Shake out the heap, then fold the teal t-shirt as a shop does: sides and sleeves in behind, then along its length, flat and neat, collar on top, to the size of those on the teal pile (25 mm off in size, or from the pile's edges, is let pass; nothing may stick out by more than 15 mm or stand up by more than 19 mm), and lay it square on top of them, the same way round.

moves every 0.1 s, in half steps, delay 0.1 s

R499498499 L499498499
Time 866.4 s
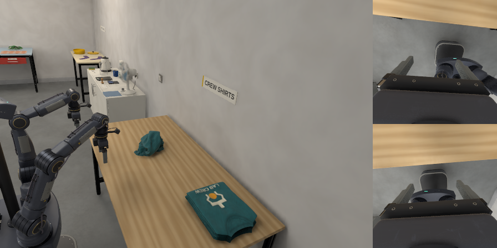C526 R396701534500600500548500413110e360666469 L337692594500600500549500413110e278660549

B502503500
B506510500
B513520500
B519531499
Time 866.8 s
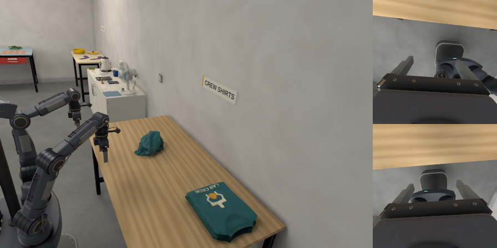C526 R396701537500600500548500413110e360666471 L337692597500600500549501413110e279660551

B525540499
R497500503 B528546499
B532550499
L497500500 B533552499
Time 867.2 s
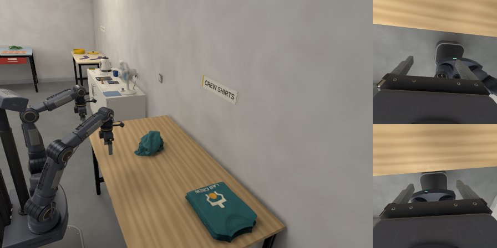C526 R398701558500600500548500412110e361666490 L338692619500600500548500412110e280660571

B535555499
B533554499
B531551499
B529546499
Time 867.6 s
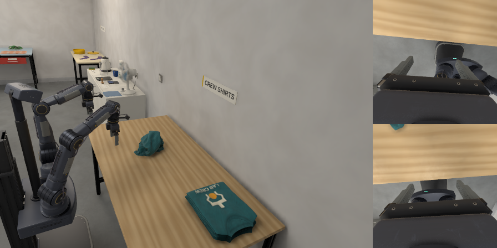C526 R399701585500600500548500412110e363666517 L340692646500600500548500412110e281660598

B524537499
B518529499
B512521500
B506510500
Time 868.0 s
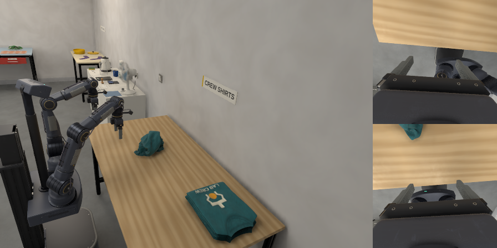C526 R400701603500600500548500412110e364666537 L342692664500600500548500412110e283660618

hold
hold
hold
hold
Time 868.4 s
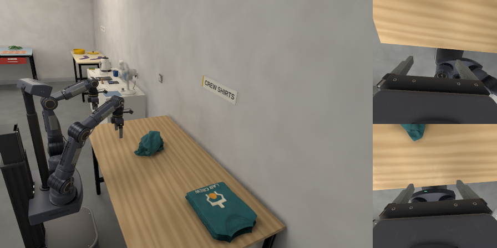C526 R400701605500600500548500412110e364666540 L342692665500600500548500412110e283660621

R499498499 L499498499
R500492497e500494500 L499492496e500494500
R500484497e500484500 L499484496e500484500
R499476499e500476500 L499476499e500476500
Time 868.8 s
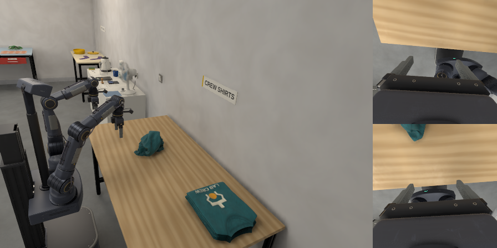C526 R401700605500600500548500412110e364666540 L342691665500600500548500412110e283660621

R499468499e500468500 L499468499e503468500
R499458499e501462501 L499458499e503462500
R499450499e500460503 L499450499e504458501
R499448499e501460504 L499448499e506458500
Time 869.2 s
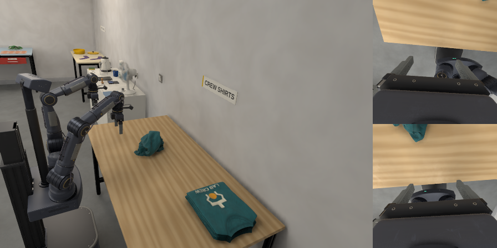C526 R401692605500600500548500412110e364659540 L342683666500600500548500412110e283653621

R499454499e501458501 L499454499e503458500
R497458497e500460500 L497456497e500458500
R497456497e500458500 L497456497e501458501
R499458499e500458500 L499460499e500458500
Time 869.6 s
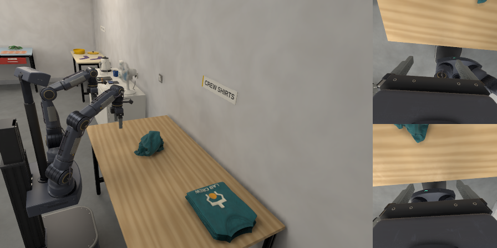C526 R401682605500600500548500412110e364650540 L342673665500600500548500412110e284644621

R499460499e500458500 L499460499e500458500
R499456499e501458501 L499456499e500458500
R499454499e501460501 L499454499e503458500
R499456499e500458500 L499456499e500458500
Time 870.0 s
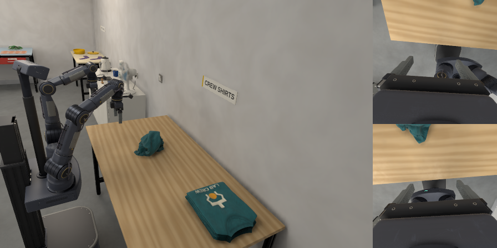C526 R401673605500600500548500412110e364641540 L342664666500600500548500412110e283635621

R499460499e500458500 L499458496e500458500
R497456497e500458500 L497456497e500458500
R497458497e500458500 L499458499e501458499
R499456499e500458500 L499458499e501458499
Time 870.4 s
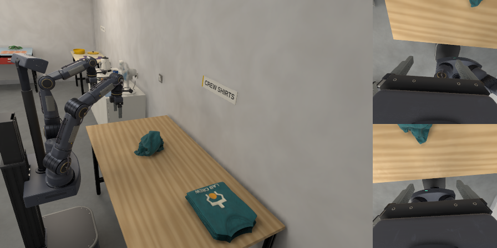C526 R400663605500600500548500412110e364632540 L342655666500600500548500412110e284625621

R500458497e501460501 L497458497e500458500
R500456497e501460501 L497456497e500458500
R499458499e500458500 L499458499e500458500
R499458499e499458501 L499456499e501458501
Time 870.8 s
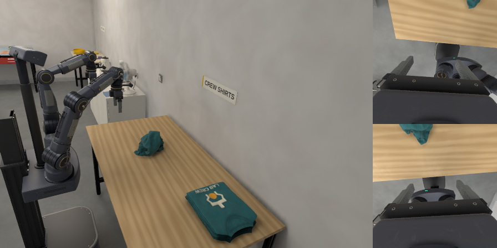C526 R401654605500600500548500412110e364622540 L342645666500600500548500412110e284616621

R497458497e500458500 L499458499e500458500
R497458497e500460500 L497460497e500460500
R499460499e500460500 L499460496e500460500
R499460499e500460500 L497460497e500460500
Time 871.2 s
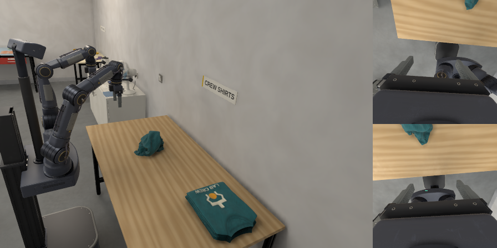C526 R401645605500600500548500412110e364613540 L342637666500600500548500412110e284607621

R499460499e501460499 L499460499e500458500
R497464497e500458497 L499464499e499458499
R497474497e499462496 L497474497e496464499
R499482499e500476497 L499482496e497476500
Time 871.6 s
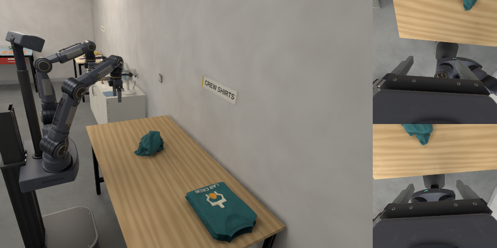C526 R400638605500600500548500412110e364604540 L342629666500600500548500412110e283598621

hold
R500496497 L499496499
hold
hold
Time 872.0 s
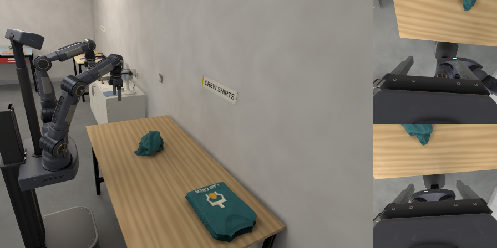C526 R401636605500600500548500412110e364601540 L342628666500600500548500412110e283595621

hold
R503500483504494496500 L532524484501500499460
R507504467507488493500 L568552471501500499460
R512508459508486491500 L580560467501500499460
R511508460508488491500 L579560468
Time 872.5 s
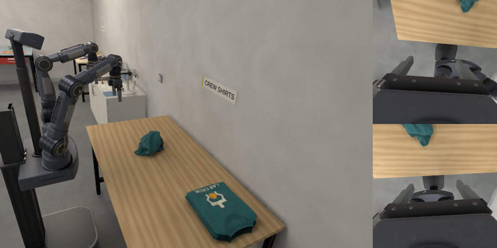C526 R401637602503600502552501414110e363600535 L349633663500600501548500412110e287595619

R508506463508488491500 L579562471501500496460
R507506465507486493500 L576562471501500496472
R507506465507486493500 L572560472501498496500e562512471
R505506466508486491500 L572560472501500496500e562514471
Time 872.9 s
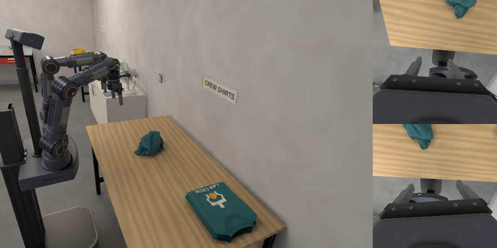C526 R404639594508599509560502420110e359599523 L366647656501600501548501412061e300596613

R504506465508486491500 L568560474501500496500e559516477
R504506465508488491500 L563558475501500496500
R505506466508488491500 L563560478501500496500
R504508467507486493500 L559556480
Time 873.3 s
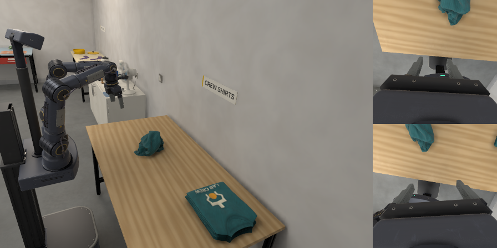C526 R405641586513598516568503427110e355598513 L381660651503600502548501412061e313599608

R502508469507486493500 L558558481501500496500
R502506469507486490500 L555558481
R502506469507488490500 L551556482501500496500
R501508470508488491500 L548556485
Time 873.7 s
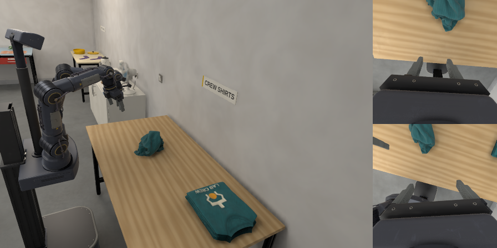C526 R407643579517596523576503435110e350599504 L394673646504600503548500412061e324604605

R501508470507486493500 L545554488e547530487
R501506470507486493500 L542556488501500496500
R500506472508488491500 L538554490
R498508470508486491500 L534554491
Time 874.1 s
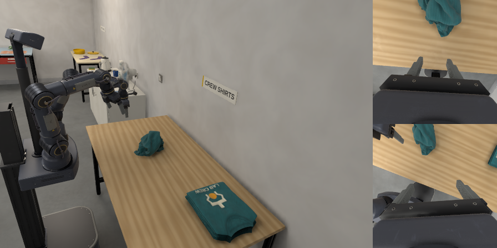C526 R408645573520593531582501443110e345601496 L405686643506600504548500412061e334611603

R498508473513484493500 L532554493
R498506476518484493500 L531554494
R495506476521482493500 L528554494499500501500
R495506476523482491500 L527552495
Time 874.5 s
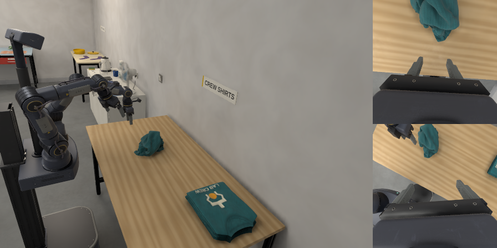C526 R408647567521588542588502452110e338603489 L412698641506600504548500412061e343617603

R494506477523482491500 L525552494497500503500
R494506477521480493500 L523552494497500503500e537542502
R494506477521480493500 L521552496497500503500
R493506479523480491500 L521550496
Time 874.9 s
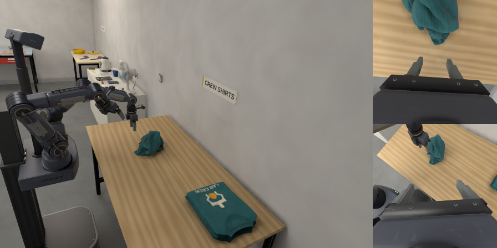C526 R408649562519578559594503466110e332607482 L418710640504600502548500412061e351626604

R490506479524480493500 L518550498499500501500
R491506477524482493500 L516550498497500503500
R490506479521482493500 L513550501497500503500
R490506482520482494500 L510546501
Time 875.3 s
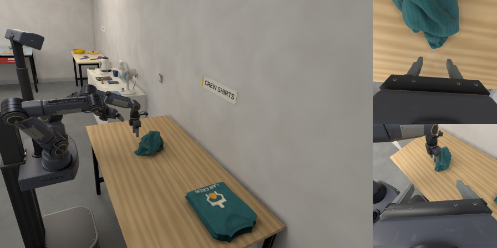C526 R407650556513565575598502481110e329612476 L423722639501600501548500412061e357634606

R493504487513488496500 L504528501499500501500
L499508501
hold
R496498501
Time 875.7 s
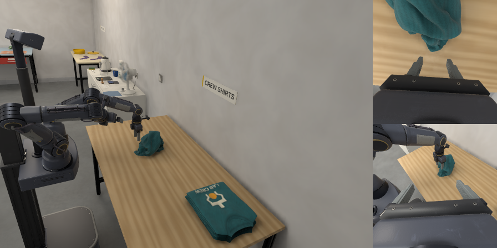C526 R406651554509557582599500490110e330615472 L425728639500600500548500412061e360639608

hold
hold
R496496501
R493496501 L496496501
hold
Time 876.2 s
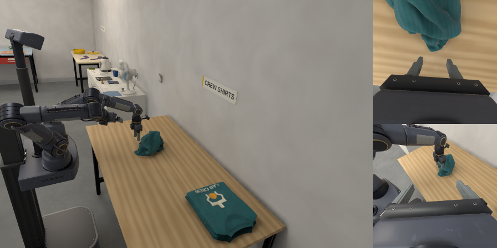C526 R405651554509557582599500489110e330615472 L425728639500600500548500412061e360639607

hold
hold
L503530508501500499490
L510562515
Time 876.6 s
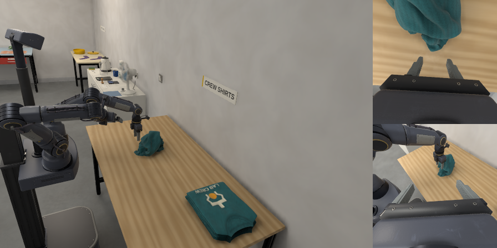C526 R405651554509557582599500489110e329615472 L425728640500600500548500412061e360638607

L512570517e527554512
L507562513500498500500
L503556508
L500548506
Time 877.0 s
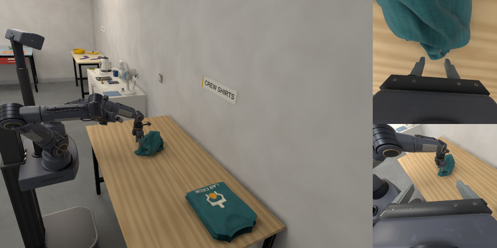C526 R405651554509557581599500489110e329615472 L427743643500600500549500413051e365648610

L499546504
L500540503
L499534501
L499530501
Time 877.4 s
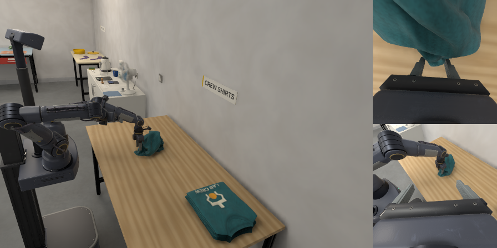C526 R405651554509557582599500489110e329615472 L427753643500600500549500413051e367654611

L497516500
L497504500
hold
hold
L499498501500500500490
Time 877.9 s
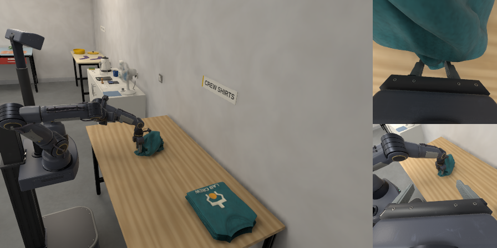C526 R405651554509557582599500489110e329615472 L427756643500600500549500413051e368657612

L499498501500500500490
L496498501500500500490
hold
L497498500500500500490
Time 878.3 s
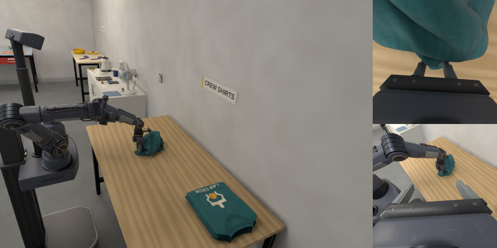C526 R405651554509557582599500489110e329615472 L427756643500600500549500413041e368657612

L500498500500500500490
L499498501500500500490
hold
L497498500500500500490
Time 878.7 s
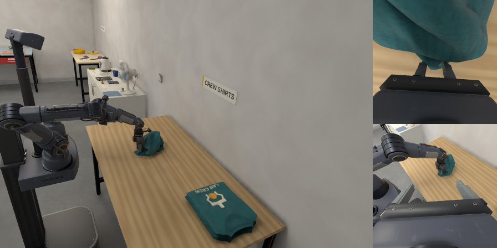C526 R405651554509557582599500489110e329615472 L427756643500600500549501413031e368657612

L497498500500500500490
L497500500499500499490
L497500500499500499490
L499498501500500500490
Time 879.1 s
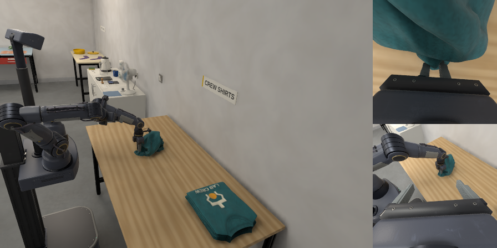C526 R405651554509557582599500489110e329615472 L427757643500600500549500413015e368657612

L499498501501500499493
L497498500501500499495
L497498500500500500500
hold
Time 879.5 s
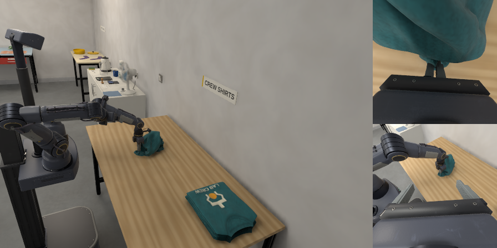C526 R405651554509557582599500489110e329615472 L427756643500600501549500413004e368657612

hold
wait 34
L499456501503500494500
L497412503504500490500e479436476
L497390503506500489500
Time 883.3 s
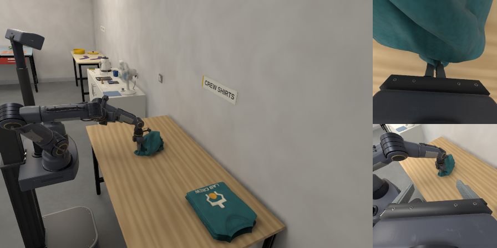C526 R405651554509557582599500489110e329615472 L427754644501600501549500413004e367654611

L496398504507500490500
L497398506507500490500
L496400504506500491500
L494398503506500489500
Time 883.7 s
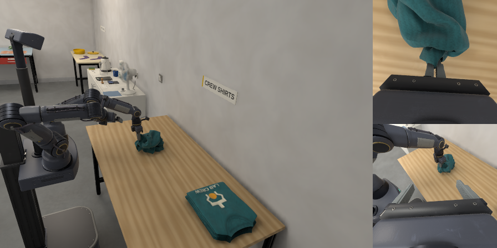C526 R405651554509557582599500489110e329615472 L427730644510599506549500413004e360638606

L494396503506500489500e460448481
L493396504507500490500e463454481
L493396504507500490500e460454486
L493396504507500487500e457454489
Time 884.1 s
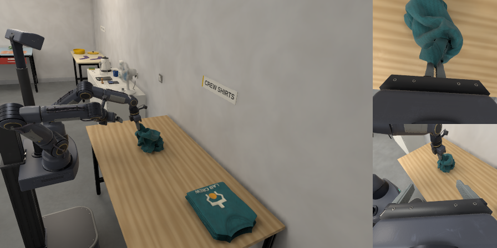C526 R405651554509557582599500489110e329615472 L427708645518598510549500413004e351626603

L492400506508500486500e457460486
L492396506510500484500e453460485
L490396507511500480500e450460485
L490396507512500479500
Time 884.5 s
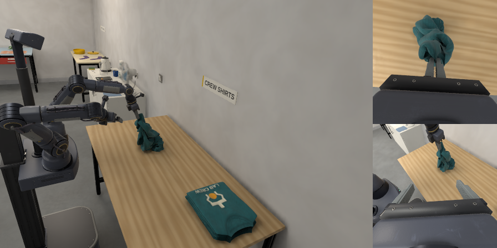C526 R405651554509557582599500489110e329615472 L426686646528595516549500413004e341616600

L489396506511500480500
L487394507511500480500
L487394507512500479500
L486398506512500479500e455478486
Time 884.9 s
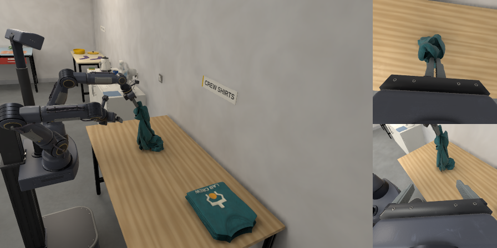C526 R405651554509557582599500489110e329615472 L424663647542587524549500413004e329608598

L485396507511500480500e456480488
L483394506511500480500e456482491
L482394507512500479500
L483394506512500479500
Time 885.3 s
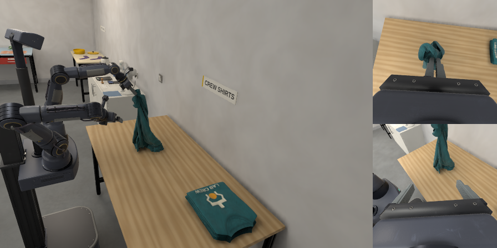C526 R405651554509557582599500489110e329615472 L421641648555578531549500413004e319604596

L483392506512500479500
L483394506512500479500
L483396506512500479500
L484394504512500479500e479494496
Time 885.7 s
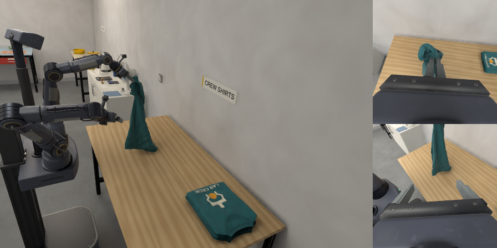C526 R405651554509557582599500489110e329615472 L418618649567565537548500413004e310600596

L483394506511500477500e483496497
L482394504512500476500
L480392506514498477500
L482392504514500477500
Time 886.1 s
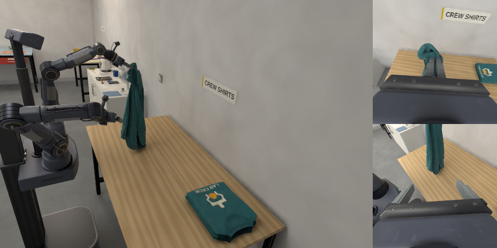C526 R405651554509557582599500489110e329615472 L415595650576549542548500413004e306599596

L482396504511500477500
L482394504511500477500
L480400503512500479500
L487438502508500486500
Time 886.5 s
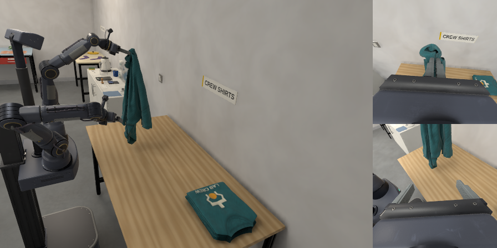C526 R405651554509557582599500489110e329615472 L412572651583532546549500413004e305598599

L493478501
hold
hold
hold
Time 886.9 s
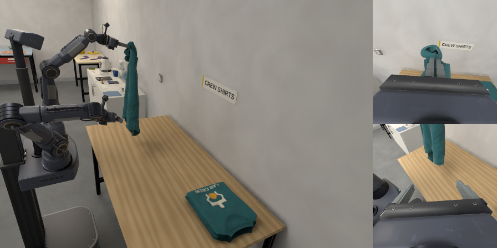C526 R405651554509557582599500489110e329615472 L410564651584526547549500413004e305598600

hold
hold
L496500501
hold
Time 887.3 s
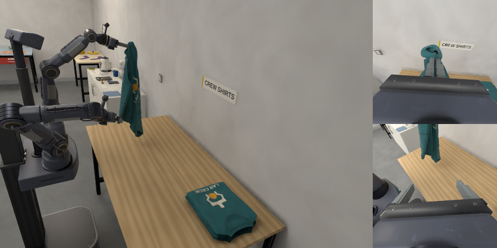C526 R405651554509557582599500489110e329615472 L410564651584526547549500413004e305598600

hold
hold
hold
hold
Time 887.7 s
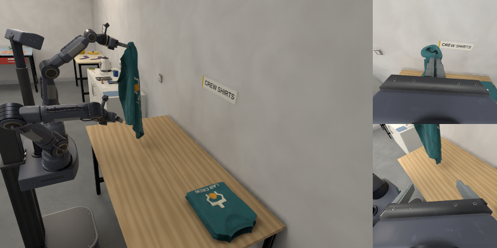C526 R405651554509557582599500489110e329615472 L410564651584526547549500413004e304598600

hold
hold
hold
hold
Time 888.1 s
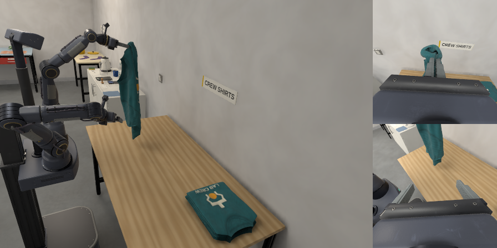C526 R405651554509557582599500489110e329615472 L410564651584526547549500413004e304598600

hold
hold
hold
hold
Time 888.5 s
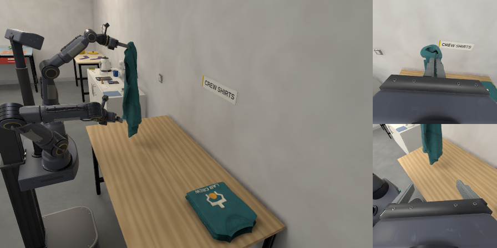C526 R405651554509557582599500489110e329615472 L410564651584526547549500413004e304598600

hold
hold
hold
hold
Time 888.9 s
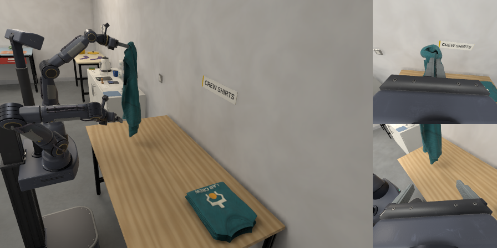C526 R405651554509557582599500489110e329615472 L410564651584526547549500413004e304598600

hold
hold
hold
hold
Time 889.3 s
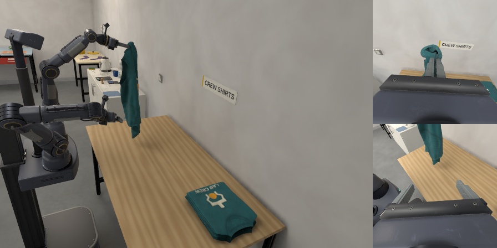C526 R405651554509557582599500489110e329615472 L410564651584526547549500413004e304598600

hold
hold
hold
hold
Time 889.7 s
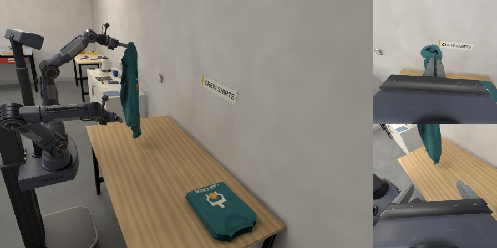C526 R405651554509557582599500489110e329615472 L410564651584526547549500413004e304598600

hold
hold
hold
hold
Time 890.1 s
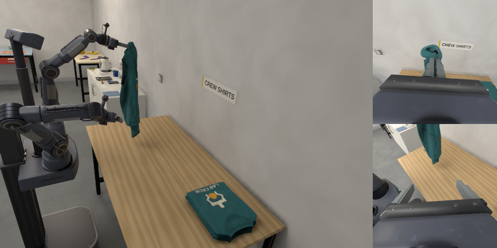C526 R405651554509557582599500489110e329615472 L410564651584526547549500413004e304598600

hold
hold
hold
hold
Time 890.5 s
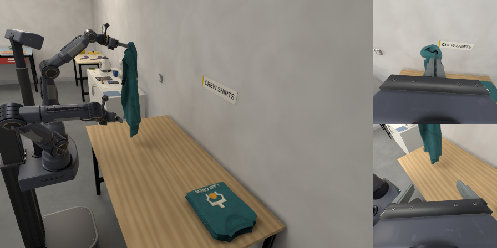C526 R405651554509557582599500489110e329615472 L410564651584526547549500413004e304598600

hold
hold
hold
hold
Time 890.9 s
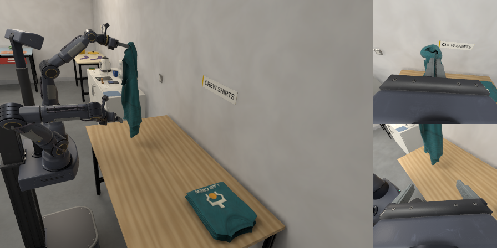C526 R405651554509557582599500489110e329615472 L410564651584526547549500413004e304598600

hold
hold
hold
hold
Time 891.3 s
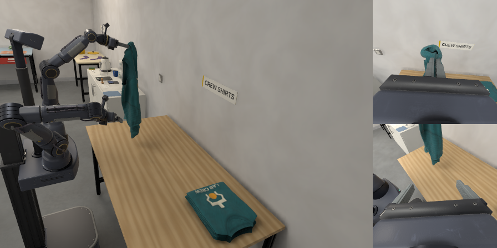C526 R405651554509557582599500489110e329615472 L410564651584526547549500413004e304598600

hold
hold
hold
hold
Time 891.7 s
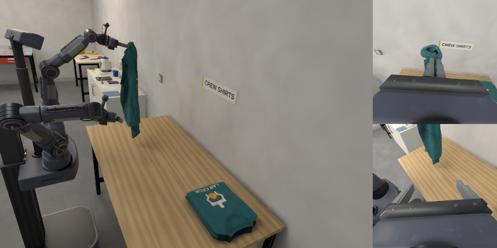C526 R405651554509557582599500489110e329615472 L410564651584526547549500413004e304598600

hold
hold
hold
hold
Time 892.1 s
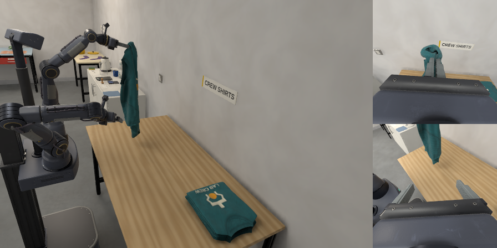C526 R405651554509557582599500489110e329615472 L410564651584526547549500413004e304598600

hold
hold
hold
hold
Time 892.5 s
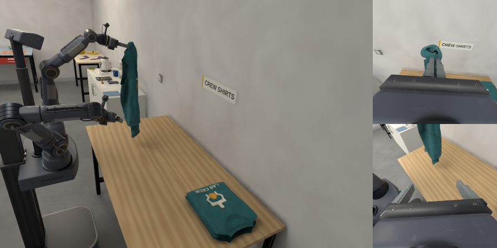C526 R405651554509557582599500489110e329615472 L410564651584526547549500413004e304598600

hold
hold
hold
hold
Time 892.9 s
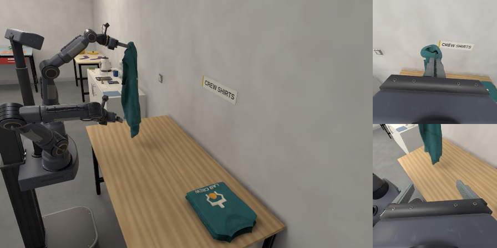C526 R405651554509557582599500489110e329615472 L410564651584526547549500413004e304598600

hold
hold
hold
hold
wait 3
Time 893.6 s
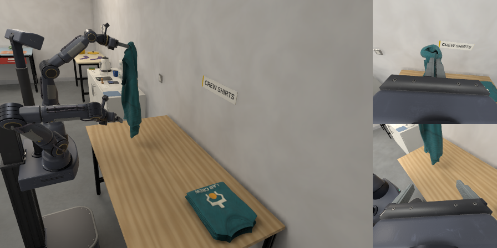C526 R405651554509557582599500489110e329615472 L410564651584526547549500413004e304598600

hold
hold
hold
hold
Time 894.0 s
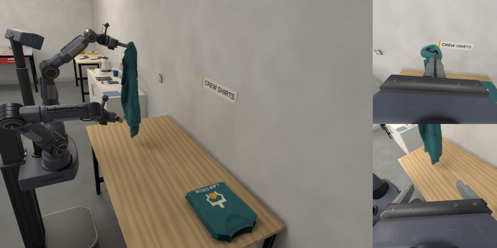C526 R405651554509557582599500489110e329615472 L410564651584526547549500413004e304598600

hold
hold
hold
hold
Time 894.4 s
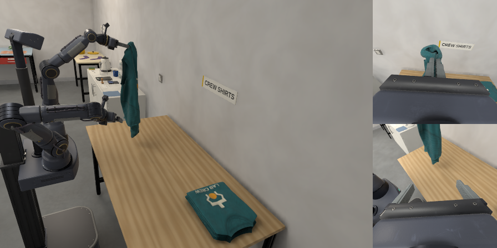C526 R405651554509557582599500489110e329615472 L410564651584526547549500413004e304598600

hold
hold
hold
hold
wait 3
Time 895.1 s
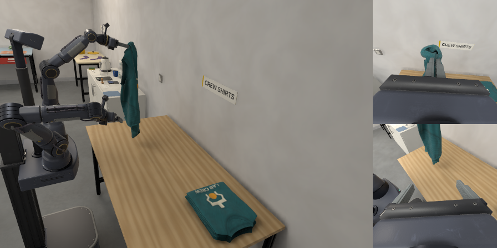C526 R405651554509557582599500489110e329615472 L410564651584526547549500413004e304598600

hold
hold
R497536497500492500473
R497574492500484500500e530500498
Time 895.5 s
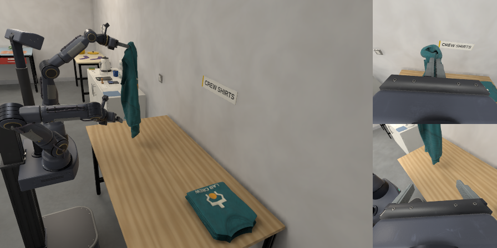C526 R405652554508557582600500490110e329615472 L410564651584526547549500413004e304598600

R497588489501482499500 L497498503
R497590489501480499500
R496590490500480500500
R496588490500482500500
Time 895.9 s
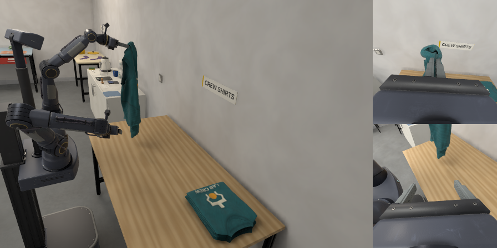C526 R405671551496556583600500505092e338614472 L410564651584526547549500413004e304598600

R497590489500482500500e565526482
R498588487500482500500 L497498500
R498588487500482500500
R498588487497482500500
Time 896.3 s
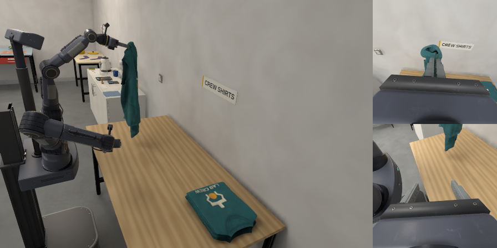C526 R405691549484555582598500519083e352620468 L410564651584526547549500413004e304598600

R497590489497482500500
R497590489499482499500e558568475
R497586489501482499500e554566482
R496586487500482500500
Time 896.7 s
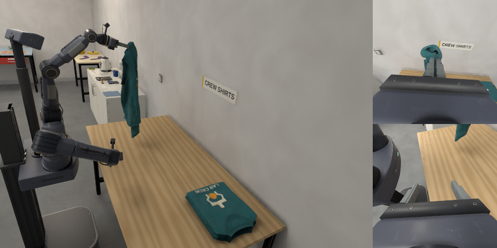C526 R405711546472555579594500533083e366636461 L411564651584526547549500413004e305598600

R496586487499482499500
R497582489499482499500
R497550494
hold
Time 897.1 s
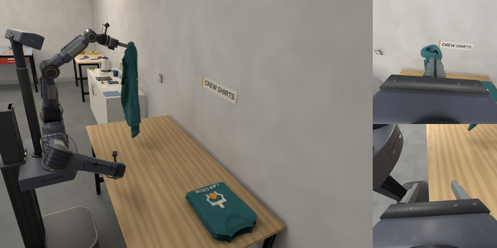C526 R405729544462554575589500545083e376652458 L411564651584526547549500413004e304598600

hold
R497496500500500500500
hold
hold
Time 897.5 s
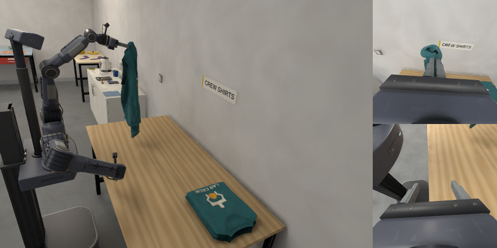C526 R404730544462554575589500545083e377654458 L410564651584526547549500413004e304598600

hold
hold
hold
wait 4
R492466520503510500494e486472503
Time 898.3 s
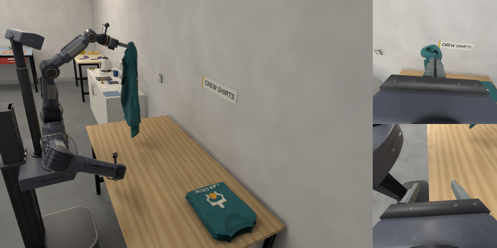C526 R404730544462554575589500545083e377654458 L410564651584526547549500413004e304598600

R486434540506522500500e467450502
R484422548507526501500e459448499
R485422550509526503500
R486424548509526503500
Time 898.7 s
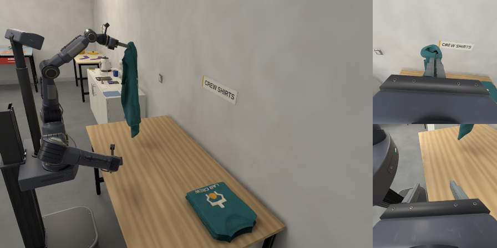C526 R402717552474551582595499531077e371646458 L410564651584526547549500413004e304598600

R488426550507526501500
R485426553508524500500
R484428554510526501500e463464509
R485430555510526501500
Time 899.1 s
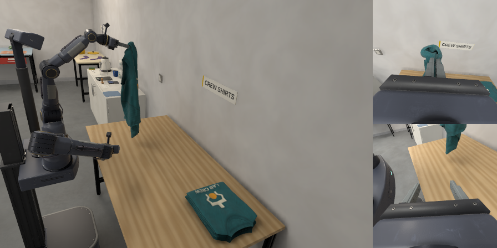C526 R400701563489546588599499513077e363636459 L410564651584526547549500413004e305598600

R485430555510526501500
R485432555508526500500
R486434554508524500500
R487432560510524498500
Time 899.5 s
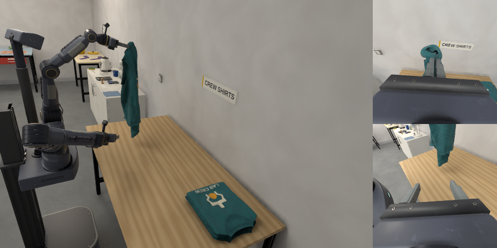C526 R397686575507541591600500493077e356629462 L410564651584526547549500413004e305598600

R487436560508524497500
R487436562508524497500
R488438561508524497500
R487438562508524497500
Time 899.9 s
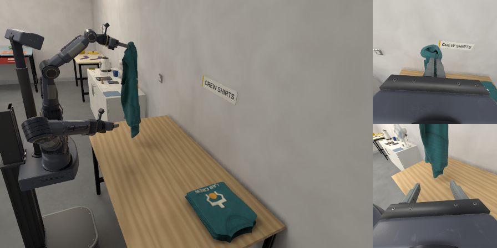C526 R395673588524536590597499475077e356625465 L410564651584526547549500413004e305598600

R488438564508524497500
R489440565508524497500
R488442567508524497500e507444579
R487442568507524496500e481434591
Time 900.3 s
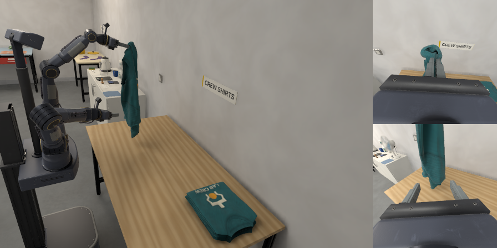C526 R393660602541530586590500457077e360615477 L410564651584526547549500413004e305598600

R488448564507522496500e453434594
R489466540506514497500
hold
R499496499
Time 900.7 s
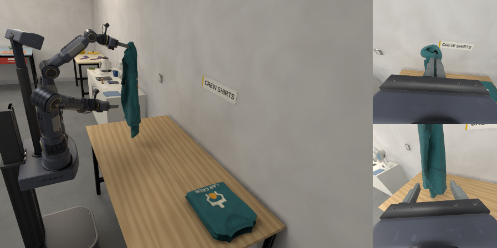C526 R392651613553526581584500446077e353603495 L410564652584526547549500413004e304598600

hold
hold
hold
hold
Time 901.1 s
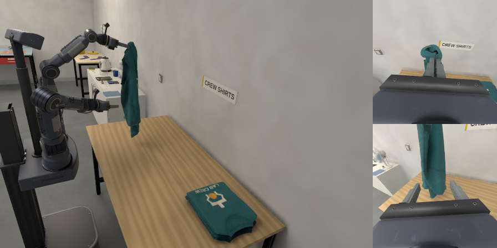C526 R392651613552526581584500446077e353603495 L410564651584526547549500413004e305598600

hold
hold
hold
hold
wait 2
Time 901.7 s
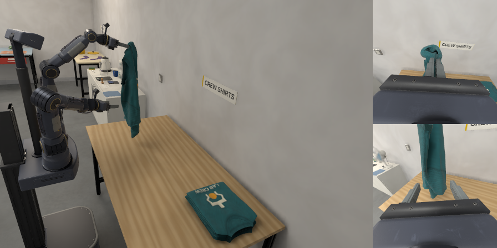C526 R392651613552526581584500446077e353603495 L410564651584526547549500413004e305598600

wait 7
Re492498503
R497498500500502500500
R496500513500512500500
R492500531501522499500
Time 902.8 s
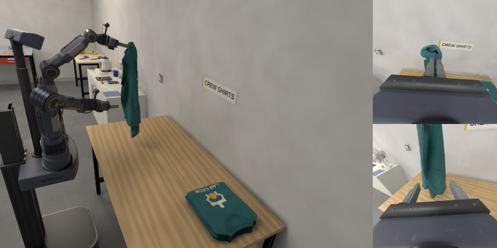C526 R392651613554526580583500444077e352603495 L410564651584526547549500413004e305598600

R488500541500528497500
R486500543501530499500
R485500541503532497500
R486500537503532497500
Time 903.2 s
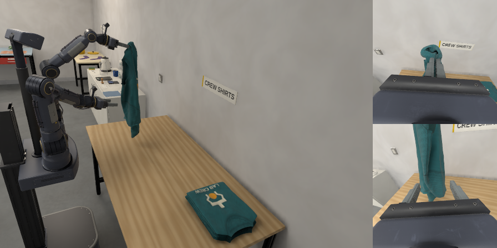C526 R390652622570525567569500428077e337596515 L410564651584526547549500413004e305598600

R485500538501530499500
R488500538501530499500
R486500537500530497500
R486500537500530497500
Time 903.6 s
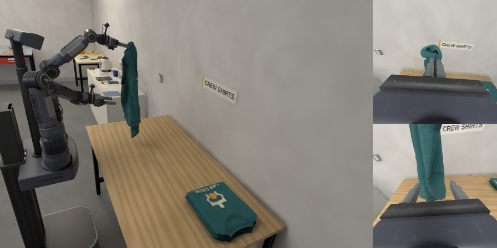C526 R388652631584523549551500414077e321596536 L410564651584526547549500413004e305598600

R485500538503530497500
R486500537503530497500e478528577
R490500521500520500500e495518548
R496500507e502506518
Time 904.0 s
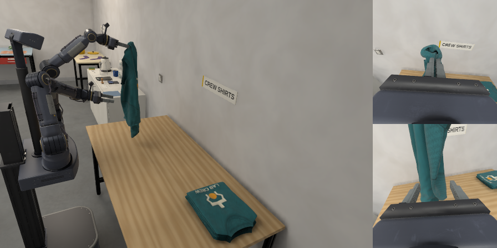C526 R385652639593521530530500405077e313602554 L410564652584526547549500413004e305598600

hold
R499498496
hold
hold
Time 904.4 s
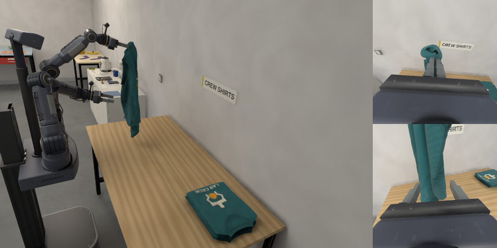C526 R385653639593521528529500404077e313603556 L410564651584526547549500413004e305598600

hold
R500498494
hold
hold
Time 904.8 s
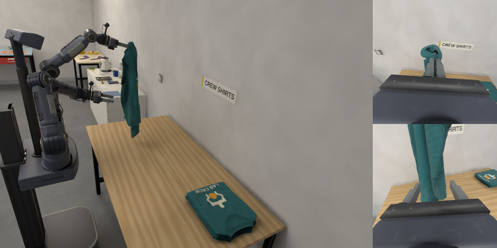C526 R385653639593521529529500404077e314603556 L410564652584526547549500413004e305598600

hold
hold
R516502496501488499489
R532504495501474499500
R538506498501470499500
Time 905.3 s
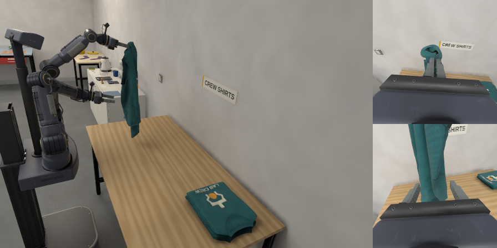C526 R387653639592521535535500406077e314602554 L410564652584526547549500413004e305598600

R534506505500470500500
R531506514500476500500
R533504518500482500500
R534504522500484500500
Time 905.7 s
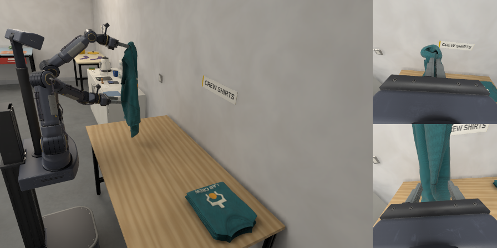C526 R396655641583520552553500415066e321599550 L410564651584526547549500413004e305598600

R534502522500484500500
R520502514
hold
hold
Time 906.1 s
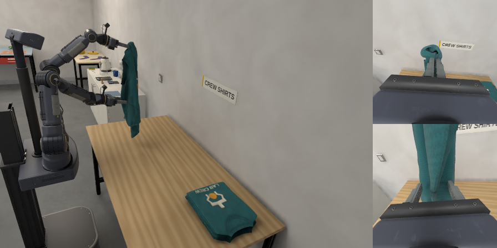C526 R402656645578521559560500420066e326599553 L410564652584526547549500413004e305598600

hold
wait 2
R499498499
hold
R499498499
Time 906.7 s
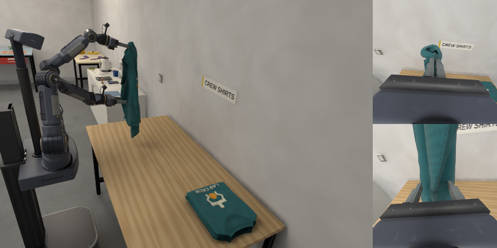C526 R401655645578520559560500420066e326599553 L410564652584526547549500413004e304598600

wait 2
R499498499500500500460
R499498499500500500460
R499498499500500500460
hold
R497498497500500500460
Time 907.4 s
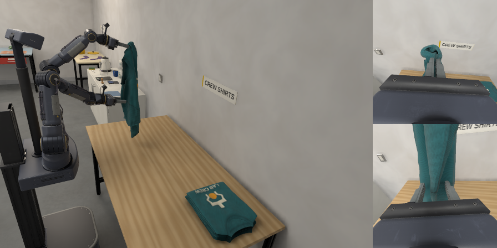C526 R402655645578521559560500420043e326599553 L410564651584526547549500413004e304598600

R497498497500500500464
hold
hold
hold
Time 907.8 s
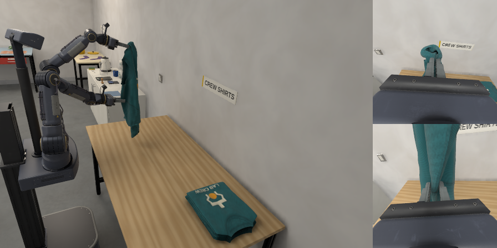C526 R402655645578521559560500420014e326599553 L410564651584526547549500413004e304598600

hold
hold
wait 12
R503498494500498500500
R519498471497496503500 L494504500500500500500
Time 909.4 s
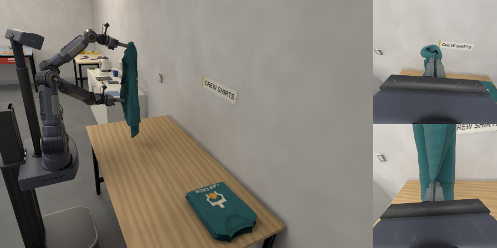C526 R402655645578521559560500420003e326599553 L410564651584526547549500413004e304598600

R538494447493492504500 L492510503499500501500
R543490436492492506500 L490512504499500504500
R543486436492492506500 L490512504499500504500
R540484439492490506500 L489514509497500503500
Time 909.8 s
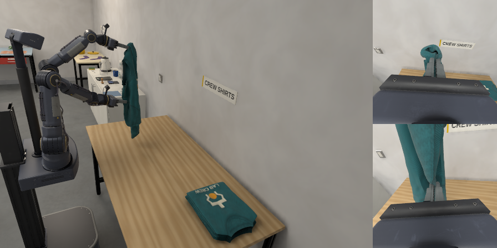C526 R408654636575525561564498423003e333596542 L409566653584528547549500413004e303598600

R538480442493488504500 L487516510497500503500
R536474440496486504500 L487518510499500504500
R533468443497482503500 L486518509499500504500
R532464444496480501500 L486518511497500506500
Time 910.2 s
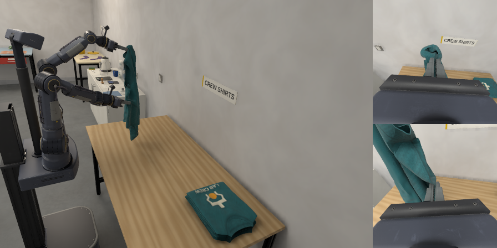C526 R417650623568531566570497429003e341595525 L407570655583531546549500413004e300597601

R533458443494480500500 L486520511497500506500e494498500
R531454449494478494500 L485522513497500506500e493498499
R528450452496478490500 L483520512496500504500
R524460459493482490500 L486516511497500503500
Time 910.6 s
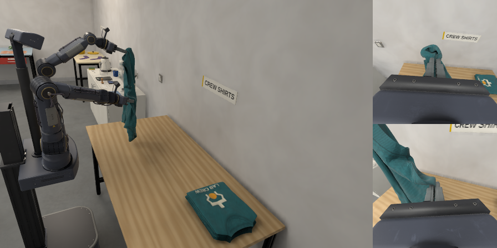C526 R424641611557534575581494441003e344597510 L405575658582535545549500413004e298597601

R518466467491486492500 L489514509499500504500
R517470472493488490500 L490512507
R517464469490486487500e480496509 L489514509497500503500
R519454466486486480500e471490524 L485516510497500503500
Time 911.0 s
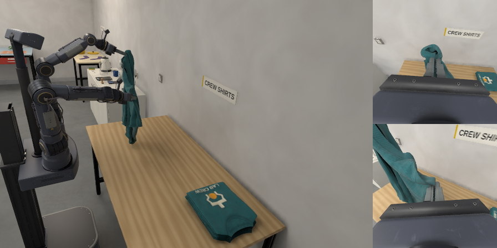C526 R429634603550534580587485452003e345598503 L403579660581538545549500413004e296596602

R518450467483486478500e478492526 L485516513499500504500
R514452472481486479500e490496516 L487514510499500504500
R515454473481490479500e494498511 L489516509497500503500
R515456476479494479500 L489514509497500503500
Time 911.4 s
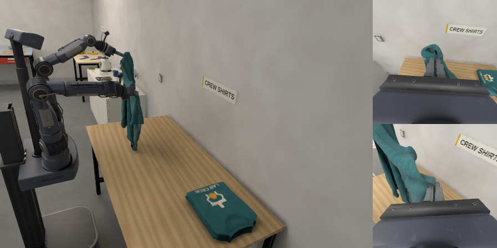C526 R433624597546537581588467465003e340597508 L401583662579542544548500413004e294596603

R512456479479494479500 L489512509499500504500
R510456482479494479500 L489512509499500504500
R508456483477496478500 L489512506
R506458489477496478500 L489510506499500501500
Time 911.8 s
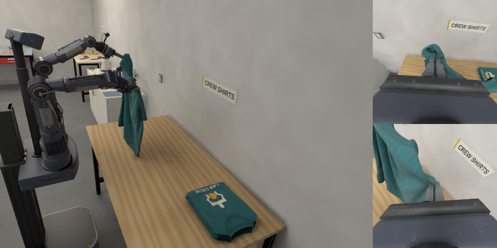C526 R437615592548543576583449477003e339596511 L399586664578545543548500412004e293596604

R503458491477500480500e496496518 L489508506497500503500
R503458491476504482500e492494528 L492510506
R503458491474504480500e486494540 L492510506499500501500
R503460494476504482500 L490508507500500503500
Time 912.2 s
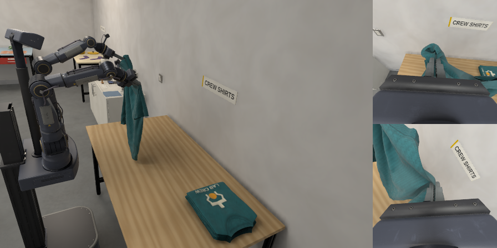C526 R439606589555549568574434488003e338595515 L398588666577547543548500412004e291595605

R503460494476506482500 L490508507
R503462494474506480500 L492510506499500501500
R501462493474506480500 L492508503497500503500
R500462494476506482500 L492506503
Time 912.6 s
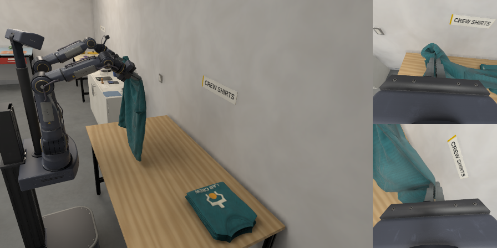C526 R440598588564553556564423499003e335595525 L396591667577548542548500412004e290595605

R499472496483504489500
L496500501
hold
L497498497
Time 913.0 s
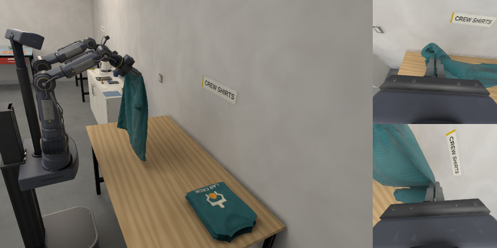C526 R440592588570554547558419507003e335595531 L396592668576550542548500412004e290595606

R499498499
hold
L497498497
hold
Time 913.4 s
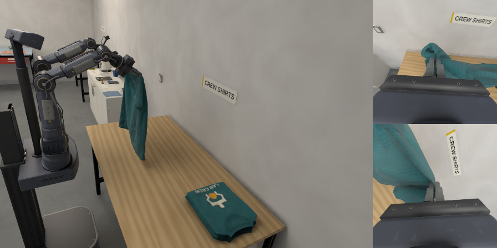C526 R440592587570554547558419507003e335595531 L396592668576550542548500412004e290595606

L497498497
hold
hold
hold
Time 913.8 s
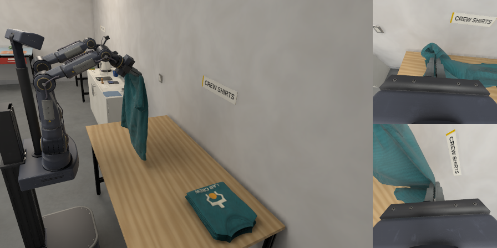C526 R440592587570554547558419507003e335595531 L396592668576550542548500412004e290595606

hold
hold
hold
hold
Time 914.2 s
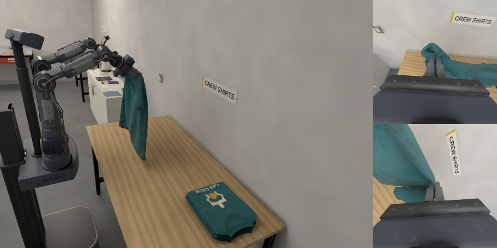C526 R440592587570554547558419507003e335595531 L396592668576550542548500412004e290595606

hold
hold
hold
hold
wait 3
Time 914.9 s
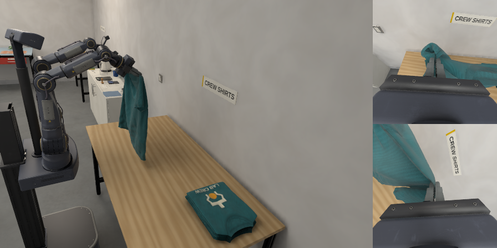C526 R440592587570554547558419507003e335595531 L396592668576550542548500412004e290595606

hold
hold
hold
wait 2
R462432479 L463434478
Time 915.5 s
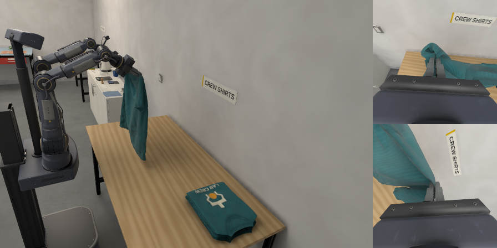C526 R440592587570554547558419507003e335595531 L396592668576550542548500412004e290595606

R427368460 L429370458
R463430478e507500510 L462430479500500500500
R551568528e510502521 L550566529
R590622551e514504522 L591622553
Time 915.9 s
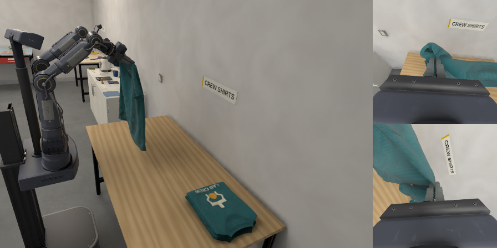C526 R431577583570553548557418507003e336595531 L387577662576549542548500412004e289595607

R517520508e499500499 L517520511
R425392457e490498482 L423392456
R422404457500498497500e493498487 L422404454
R520544511e504502510 L521544512
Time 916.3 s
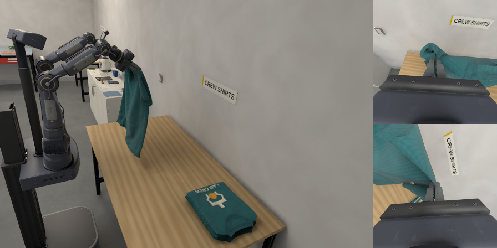C526 R436580585570553548558419507003e336595531 L391580665576550542548500412004e290595607

R595628554e516502524 L597628555
R537540519e503500503 L534542522
R437416464e486498480 L437416464
R437446464 L439444465
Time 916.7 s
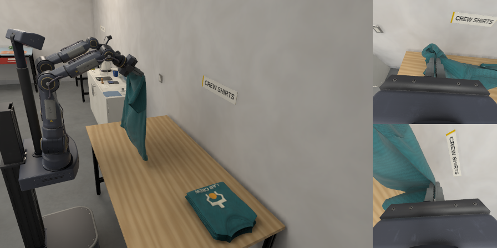C526 R443590589570554548558419508003e337595533 L398590669575551542548500413004e292595607

R514562508 L514562508
R554590530 L553592532
R531544517 L531544519
hold
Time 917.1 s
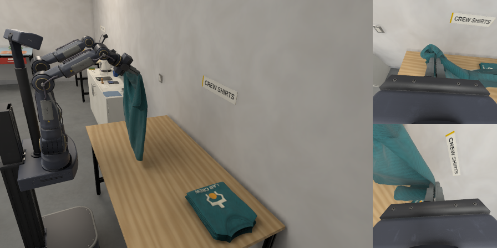C526 R440592587570553548557418508003e335595530 L395591667576550542548500412004e290595606

hold
hold
hold
hold
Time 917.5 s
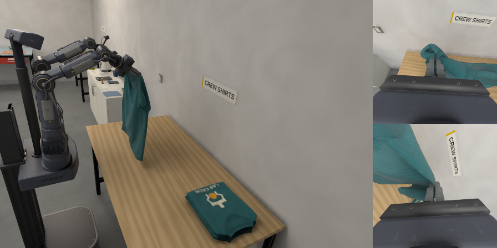C526 R440592587570553548557418508003e335595530 L395592667576550542548500412004e290595606

hold
hold
hold
R497498500
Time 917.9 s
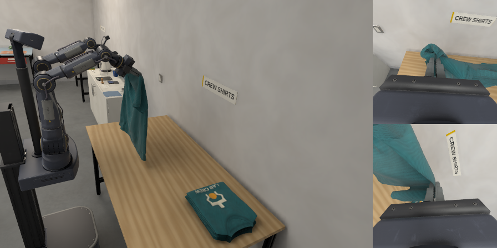C526 R440592587570553548557418508003e335595530 L396592667576550542548500412004e290595606

hold
hold
hold
hold
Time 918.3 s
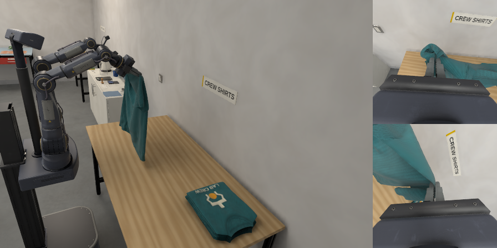C526 R440592588570553548557418508003e335595530 L396592668576550542548500412004e290595606

hold
hold
hold
hold
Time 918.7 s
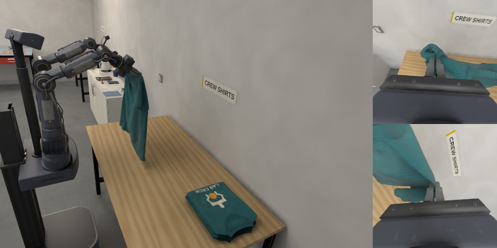C526 R440592588570553548557418508003e335595530 L396592667576550542548500412004e290595606

hold
hold
hold
hold
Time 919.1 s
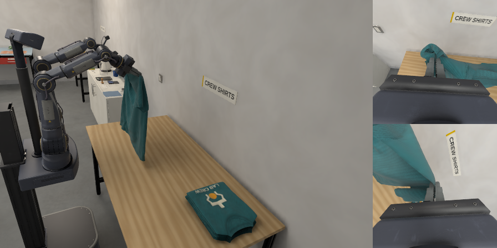C526 R440592588570553548557418508003e335595530 L396592667576550542548500412004e290595606

hold
hold
hold
hold
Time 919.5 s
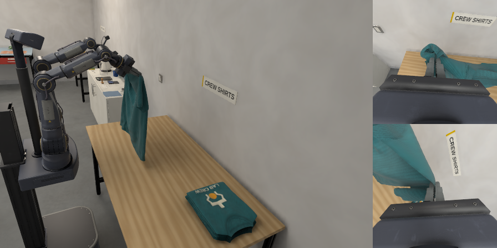C526 R440592588570553548557418508003e335595530 L396592667576550542548500412004e290595606

hold
hold
hold
hold
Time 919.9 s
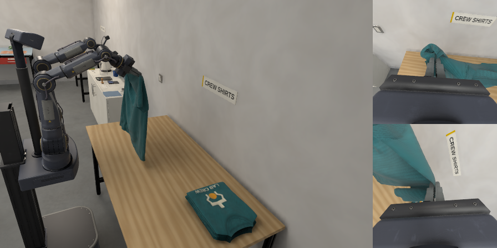C526 R440592588570553548557418508003e335595530 L396592667576550542548500412004e290595606

hold
hold
hold
hold
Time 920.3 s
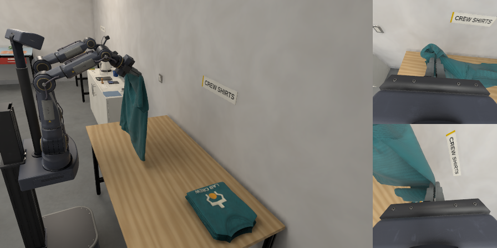C526 R440592588570553548557418508003e335595530 L396592667576550542548500412004e290595606

hold
hold
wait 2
Le489498520
Le478496537
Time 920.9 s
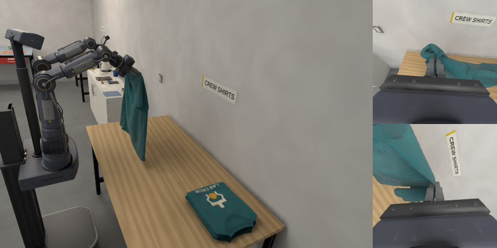C526 R440592588570553548557418508003e335595530 L396592667576550542548500412004e290595606

Le476496544
Le481498543
Le483500540
Le486502540
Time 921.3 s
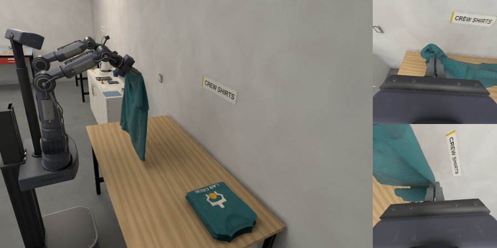C526 R440592588570553548557418508003e335595530 L396592667576550542548500412004e285595615

Le488504541
Le491504538
Le492504534
Le493504533
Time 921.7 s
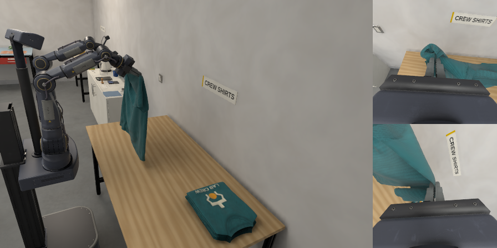C526 R440592588570553548557418508003e335595530 L396592668576550542548500412004e282595623

Le496504530
Le497504525
Le497504523
R500498497 L493500493497500500500e495504523
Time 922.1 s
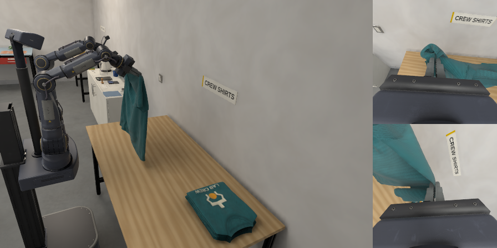C526 R440592588570553548557418508003e335595530 L396592668576550542548500412004e281596630

R513500493497498497500 L478502473490498499500e480506526
R525502488493496496500 L466504452486498497500
R530504487491496494500 L461504442483500497500
R528504488493494493500 L461506442483500497500
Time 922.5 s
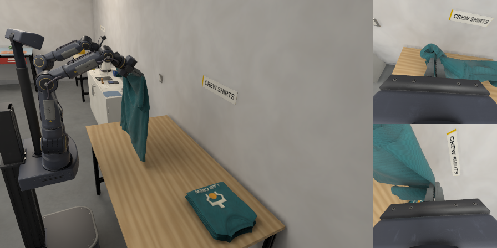C526 R444593586570554547556418512003e337595531 L391593661576552539549493413004e277598636

R528504491491494492500 L463506441480498497500
R525502494490496493500 L465504441480498497500
R523504497491496494500 L468504441482500499500
R520504500493494493500 L468506441483500497500
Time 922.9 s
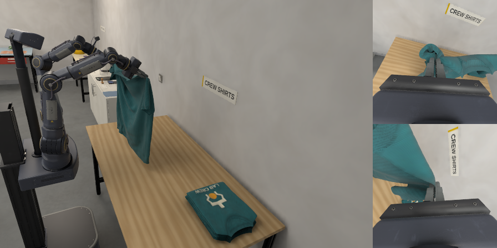C526 R450594585571554546551416519003e342595532 L383594648577555532550479416004e271600642

R518504498493494493500 L468504438483498497500
R517502500491496494500 L471504435483498497500
R516502501491496494500 L475504434483500497500
R514504503493496493500 L477504435482500499500
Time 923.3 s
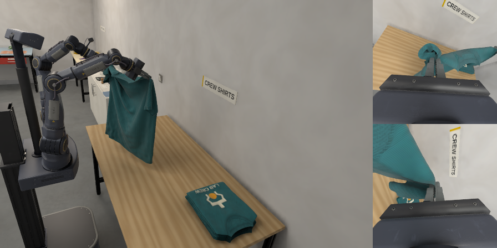C526 R455595585571554545547416527003e345596534 L377595635578557525550468420004e269602645

R511504503493496493500 L478504437482498499500
R511504503491496494500 L478504434483498497500
R510502507491494494500 L479504432483500497500
R507504507491494494500 L482504435483500497500
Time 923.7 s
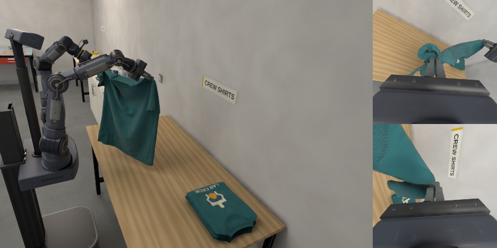C526 R458597586572554545542416533003e348596536 L373596621579559518550456425004e269602646

R506504506491496494500 L482504432483500497500
R504502504493496493500 L484504431483498497500
R503502506493496493500 L488504432483498497500
R501504504491496494500 L489504434483500497500
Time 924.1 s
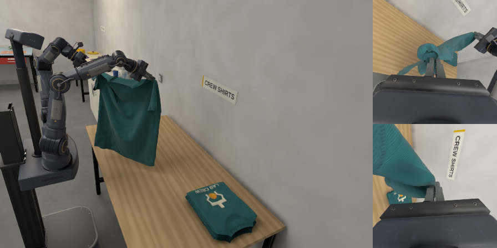C526 R460598588572553544537416540003e349597538 L369598607580560511550446432004e270602644

R497504506491494494500e499502510 L489504434483500497500
R496502507491494494500 L492504431483500497500
R496502507491496494500 L494502432483498497500
R494502509491496494500 L495504431483498497500
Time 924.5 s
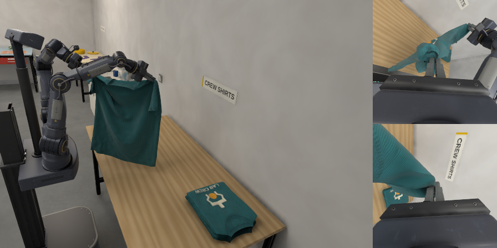C526 R460599590573553543533418546003e349597540 L368599593580559504549437440004e272600641

R492504509494496494500 L495504431482500496500
R492502509494496494500 L496504438484500496500
L497502463
R496500501
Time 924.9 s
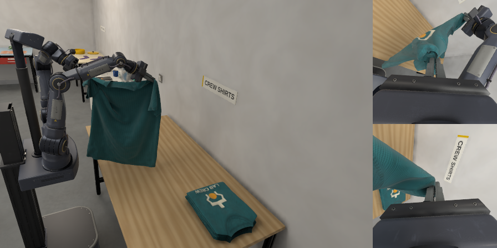C526 R459600592574553543528419551003e348597540 L368600579582558498548430448004e274598636

hold
hold
hold
hold
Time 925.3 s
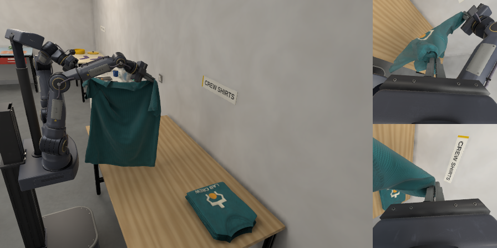C526 R459600592574553543528419551003e348597540 L368600579582558498548429448004e275598636

hold
B501497501
B502490505
L499498496 B503480509
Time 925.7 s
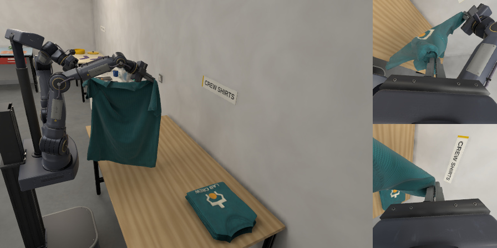C526 R459600592573553543528419552003e348597540 L368600579582557498548429448004e275598635

L501498493500500500500 B505472512
B507464516
L501500496 B509457520
B510450522
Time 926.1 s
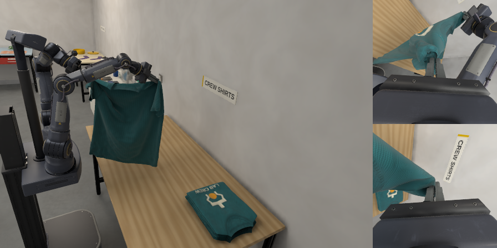C526 R467600588572553546526419553003e357597533 L376600571582557501551429451004e280598625

B511445524
B512439528
B513437529
R500498497 B513434530
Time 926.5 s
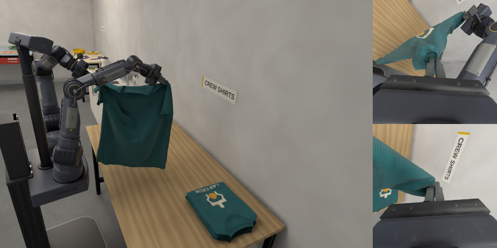C526 R481600582568553551522419555003e374597519 L392600558581557508554429455004e291598606

B513433530
B514431530
B514433530
B514434530
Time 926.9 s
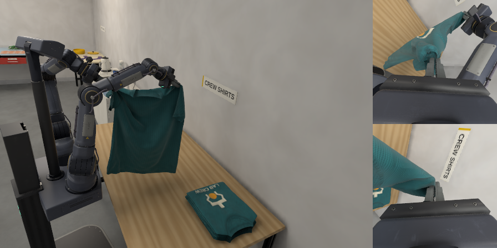C526 R499600576563553557517419556003e398597504 L412600543580558515558429460004e307598582

B513437528
B511442526
B510446524
B509453521
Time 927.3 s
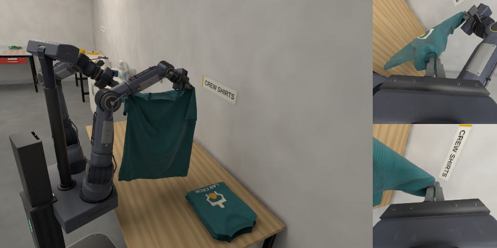C526 R515600572558553562512419557003e421597491 L431600533579558522561429465004e323598562

B508461517
B506468515
B504477511
B503485507
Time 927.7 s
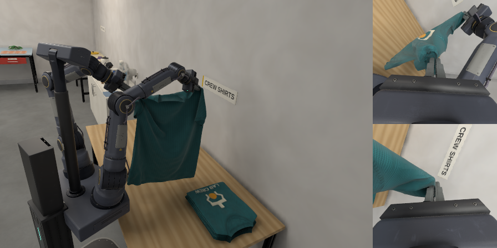C526 R525600571554553565509419558003e437597484 L443600527577558526563429468004e335598549

hold
hold
hold
hold
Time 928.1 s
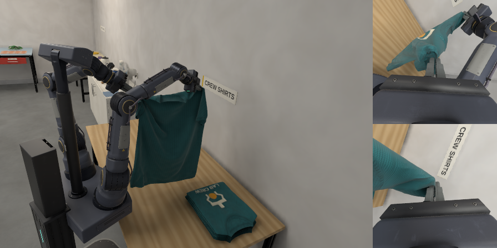C526 R526600571554553566509419558003e440597483 L445600526577558526563429469004e338598547

hold
hold
hold
hold
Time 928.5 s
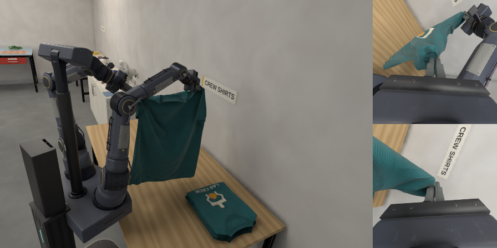C526 R526600571554553566509419558003e440597483 L445600526577558526563429469004e338598547

hold
hold
hold
hold
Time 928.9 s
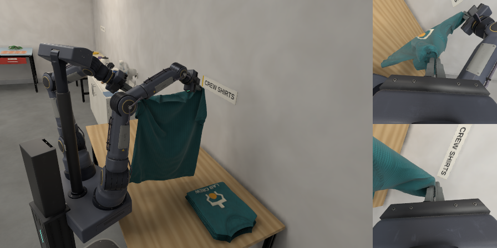C526 R526600571554553566509419558003e440597483 L445600526577558526563429469004e338598547

hold
hold
hold
hold
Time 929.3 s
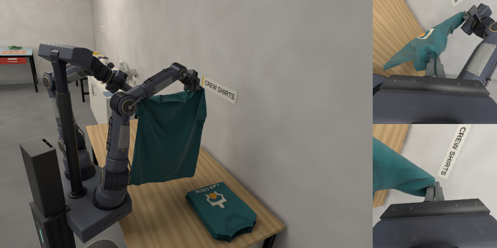C526 R526600571554553566509419558003e440597483 L445600526577558526563429469004e338598547

hold
hold
hold
hold
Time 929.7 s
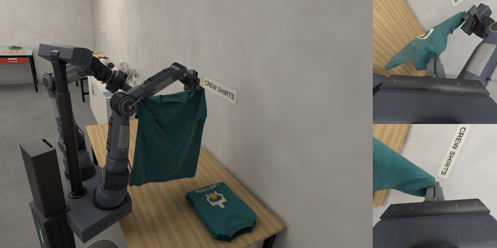C526 R526600571554553566509419558003e440597483 L445600526577558526563429469004e338598547

hold
hold
hold
hold
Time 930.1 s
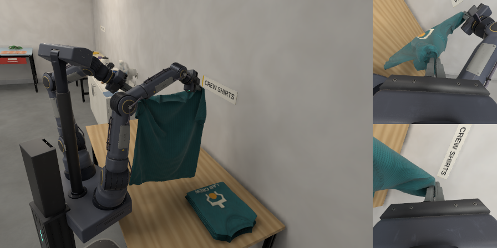C526 R526600571554553566509419558003e440597483 L445600526577558526563429469004e338598547

hold
hold
hold
hold
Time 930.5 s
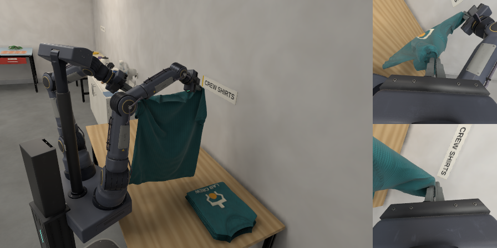C526 R526600571554553566509419558003e440597483 L445600526577558526563429469004e338598547

hold
hold
hold
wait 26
R497502500 L497502500
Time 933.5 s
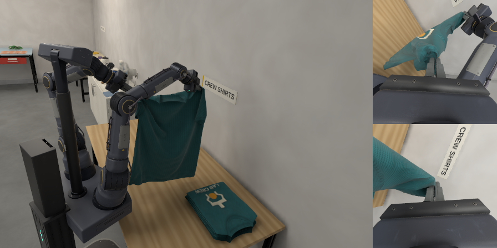C526 R526600571554553566509419558003e440597483 L445600526577558526563429469004e338598547

R490518513499498501500 L490518513499498504500
R483534528496496501500 L482534527497496506500
R481542537494496503500 L478542534496496507500
R479542538494494503500 L476542536497496509500
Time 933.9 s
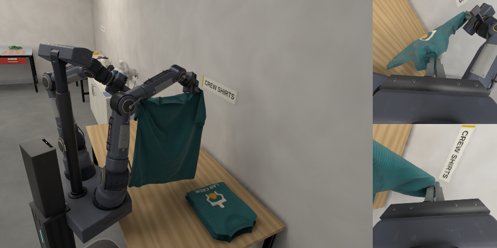C526 R524605575552555565508420560003e440597485 L443605530575560527566431471004e336599549

R479542536496494501500 L478542534497496509500
R479542533496494501500 L479542533496496510500
R478542534496496501500 L478542534496494510500
R478540534496496501500 L476542533496494510500
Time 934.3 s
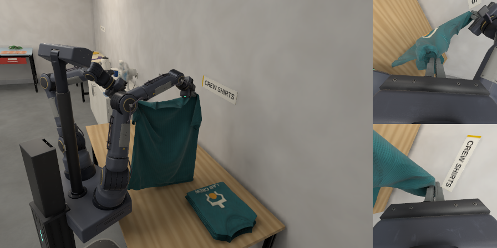C526 R520615583548558565508423563003e439598489 L438615539570566527572435475004e331602553

R476540536496494501500 L476542533496494510500
R478540534496494501500e492510528 L478542534496494510500
R478540534496494501500 L478540534496494510500
R478540534496496501500 L478540534496494510500
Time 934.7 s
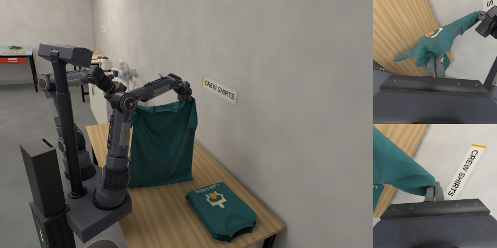C526 R515625592545561565506425566003e438600495 L434625546564572528577440480004e327604556

R478542534496496501500 L476542536496494510500
R476542536496494501500 L476542536496494510500
R478540534496494501500 L476542536496494510500
R478540534496494501500 L478540534496496510500
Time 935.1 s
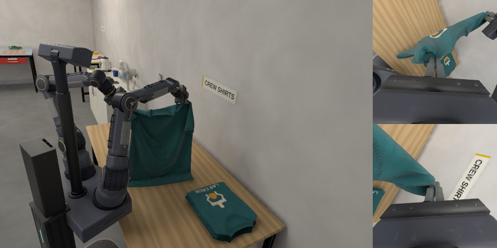C526 R511634600542564565505427569003e437603501 L429634555557577528582445486003e323606558

R478542534496494501500 L478540534496494510500e486512511
R478540534496494501500 L478542534496494510500e489510511
R478540534496494501500 L478542534496494510500
R478540534499494501500 L478542534494494511500
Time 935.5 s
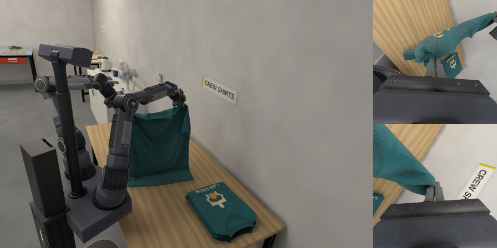C526 R506643608538567564503430571003e437606507 L424643563550582528586451491003e320609560

R478540534500494500500 L478540534494492511500
R478542534501494499500 L478542534494492511500
R478540534501494499500e495518528 L478542534494492511500
R478542534500492500500e496520530 L478542534493494513500
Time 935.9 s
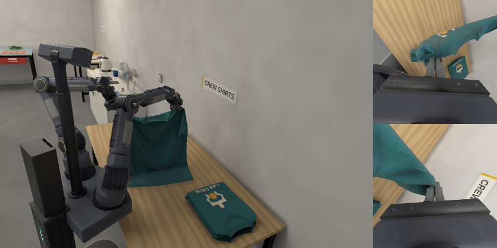C526 R501653617535567566500430571003e437609512 L420653571541587526591458498003e318609560

R479540536500492500500 L478540534495494514500
R481540534500494500500 L479540533496492513500
R479542533500494500500 L479540533494492511500
R479540533501492499500 L479540533494492511500
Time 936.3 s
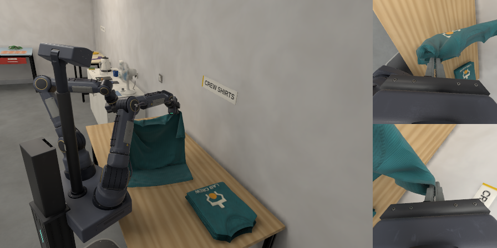C526 R497662625532567567496431572003e437614519 L415662580531592524594467504003e319608558

R479538533501492499500 L478540534494492511500
R479542533500494500500 L479540536494494511500
R478540534501494501500 L481540534493494513500
R481536531501494501500 L482536530494492511500
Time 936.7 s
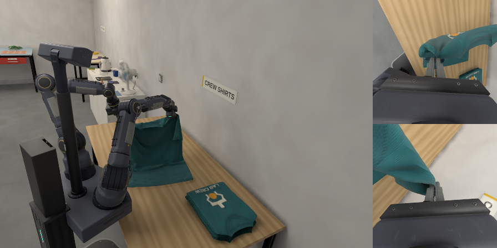C526 R492672633529567568492430571003e437619524 L411672588522595521596476510003e322605555

R490522516500496500500 L487522516
R494506503 L494506503500498503500
hold
hold
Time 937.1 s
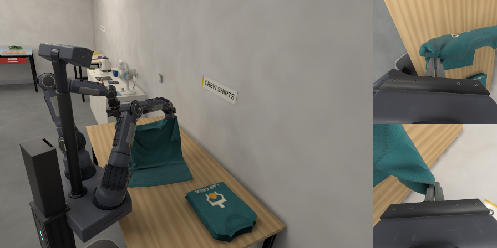C526 R490676637527567569491430571003e438622528 L408676592517597519597480514003e327603553

hold
hold
R501498496 L501498496
R503498494 L503498494
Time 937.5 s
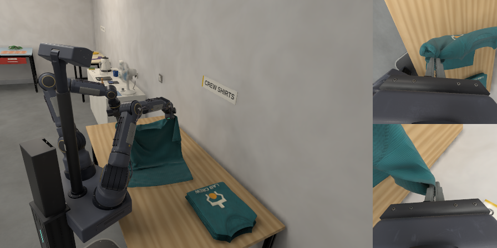C526 R490676637527567569491430571003e438622528 L409676592517597520597480514003e327603553

hold
hold
L500498497
hold
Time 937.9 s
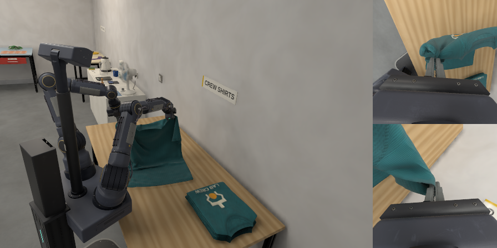C526 R490676636527567569491430571003e438622527 L409676591517597520597480514003e327603553

hold
hold
hold
hold
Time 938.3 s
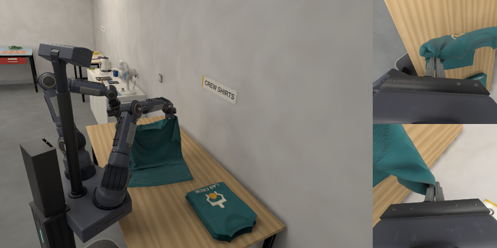C526 R490676636527567569491430571003e438622527 L409676591517597520597480514003e327603553

hold
hold
hold
hold
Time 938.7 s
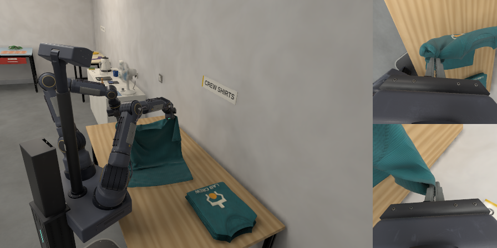C526 R490676636527567569491430571003e438622527 L409676591517597520597480514003e327603553

hold
hold
hold
hold
hold
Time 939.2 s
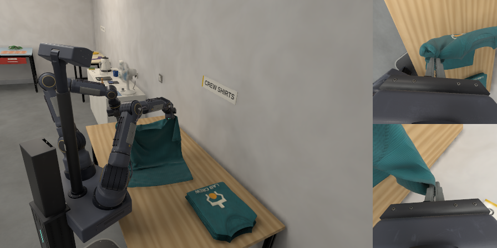C526 R490676636527567569491430571003e438622527 L409676591517597520597480514003e327603553

hold
hold
hold
hold
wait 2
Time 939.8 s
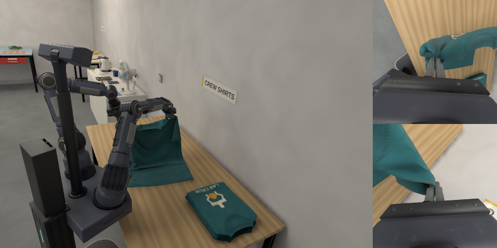C526 R490676636527567569491430571003e438622527 L409676591517597520597480514003e327603553

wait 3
R501498496
L501498496 B500501500
R503498494 L501498493 B501502500
R503498491 L503498491 B501502500
R504498490 L504498490 B501503500
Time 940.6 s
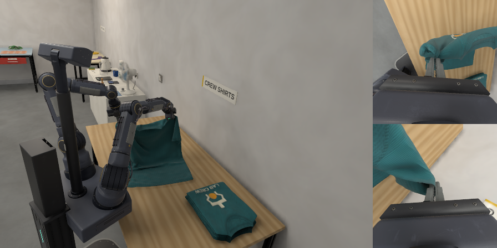C526 R490676636527567569491430571003e438622528 L409676591517597520597480514003e327602553

R506496489 L504498487 B502504500
R504498487 L504498487 B502505500
R507500487 L507500487 B502506500
R507496484 L507498484 B502507500
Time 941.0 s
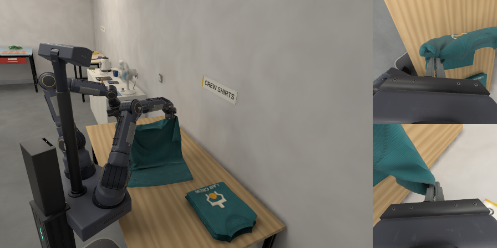C526 R491676636527567569491430571003e438621528 L409676591517597520597480514003e327602554

R508496483 L505498483 B503507500
R507500482 L507498482 B503508500
R510498482e501494493 L510498482 B503509500
R510498479e501492490 L510498479 B504509500
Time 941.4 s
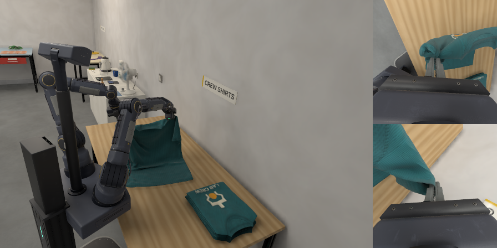C526 R491676636527567569491430571003e438619529 L409676591517597520597480514003e326602557

R510498479 L510498479 B504509500
R511498477 L512498476 B504510500
R512496476 L511498474 B504511499
R512498473 L511498474 B505512499
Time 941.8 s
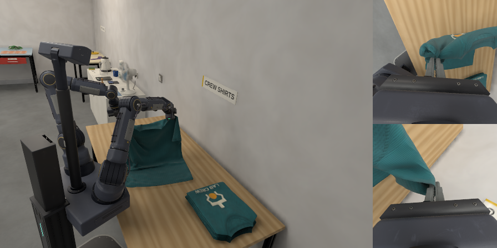C526 R491676636527567569491430571003e437616530 L410676591517597520597480514003e326601561

R512498473 L514500474 B505513500
R514498474 L514500474 B505513500
R514498472 L512498470 B505513500
R514498472 L512498470 B505514500
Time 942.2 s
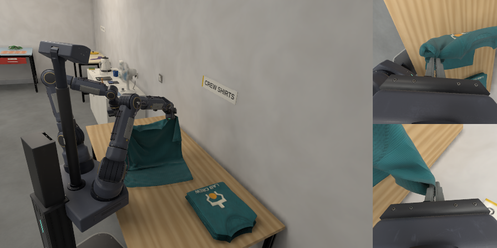C526 R491676636527567569491430571003e436614531 L410676591517597520597480514003e325601565

R515498470 L515498470 B505514500
R514498469 L515498470 B506515500
R514498469 L515498470 B506515500
R515500470 L515498470 B506515500
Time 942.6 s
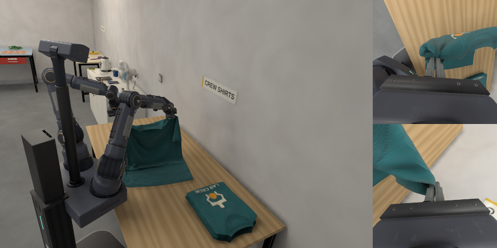C526 R491676636527567569491430571003e436611532 L410676591517597520597480514003e325599570

R517498469 L515498467 B506515500
R517498466e510490482 L515498467 B506515499
R517498466 L515498467 B506516499
R515498467 L515498467 B506516500
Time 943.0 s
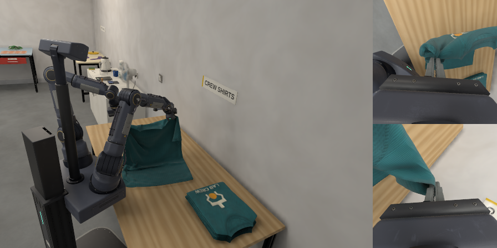C526 R492676635527567569491430571003e435608534 L410676591517597520597480514003e325598574

R515498467 L517500466 B506516500
R515498470 L515500467 B506516500
R519498466 L517498466e520494480 B506517500
R515498467 L515498467 B506516500
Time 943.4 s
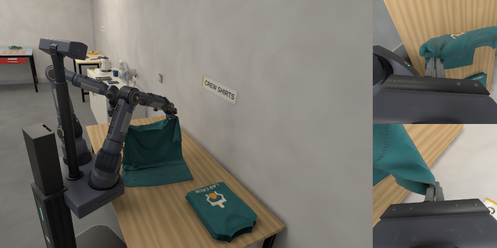C526 R492676635527567569491430571003e435606535 L410676590517597520597480514003e325597579

R515498467 L515498467 B506516500
R517498466 L517498466 B507516500
R515498467 L515498467 B507516499
R515498470 L515500470 B506516499
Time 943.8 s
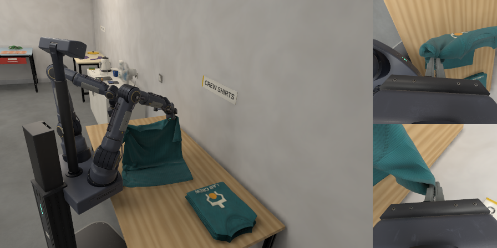C526 R492676635527567569491430571003e435604536 L411676590517597520597480514003e326596581

R514498469 L515498467 B505515500
R514498466 L514498469 B506515500
R515498467 L514498469 B506515500
R515500473 L514500472 B506515500
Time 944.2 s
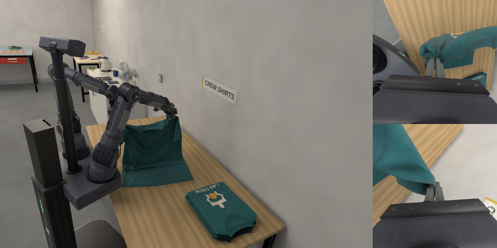C526 R492676634527567569491430571003e434603537 L411676590517597520597480514003e327595584

R512498473 L514498472 B505514500
R512498470 L514498472 B505514500
R511498472e504498484 L511498472 B505514500
R512498476e504498487 L511500474 B505513499
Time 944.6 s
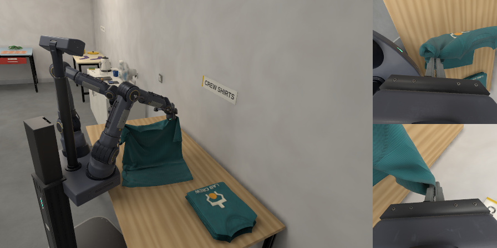C526 R493676634527567569491430571003e433603538 L411676590517597520597480514003e327595587

R511498477e505498486 L511500477 B505512499
R511498474 L511498474 B505512500
R510498476 L510498476 B505511500
R508498480 L507500479 B504511500
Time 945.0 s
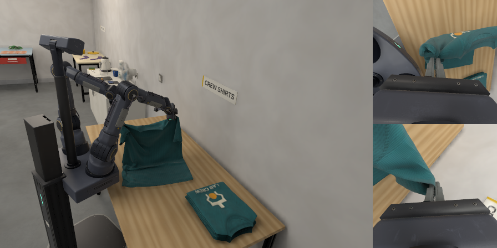C526 R493676634527567569491430571003e431602540 L412676590517597520597480513003e328595589

R510498479 L508500480 B504511500
R508498480 L508498480 B504510500
R507498482 L507498482 B503509500
R507498484 L505498483 B503508500
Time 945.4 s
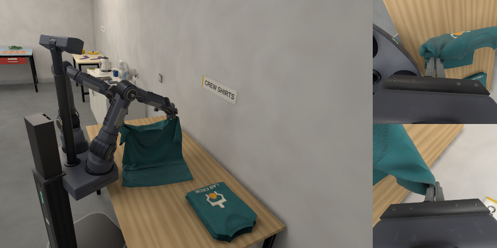C526 R493676634527567569491430571003e430602541 L411676590517597520597480513003e328595591

R504496484 L505498483 B503507500
R505498486 L507498487 B503507500
R504500487 L504500487 B502506500
R501498490 L501500490 B502506500
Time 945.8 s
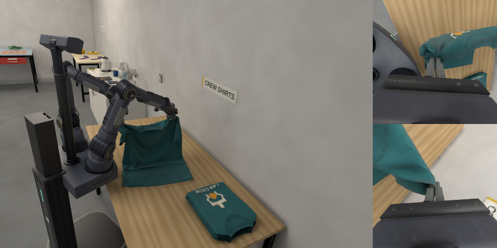C526 R493676634527567569491430571003e429602542 L412676589517597520597480513003e328595592

R503496489 L501498490 B502505500
R503498491 L503498491 B502504500
R503498494 L501498493 B501503500
R501498496 L500498494
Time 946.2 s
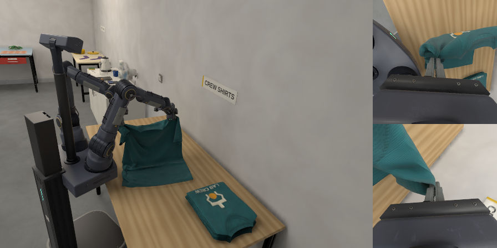C526 R493676634527567569491430571003e429602543 L412676590517597520597480513003e328595593

R499496496 B501501500
hold
hold
L499500499
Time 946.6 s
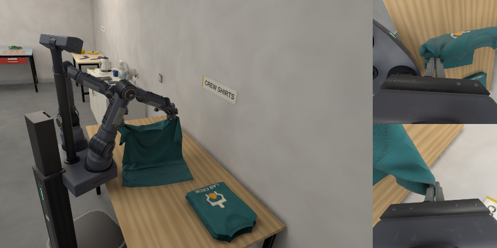C526 R494676634527567569491430571003e429602543 L412676590517597520597480513003e328595593

hold
hold
hold
hold
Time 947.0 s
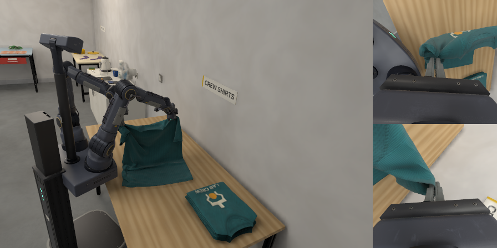C526 R494676634527567569491430571003e429602543 L412676589517597520597480513003e329595593

hold
hold
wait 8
R486512517496500499500e503504514 L487512516499498501500
R476528536493502499500e506508528 L478528534494496503500
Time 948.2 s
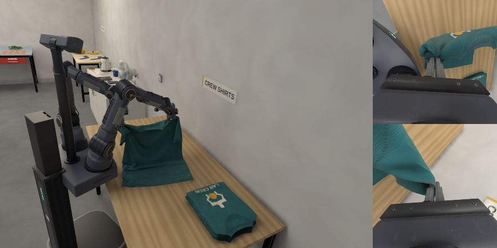C526 R494676634527567569491430571003e429602543 L412676589517597520597480513003e329595593

R474534544491502497500e503508540 L474534544492496503500
R474532541491502497500 L474534541493498501500
R474532538493502499500 L474532538494498503500
R472532540493500499500 L474534538494496503500
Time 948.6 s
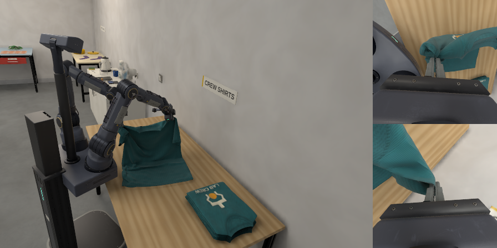C526 R489683643529571565492435575003e429603551 L407683598514598515597483516003e327595598

R475532540491500497500 L475534537494496503500
R474534541491502497500 L474534538494496503500
R474534538493502499500 L475532540494496503500
R474534538493502499500 L475532540493496504500
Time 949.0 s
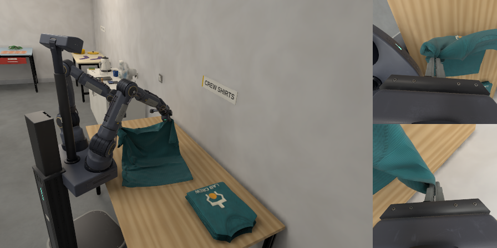C526 R484691652530574560492439579003e426606563 L402691607512599511597486520003e327595602

R475534540491502497500 L475534540493498504500
R475534540491502497500 L475534540494498503500
R474534538493500499500 L474534538494496503500
R475532537496500499500 L474534538494496503500
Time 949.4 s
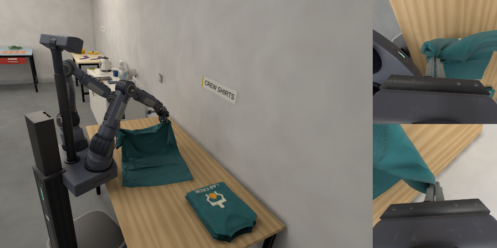C526 R478699661531577555492444583003e420611576 L397698616509599506597490522003e328595606

R475534540 L475536540496496501500
R475532540e478530546 L475534540497496500500
R475534540501500499500 L475534540
R475534540503500497500 L475534540497498500500
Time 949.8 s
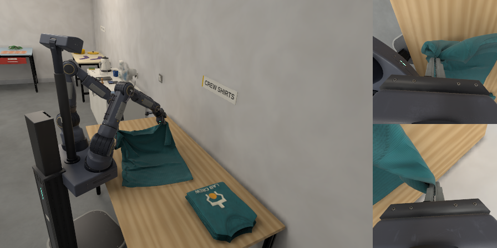C526 R473706670532578553492446584003e416616586 L392706625507600503596492526003e330596610

R475534540 L476534538496496499500
R475534540501500499500 L476534538
R476532538504500499500 L476534538497496500500
R476534538 L475534540
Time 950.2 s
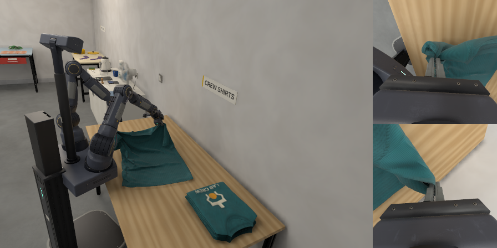C526 R468714679533577554492445583003e412624594 L387714634508600500596492528003e333597615

R476534538 L475534540497498500500
R474534538501500499500 L475534540497496500500
R475534537503500497500 L475534540497496500500
R478534537503500497500 L475534537
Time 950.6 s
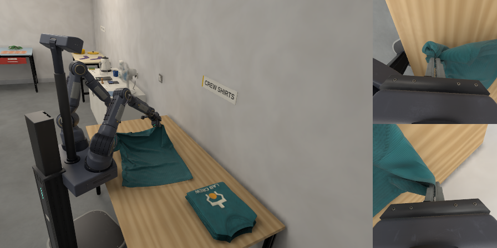C526 R463722688533576556491444582003e409632602 L382722643508600498595493530003e338600622

R476536538 L476536538497498500500
R476532536504500499500 L478532537497496500500
R486518520 L486518523
R496504504
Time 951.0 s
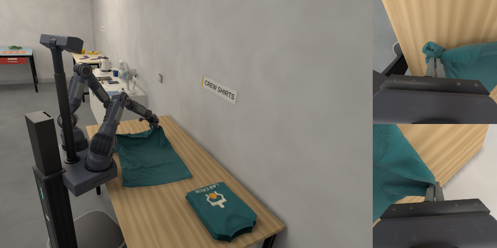C526 R458730697535575557491442581003e404642608 L377730652508600495594494533003e341603631

hold
hold
hold
hold
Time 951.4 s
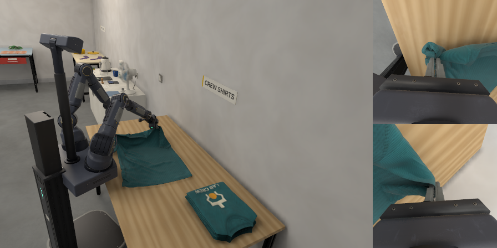C526 R458731698535574558491442581003e404643608 L376731653508600496594494533003e341604632

R501498496 L501498496
L501498493 B501502500
R503498494 L503498491 B501503500
R503498491 L501500493 B501504500
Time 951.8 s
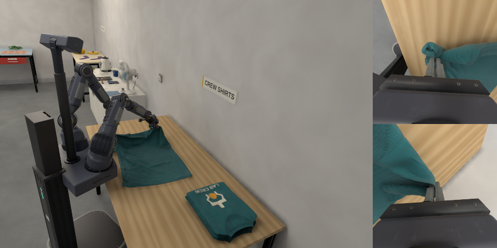C526 R458731697535574558490442581003e404642609 L377731652508600496594494533003e341604632

R504498487 L504498490 B501504500
R506498489 L506498489 B502505500
R507498487 L507498487 B502506500
R508498486 L507498484 B502507500
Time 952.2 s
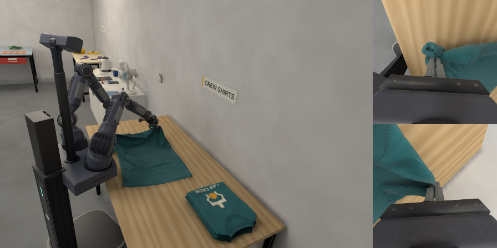C526 R458731697535574558490442581003e404641609 L376731652508600496594494533003e341604632

R508496483 L507498484 B503508500
R508498480 L508498483 B503509500
R510500482 L510500482 B503509501
R511498480 L510500479 B503510501
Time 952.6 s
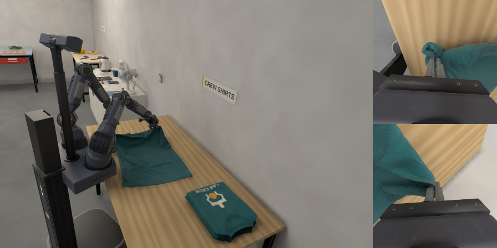C526 R458731697535574558490442581003e405639611 L376731653508600496594494533003e340603634

R510498479 L511498477 B504511500
R511498477 L511498477 B504512500
R512498476 L512498476 B504512500
R512498476 L514498474 B504513500
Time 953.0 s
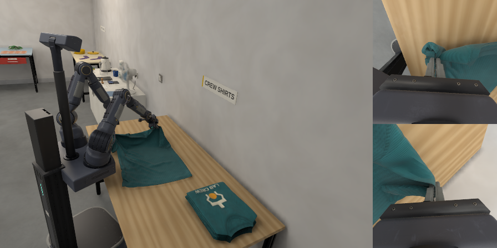C526 R458731698535574558490442581003e406636613 L376731653508600496594494533003e340603636

R514498474 L514498474 B505513500
R515500473 L514500474 B505514501
R515498473 L514500472 B505515501
R514498472 L514498472 B505515500
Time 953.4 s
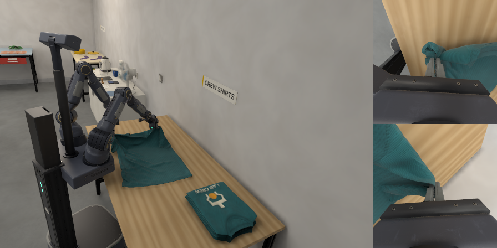C526 R458731698535574558490442581003e407633616 L376731653508600496594494533003e339603638

R514496472 L514498472 B505515500
R517498469 L517498469 B505516500
R515498470 L515498470 B505516500
R515498470 L515498470 B506516501
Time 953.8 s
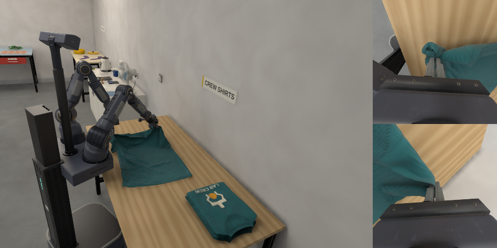C526 R457731698535574558490442581003e409630618 L376731653508600496594494533003e338603640

R517498469 L518498470 B506516501
R517500469 L518498470 B505516500
R515498470 L517500469 B505516500
R515498470 L514500469 B506516500
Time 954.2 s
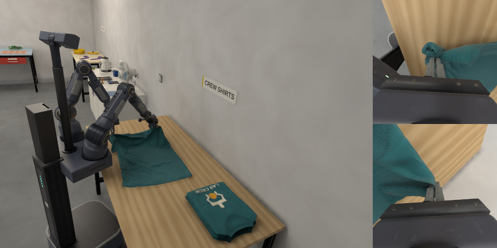C526 R457731698534574558490442581003e411628620 L376731653508600496594494533003e337603643

R517498472 L515498470 B506516501
R515500470 L517498472 B505516501
R515498470 L515498470 B505516500
R515498470 L514498469 B505516500
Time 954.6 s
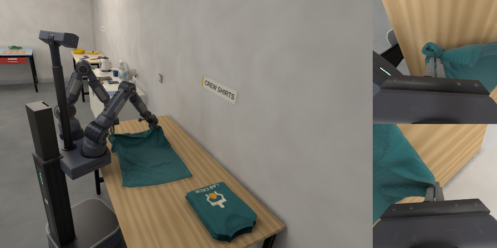C526 R457731699534574558490442581003e412626622 L376731653508600496594494534003e336603645

R515498473 L514500472 B505515500
R514498472 L514500472 B505515500
R514498472 L514498474 B505515500
R512498473 L512498476 B505514501
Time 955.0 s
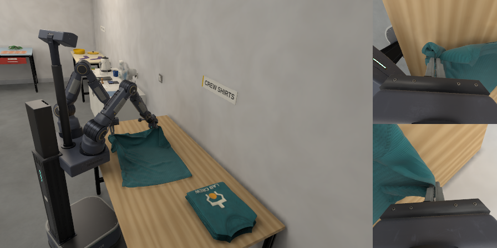C526 R457731699534574558490442581003e414625623 L376731653508600496594494534003e334604646

R514498474e527498476 L512498473 B505514501
R512498479e525500477 L512498476 B504513500
R512500476 L512498476 B504513500
R510498476 L511500477 B504512500
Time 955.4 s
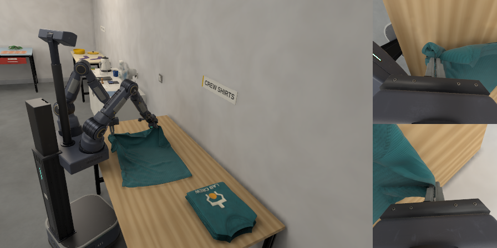C526 R457731699534574558490442581003e415624624 L376731653507600496594494534003e333604648

R511496480 L510500479 B504511500
R510498482 L510498479 B504510500
R508500480 L510498482 B504510501
R508498483 L507498484 B503510501
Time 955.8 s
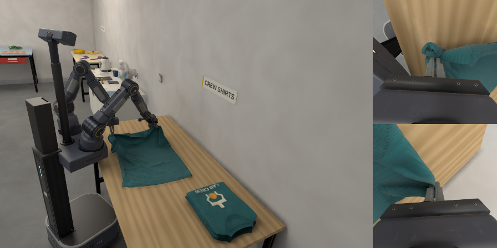C526 R457731699534574558490442581003e416624624 L376731653508600496594494534003e331605649

R507498484 L505498486 B503509500
R505498486 L505498486 B502507500
R506498489 L506500489 B502506500
R504498487 L504500487 B502506500
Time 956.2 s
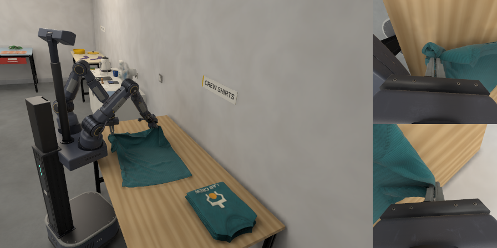C526 R456731699534574558490442581003e417623624 L375731654508600496594494534003e330605650

R501498490 L504498490 B502505500
R501498493 L501498493 B501504500
R503498494 L500498494 B501503500
L500498494 B501503500
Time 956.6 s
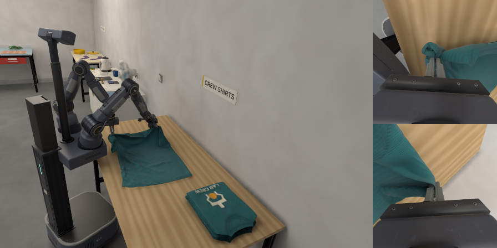C526 R456731699534574558490442581003e417623624 L375731654507600496594494534003e330606651

R499498499
hold
hold
hold
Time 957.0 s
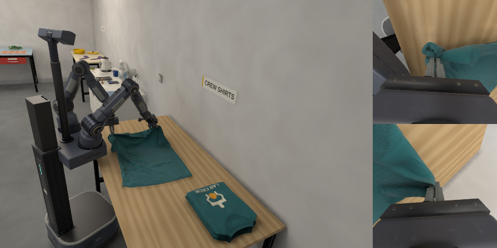C526 R456731699534574558490442581003e417623625 L375731654508600496594494534003e329606651

hold
hold
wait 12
R490514510491500494500 L490512510497502500500
R483528523486500489500 L483528523494504497500
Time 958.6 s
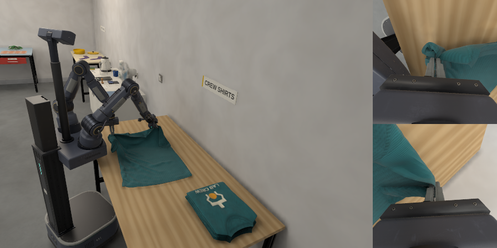C526 R456731699535574557490442581003e417623624 L375731654508600496594494534003e329606651

R481534531483500486500 L479534530491506497500
R482532530481500485500 L478534529491506497500
R483530526480500486500 L480532526493506499500
R483530526481500487500 L480532526493506499500
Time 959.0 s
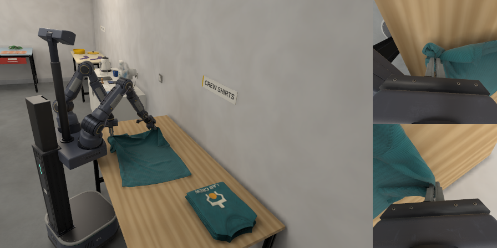C526 R453739706541578547484455588003e403627643 L371738660509599489595495530003e333608662

R482530527483500486500 L480532526491506497500
R482528527481500485500 L480530526493506496500
R483528528480500486500 L480530526493506496500
R483528528477502489500 L480530526493504493500
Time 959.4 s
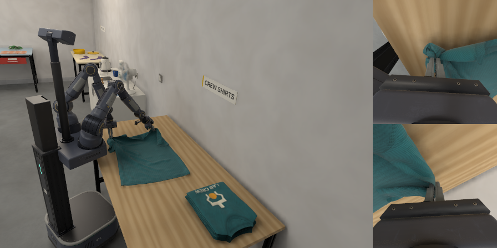C526 R449746712549579536480469593003e384636659 L368745666510598483596494526003e336613677

R482530527474502489500 L483530526493504490500
R482528527472504489500 L482528524493504490500
R483526528472504489500 L482528524491504489500
R483526528472504489500e455600523 L483528523491502489500
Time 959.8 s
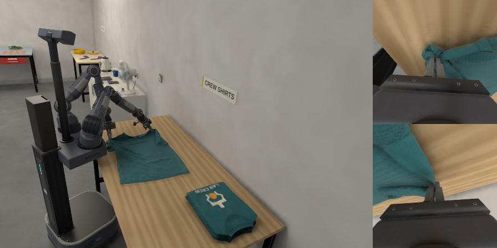C526 R446752718556581519481490598003e365654670 L364752671516596477597489523003e334620694

R485526527470502490500e476594516 L483528523493502487500
R486524526473502490500 L485526521494504489500
R490514516483502495500 L490516513496502493500
hold
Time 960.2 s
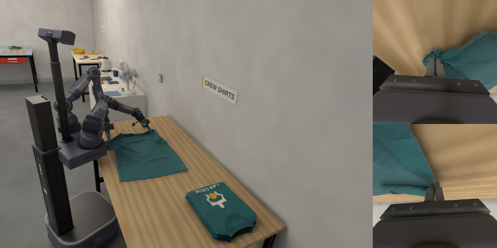C526 R443758725562579502483511598003e359673673 L361758676524593471596482522003e327630711

hold
hold
hold
hold
R500500497500500500536 L499500499500500500540
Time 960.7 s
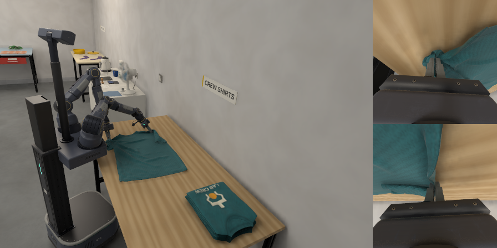C526 R443758725562579501483512598003e359675673 L361758676524593471596482522003e325631713

hold
hold
hold
hold
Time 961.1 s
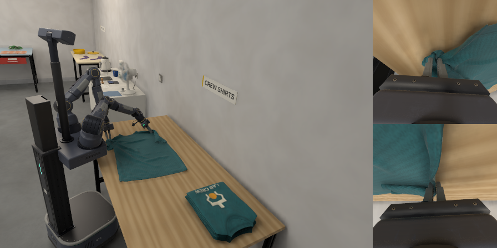C526 R443758725562579501483512598014e359675673 L361758677524593471596482522019e325631714

hold
hold
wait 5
R499498499 L500500500
hold
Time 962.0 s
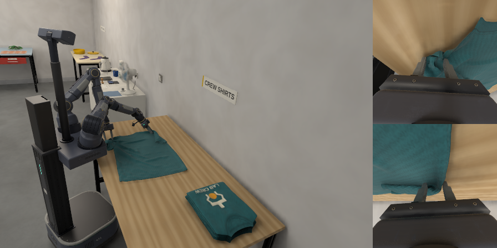C526 R443758725562579501483512598039e359675673 L361758677524593471596482522043e325631714

hold
hold
R497496500 L499496499
R483480506 L492478506
R468462513 L486458514
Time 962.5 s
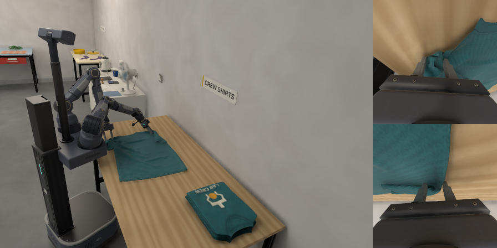C526 R442758725562579501483512598039e359675673 L361758677524593471596482522043e325631714

R463454512 L483448517
R468456505501502501500 L485452516501502501500
R479458496507508504500 L489456514503504503500
R486460489514516508500 L490460516506508503500
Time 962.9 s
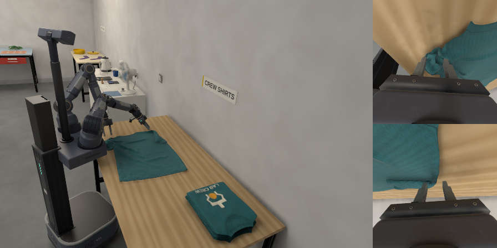C526 R435750728561579501483511598039e354669672 L357749681524593471596482522043e316622710

R491460480519520513500 L490462516506510503500
R495460476520520514500e497450489 L490464513507510501500
R501460470519520513500 L489466514509510503500
R504460467520522511500 L490466513509510503500
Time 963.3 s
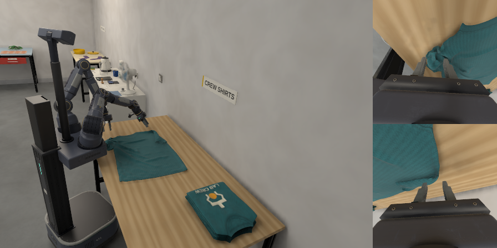C526 R433741724555583504496498600039e352659670 L355740685521594474597483515043e310614704

R508462463521522512500 L490468513509510503500
R511460460520522514500 L490468513507510504500
R511462457519520513500 L492470511507510504500
R512464456519520513500 L493470513509510503500
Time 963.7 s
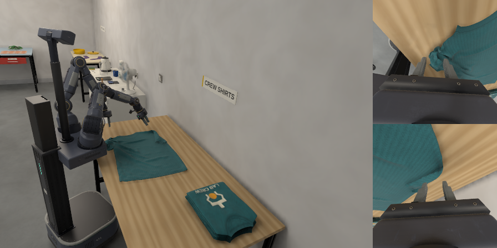C526 R435733717548587508514483598039e354646666 L353733688517596478599484506043e305608697

R512464453519522513500 L492470511509510503500
R514464449519522513500 L492470511507510501500
R512464450521522512500e519446466 L492472511507510501500
R511464449520520511500 L492472511509510503500
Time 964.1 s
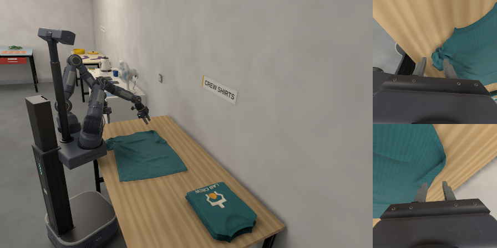C526 R437725707542590514531471591039e358633659 L351727691514597482599486498043e300604692

R508466449514522511500 L492472511507510504500
R506466448511526511500 L492472511506510503500
R506466445509528511500 L489472511506512503500
R505468441504528510500 L489472511504512501500
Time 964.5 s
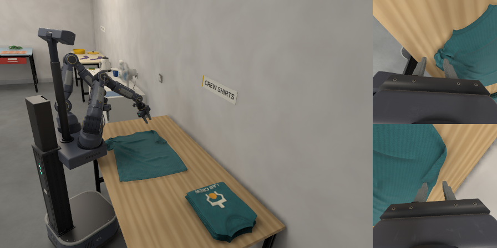C526 R439718696537591519549464580039e361622651 L350721694511599487599488489043e296602689

R504470436502528510500e490482482 L490474510504510501500
R503468433503530511500e490484482 L489474509504510501500
R502468432503530511500e494480477 L489472509503510503500
R499470429502530510500e495480476 L487474507503512503500
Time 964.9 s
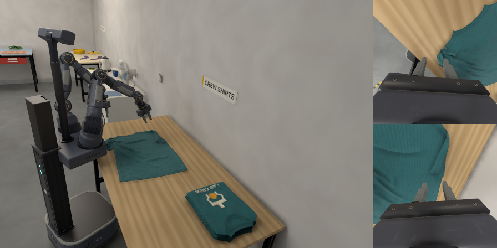C526 R440711683533593514567466566039e359617646 L347715697509599489598489481043e290601686

R499470426502530510500e494480475 L487474507506512503500
R499470424503528511500e495480473 L487474507506510503500
R498472419503530511500 L487474507504510501500
R496472418503530511500 L487476507503510503500
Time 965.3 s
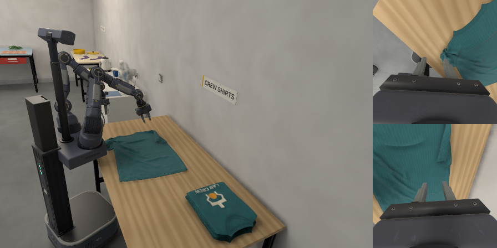C526 R440704667528596510583471548039e358612640 L345709699506599492596492472043e285600684

R498472414502530510500 L486476506503510503500
R496472412502530510500 L486476506504512501500
R496472410503530511500e498484473 L485476507504512501500
R495474411503528511500e500486477 L486476506504510501500
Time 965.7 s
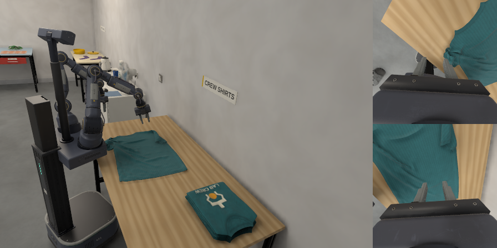C526 R439698649522597506594477527039e357607632 L342704701504600494593494464043e280599682

R493474407502530510500e501486476 L486476506506510503500
R493474404502530510500e503486475 L484478504506510503500
R495474402503528511500e508488477 L484478504503512503500
R495474400503530511500 L484478504503512503500
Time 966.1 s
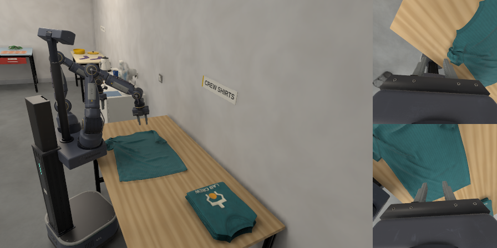C526 R438693629516599504599484505039e357603626 L339699703502600497590497457043e276599679

R493476395502530510500 L484478504504510501500
R493478404502526510500 L486482503504510501500
R494486441501516507500 L490488502
L497496500501502501500
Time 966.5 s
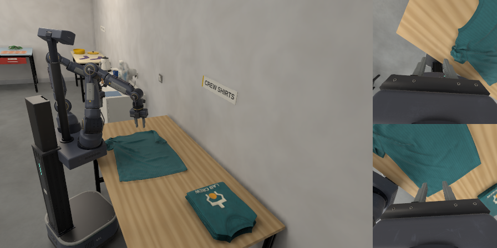C526 R436688608509600505598492483039e360601621 L336695704501600500586499449043e272599677

hold
hold
hold
hold
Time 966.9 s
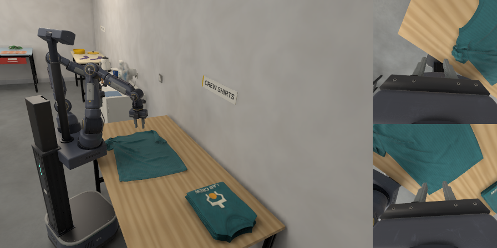C526 R436687606507600505598494481039e361601620 L335695704500600500586500449043e272599677

B497498496
B489492484
B478484468
B466477452
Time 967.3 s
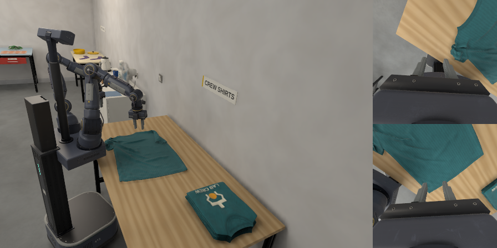C526 R435687599508600504597493478039e361601617 L338695701500600500584500446043e273599676

B458473442
B454471436
B454470434
B456471437
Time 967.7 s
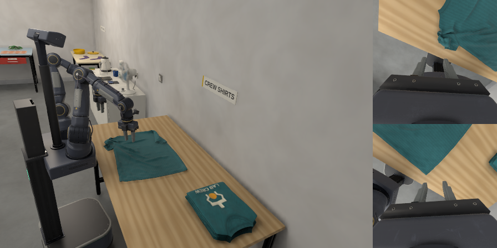C526 R427687555508600503592494461039e358601589 L350695672500600500573500432043e280599662

B464476449
B472481460
B485489477
hold
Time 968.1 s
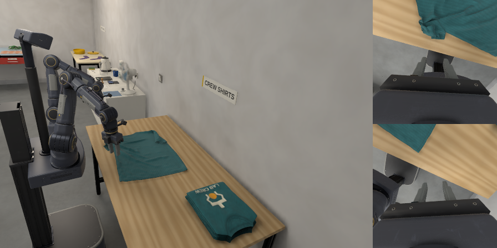C526 R416687522509600502585494448039e351601564 L356694649500600501563500422043e287599647

hold
hold
hold
hold
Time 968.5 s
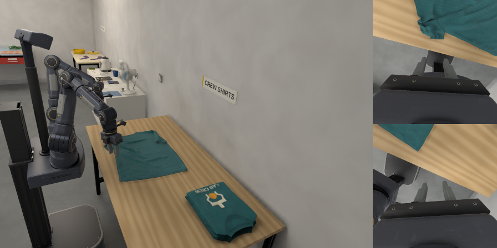C526 R416687522509600501585494448039e350601562 L356695650500600500562500422043e287599647

L497498497
hold
hold
B497499500
B486495501
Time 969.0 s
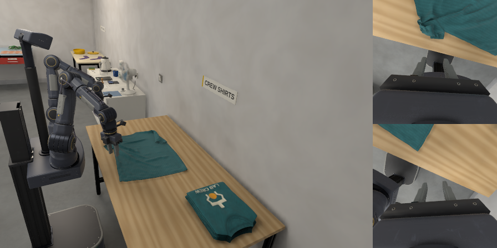C526 R416687522509600502585494448039e350601562 L356695649500600500562500422043e287599646

B472491502
B465489502
B469490501
B483494501
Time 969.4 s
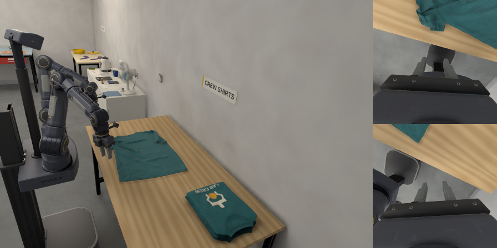C526 R406687512509600502585493448039e343601554 L346694640500600500563500422043e278599639

hold
hold
hold
hold
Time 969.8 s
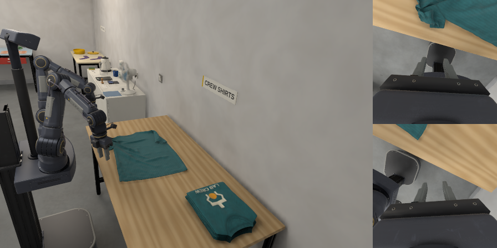C526 R406687512508600502585494448039e340601551 L346695639500600500563500422043e276599635

hold
hold
hold
R500516514500490500512 L506512508500514500500
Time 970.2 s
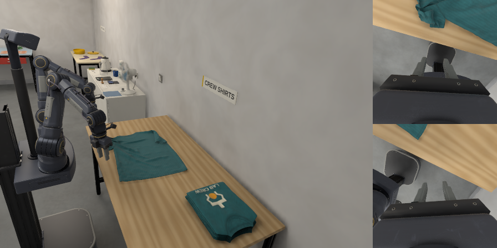C526 R406687511509600502585494448039e340601551 L345695639500600500563500422043e276599635

R500532528499480501500 L512526517500526500500
R503538534499478501500 L514532520500530500500
R503536534499478501500 L513532521500530500500
R502536533500476500500 L513530521501530499500
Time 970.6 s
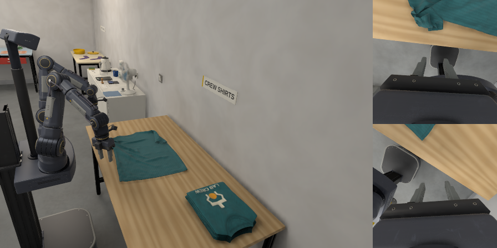C526 R407694517507600502592494460051e341600550 L348700642500600500547500412043e281599636

R502538533500476500500 L514530520501532499500
R503538534499478501500 L513532518500532500500
R502538535499478501500 L514532520500530500500
R502536535500476500500e520504503 L516530521501530499500
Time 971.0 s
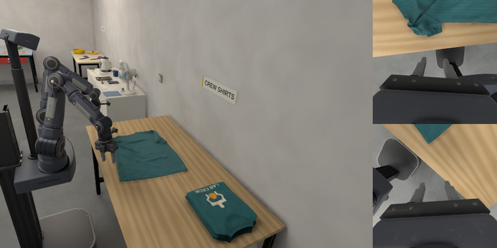C526 R408702525506600502597495477051e343600548 L351708647500600500525500403043e289600639

R502536533500476500500 L514530520501530499500
R503536531499478501500 L512532520500530500500
R503538534499478501500 L514532520500532500500
R503536534500478500500 L514530520500532500500
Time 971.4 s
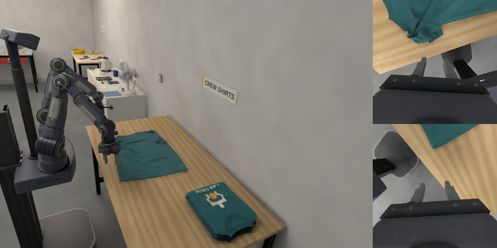C526 R408711532504600502600496494051e348601549 L355715651500600500502500400043e297603642

R503536534500476500500 L514530520501530499500
R502536533499476501500 L514530520501530499500
R503538534499478501500 L514530520500532500500
R503538534500478500500e529518519 L514532520500530500500
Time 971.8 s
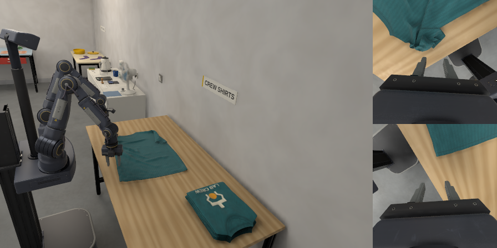C526 R409719540503600501599497512051e354603550 L359722656500600500478500402043e304606647

R502536533500478500500 L514532520501530499500
R502536533499478501500 L513530518500530500500
R503536534499476501500 L514528520500530500500
R503536534500476500500 L514530520501530499500
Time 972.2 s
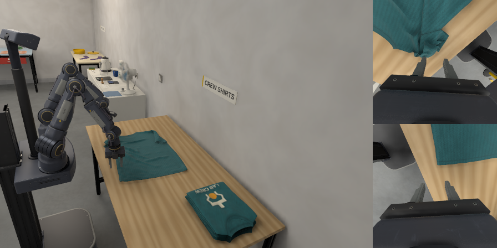C526 R410728548502600501596498529051e361607555 L362729660500600500456499410043e310611652

R503536531501478501500 L514530520501530499500
R502538533500478503500 L513532521500532500500
R503538534499478501500 L514532520500532500500
R503536534500478500500e522528527 L514530520500530500500
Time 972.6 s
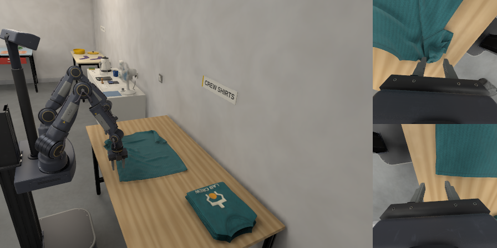C526 R412736555500600500589500545051e367612559 L366736665500600500436499423043e315617657

R503534531500478500500 L513528518500528500500
R500520517500486500500 L507518510501518499500
R499506504
hold
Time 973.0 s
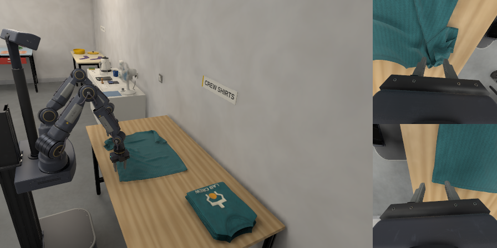C526 R412742561500600500583500556051e371617563 L368741668500600500424500435043e318622661

L499496499
hold
hold
R503528497500508500500 L499522496500490500500
R504558499500518500500 L497546492500480500500
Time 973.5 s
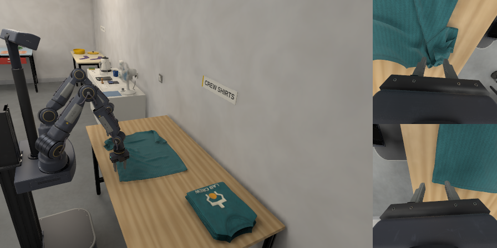C526 R412742561500600500583500556051e371617563 L368741668500600500425500434043e318622661

R506564500500522500500 L499550493500478500500
R504554501500520500500 L497544494500478500500
R500542500500516500500e524534515 L497536494500482500500
R499532499501510499500e517526511 L497528494500488500500
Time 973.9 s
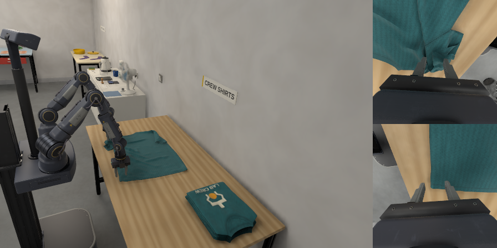C526 R413755561499600500590501543051e380626566 L368751667500600500436500423043e324627661

R499524499e517520505 L499524496
R499520499500502500500e516516501 L497520497
R501514499e511514500 L499516499
R499510499 L499512499
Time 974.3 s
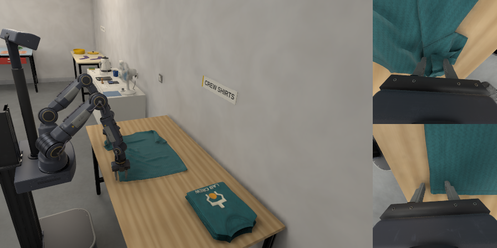C526 R413761561500600500592500539051e383630567 L367757666500600500440500420043e328630662

L499506499
hold
hold
hold
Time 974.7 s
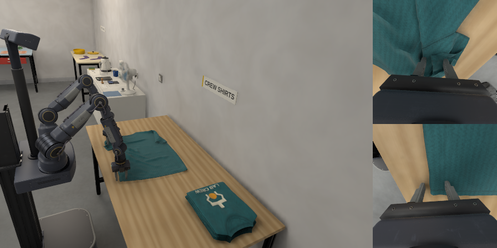C526 R414762561501600500592499539050e384631567 L367759666500600500440500420043e329632662

R497506497499498501497 L500498497500500500497
L500498497500500500496
L500498497501500499508
L499498499501500499497
R497506497500500503497 L499498499500500500500
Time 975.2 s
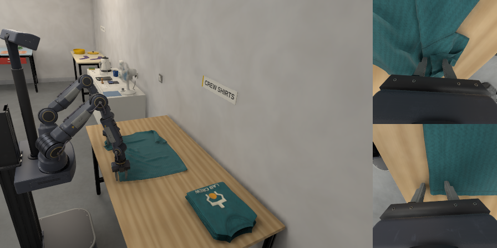C526 R414762561501600500592499539047e383631567 L367759666500600500440500420039e329632662

hold
R496506496500500503497
L499498499500500500497
R494506497499500501497
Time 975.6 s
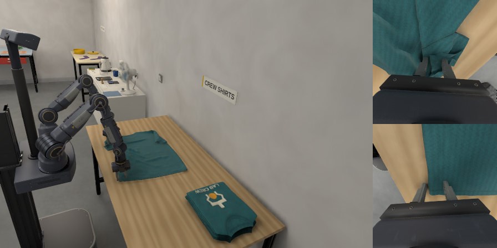C526 R414762561501600501592499539043e384631567 L367759666500600500440500420034e329632662

L499498499500500500497
R493506496499500504497
L501498499500500500497
R493506496499500504497
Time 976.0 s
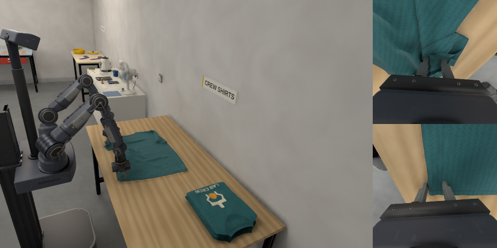C526 R414762561501600500592499539037e384631567 L367759666500600500440500420028e329632662

L499500499500500500497
R496506496499498501497
L499498499500500500497
R493506496500500503497
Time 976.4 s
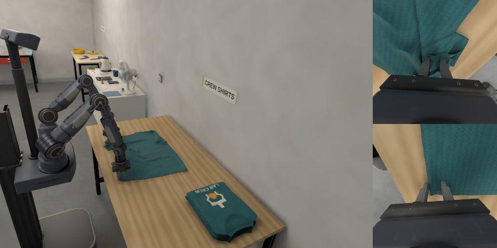C526 R414762561502600500592498539032e384631567 L367759666500600499440499420023e329632662

L499498499501500499497
R493506496499500504497
L500498497500500500497
R494506497499500501497
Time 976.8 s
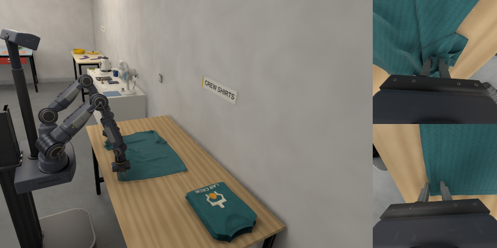C526 R414762561501600500592499539027e384631567 L367759666500600500440500420017e329632662

L499500499500500500497
R493506496500498503497
L499498499500500500497
R496506496499500504497
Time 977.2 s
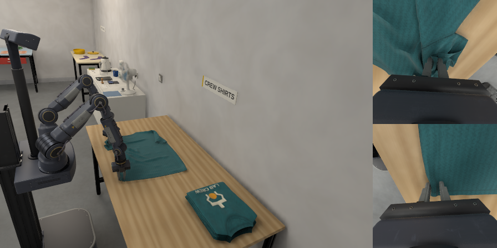C526 R414762561501600501592499539022e384631567 L367759666500600499440500420011e329632662

L499498499501500501497
R493506496499500501497
L501500499500500500497
R493506496500500503497
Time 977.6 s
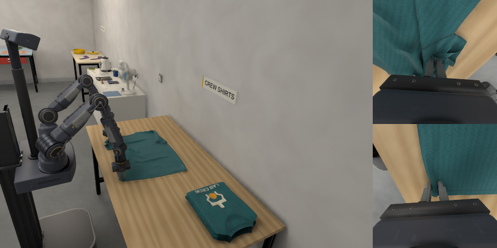C526 R414762561501600500592499539017e384631567 L367759666499600500440500420004e329632662

L499498499
R496506496499500501497
hold
R496506496499500501497 L499500499501500499508
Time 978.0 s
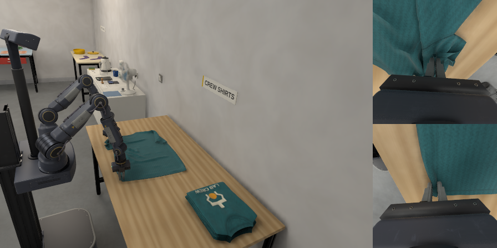C526 R414762561501600500592499539012e384631567 L367759666500600500440499420004e329632662

hold
L500498497500500500500
hold
hold
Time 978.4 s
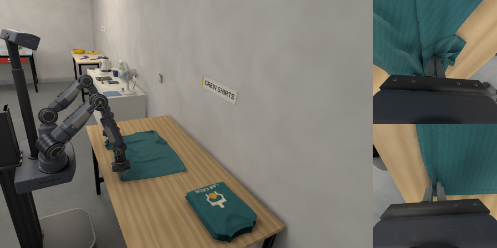C526 R414762561501600500592499539009e384631567 L367759666500600500440500420004e329632662

hold
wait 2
R496500496500498503495 L499486499500502500490
R494492494500498503495 L497472500
R497486494 L496466499500502500500
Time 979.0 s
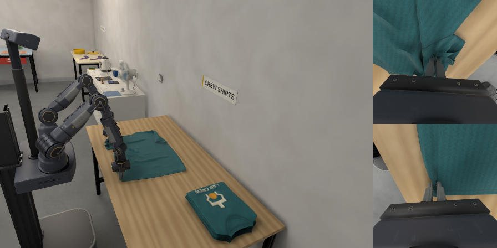C526 R414761561500600500592500539009e384631567 L367757666500600500439500421004e328631662

R499480496 L491464497
R500476497 L491464497500504500500
R500476497 L491466497
R501474496 L490466496500504500500
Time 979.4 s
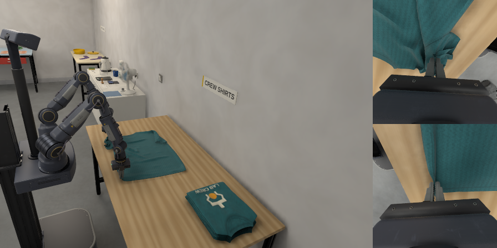C526 R414757561500600500592500539003e381628566 L366750666500600500438500422003e323626661

R501472493 L489464494500508500500
R504468487500498500490e482482499 L479458490500512500500
R504462484 L466456486500516500500
R505460480499498499500 L457456481500518500500
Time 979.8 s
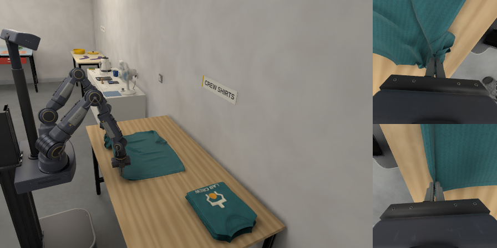C526 R415751559500600500592500540003e378624565 L363741665500600500432500426003e317620659

R507464479499498499500 L454460478500516500500
R508474477500496500500 L453470476501516501500
R507482479 L453484476501518501500
R507496482500498500500 L456498474501516499500
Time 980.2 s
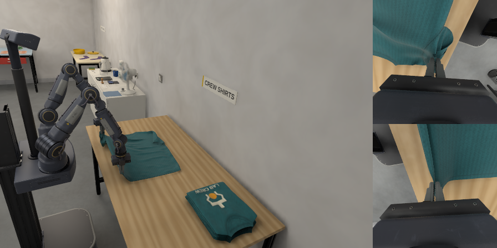C526 R416744555500600500591500542003e375619562 L353734660500600500423500436003e307613656

R507504482500498500500 L456510474503514494500
R507510482499496499500 L454518472506514494500
R504514484 L456524471504514496500
R504518484500498500500 L456530471504514496500
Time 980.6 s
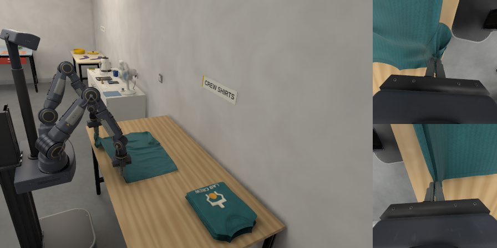C526 R417745551500600500590500544003e377619559 L344736654504600502417505445003e302610653

R503518486500498500500 L462534474506514494500
R503520486499496499500 L469534475506512494500
R503522489 L471534475503508497500
R503522491499498499500 L474532478503506500500
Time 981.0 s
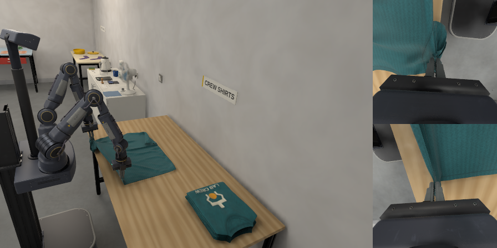C526 R418749549499600500589501546003e381621558 L337744649509600504412510453003e309610650

R503522491e518516501 L479530482503506500500e636522387
R503522491500498497500e518516501 L483528486504506499500e633542384
R500528492501496499500e523520500 L484534490506508497500e623564402
R500528494e523522497 L487534493507508496500e598572431
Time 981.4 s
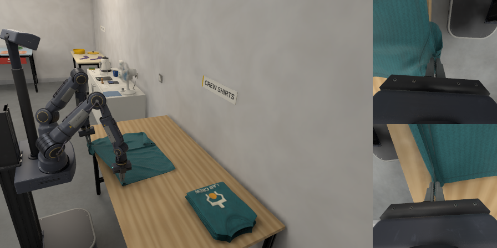C526 R418754548500600500588500547003e385624557 L333751644511599504410511457003e334614630

R501516496499498499500e513514498 L490520499
hold
hold
R500500497
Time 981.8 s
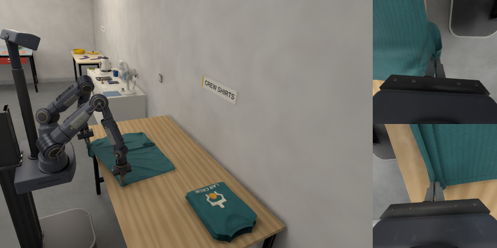C526 R418757548499600500587500549003e388627557 L332754643513599506410514460003e346623621

hold
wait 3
L497500503501500501540
L497500503501500501540
L497500503503500500540
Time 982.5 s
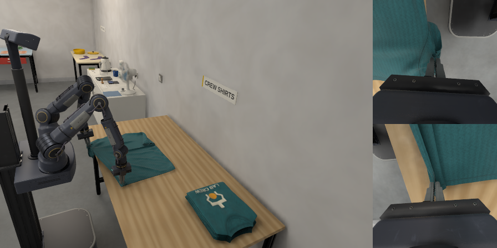C526 R418758548499600500587500549003e388627556 L332754643512599505409514460003e346623621

L497500503503500500540
L499500501501500501527
hold
hold
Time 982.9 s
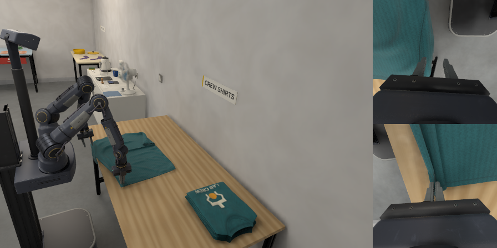C526 R418758547500600500587500549003e388627557 L331754644512599507409513460046e346624620

hold
hold
L499500499
hold
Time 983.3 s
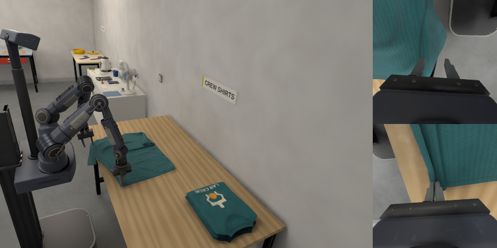C526 R418758547500600500587500549003e388627557 L331754644512599507409513460049e346624620

hold
hold
R489496494 L497476497499498501500
R479492488 L493456496497494503500
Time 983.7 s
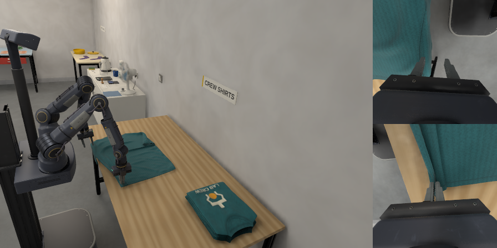C526 R418758547500600500587500549003e388627557 L331754644511599507409513460049e346624620

R474492486 L491448494496492501500
R476496488 L493452496496494504500
R480498492 L497456500497494503500e346454609
R483498492 L502458510500492500500e369476582
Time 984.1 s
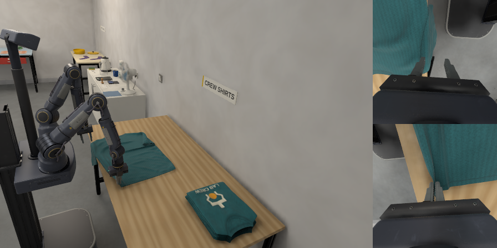C526 R413757545500600500587500548003e387624554 L331743643509599505411510455049e323608633

R486500492 L500460503499490501500e396488549
R486502489 L503456506499488504500e411490525
R484504487 L506454508497486503500
R484506487 L509452511496484501500
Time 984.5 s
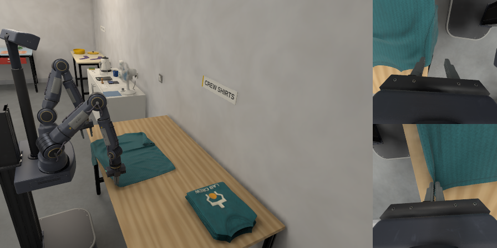C526 R410757543500600500587500549003e388624551 L331734645507600505415508448049e298604645

R486508489 L510454513497486503500
R489512489 L516452518497486503500
R490510490 L514458517497488503500
R493506493 L507476510
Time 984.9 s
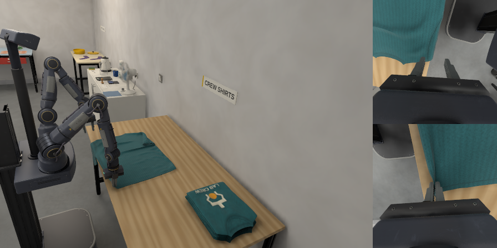C526 R407759541500600500587500549003e390624548 L334724648505600503421506439049e286602643

L500494503500498500500
hold
hold
hold
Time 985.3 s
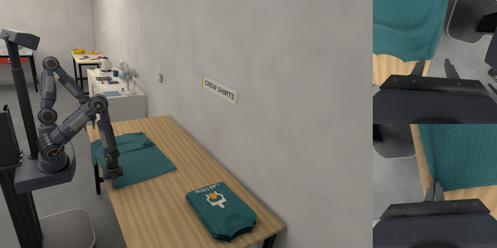C526 R407760540500600500587500549003e391625547 L335722649504600503422505437049e284601642

hold
hold
hold
hold
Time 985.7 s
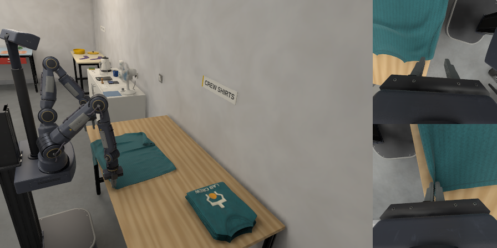C526 R407760540500600500587500549003e391625547 L335722649504600503422505437049e284601642

hold
R499498499500500500540
R499498499500500500540
R499500499500500500540
R499500499500500500540
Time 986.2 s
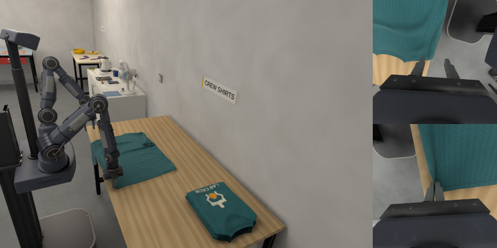C526 R407760540500600500587500549003e391625547 L335722649504600503422505437049e284601642

R500498500500500500540
R500498500
hold
hold
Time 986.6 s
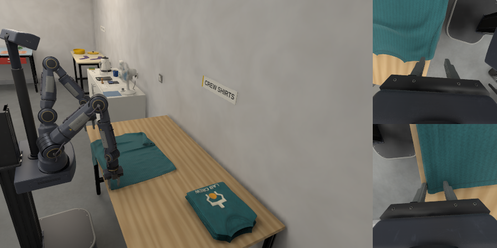C526 R407760540500600500587500548047e391625547 L335722649504600503422505437049e284601642

hold
hold
R497484497
R497470494
R497460494
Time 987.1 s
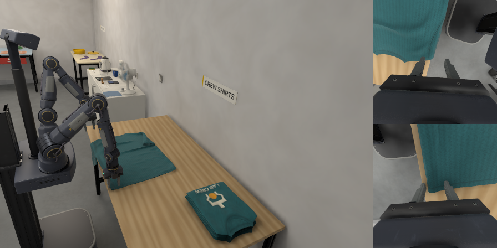C526 R407757540500600500587500548047e390624547 L335722649504600503422505437049e284601642

R499454499e459470513
R504446501e451468519
R510438507e444466520
R524430515e442470522
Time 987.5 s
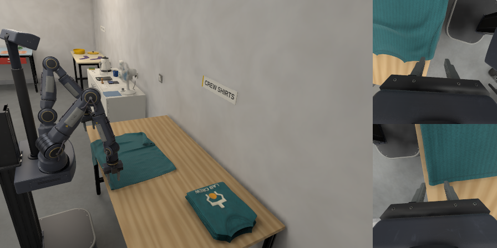C526 R408747540500600500587500549047e381617549 L335722649504600503422505437049e284601642

R537426522e444476523
R546428528e456484522
R550434529e471492519
R558442535e486502520
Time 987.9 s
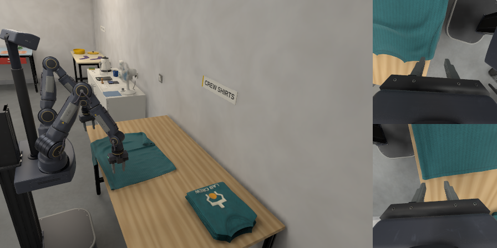C526 R416731545500600500587500548047e370611553 L335722649504600503422505437049e284602642

R563452539e500510520
R570458546e513518524
R570466546e521524524
R544480529e516518513
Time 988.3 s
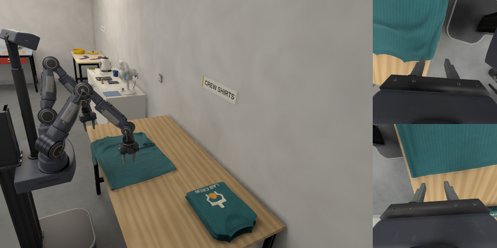C526 R430721555500600500587500549047e369613558 L335722649504600503422505437049e284601642

Re506506503
hold
hold
hold
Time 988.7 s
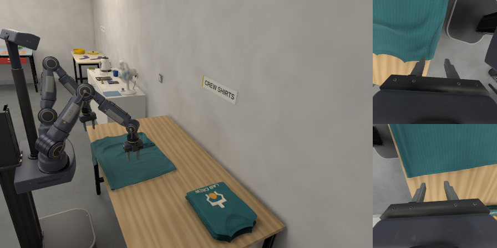C526 R434719557500600500587500548047e371615560 L335722649504600503422505437049e284601642

B507500500
B518501500
B530501500
R504502501 B541501500
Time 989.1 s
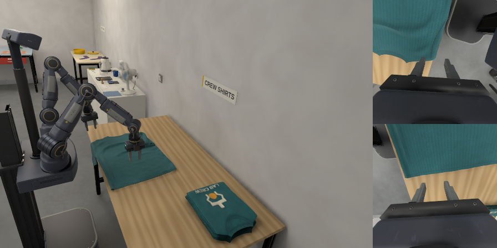C526 R438719559500600500587500548047e374615561 L339722652505600503422505437049e287601644

B551501500
B558502500
B562502500
B562502500
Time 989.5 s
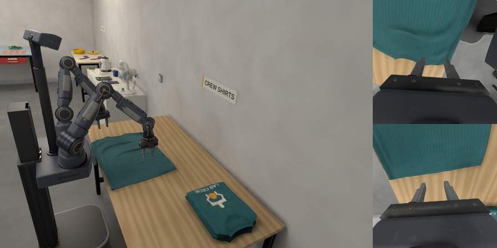C526 R459720571500600500587500548047e392615572 L359722664504600503422505437049e306601655

B561502501
B558502501
B553501500
B544501500
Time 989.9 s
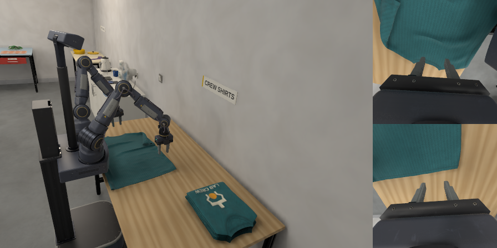C526 R481719585500600500587500549047e415615586 L381722677504600503422505437049e328601668

B532501500
B522501500
L497498497
hold
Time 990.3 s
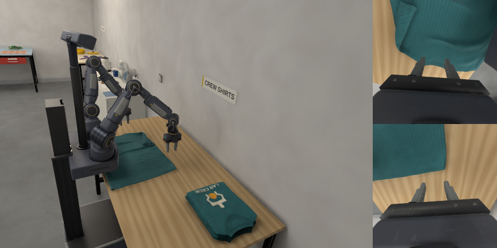C526 R492720591500600500587500549047e428614593 L392722683504600503422505437049e341601676

hold
hold
hold
hold
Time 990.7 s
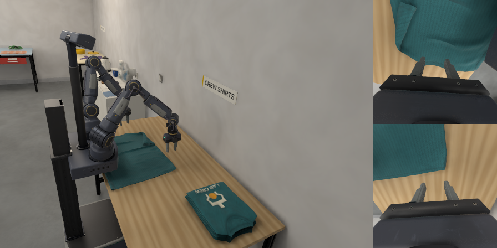C526 R492719591500600500587500549047e428615593 L392722683504600503422505437049e341601676

hold
hold
R501516504500500500504 L530514498500504500490
R506536508 L562530499499506501500
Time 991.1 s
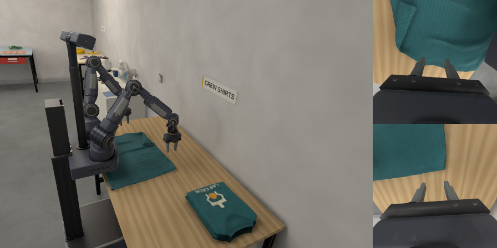C526 R492720591500600500587500549047e428615594 L392722683504600503422505437049e341601676

R509544511 L574538499500508503500
R507540510 L571536499500508503500
R504538510 L568534499499508501500
R504540510e520528517 L572536498500508500500
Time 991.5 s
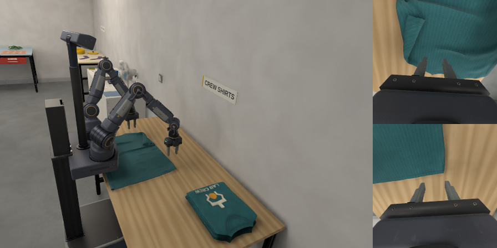C526 R494729594500600500587501549051e433619596 L408731683502600502419503442039e360607682

R507540510e520530517 L571536499500508500500
R507540510e521530515 L571536499499508501500
R506540511e521528512 L571536499499506501500
R506540511e520528511 L571534499500506500500
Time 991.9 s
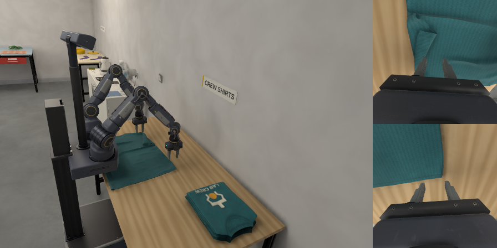C526 R495738596500600500587501549051e437626599 L425739683501600501415501447039e376615686

R506540511501500499500e520530511 L571534499500508500500
R504536510e517530511 L565532499500508500500
R501522504 L538520498
L511504497
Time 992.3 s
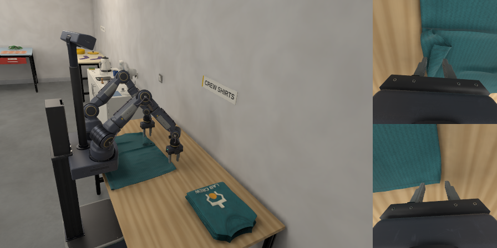C526 R497747599500600500587500549051e441632602 L439747683500600500413500451039e389626687

hold
R499498499
hold
hold
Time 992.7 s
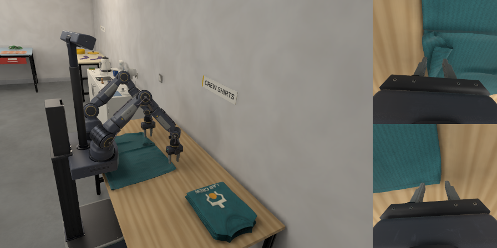C526 R497747599500600500587500549051e442632602 L440747683500600500413500451039e390627687

L499498501
hold
hold
hold
R500516503500504500496 L496512499500510500505
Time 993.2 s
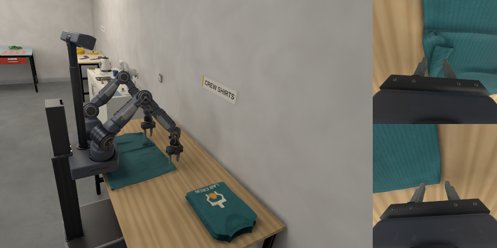C526 R497747599500600500587500549051e442632602 L440747683500600500413500451039e390627687

R500534506500510500500 L494524500499518501500
R501540504500510500500 L494528500499520501500
R500534503500510500500 L496524499500518500500
R499530501500508500500 L496522496500514500500
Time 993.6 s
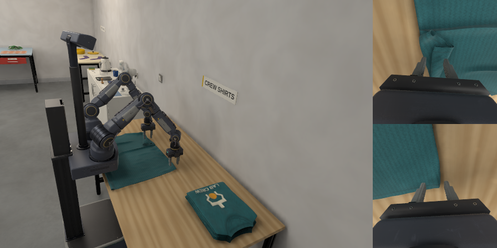C526 R497754600500600500590500543047e444636603 L439752683500600500407499462044e392630689

R499524501 L497520497500510500500
R499520499 L499518499
R499518499 L499518499
R499516499 L499516499
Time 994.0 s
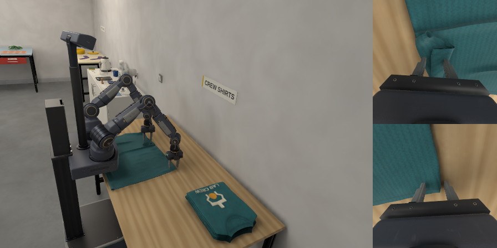C526 R497760600500600500591500541047e446641604 L439756683499600500405499468044e394633690

R499514499 L499514499
hold
hold
hold
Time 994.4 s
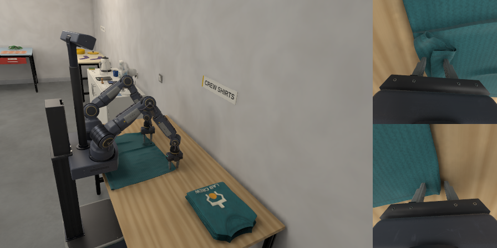C526 R497762600500600500591500541047e448642604 L439759683499600500405499468044e395635690

R499502499500500500460 L500498500500500500460
R499502499500500500460 L500498500500500500460
R499502499501500499460 L499500499501500499460
R499502499501500499463
L499498499500500500500
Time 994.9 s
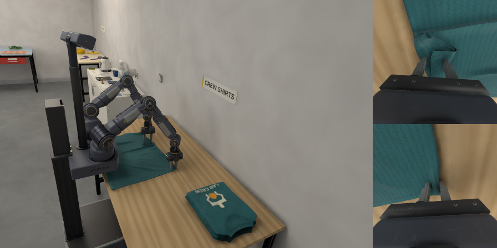C526 R497762600499600500591500541016e448642604 L439759683500600500405500468038e395635690

L499498499500500500470
hold
hold
hold
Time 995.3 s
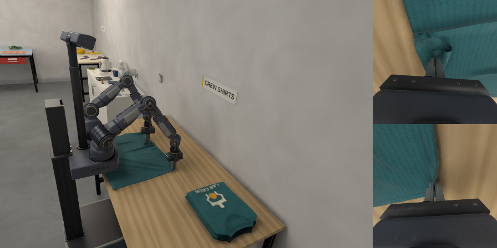C526 R497762600499600500591500541004e448642604 L439759683500600500405500468003e395635690

hold
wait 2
R499494499e494502509 L501476504500496500500
R499486499e493496507 L507456510500492500500
R500482497 L510452515500492500500
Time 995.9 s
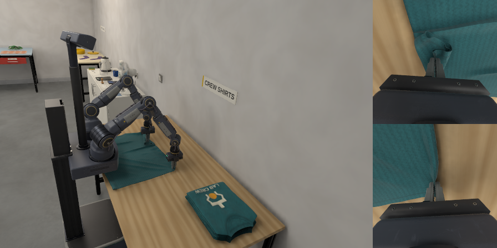C526 R497761600499600500591500541003e447642604 L439757683500600500406500467002e395634690

R500480494 L513460518500490500500
R500478494 L519468524500486500500
R499478493500498500500 L523470531500484500500
R497480492500496500500 L527474535500482500500
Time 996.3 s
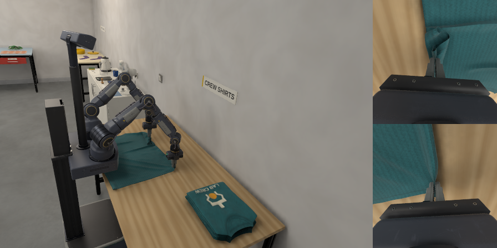C526 R498757599500600500591500541003e446639604 L443748688500600500409500459002e391630690

R498482490500496500500 L530478538500480500500
R498486490500496500500 L530486538500480500500
R498492490500496500500 L529494539500480497500
R498496490500496500500 L526504536503480494500
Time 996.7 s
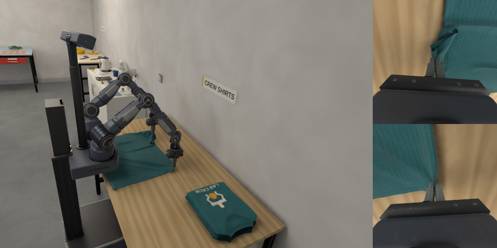C526 R497754597499600500590500543003e445636602 L449744696499600500415499447002e391632692

R500500489499496499500 L524510535504480493500
R501504490500496497500 L523520534504480493500
R501506490501496499500 L522528535503478494500
R501508490500496500500 L522536535501478493500
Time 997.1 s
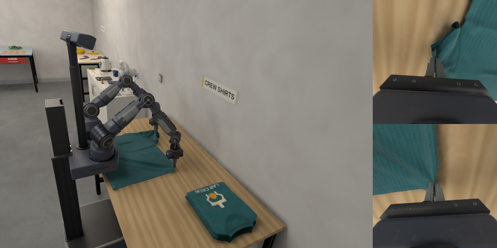C526 R498754595500600500589500546003e446636601 L455746704504600502424504435002e394636693

R503510491500496500500 L520536531503480491500
L510524518
L503506506501496499500
hold
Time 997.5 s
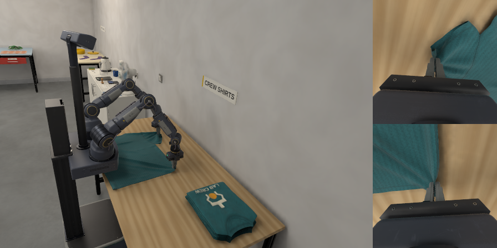C526 R498756594500600500588500548003e448637600 L459754710507600504434508425002e397643695

hold
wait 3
L499498496
hold
L499498499
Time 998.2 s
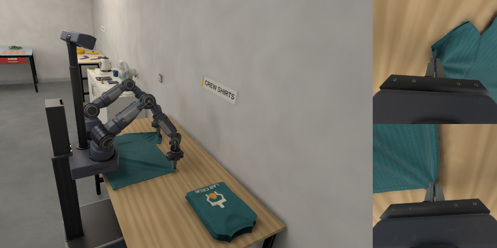C526 R498756594500600500588500548003e448637600 L459753710507600504434508425002e397643695

hold
hold
hold
R514500508 L514500508501500496500
R533502518503500497500 L531502517504502493500
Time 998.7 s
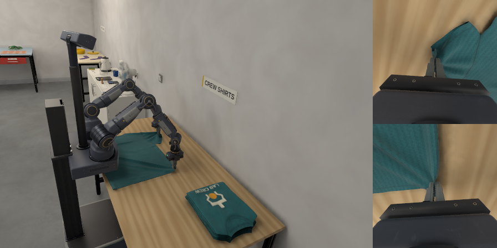C526 R498756594500600500588500548003e448637600 L460753710508600504434508425002e397643695

R540504522e510528510 L538504521506502491500
R538502524501498496500 L540502522507502490500
R537500522501498496500 L538502524507502490500
R537500522503500494500 L537502522507502490500
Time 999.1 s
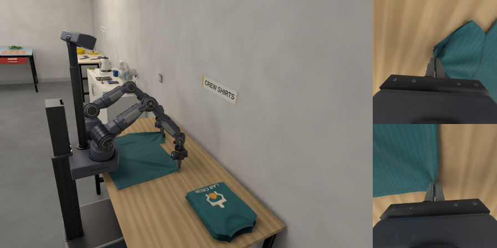C526 R507757599502600501587498549003e450642601 L468754715514599508434515426002e399647695

R537502522 L538502521507502490500
R537502522503500497500 L538500521507502490500
R537500522503500494500 L537502522506502489500
R537500522504500493500 L538502524507500487500
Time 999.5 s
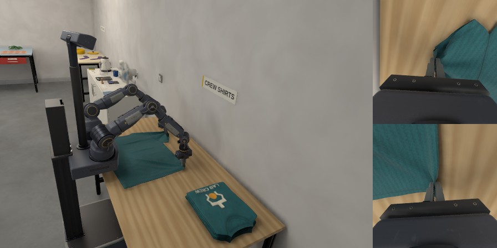C526 R516757604504600502587495548003e452647602 L477755720521597512434523428002e402652695

R537500522506500491500 L538502524507500487500
R536502521506500491500e511528503 L540500522508500489500
R538502521506500491500 L541502524508500489500
R537500522504500493500 L541500524507500487500
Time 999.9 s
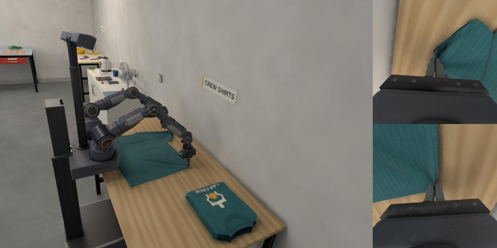C526 R524758609510599506587489548003e455652601 L486756725529594516436532430002e405658694

R537500522504500493500 L540500525507500487500
R531500519504500493500 L536500521506500489500
R520500511503500494500 L521500512504500493500
hold
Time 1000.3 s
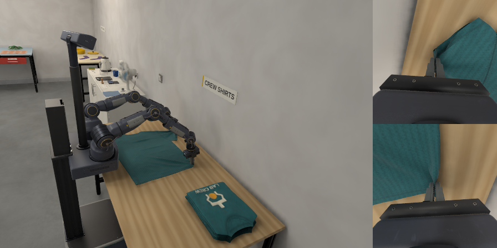C526 R532758614514599508586483547003e457657601 L494757730536591520439539431002e407666694

hold
L499498499
hold
hold
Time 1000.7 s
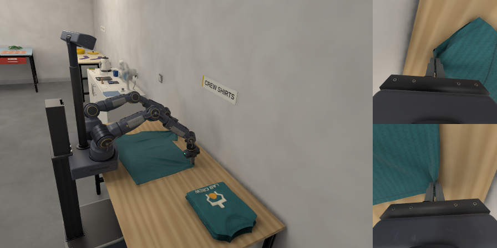C526 R532758614515599508586483547003e457658601 L495757730537591520439540431002e407667693

hold
R496488499503498497500 L493472496501504501500
R494480497504498493500 L490448493503506500500
R494474497506498491500 L484440490503506500500
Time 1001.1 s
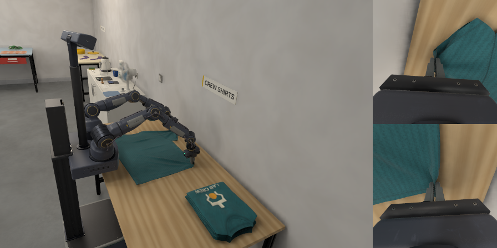C526 R532757614516598510586481548003e457656601 L494753730537591520438540433002e407665694

R493478496506498494500 L481448487503508500500
R491478494506500494500 L480450486504508501500
R490480493504500493500 L476452482504506501500
R489480492504498493500 L469454481501506501500
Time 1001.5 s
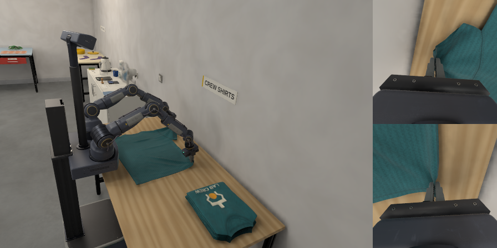C526 R530752613521597513584475547003e455649599 L490742727538590521435542437002e403652694

R486482492504498493500e490476496 L463458478501506501500
R486484492504500493500 L463464475503506500500
R484486490503500494500 L462466474504506501500
R484486490503498494500 L459468474503506503500
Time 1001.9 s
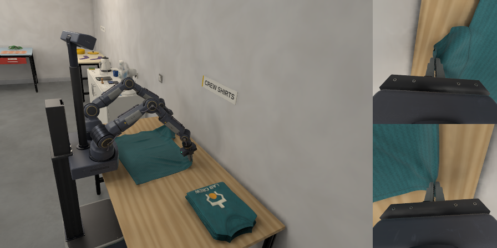C526 R528749611526595516583470547003e453643598 L483734723538590521432543441002e397640692

R483486489504498493500 L457470472501506501500
R483488489504500493500 L457474472503504500500
R484490487503500494500 L454476472503504500500
R483492489503498494500 L456482471501506501500
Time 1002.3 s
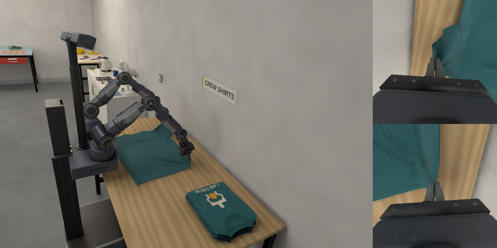C526 R524747609530593519581464547003e451636594 L474727717539590521429544445002e390629689

R483492489503498494500 L453486471501506501500
R483492489504500496500 L452486469503506503500
R481494487504500496500 L453488468
R481496487503498494500 L453490468503504500500
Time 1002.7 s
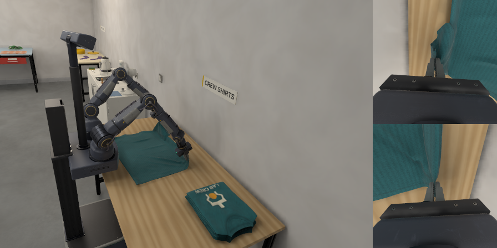C526 R521745607533592521579461547003e451632589 L464724711539590521427544448002e384620686

R481496487503498494500 L454492469503506500500
R481496487503500494500 L452494469501506501500
R481498487503500494500 L452498469501504501500
R480500489503500494500 L452502469503504500500
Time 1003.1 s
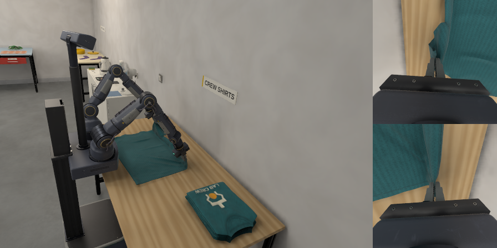C526 R517745604537590523577456547003e451628581 L454723704539590521425544452002e378614681

R481500487503498494500 L452504467504506501500
R481502487504498496500 L453504468503506503500
R483502489504500496500 L452508469501504501500
R482502490503500494500 L453510471503504500500
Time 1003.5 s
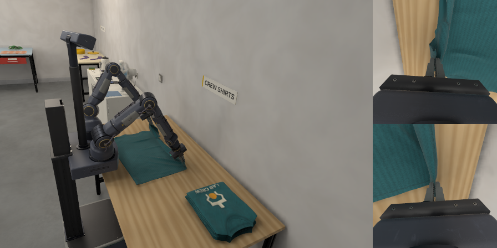C526 R513745602540588525575453546003e453626571 L443724697539589522423545455002e375609675

R483502489503498494500 L454512469504506501500
R481504487504498493500 L454516469503506503500
R483504489504498493500e515514445 L454518469501506501500
R483506489504500493500e511514457 L453522471501506501500
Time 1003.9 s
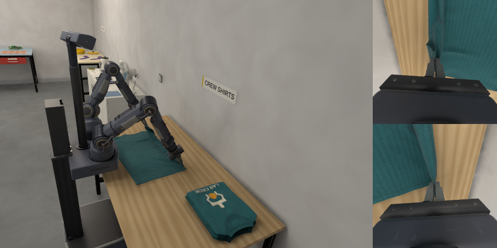C526 R509746599544586528572448546003e456627558 L434727691539589522421545459002e377606664

R483508492503500494500e511516460 L456524474503506500500
R483510492503498494500e512520459 L459528474504506501500
R484510490504498493500 L460530475504504501500
R486510492504498493500 L462534476504506501500
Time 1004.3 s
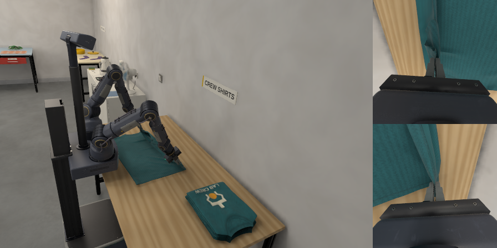C526 R506748597547583530569444545003e458630549 L424733685540589522418545464002e386608647

R486512492504500493500 L463536478503506500500
R487514493504500493500 L466540481503506500500
R489514494504498493500 L472542483503506500500
R490516496504498493500 L477546486504508501500
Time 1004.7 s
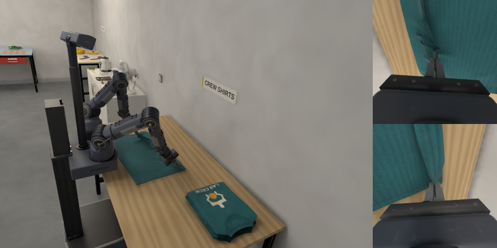C526 R504752596551579532566439544003e461636541 L417742681540589523417546468002e398618635

R490516496503500491500 L480550489504508501500
R491518497503500491500 L483554492501506501500e555582478
R494518500504498493500 L486552495501506501500e548578482
R497510500503498494500 L491530497e527548493
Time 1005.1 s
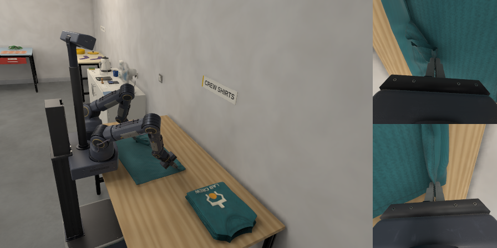C526 R502756595555576535563435543003e463643535 L413753678540589522415545473002e411634628

R497502500 L496510499e510518498
Le500502500
hold
hold
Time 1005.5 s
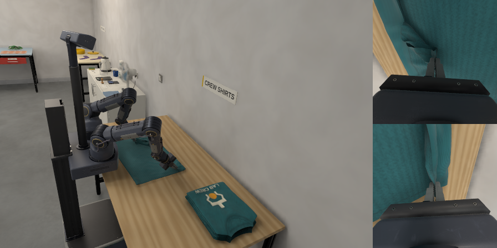C526 R502757595557574535561433543003e464646533 L413756678541589522415546475002e414640627

hold
hold
R497496503 L497500503
hold
hold
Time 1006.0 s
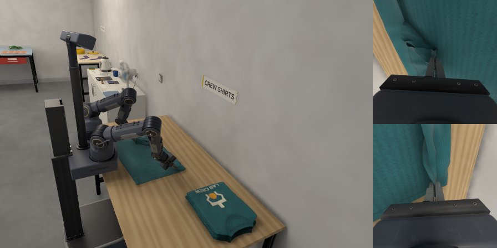C526 R502756595557574536561433543003e464646534 L413756678541589522415545474002e414640627

hold
R493498496 L490500496
R486500492 L484502493
R484500490 L480502492
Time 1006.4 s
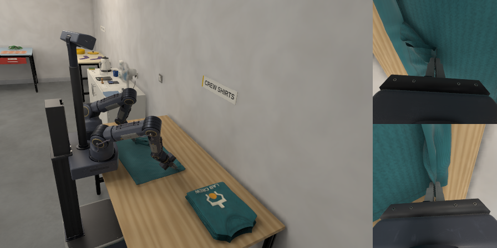C526 R501757594557574535561433543003e464646534 L412756678541589522415545475002e414641627

R484500490 L480502492
R484500490 L483502492
R486500492 L484502493
R490498496 L487500496
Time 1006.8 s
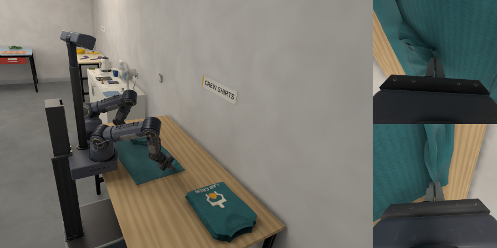C526 R498757592557574535561433543003e464646531 L408756676541589522415546475002e415643626

hold
hold
L499500501
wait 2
R501492504499500501500 L511478511
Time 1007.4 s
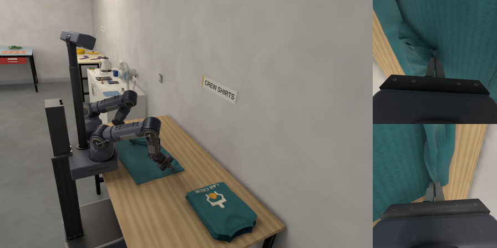C526 R498757592557574535561433543003e464646531 L408757676541589522415545475002e416644625

R509484508499500504500 L526458520499498501500
R511480511497500506500 L531452525496496501500
R513482510496500504500 L533452526496494501500
R513484510496500504500 L534456528
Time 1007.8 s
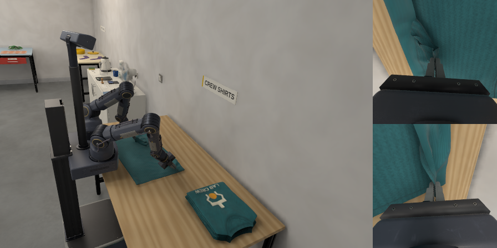C526 R500754594554577534563436544003e463642534 L414748680539589521415544472002e409631630

R513484510497502506500 L536458526497496503500
R514484511496502507500 L536460526496494501500
R516484513496500507500 L537460528496494501500
R517484514497500506500e492478534 L538460526494496503500
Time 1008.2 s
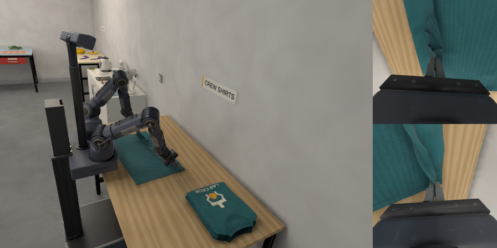C526 R504751596551580532567440545003e461636541 L422739685537590521415542467002e397616641

R516486513496500504500e493482535 L538462526494496503500
R516486513496500504500e491480544 L537462528499494501500
R514488511497502506500e489480548 L533466529499496501500e425498614
R516490510497502506500e488482552 L534470528497496500500e446510593
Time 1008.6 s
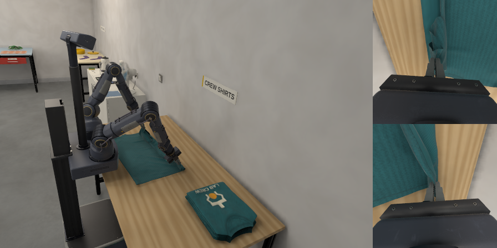C526 R508749599547583530569444546003e459631549 L431731691535592520416540463002e379607665

R517492511496500507500e489486557 L538474526496496501500e468516567
R519494513496500507500 L543480528496496501500
R521496515496502507500 L547488529496494501500
R524498515496502507500 L551496533496494501500
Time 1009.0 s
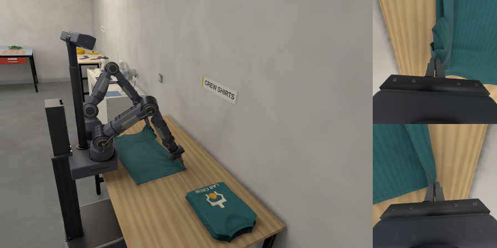C526 R512747601543586527572449547003e457628560 L440726698533593518417538459002e371610681

R526500517496500507500 L557502539496494501500
R527502518496500507500 L561504543497492500500
R529504519494502506500 L564504543497492500500
R527504518494502506500 L563504542496492499500
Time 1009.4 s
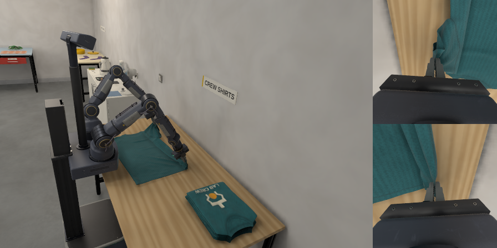C526 R518748605538589524575455548003e455629575 L453727707531593517419536454002e377617688

R524504515496500507500 L553506538496494499500
R519502513496500507500 L543504531499494499500
R509502506497502506500 L526502517500494500500
R500498500 L504496501500498500500
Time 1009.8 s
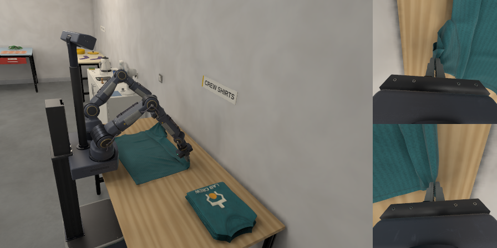C526 R523749609533592521578461549003e454634586 L464728714530594516421534449002e383626693

R489494492503498497500 L476488485501504499500
R480490486506498491500 L454484469504506499500
R473490479506498489500 L439482460504508499500
R471492481504498490500 L436486457504508499500
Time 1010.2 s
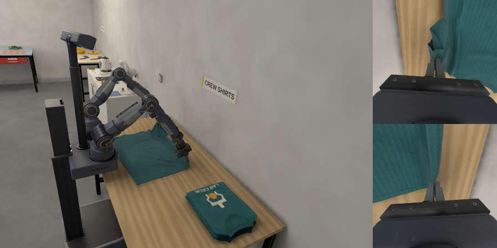C526 R521748607537590523576457548003e454632583 L459726710531593517420536452002e381622691

R473496485504498493500 L437494461504508499500
R476500485504498493500 L446502464504506499500
R476504485504498493500 L447512465503506500500
R477504486506498491500 L447520465503508500500
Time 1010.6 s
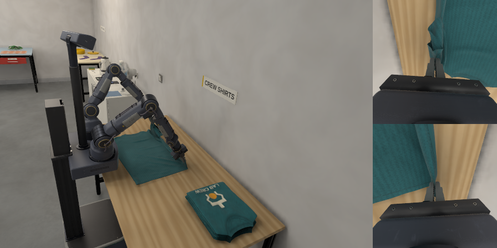C526 R515747603542587526573451548003e456629570 L446726702534592519418539458002e374614685

R480506486506498491500 L446526467503508500500
R480506486506500491500 L450528468504506499500
R480506489504500493500 L456530471506506500500
R483506489504500493500 L459534471504506501500
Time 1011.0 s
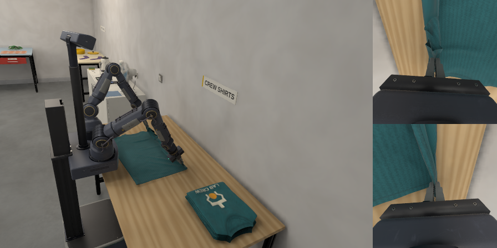C526 R511749601547583529569445547003e459631555 L435732696536591519416540463002e375610677

R484510490504498493500 L460538472503506500500e591516379
R484510490506498491500 L462540476504504499500e593536382
R484512490506500491500 L463544481506504497500
R484512490506500491500 L464548482506506497500
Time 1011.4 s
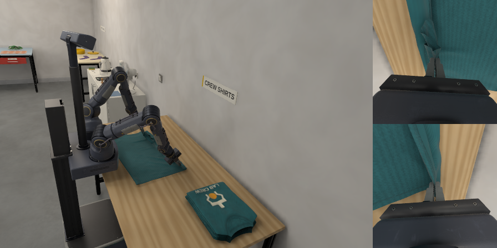C526 R508751598551580532566440545003e461635546 L427740690537591520415541467002e392613654

R484514493506500491500 L467550482506506497500
R484516493504500493500 L467550482506506497500
R487518493503500494500 L469552483506506497500
R489518494504500496500 L473548488506504497500
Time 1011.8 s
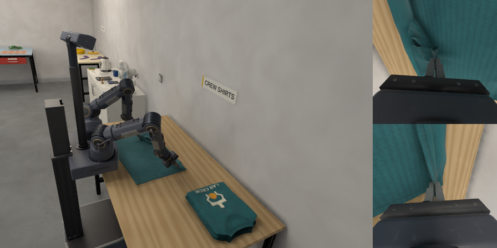C526 R505755597555576535562435543003e464642538 L420751686539589522415544473002e408628639

R491510497 L483530492503502497500
hold
hold
hold
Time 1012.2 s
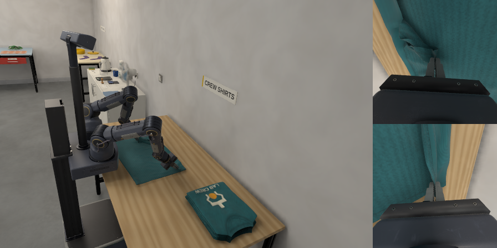C526 R504757596556574536561433542003e465646535 L417757684541588523415546475002e415639634

hold
R503490503497500503500 L511476508499498501500
R506482506494500506500 L524454518496496501500
R507480507493500507500 L530446524496496501500
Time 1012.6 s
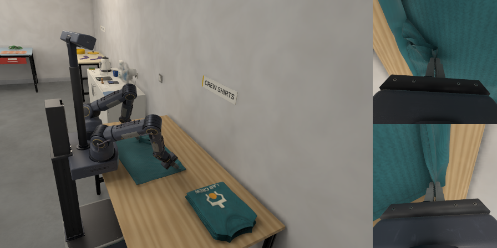C526 R505756596555576535562435543003e464645536 L419753685540589523415545474002e413636636

R509480508494500509500 L533446526496494501500
R511482508496500507500 L536452526496494501500
R511482508496500507500 L536456526496494501500
R513484510494500509500 L537458528493492501500
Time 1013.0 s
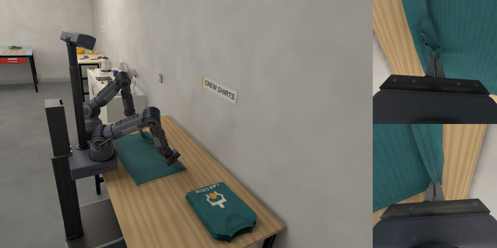C526 R507752598550580532566440545003e462637544 L427743691538590521415543469002e400619646

R514482511494502509500 L537460528493492501500
R511486511496502507500 L533466529497494500500
R509488508496500504500 L529468525499494499500
R510490507496500504500 L526472520497494500500
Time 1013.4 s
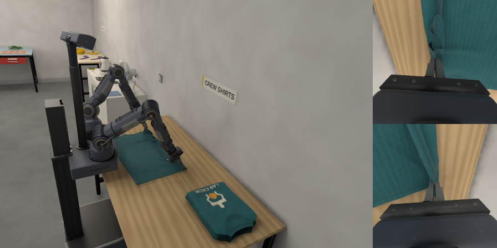C526 R510749600546584529570446547003e459631554 L435735697536591520417541463002e383611669

R513490507496502507500 L529472522496494501500
R516490510496502507500 L536472526496494501500
R519490513494500509500 L546472531493492501500
R520492514494500509500 L547478532493492501500
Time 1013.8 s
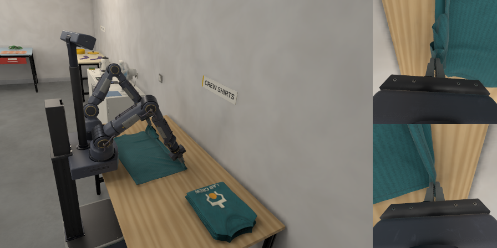C526 R514747602541587526573451548003e456628565 L443728703534592519419539457002e373613684

R520494514494502509500 L547486535494492500500
R520498511494502509500 L550494535496492499500
R519500513494502509500 L550504535497490497500
R520502514494502509500 L551510536497490497500
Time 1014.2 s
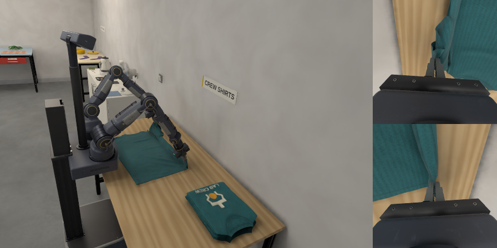C526 R518747605535591522577458549003e453629580 L454726711533593517421537450002e375619691

R521504512496502510500 L551514536497490497500
R521506512496502510500 L550520538497490497500
R521508512494502509500 L551522536497490497500
R520508514494502509500 L550526535497490497500
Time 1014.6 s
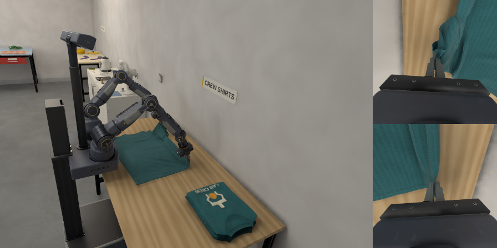C526 R523748609529594518580466549003e453635589 L466730719533593517426537444002e383628696

R517508511496502510500 L547528535497490497500
R516508510496502510500 L544528532499490496500
R514512508496502507500 L541532529499492496500
R513514507496502507500 L538536526500492494500
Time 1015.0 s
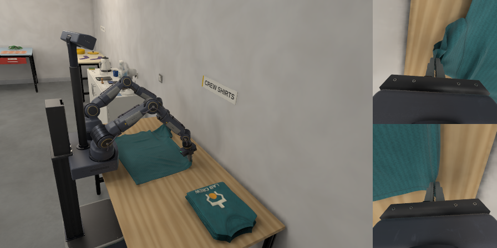C526 R528750611522596514583473549003e454642594 L477737726533593518431537438002e391640698

R511516506496504507500 L534542525500492494500
R511518506496504507500 L533548524500492494500
R510520507497502506500 L530554524500492494500
R509522506497502506500 L529558522500492494500
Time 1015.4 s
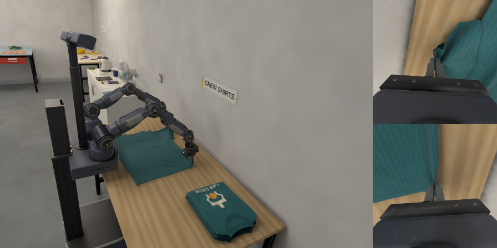C526 R530754613517598511585480548003e457650597 L485747732535592519436538433002e398652700

R504518501497502506500 L520544517500494494500
L509520506
L500500500501500499500
hold
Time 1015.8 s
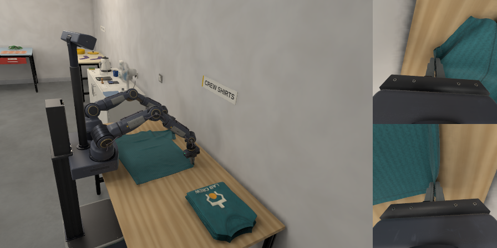C526 R532758614515599509586483547003e459655597 L488755735537591520439540431002e402664700

hold
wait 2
R499500499 L500498497
hold
hold
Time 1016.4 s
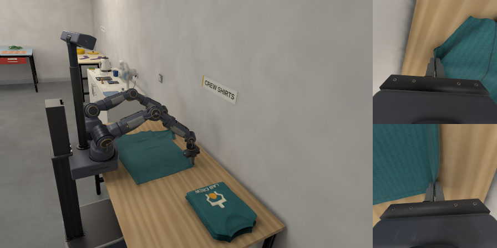C526 R532758614515598509586483548003e459655597 L488755735537591520439540431002e402663699

hold
R499494499503500497500 L486476492504506501500
R497490497503500494500 L473460482506512503500
R497488497503500494500 L464464476506514503500
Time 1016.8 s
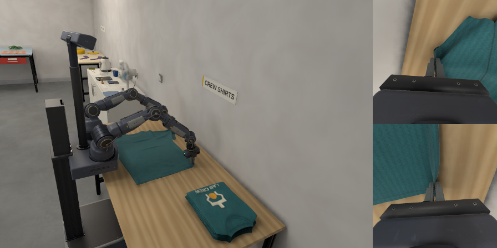C526 R532758614515598510586482547003e459655597 L488754734537591520438540433002e401661699

R497492500503500494500 L460484475506516503500
R499494499503498494500 L454494472506516506500
R499492499503498494500 L450496468506516506500
R497492497504498496500 L449496467507516504500
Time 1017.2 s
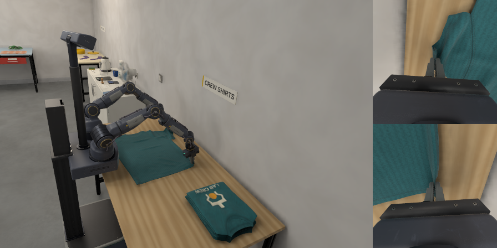C526 R532756614520597512585477548003e458651597 L479749729537591520429542443002e396649700

R499492499503498494500 L447496465506514503500
R497492497503500494500 L450496465506512503500
R496492499504498493500 L450496468504512504500
R496490496504498493500 L452496467503510503500
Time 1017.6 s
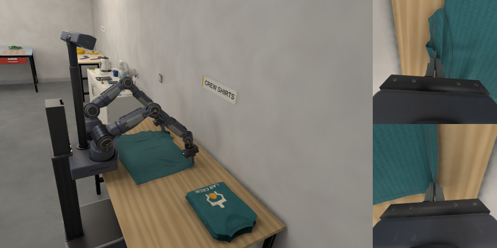C526 R531754614523596515583472548003e457648595 L468748722537590521423543453002e392639697

R496488496504498493500 L452496467503508503500
R493490496506498491500 L452496467503508503500
R491490494504498490500 L452496467503508503500
R491490494503498491500e497484492 L453498465504508501500
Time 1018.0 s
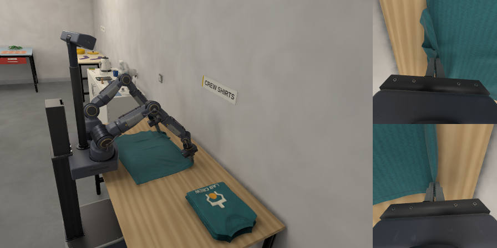C526 R531753613529594518581466548003e457644592 L458748715537591520419542459002e390631692

R490490493506498491500e498484487 L454500467504508501500
R487492490506498491500e501480476 L453500465503508503500
R483492489506498489500e504478465 L453500465503508503500
R476492485506498489500 L452500467503506500500
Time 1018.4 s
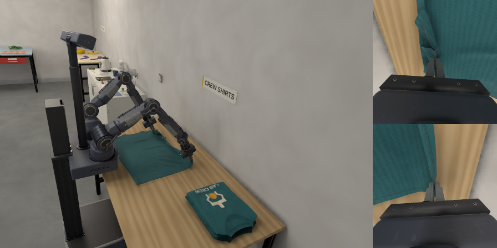C526 R528751612534591522578459548003e456639589 L448748708537591520416542465002e393625682

R469496478507498490500 L452502467503504500500e537492419
R466496478507498490500 L453502465503504500500e537498419
R463496475506498489500 L453502465503504500500e530502429
R460498475507498487500 L453504468503504500500e526506439
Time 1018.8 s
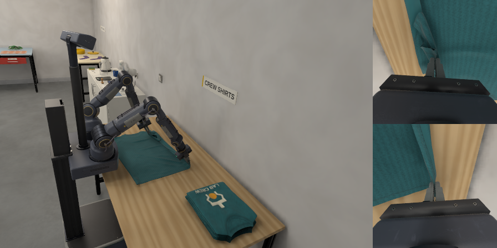C526 R523750608541587526573451547003e458634575 L438748701538590520415542469002e399622665

R462500476507498487500 L453506468503504500500e522510446
R462504476507498487500e517522408 L454508467503504500500e523516450
R460510478508498489500 L456510468504504499500e525520454
R462512476508500489500 L456514471e526528459
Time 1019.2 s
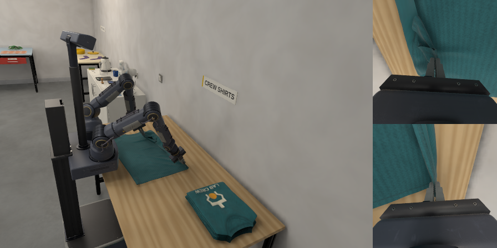C526 R514751602549582530568442546003e461635553 L428749694539590521414543473002e404624652

R462518476507500487500 L456520471501502499500
R464524479507498490500 L459526474501502499500
R467526482506500494500 L464530476503502497500
R480516489503500497500 L477518486
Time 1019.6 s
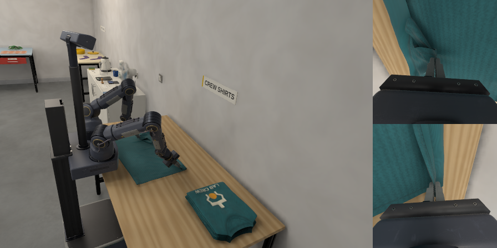C526 R506755597555576535562435543003e464643538 L419754687540589522414545475002e411631643

L490506496
hold
R497498500499500499500
hold
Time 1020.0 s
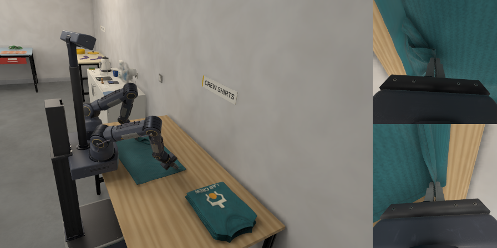C526 R504757596556575536562433542003e465646535 L416756686541588523415546475002e413636641

hold
hold
hold
R499498501
L497500500
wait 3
R496492501500500500530 L496496501500500500531
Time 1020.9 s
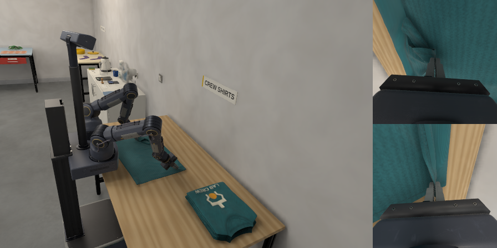C526 R504757596557574535561433542003e465646535 L416756685541588523415546475002e414636641

R494488500 L496494501
R496490499 L497494500
hold
R499498501
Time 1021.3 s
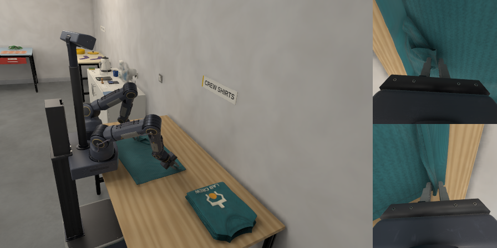C526 R503756596556575535561433542025e464644536 L416755685541588523415546475026e413635641

R499498501
hold
hold
R496496499 L496498499
R489492494499500501500 L487492493499500501500
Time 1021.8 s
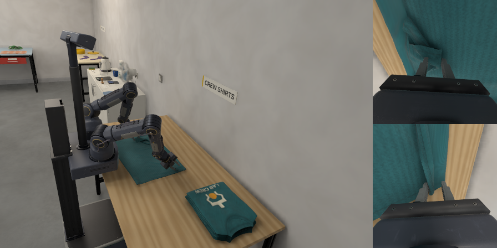C526 R503756596556575535561433542033e464644536 L416755685541588523414546475033e413635641

R482486490 L481484487497500503500
R476482488497500503500 L481480487497500503500
R476480485497500506500 L486480492497500503500
R473476482493500513500 L489478494494500509500
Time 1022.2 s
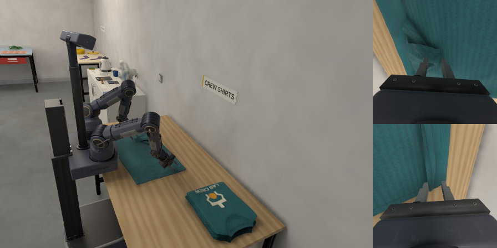C526 R500753593555576534563435543033e462641535 L413752683539590521414544475033e410631641

R470474479487500519500e466436532 L491476497492498514500
R469470478483500523500e458424551 L494472500490500516500
R467466474483500526500e449418573 L494472500490500516500
R470460473485500524500e440422590 L497472500490500516500
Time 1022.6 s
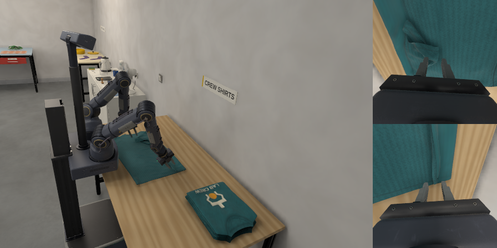C526 R493747589543586527571449549033e455628541 L411747683530594516410533472033e400619648

R471456472486500523500e433430600 L499470501490500516500
R473456471488500521500e433444594 L503468508493500513500e383472637
R474456469486500520500e439458580 L504466513496500513500e397492617
R477462472486500517500 L503468508494500511500
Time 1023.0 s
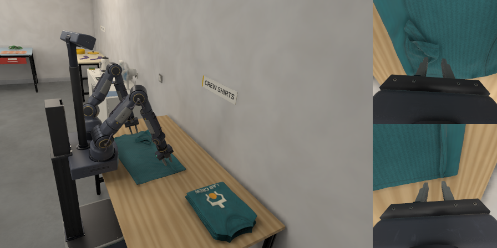C526 R487738582528594518578467553033e442613559 L412740684519598511407522471033e379609671

R488480483 L500482500
R497494492497500503500 L500496497497500503500
hold
hold
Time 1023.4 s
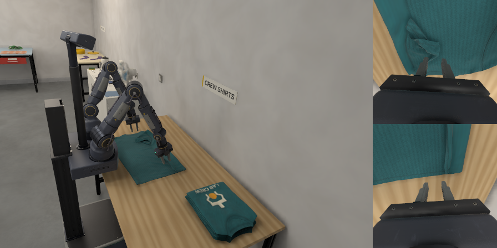C526 R485734580522597514580474554033e435609566 L413737684515599508406517470033e368609681

hold
R506504511497502503500 L520500503499512504494
R514510522496502507500 L543502508499526507500
R517514528494500509500 L551506511497530509500
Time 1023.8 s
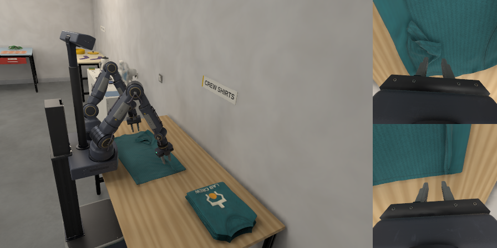C526 R486735581520597513581476554033e436610569 L416737685513599507404515476033e369610683

R517514525494500509500 L550508506496530510500
R516516524494502509500 L545508505497530511500
R517518525494502509500 L544510507499530510500
R517520525494500509500 L544512507497530509500
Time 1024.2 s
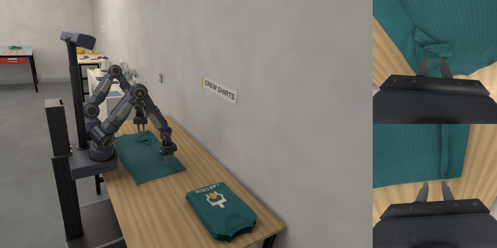C526 R491739587513599508583484554033e439615579 L427739687506600502400506498027e374618690

R519520527494500509500 L544514507497530509500
R520522525494502509500 L544516504499530507500
R522526527494502509500e519544544 L544520504499532504500
R524528527496502507500e522548541 L545524502499532501500
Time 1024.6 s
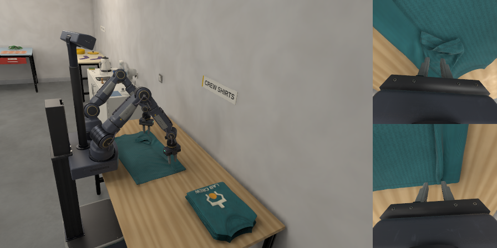C526 R495744593507600504584493554033e442622588 L437743688500600500402500522027e382626695

R524530529496502507500 L544530501500530500500
R519532521496502507500 L534534500501528499500
R511532514497500506500 L523534497501526499500
R503532506 L508534497501516499500
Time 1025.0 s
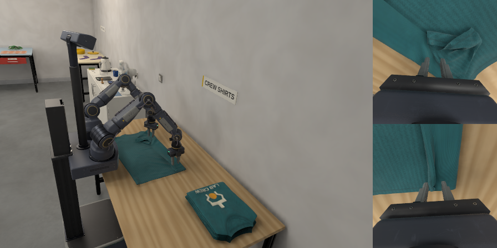C526 R500751598501600500585499553033e447632596 L445750688499600500410500543027e389635697

R499532501 L500534497
R497526497 L496528496
R496520496 L494522494
R493508496 L491512489500500500500
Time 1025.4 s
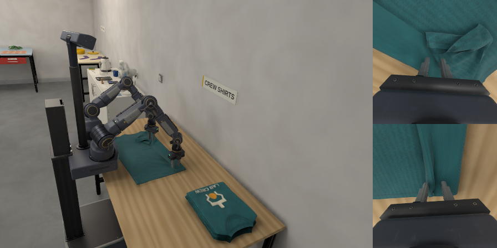C526 R500758599500600500585500553033e450638597 L446757688500600500412500547027e393640697

R490500493 L488504480
R484498490 L486498475
R481498487 L484498470
R479498488 L481500468
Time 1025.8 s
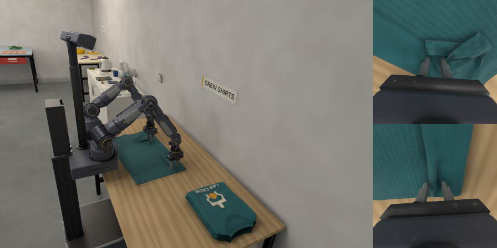C526 R498758597500600500585500553033e450637596 L443758684500600500412500547027e394640696

R479500488e496496501 L481500465
R479500488 L480500466
R480498486 L483500469
R480498486 L484498470
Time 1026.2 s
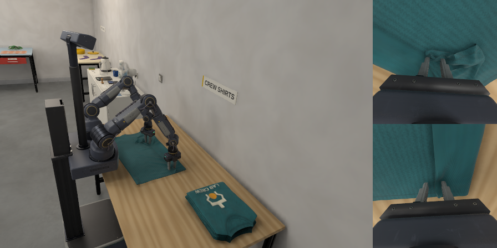C526 R494759595500600500585500553033e449635596 L439759676500600500412500547027e395637693

R480500486 L484500470
R477500486 L483500469
R477498486 L481500471
R479498488 L483500472
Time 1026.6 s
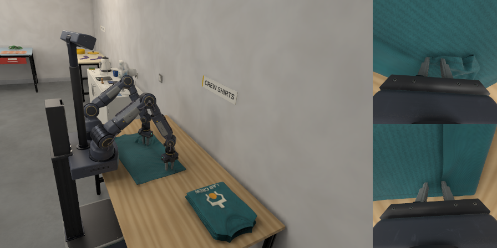C526 R489759592500600500585500553033e449633594 L436759670500600500412500547027e396635689

R479500488 L484500473
R481496487 L486496472500496500500
R481488487 L487490473500492500500
R483474489 L487474473500490500500
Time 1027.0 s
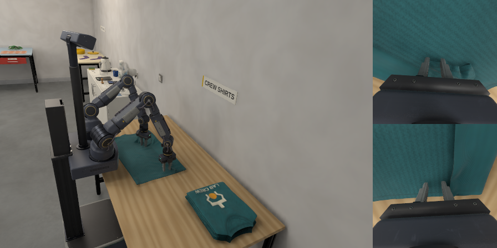C526 R485758589500600500585500553033e448631592 L433758664500600500411500546027e398633685

R486462489 L487460476500488500500
R484456487e473470496 L484456479500484500500
R486454489 L483454483500480500500
R489456489 L480458492500476500500
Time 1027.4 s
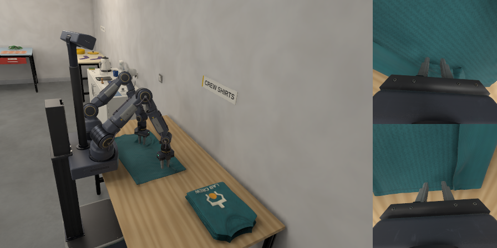C526 R482750587500600500585500553033e444624590 L430750659500600500407500536027e395626682

R489458486 L477458497500470500500
R490458485 L475458503500468500500
R493458482 L472458509500468500500
R494458480 L469458515499470501500
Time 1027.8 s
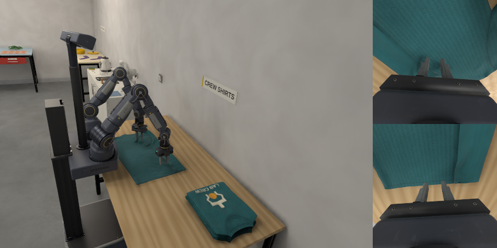C526 R480741584500600500585500553033e438617586 L425741659500600500401500514027e387619680

R496458479 L468456519499470501500
R497456477e476478488 L464456526500468500500
R498458479 L462460527500470500500
R498474487 L478476517500482500500
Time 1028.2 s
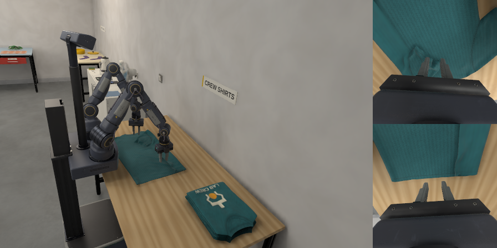C526 R480732579500600500585500553033e432611582 L418732664500600500400500490027e375611680

L492490506
hold
hold
hold
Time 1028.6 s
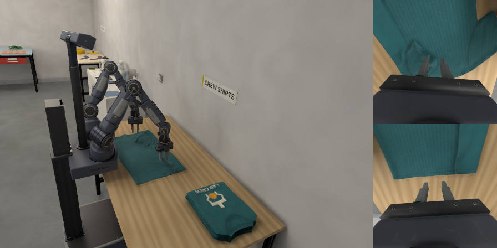C526 R480730578500600500585500553033e430610581 L417730666500600500401500485027e370609680

hold
B497499500
B487496500
B473492500
B460487500
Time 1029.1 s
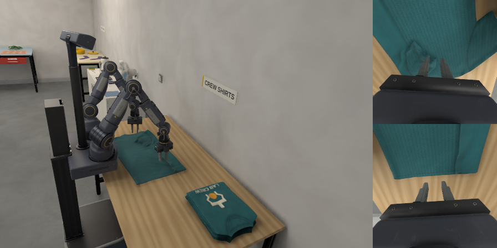C526 R479730577500600500585500553033e429610579 L415730665499600499401499485027e369609679

R494496494 L494496494 B450484500
B445483499
B445483499
B446483500
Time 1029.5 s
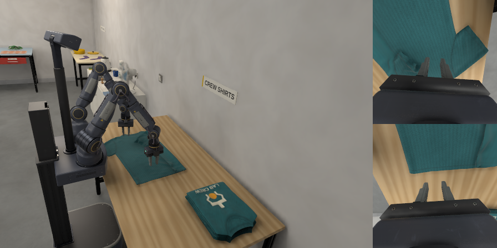C526 R463729561500600500585500553033e414609564 L400729648500600500401500485027e354609663

B455486500
B463489500
B476492500
B490496500
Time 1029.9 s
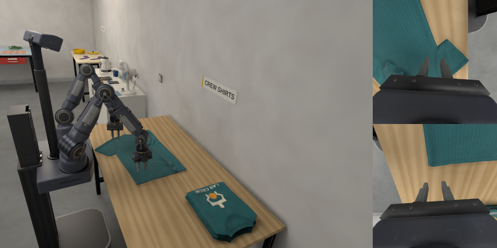C526 R448729545500600500585500553033e400610549 L385730633500600500401500485027e340609648

hold
hold
hold
hold
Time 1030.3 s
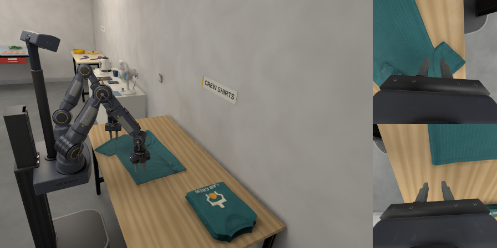C526 R447730544500600500585500553033e398610546 L384730632500600500401500485027e338609646

hold
hold
hold
R492510514500500500508 L458510515500512500514
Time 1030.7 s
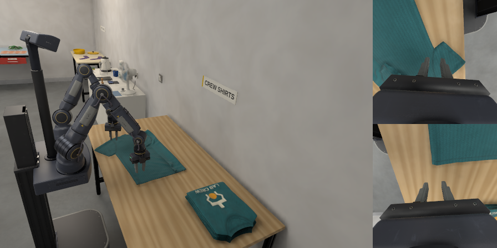C526 R447730544500600500585500553033e398610546 L384730631500600500401500485027e338609646

R483520528 L417520531500522500500
R478526534 L406526536500526500500
R481526531 L416528532500526500500
R485530527 L421530529500526500500
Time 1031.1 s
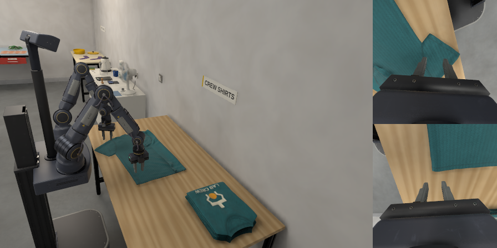C526 R444734549500600500585500553039e398611550 L368734638500600500400500501041e331608649

R486532526 L431530525501526499500
R486534520 L441532520501526499500
R489536517 L449536518500526500500
R493536513 L462536513501526501500
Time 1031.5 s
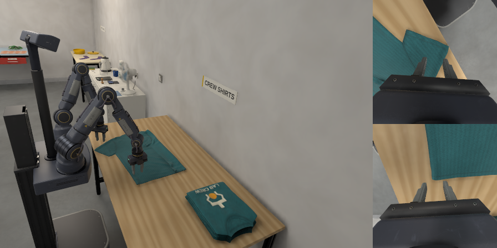C526 R441742555500600500585500553041e400615554 L354741643501600500402501521041e328609652

R494536509e519526518 L470538510501526501500
R496538504 L483538506500520500500
R497540503 L492540503500514500500e562530505
R499544499 L496544499501508501500e547544529
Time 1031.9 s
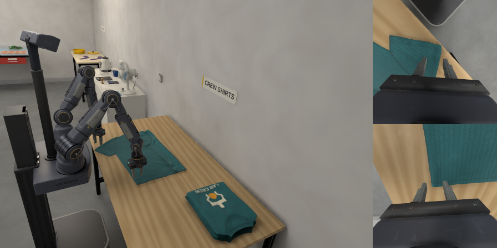C526 R440750557500600500585500553041e405620558 L349750645500600499407500537041e336614654

R499546499 L497546497e518554556
R499538499 L500538500501500499500e501552557
R499528499 L500528500e498540542
R499520499 L500520500e497530528
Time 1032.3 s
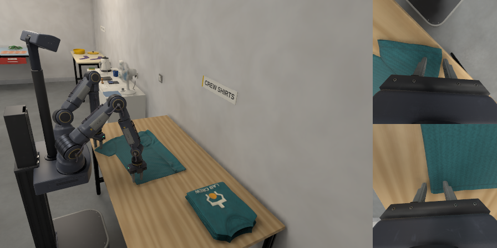C526 R440759557500600500585500553041e411627559 L349759645499600500408500539041e342624663

R499514499 L499514499e499522518
R499506499 L499508499e502512510
Le501504504
hold
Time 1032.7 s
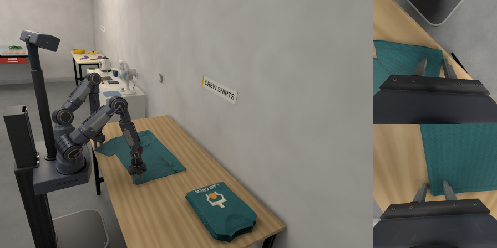C526 R440762557501600500585499553041e414629559 L349762645500600500408500539041e341628668

L499502499500500500500
hold
hold
hold
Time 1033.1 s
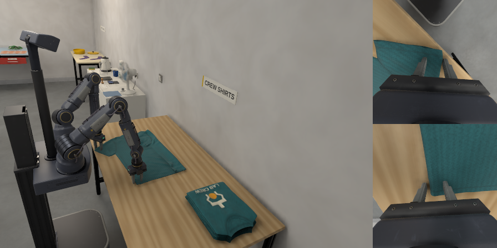C526 R440762557501600500585499553041e414629558 L349762645501600500408501539041e340629668

R503504500499500501460 L503502497501500501460
R506504503 L506502494
R509504506 L511502494
R513504507 L513502493
R509504506 L511502494
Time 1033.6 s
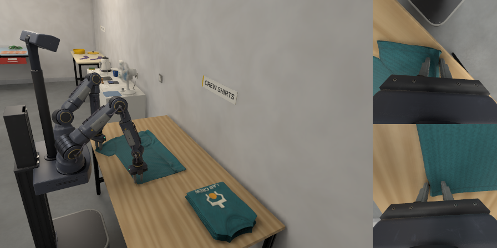C526 R442762558501600500585499553025e413630560 L351762645501600500408501539017e342628667

R506504503 L508502494
hold
L503502497
hold
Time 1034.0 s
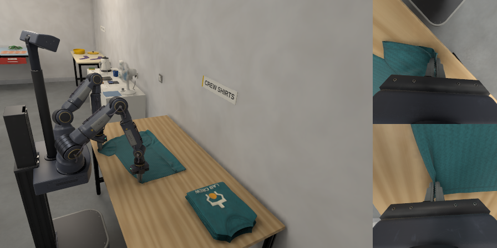C526 R444762559500600500585500553003e413631561 L353762644500600500408500539003e345628666

hold
hold
R500494500 L501480501499498501500
R500486500 L503458506499492501500
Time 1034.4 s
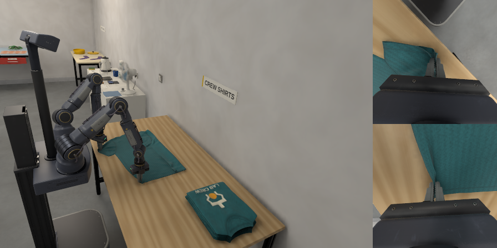C526 R444761559500600500585500553003e413631561 L353761644500600500408500539003e345628665

R499482496 L509452506501484499500
R497482497 L513460507501478499500
R497486500 L517468511500474500500
R499488499 L523476514499470499500
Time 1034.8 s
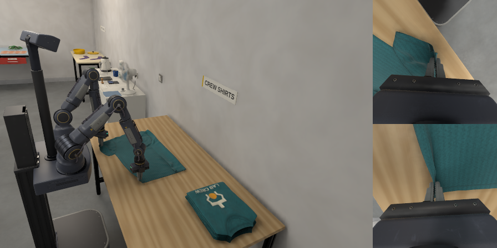C526 R444758559500600500585500553003e411628560 L355752646500600500404500526003e343617654

R499490499 L524484515497468500500
R499492499500500503500 L527490515497470500500
L528494517497470500500
R501496499497500503500 L530496518497470500500
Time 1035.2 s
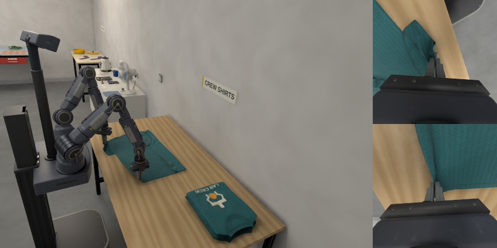C526 R444756559499600500585501553003e410627560 L361749649500600499400500504003e336616658

R500496500497500503500 L533496521496468501500
R497496500 L534498522496470501500
R499494499500500503500 L536498524497470500500
R501494499499500504500 L536496524497470500500
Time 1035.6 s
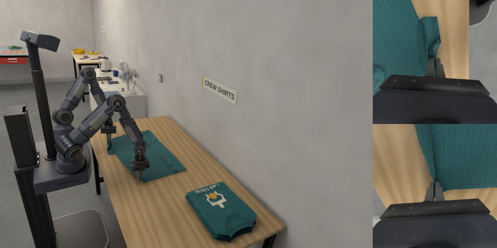C526 R444756559497600498585503553003e410627561 L369749654500600496402499481003e335619661

R501494499496500504500 L537496522497470500500
R499494499496500504500 L538496524497468503500
R500492500497500506500 L540496525497470503500
R501492501496500507500 L544496526494470503500
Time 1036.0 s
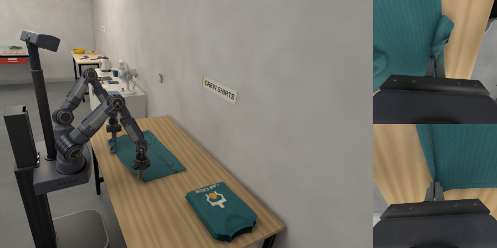C526 R444754559494600496585507553003e409628562 L378748660500600493409497458003e337622664

R503492500496500507500 L543496528494470503500
R504492501496500507500 L546496528496470501500
R504490501496500507500 L546496528496470501500
R506490503497500506500e499510513 L546498528494470503500
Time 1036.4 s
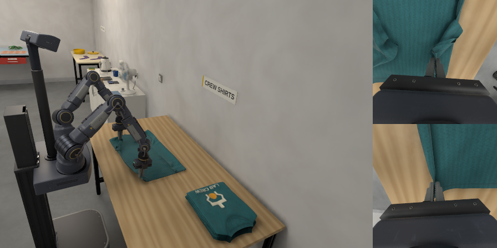C526 R445753560488599493584514552003e409629564 L388747666500599489421493439003e340626666

R507492504496500507500 L546498528494472503500
R511494506494500509500 L546498528494472503500
R516494510496500510500 L544498526494472503500
R521494512496500510500 L544500526493472501500
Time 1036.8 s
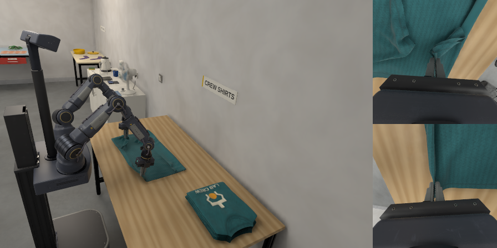C526 R447751561483598490583520552003e409631567 L398747672500599484436488424003e344631668

R524494515496500510500 L544500526493474501500
R527496518494500509500 L543500528492474503500
R530498518494500509500 L544502526492476503500
R530500518496500510500 L544504526493476501500
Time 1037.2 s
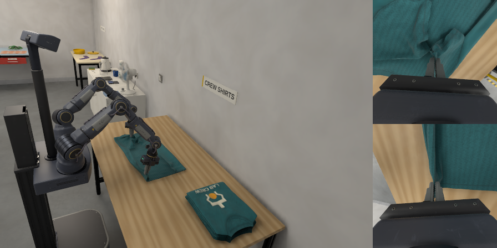C526 R453750565476596486581528551003e412637568 L408747678501598478453481414003e349639670

R531504519496500510500 L546506525493476501500
R531508519494500509500e524554510 L544508526493478501500
R531512519494500509500e526562508 L543512525493478501500
R533514521494500511500e530570501 L543514525493478501500
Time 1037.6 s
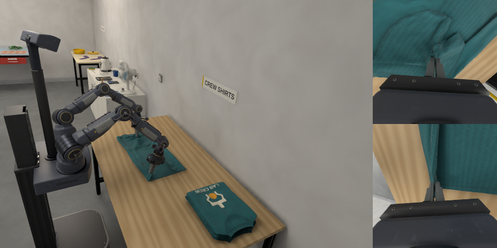C526 R461751570469593482579536550003e417646570 L418749684504596473469476408003e355648672

R531520519494500511500 L540518522492480500500
R530528518494500511500 L538524521490482499500
R518524510494500509500 L524522515493486499500
R506510503499500504500 L510508504
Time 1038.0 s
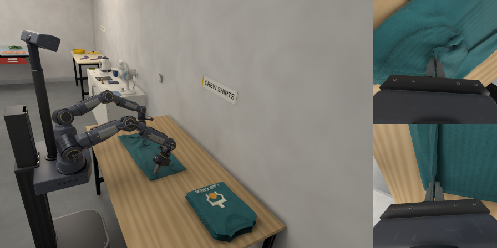C526 R468757574461589478575545548003e424662569 L427754690507594467482469407003e361662672

hold
hold
hold
hold
hold
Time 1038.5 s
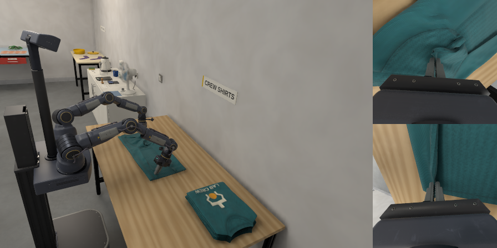C526 R468757575460589478575545548003e425666568 L427755690508594467483469406003e362665672

R499500496
hold
hold
hold
R504498499 L504498501
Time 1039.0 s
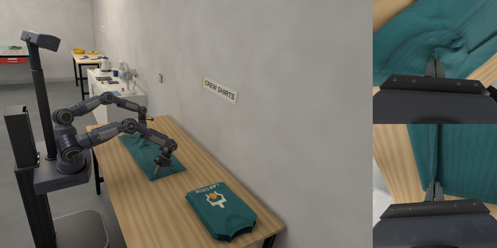C526 R468757574460589478575545548003e425666568 L427755690508594467483469406003e362665672

R510498501 L510498504
R511500503 L511500506
R510500501 L510500504
L506498503
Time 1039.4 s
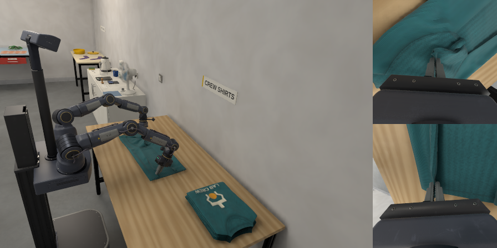C526 R470757575460589478575545548003e427669567 L430755691508594467483469407003e364668671

hold
R499498499
R499498499
hold
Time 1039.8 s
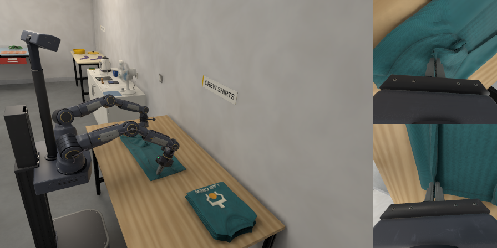C526 R471757575460589478575545548003e427670567 L430755692508594467483469407003e364669671

hold
hold
R497498497504500490528 L497496497504500501528
R497498497510500482500 L497496497510500501500
R496494499512500479500 L497494497511500503500
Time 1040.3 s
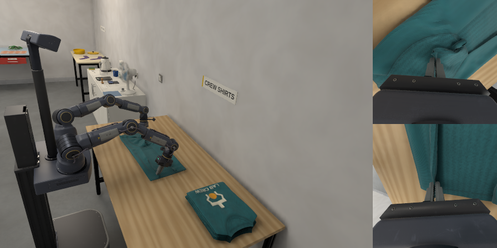C526 R471758575464591480577541549003e426667567 L430755692508595469483471406003e364669671

R499496499511500480500 L500496497511500503500
R500498500508500486500 L500498497509500503500
R500498500506500491500 L499500499504500501500
R500498500 L499498499503500500500
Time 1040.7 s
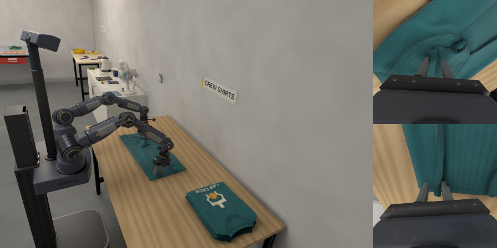C526 R471757575476596487582527551031e422656569 L430754691506597476484477404031e365664669

hold
hold
hold
hold
R499500499500500497500 L499498499501500501500
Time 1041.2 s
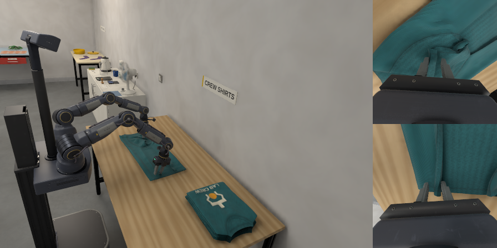C526 R471757575477596487582526551031e422655569 L430754692506597477484478404031e365664669

R504502501506500489500 L499500504509500503500
R510502504511500480500 L500502511518500504500
R513502507514500477500e486474503 L500502514523500505500
R514502508512500479500 L500500517521500504500
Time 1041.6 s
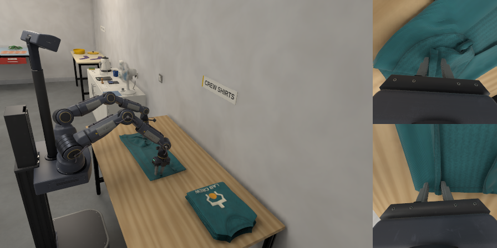C526 R473758576487599492584515552031e420651569 L431755693504599485484486402031e366663668

R518502510508500483500 L500500520516500504500
R521500512506500489500 L502500521511500503500
R524500515504500493500 L503502525509500503500
R526500517 L503500528
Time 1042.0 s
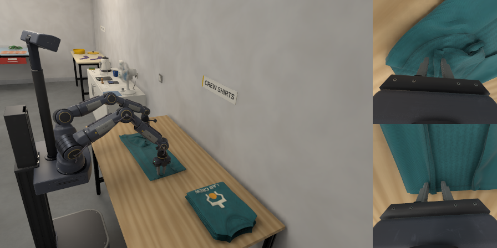C526 R477759579498600498585503553031e419649569 L431756698501600496484496401031e369662665

R528500517503500497500 L502500527504500501500
R526498514 L500498525506500500500
R520492511 L500494520
R517484508501500499500 L499486516
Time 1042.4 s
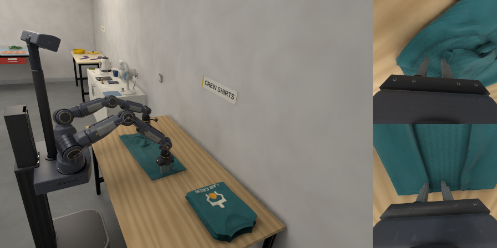C526 R483759582499600500585501553031e421653569 L432756704500600499484500401031e370668665

R514470505 L500470511
R510456501 L499456510
R504452499 L494452509501502501500
R501454493e492482500 L489454509501506501500
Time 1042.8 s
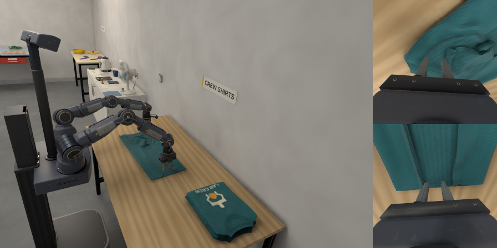C526 R486752584500600500585500553031e421651568 L433749707500600500484500401031e370668665

R496458487 L479456510500508500500
R490458482 L469458512500510500500
R487458473 L458458515500510500500
R484458468 L449458515500510500500
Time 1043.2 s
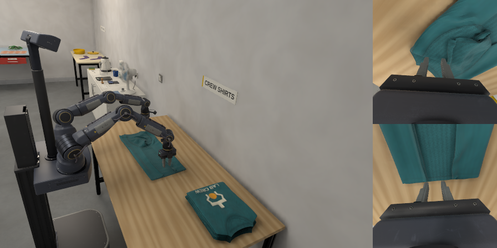C526 R485742580500600500585500553031e419645567 L428740710500600500478500402031e367660666

R480458463 L441458518500510500500
R475458456 L432458518500510500500
R470458451 L424458518500508500500
R467456445 L415454521500508500500
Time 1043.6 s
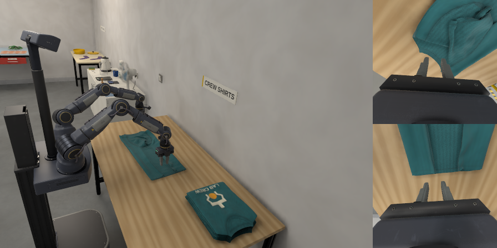C526 R481734572500600500585500553031e415634563 L415731715500600500471500404031e357647670

R463458438e471450475 L407454521500510500500
R461460440 L408460519500510500500
R474474461 L441474512
R491492486
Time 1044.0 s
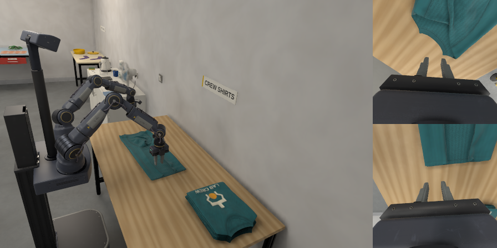C526 R473725560500600501585499553031e409622556 L396722720500600500465501406031e343634671

hold
hold
hold
B501502494
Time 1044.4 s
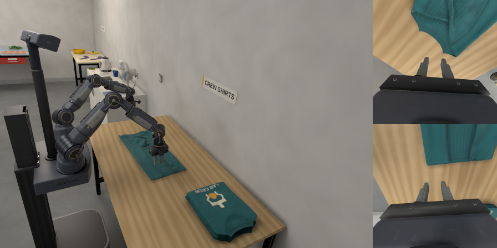C526 R473725560500600500585500553031e408621555 L396722720500600500464500407031e341633671

B504504482
B507507469
B510510459
B512513449
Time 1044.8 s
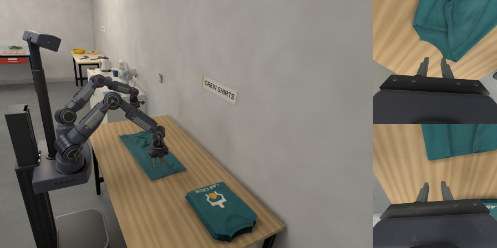C526 R473725552500600500588500547031e408622553 L407722717500600500458500409031e348633672

B515515440
B517516432
L499498499 B518517427
B518517425
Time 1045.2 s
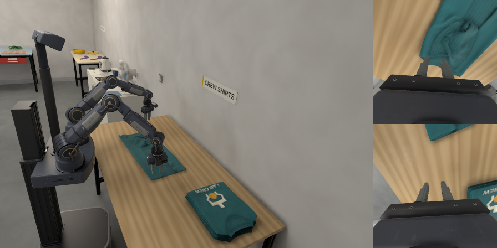C526 R473725532500600500596500530031e409621546 L439722707500600500442500419031e371633674

B519518423
B518518427
B517517428
B515515435
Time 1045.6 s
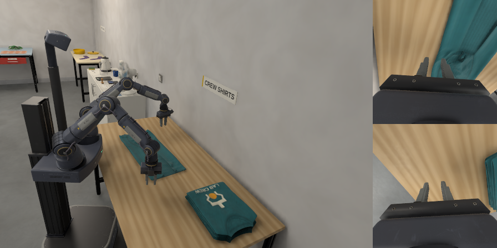C526 R467725509500600500600500507031e408621536 L473722686500600500425500434031e399633670

B514514442
B512512452
B509509462
B506506474
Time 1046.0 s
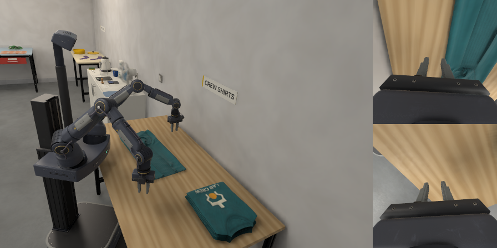C526 R459725493500600500600500491031e405621529 L495722667500600500415500447031e421633662

B503503487
hold
hold
hold
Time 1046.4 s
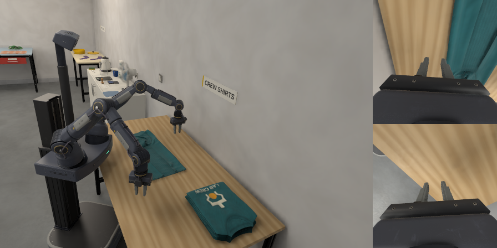C526 R457725489500600500599500487031e404621527 L499722662500600500413500450031e426632659

hold
R502500513501508499515 L482504504500488500491
R505502527501514499500 L463510509500474500500
R505502532503516497500 L458512512500470500500
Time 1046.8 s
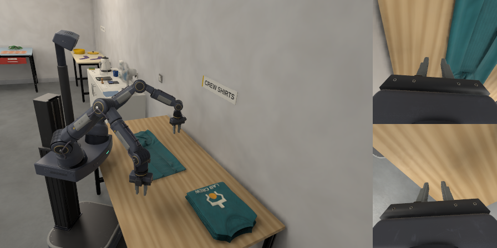C526 R458725491500600501599500483031e404621527 L497723663500600500417500445030e425632659

R506502534503516497500 L458512512500470500500
R506502531503516497500 L459512510500470500500
R506502531503516497500 L459512510500470500500
R506504531501516499500 L458512509500470500500
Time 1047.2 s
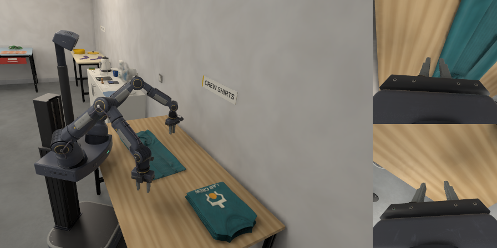C526 R459726499503600502596498472046e404621531 L488726666500600500431500427022e421627660

R506504531503518500500 L458512509500470500500
R506502531504518499500 L459512510500470500500
R506502531503516497500e503504525 L459512510500470500500
R506502534503516497500 L456512510500468500500
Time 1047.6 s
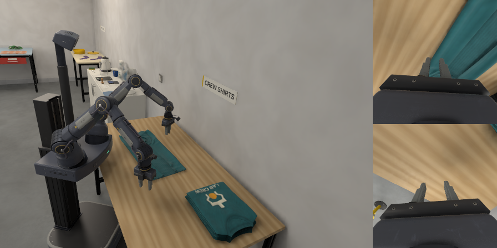C526 R461727506504600504591498459046e405621535 L479729668500600500450500413022e417623661

R506502531503516497500 L459512510500470500500
R507502530503516497500 L461512509500472500500
R506504531503516497500 L459512510500470500500
R506504531503516497500 L459512510500470500500
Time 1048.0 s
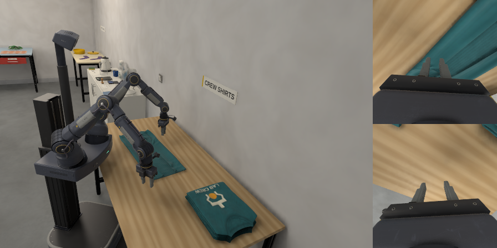C526 R463727513506600505586497448046e405622540 L471732671500600500471500404022e414620661

R506502531501516499500 L458512512500470500500
R506502531501516499500 L459512510500470500500
R506502531503518497500 L458512509500468500500
R505502530504518499500 L459512508500470500500
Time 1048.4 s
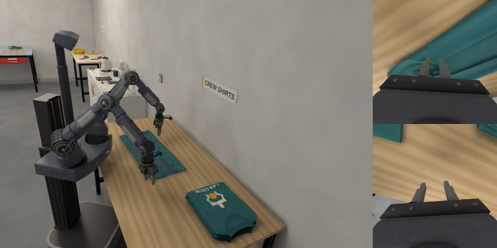C526 R465728520508600505578497438046e405622545 L462736673500600500494500400022e411618662

R506502531504516499500e500510525 L459512510500470500500
R506502531503516497500 L459512510500472500500
R506502531503516497500 L459512510500470500500
R505502530503516497500 L459512510500470500500
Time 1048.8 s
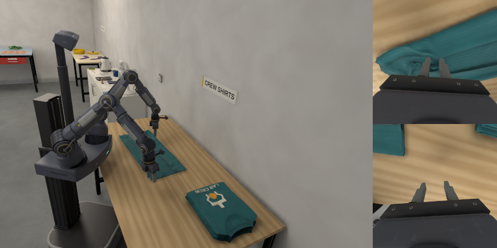C526 R467729527511599506569497428046e404624550 L454739676500600500516500401022e409617662

R506504528503514497500 L461512509500472500500
R503502517501510499500 L475506506500482500500
L490500502
R499498499
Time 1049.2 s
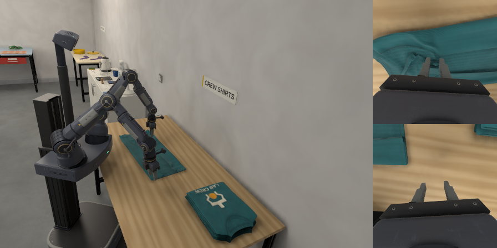C526 R468730532512599507563497422046e404625554 L447741678500600500533500406022e408616662

hold
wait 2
R497498497 L500498497
hold
hold
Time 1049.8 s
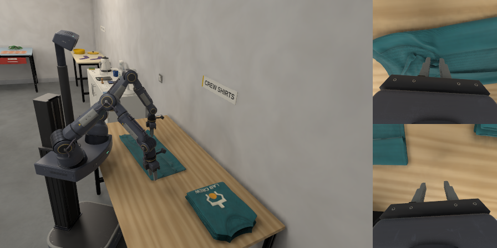C526 R468730532512599507563497422046e404624554 L448741677500600500533500405022e408616662

hold
L468510464500510500485
L440524433500520500500
L438530431500524500500
L456532451500522500500
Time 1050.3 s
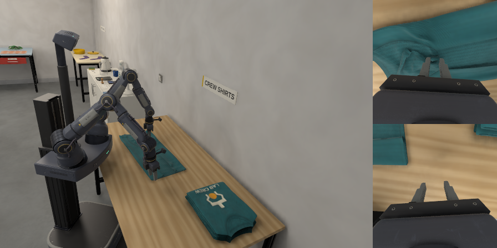C526 R468730532512599507563497422046e404624554 L441744670500600500525500403022e407615660

L474538472500516503500
L489540489500510500500
L497538497500506500500
L499530501
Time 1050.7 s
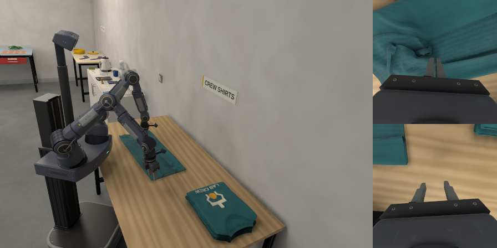C526 R468730532512599507563497422046e404625554 L435752663500600500513500401005e413618659

L500516508
L500506517
L500500525
L498498531
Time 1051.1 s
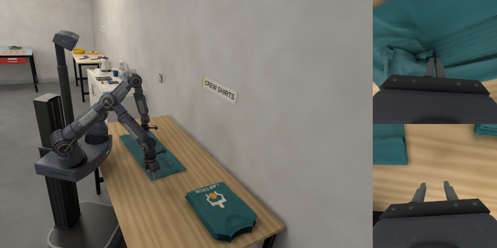C526 R468730532512599507563497422046e404624554 L436757665499600500512500401005e416622661

L498498537
L496500538
L496500538
L498498534
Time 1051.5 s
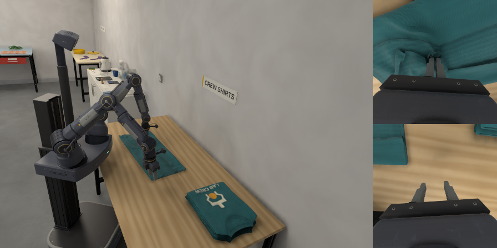C526 R468730532512599507563497422046e404624554 L436757673499600500512500401005e414623667

L498498531500502500500
L498500531500504500500
L498500531501504499500
L495500531501504499500
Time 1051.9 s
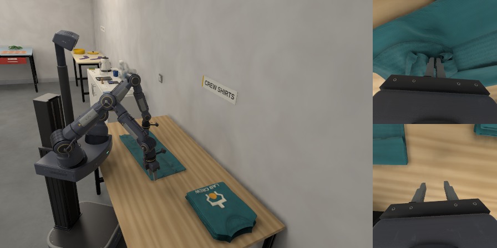C526 R468730532512599507563497422046e404624554 L436757681499600500510500401005e411624672

L496498530500504500500
L498498531500504500500
L498498531500504500500
L498500531500504500500
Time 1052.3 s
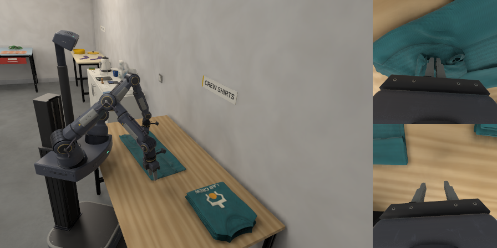C526 R468730532512599507563497422046e404624554 L435757688500600500507500400005e409626676

L499500533
L500498534500502500500
L500498534500504500500
L499500533501504499500
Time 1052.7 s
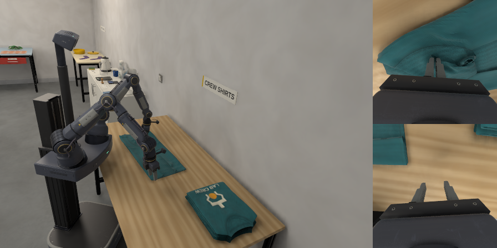C526 R468730532512599507563497422046e404624554 L436758695499600500505500400005e407627680

L500498528501504499500
L500494525
L499482521500498500500
L499464518500494500500
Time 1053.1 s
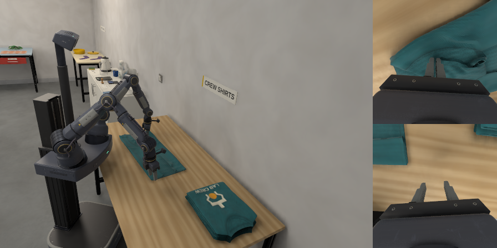C526 R468730532512599507563497422046e404624554 L436757702500600500502500400005e405629683

L500450511500490500500
L503442497500486500500
L510446476500484500500
L516450455500482500500
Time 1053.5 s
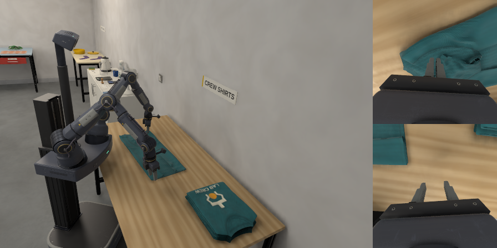C526 R468730532512599507563497422046e404624554 L437748704500600500510500400005e401623680

L523454430500482500500
L526458419500484500500
L519472443500490500500
hold
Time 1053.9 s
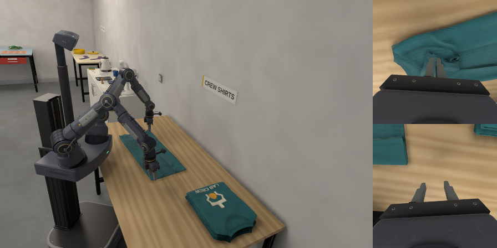C526 R468730532512599507563497422046e404625554 L442738691500600500522500403005e400615671

hold
hold
L497530477
L494558460
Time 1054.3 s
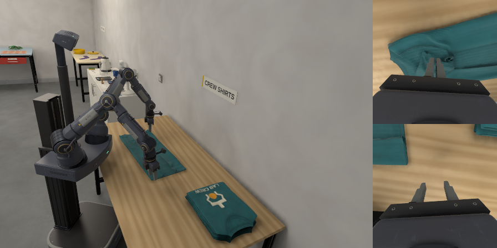C526 R468730532512599507563497422046e404624554 L442737689499600500524500403005e400615670

L494566463
L494556475
L497550483500500497500
L497542489
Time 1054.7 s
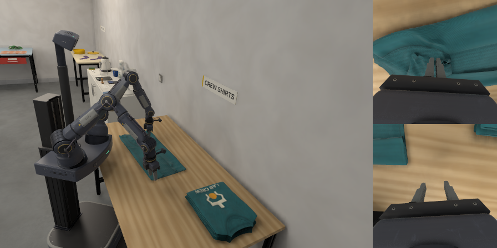C526 R468730532512599507563497422046e404624554 L442750682499600500524500403005e409621670

L498530490
L498516487
L501508479
L501502473
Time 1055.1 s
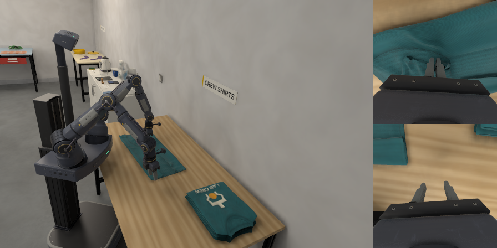C526 R468730532512599507563497422046e404624554 L442757680500600500524500403005e413626671

L504498467
L505498466
L505500466
L504500467
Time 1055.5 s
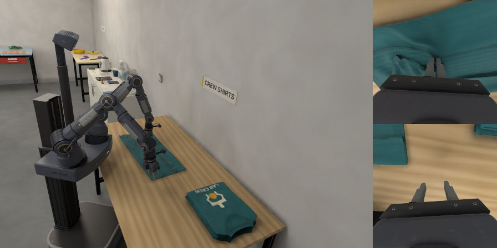C526 R468730532512599507563497422046e404624554 L443758673500600500524500403005e416625667

L502500466
L502500466
L502500469
L502498469
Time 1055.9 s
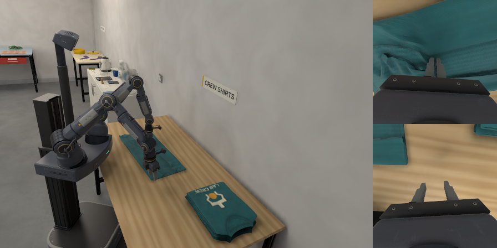C526 R468730532512599507563497422046e404624554 L444758666500600500524500403005e419625662

L505498469
L508498469500498500500
L512488470500496500500
L518474470500494500500
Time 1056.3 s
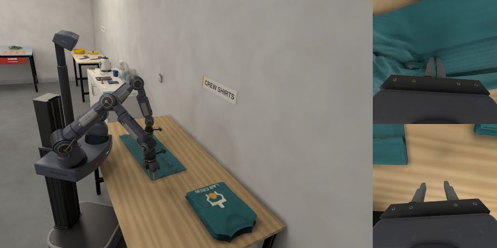C526 R468730532512599507563497422046e404624554 L445759660500600500524500403005e421625657

L522458471500494500500
L524452473500494500500
L514468483
hold
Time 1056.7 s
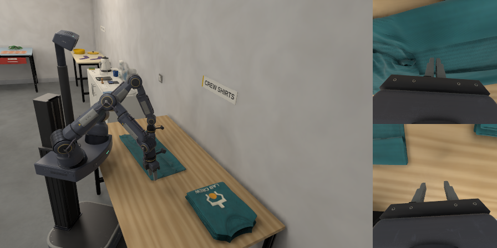C526 R468730532512599507563497422046e404624554 L450751654500600500529500404005e418620652

hold
hold
R496504513500502500500 L527484476500496500540
R493510527 L555470453500492500540
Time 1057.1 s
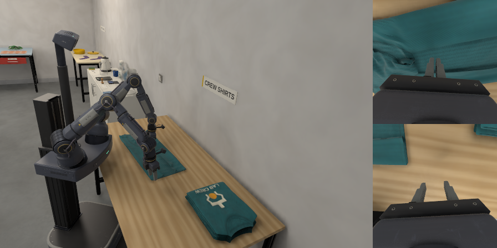C526 R468730532512599507563497422046e404624554 L451750653500600500529500404005e418620651

R493512533500504500500 L563468441500490500540
R495512534 L563472441500490500540
R495512534501504501500 L562478443500492500539
R495514534501504501500e500512525 L562482443500492500500
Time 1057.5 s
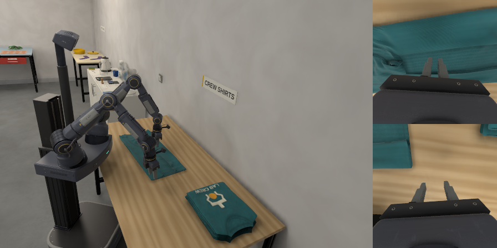C526 R468732538512599506561497421046e403625558 L464744642500600500536500407021e420620643

R496514533501504499500e500514525 L557484444501490499500
R496514533501504499500 L556486443500490497500
R496516533500504500500 L553490446499492499500
R498516534500504500500 L552492447500492500500
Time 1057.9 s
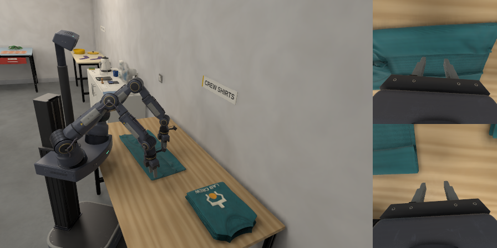C526 R467736546512599507558498419046e403628563 L477741629500600500542500409046e424623634

R499516535 L553494446500490500500
R499516533501504501500 L552496444500492500500
R499516533503504500500 L549502447499494499500
R500518534 L549506447499496499500
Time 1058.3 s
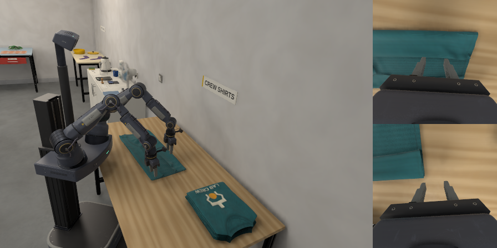C526 R467739553512599507556499417046e403631567 L489740618499600500548500412046e429630626

R500520534501500499500 L549510447501496499500
R502520535503502497500 L546516447501496499500
R503520534e503522520 L542522449499496499500
R505520532e504524521 L542526451499496499500
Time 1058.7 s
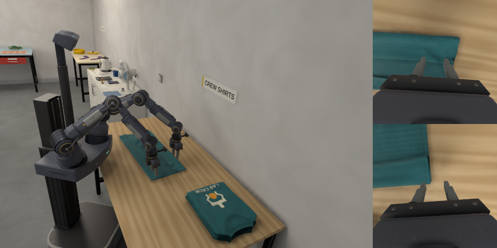C526 R468744561513599508555500416046e403634571 L500742606500600501551501414046e435640619

R503524534501502499500e506524517 L542530451
R503522531503502497500e506522514 L538530453500498500500
R502512518 L522518471
L506504489500498497500
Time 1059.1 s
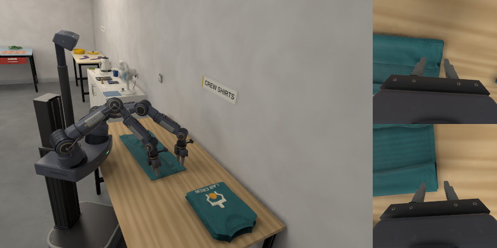C526 R469749568514599509554500416046e404638575 L509749596499600500553500415046e440655613

hold
hold
hold
hold
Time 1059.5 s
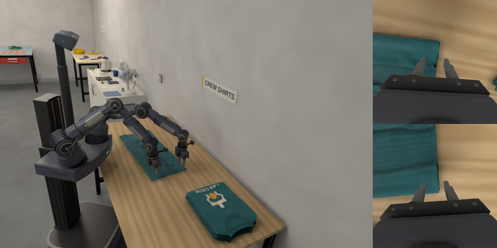C526 R469750569514599509554500416046e404639575 L510750595500600500554500416046e440657612

L480490520500514500482
L462482541500528500500
L454478550500532500500
L452480549500532500500
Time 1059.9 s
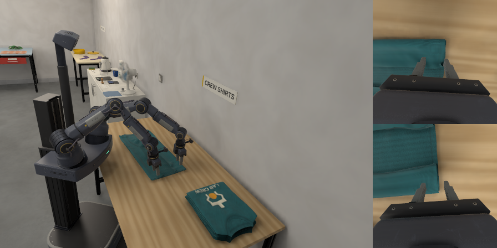C526 R469750569514599509554500416046e404639575 L505747600501600500542500409039e439650615

L454482547501532501500
L452484549501532501500
L452486549501530501500
L452486549500530500500
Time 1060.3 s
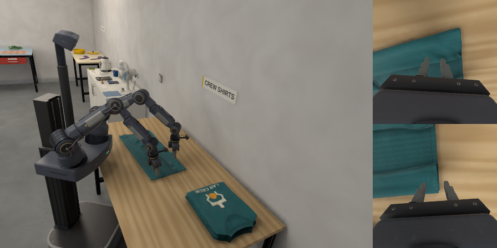C526 R469750569514599509554500416046e404639575 L495744611500600500519500402028e434638623

L452486549500532500500
L452488549501532501500
L450492549501532501500
L451494547500530500500
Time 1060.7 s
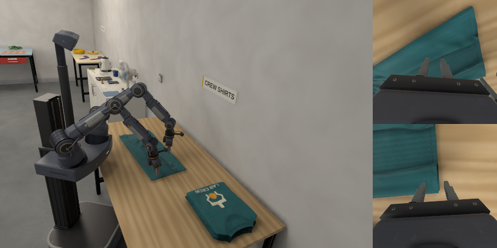C526 R469750569514599509554500416046e404639575 L485742622500600500495500400028e430629632

L451494547500530500500
L450496549501532501500
L448498550501532501500
L444498552500532500500
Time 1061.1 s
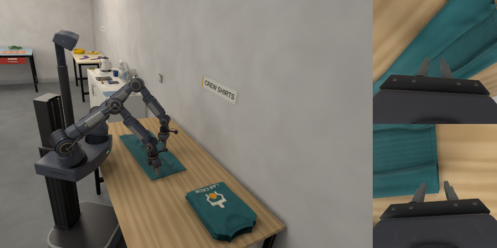C526 R469750569514599509554500416046e404639575 L475741633500600500471500404028e424624641

L440500553500532500500
L437502556500530500500
L434502559501530501500
L436504557501532501500
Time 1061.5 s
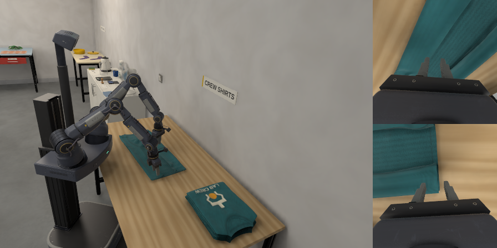C526 R469750569514599509554500416046e404639575 L462742646500600500449500414028e418619651

L440506553500532500500
L440506553500532500500
L444506549500530500500
L448508544500530500500
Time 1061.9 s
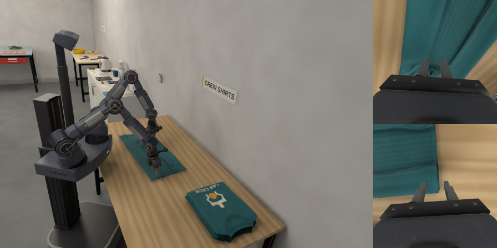C526 R469750569514599509554500416046e404639575 L449743658500600500430500429028e410617660

L458510537501532501500
L465512533501530501500
L476520524500522500500
L483528520500514500500
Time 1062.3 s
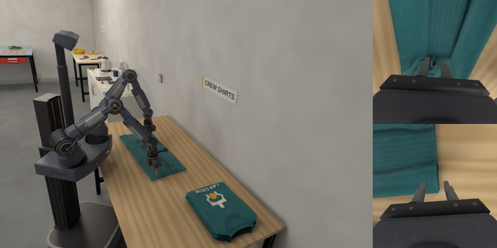C526 R469750569514599509554500416046e404639575 L441746666500600500416500446028e406617667

L489534511500510500500
L493536504
L496532501
L497524500501500499500
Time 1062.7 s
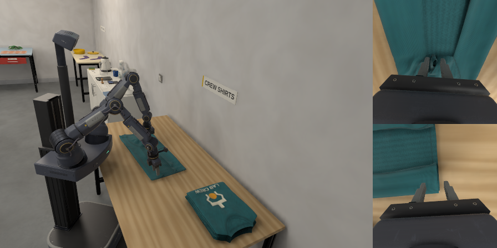C526 R469750569514599509554500416046e404639575 L439754668499600500412499452028e410621670

L499512499
hold
hold
L499498499500500500472
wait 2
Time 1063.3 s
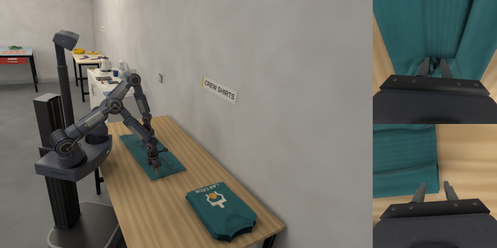C526 R469750569514599509554500416046e404639575 L439757668500600500412500452028e412624670

hold
hold
hold
hold
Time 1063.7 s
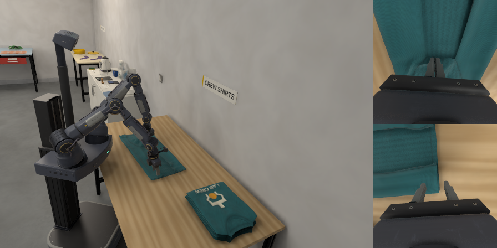C526 R469750569514599509554500416046e404639575 L439757668500600500412500452002e413624670

hold
hold
Le507498490
Le511498480
Le512498476
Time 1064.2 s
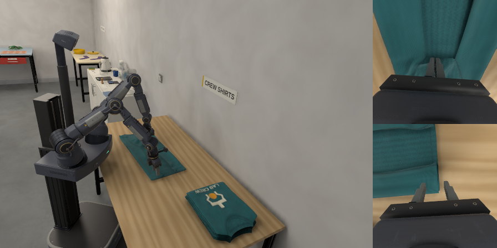C526 R469750569514599509554500416046e404639575 L439757668500600500412500452002e413624669

L500498494504496499500
L504496487511488497500
L508494480518482496500
L510494479521480496500
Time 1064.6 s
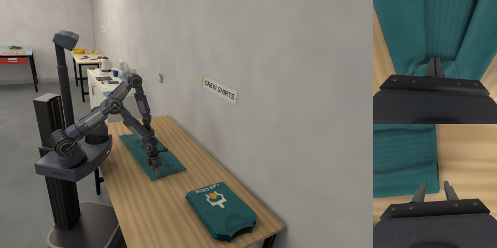C526 R469750569514599509554500416046e404639575 L440756667501600506415504447002e416623661

L507496482521480493500
L505498486518480487500
L505498486518482484500
L503500486517484483500
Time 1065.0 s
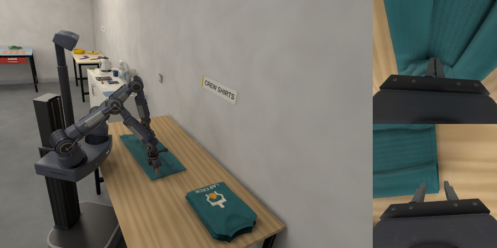C526 R469750569514599509554500416046e404639575 L442756663506598521425518436002e423622639

L501502484517484483500
L498504487517484483500
L497504489517484483500
L494504489517484483500
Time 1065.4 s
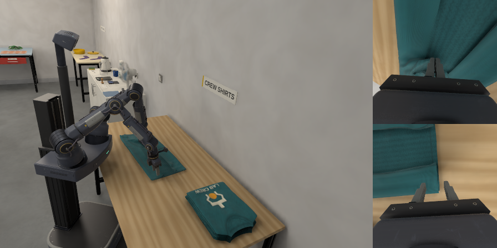C526 R469750569514599509554500416046e404639575 L443757661515593534437535431002e427628616

L494504492515486484500
hold
hold
hold
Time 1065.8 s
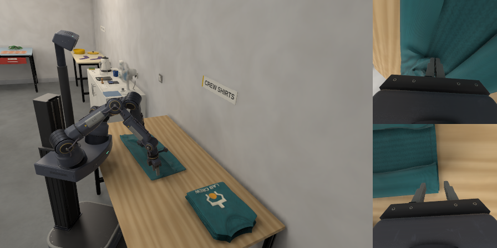C526 R469750569514599509554500416046e404639575 L442758659520588543446546430002e426637598

hold
hold
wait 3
L496498504499502499500
L493498513497506500500
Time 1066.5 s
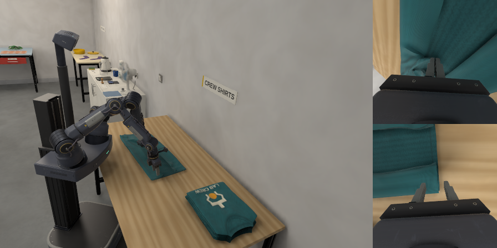C526 R469750569514599509554500416046e404639575 L442758659520588542446546430002e426636598

L493500516496508501500
L493500516496508501500e512488548
L492500514496508501500e510488547
L493498513496506501500
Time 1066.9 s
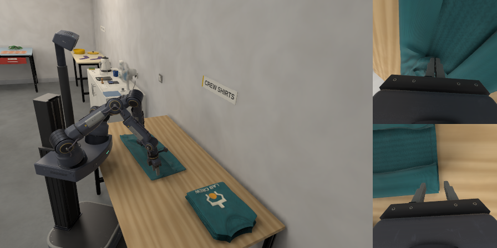C526 R469750569514599509554500416046e404639575 L441758662521590539442544431002e428634606

L496498507499504501500
L497498503
hold
hold
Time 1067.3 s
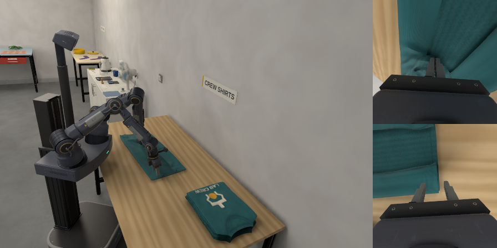C526 R469750569514599509554500416046e404639575 L440758664521591537439542433002e429633611

hold
L499496499500500500518
L499494499
L499494499
hold
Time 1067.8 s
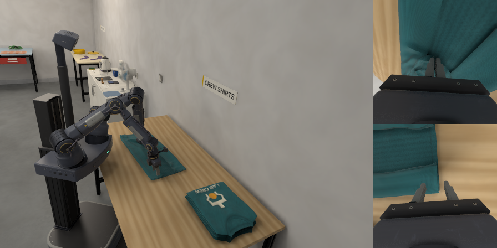C526 R469750569514599509554500416046e404639575 L440758664521591537439542433011e429633611

hold
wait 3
L493492490497500500500
L490486482494500503500
L491482480494500503500
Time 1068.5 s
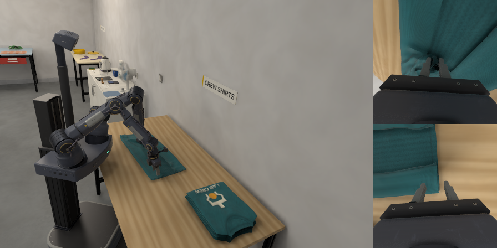C526 R469750569514599509554500416046e404639575 L440757664521591536439541432020e428631612

L494480483493500504500
L497476489487496507500
L500470492482492510500
L503464497479488510500
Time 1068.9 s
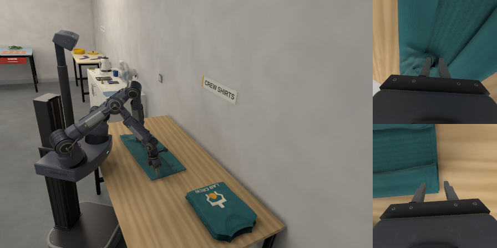C526 R469750569514599509554500416046e404639575 L439753660517594530438534429020e423623618

L506458500476488510500
L510450501476488510500
L514444503478488512500
L520438505478488512500
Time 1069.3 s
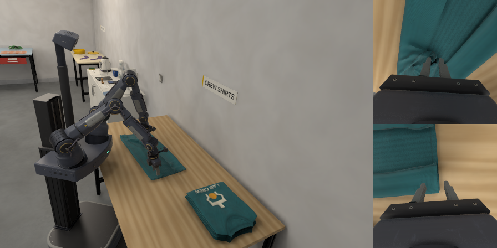C526 R469750569514599509554500416046e404639575 L441744660507599515443516420020e412612640

L521438507477490509500
L511460503486494506500
hold
hold
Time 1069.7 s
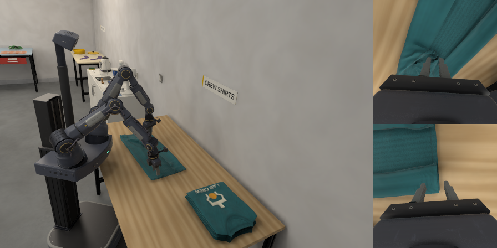C526 R469750569514599509554500416046e404639575 L445732662500600501448501415020e402608652

hold
hold
hold
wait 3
R500492494500512500493
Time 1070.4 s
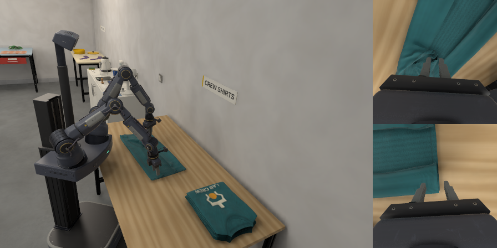C526 R469750569514599509554500416046e404639575 L445732662500600500448500414020e402608652

R501484490500524503500
R501480490500528503500
R503480491500528503500
R503480491500528503500
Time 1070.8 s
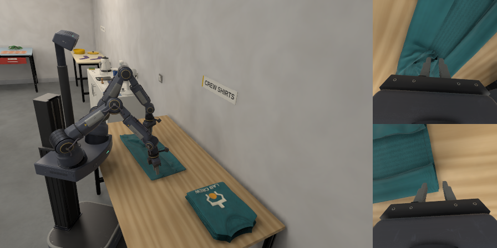C526 R470747568514599507541501409039e403639577 L445732662500600500448500414020e402608652

R503482489500528503500
R503482489499528504500
R503480489499528504500
R501480490499528501500e495508514
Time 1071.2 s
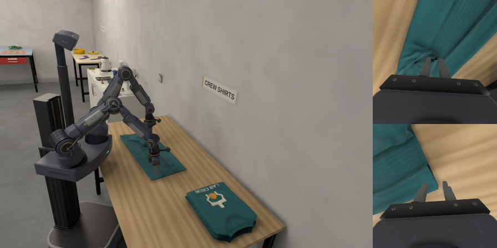C526 R471743566513599504521501402039e401639579 L445732662500600500448500414020e402608652

R501482490499528501500e495510514
R501482490500530503500e499510510
R503482489500530503500
R501480490500528503500
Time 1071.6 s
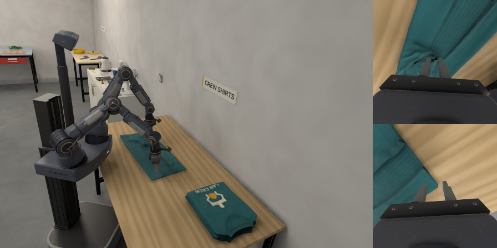C526 R472739564511599500499501400039e400641581 L445732662500600500448500414020e402608652

R500482492500524503500
R500488494500516503500
hold
hold
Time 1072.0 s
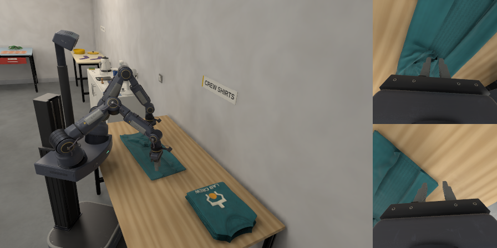C526 R473736563509600499481500402039e400641582 L445732662500600500448500414020e402608652

hold
B500501502
B498505511
B496511523
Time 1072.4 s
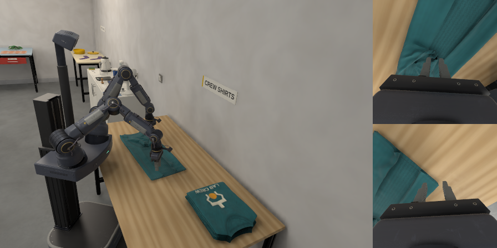C526 R473736563509600499481500402039e400641582 L444732662500600501449500414020e402608652

B495517535
B493522547
B491526557
B489530564
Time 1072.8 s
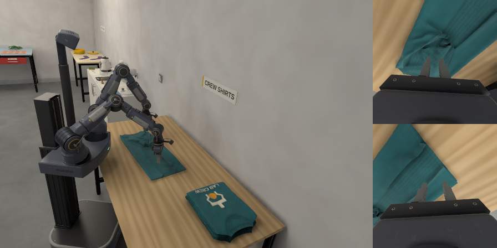C526 R473736588509600500493500400039e399641595 L433732683500600501459500409020e394608665

B488533570
B487535575
B487535577
B488534575
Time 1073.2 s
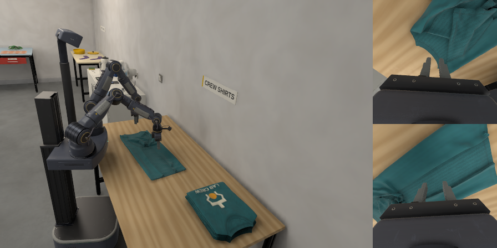C526 R466736633509600501515500401039e392641623 L406732717500600500480500402020e373608690

B488534575
B488533571
B489530564
B491525554
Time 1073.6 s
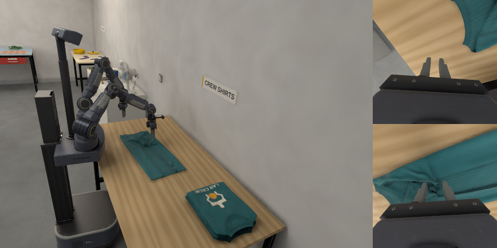C526 R449736675508600503536500407039e379641649 L373732744500600500502500400020e345608711

B493521545
B495516535
B497510521
R501498496 B498504510
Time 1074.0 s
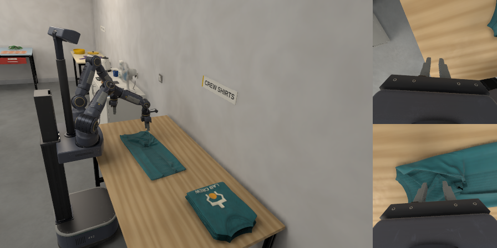C526 R435736696508600504548500412039e368641664 L351732755500600500514500401020e326608720

hold
L499498496
hold
hold
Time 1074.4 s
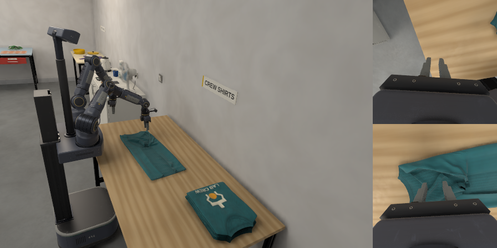C526 R435736697507600504548500412039e367641666 L350732755499600500515500401020e323608721

hold
hold
R500502492500512500500
R501506487500524503500
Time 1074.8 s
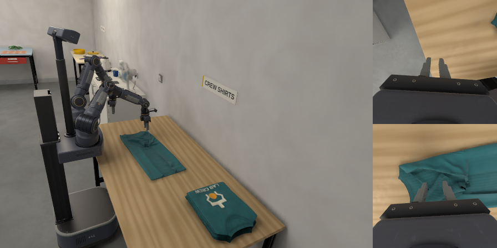C526 R435736697508600504547500412039e367641666 L350732756499600500515500401020e323608721

R501508484500526503500
R503510483500526503500
R501510484500528503500
R501508484499528504500
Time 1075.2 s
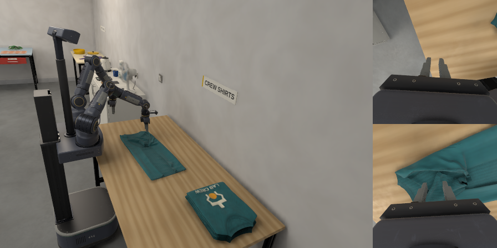C526 R435738694506600503529501404039e367643666 L350732756499600500515500401020e323608721

R503506483499528504500
R503508483500528503500
R501510484500528503500e503514506
R500508486500528503500e501516507
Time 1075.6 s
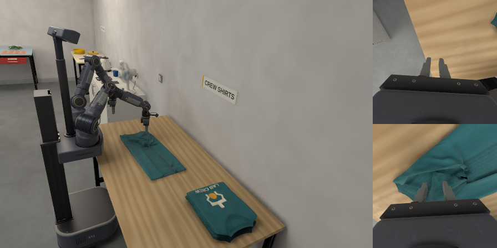C526 R436740691504600501507501400039e368644667 L350732756499600500515500401020e323608721

R501508484500526503500
R501508484500526503500
R501508484500528503500
R501508487500526503500
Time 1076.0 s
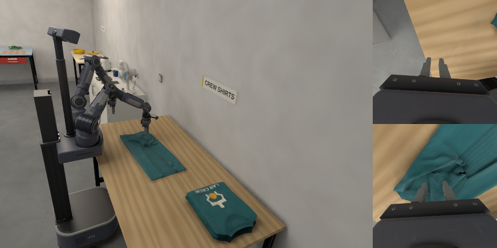C526 R436742689502600500487500401039e369647668 L350732756499600500515500401020e323608721

R501504490500514503500
R500500494
hold
R499498499500500500500
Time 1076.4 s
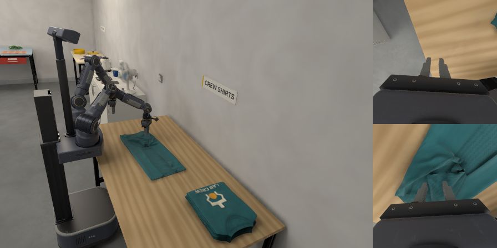C526 R436743687500600500478500403039e370647668 L350732756499600500515500401020e323608721

hold
hold
R490522510500500500497
R482544521
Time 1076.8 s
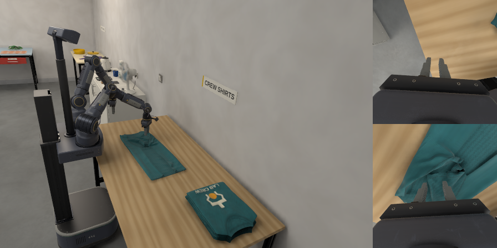C526 R436744688500600500477500403039e370647668 L350732756499600500515500401020e323608721

R482548521e495538514
R487540513e497532511
R493534504e501524507
R499528499e507518504
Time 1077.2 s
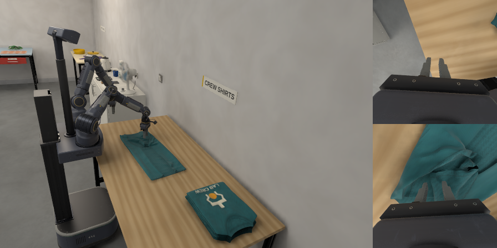C526 R433754692500600499478499403036e369654671 L350732756499600500515500401020e323608721

R500522497e506516503
R500516497
R500510497
hold
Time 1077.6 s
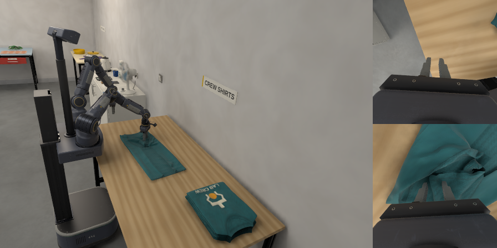C526 R433759692500600500477500403036e370658671 L350732756499600500515500401020e323608721

hold
hold
R499498499501500499464
hold
hold
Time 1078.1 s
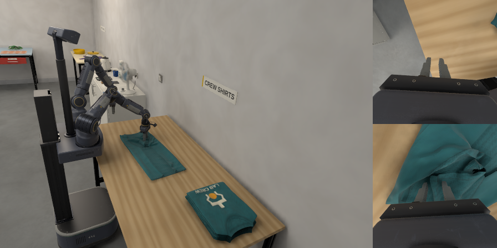C526 R433759692500600500478500403036e370658671 L350732756499600500515500401020e323608721

hold
hold
hold
hold
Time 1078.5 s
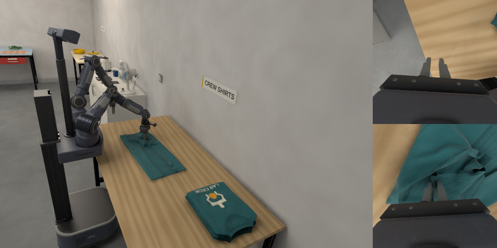C526 R433759692500600500478500403005e370658671 L350732756499600500515500401020e323608721

hold
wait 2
R499488496
R496478496
R494474494
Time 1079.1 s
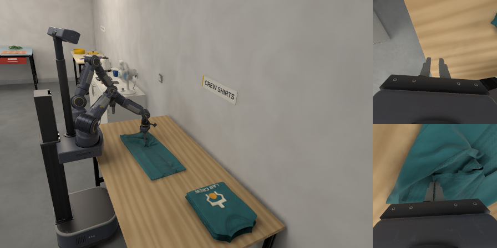C526 R433758692500600500478500403002e370657671 L350732756499600500515500401020e323608721

R494474494
R496474496
R496476496
R499484496
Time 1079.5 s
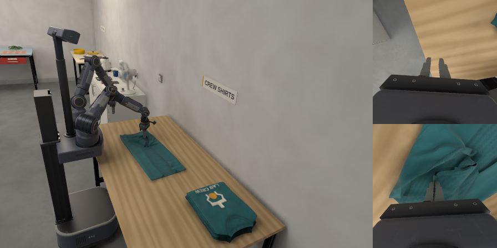C526 R432753691500600500478500403002e368653670 L350732756499600500515500401020e323608721

hold
hold
hold
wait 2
R490484493500498500500 L510492496500512500518
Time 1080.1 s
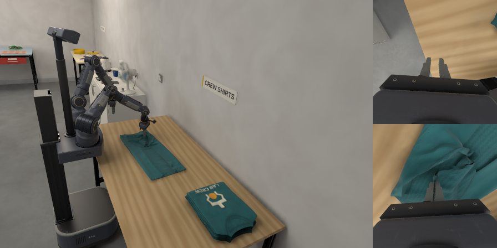C526 R432751691500600500477500403002e367652670 L350732756499600500515500401020e323608721

R480468489500494500500 L523488494500526500500
R476460488500494500500e473472493 L527484493500532500500
R476464485499494501500e474478495 L528486491500530500500
R476466485499494501500 L530486490501530499500
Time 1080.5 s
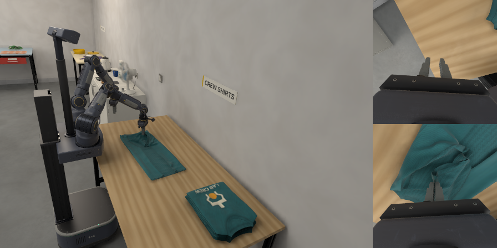C526 R428745690501600500480500402002e363647669 L353731755499600500500500400031e323608721

R477468486500494500500 L530488487500530500500
R476468485500494500500 L532488487500532500500
R476472485500494500500 L531490485500530500500
R473474485500494500500 L532492484500530500500
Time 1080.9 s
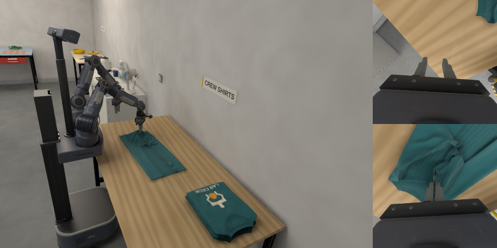C526 R423738687500600500485500401002e358641667 L360728753500600500476500403038e324608720

R474476483500494500500 L534494483501530499500
R474476483503492500500 L535496481500530497500
R473480485504490501500e476478485 L537498480500530500500
R470480485506490500500 L539498480500530500500
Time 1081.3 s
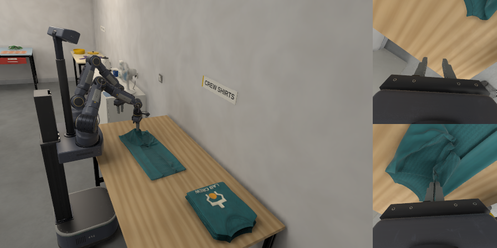C526 R418733684500600501490501401002e353635663 L368727750500600500455500411038e326608720

R472480483506490500500 L544498478500530500500
R472480483507490499500 L546498475500530500500
R470482482507490499500 L549498473500530500500
R470482482506490500500 L551498471501530499500
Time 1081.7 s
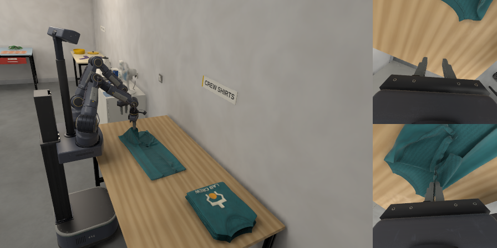C526 R411729681501600506498506400002e347629659 L377727745500600500435500424038e331610720

R469482481506490500500 L551498468500530500500
R467484482507490499500 L549498467500530500500
R467486482507490499500e479478476 L545498466500530500500
R467488482506490500500 L542498463500530500500
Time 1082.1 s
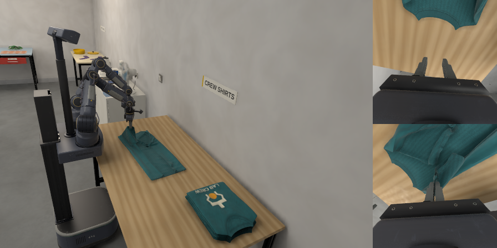C526 R405726678501599511505511401002e343622652 L389727739500600500420500441038e337612720

R467490482506490500500 L539500460501530499500
R469494481507488499500 L536498457500530497500
R469496481507488499500 L532498456499530499500
R467498482506490500500 L528500454497530500500
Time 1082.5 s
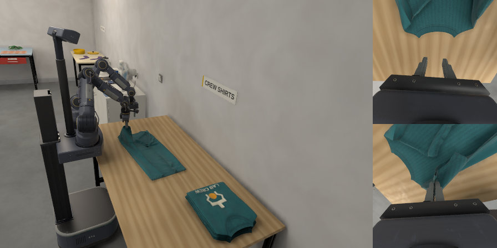C526 R398724674501599516513516402002e339617646 L397727731500600500408500461038e342614718

R469498481506490500500 L525502452499530501500
R467500479506488500500e494482475 L523506450499530501500
R467502479507488501500e495484476 L525508449496530501500
R467504479508488500500e500482475 L526510450496530501500
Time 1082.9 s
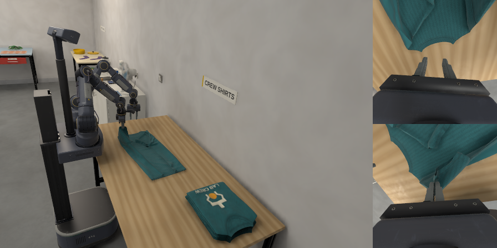C526 R391724670499598520521520404002e337612640 L403728721499600499402499483038e346616717

R467504479507490499500e503482475 L526512450497530500500
R469504478506490500500e505482474 L526516447496530501500
R469506478506488500500 L525516449496530501500
R469510478506488500500 L525518446497530500500
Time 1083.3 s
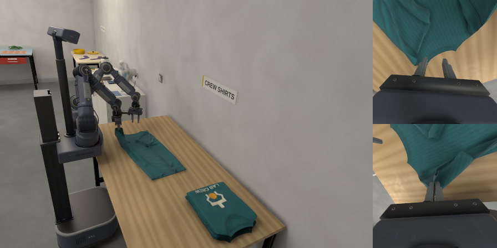C526 R384725666498597525529525408002e337608634 L409731710497600496400497506038e353620715

R466510478506488500500 L526518445497530500500
R467512476506488500500 L526520445496530501500
R470512479506490500500 L523520450496528501500e534524483
R480508486504494499500 L514512466497518500500
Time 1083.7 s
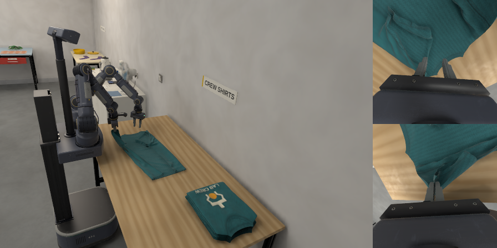C526 R377727662496596529537528412002e340605630 L415735698495600494404497529038e360625713

hold
hold
hold
hold
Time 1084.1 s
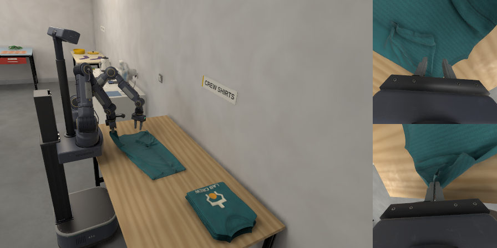C526 R375728660496595531540530413002e342604628 L417737694494600493407497536038e363626711

hold
R497500500
R499500501 L497498500
R499500501
hold
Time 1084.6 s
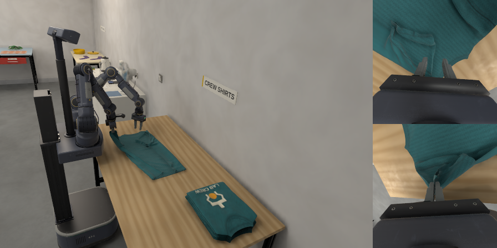C526 R375729660496595531540530413002e341604629 L417737694494600493407497536038e362626711

hold
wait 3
L498522479503488497490
L495542459506478497500
L495548453507474496500
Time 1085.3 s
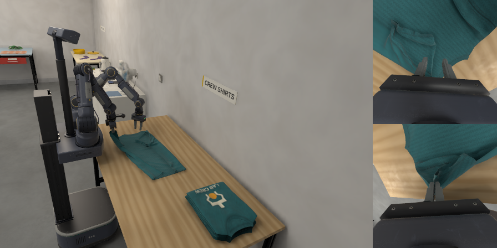C526 R375729661496595530540530413002e341604629 L416739693495600494405498533038e363627710

L497542460507472496500
L497538469507472496500
L496534479507476496500
L497532486503482497500
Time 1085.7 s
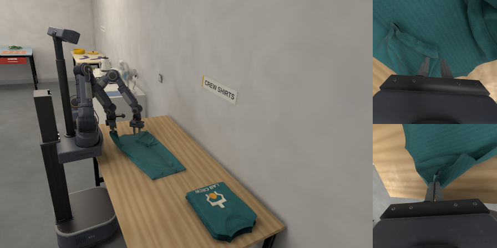C526 R375729661495595531540530413002e341604629 L416749685499600498401499513028e369629700

L497526492501492499500
L499524496501496499500
L499522496500498500500
L499518496500496500500
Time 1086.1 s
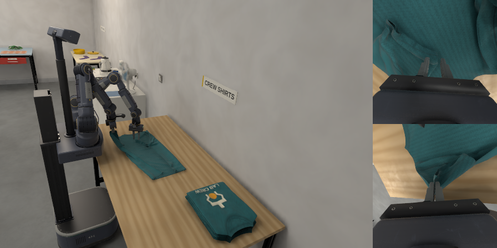C526 R375729661495595531540530413002e341604629 L415755682500600500400500504028e373632696

L497514497
hold
hold
hold
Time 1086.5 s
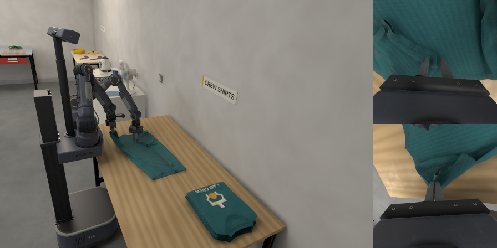C526 R375729661495595531540530413002e341604629 L415758682500600500400500502028e374634695

L499500499500500500472
hold
hold
hold
hold
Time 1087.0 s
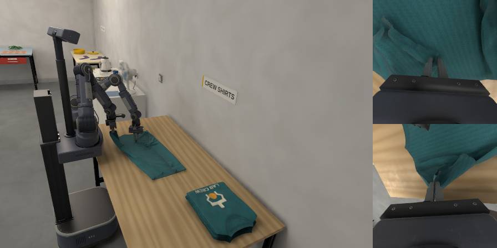C526 R375729661495595531540530413002e341604629 L415759682500600500400500502006e374634695

hold
hold
hold
L496486499
L493474499500502500500
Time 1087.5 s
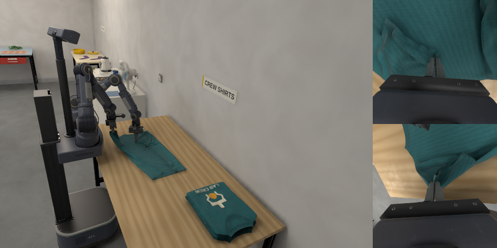C526 R375729661495595531540530413002e341604629 L415759682500600500400500502002e374634695

L491468497500504500500
L490470496500504500500
L491470494
L493472496500502500500
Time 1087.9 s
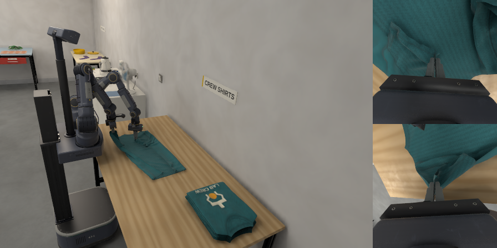C526 R375729661495595531540530413002e341604629 L414753682500600500400500504002e371629696

L494482497
hold
hold
hold
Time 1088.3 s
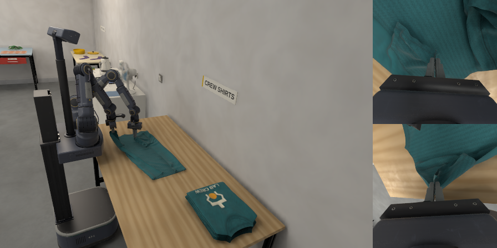C526 R375729661495595531540530413002e341604629 L413749681500600500400500505002e369627696

hold
hold
L517474511501494499500
L534448522501488496500
L541442526501486496500
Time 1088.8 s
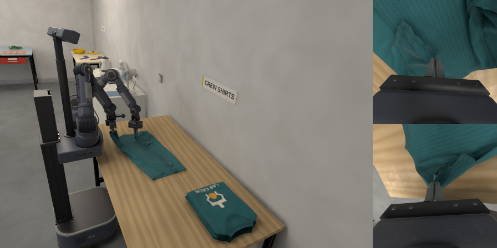C526 R375729661495595531540530413002e341604629 L416745683501600501400501502002e368626696

L544444529500486497500
L544450529501484499500
L546454531501484496500
L547462529503484494500
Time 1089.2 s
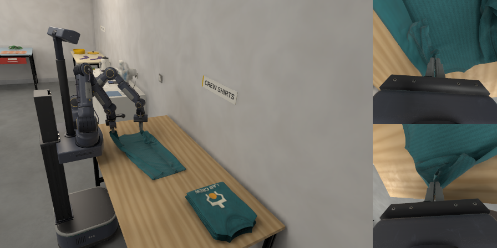C526 R375729661495595531540530413002e341604629 L425734689503600501401503490002e365624699

L547466532501480493500
L548468533500476492500
L551470536500472489500
L553472538501470487500
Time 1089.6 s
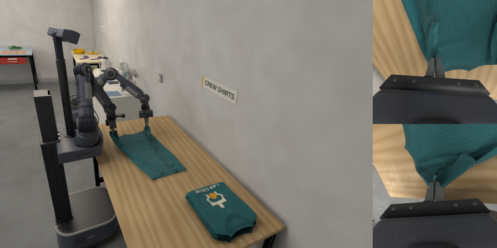C526 R375729661495595531540530413002e341604629 L437727697508600503404508474002e366625700

L553476535501470487500
L554478536498470487500
L553482538498470487500
L550490538500472486500
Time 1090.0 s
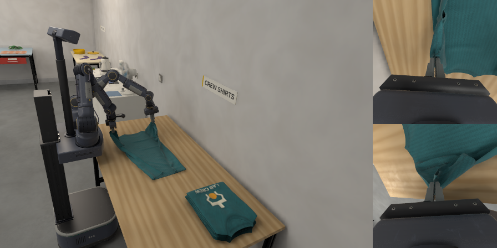C526 R375729661496595531540530413002e341604629 L448722705516599505413516454002e369628700

L548496533498472484500
L547502532496474484500
L547506532497474483500
L547512532496474482500
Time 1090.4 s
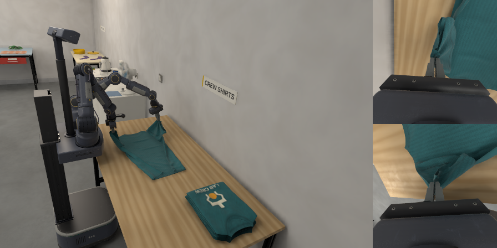C526 R375729661496595531540530413002e341604629 L460722712525597507427524436002e372633701

L544516529496474482500
L543522531496474482500
L543524531496474482500
L543526531496474482500
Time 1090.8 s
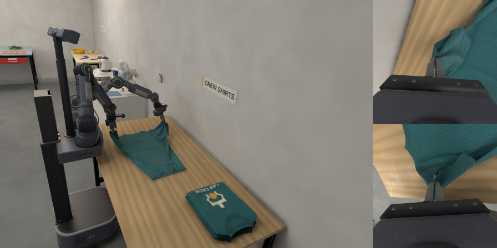C526 R375729661496595531540530413002e341604629 L470726719536593509444529422002e376640702

L541526529496474482500
L540530528494474480500
L538530526494476480500
L538536526493478479500
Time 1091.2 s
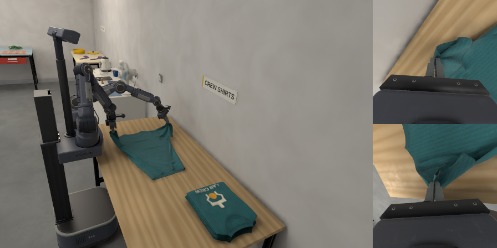C526 R375729661496595531540530413002e341604629 L479733726546588513465532412002e380650703

L538542526491478477500
L538548526491478477500
L537552525491480477500
L534558525491478477500
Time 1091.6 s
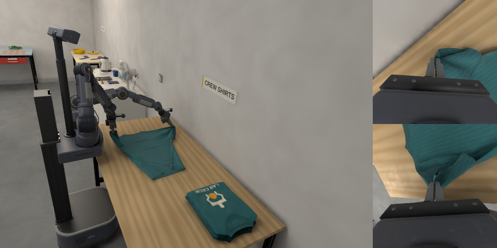C526 R375729661496595531540530413002e341604629 L488743732557581516485530406002e384663704

L531556522493480479500
L519536513497488486500
hold
L499496499
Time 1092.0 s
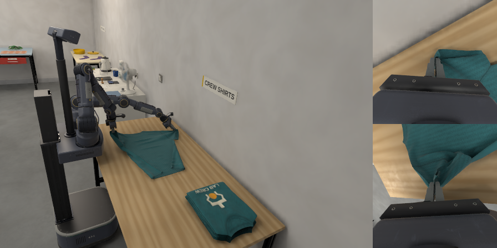C526 R375729661495595531540530413002e341604629 L494753736564574520499526404002e385681704

hold
hold
hold
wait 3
L496496499
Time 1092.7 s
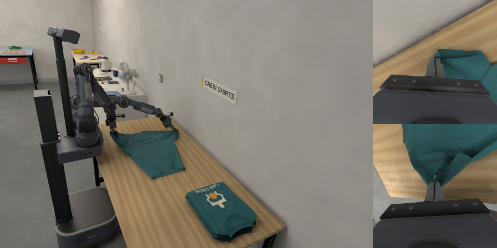C526 R375729661495595531540530413002e341604629 L494753735564574520499526404002e385681704

L489488494506508506500
L480480489513518513500
L474478486516522515500
L472484483513524515500
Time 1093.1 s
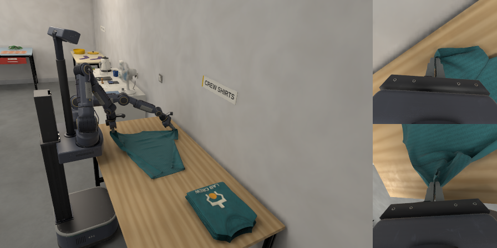C526 R375729661495595531540530413002e341604629 L491750734561577519489532406002e385675705

L470490482513524515500
L469492481511524514500
L469494478511526514500
L466496478511526514500
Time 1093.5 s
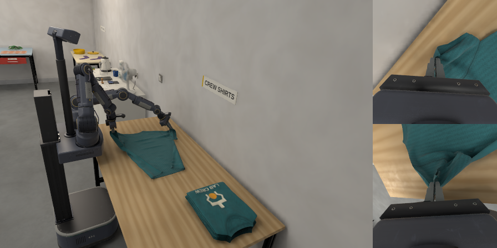C526 R375729661495595531540530413002e341604629 L485748731556581516469538413002e384665705

L464498476510526515500
L464496476510524515500
L463496475511524514500e496468490
L463498475511524514500
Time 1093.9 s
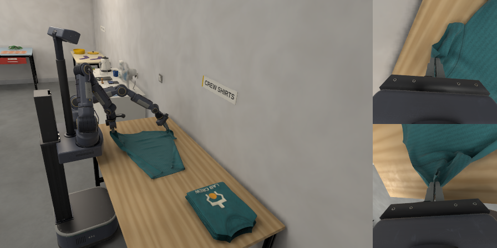C526 R375729661495595531540530413002e341604629 L477748726550586512449540424002e382658706

L463496475509528514500
L462496474507528513500
L459496474506528511500
L460496472504528510500
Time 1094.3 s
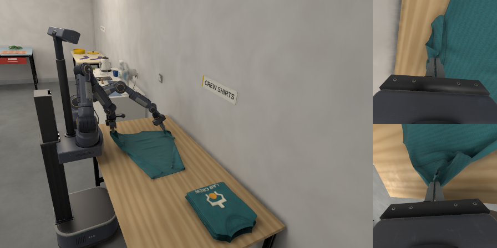C526 R375729661495595531540530413002e342604629 L469748720543590509431540440002e380651706

L459498474503528511500
L457498472504530513500
L456496471506530511500
L453496471504528510500
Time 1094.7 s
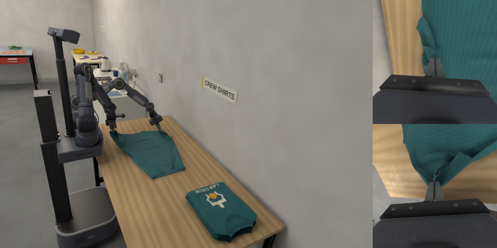C526 R375729661495595531540530413002e342604629 L460747715537593503416535458002e377645708

L454498469503528511500
L453500471503528511500
L454500469501528507500
L453498468499530504500
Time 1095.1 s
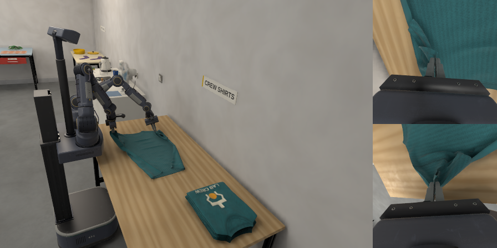C526 R375729661495595531540530413002e342604629 L450747708530595499407529478002e373640710

L452500467496528504500
L449500467496528504500
L449502467496530504500
L452504467497530503500
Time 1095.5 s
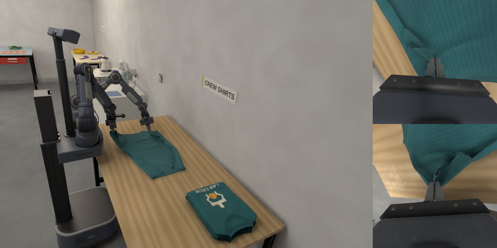C526 R375729661495595531540530413002e342604629 L440747701527596490404527498002e369637714

L453506468499528501500
L452510467497526500500
L453516468497526500500
L456520471499526499500
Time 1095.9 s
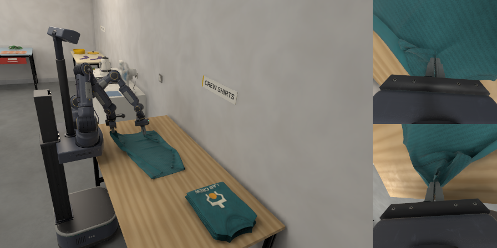C526 R375729661495595531540530413002e342604629 L429750695523596483405526518002e365635719

L460526472497524497500
L466528475497518497500
L477520486499510499500
L491506494
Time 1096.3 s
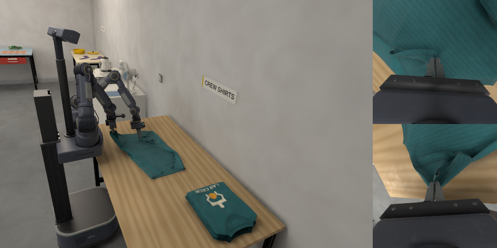C526 R375729661495595531540530413002e342604629 L421755689522595478409528532002e364637722

L497500497
hold
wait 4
L489498492
L476498485
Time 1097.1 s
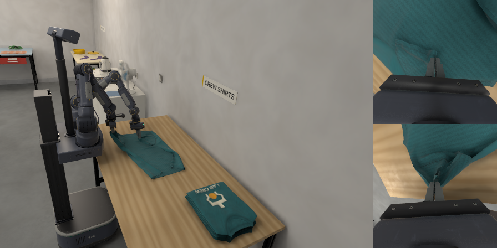C526 R375729661495595531540530413002e342604629 L421756689522595478410528532002e365638722

L471498481
L473498482
L473500482
L474500483
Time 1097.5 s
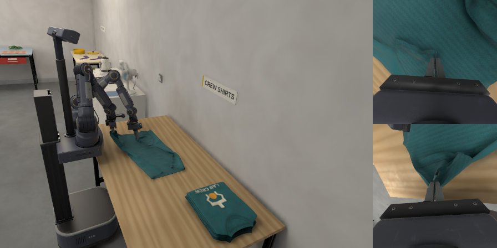C526 R375729661495595531540530413002e342604629 L416755686522595478410528532002e364635719

L483498489
hold
hold
hold
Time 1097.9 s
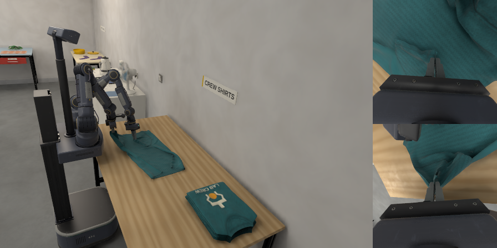C526 R375729661495595531540530413002e342604629 L412756684522595478410528532002e364633718

hold
L500502497510504507522
L500504497519508513500
L499502496517508511500
L499500499513504507500
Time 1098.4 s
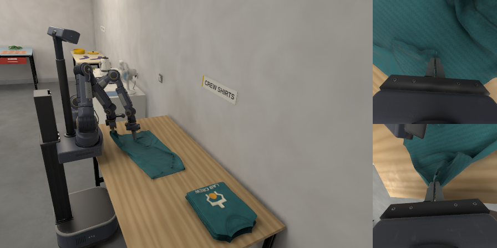C526 R375729661496595530540530413002e342604629 L413756684517597484409522537002e367632712

hold
hold
hold
hold
hold
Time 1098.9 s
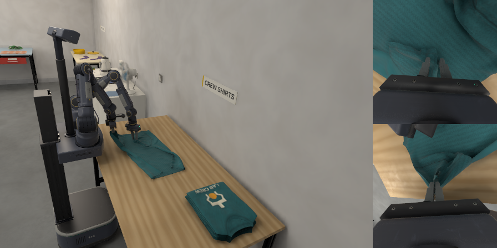C526 R375729661495595531540530413002e342604629 L412756684513598489410517539024e368631708

L497500500501502501500
L490506504509506508500e511502480
L483510506514508517500e518504464
L477510509514506517500e514504472
L473506510510504510500
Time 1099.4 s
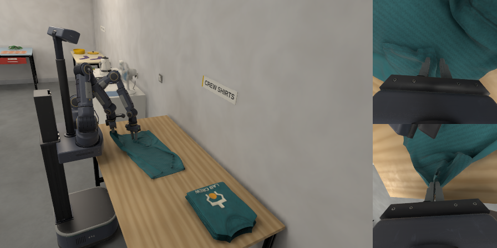C526 R375729661495595530540530413002e342604629 L411758685507600494410509543024e370632704

L469502515506502506500
L465500516
L468500516503498503500
L470494513503496503500
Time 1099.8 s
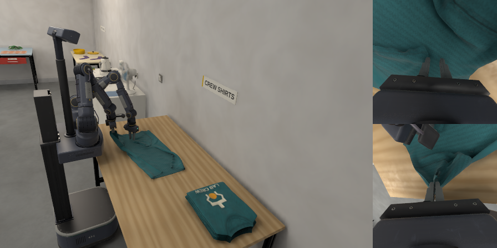C526 R375729661495595531540530413002e342604629 L404759688501600499411502545024e370631703

L479476507501492501500
L483458506500488500500
L487452507500484500500
L489452509500480500500
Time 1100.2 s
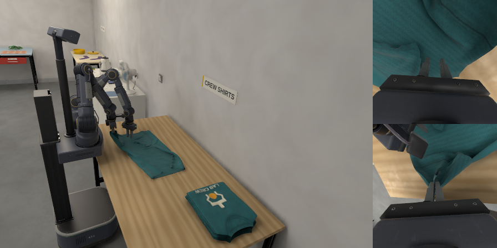C526 R375729661495595531540530413002e342604629 L400754690500600500408500540024e366626703

L493458513500476500500
L493464518501470501500
L496468524500468500500
L497468525500470500500
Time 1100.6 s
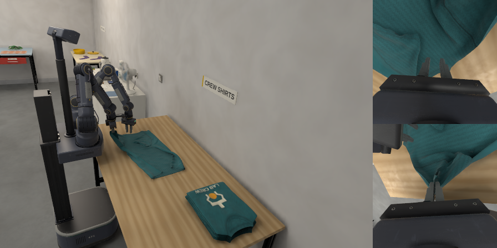C526 R375729661495595531540530413002e342604629 L398745694500600500402500522024e359619704

L500468531500470500500
L503470534500470500500
L506472540499468501500
L508472544500468500500
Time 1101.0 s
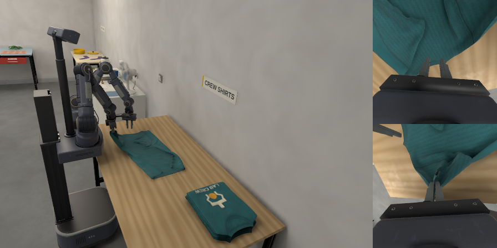C526 R375729661495595531540530413002e342604629 L398738700500600500400500499024e353615706

L510476547500470500500
L513478549500470500500
L515480554500470500500
L516482558501470501500
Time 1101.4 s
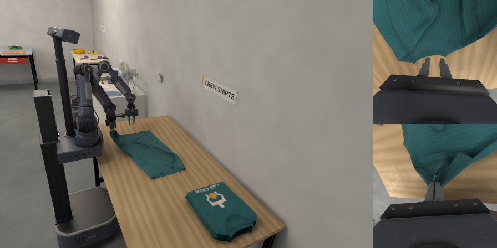C526 R375729661496595531540530413002e342604629 L401733711500600500403500475024e350615710

L519484563501468501500
L521488562500470500500
L513492538500482500500
L503496511
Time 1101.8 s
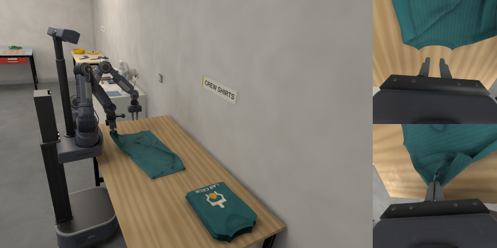C526 R375729661496595531540530413002e342604629 L406730724499600500412499453024e350617713

L499498499501500499500
hold
hold
R513518504494490497500
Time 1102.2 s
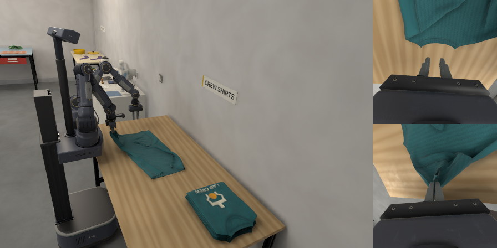C526 R375729661496595531540530413002e342604629 L406730726500600500413500451024e350617714

R527538510489480492500e508536566
R530544512486478492500e505544572
R524542510486478492500
R518538504487478490500
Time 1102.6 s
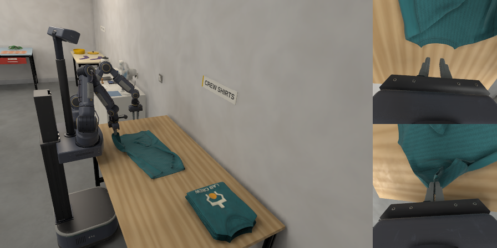C526 R379735663496597523551522416002e343611640 L406730726500600500413500451024e350617714

R513536501487476490500 L500498497
R506532497489476492500
R501530496491474494500
R499528496494472497500
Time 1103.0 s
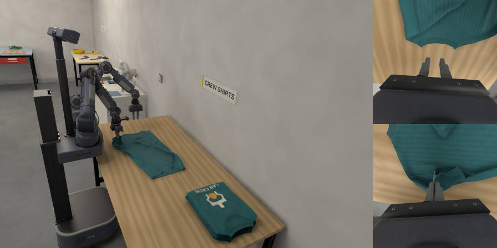C526 R382744663500599513566510425002e343618649 L406730726500600500413500451024e350617714

R499528493493472499500e505526524
R497526492491474497500e497526523
R496522493493476496500e500520517
R497514494497484497500e503510511
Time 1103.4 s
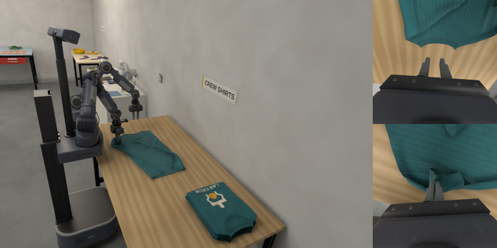C526 R382750663499600507580505440002e344623654 L406730726500600500413500451024e350617714

hold
hold
R499498496500500500500
B499500500
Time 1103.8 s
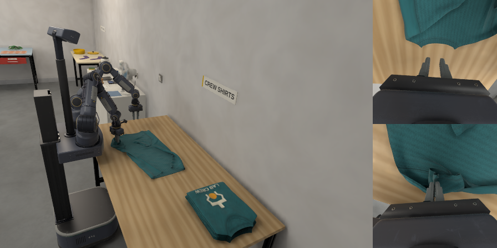C526 R382752662500600506584503446002e344624655 L406730726500600500413500451024e350617714

B491500500
B476500500
B461500500
B451500500
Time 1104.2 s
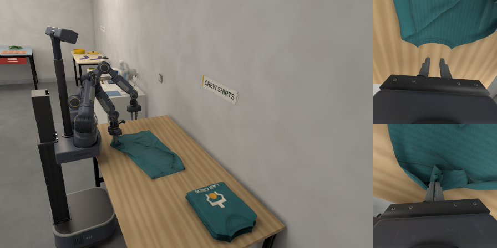C526 R376752659499600505584503445002e340624653 L401730723499600500413499451024e346617711

B450501500
B457501500
R506502503499500501500 B469500500
B486500500
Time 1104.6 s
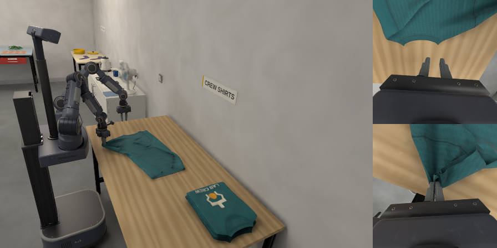C526 R358751649500600505584503446002e322624643 L382729713500600500413500451024e329617702

hold
hold
hold
hold
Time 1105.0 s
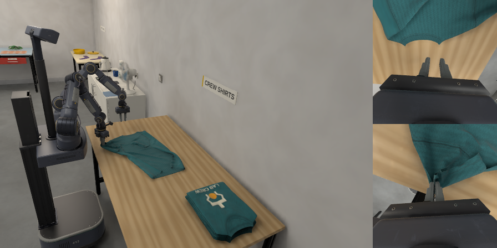C526 R357752648499600505584503445002e319624641 L382730713500600500413500451024e326617700

hold
hold
hold
R503494500500514500500
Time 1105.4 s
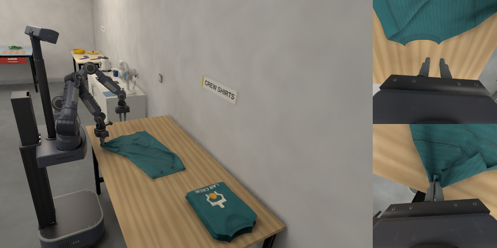C526 R357752648500600505584503445002e319624641 L381730712500600500413500451024e325617700

R507490501499530501500
R509488503497536500500
R510488501497536500500
R507490501499536501500e479510504
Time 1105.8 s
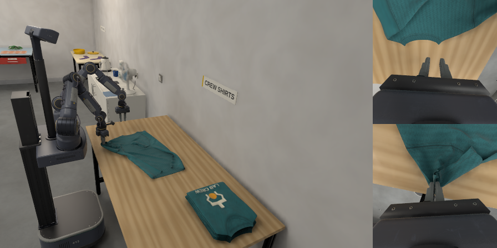C526 R358750649500600504570502429002e316625641 L381730712500600500413500451024e325617700

R506490500499536501500
R506490500497536500500
R506490500497536500500
R506490500499536499500
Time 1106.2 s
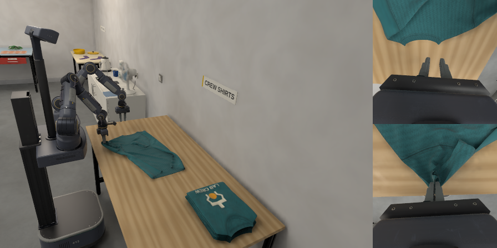C526 R360748649500600502548501412002e312627642 L381730712500600500413500451024e325617700

R504492499500536500500
R503494497499536501500e486512506
R501494496497536500500
R501494496497534500500
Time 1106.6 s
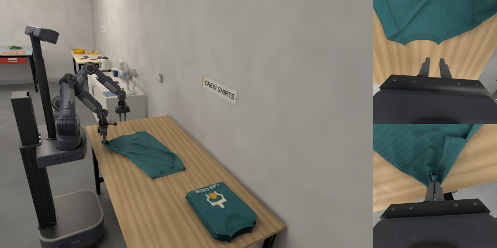C526 R361746649500600500523500403002e309629643 L381730712500600500413500451024e325617700

R501494496500536500500
R500494497501536501500
R499496496500536500500e486510503
R500496494500536500500
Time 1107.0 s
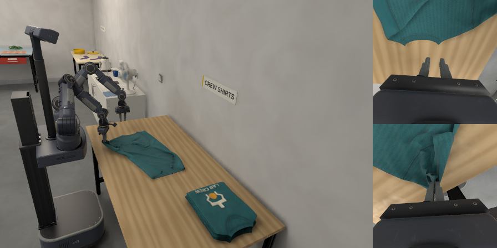C526 R361745649500600500496500400002e307630643 L381730712500600500413500451024e325617700

R500496494500538500500
R499494496500536500500
R499496496500534500500e489510503
R500496494501536499500
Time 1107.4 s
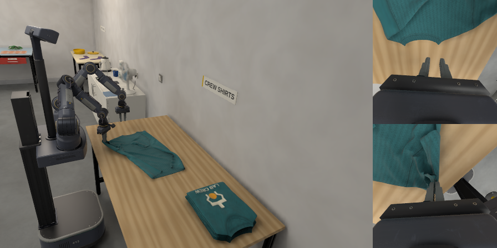C526 R361744649500600499469499405002e304632643 L381730712500600500413500451024e325617700

R500496494501538499500
R500496494500536500500
R499496496500536500500e492510503
R499496496500536500500
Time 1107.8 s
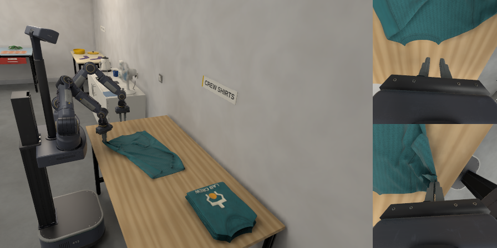C526 R361744648500600499444500417002e302633643 L381730712500600500413500451024e325617700

R499498493500536500500
R499498493500536500500e494510503
R499498493500536500500
R499500493500536500500
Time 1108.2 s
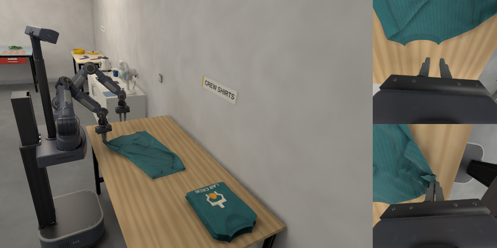C526 R361743647500600499424500435002e300635644 L381730712500600500413500451024e326617700

R499500493500536500500
R497502492500534500500e493512504
R496506490501534499500e493514504
R494508489501536499500e493512504
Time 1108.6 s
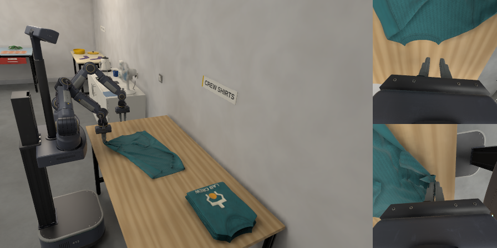C526 R361744646500600499409500458002e299637644 L381730712500600500413500451024e326617700

R491510489500536500500e496512504
R490514487500536500500e496512504
R491516486500536500500e497514506
R490516485500536500500e497514506
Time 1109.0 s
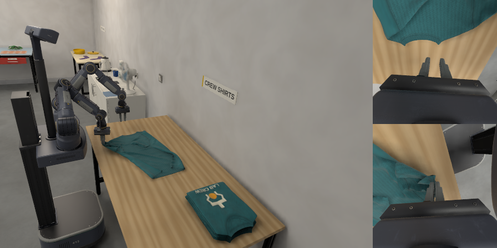C526 R359747643500600499401500485002e297640645 L381730712500600500413500451024e326617700

R487518485501536501500e496514507
R487520485500536500500
R488520483500536500500
R488520483501536499500
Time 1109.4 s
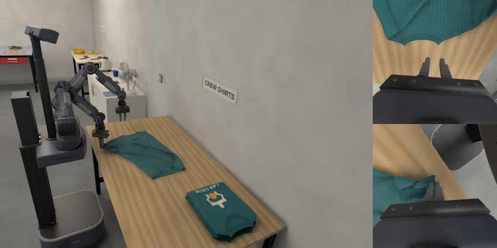C526 R357751641500600499401500512002e296643646 L381730712500600500413500451024e326617700

R488520483500532500500
R491512489500520500500
R497504494
hold
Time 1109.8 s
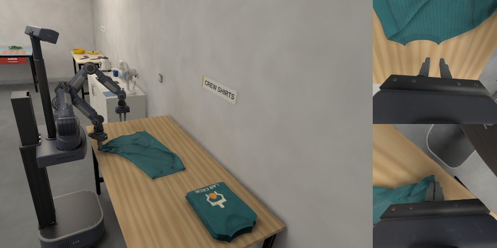C526 R355754638500600500405500531002e297644647 L381730712500600500413500451024e326617700

hold
hold
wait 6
R497508497
R494516497e499518507
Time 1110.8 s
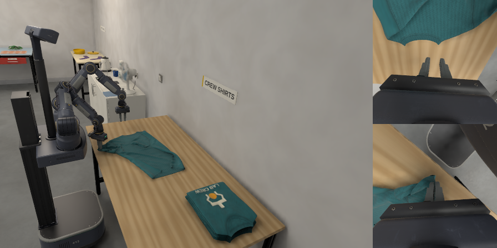C526 R355755638500600500405500531002e297645647 L381730712500600500413500451024e326617700

R494520497e497520509
R496518499503502500500e500516508
R496510499
hold
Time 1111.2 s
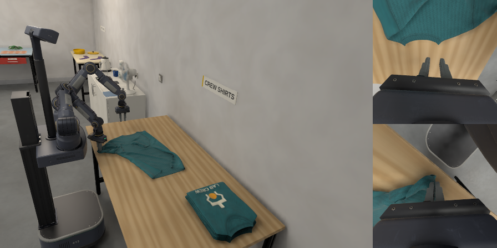C526 R354759638500600500405500531002e296648649 L381730712500600500413500451024e326617700

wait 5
R500500497
hold
hold
R500498497
R500498497500500500526
hold
hold
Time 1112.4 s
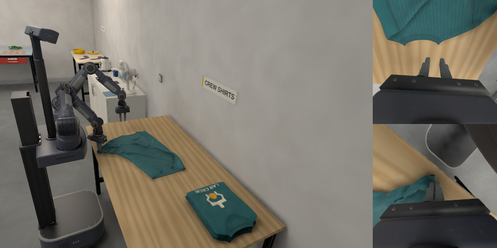C526 R354759638500600500405500531002e296648649 L381730712500600500413500451024e326617700

hold
hold
hold
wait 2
R501470499500492500500
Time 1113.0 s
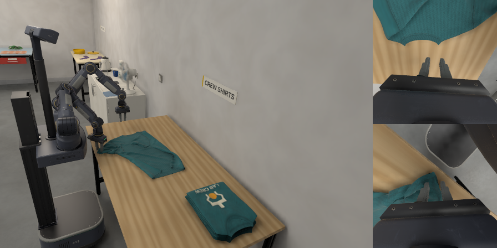C526 R354759638500600500405500531028e297648649 L381730712500600500413500451024e326617700

R503444500500482500500
R504448501500476500500e490464476
R507466501500474500500e496482487
R510482504500470500500
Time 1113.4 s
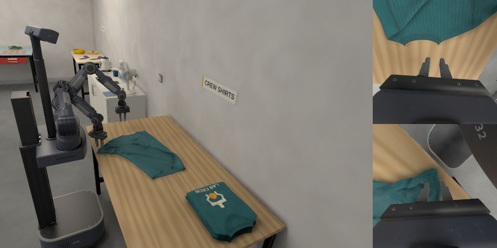C526 R355750638500600501402500520028e295642645 L381730712500600500413500451024e326617700

R514490505500464500500
R521494507500464500500
R523494508500464500500
R524494510500464500500e520502511
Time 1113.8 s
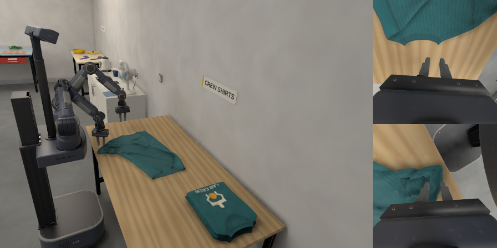C526 R358748640499600500400499495028e298640645 L381730712500600500413500451024e326617700

R527496510500464500500e521504512
R528496508500464500500e526502511
R530496510500464500500e528498511
R527498510501464499500e527498510
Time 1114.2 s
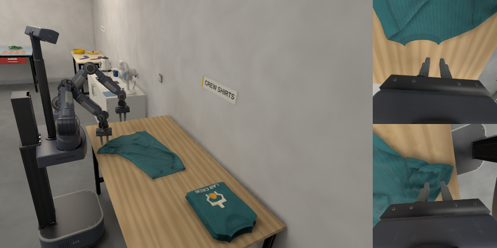C526 R364747642499600500405499468028e303640648 L381730712500600500413500451024e325617700

R527498507501464499500e528498508
R523498505500464500500e527498507
R523498505500464500500e524498507
R521502504500464500500e527500507
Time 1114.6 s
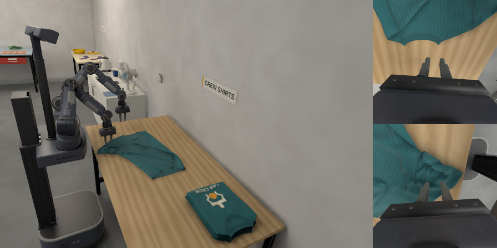C526 R370747645500600500418500443028e309639649 L381730712500600500413500451024e325617700

R520504503500464500500e527500507
R520506500500464500500e527502507
R520510500500464500500e528502508
R520514500500464500500e531504508
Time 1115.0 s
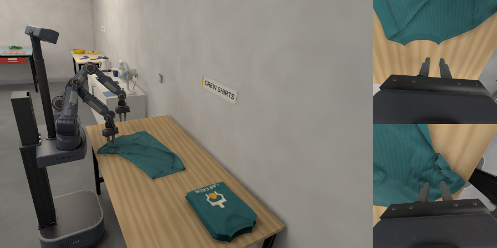C526 R375747645499600500436499423028e314639651 L381730712500600500413500451024e325617700

R518516498501464499500e531506508
R517518497501464499500e530506507
R513518496500464500500e530508507
R508520494500470500500e524510507
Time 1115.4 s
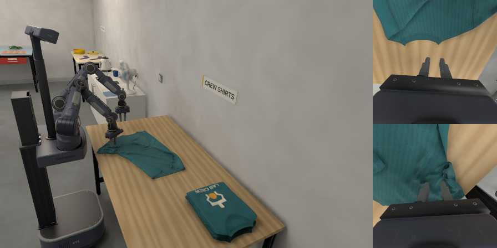C526 R379751646500600500460500408028e321640652 L381730712500600500413500451024e326617700

R506522494500476500500e521512507
R500528492500486500500e520516508
R497532492e518518510
R496522487e513512507
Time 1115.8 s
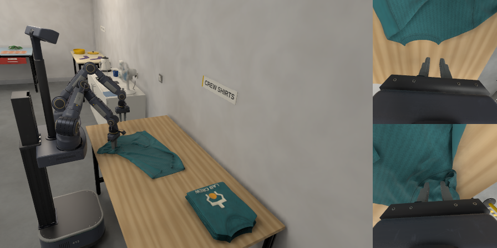C526 R380757645500600499477499403028e326643654 L381730712500600500413500451024e325617700

R494510483e509504503
R491502475e507496499
R490500468e508494497
R487498462e510492496
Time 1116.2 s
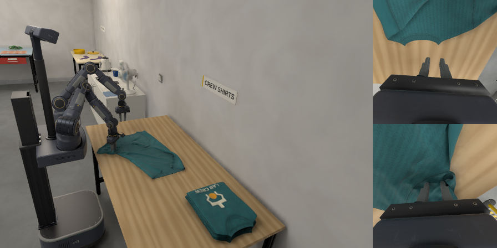C526 R379760641500600499478499403028e328643654 L381730712500600500413500451024e326617700

R487498459e513492496
R488500461e511494497
R488500461e513498498
R485500461e508498500
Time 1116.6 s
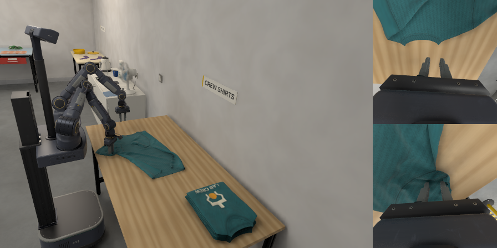C526 R377760633500600500478499403028e330642653 L381730712500600500413500451024e325617700

R487500462
R487500462
R488500463
R494500469
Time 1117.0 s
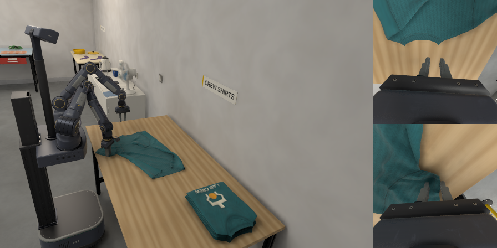C526 R374760625500600500478499403028e332641653 L381730712500600500413500451024e326617700

R498494476500496500500
R503474480500490500500
R504454484500484500500e490464482
R504444484500480500500e481458476
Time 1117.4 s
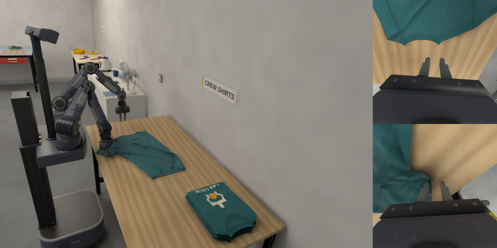C526 R373758620500600500481500402028e334640652 L381730712500600500413500451024e326617700

R508442486500476500500e484456473
R514446483500470500500e493460473
R520452480500466500500e500468477
R525456480500464500500
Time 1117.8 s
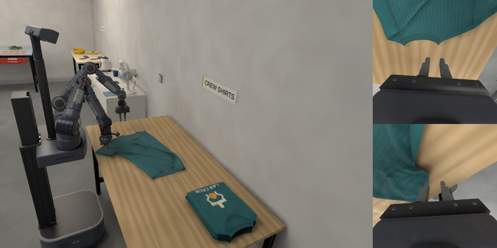C526 R375746617500600500499500400028e331630647 L381730712500600500413500451024e326617700

R532456481500464500500
R538458481500464500500
R542460480499464499500
R546462478499464499500
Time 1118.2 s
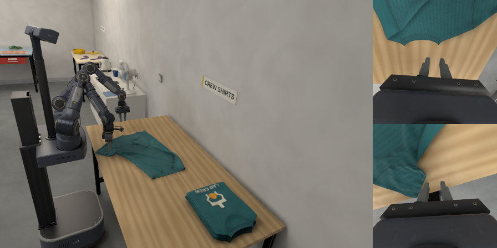C526 R382736613500600500527500404028e334623641 L381730712500600500413500451024e326617700

R546466478500466500500e531486483
R530482484500480500500
R508494494
R499498499
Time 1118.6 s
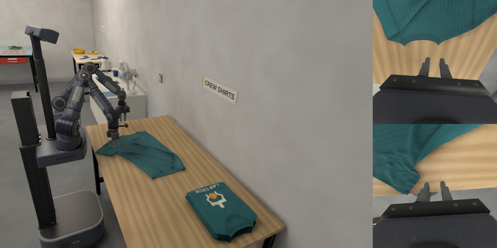C526 R391730609500600500548500412028e339620637 L381730712500600500413500451024e325617700

hold
R499500499500500500500
hold
B500497500
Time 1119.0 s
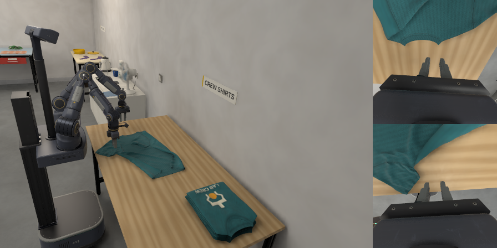C526 R391729609500600500548500412028e339620637 L381730712500600500413500451024e325617700

B500488500
B500476500
B499464499
B499453499
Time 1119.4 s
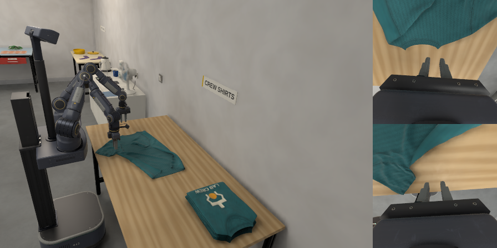C526 R395729603500600500548500412028e342620632 L385730706500600500413500451024e328617695

B499444499
B499439499
B498437499
B498439499
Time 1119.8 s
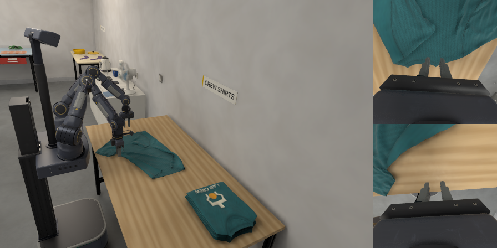C526 R407730580500600500548500412028e353620611 L397730684500600500412500452024e339617675

B499441499
B499446499
B499455499
B499466500
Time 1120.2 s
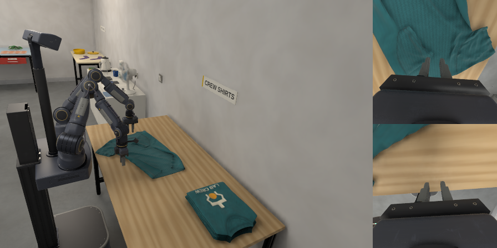C526 R418730558500600500548500412028e365620589 L409730662500600500412500452024e351617652

B499479500
B500491500
hold
hold
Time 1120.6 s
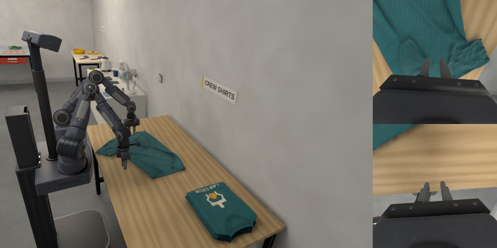C526 R421730551500600500548500412028e369620580 L412730655500600500412500452024e356617643

hold
hold
hold
hold
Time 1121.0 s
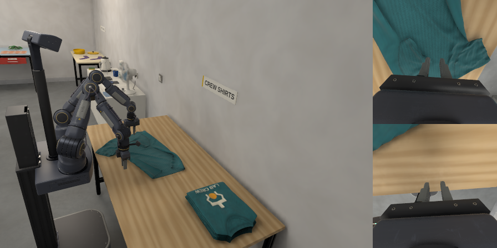C526 R421729551500600500548500412028e369620580 L412730655500600500412500452024e356617643

hold
R529500519500506500511
R557502539500512500500
R568506547500514500500e534540528
R570506546500514500500e536542526
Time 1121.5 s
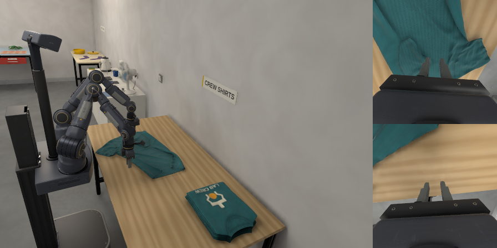C526 R430730557500600499542500409028e372622582 L412730655500600500412500452024e356617643

R568508544501514499500e537540522
R567508546501514499500e540540519
R567510546501514499500e543542516
R566510544501512499500e544542512
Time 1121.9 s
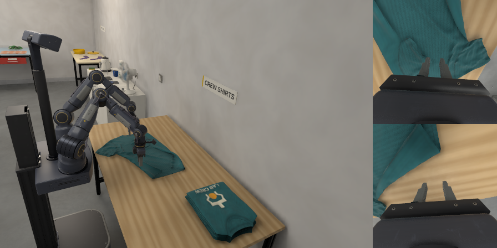C526 R445732568500600499532499405039e380632588 L412730655500600500412500452024e356617643

R568512544501514499500e544544509
R568512544501514499500e547544507
R568514544501514499500e548548505
R566514544501514499500
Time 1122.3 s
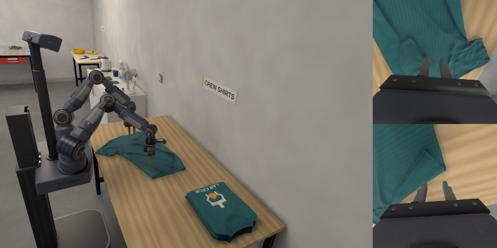C526 R460735578500600500522500403039e389641590 L412730655500600500412500452024e356617643

R564514543501512499500
R567514543501512499500
R567516543501512499500e558556489
R567520543501512499500e559562485
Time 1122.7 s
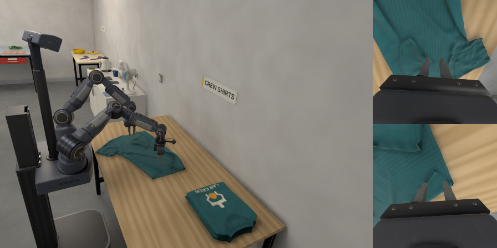C526 R475738587500600500513500401039e400651589 L412730655500600500412500452024e356617643

R566522542501512499500e562562477
R566524542501512499500
R560522539501510499500
R551520533501508499500
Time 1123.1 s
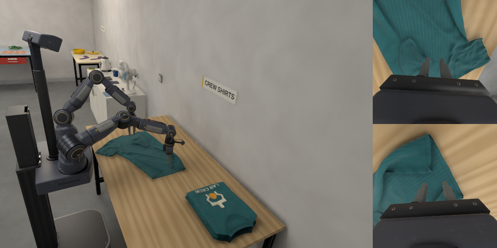C526 R490744597500600499504499400039e413664584 L412730655500600500412500452024e356617643

R540516525501506499500
R520508511
R506500503
hold
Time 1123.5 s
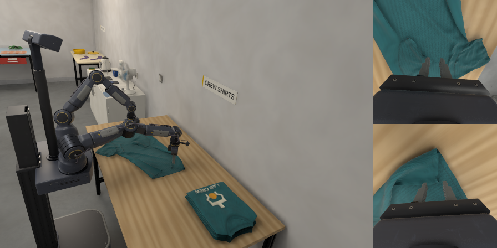C526 R497747601500600499500499400039e423674575 L412730655500600500412500452024e356617643

hold
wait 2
R497498497
R496498496
hold
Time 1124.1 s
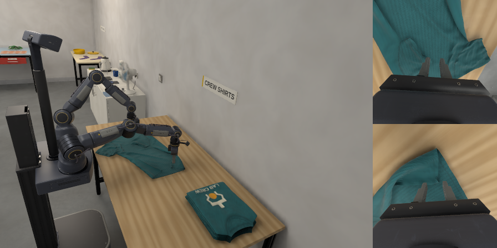C526 R497747601500600500500500400039e424674575 L412730655500600500412500452024e356617643

hold
R494526497
R491554494
R491556494
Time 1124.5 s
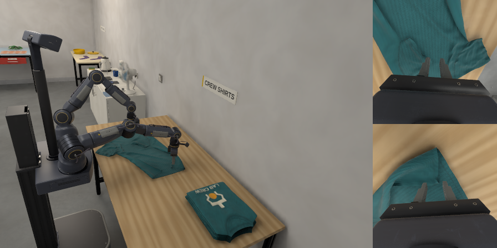C526 R496751601500600500500500400039e423675576 L412730655500600500412500452024e356617643

R497540497
R499526499
R497518497
R496508499
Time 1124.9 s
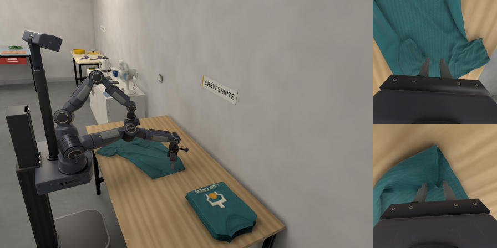C526 R496759601500600500500500400039e424681575 L412730655500600500412500452024e356617643

hold
hold
hold
R499498499500502500461
R497498500
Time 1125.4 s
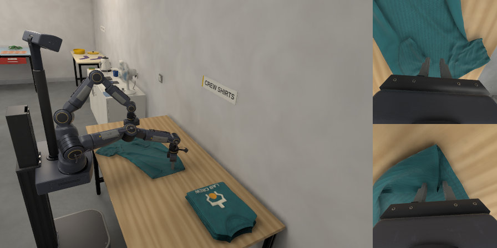C526 R496760601500600500500500400039e424681575 L412730655500600500412500452024e356617643

R497500503500500500500
hold
R497498503
R497496503
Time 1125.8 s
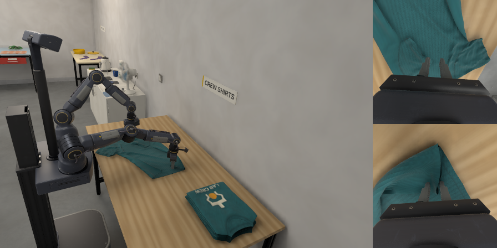C526 R496760602500600500500500400017e424682574 L412730655500600500412500452024e356617643

hold
hold
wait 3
R499488493500490500500
R498478487500480500500
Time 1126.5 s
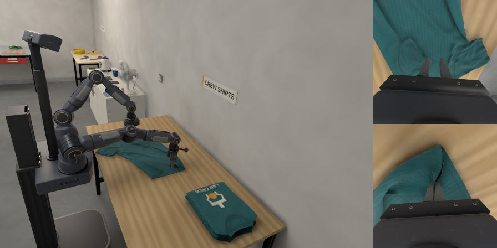C526 R496760602500600500500500400003e425682574 L412730655500600500412500452024e356617643

R498480484500478500500
R500490483500478500500
R501494484500478500500
R500496486500478500500e501504499 Le504502499
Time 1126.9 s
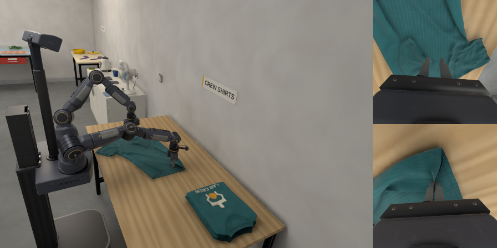C526 R496757600500600500515500401003e424679575 L412730655500600500412500452024e356617643

R500500486500478500500
R498502484500478500500
R501500484500478500500
R500500486500476500500
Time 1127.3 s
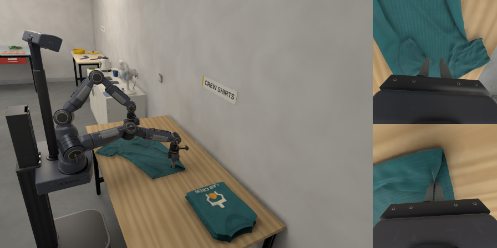C526 R497757597500600500531500405003e424678575 L412730655500600500412500452024e356617643

R501504484500478500500
R500504486500480500500
R500502492500488500500
R499500496
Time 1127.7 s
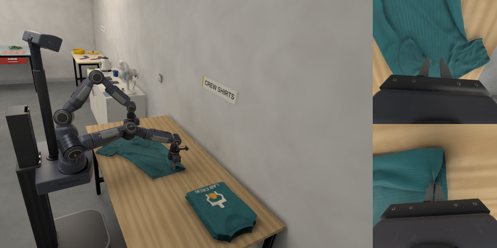C526 R497758594500600500547500412003e424678575 L412730655500600500412500452024e356617643

hold
hold
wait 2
R501502493500498500500
R504504490
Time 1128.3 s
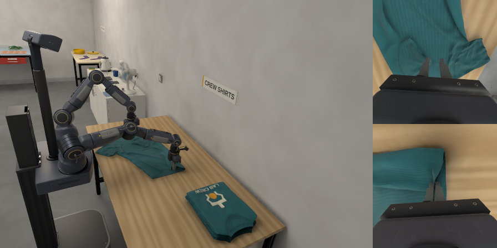C526 R498758593500600500548500412003e424678574 L412730655500600500412500452024e356617643

R503504491
hold
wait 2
R499498496500500500525
R500498494
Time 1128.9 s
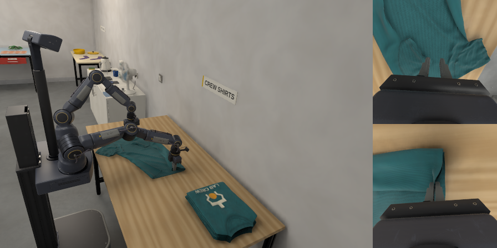C526 R498759592500600500549500413003e425678573 L412730655500600500412500452024e356617643

R503498491
R504500490
R503498489
R503498489
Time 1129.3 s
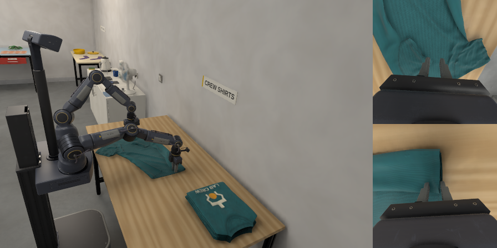C526 R499759591499600500549500413028e426679572 L412730655500600500412500452024e356617643

hold
hold
hold
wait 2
R496498499
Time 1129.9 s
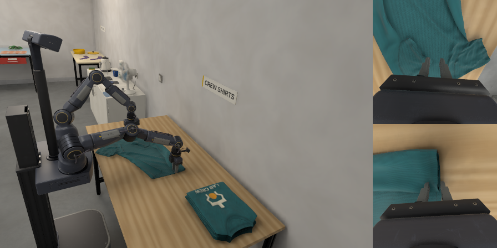C526 R500759590500600500549500413028e427679571 L412730655500600500412500452024e356617643

hold
hold
hold
R504500487
R508500477
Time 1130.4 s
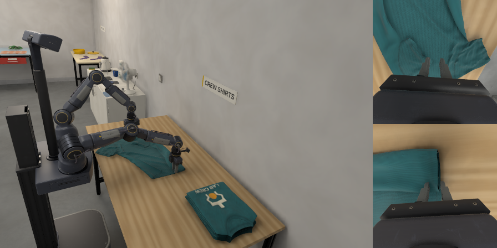C526 R500759590500600500549500413028e426679572 L412730655500600500412500452024e356617643

R511500474
R510498479
R510498479
R507496482
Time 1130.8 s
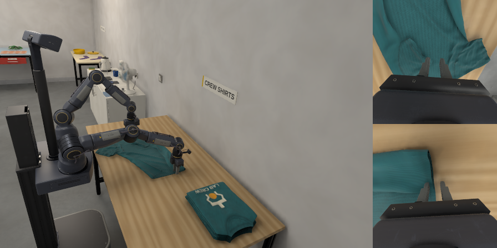C526 R502759585499600500549500413028e429679569 L412730655500600500412500452024e356617643

R503490483
R498480484
R494466486e489478511
R490460487
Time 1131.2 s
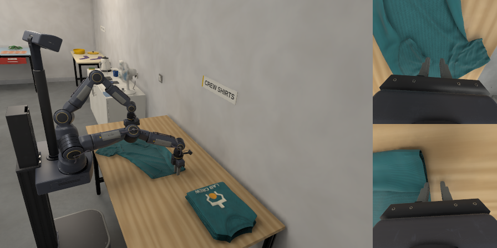C526 R504757582500600500549500413028e429677568 L412730655500600500412500452024e356617643

R491472492
hold
hold
hold
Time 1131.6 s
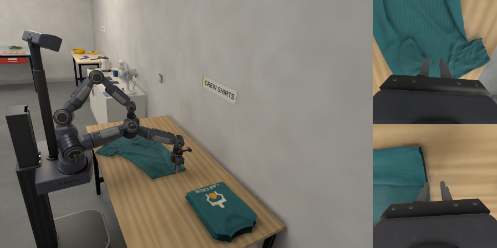C526 R502752580500600500549500413028e427673570 L412730655500600500412500452024e356616643

R483494500500494500512 L467502493500512500520
R466490503500486500500 L436506488500524500500
R456488508500484497500 L422508488500530500500
R458490506499484499500 L422508488500530500500
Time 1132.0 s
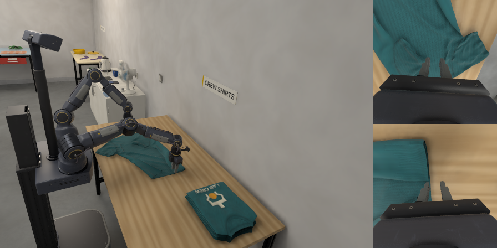C526 R498751581500600500554500416028e424670574 L403731654500600500407500463024e352614644

R462490505500484500500 L428508488500528500500
R460490503500484500500 L426508487500530500500
R460490503500484500500 L426508487500530500500
R459490505500482500500 L423510487500528500500
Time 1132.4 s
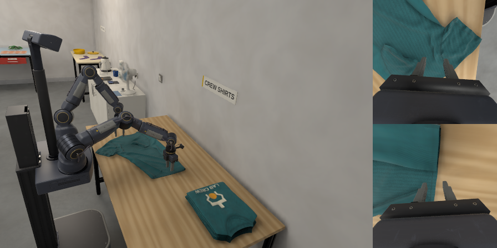C526 R490749582500600500564500423040e417663580 L387733651500600500401500485044e343610646

R459490505500484500500e471484522 L423510487500528500500
R462490505500484500500 L426508487500530500500
R462490505499484501500 L425508488501530501500
R462490505499484501500 L426508487501528501500
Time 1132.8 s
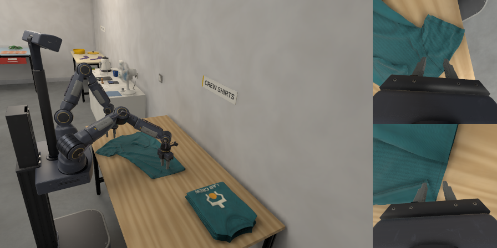C526 R481747583500600500573500432040e410658585 L371735649500600500400500507044e335607647

R462492505500484500500 L426508487500528500500
R463490503500484500500 L431508488500528500500
R476492502 L457504492500516500500
L486500495
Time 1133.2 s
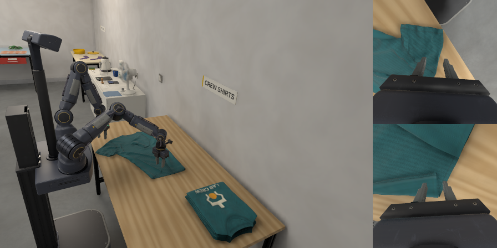C526 R473746585500600500581500441040e404652587 L356737647501600500404501527044e328605647

hold
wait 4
R500500497
hold
hold
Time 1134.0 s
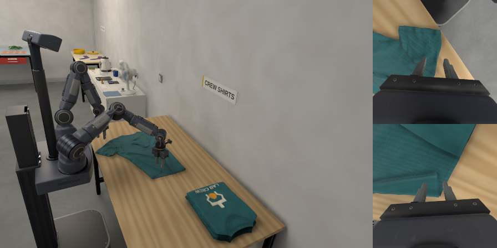C526 R473746585500600500581500441040e403652588 L356737647500600500404500527044e327605647

hold
R496510499 L493528487500498500500
R494520497 L487554476500496500500
R494526497 L486558472500494500500
R494524497500502500500 L487552473500494500500
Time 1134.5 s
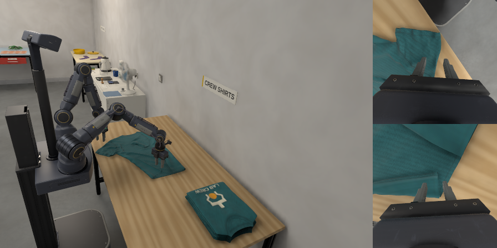C526 R473748585500600500581500441040e403653588 L355743644500600500403500526044e337608647

R496522499e500518506 L490546482500494500500
R496522499e504520504 L493540487500494500500
R497520500e503516503 L494536494
R499518499e504514501 L497530497
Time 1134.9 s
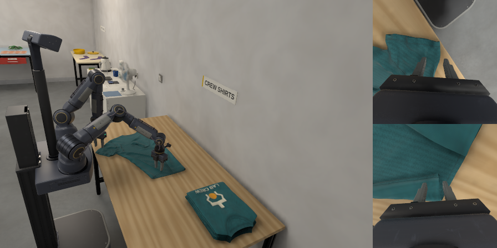C526 R472754585500600500580500440040e404656589 L353754640500600499402500521044e360617638

R499518499 L499526499
R499518499 L499524499
R499516499 L499520499
R499514499 L499514499
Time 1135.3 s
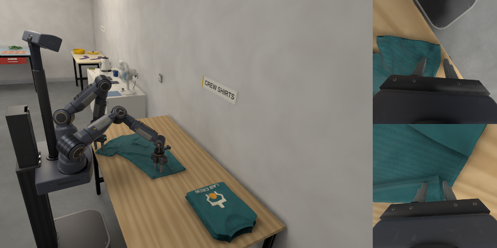C526 R472758585500600500580500440040e405659589 L352760640500600499402500521044e370625636

hold
L499502499
L499502499501500501500
L499502499
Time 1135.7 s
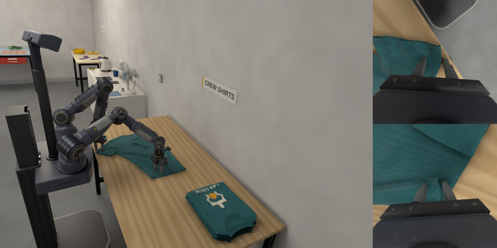C526 R472760585500600500580500440040e405660589 L352762640501600499402501521044e372628635

hold
R499500499500502500460 L499502499500500500460
R497500500 L503502497500500500460
R494498503 L508502497500500500460
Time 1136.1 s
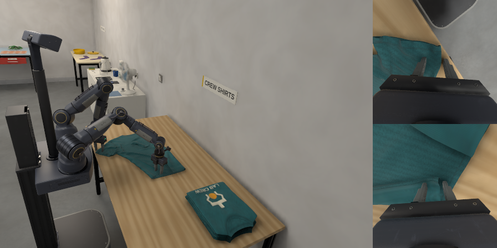C526 R472760585500600500580500440040e405660589 L352762640500600500402500521044e372628634

R493498504 L511502497501500501460
R490498504 L511502497
R490498504 L511502494
R493498504 L510502496
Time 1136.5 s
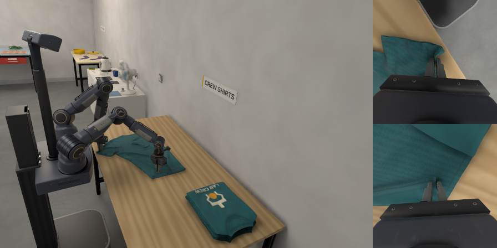C526 R471760585500600500580500439005e404660589 L355762640500600500402500521003e372627634

R496500501
hold
L501502499
hold
hold
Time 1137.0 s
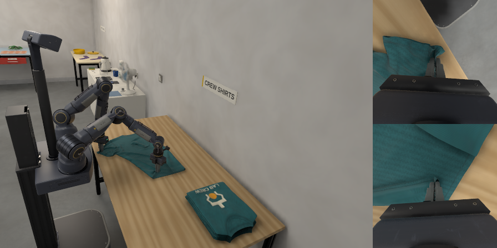C526 R470760586500600500580500439002e404660590 L356762639500600501402500521003e372626634

hold
L500500500
R499496499 L504486501499496499500
R499490499 L509470506500490500500
R499488499 L511464508500488500500
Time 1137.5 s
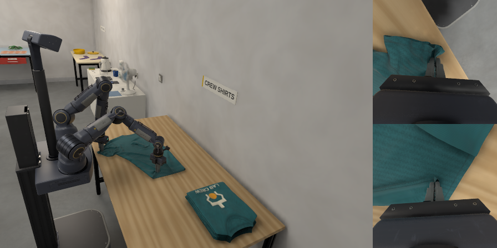C526 R470760586500600500580500439002e404659590 L357761640500600500402500520003e370625635

R499490499 L514466511500488500500
R499494499 L519472515500484500500
R499494499 L523476517500478500500
L524482518500476500500
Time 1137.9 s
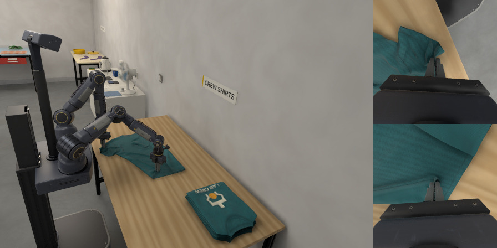C526 R470758586500600500580500439002e403658590 L361754642500600500400500510003e357617642

R499496499 L527484521500476500500
R500496497 L531486522500476500500
L531488522500476500500
R499498499 L530490521500476500500
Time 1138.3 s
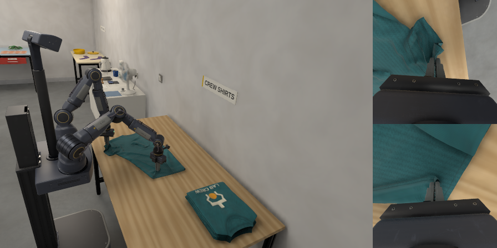C526 R470757586500600500580500439002e403658590 L367750647500600500400500492003e349615648

R499498499 L530492521500474500500
R499496499 L529496522500474500500
R500496497501502499500 L530496524500474500500
L531496522501474499500
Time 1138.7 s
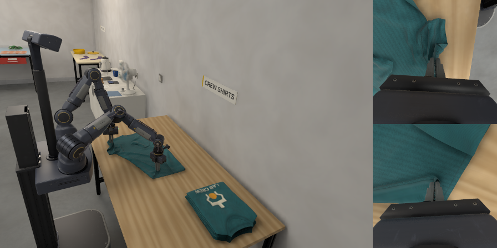C526 R470757586500600500580500439002e403657590 L374749652500600500404500473003e348616651

R500498497500502500500 L531496522501472499500
R500498497500502500500 L530496521500472500500
R500498497500502500500 L527496521500474500500
R500498497500504500500 L527496521500474500500e513508498
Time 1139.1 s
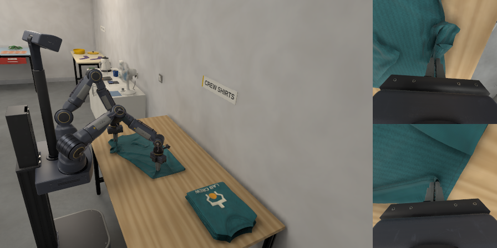C526 R470757586500600500579500438002e403657589 L381748657500600500411500454003e349617652

R501498499500506500500 L527494521500474500500e514508497
R503498497500506500500 L530492521500474500500
R503498494500508500500 L529492519501474499500
R503498494500510500500 L527494521501472499500
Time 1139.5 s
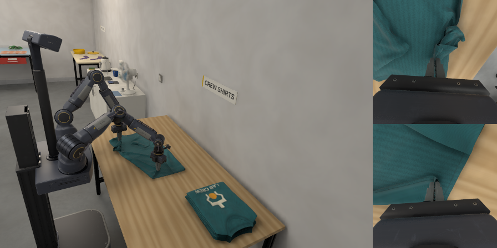C526 R471756586500600500576500435002e403657589 L387747662500600500422500437003e352619652

R503498494500508500500e504510501 L526492520500472500500
R506498494500508500500e503508500 L527490518500474500500
R506498494500510500500e507510499 L529490519500474500500
R506498494501510499500 L527490521500474500500
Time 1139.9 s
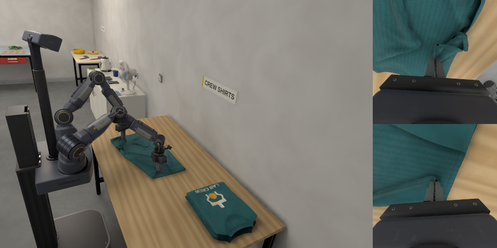C526 R472756585500600499572500430002e404658589 L393746667500600500437500423003e354620651

R504498493501510499500 L527486521501474499500
R504498493500510500500 L527484521501476499500
R507500493500510500500 L529482519500476500500
R507502493500510500500 L526480520500476500500
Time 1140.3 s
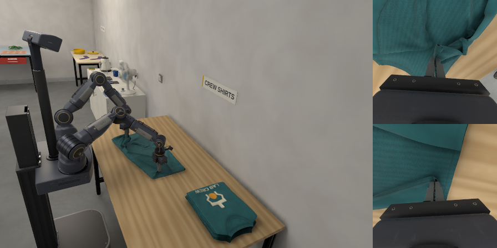C526 R473756584500600500566500425002e405659589 L400743672500600500453500412003e356622651

R506502494500512500500 L526478520500474500500
R506500494500512500500 L527480521500474500500
R506500494500510500500 L530484521500476500500
R504502493501510501500 L529494519500478500500
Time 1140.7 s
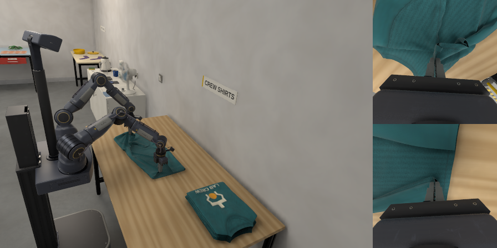C526 R475757583500600500560500420002e406660588 L406739676500600500470500405003e358623650

R503502494500508500500 L529502519501478499500
R503502494501508499500 L529508522501478499500
R503502494501508499500 L524512521500482500500
L514508511500490500500
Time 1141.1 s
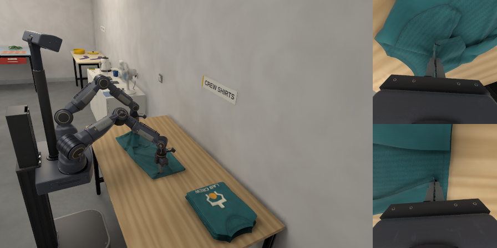C526 R476757582500600500555500416002e407661588 L412739681500600500487500401003e363627651

R500500497
L499498499501498499500
hold
hold
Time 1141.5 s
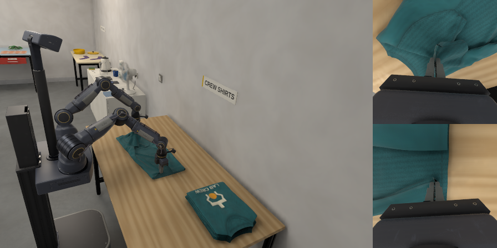C526 R476758581500600500553500415002e408661587 L414741683500600500491500400003e364630651

hold
R500498497500502500500 L507508504
R501498496500504500500 L514516511500498500500
R503500497500504500500 L516520513
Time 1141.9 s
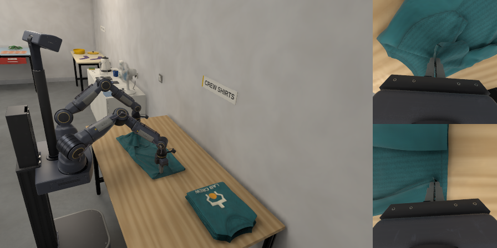C526 R476758581500600500552500415002e408661587 L416742684500600500492500400003e365630651

R500500497500504500500 L514520511500498500500
R500500497 L511522511
R500500497500504500500 L510524510500498500500
R500500497 L511524508
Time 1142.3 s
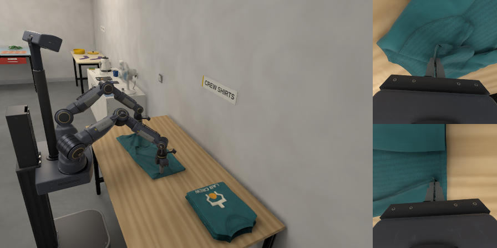C526 R477758581500600500550500413002e408661587 L419747686500600500493500400003e368636653

L511522508501498499500
R500498497500502500500 L507524507
R500498497 L504524507501498499500
R501500499 L503514503500498500500
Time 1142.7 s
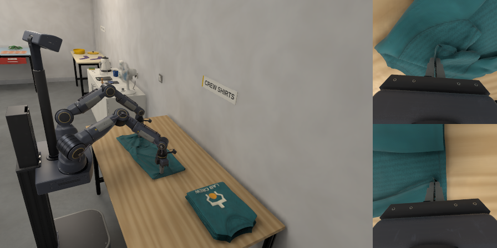C526 R477758581500600500549500413002e408662587 L421753688500600500494500400003e371642655

L501502499
hold
L499498499
hold
R497494497 L497494497
R496486496e494498503 L491478494
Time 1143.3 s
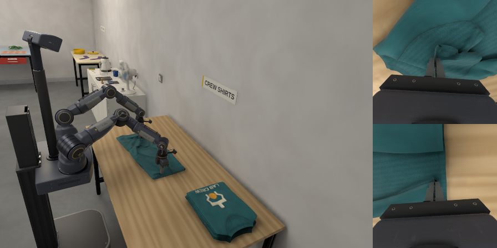C526 R477758581500600500549500413002e409662587 L421754689500600500495500400003e371644655

R493476493e493494504 L487462493
R491474492 L483458492
R490476493 L482460490
R490478493 L482460490500502500500
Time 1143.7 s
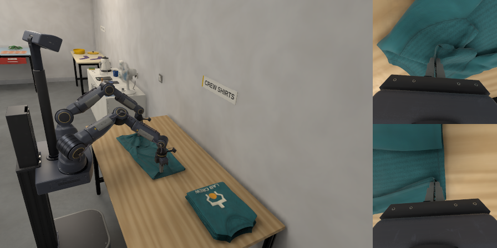C526 R476754580500600500549500413002e407660588 L419748688500600500495500400003e369638654

R490478493 L481460487500504500500
R490478493 L480462486500504500500
R490480490 L477464486500504500500
R489482492 L476464485500506500500
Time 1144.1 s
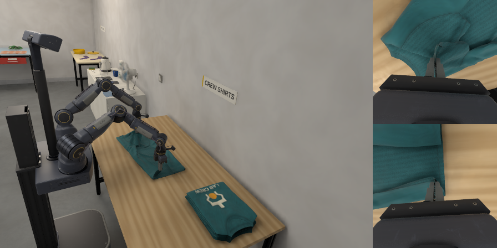C526 R474750579500600500549500413002e405656588 L415740685500600500492500400003e364630652

R487482490 L476466485499508501500
R487482490 L474468483499508501500
R486484489 L471470481500508500500
R483486489 L470472479500510500500
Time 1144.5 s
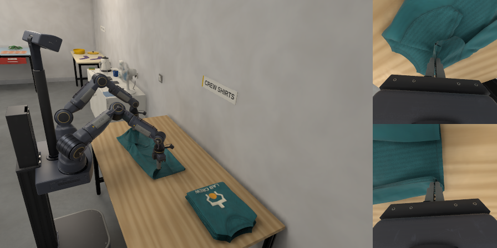C526 R472746577500600500549500413002e403652588 L410732682500600500487500401003e358623651

R484488490 L474476480500508500500
R491492494 L486486489
L496494496501502501500
hold
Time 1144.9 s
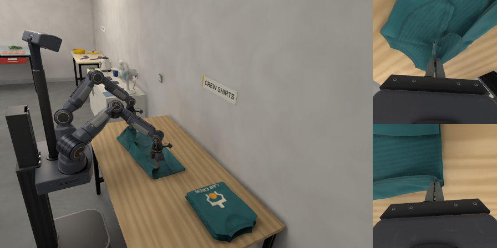C526 R469744575500600500549500413002e401649588 L405728679500600500482500402003e353618649

L499498499500500500500
hold
hold
hold
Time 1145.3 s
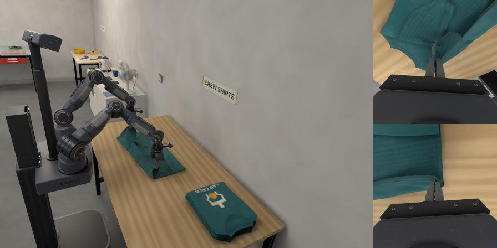C526 R469744575500600500549500413002e401649588 L405728679500600500481500402003e353618649

hold
R500500497 L503502500
R507506501 L517514511500496500500
R514512508e513522501 L530526524500492500500e540536508
R518516510e516526501 L537534528500490500500
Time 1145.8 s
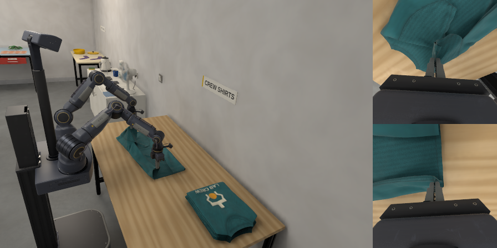C526 R471745576500600500549500413002e401650588 L408730681500600500483500401003e355620649

R518516507e514524500 L536538524501490499500
R517520508 L531542522501490499500
R517524508 L527544521501492499500
R514528508 L526550517500494500500
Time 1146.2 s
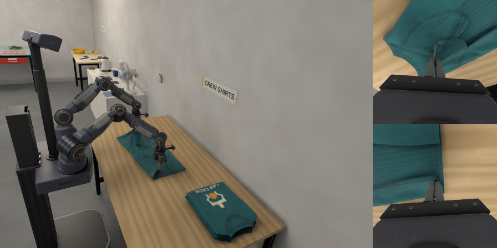C526 R475749578500600500549500413002e405655588 L415739687500600500490500400003e364630652

R511530506 L521552512500494500500
R509530506 L517554508
R504530504 L516550507501496499500
R503520503 L507532504
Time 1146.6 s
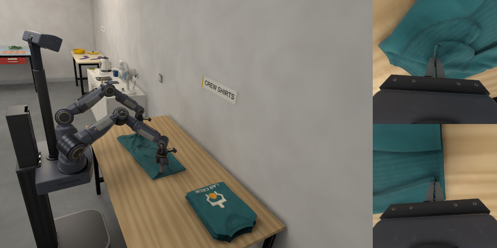C526 R477756580500600500549500413002e408660587 L420751690499600500494500400003e370641655

hold
L499498499
hold
hold
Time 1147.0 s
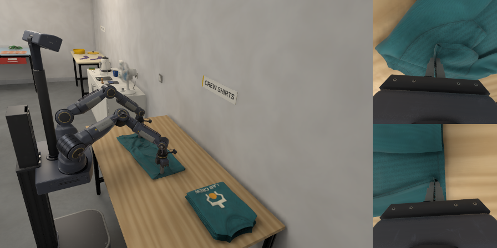C526 R478758580500600500549500413002e409662587 L421754690500600500495500400003e371644656

R499502499 L499504496
R499504499 L500510494
R499504499 L501512493
R499502499 L503510494
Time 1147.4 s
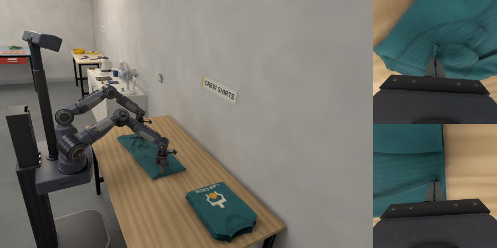C526 R478759580500600500549500413002e409662587 L421756690500600500495500400003e372645656

L501506496
hold
R497500497
hold
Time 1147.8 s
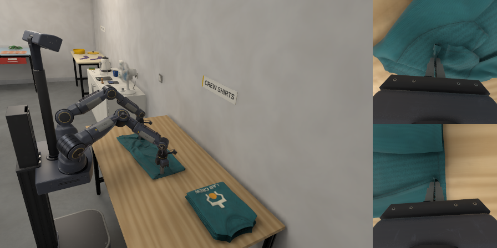C526 R478759580500600500549500413002e409662587 L422757689500600500495500400003e373646656

hold
R500498497500500500526 L497498500500500500524
R501498496 L499498501
R503498491 L500498506
R503500489 L500498508
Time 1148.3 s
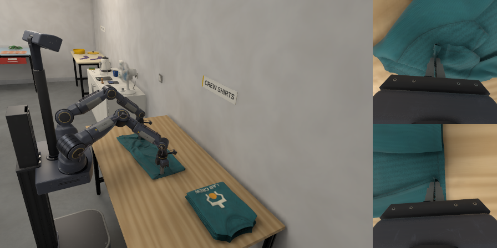C526 R478759580500600500549500413002e409662587 L422757690500600500494500400003e373646656

R503500489 L499498510
R504498490 L499498510
hold
R500498497
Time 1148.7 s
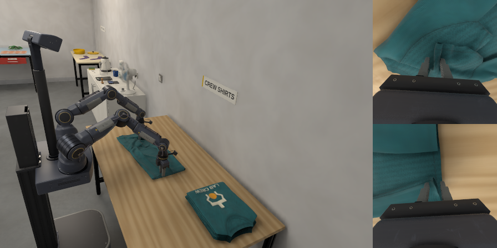C526 R479759578500600500549500413028e411662586 L422757692500600500495500400027e372648657

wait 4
L500498497
hold
hold
hold
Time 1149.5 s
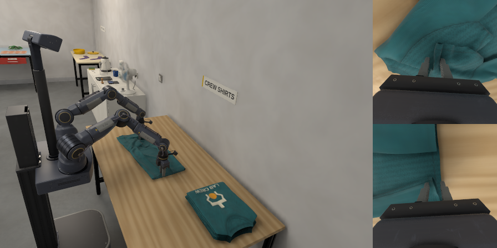C526 R479759578500600500549500413028e411662586 L422757692500600500495500400027e372648657

R504500487e506508497 L499498513
R511500477e513512493 L499498524
R512500476 L499500530
R511500477 L499500527
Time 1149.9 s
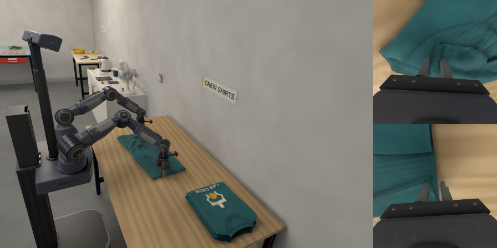C526 R481759575500600500549500413028e412663585 L422757695500600500495500400027e372649658

R510498479 L499498524
R510498479 L500498523
R508494480 L500494523
R507488484 L500488520
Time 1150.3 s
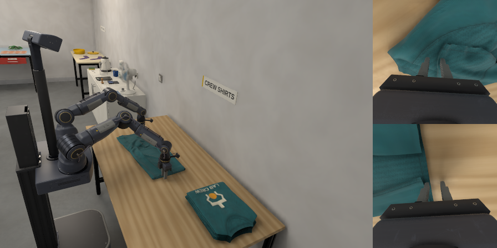C526 R483759570500600500549500413028e414663583 L422757701500600500495500400027e372653661

R504472484 L500472517
R501460484 L499456516
R500452483 L493444516500504500500
R500452480e497478494 L482444516500508500500
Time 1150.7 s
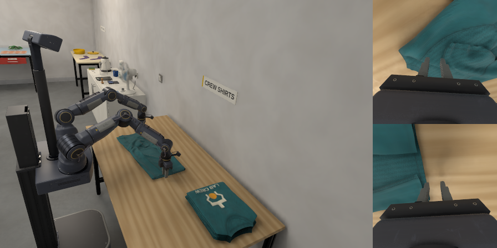C526 R484753567500600500549500413028e415660581 L423750705500600500494500400027e370652662

R497452475e496478496 L469442515500512500500
R491452469e496472493 L458436512500514500500
R491448463e496466490 L446428512500512500500
R488452463e494466489 L444432509500512500500
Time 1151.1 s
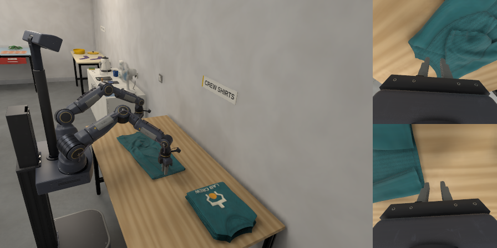C526 R483742562500600500549500413028e414653580 L415737709500600500485500401027e364642663

R490468476e496480493 L462456508
L487486502
hold
hold
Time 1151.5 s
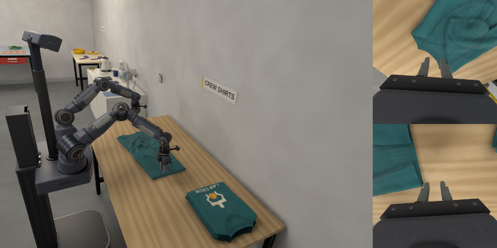C526 R482737558500600500549500413028e412648578 L409730710500600500481500402027e358634663

hold
R499498499 B500500499
R499498501 B500500498
R499498504 B501501497
R499500507500498500500 B501502496
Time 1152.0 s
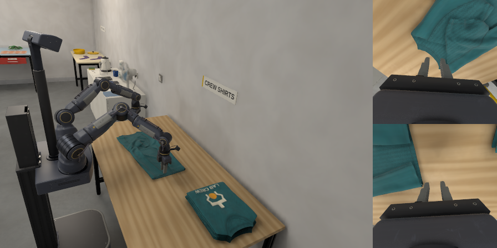C526 R482737558500600500548500412028e412648578 L410730710500600500481500402027e358634663

R499500510500496500500 B501502494
R496498510 L497498497 B501502492
R497498511500496500500 B502502491
R499500513500496500500 B502503491
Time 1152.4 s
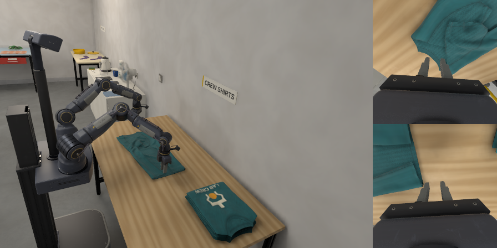C526 R482737558500600500548500412028e412648578 L412730709500600500479500402027e360634663

R499500516500496500500 B502503490
R496498518501494499500 B503503488
R496498518501494499500 B503504486
R497498520500494500500 B503504485
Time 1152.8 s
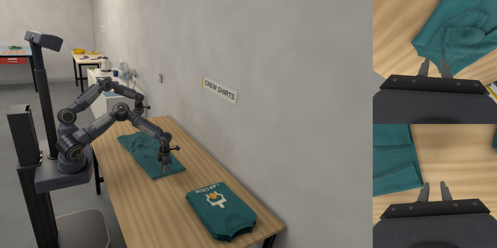C526 R482737558500600500549500413028e412648578 L417730708500600500476500403027e364634663

R496498524500494500500 B503504485
R497500525500494500500 B503505484
R497500525500494500500e494512511 B504505482
R496498527500492500500e493510513 B504505481
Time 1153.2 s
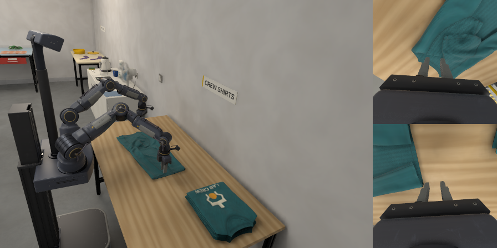C526 R482737558500600500549500413028e412648578 L425730706500600500472500404027e369634663

R497498528500492500500e493506510 B504505481
R495498531501492501500e494506509 B504506480
R495500531501492501500 B504506479
R496500533500490500500 B505506478
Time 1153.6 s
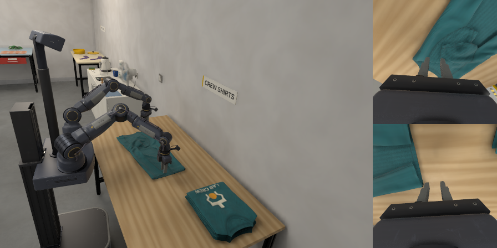C526 R482737559500600500549500413028e412650578 L434730702500600500466500406027e375634663

R496498533501490499500 B505506478
R495498534501490499500 B505506477
R496498535500492500500 B504507476
R496498535500492500500 B505507477
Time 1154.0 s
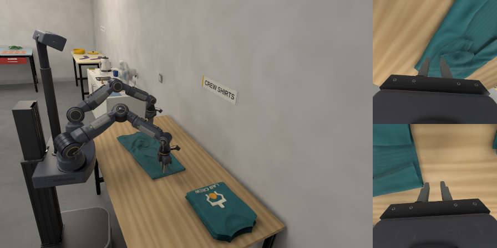C526 R482737558500600500549500413028e411650577 L444730698500600500460500409027e383634663

R495498537500490500500 B505507476
R495500537500490500500e492514517 B505506476
R493500535500490500500 B505507475
R495498537500490500500 B505507475
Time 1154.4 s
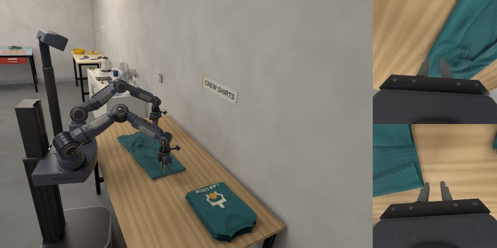C526 R482737559500600500549500413028e411651578 L454730692500600500453500412027e391634662

R495498540500490500500 B505507475
R495500537501490499500 B505507476
R496498535501490499500 B505507475
R495498537500490500500 B505506476
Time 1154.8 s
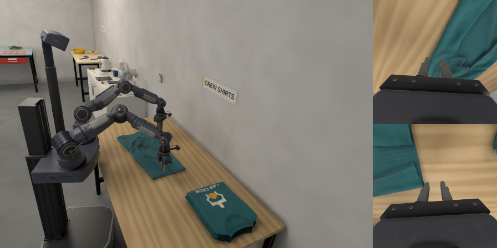C526 R482737559500600500549500413028e410651578 L465730685500600500446500416027e399634660

R495498537500490500500 B505506476
R495500534500490500500 B505507476
R495498534500490500500e493508513 B505507477
R493498535500492500500e492508514 B505507477
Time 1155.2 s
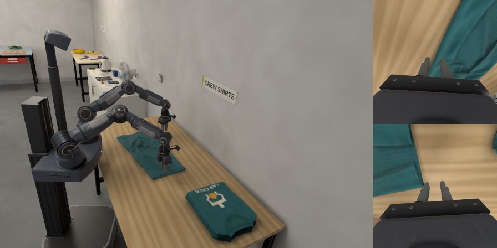C526 R482737559500600500549500413028e410652577 L474730678500600500440500420027e407634657

R496498533500492500500e494508511 B505506478
R495498531500492500500e496506510 B505506478
R495498531501492499500e494506511 B504506479
R495500531501492499500 B504506479
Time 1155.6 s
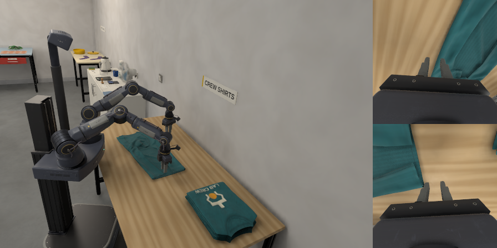C526 R482737559500600499549499413028e410653578 L483730671500600500435500424027e414634655

R496498530500492500500 B504505480
R496498527500492500500 B504505481
R496500524501492501500 B504505482
R495498526501492501500 B503505483
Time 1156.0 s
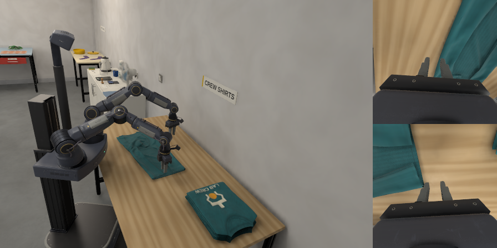C526 R482737559500600500549500413028e410653578 L490730663500600500430500428027e421634652

R496498524500494500500 B503504484
R496498521500494500500 B503504485
R496500518500494500500 B503504486
R496500518500496500500 B503504488
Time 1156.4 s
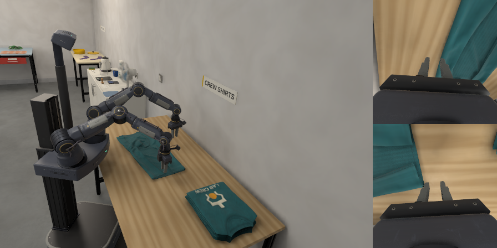C526 R482737559500600500549500413028e410653578 L495730657500600500427500432027e425634649

R496498518501496499500 B502503489
R497498514501496499500 B502503489
R494498511500496500500e497508509 B502503490
R497498511 B502502492
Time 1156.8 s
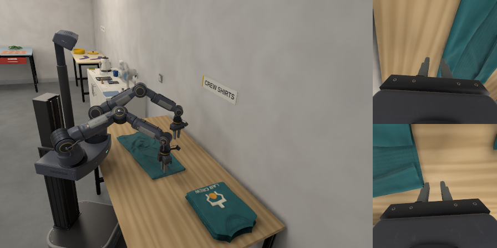C526 R482737559500600500549500413028e410653578 L499730653500600500424500434027e429634647

R499498510500498500500 B501502494
R497498506501498499500 B501502495
R496498504 B501501496
R497498503500498500500
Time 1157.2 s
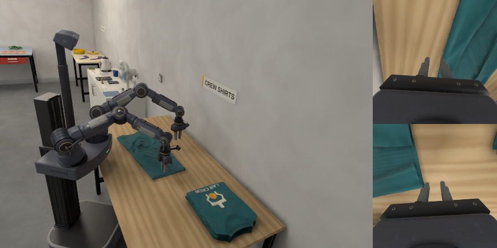C526 R482737559500600500549500413028e410654579 L501730650500600500423500436027e431634646

B500500499
hold
hold
R493502501501500499516 L501504482500486500517
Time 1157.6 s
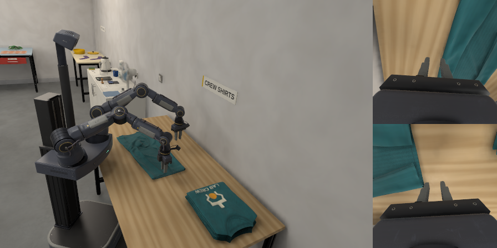C526 R482737559500600500549500413028e410654578 L501730649500600500423500436027e431634645

R489504506 L502508463500474500500
R487506507501500496500 L504510456500470500500
R487506507501500496500 L504510459500470500500
R486504509503498497500 L505510458500470500500
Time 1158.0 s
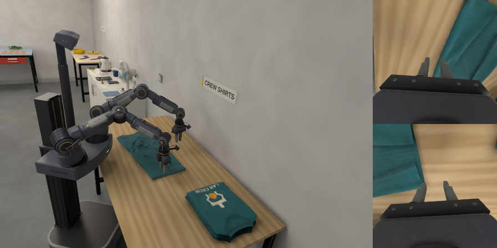C526 R481738560501600501549500413044e409653580 L502731644500600500434500425027e433635642

R487504507503498497500 L505510458501468499500
R487506507501500496500 L504512456501468499500
R489506509501500496500 L505510458500470500500
R489506509503500497500 L505512458500470500500
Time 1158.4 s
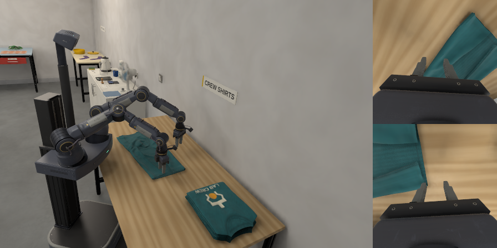C526 R479740562504600502550500413044e406651582 L504734635500600500453500412044e434638635

R487506507503498497500 L505510458500468500500
R487506507501498496500 L502512458499468499500
R487504507501500496500 L504510459499470499500
R486506509503500497500 L505510458500470500500
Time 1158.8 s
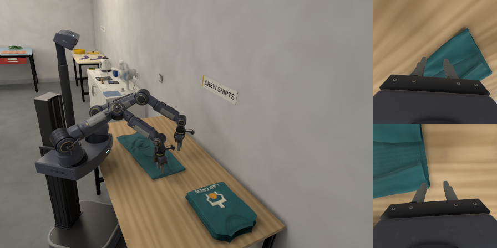C526 R477741564507600504550500414044e404650584 L505737626500600500476500403044e436641629

R487506507503500497500 L505510458500470500500
R487506507501500496500 L505510458500470500500
R487504507501500496500 L504512459500470500500
R487504507503498497500 L502510458501470499500
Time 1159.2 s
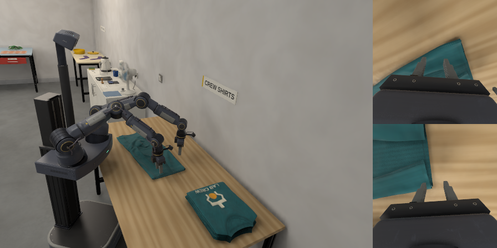C526 R474743567509599505550500414044e402649586 L507740617500600500499500400044e437645622

R489506509503498497500 L504510459501470499500
R487506507503500497500e493504510 L505510458500470500500
R487506507501500496500e492504511 L505512458499468499500
R487506507501500496500 L504512459499468499500
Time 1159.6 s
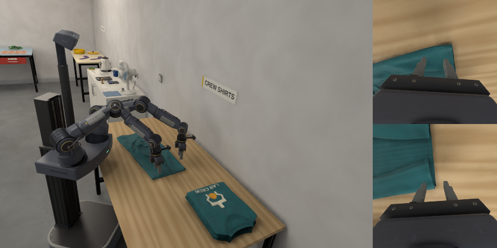C526 R472745569511599507551500414044e401648588 L508743607500600501522501402044e438650616

R487504510 L504510459500470500500
R487504507503498497500 L504510456500470500500
R489506506 L504510462500472500500
R493504504500500497500 L501506476500482500500
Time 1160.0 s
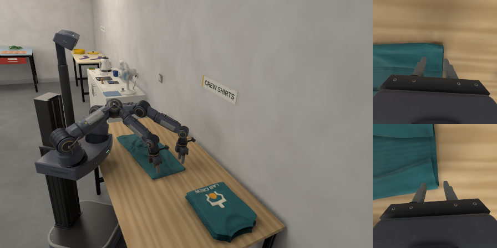C526 R470746570514599509552500414044e399647589 L509746598500600500545500411044e438655611

hold
hold
hold
R499522499 L497522500
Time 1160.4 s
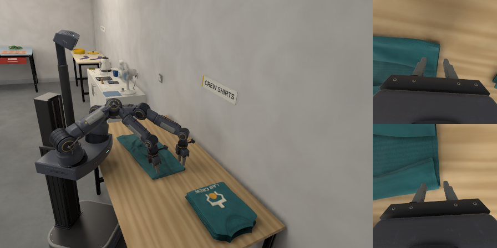C526 R469747571515599508551500414044e398647590 L510747595500600500552500414044e438658609

R500546500 L496546499
R500550500 L496550499
R500538500e516528498 L497538500
R497530500e511524500 L497532500
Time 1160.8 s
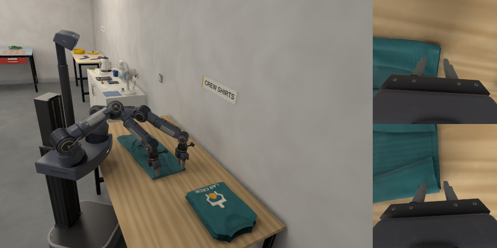C526 R469754571515599508552500414044e401651589 L510754595499600500552500414044e439663609

R497528500e510522498 L499528499
R499520499e510520498 L499522499
R499514499 L497516500
R499506499 L497506500
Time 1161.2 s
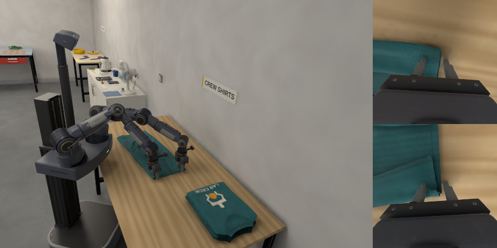C526 R469761571515599509551500414044e402655589 L510761595500600500551500414044e440668609

hold
hold
R496506501500500500460 L494502503500500500460
R494506506500500500460 L493502507500500500460
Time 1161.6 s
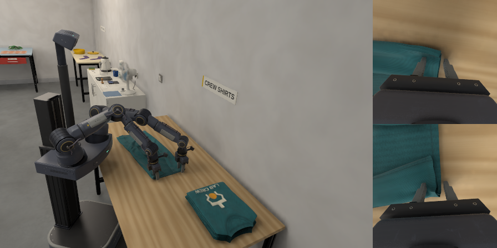C526 R469761571515599509552500414044e403655589 L510761595500600500552500414044e440668609

R490504510500500500460 L489502511500500500460
R489504514 L489502514
R489504511499500499490 L489502514
R492506509499500499490 L492502509500500500490
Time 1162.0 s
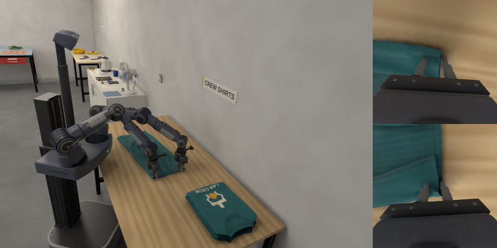C526 R468761574514598510552501414021e402655590 L508761597500600500552501414031e440666610

R494506503499500499495 L494502503500500500491
R496506501500500500494 L494502500500500500495
R494506500500500500490 L496502501
R494506500500500500490
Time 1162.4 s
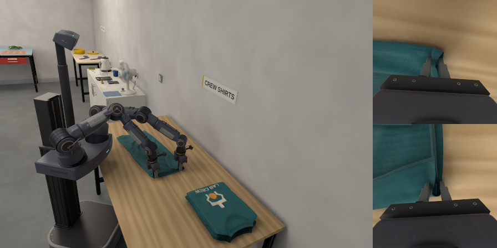C526 R468761575515598509552500414025e401655591 L508761598500600500551500414021e440664610

R497506497499500501493
R497506497499500501495
hold
hold
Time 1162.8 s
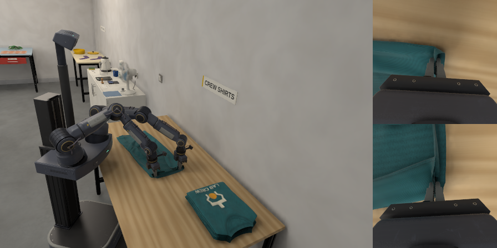C526 R467761575514599509552500414005e401655591 L508761599500600501551501414005e440664610

hold
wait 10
R500502494500500500540 L499500496499500499540
R503500491500500500540 L501496493499500499540
R504496487499500499540 L504494487500500500540
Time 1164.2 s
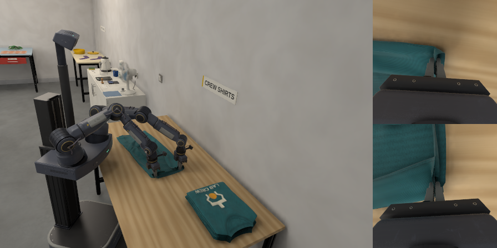C526 R468761575514599509552501414003e401655591 L508761599500600500551500414008e440664610

R504492484499500499540 L504492487500500500531
R504494484500500500540 L504492487
R505496486500500500531 L504494487
L501498490
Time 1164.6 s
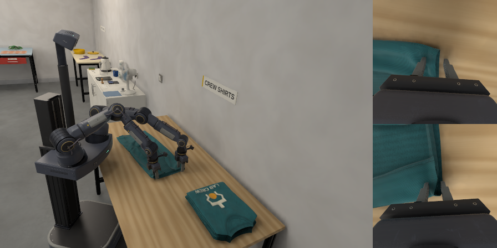C526 R469760572514599509552500414037e402654589 L509760596500600500551500414044e440666609

hold
hold
hold
hold
hold
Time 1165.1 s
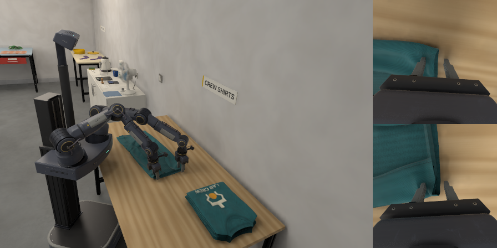C526 R470760571515599509552500414046e403654589 L510760595500600500551500414046e440667609

R500494497506500503500 L500494497506500503500
R501490493511500506500 L501488496513500507500
R503488491513500507500 L501488493514500508500
R501488493513498507500 L499488493513500507500
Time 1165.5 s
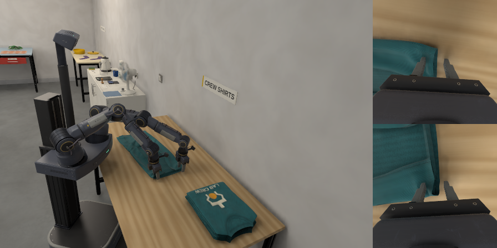C526 R470759570512598514552506415046e404653586 L510759595497600506551507414046e440671608

R499492496510498504500 L496492496509500506500
hold
R497498500500500500500
hold
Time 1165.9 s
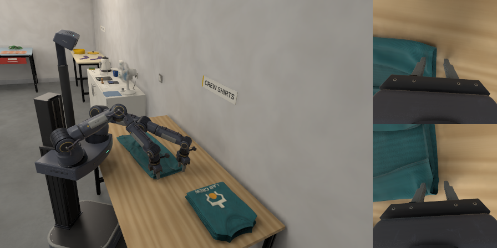C526 R470757570509598519552512415046e407651581 L511758594493599511551513415046e441681608

hold
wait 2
L494498500
hold
hold
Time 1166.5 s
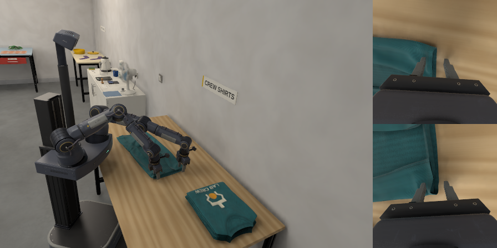C526 R470757570509598519552511415046e407651582 L511758594493599511551513415046e441681608

R497502503499500504500 L492500506501500496500
R496504507496500507500e502526513 L486502514
R496504507494500509500e500528514 L486502514503500494500
R496506507494500509500e503520506 L489504511
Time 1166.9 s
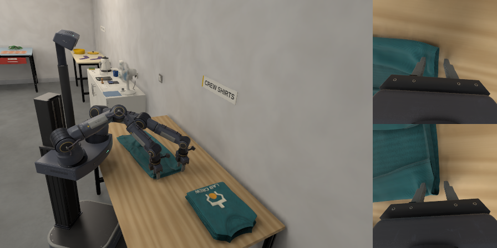C526 R470758571506598517552512415046e407654583 L509758596496599512551512415046e440674606

R496508501496500507500e507516499 L492506506503500497500
R494512500497498506500e508522500 L496508504503500497500
R497512500e507518499 L496512501
R500512500499500501500 L497512500
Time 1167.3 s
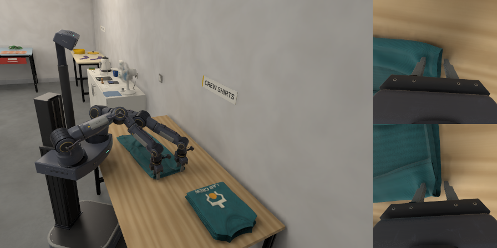C526 R469760572500599514552512415046e408657584 L508760597498599513551512415046e439670605

R499508499 L497508500
hold
hold
R496506504501500499460 L494502503500500500460
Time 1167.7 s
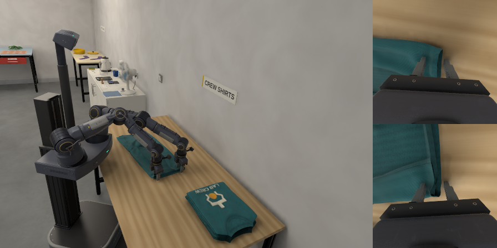C526 R470761572500599513552511415046e408659584 L508761597498599513551512415046e439671605

R493506507503500500460 L493502507500500500460
R490506513501500501460 L490502513500500500460
R486506517 L486502517503500500460
R485506521504500501490 L486502517503500500490
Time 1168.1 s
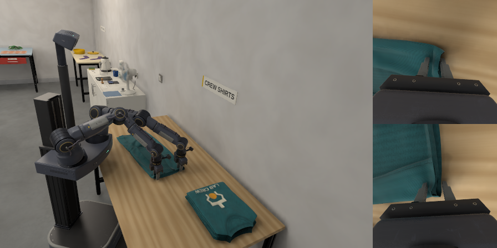C526 R469761572501599513551510415030e407658585 L507762598499599513551512415021e439669605

R489504514503500500490 L490502510500500500493
R494504506501500501490
R496504501501500501490 L497504503500500500495
R496504501500500500490 L497502500500500500493
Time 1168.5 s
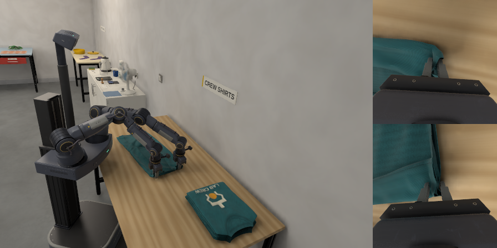C526 R468761575500599514551512415027e406658586 L506762601499599513552512415007e439666605

R496504501500500500490
R497506497500500500495
R496504499500500500493
R496506499500500500495 L499504499500500500490
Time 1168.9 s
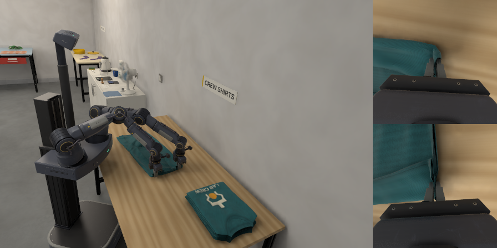C526 R468761575500599514551512415005e406658586 L506761601498599513552512415006e439666605

hold
hold
hold
hold
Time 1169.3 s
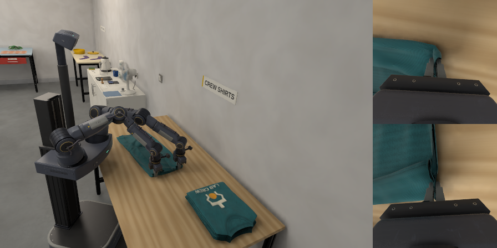C526 R468761575500599514551512415004e406658586 L506761601498599514552513415006e439666606

hold
hold
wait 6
R497496500 L499494499
R497488500 L499486499
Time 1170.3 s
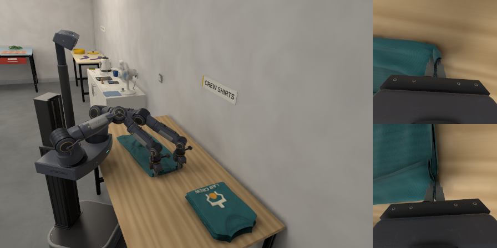C526 R468761575500599514551512415004e406658586 L506761601498599514552513415005e439666606

R499482501 L501480499
R500480500500498497500 L500478500499500499500
R504480499499496496500 L501480501499496496500
R507482499497494492500 L504482501496492493500
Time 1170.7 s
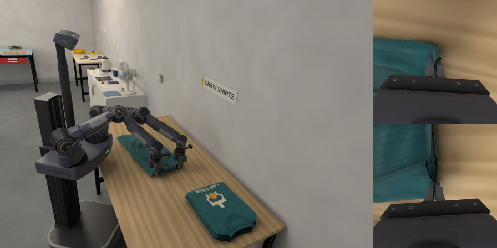C526 R468758576501599514552512415004e405656586 L507758601499599513552512415005e438663606

R513484498496492490500 L509482503494492492500
R514486497496492490500 L509484506494492492500
R517486497496492490500e496504507 L510486507496492493500
R517486497496492490500 L510486507496492493500
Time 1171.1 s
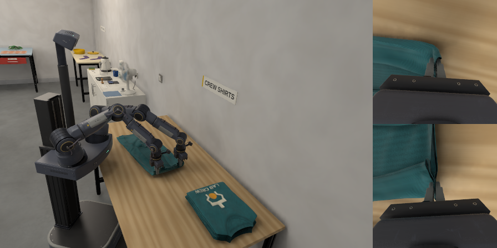C526 R471755575506599511557506418004e404654587 L508755602503599510557506418005e438659607

R511492497
R503498497500498497500 L500496500499498499500
hold
hold
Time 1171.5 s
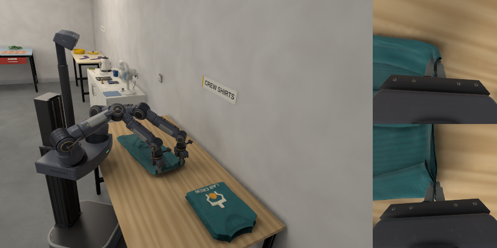C526 R473753575510599510560502420004e403654588 L510753603506600508560503420005e438657608

hold
hold
L499498499
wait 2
L499498499
hold
Re510482479
Re518464459
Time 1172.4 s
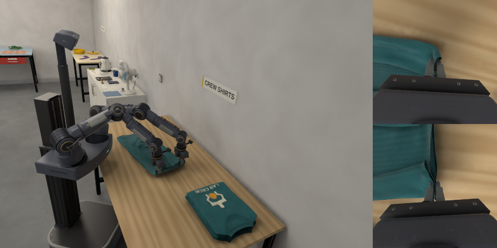C526 R473754575510599510560502420004e403654588 L510753602506600508560503420005e438658608

Re522462449
Re519466449
Re519472449
Re518476447
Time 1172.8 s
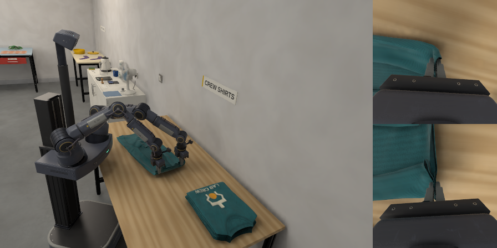C526 R473753575510599510560502420004e407646578 L510753602506600508560503420005e438658608

Re518482447
R496498499e518486450
R493494504499500499500e511484457 L493494504
R483482520497500497500e494480486 L482482519497500500500
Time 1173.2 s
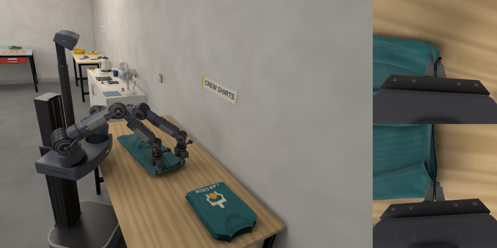C526 R473753575510599510560502420004e410641567 L510753603506600508560503420005e438658608

R474468533497500497500 L472468534494500500500
R468462539496500499500 L467462540493500499500e488442521
R466464537496500499500 L468464539494500500500
R469464537 L469464537
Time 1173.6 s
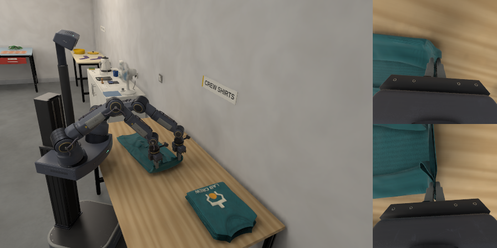C526 R468747582512599507560499420004e406635568 L505747610506600504560499420005e435647612

R469462537500500497500 L471460539500500503500
R469460534 L471458536
R471458533501500499500 L471458533499500501500
R472456534501500499500 L471456533
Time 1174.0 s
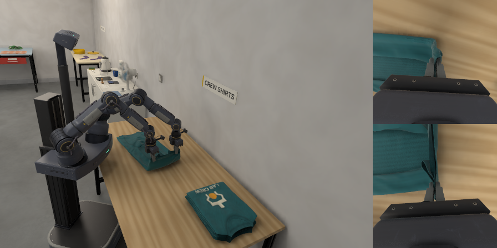C526 R462739590513599507560498420004e398628573 L499739618505600503560499420005e431637616

R472458531 L472456534500498503500
R473456530501500499500 L474454533500498503500
R474454533 L472454531499500501500
R474454533500498497500 L472456531499500501500
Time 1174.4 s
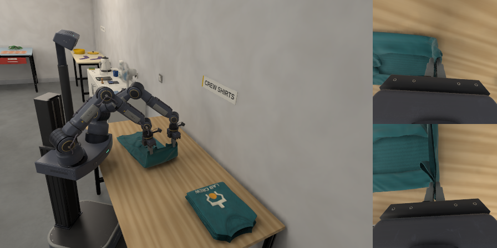C526 R456729598515599508560498420004e390622575 L493729625504600502560499420005e426627621

R472456531 L474456533
R472456531501500499500e462482513 L472454531500500503500
R472456531501500499500 L472454531
R474456533503500497500 L472456531499500501500
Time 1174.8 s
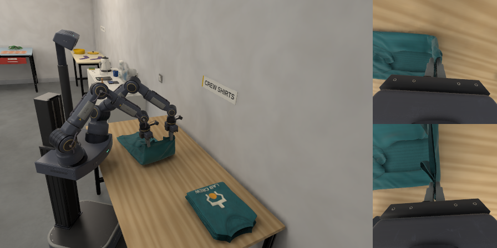C526 R451720605516598509560498420004e382617578 L488720633502600501560500420005e421620627

R472456531 L472456531497500503500
R472456531500500497500 L472454534
R472456534500500497500 L472456534
R472458534 L472456531
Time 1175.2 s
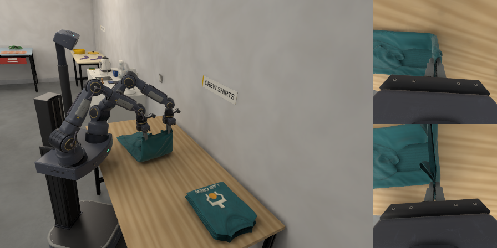C526 R445710612518598510560497420004e374613579 L482710641501600500560500420005e414613632

R471456533 L472456531
R471456533 L471456533
R471456533 L471456533
R471458533 L471458533
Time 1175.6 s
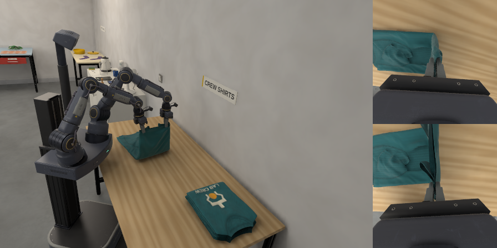C526 R439701620518598510560497420004e367611580 L476701648501600500560500420005e407608637

R472458534 L471458533
R471458533 L471458533
R473462530 L475462529
R485480516 L485478516500500503500
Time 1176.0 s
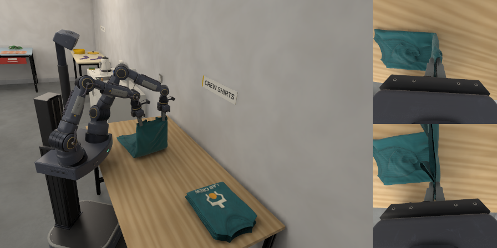C526 R433692628518598510560497420004e362610580 L470692656501600500560500420005e399604642

hold
hold
hold
hold
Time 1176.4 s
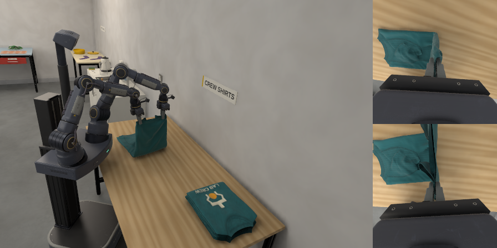C526 R433691629518598510560497420004e361610581 L470691657499600500560501420005e398603643

hold
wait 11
R497498497
L497498497
R499498496 L499498496 B499501500
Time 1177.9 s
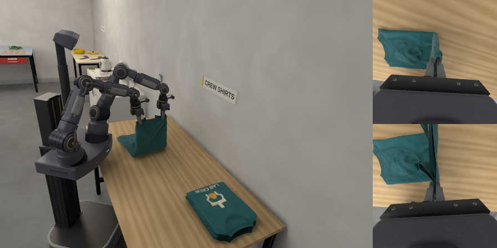C526 R433691629518598510560497420004e360610581 L470691657499600500560501420005e398603643

R500498494 L500498494 B498502500
R501498493e497502503 L501498493 B498503500
R501498490 L501498490 B498503500
R501500490 L503498489 B497504500
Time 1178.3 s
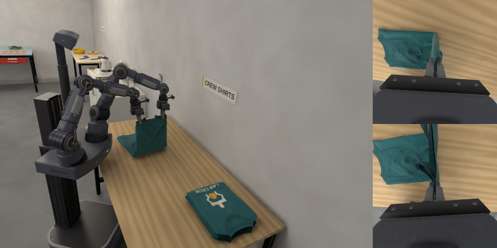C526 R433691629518598510560497420004e360610582 L470691657499600500560500420005e398604644

R504498487 L503498489 B496504500
R504498487 L503498489 B496505500
R505498486 L504496487 B496506500
R507498484 L507498484 B495506500
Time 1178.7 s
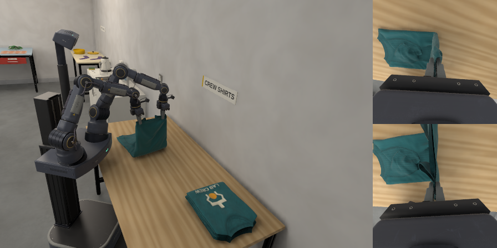C526 R433691629518598510560497420004e359609583 L470691657499600500560501420005e397604645

R507498484 L505498483 B494506500
R504496482 L505496480 B494507500
R505498480 L507498482 B493508500
R510500479 L510500482 B493509500
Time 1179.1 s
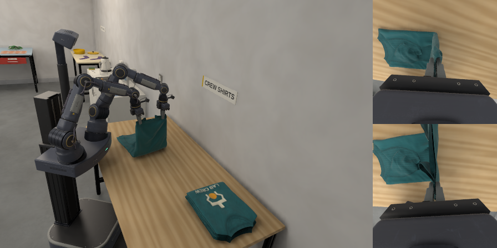C526 R432691629518598510560497420004e358609584 L470691657499600500560501420005e397604647

R510498479 L510498479 B493509500
R511498477 L510496476 B492510500
R510498476 L510496476 B492510500
R510498476 L510498476 B491511500
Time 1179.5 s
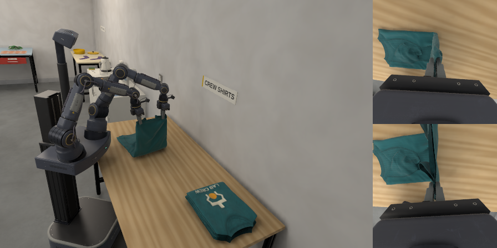C526 R433691629518598510560497420004e358608587 L470691657499600500560501420005e396605649

R511498474 L511498474 B491511500
R511498474 L512498473 B491511500
R512498473 L512498473e512508479 B490512500
R514500472 L512498473 B490512500
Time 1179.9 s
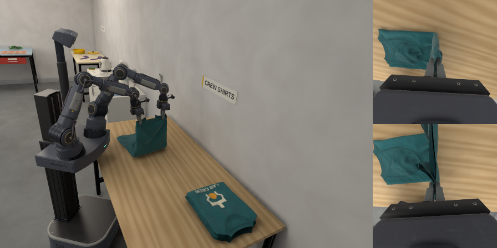C526 R433691630518598510560497420004e356607590 L470691657499600500560501420005e396607652

R511498472 L512498473 B490512500
R512498470 L512498470 B490513500
R515498470 L514498469 B489513500
R514498472 L514498472 B489513500
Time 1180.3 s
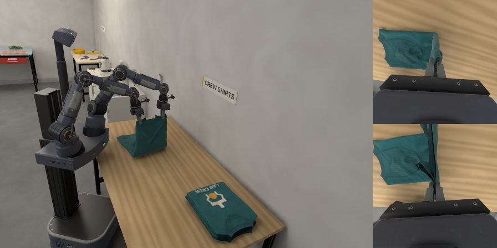C526 R433691630518598510560497420004e355606593 L470691658499600500560501420005e395608654

R512498470 L512498470 B489513500
R514498469 L514498469 B490513500
R514498469 L517498469 B489513500
R515498470 L515498470 B489513500
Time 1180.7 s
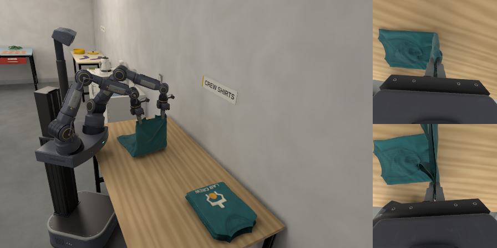C526 R433691630518598510560497420004e354606597 L470691658499600500560501420005e394610657

R514498469e510500493 L512496470 B489513500
R514498469e510500493 L514496469 B489514500
R514500469e510500490 L514498469 B489514500
R514498472e511502489 L514500472 B489513500
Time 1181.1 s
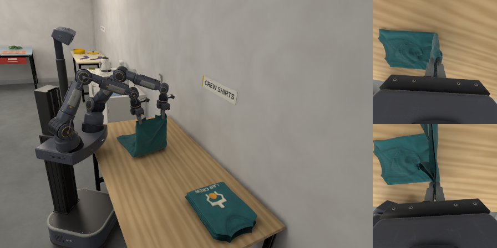C526 R433691630518598510560497420004e352606601 L470691658499600500560501420005e393613660

R514498469e513502487 L515498470 B489513500
R514498469e513500487 L514498469 B490513500
R514498472e513500490 L514498472 B490513500
R514498472e513502490 L514500472 B489513500
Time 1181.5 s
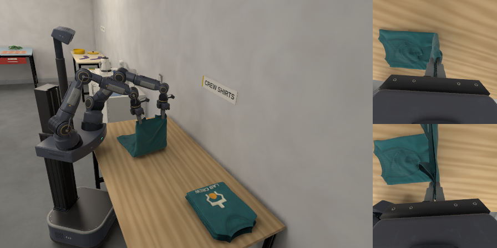C526 R433691630518598510560497420004e351606605 L470691658499600500560501420005e393616664

R512498473e511502489 L511498474 B490512500
R514498472e514502489 L511496472 B490512500
R514498474e513502490 L512498473 B490511501
R512500473e513502490 L512500473 B490512500
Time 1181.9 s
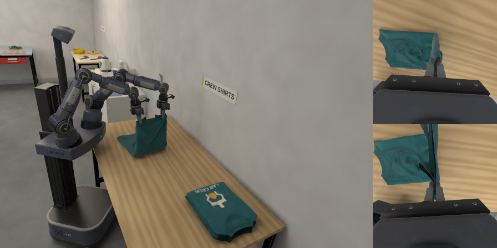C526 R433691631518598510560497420004e350606608 L469691658499600500560501420005e392619667

R510498476e510502490 L511498477 B491511500
R512498476e510504490 L511498477 B492511500
R510498479e511504491 L511498477 B492510500
R510498479e510502493 L511498477 B492509500
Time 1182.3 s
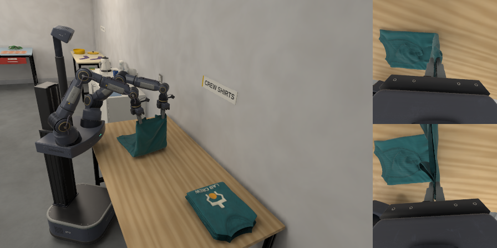C526 R433691631518598510560497420004e350606612 L470691659499600500560501420005e392623670

R508498477e510502493 L507498479 B492509500
R507498479 L507496479 B493509500
R508500480 L508498480 B493509500
R507498484 L508500483 B494508500
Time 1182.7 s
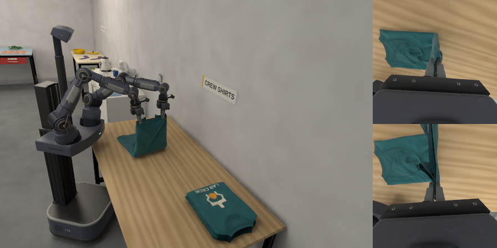C526 R433691631518598510560497420004e349607614 L469691659499600500560501420005e392627672

R505498486 L505498486 B494507500
R507498484 L505498486 B495506500
R505500486 L504498487 B495506500
R504500487 L504498487 B496505500
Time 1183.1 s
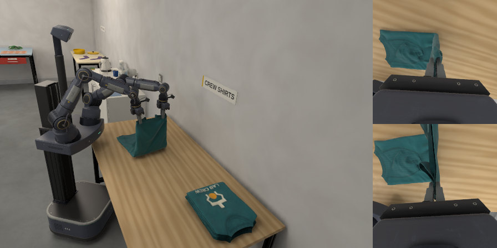C526 R433691631518598510560497420004e348607616 L469691659499600500560500420005e392630674

R503498491 L503498491 B496505500
R503496491 L503498491 B497504500
R503498491 L501498493 B497503500
R501498493 L500498492 B498503500
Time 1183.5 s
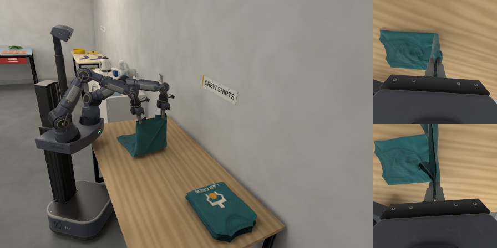C526 R433691632518598510560497420004e348607618 L470691659499600500560500420005e393633676

R500498494 B498502500
L500498497
R497500497
hold
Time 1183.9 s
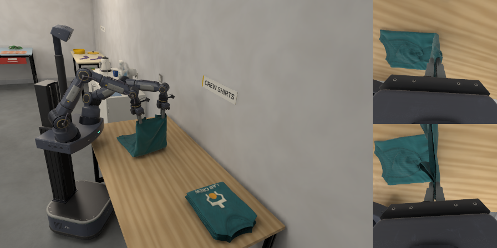C526 R433691631518598510560497420004e348607618 L469691659499600500560501420005e393634676

hold
hold
hold
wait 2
R480496514 L480496514
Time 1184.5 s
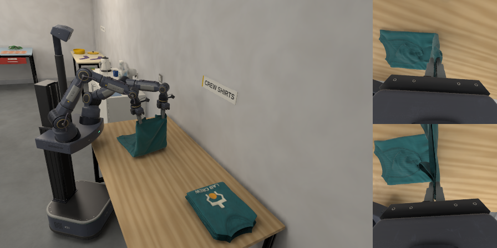C526 R433691631518598510560497420004e348607618 L470691659499600500560501420005e393635676

R464494532 L464496532
R458496540 L458496540
R462504539 L462502539
R468516539 L468514539
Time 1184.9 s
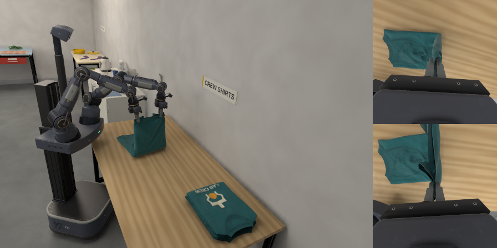C526 R427690637518598510560497420004e343605620 L464691665500600500560500420005e387625679

R469524537 L469524537
R469530537 L469530537
R471532536 L471532536
R472532534 L471532533
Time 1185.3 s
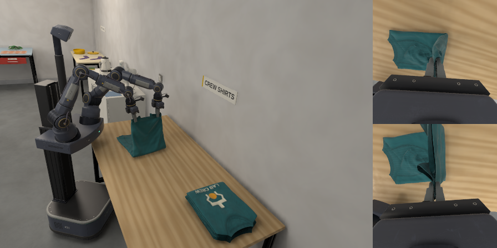C526 R420696645518598510560497420004e340605624 L458696673500600500560500420005e382619683

R472532531 L472532531
R472534531 L474532533
R473536530 L474534533
R473536530e499512530 L475536531
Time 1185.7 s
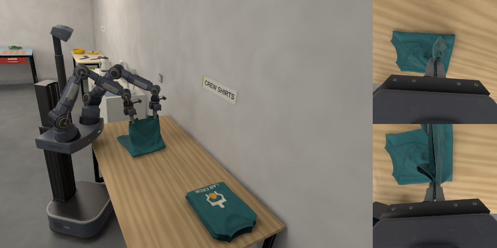C526 R415703653518598510560497420004e339606628 L452703680499600500560500420005e379615686

R473536530500500500500 L475536529
R475536529499500501500 L475534529
R475536529 L473536530
R473538530 L473538530
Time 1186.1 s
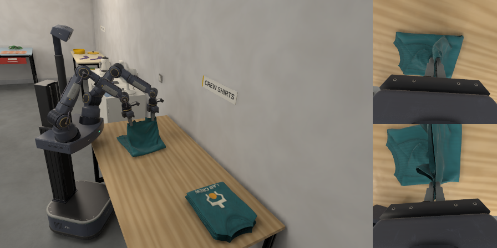C526 R410712659517598509560497420004e339608634 L447711687500600500560500420005e378614689

R475536529 L475536529
R473536530 L475534529
R473534530500500500500 L473534530
R473536530499500501500 L473536530
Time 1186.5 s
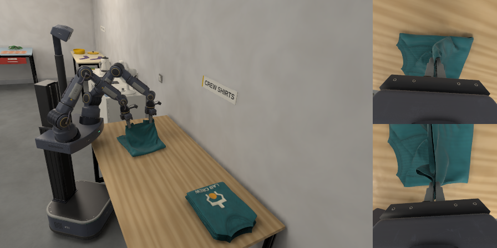C526 R405720666517598509560497420004e339611640 L442720694499600500560500420005e379614692

R475536529 L475534529
R476536530 L473536530
R475536529 L475534529
R473536530 L475536529
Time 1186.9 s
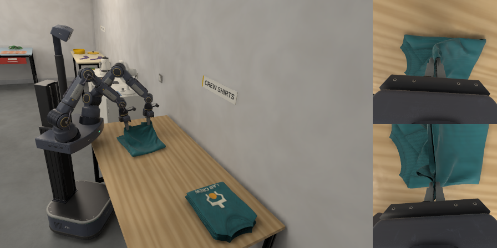C526 R400728673516598508560497420004e339616646 L437728701499600500560500420005e380615696

R475536529 L475536529
R475536529500500503500 L475536529
R476536527e498526531 L475536529
R476538527 L475538529
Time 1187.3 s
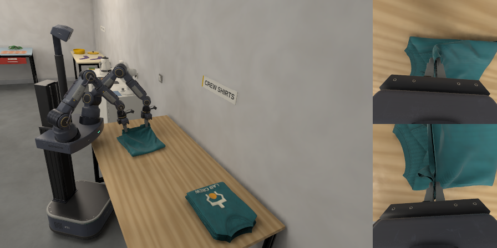C526 R395737680515599508560498420004e339620652 L432737708499600500560500420005e383617699

R475536526 L478536526
R485522516 L485520513
L493504504
hold
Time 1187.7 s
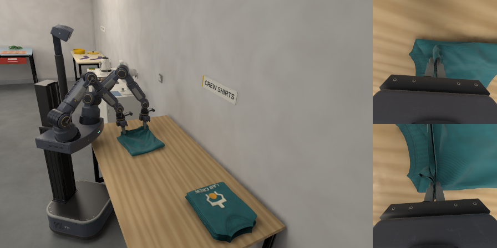C526 R390744685515599508560498420004e338625658 L427744713499600500560500420005e385620703

L499498499
hold
hold
hold
R492508506 L492508506
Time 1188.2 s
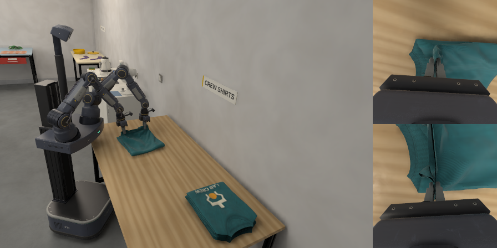C526 R391744685514599508560498420004e338625658 L427744713499600500560500420005e385620703

R486518511 L486518511
R485522513 L483522514
R483524512499500501500 L485522513
R485526510 L486524511
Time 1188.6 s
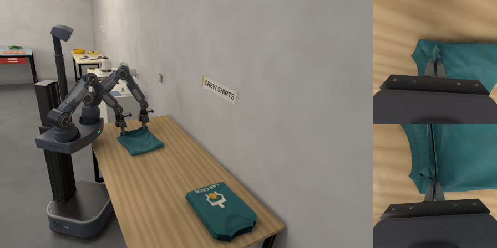C526 R388748688514599508560498420004e337628660 L425748716499600500560500420005e387621705

R487526510499500501500 L487524510
R487526510499498501500 L487526510
R489524509499498501500 L490524507
R493514504 L493516504
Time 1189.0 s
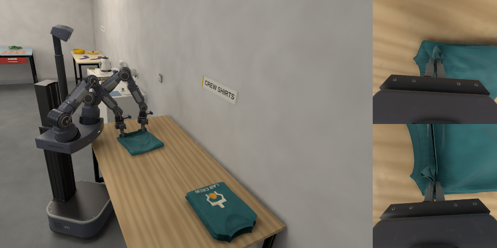C526 R386754691513599507560498420004e338632664 L423754718499600500560500420005e389625707

hold
hold
hold
R497500500500502500518 L497498500501500499517
R496500501 L496498501
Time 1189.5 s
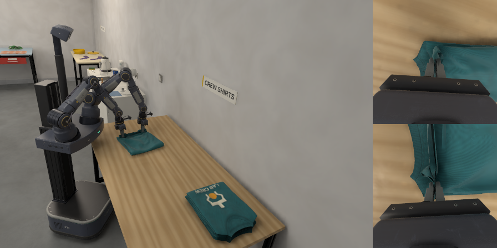C526 R385756691513599507560498420004e338634665 L422756719499600500560500420005e390626708

R494500503500500500500 L494500503
R493502504 L493500504
R494502506 L492502506
R494500506 L494500506
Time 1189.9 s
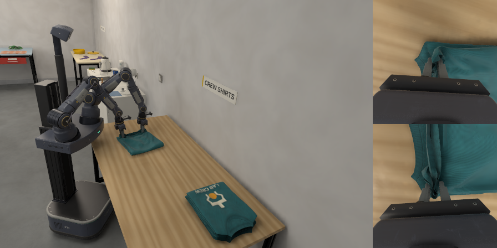C526 R385756692512599507560498420022e337634665 L422756720500600500560500420020e390626708

R494500503
L497498500
hold
hold
hold
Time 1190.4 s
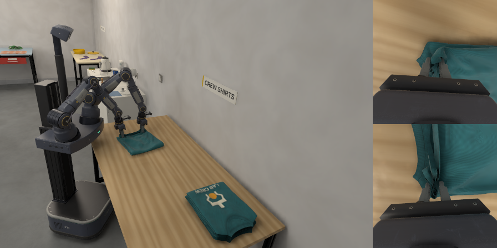C526 R384756693513599507560498420022e337635666 L421756721500600500560500420022e390626709

R492498509499500504500 L490498507
R483498517497500506500 L483498517
R482498519496500507500 L483498520
R486498514496500507500 L485498516
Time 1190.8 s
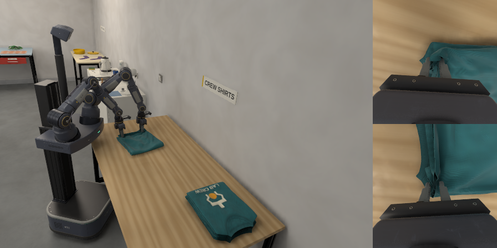C526 R382756695510599505560498420022e336636667 L419756723500600500560500420022e390626711

R490496510 L490496510
R492494506499500501500 L493494504
R494488503 L494486503
R496480501 L494478503
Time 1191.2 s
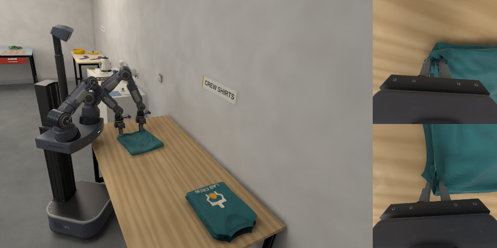C526 R380756698507600503560499420022e335637668 L417756725500600500560500420022e389625713

R496472501 L496472501
R497472500 L496472499
R499482499 L499480499
hold
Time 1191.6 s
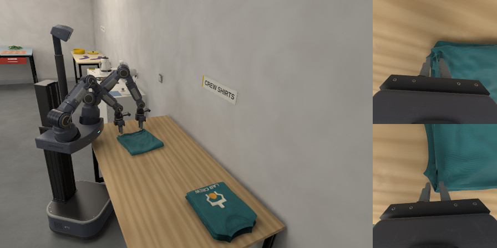C526 R380750698507600503560499420022e333634667 L417750726500600500560500420022e385621713

hold
hold
R499498499
R500498500 L500498500 B499500500
R503498500 L503498500 B498499500
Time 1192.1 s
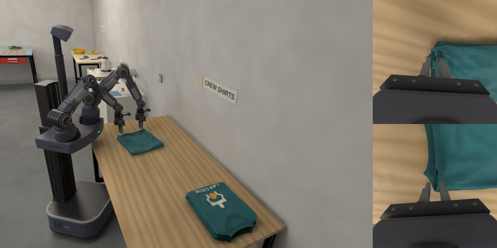C526 R380750698507600503560499420022e333633667 L417750726500600500560500420022e385621713

R504498501 L504498501 B497498500
R509498503 L509498503 B495497500
R513500504 L513498504 B493496500
R514500505 L514498505 B492495500
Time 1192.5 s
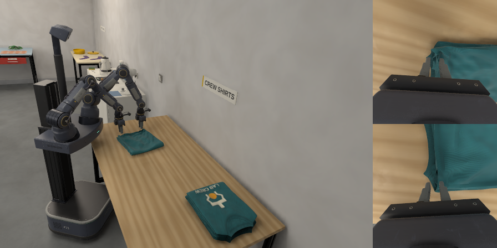C526 R380750698507600503560499420022e332634666 L417750726500600500560500420022e384621712

R517498505 L514498505 B492495500
R520498505 L518498507 B491495499
R523498508 L523498508 B489494499
R523498508 L523498508 B488493500
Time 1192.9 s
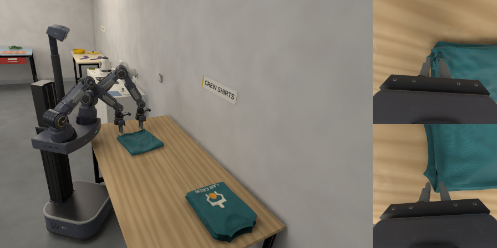C526 R381750698506600503560499420022e331636665 L417750726500600500560500420022e381623711

R523498508500498500500 L524498510 B487492500
R526500508e516520504 L526498508 B487492500
R530500510e516522504 L528498508 B487492500
R531498511e518522504 L528498511 B486492499
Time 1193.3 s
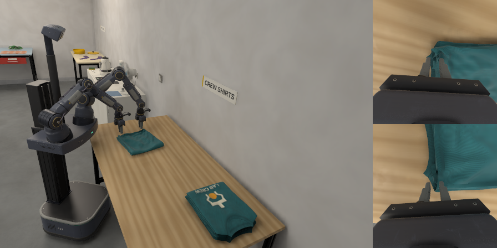C526 R380750698506600503560499420022e328639663 L417750726500600500560500420022e377625710

R528498511e518522501 L530498512 B486492499
R526498511e520522500 L528496511499498499500 B486492500
R530500510e521524501 L528498511 B486491500
R528496511 L527498510 B486492499
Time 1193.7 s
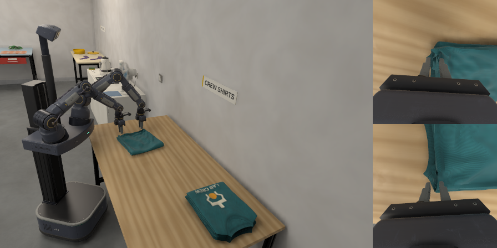C526 R380750698506600503560499420022e325644661 L417750726500600500560500420022e373629708

R527498510 L527498510 B486492499
R524498510 L526498511 B487492500
R524500510 L524498510 B488493500
R524500507 L523498508 B489494500
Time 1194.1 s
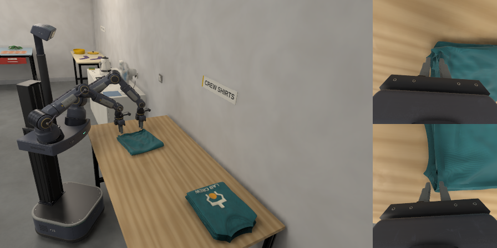C526 R380750698506600503560499420022e323648659 L417750726500600500560500420022e369632707

R521498507 L520498508 B490494500
R518498507 L518498507 B490494500
R514498505 L516496504 B491495499
R514498505 L514498505 B493495500
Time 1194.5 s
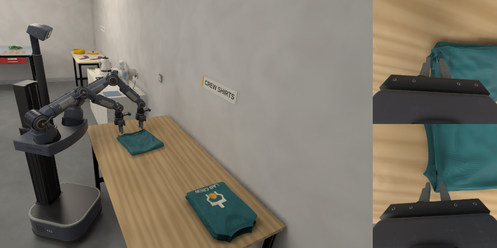C526 R380750698506600503560499420022e321653656 L417750726500600500560500420022e366635706

R511498503 L510498504 B494496500
R510498501 L509498503 B495497500
R504498501 L504496501 B497498500
L501498501
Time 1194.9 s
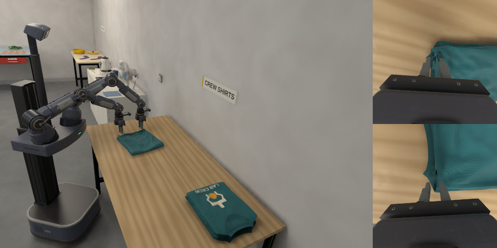C526 R380750698506600503560499420022e320656655 L417750726500600500560500420022e364637705

hold
hold
R497498500
hold
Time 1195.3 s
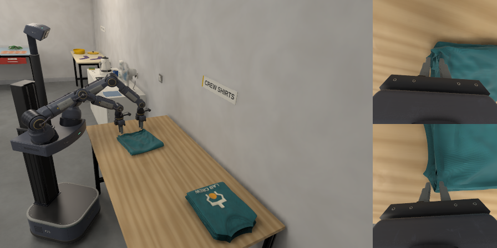C526 R381750698506600503560499420022e320656655 L417750726500600500560500420022e364638705

hold
R497500494494500494535 L501498499494500494535
R497500492489500492500 L506500500487500490500
R494500492486500489500 L506500500486500489500
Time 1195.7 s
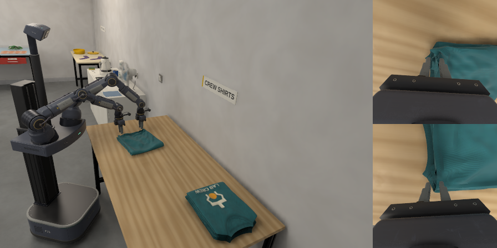C526 R380750698509600500560495420022e319656655 L418750726503600497560496420022e363637706

R497498492486502489500 L507498499486500489500
R496500490487502490500 L508498497486500489500
R497500492487500490500 L507498499487500490500
L504498499491500492500
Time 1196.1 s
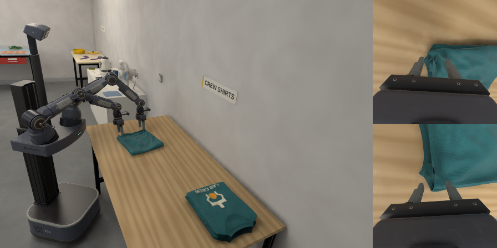C526 R380751696516598490558482421057e315658659 L420751726510598486559482421057e361638713

R497498497497500497500
hold
hold
R497508497500500500505 L499508499500500500505
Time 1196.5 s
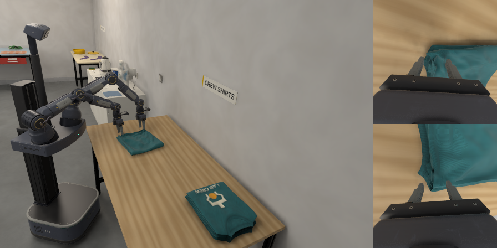C526 R380751696518598487558479421057e313659660 L420751726513598483559479422057e360638716

R497518497499500501500 L499518499
R499522499 L499522499
R499522499 L497520497
R499518499 L496518499
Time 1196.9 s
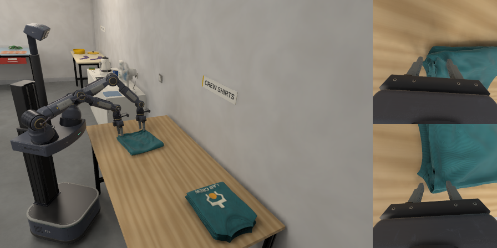C526 R380755696517598486558479422062e314662660 L421755726513598483559479422062e361640717

R497516497 L497516500
R499514499 L499514499
R499514499 L499514499
R497514497 L499512499
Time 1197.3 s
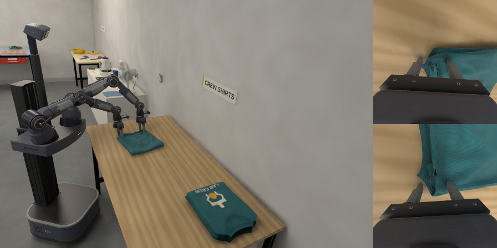C526 R380759696517598487558479422062e315665660 L420759726513598483559479422062e362643717

R497512497 L499510499
hold
R497506497499500501500
hold
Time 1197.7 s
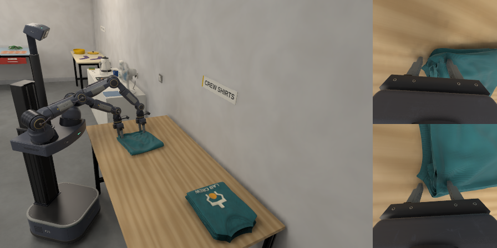C526 R380760696517598487558479422062e315666660 L420760726513598483559479422062e363645717

hold
L499502499500500500500
R497506497500500500460 L499504499500500500460
R500508494499500499460 L501504493500500500460
R504510490499500499460 L506506489500500500460
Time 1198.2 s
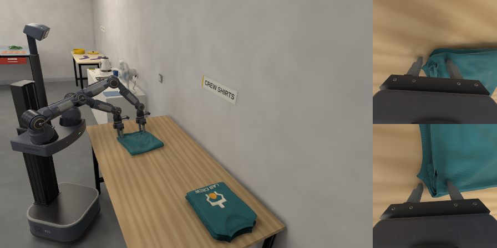C526 R380760696516598487559480422062e316666660 L420760726512598483559479422062e363645717

R510512482 L510506484499500499460
R515510473499502499460 L512506479499500499490
R517508472499502499490 L511504480500500500490
R511508477499500499490 L508506483500500500492
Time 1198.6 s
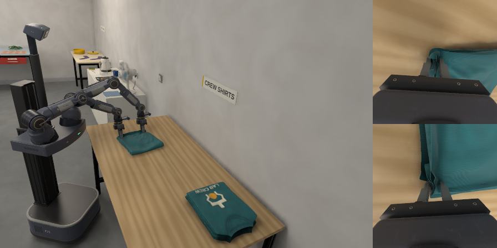C526 R382761694516598487559480421021e317666659 L423761723513598483559479422016e365646716

R505510480497500500495 L505506486500500500492
R503510486497500500495 L503506489500500500492
R501506493500500500490 L499506496501502501490
R496508496501500501495 L496506499501502501494
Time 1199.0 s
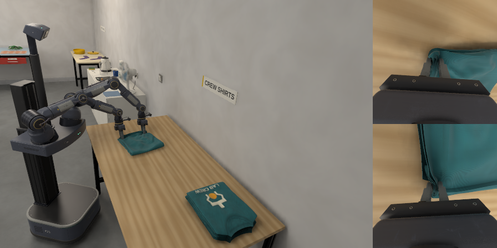C526 R384761691517598486558479422011e318666659 L425761721513598483559479422013e365647714

L494506500
L496504499500500500492
R496508496500502500494 L496504499500500500494
L494506500
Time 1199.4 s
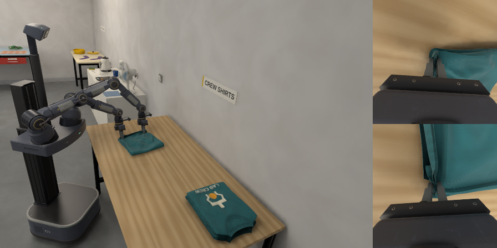C526 R384761691517598487558479422008e318666658 L425761721513598483558478422007e365647714

hold
hold
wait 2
R497490494501500501500 L496488499501498504500
R499472493504500501500 L496468496504498504500
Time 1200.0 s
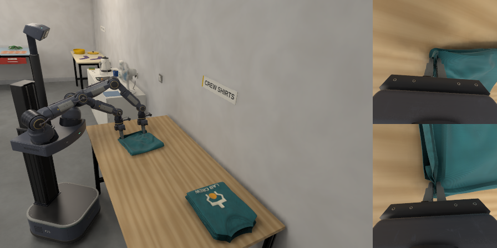C526 R384760691517598486558479421008e318666659 L425761721513598483558478422007e365647714

R501462490507500501500 L501458490506500503500
R504458487508498500500 L504456487506500503500
R508458483507498499500 L510460484506500503500
R512462479507500499500 L514462480504500501500
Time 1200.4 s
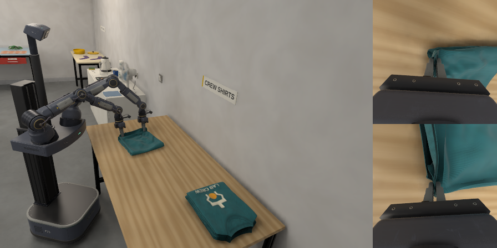C526 R386753688517598491559483421006e318657657 L426753719511599487559483421006e364642710

R515464476508500500500 L517462477504500501500
R514466474508500500500e505468483 L515464476506500503500
R514468474507500499500 L515466476507500501500
R517468474507500499500 L515468473507500501500
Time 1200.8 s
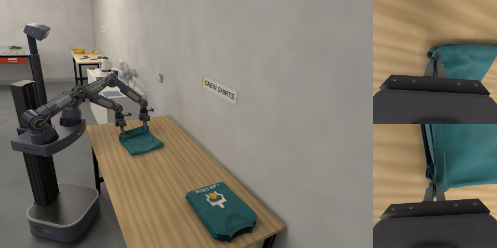C526 R389745684518598497559487420006e319649653 L430745714509599490559487421006e364638704

R518468473508500500500 L517470474506500503500
R518470473508498500500 L519470471506500503500
R517472472506498500500 L518472473506500503500
R517474472506500500500 L517474472506500503500
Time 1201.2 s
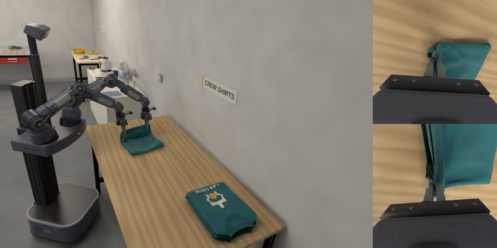C526 R393739678518598503559492420006e321642647 L434739708508600495560492420006e365637698

R519476469507500501500 L518476470506500503500
R521478470506500503500 L521478467506500503500
R521480470506500503500 L522480469504500501500
R521482467 L521480470506500500500
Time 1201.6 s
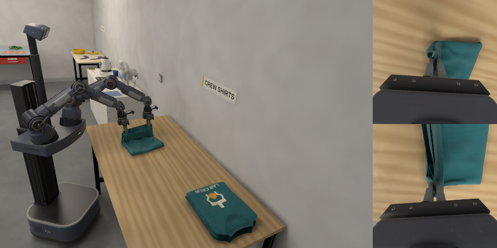C526 R398734672517598507559496420006e325638641 L439734702505600499560496420006e366638692

R522482466504498501500 L521482467507500501500
R519484469506500503500 L521484467
R511490480504500501500 L512490479
L501494493501500501500
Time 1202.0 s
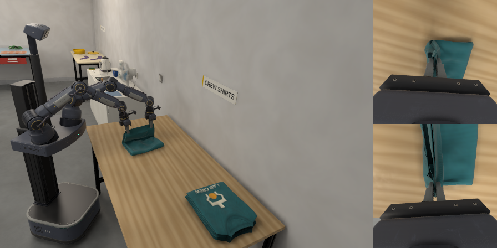C526 R403731665515598511560500420006e329635635 L444731695505600503560499420006e368642687

hold
L497498500
hold
hold
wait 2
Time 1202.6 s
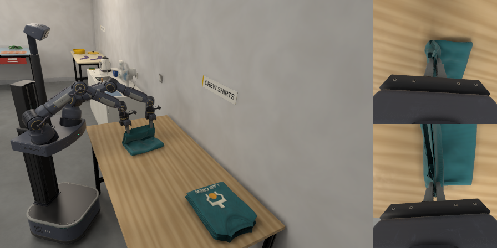C526 R403731665515598511560500420006e329635634 L444731695504600503560500420006e368643686

hold
B501499500
B507494500
B517485501
B527475501
L501500493 B536468501
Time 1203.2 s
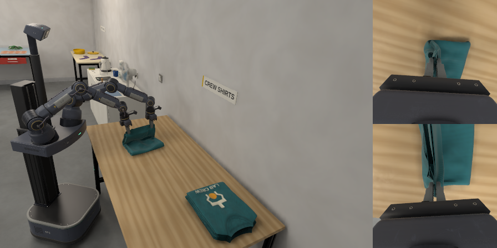C526 R405731662516598511560499420006e332635630 L446731693504600503560500420006e371643683

B542463501
B545460501
R497498500 B544460501
B542463502
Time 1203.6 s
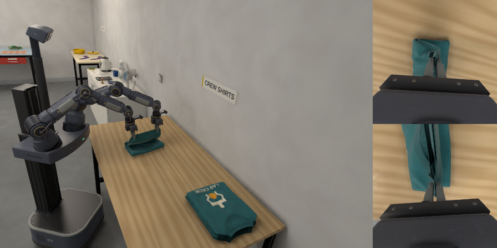C526 R420731643515598512560500420006e346635612 L460731674504600503560500420006e385643664

B537467501
B531473501
B521482501
B510490500
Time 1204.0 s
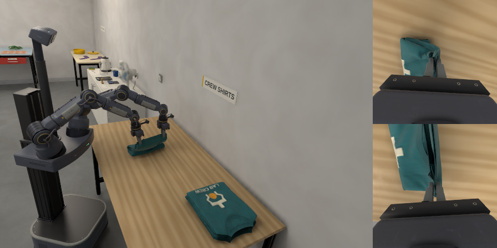C526 R433731626515598512561500420006e360635595 L474731657504600503561500420006e398643648

hold
hold
hold
hold
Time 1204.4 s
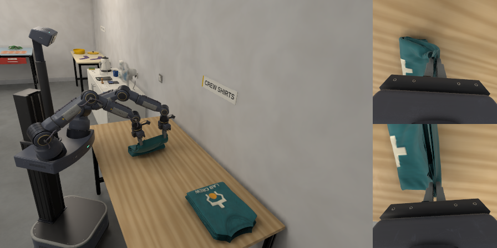C526 R435731624516598512561500421006e361635592 L475730655504600503561500420006e400642645

hold
hold
hold
hold
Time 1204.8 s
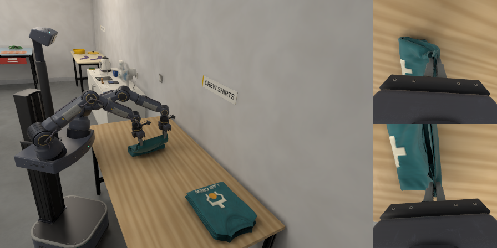C526 R435731624515598512561500420006e362635592 L475731655504600503561500420006e400643645

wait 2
B502498500
B508493500
B517485500
B526476500
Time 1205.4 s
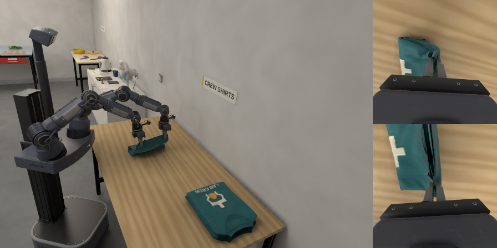C526 R436731623516598511561500420006e363635591 L476731654504600503561500420006e401643643

B534468500
B540463499
B544460499
B545459500
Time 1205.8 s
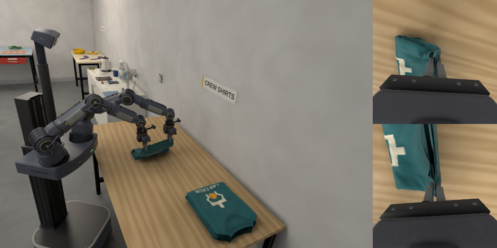C526 R448731607515598512560500420006e375635575 L488731637504600503560500420006e413643628

B546458500
B543460500
B539464500
B532471500
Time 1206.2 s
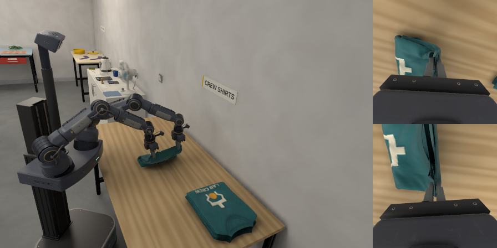C526 R464731585515598512560500420006e390635554 L504731616504600503560500420006e429643607

B524478499
B516486499
hold
hold
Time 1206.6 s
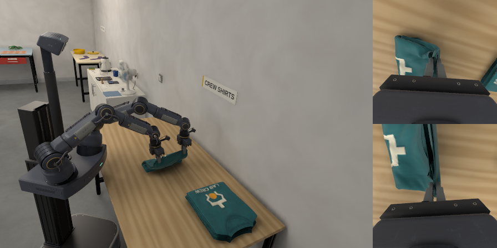C526 R473731573515598512560500420006e399635542 L513731604504600503560500420006e438642595

hold
hold
hold
hold
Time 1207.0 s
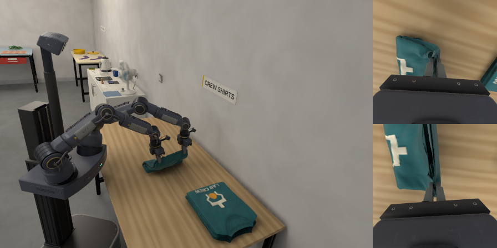C526 R473731574515598511560500420006e400635542 L513731604504600503560500420006e438643594

hold
hold
R478476523 L479474521
R460452547 L461452546
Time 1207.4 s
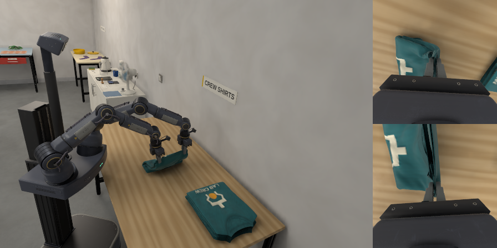C526 R473731574515598511560500420006e400635542 L513731604504600503560500420006e438643594

R451438559 L453438557499500501500
R455438554 L454438556
R458440551 L457438553
R458436551 L457436550499500501500
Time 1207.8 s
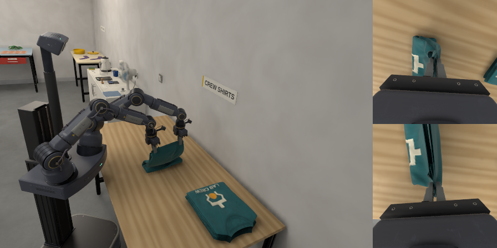C526 R464718586516598511560500420006e391630546 L504718617503600502560500420006e431631600

R457432553 L457432550
R458432549 L458432549500500503500
R462430544 L462430544500500503500
R468428539 L467428540499500504500
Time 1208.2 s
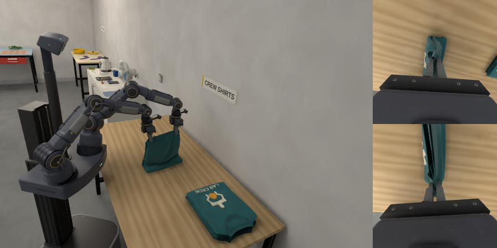C526 R455703598516598511560500420006e383626549 L495704628502600501560500420006e423621606

R473434530 L473434530
R482440519e489498506 L482440519499500501500
R503458491 L501456490499500501500
R524478464 L524474464
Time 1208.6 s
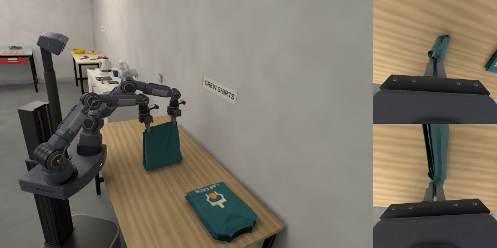C526 R451690603516598511560500420006e379624550 L491690634501600500560500420006e417616610

R538500447 L538500447
R539518443 L539518443501500499500
R536532446 L538532447503500497500
R533538449 L536538449503500497500
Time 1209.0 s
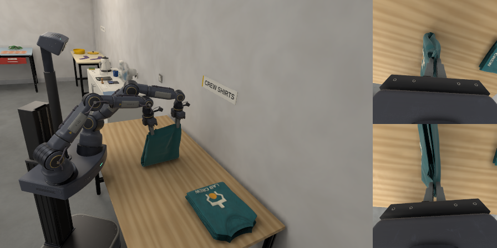C526 R459692593515598512560500420006e383623545 L499692623501600501560500420006e422620606

R535550447 L536550449503500497500
R535562447 L535560447501500496500
R533564452 L533562452501500496500
R532564453 L532562453503500497500
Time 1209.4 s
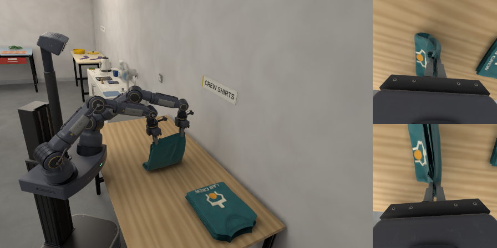C526 R467704582515598512560500420006e389624542 L507704612503600502560500420006e428627600

R531562452 L531560454504500496500
R529554456 L531556454503500494500
R528550457e531528494 L528550457503500494500
R528552457 L526550459
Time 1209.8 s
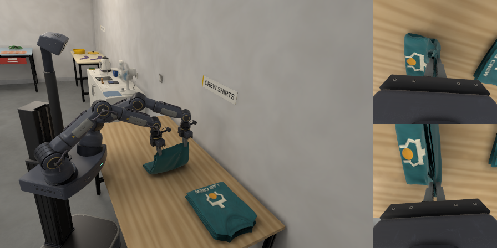C526 R474717572515598512560500420006e396629539 L515717602506600504560500420006e435636595

R526548459 L528548460503500494500
R525544463 L525546463
R514524477 L514524477503500497500
R503508491
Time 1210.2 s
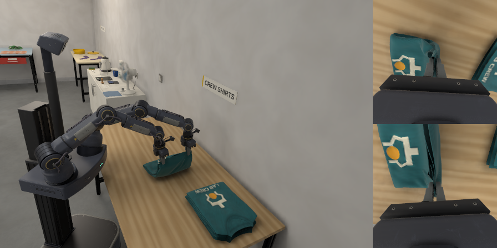C526 R480727564515598511560500420006e403634536 L521727594508600506560500420006e440646590

hold
hold
L497498497
hold
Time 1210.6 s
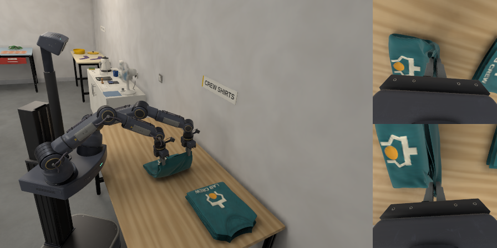C526 R480728564515598511560500420006e404635536 L521728594508599507560500420006e440647589

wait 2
L497498500
R496498501 L496498501 B501499500
R493498504 L494498506 B502497500
R492498509 L492496509 B503495500
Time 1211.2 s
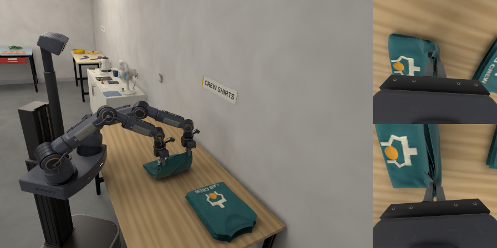C526 R480728564515598511560500420006e404635536 L521728594508599506560500420006e440647589

R490498510 L489496511 B504494500
R489498514 L489496514 B505493500
R489498517 L487498519 B506492500
R487498519 L486498520 B507490500
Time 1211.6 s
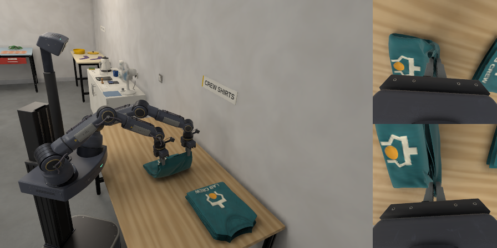C526 R480728564515598511560500420006e404635535 L521728594508599506560500420006e440645587

R485498521 L485496521 B508489500
R483498523 L485496521 B509488500
R483498526 L485498524 B509488500
R483498526 L485498527 B509487500
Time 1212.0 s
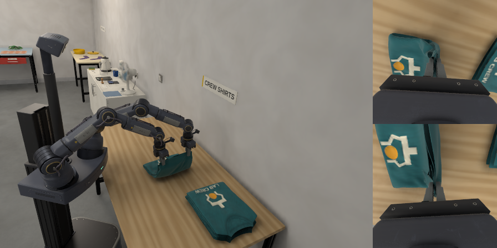C526 R480728564515598511560500420006e405635532 L520728594508599506560500420006e442642584

R482498527 L482498527 B509487500
R485498524 L483496526 B509487500
R485498524 L483498526 B509488500
R485498524 L483498526 B509488500
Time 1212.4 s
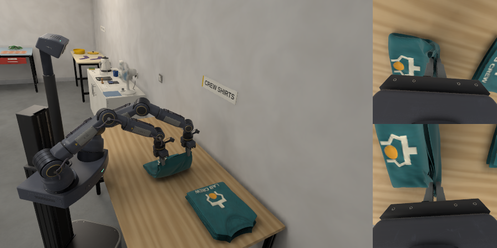C526 R480728563515598511560500420006e405636529 L520728594508599506560500420006e443638581

R485498521 L485496524 B508489500
R483498520 L486498520 B507489500
R486498520 L487496519 B507490500
R489498514 L487496516 B506492500
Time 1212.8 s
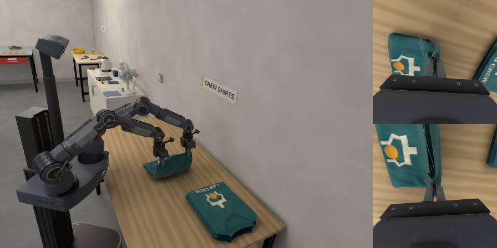C526 R479728563515598511560500420006e406636526 L520728593508599506560500420006e444636578

R490498513 L489498514 B505493500
R492498511 L490498510 B504494500
R493498507 L494498506 B503496500
L496498501
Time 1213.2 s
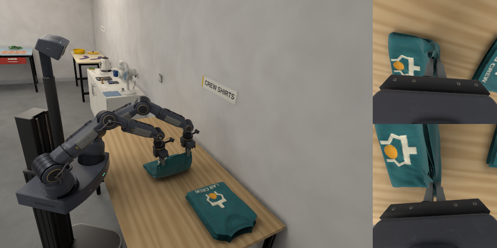C526 R480728563515598511560500420006e407637524 L520728593508599506560500420006e445635577

L496498501
hold
hold
hold
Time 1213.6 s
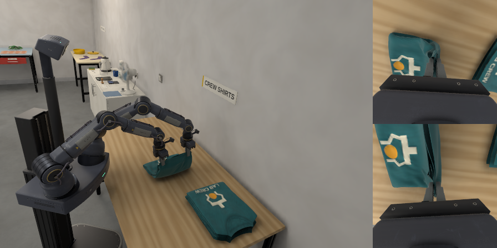C526 R480728563515598511560500420006e407637524 L520728593508599506560500420006e445635576

hold
R499500499 L499500499
R503510494 L503508494
R507520490 L507518490499500501500
R510524487 L510524487
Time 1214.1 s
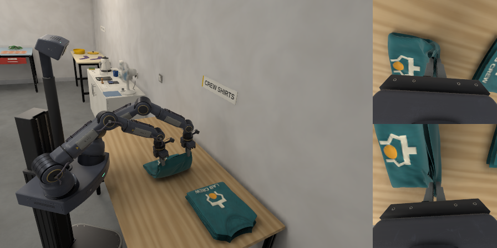C526 R480729563515598511560500420006e407638524 L520729593508599507560500420006e446636576

R510524487 L510526487499500501500
R510524487 L510524487499500501500
R510522487 L510522487499500501500
R508524486 L510524487499500501500
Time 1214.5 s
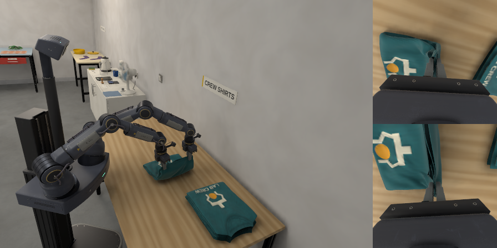C526 R483734560515598511560500420006e410641523 L523734591507600505560500420006e449641576

R508522489 L511522489499500501500
R504512493 L504512493
R501504496
hold
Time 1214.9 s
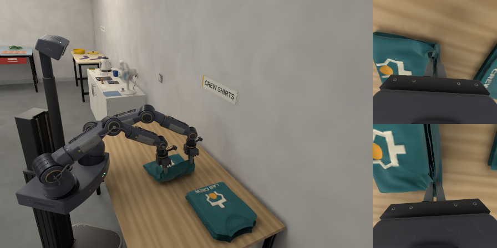C526 R485739558515598511560500420006e413644522 L525739588505600504560500420006e451647575

hold
L499498499
hold
hold
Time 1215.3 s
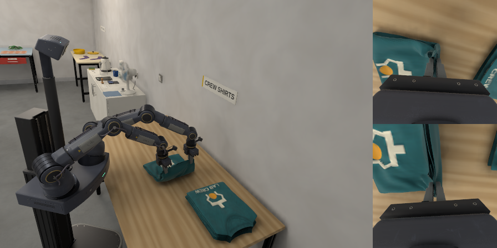C526 R485739558515598511560500420006e413644522 L525739588506600504560500420006e451647575

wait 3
B502499500
B510497498
B524494495
R501500496 B538490492
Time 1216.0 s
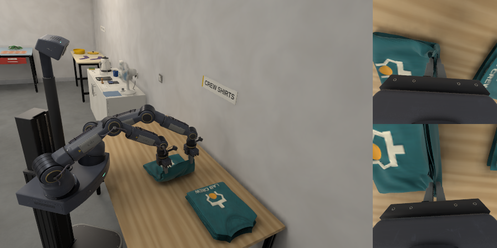C526 R486739557516598511560500420006e415644521 L527739588506600504560500420006e453647574

B547488490
B550487489
B550487489
B545488491
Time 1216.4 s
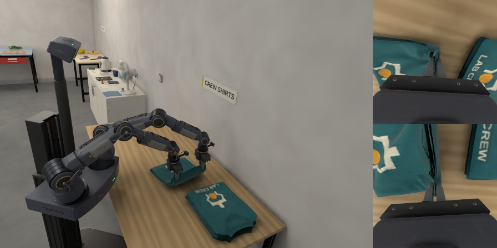C526 R506739544516598511558500418006e432644511 L547740574506600504557500418006e472647563

B534491493
B521494495
B510497496
B513495493
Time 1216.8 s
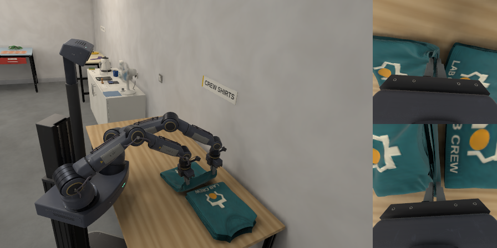C526 R520739534516598511556500417006e446644502 L562739562506600504556500417006e487646553

B526490485
B539484479
R507504490501502501500 B544482476
B538485479
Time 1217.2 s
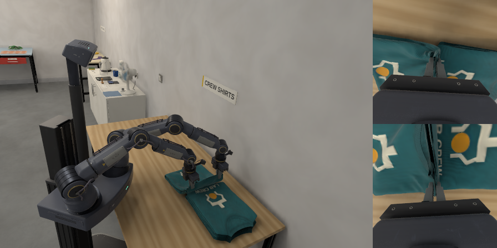C526 R530739522517598510553500415006e455644493 L573739549506600503552500415007e498647542

B527490485
B512495493
hold
hold
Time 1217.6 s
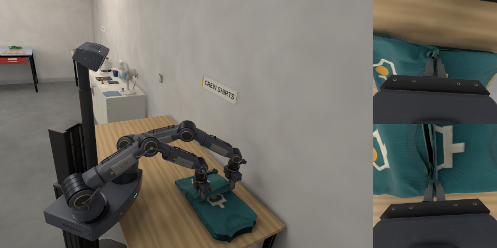C526 R541739508517598510548501412006e464644482 L586739532506600504548500412007e510646530

hold
hold
hold
hold
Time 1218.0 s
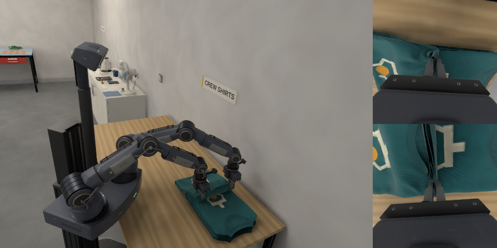C526 R541739508517598509548500412006e464644482 L585739532506600503548500412006e510647529

hold
hold
hold
B504496500
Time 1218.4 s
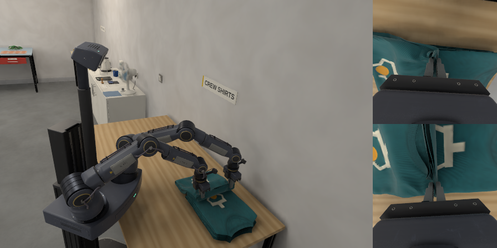C526 R541739508517598509548500412006e464644482 L585739532506600503548500412006e510647529

B513487500
B524476500
B533467500
B538462500
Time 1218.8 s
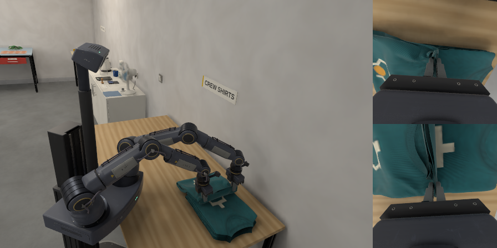C526 R545739499517598509548500412007e468644475 L589739523506600503548500412007e513647522

B538463500
B533468500
B525476500
B513487500
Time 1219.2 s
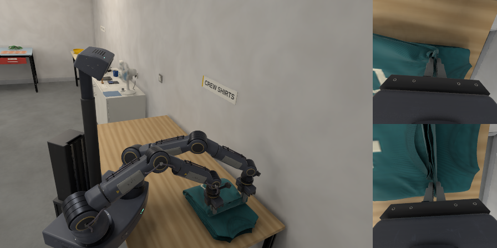C526 R555739479517598510548501412007e478644455 L600739503506600504548500412007e523647503

hold
hold
L497500500
hold
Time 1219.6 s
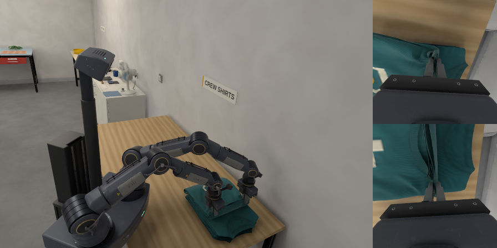C526 R556739477517598509548500412006e480644451 L600739502506600503548500412006e525646499

R500500494
hold
hold
hold
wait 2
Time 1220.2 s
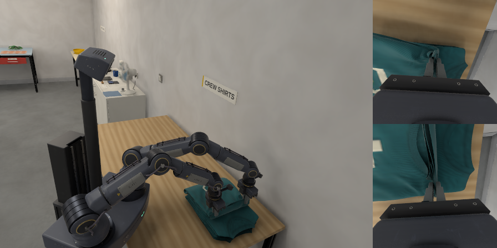C526 R556739477517598509548500412006e480644451 L601739501506600503548500412006e525647498

hold
R497498500 L497498500
R493498504 L493498504 B502498500
R490498510 L489498511 B505496500
R489498514 L487498516 B508493500
R486498517 L487498519 B509492499
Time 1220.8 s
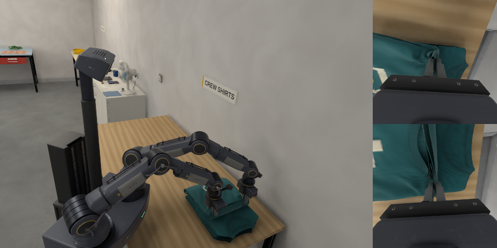C526 R556739477517598509548500412006e480644451 L600739501506600503548500412006e526646498

R485498519 L485498519 B509492500
R486498520 L485496519 B508492500
R486498517 L487498516 B507493500
R489496509 L492498509 B505496500
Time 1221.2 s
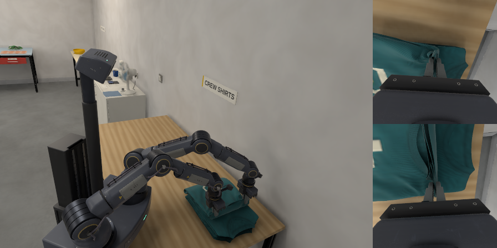C526 R556739477517598509548500412006e481644449 L600739501506600503548500412006e527643496

L494496506 B503498500
hold
R499498499
hold
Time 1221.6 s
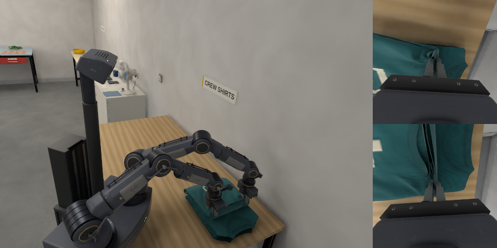C526 R556739477517598509548500412006e481643448 L601739501506600503548500412006e528642495

hold
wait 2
R498498490500498500500 L499498493
R501500482 L498498487500498500500
R504502476500498500500 L500500483500496500500
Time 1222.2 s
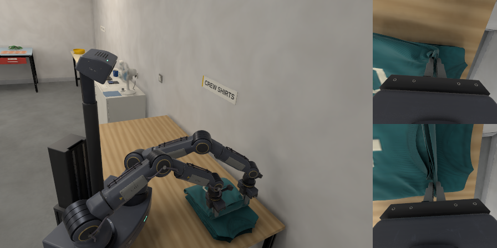C526 R557739476517598510549500413007e482643447 L601739500506600503548500412006e528643495

R504504479499496499500 L501502482
R504504482 L503502483500498500500
R504506482 L503504486
R505508483499500501500 L503508486
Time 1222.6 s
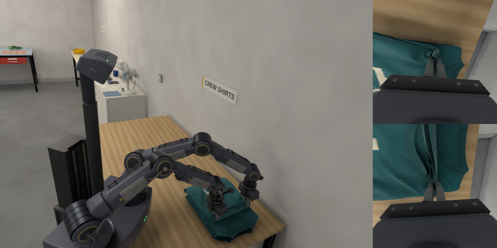C526 R558740471517598509550500414007e483643445 L601740497506600504550500414006e528644493

R505510483 L505510486
R505512483499500501500 L507512484
R505514486 L504514484
R503510491 L501508490
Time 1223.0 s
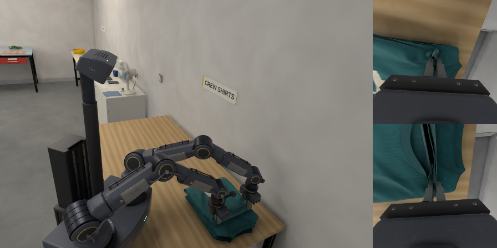C526 R560743468515598509550500414007e485645443 L603743494506600504550500414007e530647491

hold
hold
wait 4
R497494497 L499494499
R497488497 L499488499
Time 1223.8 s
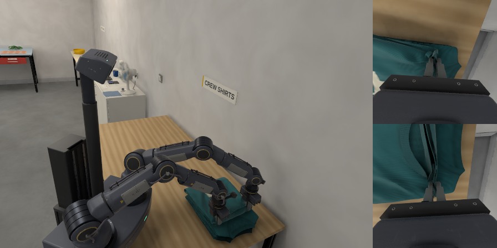C526 R560744468515598509550500414007e486646443 L603744493506600504550500414007e530648490

R499490496 L499488496
R499494496 L499492496
R500496494 L500496494
R501496490 L501498490
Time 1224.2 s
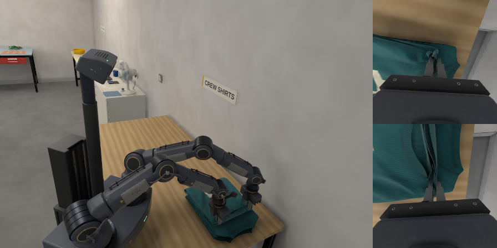C526 R560742467515598509550500414007e486645443 L603742493506600504550500414007e530648490

R504498484 L504498484
R505500483 L505498483
R503500489 L503500489
hold
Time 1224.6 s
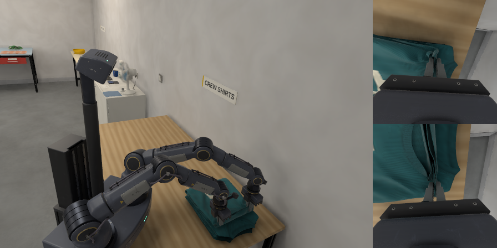C526 R562742465516598509550500414007e486645441 L605742490506600504550500414007e530649489

hold
hold
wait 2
R497498497500500500520 L497498497499500499520
hold
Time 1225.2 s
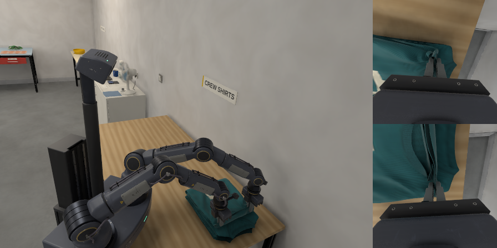C526 R562742464516598509550500414007e487645441 L605742490506600503550500414007e530649489

R499498496 L500496494500500500500
R501498493 L501498493
R503498491 L501498493
R503498491 L501498493
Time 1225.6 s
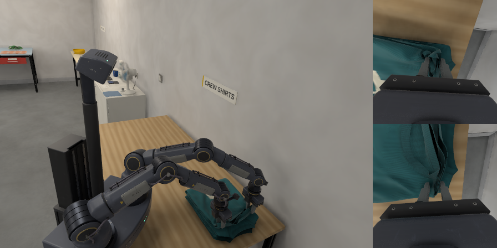C526 R562742463515598509550500414027e487645441 L605742489506600503550500414027e530650489

R503498491 L503498491
hold
L497498497
hold
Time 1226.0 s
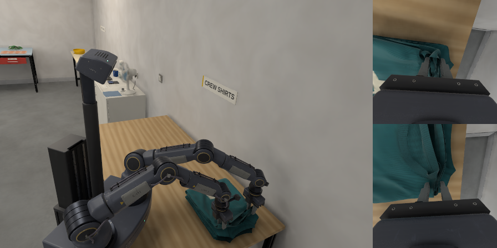C526 R563742462515598508550500414027e487646440 L606742488506600503551500414027e531651488

hold
hold
R505500486 L505500486501500499500
R512502473 L512500473503500497500
R514502469 L514500469
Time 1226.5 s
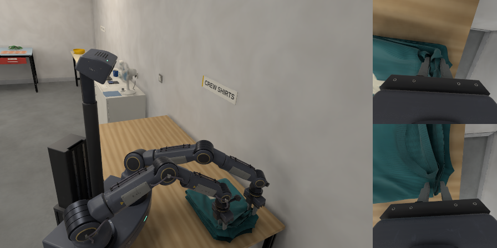C526 R564742460515598508550499414027e488646439 L607742486506600504550500414027e531652488

R514500472 L514500472501500496500
R512500476 L511500477
R510500479 L510498479501500496500
R507498482 L507498482
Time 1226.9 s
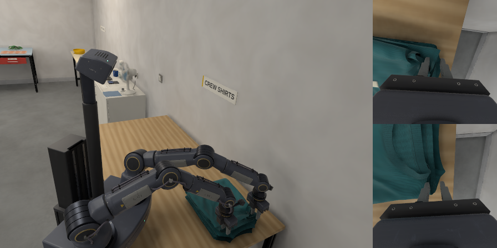C526 R567743455515598509550500414027e490647435 L611743480509600505551500414027e532656484

R505496486 L504498484503500497500
R504496487 L504496490
R501494490501500499500 L503492491501500496500
R501484493501500496500 L500486494501500496500
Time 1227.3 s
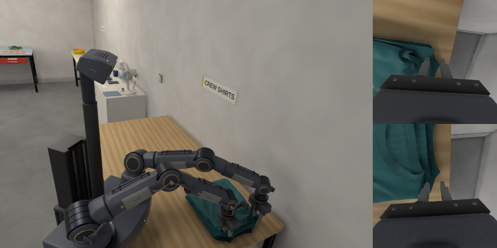C526 R569743452515598509550500414027e492648433 L612743478510599506551500414027e532658482

R500476494503500494500 L499474493501500496500
R499470496503500494500 L499468496
R499468496501500496500 L499468496503500497500
R499478499 L497478497
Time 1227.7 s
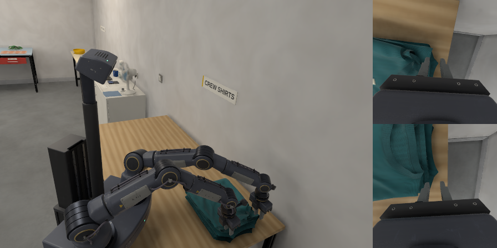C526 R570738451519598510550499414027e490644432 L613738477513599507551500414027e531655481

R497492497501500499500
hold
hold
R490494513499500501513 L489494514499500501513
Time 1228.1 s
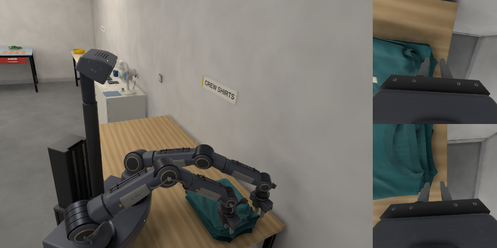C526 R570736451520597511551499414027e489642431 L613736476514599508551500414027e530653481

R480492526 L482490527497500503500
R476490533500502503500 L479488536497502503500
R478490529500502503500 L479490533499502504500
R478490529 L481490531499502504500
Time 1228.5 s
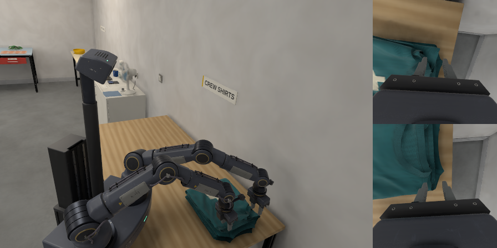C526 R566735456518598510550500413040e488641434 L610734483512599506550500413040e529649484

R478490529499500501500 L479490530499502504500
R479490530499502504500e489504526 L479490533497500503500
R481490529 L479490533499500504500
R479492530 L479490533497502506500
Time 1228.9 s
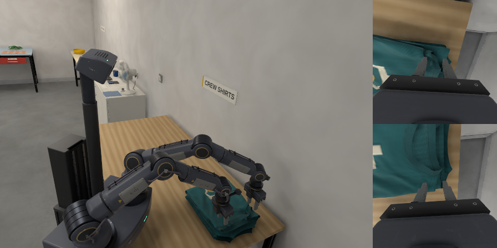C526 R562733463516598509549500413040e485640439 L606733490509600505549500413040e528644488

R479492527499502501500 L479490530
R486494517 L486494520
R493496504
hold
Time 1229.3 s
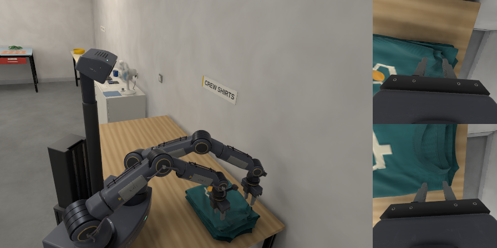C526 R559732468516598508548500412040e482639443 L603732495507600503548500413040e527641492

hold
R494504489501502501491 L501500493500488500489
R490508479501506501500 L504504490497474500500
R488510475501508501500 L506506489497470500500
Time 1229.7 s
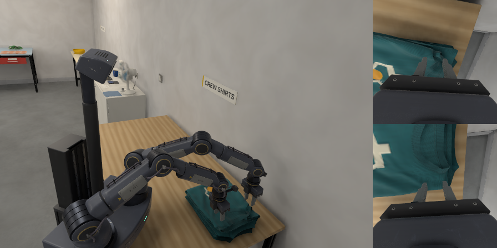C526 R559732466515599508547500412040e482639442 L604732494506600503554500416040e527642492

R491508477500510500500 L506506491499470499500
R491510480501510499500 L504508490499470499500
R491512483503508500500 L506510491499468499500
R494512486501508501500 L503512494499468499500
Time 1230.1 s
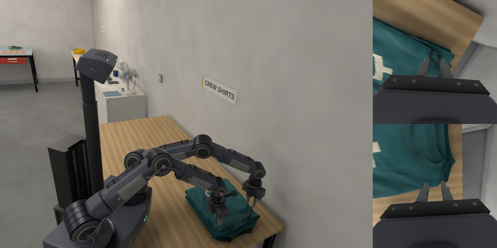C526 R557735462516598508541501409031e482637441 L606734492506600503572498431029e529645490

R497514492501508501500 L501512496499472499500
R496514496500506500500 L497512497499482499500
R496514496 L496512499499490499500
R496516499 L497514500
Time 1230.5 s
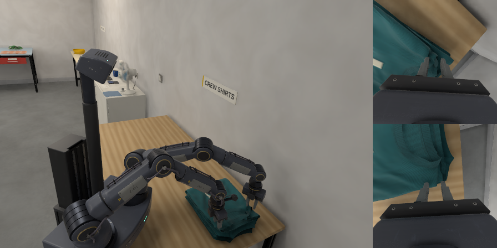C526 R557738460515598508536502407031e483638441 L606737492506600503583497444029e530648488

R499518499 L499518499
R499518499 L499518499
R497518500 L496518499
R497510500 L496510499
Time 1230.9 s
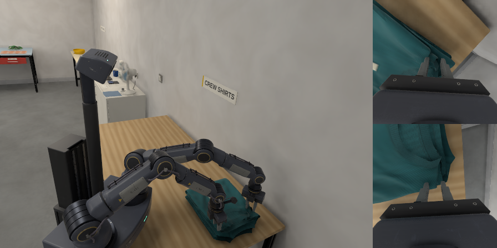C526 R557743460515599508536502407031e484640441 L606742492506600503584497445029e531650488

hold
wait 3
R496500501500500500490 L499498499500500500471
R496500504500500500490
R494500506500500500490
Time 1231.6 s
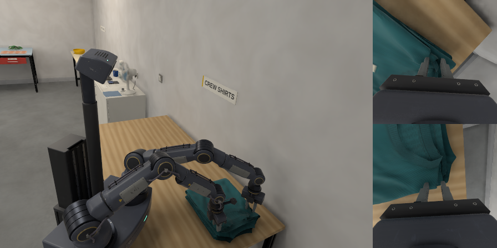C526 R557744461515599508536502407030e484641441 L606743492506600503584497445029e531651488

R494500506
R496500504500500500490
R497500503501500499490
R496500501501500499492
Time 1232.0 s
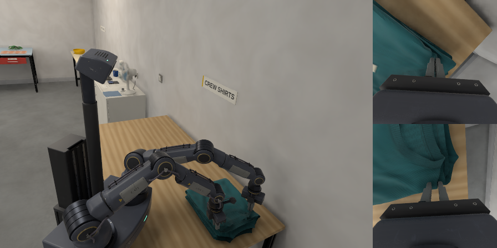C526 R556744462515599508536502407011e484641442 L606743492506600503584497445002e531652488

R496498499500500500495
hold
hold
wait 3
R497492500 L500490497501508499500
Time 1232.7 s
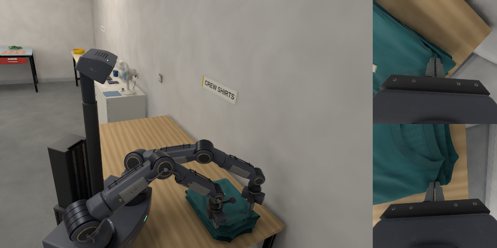C526 R556744462515598508536502407003e484641442 L606743492506600503584497445002e531652488

R497484500500498500500 L504484496503516500500
R499482499 L506484494501518501500
R499486499500498500500 L504490493501518501500
R499490496500496500500 L507492493501518499500
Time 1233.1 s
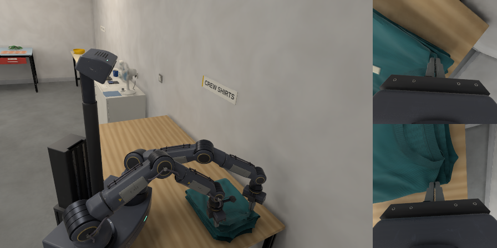C526 R556742462515598508537502407003e484640442 L608741491506600503578498438002e531652488

R500492494500496500500 L508494491503518497500
R503496489499496499500 L510496490503518497500
R505496486499496499500 L508496489503518497500
R505496483500496500500 L508496489503518497500
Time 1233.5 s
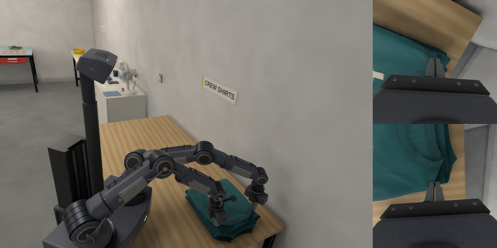C526 R557740461515599508540502408003e484639441 L610740489507600504569498428002e532654488

R505496483500496500500 L510496487503518497500
R504498487 L506498491
hold
hold
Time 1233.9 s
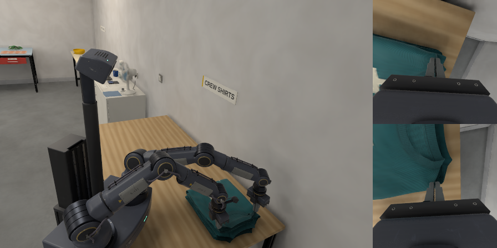C526 R558740458515599508542501409003e485639438 L612740487509599505560499420002e532655487

hold
L497498497500502500500
R499498499 L499498496
R501498493501498499500 L501498493503504497500
R505498486500498497500 L506496489504506496500
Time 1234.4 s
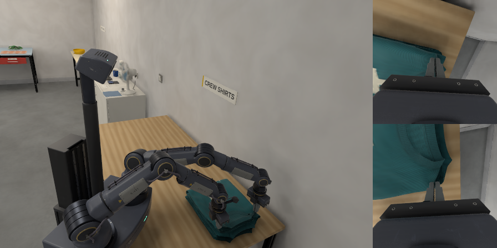C526 R558740458515599508542501409003e485639438 L612740487509599505560499420002e532656487

R505498483500498497500 L507496484504508496500
R505500483 L508498486503508494500
R505500483501498499500 L507500487503506494500
R505500486 L505500486504506496500
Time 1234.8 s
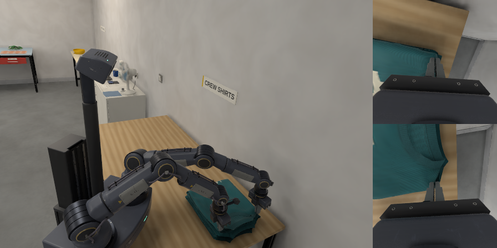C526 R560740455516598509543501410003e486639436 L614740485513599507556499417002e532657485

R505500486500498497500 L504500484504504496500
R504502484500498497500 L505502486503504494500
R505504483 L505502486503504494500
R505504486501498499500 L504502487503504494500
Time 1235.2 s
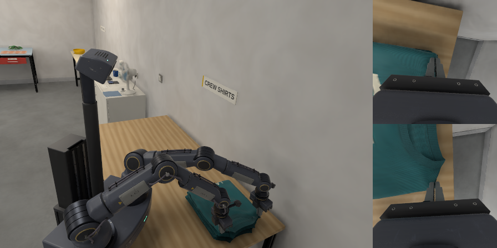C526 R562741452518598510545501411003e487639434 L616740482516598509553499415002e532658483

hold
R499498496
L497498500
hold
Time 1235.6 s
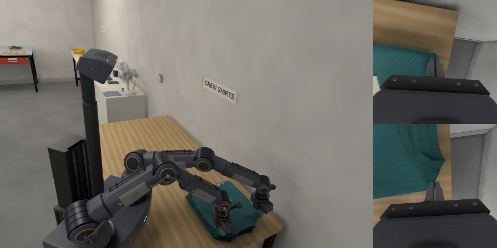C526 R563742450518598510546501411003e488640432 L617741480519598510551499414002e532658482

hold
R499500496500500500515 L497500497500500500515
R500502494 L499500496
R500502494 L500502494
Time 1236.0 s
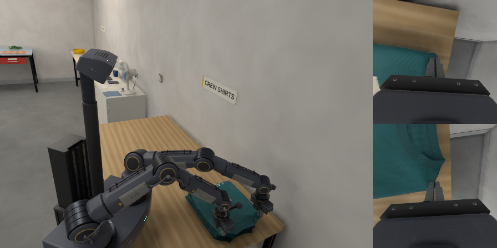C526 R563742450518598510546501411003e488640432 L617741480518598510552499414002e532658482

R500502494 L501502493
R500502494 L500502494
R500502494 L500500494
hold
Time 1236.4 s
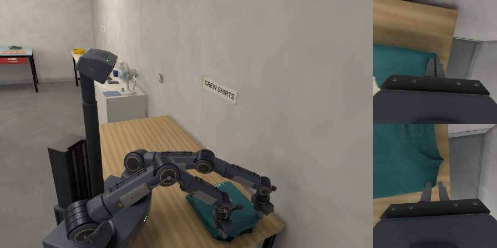C526 R563743449518598510546501411018e489640432 L618742479518598510552499414006e532660481

hold
hold
hold
hold
R504500490 L501500490499500496500
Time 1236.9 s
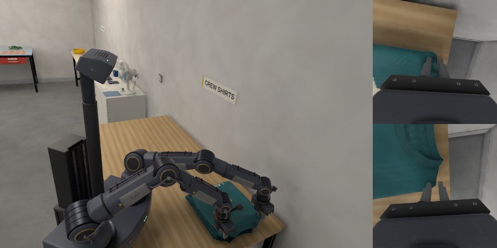C526 R563743449518598510546501411018e489641432 L618742479518598510551499414017e532661481

R508502480500500497500 L507502482497500494500
R508502477 L508502480496502493500
R507500482501500499500 L505500483496502490500
R504498487e504506496 L503496486496500490500
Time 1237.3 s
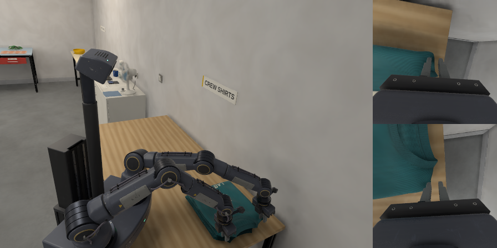C526 R566744445519598510546501411018e490641430 L620743475523597507551495414017e532661480

R500496492501500499500 L500494489
R499484496 L496484493499498499500
R496472496 L491472494499496501500
R494464497 L487466493499494504500
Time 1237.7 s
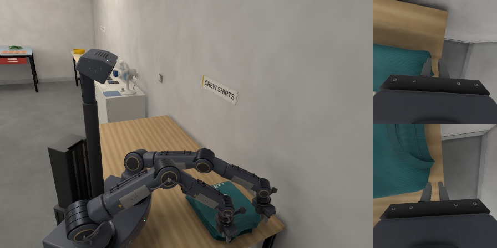C526 R566741444519597511546501411018e490641429 L620741473525597506551492415017e531658480

R492464500 L482468493500492506500
R486464509499498501500 L470472502500490508500
R479468519499496501500 L459478510497490511500
R474470533497496500500 L446480518499488513500
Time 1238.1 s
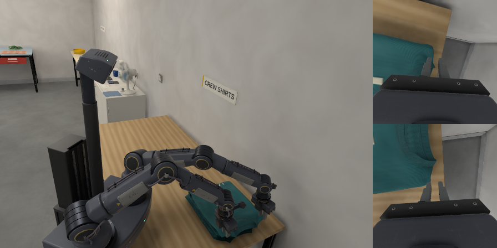C526 R564734445519598511547501412018e487636429 L616735473520598507557494418017e530653479

R471472539 L439482519499488513500
R479482524499498501500 L459488513
L486496503500498503500
hold
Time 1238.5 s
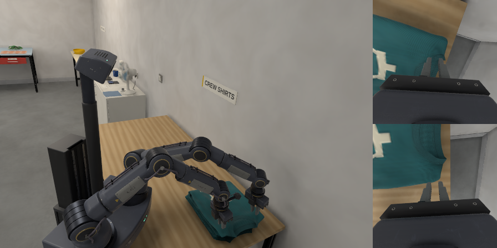C526 R560729451518598510548500412018e483632433 L606732477513599507563497422017e527644480

hold
B499501500
B494506500
B484515500
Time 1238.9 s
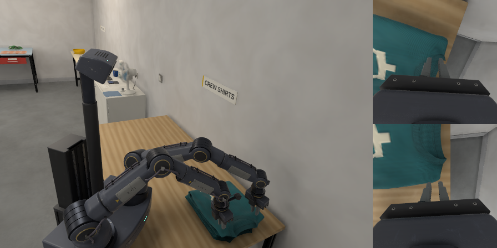C526 R560730451518598510548500413018e483632433 L606733477512599507563498422017e527644480

B474526500
B465534500
B461538500
B460539500
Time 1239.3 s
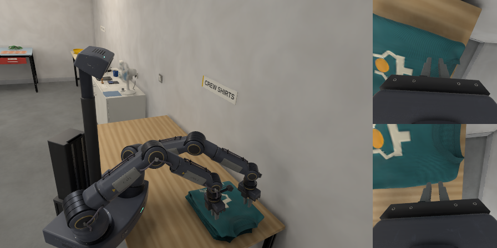C526 R552730467518598510549500413018e476631446 L598732493512599507563498422017e520644493

B464535500
R500500494 B471529500
B480520500
B491509500
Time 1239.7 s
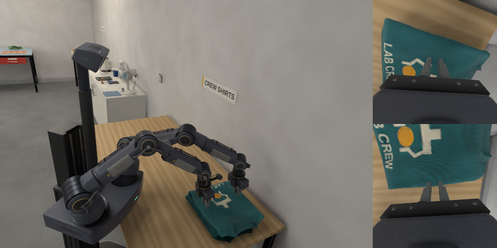C526 R542730485518598510548500412018e466632465 L589733511512599507563497422017e510645513

hold
hold
hold
hold
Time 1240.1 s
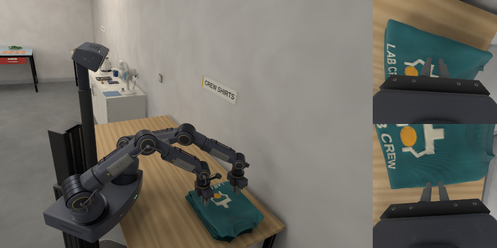C526 R542730486518598510548500412018e465632468 L589733512512599507563498422017e509645516

hold
hold
hold
R488498527500500500526 L488494524499504501527
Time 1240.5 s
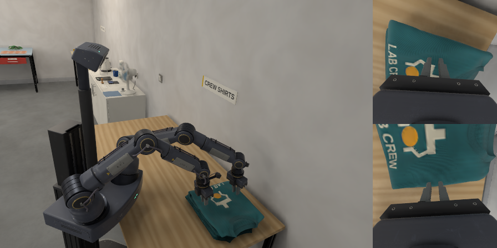C526 R542730486518598510548500413018e465632468 L589733512512599507563498422017e509644516

R478496554 L478490551499508504500
R472494565 L472488563499508504500
R474496564 L472490563499508504500
R475496560 L474490558499510504500
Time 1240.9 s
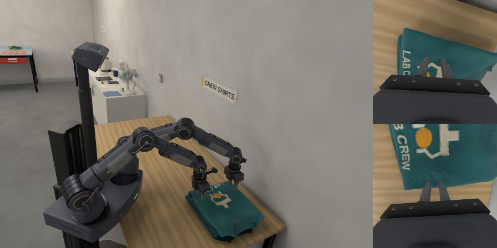C526 R538729498518598510548500413027e462632473 L585731523510599505559498419039e508640521

R475496560 L475492557499510504500
R474496561499500501500 L475490557499510504500
R474496561 L474490561499508504500
R474496561 L474490561499508504500
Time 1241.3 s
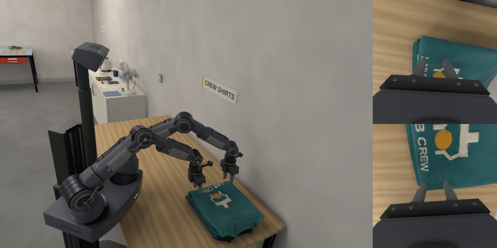C526 R533729511517598509548499412044e458633481 L580730536507600503552499415044e506635530

R477496558 L477490555500508503500
R485498536501500501500 L483492534500506503500
hold
hold
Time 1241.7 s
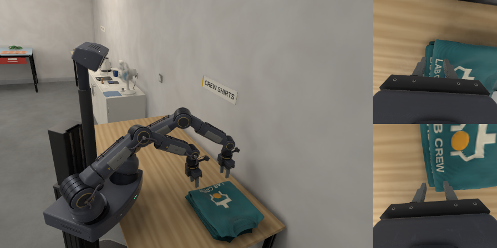C526 R530728521517598509548500412044e455636487 L576728546505600502548499412044e504632537

hold
R501498499 L500498500503514500540
R507496496 L503498500503530500540
R511498494 L504498499501536501540
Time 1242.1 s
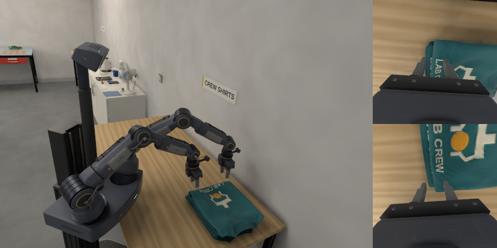C526 R530728521516598509548500412044e456636486 L577728545505600503542501409044e504632537

R511498494499500501500 L504498499501536501540
R508498494 L503498500503534500540
R508496494 L503496500503534500527
R508496494 L504496499503534500500
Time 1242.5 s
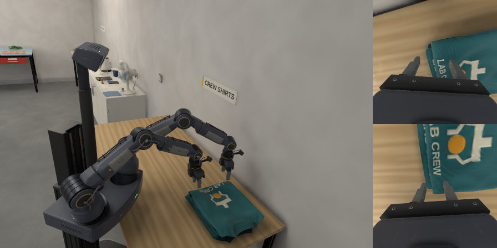C526 R533728520516598509548500412044e458638486 L578729546505600503516502401083e505634539

R508498494499500501500 L504498499503536500500
R508498494 L503498497501536501500
R510496496 L504498499501534501500
R508498494 L504498499503534500500
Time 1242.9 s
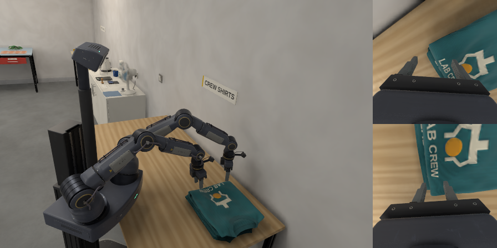C526 R536728519515599508548500412044e460640485 L579728545505600503489503401088e505635540

R508498494 L501498499503534500500
R508498494500500503500 L501498499503534500500
R510496496 L503498500501536501500
R510498496 L504498499501536501500
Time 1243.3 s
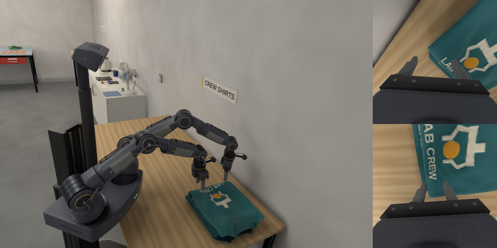C526 R538728518514599508548500412044e462642484 L581728545505600504463505407088e506636542

R508498494 L506498500503536500500
R508496494 L504498499503534500500
R508496494499500501500 L504496499503534500500
R510496496 L504496499503536500500
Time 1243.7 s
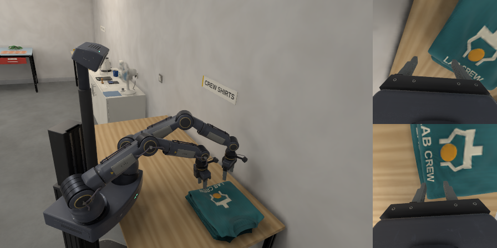C526 R541727517513599508548500412044e464644483 L582729545506600504440506420088e507637543

R510498493 L504498499500536500500
R510498493 L503498500501534501500
R508498494500500500500 L501498499503532500500
L500498497501520499500
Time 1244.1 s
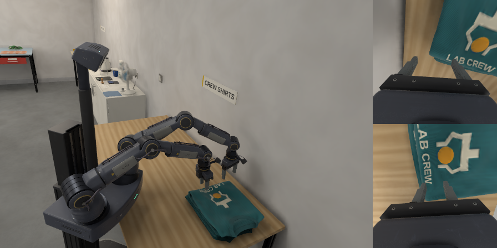C526 R543727516513599507548500412044e466647482 L584728545506600503421507439088e507639545

hold
hold
hold
B501499500
B506494500
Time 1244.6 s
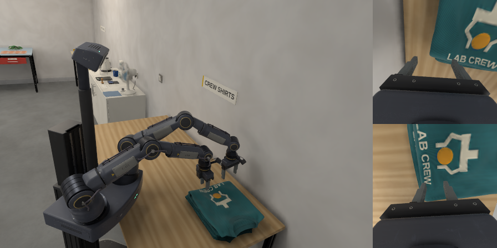C526 R544727516512599507548500413044e467648482 L584728545506600503417507444088e507639545

B516485500
R500498494 L500498494 B526475500
B535466500
B539463500
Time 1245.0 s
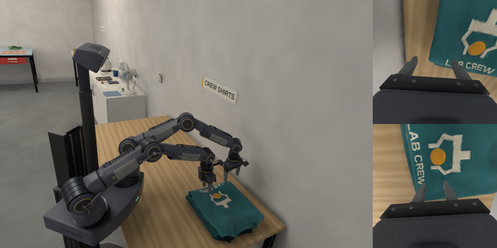C526 R548727509513599507548500413044e471648474 L588728538507600503417507444088e512639537

B539463501
B536466501
B528473500
B518482500
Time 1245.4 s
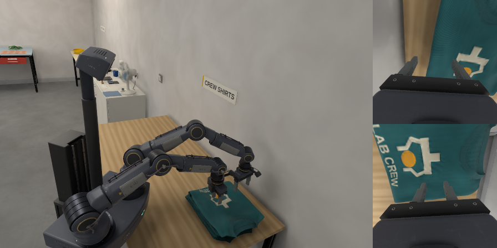C526 R559727488512599507549500413044e482648454 L599729517506600503417507444088e522639517

hold
hold
hold
hold
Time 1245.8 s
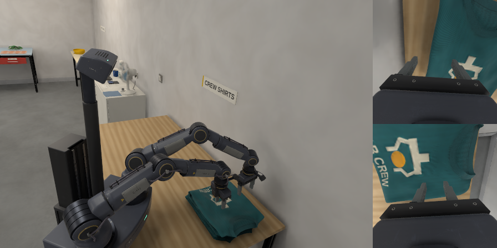C526 R561727483513599507549500413044e484648448 L601728512506600503418507444088e525639511

hold
hold
hold
R497498497500500500506 L497498497500498500461
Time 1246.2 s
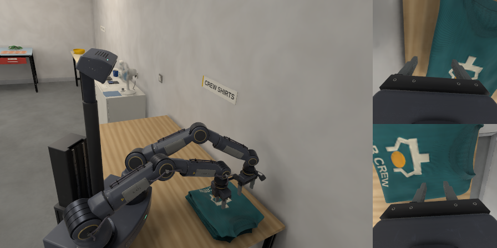C526 R562727482512599507549500413044e484648448 L601728512506600503418507444088e525639511

R498500490 L500498489499486499500
R498502482 L504500479497472497500
R498502479501500499500 L505502477499466496500
R500502477 L505502477499464496500
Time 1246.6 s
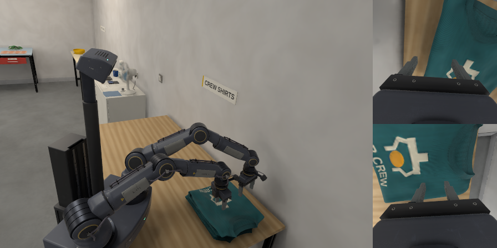C526 R562728481512599507549500413050e485647447 L602729510507600503424507435088e525639510

R498502479 L504500476497464497500
R500502480 L507500476497464497500
R500502480 L505500474497466497500
R498502479 L504500476499466496500
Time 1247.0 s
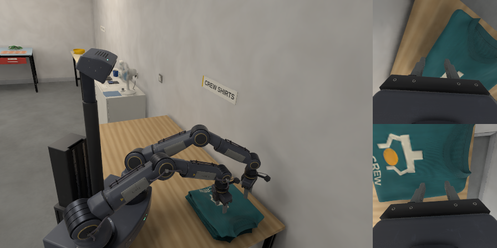C526 R562729476513599508549500413050e485645445 L604729505508600503445507417049e526640505

R498502479500500497500 L505500477497466494500
R500502480 L505500477496466496500
R500502480 L505500477497466497500
R500502477 L504502476499464496500
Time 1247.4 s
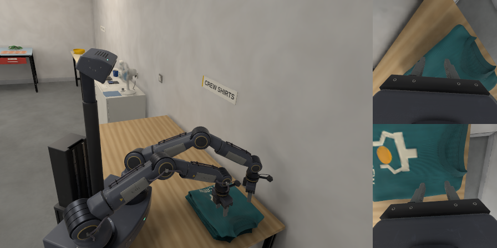C526 R562729472514599508549500413050e485643444 L606730500510599503468507405049e527641502

R500502477 L504502476499464496500
R498502479501500499500 L504500476497464497500
R498502479 L505500477497466497500
R500502480 L505500477497466497500
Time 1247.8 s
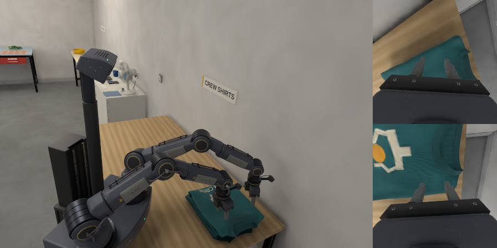C526 R563730468514599508549500413050e485642441 L607731495512599505495505400049e527642497

R500502480 L507500476497466494500
R500502477 L505502477499466496500
R500502477 L504502476497466497500
R500502480 L504500476496464496500
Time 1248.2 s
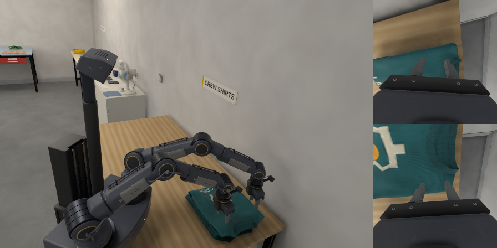C526 R563731464514599508549500413050e486640439 L609732490513599506521504402049e528645492

R500502480501500499500 L503500477499464496500
R498502482 L504500479499468496500
R498500487 L503498486499480499500
hold
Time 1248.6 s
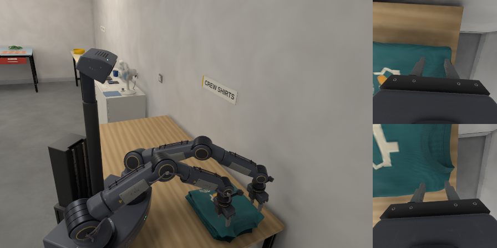C526 R564732459515598509549500413050e486639437 L610732485514599508546501411049e528647488

hold
hold
R503510477510504507487 L510506484506498494487
R508522457519508515500 L522514471510496490500
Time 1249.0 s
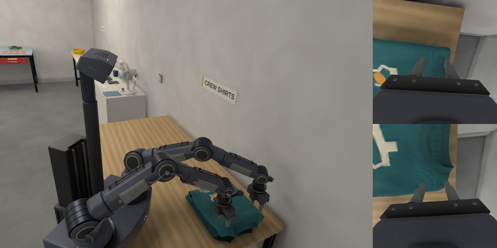C526 R564732459515598509549500413050e486639436 L611732485513599508549501413049e529648487

R509526450523510520500 L526520467514496489500
R507522462524508518500 L522518474514494489500
R501522473523508517500 L517516483514494489500
R498522482521508515500 L511516489513494490500
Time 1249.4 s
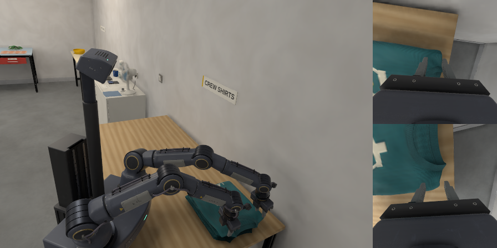C526 R566737450503597524542520411040e494645424 L616736479520596517552505415036e530655480

R498522490517506514500 L504516493510496493500
R499522496511504508500 L500516497506498494500
R496520501 L497518500
R494520503 L497518500
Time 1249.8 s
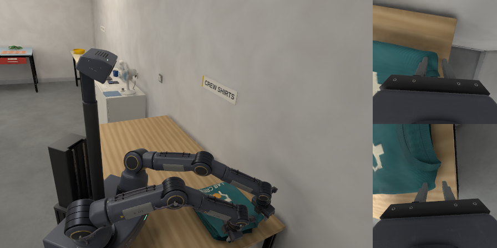C526 R566742448495593536535535413037e499653416 L618740478525594525555507417036e530660476

R493520504500500500500 L497518500
R493520504 L497518500
R496512504 L497510500
hold
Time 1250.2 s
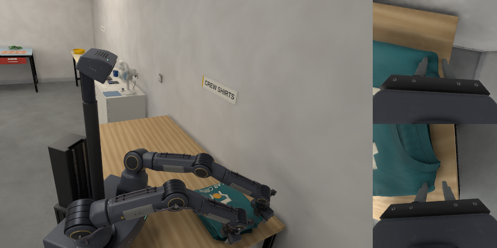C526 R565747449495593536535535413037e499656417 L618745478525594525555507417036e530663476

L496498499
R497500500 L496500499
hold
R496500501500500500463 L496498501500500500464
R494498506 L493498504
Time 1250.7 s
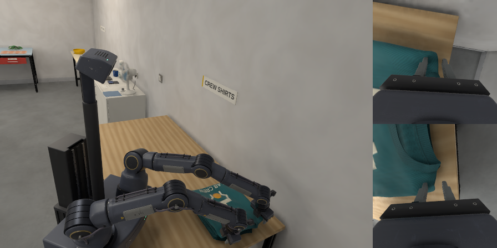C526 R565747449495593536535536413037e499656417 L618745478525594525555507417036e530663475

R493496510 L492498509
R493494513 L490498510
R493494510 L490498510
R494496506 L492498506
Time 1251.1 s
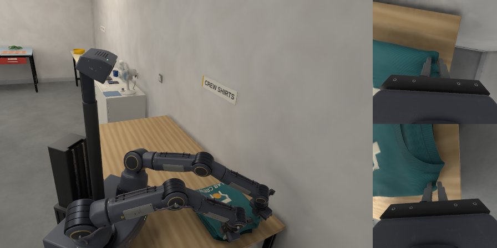C526 R565747451495593536535536413006e499655418 L617745479525594525555507417011e530661476

R496496504 L496498504
L497496503
R496498501 L496498501
hold
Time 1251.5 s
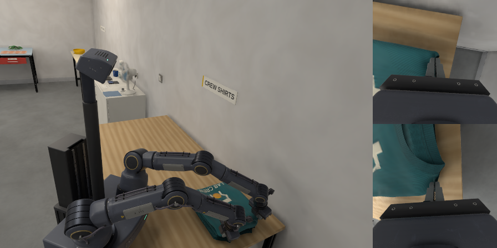C526 R564746452495593536535536413002e499655418 L617745480525594525555507417002e530659476

hold
R496480504494498494500 L494480506497500503500
R492460509491494489500 L490464513496502507500
R489454514490494487500e476454530 L486458517494502506500
R489458514489494489500 L485462519494502506500
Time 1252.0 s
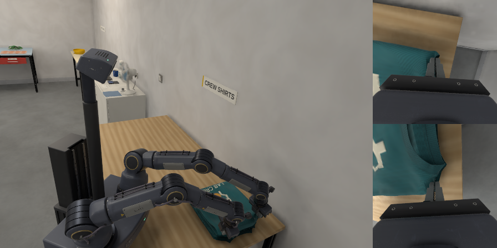C526 R564742453498594533538531413002e497650420 L616741482523595523554507416002e530656478

R487460519490496490500 L485462521494504506500
R485462521490498493500 L483464523493504504500
R480464526490496493500 L480466526493502504500
R479468530491496492500 L479468530496502504500
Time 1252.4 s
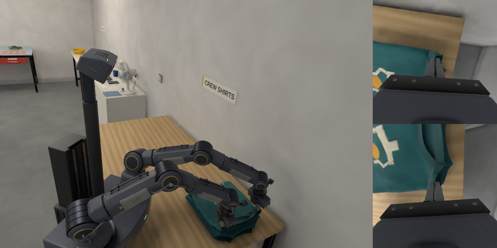C526 R561734458504597526542522412002e491641427 L613734486520596518552505415002e528648483

R481472531491498492500 L479472530496502504500
R478476531490498493500 L476476530493502504500
R476480533491496494500 L476482533493502504500
R476484536494498494500 L476484536
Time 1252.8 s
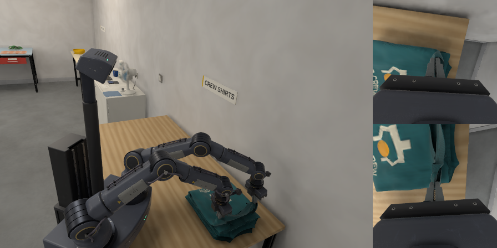C526 R557728465509598519545513412002e485635434 L609728493517598514551503414002e526641489

R478488537496498496500 L476486536497502503500
R475490537494498497500 L476488538496502501500
R474492538493498496500 L475490540496502501500
R475492540493498496500 L474492538496502501500
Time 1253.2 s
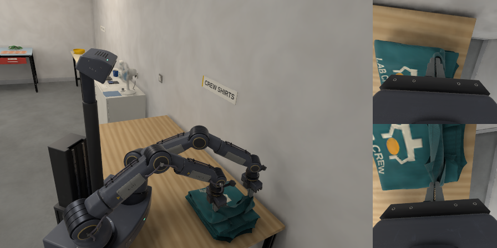C526 R553725473512598515547508412002e480632440 L605725501515598510549502413002e524635495

R476494538494498497500 L474494538497502503500
R475498537 L476496538
R475498540497500497500 L475498540499500501500
R475498537 L474498538
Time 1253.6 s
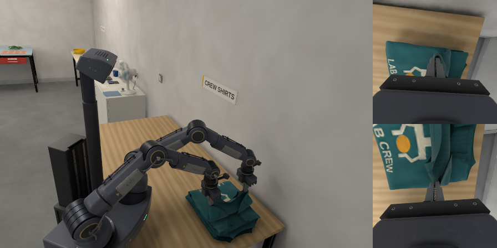C526 R548725482513598511548503413002e475632447 L600725510514599508548500412002e521631501

R475498540499500499500 L475498540
R474498538499500499500 L476496538500500503500
R475498540499500499500 L475498540
R476498536499500499500 L476498536
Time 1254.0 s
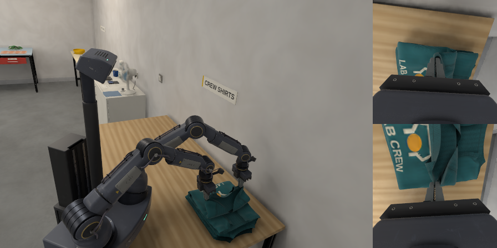C526 R543725491515598509548501412002e471633453 L595725519512599507548500413002e519628506

R483500523 L482498521
L493496504
hold
L499498499
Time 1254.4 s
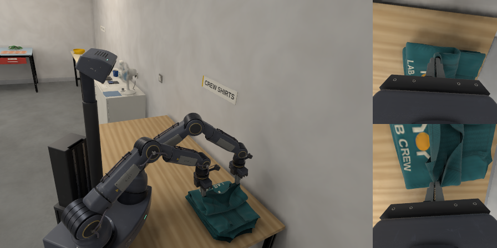C526 R540725496515598508548500412002e469634456 L592725524512599507548500412002e517627509

hold
hold
hold
hold
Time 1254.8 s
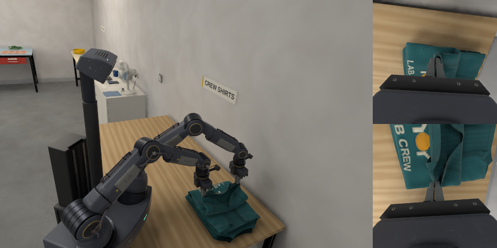C526 R540725496515598509548500412002e469634456 L592725524512599507548501413002e517627509

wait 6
B499501500
B495504500
B489510500
B482516500
B475521500
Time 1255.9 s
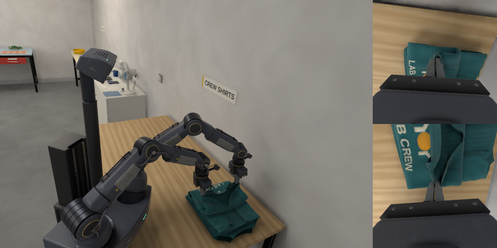C526 R539725498515598509548501412002e467634458 L590725527512599507548501412002e516627512

B469526500
B464532499
B459536499
B455539500
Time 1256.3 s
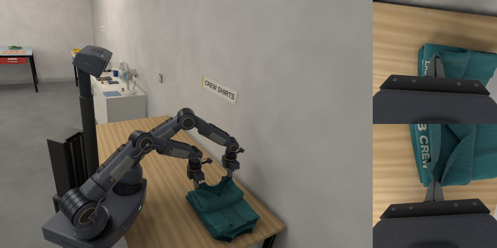C526 R530725513515598509548500412002e458634473 L581725542512599507548501412002e507627526

B453541500
B451543500
B448545499
B448545499
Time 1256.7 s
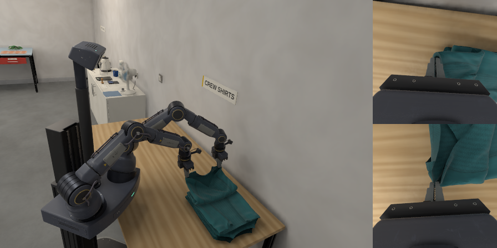C526 R516725537515598509548500412002e445634497 L568725565512599507548501412002e493627550

B447546500
B449544500
B452542500
B455539500
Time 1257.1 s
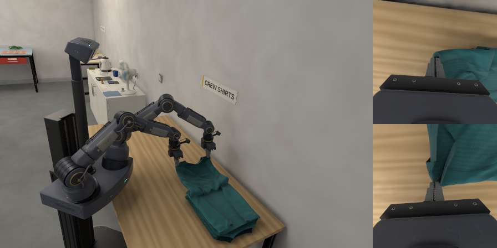C526 R501725563515598508548500412002e429634523 L552725591512599507548500412002e478627576

B458536500
B462532500
B467528500
B474523500
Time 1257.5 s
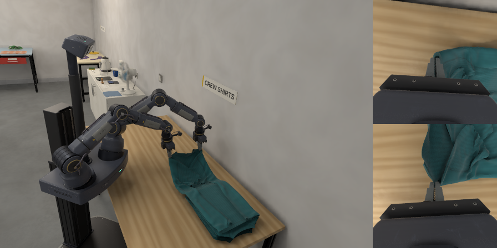C526 R488725584515598508548500412002e417634544 L540725612512599507548500412002e466627597

B480518499
B487512499
B492507500
hold
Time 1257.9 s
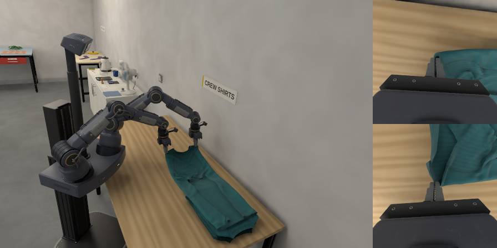C526 R483725594515598508548500412002e411634554 L534725623512599507548500412002e460627607

hold
hold
hold
hold
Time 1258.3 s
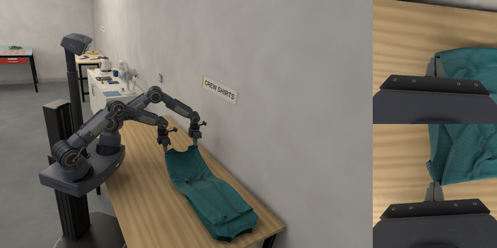C526 R482725595515598509548500412002e411634555 L534725623512599507548501412002e459627608

hold
L497498497
hold
hold
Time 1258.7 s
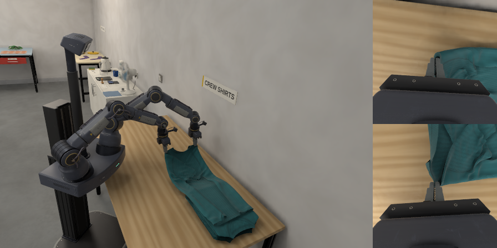C526 R482725595515598509548500412002e410634555 L534725623512599507548500412002e459627608

hold
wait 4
R493518507 L492518509
R487540516 L487538519
R483550523 L486548523
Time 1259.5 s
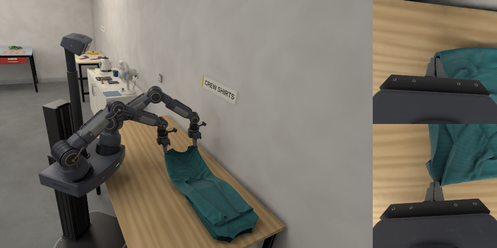C526 R481728596515599509548500412002e411635556 L533728625512599507548501412002e459627609

R483546523 L485546521
R485544521 L483546520
R486546520 L486544520
R486546520 L485544521
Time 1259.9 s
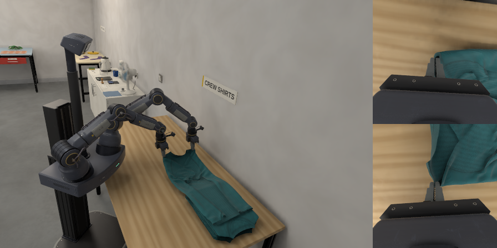C526 R478738601515598508548500412002e411641560 L530739630512599507548500412002e462631611

R485544519 L485542521
R489526511 L490526513
hold
hold
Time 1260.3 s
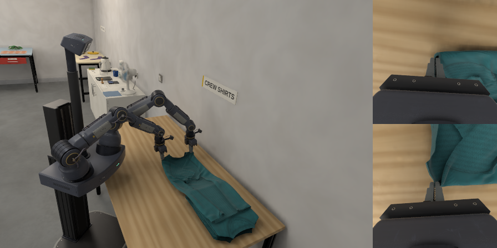C526 R477746605515598509548500412002e411647563 L528746633512599507548500412002e464635614

hold
hold
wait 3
B496502501
B489506502
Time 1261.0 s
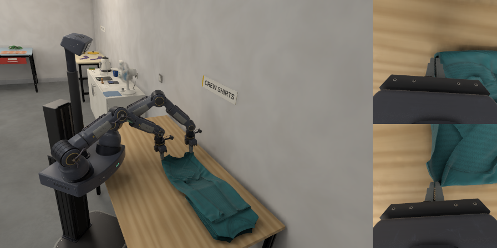C526 R476746605515598509548500412002e411647563 L528746633512599507548500412002e464635614

R496498501 B480510504
B472514506
B464518508
B457521509
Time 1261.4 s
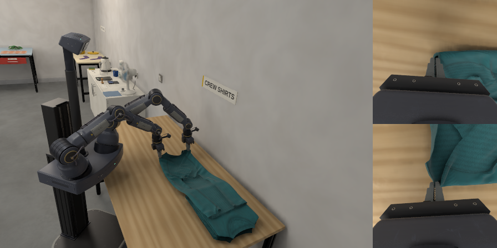C526 R470746612515598509549500413002e405647570 L521746641512599507549501413002e457635622

B452523510
L497498497 B447526511
B441528512
B439529513
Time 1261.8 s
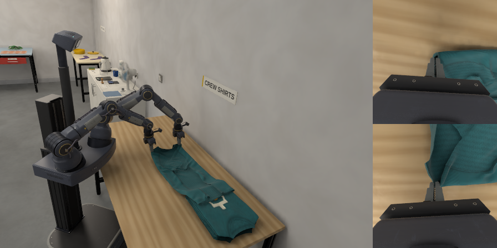C526 R452746631515598509551500414002e388647588 L502746662512599508552501414002e438635641

B439530513
B438531513
L499498499 B439530513
B441528512
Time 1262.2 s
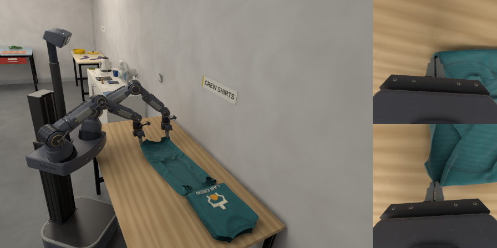C526 R427746656515598510555500416002e366647609 L477746688511599508555500416002e414635664

B447526511
B452524510
B456522509
B464517508
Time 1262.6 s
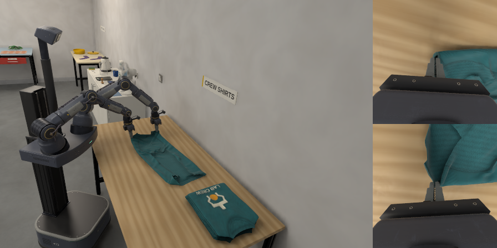C526 R405746677514598510558500418002e345647628 L453746711511599508558501418002e391635685

B470514507
B478511505
B488506502
hold
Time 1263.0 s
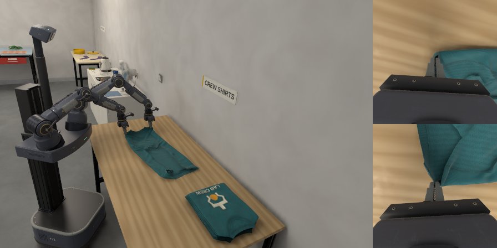C526 R392746688514598510559500419002e333647638 L439746723511599509559500420002e378635696

hold
hold
hold
hold
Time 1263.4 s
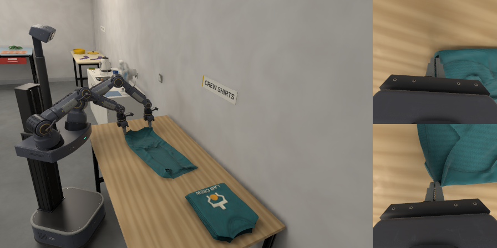C526 R391746688514598511559500419002e332647639 L439746724511599509559501420002e377635696

R499498499
L499498496
hold
R497498497
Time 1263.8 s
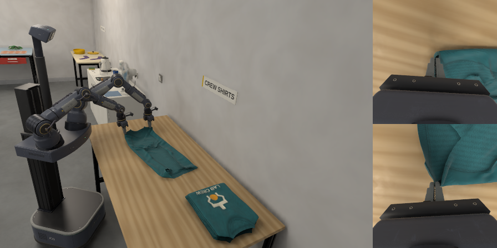C526 R391746689514598511559500419002e332647639 L438746724511599509559500420002e377635696

hold
hold
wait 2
R489514509500498500500 L490514510
R480532520 L482532521500498500500
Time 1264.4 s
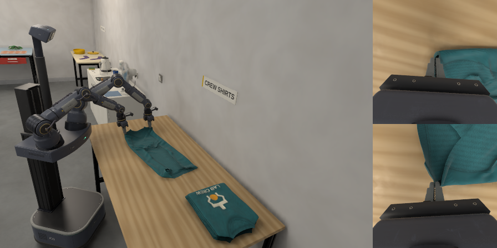C526 R391746689514598511559500420002e332647639 L438746724511599509559500420002e377635696

R479542524499498499500 L479542524499496499500
R480542523 L479540521
R482542519501498499500 L480540517
R485540516 L485540513
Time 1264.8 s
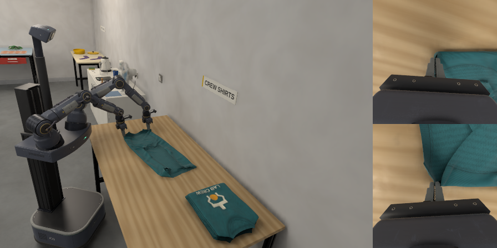C526 R387756694514599510560499420002e331654642 L434756729511599508561500421002e378640700

R490524507 L492524509
R496508501
L497500500
hold
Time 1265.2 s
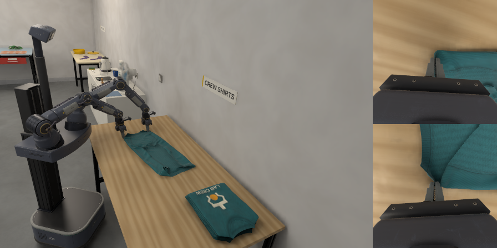C526 R386760696514598510561500421002e331658644 L433760731511599508561499420002e379643702

hold
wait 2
Le492504520
Le483504537
Le481506543
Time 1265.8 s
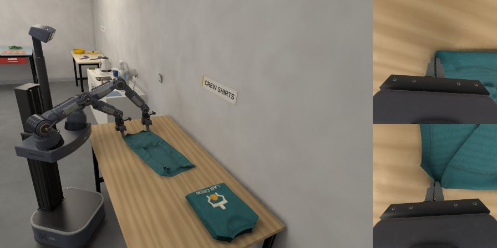C526 R386760696514598511561500421002e331658644 L433760731511599508561500420002e378643704

Le482508541
L496500499e481510540
Le479512541
Le479516541
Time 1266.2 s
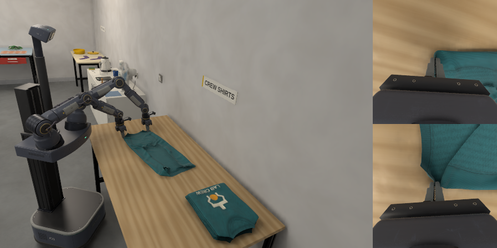C526 R386760696514598510561500421002e331658644 L433760731512599508561499420002e374644713

Le479518541
R494500500500500500525 L496500501500500500525e481518537
R492500506 L490500507e486512526
R486500514 L485500516e489506517
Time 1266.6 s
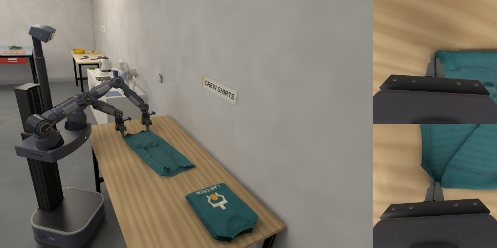C526 R385760696514598510561499421002e331658644 L433760731512599508560499420002e370647721

R479498524 L478500526e487502516
R469498534 L472496534e480498520
R461492546 L461490546e472492526
R458476549 L457476550e464482526
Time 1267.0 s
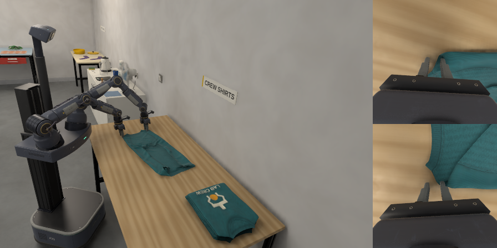C526 R380760702514598510561499421027e328661646 L428760738512599508561499420027e366647725

R462448541 L462446544e452472529
R473422527 L475420526e449462520
R487408513 L486408514e458454503
R493420504 L493420504e472460495
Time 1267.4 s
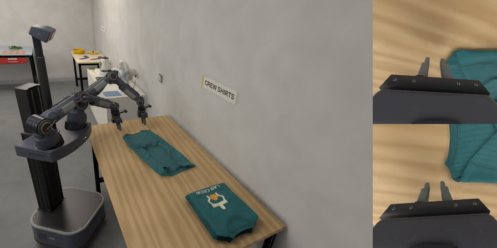C526 R374748711514598510561500421027e322658648 L421748746512599508561499420027e356640730

R497454500 L497454500
hold
hold
R499498499 L499498499
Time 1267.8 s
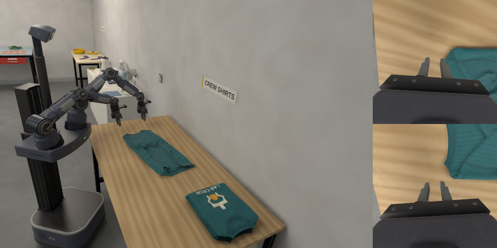C526 R374740711514598510561500421027e321652647 L421740747512599508561499420027e352634729

B501499502
B503494509
B507486520
B512478532
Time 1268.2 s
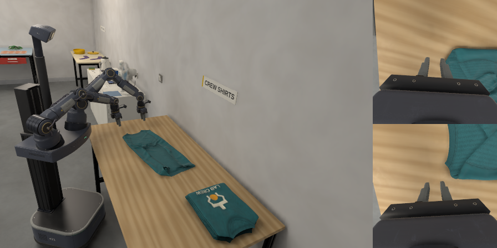C526 R373740712514598510562499422027e321652646 L419740748511599508562499422027e352634729

B517470543
B521464553
B525459562
B528455569
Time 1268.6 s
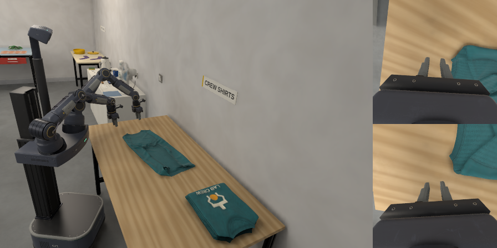C526 R365739708512598513573500431027e323652638 L406739750510599510572500431027e343634723

B530451574
B531448578
B531449576
B532449578
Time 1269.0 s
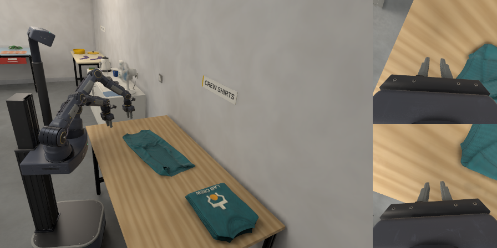C526 R354739701509598515586500449027e329652623 L385739751508599512586499449027e330634711

B530451574
L499498499 B528454570
B524459561
B521464554
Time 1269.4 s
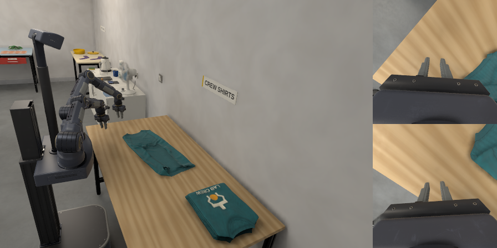C526 R346739692506598517595500469027e338653610 L365739748505599513595499469027e319634696

B518470545
B513477534
B508485522
B504493510
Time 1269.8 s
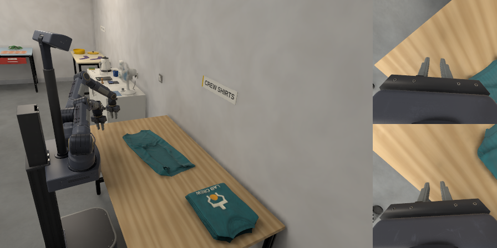C526 R342740686504598517598500481027e345653603 L354740744503599514598499481027e314634686

hold
hold
hold
hold
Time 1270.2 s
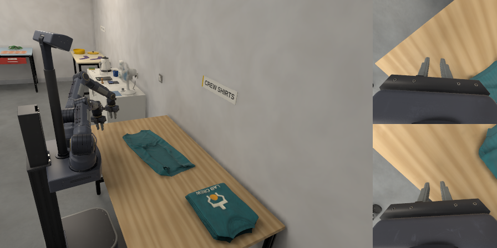C526 R341740686504598517598499482027e346653603 L353740744503599514598499482027e314634684

R535498473500498500517 L522498483500506500533
R569498450497498500500 L543498470499510501500
R583496438497498500500 L556498463499512501500
R581496440497498500500 L552500464499512501500
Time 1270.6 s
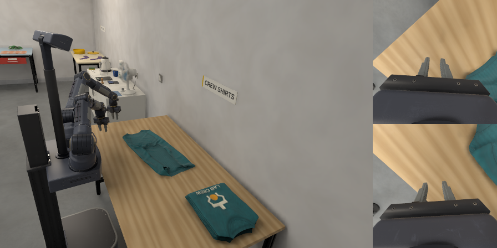C526 R351740679503599516599499483043e349645601 L359739740503599513597500477031e316633684

R581496440497498500500 L552498464499512501500
R581496440497498500500 L550498463499512501500
R583496438497496500500 L553498463497512500500
R581496440497496500500 L552498464497512500500
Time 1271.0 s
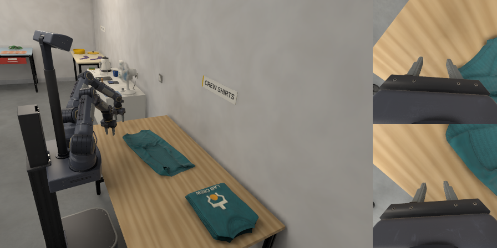C526 R369739666503599515599500485044e358633597 L371740732503599511595501468060e322632684

R581498440496498499500e548472485 L552498464499512501500
R580498441496498499500e545476485 L552500464499512501500
R580496441497498500500e551478485 L552500464499512501500
R583496441497498500500 L551498465499512501500
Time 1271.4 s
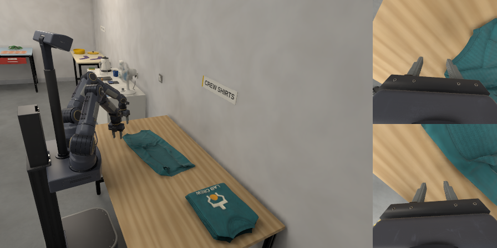C526 R387739653502599512599499487044e369626593 L382740724503599509591501460060e328633683

R580498441496498501500 L551498465497510500500e524512504
R579498443497498500500 L552498464497510500500e527514504
R581498440497498500500 L553498463499512501500e533512501
R581496440497496500500 L552498464499512501500
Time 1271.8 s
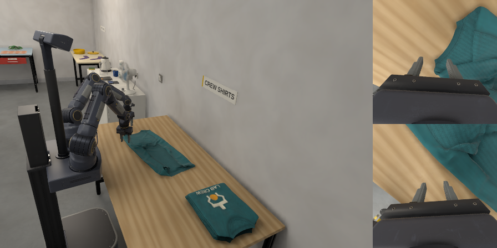C526 R405739641502599510599500489044e382621588 L394740717503600508588501452060e335635684

R581496440497496500500 L552500464499512501500
R581498440496498499500 L552498464499512501500
R580498441496498499500 L552498464499512501500
R580496441497498500500 L551498465497512500500
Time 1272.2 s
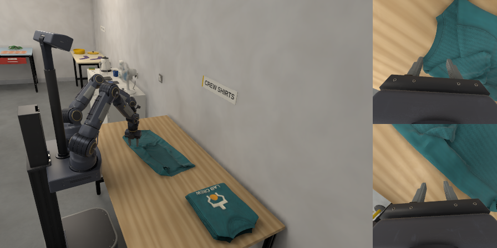C526 R423738628501600508600499491044e395619582 L405740710502600506583502444060e342636683

R583496441497498500500 L552498464497512500500
R583498441497498500500 L553498463499512501500
R580498441497498500500e546506473 L552500464499512501500
R583496438497498500500e546508473 L552498464499512501500
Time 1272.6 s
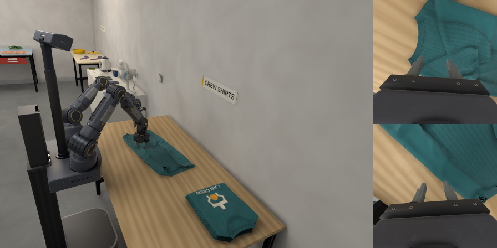C526 R441738616501600506600500493044e407618575 L417740702502600504577501437060e350639681

R579496443497498500500 L551498465497512500500
R583496441497498500500 L552498464497512500500
R583498441497496500500 L552500464499512501500
R581498440497496500500 L550500463499512501500e539526488
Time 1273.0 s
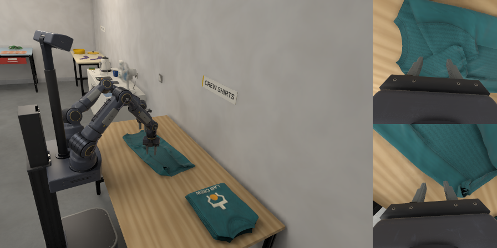C526 R459737603500600504600500495044e417620568 L428740695501600502571501430060e359643679

R580498441497498500500 L550498463499512501500e539528488
R579496443497498500500 L551498465499512501500
R581498440496498499500 L552498464499512501500
R576498445 L548500466499510499500
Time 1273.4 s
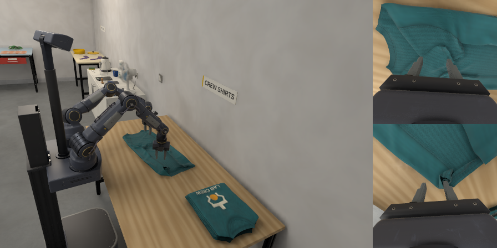C526 R476737590500600501600501497044e427623560 L439741687500600501565501424060e368648676

R543498467499498499500 L528498480499508499500
R514498489 L508498494
R497498500500500500500
hold
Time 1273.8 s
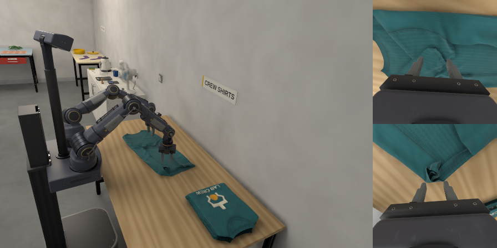C526 R485737584500600500600500499044e432626557 L445741684500600500561500421060e373651673

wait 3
R499498501 L497498500
hold
L497498500
hold
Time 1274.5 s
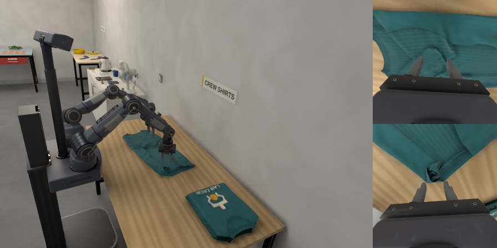C526 R485737585500600500600500498044e432626557 L445741684500600500561500421060e373651673

hold
R483502514500512500505 L499498499500500500506
R468506530500526500500
R462508536500532500500 L497500500
R466510532500530500500 L497502500
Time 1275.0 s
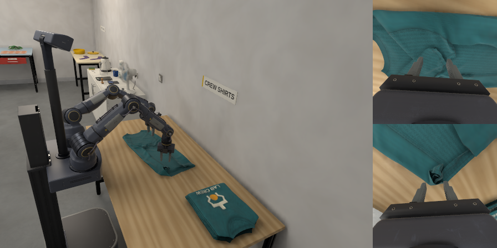C526 R482738588500600500599500489044e430626559 L445741684500600500561500421060e373651673

R469514531500530500500
R471518527500530500500e481512540 L499502499
R475518526500530500500e482514538
R478520523500530500500 L497502500
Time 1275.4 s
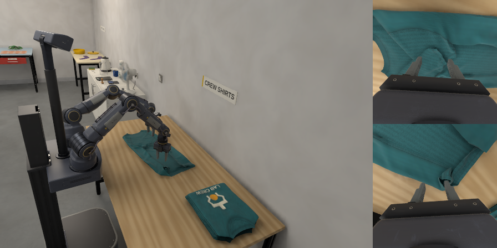C526 R475741595500600500594500466049e426627567 L445741684500600500561500421066e373652673

R480522520500530500500 L499502499
R482524519500530500500 L499504499500498500500
R486524517500530500500 L499504499
R487526516501530499500 L499506499
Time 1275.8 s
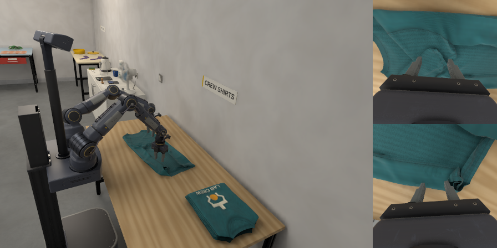C526 R471746600500600500584500446049e424630573 L445742684500600500562500421066e373652673

R492532511501530499500 L497508497
R494538509500530500500 L497510497
R497534503500526500500 L499512499
R504524496500520500500 L499514499
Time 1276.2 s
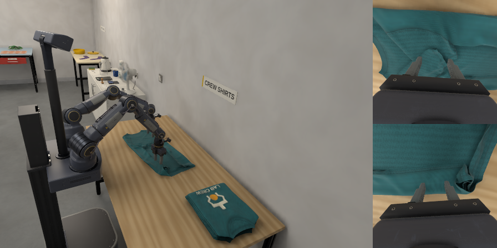C526 R469753603500600500569500428049e423635579 L444744684500600500562500421066e373653673

R521512479500512500500 L499514499
R536504463 L500514497
R542498457 L500512497
R541498459 L497512497
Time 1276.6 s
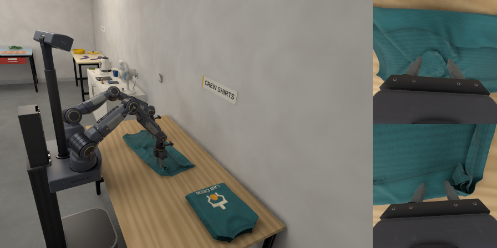C526 R473757599500600500562500421049e426639578 L445748684500600500562500421066e374655673

R539500463 L497510500
R538504464 L499510499
R538506464 L499508499
R538508461 L499506499
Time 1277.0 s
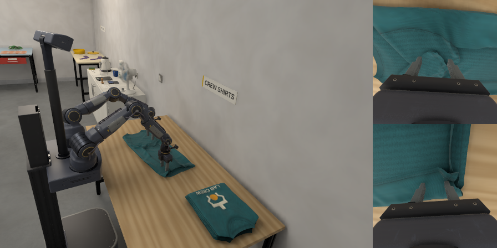C526 R482757591500600500562500421049e433641572 L445750684500600500562500421066e375657674

R539506463 L499504499
R539502463 L499504499
R535490467 L499506499
R528476474 L499506499
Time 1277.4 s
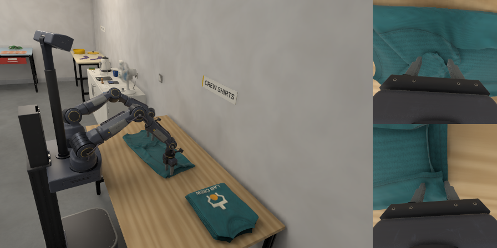C526 R491759583500600500562500421049e438644567 L445752684500600500562500421066e375658674

R517460486e497488494
R504450496
R494446509
R490450513
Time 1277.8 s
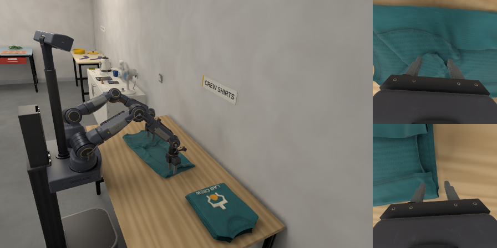C526 R495751580500600500562500421049e438641565 L445753684500600500562500421066e375658674

R493468510
hold
hold
hold
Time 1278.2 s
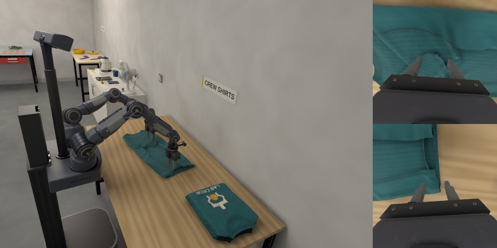C526 R494744582500600500562500421049e435636565 L445753684500600500562500421066e375658674

R490506516
R482512533 L499500499
R479516538 L499502499
R482520536 L499504499
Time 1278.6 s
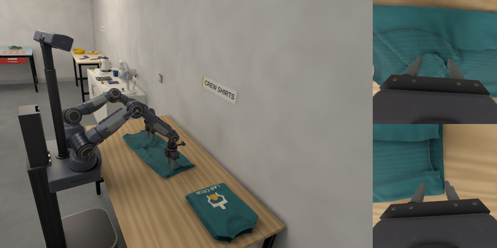C526 R492746586500600500562500421049e434637567 L445753684500600500562500421066e375658674

R482524530 L499504499
R483524526 L499504499
R482528524 L497508500
R482532521 L497512500
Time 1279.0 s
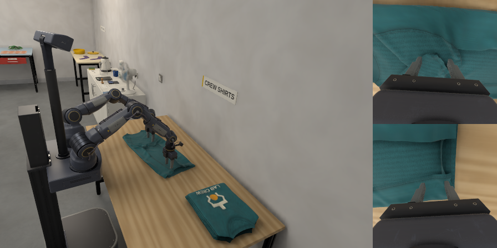C526 R489752593500600500562500421049e433641571 L445755684500600500562500421066e376659673

R486538514 L499514499
R493536507 L500514497
R496522501
R497506500 L497502497
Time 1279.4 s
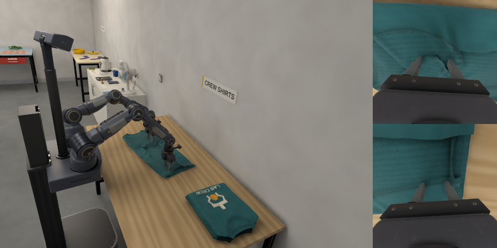C526 R487760596500600500562500421049e434646574 L445758684500600500562500421066e376661674

hold
R499498499
hold
R499498499500500500490 L499498499500500500460
R499498499500500500490 L499498499500500500460
R499498499500500500490 L499498499500500500460
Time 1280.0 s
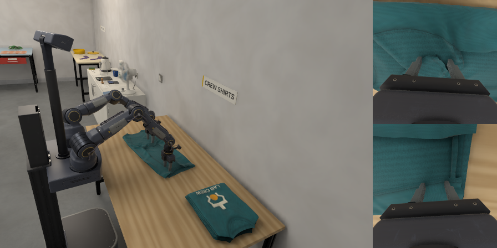C526 R486760596500600500562500421049e434646575 L445758684500600500562500421066e376661674

hold
R499500499501500499490 L499498499501500499490
R499500499501500499490 L499498499501500499490
R499498499500500500490 L499498499500500500490
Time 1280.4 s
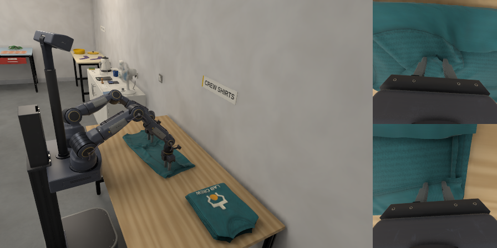C526 R486760596500600500562500421029e434646575 L445758684500600500562500421041e376661674

R499498499500500500490 L499498499500500500490
R499498499500500500490 L499498499500500500490
R499498499500500500490
R499498499500500500493 L499498499500500500490
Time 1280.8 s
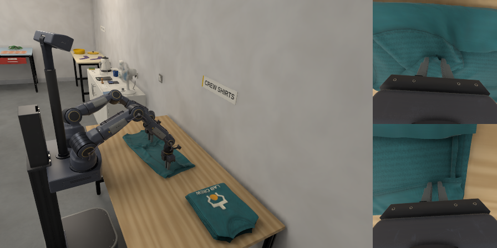C526 R486760596500600500562500421008e434646575 L445758684500600500562500421031e376661674

L497498497500500500490
R499498499500500500495 L497498497500500500490
L499498499
L499498499500500500490
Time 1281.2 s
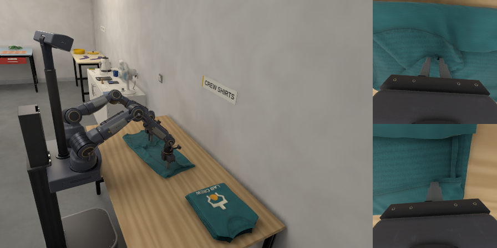C526 R486760596500600500562500421000e434646575 L444758684500600500562500421021e376661674

L499498499500500500490
L499498499500500500490
hold
L499500499500500500494
L499498499500500500489
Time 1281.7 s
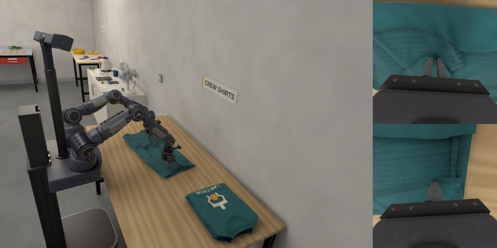C526 R486760596500600500562500421000e434646575 L445758684500600500562500421011e376661674

hold
hold
hold
hold
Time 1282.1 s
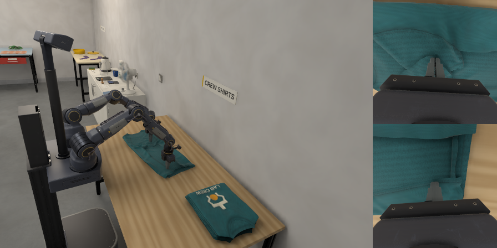C526 R486760596500600500562500421000e434646575 L445758684500600500562500421002e376661673

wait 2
R497488497 L496484499
R497478494 L491468497
R496472493 L491462497
R496472493 L491462497
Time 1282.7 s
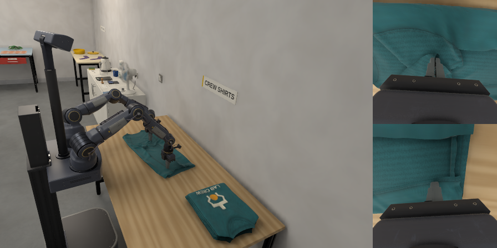C526 R486758596500600500562500421000e433645574 L444755684500600500562500421002e375659674

R496472496 L493464496e487484504
R496474496 L493464496
R496484496 L493478499
hold
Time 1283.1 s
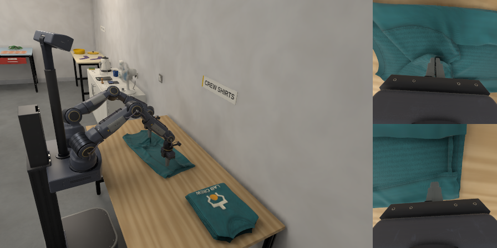C526 R486752595500600500562500421000e432640573 L442747684500600500562500421002e372654674

hold
R500498500
R500498500500498500540
R501498499500486500540
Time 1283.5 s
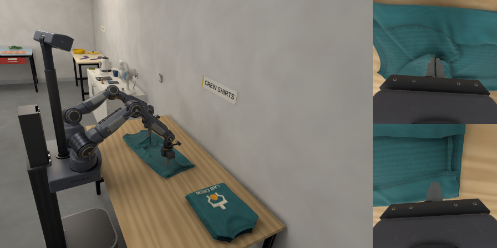C526 R486752595500600500562500421000e432640573 L442746684500600500562500421002e372653674

R504500499500472500540
R504500499500464500540e507506496
R503500497500464500540
R503500500500464500500
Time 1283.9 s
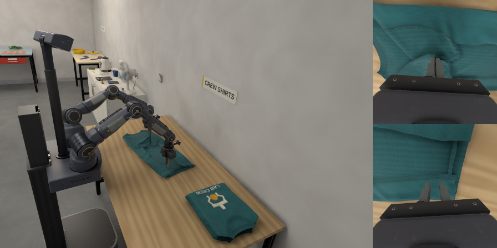C526 R487752595500600500575500434029e433640572 L442746684500600500562500421002e372653674

R503500500501464499500
R503500497501464499500
R503500497500466500500
R501500499500466500500
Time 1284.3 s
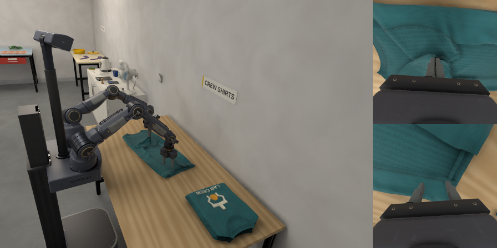C526 R487752595500600500590500457055e435640569 L442746684500600500562500421002e372653674

R501502499500464500500
R501502496500464500500
R500502497500464500500
R500500497500464500500
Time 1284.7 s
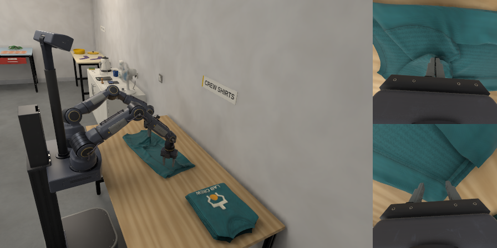C526 R488753595500600500598500482055e437641567 L442746684500600500562500421002e372653674

R500502497500466500500
R500502497500466500500
R500502497500464500500
R500504497500464500500
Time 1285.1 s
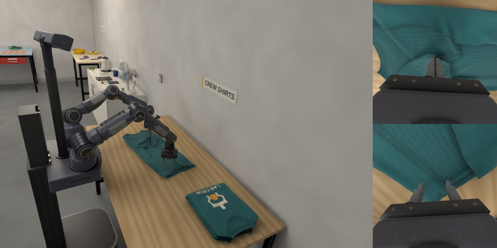C526 R488753594500600500600500509055e438641565 L442746684500600500562500421002e372653674

R500506497500466500500
R500508497500466500500
R499510499501466499500e507512499
R497524497501478499500
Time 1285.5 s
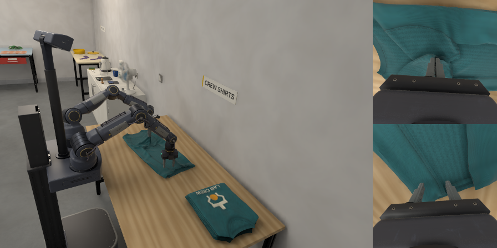C526 R489755594500600500593500536055e440643562 L442746684500600500562500421002e372653674

R496534499500490500500 L499498499
R499522499
hold
R499498499
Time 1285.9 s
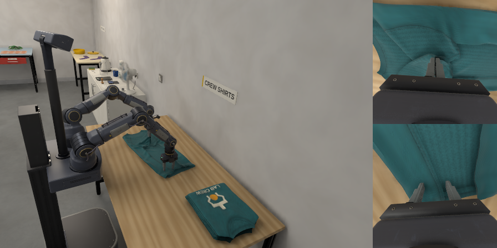C526 R489761594500600500589500545055e442646563 L442746684500600500562500421002e372653674

hold
R499500499500500500460
R497498497500500500460
R494498494500500500460
R491498494
R491498494500500500460
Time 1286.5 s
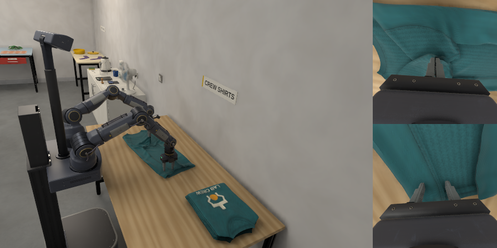C526 R488761593500600500589500545045e441646563 L442746684500600500562500421002e372653674

R491498494500500500490
R493500493500500500490
R496500496500500500493
R499498499500500500490
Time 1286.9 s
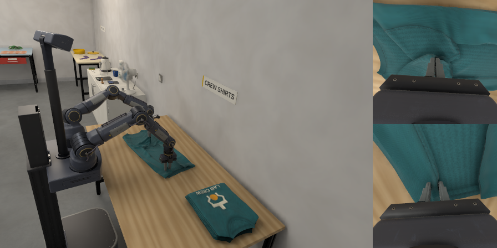C526 R487761592500600500589500545026e441645563 L442746684500600500562500421002e372653674

R499498499500500500472
hold
hold
hold
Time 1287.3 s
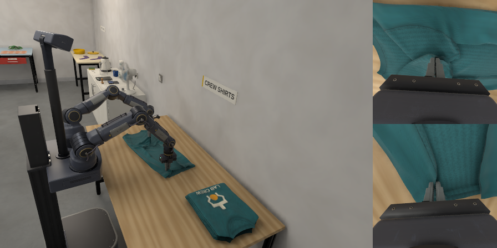C526 R487760592500600500589500545004e441645562 L442746684500600500562500421002e372653674

hold
hold
R497484497
R496468496
R494462497
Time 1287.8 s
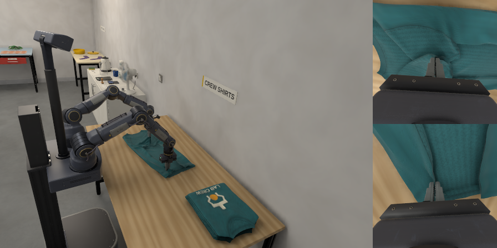C526 R487759592500600500589500545003e441644562 L442746684500600500562500421002e372653674

R494466497
R497478497
hold
hold
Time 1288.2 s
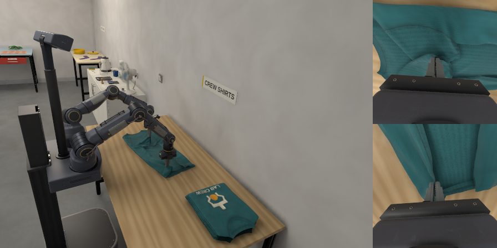C526 R486753592500600500589500545003e439639561 L442746684500600500562500421002e372653674

R499498499
R497498497 L494492497
R491498492 L483470492
R489496486 L469446486
R486492483 L462438482499500501500
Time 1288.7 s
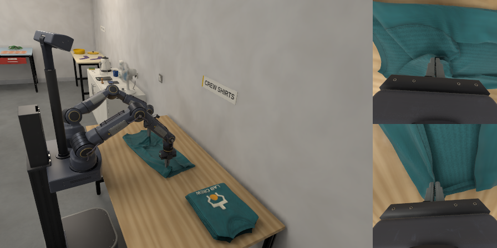C526 R485753591500600500589501545003e439638560 L441744683500600500562500421002e370650675

R484492485 L457442478
R484486487 L456446474499500504500
R483480486 L454450469
R481480485 L452454467
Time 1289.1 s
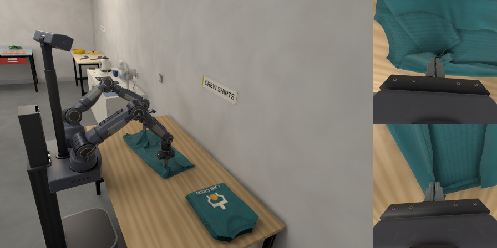C526 R482751588500600500589500545003e437635558 L432731679499600499562500421002e362638674

R479484485 L447458465497500503500e459462496
R479486485 L444464462
R479490482 L444472462497500503500
R477492480 L442478460497500503500
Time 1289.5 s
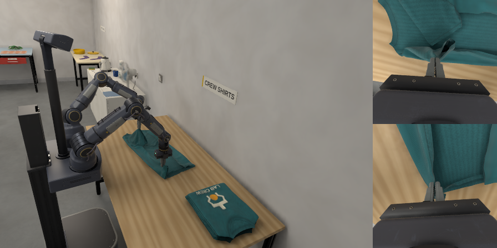C526 R478747585500600500589500545003e435630556 L421723672498600498562500421002e352628672

R477494480 L442484457497500503500
R479494482 L439490457497500503500
R476498482 L440494458497500503500
R477498483 L440498458496500504500
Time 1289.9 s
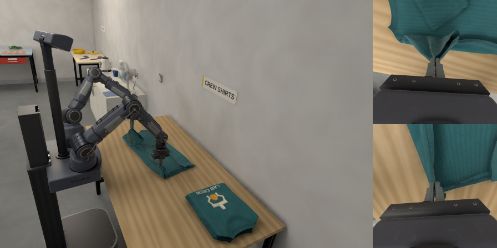C526 R473746581500600500589500545003e433626554 L408719663496600497562500421002e344620669

R477500483 L439504457e470484493
R479502482 L437510458499500504500
R477504480 L439516460497500506500
R479508482 L443522458496500504500
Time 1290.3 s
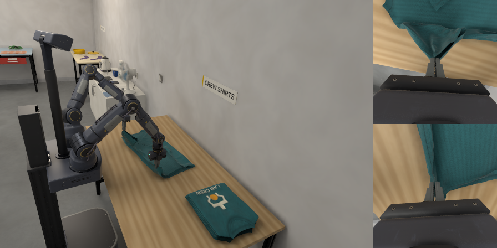C526 R469747578500600500589500545003e432624552 L395720654493600495562500421002e337615666

R480510483 L446526461496500504500
R480510483e497498503 L444532462496500504500
R480512483e499500504 L446538464496500504500
R480514486e501504501 L449544467496500504500
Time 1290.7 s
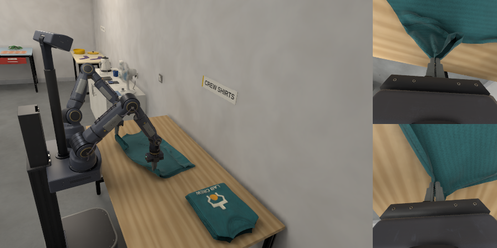C526 R464749574500600500589500545003e431623551 L383726646490599492562500421002e334613665

R483516486e504506501 L454548469496500504500
R484518487e506506503 L457552472497500506500
R484518487e507508504 L460554475497500506500
R487520490e507510504 L464558479496500504500
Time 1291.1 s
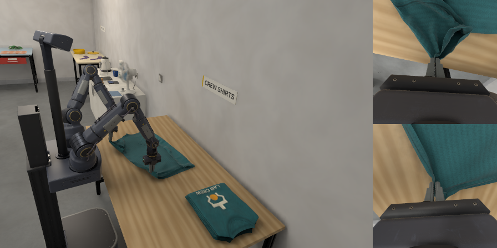C526 R461752572500600500589500545003e432624552 L373737639486598489562500421002e339617668

R489520492e509514506 L467562482496500504500
R490522493e511514506 L474566486496500504500
R494520494e511514506 L482560490497500506500
R496512496e507510504 L489536494
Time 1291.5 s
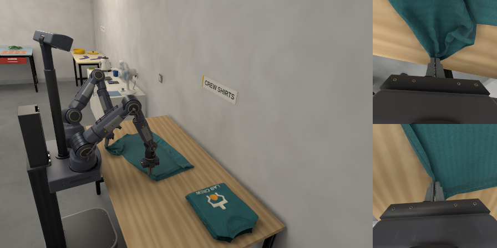C526 R459757570500600500589500545003e434626553 L366750636483598486562500421002e349626672

Re501504501 L496508499500500500500
hold
L499498499
hold
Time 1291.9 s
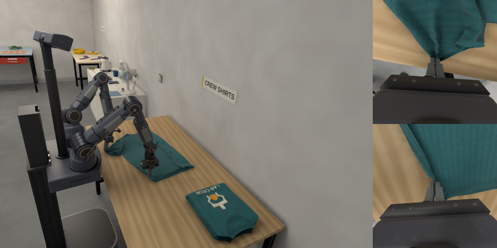C526 R458759570500600500589500545003e434627553 L365755635481597485562500421002e353629673

hold
R500500497 L500500497
hold
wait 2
R500502500 L492508500499500501500
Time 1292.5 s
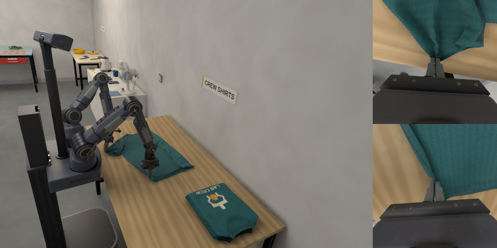C526 R458759569500600500589500545003e434627553 L365755635481597485562500421002e353630673

R500506500 L484518502
R499510499 L482524502499500501500
R497510497 L483522497
R497506497 L490514499
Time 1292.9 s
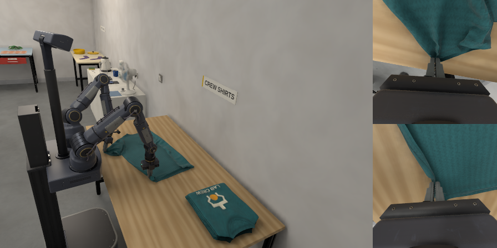C526 R459760570500600500589500545003e435628554 L363759635480597484562500421002e355632675

L496504499
hold
hold
hold
R499502496500500500540 L499500499499500501540
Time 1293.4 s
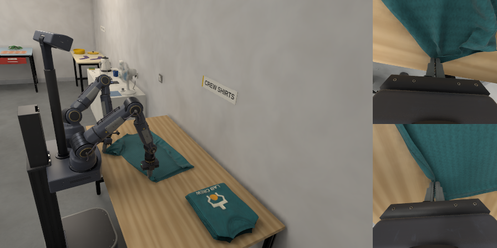C526 R458761570500600500589500545003e435629554 L362760635480597484562500421002e356633675

R503502497500500500540 L499500499499500501540e496508507
R504500496500500500540 L497500497500500500540e499506504
R510500487500500500540 L494498497501500501540e499500501
R510500476500500500531 L493494496501500501540
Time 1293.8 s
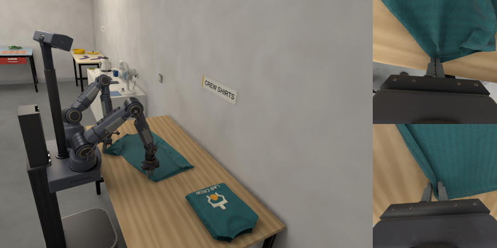C526 R459761569500600500589500546022e436629553 L362760635480597484562500421007e356634675

R500498463 L493486496500500500540
R488498455 L494478497
R478498454 L496470499
R473498456 L499464501
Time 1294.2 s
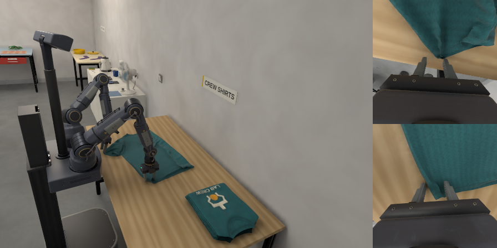C526 R459761561500600500589500546046e437628548 L361757635479597484562500421045e353632675

R470498459 L500458503
R468498461 L506454503
R468498464 L511452506
R470498465 L517454508501500499500
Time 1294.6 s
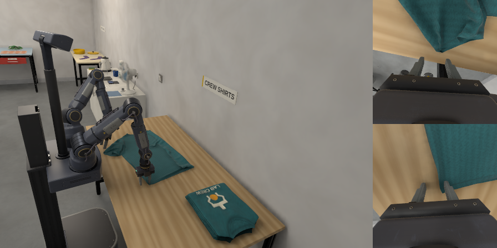C526 R452761552500600500589500546046e437626543 L362748636479597484562500421055e345624673

R476492473 L524460512503500494500
R481484482 L530464515506500491500
R486474489 L534472519510500490500
R490466493 L540478522511500486500
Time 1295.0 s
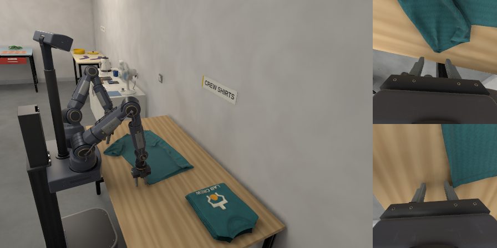C526 R448758547500600500589500546046e435623540 L367739639484598487562500421055e338618669

R496460499 L541484526511500486500
R501456504 L541488529513500484500e497494494
R507454510 L541492529513500484500
R511454514e469472495 L540494528511500486500
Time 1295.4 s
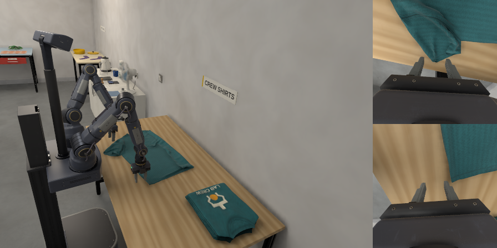C526 R447750548500600500589500546046e429617537 L377736645495600496562500421055e337615666

R509470508e479484499 L523498517
L506500506503500497500
hold
hold
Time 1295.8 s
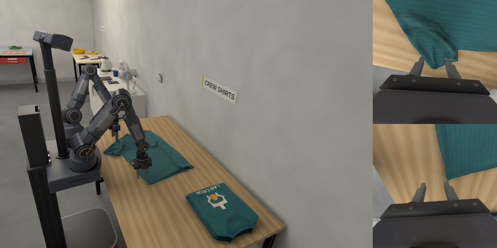C526 R449744549500600500589500546046e425613536 L381736648500600500562500421055e337615666

L499498499
hold
R509500511500500500492 L499498499500500500496
R529500534
R544500549500498500500 L501500501
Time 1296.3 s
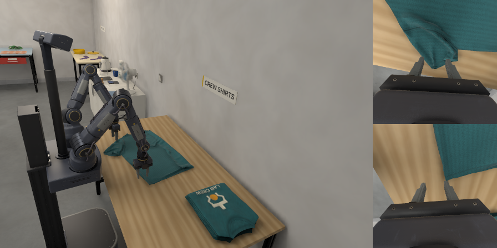C526 R451745551500600500589500546046e425613537 L381736648500600500562500421055e337615666

R547500552
R546500550500498500500 L501500501
R544500549501498499500 L504500501
R544502546501498499500 L506500503
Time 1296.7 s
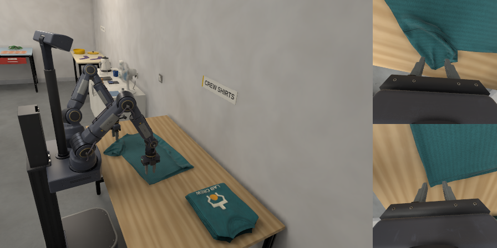C526 R461745563499600500588501547038e429617542 L382736648500600500562500421051e338615666

R544502546 L507500504500502500500
R543504545500498500500 L509500506
R540504542 L509500506
R540504542501498499500e516530530 L510500507
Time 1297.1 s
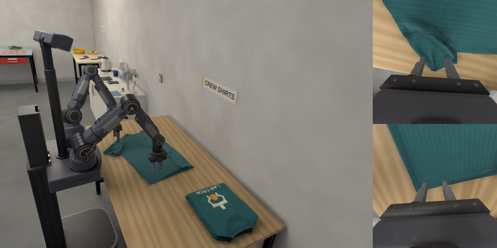C526 R471746573499600500588501548038e432623547 L384736649500600500561500421051e338616666

R539504541501498499500 L511500508
R537506539500498500500 L514500508
R539506538500498500500 L514500508
R539506538501498499500 L516500510
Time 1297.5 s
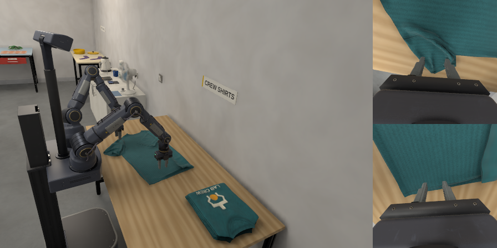C526 R480747582499600500587501549038e436629553 L387736651500600500561500421051e340617667

R536506535501498499500 L516502510
R534508534 L517502511
R536510535500498500500 L519502513
R536516535 L526502517
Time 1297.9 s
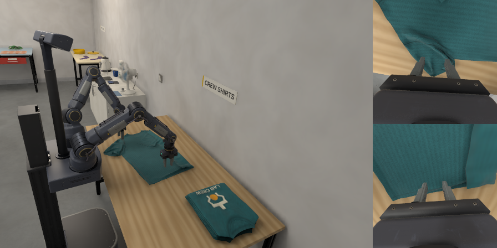C526 R489749590499600500586500551038e439637557 L391737654500600500561500421051e342619669

R539526535 L538502526500502500500
R533532529 L548504533
R523534520501498499500 L551506536
R514530508 L550508535e526534520
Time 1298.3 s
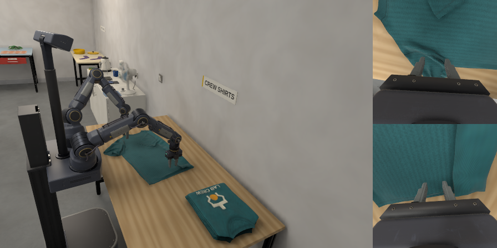C526 R496755597499600500586501551038e443649562 L400738660499600500561500420051e345623671

R510526496 L548512533501500499500e527538518
R513518484 L548516533
R521508473 L548516531
R528502460 L546516531
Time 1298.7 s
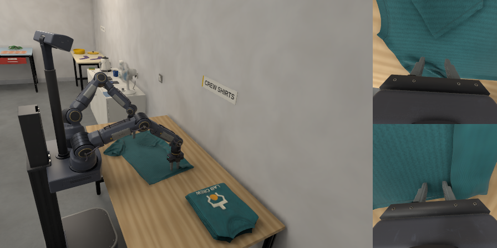C526 R500760595500600500586500552038e445655562 L411741668500600500560500420051e351630675

R535500450 L541518526
R539494451 L534520522
R535484461 L527520518
R528472480 L519520513
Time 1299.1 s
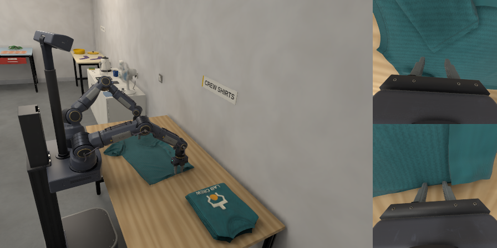C526 R507760586500600500586500552038e449658556 L420746674500600500561500420051e358637676

R524458501 L511520508
R513456527 L504518504
R502462549 L501512501
R495472548 L500508500
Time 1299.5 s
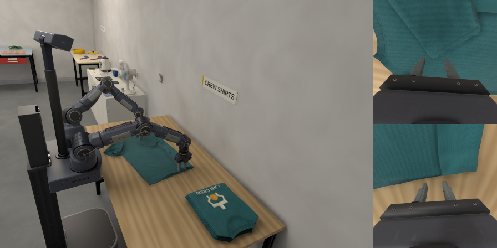C526 R512752588500600500586500552038e449658555 L423750675500600500560500420051e361642677

R495488523
hold
hold
R499498499
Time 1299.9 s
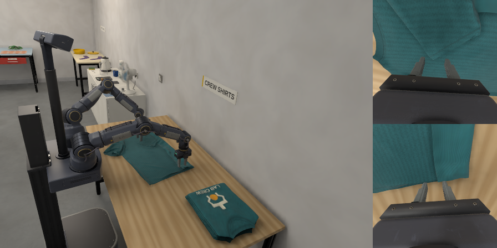C526 R512750593500600500586500552038e448659559 L423751675500600500560500420051e362643677

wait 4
R496498499 L497498500
hold
hold
hold
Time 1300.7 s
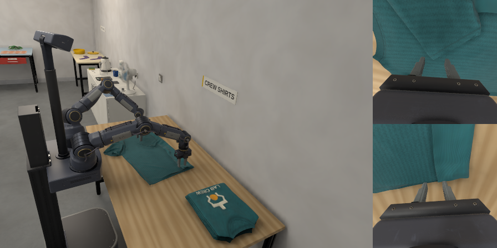C526 R511750593500600500586500552038e448659559 L423751675500600500561500420051e361642677

R490502516500500500508 L497504497
R482506536 L499510496
R481512540 L499514499
R483516531 L499516499
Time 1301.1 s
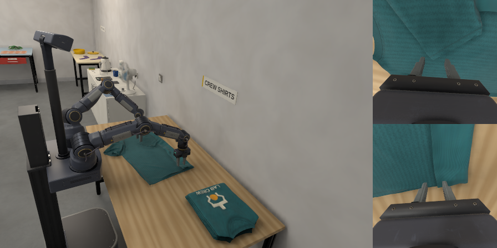C526 R509751598500600500586500552039e447660561 L423752675500600500561500420051e362643677

R488522521 L499518499
R490524516 L499522499e507522507
R492532509 L499526499
R493534504 L499530499
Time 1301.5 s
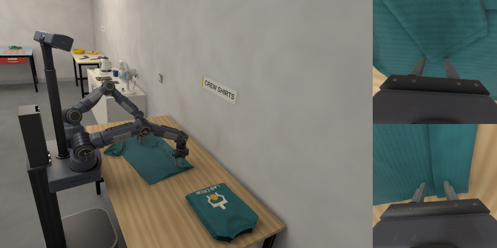C526 R507756603500600500586500552046e446664565 L423757675500600500561500420051e363646678

R494522500 L500518497
R499504499 L499504499
hold
hold
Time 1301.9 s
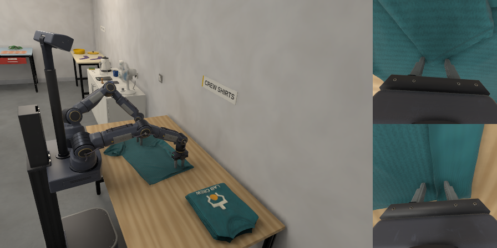C526 R507760603500600500586500552046e447667565 L423760675500600500561500420051e364649678

hold
R499498499500500500460 L499498499500500500490
R501498501500500500460 L499498499500500500490
R504498504500500500460 L499498499500500500490
R506498503
R504500501500500500464
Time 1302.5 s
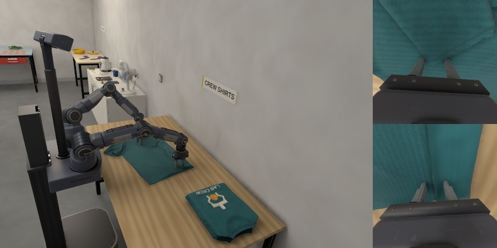C526 R508760604499600500586500552037e447669566 L423760675500600500561500420051e364649678

R503500503 L499498499500500500490
L499498499500500500490
L499500499500500500490
L499500499500500500490
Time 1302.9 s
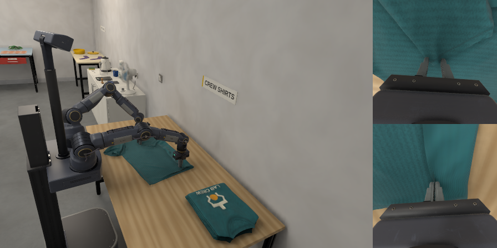C526 R509760605499600500586500552002e447672566 L423760675500600500561500420031e364649678

L499498499500500500490
hold
L499498499501500499490
L499498499501500499490
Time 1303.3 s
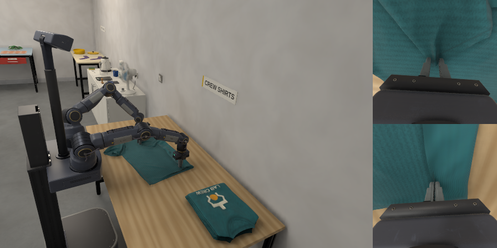C526 R509760605499600500586500552002e447672566 L423760675500600500561500420021e364649678

L499498499500500500490
L499500499500500500490
L499500499500500500495
L499498499500500500495
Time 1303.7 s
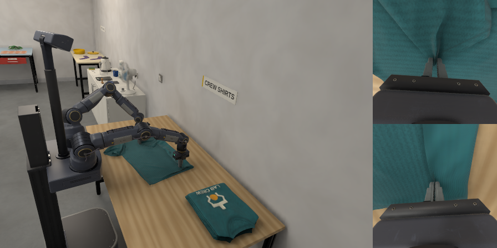C526 R509760605499600500586500552002e447672566 L423760675500600500561500420011e364649678

hold
hold
R500488500 L500484500
R503480500 L500470503
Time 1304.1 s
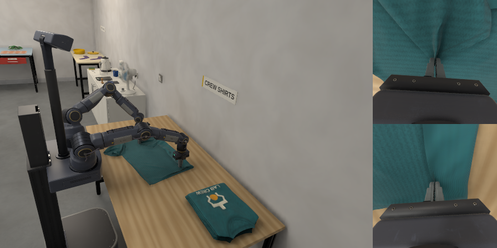C526 R509760605499600500586501552002e447672566 L423760675500600500561500420004e364649678

R503476500 L501464504
R501476499 L501466504
R501476499 L501466504
R501478499 L500466506
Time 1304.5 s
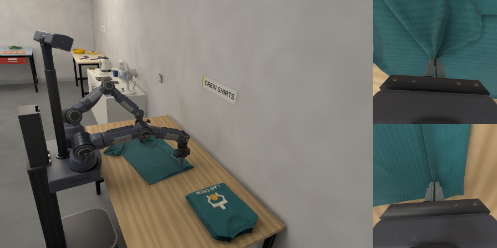C526 R510755605499600500586500552002e447671566 L423753676500600500561500420004e362645678

R499486499 L499478501
hold
hold
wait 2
R501490499504500493500 L499472501
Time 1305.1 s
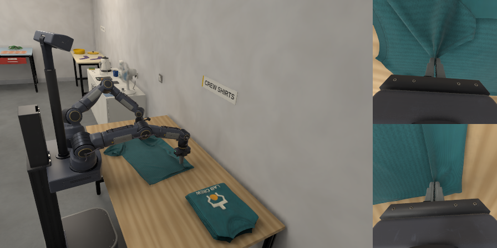C526 R510753605499600500586500552002e446670566 L424749677500600500561500420004e361642677

R504482501508500489500 L497446506e480478500
R506476503508500489500 L497434506
R507480504507500490500 L500438508
R509480506508500491500 L510438515
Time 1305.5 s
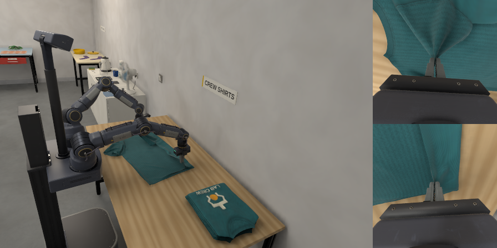C526 R511751606506600504585493552002e446662565 L423740678500600500561500420004e357638677

R509480506507500493500 L517440520
R511478506506500491500 L524438527
R511480506506500491500 L526440528
L514462517
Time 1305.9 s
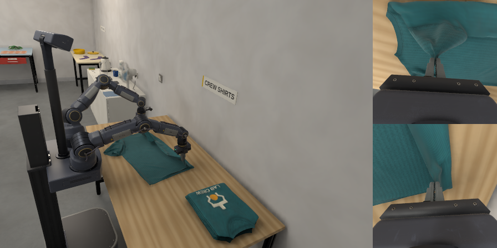C526 R514747607512599509585485551002e446658563 L427727683500600500561500420004e356634675

R499498499500500500500 L497490500
R490508493499500504500 L479520485
R484516487496500507500 L463540475
R484518487493500507500 L463548472e487506510
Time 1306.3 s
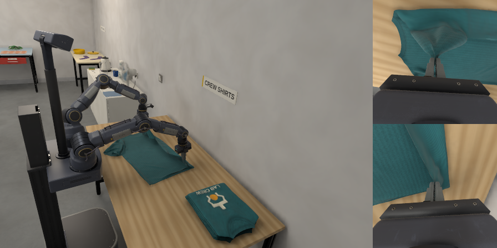C526 R514746607512599510585484551002e446657563 L427725684500600500561500420004e356633675

R486518489492500509500 L466552475
R489518492494500509500 L471556478
R489518492494500509500 L474556480
R490516493494500506500 L479558482
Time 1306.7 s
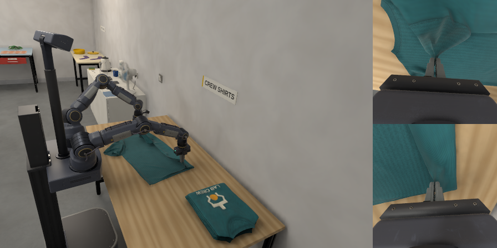C526 R512750605506600505585492551002e446662564 L420736679500600500561500420004e354634677

R490516493494500506500 L483556486
R493518493494500506500 L484560487
R494518494497500506500 L489556492
R496512496 L493534493
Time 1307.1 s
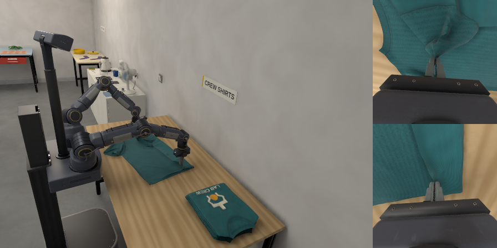C526 R510754604501600501586499552002e447668565 L416749676500600500561500420004e357639678

hold
L499498499
hold
hold
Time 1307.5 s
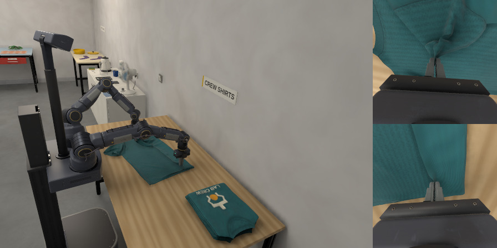C526 R510756604500600501586500552002e447670565 L416754675500600500561500420004e358641678

R499490499500500497500 L507470510e490498504
R500480500503500494500 L516442521
R503476503506500494500 L523432528
R503480503504500496500 L524436527
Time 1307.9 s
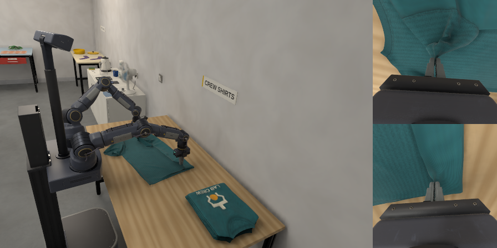C526 R510754604502600502586497552002e447666565 L418746678500600500561500421004e356639678

R506480503504500496500 L529436531504500496500
R506480506504500493500 L532438534508500491500
R506480506506500491500e494480503 L534438534510500490500
R506484506507500493500e496486504 L537442534511500491500
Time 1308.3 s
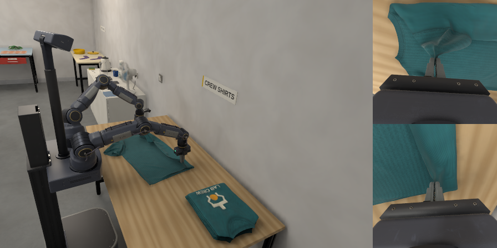C526 R512750606507600505585492551002e446662564 L425732685504600504561501420004e354635677

R509484506506500494500 L540450536513500490500
R510484504504500493500 L544454541513500490500
R510484507506500491500 L547458543514500489500
R509486508507500493500 L551462545513500487500
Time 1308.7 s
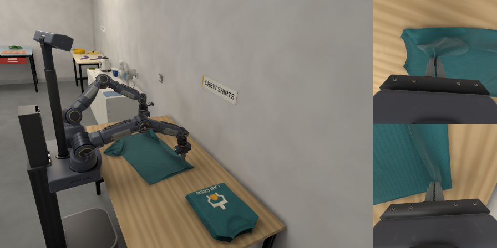C526 R514747607512599509585485551002e445658564 L435722694511599513561503421004e356633675

R511486508507500493500 L556472546513500487500e527524501
R510488507504500493500 L557484547515500487500e531530502
R510490507504500493500 L559492546515500487500
R509490506506500494500 L560496547514500486500
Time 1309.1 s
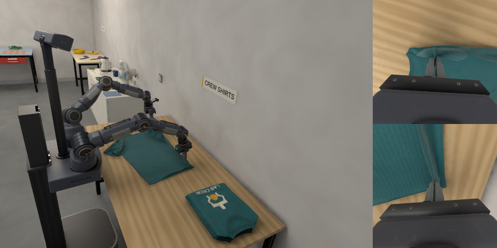C526 R517744609517598513584479550002e445656564 L447717704520595522561506421004e361637674

R509490506506500494500 L561498549514500486500
R506492506 L560502547515500487500
R504494504501500496500 L563514547515500487500
R503496503503500497500 L554524542514500489500
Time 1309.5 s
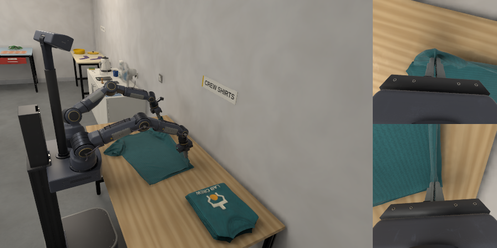C526 R519743611520597516583475550002e445655564 L461717715529590532562508422004e369645673

R500496500 L523510517506500494500
R496498496500500500500 L483490486499500501500
R491498494499500501500 L451480464492500506500
R490498493497500503500 L436482451487500510500
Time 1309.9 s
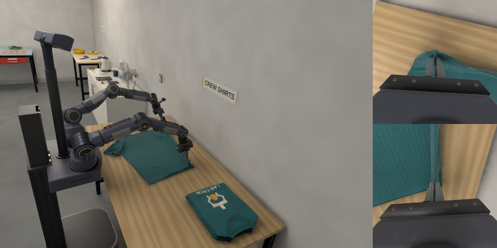C526 R519743611520597516583474550002e445655563 L463719717531589534562508422004e373649672

R490500493497500503500 L436488448487500513500e461462509
R491502492497500503500 L436494446486500514500
R490502490497500503500 L436500448485500513500
R487502490496500504500 L437504450485500513500
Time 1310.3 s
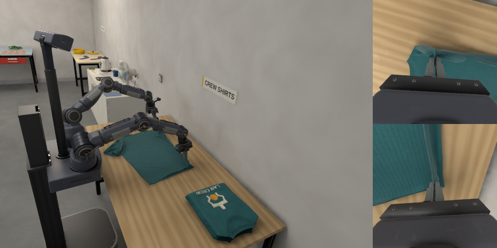C526 R517743610518597514583477550002e445655563 L450717706523594525561506421004e364639673

R486504489494500506500 L436516451485500513500
R486508489496500507500 L439526451485500513500
R484510487496500507500 L441532454486500514500
R484510487494500506500 L446538458486500514500
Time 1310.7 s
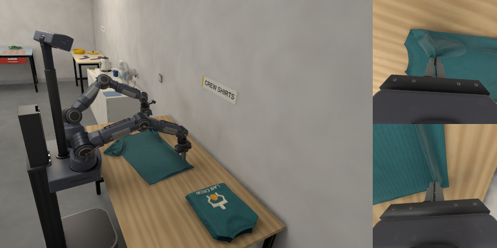C526 R515745608513599511584483551002e445655564 L436721696514598515561503421004e357633674

R484512487494500506500 L447544460485500513500e490514516
R483516489494500509500 L453550462486500511500e492520517
R483520489494500509500 L456556465489500511500
R484520487494500509500 L464558471492500509500
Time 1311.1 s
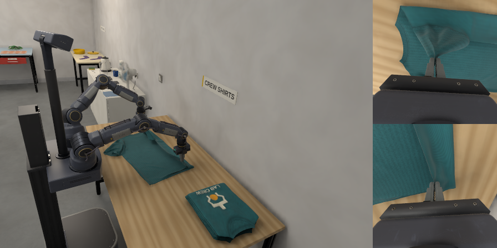C526 R511748605508599506585490552002e445657564 L426731688504600505561501420004e354635677

R487520487493502507500 L469562475493500504500
R486522489492500509500 L471566478496500504500
R489522492494500509500 L476566482
R493522493497500506500 L481564485
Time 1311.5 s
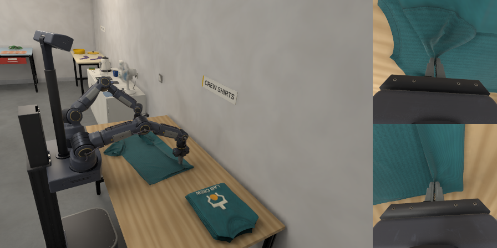C526 R509753603502600501586498552002e446662565 L419746683500600500561500420004e355639679

R496512496 L491538492
R494502497499500501500 L496512496
hold
R499498499
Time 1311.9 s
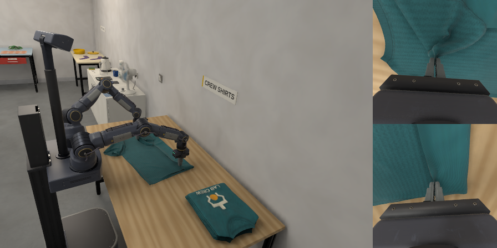C526 R508756603500600500586500551002e446666565 L418753681500600501561501420004e358643680

hold
hold
R494504494 L496506493
R493508490 L491516489
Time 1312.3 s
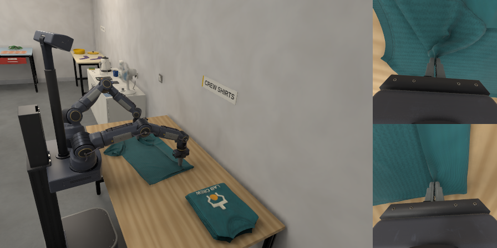C526 R508756603500600500586500551002e446666566 L418753681500600501561500420004e357643680

R493510490 L490520487e501516507
R493510490 L491518489e501516507
R493510493 L491518489e506512503
R493512493 L491518489e507510501
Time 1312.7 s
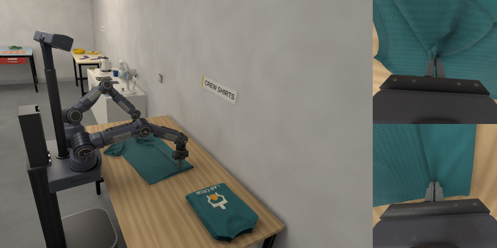C526 R507758601500600500586500551002e446665565 L416757679500600501561500420004e358645681

L496510493e506506500
L497502497
R497498497
hold
hold
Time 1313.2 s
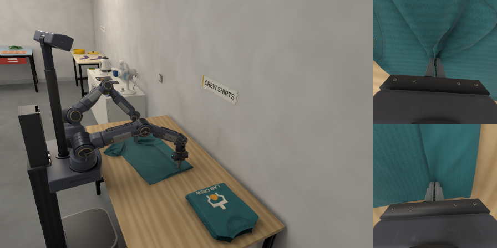C526 R507760601500600500586500551002e447665565 L415759678500600500561500420004e359646680

L494500497
R499498499 L489500494
R500498497 L486500495
L489498494
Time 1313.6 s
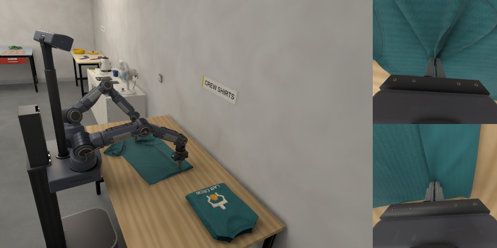C526 R507760601500600500586500551002e447665565 L414760677500600500561500420004e358645680

L493498496
hold
hold
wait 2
R493498496500500500531 L499498499500500500540
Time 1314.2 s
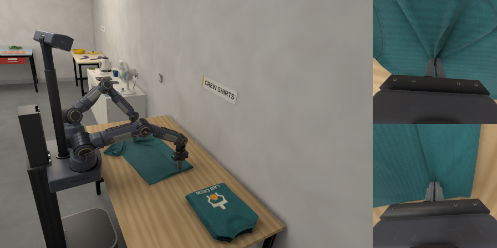C526 R507760600500600500586500551002e447665565 L413760677500600500561500420004e358644680

R487498490 L499498499500500500540
R480496483 L496494496500500500540
R474492478 L493488493500500500540
R470486473 L484474487500500500540
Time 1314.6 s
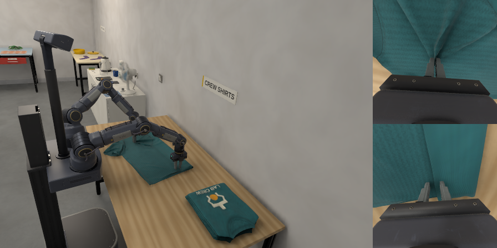C526 R504760598500600500586500551032e446661564 L412759677500600500561500420009e357644680

R469482469 L476460485500500500530
R467474468 L470452482
R470466468 L464450479
R471462466500504500500 L463456478
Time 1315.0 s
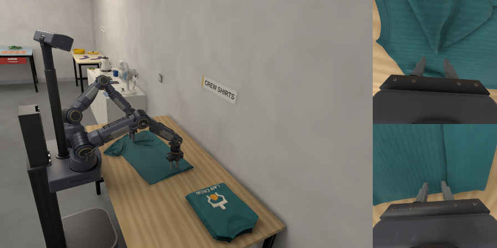C526 R497755592500600500586500551033e444650560 L407750674500600501561500420046e353637679

R470460465500506500500 L460458478
R467462462500512500500 L454462478
R467466457500516500500 L450466477
R466470455500518500500 L447472477e459470488
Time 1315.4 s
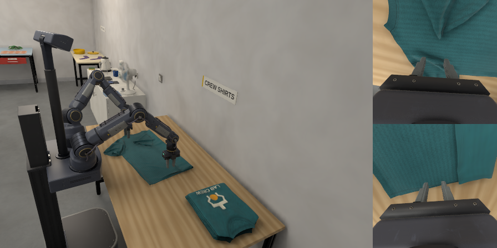C526 R491747584500600500589500545033e441637555 L398742669500600501561500420046e345627675

R464472457500518500500 L447478477
R463476455499520501500 L447484477
R466480455499518501500 L449486478
R480488472500510500500 L469492486
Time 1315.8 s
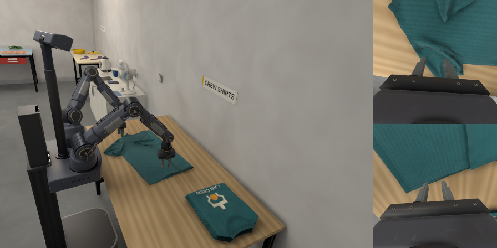C526 R483742575500600500595500532033e436627550 L387737664500600500561500420046e336620672

R493494490500504500500 L489498494
R499500499
hold
R496498499500500500513 L503500500
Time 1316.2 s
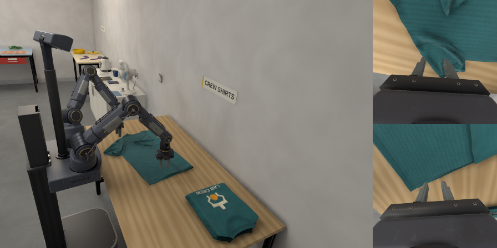C526 R482741572500600500596500529033e434624548 L384737663500600500561500420046e334618670

R496498499500498500500 L523512503
R497500497 L544526507
R496502496500496500500 L548534508
R491502494 L547538509
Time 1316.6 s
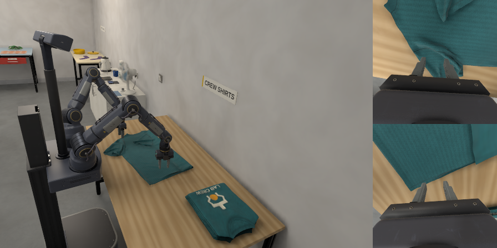C526 R481741572500600500595500530046e434624548 L390741664500600500561500420046e339621672

R490500493500496500500 L541540509
R489502492500496500500 L534542511
R484502490500496500500 L530546512e534546519
R479504488500494500500 L523550511
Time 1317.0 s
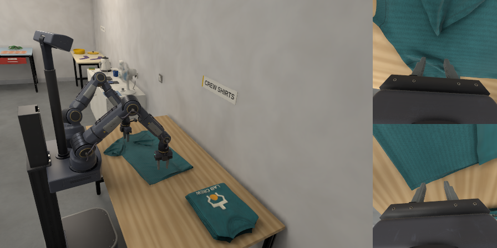C526 R479742571500600500594500533046e434624547 L399750667499600500561500420046e349630676

R474506483500490500500 L506548497
R470510479500490500500 L487538479499500501500
R471508481500492500500e497494497 L471520461494500506500
R476506485500492500500e497496500 L464506451492500509500
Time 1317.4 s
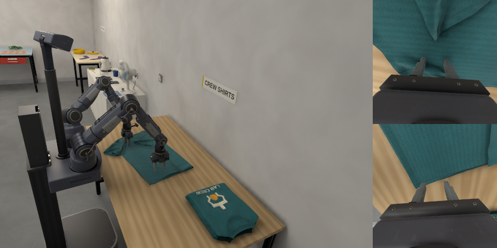C526 R473744567500600500592500539046e433622545 L399760665498600499561500421046e355638678

R481506487500494500500e500498497 L464500445493500507500
R483506489500494500500e501500496 L465498444497500506500
R486506489e500500497 L468498447
R486506489500496500500e500500497 L468498447499500501500
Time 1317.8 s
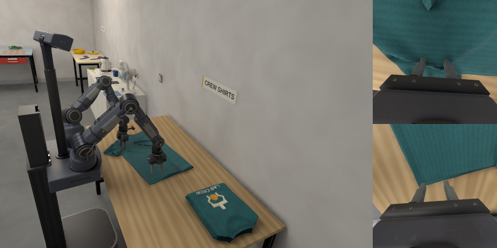C526 R470745565500600500590500544046e432621544 L392760653493600495561500420046e357636676

R484504490500496500500e500500497 L468498444497500503500
R483504489500496500500e501498496 L467500445496500504500
R484506487500494500500e501500496 L467500442493500507500
R484506490500494500500e500500497 L468500444493500510500
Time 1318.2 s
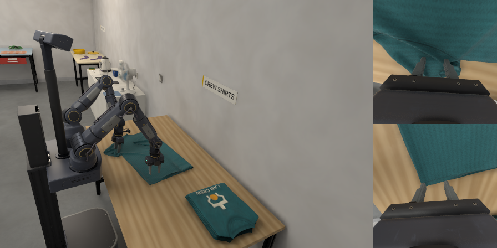C526 R467747562500600500589500546046e432620543 L385760641491599493561500420046e361634672

R484506490500496500500e500500497 L467500442493500510500
R484506490500496500500e501500499 L468498441492500509500
R483506489500494500500e501500499 L467498442490500510500
R483508489e503502497 L467496445492500511500
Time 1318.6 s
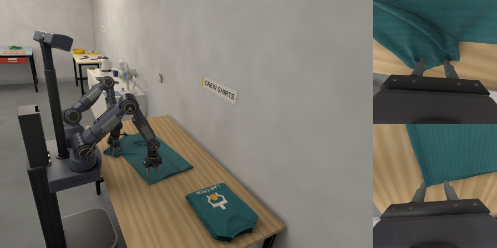C526 R463748560500600500587500550046e432620542 L378760629484598487561500421046e365635670

R483510489500498500500e503502497 L468482458
R481510487e503504500 L471464472
R484510487e504504501 L477452489
R489508492e504504501 L485450510
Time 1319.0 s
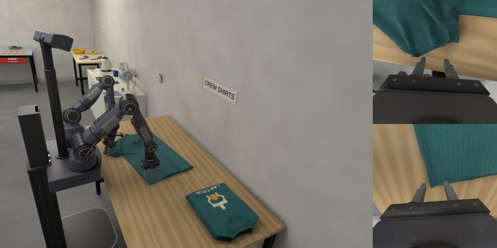C526 R460751558500600500586500551046e432620542 L372755621480597485561500420046e366633667

R493506496e504504501 L485450530
R494504497e503504500 L482452538
Re501502501 L486470526
L494490509
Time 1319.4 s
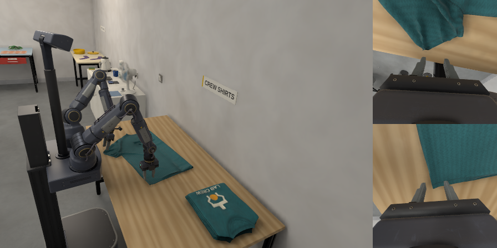C526 R459752557500600500586500551046e433621542 L369745627480597485561500421046e352624669

hold
hold
hold
L497498500
R499502499500500500497 L496506507501500499504
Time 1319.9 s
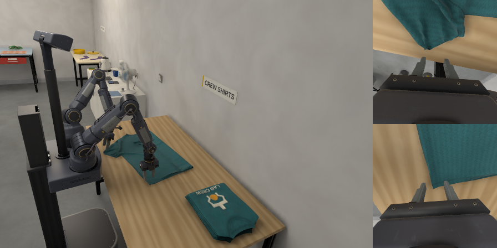C526 R459752557500600500586500551046e433621542 L369744628479597485561500420046e350623670

R499508501 L495520520503500494500
R499514501 L493532524504500493500
R497516503 L493536524506500494500
R497518500 L495536520506500494500
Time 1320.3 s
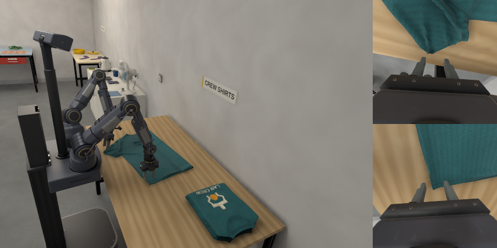C526 R459754557500600500586500551043e434622543 L368748631482597486561500421050e351625670

R497522500 L495536517504500493500e523522505
R499524499 L494538511e526526508
R500526500 L496540507501500499500e533532507
R499522499 L499532504e527526504
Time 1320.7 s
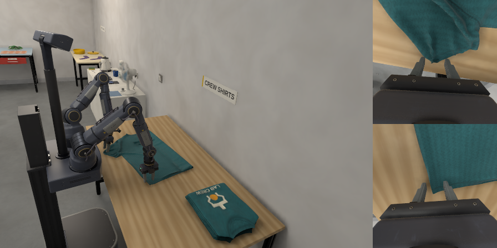C526 R459759558500600500586500551043e437626545 L367757635486598489561500421050e356629672

Le513514501
R499502499
L497500500
hold
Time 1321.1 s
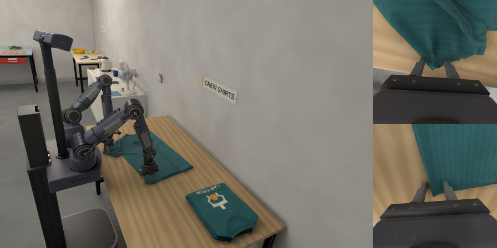C526 R459762558500600500586500551043e438628546 L367761636486598489561500421050e360633672

R499502499500500500460 L499500499500500500490
R500502500500500500460 L499500499500500500490
R503502503500500500460 L499500499500500500490
R506502506499500501490
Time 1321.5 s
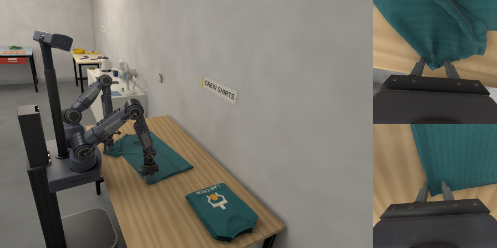C526 R459762558501600500586499551026e438628545 L367761636486598489561500421048e360633672

R507502507499500501490 L499500499500500500490
R507502507501500501495 L499500499500500500490
R510502507 L499500499500500500490
R506502503500500500500 L499500499500500500490
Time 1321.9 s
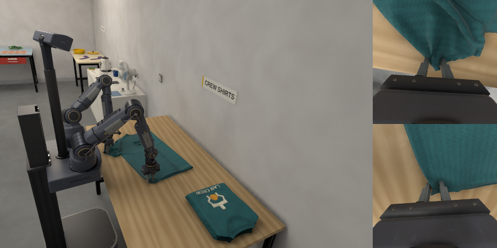C526 R461762560500600501586500551022e439629546 L367761636486598489561500421024e359633672

L500500500500500500490
L497500500500500500490
L497500500503500500494
L499500499503500500495
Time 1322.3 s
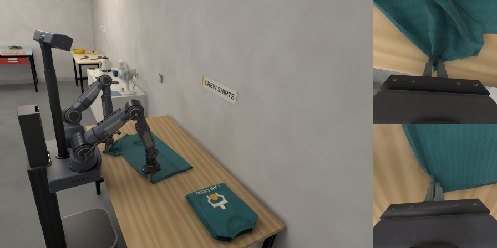C526 R462762560500600501586499551003e439629546 L367761636486598489561500421005e359633672

L499500499500500500500
hold
L499500499
hold
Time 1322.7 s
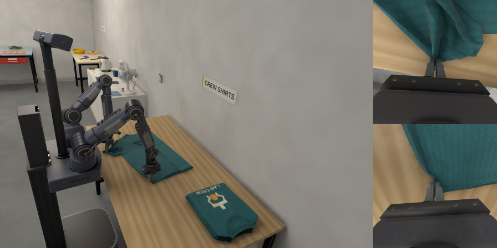C526 R462762560500600501586499551003e439629546 L367761636486599490561500421004e360632672

hold
R499494499 L500484500
R500486500 L503470503
R501480501 L501462504
R503478503 L501462504
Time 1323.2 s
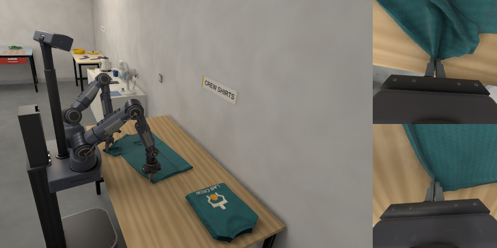C526 R462760560500600501586500551003e438628545 L367757636486599490561500421004e357630672

R503480500 L501464504
R504482501 L501466504
R501488501 L501478501
hold
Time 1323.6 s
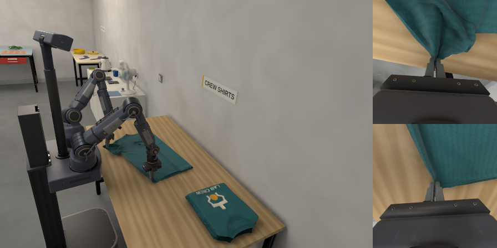C526 R463756561500600501586500551003e436626544 L368749637486599490561500421004e349624671

hold
hold
hold
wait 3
R503488500 L506470508503500497500
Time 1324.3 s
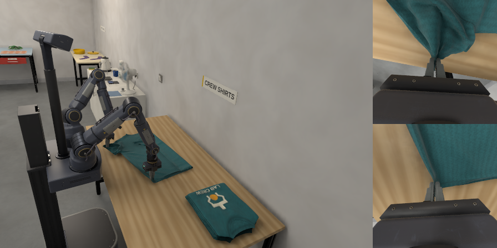C526 R463756561500600500586500551003e436625544 L368749637486599490561500421004e348623671

R507476501 L516440518504500496500
R509472503 L520434522504500493500
R509474506 L524438527504500493500
R513474510 L530440532504500496500
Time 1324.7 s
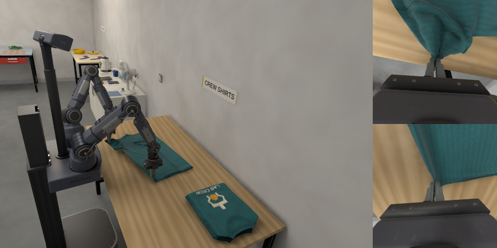C526 R465751561500600501586500551003e435623543 L372738642490599493561500421004e339616667

R514476511 L533444535503500497500
R514478511 L537450539503500494500e470490493
R516480513 L541456541503500494500e482498499
R517480514 L544460543504500496500e493500501
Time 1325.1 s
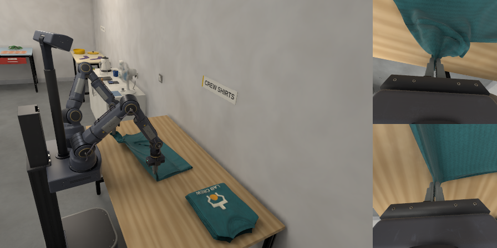C526 R468746564500600500586500551003e433621542 L380726650494600495561500421004e330612664

R520482514 L547464543504500496500
R521486515e500504514 L551470545504500496500
R520490517 L553478546504500496500
R521492518 L554484547504500496500
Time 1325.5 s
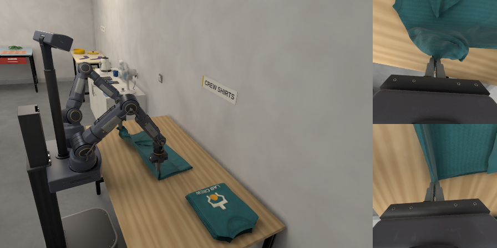C526 R473743568500600500586500551003e433621543 L391719659497600497561500421004e330612664

R524494518 L554488547504500496500
R523496517 L556494546
R523498517 L556498546503500497500
R521500515 L556504546
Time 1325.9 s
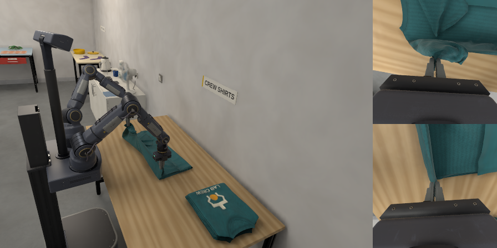C526 R478742572500600500586500551003e434623546 L403717670499600499561500421004e336616668

R519502515 L554510545
R519504515 L553516543501500499500e543544525
R521506515 L554520542
R520510514 L551528539
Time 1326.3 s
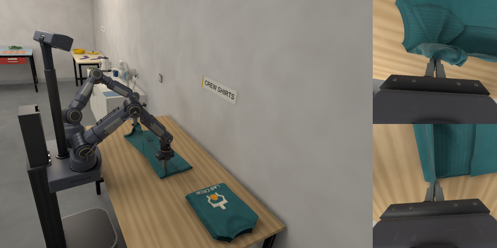C526 R483743575500600500586500551003e436627548 L416720680499600500561500420004e345624673

R517512514 L550534538
R516512513 L546538536
R514514511 L543544533
R516518510 L540550531
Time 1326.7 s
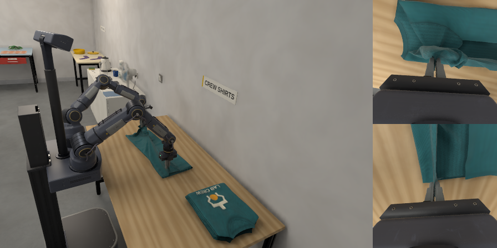C526 R487746579500600500586500551003e439631550 L427728688499600500561500420004e355635676

R514520508 L536552529
R511520508 L531556525
R510522510 L529560522
R510524507 L523564520
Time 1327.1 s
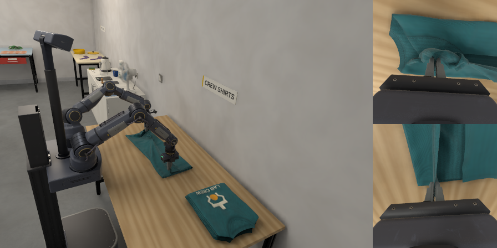C526 R490751581500600500586500551003e441636552 L435741694499600500561500421004e365647677

R507522504 L519562515e524562504
R501512501 L510538507
R500502500
hold
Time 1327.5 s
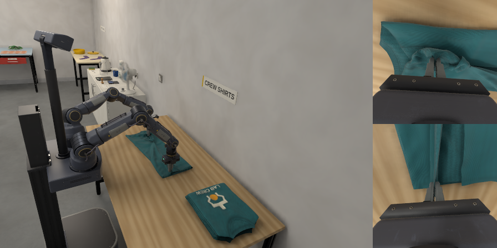C526 R492755582500600500586500551003e443641554 L439752697499600500561500421005e370658678

hold
hold
hold
R496490499 L490474482
R491482497 L481448462
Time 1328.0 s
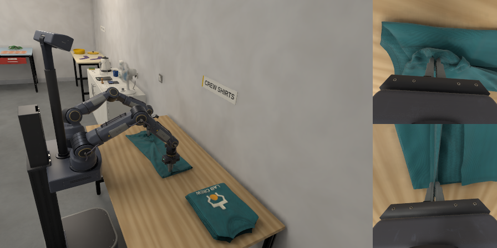C526 R492755582500600500586500551003e443641554 L438751696500600500561500421004e370658678

R489476494 L473436454
R487476490 L470440457
R486476489 L467440459
R484476487 L461440459
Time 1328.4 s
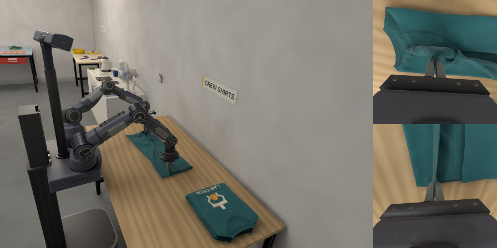C526 R490750581500600501586500551003e441637552 L433738687500600501561500421004e364645677

R481476487 L457448458
R480478486 L456454457
R477480483 L451458455e456456491
R477484480 L446462453
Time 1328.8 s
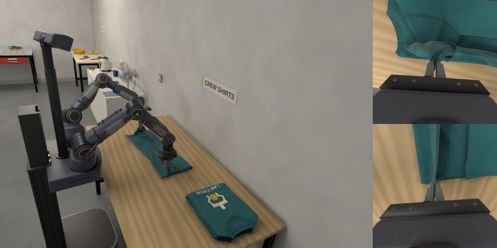C526 R486745578500600501586500551003e439631550 L423727679500600501561500421004e355632674

R477486480 L441474454
R474490480 L440484453
R473494479 L439494451497500503500
R473496479 L439498451
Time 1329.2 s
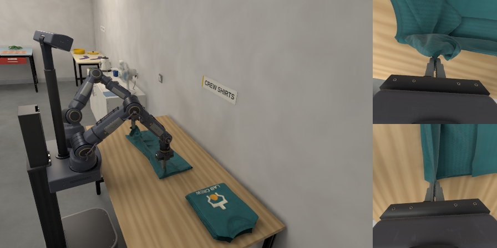C526 R481743574500600501586500551003e436626547 L411722668500600500561500420004e345622671

R473498479 L439500451497500503500
R473498479 L437504453496500504500
R474502480 L441514454496500504500e479490496
R477504483 L441524454496500504500
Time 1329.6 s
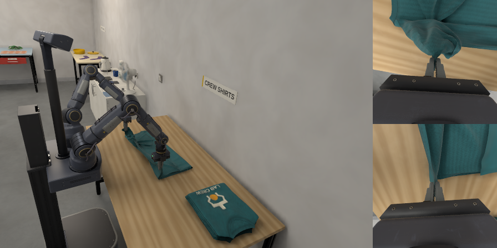C526 R475743570500600501586500551003e434623544 L397723658497600498561500420004e338616667

R479506485 L442534457497500506500
R479508485 L446542458496500507500
R481510485 L451548461494500506500
R487510487 L459546468496500504500
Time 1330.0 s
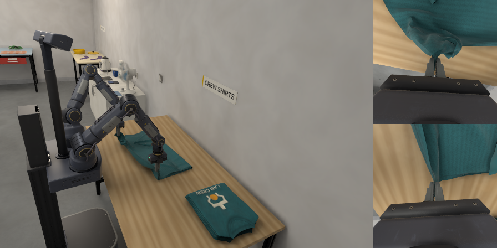C526 R470744567500600501586500551003e433621543 L386731649493600495561500420004e337615667

R494504494 L490512493500500500500
R503494503 L524474518503500497500
R511488508e497502511 L544454535504500496500
R516488513e499502513 L554452542503500494500
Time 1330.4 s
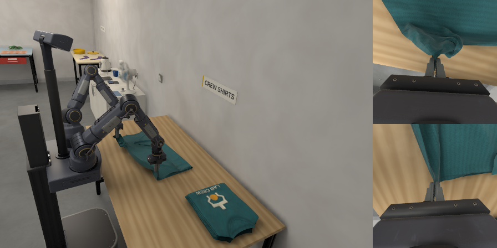C526 R470745566500600501586500551003e433621543 L386732649494600496561500421004e339616667

R517490517 L557460545503500494500
R520490517 L559468546504500496500
R523492517 L559480546504500496500e519520515
R524496518 L559490546504500496500
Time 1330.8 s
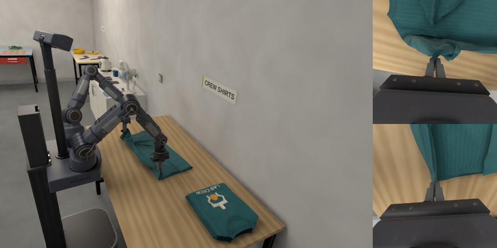C526 R475743570500600500586500551003e433622545 L399724659497600498561500421004e339616667

R524498518 L560498547504500496500
R524500518 L561504546
R524502518 L557510545
R523506520 L556514543501500499500
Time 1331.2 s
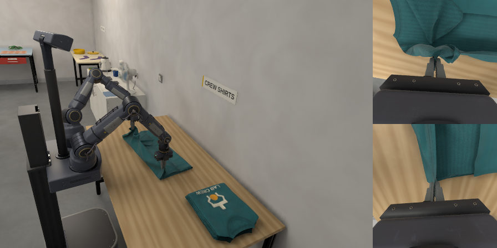C526 R481743574500600500586500551003e435625547 L413724670499600500561500421004e345622671

R523510520 L553524543
R521514518 L551534542
R521516515 L549542539
R521520515 L543546536e540560517
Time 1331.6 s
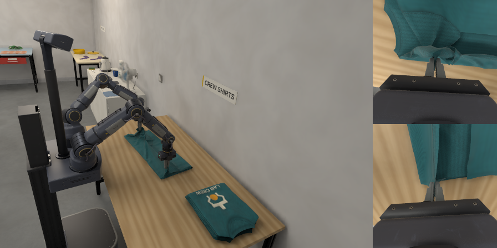C526 R486746578500600500586500551003e438630550 L425731679499600500561500421004e355632674

R517524514 L539552532
R516526513 L534558531
R513526510 L529562522
R510524507 L523562520
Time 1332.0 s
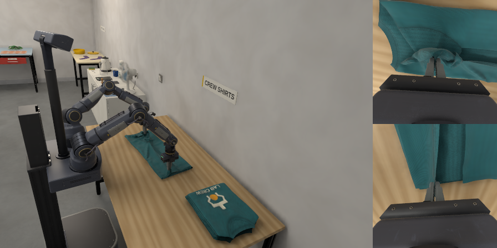C526 R490751581500600500586500551003e441636552 L433743686499600500561500421004e364645677

R506514503 L511538511
R500504500
hold
L499498499
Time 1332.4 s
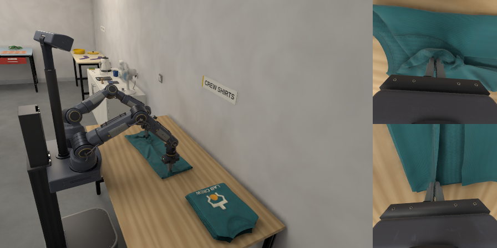C526 R491754582500600500586500551003e443640554 L435750688499600500561500421004e368652677

hold
hold
hold
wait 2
R493488496 L489470486
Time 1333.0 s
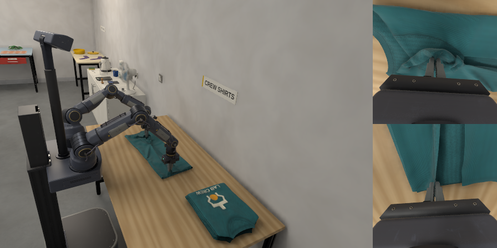C526 R491754582500600500586500551003e443640554 L436750688500600500561500421004e368652677

R489476494 L478444473
R486470492 L470434465
R484474487 L464442462e465450496
R483476486 L459448462
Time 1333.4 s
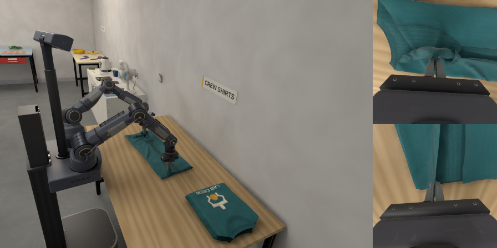C526 R489750581500600501586500551003e441636552 L431739683500600501561500421004e364643676

R480476486 L453452462
R477478483 L451458458
R477480480 L450466457
R476484479 L446474455
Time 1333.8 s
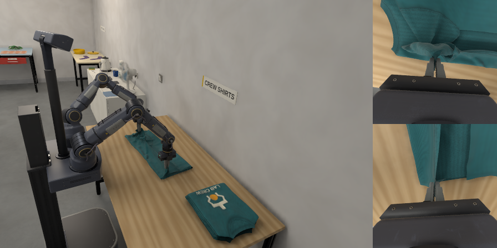C526 R485745578500600500586500551003e438630550 L421730674500600501561501421004e355631674

R473486479 L441478454
R473490479 L440486453
R473494479 L440494453499500501500
R473498479 L439502454496500504500e472482495
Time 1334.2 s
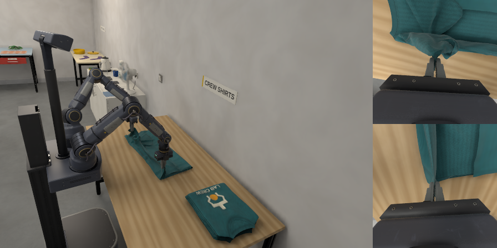C526 R479743573500600501586500551003e435625547 L408726664500600500561500421004e346622670

R474500480 L439508454494500506500
R476502482 L440514455494500506500
R477504483 L440520455496500504500
R477506483 L437534453497500506500
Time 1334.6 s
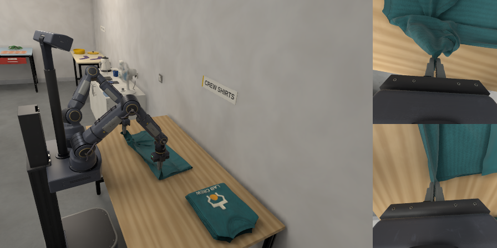C526 R474743569500600500586500551003e433622544 L395729655496600497561500421004e341618668

R479508485 L439546454496500507500
R483510486 L449546461494500506500
R489508489 L466534475496500504500
R496500496 L497506497499500501500
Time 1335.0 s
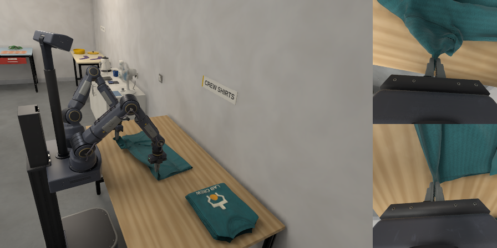C526 R470745567500600501586500551003e433621543 L384738646492600494561500421004e342618668

R504494504 L531478522503500497500e493504504
R510490510e499502513 L551466536504500496500
R516488513e500504514 L558464543503500494500
R520488517e503506508 L560468545504500493500
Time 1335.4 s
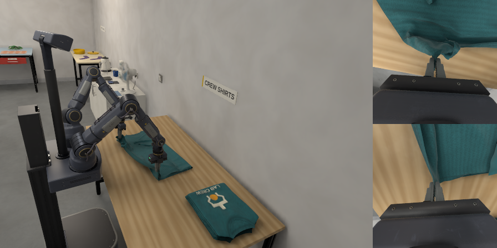C526 R472744568500600500586500551003e432621544 L391734651494600496561500421004e342619669

R521490515 L558474543506500494500
R523494517 L558484543506500494500
R524498518 L558494543
R526500520 L557500545503500497500
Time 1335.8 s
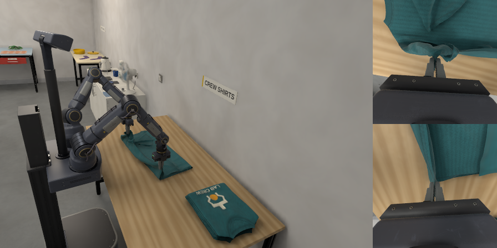C526 R477743572500600500586500551003e433623546 L404729661498600499561500421004e344621670

R527502521 L556504546503500497500
R527506521 L556512543503500497500
R524510521 L554522542
R524514521 L551532539e540552519
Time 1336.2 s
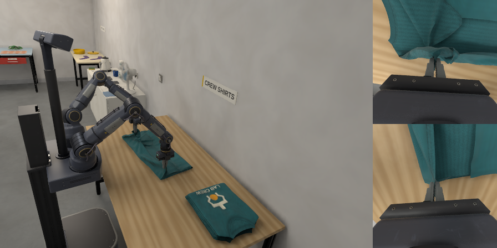C526 R483744576500600500586500551003e436627548 L417731671499600500561500421004e351627672

R524518518 L547538538
R523524517 L543546536
R520528514 L539550532
R516532513 L534556528
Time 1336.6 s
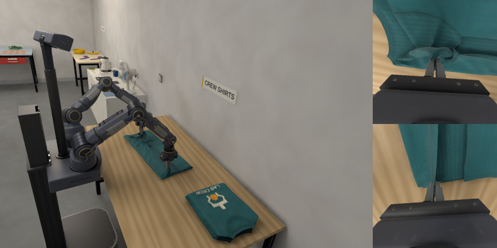C526 R489749580500600500586500551003e440634551 L428741679499600500561500421004e360639676

R513530510 L526556522
R507520507 L513536513
R501506501 L504512504
hold
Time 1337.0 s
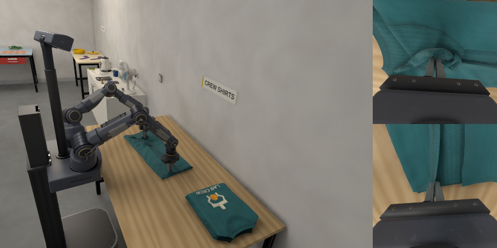C526 R491754583500600500586500551003e443640554 L432750683499600500561500421004e367649677

hold
hold
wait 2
L504506504
L510516510
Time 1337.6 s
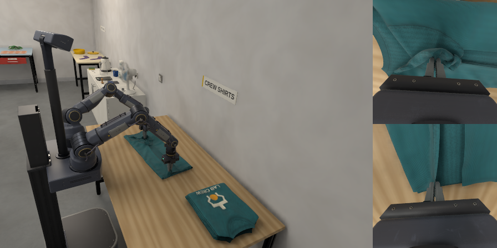C526 R491754582500600500586500551003e443640554 L433751683500600500561500421004e367649677

L513522513
L511520511
L506512506
hold
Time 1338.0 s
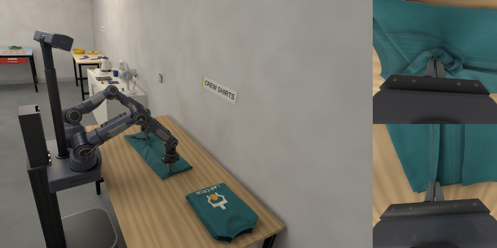C526 R491754582500600500586500551003e443640554 L435755686499600500561500421004e369654677

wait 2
L499498499500500500540
L499498499500500500540
L501498499500500500540
L500498500501500499540
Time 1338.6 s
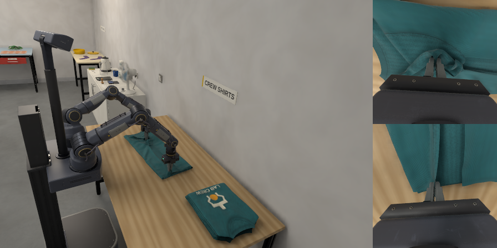C526 R491754582500600500586500551003e443640554 L436755686499600500561500421013e370654677

hold
hold
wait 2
L500500500
L507500504
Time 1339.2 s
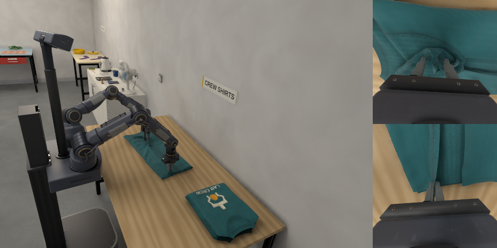C526 R491754582500600500586500551003e443640554 L436755686500600501561501421046e370654677

L516502513
L529502522
L536500529
L539500532
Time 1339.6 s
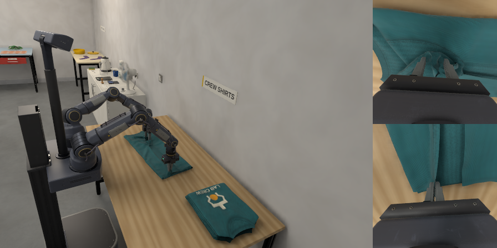C526 R491754582500600500586500551003e443640554 L440756689500600501561501421046e372658676

L537500534
L539500532
L537498531
L534494528
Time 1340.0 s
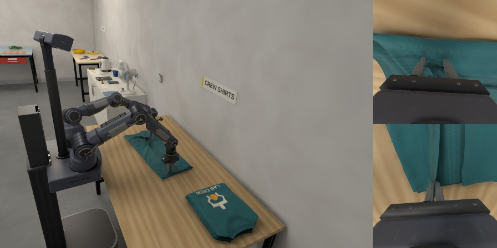C526 R491754582500600500586500551003e443640554 L448756697500600500561500421046e379668672

L529484525
L520466517
L509452508
L500448494
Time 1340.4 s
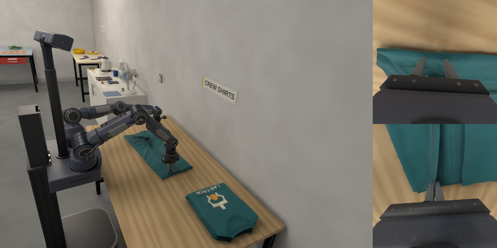C526 R491754582500600500586500551003e443640554 L455753702500600500561500421046e388681663

L494450483500500500500
L488452478
L488456472
L485460469e473448519
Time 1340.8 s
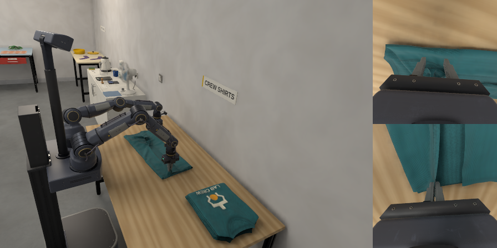C526 R491754582500600500586500551003e443640554 L455742699500600500561500421046e385670666

L481464465
L477468463
L477474466
L486484478
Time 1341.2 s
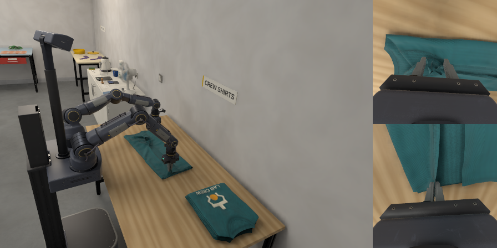C526 R491754582500600500586500551003e443640554 L452735692500600501561500421046e378657670

hold
hold
hold
L474504492500500500487
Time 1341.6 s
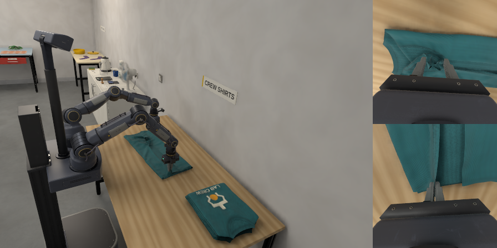C526 R491754582500600500586500551003e443640554 L450733690500600500561500421046e376653671

L455508484
L446514481
L453518482
L460524483
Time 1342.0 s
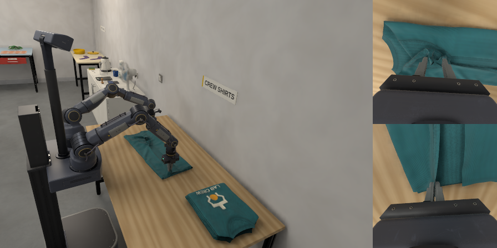C526 R491754582500600500586500551003e443640554 L443735687500600501561500420033e370648673

L464528482
L472536486
L479542490e497520511
L489550494
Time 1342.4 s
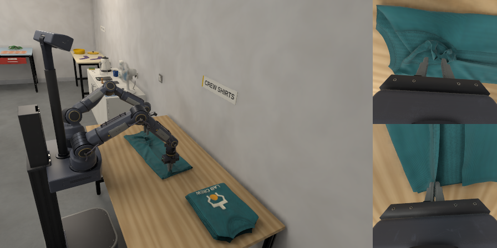C526 R491754582500600500586500551003e443640554 L435742684500600500561500421033e366646675

L497546497
L499530499
hold
hold
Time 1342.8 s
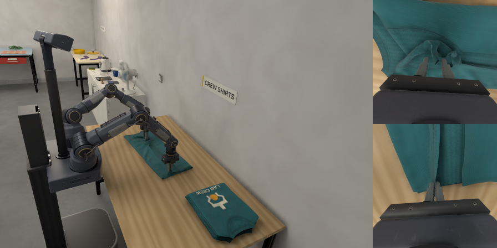C526 R491754582500600500586500551003e443640554 L434751683500600500561500420033e368651677

hold
L499498499500500500467
hold
hold
hold
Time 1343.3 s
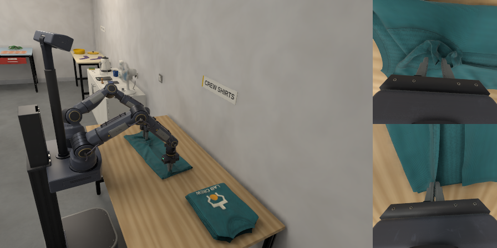C526 R491754582500600500586500551003e443640554 L434751684500600500561500421029e368651677

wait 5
L499498499
hold
hold
L506478508
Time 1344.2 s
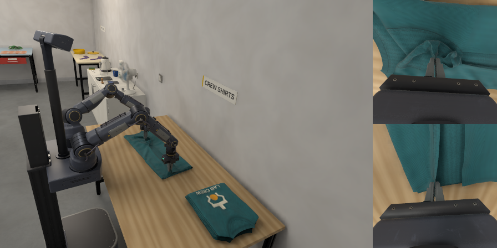C526 R491754582500600500586500551003e443640554 L434751683500600500561500420003e368651677

L516460518
L523464525
L526484528
L530496529
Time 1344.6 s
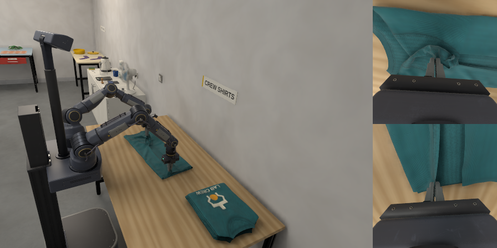C526 R491754582500600500586500551003e443640554 L437745687500600500561500420003e368650676

L533502529
L529518525
L523530520
L511522511
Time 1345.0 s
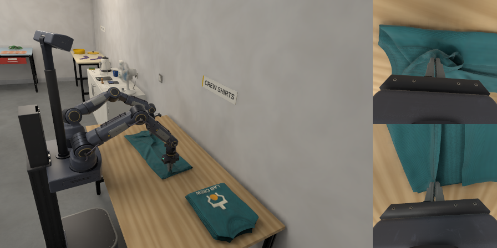C526 R491754582500600500586500551003e443640554 L445747693499600500561500420003e374658675

hold
hold
L499498499
hold
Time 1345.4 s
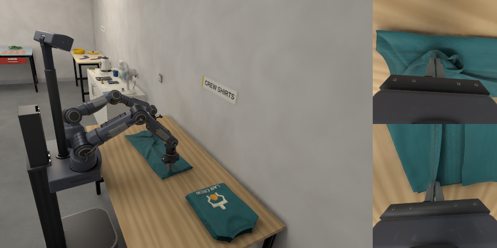C526 R491754582500600500586500551003e443640554 L446750695500600500561500420003e376662674

hold
hold
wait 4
R499494499 L480476486
R497492497 L460452472
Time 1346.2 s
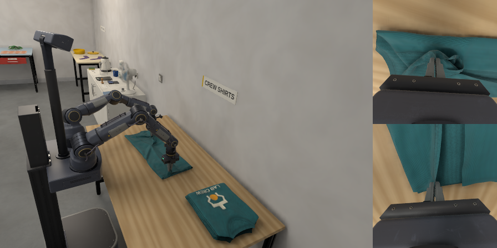C526 R491754582500600500586500551003e443640554 L446750695500600500561500421003e376662674

R493488496 L449442467e452432515
R491486494 L450446465
R491482494 L453448465
R489478492 L451448464
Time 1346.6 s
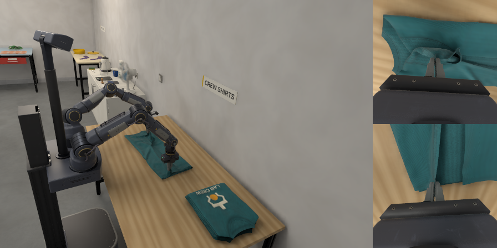C526 R490752582500600501586500551003e442638553 L437739689500600501561500420003e366647676

R484476487 L450448462
R483476486 L449452461
R481476485 L447460460
R479478485 L444466457
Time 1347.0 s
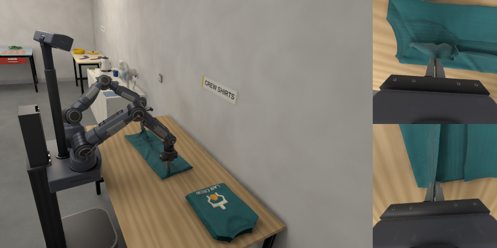C526 R487747580500600501586500551003e439633551 L427728681500600501561500421003e356634675

R477482483 L441470454
R476484479 L439476454e453462488
R476490479 L439486454e459470491
R476492482 L437496453497500503500
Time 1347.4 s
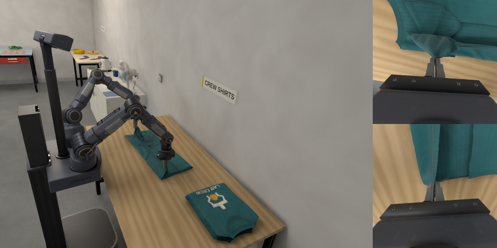C526 R483743576500600501586500551003e436627548 L414722671500600501561500420003e346623671

R476496482 L439502451
R474498480 L439506451496500504500
R474498480 L437508453496500504500
R477498483 L440514455496500504500
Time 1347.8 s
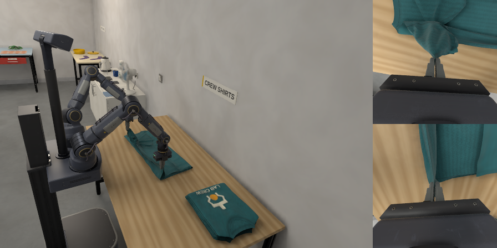C526 R478743572500600500586500551003e434624545 L401722661498600499560500420003e339617668

R477502483 L441526454497500506500
R479506485 L443536455497500506500
R481508485 L444542457494500506500
R483508486 L449546461496500504500e511516514
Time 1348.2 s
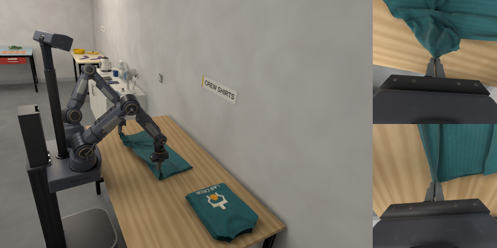C526 R473743569500600501586500551003e433622544 L388728652495600496561500420003e336615666

R484508487 L451552464497500506500e521522515
R487508490 L464544471496500504500e526520511
R496502496 L494512494499500501500e511508506
R506494503 L526476522503500497500
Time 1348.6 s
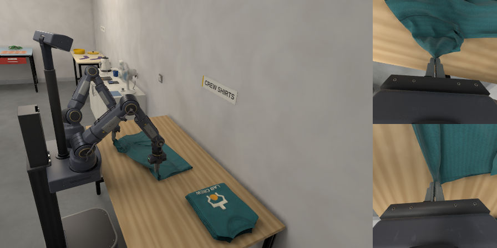C526 R470745566500600501586500551003e433621543 L378739644491599493560500420003e340618669

R511488508 L547456540504500496500
R511488511e499502513 L556454546504500496500
R517488514 L559458546504500493500
R519490515 L556464546504500493500
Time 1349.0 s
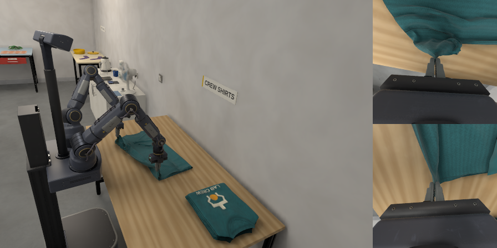C526 R472744568500600500586500551003e433621544 L387731651493600495560500420003e338617668

R521492515 L557474545506500494500
R521494515 L557486545504500496500
R523498517 L560494547504500496500e527528518
R521500518 L559498546
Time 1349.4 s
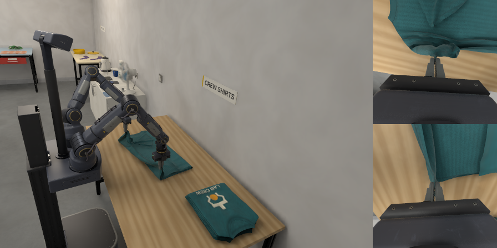C526 R477742571500600500586500551003e434623546 L400726662498600498560500420003e340618669

R523500520 L560500547503500497500
R524502518 L559504546503500497500
R524508518 L556516543
R523512520 L554528542
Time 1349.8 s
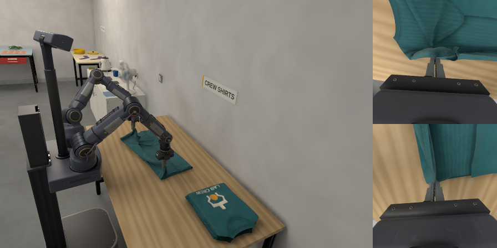C526 R482743576500600500586500551003e436627548 L413726672499600500560500420003e347625673

R523518520 L553538540
R523520517 L549542539
R520524514 L544546535e541560515
R519526513 L540552531e540564514
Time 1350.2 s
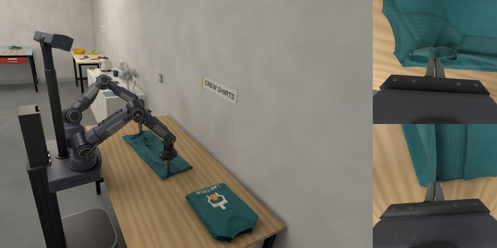C526 R488747580500600500586500551003e439633551 L425734681499600500560500420003e358636676

R514530511 L536560529
R510528510 L530558524
R506516506 L517536511
hold
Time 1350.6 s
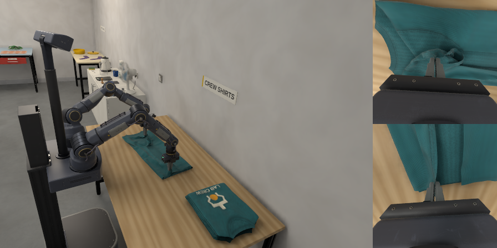C526 R491753583500600500586500551003e442640554 L434747687499600500560500420003e366650678

hold
hold
hold
hold
hold
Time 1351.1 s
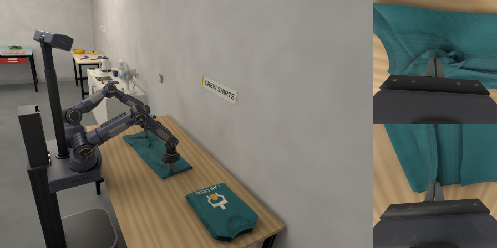C526 R492754583500600500586500551003e443640554 L434748688500600500560500420003e367651678

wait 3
R503506500 L501508504
R507514501 L506516511
R509518503 L506520514
R509514503 L504520513
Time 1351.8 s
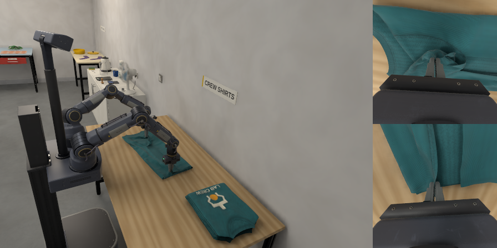C526 R493756583500600500586500551003e443642554 L435751689500600500560500420003e368653678

R506514503 L503518511501500499500
R506514503 L503518508
R503508500 L501510507
hold
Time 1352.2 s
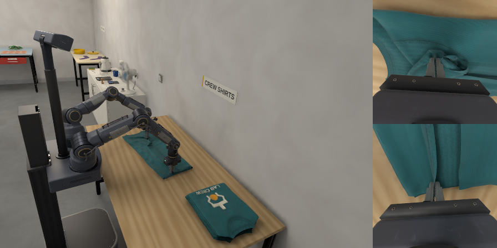C526 R495759584500600500586500551003e445646555 L436755692500600500560500420003e369657678

L499498499
hold
hold
hold
R506498503500500500531 L501502499500500500540
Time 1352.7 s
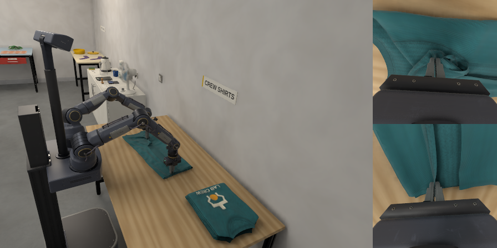C526 R495759584500600500586500551003e445646555 L436755692500600500560500420003e369657678

R511498508 L503506500500500500540
R516500513 L507506499500500500540
R519500515 L511502500500500500540
R527498518 L521498507500500500540
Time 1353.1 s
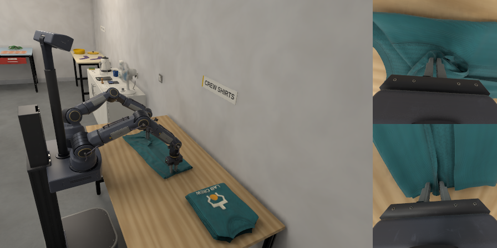C526 R498759586500600500586500551030e446648556 L438757692500600500560500420014e370659678

R534496522 L534498517500500500539
R533494521 L543498522
R528488517 L544496524
R520478508 L541486521501500499500
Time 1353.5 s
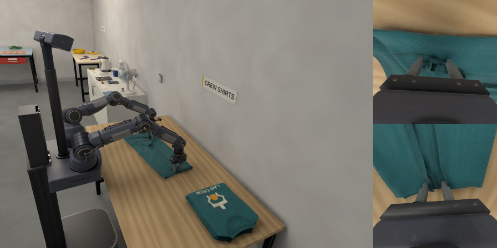C526 R505759591500600500586500551034e447655558 L446757696499600500560500420061e376665675

R508468500 L533474515
R503460491 L523460505
R498458487500504500500 L517452497
R496460484500508500500 L515448487
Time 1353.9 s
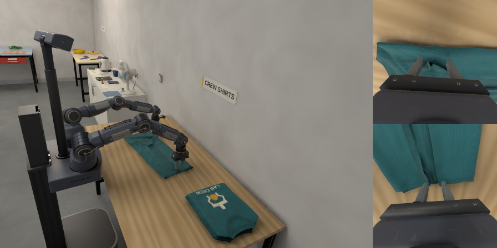C526 R507752590500600500586500551034e447654558 L453750699500600500560500420061e382671669

R493466482500512500500 L514452480
R488470480500512500500 L514456474
R486472478500514500500 L514458469
R486476478500514500500 L515462464
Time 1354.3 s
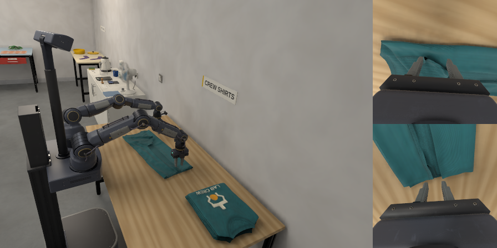C526 R505745587500600501590500543034e445647555 L457740694500600500560500420061e384667666

R487480479500514500500 L515468464
R486482480500514500500 L518472462
R484482479500514500500 L519474460
R484484479499514501500 L521478456
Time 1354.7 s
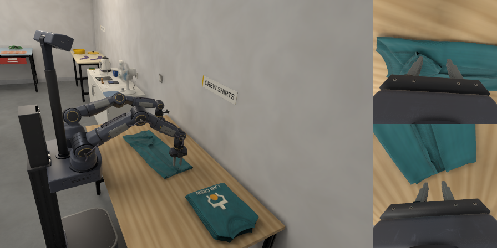C526 R503741582500600501594500533034e443640552 L461734686500600500560500420061e387663662

R486486480499514501500e490484502 L521482453
R486488483500514500500 L521488453
R487490485500516500500 L519490455
R487494485500516500500 L521492456
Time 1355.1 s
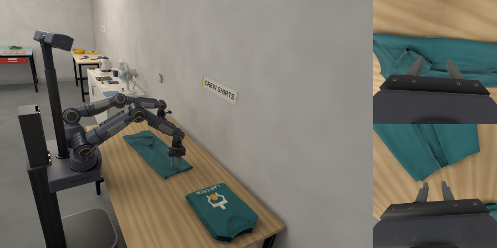C526 R500738578500600500597500523034e441635551 L466731677500600500560500420061e390661657

R486494486500514500500 L522492454
R486494486500514500500 L521496453
R490494487500514500500 L518496456
R493496493500510500500 L511498472
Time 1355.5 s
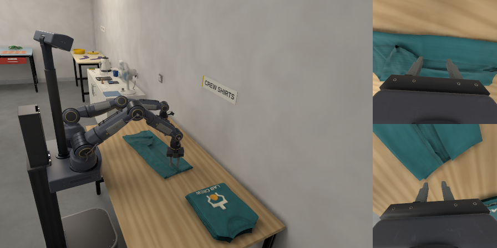C526 R498737575500600500599500511034e439632550 L472729667500600500560500420061e394663650

L501498490
hold
hold
hold
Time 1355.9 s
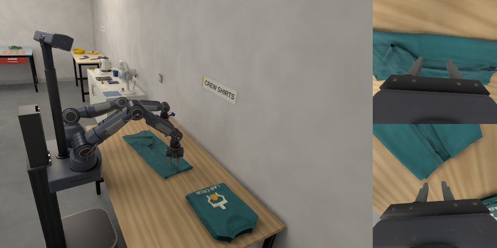C526 R497737575500600501600500508034e439631550 L473729664500600500560500420061e396664647

hold
L494498500
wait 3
B501500498
B502502490
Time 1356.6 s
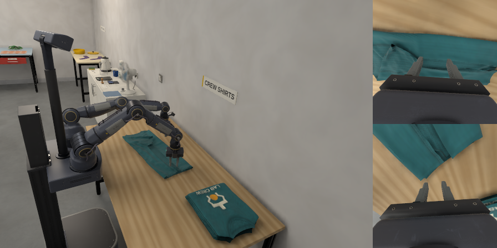C526 R497737575500600500600500508034e439631550 L473729665500600500560500420061e396664648

B505505477
B508507465
B510509455
B512510445
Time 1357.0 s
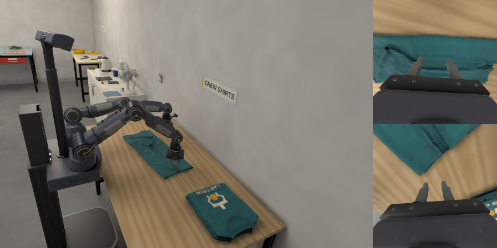C526 R498737567500600500600500502034e439631546 L479729658500600500555500417061e402664646

B514511438
B516513432
B517514427
B517514425
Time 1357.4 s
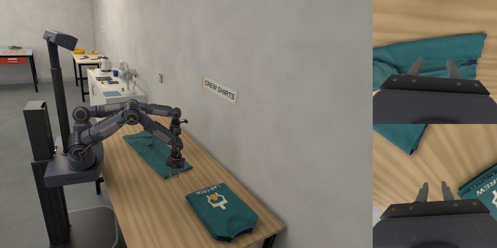C526 R499737543500600501599500483034e437631534 L498729636500600500539500408061e419664639

B518514424
L494498500 B518514423
B517514428
L496498501 B515513433
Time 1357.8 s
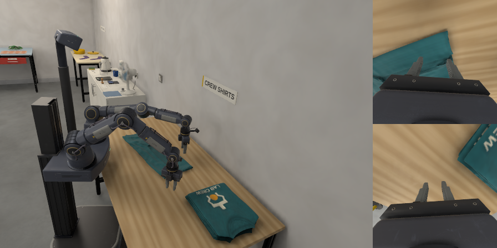C526 R495737515500600501592500461034e432631520 L514729606500600500517500401061e438664627

B514511439
B512509448
B510508456
B507506469
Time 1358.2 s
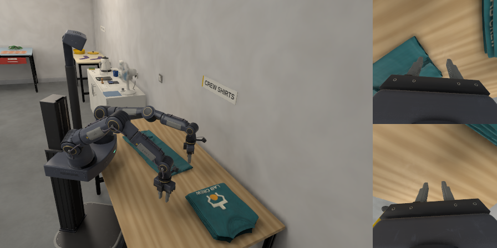C526 R486737493500600501583500445034e425631510 L523729579500600500498500400061e452664613

B504504481
B501502492
hold
hold
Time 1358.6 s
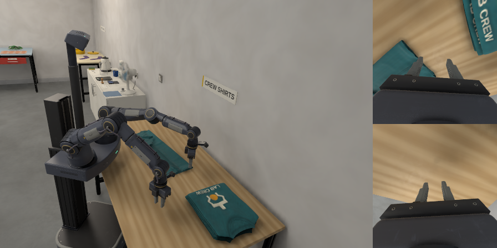C526 R482737486500600501580500440034e422631507 L524729569500600500492500400061e456664608

hold
hold
R499498544501504499514 L501498507501490499487
R500498586503508500500 L504500513503480500500
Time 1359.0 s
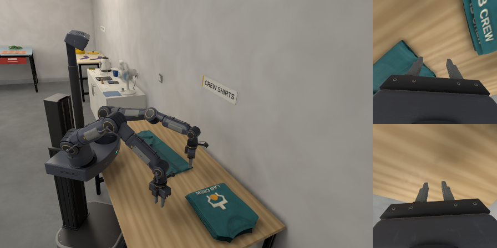C526 R482737487500600501579500439034e422631507 L524729570500600500493501400061e455664608

R501498602503508500500 L506502517503476500500
R501500596504508501500 L504504518503476497500
R501500596506510500500 L500506520504476499500
R501500591504510499500 L500506523503476500500
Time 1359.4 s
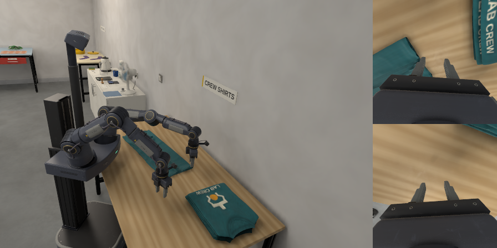C526 R483737508500600504575502434048e423628516 L526730573501600503511503401048e455667606

R502502592503508500500 L499510524503474500500
R502502589504508501500 L497510528504474499500
R502502589506508500500 L497512528503476497500
R501502582504508499500e508506547 L497514528503476497500
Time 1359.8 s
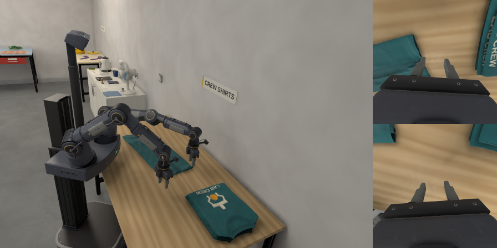C526 R484738528500600506571504429048e424627525 L527733578500600506529505405048e456667609

R502504583503510500500 L495514531503476500500
R504504579504510501500 L492516531503478500500
R502504578506508500500 L493516533504476499500
R502506578504508499500 L493518533504474499500
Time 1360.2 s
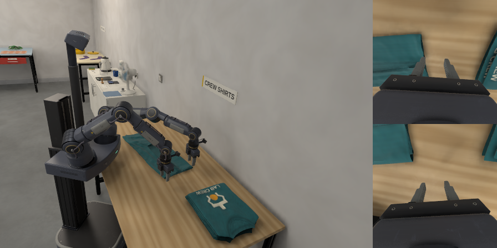C526 R485739545501600509565507425048e425628535 L526737584500600508546507412048e457665614

R504508574504508499500 L493520533503476500500
R504510571506508500500 L493522535503480500500
R504522568 L489532537503488500500
R504536568504502501500 L486542543503496500500
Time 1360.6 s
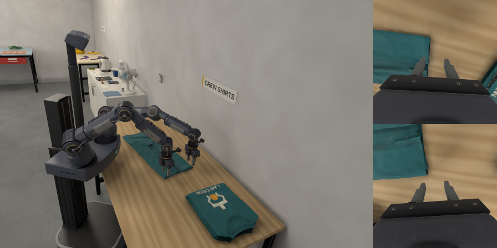C526 R486742561502599512561509421048e427631543 L526742592499599511560509421048e458664619

R504552565506500500500 L482552550503500503500
R503558557506500500500 L481554548503500503500
R500540537 L486536531
hold
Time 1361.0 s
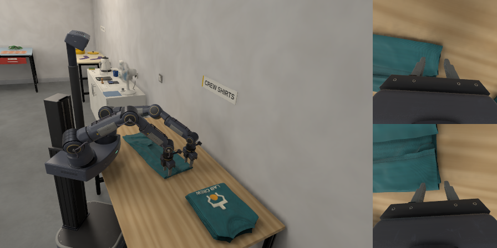C526 R487753575500599516561512421048e431640550 L522753602497599513561512421048e459664626

L496498499
hold
hold
hold
R499498499 L497496497
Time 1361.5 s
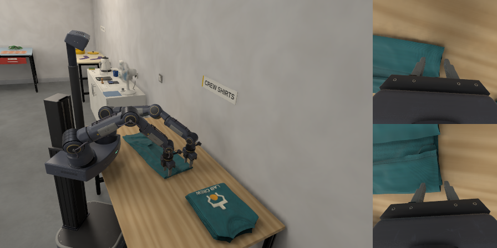C526 R487753575501599516561512421048e431642550 L522754602497599513561512421048e459664627

R500498497 L499496496
L499498496
hold
hold
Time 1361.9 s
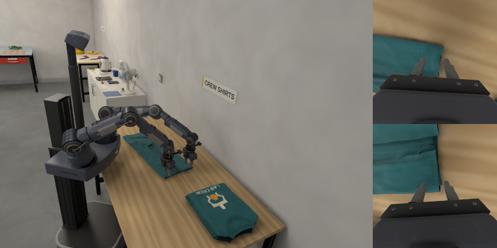C526 R488753575501599516561512421048e431642550 L523754602497599513561512421048e459665627

R497514500 L500514500
R500530500 L500530500
R500538500 L499536499
R500534500 L499532499
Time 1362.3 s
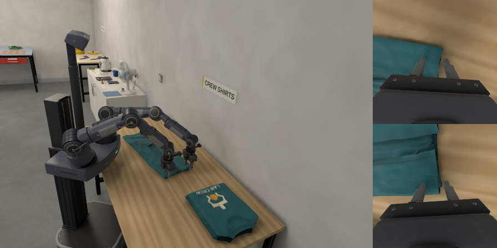C526 R488758575501599516561512421048e433644550 L523758602497599513561512421048e459668626

R497520500 L497520500
hold
hold
hold
R494504503501500501460 L494502503501500501460
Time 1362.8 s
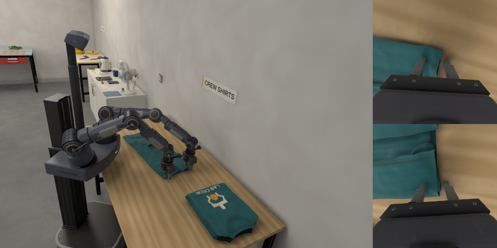C526 R488761575501599515561511421047e434647551 L523761602497599512561511421047e460671625

R492504506501500501460 L493502507501500501460
R489504511501500501460 L487500513501500501460
R483502517 L483500517
R482502519501500501460 L485500516503500500460
R487500513 L489498511501500499490e503498514
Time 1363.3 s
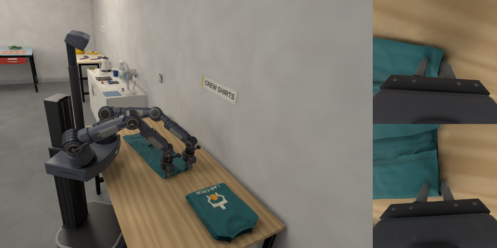C526 R487761577501599515561511421025e433647552 L522762603497599512560512421029e460669627

L493498504500500500492
R496502501
hold
hold
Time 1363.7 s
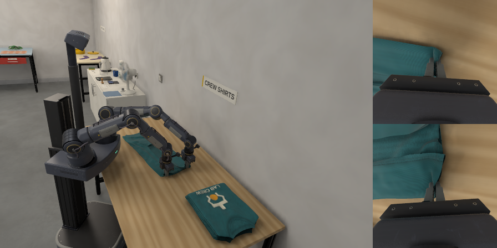C526 R486761579501599516561512421005e433646553 L520761605497599513561512421007e460667630

hold
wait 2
R493486504499500499500 L494486503499500499500
R490470507497500497500e485476519 L490472507496500496500
R490462510496500496500 L489462509496500496500
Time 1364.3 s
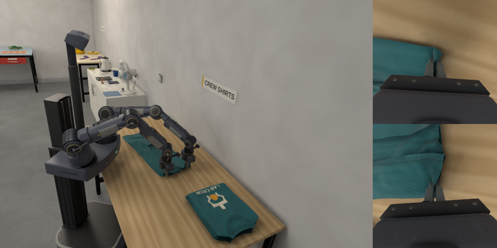C526 R485760579501599515561512421005e432645553 L520760605497599513561512421006e459666630

R490462510494500494500 L489460509494500497500
R492462509494500494500 L492460509494500497500
R492466506494500497500 L492466509496500496500
R494478503 L493478504
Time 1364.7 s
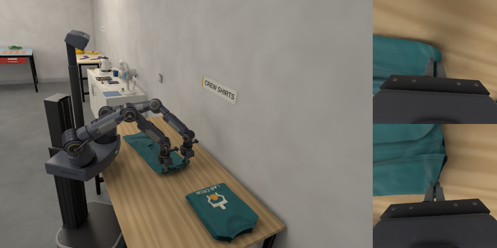C526 R483752581505599512561507421005e428638558 L518752608500600509561507421006e457657636

hold
hold
hold
hold
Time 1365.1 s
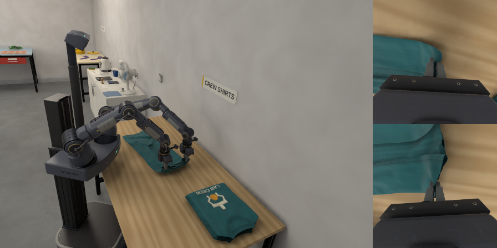C526 R483750582505599510561505421005e426636559 L518750608501600508561505421006e457654638

hold
R485476516497500497500 L486476514499500499500
R472456531496500496500 L472456531496500496500
R467446540496500496500 L465446541494500494500
R467450540496500496500 L467448540494500497500
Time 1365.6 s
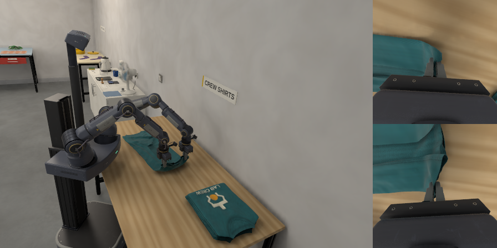C526 R480745585506599509561503421005e422632562 L515745612502600506561503421006e454648642

R468450539 L468450539
R468450539499500499500 L467448540499500499500
R466450537 L465448539
R465450539 L466448537e464462534
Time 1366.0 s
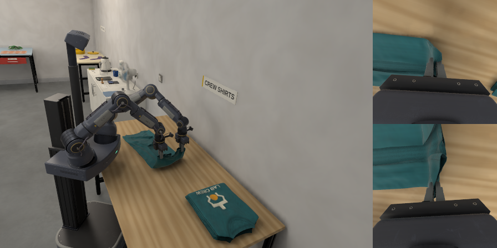C526 R474734594508599507561500421005e414625567 L509734621504600503561500421006e447636652

R467448540 L466450537e464464532
R467450540501500499500 L467450540501500499500e461462529
R467450540 L465450541e458462526
R465452539 L465450539e458466523
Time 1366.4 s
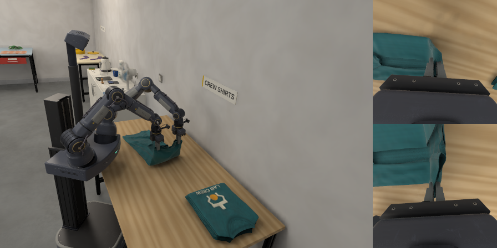C526 R467723603509599507561500421005e405618570 L502724630505600503561499421006e437626659

R468450539 L466450537e456468522
R467450540501500499500 L467450540503500500500e454468519
R465450539 L468450539
R465448539 L465448539501500499500
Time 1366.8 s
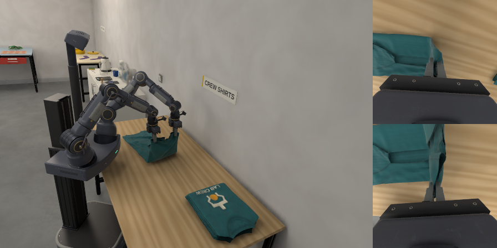C526 R460713612510599508561500421005e397614572 L495713639506600504561500421006e427619664

R467450540500500497500 L464448540
R465452541 L465450541
R462454541 L464454543
R465458541 L464460543
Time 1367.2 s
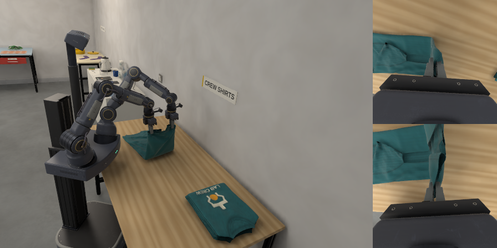C526 R453702621511599508561500421005e389611574 L488702648507600505561500421006e415611667

R462462544 L462462544501500499500
R462466544 L462464544
R475480529e480502514 L473478527
L490492507
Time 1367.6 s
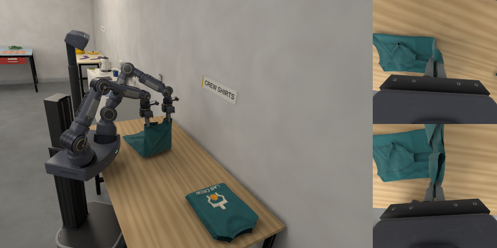C526 R445694631511599508561500421005e384610576 L480694658508600505561499420006e404606668

R499498499 L499498499
hold
R496498499501500499500
hold
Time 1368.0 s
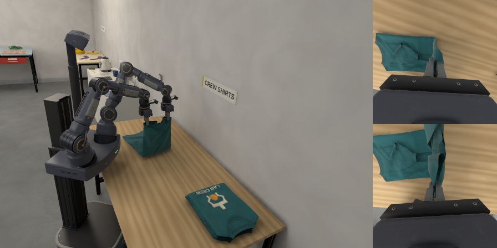C526 R444693632511599508561500421005e383610577 L479694659507600505561500420006e403606668

hold
hold
hold
hold
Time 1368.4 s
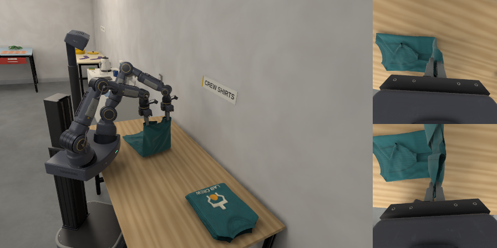C526 R444693633511599508561500421005e383610577 L479693659507600505561500420006e403606668

hold
hold
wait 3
R500498497 L500498497
B499501500
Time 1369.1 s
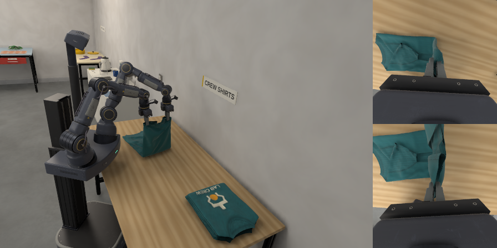C526 R444693633511599508561500421005e383610577 L479693659507600505561500420006e403606668

R500498494 L500498494 B498501499
R500498494 L500498494 B498502499
R503498491 L503496491 B497503500
R506500491 L506498491 B496503500
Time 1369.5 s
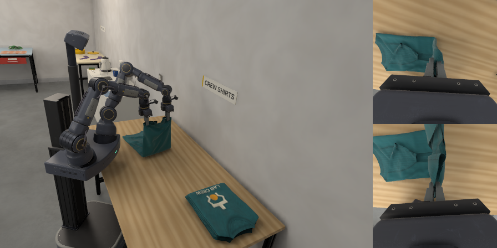C526 R444693632511599508561500421005e383610577 L479693659507600505561500420006e403606668

R504498490 L504498490 B496503500
R504498487 L504498487 B495504500
R507498487 L507498487 B495504500
R507500487 L508498489 B494505500
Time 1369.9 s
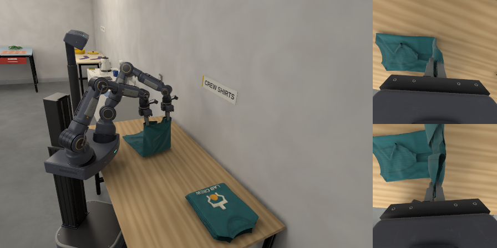C526 R444693632511599508561500421005e382610578 L479694659507600505561500420006e403607670

R510498484 L510498487 B493506500
R510498484 L510498484 B493506499
R510498484 L510498484 B492506499
R514500480 L513498481 B491507500
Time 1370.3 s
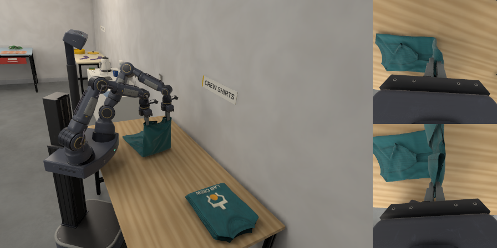C526 R445693632511599508561500420005e381609580 L480693659507600505560500420006e403607672

R513498481 L513496481 B491507500
R513498481 L513498481 B491507500
R514498480 L515498479 B491508499
R515498479 L515498479 B490509499
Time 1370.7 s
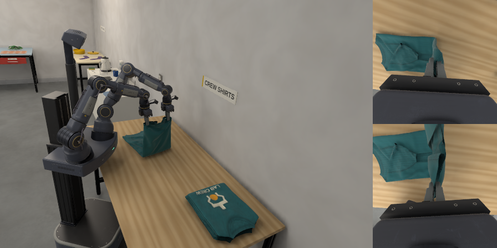C526 R445693632511599508561500420005e380609582 L480694659507600505560500420006e404609675

R517498477 L515498479 B489509500
R517498477 L515498479 B488509500
R515498476 L515498476 B488509499
R518498476 L518498476 B488510499
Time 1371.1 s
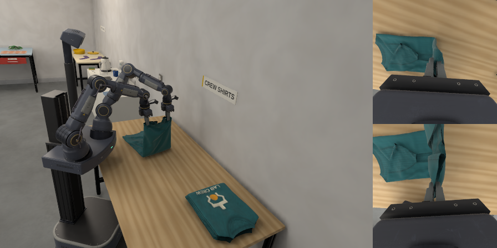C526 R445693632511599508560500420005e378609584 L480694659507600505560500420006e404610678

R518498476 L520498474 B488510500
R518498476 L518498476e527516495 B488510500
R518498473 L518498473 B488510499
R518498473 L520498474 B487510499
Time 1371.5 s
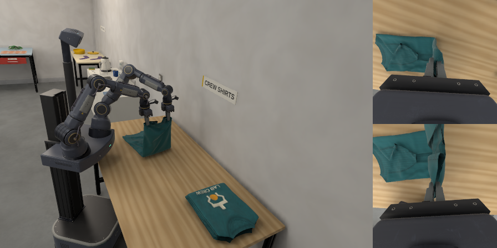C526 R445693632511599508560500420005e376609587 L480694659507600505560500420006e405613682

R521500473 L521498473 B487511499
R520498474 L518496473 B487511499
R520498474 L520498474 B487511500
R521498470 L521498473 B486511500
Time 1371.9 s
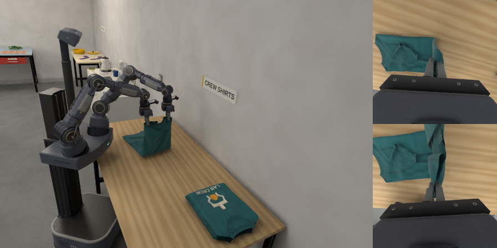C526 R445693632511599508560500420005e374609590 L481694658507600505560500420006e406616685

R519498471 L518496473 B486511499
R521498473 L519498471 B487511499
R521498473 L521498473 B487511499
R520500474 L522498474 B487510500
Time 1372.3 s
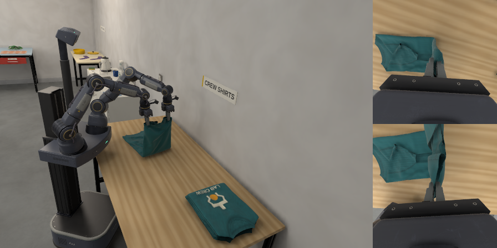C526 R445693632511599508560500420005e372610593 L480693658507600505560500420006e406618687

R519500471 L519498471 B486511500
R519498471 L518498473 B486511499
R518498476e514508497 L518498476 B487510499
R520498474e514508497 L521498473 B487510499
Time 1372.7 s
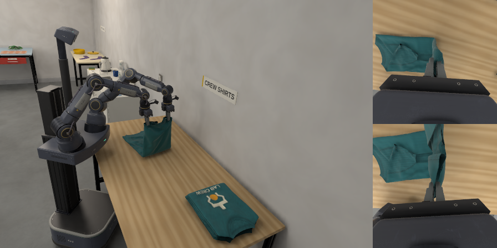C526 R445693632511599508560500420005e370611596 L480693658507600505560500420006e406622688

R518498473e515508493 L518498473 B488510499
R517498474e517506491 L517498474 B488510500
R518498476e515508493 L518498476 B488510500
R517498477 L517496477 B488510499
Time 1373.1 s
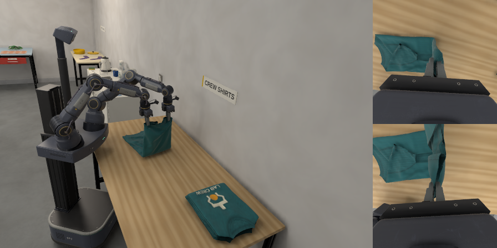C526 R446693632511599508560500420005e368612600 L481693658507600505560500420006e406625689

R517498477 L515498479 B489509499
R515498476 L517498477 B489509500
R515498476 L515498479 B489509500
R514498480 L512498479 B490508499
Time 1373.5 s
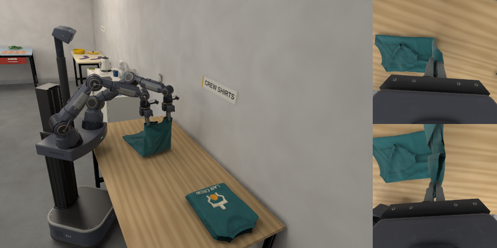C526 R446693632511599508560500420005e367613603 L481694658507600505559500420006e406629689

R514498480 L512498479 B490508499
R513500481 L514498480 B490508500
R513498481 L513498481 B491507500
R511498483 L511498483 B492507500
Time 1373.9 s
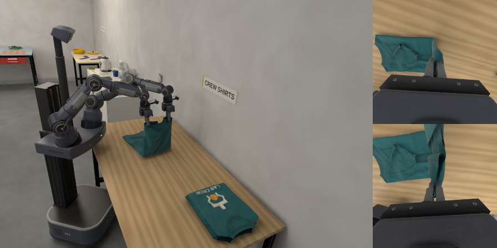C526 R446693632511599508559500420005e366615606 L481693658507600505559500420006e405632688

R511498483 L510498484 B492506499
R508500486 L508498486 B493506499
R507498484 L507498484 B494505500
R507498487 L507498487 B494505500
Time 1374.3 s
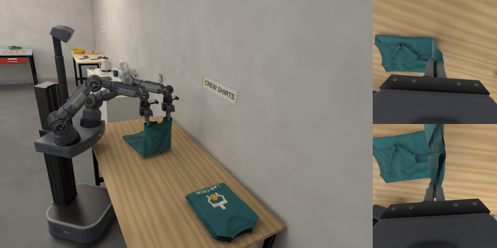C526 R446693632511599508559500419005e365616607 L481693658507600505559500419006e405636687

R506498489 L507498490 B494504500
R504498490 L504496490 B495504500
R504498490 L504498490 B496504500
R504498493 L503500491 B497503500
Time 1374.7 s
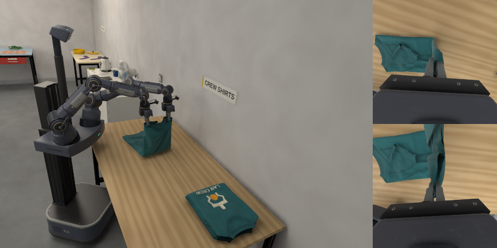C526 R445693632511599508559500420005e364617609 L481693658507600505559500419006e404639686

R503498494 L501498496500498500500 B498502500
R501498493 L499498496 B498501500
L499498496 B498501499
hold
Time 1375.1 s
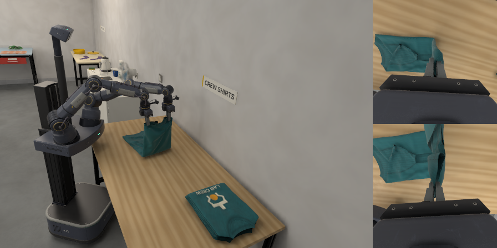C526 R446693632511599508559500419005e364617609 L481694658507600505560500420006e404640685

hold
hold
R499500499
hold
hold
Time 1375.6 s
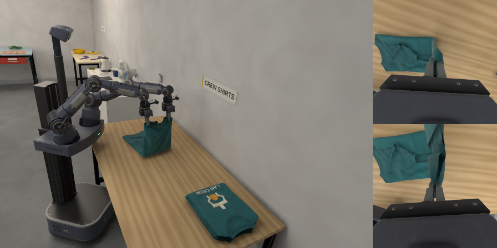C526 R446693632511599508559500419005e364617610 L481694658507600505560500420006e404641684

hold
R480496517500498500500 L478496520
R464494537 L461494540500498500500
R455496546 L455494551
R458502543500498500500 L457502547
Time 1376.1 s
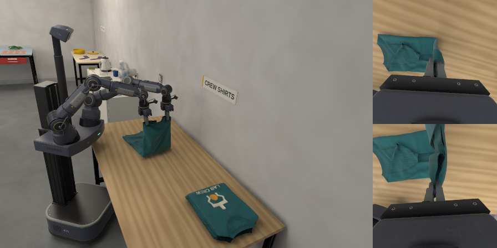C526 R442693636511599508560500420005e361616611 L477693662507600505560500420006e401635691

R464516540 L462516541499500501500
R465528541 L465528541
R465536541 L465534541499500501500
R467536540 L467536540499500501500
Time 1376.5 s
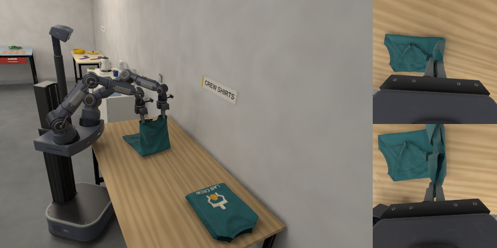C526 R434697645511599508561500420005e357614615 L469697672507600505560500420006e395627703

R466538537 L467538540
R466540537 L466538537500500503500
R469540534499500501500 L469538534
R469540534 L471540533
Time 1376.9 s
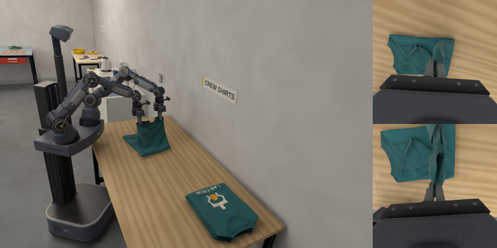C526 R427705654511599508561500420005e356614620 L462705681505600504560500420006e391624711

R469542534 L469542534e490502530
R469542534 L468542536499500501500
R469544534 L469542534
R471540536500500500500 L471542533
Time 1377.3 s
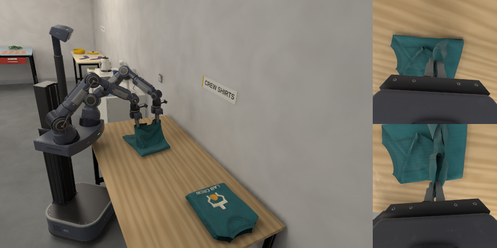C526 R421715662510599508561500420005e355617626 L456715689505600503560500420006e388624717

R471540533499500501500 L471540533
R469542534 L468542536
R469542534e495522537 L469540537
R471542533e495524537 L469540534
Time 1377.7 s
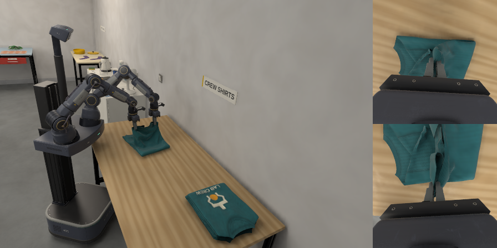C526 R415724670509599507561500420005e355621633 L450725697504600503560500420006e386624721

R471542533500500500500 L471542533
R472542531 L472542531
R472542531 L472542531
R472544531500500500500 L472544531
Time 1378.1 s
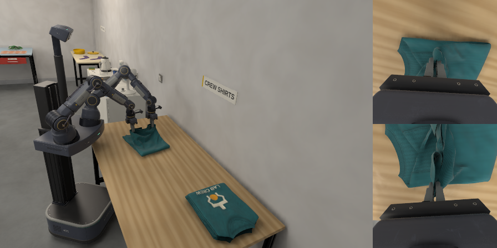C526 R409734678509599507561500420005e353626640 L444734704504600503560500420006e385626725

R472546531 L473546530
R476544527 L475544529
R485526516 L485526516
L493506504
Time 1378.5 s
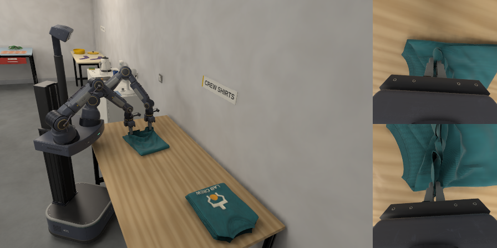C526 R404744685509599506561500420005e353632647 L439745711504600503560500420006e386629728

Le499506507
hold
hold
L499498499
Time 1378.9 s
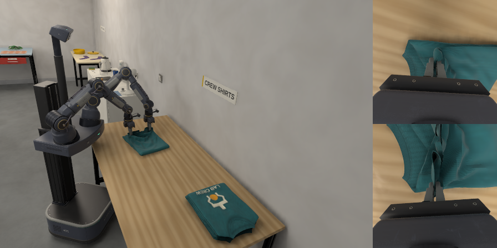C526 R404746686509599507561500420005e353633647 L438746712504600503560500420006e386630729

hold
hold
R493510504491500494500 L493510504494500494500
R489522511486500489500 L489522511486500489500
R487528513484500487500 L486526514484500487500
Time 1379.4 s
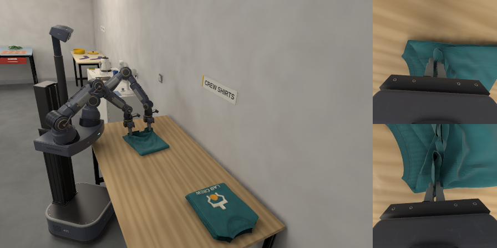C526 R403747686511599503561496421005e351634649 L438748713507600500560496420006e385630730

R487530510487502490500 L489526511487500490500
R490530507 L490528507
R492528506 L490530507499500499500
R493518504 L493518504
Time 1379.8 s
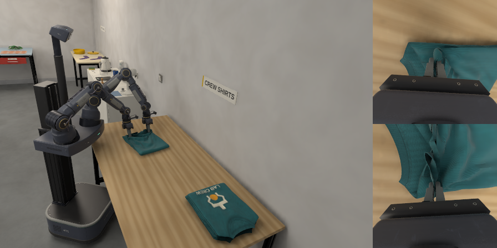C526 R401754689516599495559486421005e346641658 L436754716512599492560487421006e383633737

L496504501
R497498500
hold
hold
hold
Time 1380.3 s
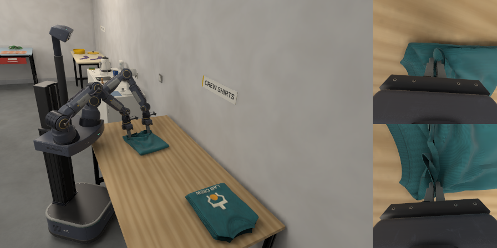C526 R401756689516599496559487421005e346643659 L435756716512599492560486421006e384635737

R494500503506500503523 L494500503504500504521
R490502507510498507500 L490502507510500507500
R487502513513498510500 L487502513513500510500
R483502520511500508500 L485500519513500510500
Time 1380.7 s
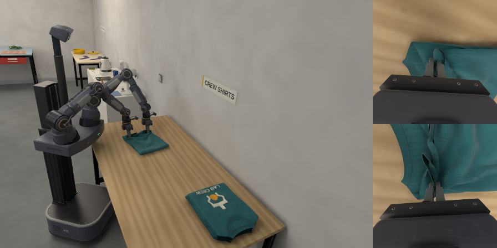C526 R399756691513599500560493421011e348642657 L434756717509600497560492421006e385634735

R476502527509500506500 L478500526509500506500
R472502531506500503500 L472500531506498503500
R471500533503500503500 L471500533
R473498530 L472498531
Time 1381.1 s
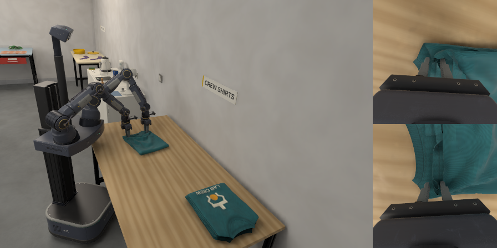C526 R395757697509599506561500420028e349642656 L430757724504600503561499421027e385633734

R475494529 L475492529
R476486527 L476486527
R482474519 L482474519
R487464510 L489464511
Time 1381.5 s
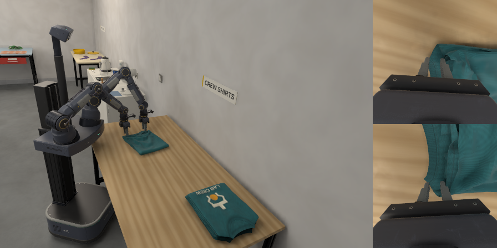C526 R390755704508599506561500420028e345643659 L425755730504600503561500421027e381631737

R494458503 L494458503
R497458500 L496458499
R500458497e487478493 L499458496
R500460494 L501460496
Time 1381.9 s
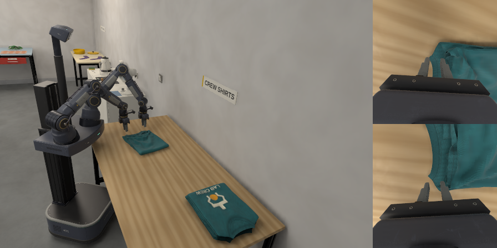C526 R389746705508599506561500420028e343638657 L424746731504600503561500421027e375625737

R500474494 L501474496e487492504
hold
hold
hold
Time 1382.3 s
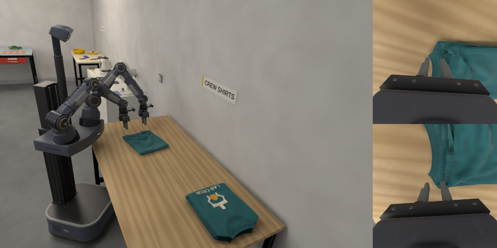C526 R389742704508599506561500420028e341635656 L424742731504600503561500421027e372623737

R491496477 L508494474499500501500
R484494459 L518492450
R482494452 L523492439500502503500
R482496452 L522494440499502504500
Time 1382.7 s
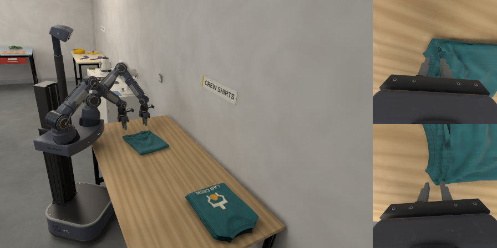C526 R388742699508599506561500420028e341632654 L427741724503600502561500421027e374623735

R484496454 L521496442497500503500
R485496458 L519498443497498503500
R485496458 L518498442
R485498458 L518498439499500501500
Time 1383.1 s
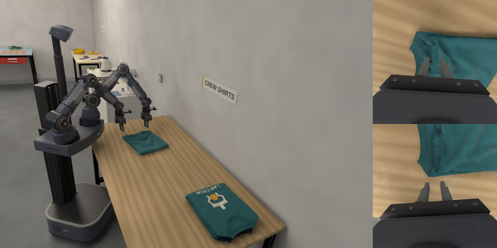C526 R385741689508599507561500420028e340626650 L432741711500600501561500421027e380625731

R485498458 L516498440
R484498456 L515502439e525514480
R484498456 L513504438
R483498458 L512506436
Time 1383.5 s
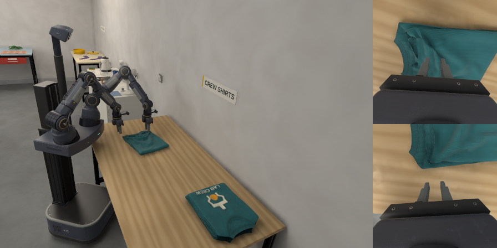C526 R382741680508599506561500420028e340621645 L436742698500600500561500421027e386627725

R485498463 L511506438
R488500469 L508510441
R493500479 L506514442
R494498489 L505518446
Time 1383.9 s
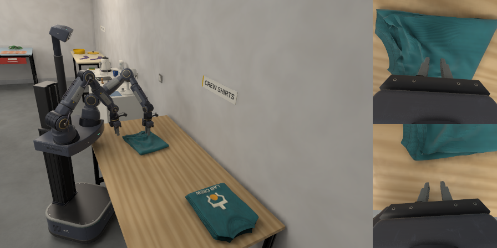C526 R379741673508599506561500420028e340618642 L438744685500600501561501421027e392629718

L501528453
L497538463
L487540490
L478534517
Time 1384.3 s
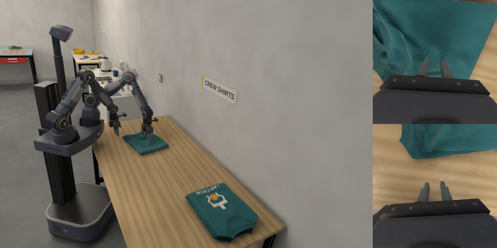C526 R379741672508599506561500420028e340617641 L438751676500600500561500421027e398634711

L466520537
L462506547e482492536
L460500550e479488538
L462500547
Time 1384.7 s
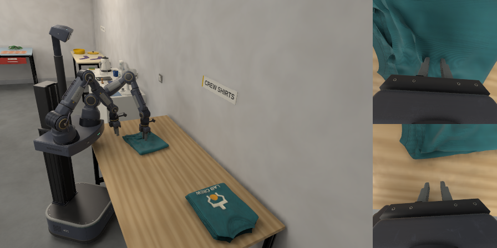C526 R379741672508599506561500420028e340617641 L432755685500600500561500421027e396634715

L460502547
L461502546
L461500546
L460502547
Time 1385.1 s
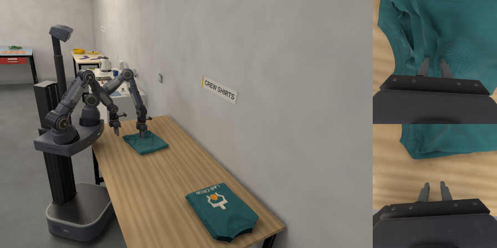C526 R379741672508599506561500420028e340617641 L424756695500600500561500421027e392631721

L461500546
L461500549
L461500549
L461498546
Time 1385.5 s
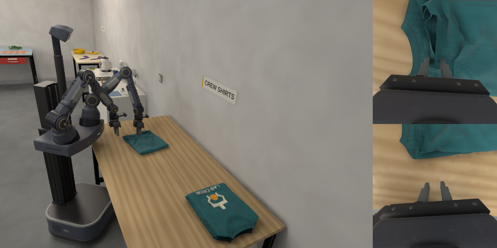C526 R379741672508599506561500420028e340617641 L415756706500600500561500421027e387628726

R499500501 L468488541
R501500507 L478478537
R506498520 L496460533
R510498532 L514448528
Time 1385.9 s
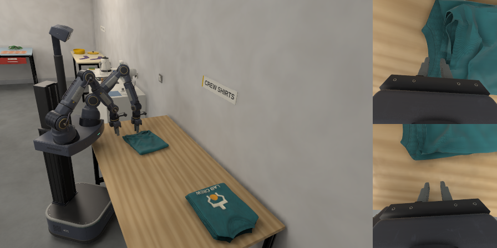C526 R379741673508599506561500420028e340618642 L410753715500600500561500421027e380625731

R512500542 L529450522
R512500548 L534460519
R512498554 L540468517e490506516
R511498558 L543474516e497510514
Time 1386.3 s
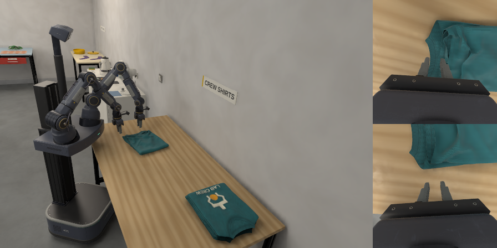C526 R382741683508599506561500420028e340621646 L417743721500600500561500421027e373621734

R506498537 L527486510e503508506
R500498511 Le503502500
hold
hold
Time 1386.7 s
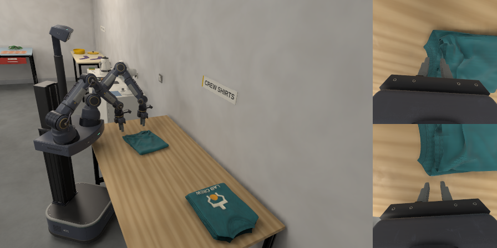C526 R384741690508599506561500420028e340625650 L422741722500600500561500421027e373622736

R509512506497500497536 L510510504497500494537
R520524511494500494500 L523522508494500492500
R523528514491500492500 L527528510494500492500
R521526515491500492500e491542535 L526526508496500490500
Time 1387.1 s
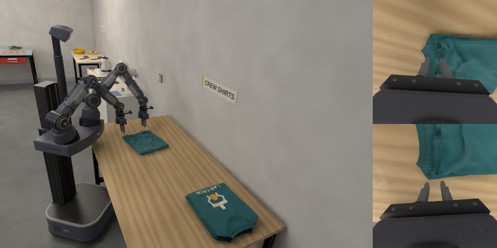C526 R387744692511599503560496420036e340629652 L425744724504600497561496421031e374624737

R521526515493500493500e493546535 L526524508496500487500
R520524514493500493500e497542528 L523522508494500489500
R513514507e500528517 L516514504
hold
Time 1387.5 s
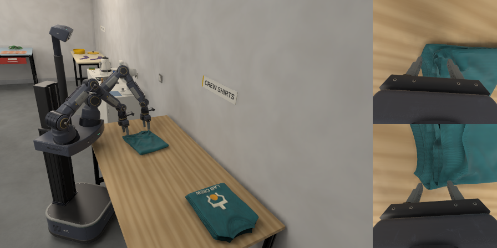C526 R392750695516599497560488421064e339638659 L431750726511599493560488421064e377630741

R499498499500500500500
hold
hold
R500512497501500501508 L500512497501500499507
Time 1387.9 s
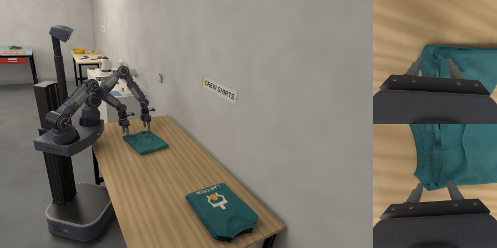C526 R392750695516599497560488421064e339639660 L431750725511599493560488421064e377631741

R504526496 L501526496503500500500
R504532496 L501532496
R499532499 L500530497
R497532500 L497530500
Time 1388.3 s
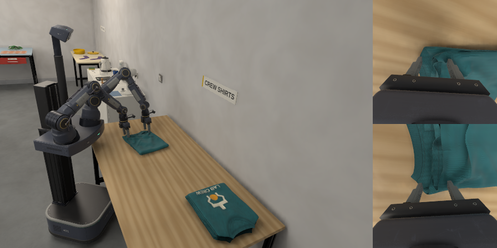C526 R393756695515599497560489421066e341642661 L432756725511599495560489421068e380633740

R497528500 L497528500
R499516499 L499516499
hold
L497502497
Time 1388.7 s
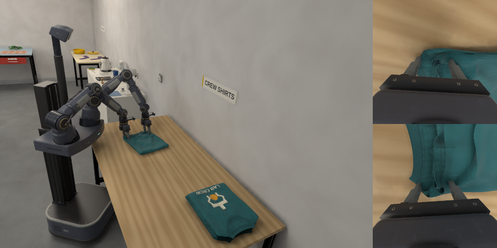C526 R393760695515599497560489421071e342646662 L432761725511599495560489421071e383637740

R497504497
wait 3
R503504491497500497490 L501502493496500499490
R507504487494500494490 L506502489493500496490
R510504482493502493490 L510502484491500494490
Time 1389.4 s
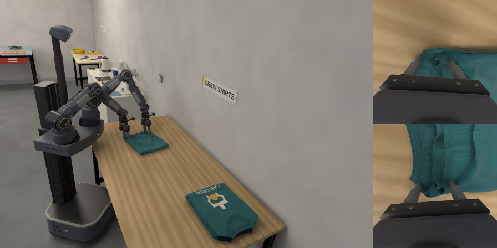C526 R393760695516599497560488421072e342646662 L432760724512599493560488421071e383637740

R511506480490502493500 L510504482493500493490
R508506483491500494500 L507504484494500494490
R504506487493500496490 L504506487493500496490
R503508489494500497490 L501506493494500497490
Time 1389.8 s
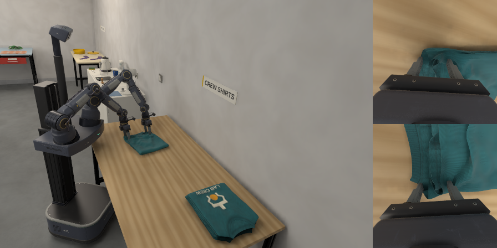C526 R395760693519598493559483421062e341647663 L434760722515598490560483422055e383638742

R501508490497500497490 L500504494499500499490
L499506496499500499490
R500506492496500499490 L499506496499502499490
R499506493496500499490
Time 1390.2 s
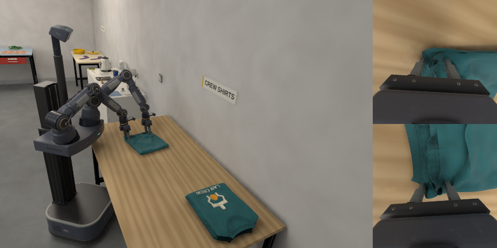C526 R395760692519598493559483421052e340647663 L434760722515598489560482422051e382639742

R500506494499500499490 L499506496499500499500
R500506494499500499500 L499504496499500499490
L497504497499500499500
hold
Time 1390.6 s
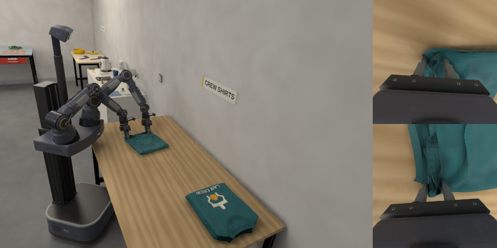C526 R396760692520598492559482421036e340647663 L435760722515598488559482421042e382639742

L497504497499500499494
R497504494
hold
hold
hold
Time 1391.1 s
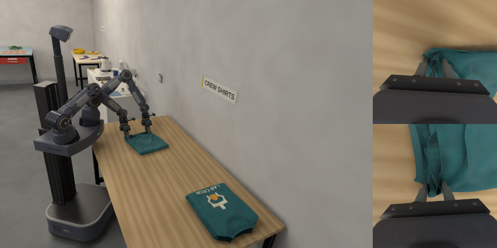C526 R396760692520598492559482421036e340647664 L435761722516598488559481422036e382639743

hold
hold
hold
R499504496
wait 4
R501504490496500499490 L501504493499500499490
R504504487494500497490 L504502490496500496490
R507504484493502496490 L507502487493500496490
R507502484491502494500 L507502487491500494490
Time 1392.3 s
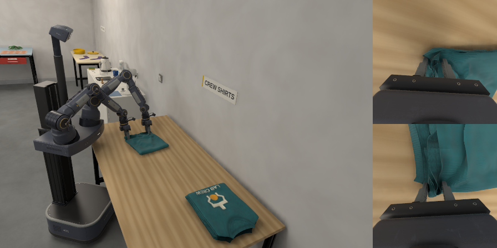C526 R396760691521597490559480422035e340647664 L435760721517598487559479422032e382639743

R504504487494500494500 L504500490494500494490
R501502493496500496490 L501500493497500497490
R500502492496500499490 L499502496499500499491
R499502496497500500491 L499504499500500500492
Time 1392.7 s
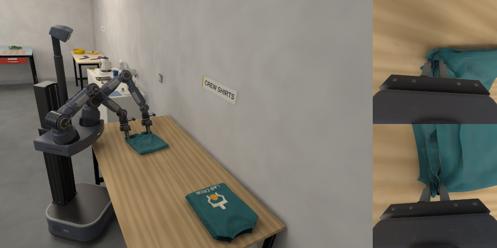C526 R397760689524596486558475422018e338649665 L436760719520596483558474423016e381640745

R499502496500500500491 L497504497500500500493
R497504497500500500494 L496504499500500500494
R497504497500500500494 L497506500501500501495
R496504496500500500495 L497506500501500501495
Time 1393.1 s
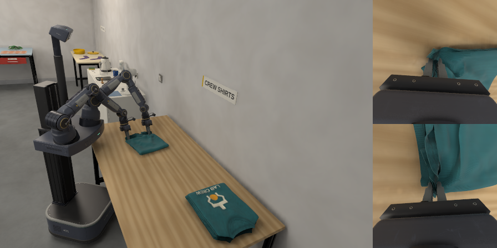C526 R398760689524596486558474422009e337649665 L437760719520596482558473423010e380640745

R496504496499500501495 L496506499501500501495
hold
hold
R497504497501500501500
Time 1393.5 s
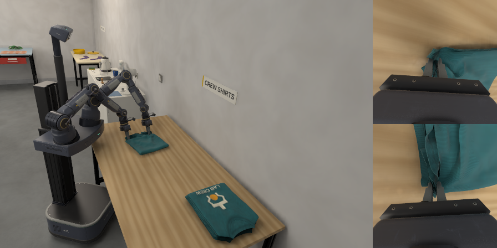C526 R398760689524596486557474422009e337649666 L437760719520596483558474423010e381640745

R497502497 L497502500
R497490494504500504500 L499490499504500504500
R499474493507500507500 L499476496507500507500
R501464490509500508500 L501466493510500507500
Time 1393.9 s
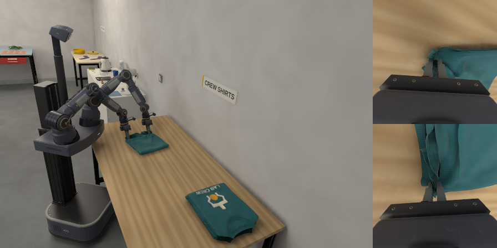C526 R398759689523597488558477422009e338647665 L437758719519597484558476422009e381639744

R503460491509498508500 L501460493511500508500
R501462493510498507500 L503460491510500507500
R503462494510500507500 L504460493509500506500e498480484
R503462491507500507500 L504462493509500506500
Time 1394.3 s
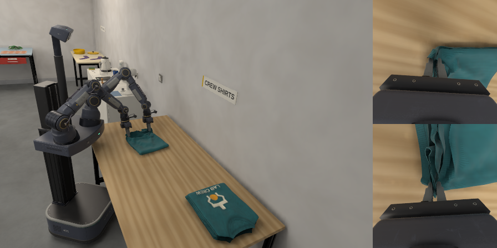C526 R399750688517598495559486421008e342639658 L438750717513599492560485421009e382633738

R503464491507498507500 L504464493507498507500
R501478493 L500478494
L499492496501500501500
R497498500
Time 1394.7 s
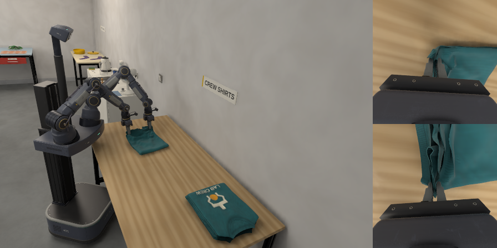C526 R400745686514599499560491421008e345633653 L438745716509599496561491421009e381629735

hold
hold
R496500499503500500500
R499494496 L500492497
R507476487504500504500 L507474487504500501500
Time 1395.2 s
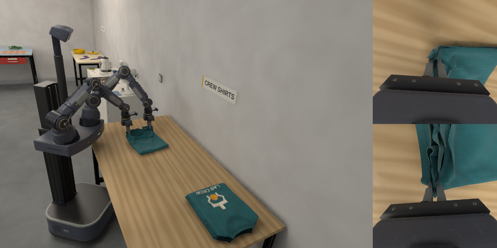C526 R399745686514599499560491421008e345633652 L438745716509599496561491421009e381629735

R514460480506500506500 L512458479507500504500
R515454476509498506500 L515454476509500506500
R515452476507498504500 L515454476509500506500
R514452477504500504500 L517454477
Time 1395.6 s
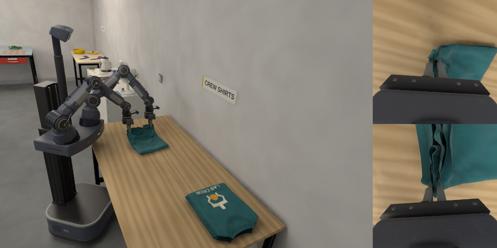C526 R402738683511599504561496421008e348627646 L441738713507600500561496421009e382626731

R514454477504500504500 L514452477503500503500
R515454476e500478475 L514452477
R517454474501500499500e494478480 L517454474503500500500
R515452476 L517454474
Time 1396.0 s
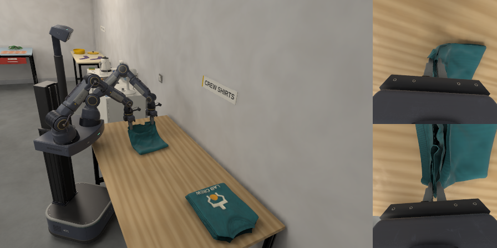C526 R406728678508599507561500421008e350621639 L445728708504600503561500421009e381623727

R514454474 L517454474501500499500
R515454476 L515452476
R515452476501500499500 L515450476
R515450476 L515450476501500499500e499496493
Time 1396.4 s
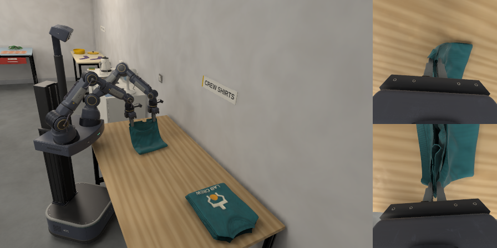C526 R410718673509599507561500420008e348617634 L449718703505600504561500421009e381620723

R515450476 L515452476
R515450473501500499500 L515450476501500499500
R512452476 L514450474
R511450480 L511448480501502499500
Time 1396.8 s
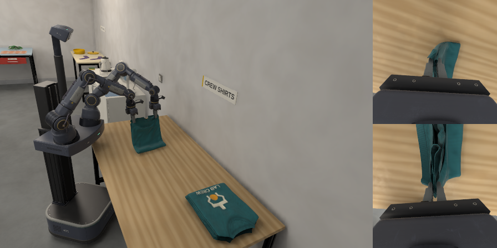C526 R414707668510599508561500420008e347613628 L452708698506600505561500421009e381619721

R508448489501500499500 L508450489
R508444497 L508444497501500496500
R507442504501500499500 L510442504
R510448510501500499500 L511446508501500499500
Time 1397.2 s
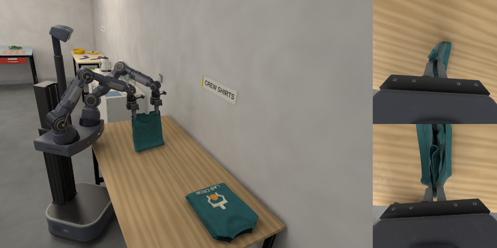C526 R416696665511599508560500420008e346610624 L455696695507600505561500420009e380617719

R514456514503498497500 L514456514501500499500
R517472525503498497500 L517472525503500497500
R520486537503500497500 L520484537504500496500
R520494548503500497500 L522492549504500496500
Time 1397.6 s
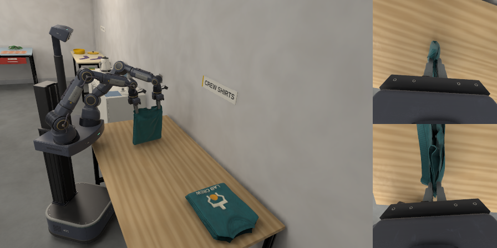C526 R420687669513599510561500421008e347610624 L459687699509599506561500421009e379616718

R523494553504500496500 L522494555504500496500
R522496552 L522496552
R520498548503500497500 L522496549503500497500
R520498545503500497500 L522498546503500497500e514522514
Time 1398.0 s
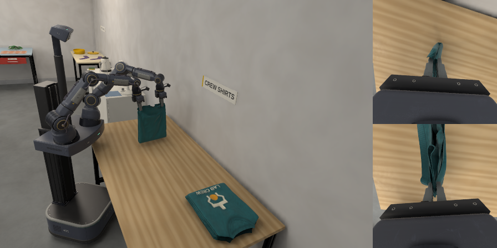C526 R425686680515598511561500421008e351617631 L464686710511599508561500421009e381619720

R516498541 L516498541503500497500
R509498523 L507498524
hold
hold
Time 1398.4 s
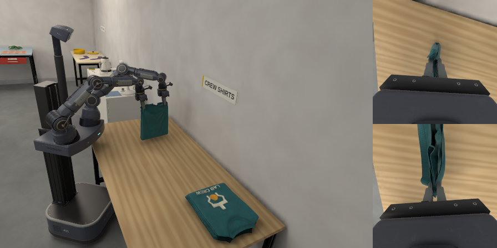C526 R430686689516598512561500420008e356624636 L468686719512599509561500421009e383622722

R496498499
R497498500501500499500
hold
hold
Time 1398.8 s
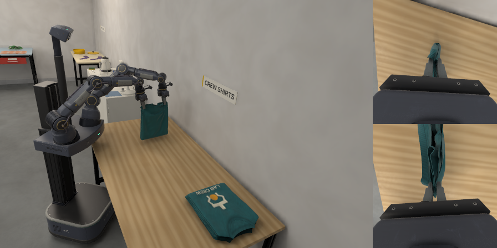C526 R429686689517598512561500420008e356624636 L468686719513599510561500421009e383622722

hold
hold
hold
hold
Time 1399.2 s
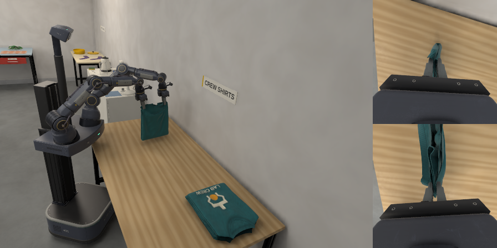C526 R430686689517598512560500420008e355624636 L468686719513599510561500421009e383622722

hold
hold
hold
hold
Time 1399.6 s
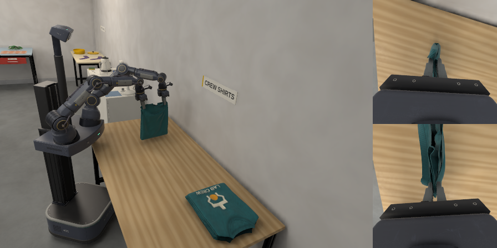C526 R430686689517598513561500420008e355624636 L468686719513599510561500421009e383622722

hold
hold
B501499500
B504497499
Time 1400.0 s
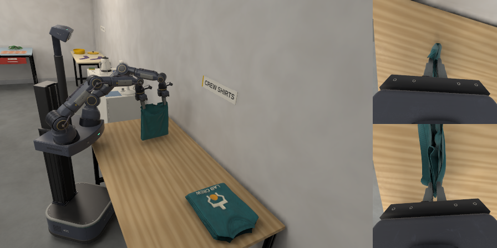C526 R430686689517598512560500420008e355624636 L468686719513599510561500421009e383622722

B508493498
B514488498
B519483497
B524479496
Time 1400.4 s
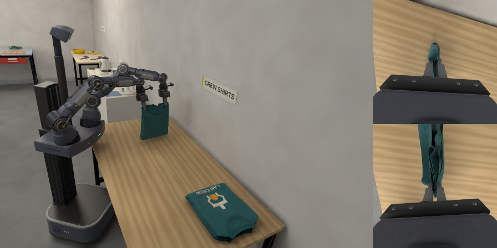C526 R432686685517598512560500420008e358624632 L471686714513599510560500420009e386622718

B528475495
R496498499 B533470494
B536467494
B540464493
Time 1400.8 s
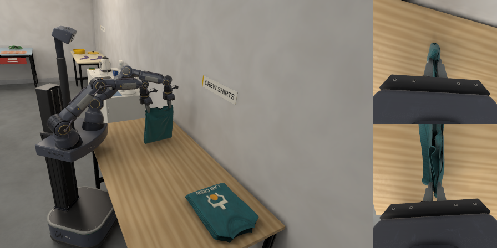C526 R443686669517598512559500419008e368624618 L482686699513599509559500419009e397622703

B544461492
B547458492
B549457492
B551455491
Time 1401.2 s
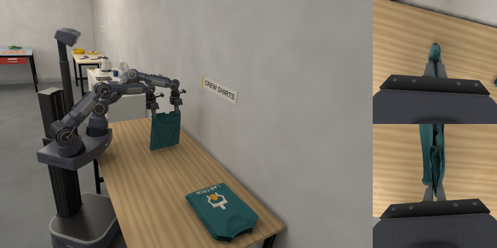C526 R458686646517598512557500418008e382624596 L498686674513599509557500418009e413622681

B552453491
B552452491
B555451490
B555451490
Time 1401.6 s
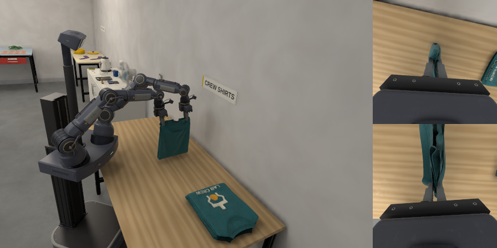C526 R475686617518598511555500417008e398624569 L516686645513599509555500417009e431622654

B554451490
B552453491
B551455491
B548457492
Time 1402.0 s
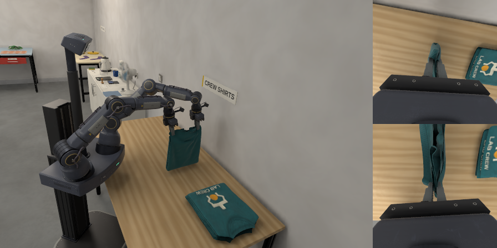C526 R494686586518598511552500415008e414624541 L535686612513599509553500415009e450622624

B546459492
B544460492
B540464493
B537467494
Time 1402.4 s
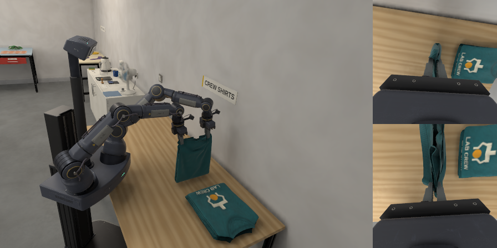C526 R508686559518598510550500414008e428624516 L550686584514599508551500414009e466622598

B534470494
B529475495
B523480496
B518483497
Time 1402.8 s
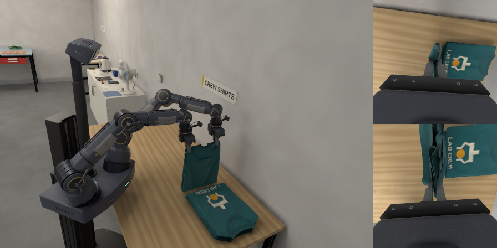C526 R518686539518598510549500413008e437624498 L561686564514599508549500413009e477622580

B514487497
B509492498
B504497499
hold
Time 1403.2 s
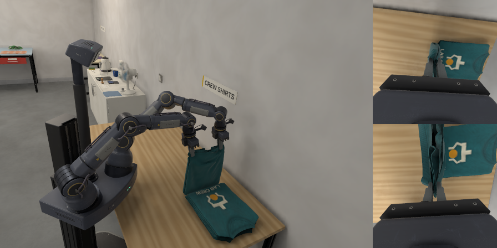C526 R522686531518598510548500412008e441624490 L565686555514599508548500413009e481621571

hold
hold
hold
hold
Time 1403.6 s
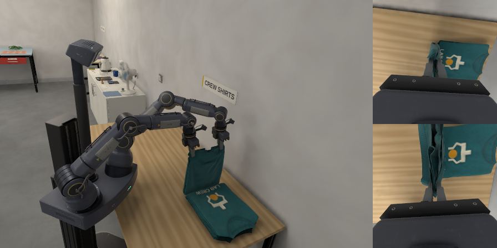C526 R522686531518598510548500412008e441624490 L565686555514599508548500412009e481622571

hold
hold
hold
hold
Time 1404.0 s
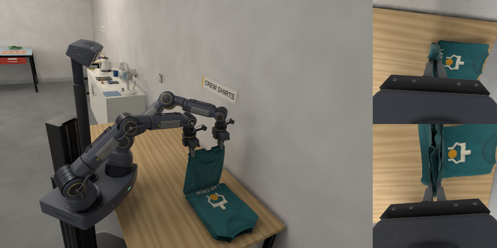C526 R522686531518598510548500412008e441624490 L565686555514599508548500412009e481622571

hold
hold
hold
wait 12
R506506503 L507506504
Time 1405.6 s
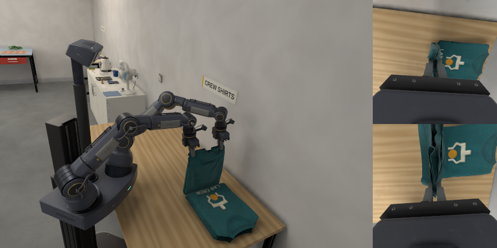C526 R522686531518598510548500412008e441624490 L565686555514599508548500412009e481622571

R516516507 L517514505
R517522497 L517520497
R513520481 L514518483
R511514472 L510514473
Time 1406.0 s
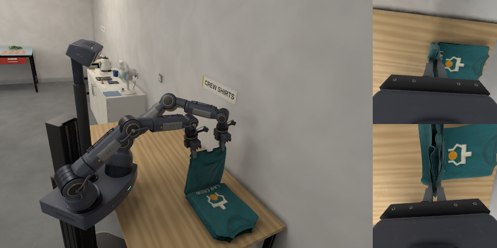C526 R526690532518598510548500412008e444627490 L569689555513599508548500412009e484624570

R510506470 L511508472
R511506469 L514506472
R512508470 L512506470
R514510472 L512508470
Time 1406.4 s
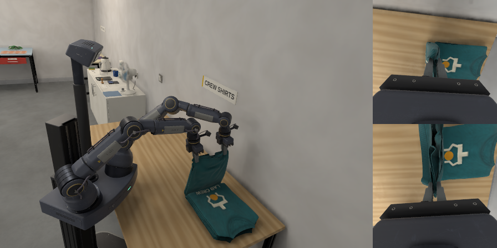C526 R529692525518598510548500412008e446627487 L572692549514599508548500412009e488628566

R512512470 L512510470500500497500
R511512472 L512514473
R510512473 L512514473
R512516473 L512514473503502497500
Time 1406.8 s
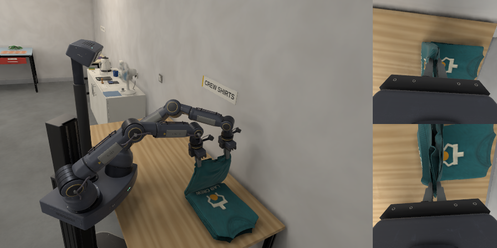C526 R532695520518598510548500412008e448628485 L575695543514599508549500413009e491631562

R512516473 L512516473
R510516473 L510516473
R510516473 L511516474500500497500
R510516476 L511516474
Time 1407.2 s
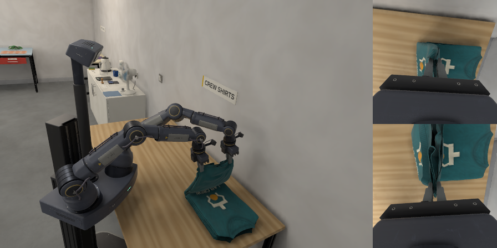C526 R535699514518598510548500412008e451630482 L578699538515598509548500412009e495634558

R511516474 L511516474501500499500
R511518474 L511518474501500499500
R510520476 L511518477
R508520477 L508520477501500496500
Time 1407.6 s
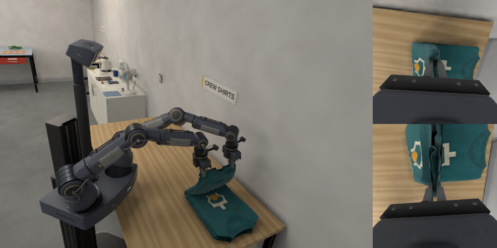C526 R538703508518598510548500412008e453632479 L581703532516598509549500413009e497639553

R508520477 L508520477
R508522477 L508520477
R508520477 L510520479501502499500
R503512486 L504512487
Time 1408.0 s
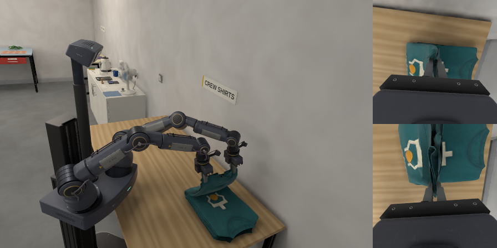C526 R541708504518598510548500412008e456634477 L584708527518598510549500413009e500643549

hold
hold
hold
hold
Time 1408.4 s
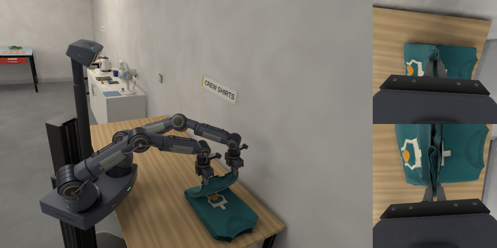C526 R542710502519598510548500412008e456635476 L585710526518598510548500412009e500644548

hold
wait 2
R496498501 B501499500
R494498503 L496498501
R494498503 L494498503 B502498500
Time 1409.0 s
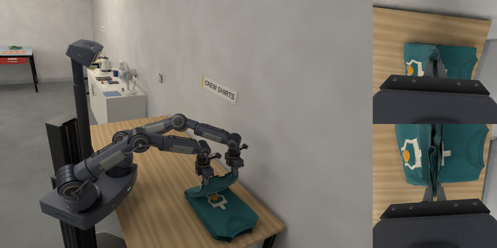C526 R542710502518598510548500412008e456635476 L585710526518598510548500412009e500644547

R492496506 L492498509 B503497500
R492496509 L492496509 B504497500
R492498509 L490498507 B505496500
R489498511 L489498511 B506495500
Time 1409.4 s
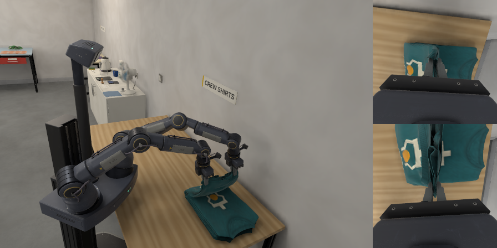C526 R542710502519598510548500412008e457634476 L585710526518598510548500412009e501643548

R487498513 L489498514 B506495500
R486496514 L489496514 B507495500
R486498517 L486496517 B508493501
R487498516 L486498517 B508493501
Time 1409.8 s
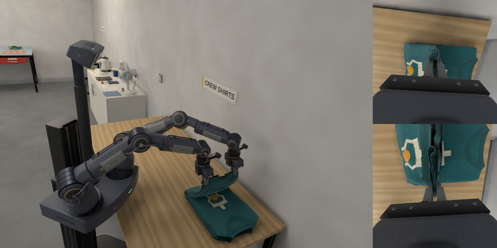C526 R541710502519598510548500412008e457633474 L585710526518598510548500412009e501640548

R485498519 L485498519 B509492500
R483496523 L485496521 B510492500
R483498520 L485498521 B510491500
R482498521 L483498523e492494526 B511491500
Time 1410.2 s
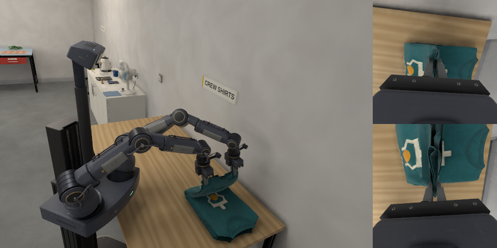C526 R542710502518598510548500412008e458633472 L585710526518598510548500413009e501637548

R480496523 L480498523 B511491501
R482498527 L482496527 B512490501
R482498524 L482498524 B512490500
R480498526 L480496526 B512489500
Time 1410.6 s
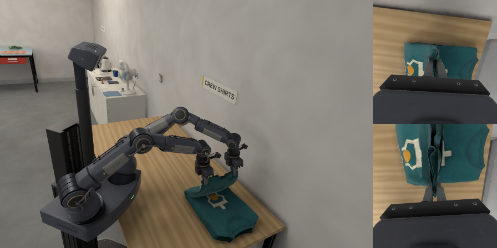C526 R541710503518598510548500413008e459632470 L584710526518598510549500413009e502634548

R480498526 L480498526 B512489500
R479498527 L481496529 B513490500
R481498529 L481498529 B513489501
R481498529 L481498529 B513489501
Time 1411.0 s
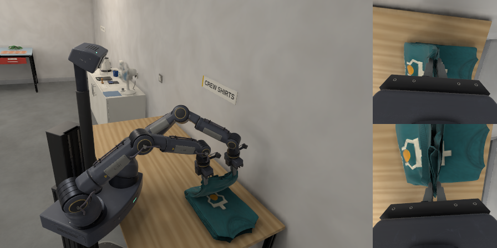C526 R541710503519598510548500413008e461631467 L584710526519598510548500413009e502631546

R478496526 L480498526 B513489500
R480496526 L479496527 B513489500
R482498527 L479498527 B513489501
R479498527 L482496527 B513489501
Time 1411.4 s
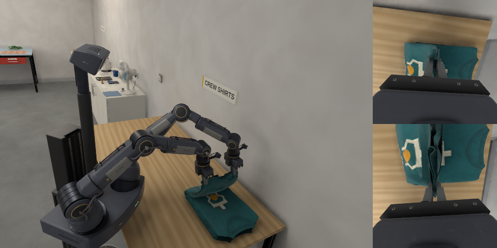C526 R541710502518598510549500413008e462631463 L584710526518598510549500413009e502628544

R479498527 L482498527 B513489500
R480500526 L480498526 B512490500
R482498524 L480498526 B512490500
R480498526e490506521 L482496527 B512490500
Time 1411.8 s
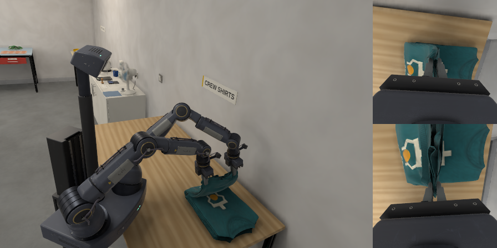C526 R541710502518598510549500413008e464631460 L584710526518598510549500413009e502625541

R482498524 L483498523 B511490501
R483498523 L483498523 B511490501
R482496521 L485496521 B511491500
R483498520 L485498519 B510492500
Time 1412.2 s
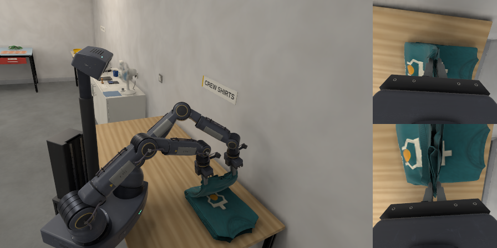C526 R541710503518598510549500413008e465631458 L584710526518598510549500413009e502623538

R485498521 L486498520 B509492500
R485498519 L485496519 B508493500
R485498516 L485496519 B508493500
R487498513 L487498516 B508494501
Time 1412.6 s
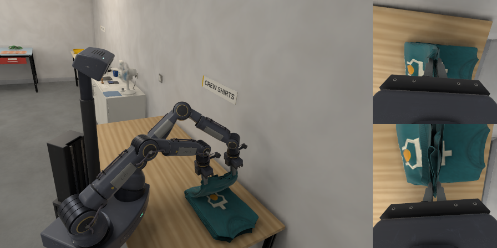C526 R541710503518598510549500413008e466632456 L584710526518598510549500413009e502622535

R489498514 L490498513 B507494501
R489498514 L490498513 B506495500
R489498509 L490498510 B505496500
R490496507 L492496509 B505496500
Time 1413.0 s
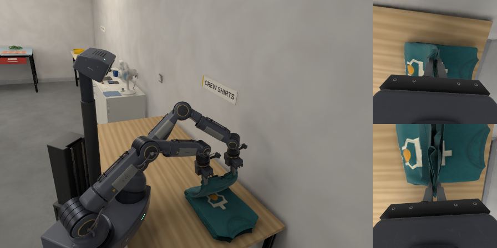C526 R541710503518598510549500413008e467633455 L584710527518598510549500413009e502621533

R493498507 L493498507500502500500 B504496500
R494498503 L494498503 B503498500
R494498503 L494496503 B502499500
hold
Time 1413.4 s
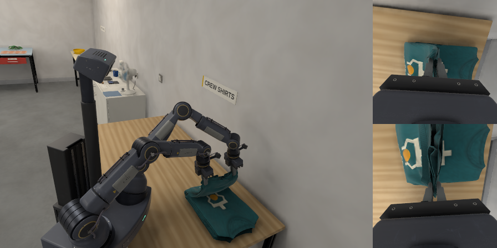C526 R541710502518598510549500413008e467633453 L584710526518598510548500412009e502621532

hold
hold
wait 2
R503506489501500501500 L504506490501500501500
R508514480503500503500 L508514480503500503500
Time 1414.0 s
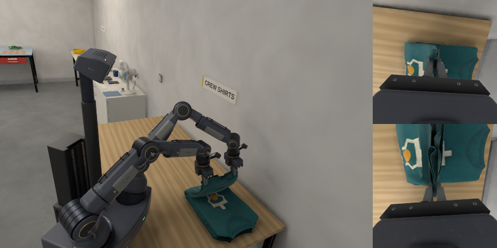C526 R541710503518598510549500413008e467633453 L584710526518598510548500413009e502620532

R511518474504500504500 L512518476503500506500
R510518476504500504500 L512518476503500506500
R510518476504502504500 L511518477503500503500
R510518479504502504500 L510518479503500503500
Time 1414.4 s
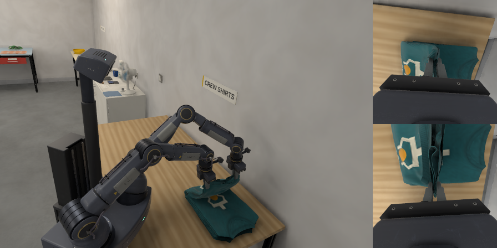C526 R544714498516598513549503413008e471634450 L587714522514598512549503413009e508624529

R510520479504500504500 L510518479504500504500
R508520477504498504500 L510520476504500504500
R508520477504500504500 L510520479504500504500
R507520479504500504500 L508522480506500503500
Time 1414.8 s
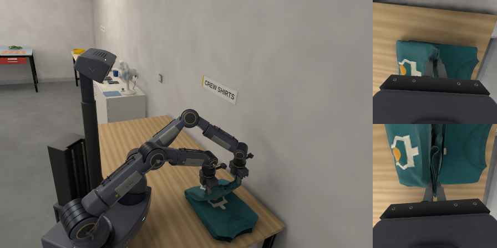C526 R546719494512598515549507413008e475635447 L589719517511598514549507413009e513628526

R508522477504500504500 L508522480506500503500
R507522479506500503500 L508520477504500504500
R507522479506500503500 L508520480504500504500
R508520480506498503500 L510520479506500503500
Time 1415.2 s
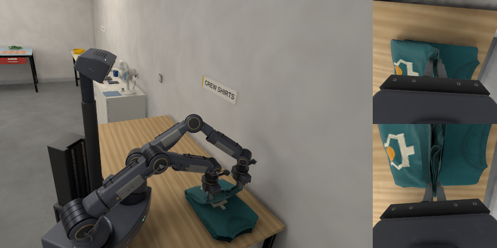C526 R549724489510598519549512413008e479637443 L592724513508598518549512414009e518633521

R510520479506500503500 L510520479507500501500
R510520479506500503500 L508520477506500503500
R507520479506500503500 L507520479506500503500
R508520477506500503500 L510520479506500503500
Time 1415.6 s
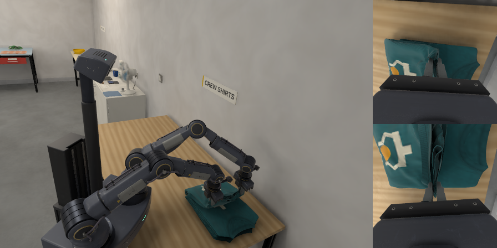C526 R551729485507597523549516414008e483640439 L594729509506597522549516414009e523638516

R508520477506498503500 L510518479506500503500
R510520476507500504500 L510520479506500503500
R510518479507500504500 L508518477506500503500
R508518480 L507516479506500503500
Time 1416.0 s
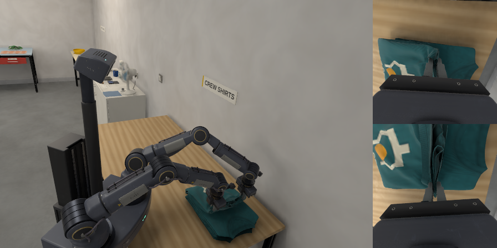C526 R554734480505596527549521415008e487643435 L597734504503597526549521415009e527644511

R503510486503500503500 L505510486
hold
hold
hold
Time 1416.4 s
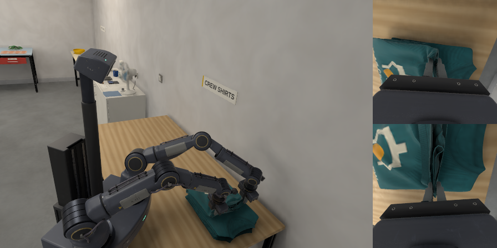C526 R555737477503596529548524416008e489645432 L598737501502596528549524416009e529648507

hold
hold
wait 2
R501504493 L501502493
R504508487 L504506487
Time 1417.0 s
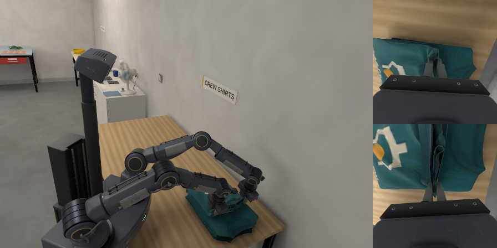C526 R555737478503596529548524416008e489645432 L598737501502596528549524416009e529647507

R505508483 L504508484
R504508484 L504508484
R504508484 L505508483
R504508484 L507506484
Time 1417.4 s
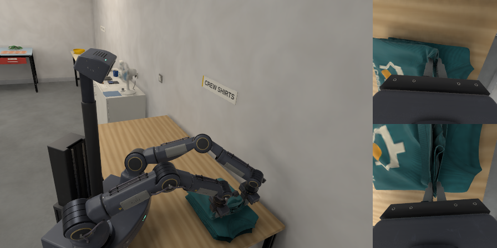C526 R557739475503596529548524416008e490647430 L600739499502596528549524416009e530650505

R505508483 L505506486
R505508486 L505506486
R501504490 L501504490
hold
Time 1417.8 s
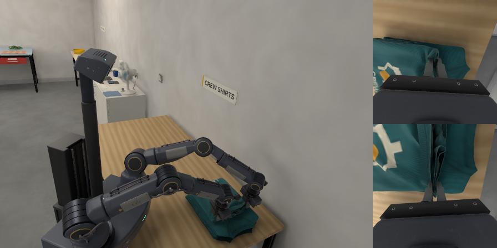C526 R558741472503596529548524416008e491649429 L601741495502596528549524416009e531654502

hold
hold
hold
R499502496493500496500 L500502497493502496500
R499506496487500493500 L501506496489502492500
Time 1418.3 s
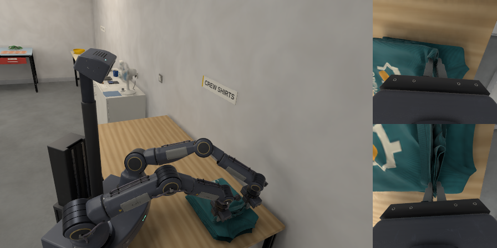C526 R559741471503596529548524416008e491649429 L601741495502596528549524416009e531654502

R497506497490500493500 L499504499
L497502497497500497500
hold
hold
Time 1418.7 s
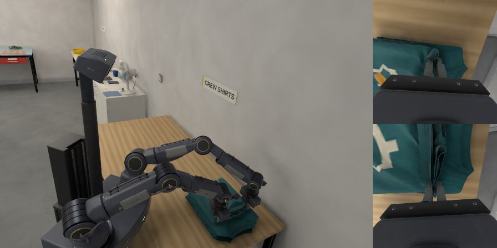C526 R559742471507597523549517415008e490648432 L602742495505597523549518415009e531652505

hold
R501500493493502496522 L501500493491502494522
R505500486483502492500 L505500486482502490500
R510502479480502489500 L510502479480502489500
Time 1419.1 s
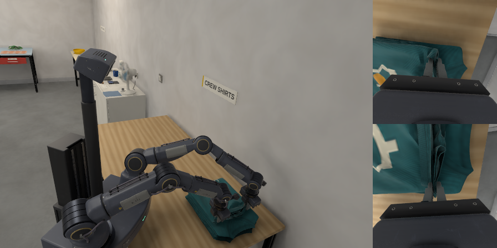C526 R559742470508597522549515414009e490648432 L602742494506598521549515414009e531652506

R512504470483502489500 L512504473483502489500
R517504463487500493500 L517500466489502492500e504514504
R517500463493500496500 L518498464494500497500
R517500463 L518500464
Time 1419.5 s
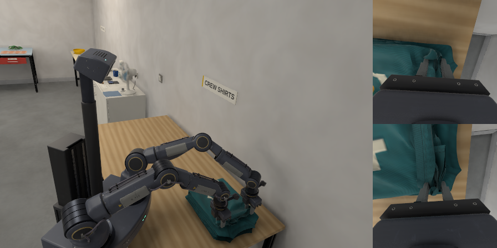C526 R562743465515598509549501413031e488648436 L605743488514599509548501412031e530652509

R517500463 L517502463
R518502464 L517502463
R518504464 L517502463
R518502464 L518500464
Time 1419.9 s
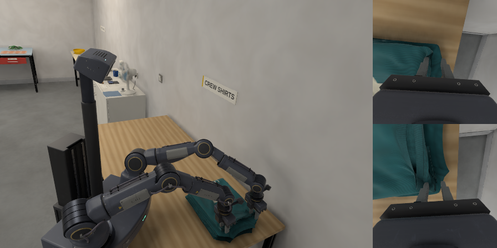C526 R566743457515598508548500413031e490649432 L609743481513599508549500413031e533658502

R517498463 L517498463
R515486467499500499500 L515488467497500497500
R510476476496500499500 L510476476496500496500
R504466487494502497500 L504464487496500496500
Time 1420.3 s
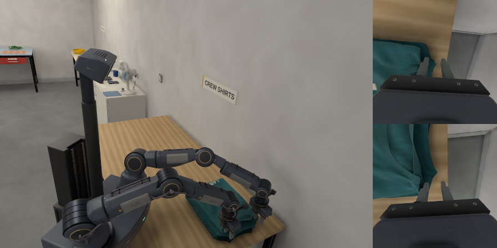C526 R571743449515598508549500413030e492651428 L614743473514599507549500413031e534664495

R500460497 L499458496497502497500
R496456504499500499500 L494456503
R493458507 L490458507
R490460510 L489460511
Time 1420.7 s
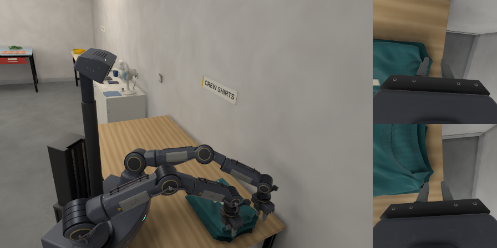C526 R571735448517598505548497412030e491647428 L614735472516599505548497412031e533659496

R489460511503500500500 L489460514501498501500
R487464516 L489464514
R486462517503500503500e492488509 L487462516503500503500
R485464519503500503500e490490510 L483464520504500501500
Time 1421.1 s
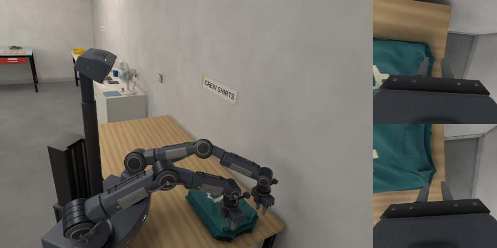C526 R570727451517598506548498412030e488642428 L613727475515599505549497413031e531653498

R487466519 L485466519503500500500
R490480510501500501500 L490478513501500501500
R494492503
L497500497
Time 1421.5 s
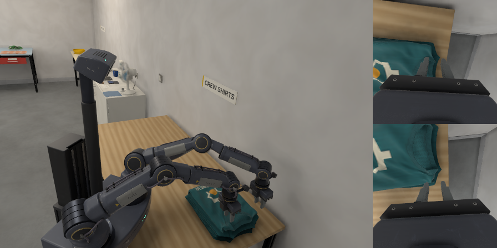C526 R568721455515599508548500412030e486639430 L611721479514599507548500412031e529648501

hold
hold
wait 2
L496496499
hold
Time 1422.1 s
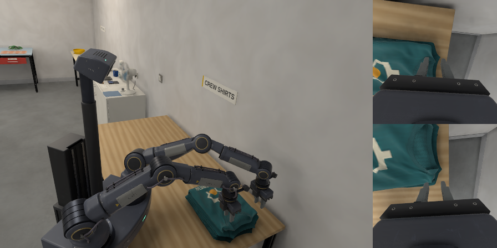C526 R568721455515599508548500412030e486639430 L611721479513599507548500412031e530648501

hold
hold
R487492519 L485492519
R476486538 L474486538
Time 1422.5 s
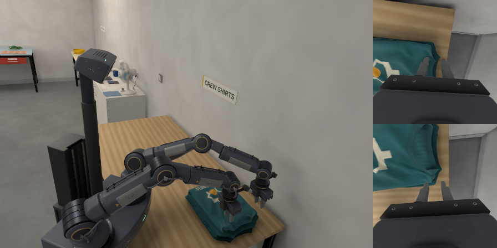C526 R567721455515599508548500412030e486639430 L610721479513599507548500412031e529648501

R469480548 L469480548
R469482546 L471482547499500501500e482476544
R471484541 L471484544e485480544
R475486540 L474484541500500503500e483480534
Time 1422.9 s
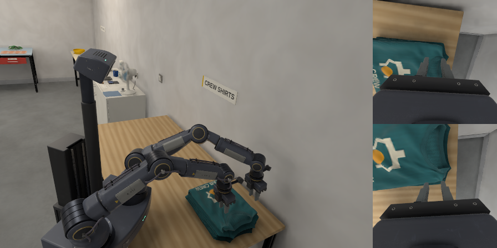C526 R562717466515599508548500412030e482636435 L605717490513599507548500413031e525640510

R483490526 L482488524
R492496509 L492496509
hold
hold
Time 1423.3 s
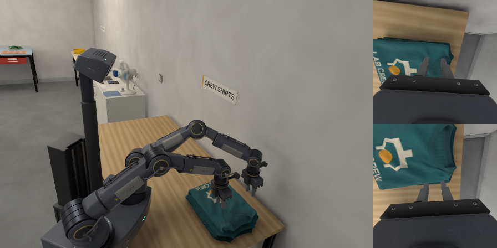C526 R559716470515599508548500412030e480635438 L602716494512599507548500412031e523637515

R467488496501504499540 L465484516500504500540
R441478492503508500540 L434472533500508500540
R426470490503510500540 L417464539501510499540
R432476487501510501540 L421472532501510501540
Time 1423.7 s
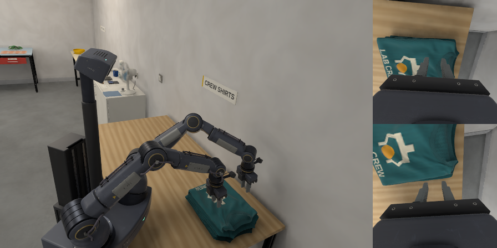C526 R551713470515598509545501410042e475628437 L593712499513599507545500411031e517630520

R436478482501510501540 L423474528501510501540
R436480480501510501540 L421476526501510501540
R438482478501510501534 L421476521501510501540
R440486475501510501500 L421480518501510501530
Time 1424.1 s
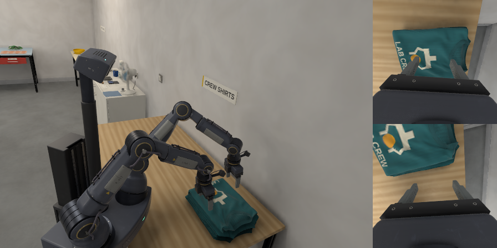C526 R537709466515598509538502407098e465616435 L576707506513599507538501407087e503618526

R443488472501510501500 L420482514501510501500
R445490471501508501500 L421484509501510501500
R444492465501508501500e459472485 L419486508500508503500
R446492461500508500500e457474484 L417486505500508503500
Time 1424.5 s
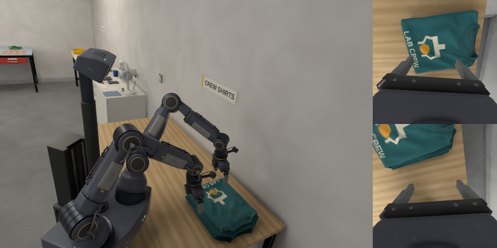C526 R525707460515598509531504405110e456608431 L560704509513599507531502405110e489609529

R447492462500508500500 L415486501501508501500
R450492460500508503500 L415488498501508501500
R453494457501508501500 L415488495501508501500
R453496454501508501500 L414490494501508501500
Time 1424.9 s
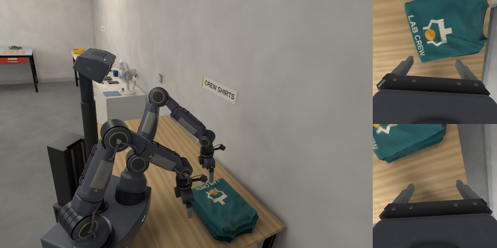C526 R515705452515598509525505403110e446602426 L541701509513599507525503403110e473602528

R453496451501508501500 L412492490501508501500
R456496448500508500500 L409492487501508501500
R458496445500508500500 L411494483501508501500
R460498447501508501500 L415496481501508501500
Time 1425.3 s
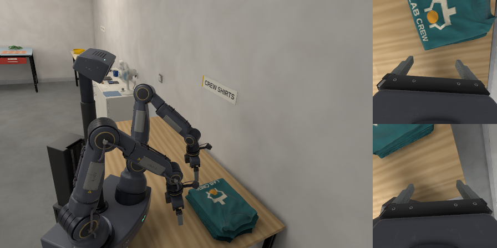C526 R505705441516598508519505402110e439598418 L523700507513599507519505402110e456598525

R476498465 L446498486e450496482
hold
R499500499 L499500501499500501500
R500500500
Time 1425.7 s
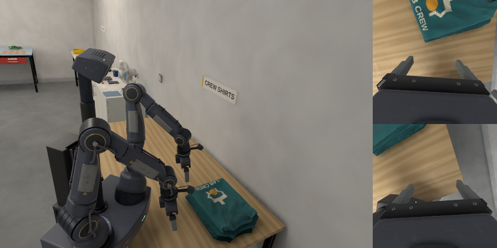C526 R501704435515598509516506402110e435596412 L514699505513599507516505401110e445597521

hold
hold
L499498499
hold
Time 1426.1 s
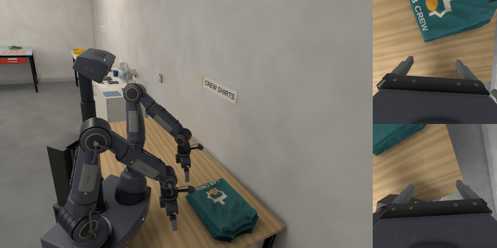C526 R501705435515598509516506402110e435596413 L514699505512599507516505401110e445597521

hold
hold
hold
hold
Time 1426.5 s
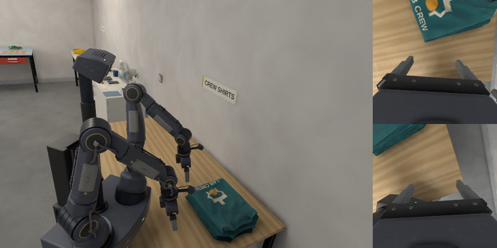C526 R501705435515598509516506402110e435596413 L514699505512599507516505401110e445597521

done
